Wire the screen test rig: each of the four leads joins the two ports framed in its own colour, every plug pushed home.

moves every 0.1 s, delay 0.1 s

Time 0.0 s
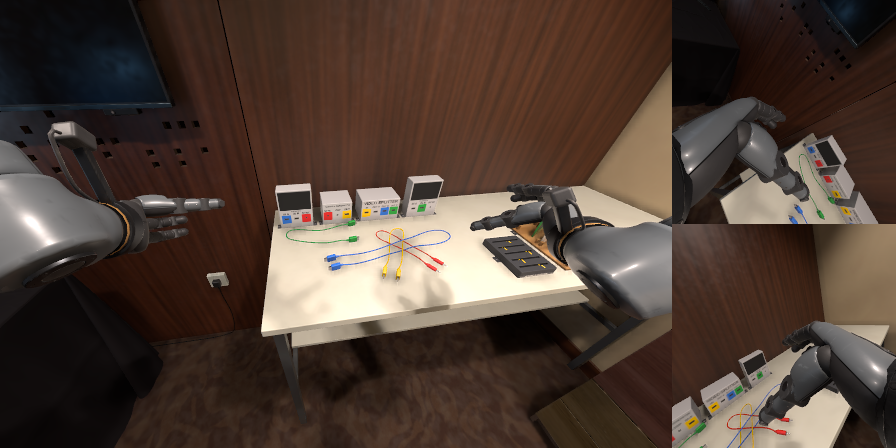C536 R581556338469552579581471551096t517487622i529606624m506607625r482607621e628576225 L441554333547538580586462467096t517513622i529394623m506393625r482393621e376539229 E500536

hold
R500498500 L500498500
R500492500e500492500 L500492500e500492500
R500484500e500484500 L500485500e500484500
R500478500e500479500 L500478500e500479500
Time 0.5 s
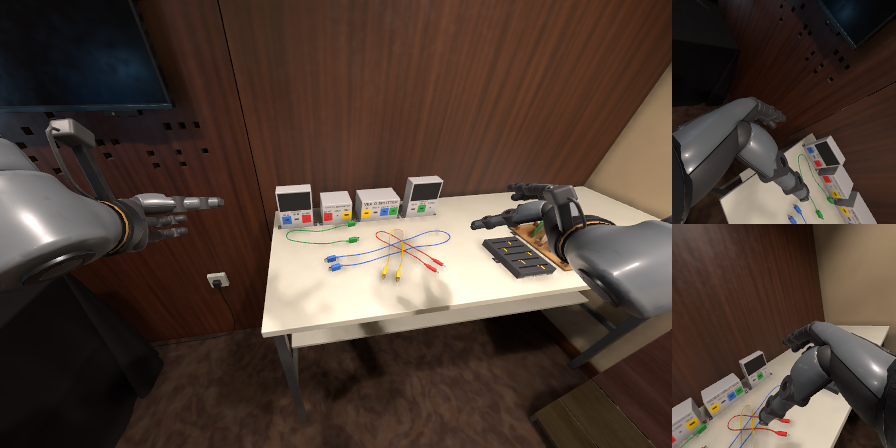C536 R581555338469552579581471551096t517487622i529606624m506607625r482607621e628576225 L441553333547538580586462467096t517513622i529394623m506393625r482393621e376539229 E500536

R500474499e501477502 L500474499e500478501
R500474500e501476502 L500474500e500478500
R500478500e500479501 L500478500e500479500
R500481500e500480499 L500480500e500480500
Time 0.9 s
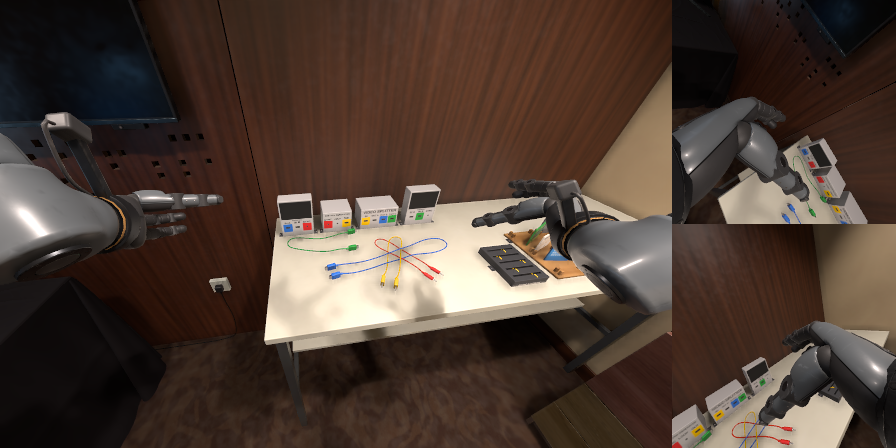C536 R581554338469552579581471551096t517487622i529606624m506607625r482607621e628575226 L441552333547538579586462467096t517513622i529394623m506393625r482393621e376539229 E500536

R500480500e500480500 L500479500e500480500
R500480500e500480500 L500481500e500480500
R500480500e500480500 L500481500e500480500
R500481500e500481499 L500481500e500480500
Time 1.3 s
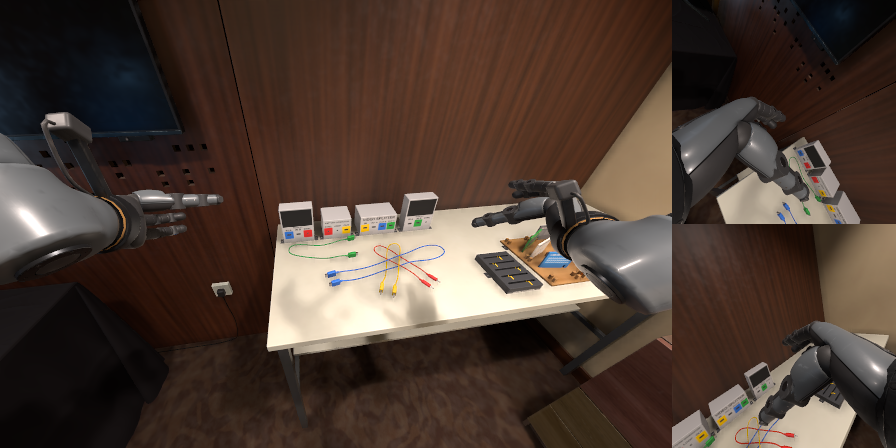C536 R581554338469552579581471551096t517487622i529606624m506607625r482607621e628575226 L441552333547538579586462467096t517513622i529394623m506393625r482393621e376539229 E500536

R500483500e499481498 L500482500e500480499
R500487500e499484497 L500487500e500481499
Re499491498 L500493500
hold
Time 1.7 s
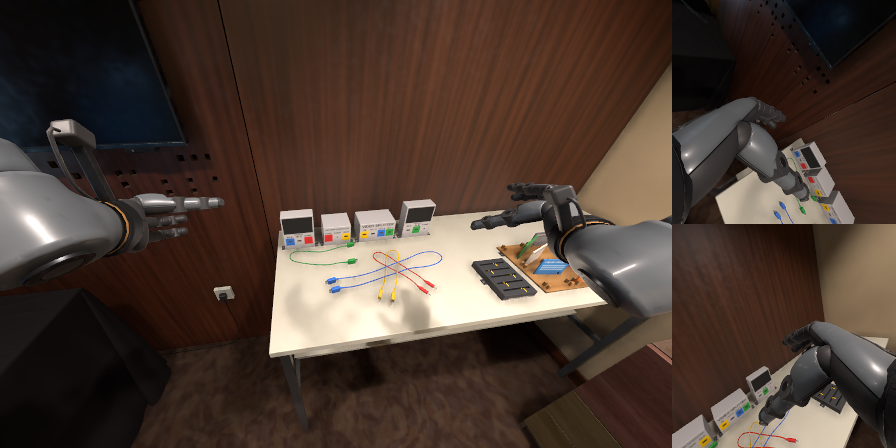C536 R581556338469552579581471551096t517487622i529606623m506607625r482607621e628576225 L441554333547538580586462467096t517513622i529394623m506393625r482393621e376539229 E500536

hold
L500500500
hold
hold
B500500495
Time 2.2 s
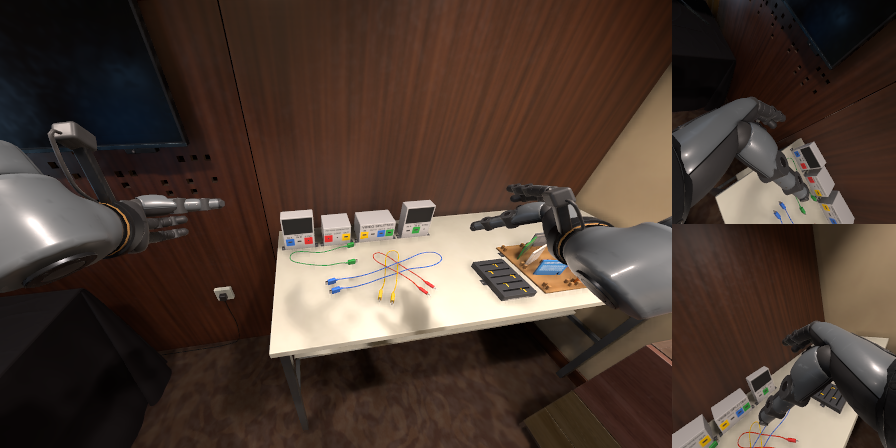C536 R581556338469552579581471551096t517487622i529606623m506607625r482607621e628576225 L441554333547538579586462467096t517513622i529394623m506393625r482393621e376539229 E500536

B500500486
B500500474
R501500499 B500500462
R502500499 L502499501 B500500452
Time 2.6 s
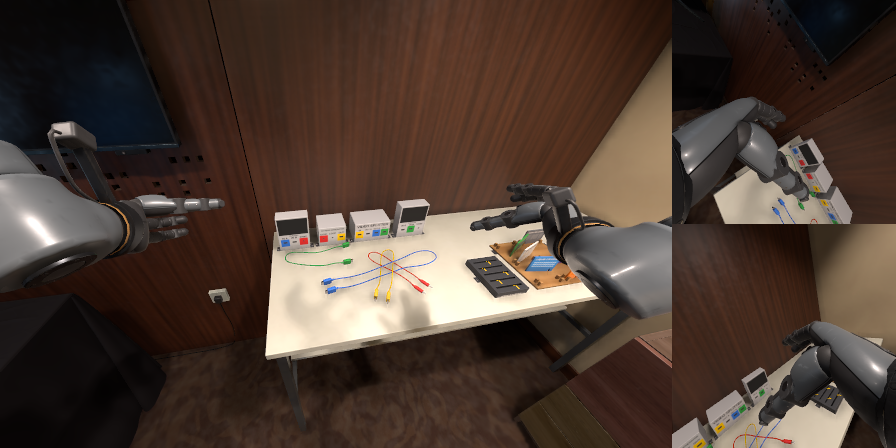C536 R581556338469552579581471551096t517487622i529606623m506607625r482607621e628576223 L441554333547538579586461467096t517513622i529394623m506393625r482393621e377539231 E500536

B500500444
B500500437
R501499499 L501500500 B500500431
B500500424
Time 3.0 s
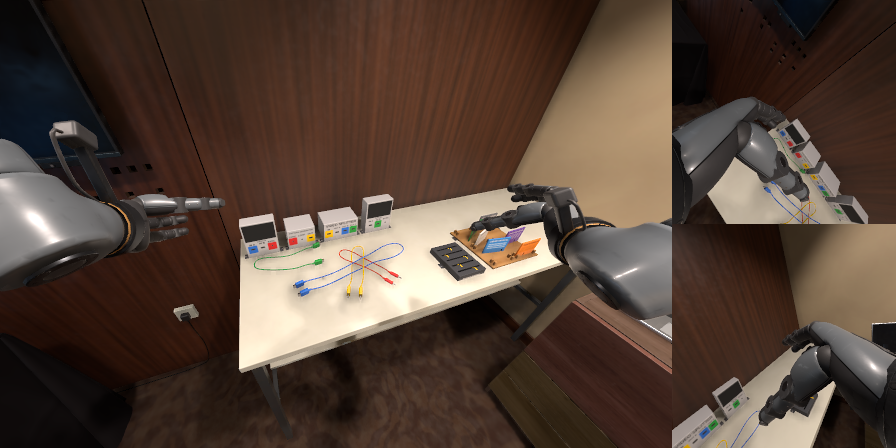C536 R581556338469552579581471551096t517487622i529606623m506607625r482607621e628576221 L441554333547538579586462467096t517513622i529394623m506393625r482393621e377538233 E500536

B500500421
B500500420
B500500419
R500500500 B500500420
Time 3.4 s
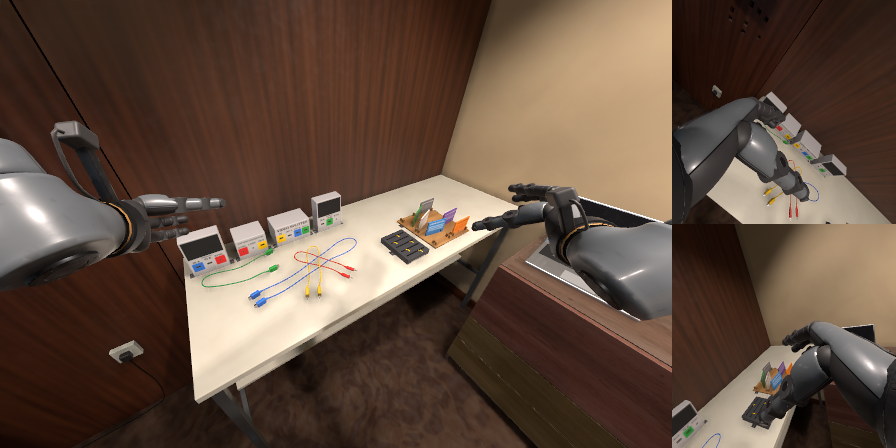C536 R581555338469552579581471551096t517487622i529606623m506607625r482607621e628576221 L441554333547538579586462467096t517513622i529394623m506393625r482393621e377538233 E500536

B500500423
B500500426
B500500432
B500500439
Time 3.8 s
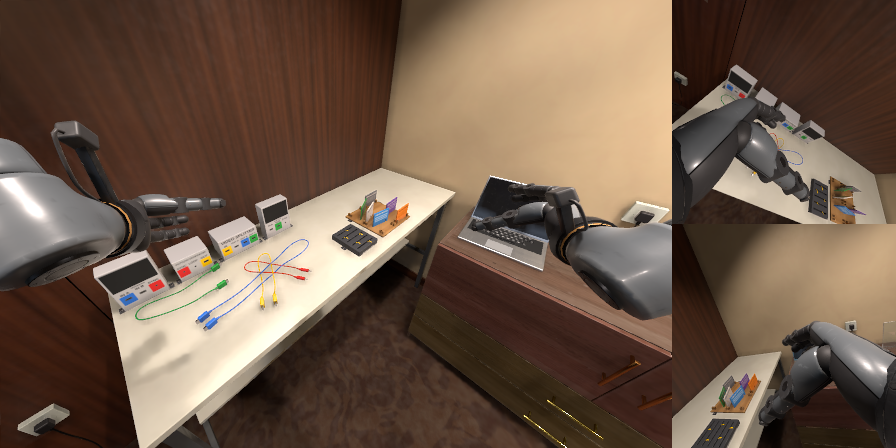C536 R581556338469552579581471551096t517487622i529606623m506607625r482607621e628576221 L441554333547538579586462467096t517513622i529394623m506393625r482393621e377538233 E500536

B500500448
L499500499 B500500457
B500500467
R498500500 B500500478
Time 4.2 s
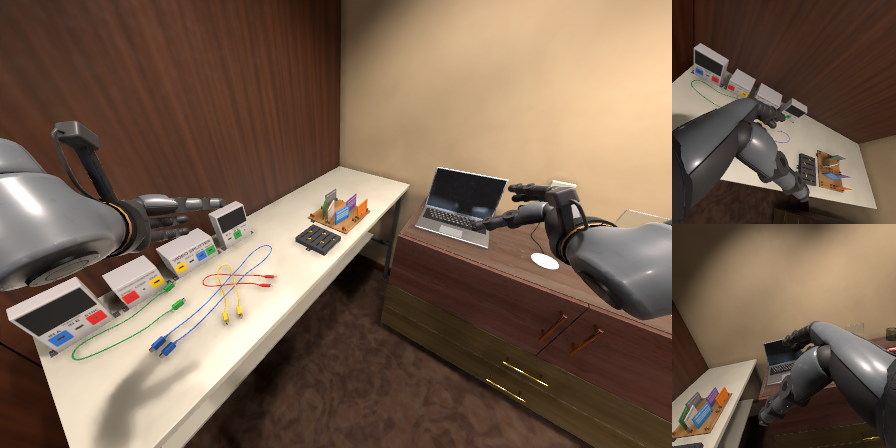C536 R581556338469552579581471551096t517487622i529606623m506607625r482607621e628576223 L441554333547538579586462468096t517513622i529394623m506393625r482393621e376538231 E500536

B500500490
R498499501 L498500499 B504500498
B513500501
B526500501
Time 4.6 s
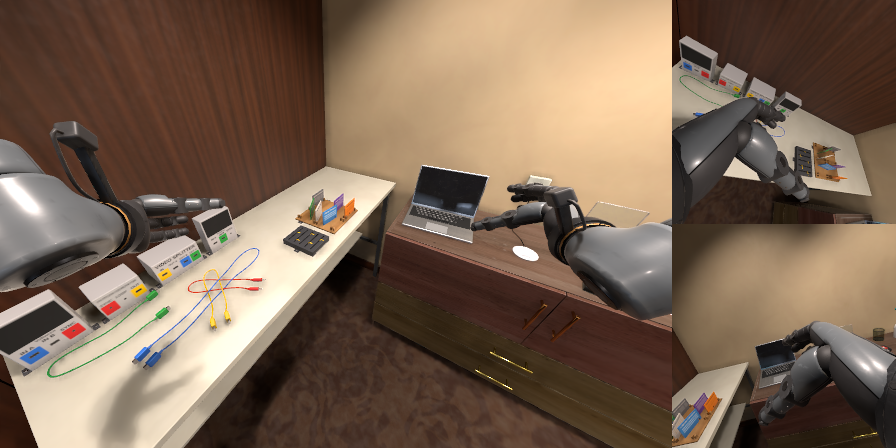C535 R581555338469552579581471551096t517487622i529606623m506607625r482607621e628576227 L441554333547538580586462467096t517513622i529394623m506393625r482393621e376539231 E500536

B539500500
B550500500
B557500499
L500501504 B561500499
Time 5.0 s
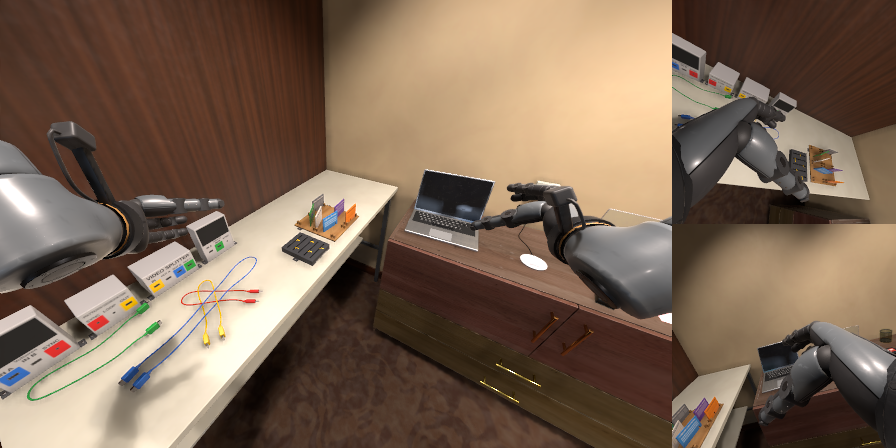C536 R581555338469552579581471551096t517487622i529606623m506607625r482607621e628576229 L441554333547538580586462467096t517513622i529394623m506393625r482393621e376539233 E500536

B563500499
B561500499
R500500499 B557500499
B551500500
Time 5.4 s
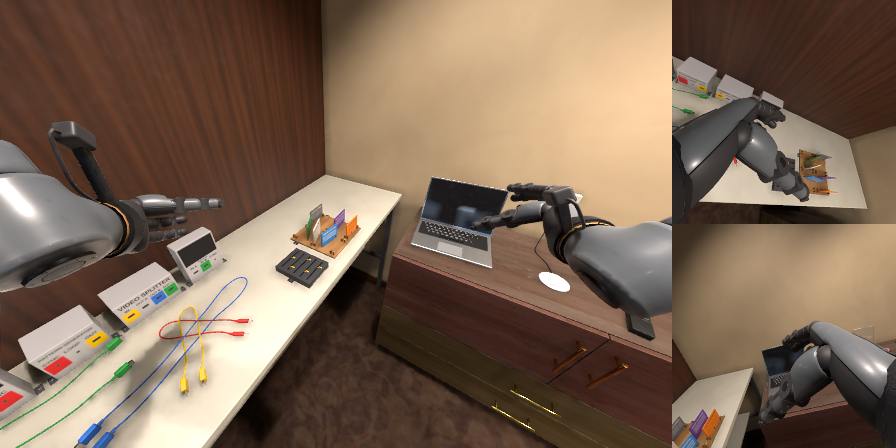C536 R581555338469552579581471551096t517487622i529606623m506607625r482607621e628576228 L441554333547538579586462467096t517513622i529394623m506393625r482393621e376539232 E500536

B541500500
B529500500
B515500500
B504500504
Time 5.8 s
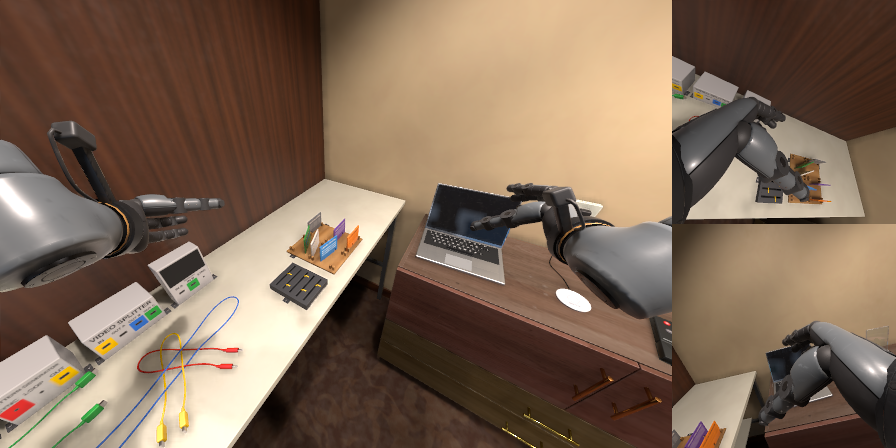C536 R581556338469553579581472551096t517487622i529606623m506607625r482607621e628576224 L441554332547539579586461468096t517513622i529394623m506393625r482393621e376539228 E500536

B499500515
B499500533
R498500501 B500500550
L497502503 B500500562
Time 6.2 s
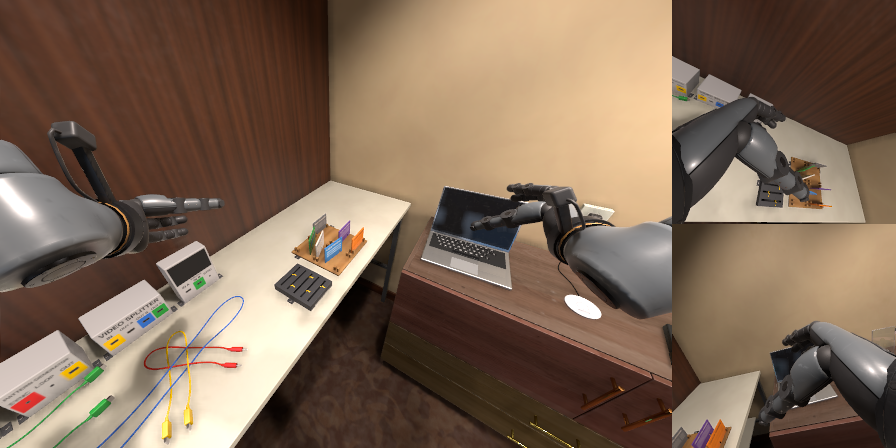C535 R581555338469552579581471551096t517487622i529606623m506607625r482607621e627576229 L441553333547538580586462467096t517513622i529394623m506393625r482393621e375539228 E500536

B500500568
R498499500 B500500570
B500500568
B500500561
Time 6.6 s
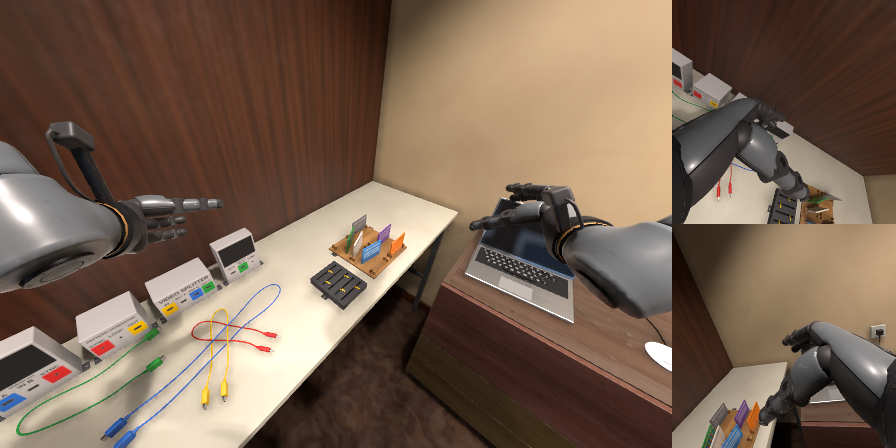C536 R580555339469553579581471551096t517487622i529606623m506607625r482607621e628575229 L441554333547538579586461467096t517513622i529394623m506393625r482393621e376539225 E500536

B500500551
R502501501 B500500536
L501500501 B500500519
R502500499 L502499500
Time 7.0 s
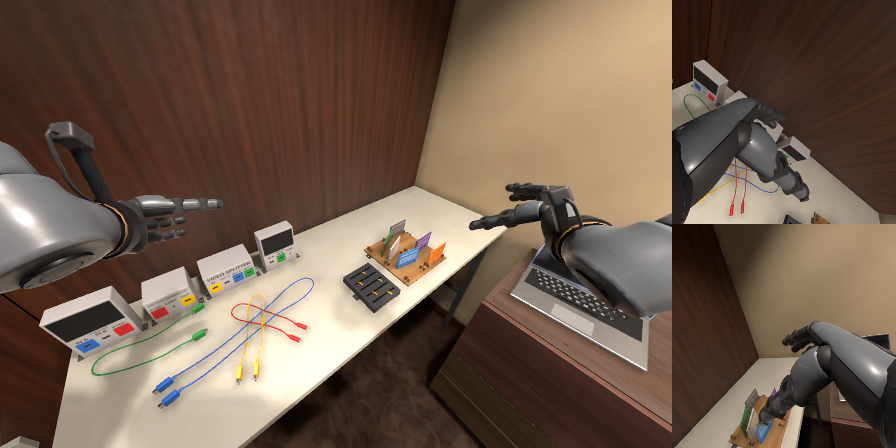C536 R581556338469553579581471551096t517487622i529606623m506607625r482607621e628576226 L441554332547538579586461467096t517513622i529394623m506393625r482393621e376539228 E500536

R502500498
hold
hold
hold
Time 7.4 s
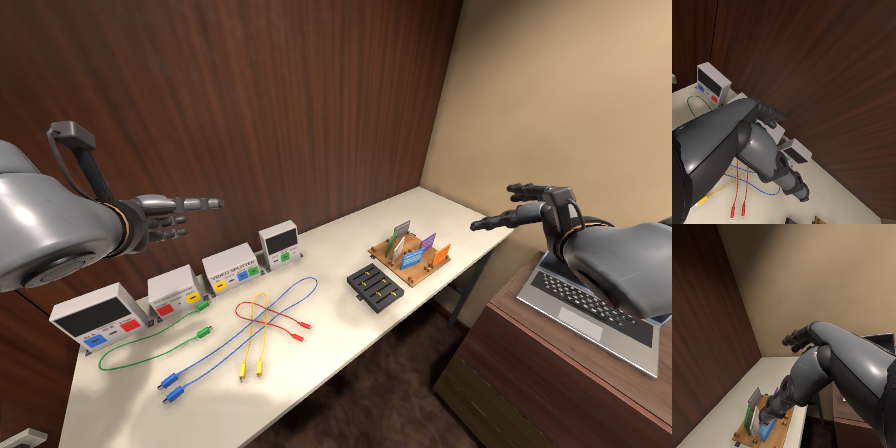C536 R581556338469552579581471551096t517487622i529606623m506607625r482607621e628576225 L441554333547538579586462467096t517513622i529394623m506393625r482393621e376539229 E500536

hold
hold
hold
E502501
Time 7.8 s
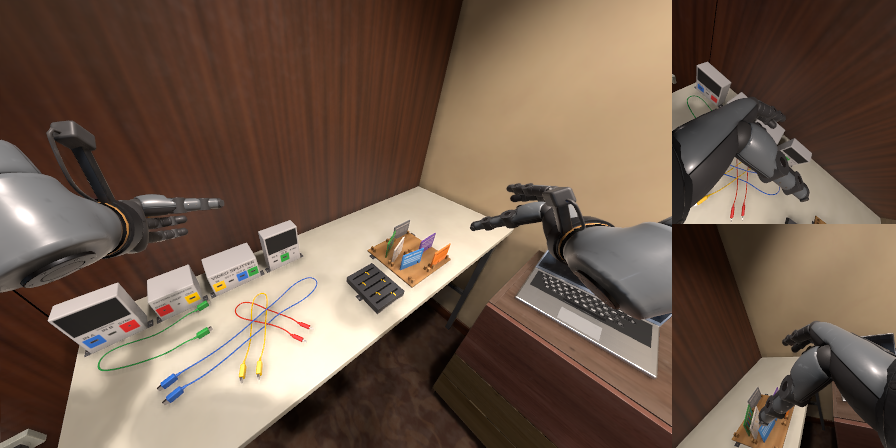C536 R581556338469552579581471551096t517487622i529606623m506607625r482607621e628576225 L441554333547538579586462467096t517513622i529394623m506393625r482393621e376539229 E500536

E519508
E548520
E580532
E599539
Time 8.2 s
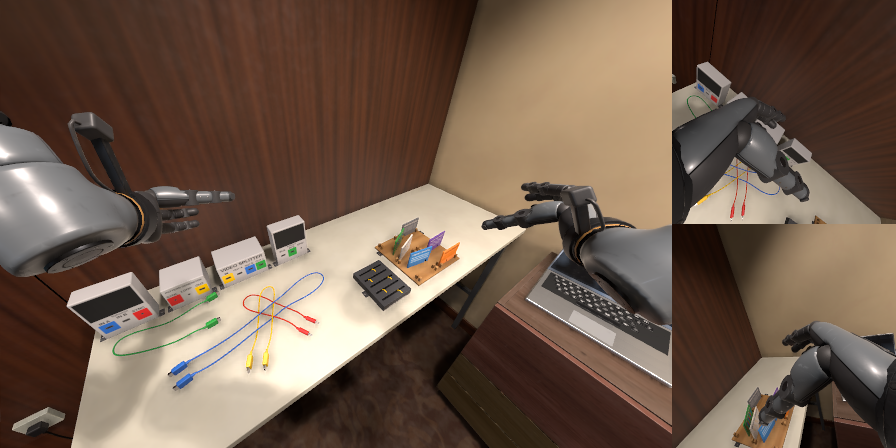C538 R593554329478552582586471542096t517487622i529606623m506607625r482607621e627575212 L453553339556538574582462458096t517513622i529394623m506393625r482393621e377538243 E506538

E597539
E573530
hold
hold
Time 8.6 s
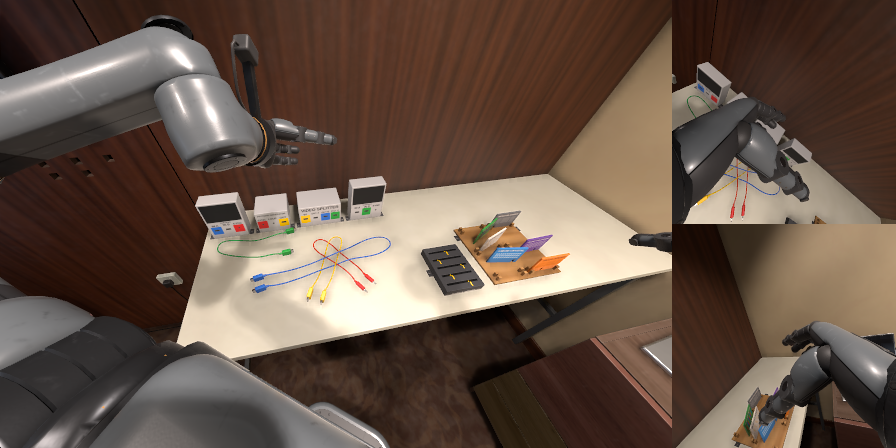C547 R625551290510552585596471507096t517487622i529606623m506607625r482607621e613571168 L498549351579538548561462431096t517513622i529394623m506393625r482393621e393534290 E528547

hold
hold
hold
hold
hold
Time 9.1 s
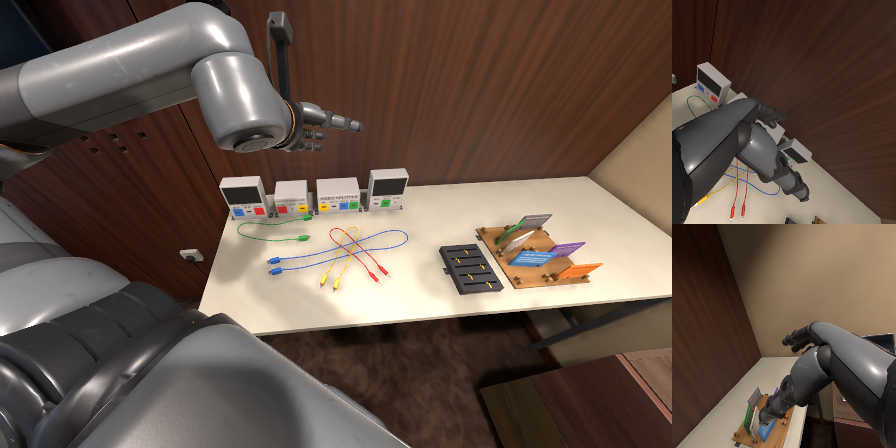C548 R627551286513552584596471503096t517487622i529606623m506607625r482607621e610571164 L503549351581538545558462428096t517513622i529394623m506393625r482393621e395534295 E530548

hold
Lr501508501
Lr503537497
Lr505562472
Lr504553453
Lr501525453
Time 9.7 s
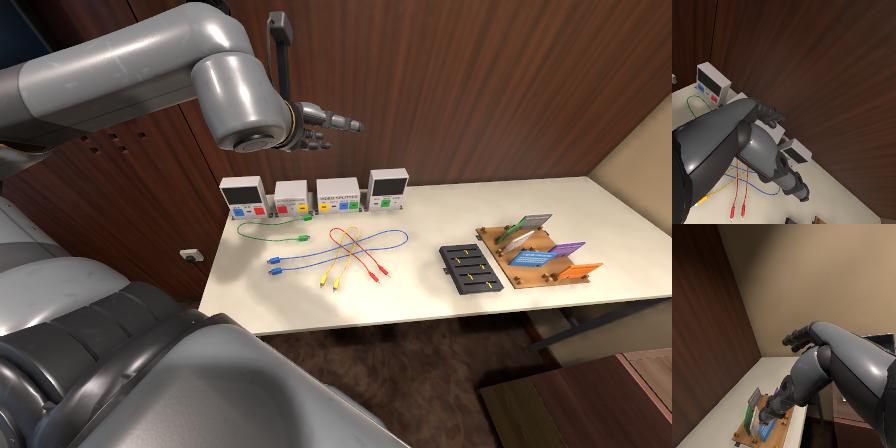C548 R627551286513552584596471503096t517487622i529606623m506607625r482607621e610571164 L503549351581538545558462428096t517513622i529394623m506393625r487456594e395534295 E530548

hold
hold
Lr500500497
Lt500495502i499505501m500506500
L499501500499500498500t500489502i499511501m500511500
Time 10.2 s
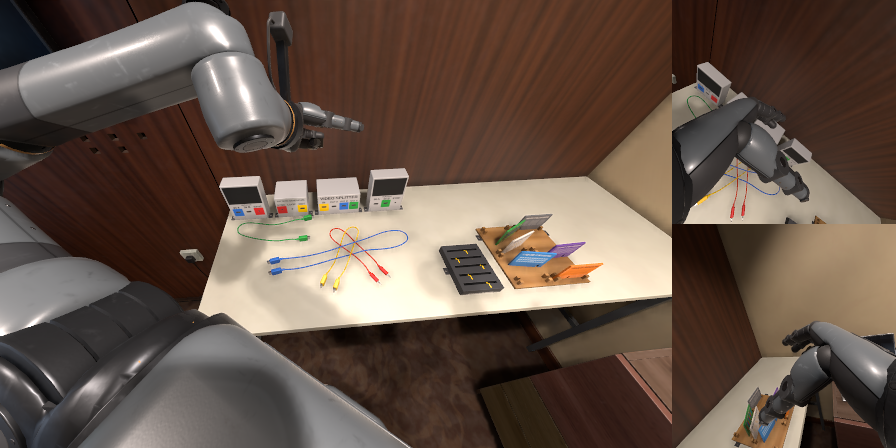C548 R627551286513552584596471503096t517487622i529606623m506607625r482607621e610571164 L503549351581538545558462428096t517513622i529394624m506393625r487460567e395534295 E530548

L498503500497499496500t500489502i499512501m500512500
L497506501495498493500t500489500i499512500m500512500
L496508502493498490500t500490500i499511500m500512500
L496509502491498488500t500491500i499511500m500512500
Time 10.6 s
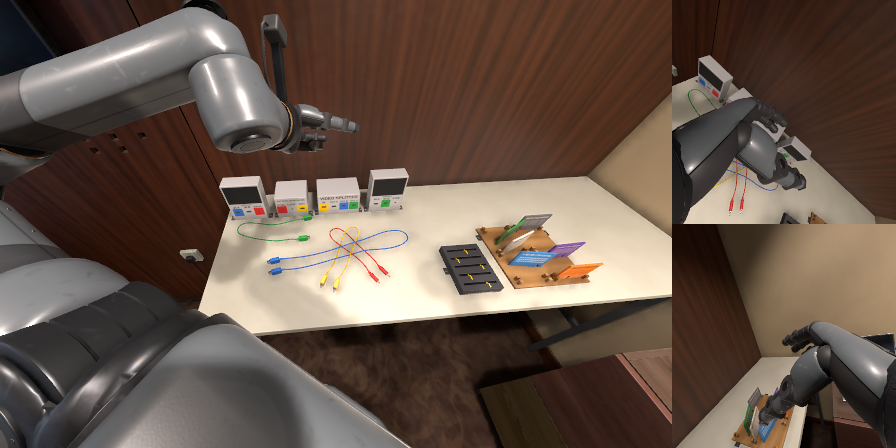C548 R627551286513552584596471503096t517487622i529606623m506607625r482607621e610571164 L502550352583534544556453432072t517498624i527410625m506409625r487460567e393537293 E530548

L495511501490498486500t500489500i499511500m500512500
L494512501490497485500t500490500i499511500m500512500
L494511501490497485500t500491500i499512500m500512500
L495511502489497485500t500491500i499506500m500505500
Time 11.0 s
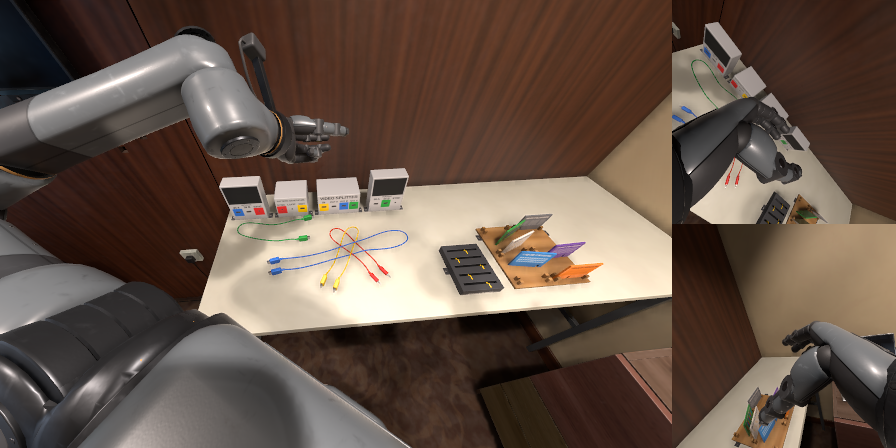C548 R627551286513552584596471503096t517487622i529606623m506607625r482607621e610571164 L500555352587523544547433442045t517486624i526425625m506425625r487460567e390545289 E530548

L495512502489497485500t500490500i500505500m500505500e494515488
L495512502490497485500t500494499i500505499m500505499r500500499e494515487
L495512501490497485500t500499500i500502500m500502500r500499500e493517486
L495511501490497485500t500497500i500501500m500501500e495518487
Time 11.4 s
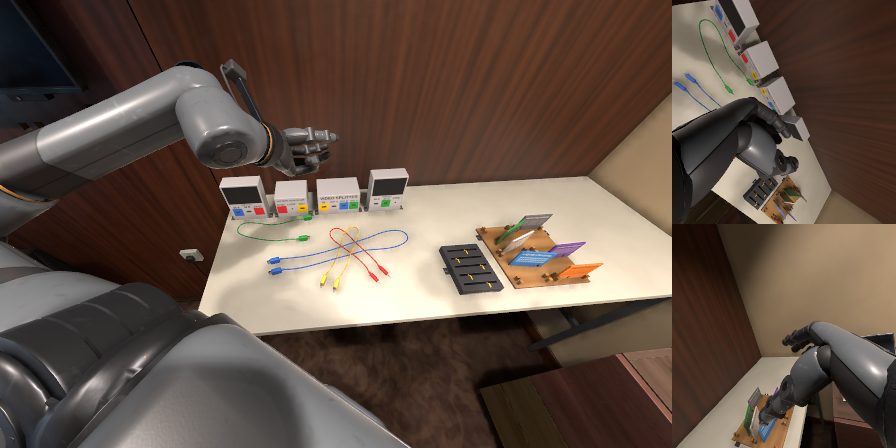C548 R627551286513552584596471503096t517487622i529606623m506607625r482607621e610571164 L498559353589510545532416456028t517476624i525433624m506432624r487460566e387552284 E530548

L495512501489497485500t501488498i500505499m500505499r500500498e496516487
L495512501489498485500t500498500i500499500m500499500r500501500e498516487
L495512501490498485500m500498500e498517486
L495512501490497485500r500500501e498517486
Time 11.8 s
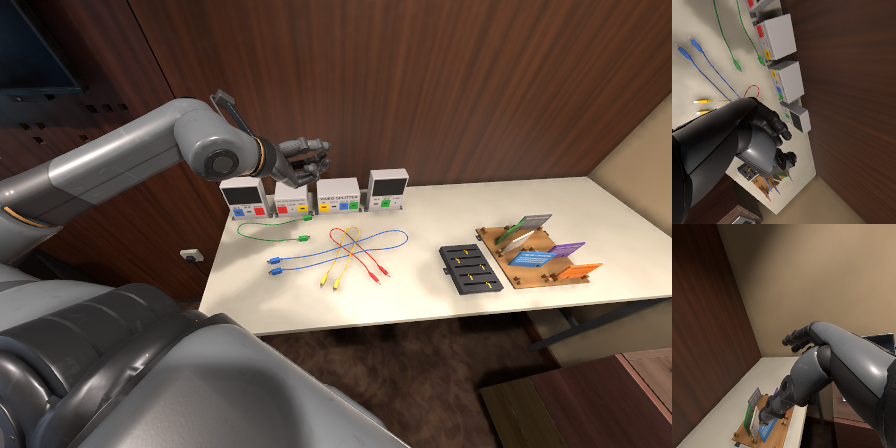C548 R627551286513552584596471503096t517487622i529606623m506607625r482607621e610571164 L496564353588498548513405472021t517471623i525434624m506433624r487460566e386559278 E530548

L495512501489497485500
L495512501489497485500
L496512501490497485500
L496512501490497485500
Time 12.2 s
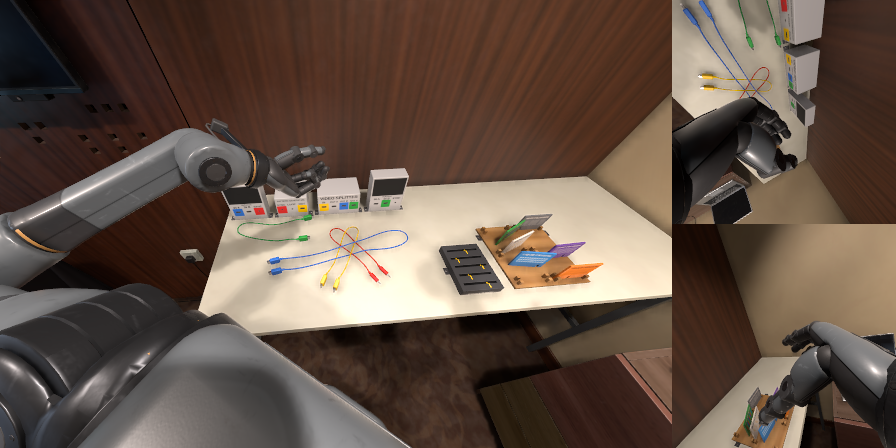C548 R627551286513552584596471503096t517487622i529606623m506607625r482607621e610571164 L494568354583487554492401488027t517475624i525431625m506431624r487460567e386567272 E530548

L496511501489497485500
L496511500489497485500
L496511500490497485500
L496512500490497485500
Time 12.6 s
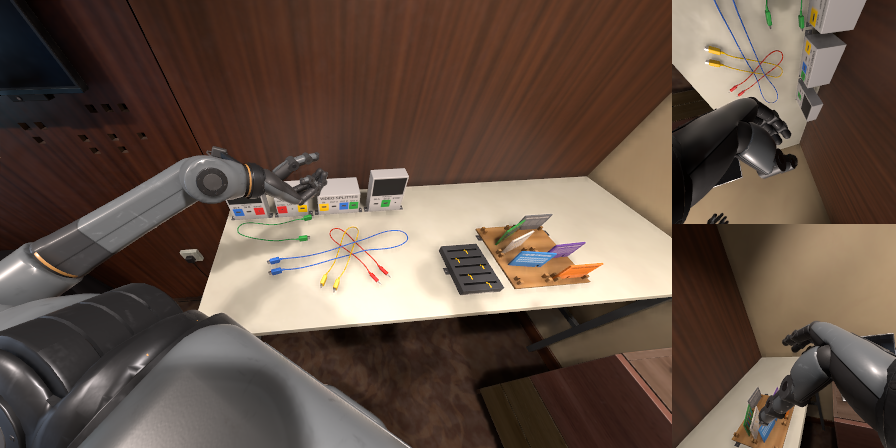C548 R627551286513552584596471503096t517487622i529606623m506607625r482607621e610571164 L492573355577478560470405503027t517475624i525431625m506431624r487460567e388576266 E530548

L496512501490497485500
L496512501489496485500
L496511501489496485500
L497511500489496485500
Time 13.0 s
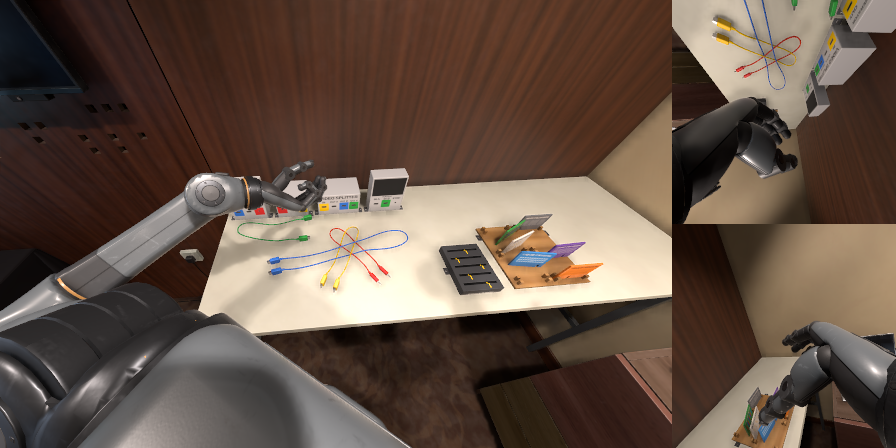C548 R627551286513552584596471503096t517487622i529606623m506607625r482607621e610571164 L490577355567472569449415515027t517475624i525431625m506431624r487460567e391585260 E530548

L497511500490496485500
L496511500490496485500
L496511500490496485500
L497511500489496486500
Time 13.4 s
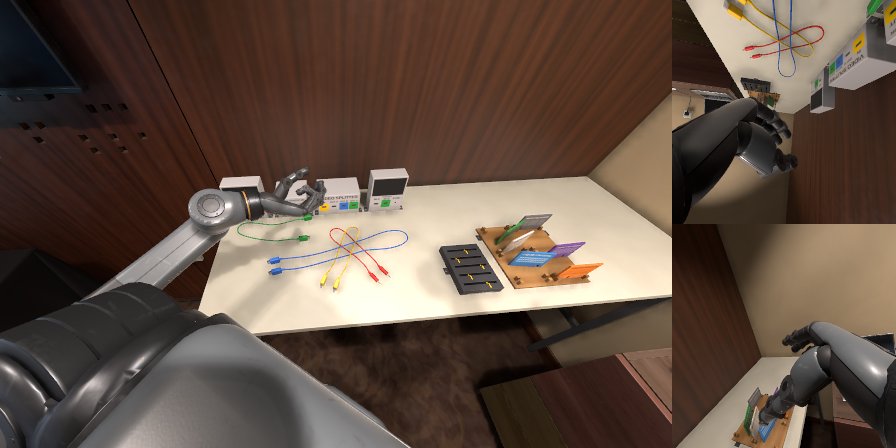C548 R627551286513552584596471503096t517487622i529606623m506607625r482607621e610571164 L488582356556469577430432524027t517475624i525431625m506431624r487460567e397594253 E530548

L497511501489496486500
L496511501489496485500
L496510501489495485500
L497510500489495486500
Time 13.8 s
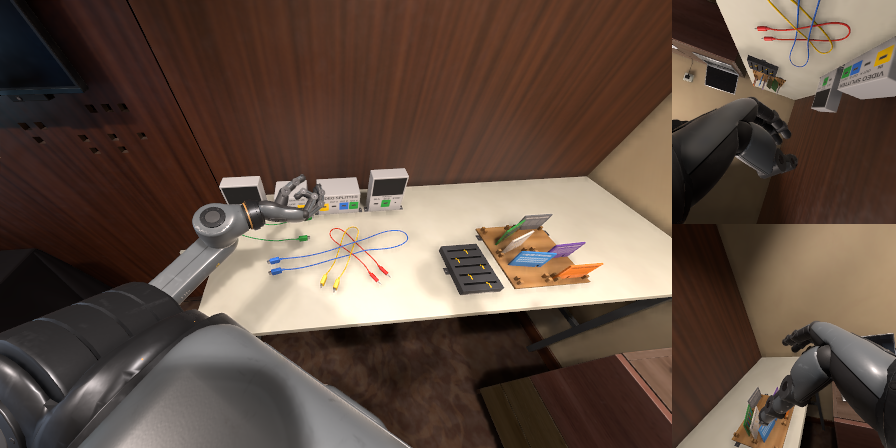C548 R627551286513552584596471503096t517487622i529606623m506607625r482607621e610571164 L486587357544472585416454529027t517475624i525431625m506431624r487460567e404601247 E530548

L496510500489495486500
L496510501489495486500
L496511501489495486500
L496511501489495486500
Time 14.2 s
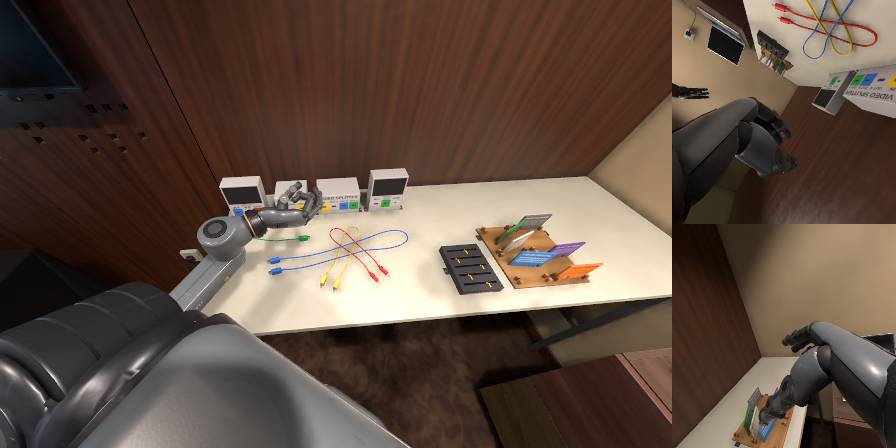C548 R627551286513552584596471503096t517487622i529606623m506607625r482607621e610571164 L484591357533479592407477528027t517475624i525431625m506431624r487460567e410605242 E530548

L496510501489494486500
L496509501489494486500
L497507500491496489500
L499504500496498495500
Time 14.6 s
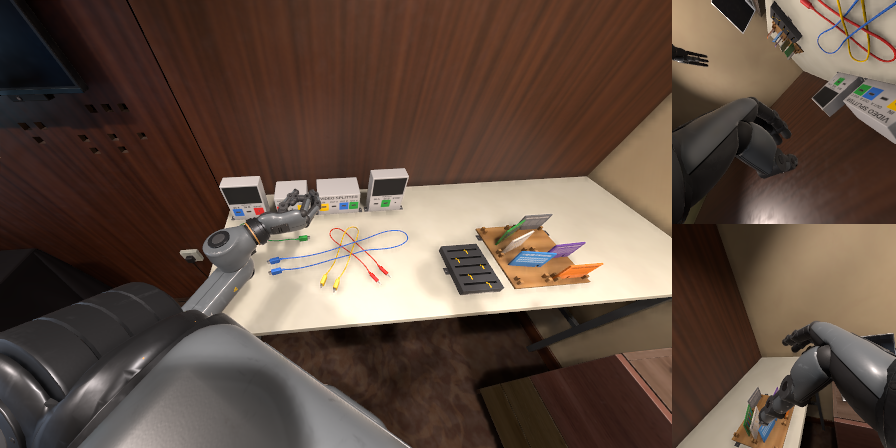C548 R627551286513552584596471503096t517487622i529606623m506607625r482607621e610571164 L482596358522489597402501522027t517475624i525431625m506431624r487460567e415608237 E530548

hold
hold
hold
L498504500495498494500
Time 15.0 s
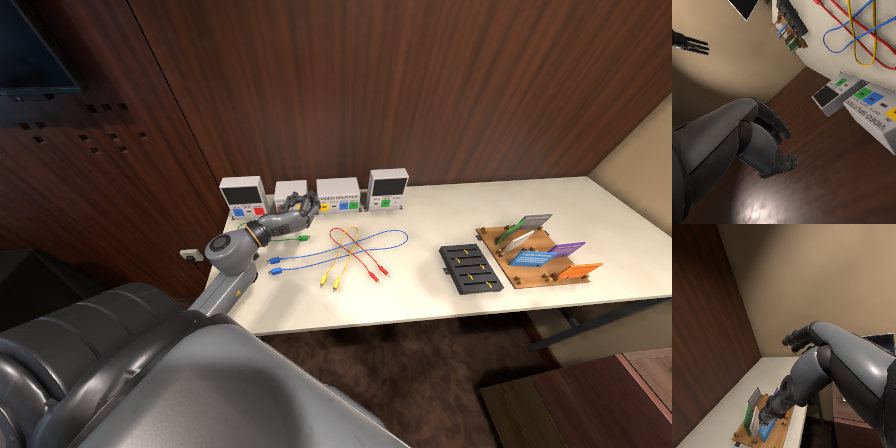C548 R627551286513552584596471503096t517487622i529606623m506607625r482607621e610571164 L482596358520490597402504521027t517475624i525431625m506431624r487460567e416608237 E530548

L497508501491496489500
L497509501489494487500
L496509501488494486500
L495509501488494486500
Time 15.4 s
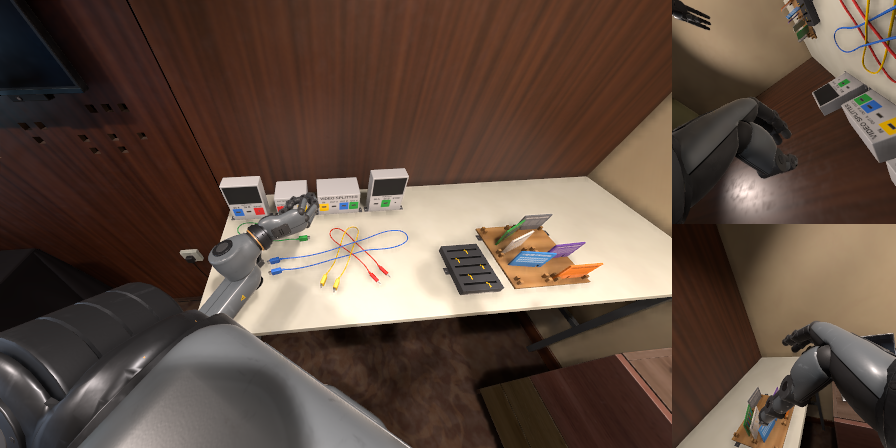C548 R627551286513552584596471503096t517487622i529606623m506607625r482607621e610571164 L480600359512503599404524511027t517475624i525431625m506431624r487460567e420610233 E530548

L495510502488494487500
L496510502488494487500
L496510502488494487500
L495509502488494487500
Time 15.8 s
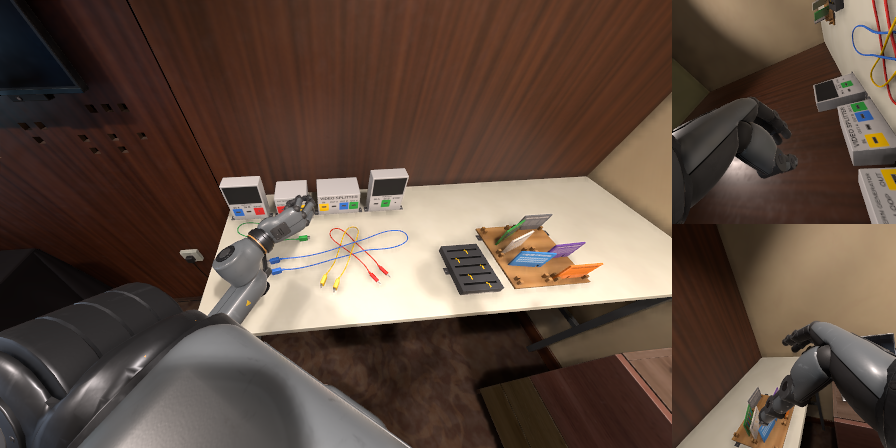C548 R627551286513552584596471503096t517487622i529606623m506607625r482607621e610571164 L478605360506519598410544497027t517475624i525431625m506431624r487460567e423610231 E530548

L495509502488494487500
L495509501488493487500
L495509502488493488500
L495509502488494488500
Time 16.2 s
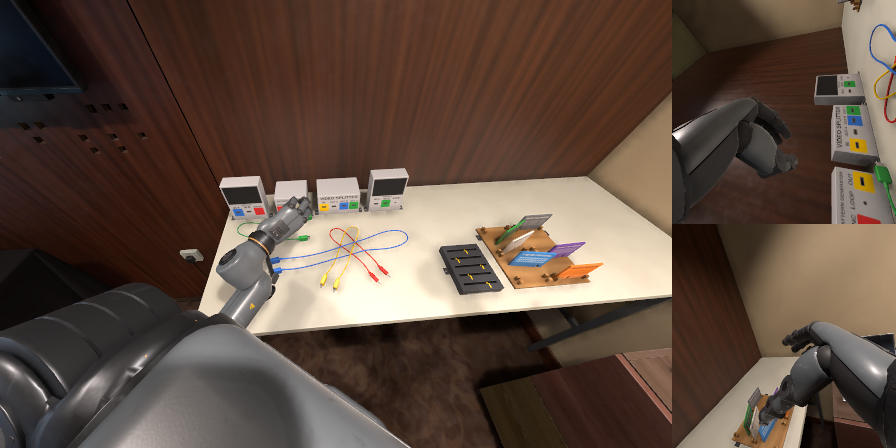C548 R627551286513552584596471503096t517487622i529606623m506607625r482607621e610571164 L476610360502536593421557479027t517475624i525431625m506431624r487460567e425611230 E530548

L495509502488494488500
L495510502487493488500
L495510503487493487500
L495509503488494487500
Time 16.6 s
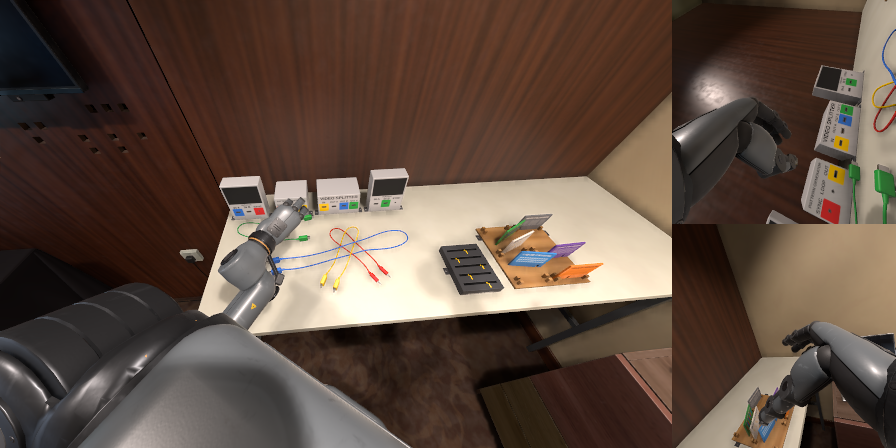C548 R627551286513552584596471503096t517487622i529606623m506607625r482607621e610571164 L474615361502553585435565460027t517475624i525431625m506431624r487460567e424611231 E530548

L494509503488494488500
L494509503488494488500
L494509503487493488500
L494509503487493488500
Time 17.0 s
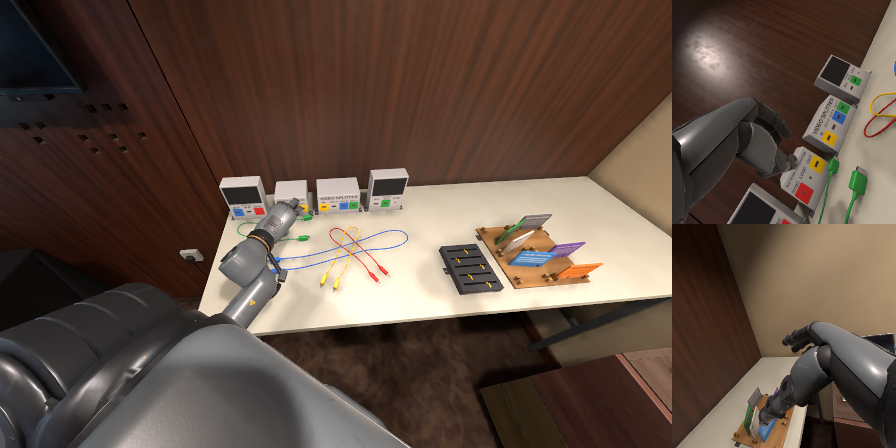C548 R627551286513552584596471503096t517487622i529606623m506607625r482607621e610571164 L471619362506568574452566443027t517475624i525431625m506431624r487460567e422611233 E530548

L494510503488494488500
L494510503488494488500
L493510503487493487500
L493510503487493488500
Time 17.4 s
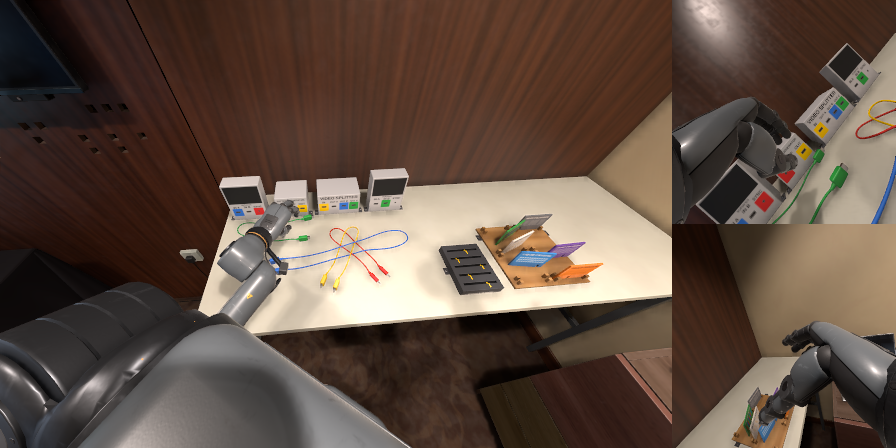C548 R627551286513552584596471503096t517487622i529606623m506607625r482607621e610571164 L469624363513579560470561427027t517475624i525431625m506431624r487460567e421611235 E530548

L494510503488494488500
L494510503488494488500
L493510503487493488500
L494510503487493488500
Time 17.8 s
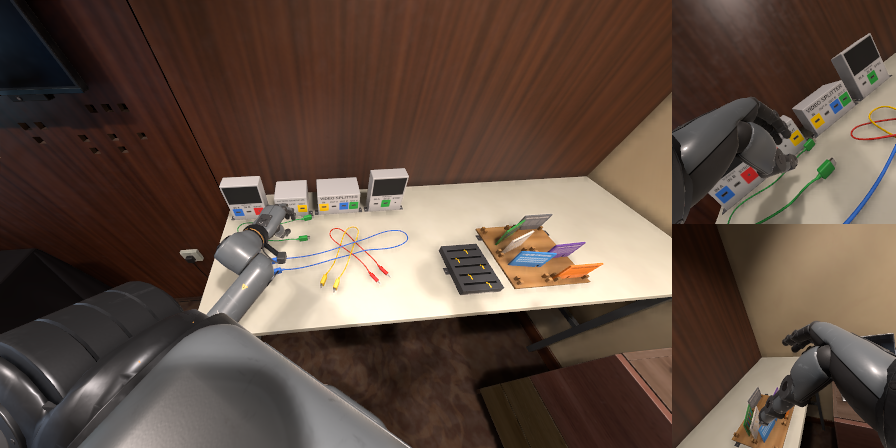C548 R627551286513552584596471503096t517487622i529606623m506607625r482607621e610571164 L467629364523586546488550414027t517475624i525431625m506431624r487460567e419611239 E530548

L495510503488494487500
L496510502488494488500
L497511501488494488500
L498510501488494488500
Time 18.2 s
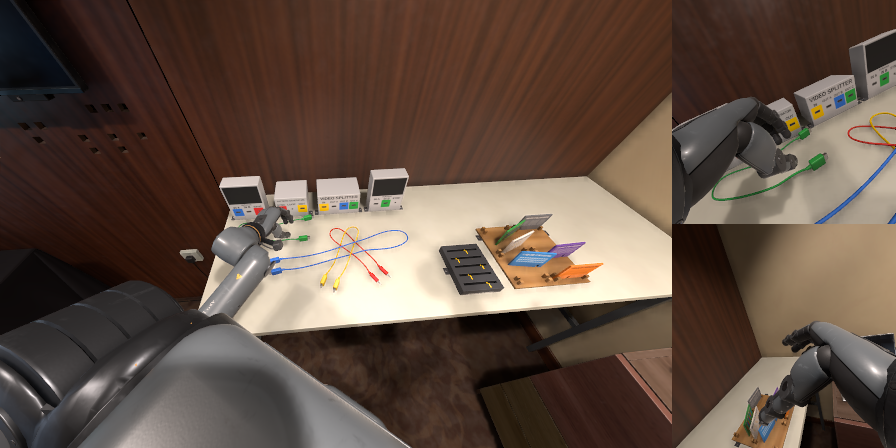C548 R627551286513552584596471503096t517487622i529606623m506607625r482607621e610571164 L465634364536587533504534406027t517475624i525431625m506431624r487460567e419612242 E530548

L498509501488494489500
L499508501490495490500e498501507
L499507501492496492500
L499504501495497495500
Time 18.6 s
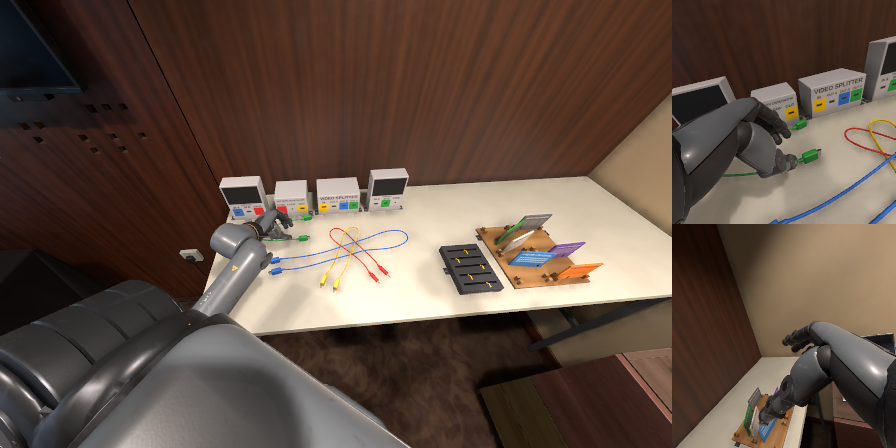C548 R627551286513552584596471503096t517487622i529606623m506607625r482607621e610571164 L465637364547586522515517403027t517475624i525431625m506431624r487460567e419612245 E530548

L499502501497498497500
hold
hold
hold
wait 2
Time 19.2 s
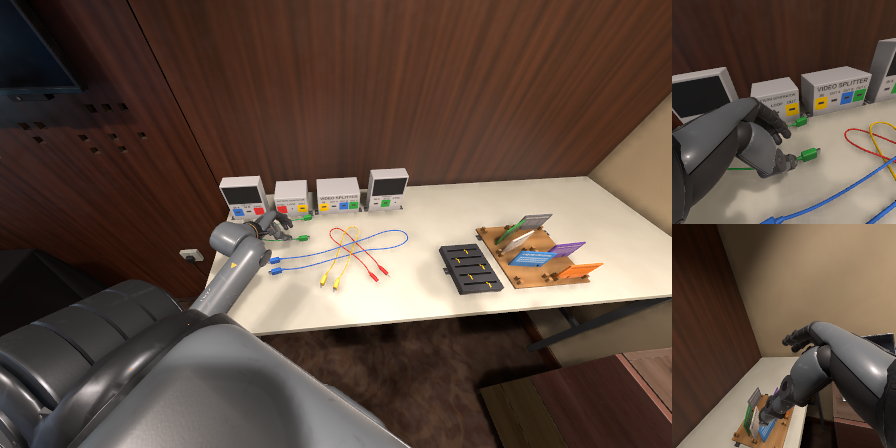C548 R627551286513552584596471503096t517487622i529606623m506607625r482607621e611571164 L465638364549585521517514402027t517475624i525431625m506431624r487460567e419613245 E530548

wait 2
L504505501
L508509502499499500500
L512514504
L515517505500499500500
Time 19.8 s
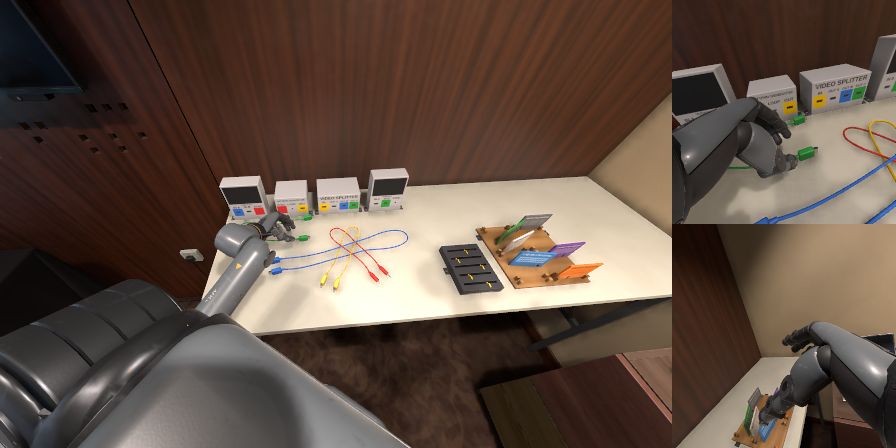C548 R627550286513552584596471503096t517487622i529606623m506607625r482607621e611571164 L468641365548585521518513403027t517475624i525431625m506431624r487460567e422615246 E530548

L515517504
L514516503t500498500i500502500m500502500
L510513502t500495499m500501500
L507510501t500491498i500504499m500503499r500500498
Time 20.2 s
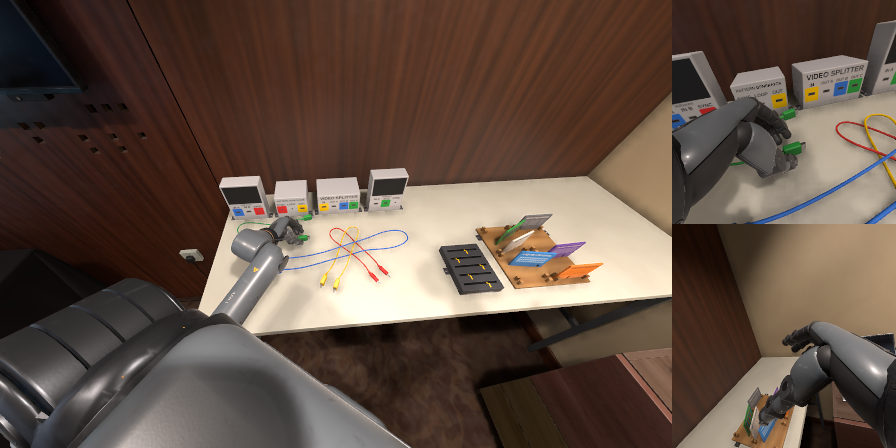C548 R627551286513552584596471503096t517487622i529606623m506607625r482607621e610571164 L474648367548585521518514403023t517473624i525433625m506432624r487460567e428618247 E530548

Lt500499500i500501500m500500501r500499500
Lt500503501m500501501r500500501
Lr500500501
Lt500497500i500505500m500504500
Lm500505500
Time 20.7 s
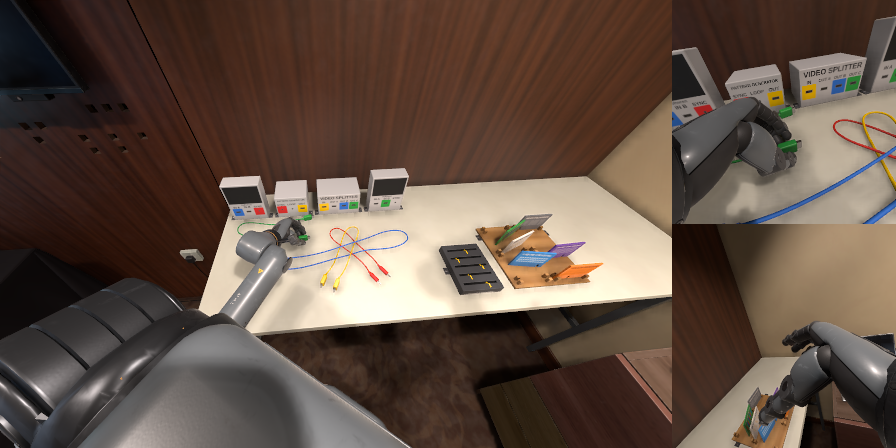C548 R627551286513552584596471503096t517487622i529606623m506607625r482607621e611571164 L475649367548585522518514403021t517471624i525434625m506434625r487460567e429618248 E530548

Lt499495500i499505500m500505500
Lt500496500i500505500m500505500
Lt500496500i500505500m500505500
L500503499t500501500i500501500m500506500
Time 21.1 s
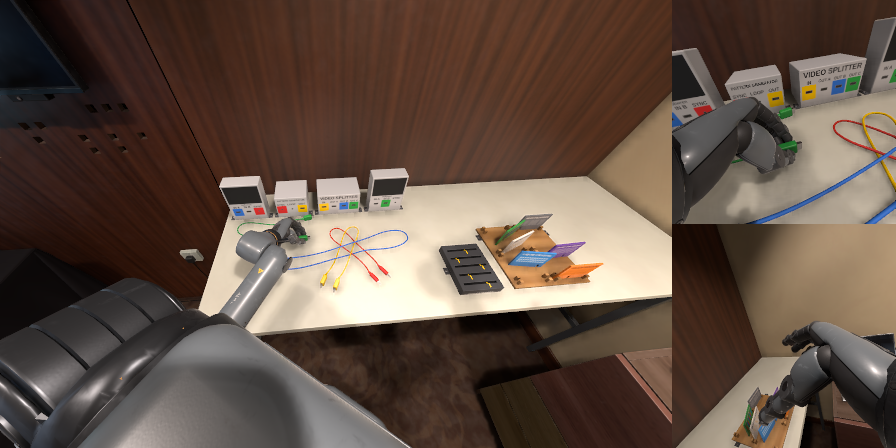C548 R627551286513552584596471503096t517487622i529606623m506607625r482607621e610571164 L475648367548585522518515403011t517466624i525440625m506438625r487460567e429618248 E530548

Lm500506500
Lt500499499i500502499m500501499
Lt501489497i499507498m500503498r500500499
Lt502481494i499510497m500507496r500500497
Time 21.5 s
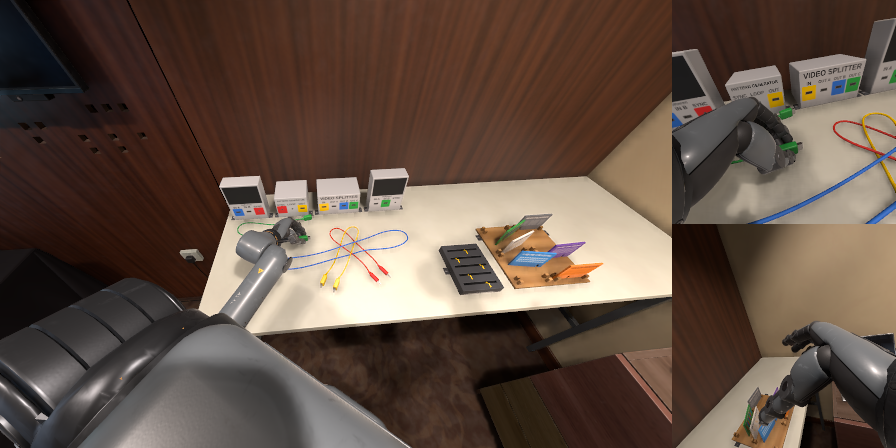C548 R627551286513552584596471503096t517487622i529606623m506607625r482607621e610571164 L475648367548585522518515403010t517467624i525441625m506441625r487460567e429618248 E530548

Lt503477492i499512496m500511496
Lr500500497
Li499513495r500500497
Lm500510495r500500497
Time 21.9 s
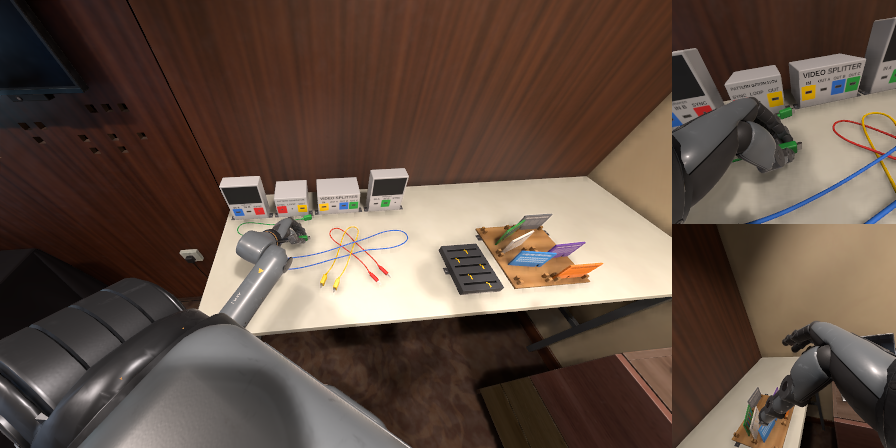C548 R627551286513552584596471503096t517487622i529606623m506607625r482607621e610571164 L475648367548585522518515403007t516465623i524442625m506441625r487460563e429618248 E530548

Lr500500497
hold
Lr500499497
L499501499498499499500
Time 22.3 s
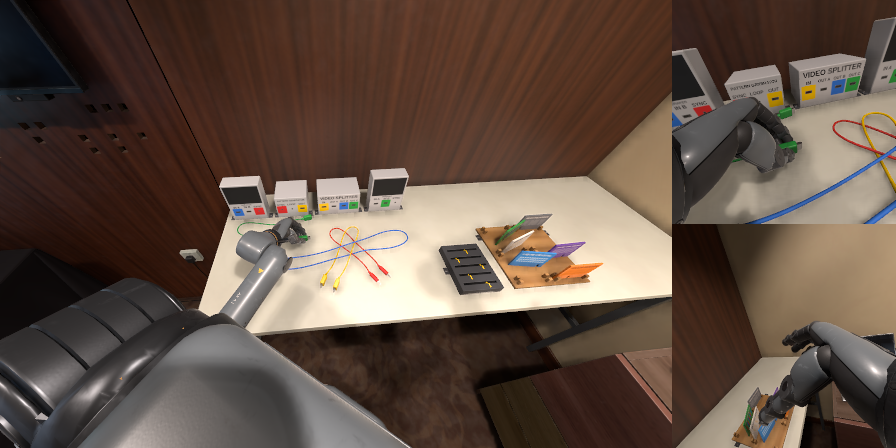C548 R627551286513552584596471503096t517487622i529606623m506607625r482607621e610571164 L475649367548585522518515403006t516465623i524442625m506441624r487459559e429618248 E530548

L499497499498498498500
L500490500497497497500r500499499
L501483501495496495500t502485495i499509497m500506498r500499499
L506481502494494493500r500499499
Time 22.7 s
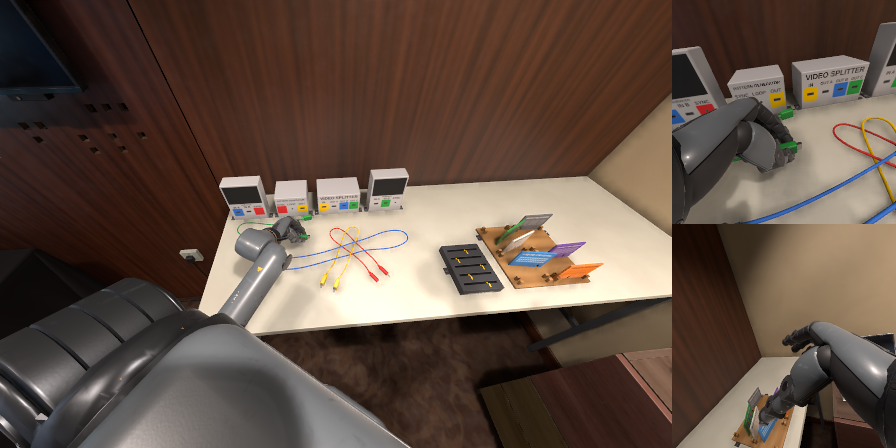C548 R627550286513552584596471503096t517487622i529606623m506607625r482607621e611571164 L475645367551583520523509403007t516465623i524442625m506441624r487458557e429619248 E530548

L513484503492491491500e511505511
L520488505491490489500m500507497e510505515
L524492506490490489500t503484494i499510496e508504518
L524493506490489489500t503482494i499511496m500509496e507504519
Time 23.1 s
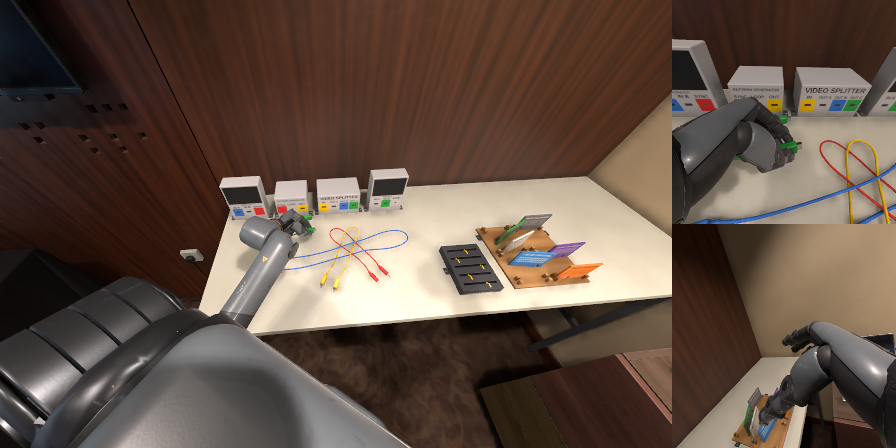C548 R627551286513552584596471503096t517487622i529606623m506607625r482607621e610571164 L483639369561577517536492407007t516465623i524442625m506441625r486457557e434621254 E530548

L524493505490489489500t503484495m500507497e511505517
L524494504490490489500t503482493m500508496e515505516
L524493505490490489500t502483494i499510496m500507497e513503516
L525493505490489488500t502485495i499509497e510502518
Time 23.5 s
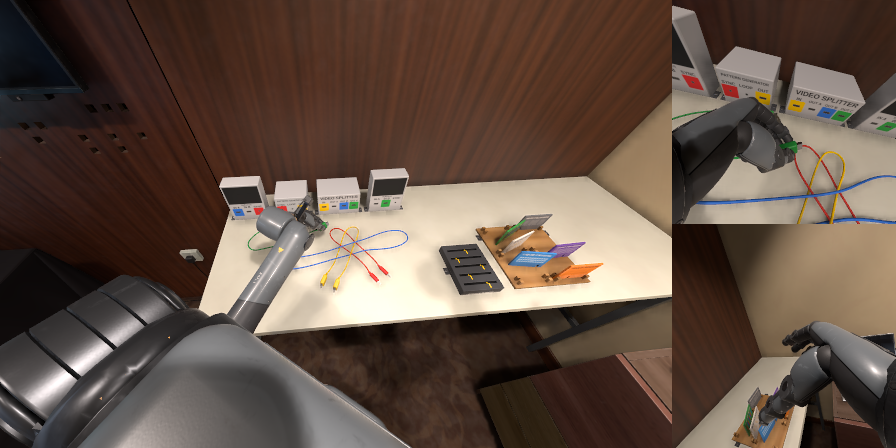C548 R627551286513552584596471503096t517487622i529606623m506607625r482607621e610571164 L494636371571569516547471417007t517465623i524442625m506441624r486457557e439623261 E530548

L524495505490489489500m500506498e508501518
L524496505490489489500m500506497e508501518
L525495505490489488500e508500517
L525496505490490488500t502484495i499510497m500507497e508500517
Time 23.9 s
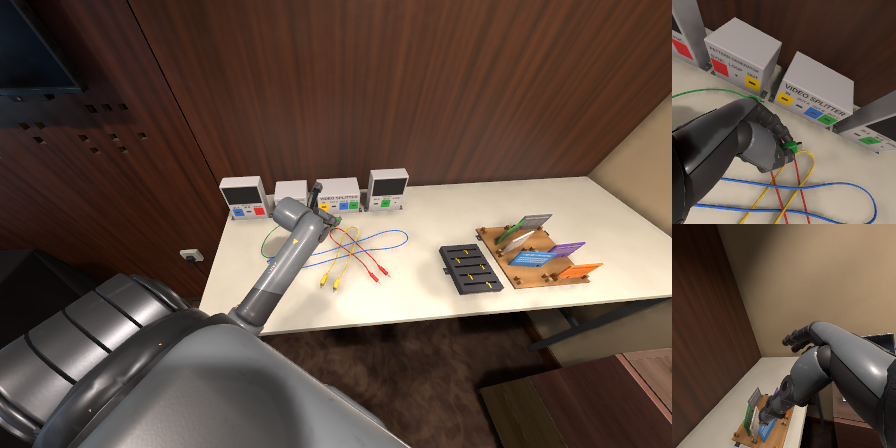C548 R627551286513552584596471503096t517487622i529606623m506607625r482607621e610571164 L505634373579559519553451431007t517465623i524442625m506441624r486457557e443623269 E530548

L525497505491490489500t502485495m500506497e509500516
L525499505490489489500e509499515
L526499504490489488500e509499515
L525500504490489488500e509499514
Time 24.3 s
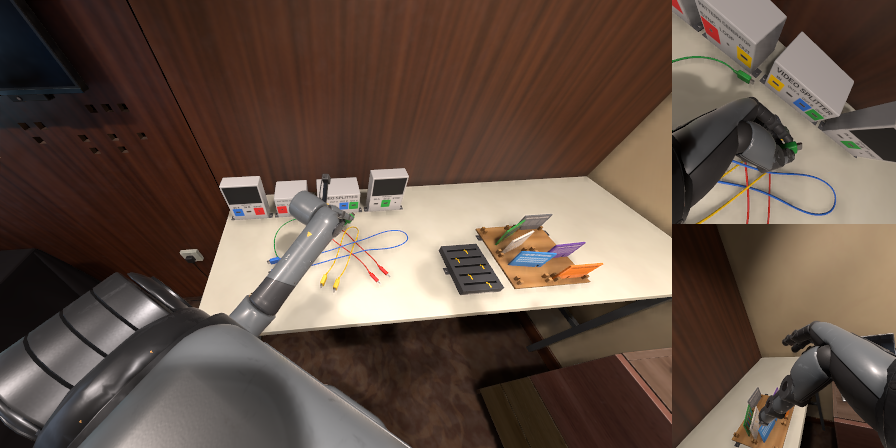C548 R627551286513552584596471503096t517487622i529606623m506607625r482607621e610571164 L516633375584548524553432449007t516465623i524442625m506441624r486457557e447623275 E530548

L526500504490490489500e510498514
L526501505490490489500e511497513
L526503505490489489500e510498512
L526503504490489488500e514499509
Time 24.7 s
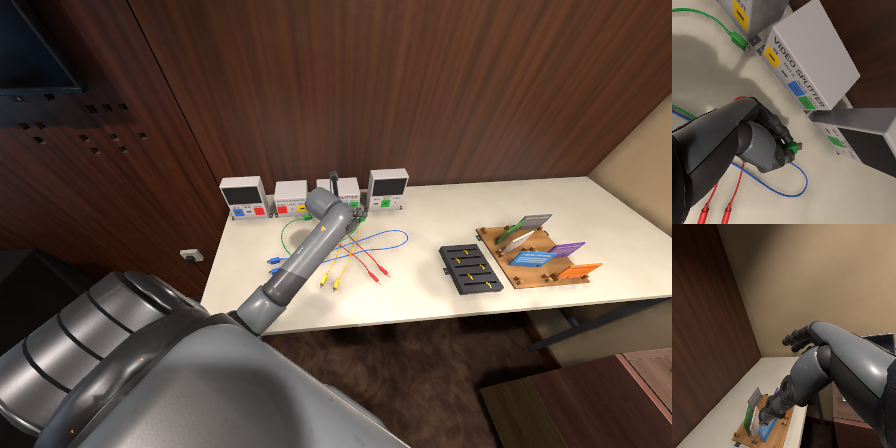C548 R627551286513552584596471503096t517487622i529606623m506607625r482607621e610571164 L527633377587538531547418468007t516465623i524442625m506441624r486457557e451622281 E530548

L527503504491489488500e517499507
L527504504491489489500e515498508
L526504504490490489500e516498508
L526504505490490489500e521498505
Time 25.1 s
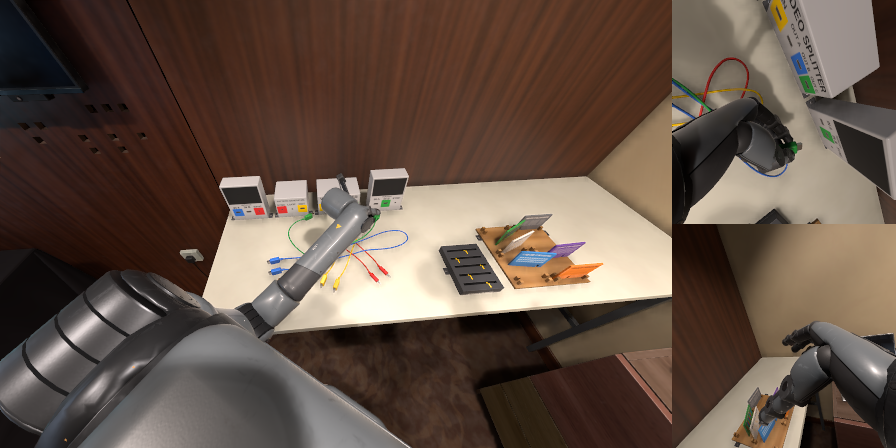C548 R627551286513552584596471503096t517487622i529606623m506607625r482607621e610571164 L539634379587528540535407488007t516465623i524442625m506441624r486457557e458621285 E530548

L526505505490489489500e525498501
L523506506490489489500e524498500
L518508509490490489500
L512510512492491490500
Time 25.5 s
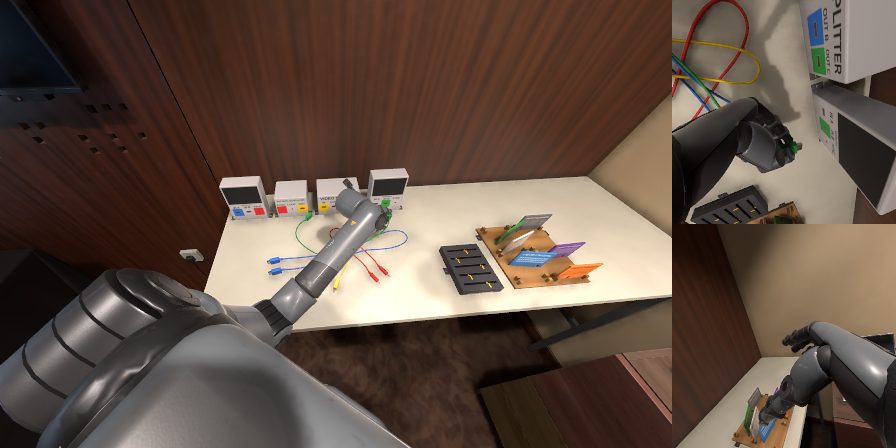C548 R627551286513552584596471503096t517487622i529606623m506607625r482607621e610571164 L548637383584521550520402507007t516465623i524442625m506441624r486457557e468620285 E530548

L504511515493492492500t502483494i499510496m500508497
L500509513495494494500i499509496
L499506509497496496500t502484495
L499503505498498498500i499509497
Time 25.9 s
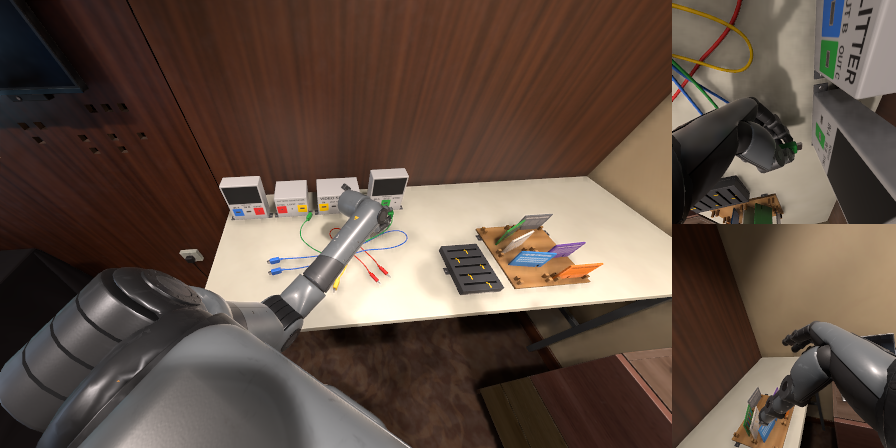C548 R627551285513552584596471503096t517487622i529606623m506607625r482607621e610571164 L550640388581517556509402516007t516465623i524442625m506441624r486457557e472619287 E530548

hold
hold
hold
hold
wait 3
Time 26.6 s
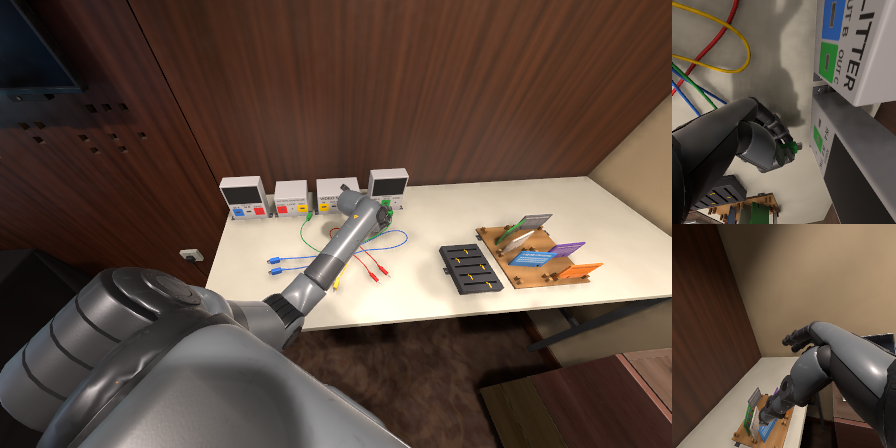C548 R627551286513552584596471503096t517487622i529606623m506607625r482607621e610571164 L549641389581517557509402517007t516465624i524442625m506442624r486457557e472618287 E530548

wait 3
L499501504
L499502508499499499500
L499503511498499499500
L499502512498499499500
L499502510
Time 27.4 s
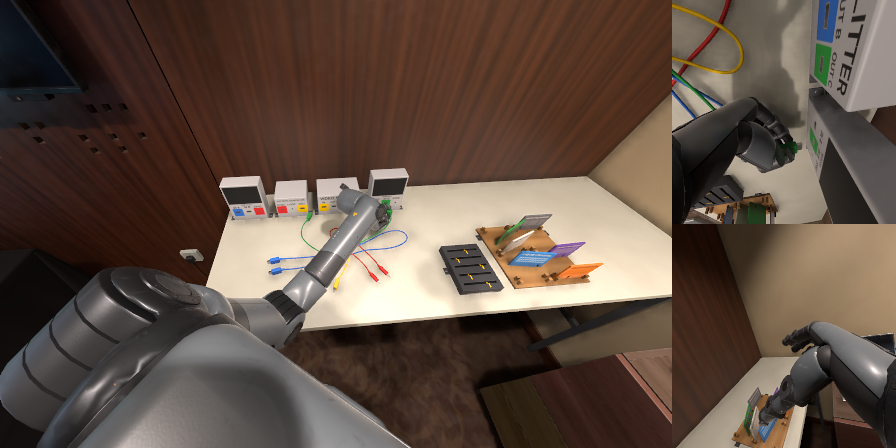C548 R627551286513552584596471503096t517487622i529606623m506607625r482607621e610571164 L549642392580517557508402519007t516465624i524442625m506442624r486457557e473617291 E530548

L499501508499500500500
L499500508
L499500507
L499499507
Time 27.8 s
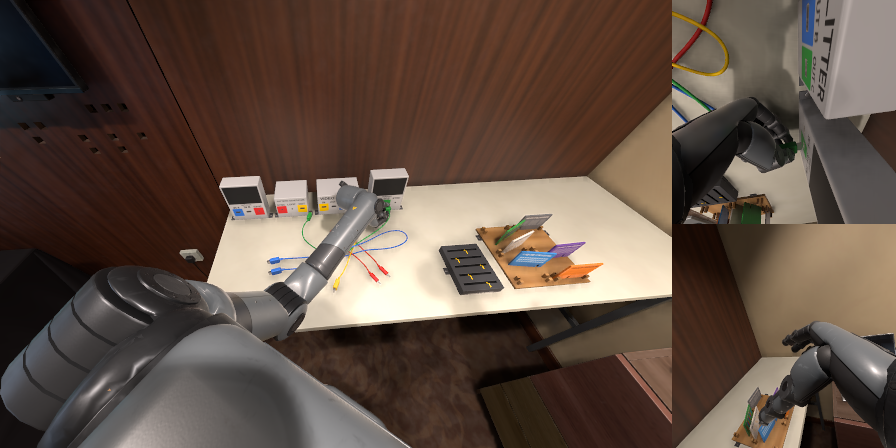C548 R627551286513552584596471503096t517487622i529606623m506607625r482607621e610571164 L549642396580518557507402520007t516465624i524442625m506442624r486457557e474615294 E530548

L499500506
Lt503481493i499510496m500508496
Lt503479493i499512496m500510496
Lt504477491i499513495m500511495
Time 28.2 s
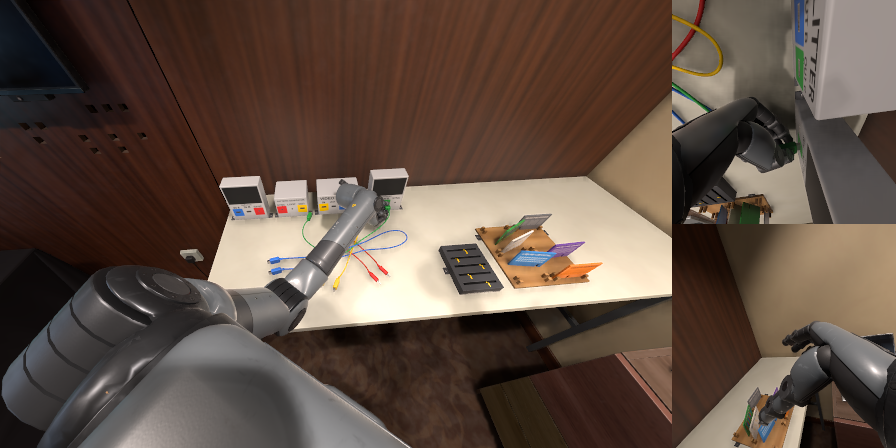C548 R627551286513552584596471503096t517487622i529606623m506607625r482607621e610571165 L549642397580518557507402520007t516465623i524442625m506442624r486457557e474615295 E530548

L499500504
Lt505474489i499514494m500513494
L499500505501499500500t505470486i499517493m500515492
L500500507t506469486
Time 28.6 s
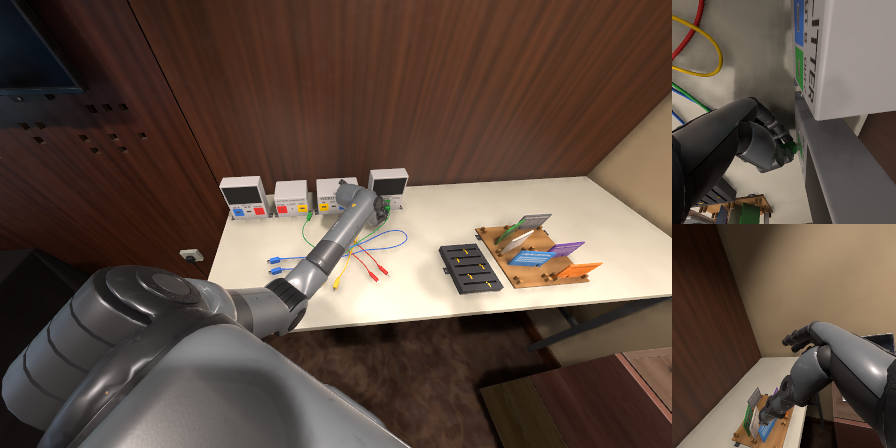C548 R627551286513552584596471503096t517487622i529606623m506607625r482607621e610571165 L549642397580518557507402520006t515464623i524443625m506441624r486457557e474615295 E530548

L500500508501498500500
L499500508
L499500509501498501500
L499500510502498501500
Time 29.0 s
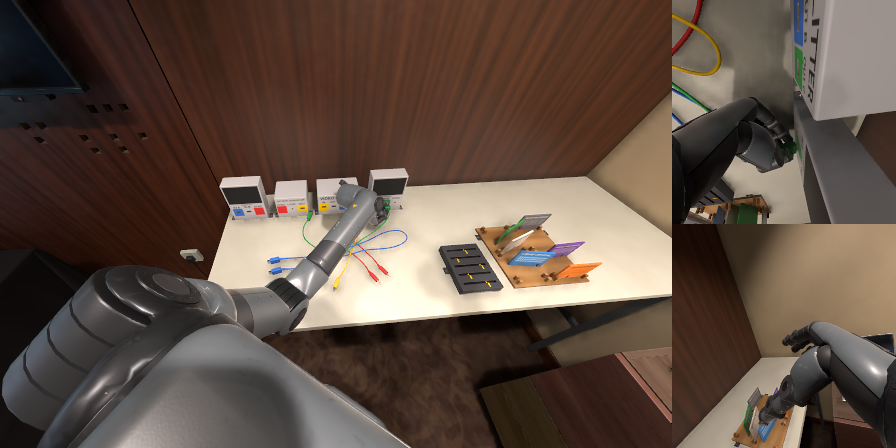C548 R627550286513552584596471503096t517487622i529606623m506607625r482607621e610571165 L549642398580517558507402520006t515464623i524442625m506441624r486457557e475615296 E530548

L499500511502497500500
L499500512
L500499512501498500500
L500499511501498500500
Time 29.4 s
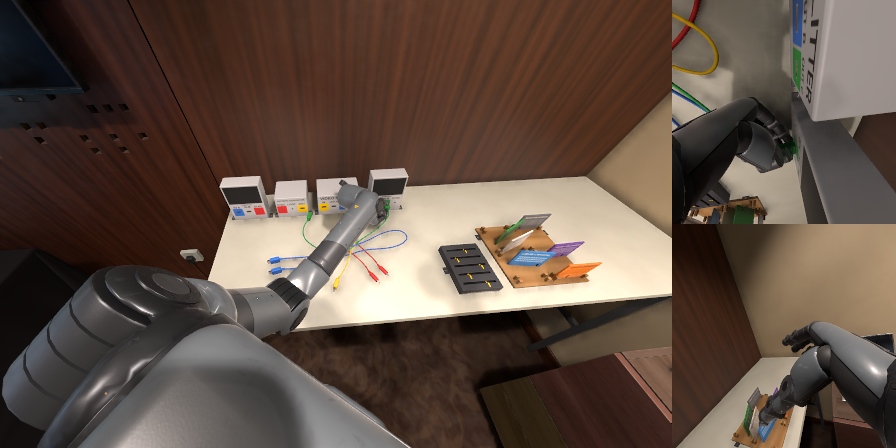C548 R627550286513552584596471503096t517487622i529606623m506607625r482607621e610571165 L549643400578517560507402519006t514464623i524443625m506441624r486457557e475615296 E530548

L500499511
hold
hold
L500499509
L500499506501500500500
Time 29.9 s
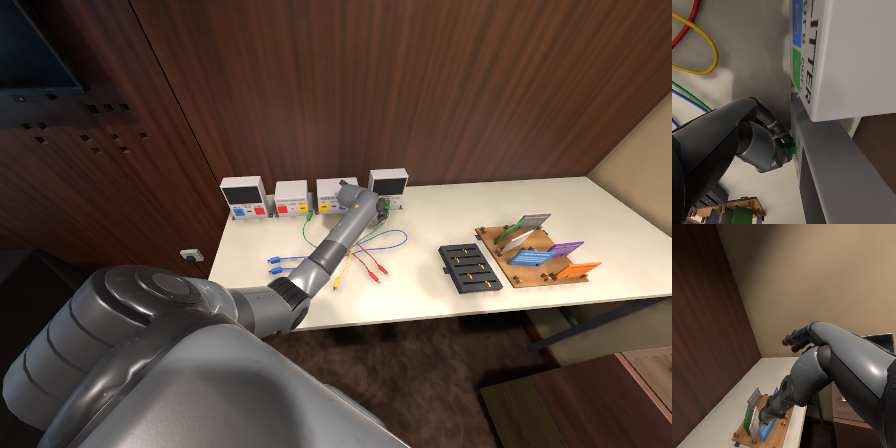C548 R627550286513552584596471503096t517487622i529606623m506607625r482607621e611571165 L549643400578517560507402519006t514463623i524442625m506440624r486457557e476615296 E530548

L500499504
L500499502501501500500
L500499500
R500500500 L500499498501501500500
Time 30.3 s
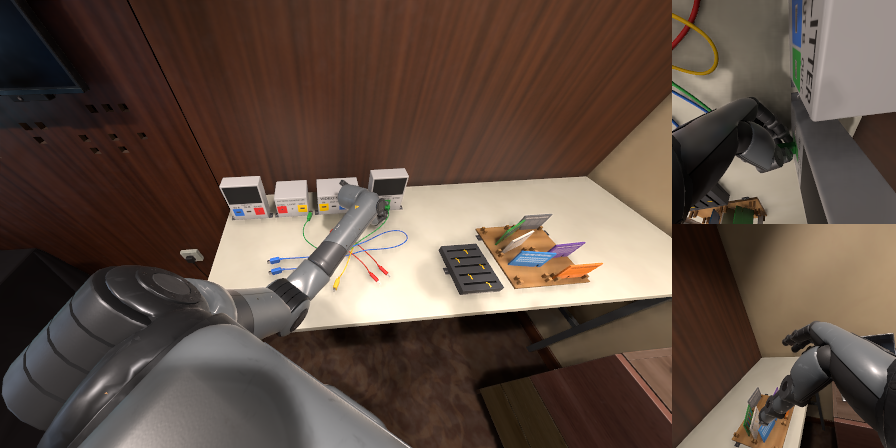C548 R627551286513552584596471503096t517487622i529606623m506607625r482607621e610571164 L549643399579517559508402518006t514464623i524442625m506440624r486457557e475615294 E530548

hold
Lt505472487i499516493m500515493
L500499498t504475489i499515494m500513494
Lt504474489m500514494
Lt503479492i499512495m500511495
L500499499t501493498i500504499m500504499
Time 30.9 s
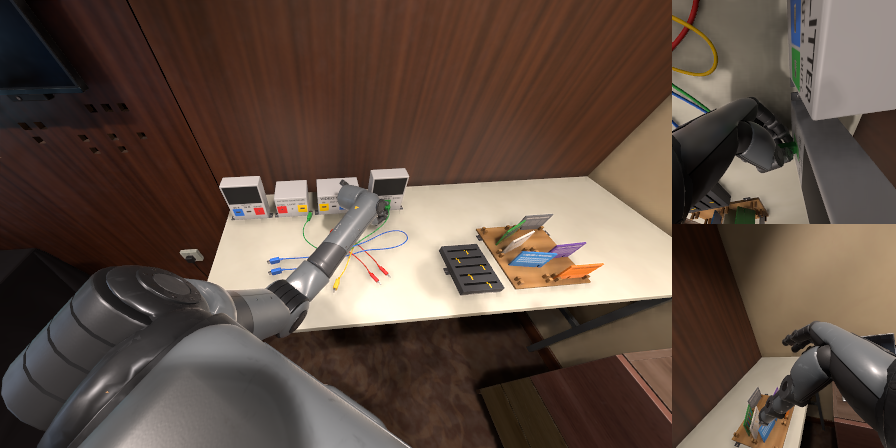C548 R627551285513552584596471503096t517487622i529606623m506607625r482607621e610571164 L549643398579517559508402517006t515464623i524442625m506440625r486457557e475615293 E530548

L500498500t500501500i500499500m500499500
Lt500501500i500499500
L501497500500500499500t500502500i500499500m500499500
L500496500i500499499m500498499
L500495500t500506500i501494499m500495499r500501502e497499502
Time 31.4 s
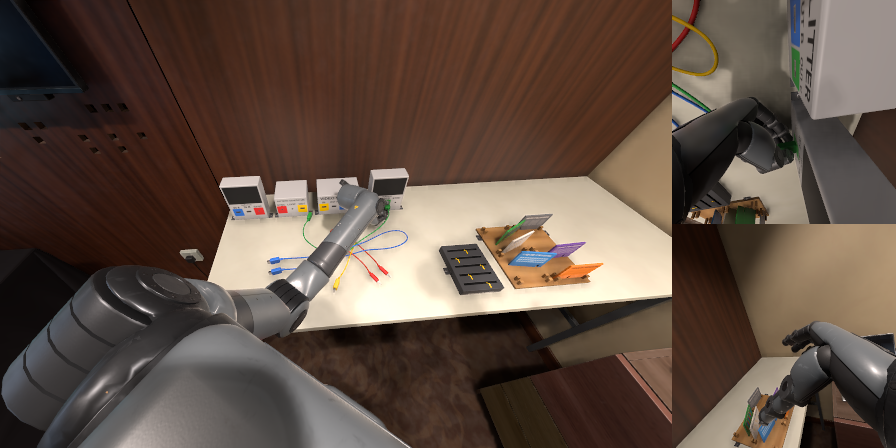C548 R627551285513552584596471503096t517487622i529606623m506607625r482607621e610571164 L549642398579516559507402517012t515466623i525439626m506437625r486457557e475615294 E530548

R500500500 L500496500t501506500i501494499m500495499r500501505e497499503
R499500500 Lm500496499r500501505
Lt501502500r500501506
Li500501500r500501505
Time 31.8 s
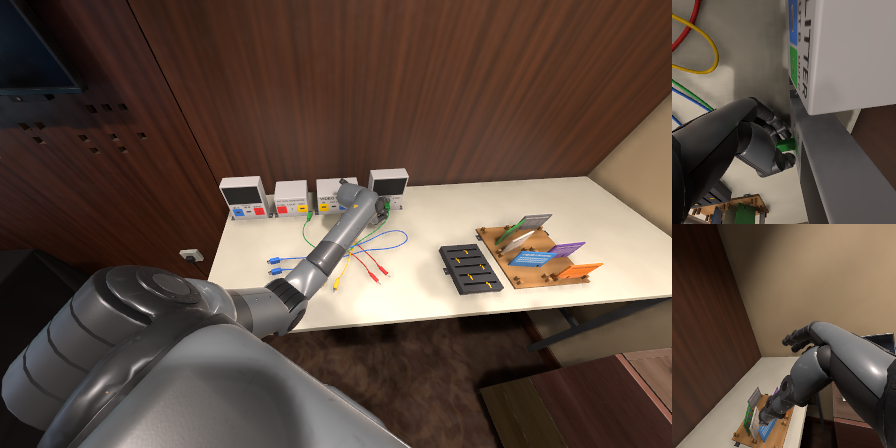C548 R627551286513552584596471503096t517487622i529606623m506607625r482607621e610571164 L549641398579516559507402517024t516472623i525432625m506430624r487459562e474615294 E530548

Lt501501500i500502500m500501500r500501504
hold
Lm500501500
Lm500501500
Lm500501500
Li500502500m500502500
hold
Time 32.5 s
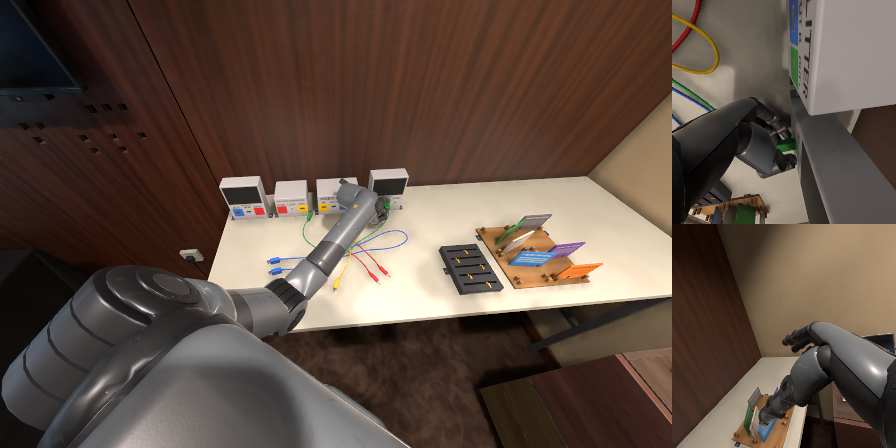C548 R627551286513552584596471503096t517487622i529606623m506607625r482607621e610571164 L549641398579516559507402517023t517473623i525434625m506432624r487460566e474615294 E530548

hold
L496499497t500499500i500502500
L492498493t501495499i500504499m500503499r500500499
L486495486500500501500t501491498i500506498m500505498r500500497
L482491481500500503500t500501501i500499500m500502500r500500501
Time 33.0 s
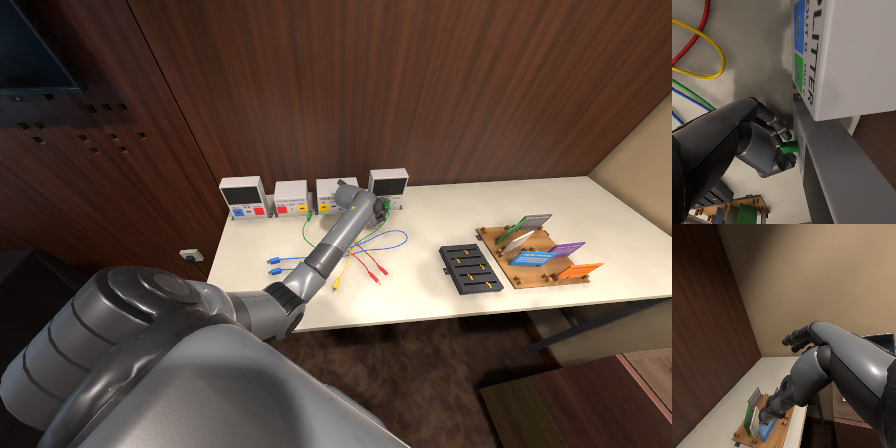C548 R627551285513552584596471503096t517487622i529606623m506607625r482607621e610571164 L545640395579517559508402517016t517468622i525438624m506434624r487460565e472617291 E530548

L484483480500501508500
L488476481500502514500r500500502
L489478485500503517500i500499500
L485483488501503518500e492498509
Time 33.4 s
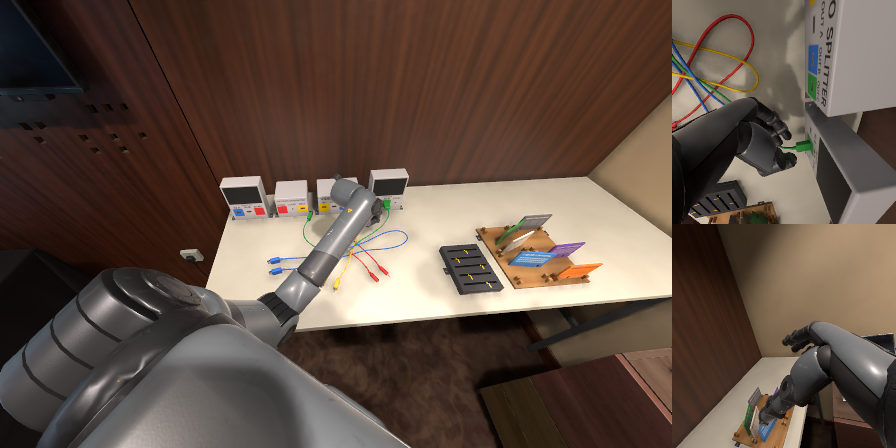C548 R627551286513552584596471503096t517487622i529606623m506607625r482607621e610571164 L539633387576530557525405517021t517472624i525434625m506434624r487460567e469619289 E530548

L480489491501503519500e488498511
L475495493500503519500
L473497495500503518500
L473499496500503518500
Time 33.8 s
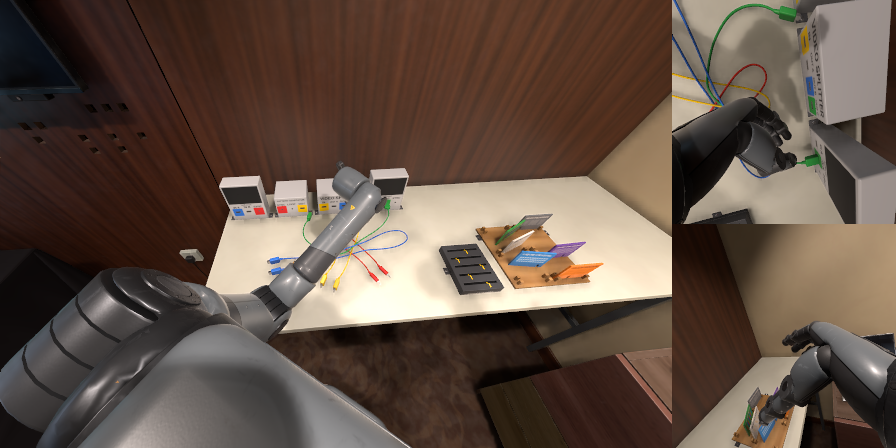C548 R627551286513552584596471503096t517487622i529606623m506607625r482607621e611571164 L529630384568549554551415514021t517472624i525434625m506434624r487460567e464618293 E530548

L473500496500503519500
L473500496501503519500e493498504
L474501496501503519500e497500500
L474501496500503518500e501501498
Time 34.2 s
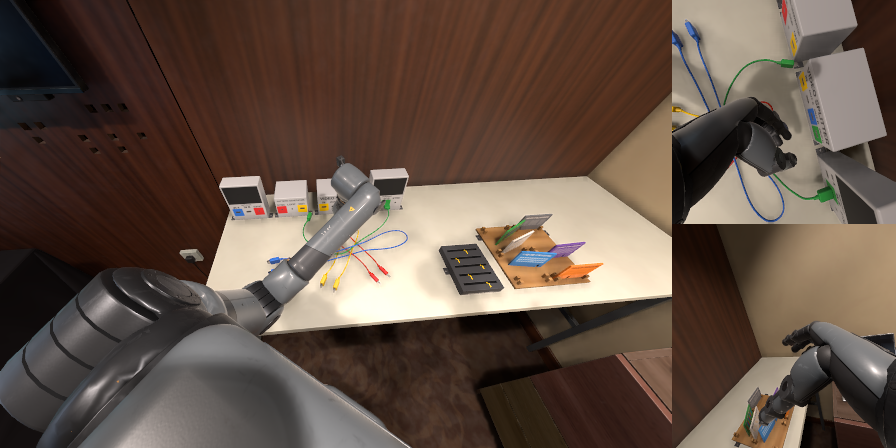C548 R627551286513552584596471503096t517487622i529606623m506607625r482607621e610571164 L517631382554566552573432510021t517472624i525434625m506434624r487460567e461617294 E530548

L474501497500502518500e501501498
L475501498501502519500e500501498
L475502499501503519500e499501498
L476502499500503518500e499501497
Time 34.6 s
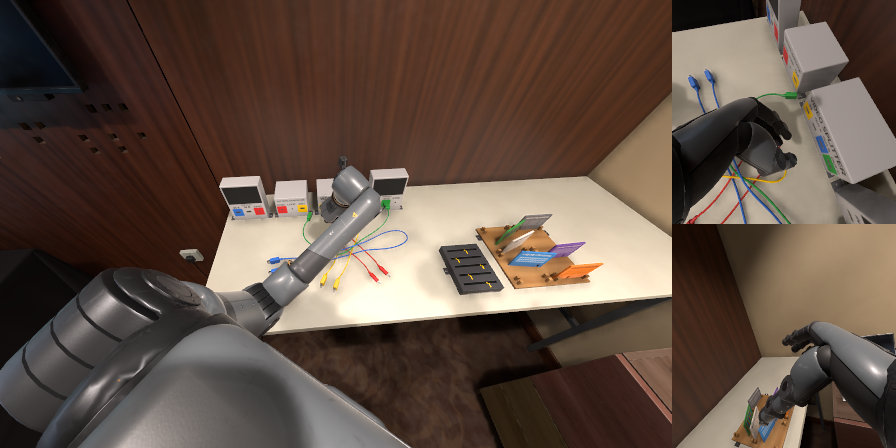C548 R627551286513552584596471503096t517487622i529606623m506607625r482607621e610571164 L505632381536578551589455506021t517472624i525434625m506434624r487460567e461618293 E530548

L476502499500503519500e498501498
L476502499501502519500e497501497
L476502500501502518500e496502496
L476502500501503518500e496502496
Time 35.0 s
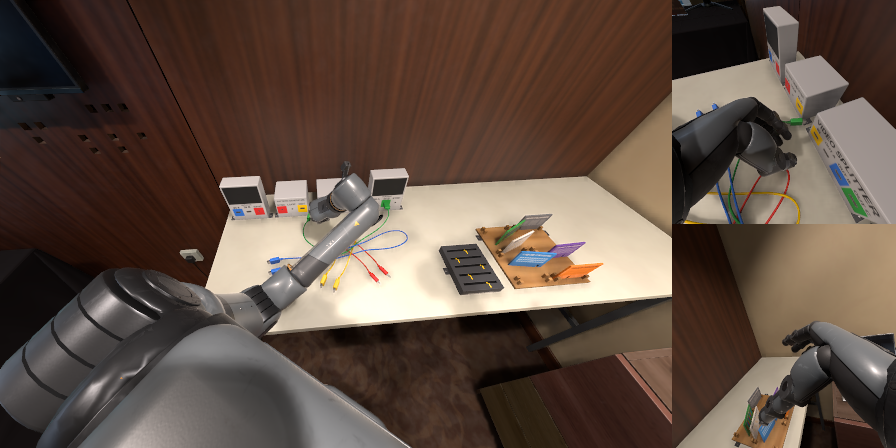C548 R627551286513552584596471503096t517487622i529606623m506607625r482607621e610571164 L494633381516585551598480502021t517472624i525434625m506434624r487460567e459618292 E530548

L476502501501503519500e497503493
L477503500501503519500e499503492
L479506500500502518500e495502494
L483508500501502517500e494502496
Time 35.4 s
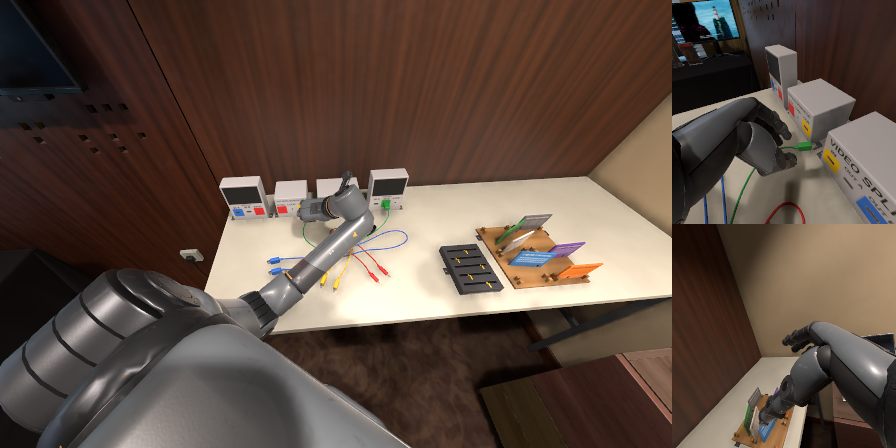C548 R627551286513552584596471503096t517487622i529606623m506607625r482607621e610571164 L483634381495586551600508497021t517472624i525434625m506434624r487460567e458619289 E530548

L489512500501502515500e498502494
L496515500500502512500e501502496
L500512500500502508500
L501508500501501504500
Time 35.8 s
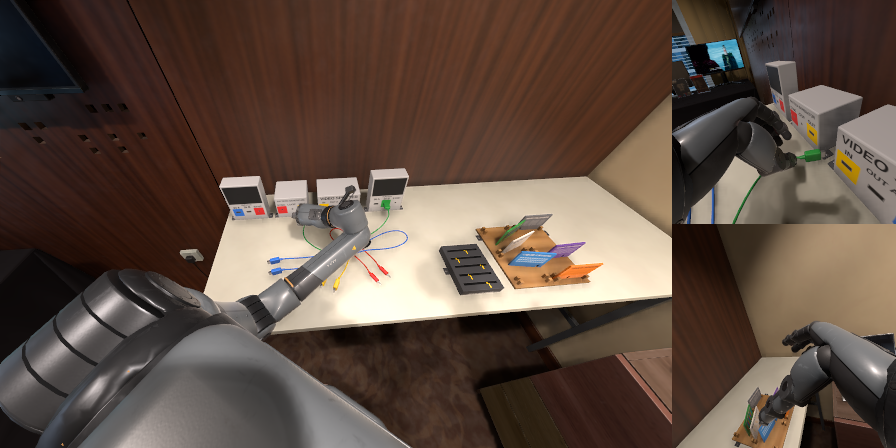C548 R627551286513552584596471503096t517487622i529606623m506607625r482607621e610571164 L480639381481583552596526494021t517472624i525434625m506434624r487460567e457620287 E530548

hold
L500501500500500500500
L500500500
hold
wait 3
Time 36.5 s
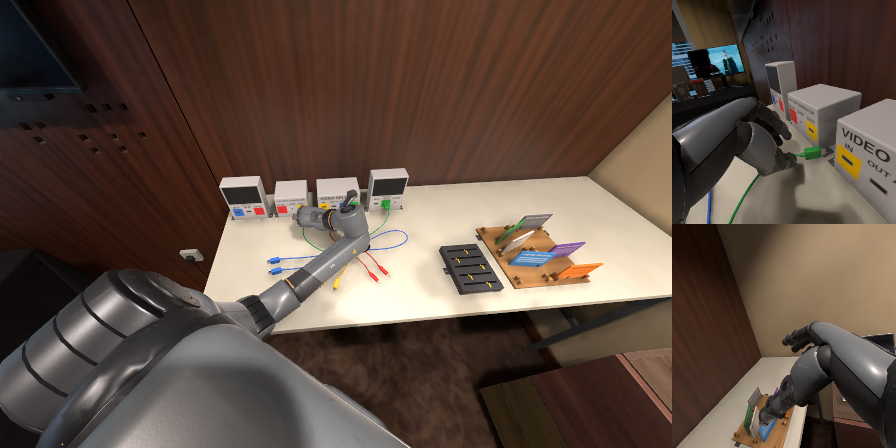C548 R627551286513552584596471503096t517487622i529606623m506607625r482607621e610571164 L480640381480582553596527494021t517472624i525434625m506434624r487460567e457620287 E530548

hold
hold
L500499500
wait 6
L499502503500500498500
L498505507500500495500
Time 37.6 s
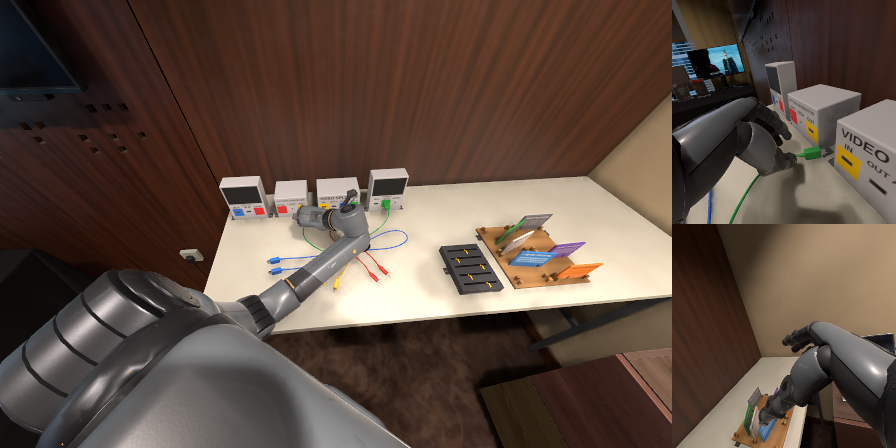C548 R627551286513552584596471503096t517487622i529606623m506607625r482607621e610571164 L480640381480582553596527494021t517472624i525434625m506434624r487460567e457620288 E530548

L497508512499501492500
L497511515499501490500
L498514517500501493500
L499516516
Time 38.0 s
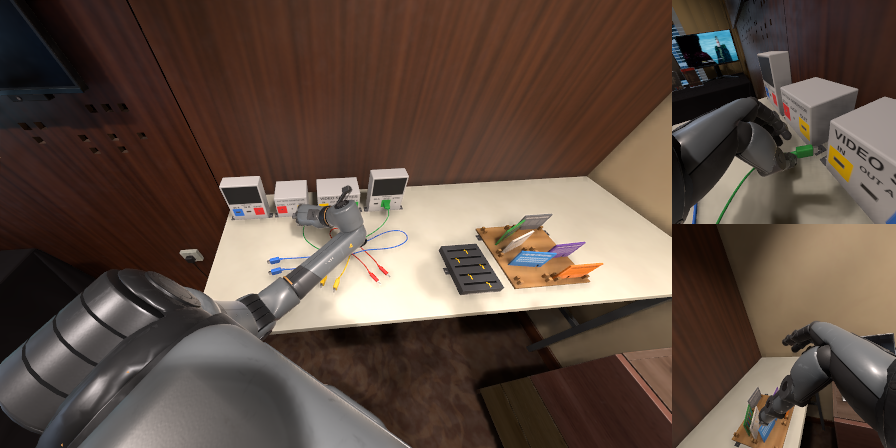C548 R627551286513552584596471503096t517487622i529606623m506607625r482607621e610571164 L480644387490585552599515493021t517472624i525434625m506434624r487460567e458619289 E530548

L499514512500500499500
L500510508
hold
L500503500
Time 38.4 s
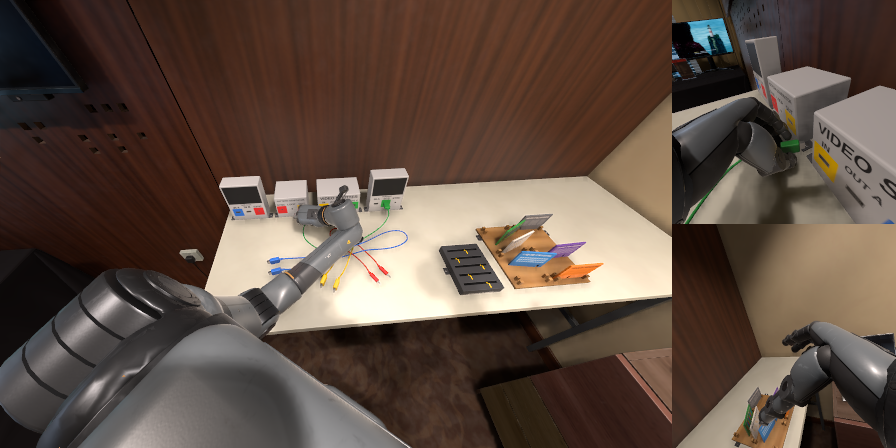C548 R627551286513552584596471503096t517487622i529606623m506607625r482607621e610571164 L480649392492585553599514493020t517471624i525434625m506434624r487460567e459619291 E530548

Lt499501500
R500500501 Lt499497500i500503500m500503500
Lt499495500i500505500m500505500
Lt499495500i500505500
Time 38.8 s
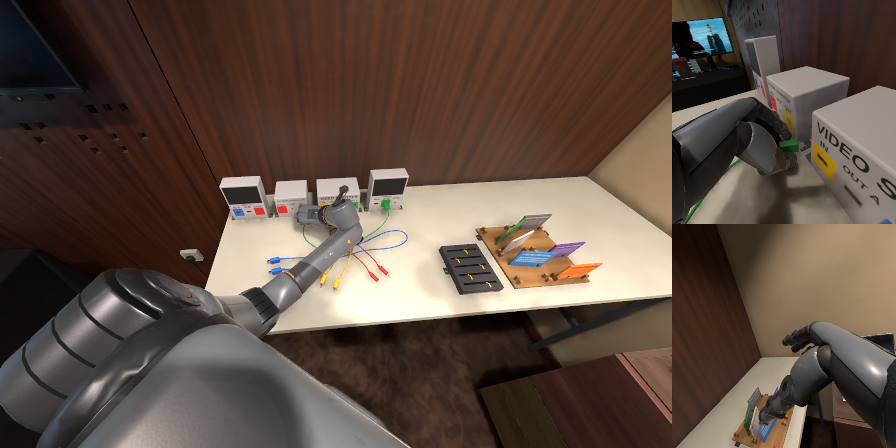C548 R627551286513552584596471503096t517487622i529606623m506607625r482607621e610571164 L480649392492585553599514493018t517470624i525436625m506435625r487460567e459619291 E530548

Lt500495500i500505500m500505500
Lt500495500i499505500m500505500
Lt500499500i500501500m500506500
Lm500506499
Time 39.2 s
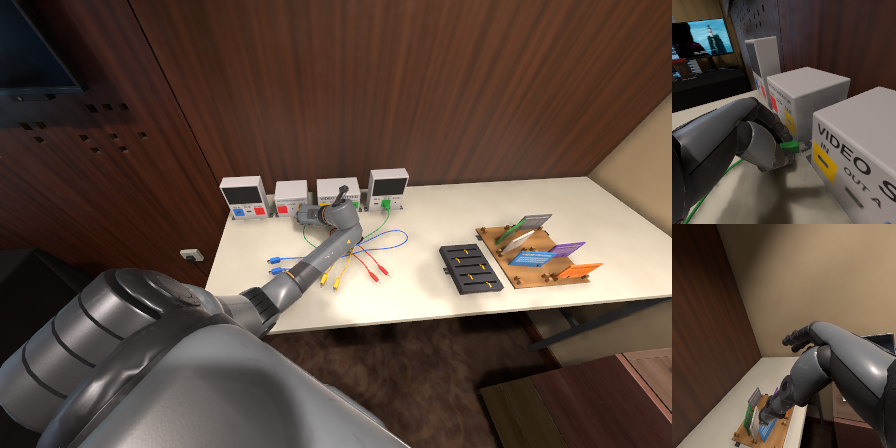C548 R627551286513552584596471503096t517487622i529606623m506607625r482607621e611571165 L480649392491585553599514493010t516466624i525440625m506438625r487460567e459619292 E530548

Lt501493498i500505499m500503499
R500500501 L501504500t502484495i499509497m500505497r500500498
Lt503477492i499512496m500509496r500500497
Lt503476491i499513495m500511495r500500497
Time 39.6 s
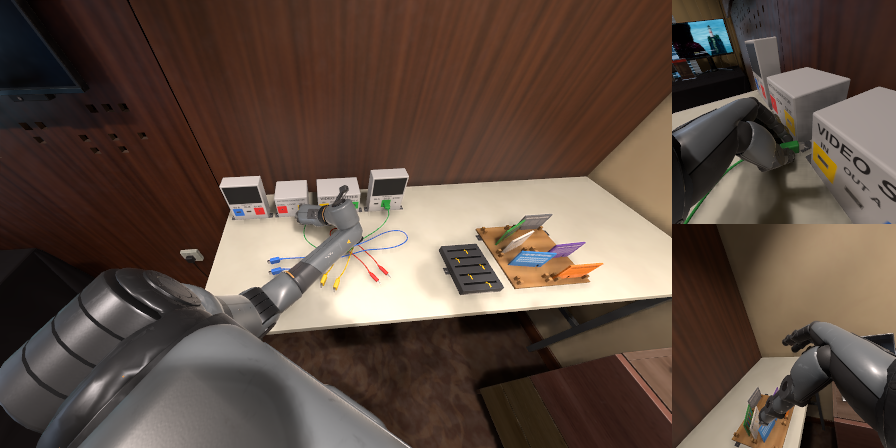C548 R627551285513552584596471503096t517487622i529606623m506607625r482607621e610571164 L480649392491585553599514493007t516464624i525441625m506439624r487460566e459619291 E530548

Lr500500497
Lr500500497
Lr500500497
hold
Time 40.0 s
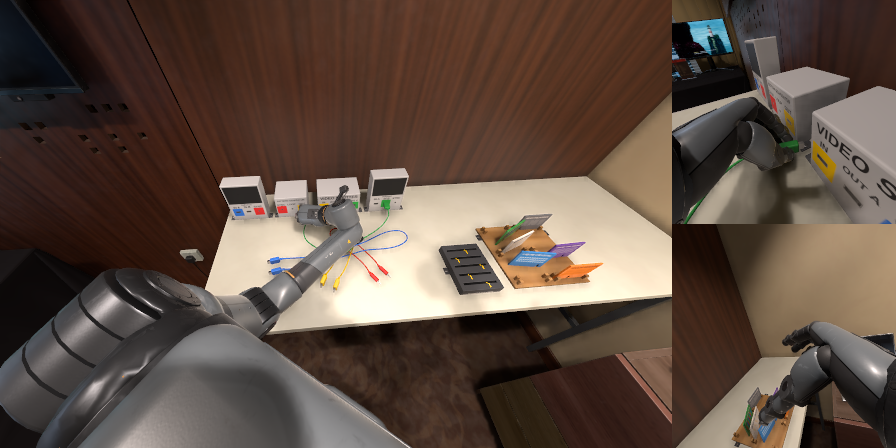C548 R627551285513552584596471503096t517487622i529606623m506607625r482607621e610571164 L480649392491585553599514493007t516463624i525441625m506439624r487460561e459619291 E530548

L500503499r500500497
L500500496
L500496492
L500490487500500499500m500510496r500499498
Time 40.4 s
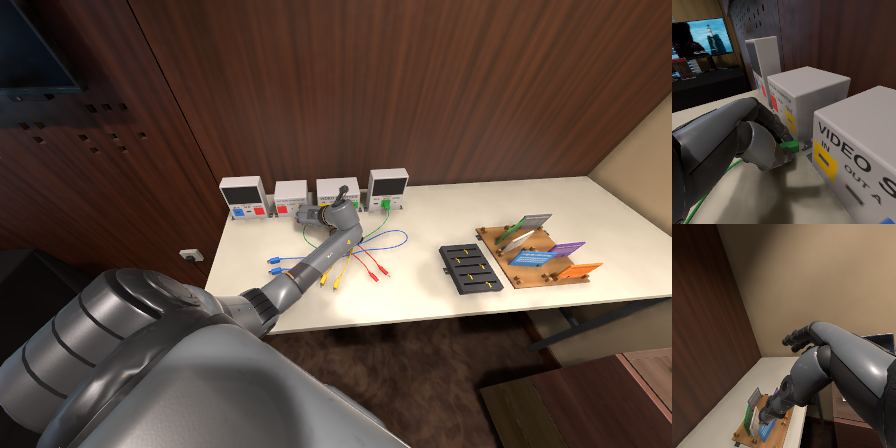C548 R627551285513552584596471503096t517487622i529606623m506607625r482607621e610571164 L480648390492585552599514493007t516464624i525441625m506440624r487460558e458619290 E530548

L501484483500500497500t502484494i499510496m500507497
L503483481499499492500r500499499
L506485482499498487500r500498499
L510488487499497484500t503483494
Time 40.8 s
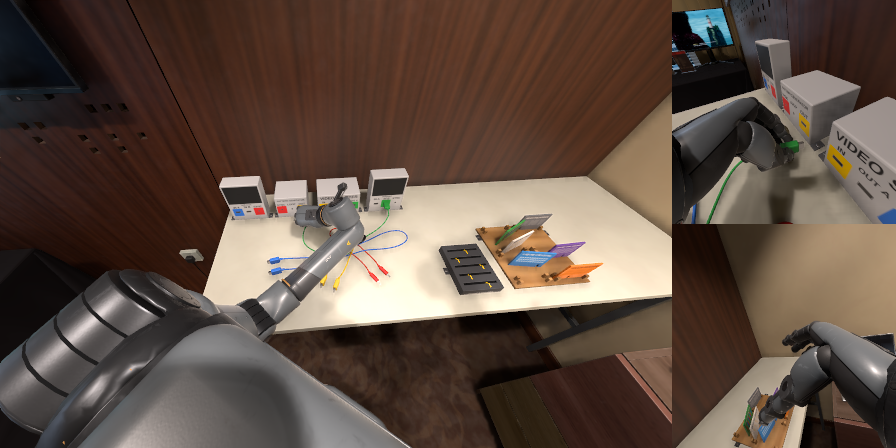C548 R627550285513552584596471503096t517487622i529606623m506607625r482607621e610571164 L481642383501586552600503494007t516464624i525441625m506440624r487458557e458621284 E530548

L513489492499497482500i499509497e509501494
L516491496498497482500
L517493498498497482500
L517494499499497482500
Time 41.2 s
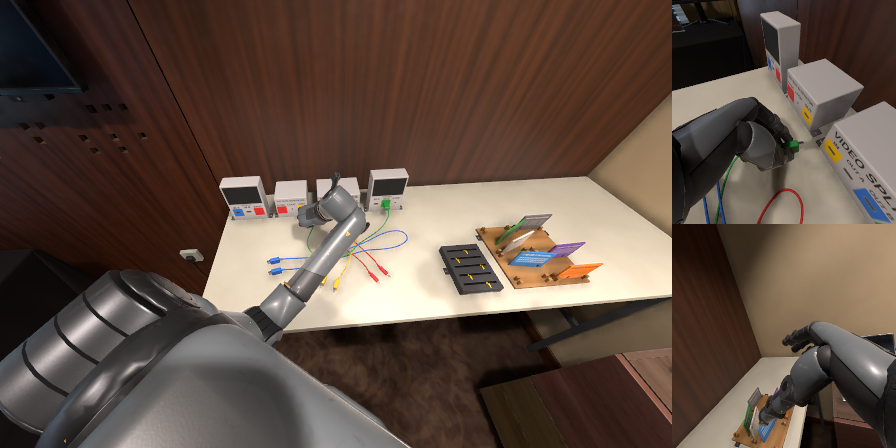C548 R627551285513552584596471503096t517487622i529606623m506607625r482607621e610571164 L488638380521584550597476499007t516464624i525441625m506440624r486457556e463622282 E530548

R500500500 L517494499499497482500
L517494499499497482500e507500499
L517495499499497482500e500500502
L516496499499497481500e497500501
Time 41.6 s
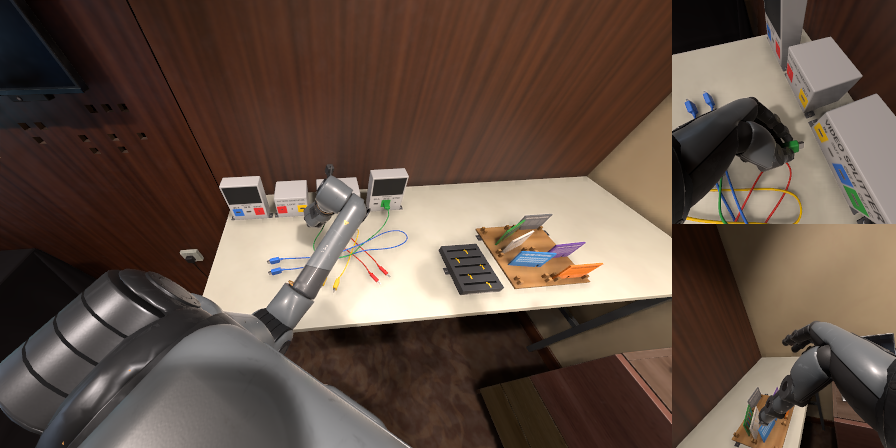C548 R627551285513552584596471503096t517487622i529606623m506607625r482607621e610571164 L496635380541576550587451503007t516464624i525441625m506440624r486457556e466621281 E530548

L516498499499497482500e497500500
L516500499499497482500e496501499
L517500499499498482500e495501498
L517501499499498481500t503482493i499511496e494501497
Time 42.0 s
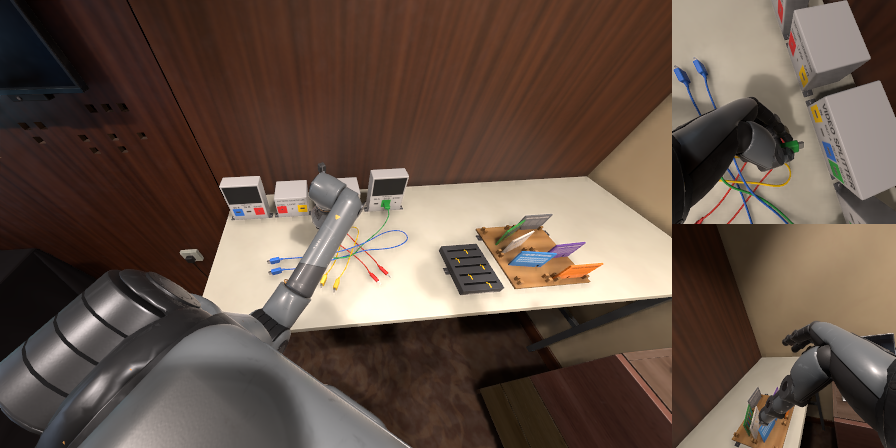C548 R627551285513552584596471503096t517487622i529606623m506607625r482607621e610571164 L504634379558563551570429508007t516464624i525441625m506440624r486457556e465622280 E530548

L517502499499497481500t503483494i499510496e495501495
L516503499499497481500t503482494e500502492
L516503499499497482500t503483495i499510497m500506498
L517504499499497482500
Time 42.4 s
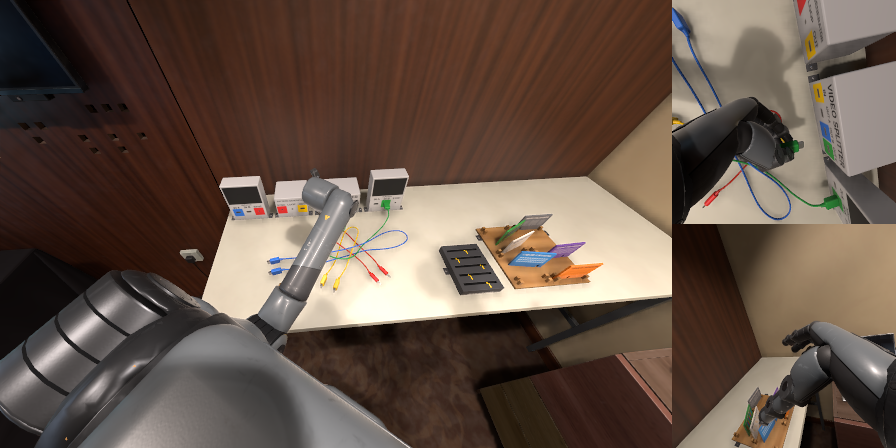C548 R627551285513552584596471503096t517487622i529606623m506607625r482607621e611571164 L512635379571546553548413512007t516464624i525441625m506440624r486457556e465623277 E530548

L518505499499498482500t503483494e502502490
L515507502499498482500e494502494
L510509507499497483500i499511496m500508497e495501496
L505512512499498485500t504481492i499512495m500509496
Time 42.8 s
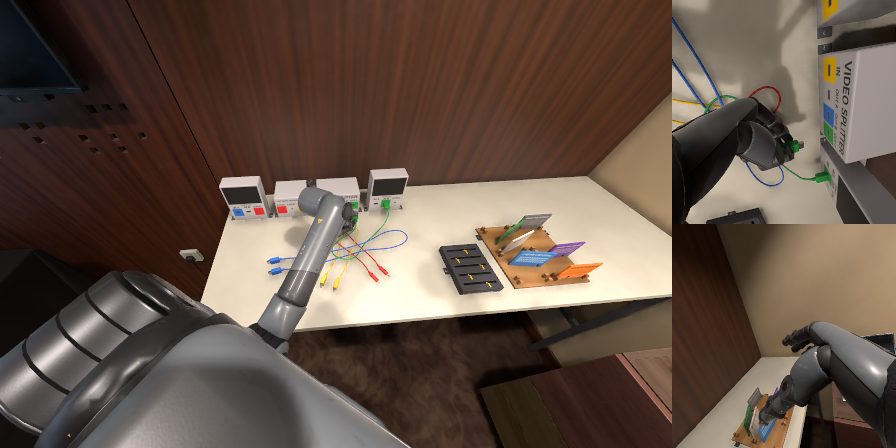C548 R627551285513552584596471503096t517487622i529606623m506607625r482607621e610571164 L519637380579527555523404515007t516464624i525441625m506439625r486457556e465623274 E530548

L502513515499499488500t504478492i499513495
L500510513500499493500t504477491i499513495m500509496
L499506509500499496500t503480493i499512496m500508497
L499503504t503482493i499511496m500507497
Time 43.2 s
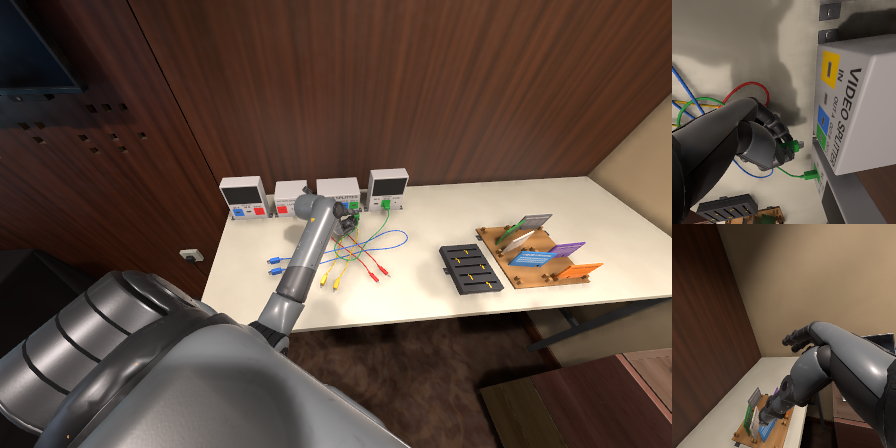C548 R627551285513552584596471503096t517487622i529606623m506607625r482607621e610571164 L520641385581517557510402516007t516464624i525441625m506440624r486457556e465623276 E530548

L499501501500500499500t502483494i499510497
hold
hold
hold
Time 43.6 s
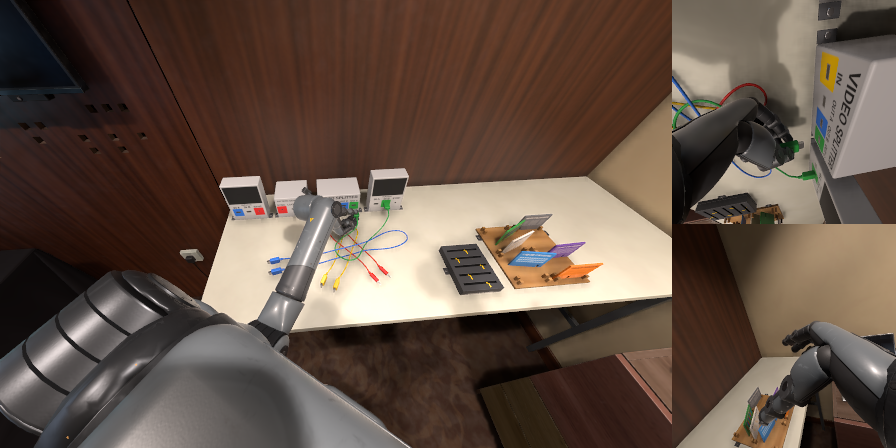C548 R627551285513552584596471503096t517487622i529606623m506607625r482607621e610571164 L519641386581517557509402516007t516464624i525441625m506440625r486457556e466623276 E530548

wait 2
L499500504500499500500
L499501508
L499502511500498500500
L499501511
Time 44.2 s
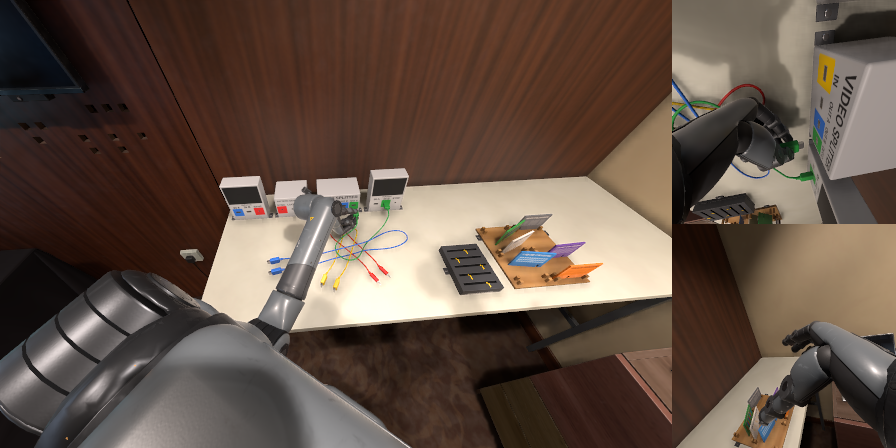C548 R627551285513552584596471503096t517487622i529606623m506607625r482607621e610571164 L519642388580517557509402517007t516464624i525441625m506440625r486457556e466622278 E530548

L499501510500499500500
L499500508t502482493i499511496m500508496
L500500507t503480493i499512496m500509496
L499500507t503478491i499513495m500510495
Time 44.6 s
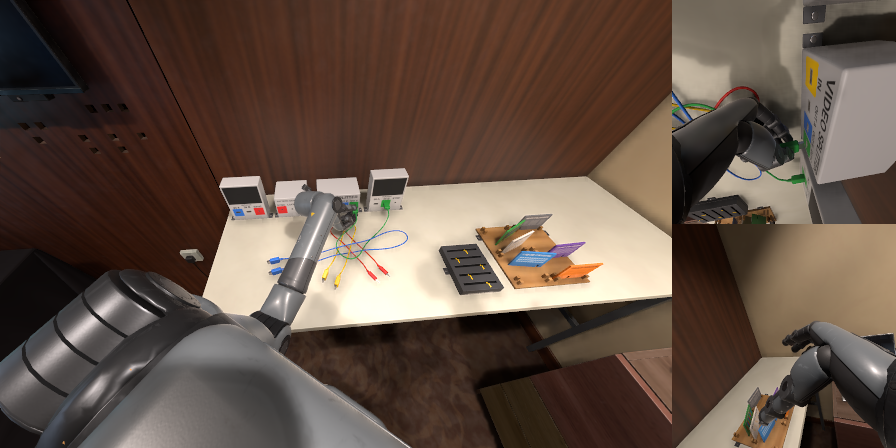C548 R627551285513552584596471503096t517487622i529606623m506607625r482607621e610571164 L519642392579517559508402517007t516464624i525441625m506440624r486457556e466621281 E530548

L499501507t503476491i499513495
L499500506t503479492i499512495m500509496
L499500505t504477491i499513495m500510496
hold
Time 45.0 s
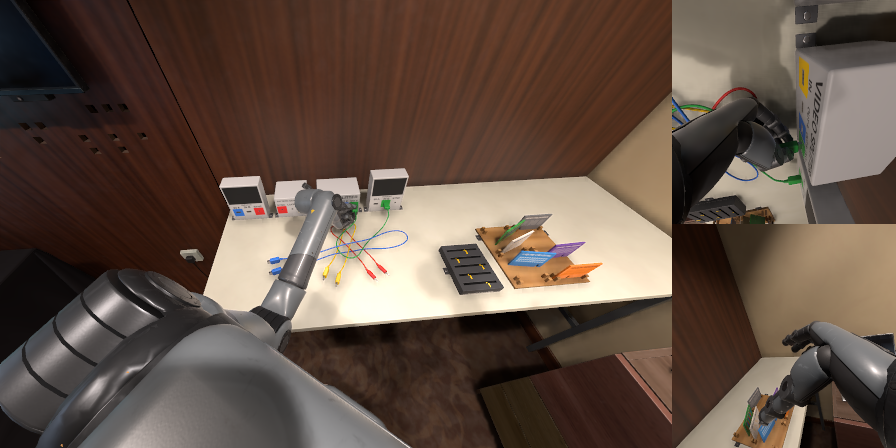C548 R627551286513552584596471503096t517487622i529606623m506607625r482607621e610571165 L519642394579517558509402517006t515464624i525441625m506440624r486457556e466621283 E530548

hold
Lt505473489i499515495m500512495
L500500506501499500500t505469485i499517493m500514493
L500500507501498500500t506468485i499518493m500515493
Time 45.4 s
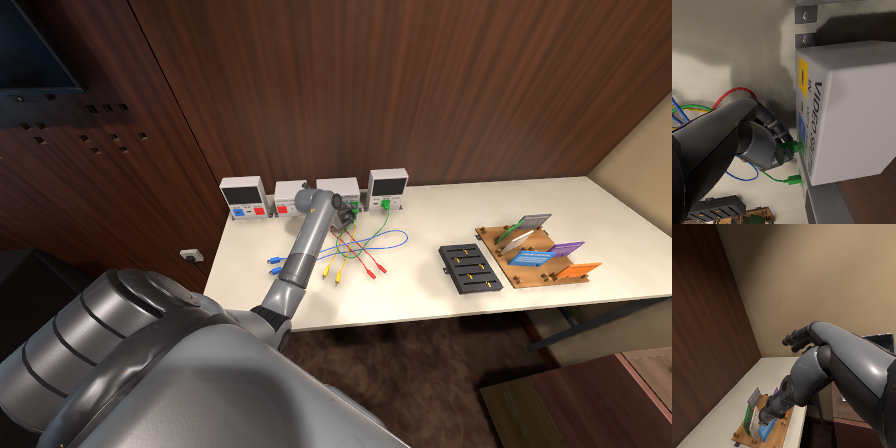C548 R627551286513552584596471503096t517487622i529606623m506607625r482607621e610571165 L519642394579517558509402517006t515463623i525441625m506440624r486457556e467621283 E530548

L500500508502498500500t506468485
L500500510502498500500
L500500511502498500500
L500500512502498500500
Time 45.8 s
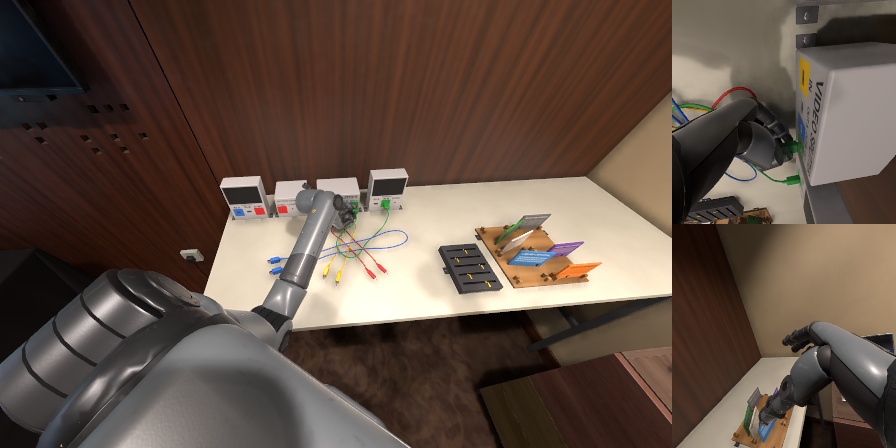C548 R627551286513552584596471503096t517487622i529606623m506607625r482607621e610571166 L519642395578517560509402517006t514463623i525441625m506440624r486457556e467621284 E530548

L499501513502498500500
L499500514502497500500
L499500514503497500500
L500500514
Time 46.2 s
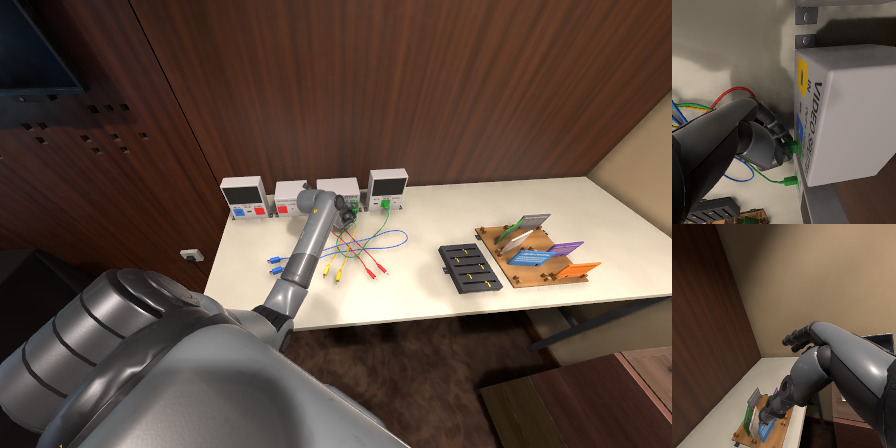C548 R627551286513552584596471503096t517487622i529606623m506607625r482607621e610571166 L519642396577517562508402516005t514462623i525441625m506440625r486457556e468621284 E530548

hold
L500500513
hold
hold
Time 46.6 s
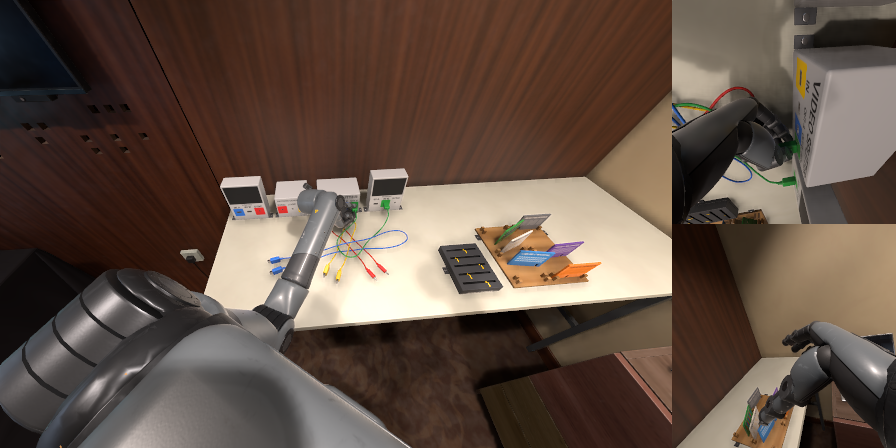C548 R627551286513552584596471503096t517487622i529606623m506607625r482607621e610571166 L519642397577517562508402516005t514462623i525441625m506440625r486457556e468621285 E530548

L500500510
L500500507502500499500
L500500504502501499500
L500500501
L500500499501501500500
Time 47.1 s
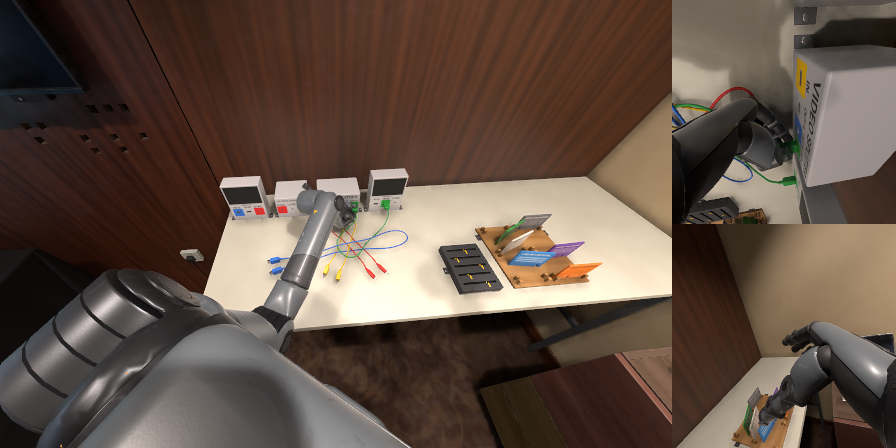C548 R627551286513552584596471503096t517487622i529606623m506607625r482607621e610571165 L519642395577516562508401515005t515462623i525441625m506440625r486457556e468621282 E530548

L500500497501501500500
L501500497501501500500
L501500497
hold
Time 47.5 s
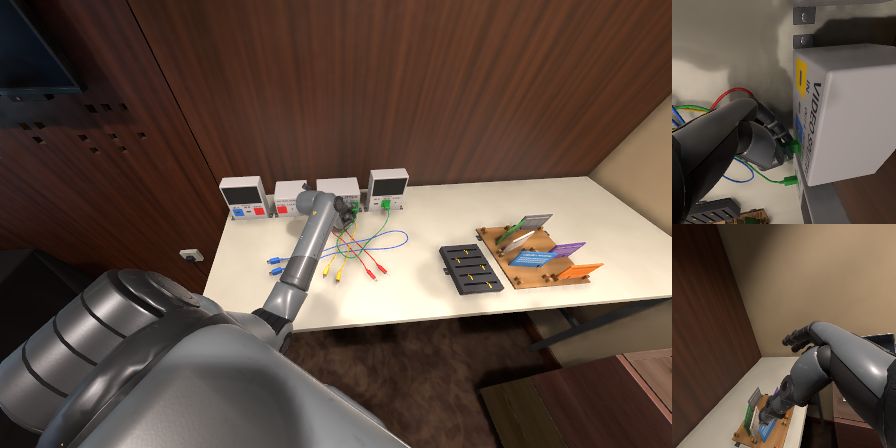C548 R627551285513552584596471503096t517487622i529606623m506607625r482607621e610571164 L519642394578516561508401514006t516463623i525441625m506440625r486457556e467621281 E530548

hold
L501500498
L501499500t504477490i499513494m500510494r500501502
Lt502495497i500501498m500501498r500503506
L501498499t501508500i501494500m500495500r500501507
L500497499t501511500i501494499m500494500r500500507
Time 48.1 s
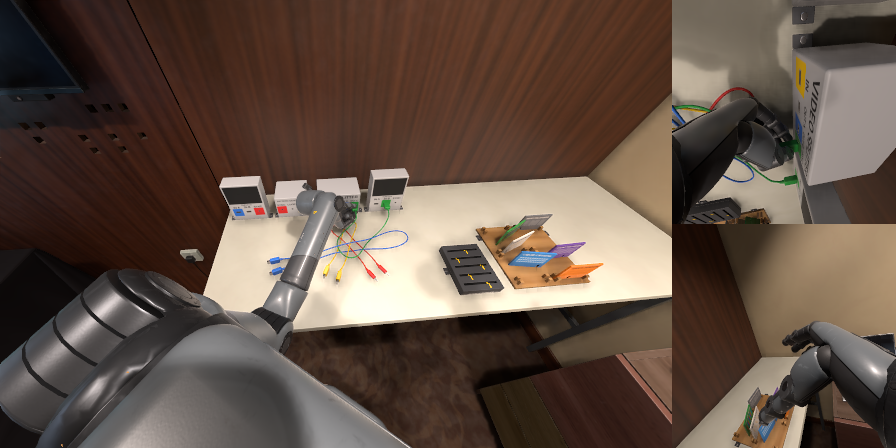C548 R627551285513552584596471503096t517487622i529606623m506607625r482607621e610571164 L519642395578516561508401514008t517463623i525438625m506439624r487459560e467621282 E530548

L500496499t500511501m500495500r500500505
L499498499t500505501i500497500m500496500
Lt500501500i500499500
Lt500499500
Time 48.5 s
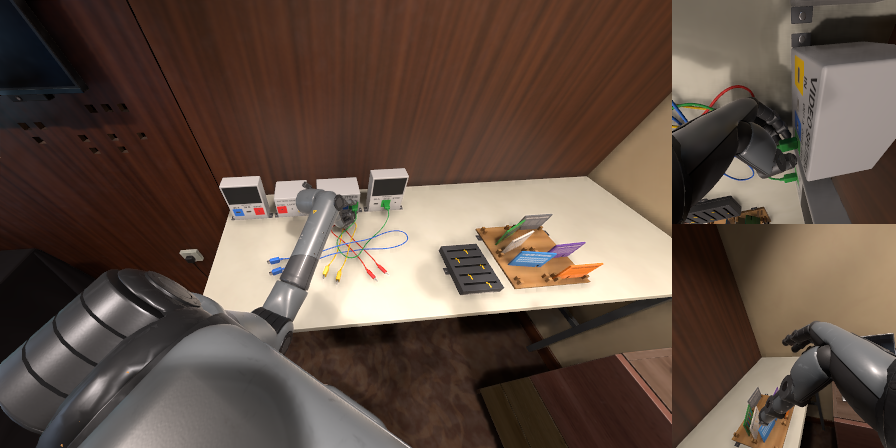C548 R627551285513552584596471503096t517487622i529606623m506607625r482607621e610571164 L519641395578515561508401514025t517474624i525432625m506433625r487459566e467621282 E530548

Li500501500
L499500499i500502500
L496499497
L492498493m500500499
L486496487500501500500
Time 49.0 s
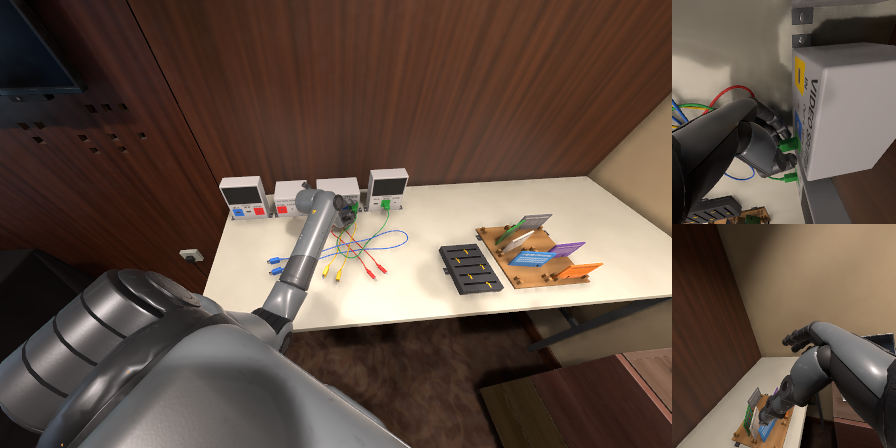C548 R627551285513552584596471503096t517487622i529606623m506607625r482607621e610571164 L518640394578515561508401514024t517473624i525433625m506433625r487459566e467622280 E530548

L481492482502503500500e483505485
L483486482504508500500m500501501e472504490
L488481485506513500500e464502498
L492480488508516500500e458498505
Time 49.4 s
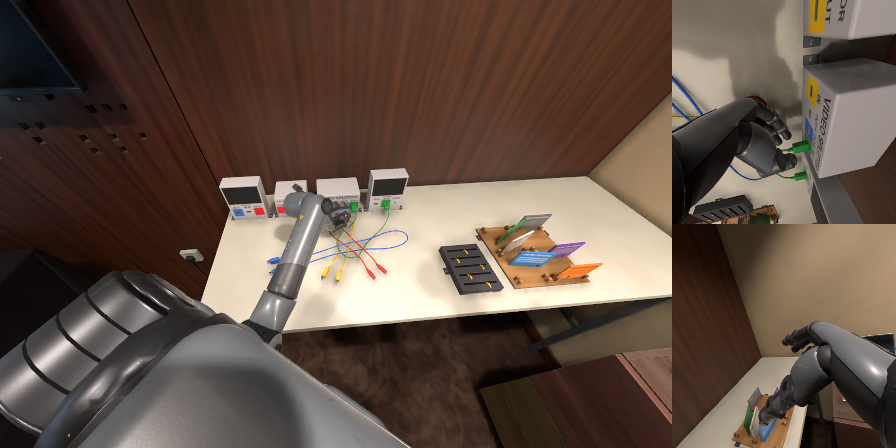C548 R627551286513552584596471503096t517487622i529606623m506607625r482607621e610571164 L511636387582513555510401510023t517473624i525434625m506433625r487459566e456623277 E530548

L494484490508518501500e461495507
L494489493508518501500e472494508
L494493496508518500500
L494496498508517500500
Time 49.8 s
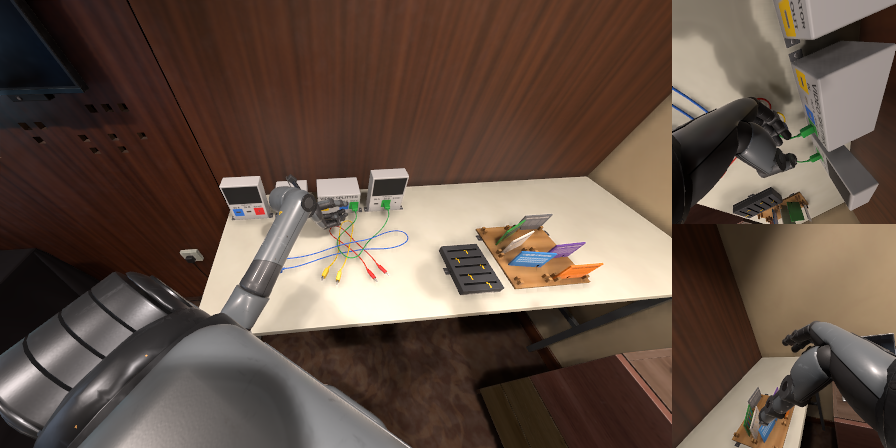C548 R627551285513552584596471503096t517487622i529606623m506607625r482607621e610571164 L509630382594509534511401495022t517473624i525434625m506434625r487459566e444621279 E530548

L494498498508517501500
L494500498508517501500
L493499499508517501500
L493499499508517501500
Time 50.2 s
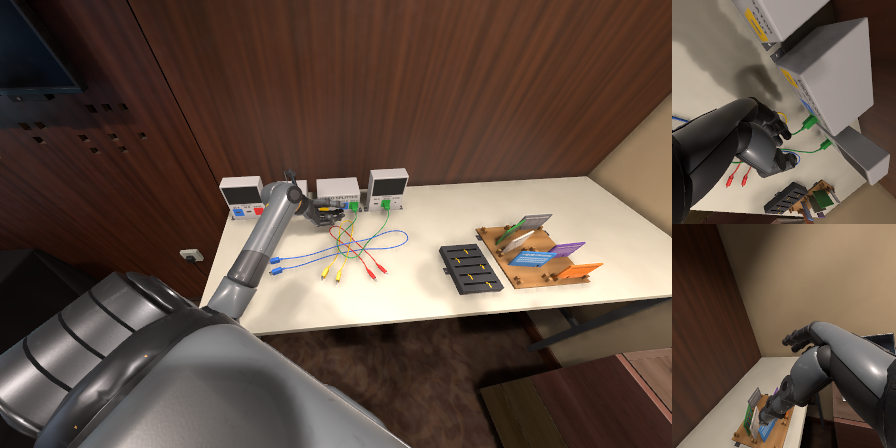C548 R627551285513552584596471503096t517487622i529606623m506607625r482607621e610571164 L507629380599507510509402481022t517473624i525434625m506434625r487459566e438618284 E530548

L494499499508517501500
L495499499508517500500
L495499498508517500500
L494499498508517501500
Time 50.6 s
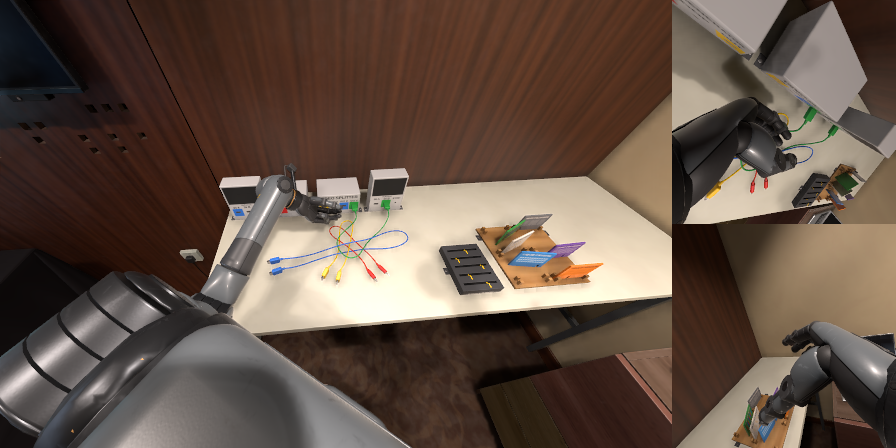C548 R627551285513552584596471503096t517487622i529606623m506607625r482607621e610571164 L504629379599508485503406467022t517473624i525434625m506434625r487459566e435615290 E530548

L495499499508517501500
L495499498508517501500
L496499498508517501500
L496499498508517501500
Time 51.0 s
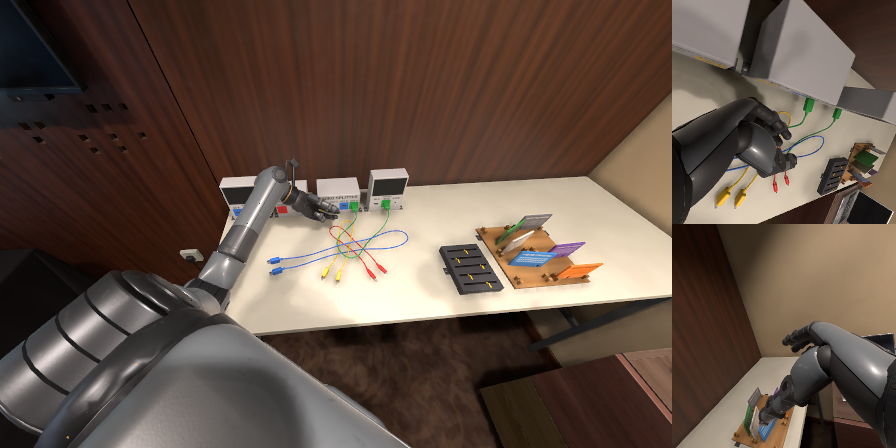C548 R627551285513552584596471503096t517487622i529606623m506607625r482607621e610571164 L502629377592513462495410456022t517473624i525434625m506434625r487459566e434611297 E530548

L496498498508517501500
L495498498508517501500
L496498498508517501500
L496498498508517501500
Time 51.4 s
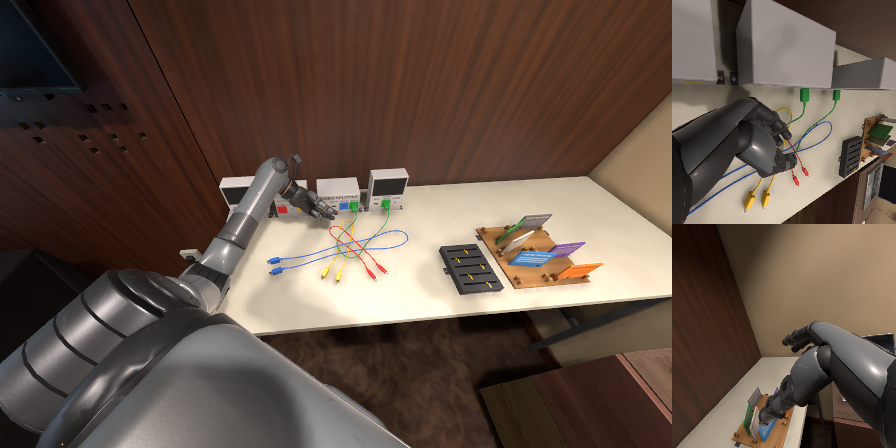C548 R627551285513552584596471503096t517487622i529606623m506607625r482607621e610571164 L499628376579520442483416449022t517473624i525434625m506434625r487459566e434607303 E530548

L496499497508517500500
L496499497508517500500
L497499497508517500500
L496498497508517500500
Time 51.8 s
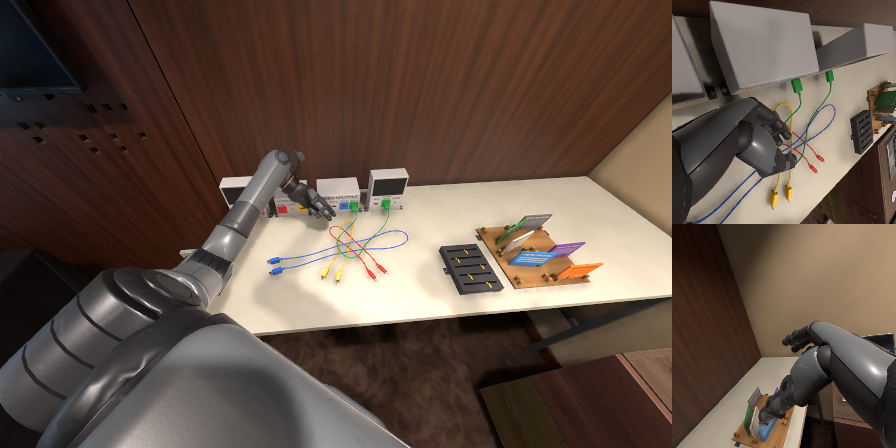C548 R627551285513552584596471503096t517487622i529606623m506607625r482607621e610571164 L497628374562528427470422445022t517473624i525434625m506434625r487459566e435603309 E530548

L496498497508517500500
L496499497508517499500
L496499496508517499500e497487512
L496499496507518499500e496485511
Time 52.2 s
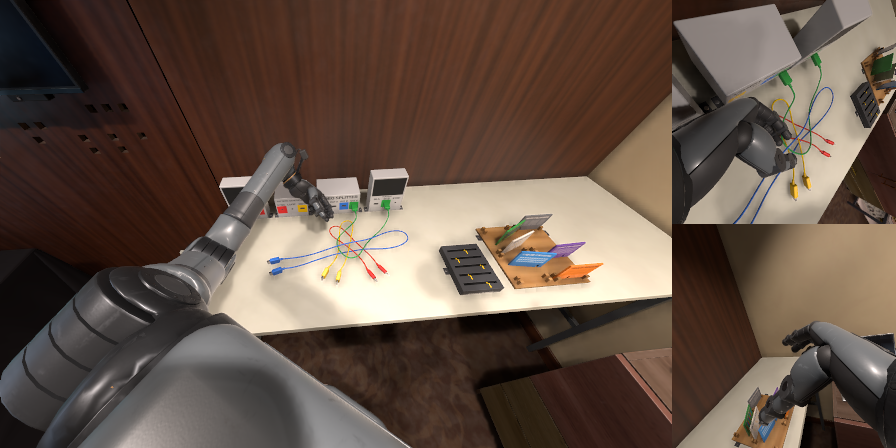C548 R627551285513552584596471503096t517487622i529606623m506607625r482607621e610571164 L495628372542537417455429446022t517473624i525434625m506434625r487459566e435598313 E530548

L496499496507518498500e496485511
L496499496507517498500e496487510
L496499495507517498500e498489508
L496499495507517497500e498488508
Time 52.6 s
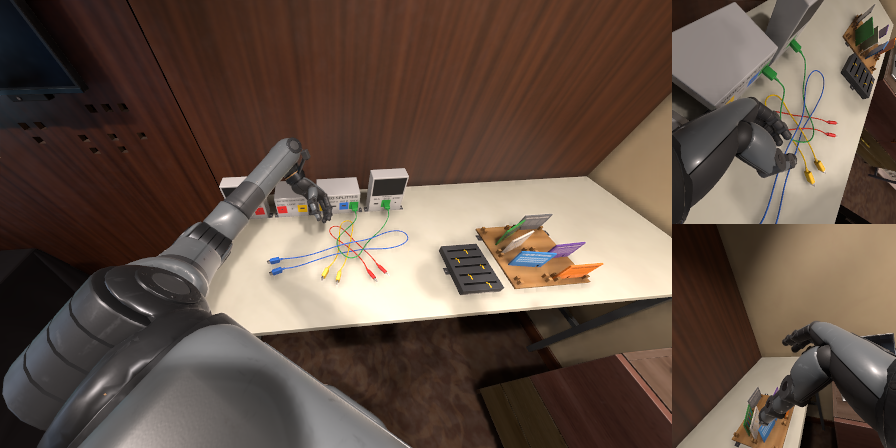C548 R627551285513552584596471503096t517487622i529606623m506607625r482607621e610571164 L492628370521545413440436452022t517473624i525434625m506434625r487459566e434593318 E530548

L496499495506516497500e498489507
L497500497504510498500e499494504
L498500499
hold
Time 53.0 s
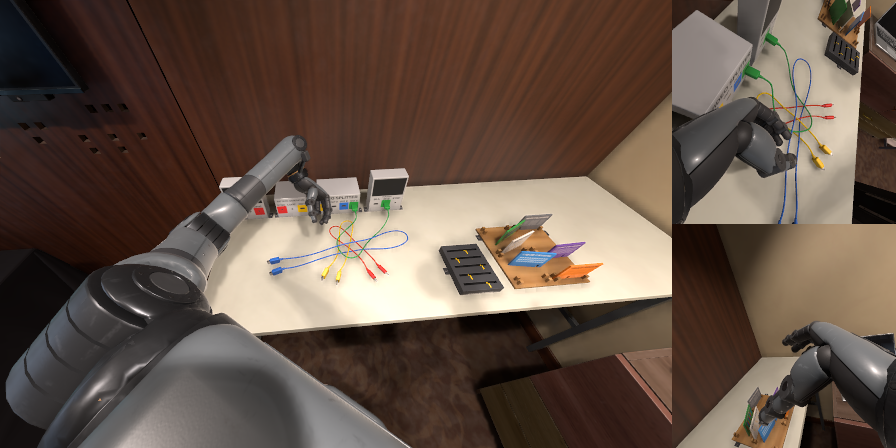C548 R627551285513552584596471503096t517487622i529606623m506607625r482607621e610571164 L490628369506551414429442460022t517473624i525434625m506434625r487459566e433590319 E530548

hold
L498500498502507498500e498493504
L496500495504515497500
L495499494505518496500e499490506
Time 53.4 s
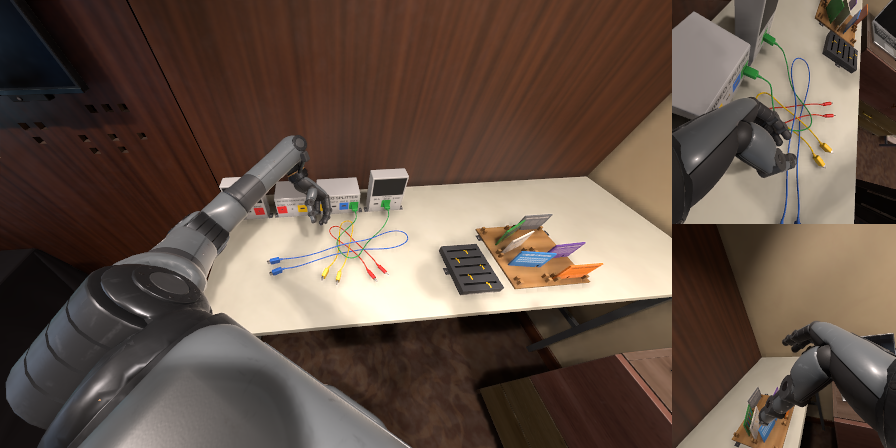C548 R627551285513552584596471503096t517487622i529606623m506607625r482607621e610571164 L489628368501552415425444465022t517473624i525434625m506434625r487459566e433588321 E530548

L495500494505517495500e497489506
L495500495505517495500e498491505
L494501494504517495500e499492504
L494500493503518494500e498491504
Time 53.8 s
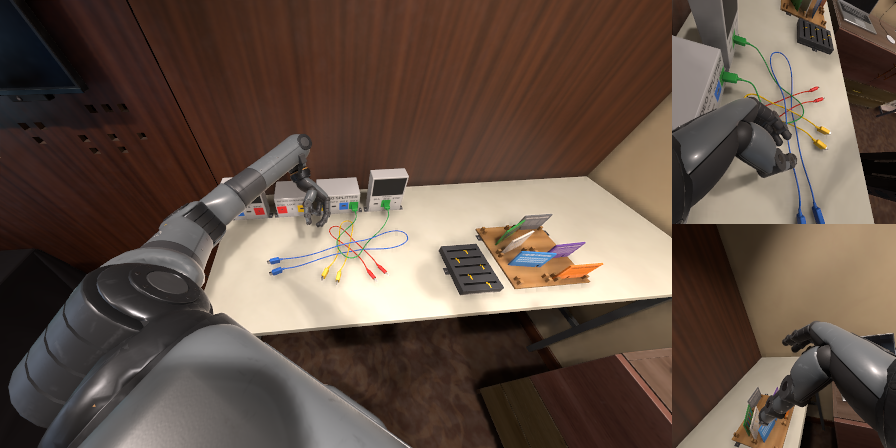C548 R627551285513552584596471503096t517487622i529606623m506607625r482607621e610571164 L487629366483559421414451482022t517473624i525434625m506434625r487459566e432584323 E530548

L494500494503518493500e497489503
L494501493502517493500e498490504
L493501494502517493500e498489504
L493502493501517493500e499491504
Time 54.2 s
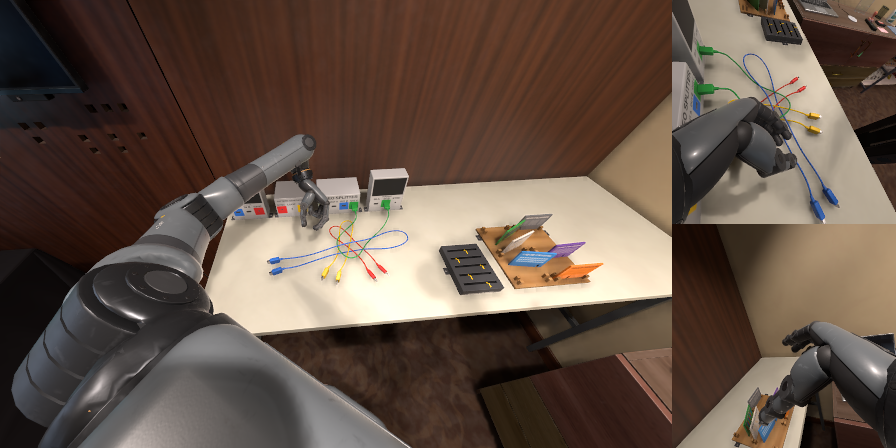C548 R627551285513552584596471503096t517487622i529606623m506607625r482607621e610571164 L483629363470564430408461504022t517473624i525434625m506434625r487459566e431579324 E530548

L493501493500517492500e500491504
L493502493500517492500e501492505
L493502494499517492500e501490504
L493502493498517492500e502492504
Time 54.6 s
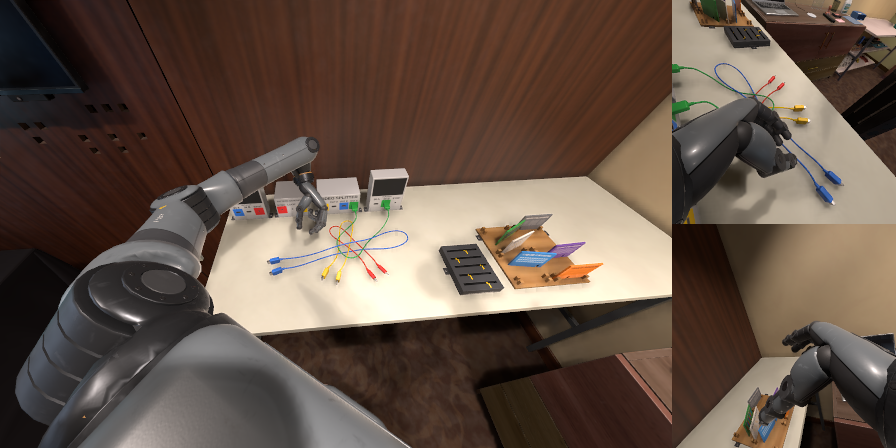C548 R627551285513552584596471503096t517487622i529606623m506607625r482607621e610571164 L480630360461569439408472527022t517473624i525434625m506434625r487459566e431575326 E530548

L492502493497516492500e502493503
L492502493497516491500e503492505
L492502494497516491500e503489505
L492502493497516492500e503490505
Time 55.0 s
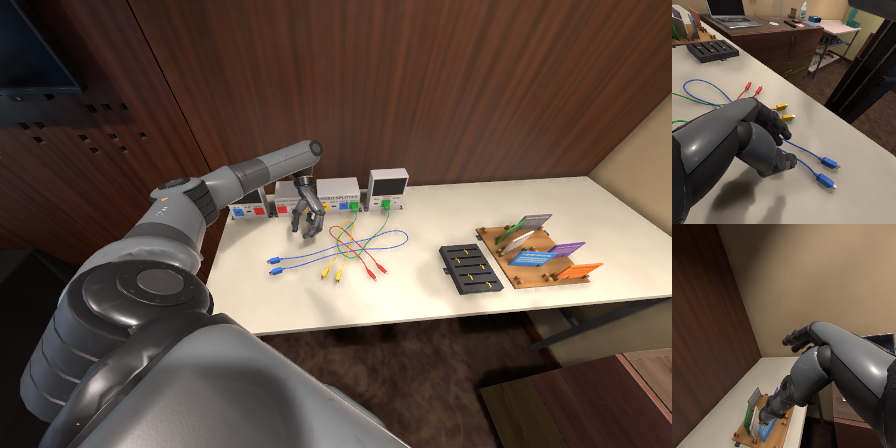C548 R627551285513552584596471503096t517487622i529606623m506607625r482607621e610571164 L476631358456572446415485550022t517473624i525434625m506434625r487459566e432572328 E530548

L493502493497516492500e503492504
L493502493496516491500e503493503
L492503493496517491500e504491504
L492502494497517492500e503491504
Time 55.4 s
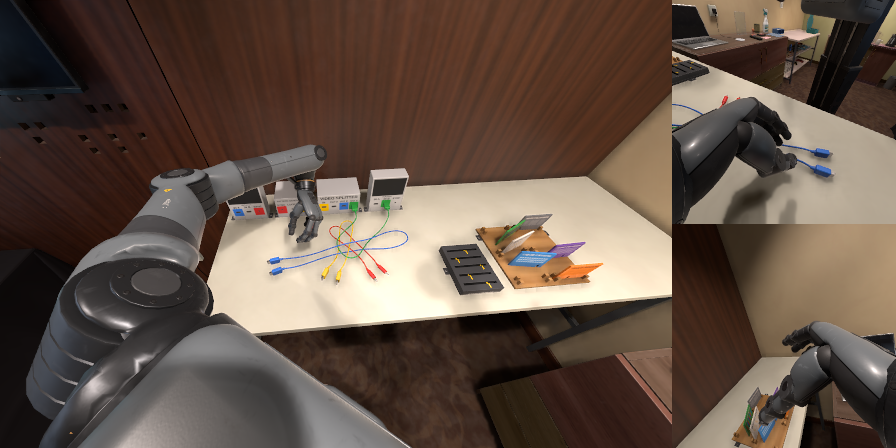C548 R627551285513552584596471503096t517487622i529606623m506607625r482607621e610571164 L473633355453575454429499570022t517473624i525434625m506434625r487459566e433568330 E530548

L492502494497516492500e501492502
L492502493497516491500e501490503
L492503493497516491500e502488504
L492504493497516492500e500494502
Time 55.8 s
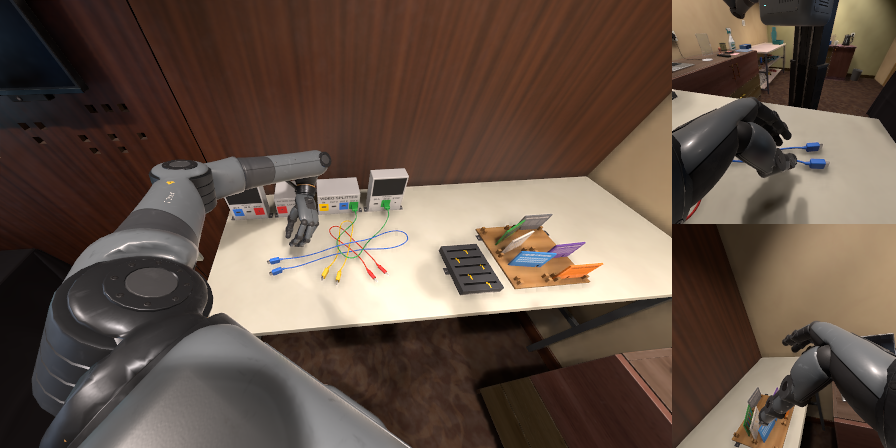C548 R627551285513552584596471503096t517487622i529606623m506607625r482607621e610571164 L469634352453579462449510585022t517473624i525434625m506434625r487459566e434564331 E530548

L493506494497515492500e502497502
L495510496497513493500e504499502
L497514498498511495500e508503503
L499514499498507497500
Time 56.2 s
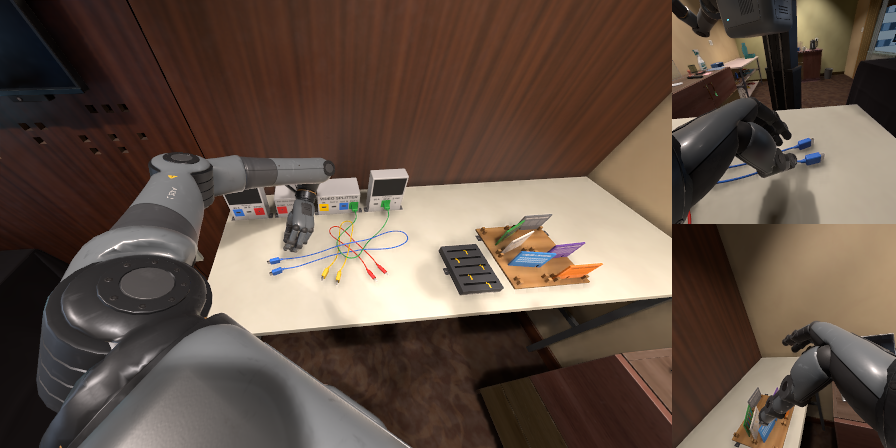C548 R627551285513552584596471503096t517487622i529606623m506607625r482607621e610571164 L466637351454583468469519593022t517473624i525434625m506434625r487459566e435563331 E530548

L501509500499504498500
L500505500500502499500
hold
hold
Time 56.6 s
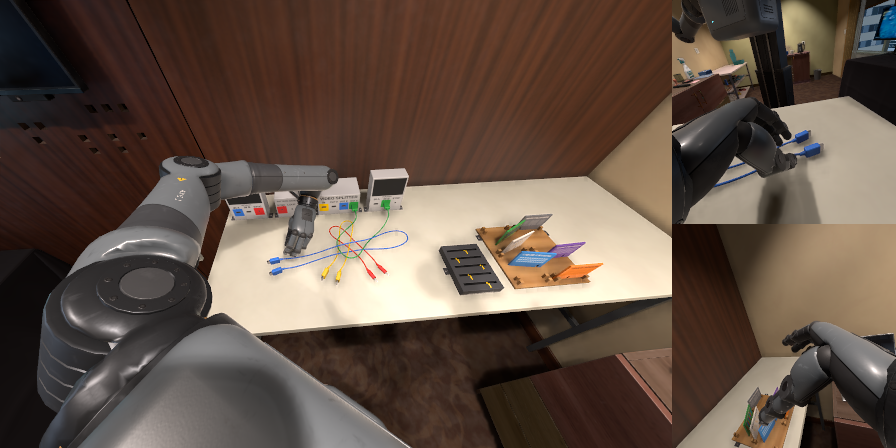C548 R627551285513552584596471503096t517487622i529606623m506607625r482607621e610571164 L466641351455584469475521595022t517473624i525434625m506434625r487459566e436565331 E530548

hold
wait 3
L494500498
L488501495
L480501492500499500500
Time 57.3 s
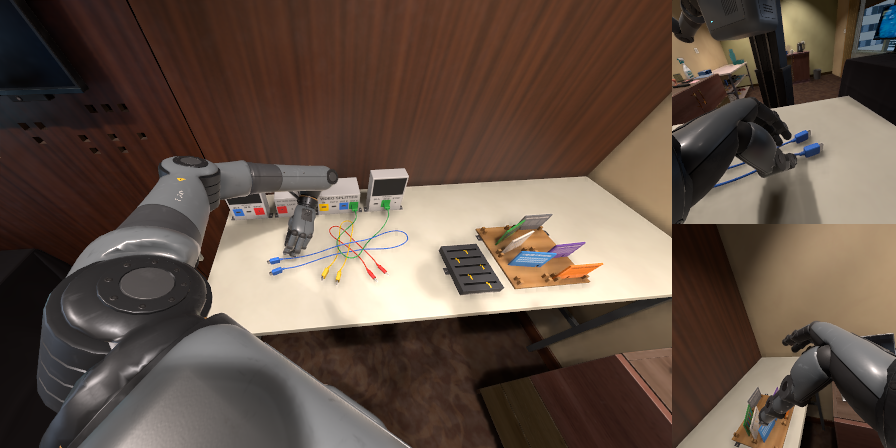C548 R627551285513552584596471503096t517487622i529606623m506607625r482607621e610571164 L465641350455584469475521595022t517473624i525434625m506434625r487459566e434564331 E530548

L474501490500498500500
L472501489500498500500
L472503489500498500500
L476506491
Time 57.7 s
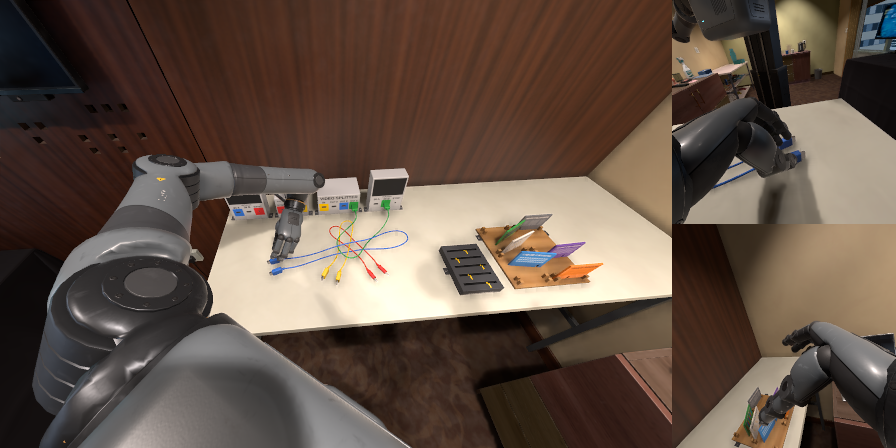C548 R627551285513552584596471503096t517487622i529606623m506607625r482607621e610571164 L454642346456584469473521594022t517473624i525434625m506434625r487459566e425561327 E530548

L480510493
L486513495
L492515497
L500512500
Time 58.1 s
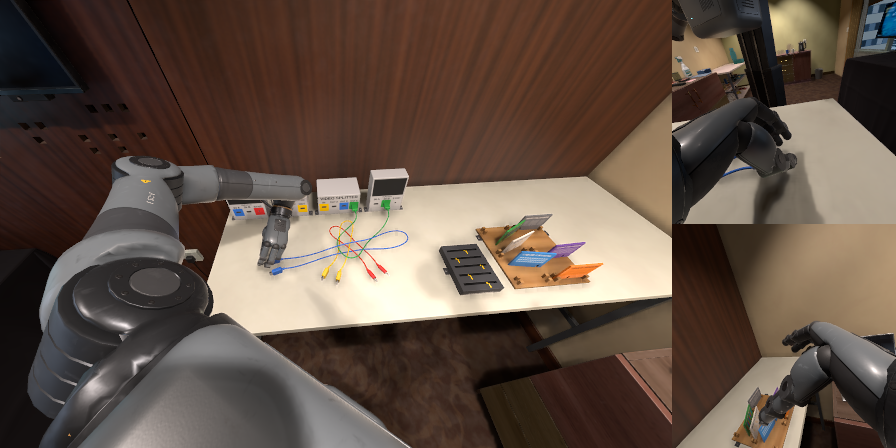C548 R627551285513552584596471503096t517487622i529606623m506607625r482607621e610571164 L446646343456584468472521594022t517473624i525434625m506434625r487459566e422562326 E530548

L507506502
L510501503
L511500503
L511501503
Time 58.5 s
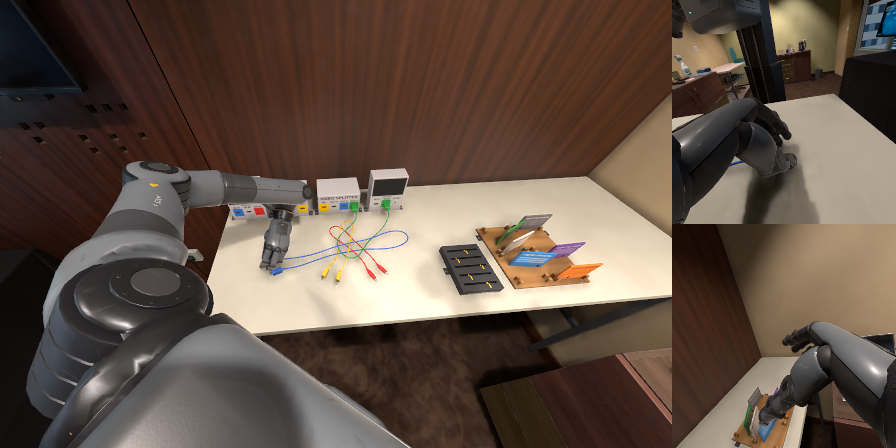C548 R627551285513552584596471503096t517487622i529606623m506607625r482607621e610571164 L449649344456584468472521594022t517473624i525434625m506434625r487459566e425565327 E530548

L510501503
L510500503
L510500504e508500504
L509501503
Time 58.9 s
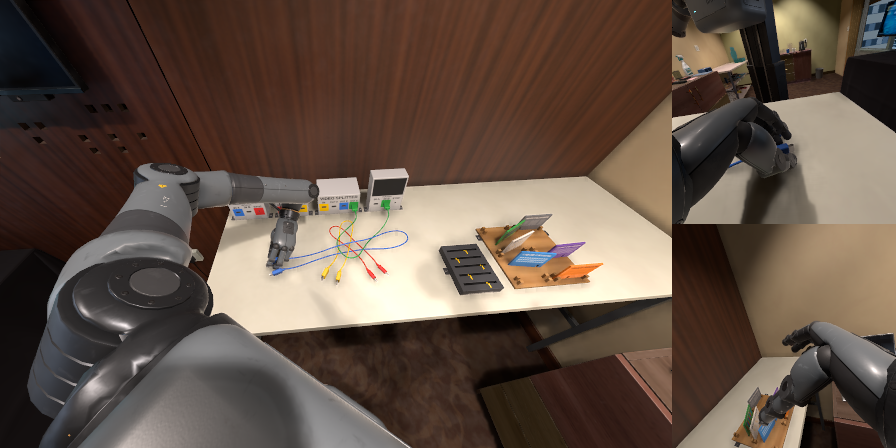C548 R627551285513552584596471503096t517487622i529606623m506607625r482607621e610571164 L454649345456584468472521594022t517473624i525434625m506434625r487459566e428566328 E530548

L508501502
L504501501
hold
Lt499501500
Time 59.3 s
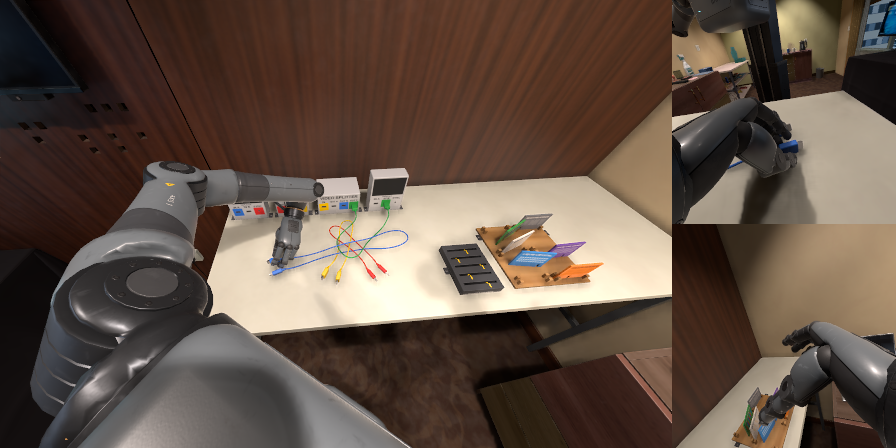C548 R627550285513552584596471503096t517487622i529606623m506607625r482607621e610571164 L456649346456584468472521594021t518472623i525434625m506434625r487459566e430566329 E530548

Lt499498500i500502500m500503500
Lt499496500i500505500m500506500
hold
Lt499496500i500505500m500506500
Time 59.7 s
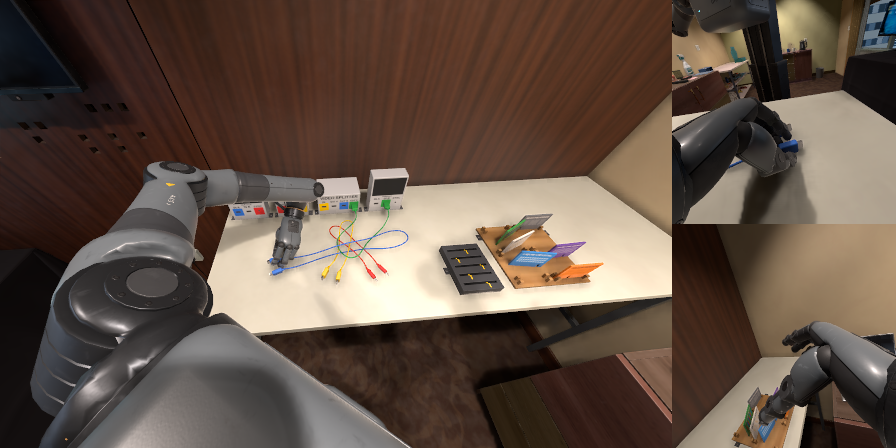C548 R627550285513552584596471503096t517487622i529606623m506607625r482607621e610571164 L456649346456584468472521594015t517469623i525437625m506438625r487459566e430566329 E530548

Lt500496500i500505500m500506500
Lt500496500i500505500m500506500
Lt500501500i500500499m500504499
Lt501492497i500504498m500504497r500500499
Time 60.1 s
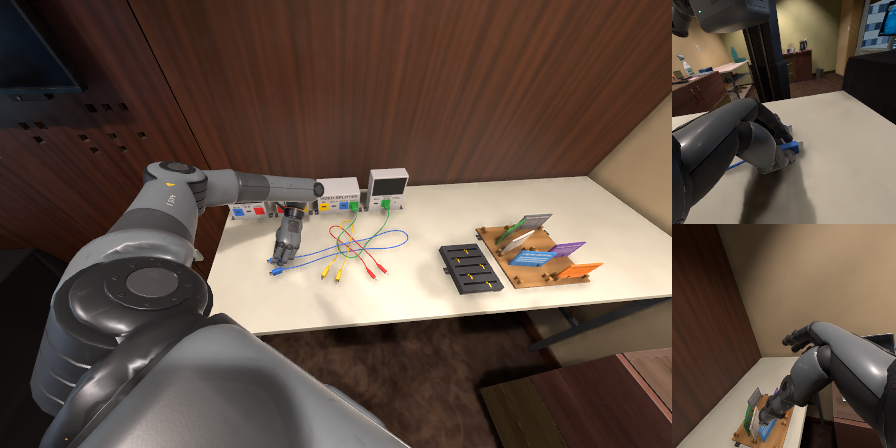C548 R627550286513552584596471503096t517487622i529606623m506607625r482607621e610571165 L456649346456584468472521594009t517468624i525441625m506442626r487459566e430566329 E530548

Lt502483494i499508497m500507495r500500497
Lt502480493i499509497m500508496
Lt501485495i499508498m500507497r500500497
Lt502484495r500500497
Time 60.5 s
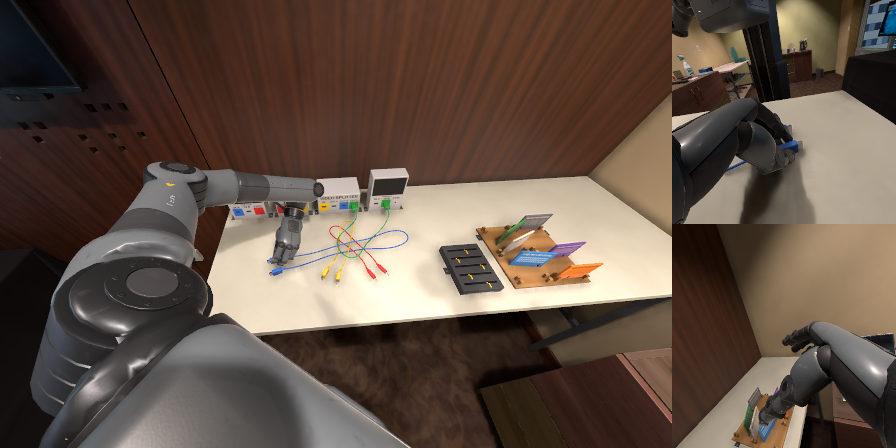C548 R627550285513552584596471503096t517487622i529606623m506607625r482607621e611571164 L456649346456584468472521594007t517466623i525441624m506443624r487459564e430566329 E530548

Lt502485495r500500497
Lr500500497
Lr500500497
L500500500
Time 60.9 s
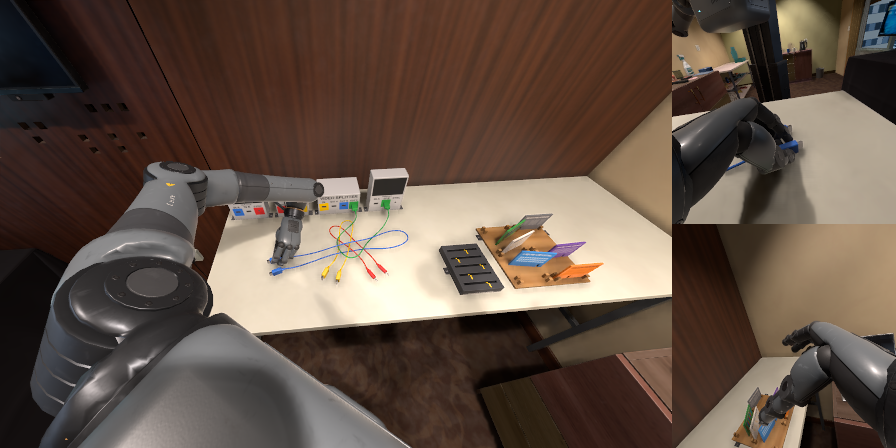C548 R627550285513552584596471503096t517487622i529606623m506607625r482607621e610571164 L456649346456584468472521594007t517466623i525441625m506443624r487459560e430566329 E530548

L500496500r500499498
L500490500502501500500
L501483500504503500500
L501479501506506500500r500499499
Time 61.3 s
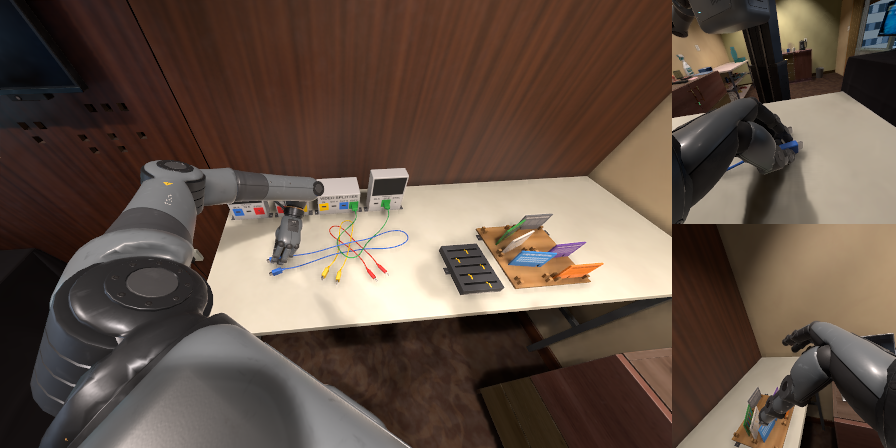C548 R627550285513552584596471503096t517487622i529606623m506607625r482607621e610571164 L456646346455584470473519594007t517466623i525442625m506443624r487458557e428563328 E530548

L503482502509509499500
L504487504512511498500
L505491505513512498500
L505493506514513498500
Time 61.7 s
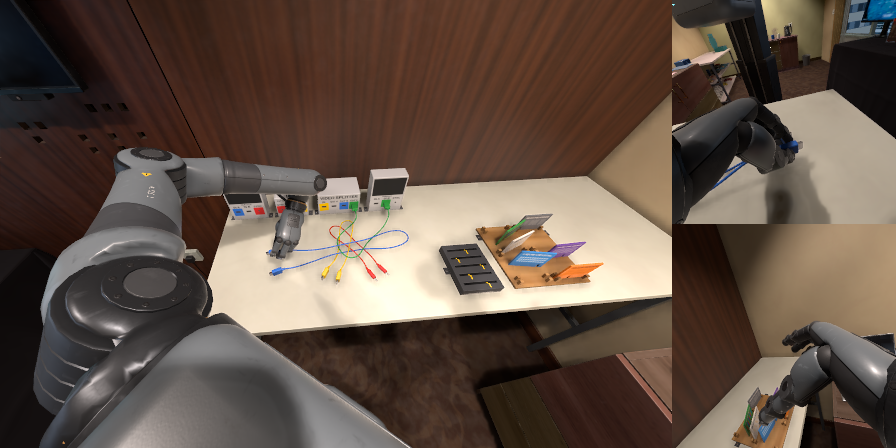C548 R627550285513552584596471503096t517487622i529606623m506607625r482607621e610571164 L457639348454588490487505599007t517466623i525442625m506443624r486458557e423556327 E530548

L505493506514513498500
L504493505514513498500
L504494505513513497500
L505494505513513497500
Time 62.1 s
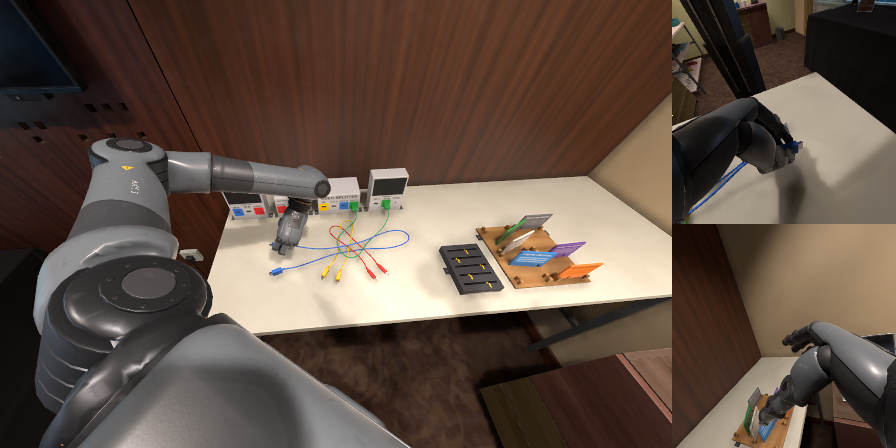C548 R627550285513552584596471503096t517487622i529606623m506607625r482607621e610571164 L460637351458589517506484599007t517466623i525442625m506443624r486458557e419552325 E530548

L505494506514512497500
L505495507514513496500
L506496507513513495500
L507496507512513495500
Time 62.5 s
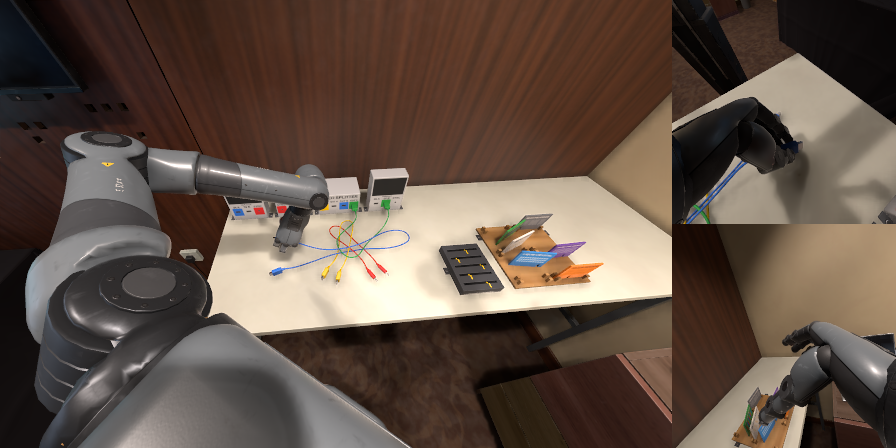C548 R627550285513552584596471503096t517487622i529606623m506607625r482607621e610571164 L462634355469585542523464590007t517466623i525442625m506443624r486458557e415548322 E530548

L507496507512513494500t501485495m500506498
L508497508513513493500
L509498509512513493500
L509499509511513492500
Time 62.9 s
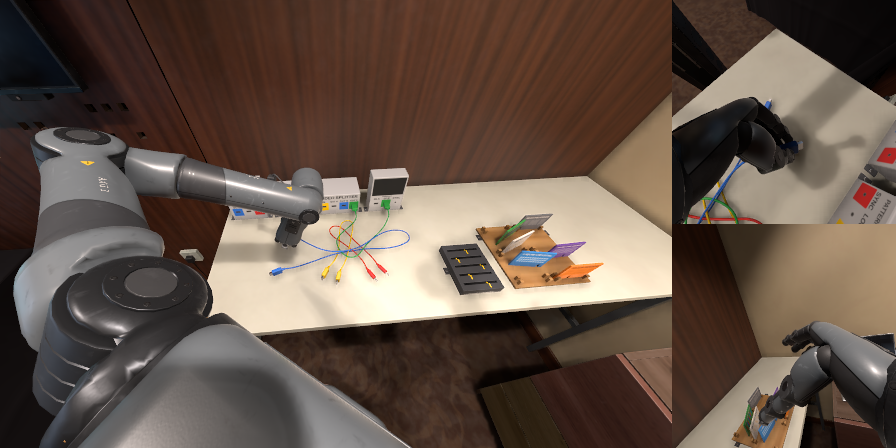C548 R627550285513552584596471503096t517487622i529606623m506607625r482607621e610571164 L466633359486578561535446576007t516466623i525442625m506443625r486458557e411546318 E530548

L510500509511513491500
L511500509510513491500
L512500510510513490500t502484495i499508497m500508497
L513501510510513489500
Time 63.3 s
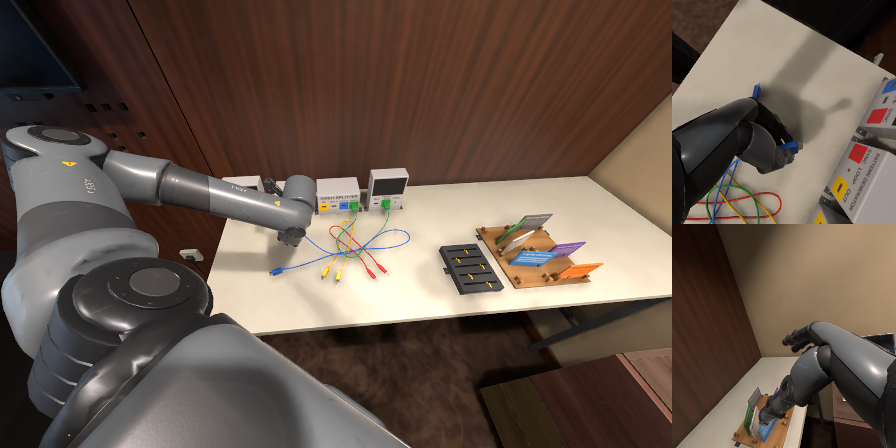C548 R627550285513552584596471503096t517487622i529606623m506607625r482607621e611571164 L472632364509568573540430559007t516466623i525442625m506443625r486458557e407544314 E530548

L514502510509513489500t503482494i499509496m500509496
L516502511508513489500t503480493i499510496m500509495
L519502512509514489500t503479492m500510495
L522503512508514489500
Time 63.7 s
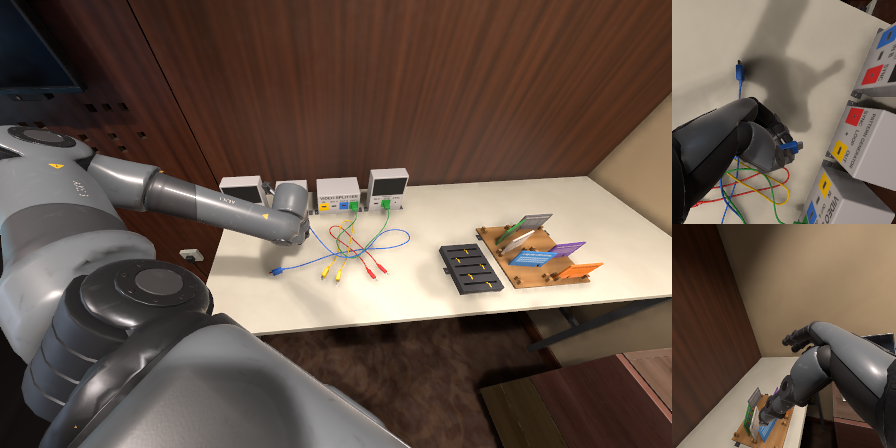C548 R627550285513552584596471503096t517487622i529606623m506607625r482607621e611571164 L480633368534554577537417542007t516466623i524442624m506443625r486458557e405543312 E530548

L526504512507513488500
L529503513507513488500e503508505
L535504513506513487500
L539505514504513487500
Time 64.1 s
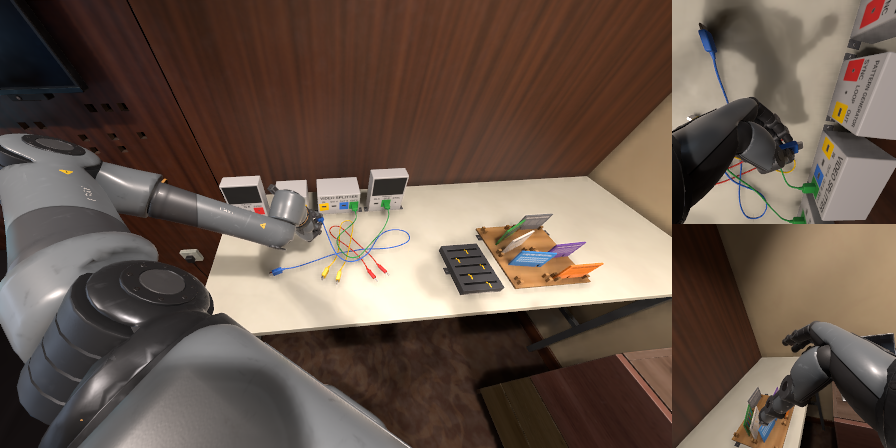C548 R627550285513552584596471503096t517487622i529606623m506607625r482607621e611571164 L493633373557538573528408526006t516465623i524442624m506443625r486458557e407548314 E530548

L539508515503513487500
L534508516503512488500
L521511519502510490500
L509513521501508492500
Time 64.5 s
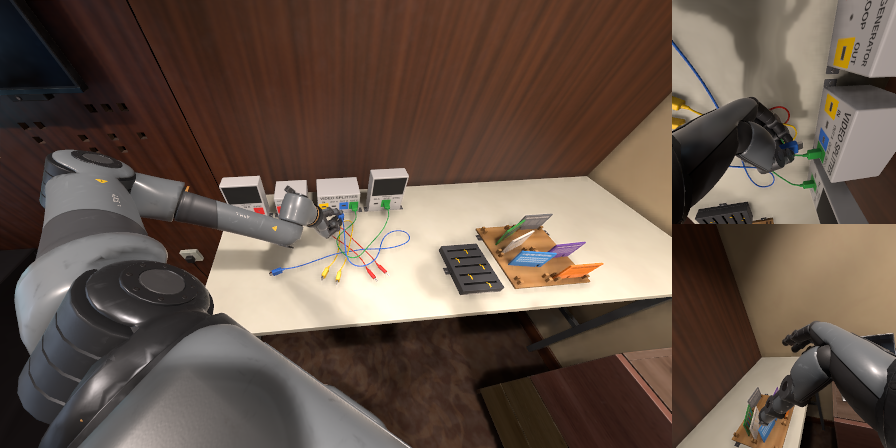C548 R627551285513552584596471503096t517487622i529606623m506607625r482607621e610571164 L509636379575522562515403518006t516465623i524442624m506443625r486458557e411557318 E530548

L501511517501505495500
L499507512501503497500
L499504506t503482494i499509497m500508496
Lt503486495i499507497m500506497
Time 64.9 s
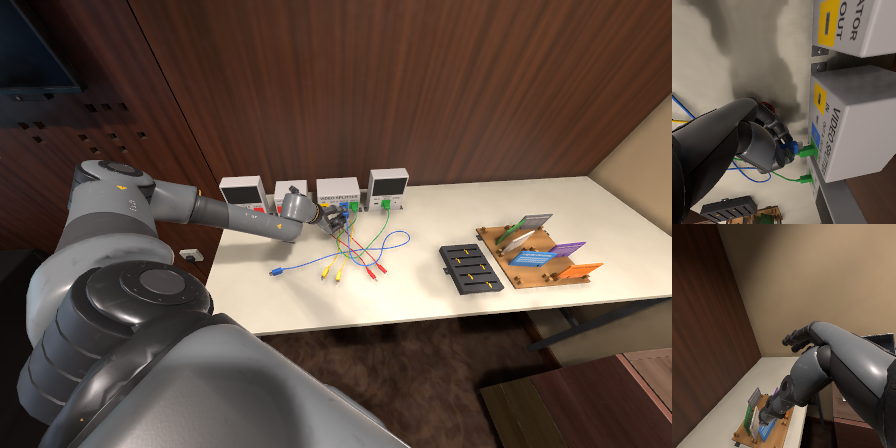C548 R627550285513552584596471503096t517487622i529606623m506607625r482607621e611571164 L510640386581516557509402516006t516465623i524442624m506443625r486458557e413560319 E530548

hold
hold
hold
hold
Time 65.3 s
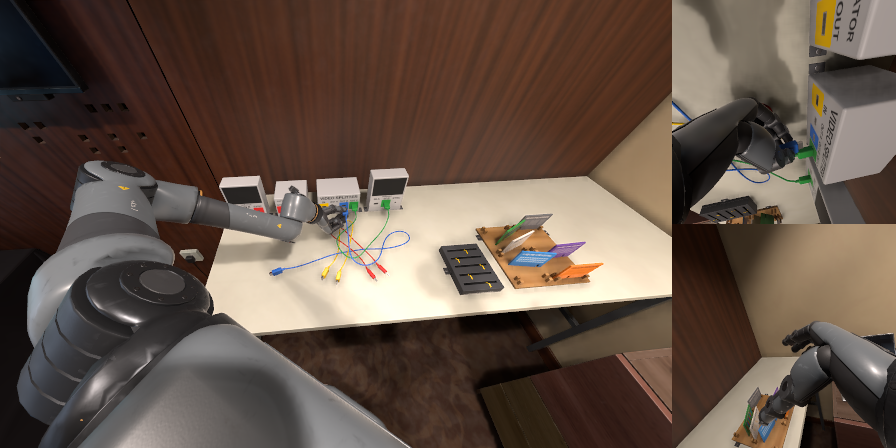C548 R627550285513552584596471503096t517487622i529606623m506607625r482607621e610571164 L510640386581516557509402516007t517466623i525442624m506443625r486458557e413560319 E530548

hold
L500502503501499501500
L500504506502498502500
L500505508503498503500
L499505509503498503500
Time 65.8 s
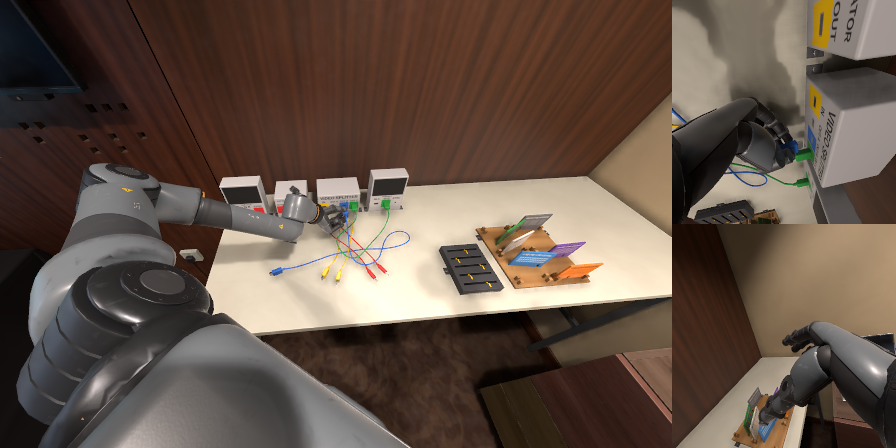C548 R627550285513552584596471503096t517487622i529606623m506607625r482607621e610571164 L510642388579517559511402513007t517466623i525442624m506443625r486458557e414562320 E530548

L500504508502499502500
L500502507
L499500507t502485495i499507498m500508496
L499500507t502483495i499508498
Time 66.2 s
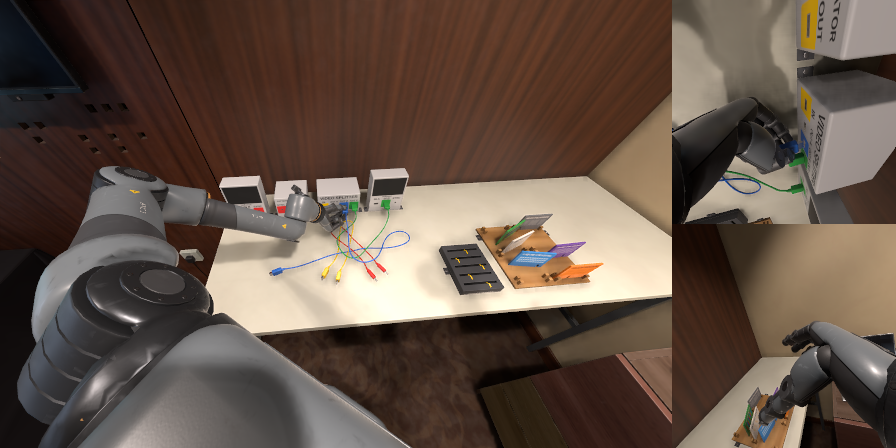C548 R627550285513552584596471503096t517487622i529606623m506607625r482607621e610571164 L510643391578517560513402512007t517466623i525441624m506443625r486458557e416563321 E530548

L499501507t502481493i499510497m500509495
L499500506t502483494i499509497m500508496
L499500505t502481493i499510496m500510495
Lt503479492i499511496m500511495
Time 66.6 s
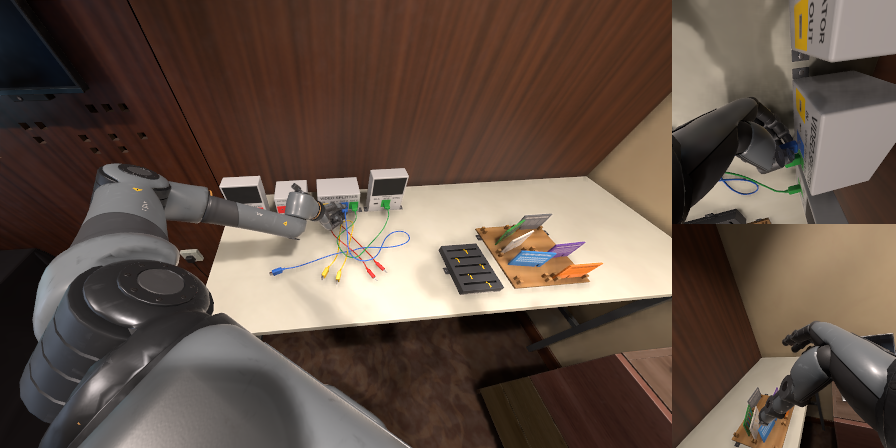C548 R627550286513552584596471503096t517487622i529606623m506607625r482607621e610571165 L509643393578517560513402512006t516466623i525442624m506443624r486458557e416563322 E530548

hold
L499500505
Lt504475490i499513495m500512494
L499500506501499501500t504470487i499515494m500515493
L499500508501498501500t505470486i499516493m500515492
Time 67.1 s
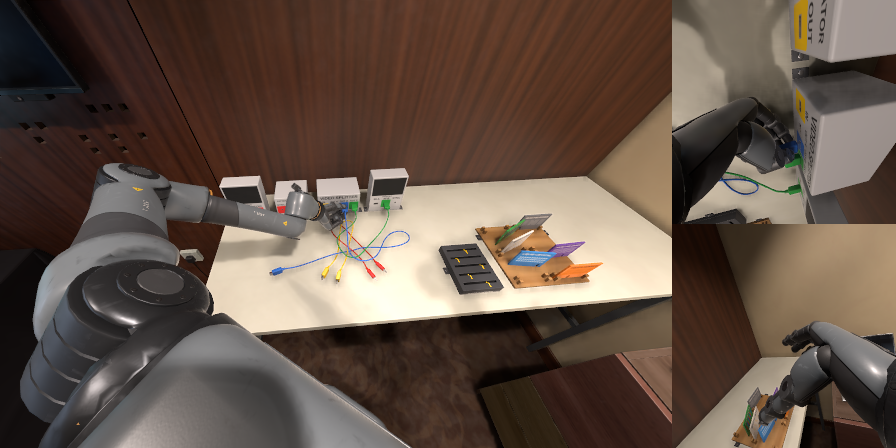C548 R627550286513552584596471503096t517487622i529606623m506607625r482607621e610571165 L509643393578518560513402512006t516465623i525442624m506444624r486458557e417563322 E530548

L499500509502498500500t505469486
L499500510502498500500
L499500511502498500500
L499501512502498500500
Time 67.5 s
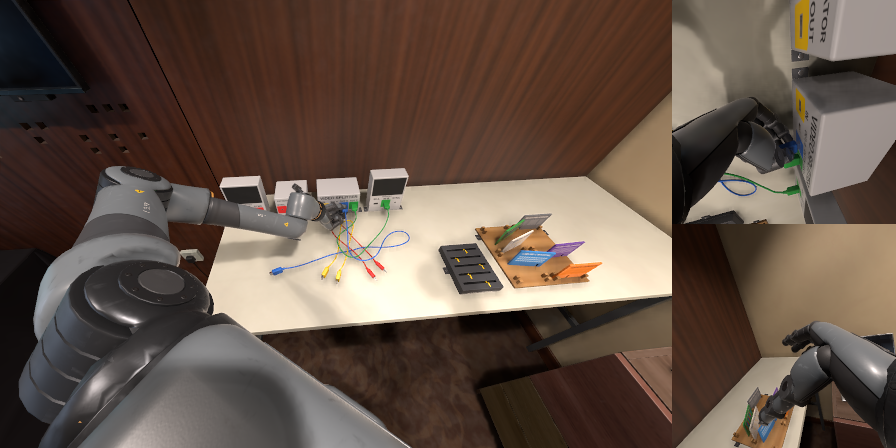C548 R627550286513552584596471503096t517487622i529606623m506607625r482607621e610571165 L510643394577517561513401511006t516465623i525442624m506443624r486458557e417564322 E530548

L498501513502497500500
L498500514
L498500515502498501500
L498501516502498501500
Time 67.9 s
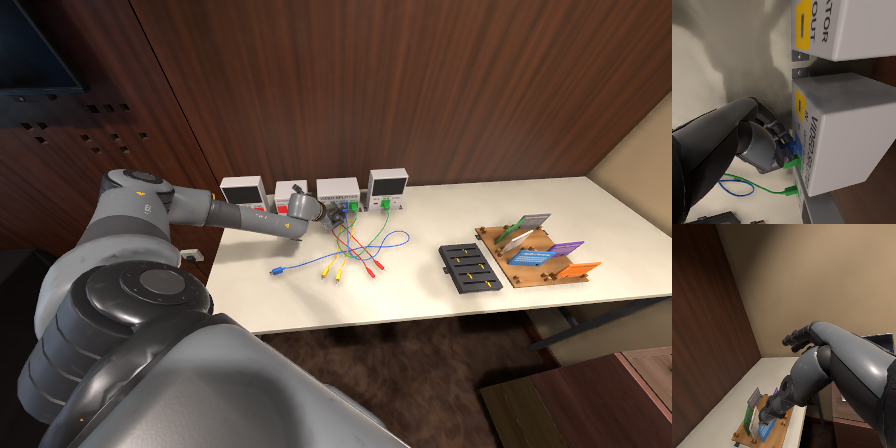C548 R627550286513552584596471503096t517487622i529606623m506607625r482607621e610571166 L510643395576517563513401510006t515465623i525442624m506443624r486458557e417565323 E530548

L498500516502498500500
hold
hold
hold
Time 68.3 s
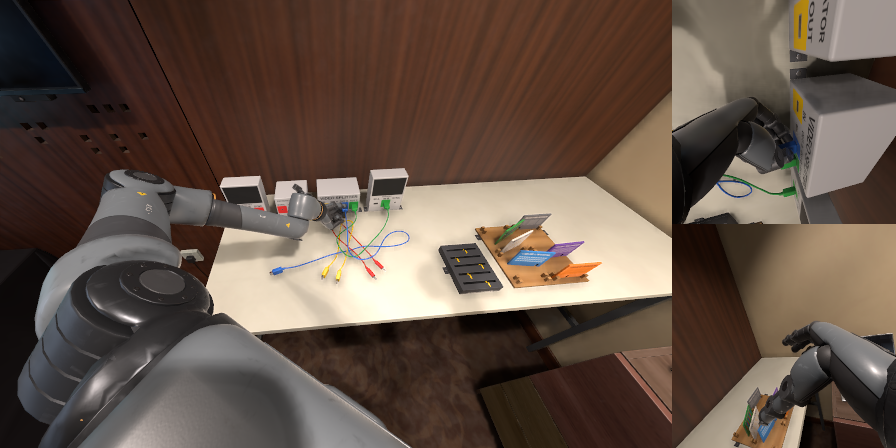C548 R627550286513552584596471503096t517487622i529606623m506607625r482607621e610571166 L510643395576517563513401510006t515465623i525442624m506443624r486458557e417566323 E530548

L499500511
L499500508502500500500
L499500506
L499500504501501500500
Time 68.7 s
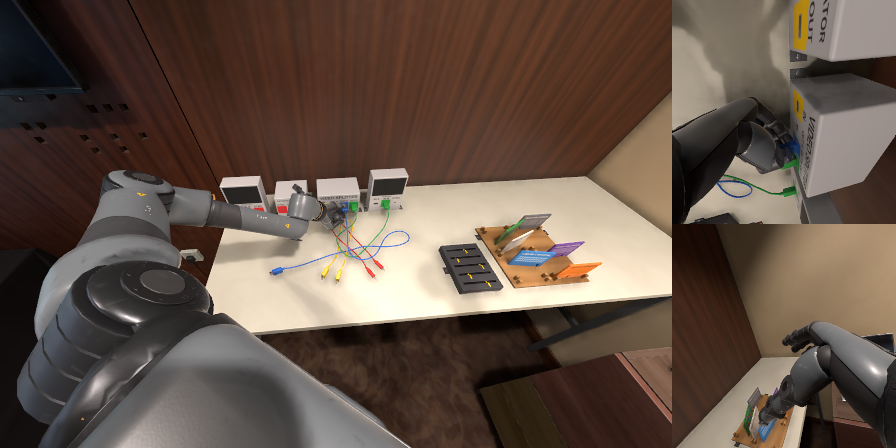C548 R627550286513552584596471503096t517487622i529606623m506607625r482607621e610571165 L510643395576516563513401510006t516465623i525442624m506443624r486458557e417566322 E530548

L499500501
L499500499501501500500
hold
hold
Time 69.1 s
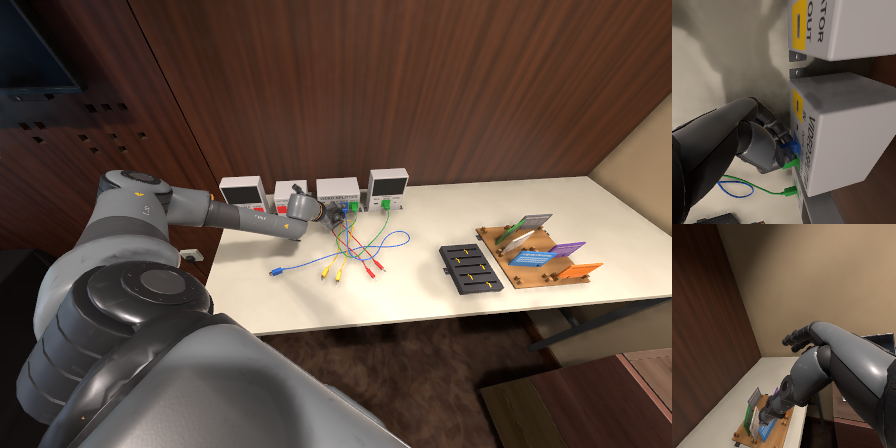C548 R627551285513552584596471503096t517487622i529606623m506607625r482607621e610571164 L510643394577516562513401509006t516465623i525442624m506444624r486458557e416565321 E530548

hold
Lt504473488i499514495m500513493r500500501
L499499499t502486495i500506498m500504497r500501504
Lt501502500i500496500m500494500r500500507
L500498499t500508501i501493500m500491500r500502508
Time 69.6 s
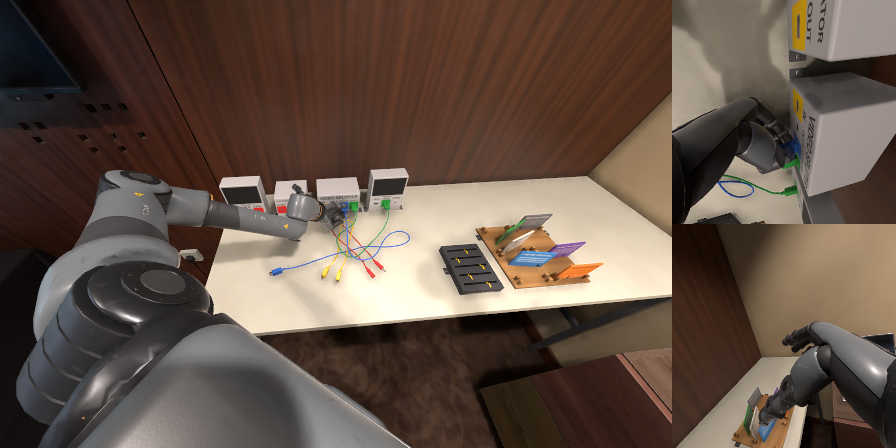C548 R627551285513552584596471503096t517487622i529606623m506607625r482607621e610571164 L510643394577516562513401509008t517465623i525440625m506442624r487458561e416565321 E530548

L499497499t500509501i501493500m500490500r500501506
L499497499i500495500m500491500r500501503
Lt500502500m500493500
Lm500495500
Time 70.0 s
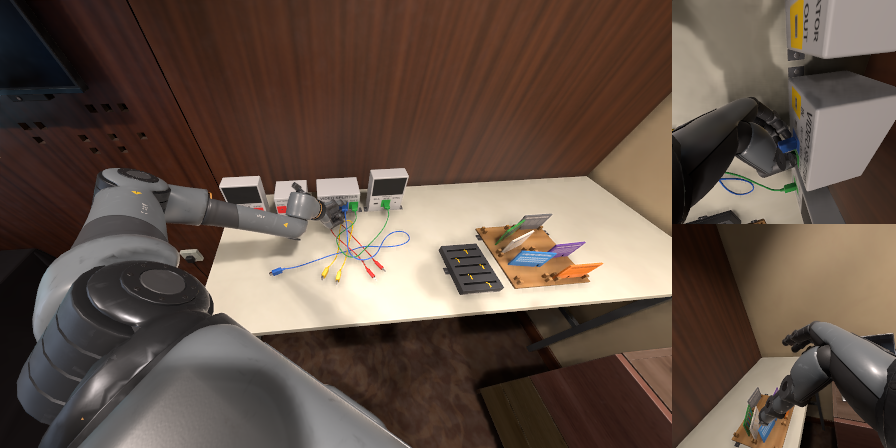C548 R627551285513552584596471503096t517487622i529606623m506607625r482607621e610571164 L510641394577516562513401509024t517473624i525432625m506434624r487460566e416564321 E530548

hold
Li500501500
L498502499t500502500i500499500m500493501
L495501496
L491500492
L485498486499499500500m500494500
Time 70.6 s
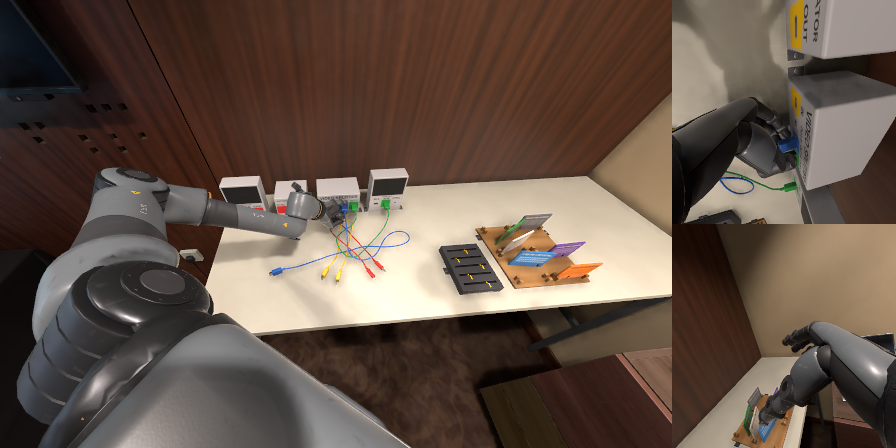C548 R627551285513552584596471503096t517487622i529606623m506607625r482607621e610571164 L509641393577516562513401509027t517475624i526430625m506431625r487460566e414563320 E530548

L481493481497498501500i500501500m500495500
L484485479493495501500m500497500
L492478481490491502500m500501500
L498478483487489502500m500504500
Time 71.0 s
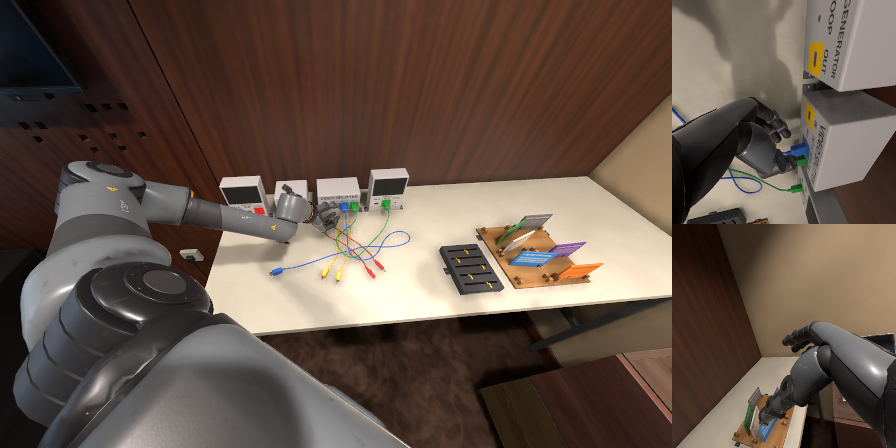C548 R627550285513552584596471503096t517487622i529606623m506607625r482607621e611571164 L502637385573521565514402517029t517475624i525431625m506426625r487460566e410553317 E530548

L500482485485488503500m500504500
R501500500 L500488486485488503500m500503500
L500494487485488503500
L500497488485488503500
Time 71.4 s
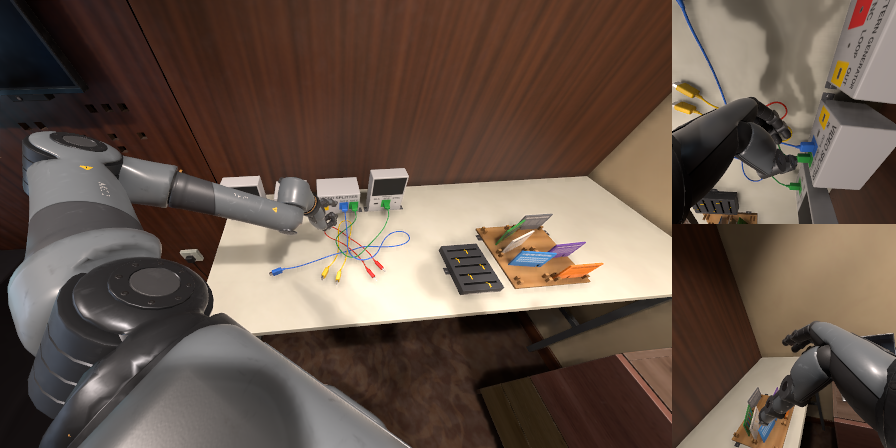C548 R627550285513552584596471503096t517487622i529606623m506607625r482607621e610571164 L501631379559539571513409539027t517475624i525431625m506431625r487460566e410546318 E530548

L502498489485488503500
L502499489485488503500
L501499490485488503500
L501500490486488503500
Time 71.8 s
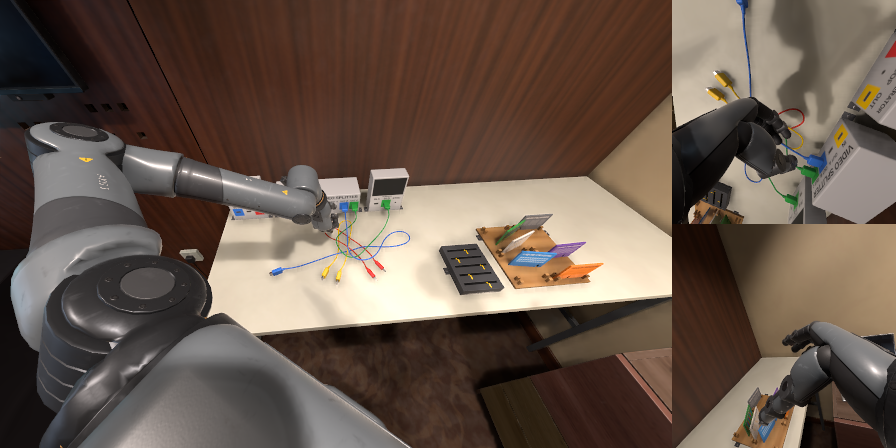C548 R627550285513552584596471503096t517487622i529606623m506607625r482607621e610571164 L500631374544557569508420560027t517475624i525431625m506431625r487460566e413545320 E530548

R499500500 L501500490486488503500
L500499490485487503500
L500500491485488503500
L501500491486488503500
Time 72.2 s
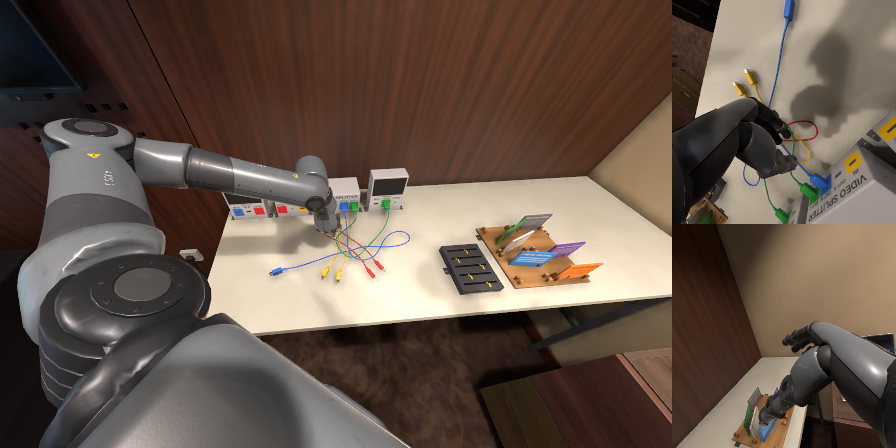C548 R627550285513552584596471503096t517487622i529606623m506607625r482607621e610571164 L500631369529573562499435576027t517475624i525431625m506431625r487460566e417545323 E530548

L501500491486488503500
L501500491485488503500
L501500491485488502500
L500500492486488502500
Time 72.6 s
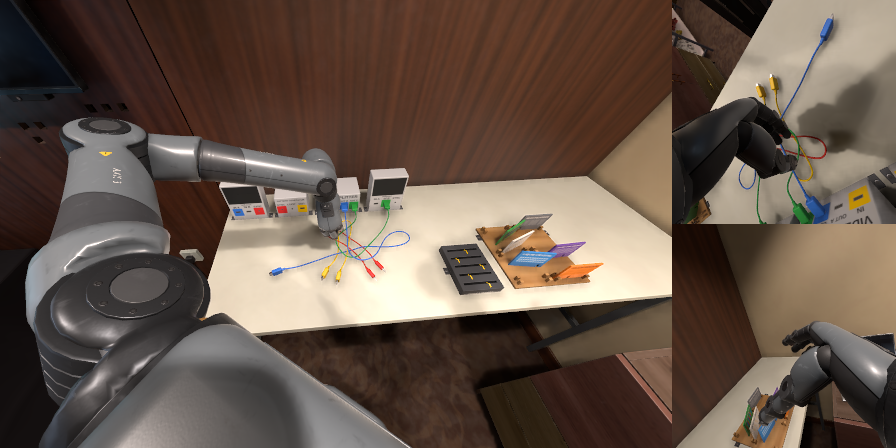C548 R627550285513552584596471503096t517487622i529606623m506607625r482607621e610571164 L500632365516586549487453587027t517475624i525431625m506431625r487460566e421546326 E530548

L500501492486488503500
L500501492485488503500
L501500492486489503500
L500500496492493502500
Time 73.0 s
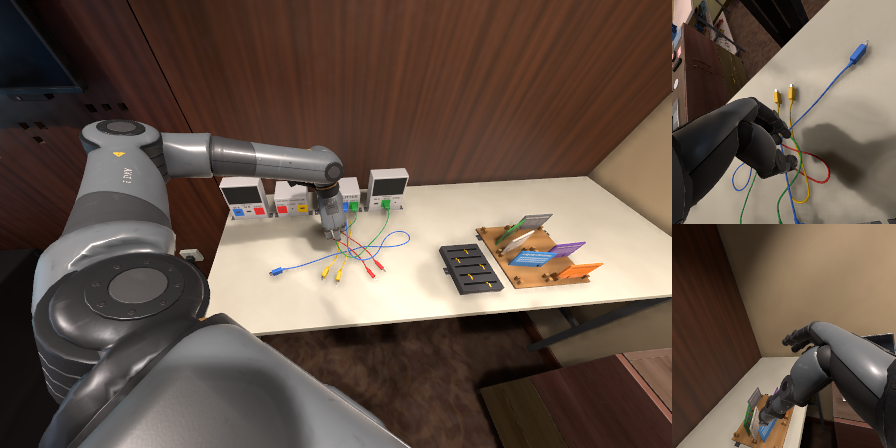C548 R627550285513552584596471503096t517487622i529606623m506607625r482607621e610571164 L499632361505595531473471592027t517475624i525431625m506431625r487460566e424548328 E530548

hold
hold
L500500499500500500500
L500500499499499500500
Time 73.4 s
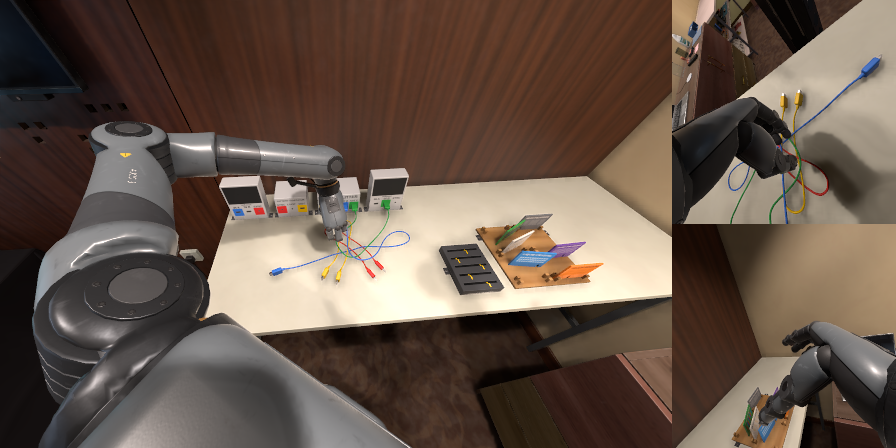C548 R627550285513552584596471503096t517487622i529606623m506607625r482607621e610571164 L499632360502596527469475592027t517475624i525431625m506431625r487460566e425548328 E530548

L500501497494495501500
L500501494489491502500
R500500501 L500501493486488503500
L500501492485488503500
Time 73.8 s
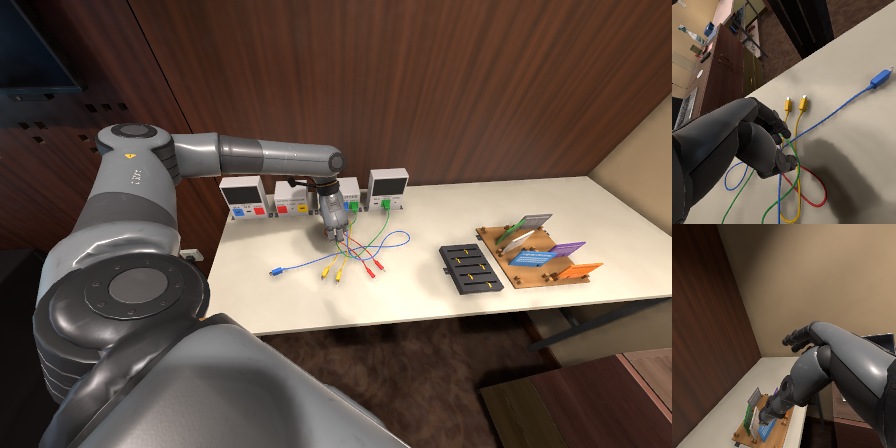C548 R627551286513552584596471503096t517487622i529606623m506607625r482607621e610571164 L499633357497599513459487590027t517475624i525431625m506431625r487460566e426550329 E530548

L500501492485488503500
L500501492486488503500
L499502492486488502500
L499502493486488502500
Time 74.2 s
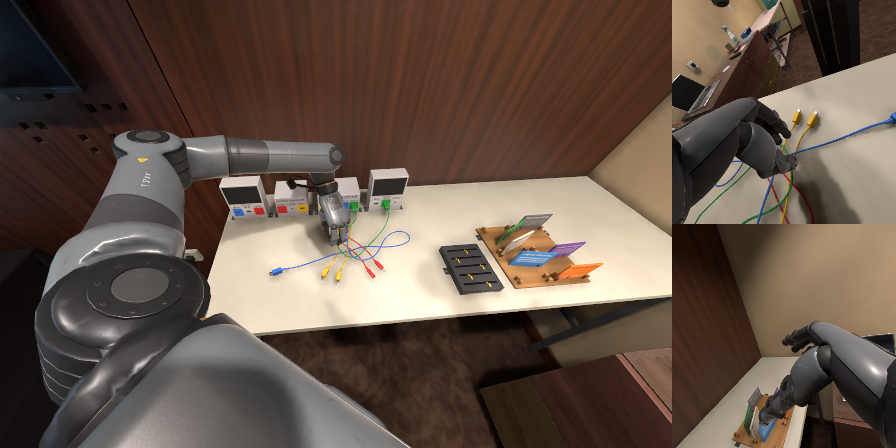C548 R627550286513552584596471503096t517487622i529606623m506607625r482607621e610571164 L499633353492599491443503582027t517475624i525431625m506431625r487460566e429553330 E530548

L499502493485488503500
L499502492485488503500
L499502492486488503500
L499503493486488503500
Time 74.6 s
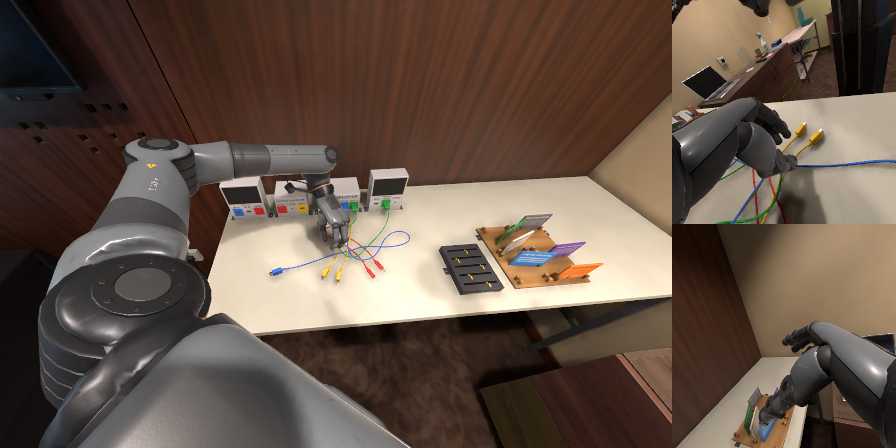C548 R627551286513552584596471503096t517487622i529606623m506607625r482607621e610571164 L499634349491594468429517569027t517475624i525431625m506431625r487460566e430556330 E530548

L499506494486488503500e504507501
L499509495486488502500
L499512497488490502500
L498515499491492502500
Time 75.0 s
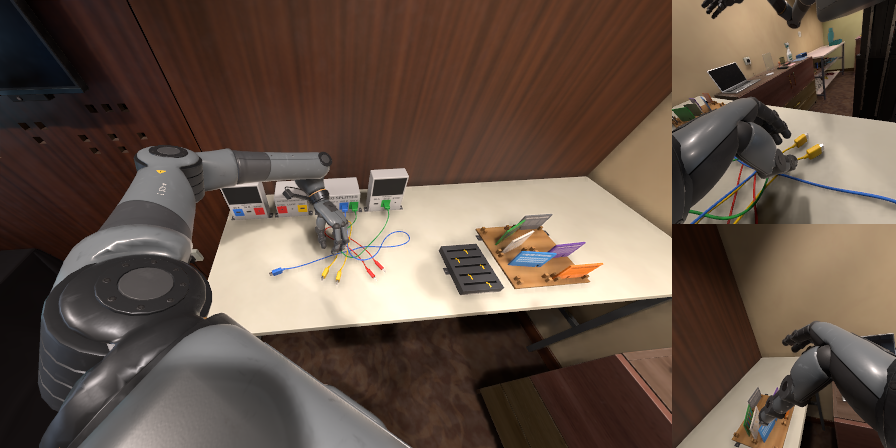C548 R627551286513552584596471503096t517487622i529606623m506607625r482607621e610571164 L498637346495586449418526551027t517475624i525431625m506431625r487460566e431561330 E530548

L499512500494495501500
L500507500496497501500
L500503500
hold
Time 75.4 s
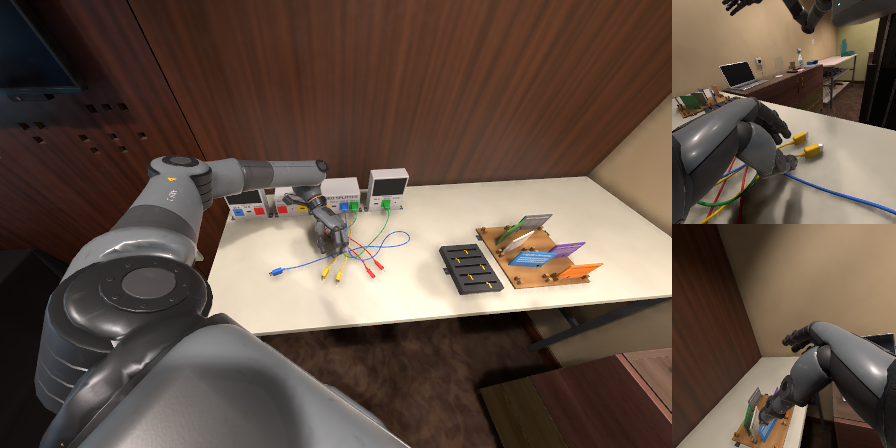C548 R627551286513552584596471503096t517487622i529606623m506607625r482607621e610571164 L498641346496582443415528545027t517475624i525431625m506431625r487460566e433564330 E530548

hold
hold
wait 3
L499502495500498500500
L497504490500497500500
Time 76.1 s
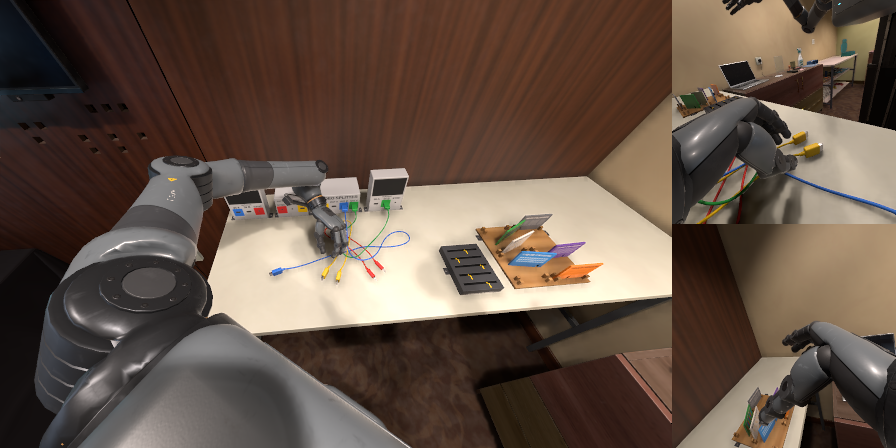C548 R627551286513552584596471503096t517487622i529606623m506607625r482607621e610571164 L498641345497582443415527544027t517475624i525431625m506431625r487460566e432564330 E530548

L495507484500496499500
L494510481501496499500
L493512483
L494513487t500498500i500502500m500503500
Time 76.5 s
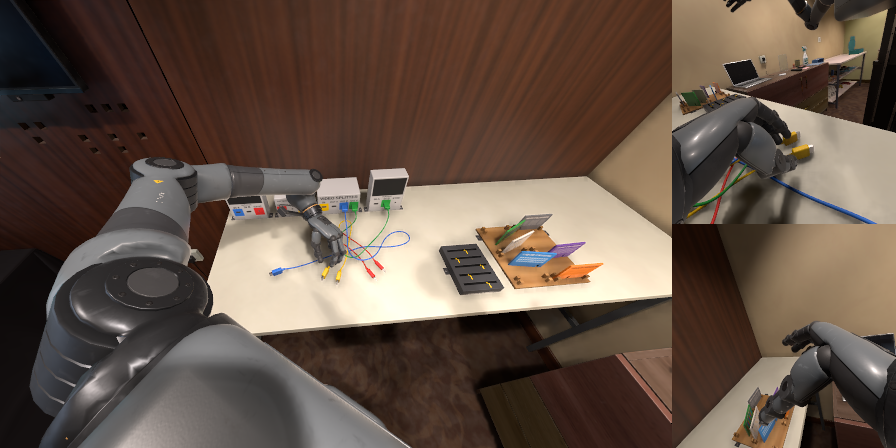C548 R627551286513552584596471503096t517487622i529606623m506607625r482607621e611571164 L496645339500583444413528541027t517475624i525431625m506431625r487460566e426563327 E530548

L496512490t500495499m500502499e500501500
L498509494t500498500i500502500m500502500e500500500
L499504497t500496499i500503499m500502499
L499502499t500501500i500501500m500500501
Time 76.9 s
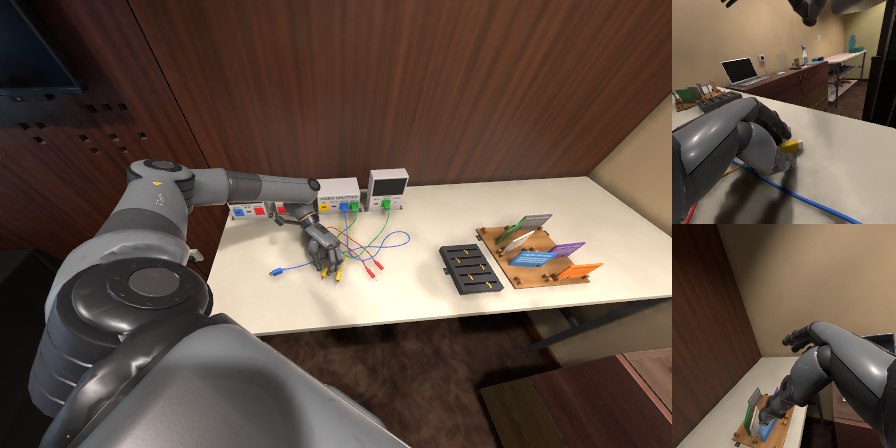C548 R627551286513552584596471503096t517487622i529606623m506607625r482607621e610571164 L494649335500583444413528540020t517471623i525434625m506434624r487460566e425564327 E530548

hold
L500500500t500500501i500501500m500502500
Lt500498501i500505500m500506500
Lt500497501
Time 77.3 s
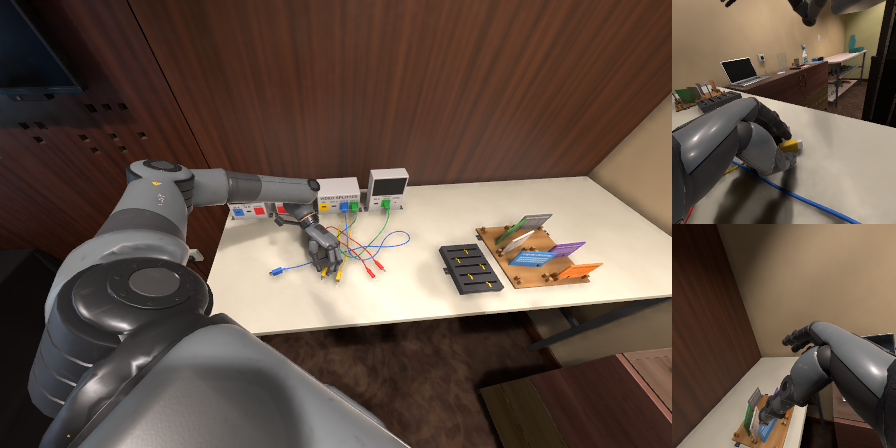C548 R627550286513552584596471503096t517487622i529606623m506607625r482607621e611571164 L494649336500583444413528540017t517470624i525436625m506436625r487460566e426564327 E530548

Lt500495500i500505500m500505500
Lt500495500i500499500m500506500
Lt500494500m500506500
Lt500496499i500503499m500502499
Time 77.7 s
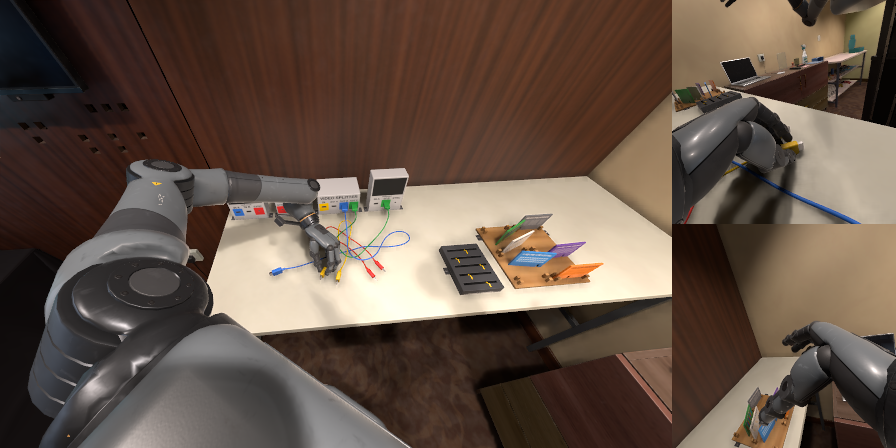C548 R627550286513552584596471503096t517487622i529606623m506607625r482607621e611571164 L494649336500583444413528541010t517466624i525437625m506442626r487460566e426564327 E530548

Lt501488495i499508498m500505496r500500498
Lt502481492i499512497m500509495r500500497
Lt502478491i499511497m500510495r500500497
Lr500500497
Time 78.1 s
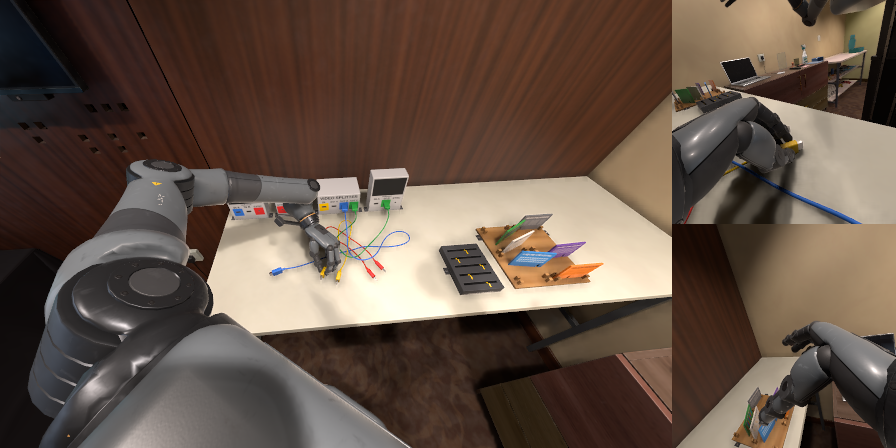C548 R627550286513552584596471503096t517487622i529606623m506607625r482607621e611571164 L494649335500583444413528540007t517464623i525440625m506442624r487460564e426564327 E530548

Li499511496r500500497
Lm500510495r500500497
Lr500500497
hold
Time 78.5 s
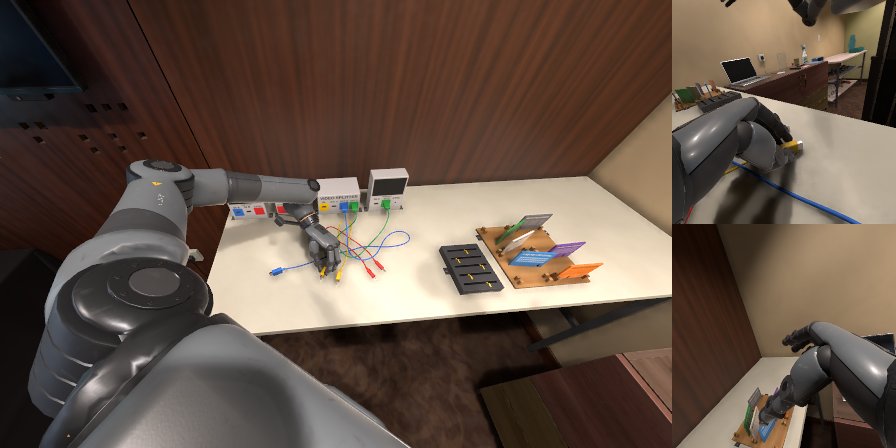C548 R627550286513552584596471503096t517487622i529606623m506607625r482607621e611571164 L494649335500583444413528540007t517464623i525440625m506442624r487460559e426564327 E530548

Lr500499498
L500496500500501501500
L500490500501502501500
L500484501502504502500r500499498
L500481501503507504500
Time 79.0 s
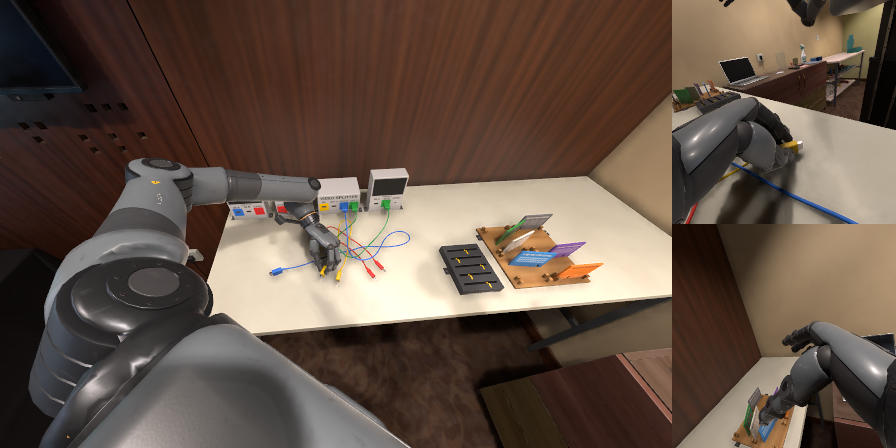C548 R627550286513552584596471503096t517487622i529606623m506607625r482607621e611571164 L494646336498583444413526542007t517464623i525440625m506442624r487459558e425562327 E530548

L499483501505511505500
L498489502507513506500
L497493504509514507500
L497494504509515507500
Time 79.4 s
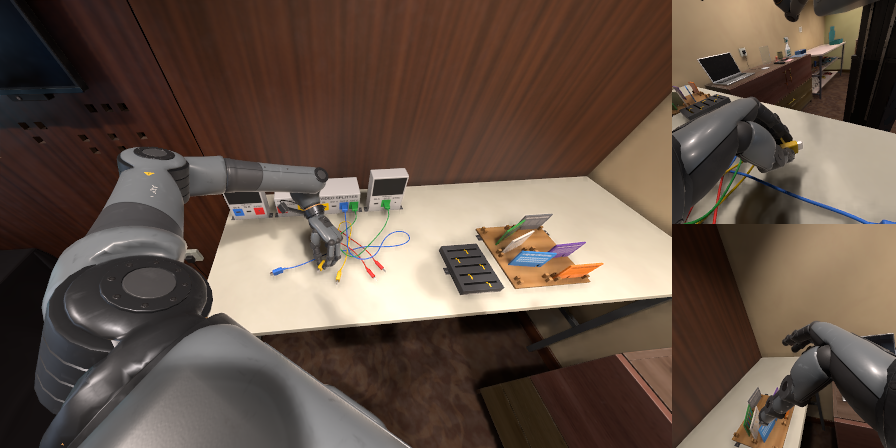C548 R627550286513552584596471503096t517487622i529606623m506607625r482607621e611571164 L493640337483587453420515558007t517464623i525440625m506442624r486458556e427557329 E530548

L497495503509515506500
L496495503509515506500e509491505
L496495503509515506500e509490505
L497495503510515506500
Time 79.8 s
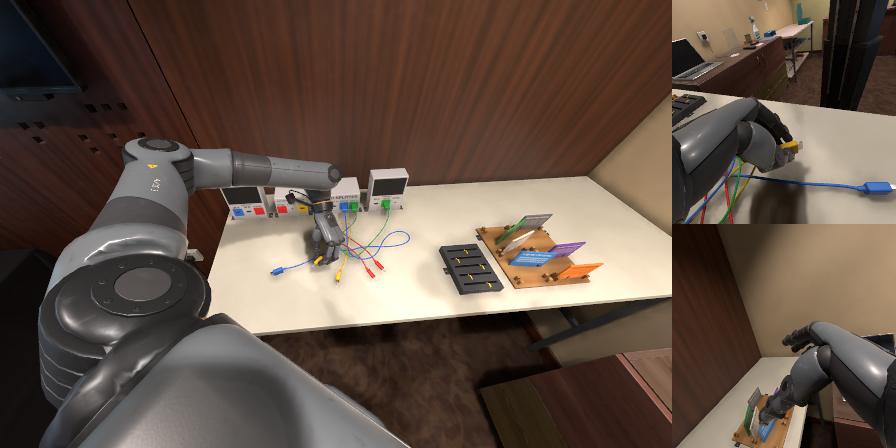C548 R627551286513552584596471503096t517487622i529606623m506607625r482607621e610571164 L491639339466590471434499576007t517464623i525440625m506442624r486458556e430554331 E530548

L497496503510515506500
L497496504510515505500
L497497504510515504500
L496496505510515503500
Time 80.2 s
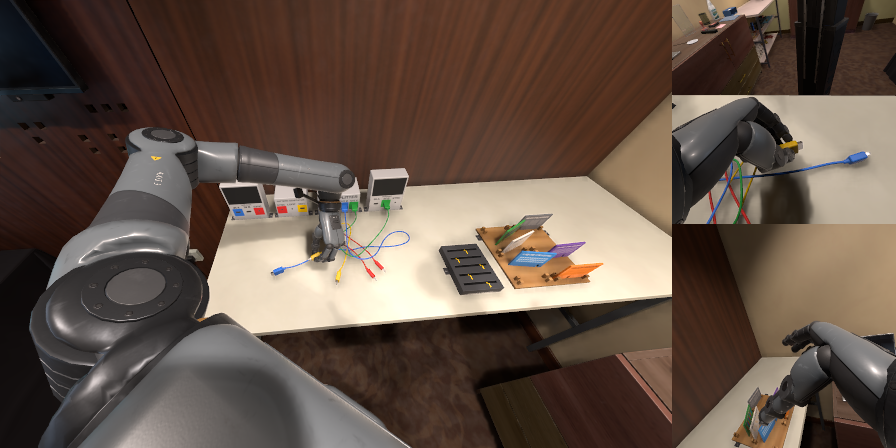C548 R627551286513552584596471503096t517487622i529606623m506607625r482607621e610571164 L489637341455589494454483587007t517464623i525440625m506442624r486458556e432551332 E530548

L496497505510515503500
L497497506511515502500
L497497506511515501500
L497498506511515501500
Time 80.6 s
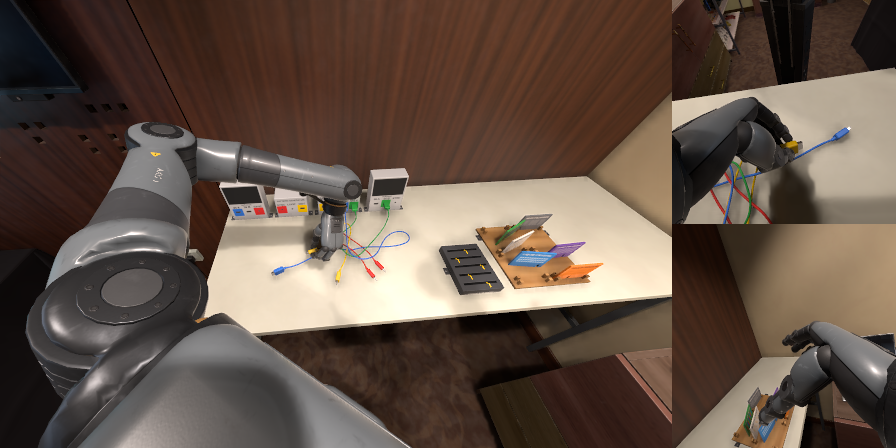C548 R627551286513552584596471503096t517487622i529606623m506607625r482607621e610571164 L487635345454587518475467591007t517464623i525440625m506442624r486458556e432549332 E530548

L497499507511515500500
L497499507511514499500
L496499507511514499500
L497499508511515498500
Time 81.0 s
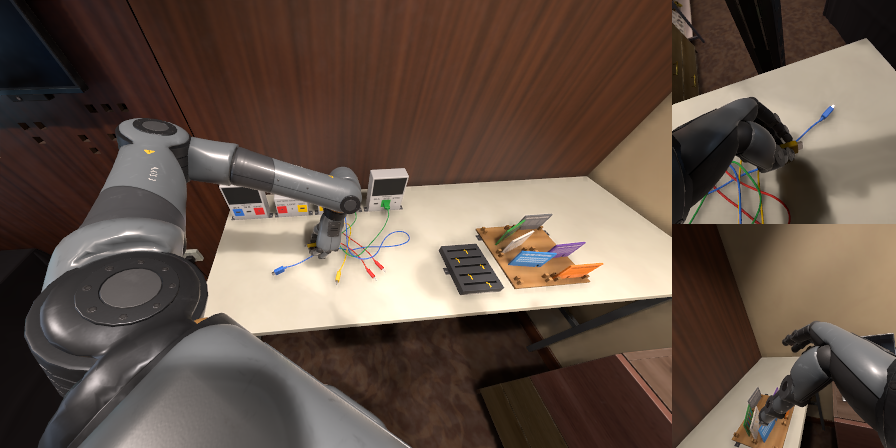C548 R627551286513552584596471503096t517487622i529606623m506607625r482607621e610571164 L486635349461582542494453588007t517464623i525440624m506442624r486458556e429548330 E530548

L497499509511515497500
L497500508511515497500e492494495
L497501509511515497500
L498500509510514497500
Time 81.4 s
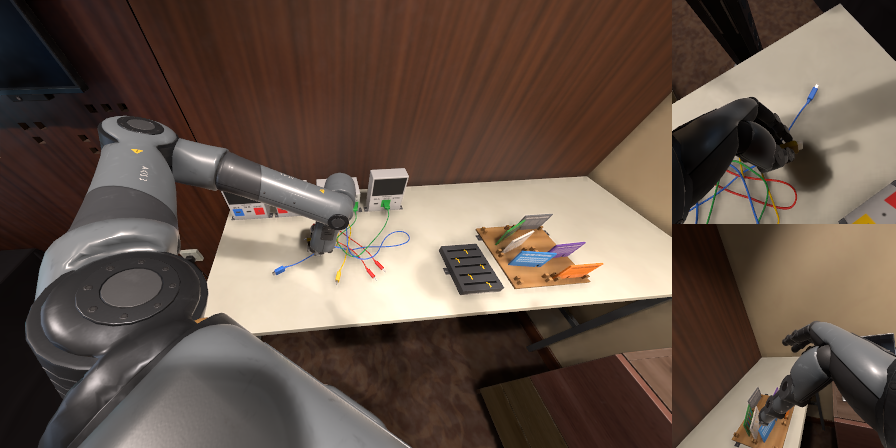C548 R627551286513552584596471503096t517487622i529606623m506607625r482607621e611571164 L486634353476575562511439578007t517464623i525440624m506442624r486458556e425546328 E530548

L499500505506509498500
hold
L500500500
hold
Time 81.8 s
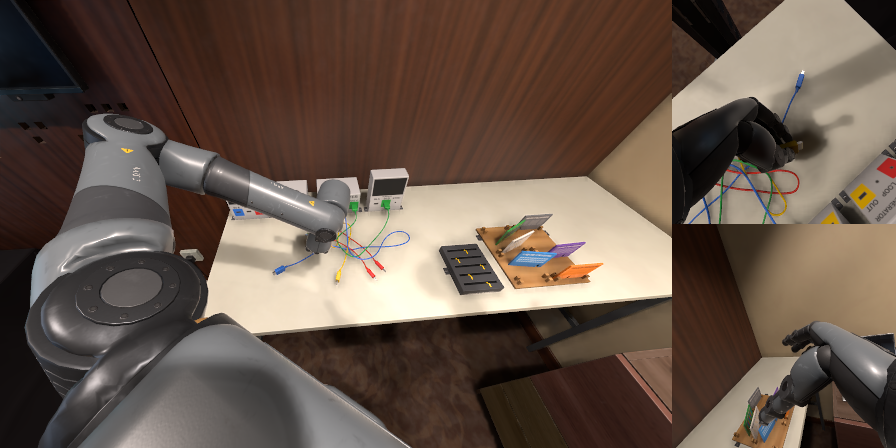C548 R627550286513552584596471503096t517487622i529606623m506607625r482607621e611571164 L486634355485571569517433572007t517464623i525440624m506442624r486458556e423546327 E530548

L500500500501501499500
L499500504504506498500
L498501508508511496500
L498501510510514495500
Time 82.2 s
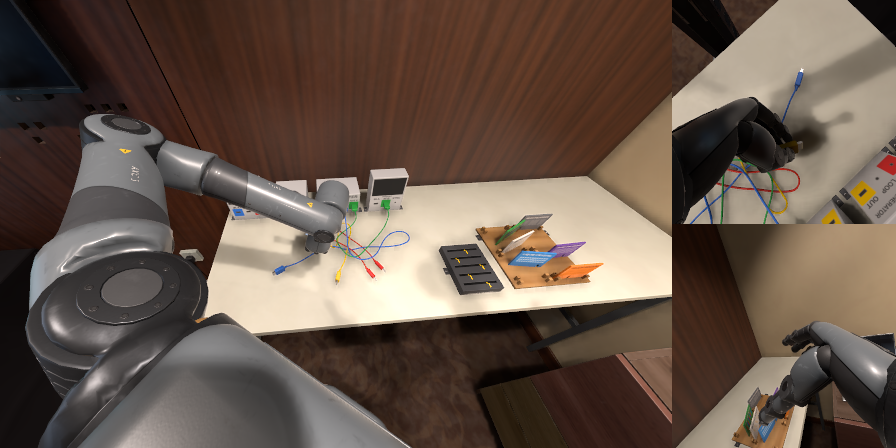C548 R627551286513552584596471503096t517487622i529606623m506607625r482607621e610571164 L486634357491568573520430568007t517464623i525440624m506442624r486458556e421545325 E530548

L498500511510515495500
L499500512509516494500t503479492i499511496m500509496r500499500
L500501511508516493500
L501501512508515493500
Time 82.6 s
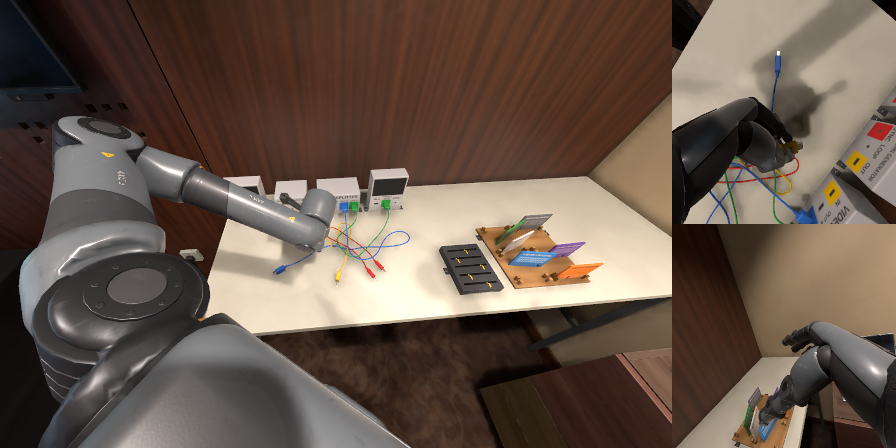C548 R627551286513552584596471503096t517487622i529606623m506607625r482607621e611571164 L486634362514557581527419553007t517465623i525441624m506442624r486457556e414544321 E530548

L501502512508515493500
L501502513507515492500
L502502513506515491500
L503502514506516490500
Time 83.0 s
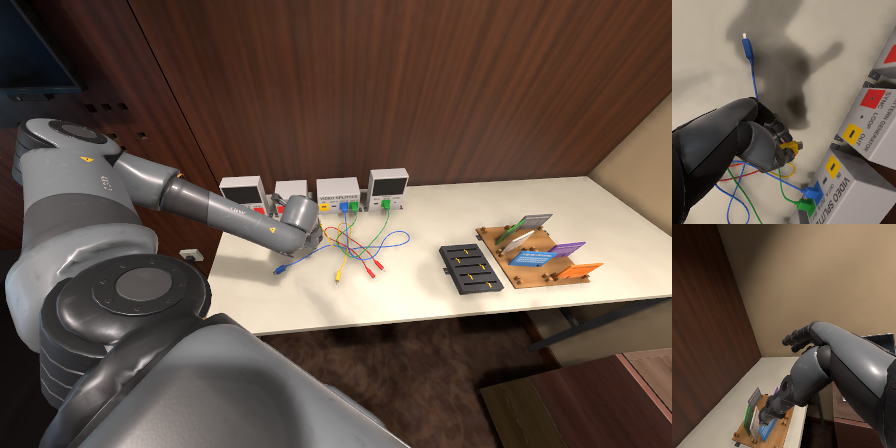C548 R627551286513552584596471503096t517487622i529606623m506607625r482607621e611571164 L488635367537545581527411538007t517465623i525441624m506442624r486457556e409543316 E530548

L503502514506516490500
L503502514505515490500
L503502515505515490500
L503504517505515490500
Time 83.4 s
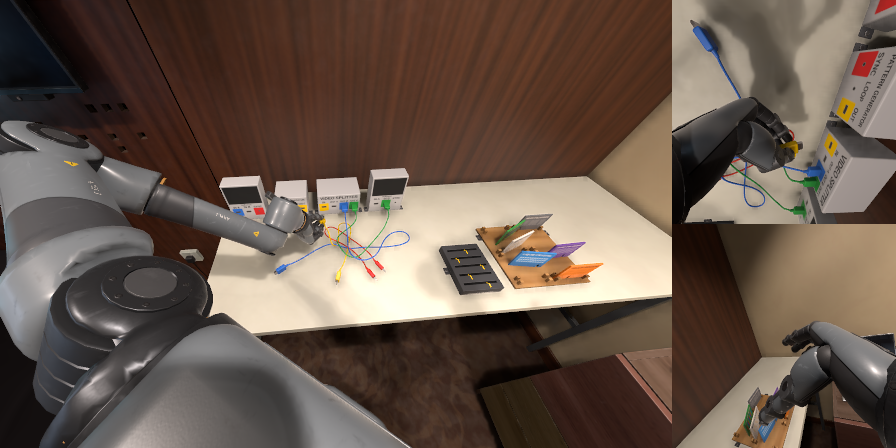C548 R627551286513552584596471503096t517487622i529606623m506607625r482607621e611571164 L491635373561532573520405525007t517465623i525441624m506442624r486457556e406543313 E530548

L502507518504514491500
L500510519503512492500
L498512519501510494500
L497511515500506496500
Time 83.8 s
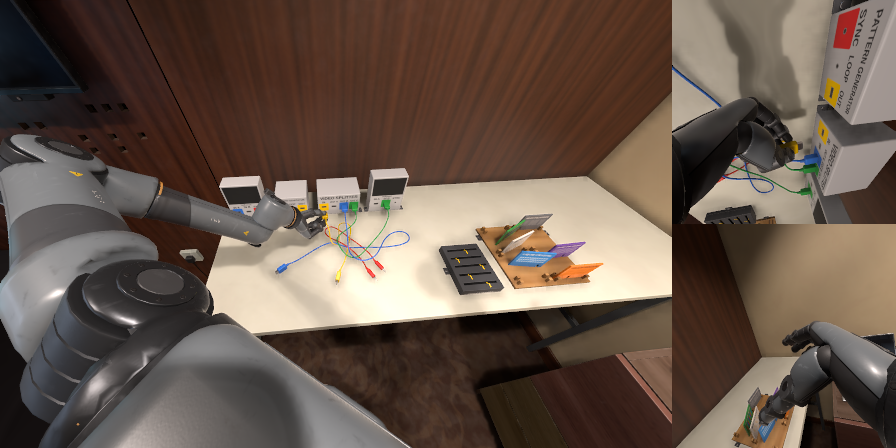C548 R627551286513552584596471503096t517487622i529606623m506607625r482607621e610571164 L492638380577520561512402517007t517465623i525441624m506442624r486457556e405550313 E530548

L498506511500504497500
L499503505
hold
hold
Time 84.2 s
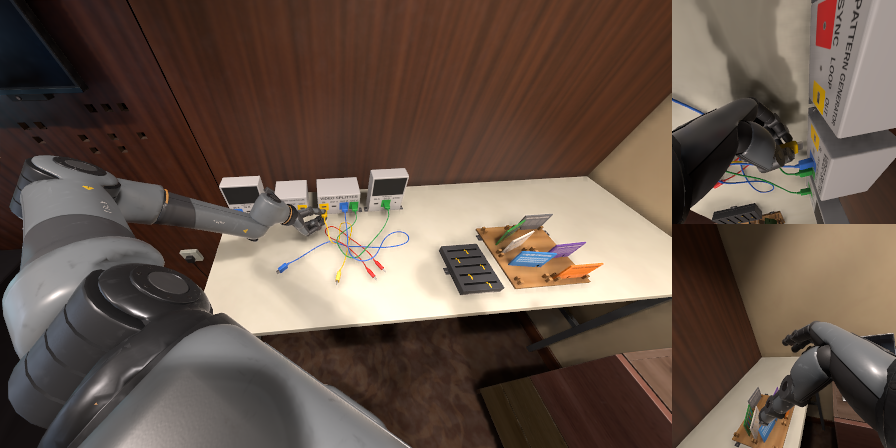C548 R627551286513552584596471503096t517487622i529606623m506607625r482607621e611571164 L491641384581517556509402516007t517465623i525441624m506442624r486457556e405554312 E530548

hold
hold
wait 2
L501501503500500501500
L501503506500501503500
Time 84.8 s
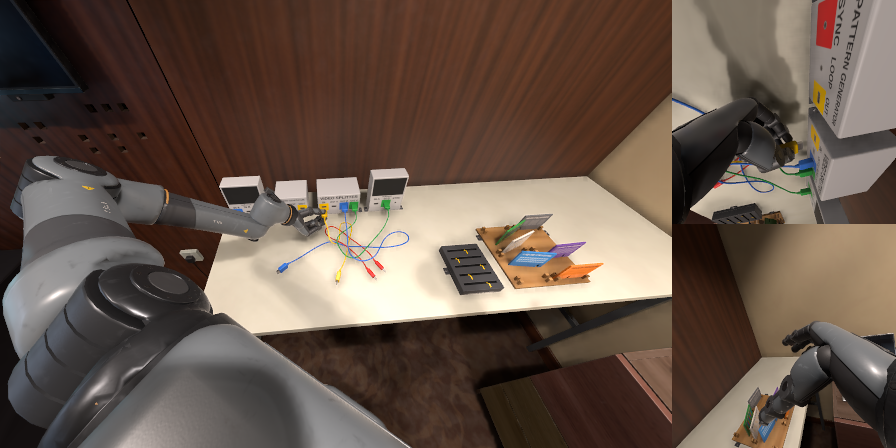C548 R627550286513552584596471503096t517487622i529606623m506607625r482607621e611571164 L491641385581517557510402516007t517465623i525441624m506442624r486457556e406554313 E530548

L501504509499501505500
L499504511499501506500
L499502511
L498501509500500502500
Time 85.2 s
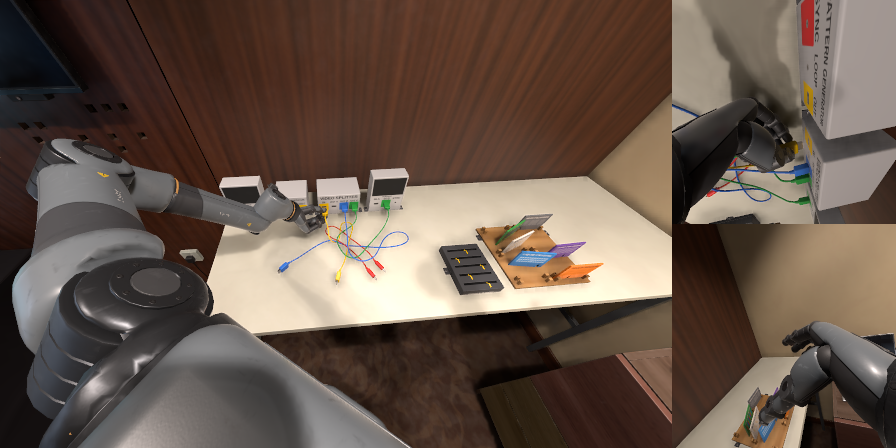C548 R627551286513552584596471503096t517487622i529606623m506607625r482607621e610571164 L491643389580523555516403517007t517465623i525441624m506442624r486457556e410550318 E530548

L498500506
L499500506
L500500506
L500500507t505479492i499511496
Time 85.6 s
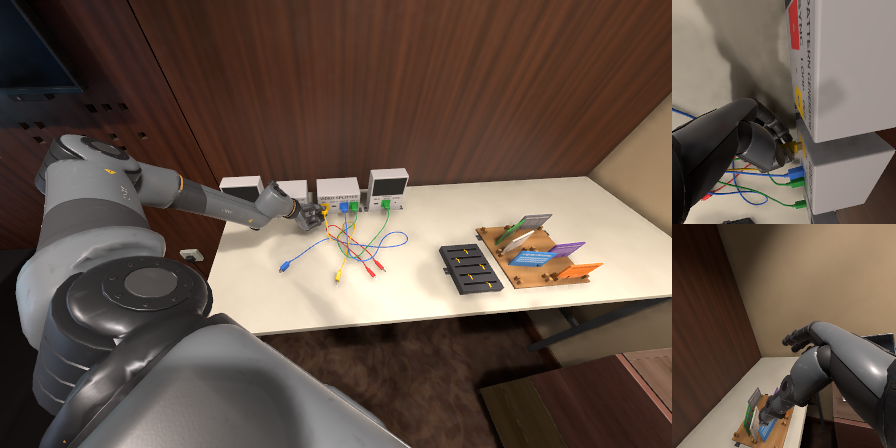C548 R627550286513552584596471503096t517487622i529606623m506607625r482607621e611571165 L491643391580524555517403517006t516464623i525441624m506442624r486457556e412550320 E530548

L500500507
hold
R501501502 L501500507
hold
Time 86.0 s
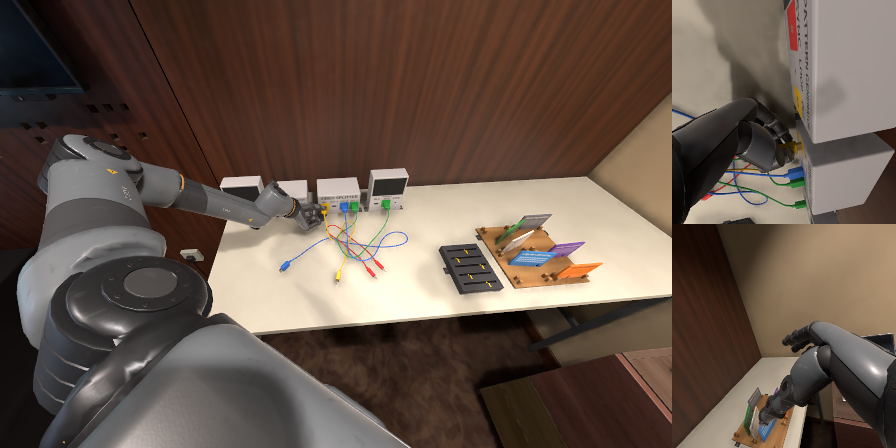C548 R627550286513552584596471503096t517487622i529606623m506607625r482607621e611571165 L491643391580524555517403517006t516464623i525441624m506442624r486457556e412550320 E530548

L501500506
L501500503
R500500502 L501500498
L501499497
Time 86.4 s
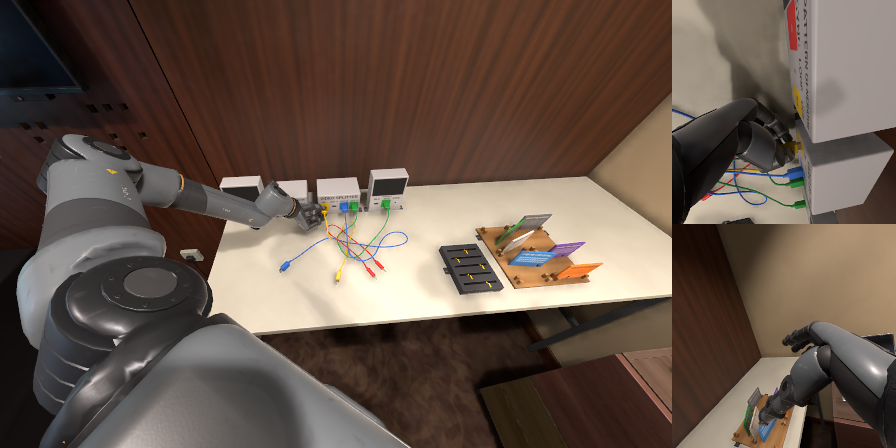C548 R627551285513552584596471503096t517487622i529606623m506607625r482607621e610571164 L491643391580524555517403517007t517465623i525441624m506442624r486457556e412550319 E530548

L500499497
R500500500 L499499498
L499499500
L499499502
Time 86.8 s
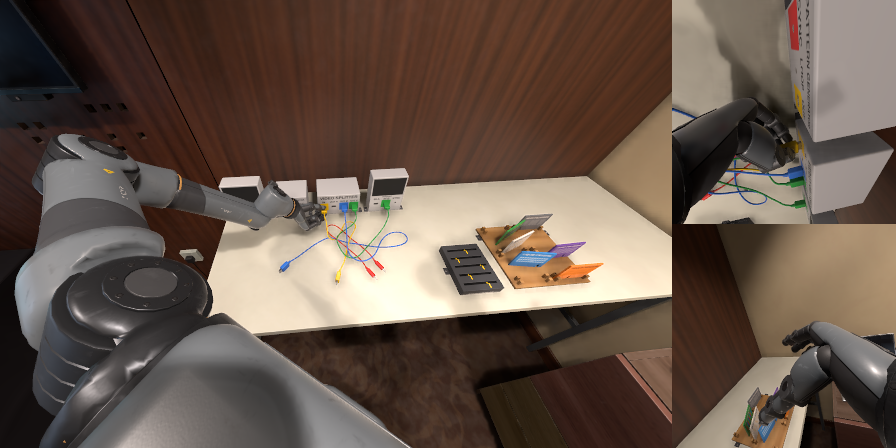C548 R627551286513552584596471503096t517487622i529606623m506607625r482607621e610571164 L491642390580524555517403517007t518465623i525441624m506443624r486457556e411549319 E530548

L499499504
L499500505
L499500506
hold
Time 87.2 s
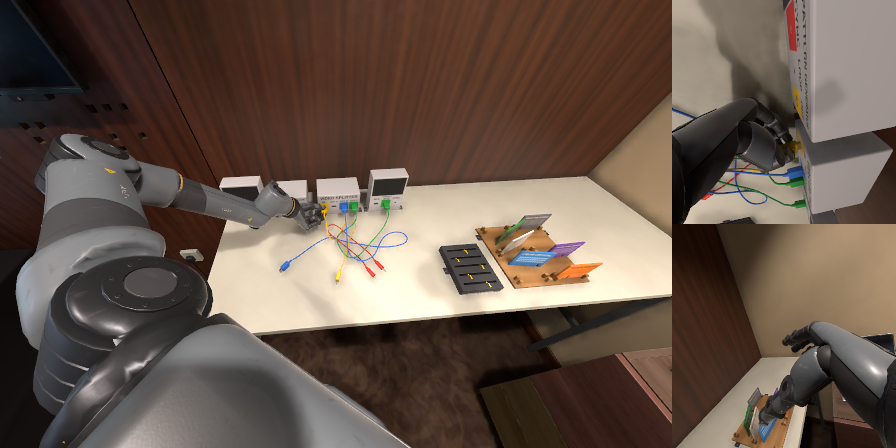C548 R627550286513552584596471503096t517487622i529606623m506607625r482607621e611571165 L491642391580524555517403517006t517465623i525441624m506443624r486457556e412550320 E530548

hold
Lt504476490i499514495m500509496
L499500507501499500500t505471487i499516494m500512495
L499500508501498500500t505470486i499516493
L499499509t506470486
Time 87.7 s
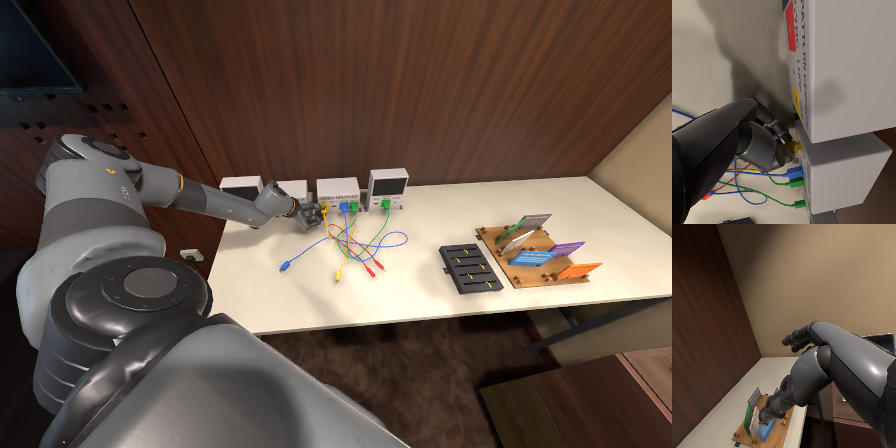C548 R627550286513552584596471503096t517487622i529606623m506607625r482607621e611571165 L491643392580524555517403517006t516464623i525441624m506442624r486457556e412550320 E530548

L499499510502498500500i499516493m500513494
L499500511502497501500
L499500512502497501500
L499499513502497500500
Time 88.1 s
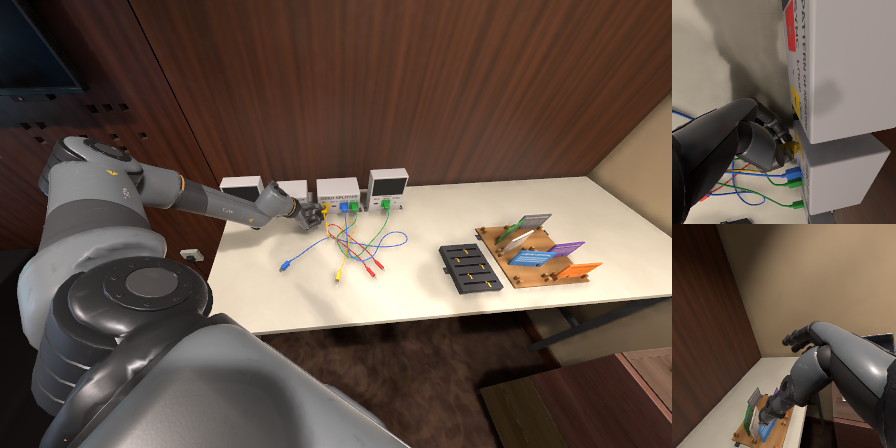C548 R627550286513552584596471503096t517487622i529606623m506607625r482607621e611571165 L491643393579523557517403516006t516464623i525441624m506442624r486457556e412551320 E530548

L498499514502497500500
L498499515t505471486i499515494m500515492
L498499515502497500500
hold
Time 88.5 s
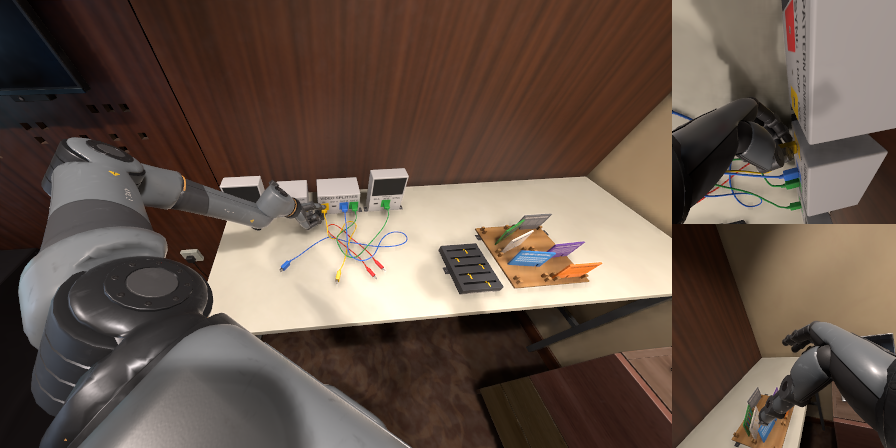C548 R627550286513552584596471503096t517487622i529606623m506607625r482607621e611571165 L491643394578523558517403515006t515463623i525441624m506442624r486457556e412552320 E530548

hold
hold
L499498510501499500500
L499498508501500500500
L499498506
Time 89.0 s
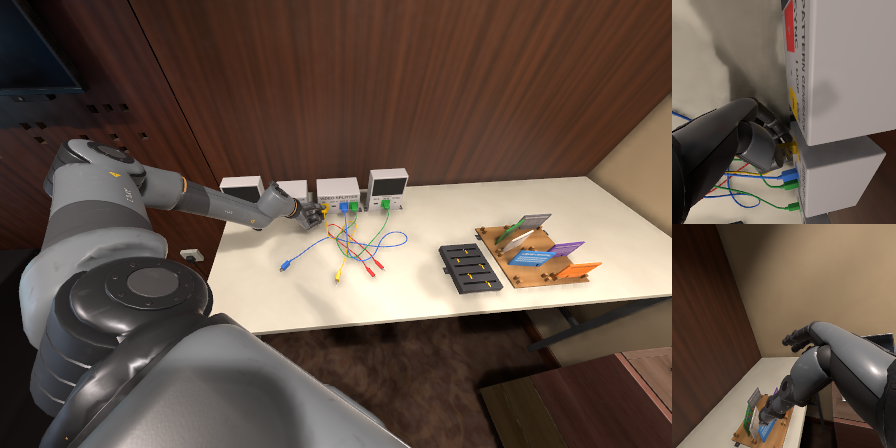C548 R627550286513552584596471503096t517487622i529606623m506607625r482607621e610571165 L491643394578522558517403515006t514463622i525441624m506441624r486457556e412552320 E530548

L499498504501500500500
L499498502501501500500
L499498501
L499498500
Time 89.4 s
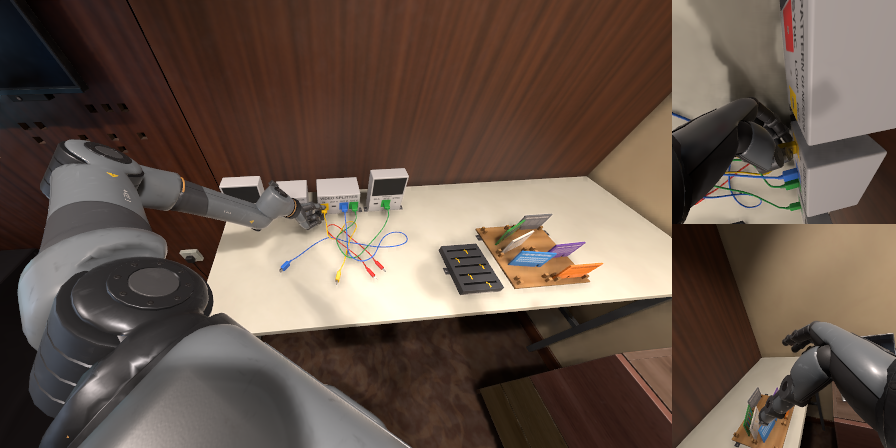C548 R627551286513552584596471503096t517487622i529606623m506607625r482607621e610571164 L491643393579522557517403514006t515463623i525441624m506441624r486457556e411552319 E530548

L499498501500500500500
hold
hold
L499498499
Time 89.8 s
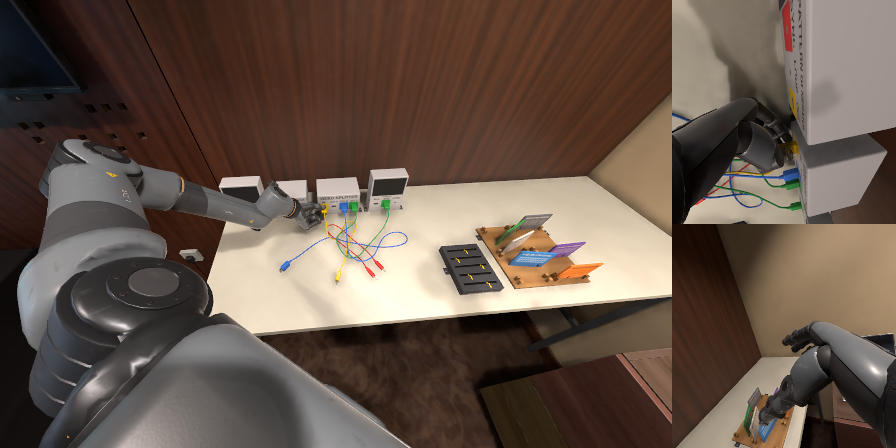C548 R627551286513552584596471503096t517487622i529606623m506607625r482607621e610571164 L490643393579522557517403514006t515463623i525441624m506441624r486457556e411551319 E530548

L499498498
hold
hold
Lt504471487
hold
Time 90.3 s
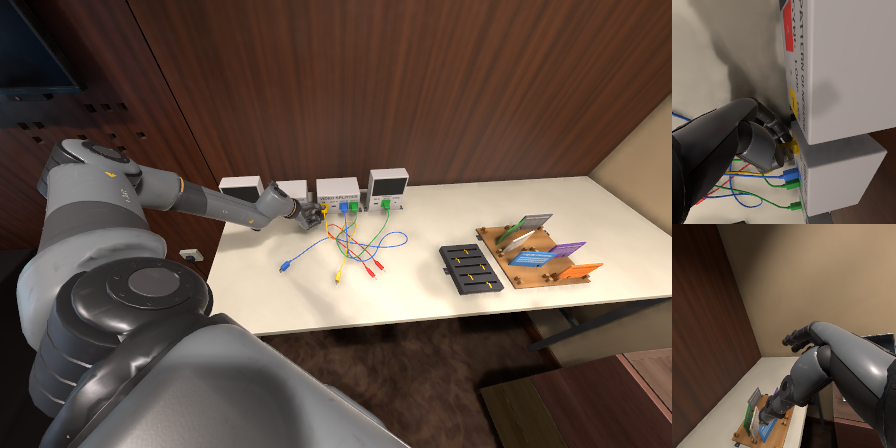C548 R627551285513552584596471503096t517487622i529606623m506607625r482607621e610571164 L490643392579522557517403514006t515463623i525440624m506441624r486457556e411551318 E530548

Lt503478491i499512496m500512495
L499498499t501492498i500504499m500504499
L499497499t500501500i500499500m500499500
Lt500501500
L500496500t500502499i500499499m500499499
L500496500t500503500i500499499m500499499
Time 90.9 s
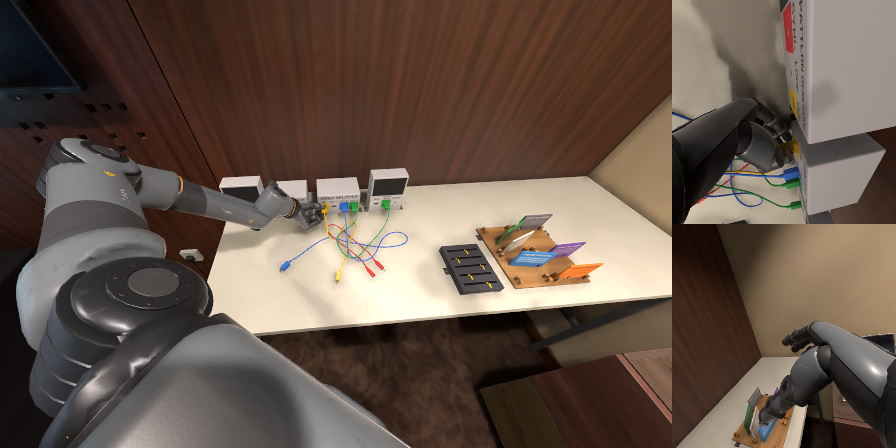C548 R627551286513552584596471503096t517487622i529606623m506607625r482607621e610571164 L490642392579522557517403514012t515465623i525436625m506437625r486457556e411551318 E530548

L500495500t500507500i500497499m500497499r500501502
Lt501506501i500497500m500498499r500501505
Li500498500r500501505
Lt501502501r500501505
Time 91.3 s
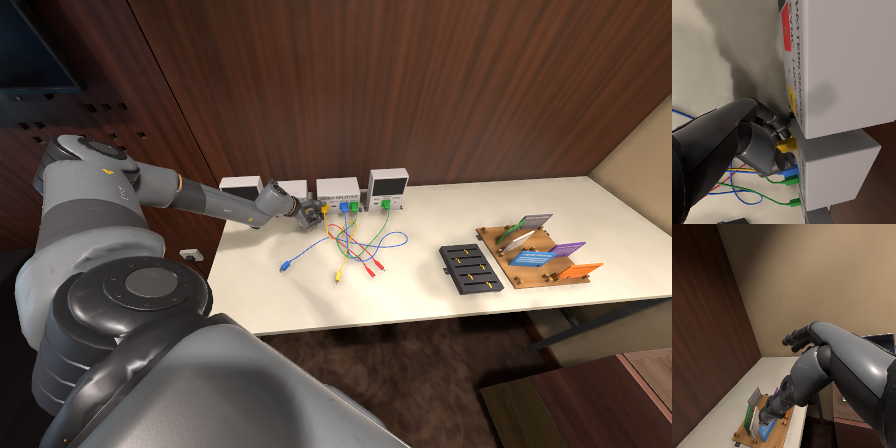C548 R627551286513552584596471503096t517487622i529606623m506607625r482607621e610571164 L491641392579522557517402514023t516471623i526431625m506432625r487458561e411550319 E530548

Lm500502498r500501505
L498500499t501503500i500499499m500500498r500501504
L496499496r500501503
L492498492i500499500
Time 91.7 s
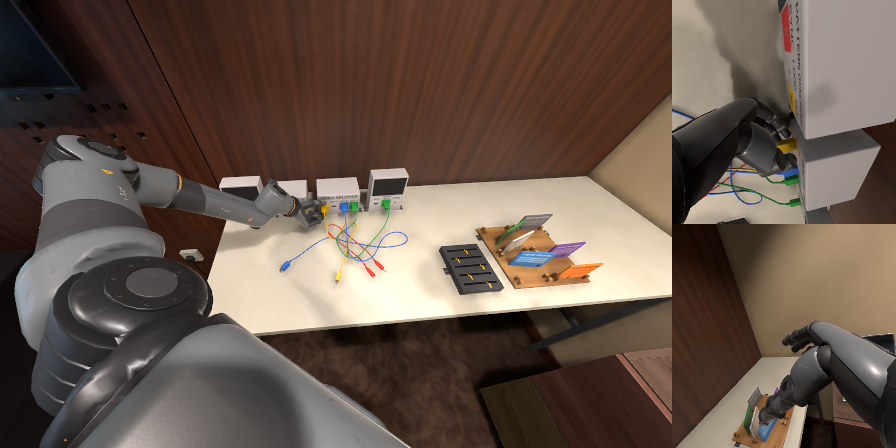C548 R627551286513552584596471503096t517487622i529606623m506607625r482607621e610571164 L490641392579522557517403514027t517474624i526430624m506431624r487459566e410549318 E530548

L487496487500499500500i500501501
L482493482499497499500m500501500
L486487480497493498500m500500501
L492482481495489496500m500500501
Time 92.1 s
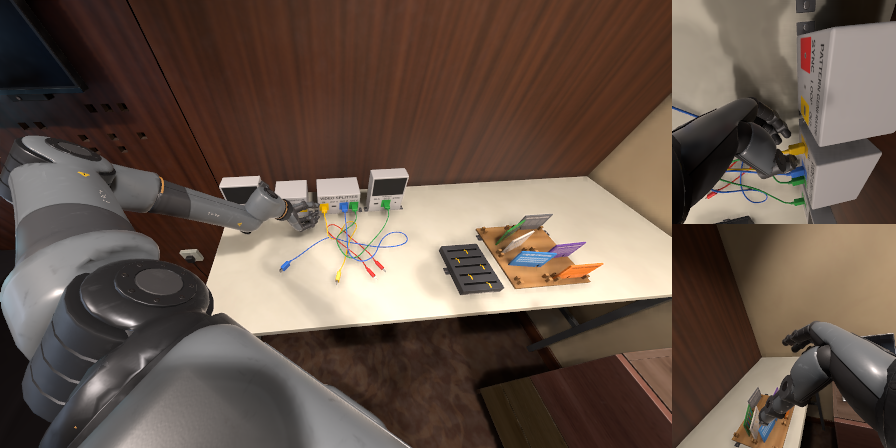C548 R627550286513552584596471503096t517487622i529606623m506607625r482607621e611571164 L484638385576523561515403517027t517475624i526431625m506431624r487460566e405545312 E530548

L498481484494486495500
L501484485493485495500
L504487487492484494500
L504493487492483494500
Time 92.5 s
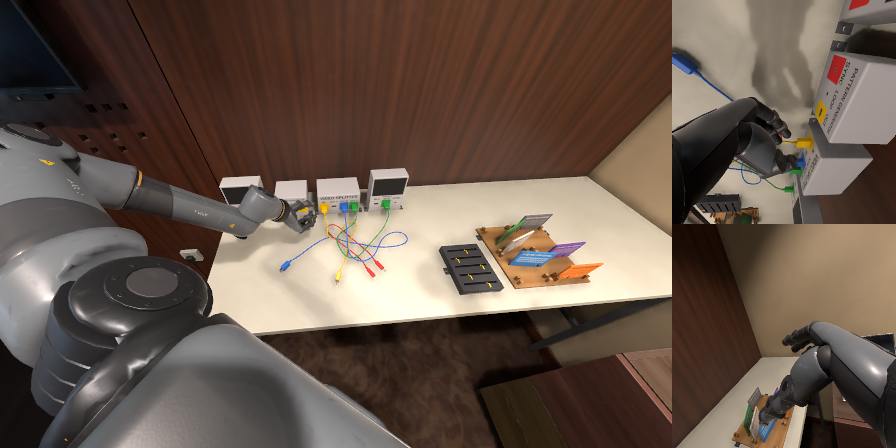C548 R627551286513552584596471503096t517487622i529606623m506607625r482607621e610571164 L483631379562524574502404529027t517475624i526431625m506431624r487460566e403538309 E530548

L505498488493484495500
L507500489493484495500
L508500490493484495500
L509500491493484495500
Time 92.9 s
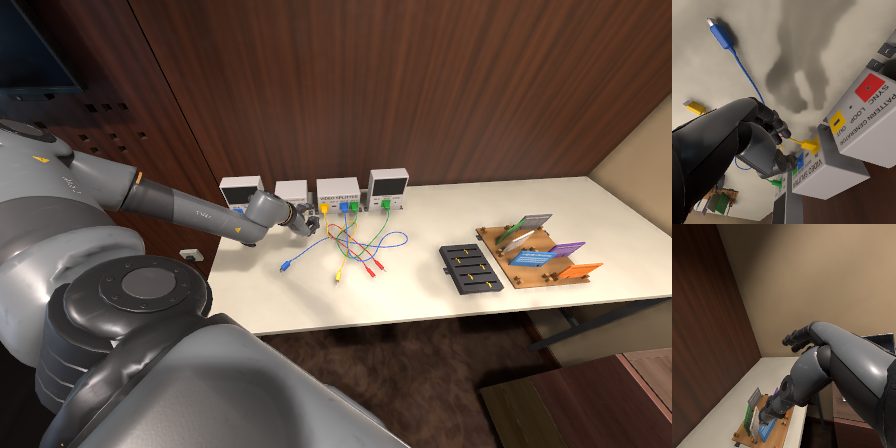C548 R627550286513552584596471503096t517487622i529606623m506607625r482607621e611571164 L485630375545529585487408538027t517475624i526431625m506431624r487460566e404538309 E530548

L508501490493484495500
L508501490493484494500
L508501490493484494500
L508501491493484495500
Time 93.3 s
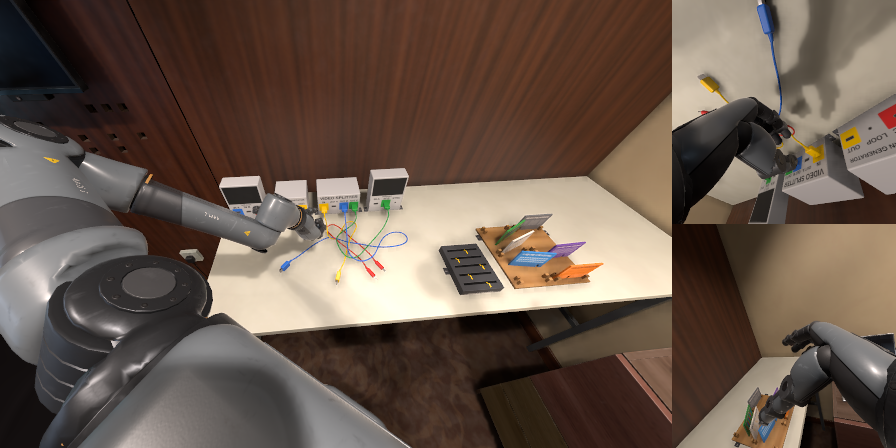C548 R627551286513552584596471503096t517487622i529606623m506607625r482607621e611571164 L488631371526535590470415542027t517475624i526431625m506431624r487460566e405540311 E530548

L509500490492484495500
L509500491492484495500
L509500491491485496500
L508501490490486496500
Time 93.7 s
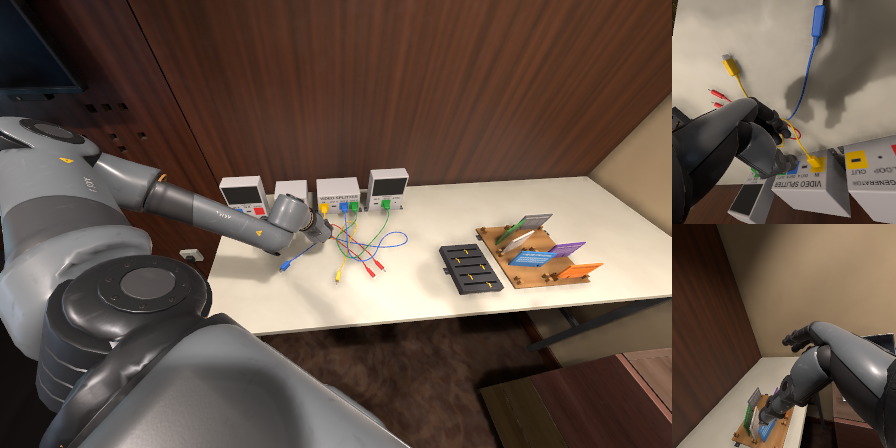C548 R627551286513552584596471503096t517487622i529606623m506607625r482607621e610571164 L491632366507546589455422544027t517475624i526431625m506431624r487460566e408542314 E530548

L508500491489486496500
L508499491489486496500
L508500492488486496500
L508500492488487496500
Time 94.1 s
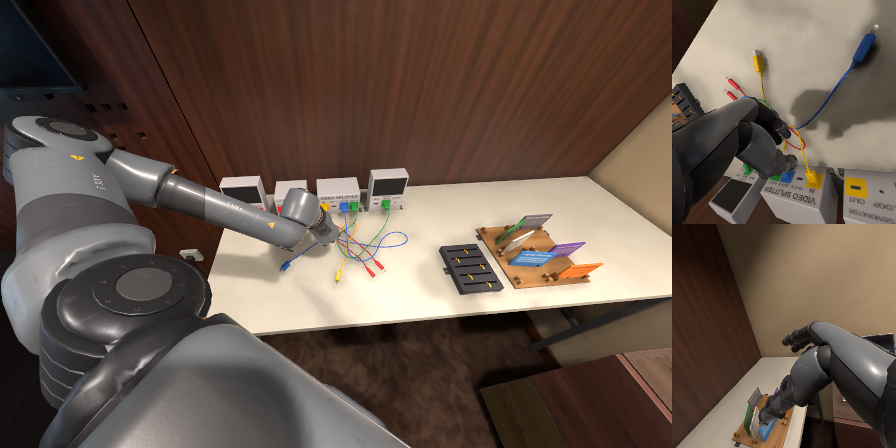C548 R627551286513552584596471503096t517487622i529606623m506607625r482607621e611571164 L493632362493560580441433545027t517475624i526431625m506431624r487460566e410542317 E530548

L508500492487487496500
L507500492487489497500
L504500495492493498500
L502499499497498499500
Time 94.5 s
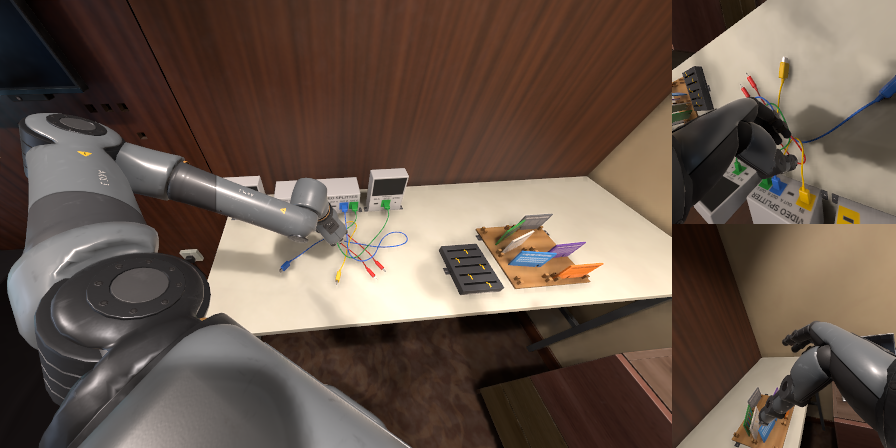C548 R627551286513552584596471503096t517487622i529606623m506607625r482607621e610571164 L496633359484572567431443545027t517475624i526431625m506431624r487460566e413542319 E530548

hold
hold
L502500497494496499500
L505500494488491498500
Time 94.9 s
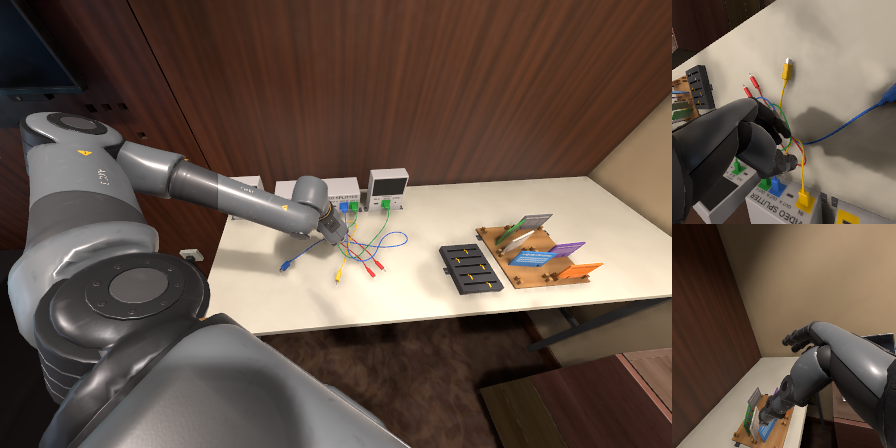C548 R627550286513552584596471503096t517487622i529606623m506607625r482607621e611571164 L496633358483575564430445546027t517475624i526431625m506431624r487460566e413542320 E530548

L507500493485490497500
L507500493484491497500
L507500493483492496500
L506500493483492496500
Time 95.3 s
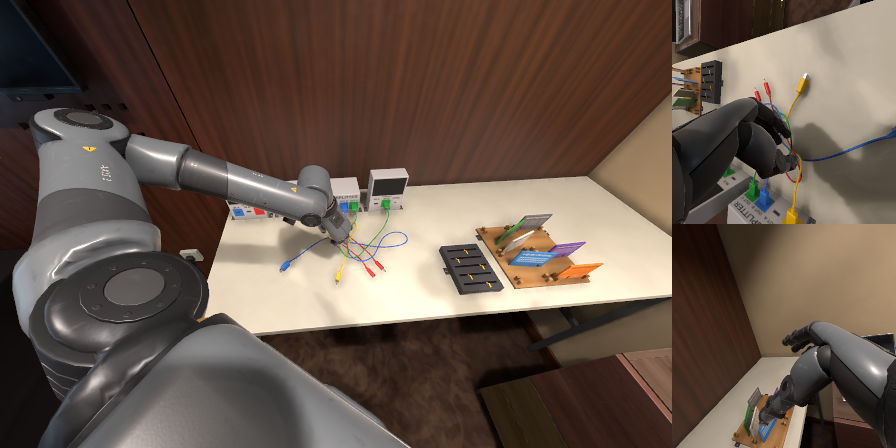C548 R627551286513552584596471503096t517487622i529606623m506607625r482607621e610571164 L499633354479588542422459547027t517475624i526431625m506431624r487460566e416541322 E530548

L505501493483492497500
L505501493483493497500e508500506
L506501494483494497500e508501506
L506501494483494497500e508503506
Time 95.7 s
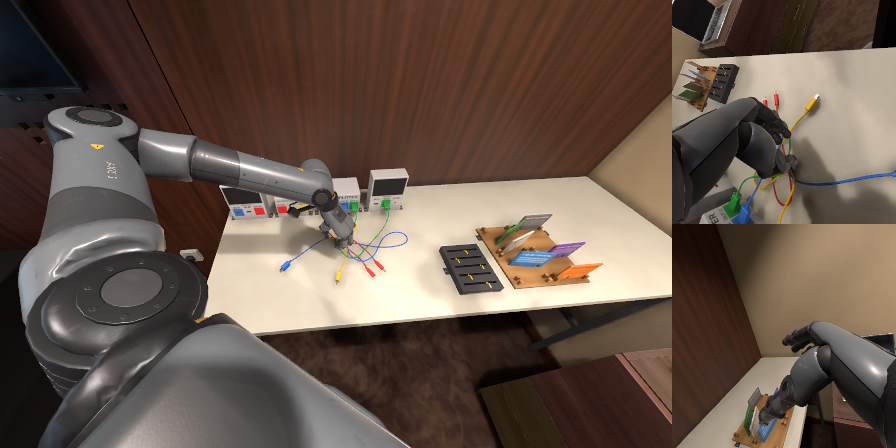C548 R627551286513552584596471503096t517487622i529606623m506607625r482607621e610571164 L501634351480597516415475546027t517475624i526431625m506431624r487460566e419542324 E530548

L506501493483493497500
L505501493483493496500
L504502494483494496500
L505502494482494496500
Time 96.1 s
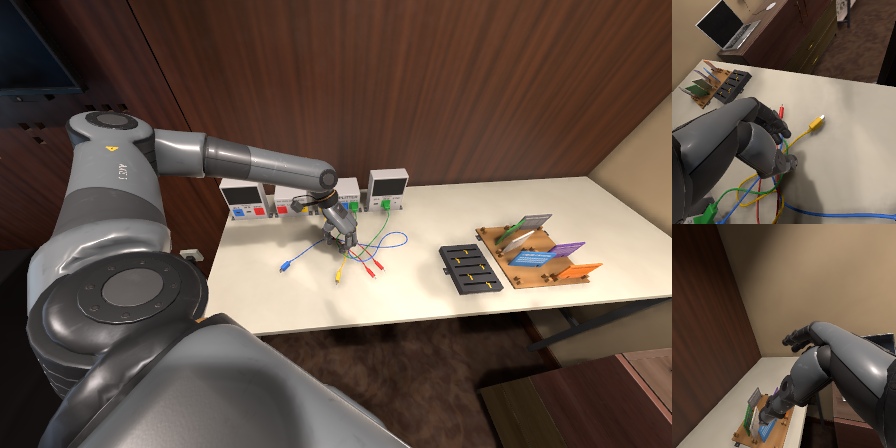C548 R627551286513552584596471503096t517487622i529606623m506607625r482607621e610571164 L504635347485598490410491542027t517475624i526431625m506431624r487460566e422545326 E530548

L505502494482494497500
R500500500 L505503494483493497500
L504506495484493497500
L503510497484494497500
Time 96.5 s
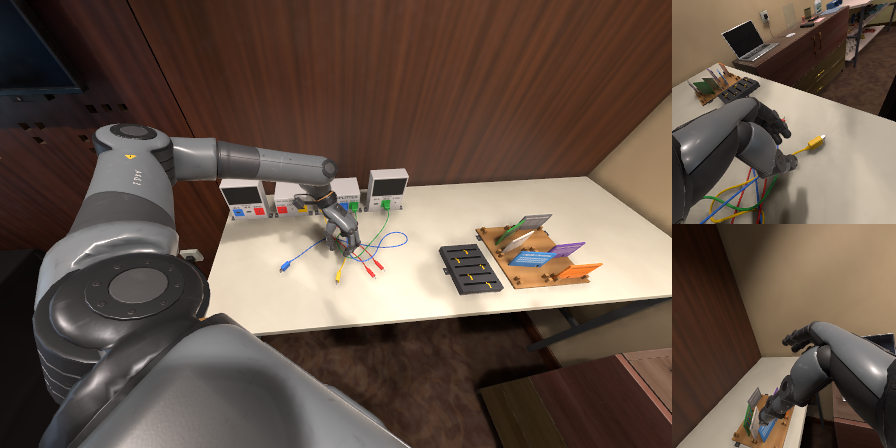C548 R627551286513552584596471503096t517487622i529606623m506607625r482607621e610571164 L506636343491593464406504534027t517475624i526431625m506431624r487460566e425551328 E530548

L501513499486496497500
L499514500489496498500
L499511501493497498500
L500507500496498499500
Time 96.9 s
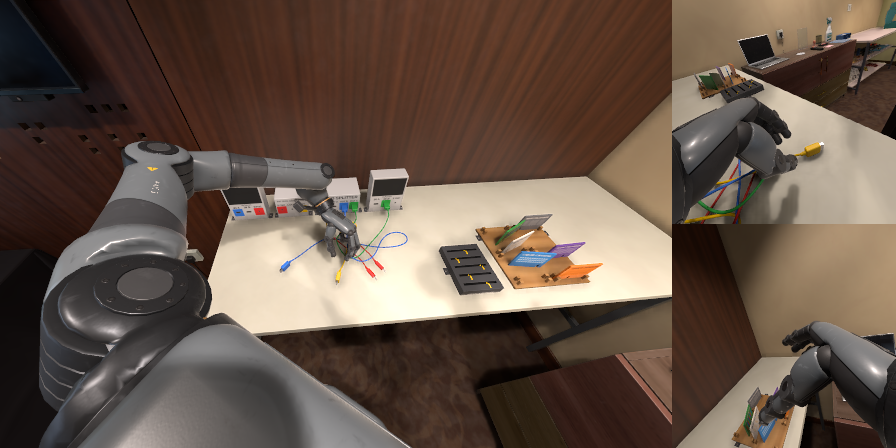C548 R627551285513552584596471503096t517487622i529606623m506607625r482607621e610571164 L507641343497586449405513527027t517475624i526431625m506431624r487460566e428558329 E530548

hold
hold
L500500500500500500500
hold
hold
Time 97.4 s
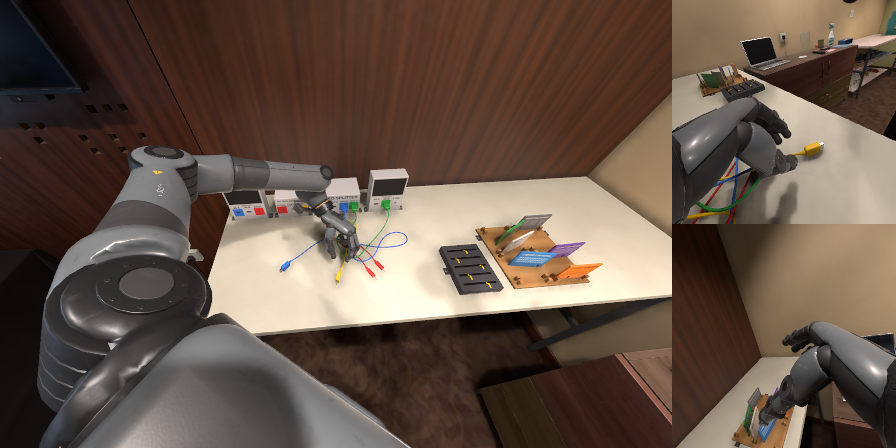C548 R627551286513552584596471503096t517487622i529606623m506607625r482607621e610571164 L507642343498585447404514526027t517475624i526431625m506431624r487460566e429559330 E530548

hold
hold
L499501495500499500500e497496499
L498504490500498500500e496495499
L497507485500498500500
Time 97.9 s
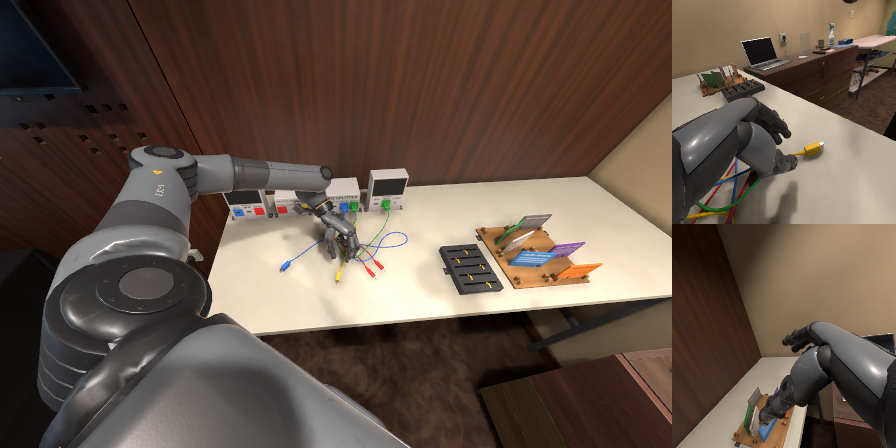C548 R627551286513552584596471503096t517487622i529606623m506607625r482607621e610571164 L506642341498585447404514525027t517475624i526431625m506431624r487460566e428558329 E530548

L497510481500497500500
L497513482
L497514485t500498500i500503500m500502500
L497513489t500497500m500501500
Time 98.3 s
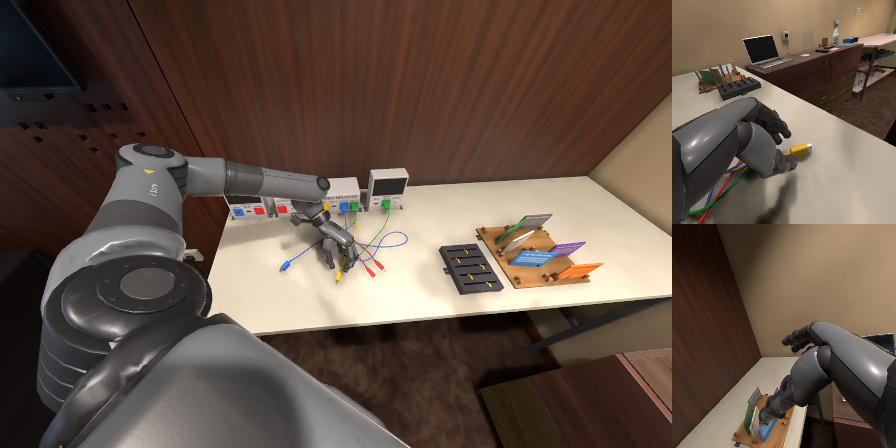C548 R627550286513552584596471503096t517487622i529606623m506607625r482607621e611571164 L505646334500585447403514522027t517475624i526431625m506431624r487460566e425558328 E530548

L499509494t500492498i500505499m500504499r500500498
L500505497t500499500i500502500m500501500r500500501
Li500499500r500500501
Lt500503501m500500501
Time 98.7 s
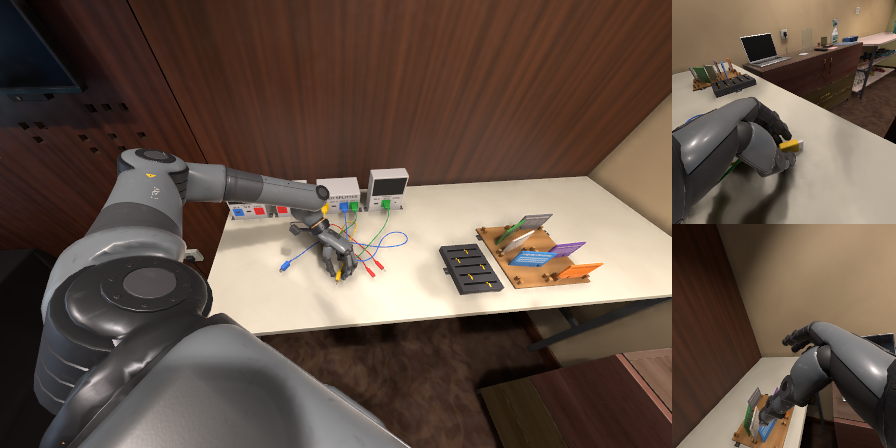C548 R627551286513552584596471503096t517487622i529606623m506607625r482607621e610571164 L505649332500585447403514522019t517470623i525435625m506434624r487460567e425559327 E530548

Lt500500501i500503500m500501501
Lt500497501i499505500m500504501
Lt499496500i499506500
Lt499494500i499506500m500505500
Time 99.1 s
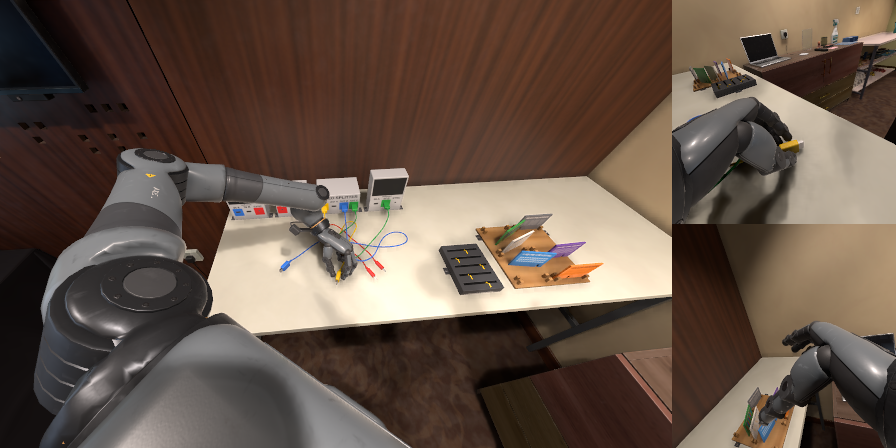C548 R627551286513552584596471503096t517487622i529606623m506607625r482607621e610571164 L505649332500585447403514522015t517468624i525439625m506436625r487460567e425559328 E530548

Lt500495500i499506500m500506500
Lt501500500i500501500
Lt500500499m500506499
Lm500506499
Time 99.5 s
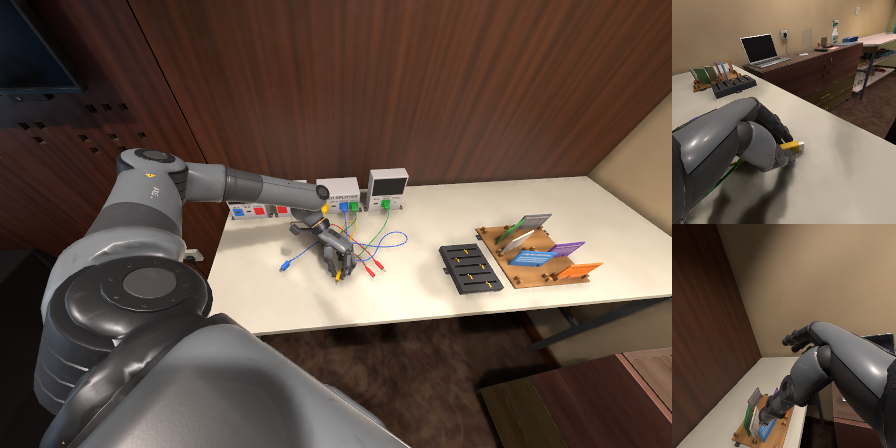C548 R627551286513552584596471503096t517487622i529606623m506607625r482607621e610571164 L505649332500585447404514522011t517467624i525441625m506440625r487460567e425559328 E530548

hold
Li500503499m500501500
Lt501490497i499506498m500503498r500500499
Lt502482495i499510497m500507497r500500497
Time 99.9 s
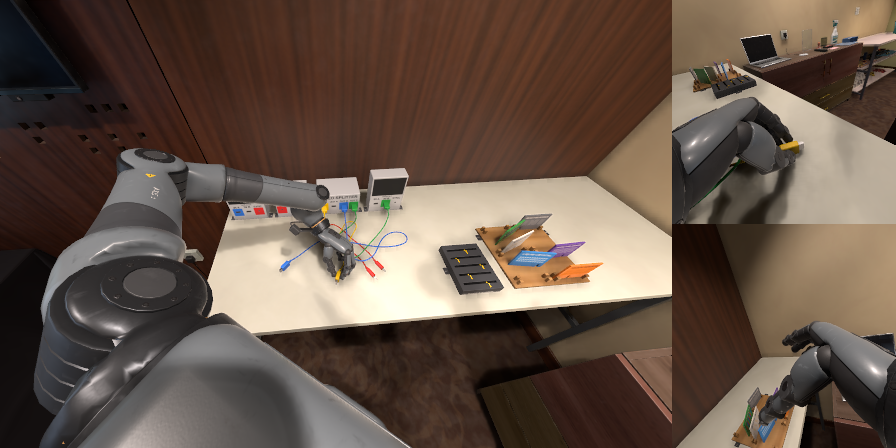C548 R627551286513552584596471503096t517487622i529606623m506607625r482607621e610571164 L505649332500585447404514522009t516467623i524442625m506441624r487460567e425559328 E530548

Lt503477492i499511496m500510495
L498502500t503479492r500500497
Li499512495m500511495r500500497
Lr500500497
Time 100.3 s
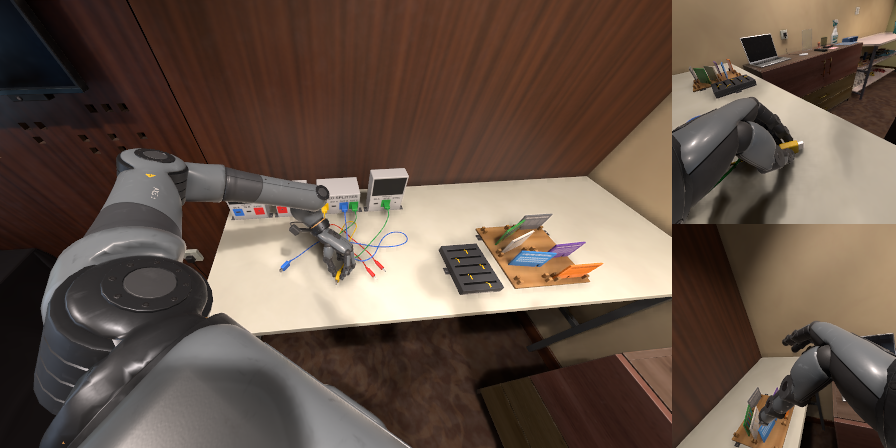C548 R627550286513552584596471503096t517487622i529606623m506607625r482607621e610571164 L505649332500585447404514522006t516465623i524442625m506442624r487460563e425559327 E530548

Lr500500497
hold
L499497500500501501500m500510496r500499497
L499492500500502502500
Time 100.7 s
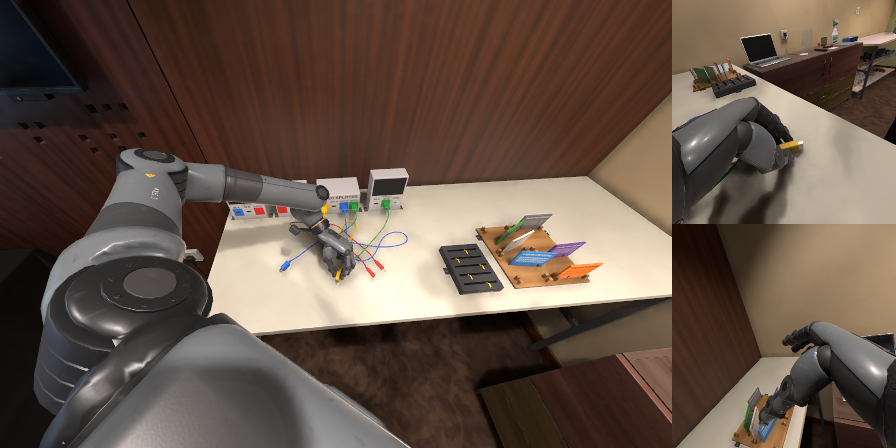C548 R627550286513552584596471503096t517487622i529606623m506607625r482607621e610571164 L505649332500585447404514523006t516465623i524442625m506442624r487459559e424559327 E530548

L499484501501505503500t503482494i499510497m500508497r500499498
L499480501503508504500t502486495i499509497m500507497r500499498
L497483502504511505500
L496489502505513506500r500499499e510490506
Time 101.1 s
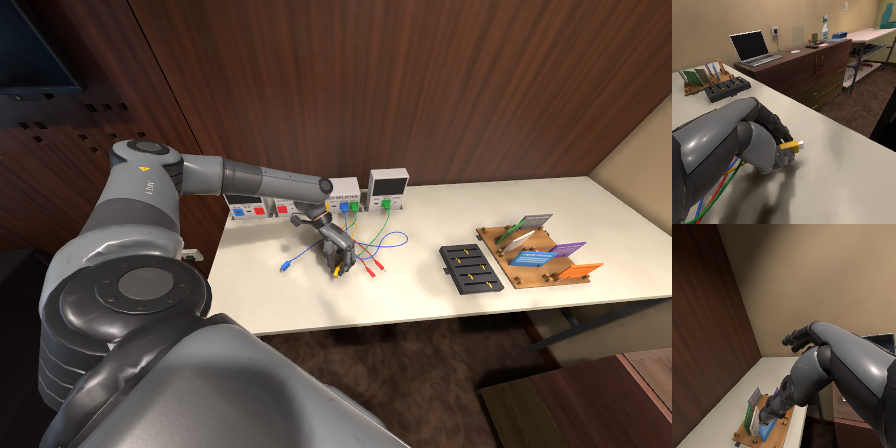C548 R627550286513552584596471503096t517487622i529606623m506607625r482607621e611571164 L504642332489587451406507533007t516466623i524442625m506442624r487458557e425555328 E530548

L495494503506515507500
R500500500 L494495503507516507500
L494496503507516507500
L493496503507515507500
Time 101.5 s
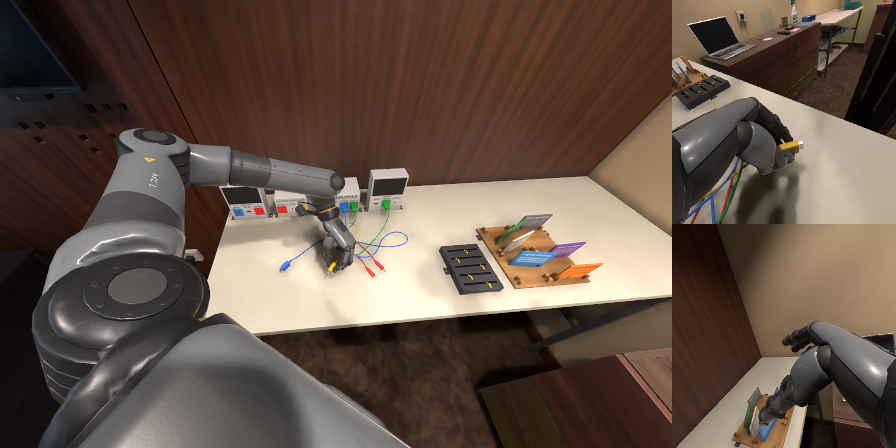C548 R627550285513552584596471503096t517487622i529606623m506607625r482607621e610571164 L500640334471589464416494554007t516466623i524442625m506442624r486457556e430552330 E530548

L492496502507515507500
L493496503507516507500
L493497503508516506500
L493497503508516506500
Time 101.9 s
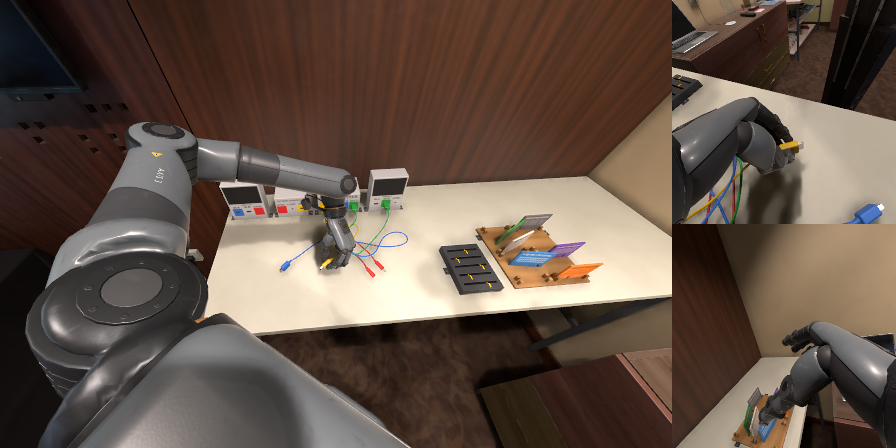C548 R627550285513552584596471503096t517487622i529606623m506607625r482607621e610571164 L497638336456588483432480570007t516466623i524442625m506442624r486457556e433550332 E530548

L493497503508516505500
L493497504508516504500e506492502
L492497504509516504500
L492497505509516504500
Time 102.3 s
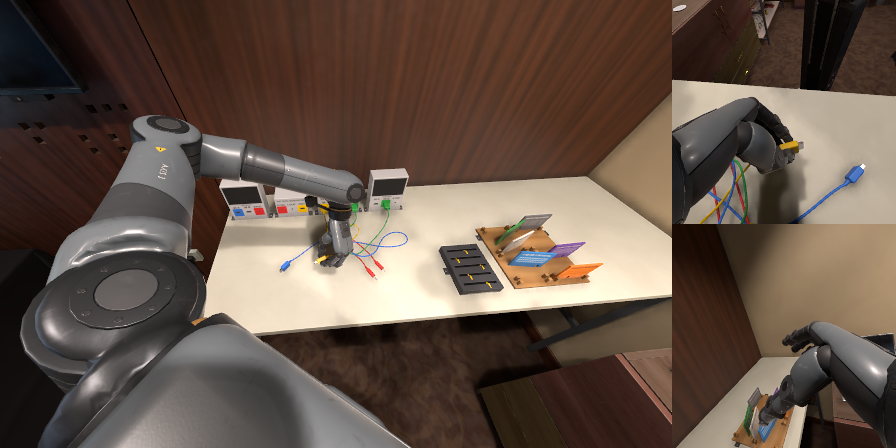C548 R627551285513552584596471503096t517487622i529606623m506607625r482607621e610571164 L493638338449586505452466581007t516466623i524442625m506442624r486457556e435547333 E530548

L492498505509515503500
L493498506510515502500
L492498506510516501500
L492498507510516501500
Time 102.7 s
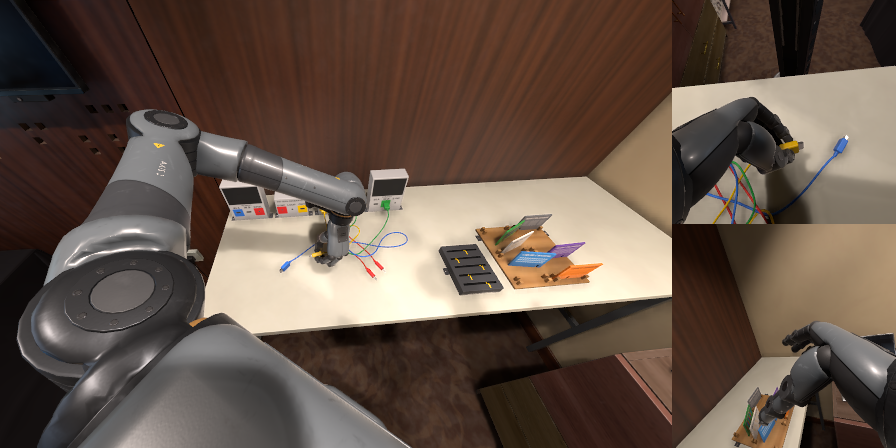C548 R627551285513552584596471503096t517487622i529606623m506607625r482607621e610571164 L490637342450582529473453584007t516466623i524442625m506442624r486457556e434546332 E530548

L492499507510516500500
L492499507510515500500
L491499507509515499500
L491499508509516499500
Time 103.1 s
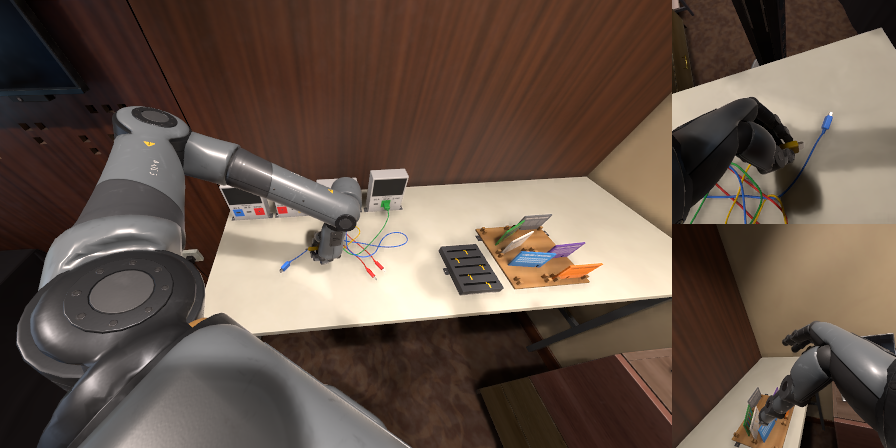C548 R627551285513552584596471503096t517487622i529606623m506607625r482607621e610571164 L487636346460576551491442581007t516466623i524442625m506442624r486457556e430544331 E530548

L492499509510516499500
L492499508509514498500
L495499504506509499500
L498500501
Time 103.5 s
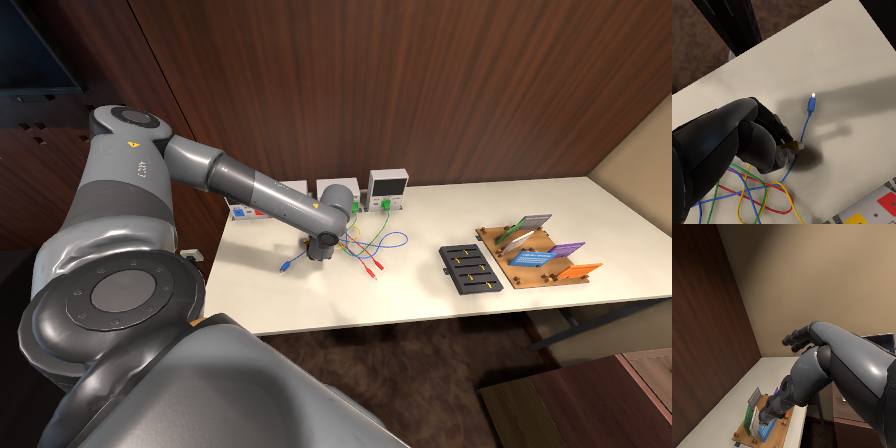C548 R627551285513552584596471503096t517487622i529606623m506607625r482607621e610571164 L484636350474570566505432573007t516466623i524442625m506442624r486457556e425543328 E530548

hold
hold
hold
Le497504499
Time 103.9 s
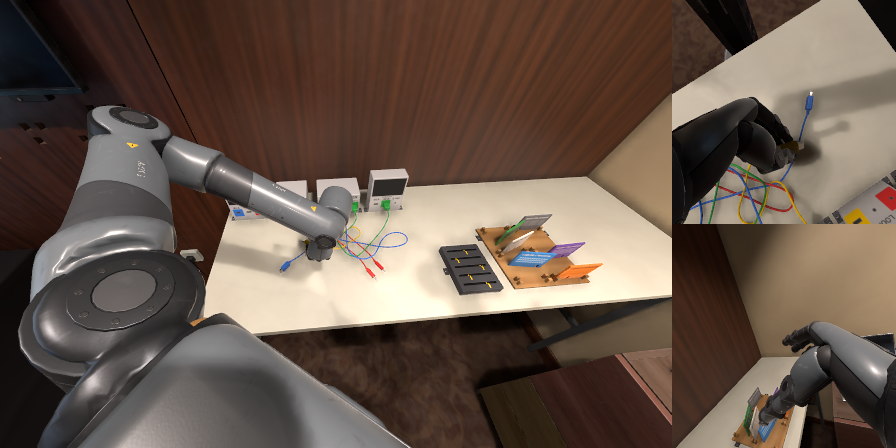C548 R627551285513552584596471503096t517487622i529606623m506607625r482607621e610571164 L484636350473570567506432573007t516466623i524442625m506442624r486457556e425543328 E530548

R499500500 Le492513497
Le491519496
Le490519494
Le491520494
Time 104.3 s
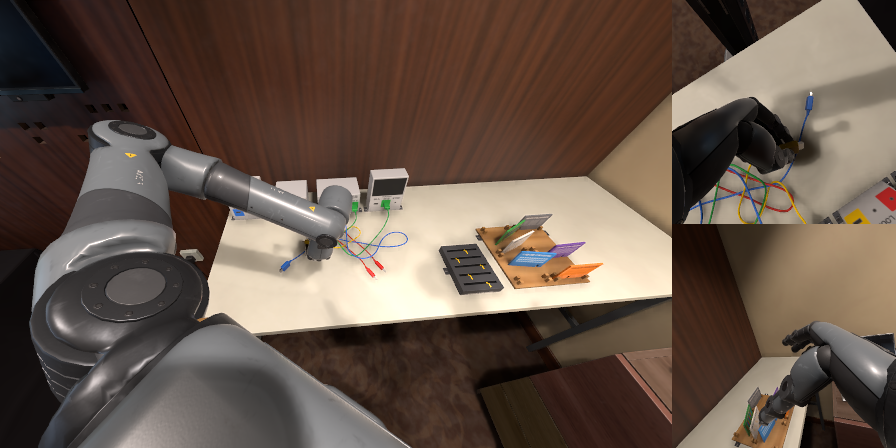C548 R627551285513552584596471503096t517487622i529606623m506607625r482607621e610571164 L484635350473570567506432573007t516466623i524442625m506442624r486457556e423549327 E530548

Le490524493
Le489532491
Le486542488
L497501499t503484495e489534488
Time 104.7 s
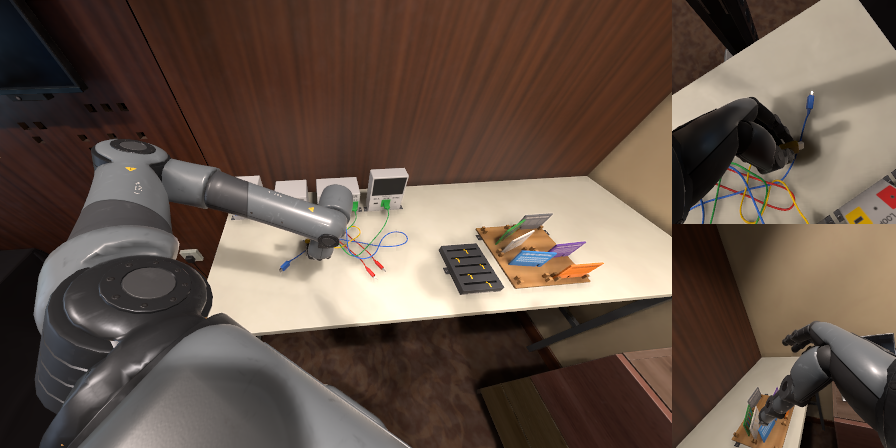C548 R627550286513552584596471503096t517487622i529606623m506607625r482607621e610571164 L484635350474570566506432573007t516466623i524442625m506442624r486457556e419559324 E530548

Lt503485496e495526491
L497501502502503499500t503484495e492519490
L495500506506510498500t502485495
L492500509509514497500
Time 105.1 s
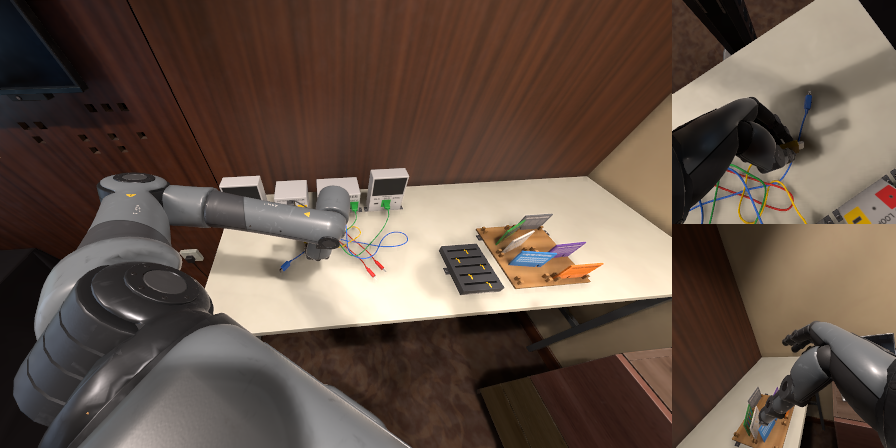C548 R627551285513552584596471503096t517487622i529606623m506607625r482607621e610571164 L483635351479567571509429570007t517466623i524442625m506442624r486457556e415566320 E530548

L491500510509516497500
L490500510509516496500
L491500511509516496500
L491501511508516495500t502484495
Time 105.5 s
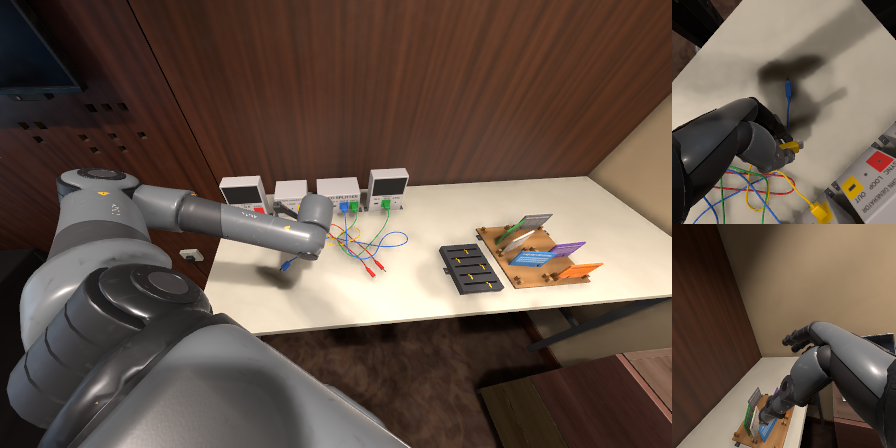C548 R627550286513552584596471503096t517487622i529606623m506607625r482607621e611571164 L480635356501558582519420557007t517466623i524442625m506442624r486457556e408559315 E530548

L492501512508516495500t502485495
L491501513508516494500t502484495
L491501513507516493500t503482493i499510496m500508496
L491501514506516493500t503480493i499512496m500509496
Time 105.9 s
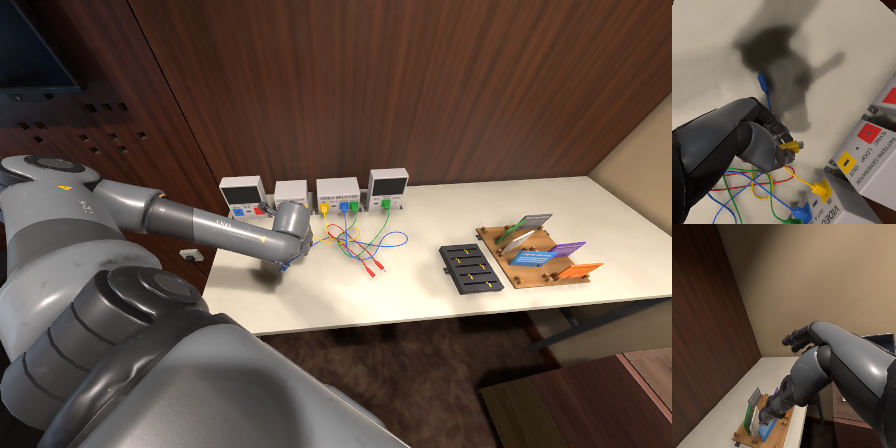C548 R627550286513552584596471503096t517487622i529606623m506607625r482607621e610571164 L478635362525547584523412542007t517466623i524442625m506442624r486457556e401549308 E530548

L491501514506516493500t503479492m500510495
L491501515505516492500i499512495
L492502515505516492500
L492502516505516491500
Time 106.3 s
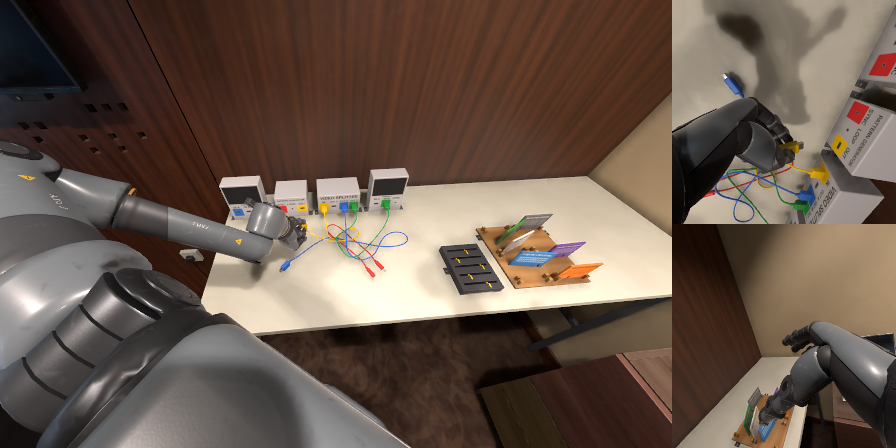C548 R627550286513552584596471503096t517487622i529606623m506607625r482607621e610571164 L475635368549536579521407529006t517465623i524443625m506442624r486457556e399540304 E530548

L492502516505516491500
L492503517504516491500
L494506517503516492500
L493510519502514493500
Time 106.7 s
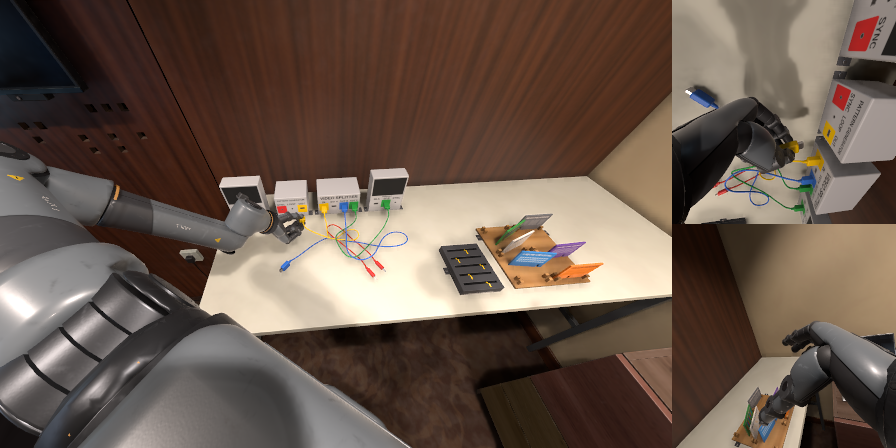C548 R627550285513552584596471503096t517487622i529606623m506607625r482607621e610571164 L473636375571524567515403519006t517465623i524443625m506442624r486457556e397542301 E530548

L493513521502511494500
L495511518501508495500t502482494i499510497m500508497
L498508512500505496500t502484495i499509497m500507497e499525498
R501500500 L500504507500503498500t502485495m500506497
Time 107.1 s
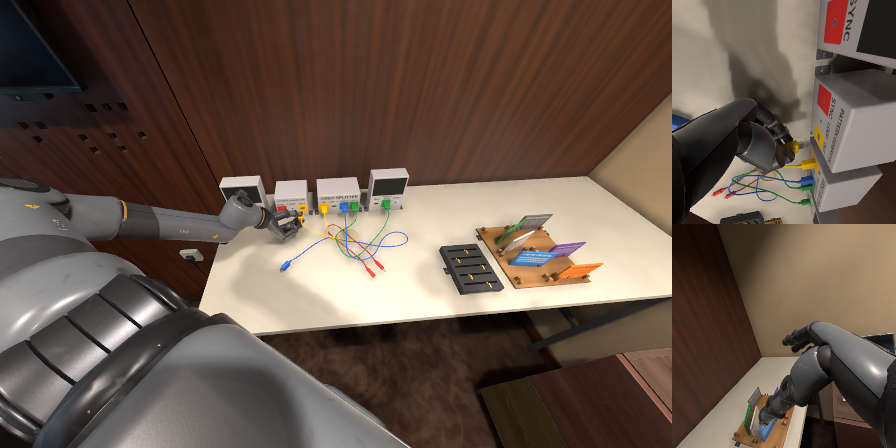C548 R627550285513552584596471503096t517487622i529606623m506607625r482607621e611571164 L472640382580517557510402516007t516466623i524442625m506442624r486457556e396555300 E530548

hold
hold
L500500500
hold
hold
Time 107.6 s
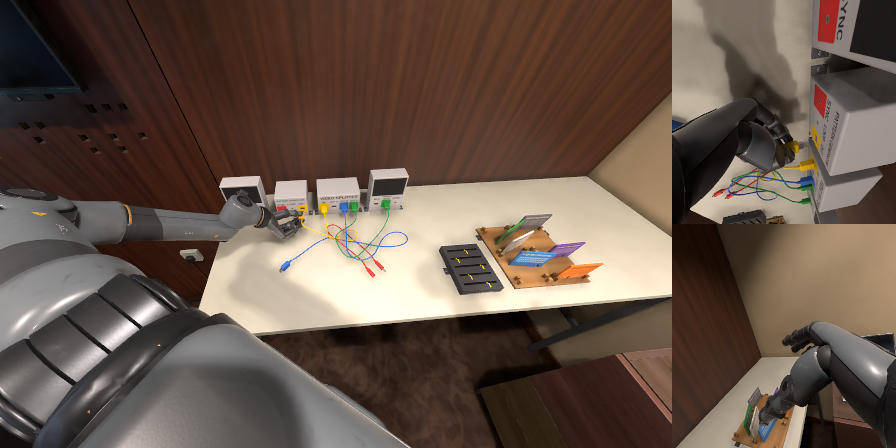C548 R627551286513552584596471503096t517487622i529606623m506607625r482607621e611571164 L472641382581517556509402516007t516466623i524442625m506442624r486457556e395557300 E530548

hold
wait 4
L500501504
L500502508499501500500
L500503510
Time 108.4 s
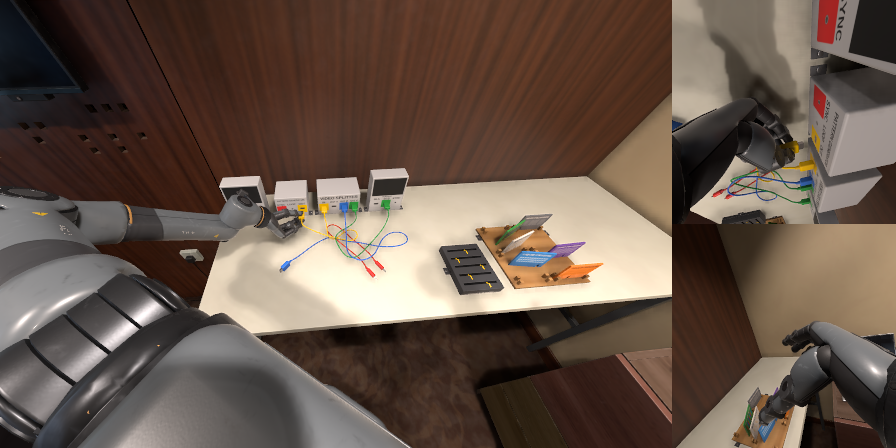C548 R627551286513552584596471503096t517487622i529606623m506607625r482607621e611571164 L472641384581517556509402516007t516466623i524442625m506442624r486457556e396557301 E530548

L500504510499501499500
L499503508
L499501507499500500500
L499500506
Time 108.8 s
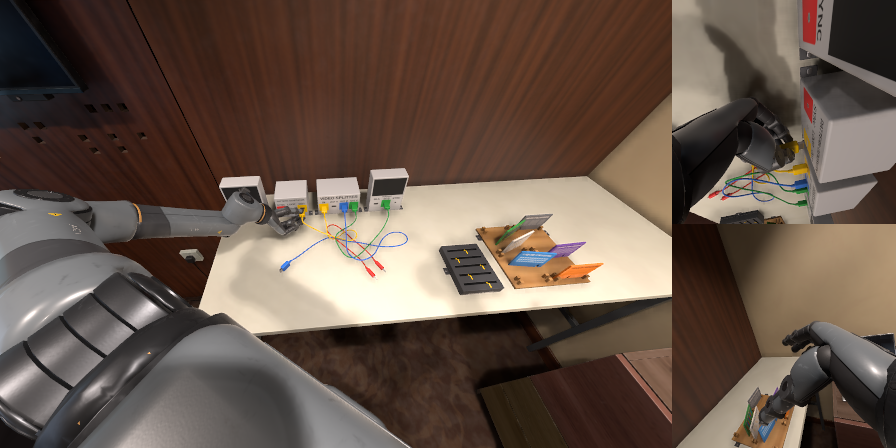C548 R627551286513552584596471503096t517487622i529606623m506607625r482607621e610571164 L471643387582517555509402518007t516466623i524442625m506442624r486457556e398560302 E530548

L499500507
L499500506
L499499506t503484494m500507497
L499499506t503482494i499510496m500508497
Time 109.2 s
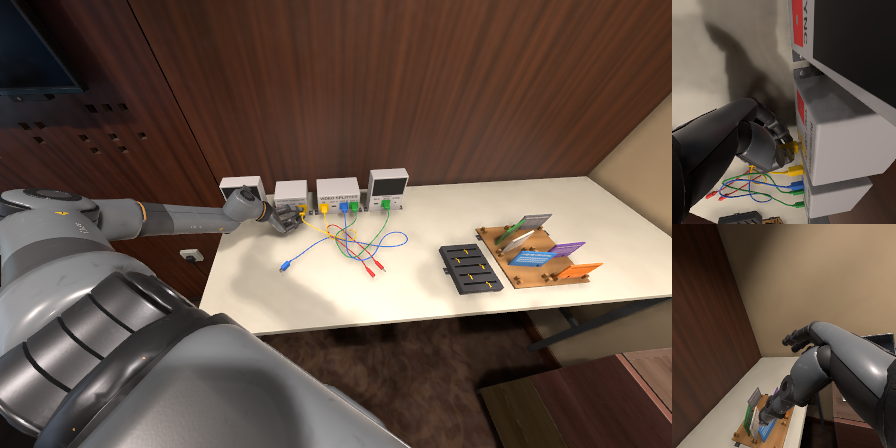C548 R627551286513552584596471503096t517487622i529606623m506607625r482607621e610571165 L471643390582518555509402518007t516466623i524442625m506442624r486457556e398561304 E530548

Lt504480493i499511496m500509497
Lt504479492i499512495m500509496
hold
Lt505475490i499514495m500511495
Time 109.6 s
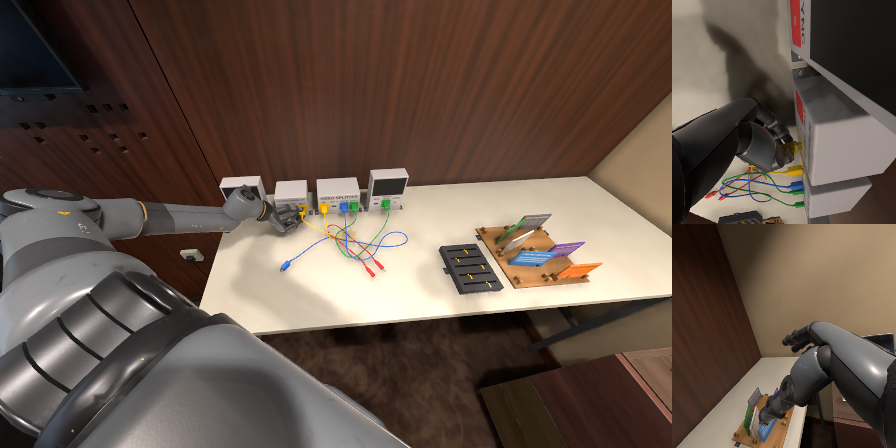C548 R627551286513552584596471503096t517487622i529606623m506607625r482607621e610571165 L471643390582518554509402519006t516465623i524443625m506442624r486457556e399561304 E530548

L499499506t506471487i499516494m500513494
L499500508501499500500t506470486i499517493m500514493
L499500509502498500500
L499500510
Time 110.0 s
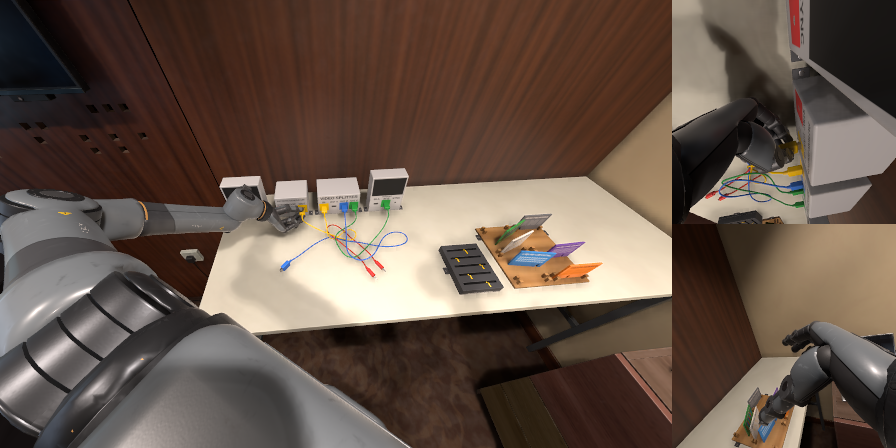C548 R627550286513552584596471503096t517487622i529606623m506607625r482607621e610571165 L471643391582517555509402518006t515465623i524443625m506442624r486457556e399561305 E530548

L500500511502497501500
L500499512
L499499512501497500500
R500501503 L500499514
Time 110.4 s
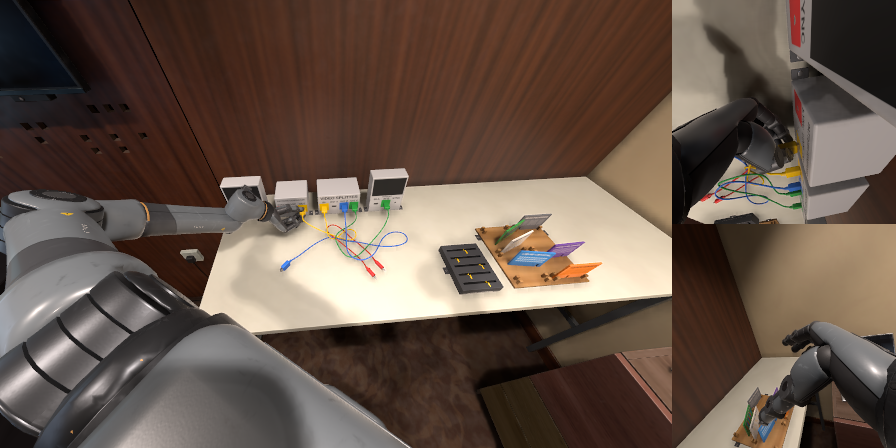C548 R627550286513552584596471503096t517487622i529606623m506607625r482607621e610571165 L471643391581517557509402517006t515464623i524443625m506442624r486457556e399562305 E530548

L500499515502497500500
L500499514
hold
hold
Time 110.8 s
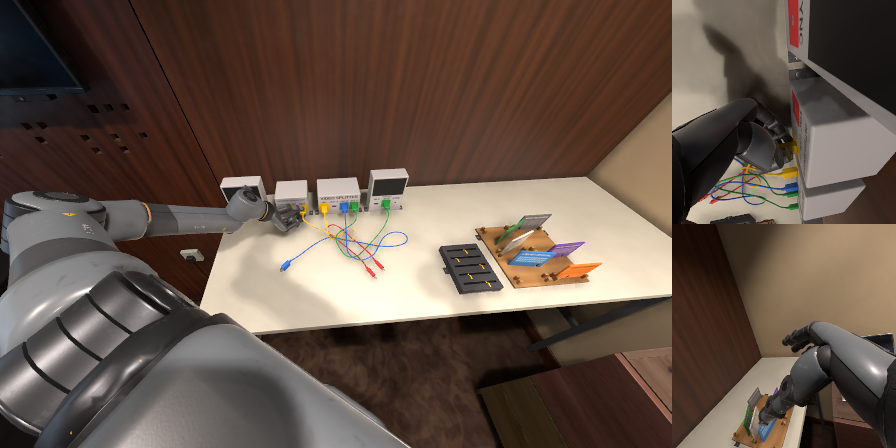C548 R627550286513552584596471503096t517487622i529606623m506607625r482607621e610571165 L472644393580517558509402517005t515464623i524443625m506442624r486457556e399562306 E530548

hold
L500498510
L500498508502500500500
L500498506
L500499504501500500500
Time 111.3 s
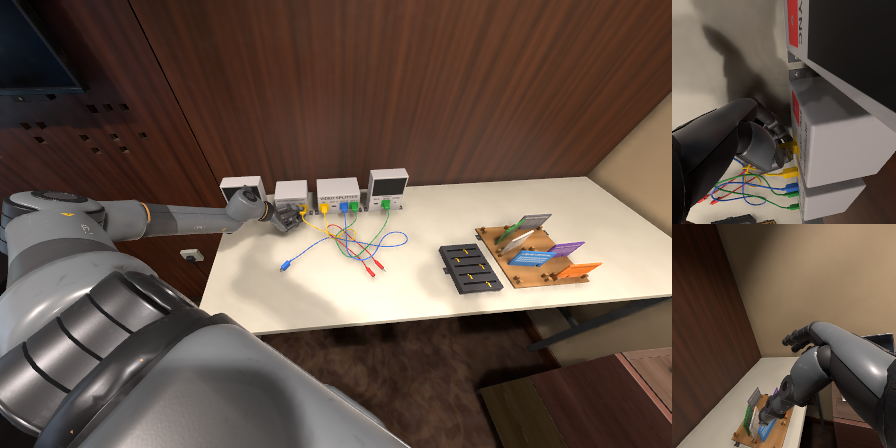C548 R627551285513552584596471503096t517487622i529606623m506607625r482607621e610571165 L471643392580517558509402516006t515464623i524442625m506441624r486457556e399562304 E530548

R500500503 L499499502500501500500t505471487
L500499500
L500499500
hold
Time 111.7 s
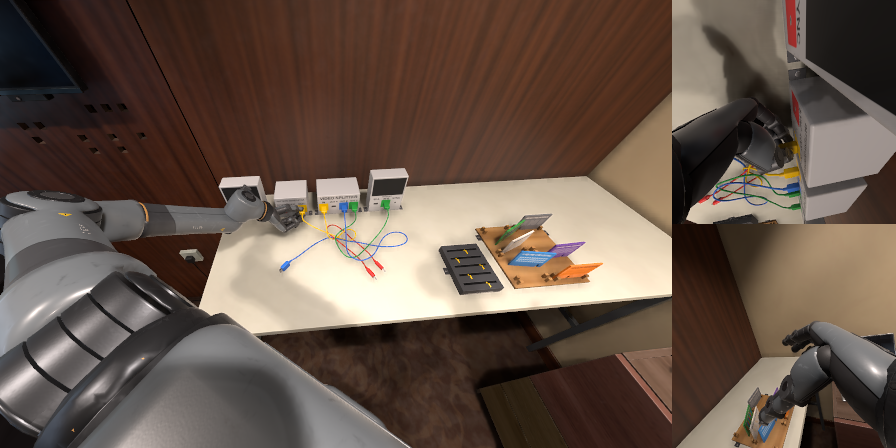C548 R627551286513552584596471503096t517487622i529606623m506607625r482607621e611571164 L471643391581517557509402516006t515464623i524443625m506441624r486457556e399561303 E530548

Lt504477491i499513495m500512495
Lt504479492i499512495m500511495
Lt503484494i499509496m500508496
L500498500t501494499i500503499m500503499
Lt500501500i500500501m500500499
L500497500t500501500i500499500m500499500
L500497500t500502499m500499499
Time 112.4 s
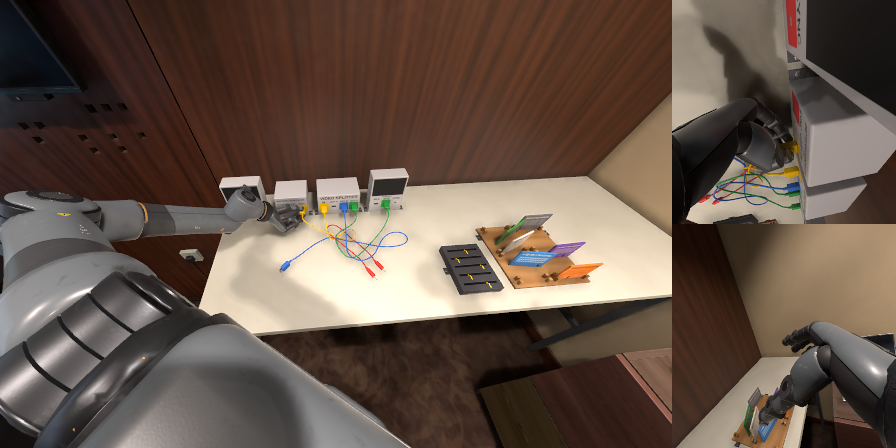C548 R627551286513552584596471503096t517487622i529606623m506607625r482607621e611571164 L471643391581517557509402516009t515466623i525440626m506439625r486457556e398561303 E530548

L500496500t500503500i500499499m500499500
L500495500t500506500i500495499m500497499r500501502
Lt501505501i501495499m500496499r500501505
Lt501504501m500497499r500502506
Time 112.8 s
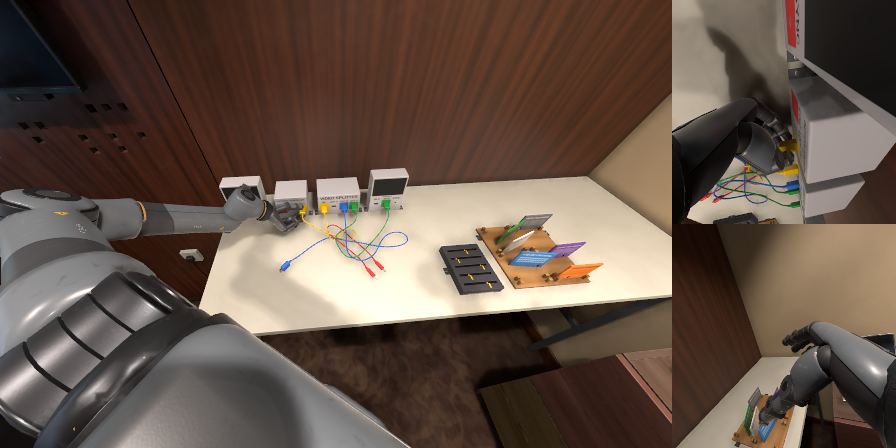C548 R627551286513552584596471503096t517487622i529606623m506607625r482607621e610571164 L471642391581517557509402516020t515470623i525434625m506433625r487458557e398560303 E530548

Li500499499m500499499r500502506
Lt501501500r500501505
Li500501499m500501499r500500504
Lm500502500
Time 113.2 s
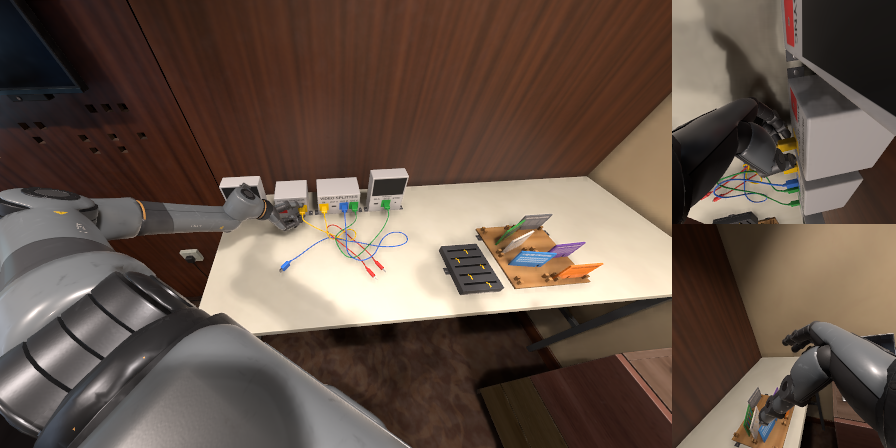C548 R627551286513552584596471503096t517487622i529606623m506607625r482607621e611571164 L471641391581516557509402516025t516473624i525432624m506431624r487460565e398560303 E530548

Li500502500m500502500
Li500502501m500502500
L500500499m500502500
hold
Lm500502499
Lm500502499
L498499498t500499500i500503500
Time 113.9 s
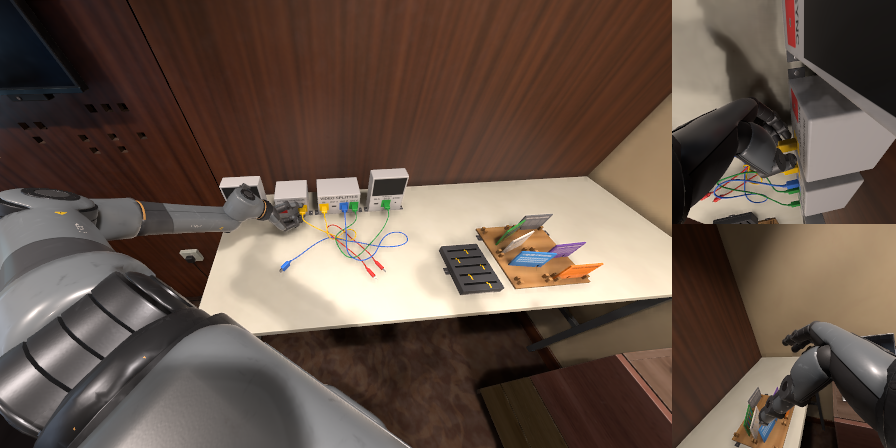C548 R627551286513552584596471503096t517487622i529606623m506607625r482607621e611571164 L471642391581517557509402516023t517473623i525433625m506433624r487460566e398560303 E530548

L495498495t501495499i500504499m500503499r500500498
L489497489t501493499i500505499m500504499r500500497
L483493483499499499500t500501500i500500499m500502500r500500501
L482488479497495497500
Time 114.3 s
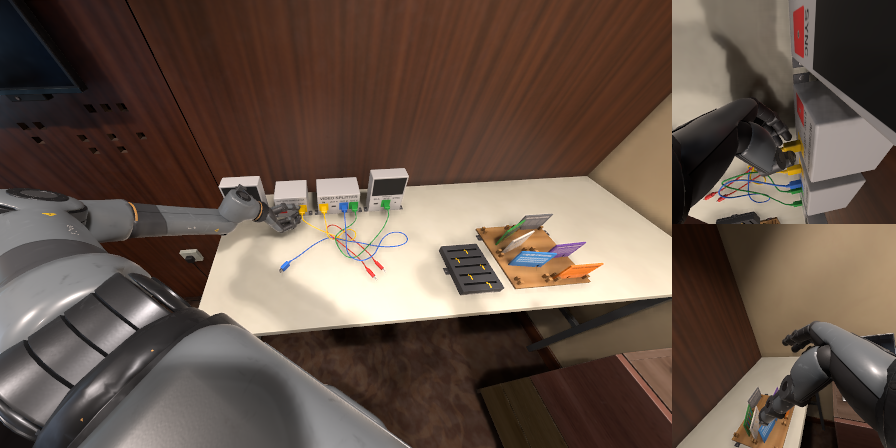C548 R627551286513552584596471503096t517487622i529606623m506607625r482607621e610571164 L467640386580517557509402517015t518468623i525437624m506436624r487460565e395557299 E530548

L487481479494491496500m500499501
L496479482491488495500
L503482484490486494500
R501501500 L509488485490486493500
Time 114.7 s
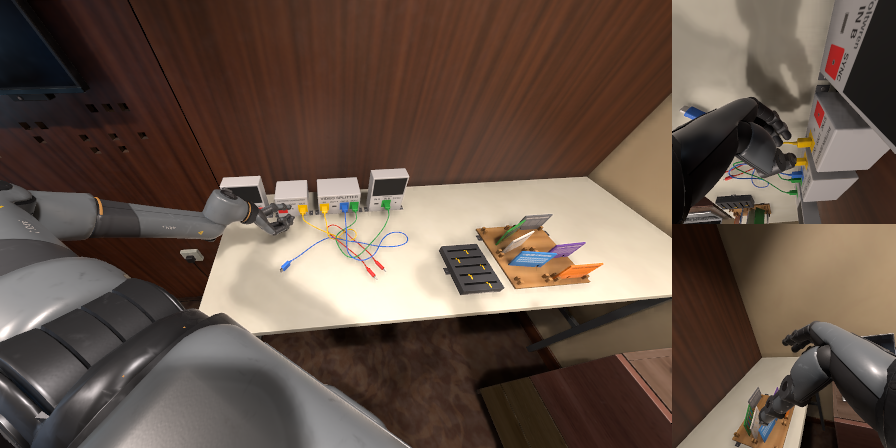C548 R627551286513552584596471503096t517487622i529606623m506607625r482607621e611571164 L464632379571519568498404529021t517472623i525434624m506435625r487460567e393545294 E530548

L512493487489486493500
L514496488489486493500
L516498488490486493500
L516499489490485493500
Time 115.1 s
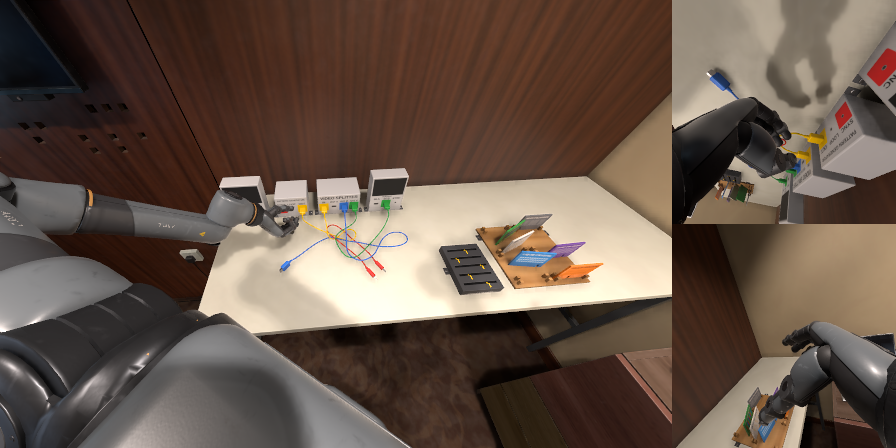C548 R627551285513552584596471503096t517487622i529606623m506607625r482607621e610571164 L469630374557524578481411542021t517472623i525434624m506435625r487460567e394540295 E530548

L517500489489485494500
L517500489489486494500
L518499490489486493500
L517499490489486493500
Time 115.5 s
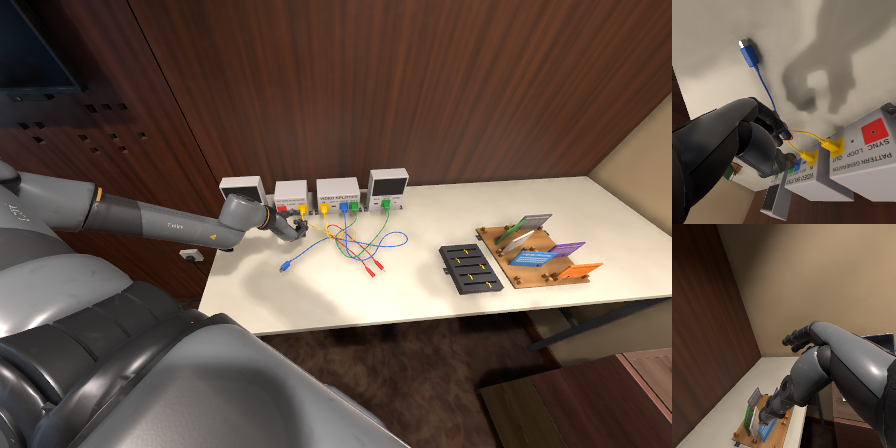C548 R627551285513552584596471503096t517487622i529606623m506607625r482607621e610571164 L476631369542533584463421549021t517472623i525434624m506435625r487460567e395539297 E530548

L517499489489486494500
L517500489489486494500e500511503
L518500490490486494500e498517502
L518500489489486493500e498517502
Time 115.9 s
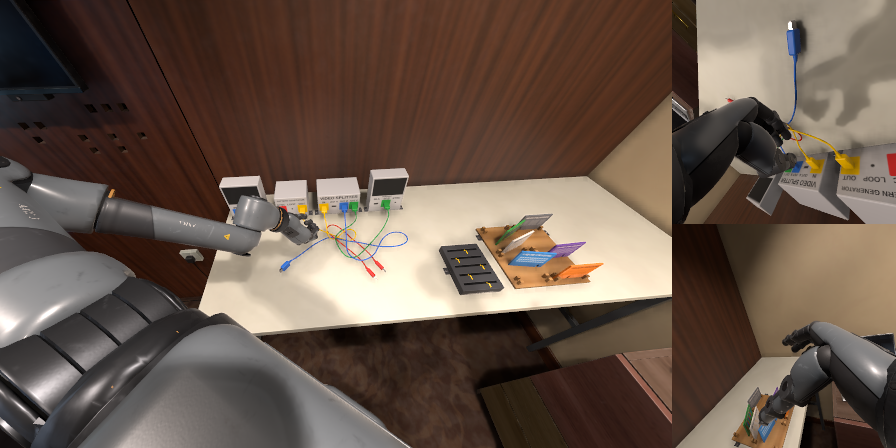C548 R627551285513552584596471503096t517487622i529606623m506607625r482607621e610571164 L483631365527544586446433551021t517472623i525434624m506435625r487460567e395543299 E530548

L517499490489486493500
L517500490489485494500
L517499491490486494500
L517499491490486493500
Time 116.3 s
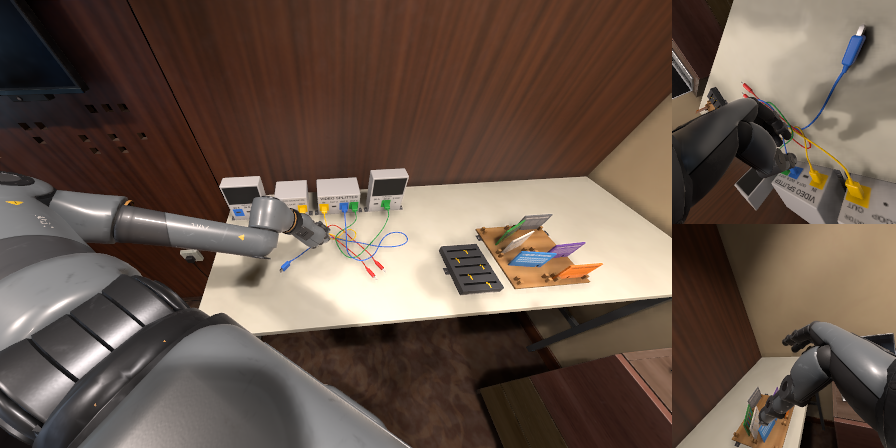C548 R627551285513552584596471503096t517487622i529606623m506607625r482607621e610571164 L490631360514555582429447547021t517472623i525434624m506435625r487460567e395553300 E530548

L516500491489486493500
L516501491489486494500
L516500491489486494500
L513500493492489495500
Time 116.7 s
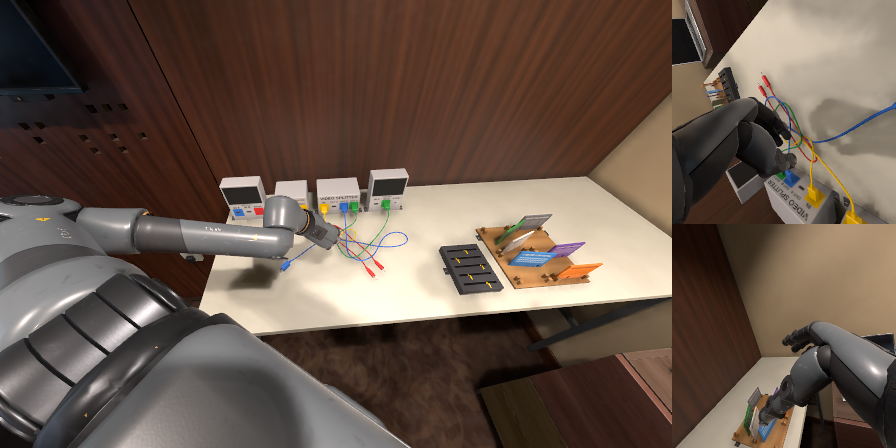C548 R627551285513552584596471503096t517487622i529606623m506607625r482607621e610571164 L496632356503568574416461538021t517472623i525434624m506435625r487460567e397563301 E530548

L507500496496494497500
L501500499
hold
hold
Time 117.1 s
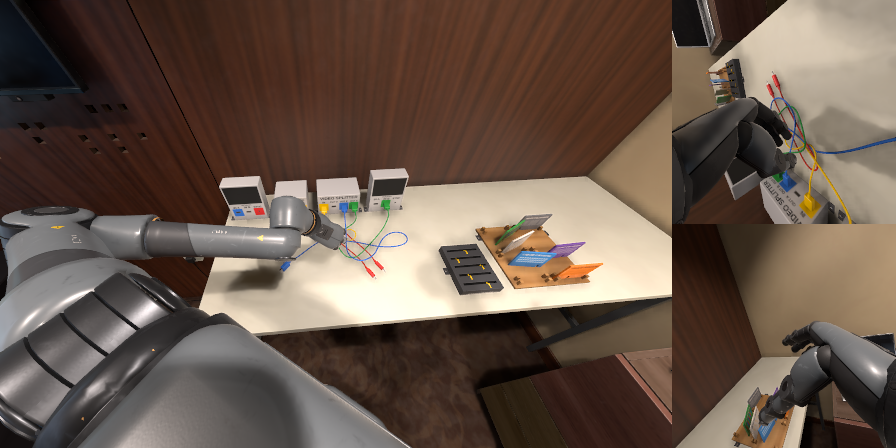C548 R627551285513552584596471503096t517487622i529606623m506607625r482607621e610571164 L498632355500570571413465535021t517472623i525434624m506435625r487460567e398566301 E530548

hold
hold
L500500501
hold
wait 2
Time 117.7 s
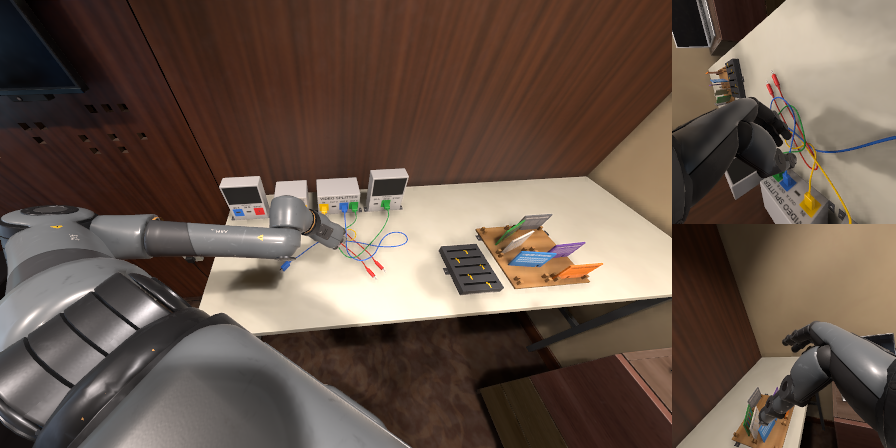C548 R627551285513552584596471503096t517487622i529606623m506607625r482607621e610571164 L498632355500570571413465535021t517472623i525434624m506435625r487460567e398566301 E530548

L507500497496494497500
L513500493491488495500
L516500491489486494500
L516501491489485493500
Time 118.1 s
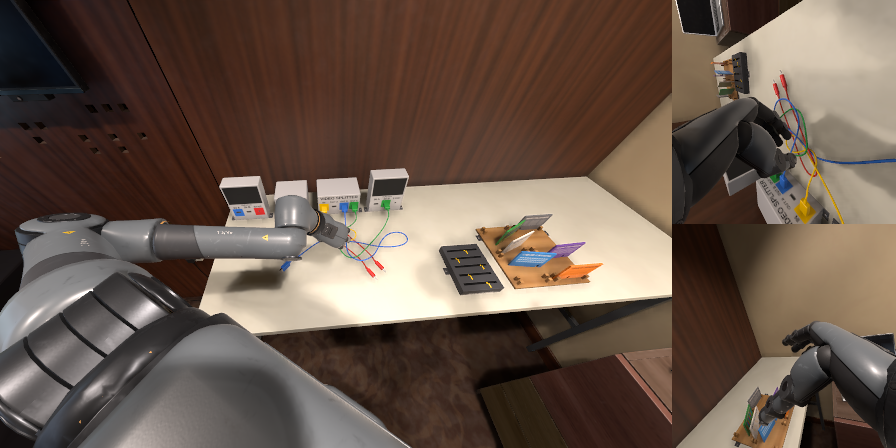C548 R627551285513552584596471503096t517487622i529606623m506607625r482607621e610571164 L502632353495577563407473526021t517472623i525434624m506435625r487460567e400573302 E530548

L516501492489485493500
L515502492489486494500
L515501491489486493500
L515502491489486493500
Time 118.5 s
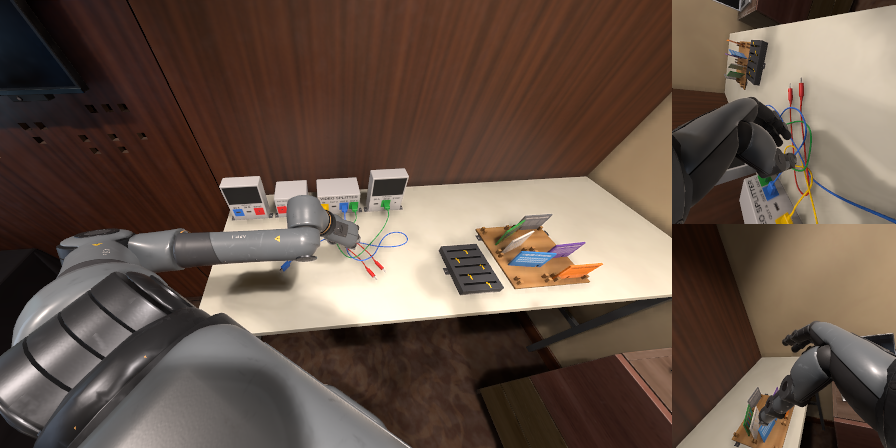C548 R627551285513552584596471503096t517487622i529606623m506607625r482607621e610571164 L508633348491587548401486508021t517472623i525434624m506435625r487460567e405583302 E530548

L515501492490486494500
L515502492490486494500
L515502493490485493500
L514502492489485493500
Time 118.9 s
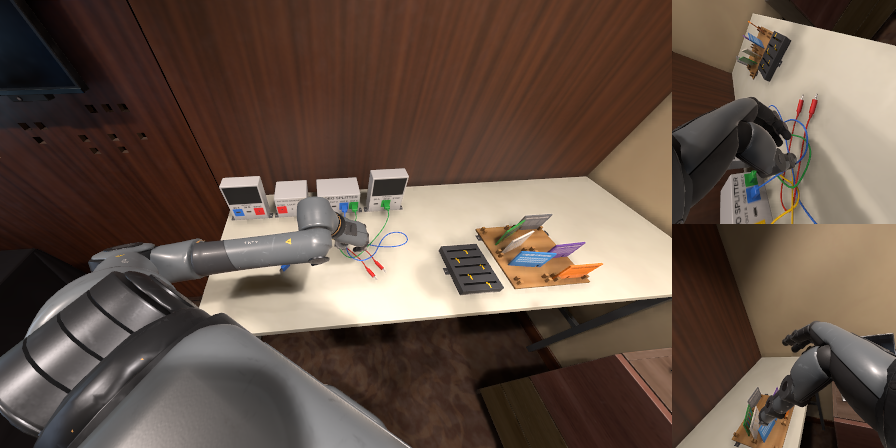C548 R627551285513552584596471503096t517487622i529606623m506607625r482607621e610571164 L515634344491594532401494488021t517472623i525434624m506435625r487460567e411592301 E530548

L514501492489486494500
L514501492489486494500
L515502492490486493500
L514503493490486493500
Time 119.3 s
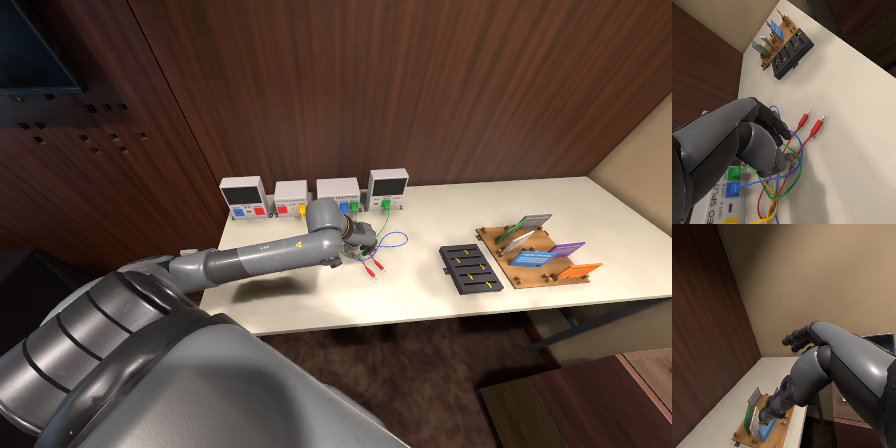C548 R627551285513552584596471503096t517487622i529606623m506607625r482607621e610571164 L521635340495599514405500468021t517472623i525434624m506435625r487460567e417600299 E530548

L512506493490486494500
L509508495490486494500
L505512497491488495500
L501514499493491496500
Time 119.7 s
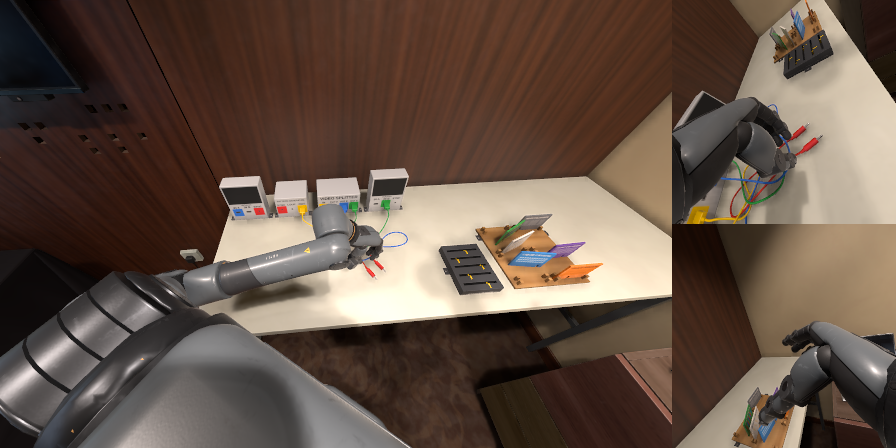C548 R627551285513552584596471503096t517487622i529606623m506607625r482607621e610571164 L525638338502600499414501449021t517472623i525434624m506435625r487460567e421606294 E530548

L500512500496494497500
L500507500498496498500
L500503500
hold
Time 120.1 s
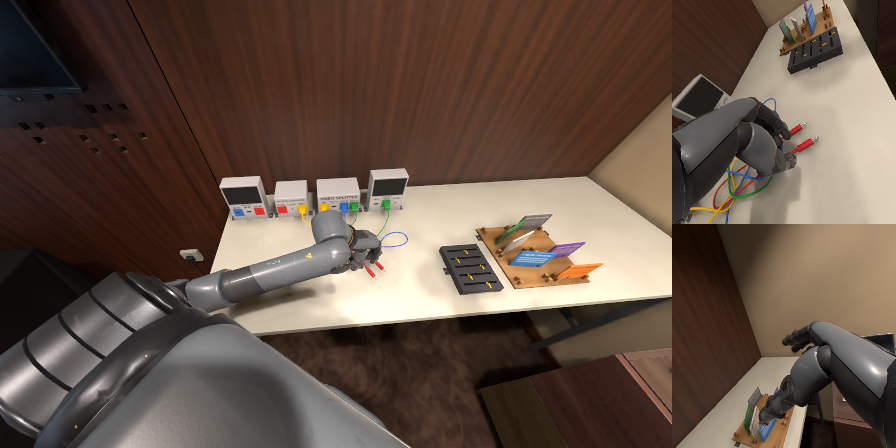C548 R627551285513552584596471503096t517487622i529606623m506607625r482607621e610571164 L526642337505600495417502444021t517472623i525434624m506435625r487460567e421608291 E530548

hold
hold
L500500500499500500500
hold
L500500500500500500500
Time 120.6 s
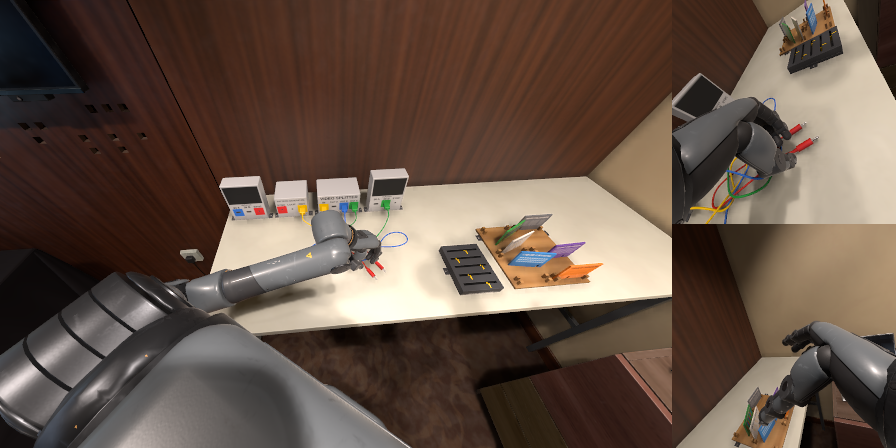C548 R627551285513552584596471503096t517487622i529606623m506607625r482607621e610571164 L526642337505600494417501444021t517472623i525434624m506435625r487460567e421608292 E530548

hold
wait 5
L503505498500498500500
L506512496500496500500
L507518493500496500500
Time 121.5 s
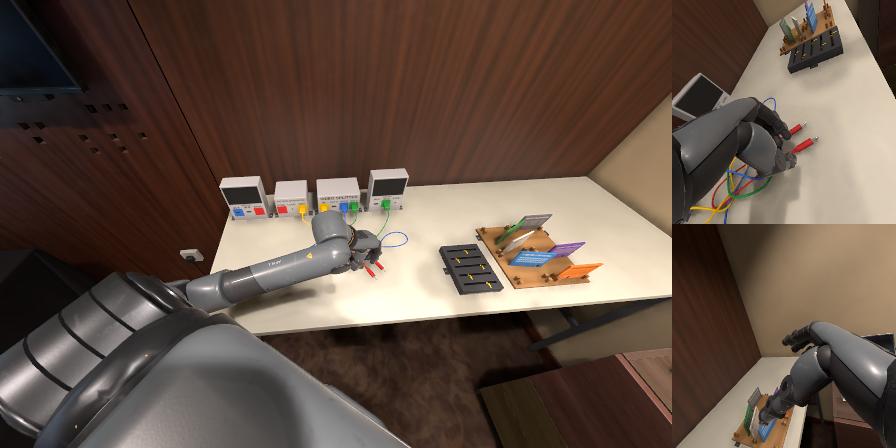C548 R627551285513552584596471503096t517487622i529606623m506607625r482607621e610571164 L527644337505600494419501442021t517472623i525434624m506435625r487460567e423609290 E530548

L507520492500497500500
L506517494
L504512496
L501509497
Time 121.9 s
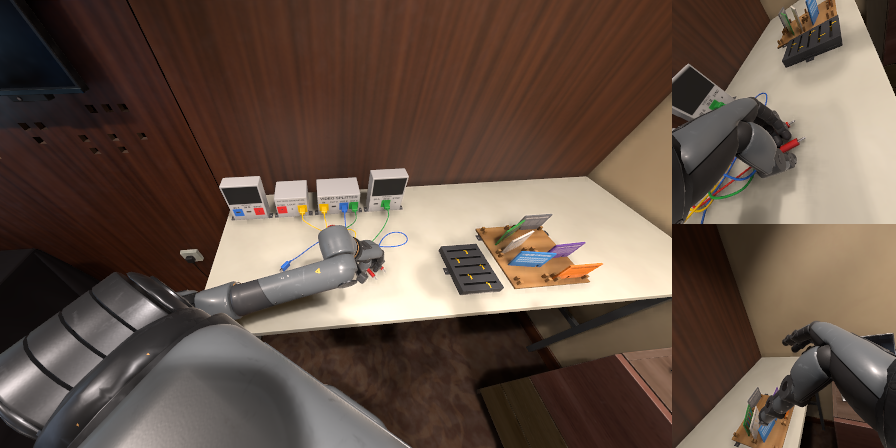C548 R627551285513552584596471503096t517487622i529606623m506607625r482607621e610571164 L529650335506600495421502439021t516472623i525434624m506436624r487460567e425612288 E530548

Lt501496501i500503501m500504501
hold
L500509498t501496500i500505500m500505500
Lt502494500i499507500m500505500
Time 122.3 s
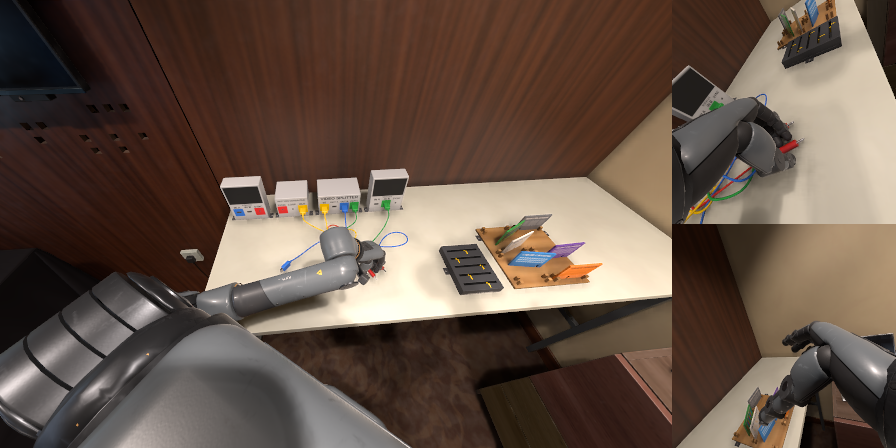C548 R627551286513552584596471503096t517487622i529606623m506607625r482607621e611571165 L530650335506600495421502439017t515471624i525437625m506439625r487460567e426612288 E530548

Lt502493500m500505500
Li499506500m500505500
R502500502 Lt502492500i499507500m500501500
L501510500t503493498i500503499m500502499r500500499
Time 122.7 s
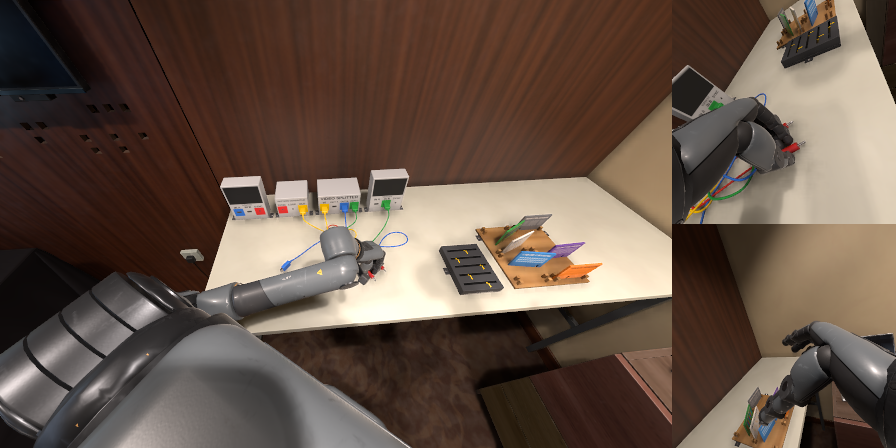C548 R627551286513552584596471503096t517487622i529606623m506607625r482607621e611571165 L530650335505600495421501439009t514469625i524444625m506444625r487460567e426612288 E530548

Lt503488496i500504497m500504498r500500497
Lt504482494i500506496m500506497
Lm500506497r500500497
Lt504482495m500506497r500500497
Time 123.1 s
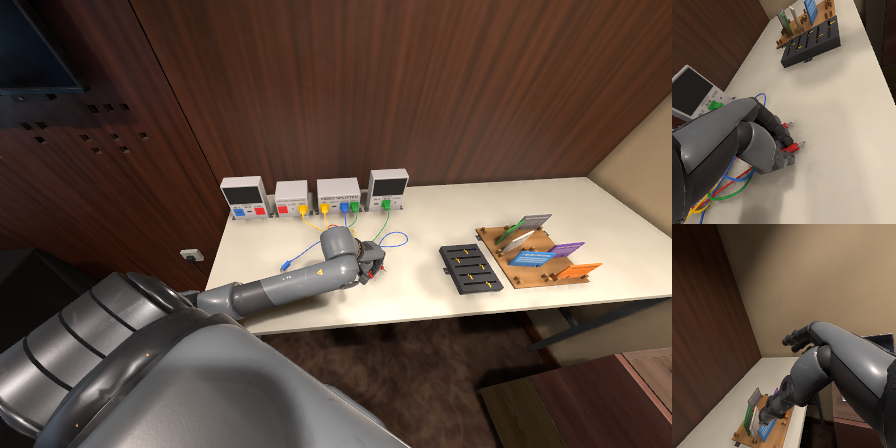C548 R627551285513552584596471503096t517487622i529606623m506607625r482607621e611571165 L530650334505600495421501439006t514468624i524446624m506445624r487460564e426612289 E530548

Lr500500497
Lr500500497
Lr500500497
R500502504t500505501i499495501m500494500r500495500 L500506501
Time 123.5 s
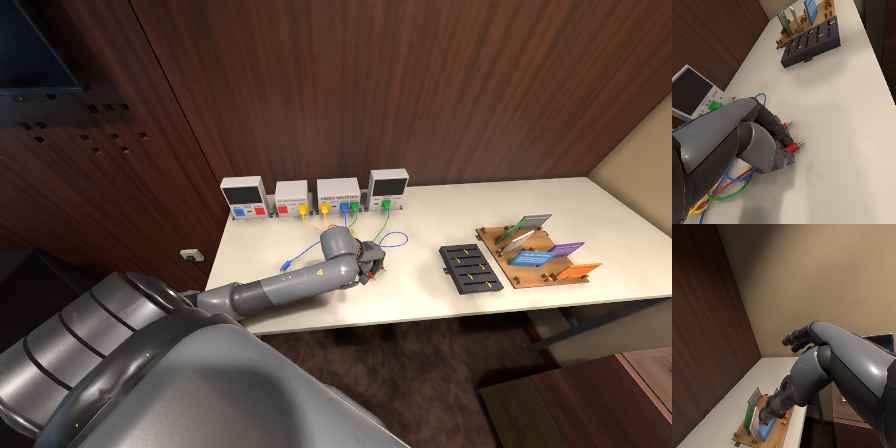C548 R627551285513552584596471503096t517487622i529606623m506607625r482607621e611571165 L530650334505600495421501439006t514468624i524446624m506445624r487460560e426612289 E530548

R498504505499499500500t500511502i499489501m500489500r501489500 L500501501r500499498
R495506507499498500500t500510501i499488501m500488500r501488500 L500493501500498499500
R492507508499497500500t500512500i499488500m500488500r501489500 L500484501500496499500
R488508508499496500500t500511500i499489500m500488500r501488500 L497480499500492500500t502484495i499508497r500499499
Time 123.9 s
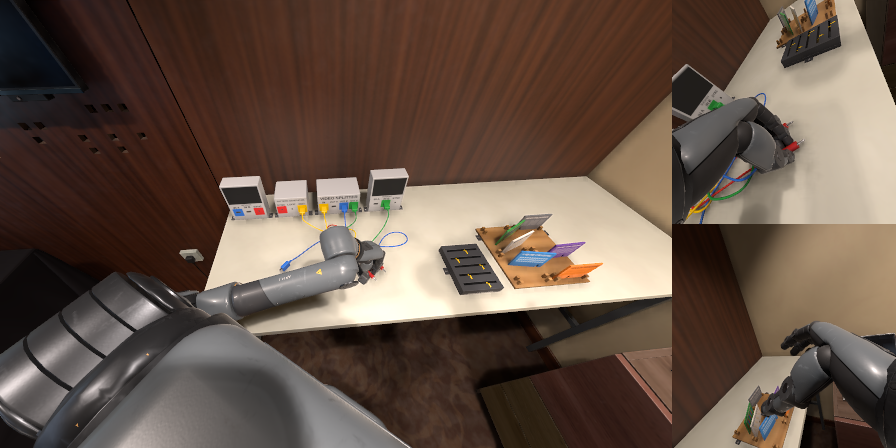C548 R625552287511553584596471505080t517498624i528593625m506595625r483595621e611570165 L529648334506600494422501438006t515467624i524445624m506445624r487459558e425612287 E530548

R485509509499496500500t500512500i499489500m500488500r501488500 L492482498500488500500
R483512512499495500500t500514500i499489500m500488500r501488500 L484489498500484500500
R480516515498493499500t500512500i499488500m500488500r501488500 L474496497500483500500
R477518518497492499500t500510500i499488500m500488500r501488500 L467500497500482500500
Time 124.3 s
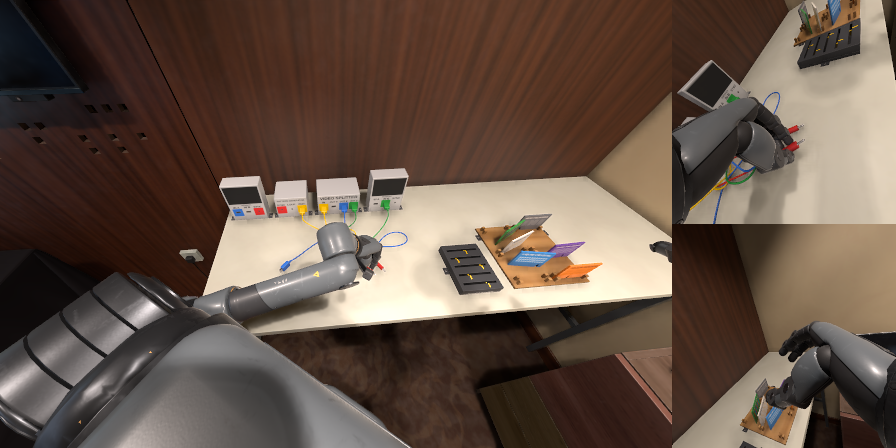C548 R618557292506555584595471513049t517514624i526579625m506579625r484580621e613568167 L524642334507600495435501424006t515467624i524445624m506444624r487458557e423613281 E530548

R475518518497492500500t500509500i499494500m500495500r500495500 L466501498500482500500
R474518518498492500500t500502500i500496500m500495500r500495500 L468501500499481501500
R475519519498492500500t500503500 L472501502497482501500
R476519519497492500500i500497500m500499500 L476500504496482501500
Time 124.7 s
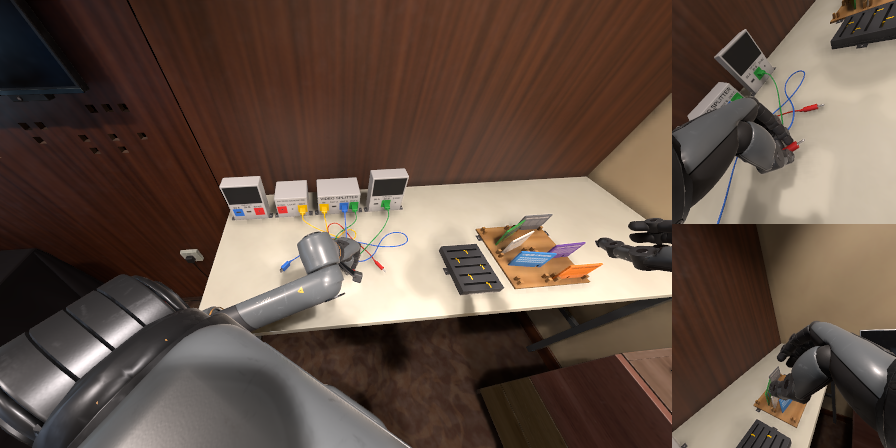C548 R607565300496558582592471525031t517522624i526570625m506570625r485570621e618564174 L511642333508600496458500409006t515467624i524445624m506444624r487458557e419613270 E530548

R476519520497492499500t500508498i500495498m500498499 L478499506496482501500
R475519520498491499500t500502500i500499500m500499500e506515524 L479498508496482501500
R474519519498491500500i500502500 L481497508495483500500
R474519519497492500500 L483498508495483500500
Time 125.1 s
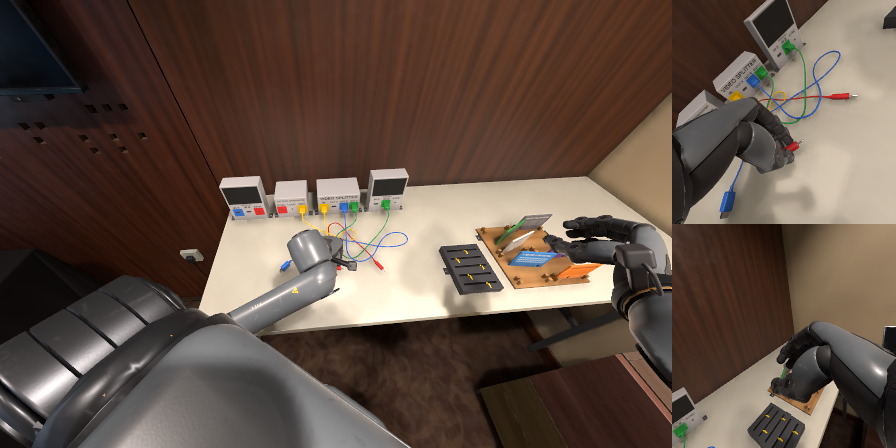C548 R596573309487561578588471537025t517527623i525567624m506568624r485569621e621568184 L501641336509599492484493402006t515467624i524445624m506444624r487458557e421615266 E530548

R474519519497492500500 L483497510494483501500
R475518519498492500500 L484497511494483501500
R475519520498491499500 L484497511494482500500
R475519520497491499500 L485498510494482499500
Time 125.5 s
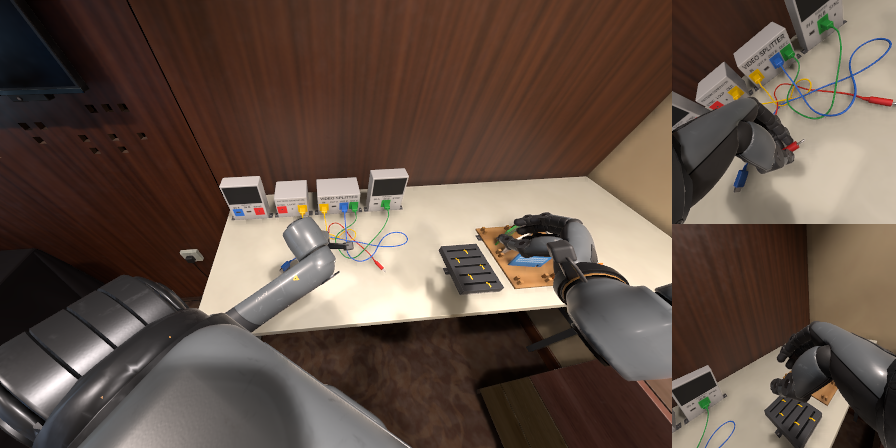C548 R585582317478564574583472549027t517525624i526569624m506568625r485569621e621576196 L494640340511598486509485402006t515467624i524445624m506444624r487458557e426618266 E530548

R475519519497492500500 L485498511494483498500
R474519519498492500500 L485498511494484498500
R474518520498492500500 L485498511493484498500t502485495m500507497r500499499
R474518520497492500500 L485499512493483497500
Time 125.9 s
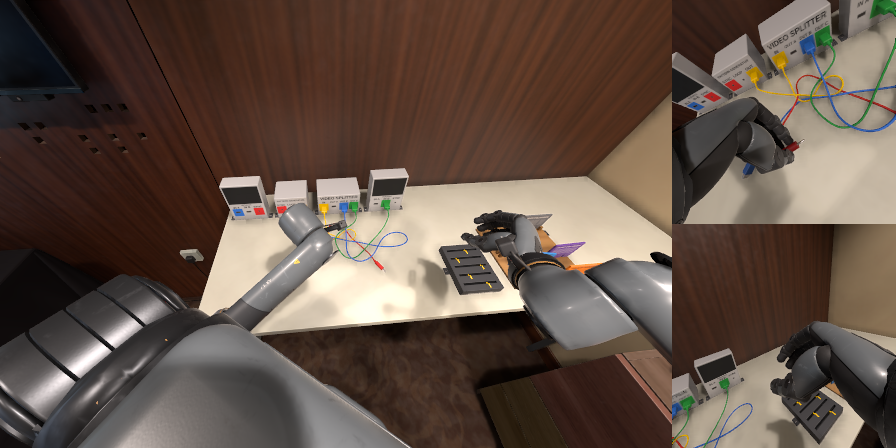C548 R573590326470567568576473560027t517525624i526569624m506568625r485569621e619583207 L488639345519596480533475409006t515467624i524445624m506444624r487458557e433620268 E530548

R475519520497492499500 L486499512493483497500
R480515515498493499500 L489499509495487498500
R490507507 L495499504498494499500
hold
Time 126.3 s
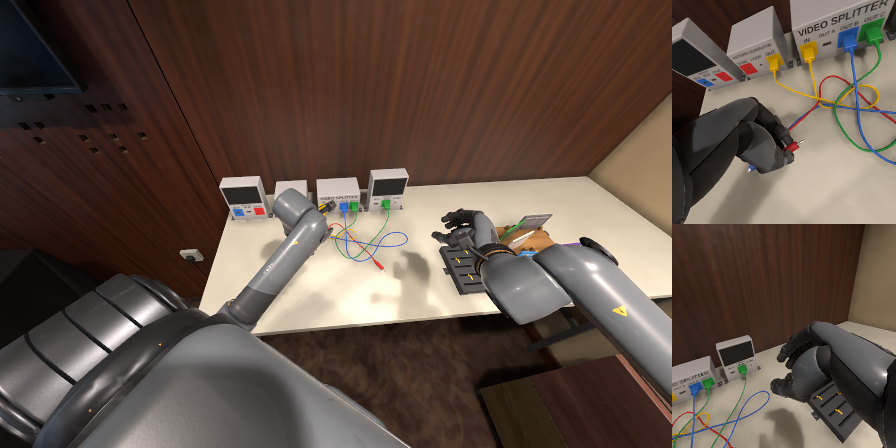C548 R564597333464570562569475568027t517525624i526569624m506568625r485569621e617586214 L483639349527593477550466421006t515467624i524445624m506444624r486457556e437621270 E530548

hold
hold
hold
R490508509499496500500 L494500505497493498500
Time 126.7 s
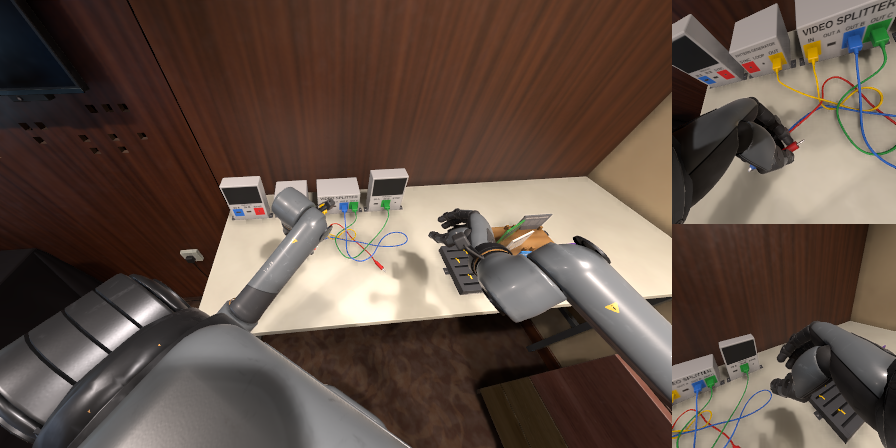C548 R564597333464570562569475568027t517525624i526569624m506568625r485569621e617586215 L483638349527593477550466420006t515467624i524445624m506444624r486457556e437622271 E530548

R479516517498493500500 L488500510495486496500e508501508
R474519521498492500500 L486500513494484495500
R473519521498492499500 L485501513494484495500
R474519520497492499500e488508524 L485501511494483494500
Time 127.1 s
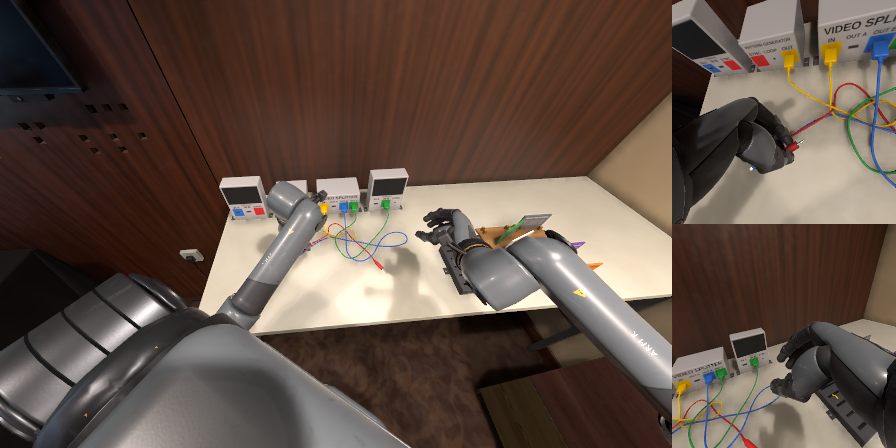C548 R555603340458571556562477575027t517525624i526569624m506568625r485569621e614589224 L478638353537590476562457434006t515467624i524445624m506444624r486457556e442622273 E530548

R475518519497492500500 L484500510494483494500
R475518519498492500500 L483501510495484494500
R474519520498492500500 L482501510496484494500e495497507
R474519520498492500500 L482502510496484493500e489496506
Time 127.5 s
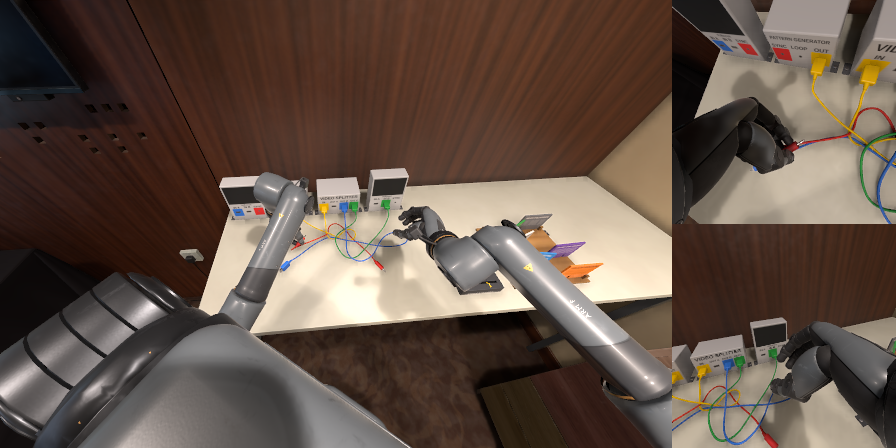C548 R544612348452574548552479583027t517525624i526569624m506568625r485569621e608591235 L472638358551584480571446455006t515467624i524445624m506444624r486457556e444622276 E530548

R474519520498492499500 L479503510496483493500t501485495m500508496e493497505
R475518520497492499500 L480503510497483493500e501500503
R476517519497492500500 L480503509498484493500e504501503
R477517519498492500500 L480503509498484493500e505500503
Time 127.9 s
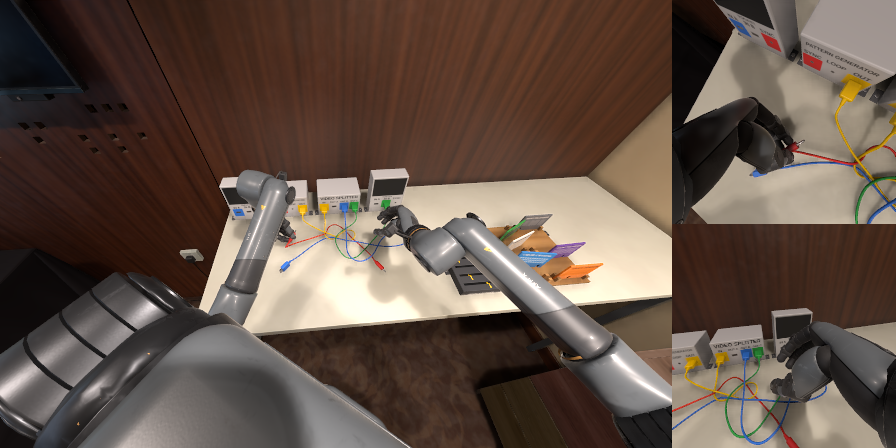C548 R533620357448576539541483590027t517525624i526569624m506568625r485569621e602590246 L464639363563577490573437476006t514467624i524445624m506444624r486457556e444622278 E530548

R478517518498493499500 L481504509498484493500
R480514515498494499500 L483504511498484493500
R482512513499495500500 L485505512498485493500e499499506
R486510511499496500500 L491505513499487494500e493497505
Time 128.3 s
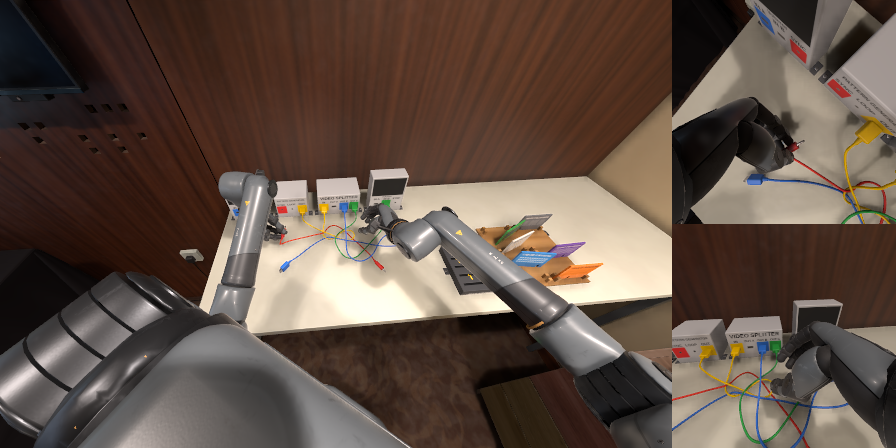C548 R523627364445578531531485594027t517525624i526569624m506568625r485569621e595588255 L457641368572569504569428496006t514467624i524445624m506444624r486457556e445621280 E530548

R489509509499496500500 L495504513500490495500e496498505
R492505506 L498503510500493497500e501499505
R495504504500498500500 L499502506500495498500
R498501502500499500500 L500501503
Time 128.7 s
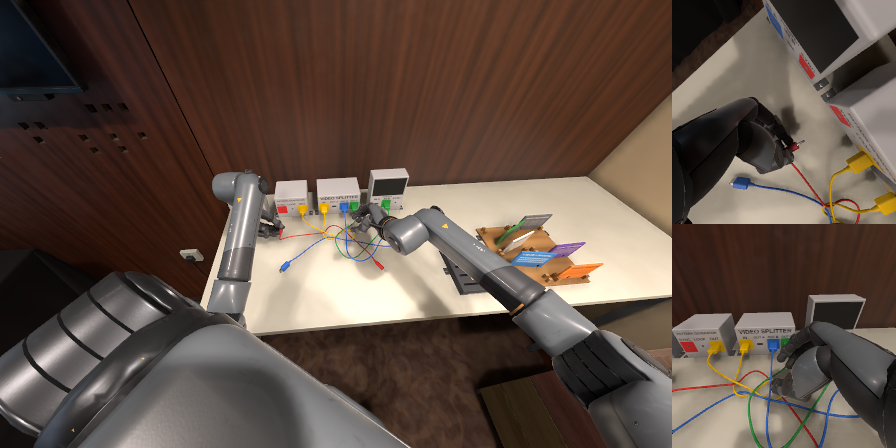C548 R518630367443578527527486595027t517525624i526569624m506568625r485569621e591586259 L455643373575564513564424505006t514467624i524445624m506444624r486457556e445621282 E530548

hold
hold
hold
R500500500
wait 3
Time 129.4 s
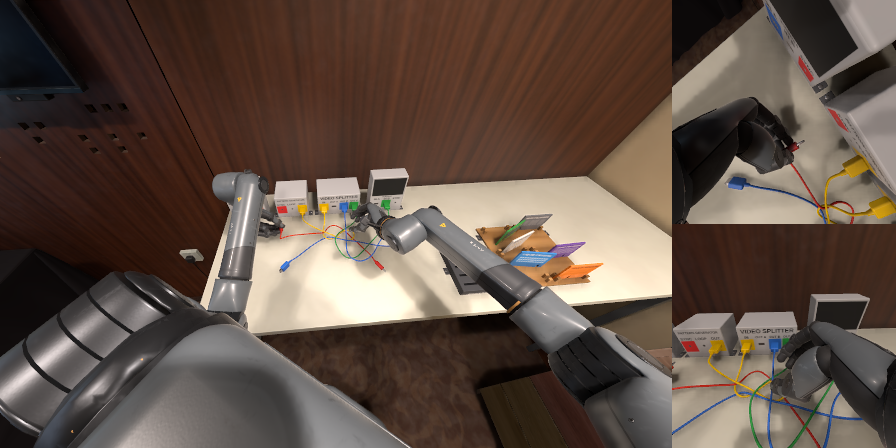C548 R518631368443578527526486596027t517525624i526569624m506568625r485569621e591586260 L455643373576564514564423506006t514467624i524445624m506444624r486457556e445621282 E530548

hold
L500499499
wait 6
L499500506
L498499512499501500500t503485496
L497499519497501500500
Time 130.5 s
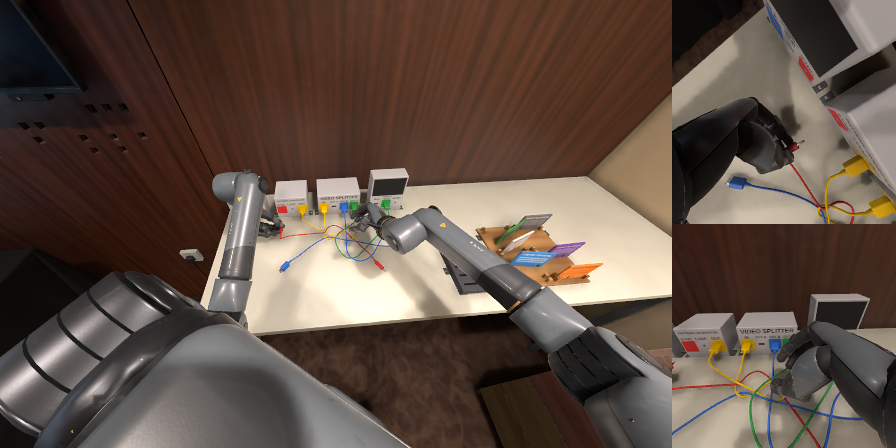C548 R518631368443578527526486596027t517525624i526569624m506568625r485569621e591586260 L454643375576564514564423506006t514467624i524445624m506444624r486457556e444620285 E530548

L497499522497501500500
L497499523497500499500
L497499520498500500500
L498498514499500500500
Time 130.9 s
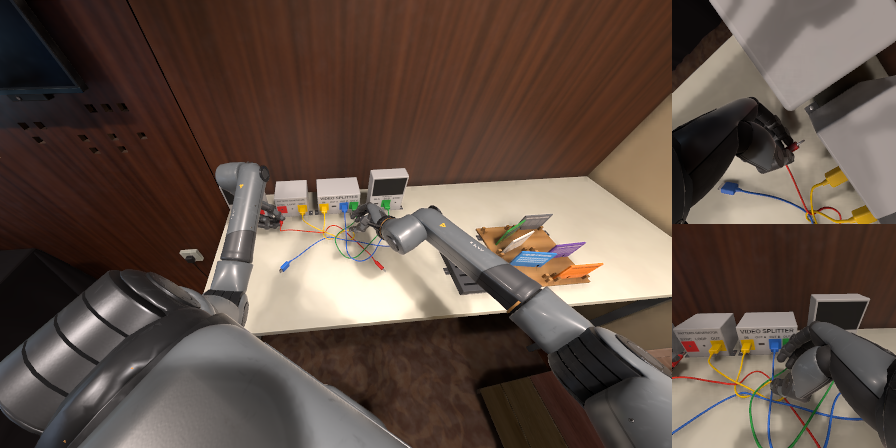C548 R518631368443578527526486596027t517525624i526569624m506568625r485569621e591586259 L453642384576564510563423509006t515467624i524445624m506445624r486457556e444615295 E530548

L499499509
L499500506
L500499506
L500499504
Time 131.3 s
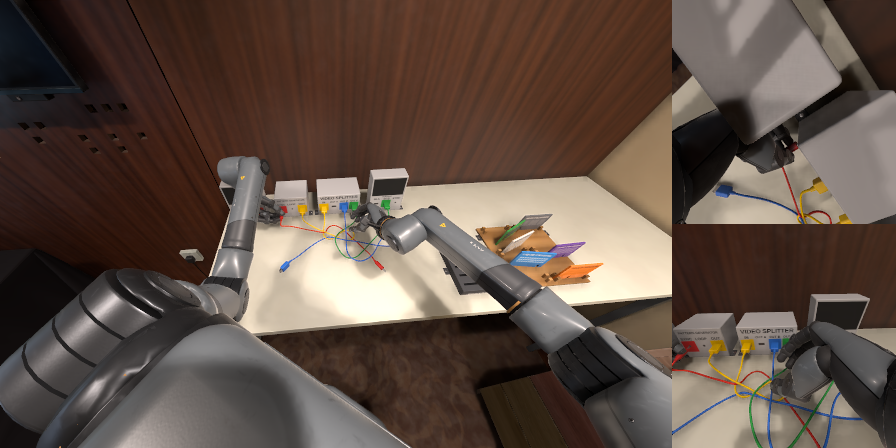C548 R518631368443578527526486596027t517525624i526569624m506568625r485569621e591586260 L453642388576564509563423510006t515467624i524445624m506445624r486457556e444613298 E530548

hold
hold
L499500502
L499501504
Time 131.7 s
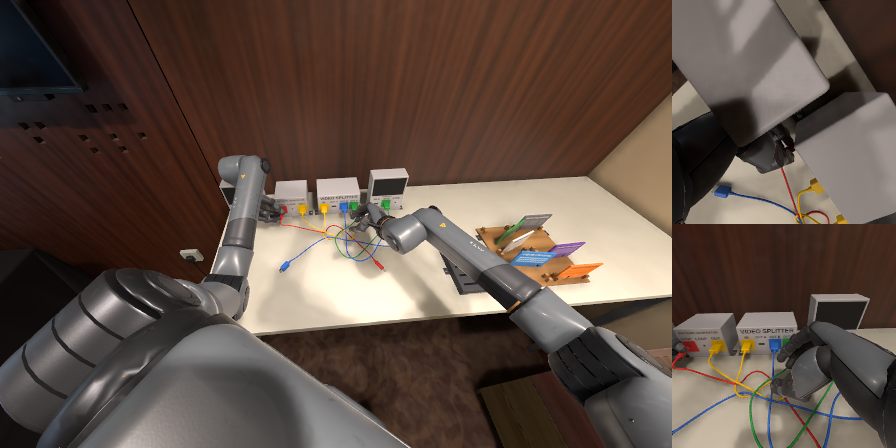C548 R518631368443578527526486596027t517525624i526569624m506568625r485569621e591586260 L453642389576564509563423509006t515467624i524445624m506445624r486457556e444613299 E530548

L500500505
L500500504501499500500
L500500503
hold
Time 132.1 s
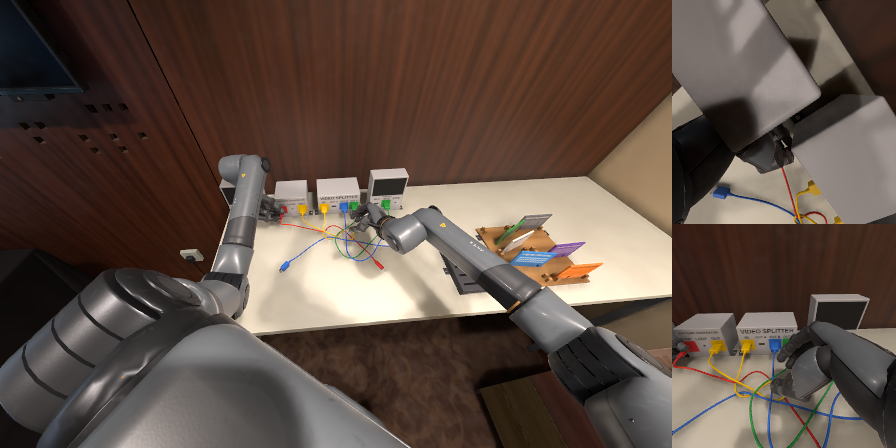C548 R518631368443578527526486596027t517525624i526569624m506568625r485569621e591586260 L453642390576564510563423509006t514467624i524446624m506445624r486457556e444613300 E530548

hold
L500500502500500500500t501492498i500504499m500504498
L500500501t499500500i500501500m500501500
L500500500t500501500i500499500m500499500
L500500499t500501500i500498500m500498500
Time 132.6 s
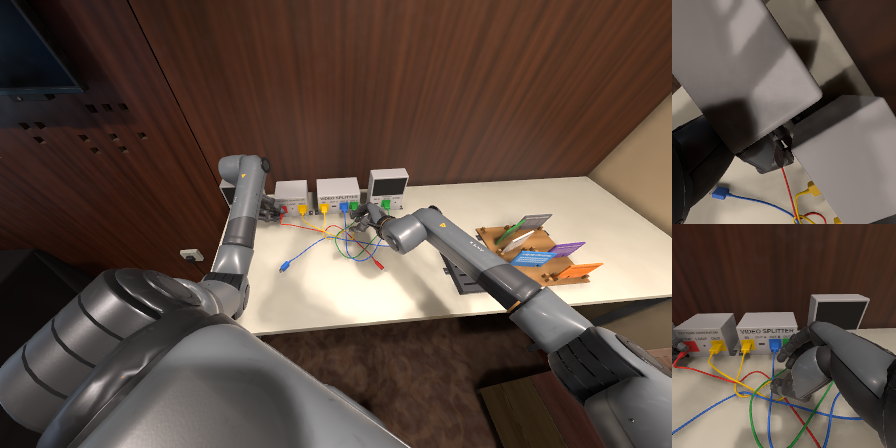C548 R518631368443578527526486596027t517525624i526569624m506568625r485569621e591586260 L452642390576564510563423509008t513469624i524445625m506444625r486457556e444613299 E530548

L501500499501499500500t501502500i500498500m500498500
L501500498503497501500t501502500i500497500m500497500
L502500497506495501500t502505500i501492500m500493500r500502504
L503500497508493501500t502502499r500503506
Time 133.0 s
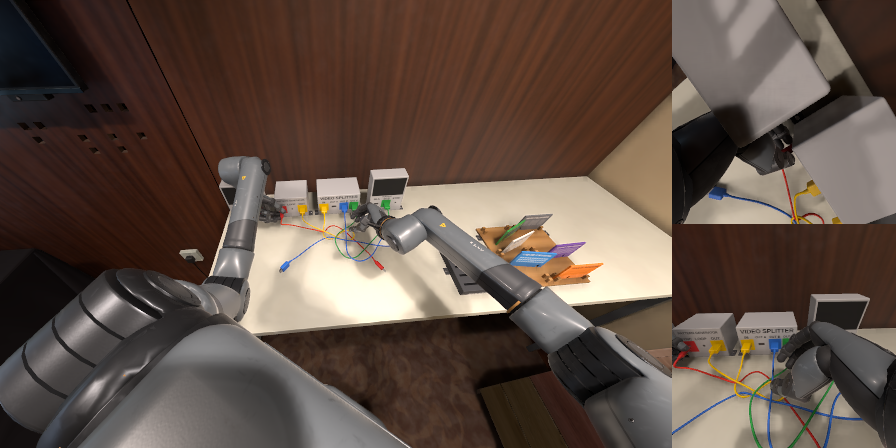C548 R518631368443578527526486596027t517525624i526569624m506568625r485569621e591586259 L453642389575564516564423508015t514472624i525440624m506439624r487458557e444615296 E530548

L504500497509492501500r500502507
L503501497509492501500t501499500r500501506
L502501498506494501500t501499500i500499500r500500504
L502500499504497501500
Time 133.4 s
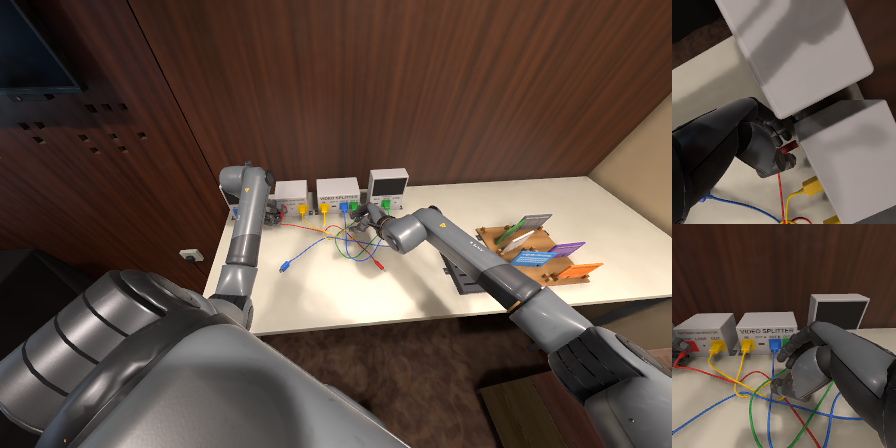C548 R518631368443578527526486596027t517525624i526569624m506568625r485569621e591586260 L454642389572562532564423506020t516472624i525435625m506435625r487460565e447619289 E530548

L501500499r500500501
hold
L500500500
Lt500497500i500502500m500503500
Lt500495500i500505500m500505500
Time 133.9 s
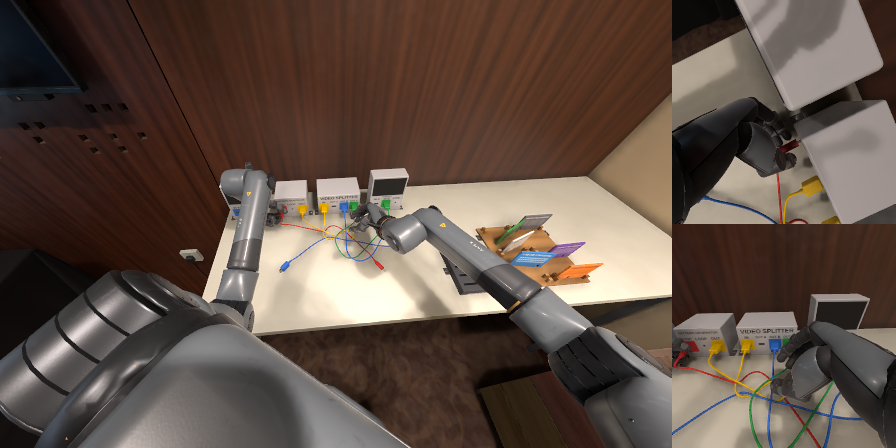C548 R518631368443578527526486596027t517525624i526569624m506568625r485569621e591586260 L454643389571562533564423505019t517471623i525435625m506436625r487460566e447619287 E530548

Lm500505500
Lt500496500i500505500m500505500
Lt500496500i500505500m500505500
Lt500501500i500505500m500501500
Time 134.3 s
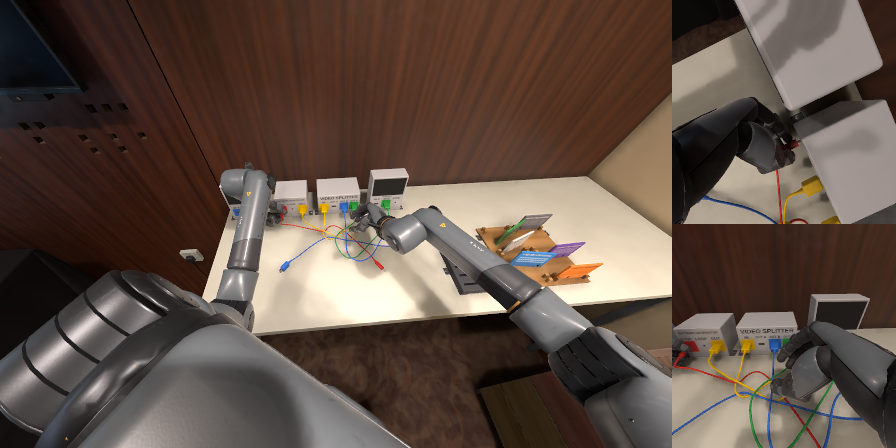C548 R518631368443578527526486596027t517525624i526569624m506568625r485569621e591586260 L454642389571562533564423505009t517467624i525441625m506442625r487460566e447619287 E530548

Lt501494498i500503499m500503498
Lt502481494i499508497m500508496r500500498
Lt504470487i499513494m500513493r500500497
Lt504469486i499515494m500514493r500500497
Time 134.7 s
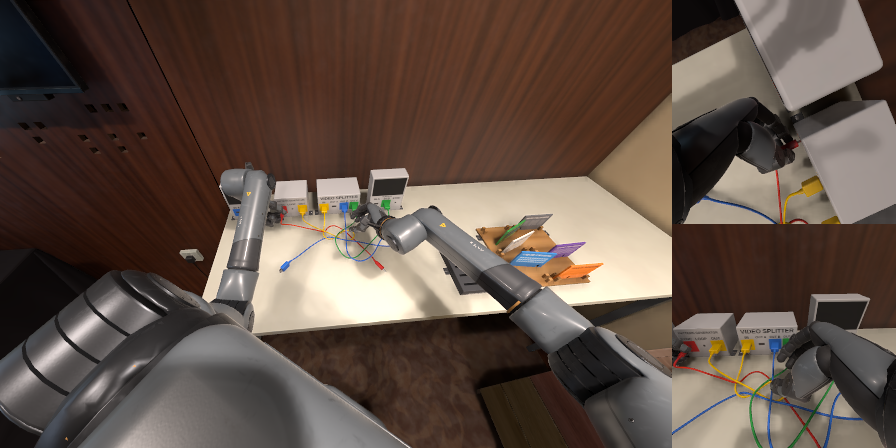C548 R518631368443578527526486596027t517525624i526569624m506568625r485569621e591586260 L454642389571562533564423505006t516465623i524442625m506443624r487460564e447619287 E530548

Lt504469486i499516493m500515492r500500497
Lt504470486r500500497
Lr500500497
Lt505470486r500500497
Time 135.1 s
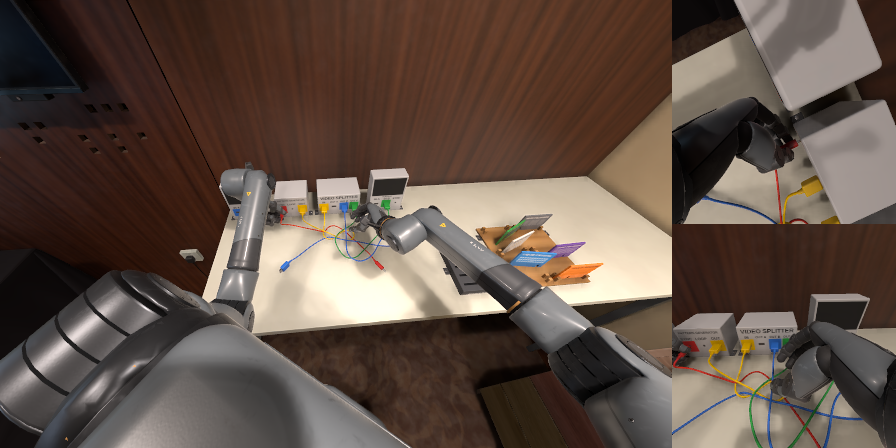C548 R518631368443578527526486596027t517525624i526569624m506568625r485569621e591586260 L454642389571562533564423505005t516464623i524442625m506443624r487460561e447619287 E530548

hold
Lr500499498
hold
hold
L500499502498499500500r500499499
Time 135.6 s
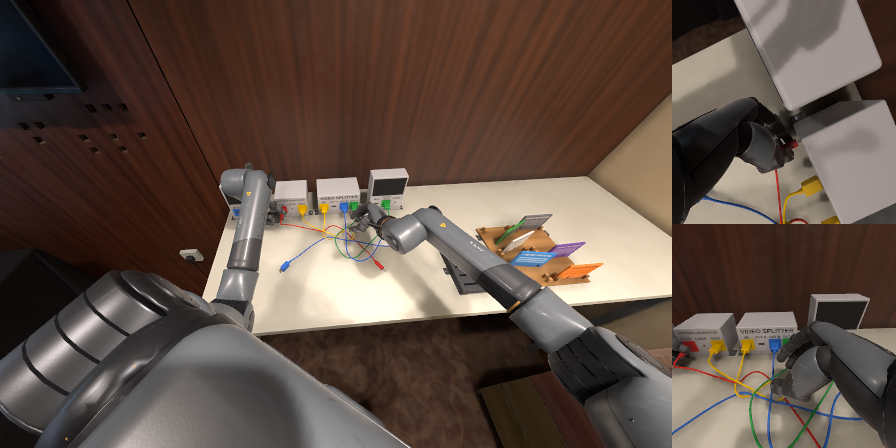C548 R518631368443578527526486596027t517525624i526569624m506568625r485569621e591586260 L454642389571562533564423505005t516464623i524442625m506443624r487459558e447619287 E530548

L500498504496499499500
L499498505496499499500
L499499507497499500500
L500499508
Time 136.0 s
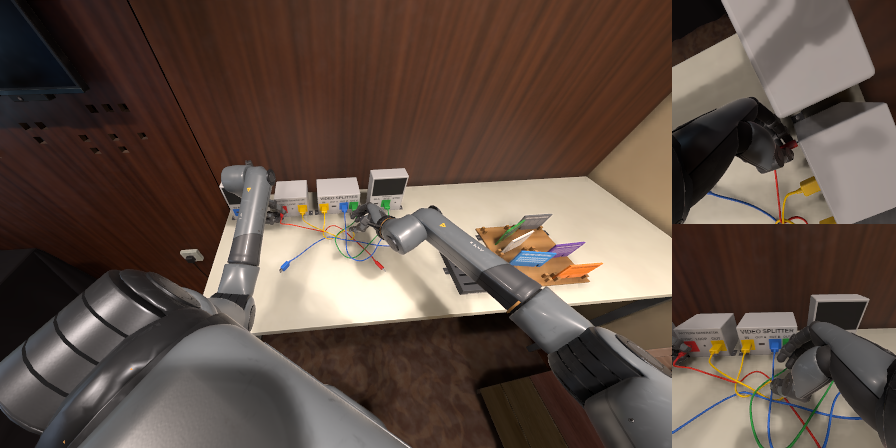C548 R518630368443578527526486596027t517525624i526569624m506568625r485569621e591586260 L454642390571563530564424511005t515464623i524442624m506443624r487458557e447618292 E530548

L500499508
L500499510500499500500
L500499511
L500499511
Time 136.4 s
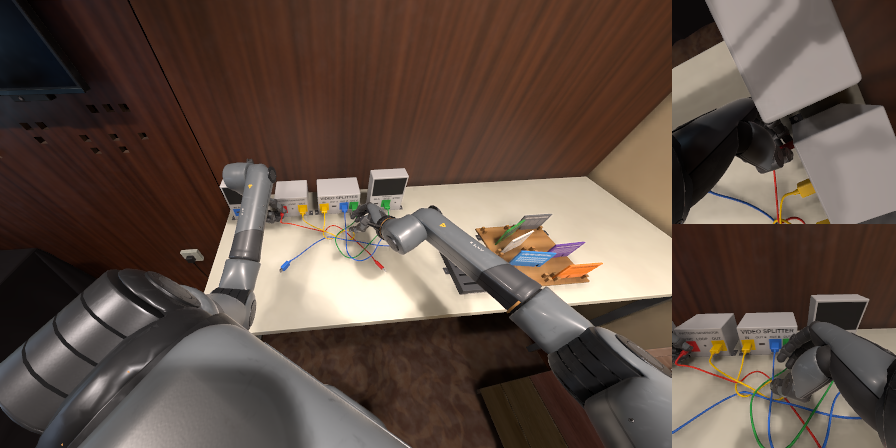C548 R518630368443578527526486596027t517525624i526569624m506568625r485569621e591586260 L454642392571564530564424512005t514464623i524443624m506442624r487458557e448617294 E530548

L500499510
L500499510501499500500
R501502503
hold
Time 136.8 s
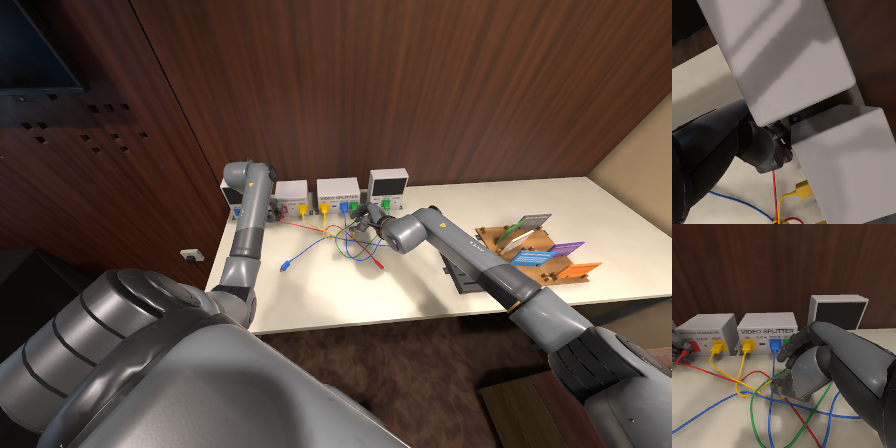C548 R518630368443578527526486596027t517525624i526569624m506568625r485569621e591586261 L454642392571564530564424513005t514464623i524443624m506442624r487458557e448617295 E530548

hold
L501499508502500500500
L501499505
L501499503502501500500
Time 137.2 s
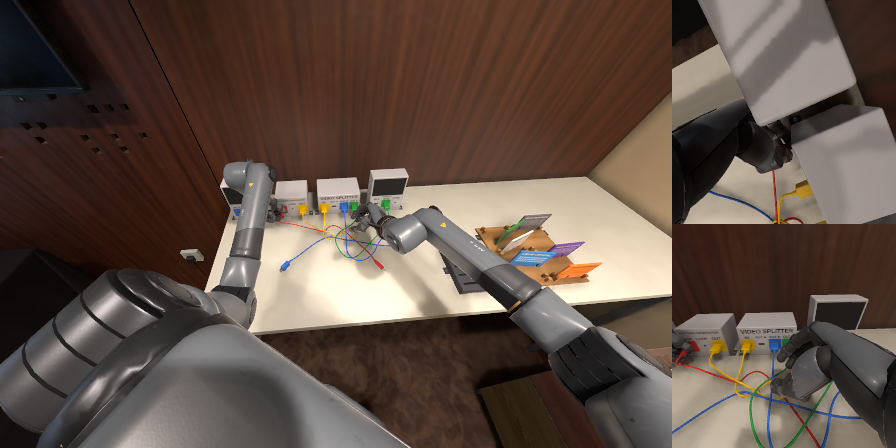C548 R518630368443578527526486596027t517525624i526569624m506568625r485569621e591586260 L454642392571564530564424512005t514464623i524443624m506442624r487458557e448617294 E530548

L501499501502501500500
L501499499502501500500
R499500500 L501499498
L501499498
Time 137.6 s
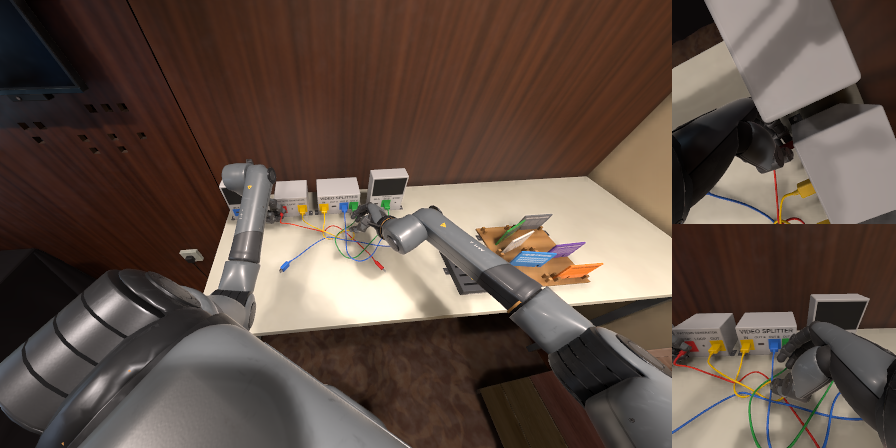C548 R518631368443578527526486596027t517525624i526569624m506568625r485569621e591586259 L454642390571564530564424510005t516464623i524442624m506442624r487458557e448618291 E530548

hold
Lt504470486r500499499
hold
Lt503477491i499512496m500512495
L501499499t501492498i500504499m500504499
L500499500t500501500i500499500m500499500r500501501
L500498500t500501500
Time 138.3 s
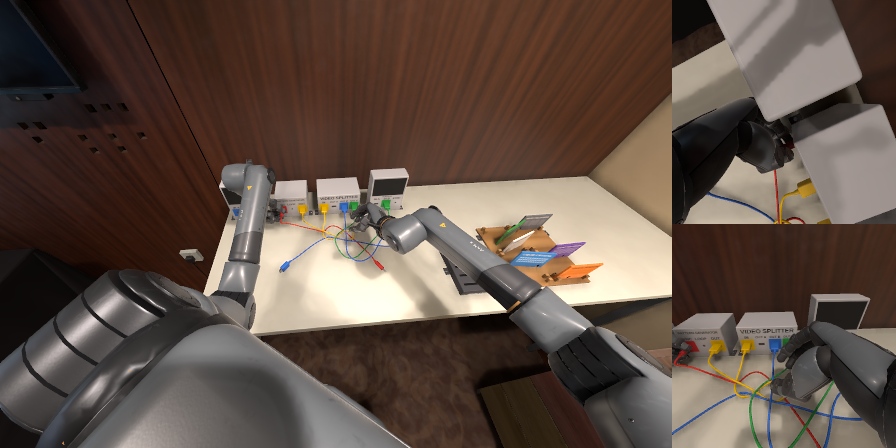C548 R518631368443578527526486596027t517525624i526569624m506568625r485569621e591586259 L454642390571563530564424510007t515465623i525441625m506441625r486457556e448618291 E530548

Lt500501499i500499499m500499499
L500498500t500502499i500498499m500498499
L500498500t500505500i500495500m500495500r500500501
L500498499t501506501i501494500m500494500r500501505
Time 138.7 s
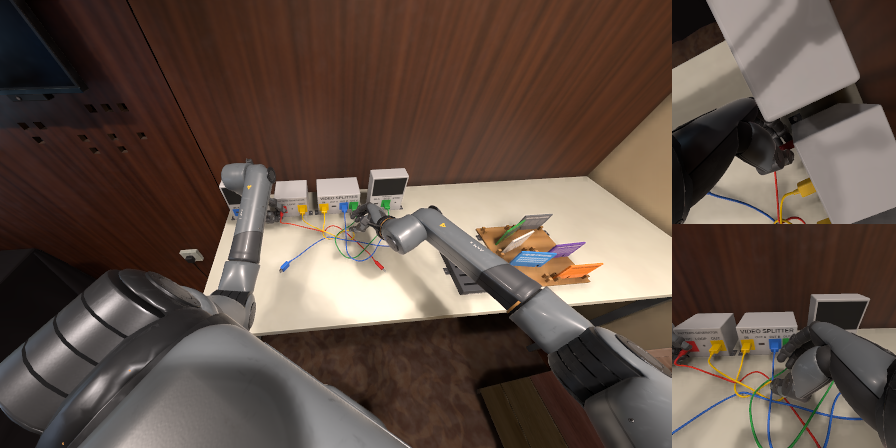C548 R518631368443578527526486596027t517525624i526569624m506568625r485569621e591586259 L454642390571563530564424510012t515467622i525438624m506438625r487458557e448617292 E530548

Li500496500r500502506
Li500499500m500499500r500501506
Lr500500505
Lt500503500i500498500m500498500r500500503
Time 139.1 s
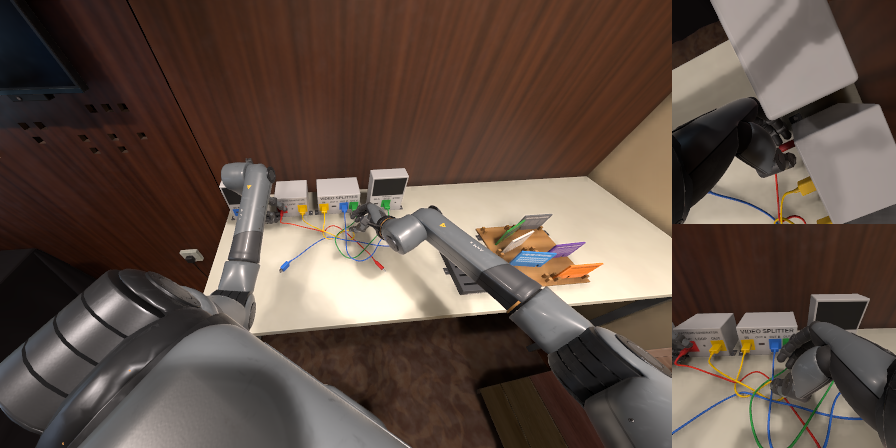C548 R518631368443578527526486596027t517525624i526569624m506568625r485569621e591586260 L454641390571563530564424510022t516472623i525434625m506433625r487460564e448618292 E530548

R502500499 L498498497e495500497
R504499499 L495495493501501500500r500500501
R505499498500501500500 L491490486501502500500
R506498498 L490485480502504501500
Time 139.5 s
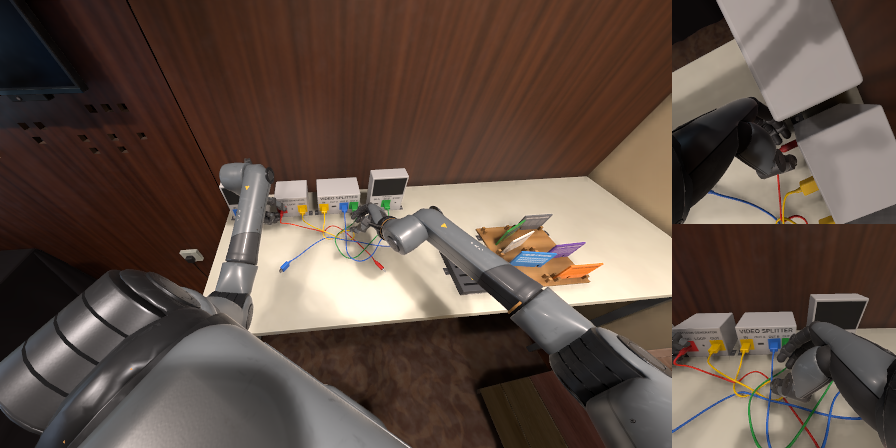C548 R519631368443578527526486596027t517525624i526569624m506568625r485569621e592586259 L453640388571563530564424509027t516475623i525432624m506431625r487460567e445618289 E530548

R509498497500502500500 L494484476504509502500
R513497497500502500500 L501486475505514503500
R514497496500502500500 L508489478506516503500
R515496497500503500500 L514492483507517504500
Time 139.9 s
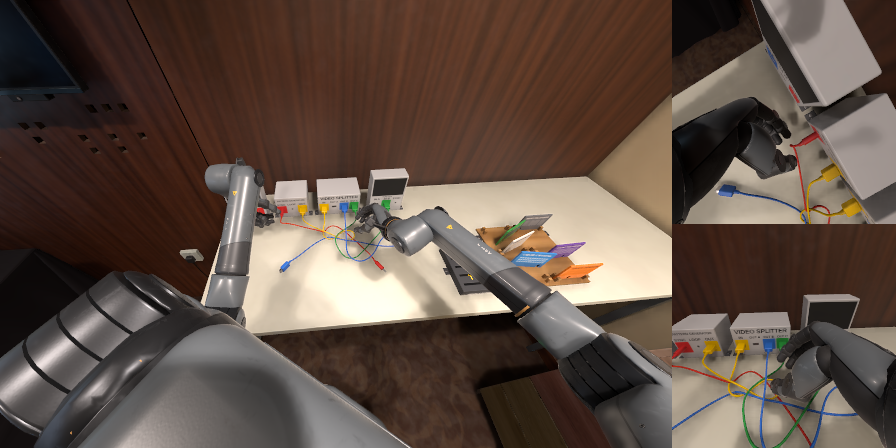C548 R523630367444578528529486595027t517525624i526569624m506568625r485569621e595586257 L451634378573564523567426494027t516475623i525432624m506431625r487460567e442620281 E530548

R518496496500503500500 L518495488507517504500
R522496495500504500500 L521497491507517504500
R522495494500504500500 L522499492507517504500
R523494494500504500500 L523499492507517503500
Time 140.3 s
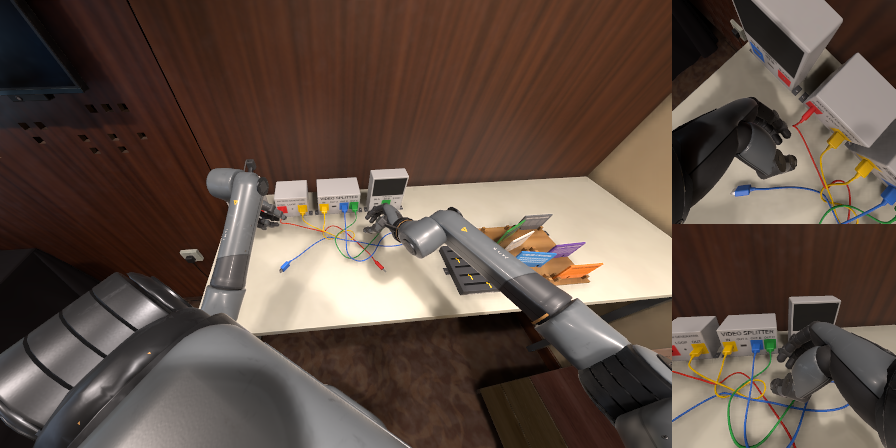C548 R531628365446578531534486593027t517525624i526569624m506568625r485569621e600586252 L459632372573567512567432469027t516475623i525432624m506431625r487460567e440621276 E530548

R524494494500504500500 L522498492507516503500
R524495494499504500500e511500487 L523498493507516504500
R525495495500504500500 L523499493507517504500
R525495495500504500500 L523498493507517504500e491499496
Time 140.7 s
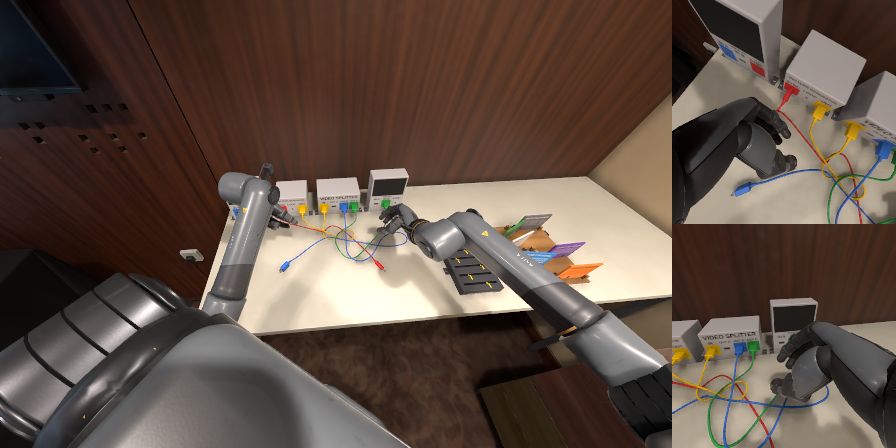C548 R542625362448578534539487591027t517525624i526569624m506568625r485569621e605586246 L469632369571570501560440447027t516475623i525432624m506431625r487460567e439621273 E530548

R525494494500504500500 L522498493507516504500
R524494494500505500500 L523499492507517504500
R524495494500505500500 L523499492507517503500
R524495494500504500500 L523499493507516503500
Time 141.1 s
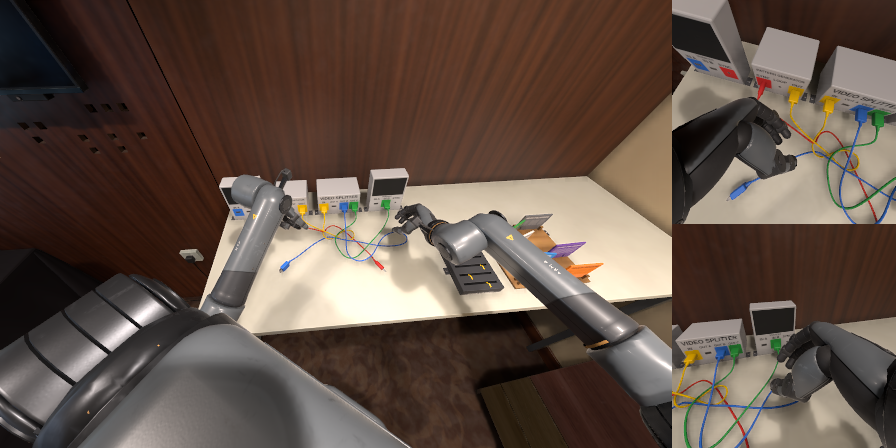C548 R552623360450578538546486588027t517525624i526569624m506568625r485569621e610584241 L479631365565575491547450427027t516475623i525432624m506431625r487460567e436621271 E530548

R525494495500504500500 L523499493507516504500
R523494495500504500500 L523500492507517504500
R522495495500504500500 L522500492507517504500
R522495495500504500500 L522500492507516504500
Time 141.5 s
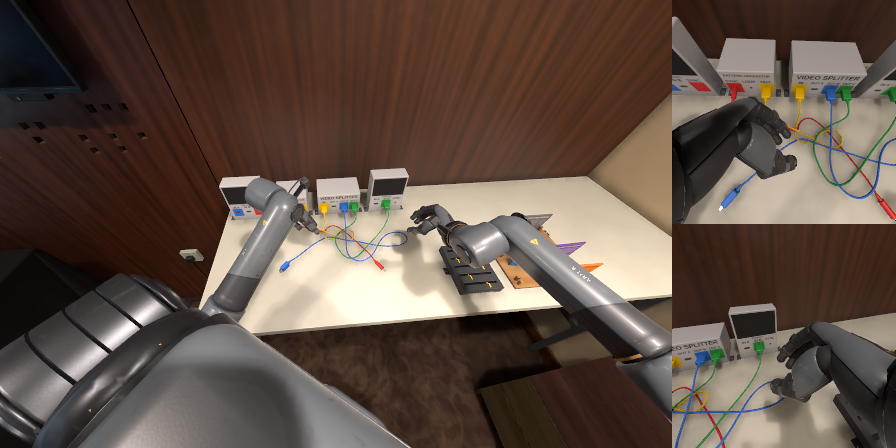C548 R563621358452578541551486585027t517525624i526569624m506568625r485569621e614582236 L488631361558580484530461413027t516475623i525432624m506431625r487460567e433620271 E530548

R519496495500503500500 L523500493507516503500
R515497496499502500500 L521500493506515503500
R508498498 L513500496504510502500
R503499500
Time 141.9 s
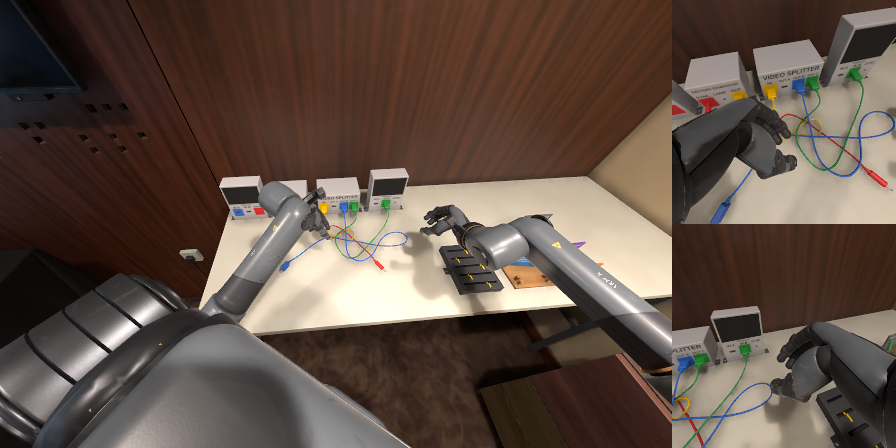C548 R571619356454578543554487583027t517525624i526569624m506568625r485569621e616580233 L497631358549585480511471405027t516475623i525432624m506431625r487460567e432619273 E530548

hold
hold
R505499498500501500500 L510501496503507502500
R511498497500502500500 L520501493506514504500
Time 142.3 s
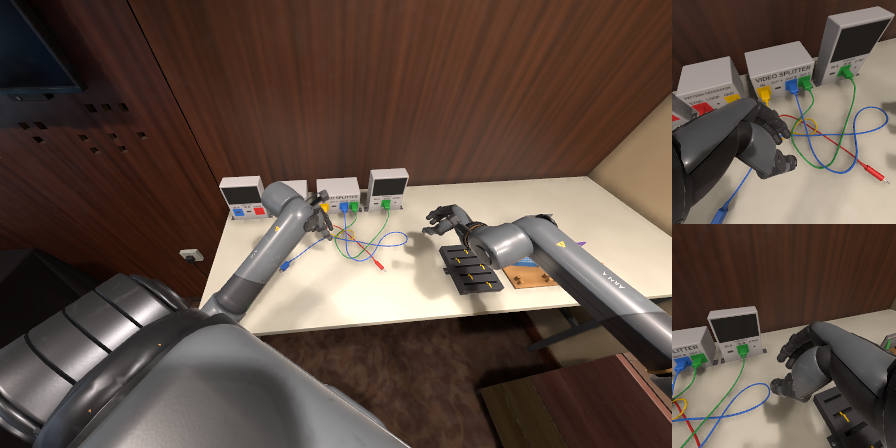C548 R571619356454578542554487583027t517525624i526569624m506568625r485569621e616580232 L498632358549585479509472404027t516475623i525432624m506431625r487460567e432619273 E530548

R511498497500502500500 L523501492507516504500
R507498499 L523501492507516503500
R505498499500501499500 L523501492507517504500
R504498499 L522502492507517504500
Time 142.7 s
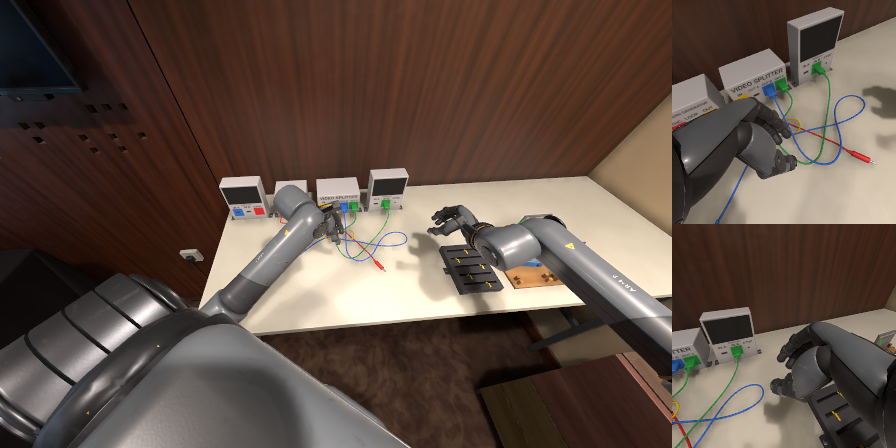C548 R575618355455578543556487582027t517525624i526569624m506568625r485569621e617579231 L507632354538590478486482403027t516475623i525432624m506431625r487460567e431618277 E530548

R502499499500501500500 L522502492506517504500
R501500500 L523502492507517504500
L523502492507516503500
L523502492507516503500
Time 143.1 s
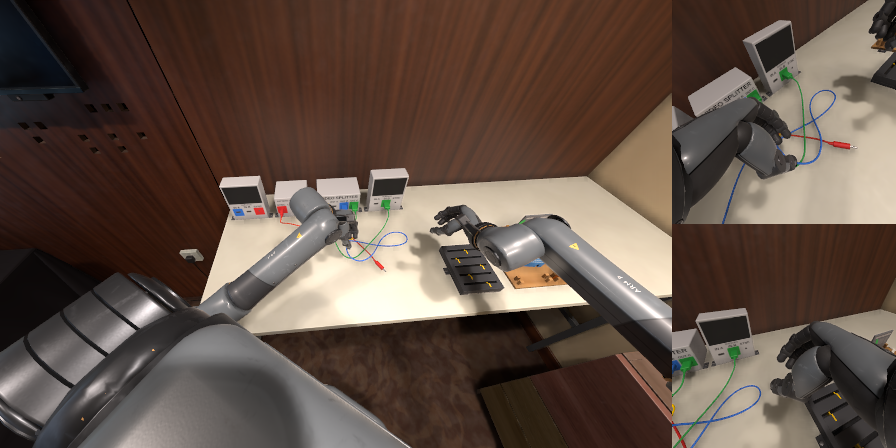C548 R576618355456578544557487581027t517525624i526569624m506568625r485569621e617579231 L517634351527594480463490408027t516475623i525432624m506431625r487460567e431617282 E530548

L522502491507517504500
L522502491507517504500
L522503491507516504500
L522503492507516504500
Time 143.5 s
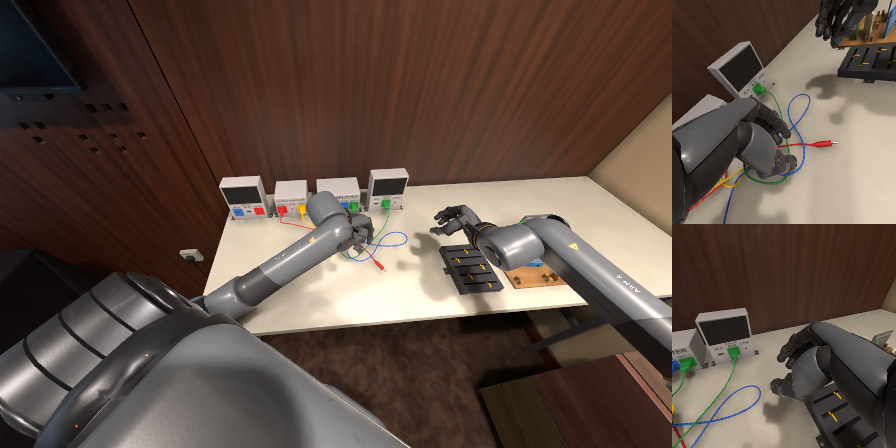C548 R576618355456578544557487581027t517525624i526569624m506568625r485569621e617579231 L526635347516597484441497419027t516475623i525432624m506431625r487460567e433615288 E530548

L519505493506516503500
L515509494506516503500
L509512496505513503500
L503513498504510502500
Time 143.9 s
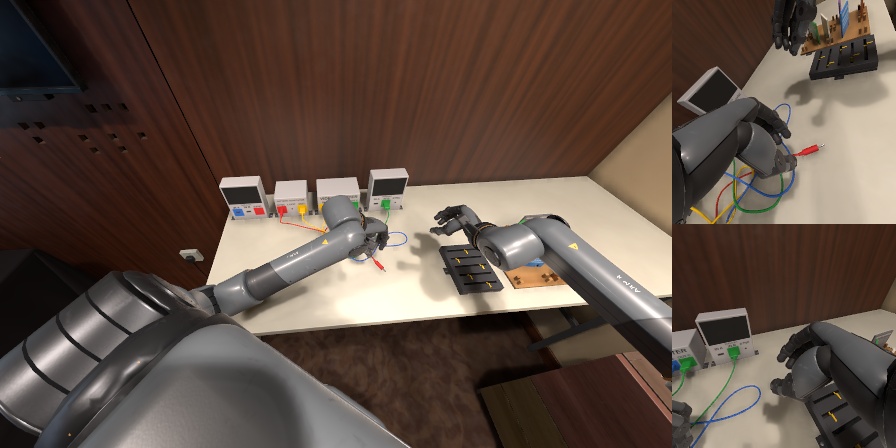C548 R576618355456578544557487581027t517525624i526569624m506568625r485569621e617579231 L533638344508599491424500435027t516475623i525432624m506431625r487460567e434614293 E530548

L501510499503507501500
L500507500502504501500
L500503500
L500500500500501500500
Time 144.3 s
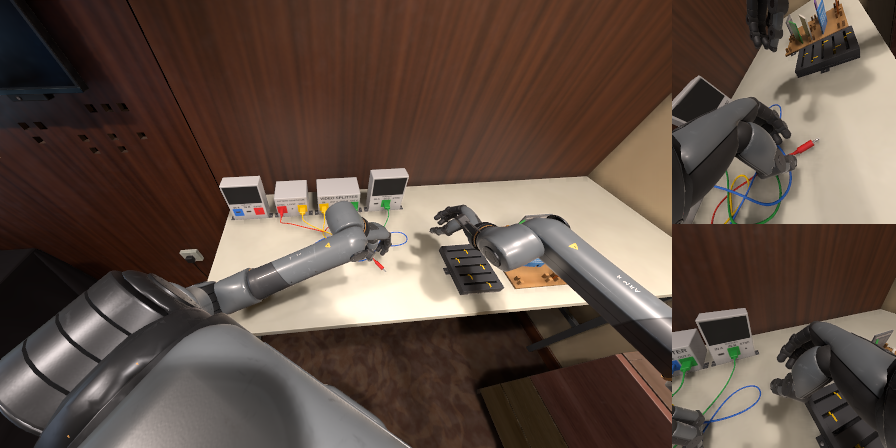C548 R576618355456578544557487581027t517525624i526569624m506568625r485569621e617579231 L534642344505600494419501442027t516475623i525432624m506431625r487460567e433613293 E530548

hold
hold
hold
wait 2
L504506498500498500500
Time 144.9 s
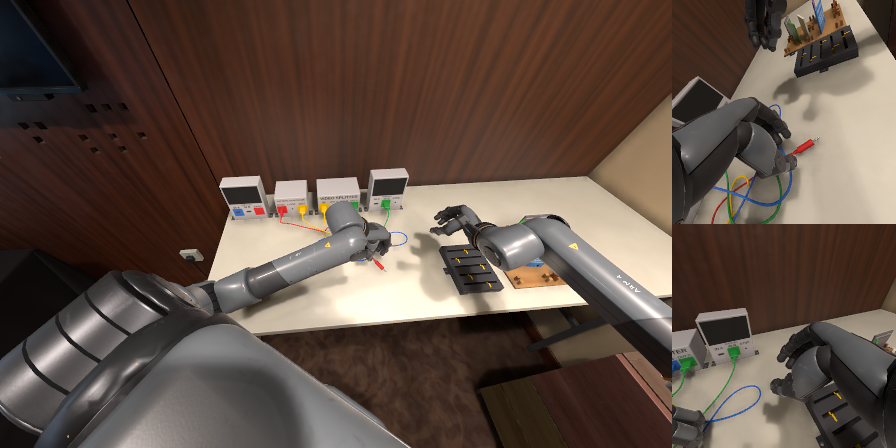C548 R576618355456578544557487581027t517525624i526569624m506568625r485569621e617579231 L534642344505600494418501442027t516475623i525432624m506431625r487460567e433613293 E530548

L507512496500497500500
L508517494
L508520492500498500500t501498500i500502500m500503500
L506518494t501496500i500501500m500502500
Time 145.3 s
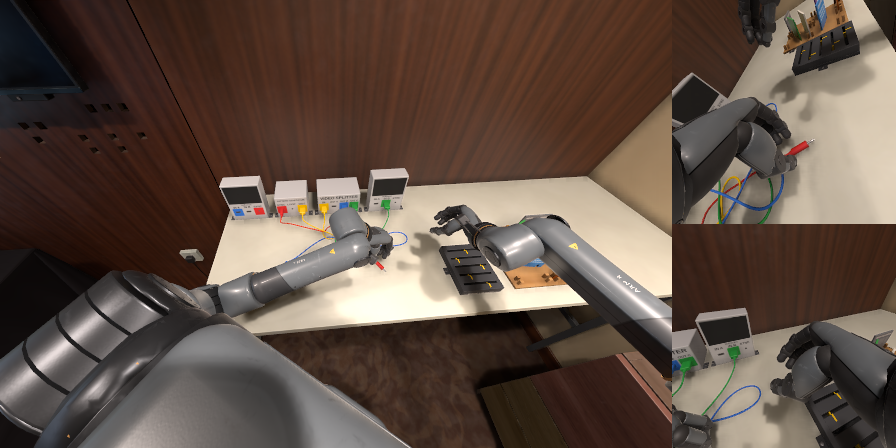C548 R576618355456578544557487581027t517525624i526569624m506568625r485569621e617579231 L536647342505600494420501440027t516475623i525432624m506431625r487460567e436615291 E530548

L503513496t500498500i500501500m500502500
L501509497t500497500i500501500m500501500
Lt502492498i500504499m500503499r500500498
R502501501 L501509499t503487497i500506499m500505498r500500497
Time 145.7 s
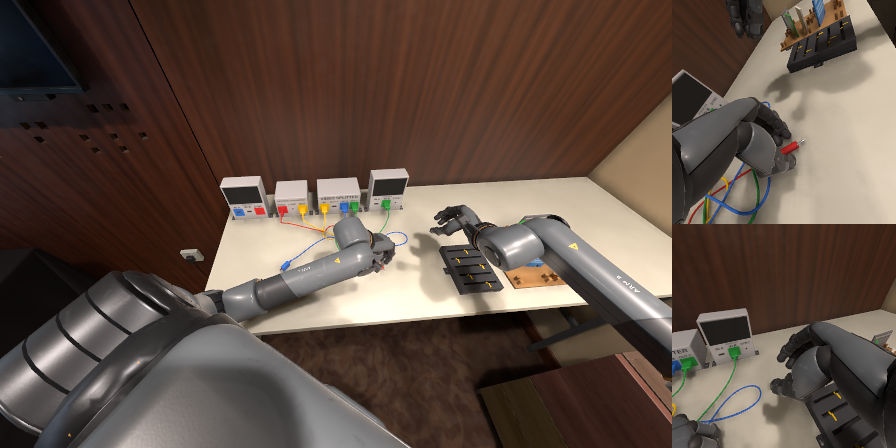C548 R576618355456578544557486581027t517525624i526569624m506568625r485569621e618579231 L538650342506600495421502439022t515472623i525433624m506435624r487460567e437616291 E530548

Lt503486497i500506499m500505499r500500497
Lm500504499r500500497
Lt501493499i500503500m500503500r500500497
Lt501493498i500503499r500500497
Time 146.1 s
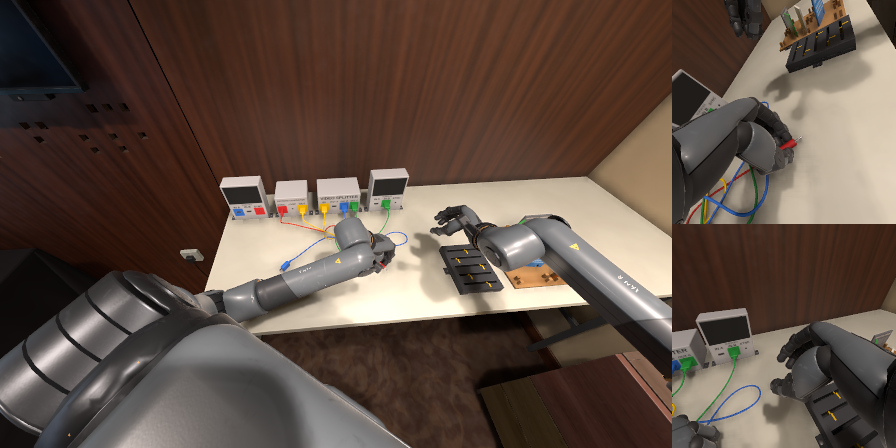C548 R576618355456578544557487581027t517525624i526569624m506568625r485569621e618579231 L538650341506600495421501439007t517463621i525439623m506439622r487460563e437616290 E530548

Lt501493498i500504499m500504499r500500497
Lt501492498r500500497
R500501502 L499506500
L499505500i500504499r500499498
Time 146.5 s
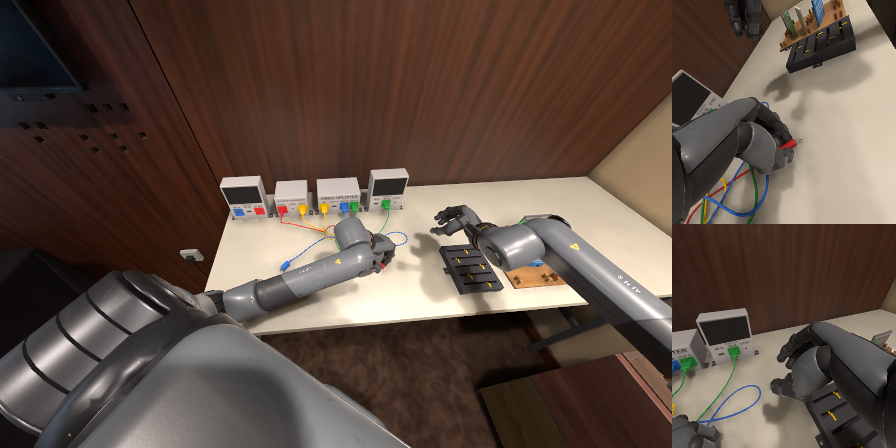C548 R576618355456578544557486581027t517525624i526569624m506568625r485569621e618579231 L538650341506600495421502439006t517463622i525439624m506440623r487460559e437616290 E530548

hold
hold
Li500505499m500505499r500499499
hold
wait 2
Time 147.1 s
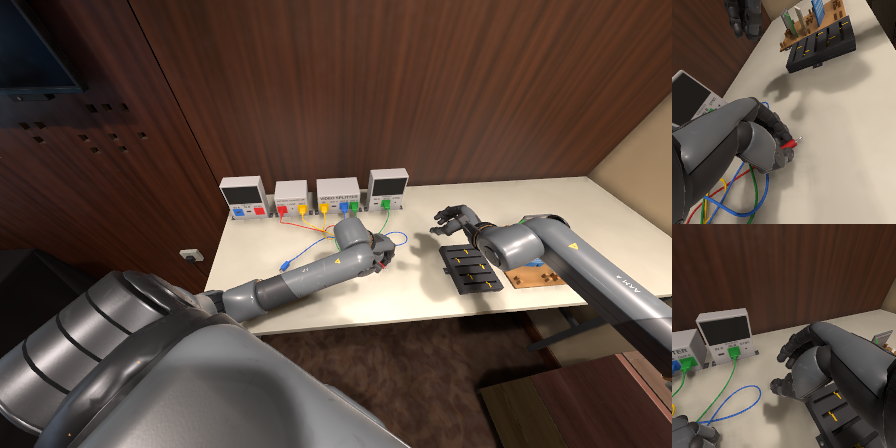C548 R576618355456578544557487581027t517525624i526569624m506568625r485569621e617579231 L538650341506600495421502439006t517463622i525440624m506441623r487458557e437616290 E530548

R499501501 L499500500t501491497r500499500
R497501501 L499495500
R496501501500499500500 L499487500500497500500
R495500500 L499481500500494500500
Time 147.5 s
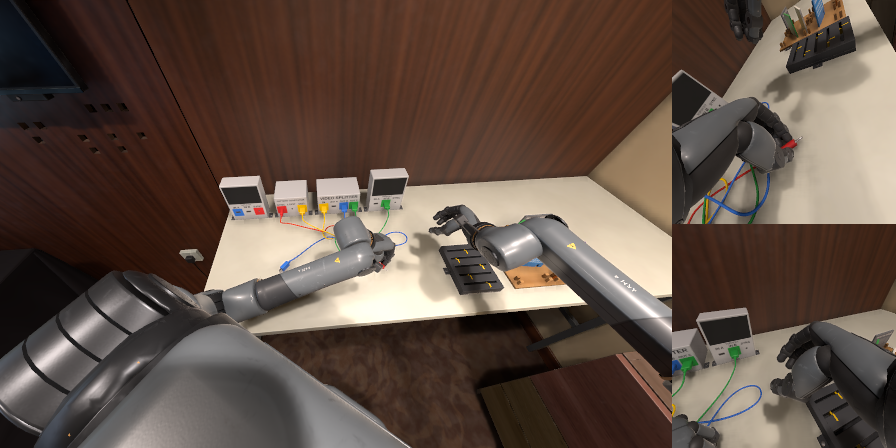C548 R575618355456578544557487581027t517525624i526569624m506568625r485569621e617579231 L538648341506600494422501438006t517463622i525440624m506441623r486457557e436616290 E530548

R493500500 L495482497500490500500
R491501501500499500500 L489485494500486500500
R489501501500498500500 L477492489500484500500
R487501501 L468498485500482500500
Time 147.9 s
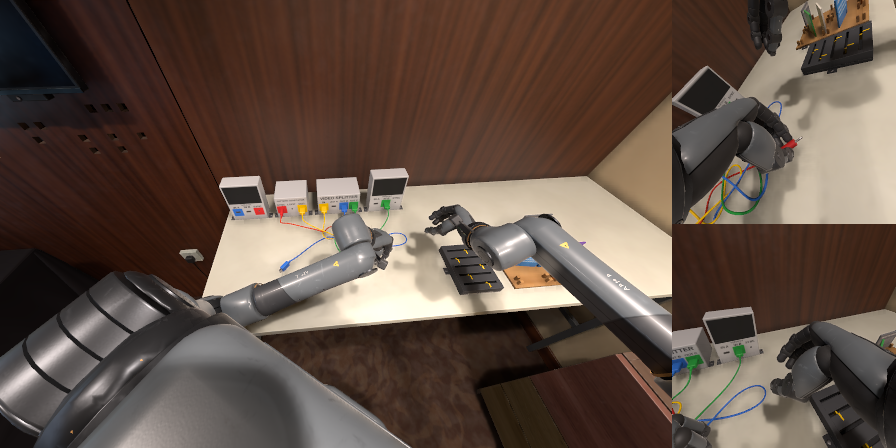C548 R571618355455578543555487582027t517525624i526569624m506568625r485569621e616580232 L533641339507600496435501424006t517463622i525440624m506440623r486457557e435618284 E530548

R485501501501498500500 L463501483500481501500
R484502502 L463501485500482501500e480499469
R483502502500498500500 L466501490499482501500
R481503503500497500500 L469501495497482501500
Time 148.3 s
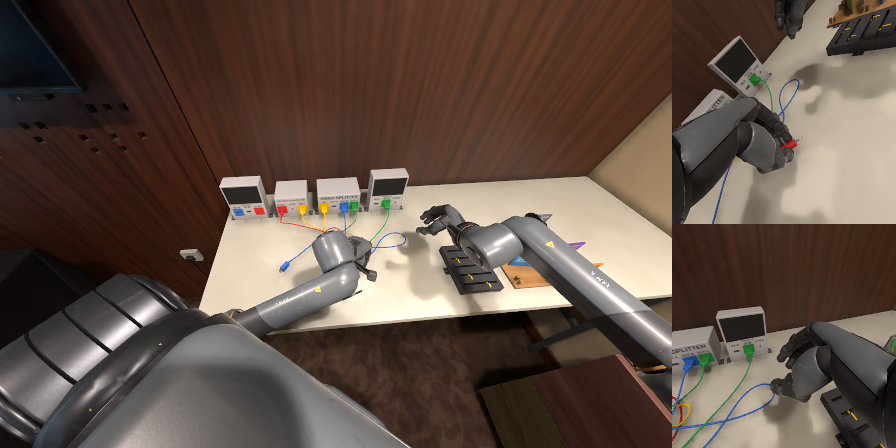C548 R565619356454578542553486584027t517525624i526569624m506568625r485569621e614582235 L517642333508600497458500409006t517463622i525440624m506440623r486457557e427618271 E530548

R480503503500497500500 L471500499496482501500
R480503503500498500500 L472500501496482501500
R480502503500498500500 L473500504496482501500
R478502502500497500500 L474499505495483501500
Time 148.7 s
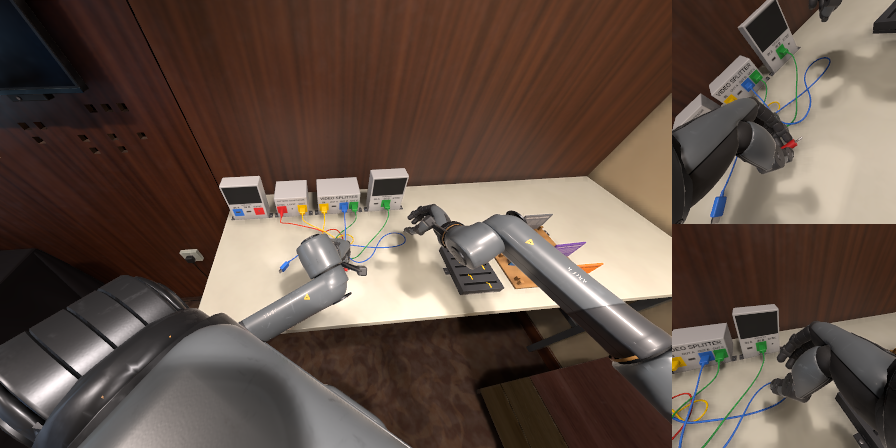C548 R556620358452578541550486586027t517525624i526569624m506568625r485569621e611584239 L505642333508599493484494401006t517463622i525440624m506440623r486457557e426618263 E530548

R478502503500497500500 L475498507494483501500
R478503503500497500500 L476498508494483500500
R478503503500497500500 L476498509494483500500i500505499m500506498
R478503503500497500500 L476498510494483499500
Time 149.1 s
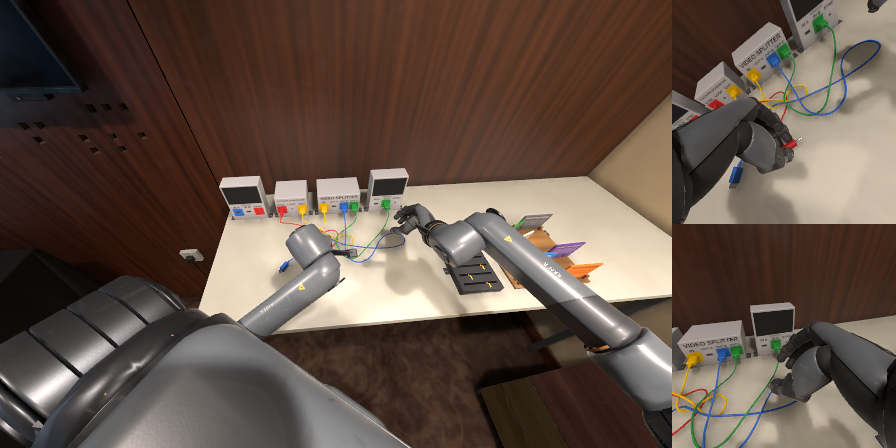C548 R546622359451578538546486588027t517525624i526569624m506568625r485569621e608585243 L494641336511598486509485401006t517463622i525440624m506441623r486457557e429619260 E530548

R478502503 L476498510494482499500e507502501
R478502503500498500500e488507508 L476498510494483498500e507502502
R478503503500497500500 L477498511494483498500t501490497i500505498
R478503503500497500500 L477498511494483498500
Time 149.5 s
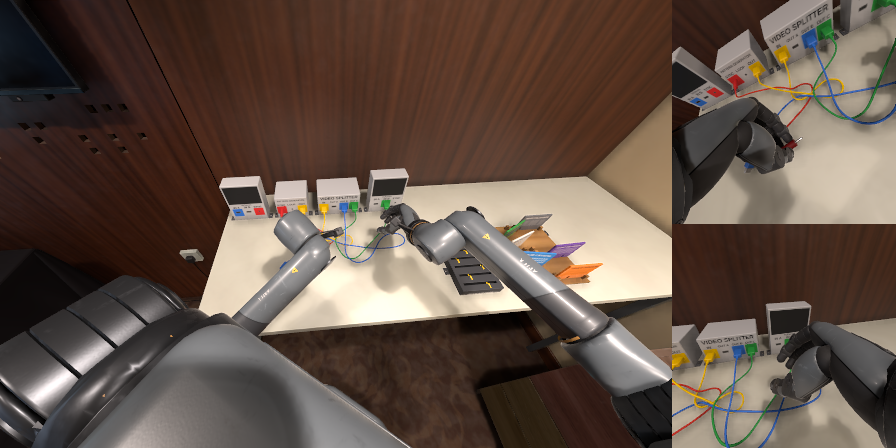C548 R537623360449578536543486589027t517525624i526569624m506568625r485569621e603588247 L485640341518596481533476409006t517463622i525440624m506441624r486457557e433621260 E530548

R478502503500497500500 L477498512494483497500
R479503502500497500500 L479498511494485496500
R487502501 L487498507496491498500
R495500500
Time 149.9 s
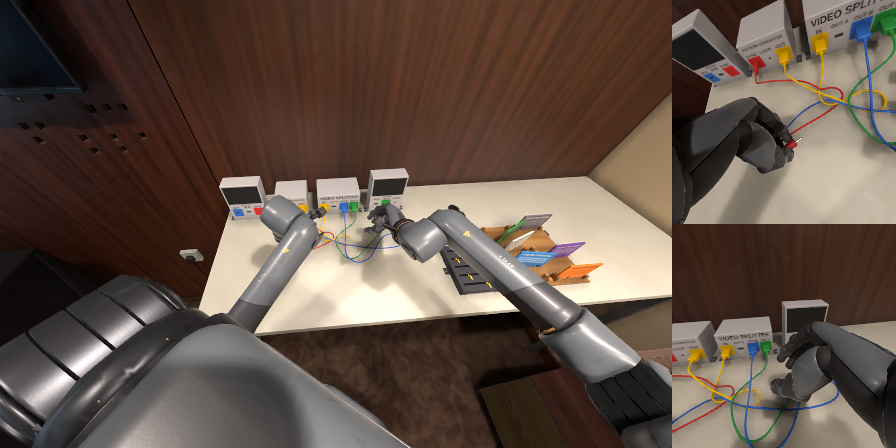C548 R528624361448578534539486591027t517525624i526569624m506568625r485569621e599588251 L477639345527594478550467420006t517463622i525440624m506441624r486457557e438622262 E530548

hold
hold
L500500500
hold
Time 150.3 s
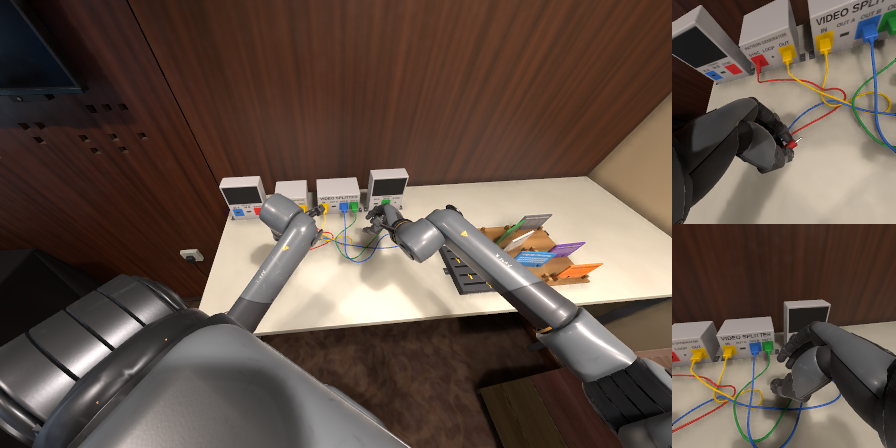C548 R528624361448578534539486591027t517525624i526569624m506568625r485569621e599588251 L477639345526594478550467420006t517463622i525440624m506441624r486457557e437622263 E530548

hold
L499500500
L500500500
L500500500
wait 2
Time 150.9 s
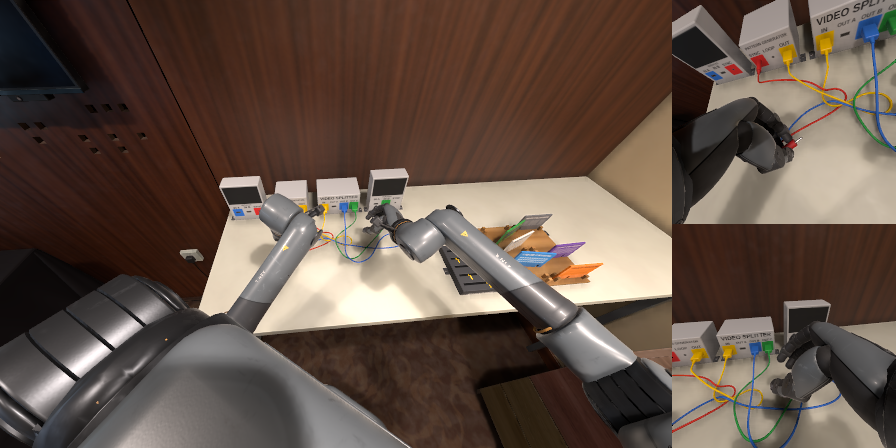C548 R528624361448578534539486591027t517525624i526569624m506568625r485569621e599588251 L476639346526594478550467420006t517463622i525440624m506441624r486457557e437622263 E530548

R491501502500499500500 L490499505497493498500
R482502503501498500500 L481498510494486496500
R477503503501497500500 L477499513493483494500
R477503503500497500500 L476500512494483494500e506501511
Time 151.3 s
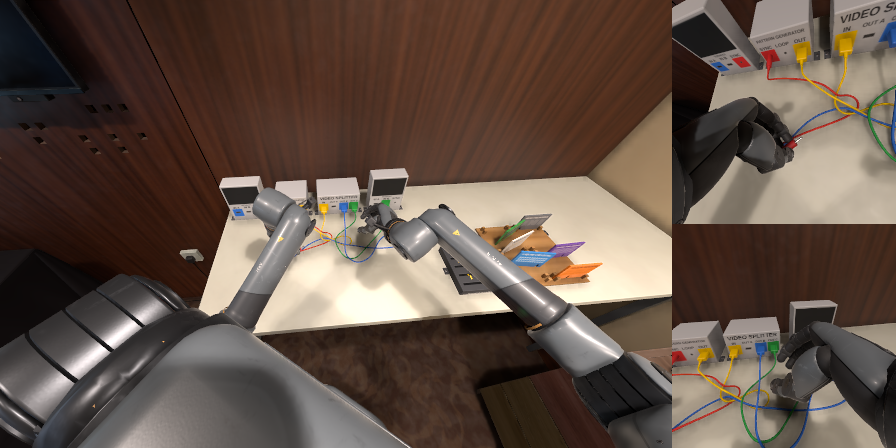C548 R522625362447578534537485592027t517525624i526569624m506568625r485569621e596589254 L470639349535591477560459432006t517463622i525440624m506441624r486457557e441623266 E530548

R477502503500497500500 L475499511494484495500e498499512
R478502503500497500500 L474498511495484495500e493497513
R479502503 L474499512495483494500e496497511
R479502502500498500500 L474500512496483494500e498498511
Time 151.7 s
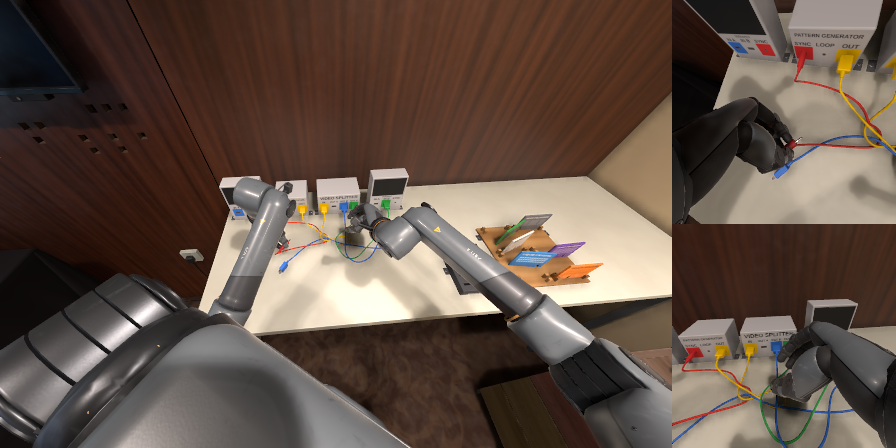C548 R513626363446578531533486593027t517525624i526569624m506568625r485569621e590589258 L460638354548585479571448452006t517463622i525440624m506441624r486457557e440622271 E530548

R479502502500497500500 L473501512496484494500e494497510
R481503503500497500500 L472501511496484493500m500507497e490496509
R482502503 L472501511497484493500e492496508
R483501502500498500500 L471502511498483493500e496497508
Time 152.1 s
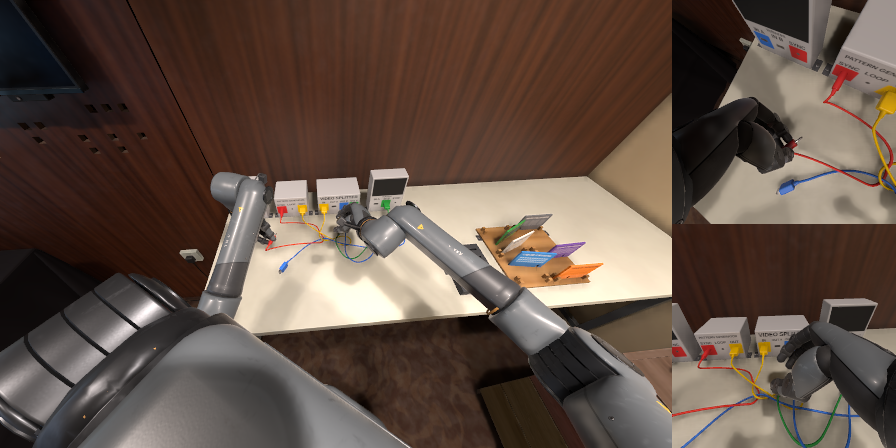C548 R504627364445578529530486594027t517525624i526569624m506568625r485569621e585589261 L448639360561578488574438473006t517463622i525440624m506442624r486457557e437621275 E530548

R486501501500498500500 L471503511498484493500e499498508
R488501501 L472503511498484493500e500498510
R489502501500499500500 L476503512498484493500
R490501501 L480504514499485493500
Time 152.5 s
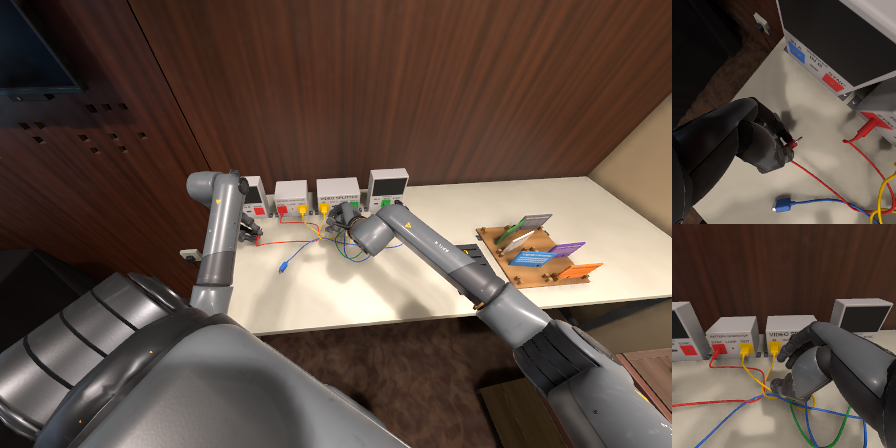C548 R498627365444578528527486595027t517525624i526569624m506568625r485569621e581589263 L437640365571571502571429493006t517463622i525440624m506442624r486457557e437620279 E530548

R493501501500499500500 L488505515499487494500
R495500501 L494505513500490496500
R496500500500499500500 L498503509500493497500
R497500500 L500502506500496498500
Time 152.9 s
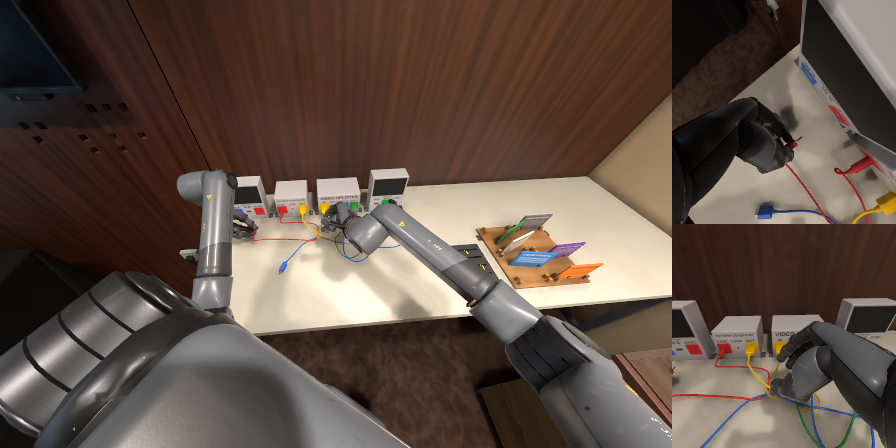C548 R496628365444578527526486596027t517525624i526569624m506568625r485569621e579589264 L434641371575565512565424504006t517463622i525440624m506442624r486457557e439619283 E530548

R498500500
L500500500500499500500
hold
hold
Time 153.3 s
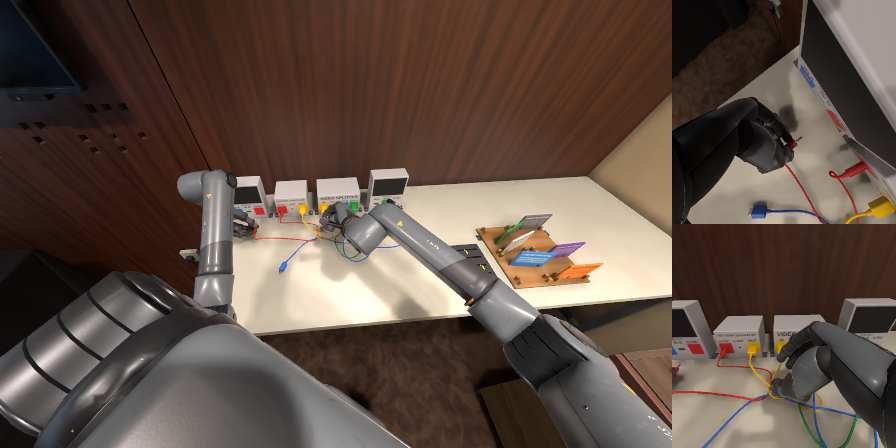C548 R495628366444578527526486596027t517525624i526569624m506568625r485569621e579589265 L434642372575564514564424506006t517463622i525440624m506442624r486457557e440619284 E530548

L500500500
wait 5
L500499499
hold
hold
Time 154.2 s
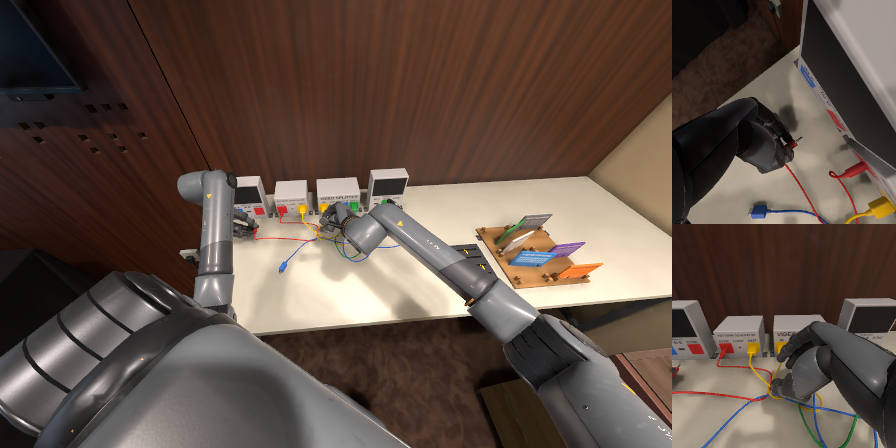C548 R495628366444578527526486596027t517525624i526569624m506568625r485569621e579589265 L434641372575564514564424506006t517463622i525440624m506442624r486457557e439619284 E530548

hold
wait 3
L500500506501501500500
L500499512501502500500t500489496i500504499
L499499518502503500500
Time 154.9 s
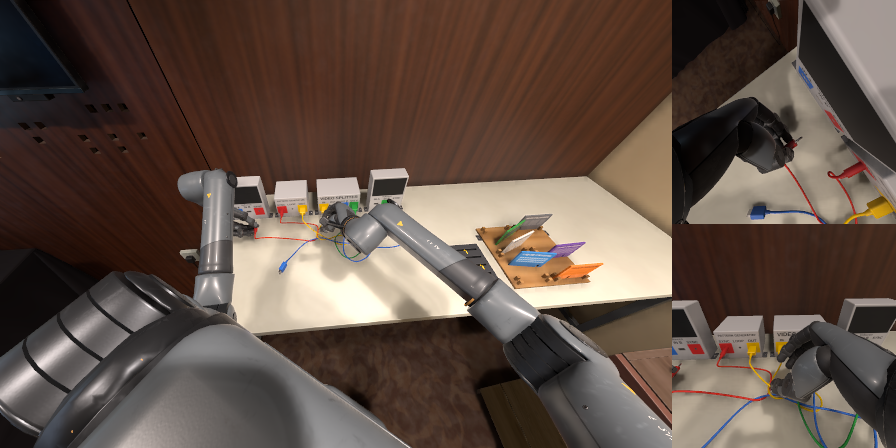C548 R495628366444578527526486596027t517525624i526569624m506568625r485569621e579589265 L434641375575564513564424504006t517463622i525440624m506442624r486457557e439618286 E530548

L498500522502503500500
L498500522502503500500
L499499520502502501500
L499500514
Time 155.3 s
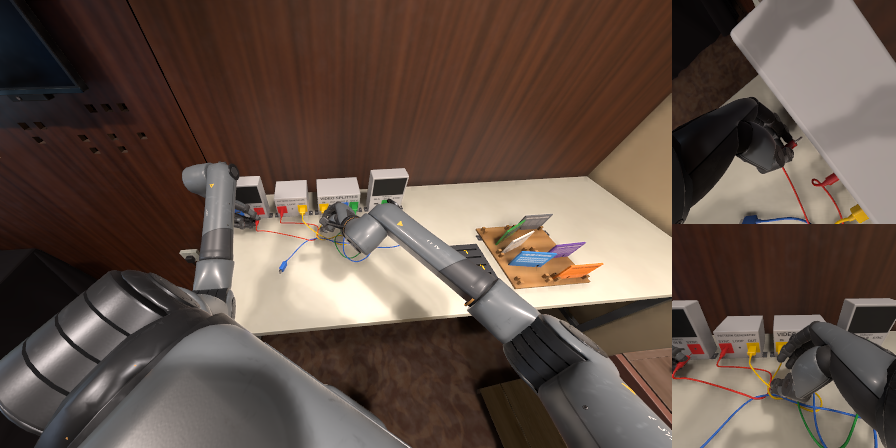C548 R495628366444578527526486596027t517525624i526569624m506568625r485569621e579589265 L433641384576564512565424499006t517463622i525440624m506442624r486457557e438615293 E530548

L499500509
L499499506
L500499505
L500500503
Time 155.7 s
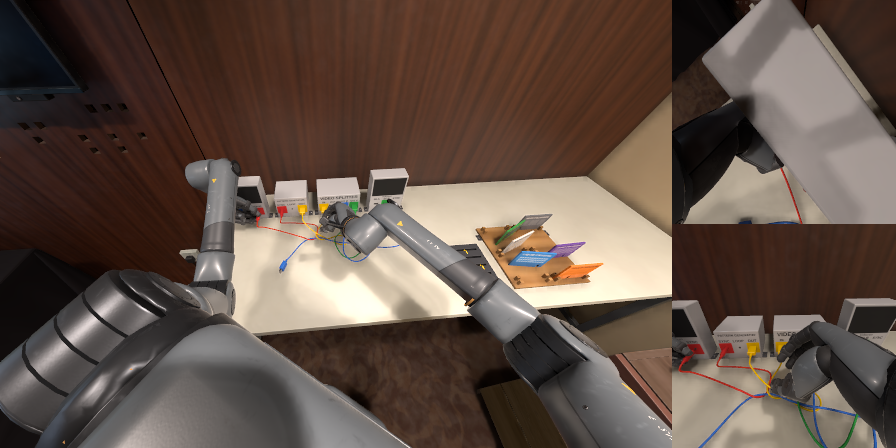C548 R495628366444578527526486596027t517525624i526569624m506568625r485569621e579589265 L433641387576564512565424499006t516463622i525440624m506442624r486457557e437613296 E530548

hold
hold
L500500502
L500500504
L500500504501500500500
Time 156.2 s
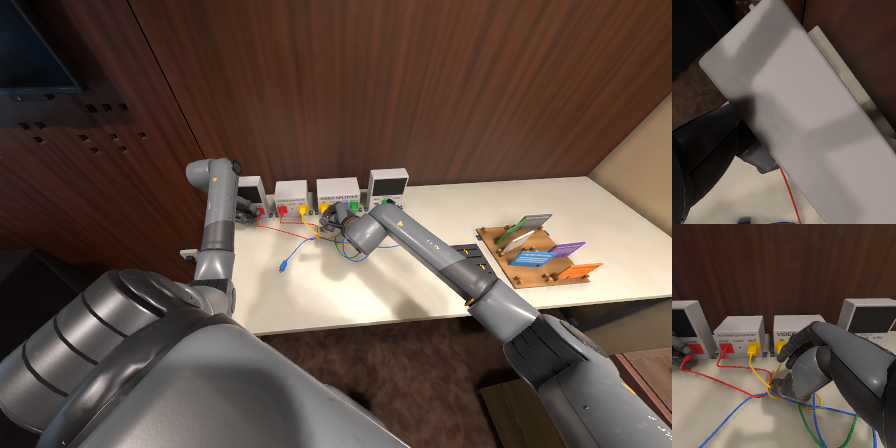C548 R495628366444578527526486596027t517525624i526569624m506568625r485569621e579589265 L433642388576564512565424499006t516463622i525440624m506441624r486457557e437613297 E530548

L500500505
hold
hold
hold
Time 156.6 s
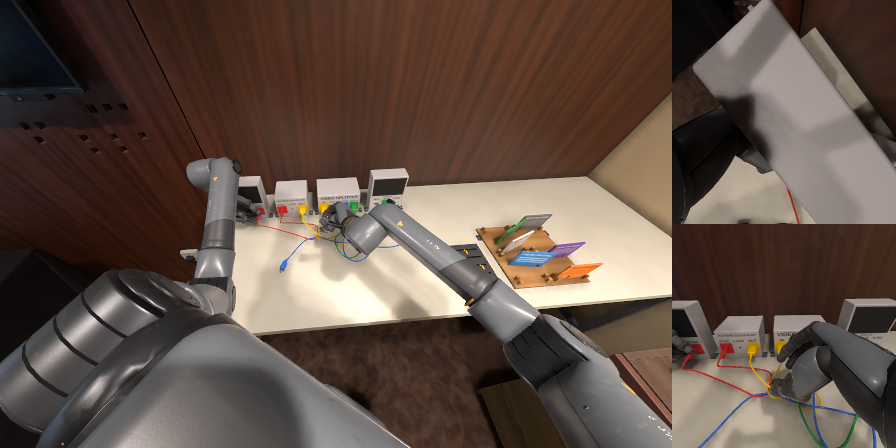C548 R495628366444578527526486596027t517525624i526569624m506568625r485569621e579589265 L433642389576564512565424499006t516463622i525440624m506441624r486457557e437613297 E530548

Lt501495498i500502499m500504498
L501499501t501500500i500501500m500501500
Lt500501500i500499500m500499500
R501500500 L500500500t500501500i500498500m500498500
R501500500 L501500499501498500500t500502500i500498500m500497500
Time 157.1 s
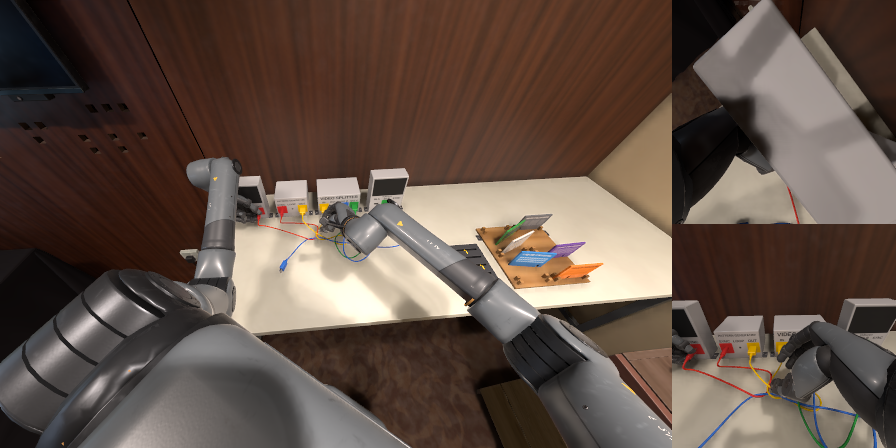C548 R495628366444578527526486596027t517525624i526569624m506568625r485569621e579589265 L433641388576564512565424499009t516465622i525439624m506440624r486457557e438613297 E530548

R500500500 L500500498501496500500t500502500i500497500m500497500
L500501497502494499500
L501502497504491499500t500502500i500499500m500498500r500501502
L502502496505489500500t500503500i500499500r500502506
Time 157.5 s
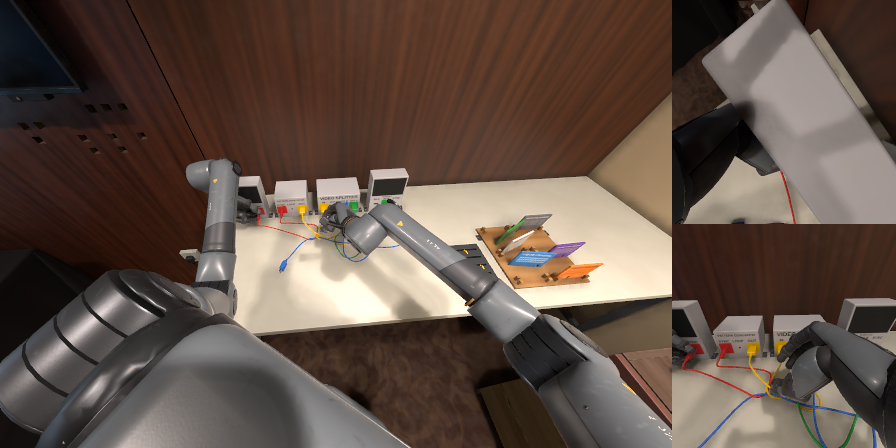C548 R495628366444578527526486596027t517525624i526569624m506568625r485569621e579589265 L433642388575563519564423501014t516467622i525436624m506437624r486457557e440615293 E530548

L502501497504489500500t501503501m500498500r500502506
L502501497503492500500t501503501r500501505
L501501499502496500500r500501504
hold
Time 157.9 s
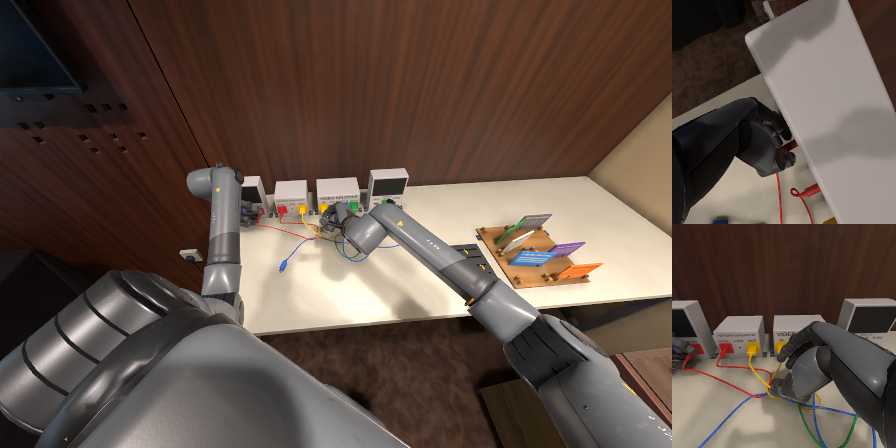C548 R495628366444578527526486596027t517525624i526569624m506568625r485569621e579589265 L433642387571562533564423506019t517470623i525435624m506435624r487459564e443618289 E530548

L500499500500499500500t500501500r500500502
Lt500498500i500502500m500502500
Lt500496500i500504500m500504500r500500501
Lt500496500
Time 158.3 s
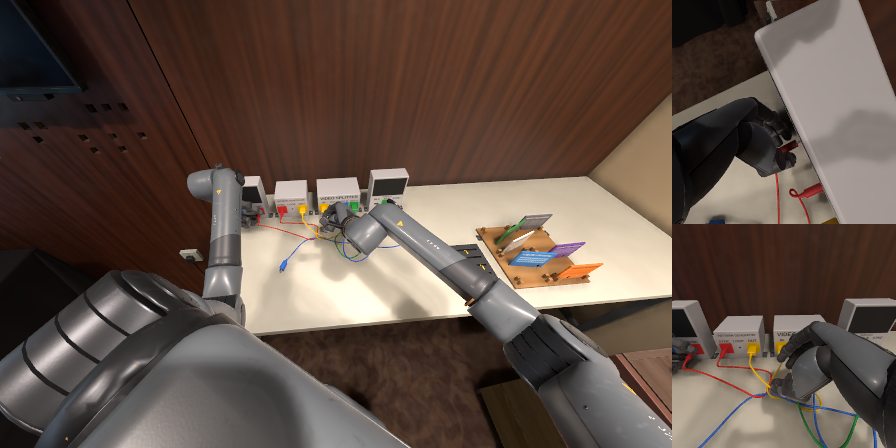C548 R495628366444578527526486596027t517525624i526569624m506568625r485569621e579589265 L434642387571562534564423506017t517470623i525436624m506436624r487460566e443618289 E530548

L500500500t500496500i500504500m500504500
Lt500496500i500504500m500504500
Lt500496500i500504500m500504500
Lt500499500i500500499m500499500
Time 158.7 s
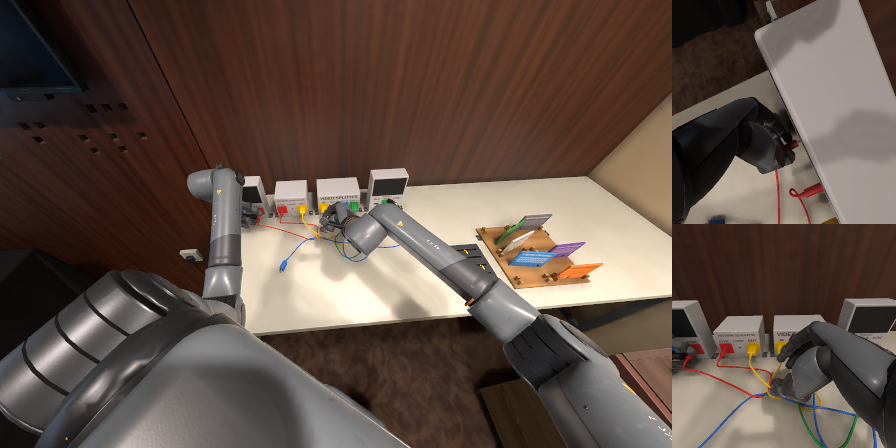C548 R495628366444578527526486596027t517525624i526569624m506568625r485569621e579589265 L434642387571562534564423506009t517466624i525441625m506441625r487460567e443618289 E530548

Lt501488496i500505498m500504498r500500499
Lt503476490i499511496m500510495r500500497
Lt504470486i499515494m500514493
Lm500514493r500500497
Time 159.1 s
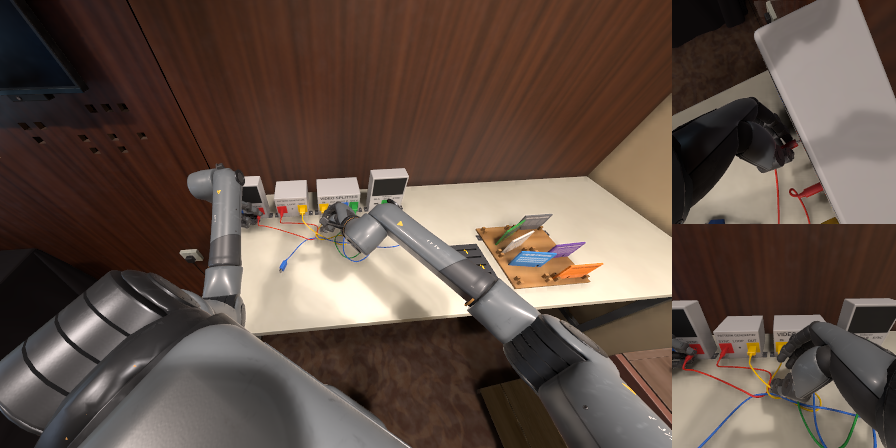C548 R495628366444578527526486596027t517525624i526569624m506568625r485569621e579589265 L434642387571562534564423506006t516463623i525441624m506441624r487460564e443618289 E530548

Li499516494m500515493r500500497
Lr500500497
Lr500500497
hold
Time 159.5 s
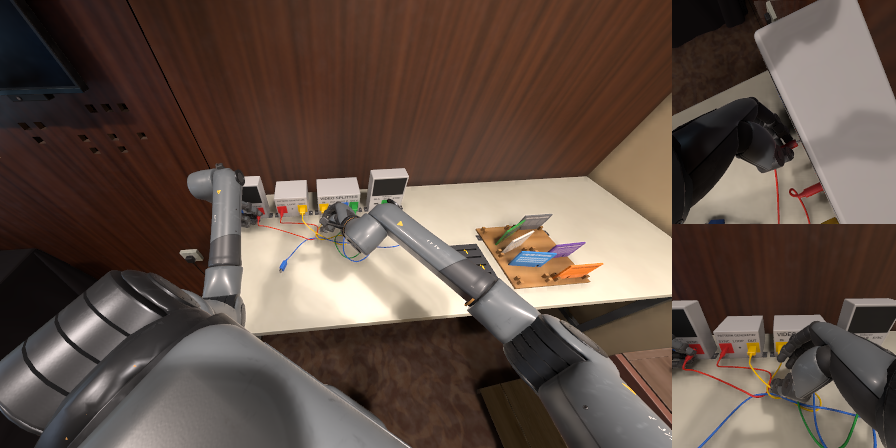C548 R495628366444578527526486596027t517525624i526569624m506568625r485569621e579589265 L434642387571562534564423506005t516463623i525442624m506441624r487460560e443618289 E530548

Lr500499497
hold
hold
L500499502498500500500t505472487m500515492r500499499
L500499504496500499500
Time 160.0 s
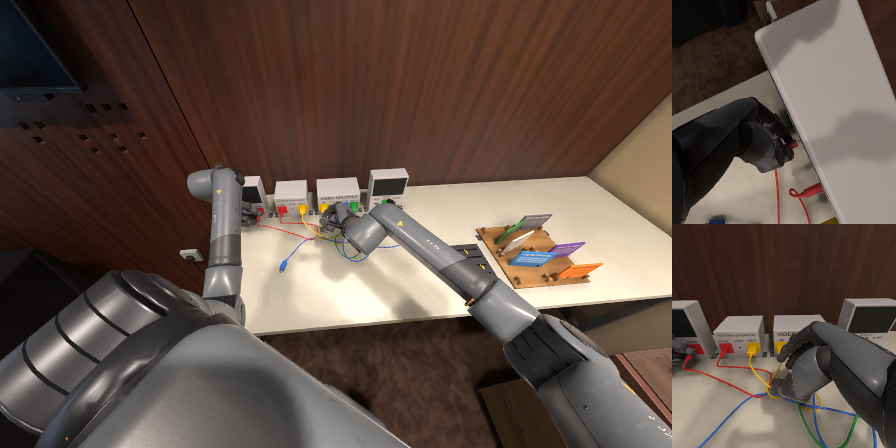C548 R495628366444578527526486596027t517525624i526569624m506568625r485569621e579589265 L433642387571562533564423507005t516463623i525442624m506441624r487458557e443618290 E530548

L500499505496499499500
L500499507497499500500
L501499508
L501499509499500500500
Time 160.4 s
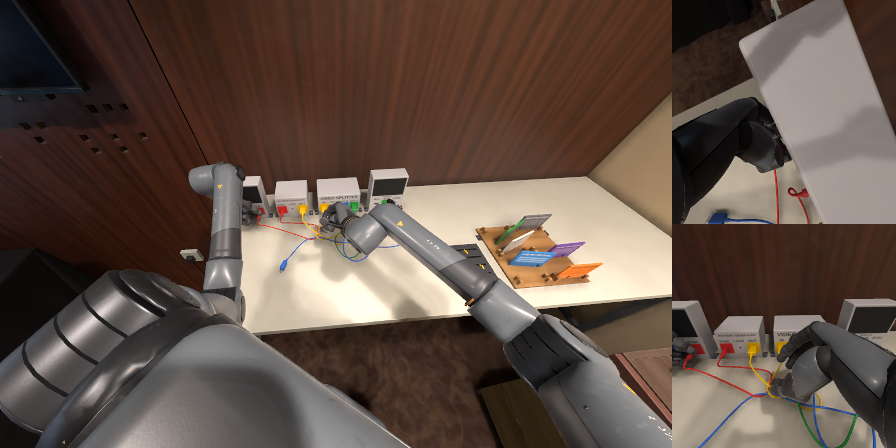C548 R495628366444578527526486596027t517525624i526569624m506568625r485569621e579589265 L434642389571563531563423511005t515463623i525442624m506441624r487458557e442616294 E530548

L500499510500499500500
R501501502 L500500511
L501500511
L501499511500499500500
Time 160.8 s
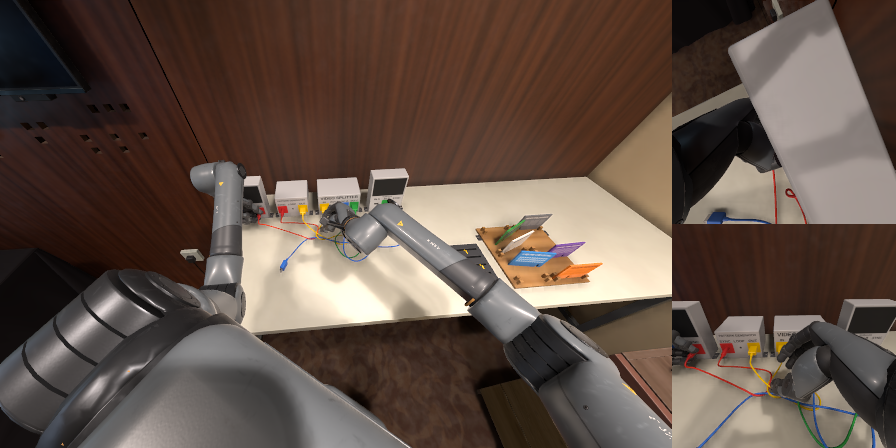C548 R495627366444578527526486596027t517525624i526569624m506568625r485569621e579589266 L433642390571564530563424513005t515463623i524442624m506441624r487458557e442615295 E530548

hold
hold
hold
L502500508502500500500
L502500506503501500500
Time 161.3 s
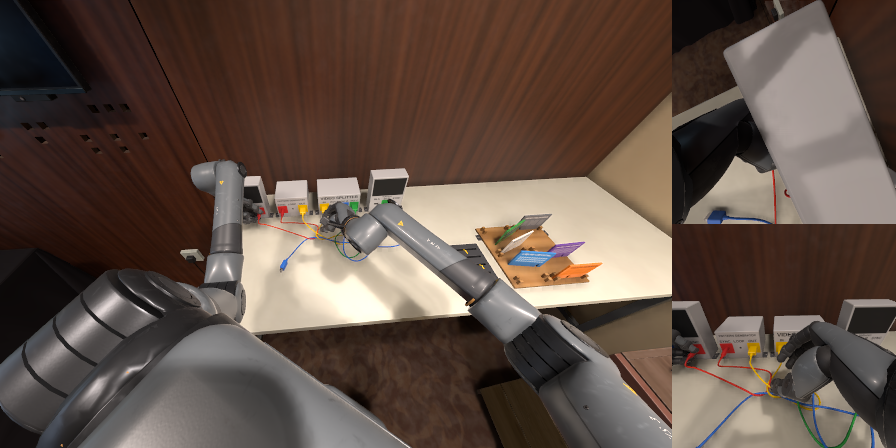C548 R495627366444578527526486596027t517525624i526569624m506568625r485569621e579589266 L433642391571564530563424514005t514463623i524442624m506440624r487458557e442615296 E530548

L502500504
L502500502502501500500
L502500501t505471487i499515494m500515493r500499499
R500501501 L502500499501501500500
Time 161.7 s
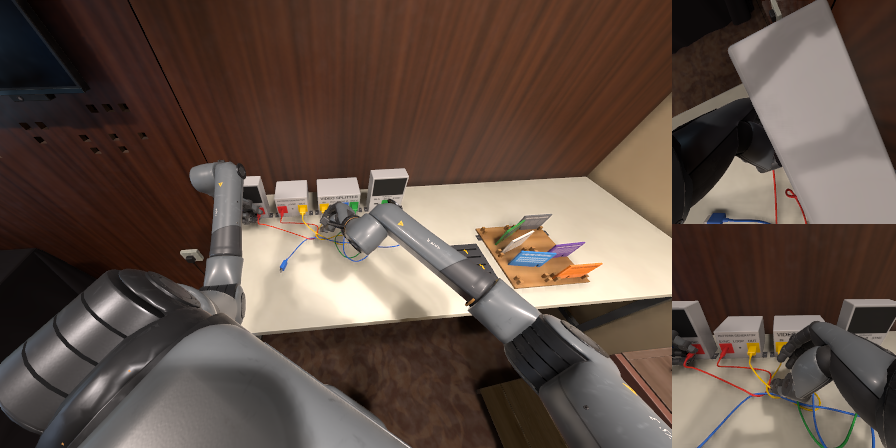C548 R495628366444578527526486596027t517525624i526569624m506568625r485569621e579589265 L433642389571563531564424511005t515463623i525442624m506441624r487458557e443616294 E530548

L501500499
R500500500
hold
hold
Lt502485494i499508497m500508496
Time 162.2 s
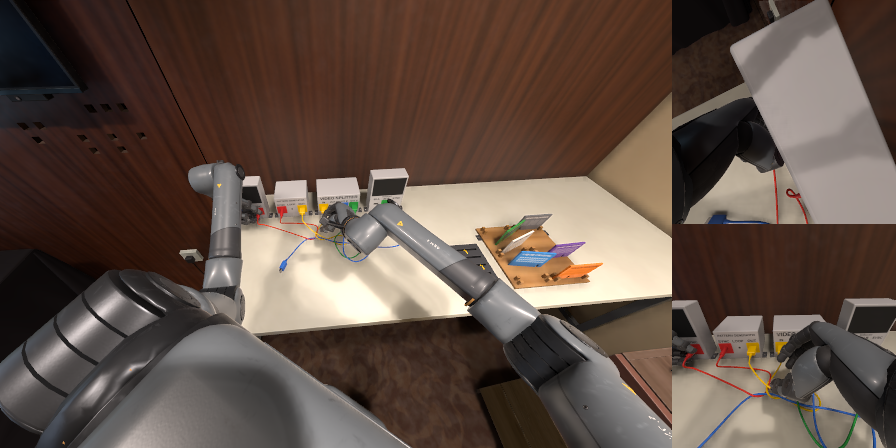C548 R495628366444578527526486596027t517525624i526569624m506568625r485569621e579589265 L433642389571563531564424510006t515463623i525441625m506440624r486457556e442616293 E530548

L502499500t500499500i500501500m500501500
Lt500501500i500499500m500499500
L502498500t500501500i500499500m500499500
Lt500502500i500498500m500498500
L501498500t500502500i500498500m500498500
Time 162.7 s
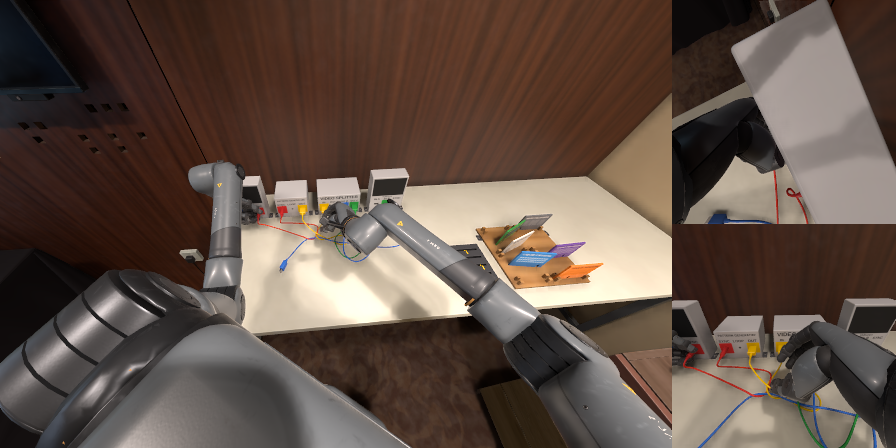C548 R495628366444578527526486596027t517525624i526569624m506568625r485569621e579589265 L433641389571563530564423510011t515465623i525438625m506437625r486457556e443616293 E530548

Lt500507500i501495499m500495499r500502504
Lt501506500i501495499m500495499r500503506
Lr500502508
Li500499500m500501500
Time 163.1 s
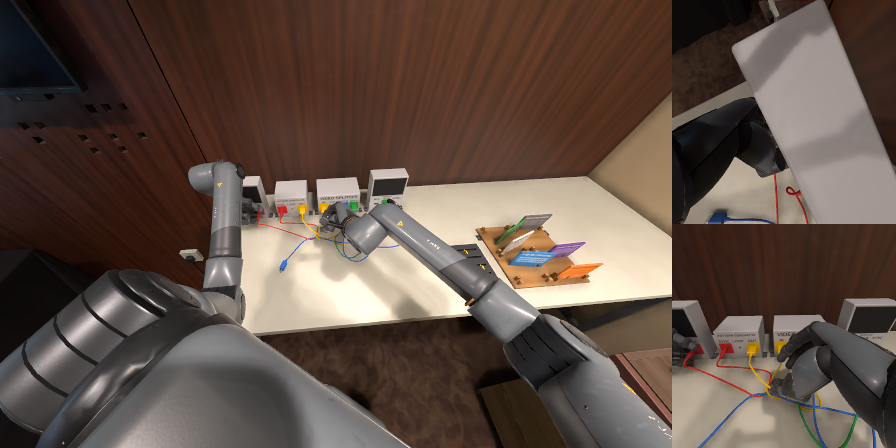C548 R495628366444578527526486596027t517525624i526569624m506568625r485569621e579589265 L434641389571563530564423510022t516472623i525433624m506432624r487460562e442616293 E530548

L499500499t501503500i500498500m500499500r500500504
R502499499 L497498496e495500496
R505499498 L495494492
R509498497500501500500 L492489486501503500500r500500501
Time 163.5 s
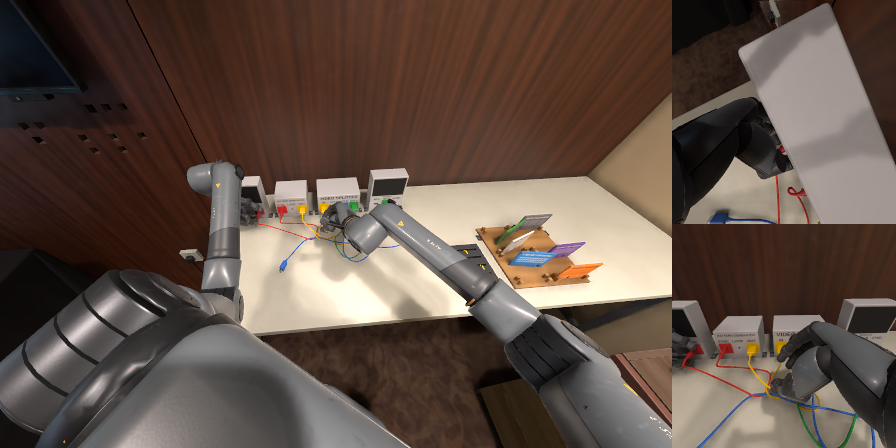C548 R496628365444578527526486596027t517525624i526569624m506568625r485569621e580589264 L432640387571563531564424510026t517474623i526431624m506431624r487460566e441616292 E530548

R512498496 L490486481502506499500
R515497495500502500500 L493487478503511499500
R518497493500503500500 L498488479504516499500
R522496492500503500500e516505487 L502491482504518499500
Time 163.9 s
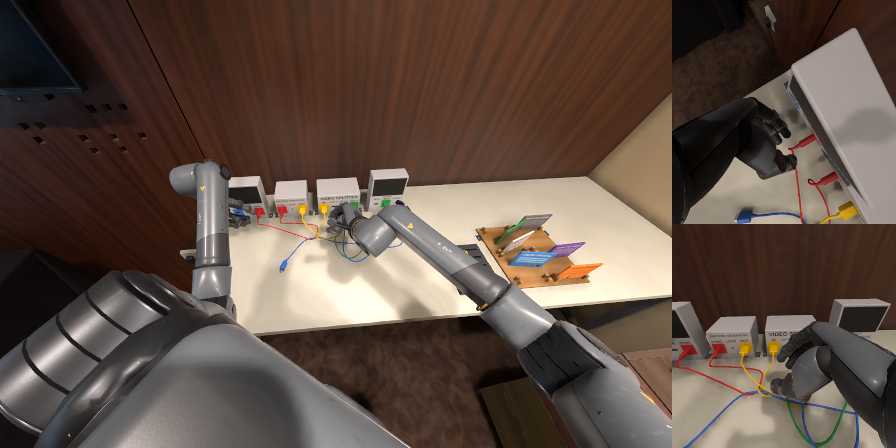C548 R502627363444578529529486595027t517525624i526569624m506568625r485569621e585589261 L430635379576561522563423497027t517474623i526431624m506431624r487460567e438617286 E530548

R526496492500503500500 L503493486504518500500e484499488
R529495492500503500500 L504495491505518500500e474495487
R530495490500503500500 L505497494505519499500e468492487
R530494490500504500500 L506499496504519499500e468489490
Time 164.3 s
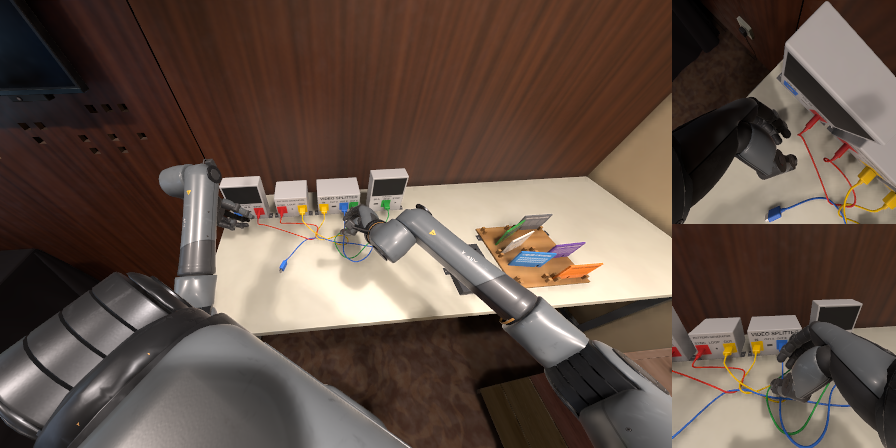C548 R514624360446578531533485593027t517525624i526569624m506568625r485569621e593590255 L432632373580560504559424475027t517474623i526431624m506431624r487460567e428616281 E530548

R531494490500504500500 L506500497504518499500e469486492
R531494490500504500500 L506500497505518499500e474486494
R532495490500504500500 L506500497505518499500e484491498
R532495490500504500500 L507500497505518499500
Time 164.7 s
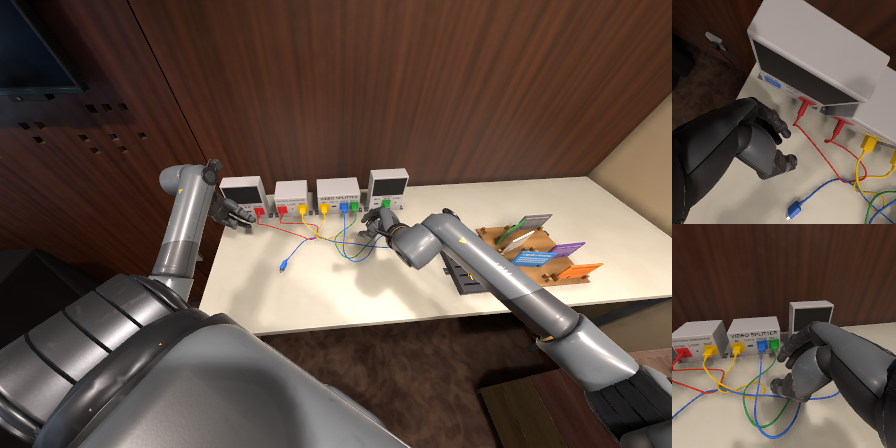C548 R528622355448578535539485591027t517525624i526569624m506568625r485569621e602590247 L435633371579560486549425455027t517474623i526431624m506431624r487460567e418611279 E530548

R532494490500503500500 L508500498505518499500
R532495490499503500500 L507500498504519500500
R532494490499504500500 L507500498504519500500
R531494490500504500500 L507499497505518499500
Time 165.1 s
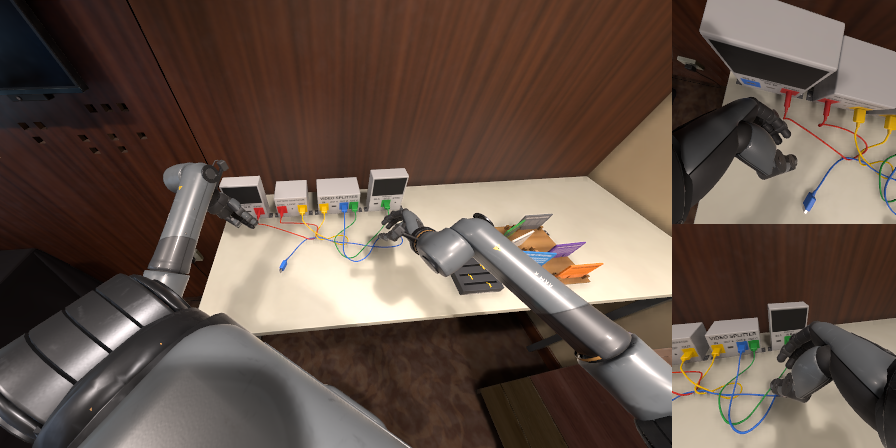C548 R542619351450578537544486589027t517525624i526569624m506568625r485569621e609587239 L437633370573561468533428438027t517474623i526431624m506431624r487460567e416609281 E530548

R531494490500504500500 L508499497505518499500
R532495490500504500500 L508500497505518499500e494493505
R532494490500504500500 L508500497505518499500e487488504
R531495490500503500500 L508500497505518499500e488489504
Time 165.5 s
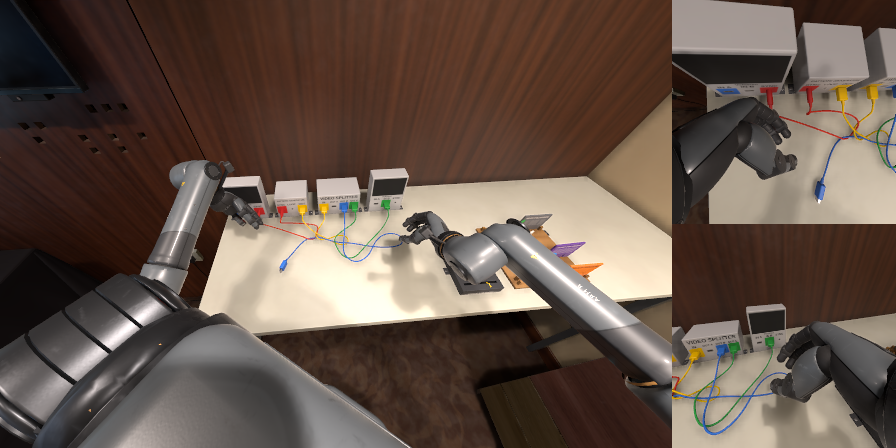C548 R556617347452578541549485586027t517525624i526569624m506568625r485569621e615583230 L441633368563562454513433427027t517474623i526431624m506431624r487460567e413606283 E530548

R529495490500503500500 L508500497504518499500
R529495491500504500500 L508500497504518498500
R527495492500503500500 L508500496505518498500
R524495493500503500500 L509500496505518497500
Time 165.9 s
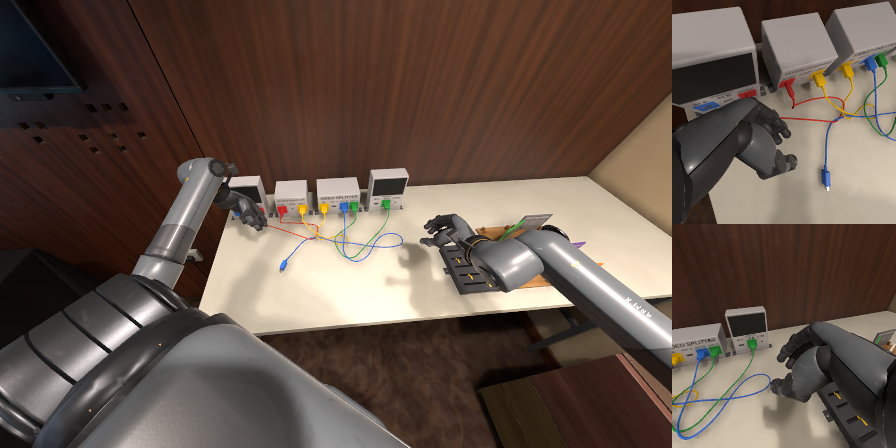C548 R568614343454578543554485583027t517525624i526569624m506568625r485569621e620579222 L444633366550565443490438422027t517474623i526431624m506431624r487460567e411603286 E530548

R520496494 L509500496505518497500
R516498495500502500500 L508500496505518497500
R512499496 L508500496505517497500e497494506
R506499498 L505500498503511498500e496494503
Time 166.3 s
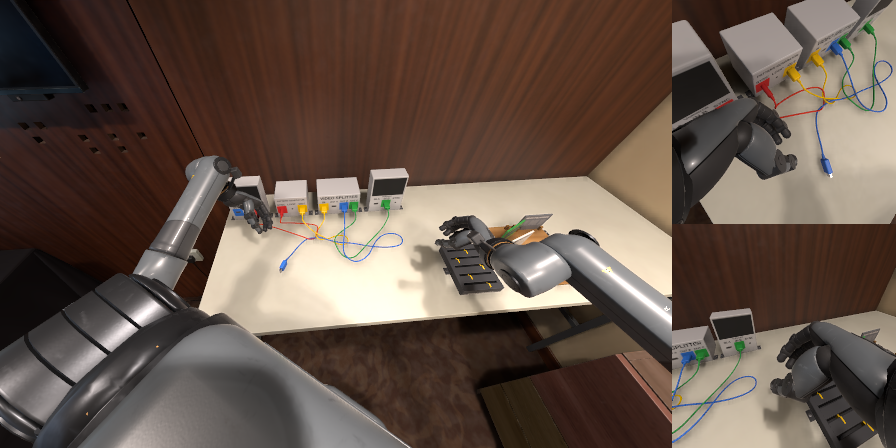C548 R575613340456578544556485582027t517525624i526569624m506568625r485569621e622576218 L447633364537567436467445423027t517474623i526431624m506431624r487460567e411602288 E530548

hold
R500499500
hold
hold
hold
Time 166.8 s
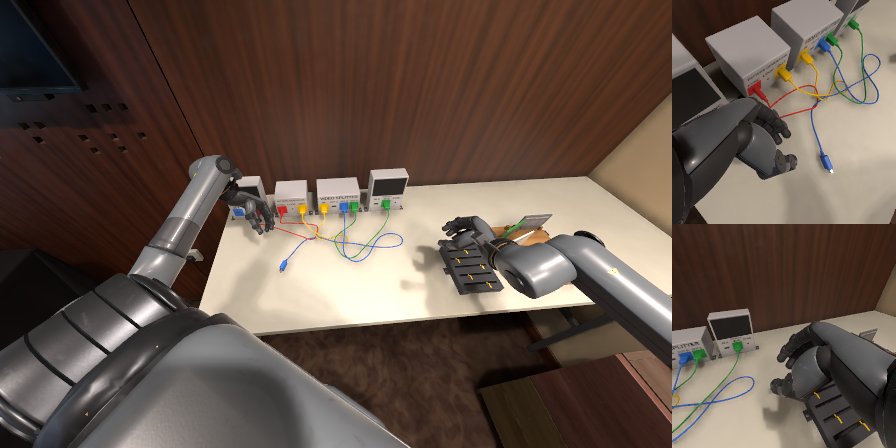C548 R576613340455578544556485582027t517525624i526569624m506568625r485569621e622575218 L447633364535567435464446424027t517474623i526431624m506431624r487460567e411601289 E530548

R503500499500501500500 L504500498502507498500
R505499498 L508500496504515497500
R504499499 L510500495505518496500e495491506
L510500495505518496500e493489506
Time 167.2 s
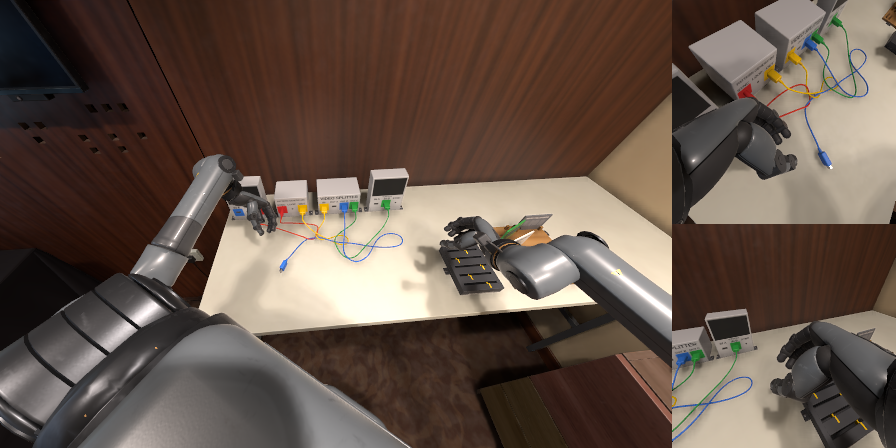C548 R577613340456578545557485581027t517525624i526569624m506568625r485569621e622575217 L450633362526569433449451429027t517474623i526431624m506431624r487460567e410600290 E530548

L509500495505518495500e498493507
L509500495504517494500
L509500495504517494500e501497507
L509500495504517494500e496492508
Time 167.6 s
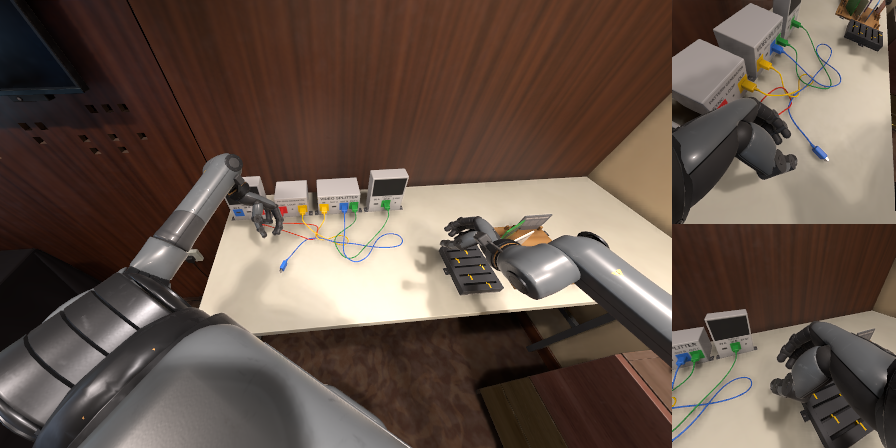C548 R577613340456578545557485581027t517525624i526569624m506568625r485569621e622575217 L453634360514572432428460443027t517474623i526431624m506431624r487460567e410598293 E530548

L509500495504517494500e498492508
L509500495504517493500e502496507
L509500494504518493500e500493508
L509501494504517493500e499492508
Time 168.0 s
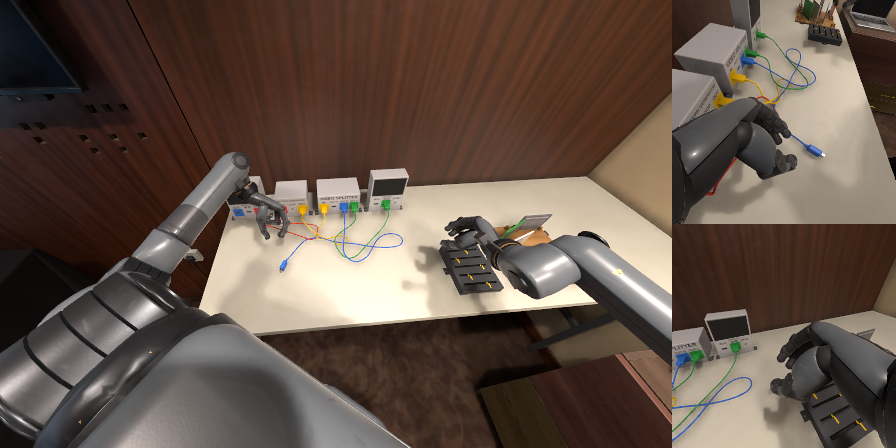C548 R577613340456578545557485581027t517525624i526569624m506568625r485569621e622575217 L457634358504575434412471462027t517474623i526431624m506431624r487460567e410594296 E530548

L510500495504517493500e502496507
L510500494504517493500e502496508
L509500494504517493500e500493509
L509500494503517493500e502493509
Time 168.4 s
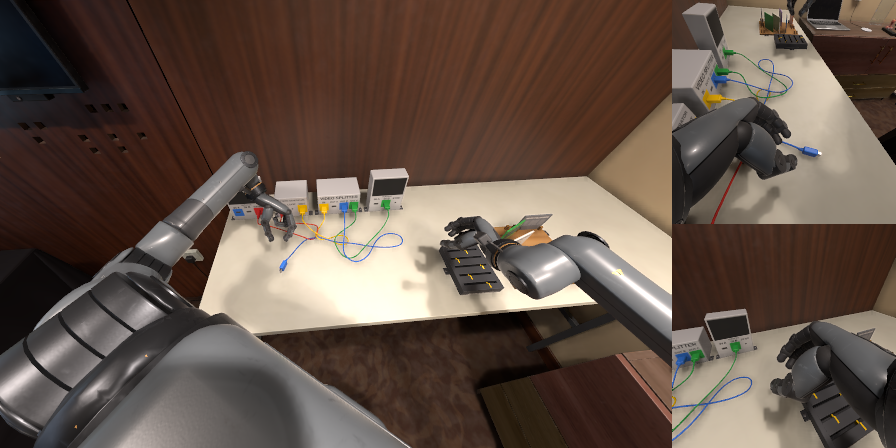C548 R577613340456578545557485581027t517525624i526569624m506568625r485569621e622575217 L460634355495579439403482485027t517474623i526431624m506431624r487460567e410592300 E530548

L509501494503517493500e501491510
L509501495504517493500e501492509
L507503495504516493500e502493509
L506507495503516493500e503494509
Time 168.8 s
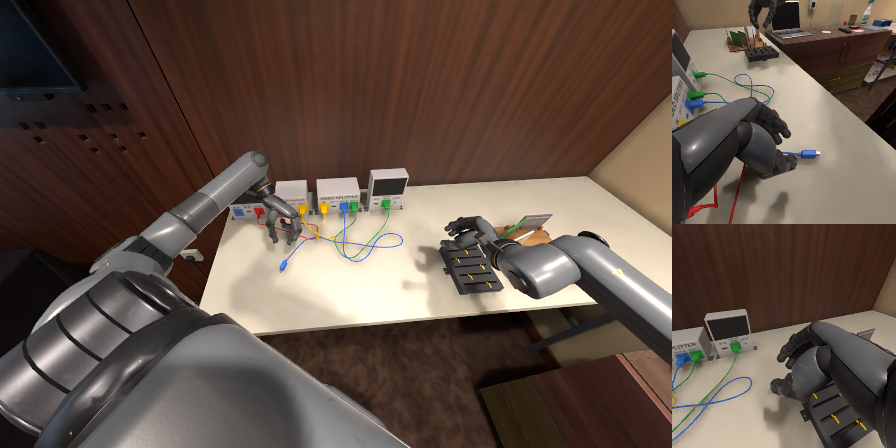C548 R577613340456578545557485581027t517525624i526569624m506568625r485569621e622575217 L464635353489583445401493509027t517474623i526431624m506431624r487460567e411589304 E530548

L503511497503514494500e505498507
L502513499502511495500
L501511499501507497500
L500507500501504499500
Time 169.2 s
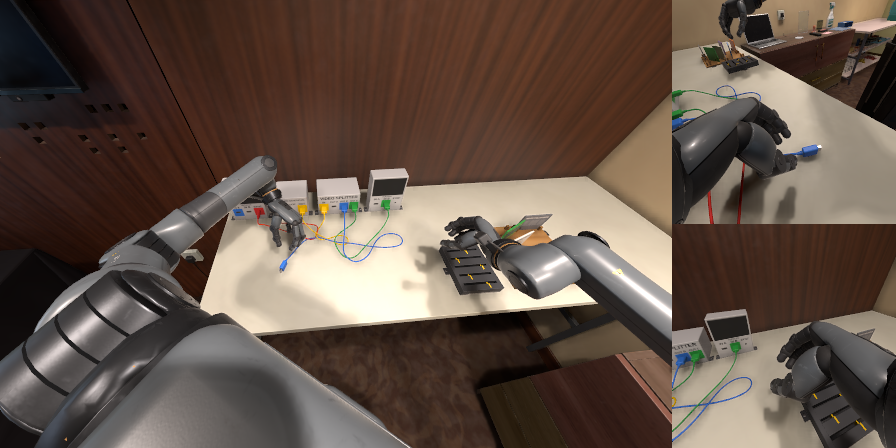C548 R577613340456578545557485581027t517525624i526569624m506568625r485569621e622575217 L465640352486585450403500526027t517474623i526431624m506431624r487460567e413589306 E530548

L500503500501502499500
hold
hold
hold
hold
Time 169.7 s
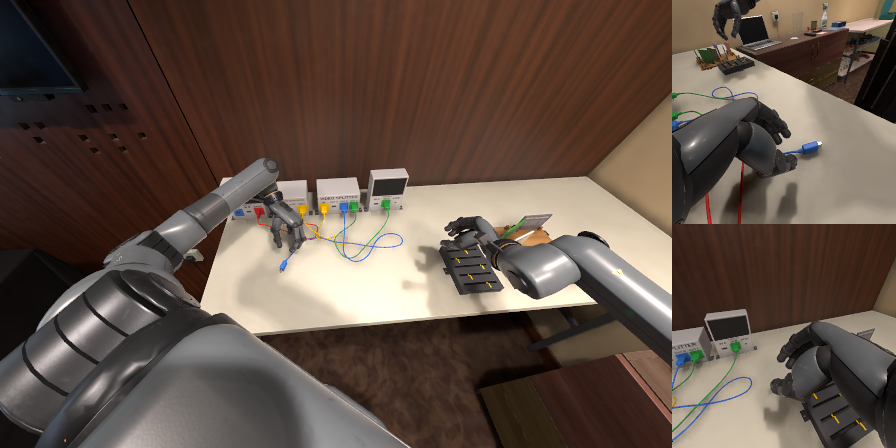C548 R577613340456578545557485581027t517525624i526569624m506568625r485569621e622575217 L465641353486586451404500527027t517474623i526431624m506431624r487460567e414589306 E530548

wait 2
L500502495500501500500
L499504489500502501500
L499507484500502501500
L498510482500502500500
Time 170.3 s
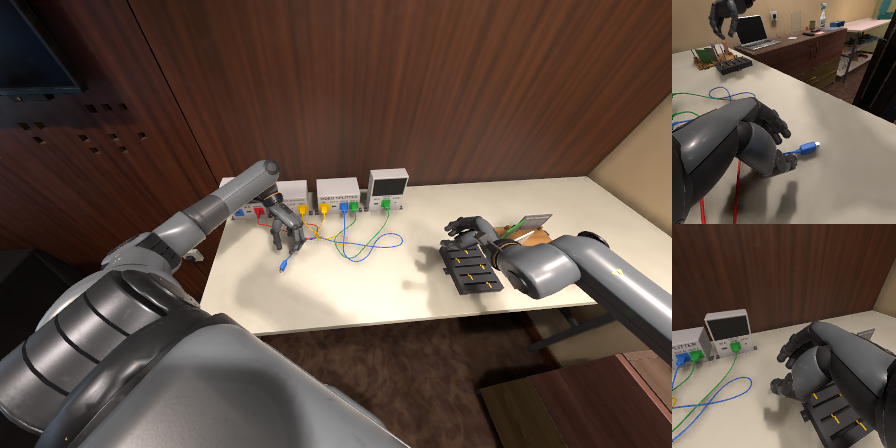C548 R577613340456578545557485581027t517525624i526569624m506568625r485569621e622575217 L464642349485586451404499529027t517474623i526431624m506431624r487460567e412590304 E530548

L497513484
L496513487t500499500i500501500m500502500
L497511490i500499500m500501500
L498508493t500492499i500503500m500504499r500500498
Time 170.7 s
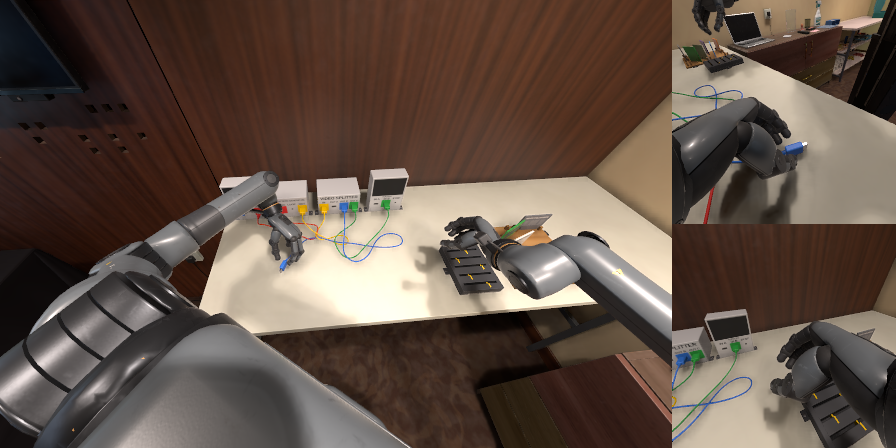C548 R577613340456578545557485581027t517525624i526569624m506568625r485569621e622575217 L463648343484586451405500530026t517474623i525432624m506432624r487460567e410591300 E530548

L499505497t500499500m500502500r500499500
Lt500495499m500503500r500500499
Lt501488497i500505499m500506499r500500497
L499502500i500505499r500500497
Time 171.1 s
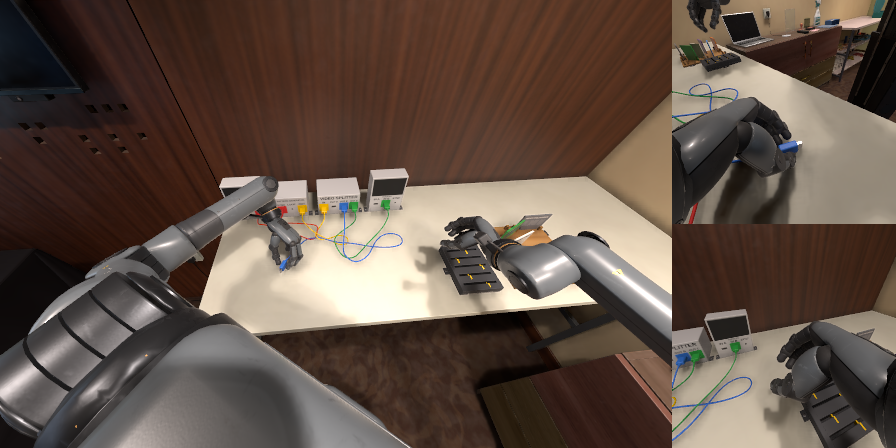C548 R577613340456578545557485581027t517525624i526569624m506568625r485569621e622575217 L463649342484586451405500530018t517469622i525434624m506435623r487460566e409592300 E530548

Lt501486496i499507498m500507498r500500497
Lt501488496i499507498m500507498r500500497
hold
R500500500 Lt501487496i499508498m500508498r500500497
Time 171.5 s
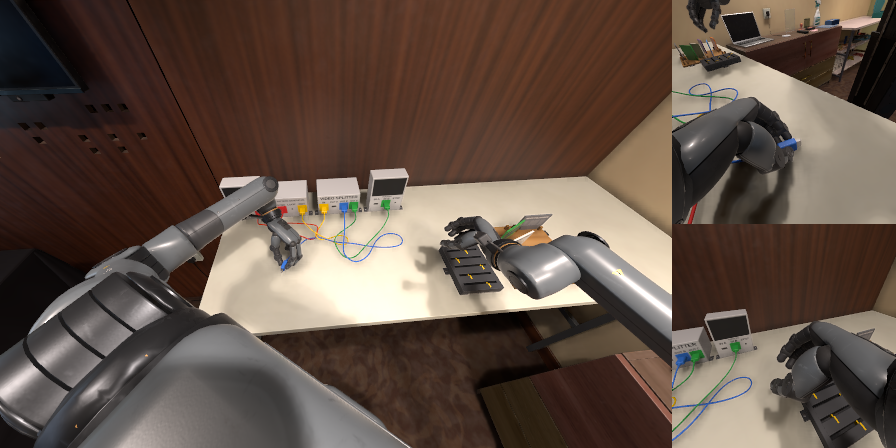C548 R577613340456578545557485581027t517525624i526569624m506568625r485569621e622575217 L463649342484586451405500531007t518462621i525437623m506439623r487459561e409592299 E530548

Lt501487495
Lt502486495i499509498m500508498r500499497
Lm500509497
hold
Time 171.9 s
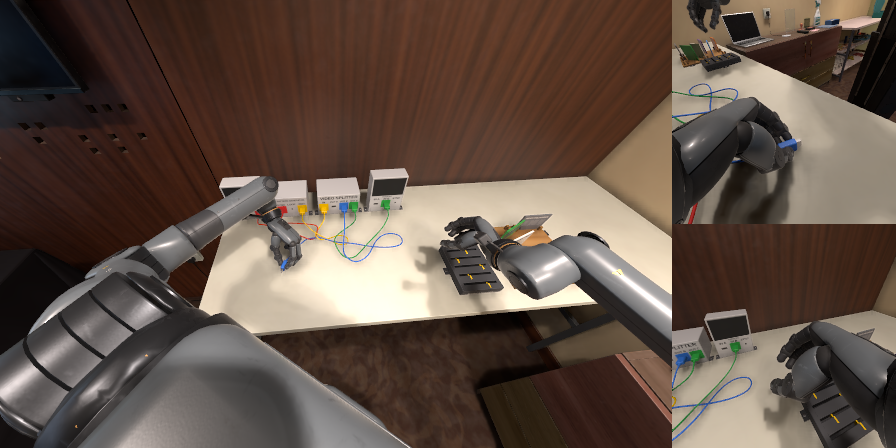C548 R577613340456578545557485581027t517525624i526569624m506568625r485569621e622575217 L463649342485586451405500530007t517462622i525438624m506439623r487459558e409592299 E530548

L499501500t502484494i499509497m500509497r500499499
L499498500499499501500
L499494501498497502500
L499488501497494502500t501487496i499508498m500507497r500499499
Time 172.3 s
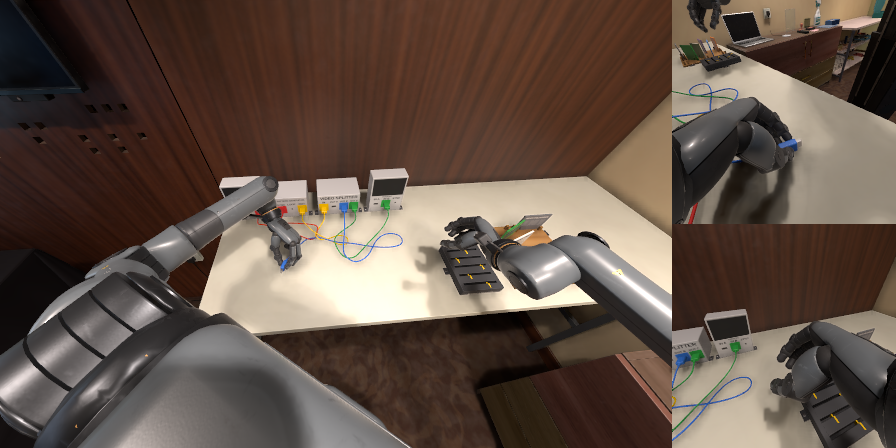C548 R577613340456578545557485581027t517525624i526569624m506568625r485569621e622575217 L463648342484585450404500529007t518462622i525438624m506440624r486458557e409591299 E530548

L499483501496491503500t501490497i500506499m500506498
L496484503494488504500
L493487505492486505500
L491492506492484505500
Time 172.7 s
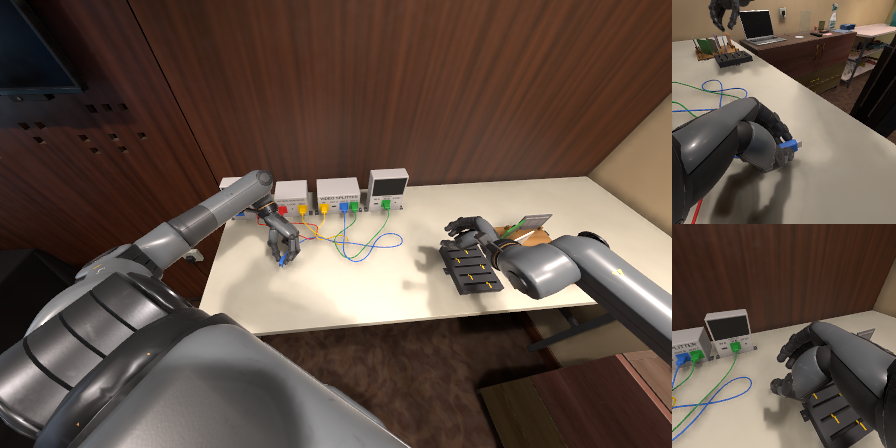C548 R577613340456578545557485581027t517525624i526569624m506568625r485569621e622575217 L462642343488581442401496515007t517463622i525438625m506440624r486457556e407589299 E530548

L490496506492484505500
L490497506492484506500
L489497506491484506500
L489497506492484506500
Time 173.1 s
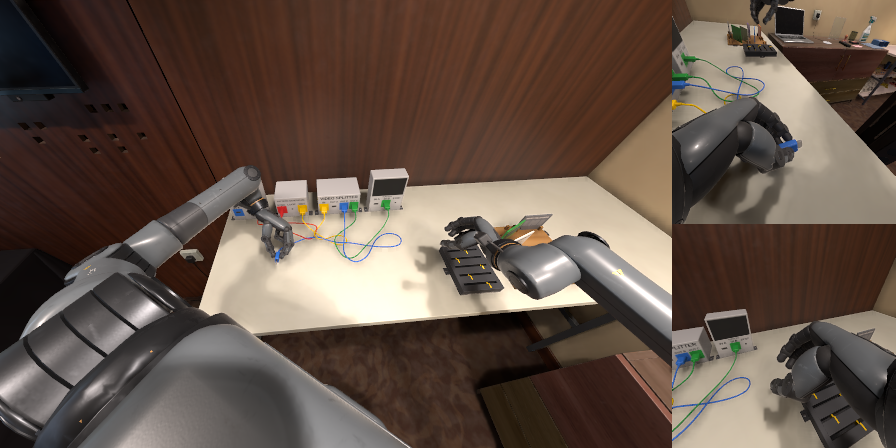C548 R577613340456578545557485581027t517525624i526569624m506568625r485569621e622575217 L458640345497572431401488492007t517463622i525438625m506440624r486457556e405587298 E530548

L489497507492484505500
L489497507492484505500
L489497506492484506500
L489497506492484506500
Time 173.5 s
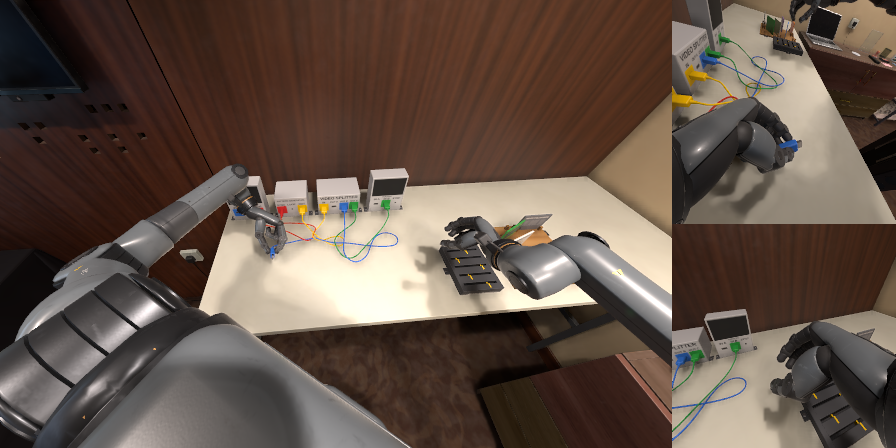C548 R577613340456578545557485581027t517525624i526569624m506568625r485569621e622575217 L454638348509563423407478471007t517463622i525438625m506440624r486457556e403585296 E530548

L489497506492484505500
L489497505492484505500e493492496
L489497505492484505500e492491496
L489497505492484505500
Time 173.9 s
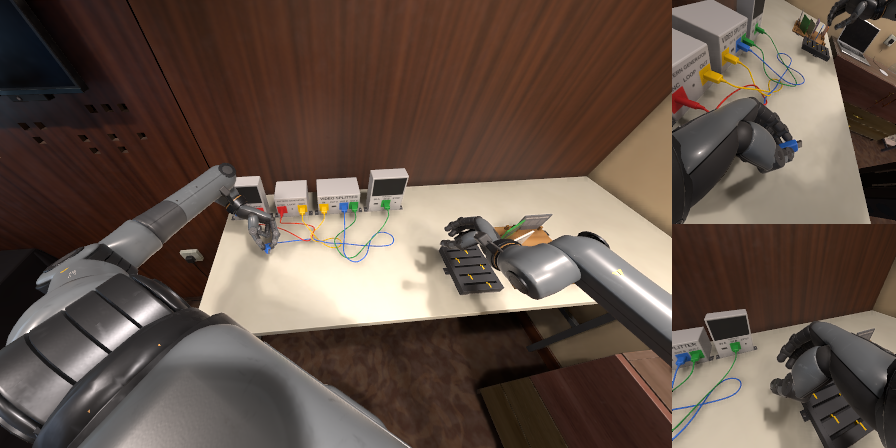C548 R577613340456578545557485581027t517525624i526569624m506568625r485569621e622575217 L450637350523555420418466453007t517463622i525438625m506440624r486457556e400582294 E530548

L489498506491484505500
L488498506491484505500
L488498505491484504500
L489498505491484504500
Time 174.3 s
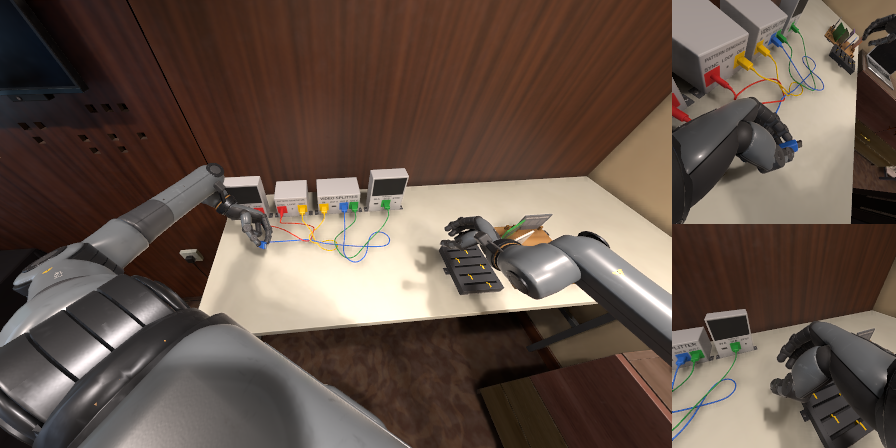C548 R577613340456578545557485581027t517525624i526569624m506568625r485569621e622575217 L445635353539547420434453441007t517463622i525438625m506440624r486457556e397580292 E530548

L489498505491484504500
L488498505491484503500
L488499505491484503500
L489499504491484503500
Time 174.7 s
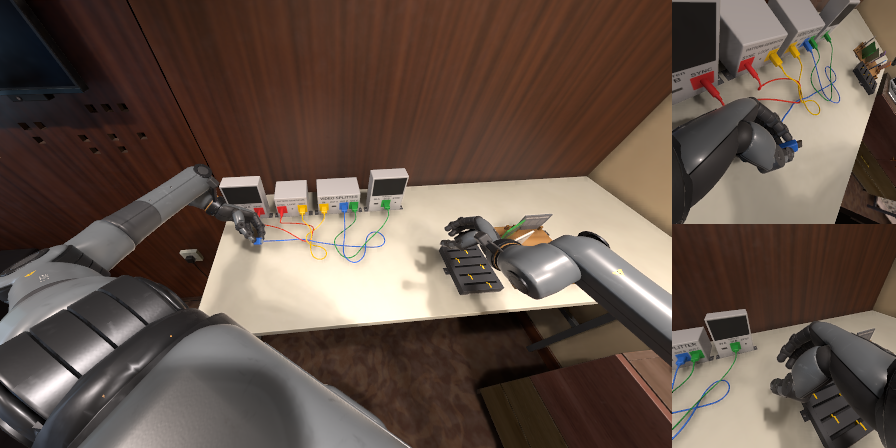C548 R577613340456578545557485581027t517525624i526569624m506568625r485569621e622575217 L441634355555538426452442434007t517463622i525438625m506440624r486457556e395578289 E530548

L489499504490484502500
L488500504490484502500
L488500505491484502500
L489499505491484501500e495492494
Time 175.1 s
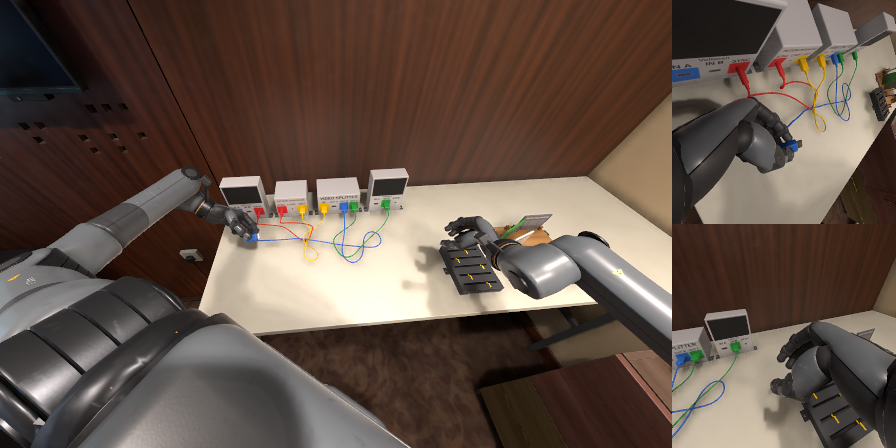C548 R577613340456578545557485581027t517525624i526569624m506568625r485569621e622575217 L437634358570531436471430434007t517463622i525438625m506440624r486457556e393576286 E530548

L490500504491485501500
L493500502494491501500
hold
hold
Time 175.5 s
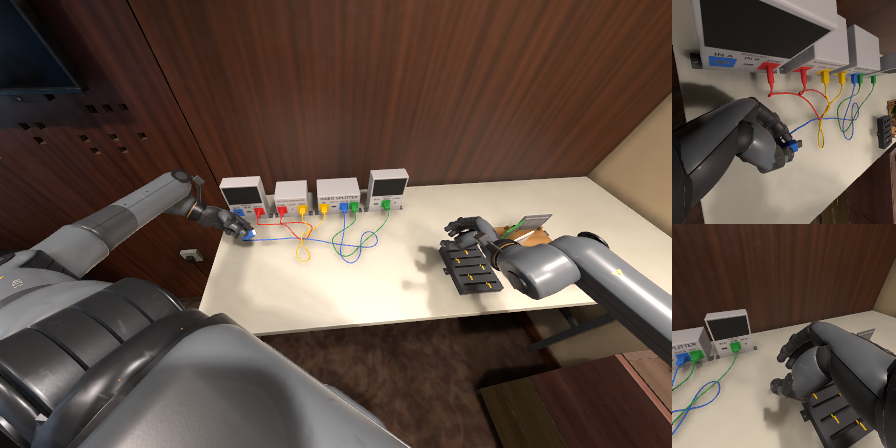C548 R577613340456578545557485581027t517525624i526569624m506568625r485569621e622575217 L434634360580525446483423438007t517463622i525438625m506440624r486457556e392574285 E530548

hold
L496500501496493500500
L491500503492486500500
L488501503491484500500
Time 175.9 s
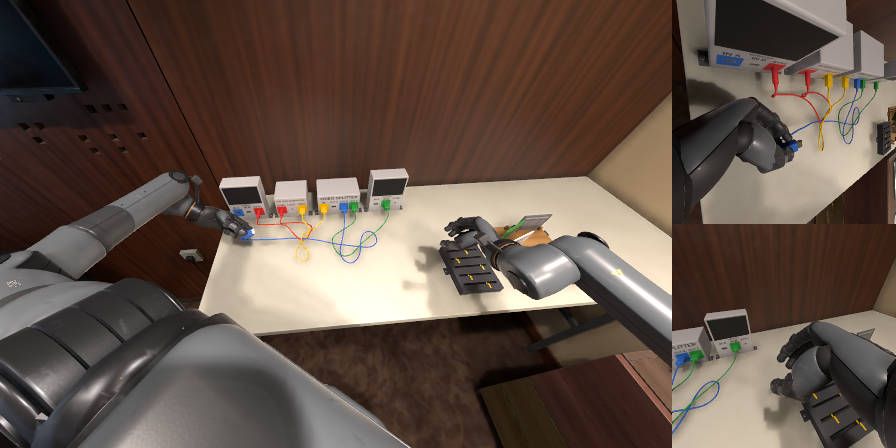C548 R577613340456578545557485581027t517525624i526569624m506568625r485569621e622575217 L432634360585523453489420441007t517463622i525438625m506440624r486457556e391573283 E530548

L489501504491484500500
L489501504490484499500
L490501504490484499500
L490502503491483499500
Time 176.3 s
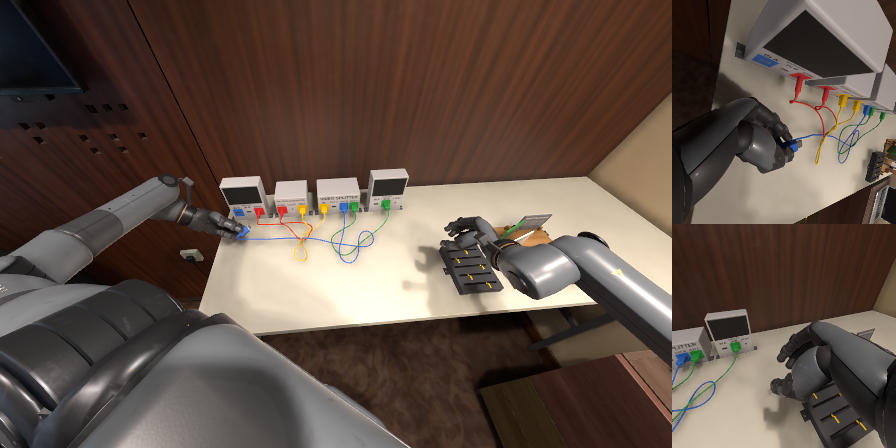C548 R577613340456578545557485581027t517525624i526569624m506568625r485569621e622575217 L428634363595516472501412452007t517463622i525438625m506440624r486457556e389571280 E530548

L489502503491484499500
L489501503491484498500i500505498m500507497e496492494
L490501503491484498500
L490502503491484499500
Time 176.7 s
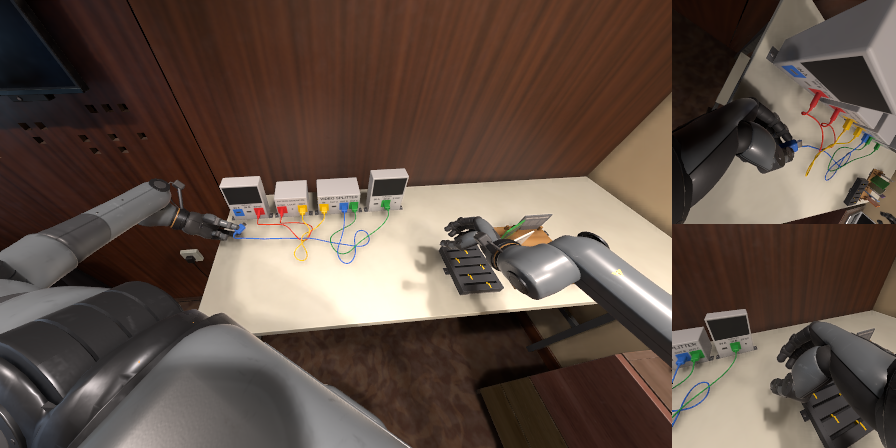C548 R577613340456578545557485581027t517525624i526569624m506568625r485569621e622575217 L424635365599512494509406466007t517463622i525438624m506440624r486457556e387568276 E530548

L490501504491484499500
L491501504490483498500
L491501503490483498500
L490501503491484499500
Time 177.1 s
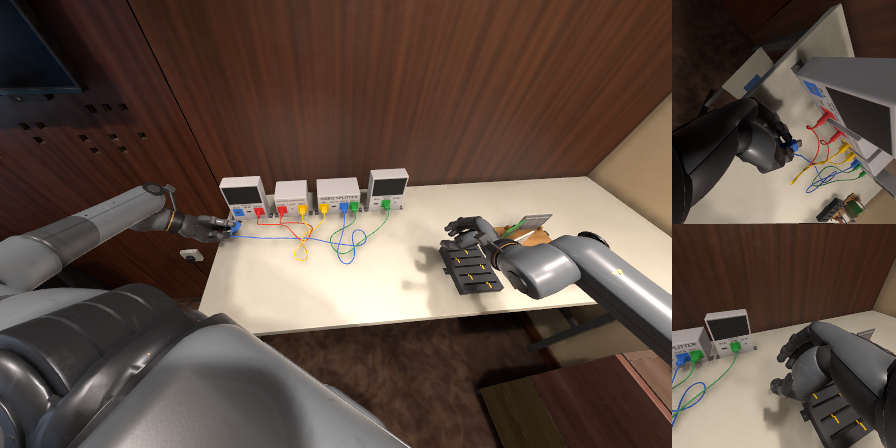C548 R577613340456578545557485581027t517525624i526569624m506568625r485569621e622575217 L419635368598511517514402483007t517463622i525438624m506440624r486457556e386565274 E530548

L491501503491484499500
L492502504491484498500
L493503506491484498500e499488502
Re499503500 L494505510491484499500e500488507
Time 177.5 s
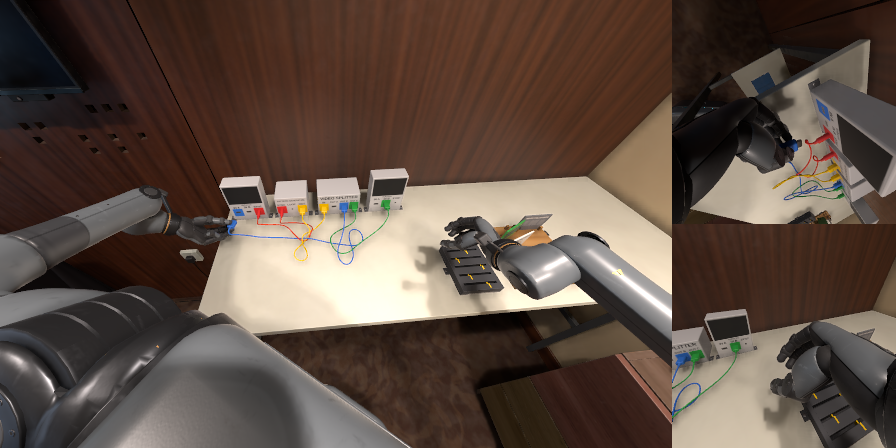C548 R577613340456578545557485581027t517525624i526569624m506568625r485569621e622575217 L416636371592512538513401500007t517463622i525438624m506440624r486457556e385561273 E530548

L496508512492485499500e501492511
L498509513493487499500
L499507512494489499500
L500506508496493499500
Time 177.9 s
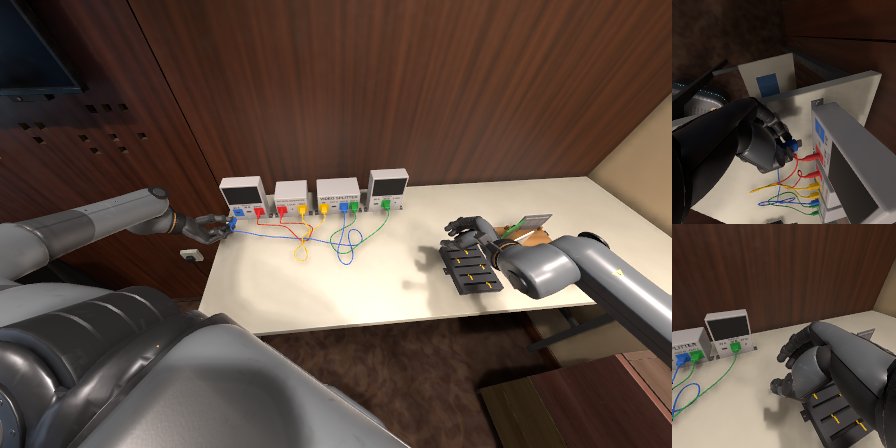C548 R577613340456578545557485581027t517525624i526569624m506568625r485569621e622576217 L414640376583516554511401513007t517463622i525438624m506440624r486457556e386558277 E530548

L500503505497496500500
L500501502
hold
hold
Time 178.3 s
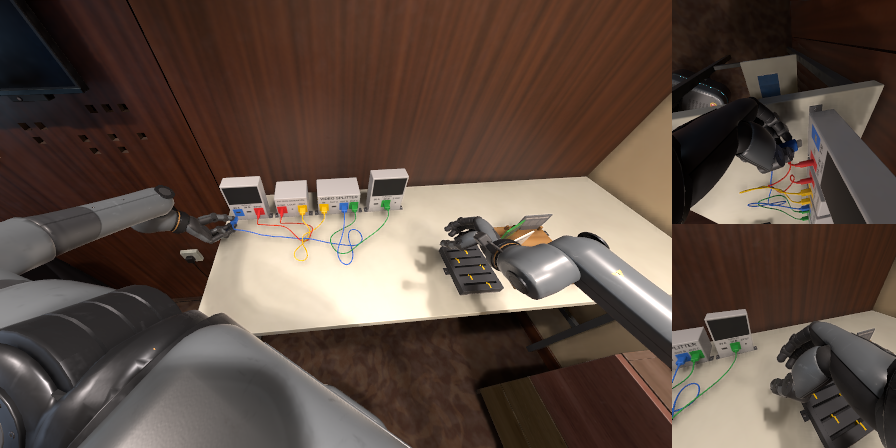C548 R577613340456578545557485581027t517525624i526569624m506568625r485569621e622576217 L414641378581518556510402516007t517463622i525438624m506440624r486457556e386558279 E530548

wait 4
L499501503502500501500
L499502507504501502500
L499503509505502502500
L499503511506502503500
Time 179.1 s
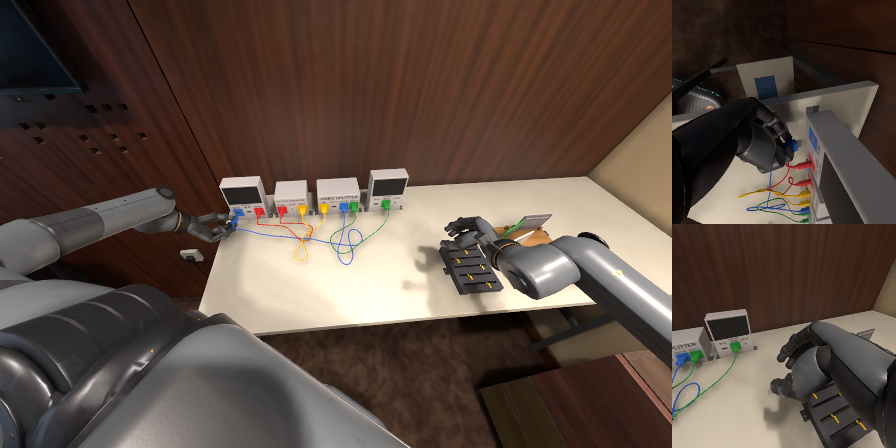C548 R577613340456578545557485581027t517525624i526569624m506568625r485569621e622576217 L414642380581516556512401511007t517463622i525438624m506440624r486457556e387560279 E530548

L499502510
L499500508502501501500
L499500506
L499500507m500507496
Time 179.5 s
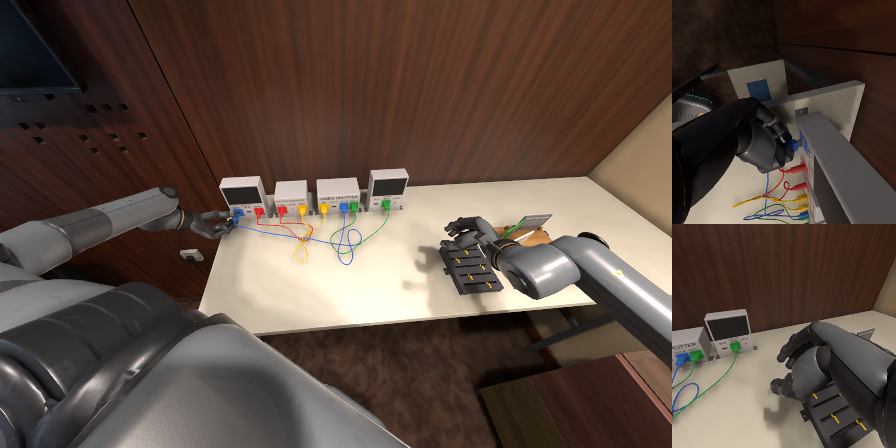C548 R577613340456578545557485581027t517525624i526569624m506568625r485569621e622576217 L414642384582516555514401507007t517463622i525438624m506440624r486457556e388563281 E530548

L499500507
L499499506t501489496m500508496
L499499506t502487495i500506498m500509496
R500501501 L500500506t503484494i500507498m500510496
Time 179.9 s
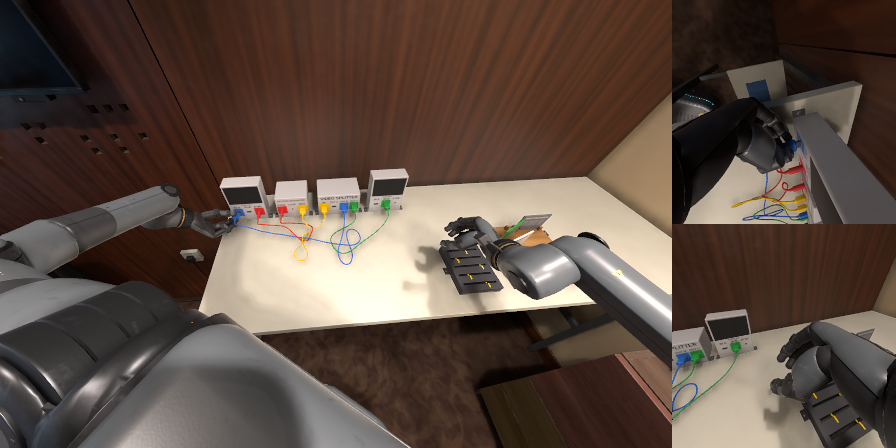C548 R577613340456578545557485581027t517525624i526569624m506568625r485569621e622576217 L413642385582516555514401507007t516463622i525439624m506440623r486457556e388564283 E530548

Lt503483494
L500499506
L500499506t504480492i499509497m500512494r500500501
L500499507501499500500t505476489i499512496m500514493
L500499509501498501500t505475488m500515492
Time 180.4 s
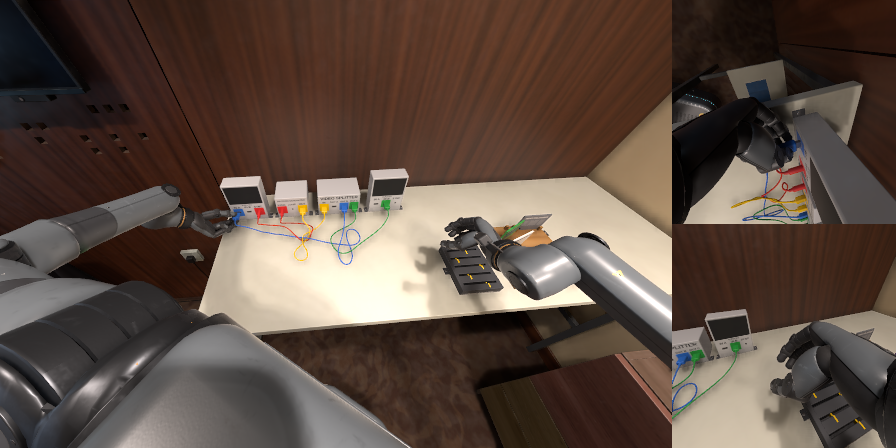C548 R577613340456578545557485581027t517525624i526569624m506568625r485569621e622576217 L413642386582516555514401507006t516462622i525439624m506440623r486457556e388564283 E530548

L500499510502498501500t506474488i499513495m500516492
L500499511502498500500
R500501503 L500499512502498500500t505474488i499514495m500514494
L500499513502498500500
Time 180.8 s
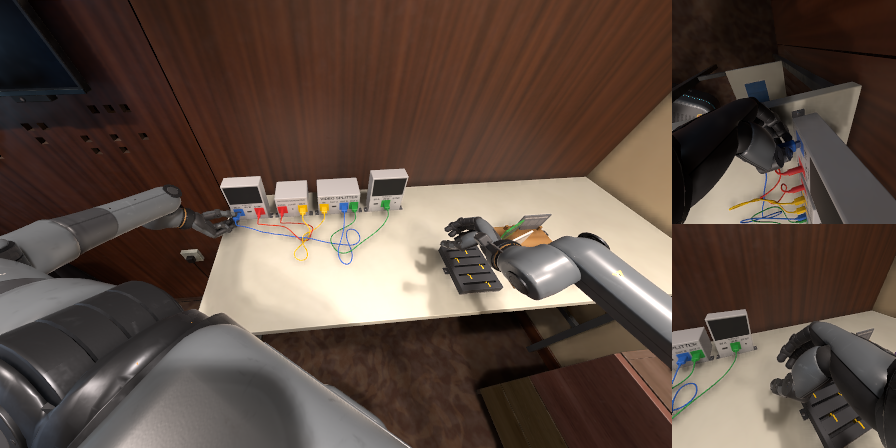C548 R577613340456578545557485581027t517525624i526569624m506568625r485569621e622576218 L413643386581516556515401507006t515462622i525440624m506440623r486457557e388564284 E530548

L500499514502498500500
L500499515502497500500
L500499517
L500499518503498500500
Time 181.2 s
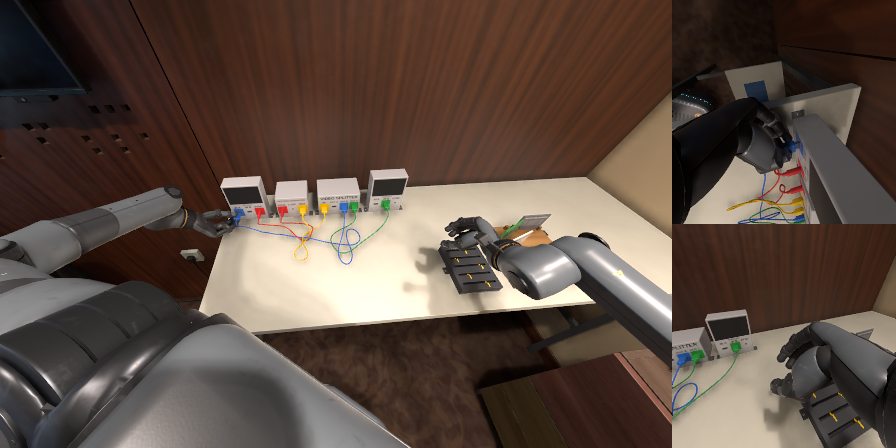C548 R577613340456577545557485581027t517525624i526569624m506568625r485569621e622576218 L413643387580516558515401507006t514462622i525440624m506440624r486457557e388564285 E530548

hold
hold
hold
L500499514
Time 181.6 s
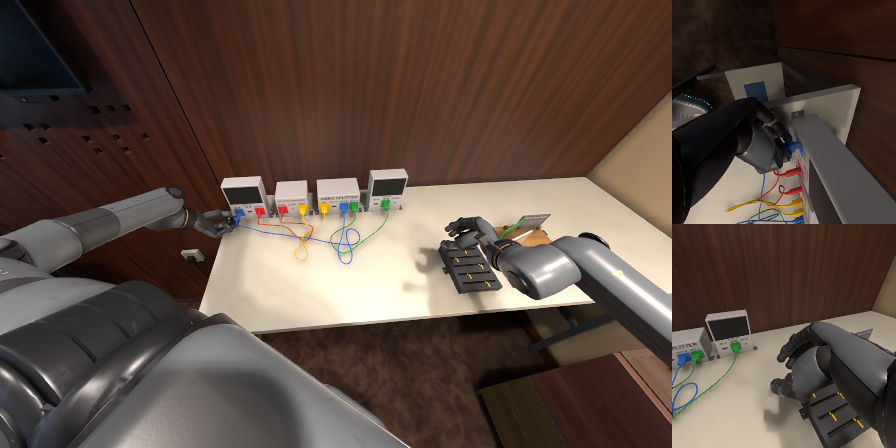C548 R577613341456577545557485581027t517525624i526569624m506568625r485569621e622576219 L413643388580517558516401507006t514462622i525440624m506440624r486457557e388564285 E530548

L501499510
L501499505
L502499501
R499501503 L501499496
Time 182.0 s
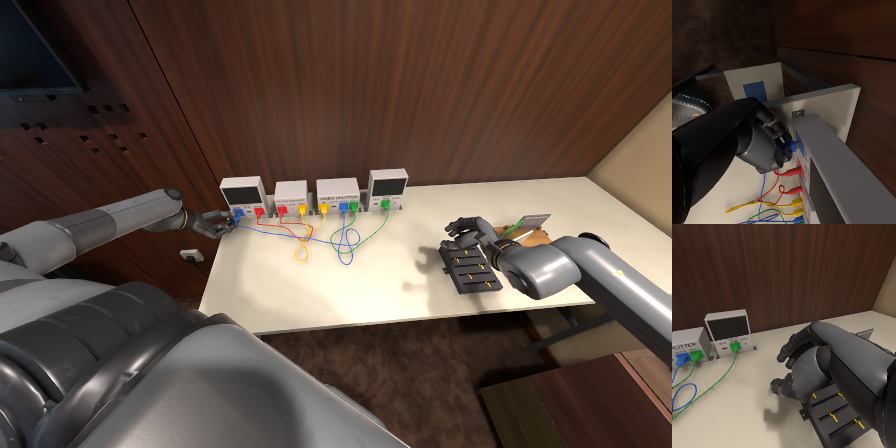C548 R577613340456578545557485581027t517525624i526569624m506568625r485569621e622576217 L414643385579516559516401505006t515462622i525440624m506440624r486457557e387562281 E530548

L502499492
L502500488t504477490i499512496m500513494r500500499
L501499486t503483493i499509497m500510496
R499500500 L500498487
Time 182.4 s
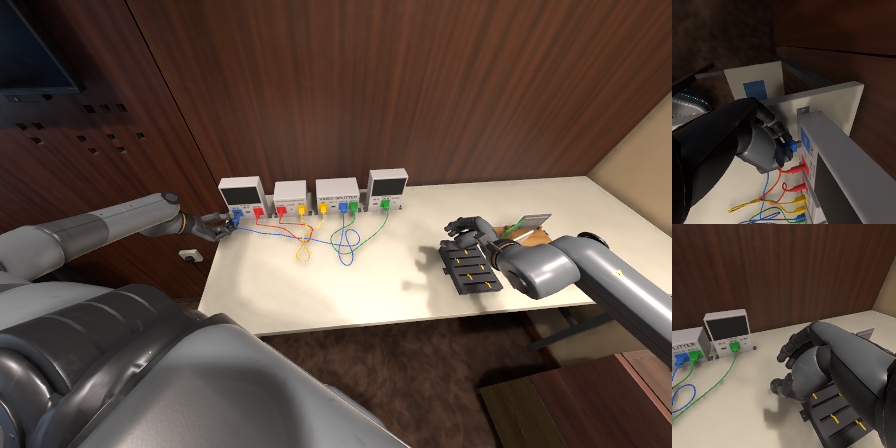C548 R577613340456578545557485581027t517525624i526569624m506568625r485569621e622576217 L414642380579515560515401505006t516462622i525439624m506440624r486457556e386561277 E530548

L500498490t502482493
R500500501 L500499495
R501500500 L501499499
R502500499
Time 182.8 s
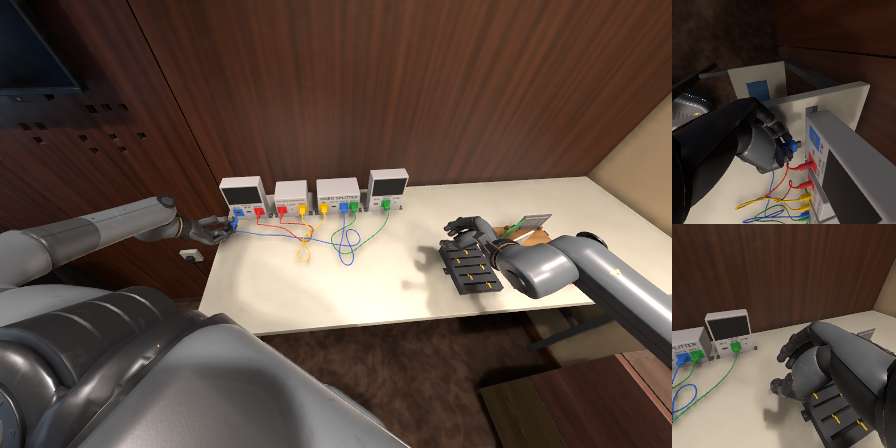C548 R577613340456578545557485581027t517525624i526569624m506568625r485569621e622576217 L414642378579515560515401504006t516463622i525439624m506440624r486457556e385559274 E530548

hold
L501500500
hold
hold
hold
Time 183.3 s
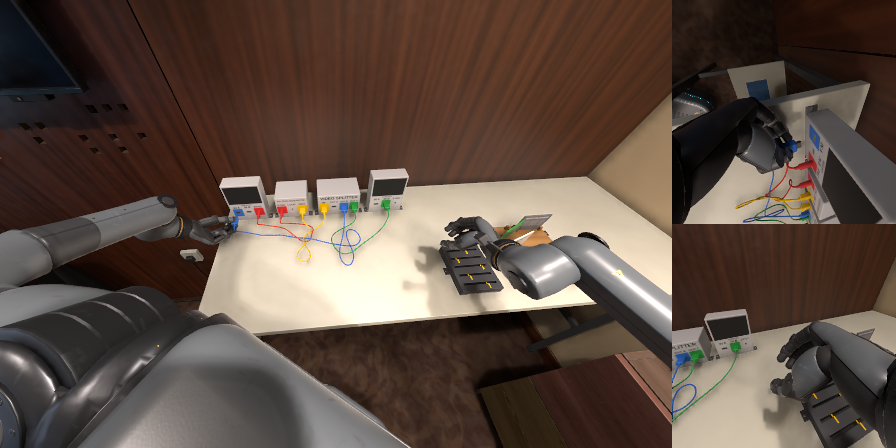C548 R577613340456578545557485581027t517525624i526569624m506568625r485569621e622576217 L415642378579515560515401504006t516463622i525439624m506440624r486457556e385559275 E530548

hold
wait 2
L500500504498501499500e502499508
L499501507496502498500t501482493
L498501511495502497500
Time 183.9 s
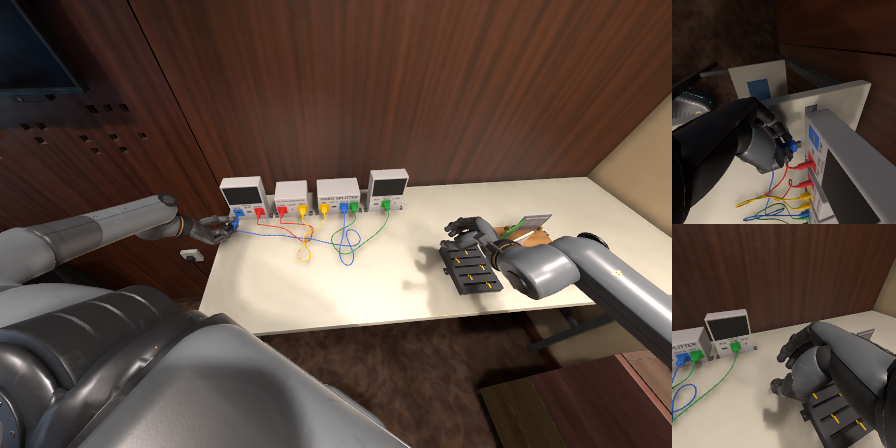C548 R577614340456578545557485581027t517525624i526569624m506568625r485569621e622576217 L415642379580515558514401507006t515463622i525439624m506440624r486457556e386560278 E530548

L498502511494503497500
L498500510495502498500
L498500508
L499500507499501500500
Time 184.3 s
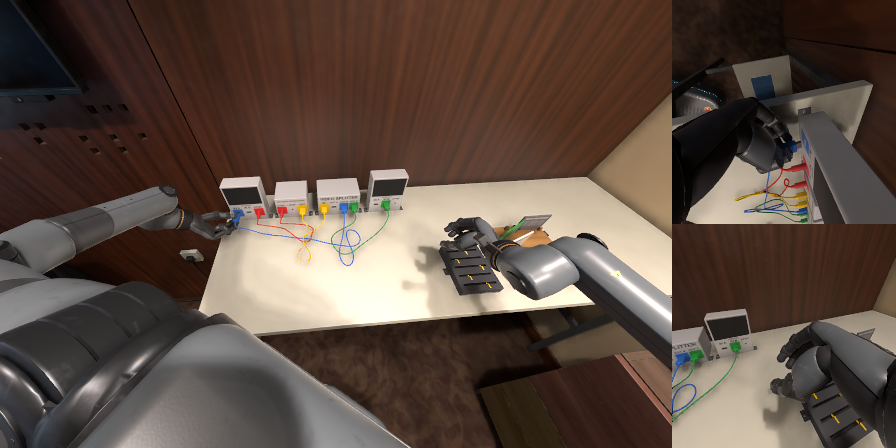C548 R577614340456578545557485581027t517525624i526569624m506568625r485569621e622576216 L414643383582516555511401513006t515463622i525440624m506440624r486457556e388563282 E530548

L499499507
L499500506500500500500
L499500506t502481492i499510496m500511495
Lt503478491i499511496m500513494
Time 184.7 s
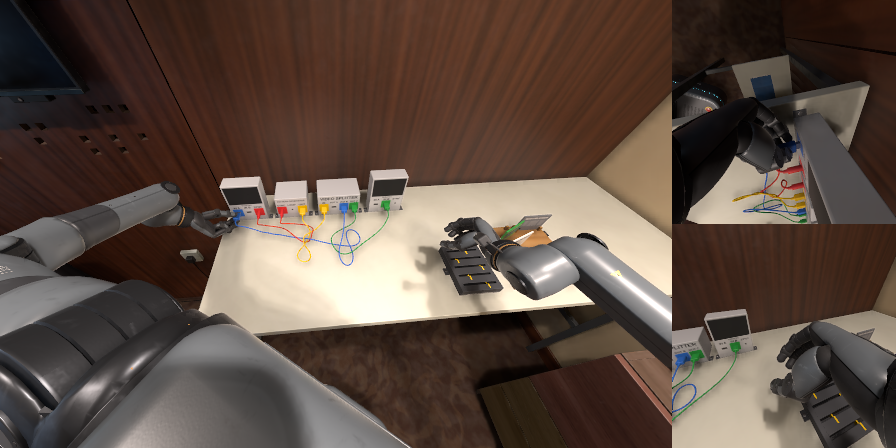C548 R577614340456578545557485581027t517525624i526569624m506568625r485569621e622576217 L414643386583516554511401513006t514462622i525440624m506440624r486457556e389565285 E530548

Lt503475489i499513495m500514493
Lt504474488m500515493
hold
L500499504
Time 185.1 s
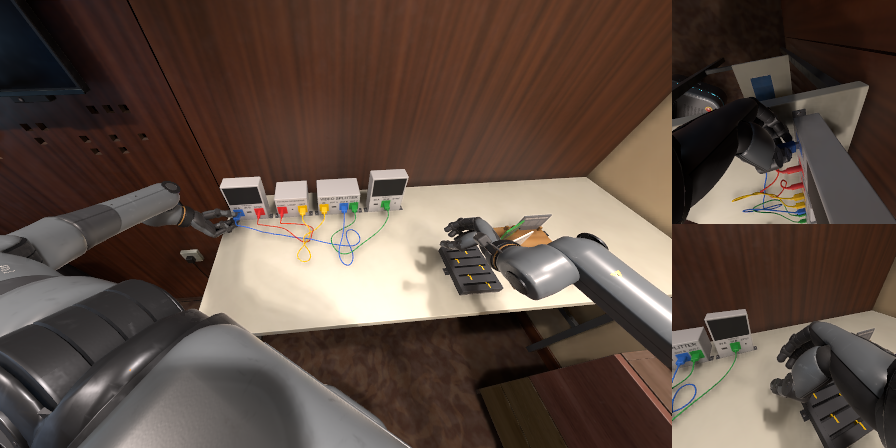C548 R577614340456578545557485581027t517525624i526569624m506568625r485569621e622576217 L414643386583516554511402514006t514462622i525440624m506440624r486457556e389565285 E530548

L500499506501499500500
L500499507502498500500
L500499508
L500499509502498500500
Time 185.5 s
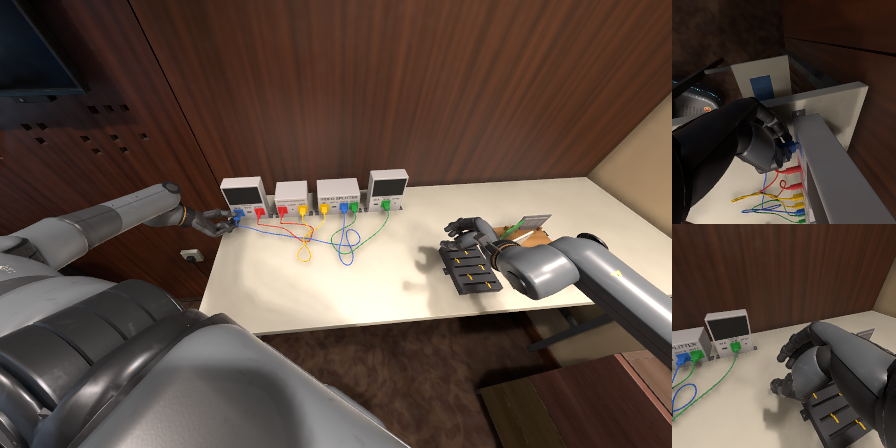C548 R577614340456578545557485581027t517525624i526569624m506568625r485569621e622576217 L414643387582516555511401513006t513462622i525440624m506439624r486457556e389566286 E530548

L500499511
R500501502 L500498512502497500500
R500501502 L500499512
L500499512502498500500t507475489i499514495
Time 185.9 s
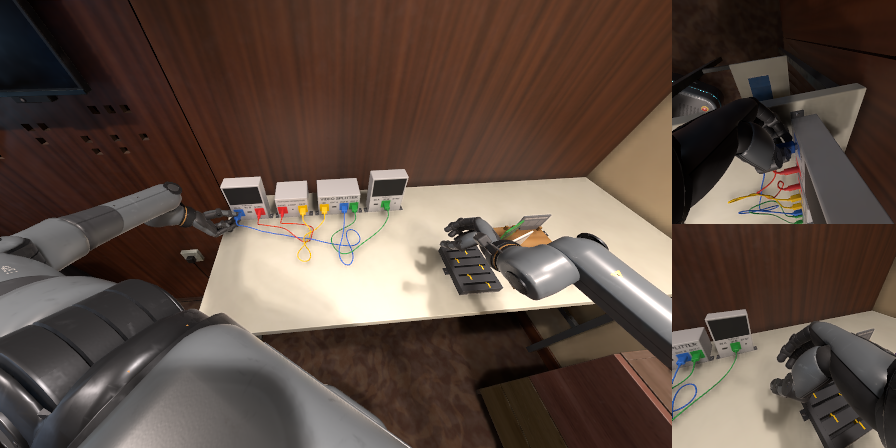C548 R577613340456578545557485581027t517525624i526569624m506568625r485569621e622576218 L414644388581516556510401513006t513462622i525440624m506439624r486457556e389566286 E530548

L500499513503498500500
L500499514503497500500
hold
hold
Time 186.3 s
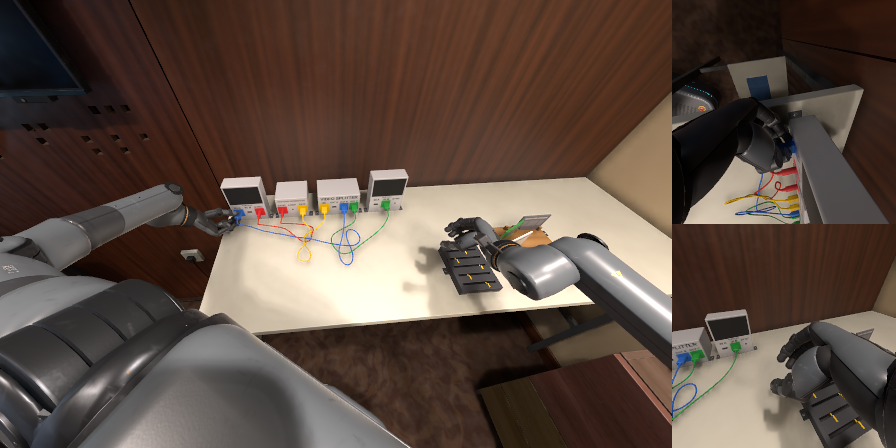C548 R577613340456578545557485581027t517525624i526569624m506568625r485569621e622576218 L414644389580516558511401512006t513462622i525440624m506439624r486457556e389566287 E530548

L500499512502499500500
hold
hold
L500499509
L500499507502500500500
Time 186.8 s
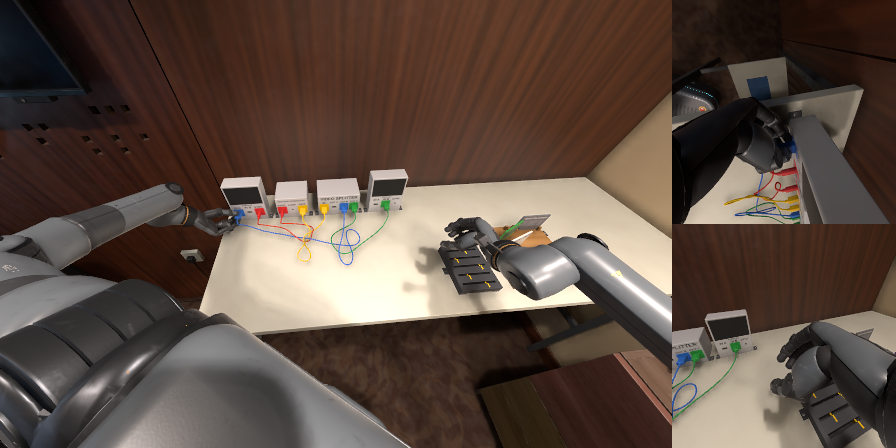C548 R577613340456578545557485581027t517525624i526569624m506568625r485569621e622576218 L414644389580516558511401512006t514462622i525440624m506439624r486457556e389566287 E530548

L500499505
R499501503 L500499502502500499500
L500499500501501499500
L501499498
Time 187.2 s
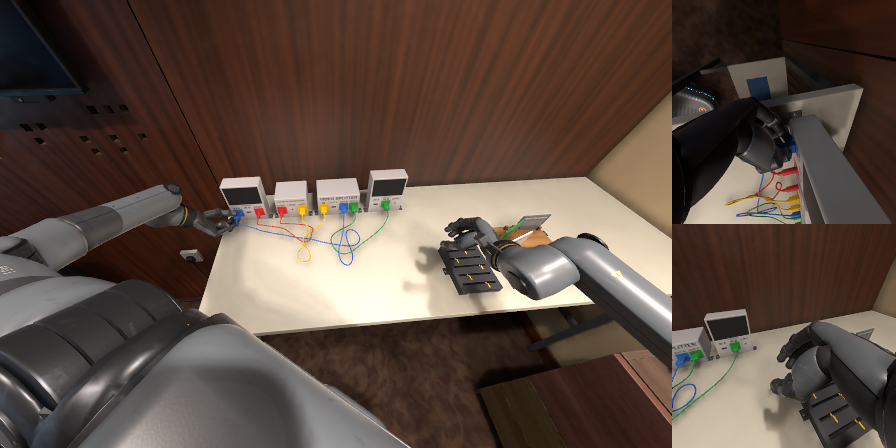C548 R577614340456578545557485581027t517525624i526569624m506568625r485569621e622576217 L413643387581515557511401511006t515462622i525439624m506439625r486457556e389566284 E530548

L501499498
hold
hold
L501499499t502487495i499507498m500508497
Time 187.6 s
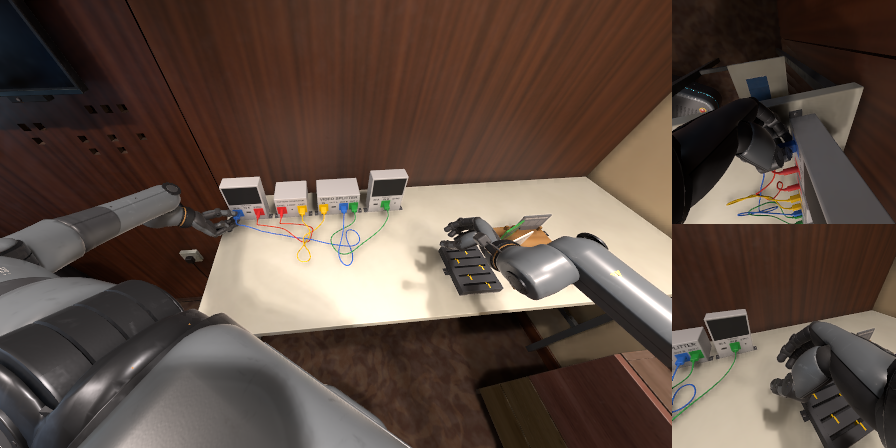C548 R577614340456578545557485581027t517525624i526569624m506568625r485569621e622576217 L414643387581515556511401511006t515462622i525439624m506439625r486457556e389565283 E530548

L500498500t499500500i500501500m500501500
Lt500501500i500499500m500499500
L500497500t500501500i500499500m500499500
L500495500t500502499i500499499m500499499
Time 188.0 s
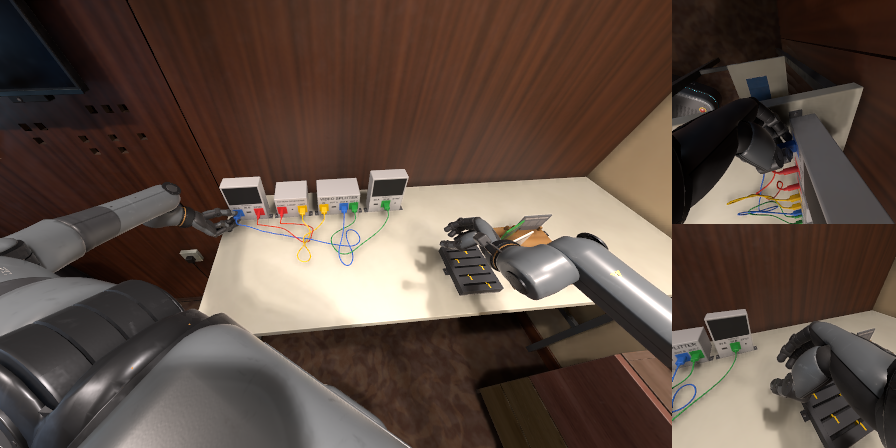C548 R577614340456578545557485581027t517525624i526569624m506568625r485569621e622576217 L413643387581515556511401511010t515463622i525436625m506436626r486457556e389565284 E530548

L500495500t500503500i500499499m500499499
Lt501507501i500498499m500498499r500502504
L500498499t501507501i500499499r500501505
L500498499t501505501r500500506
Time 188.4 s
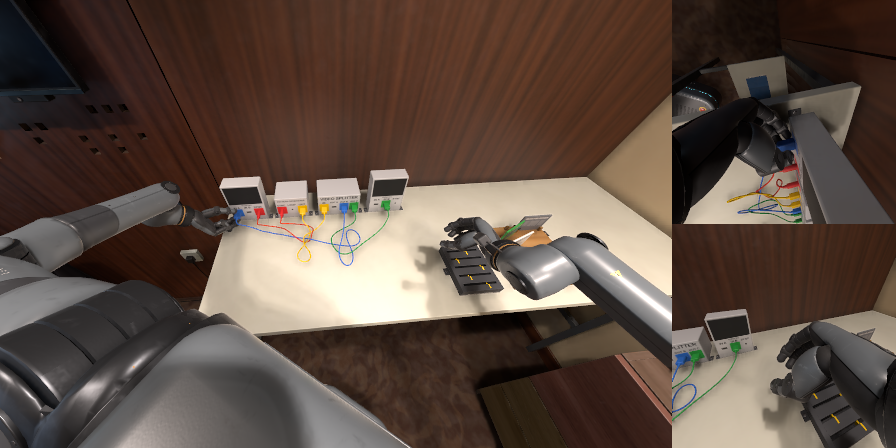C548 R577614340456578545557485581027t517525624i526569624m506568625r485569621e622576217 L414642387581515556511401511021t516469623i525432625m506432625r487458559e389564283 E530548

Lt501503501m500502499r500501506
hold
L497499497m500503498r500501504
L494498494i500502500
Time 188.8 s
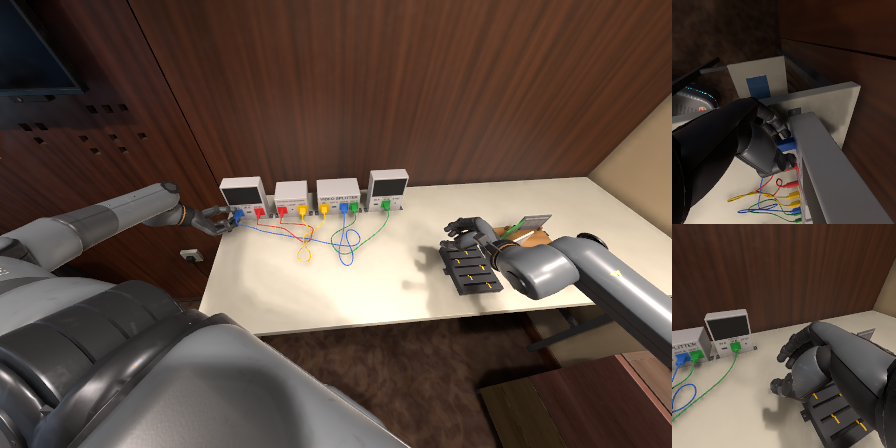C548 R577614340456578545557485581027t517525624i526569624m506568625r485569621e622576216 L413642386581515556511401511025t516472623i526431624m506431625r487459565e389564283 E530548

L488497488m500504498
L484494483
L483485479500500502500i500501500m500505499
L488478477500501504500m500501501e491479476
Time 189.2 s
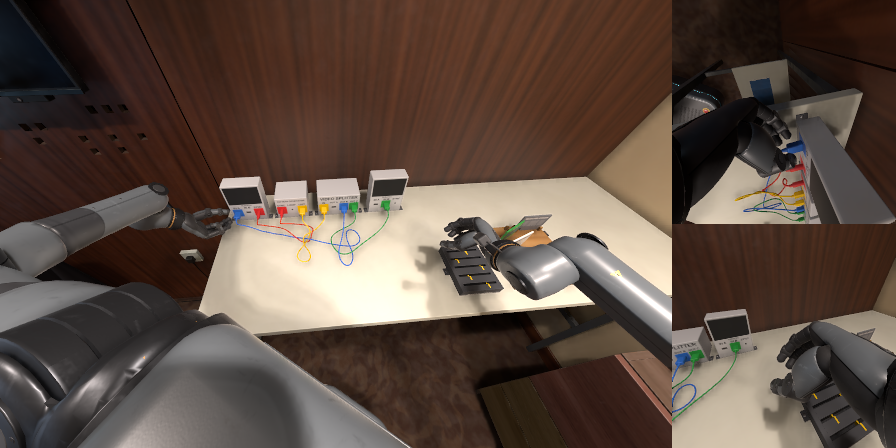C548 R577614340456578545557485581027t517525624i526569624m506568625r485569621e622576217 L407638380581516557512401511022t517472624i525433624m506435623r487459567e386560278 E530548

L493474472500501507500m500499501e490481463
L496473467499500509500t500504500i500497500m500495501e492485454
R501499499 L499475462499500512500t500509500i501491500m500490500e495493445
L500480459499501515500t500514500i501486500m500486500e501513439
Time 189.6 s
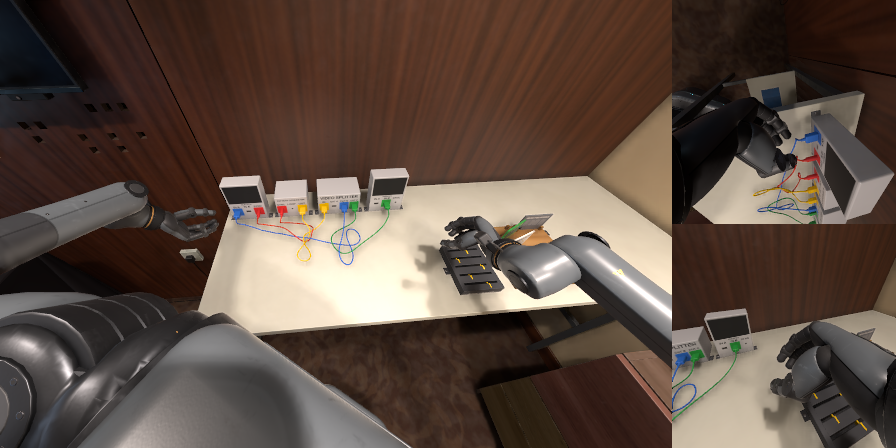C548 R577613340456578545557485581027t517525624i526569624m506568625r485569621e622576217 L405628366578528556525404512030t516476624i526430624m506430624r487459567e383553259 E530548

L500485461499500515500t500515500i501485500m500485500e506526444
L500486467499500514500e510525453
L501491474499500512500e511522465
L501493481499500509500e510517474
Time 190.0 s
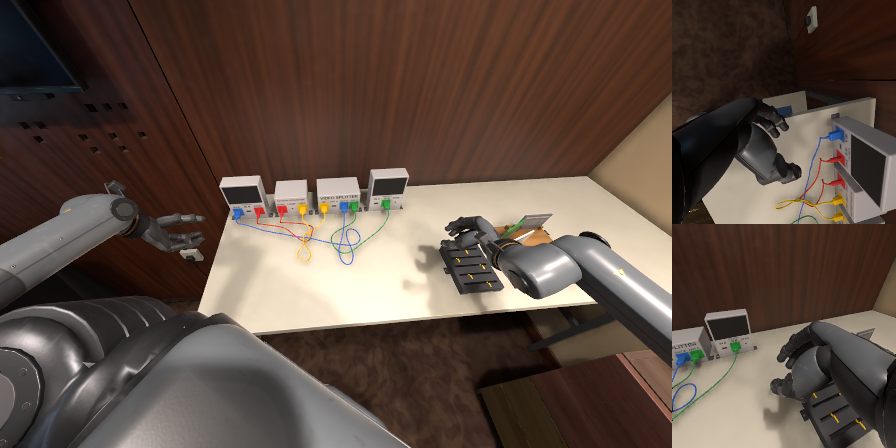C548 R577613340456578545557485581027t517525624i526569624m506568625r485569621e622575217 L404621352570545555546412513059t516491624i527415624m506416624r487459567e386562239 E530548

L501496487499500506500e507512484
L501498492500500504500e505508490
L501499496e503505496
hold
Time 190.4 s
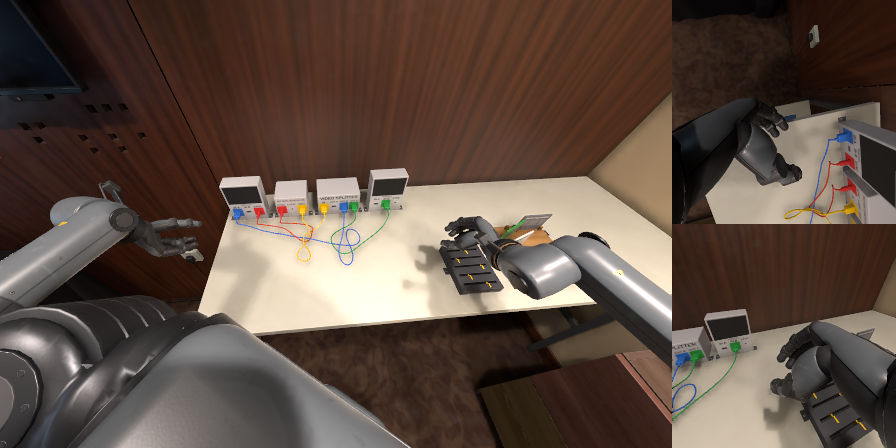C548 R577613340456578545557485581027t517525624i526569624m506568625r485569621e622576217 L404620348567550555552415513059t516491624i527415624m506415624r487459567e388566233 E530548

hold
hold
hold
hold
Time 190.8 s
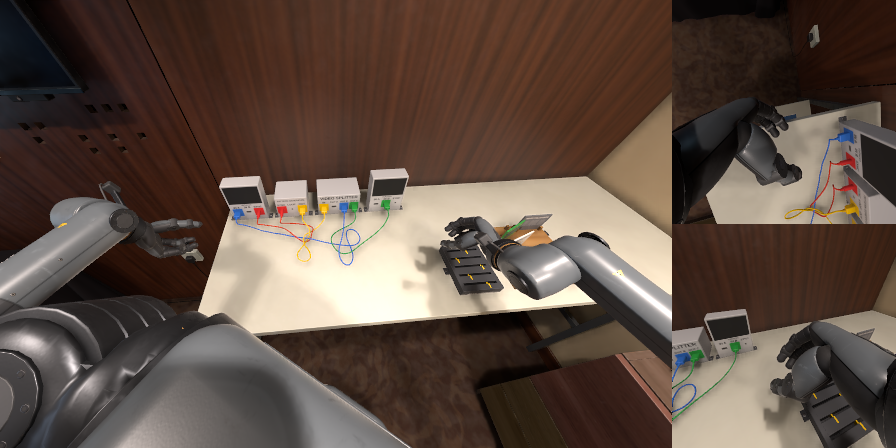C548 R577613340456578545557485581027t517525624i526569624m506568625r485569621e622576217 L404620348567549555551415513059t516491624i527415624m506415624r487459567e388566233 E530548

hold
hold
hold
hold
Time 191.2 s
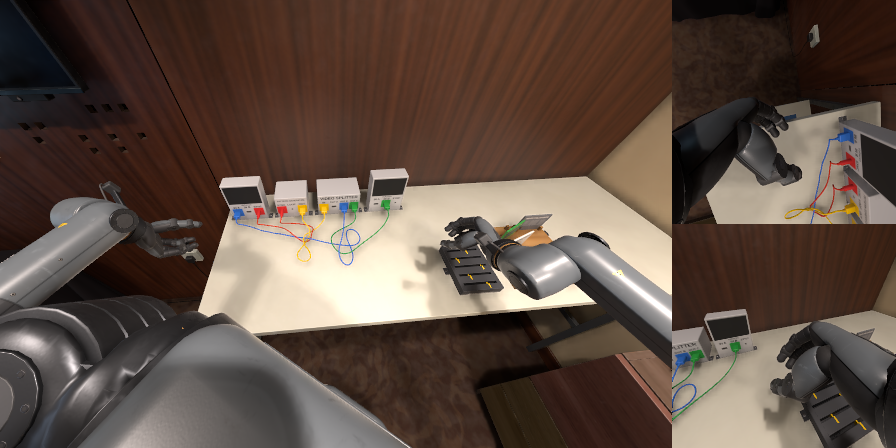C548 R577613340456578545557485581027t517525624i526569624m506568625r485569621e622576217 L404620348567549555551415513059t516491624i527415624m506415624r487459567e388566233 E530548

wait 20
L500500500
done
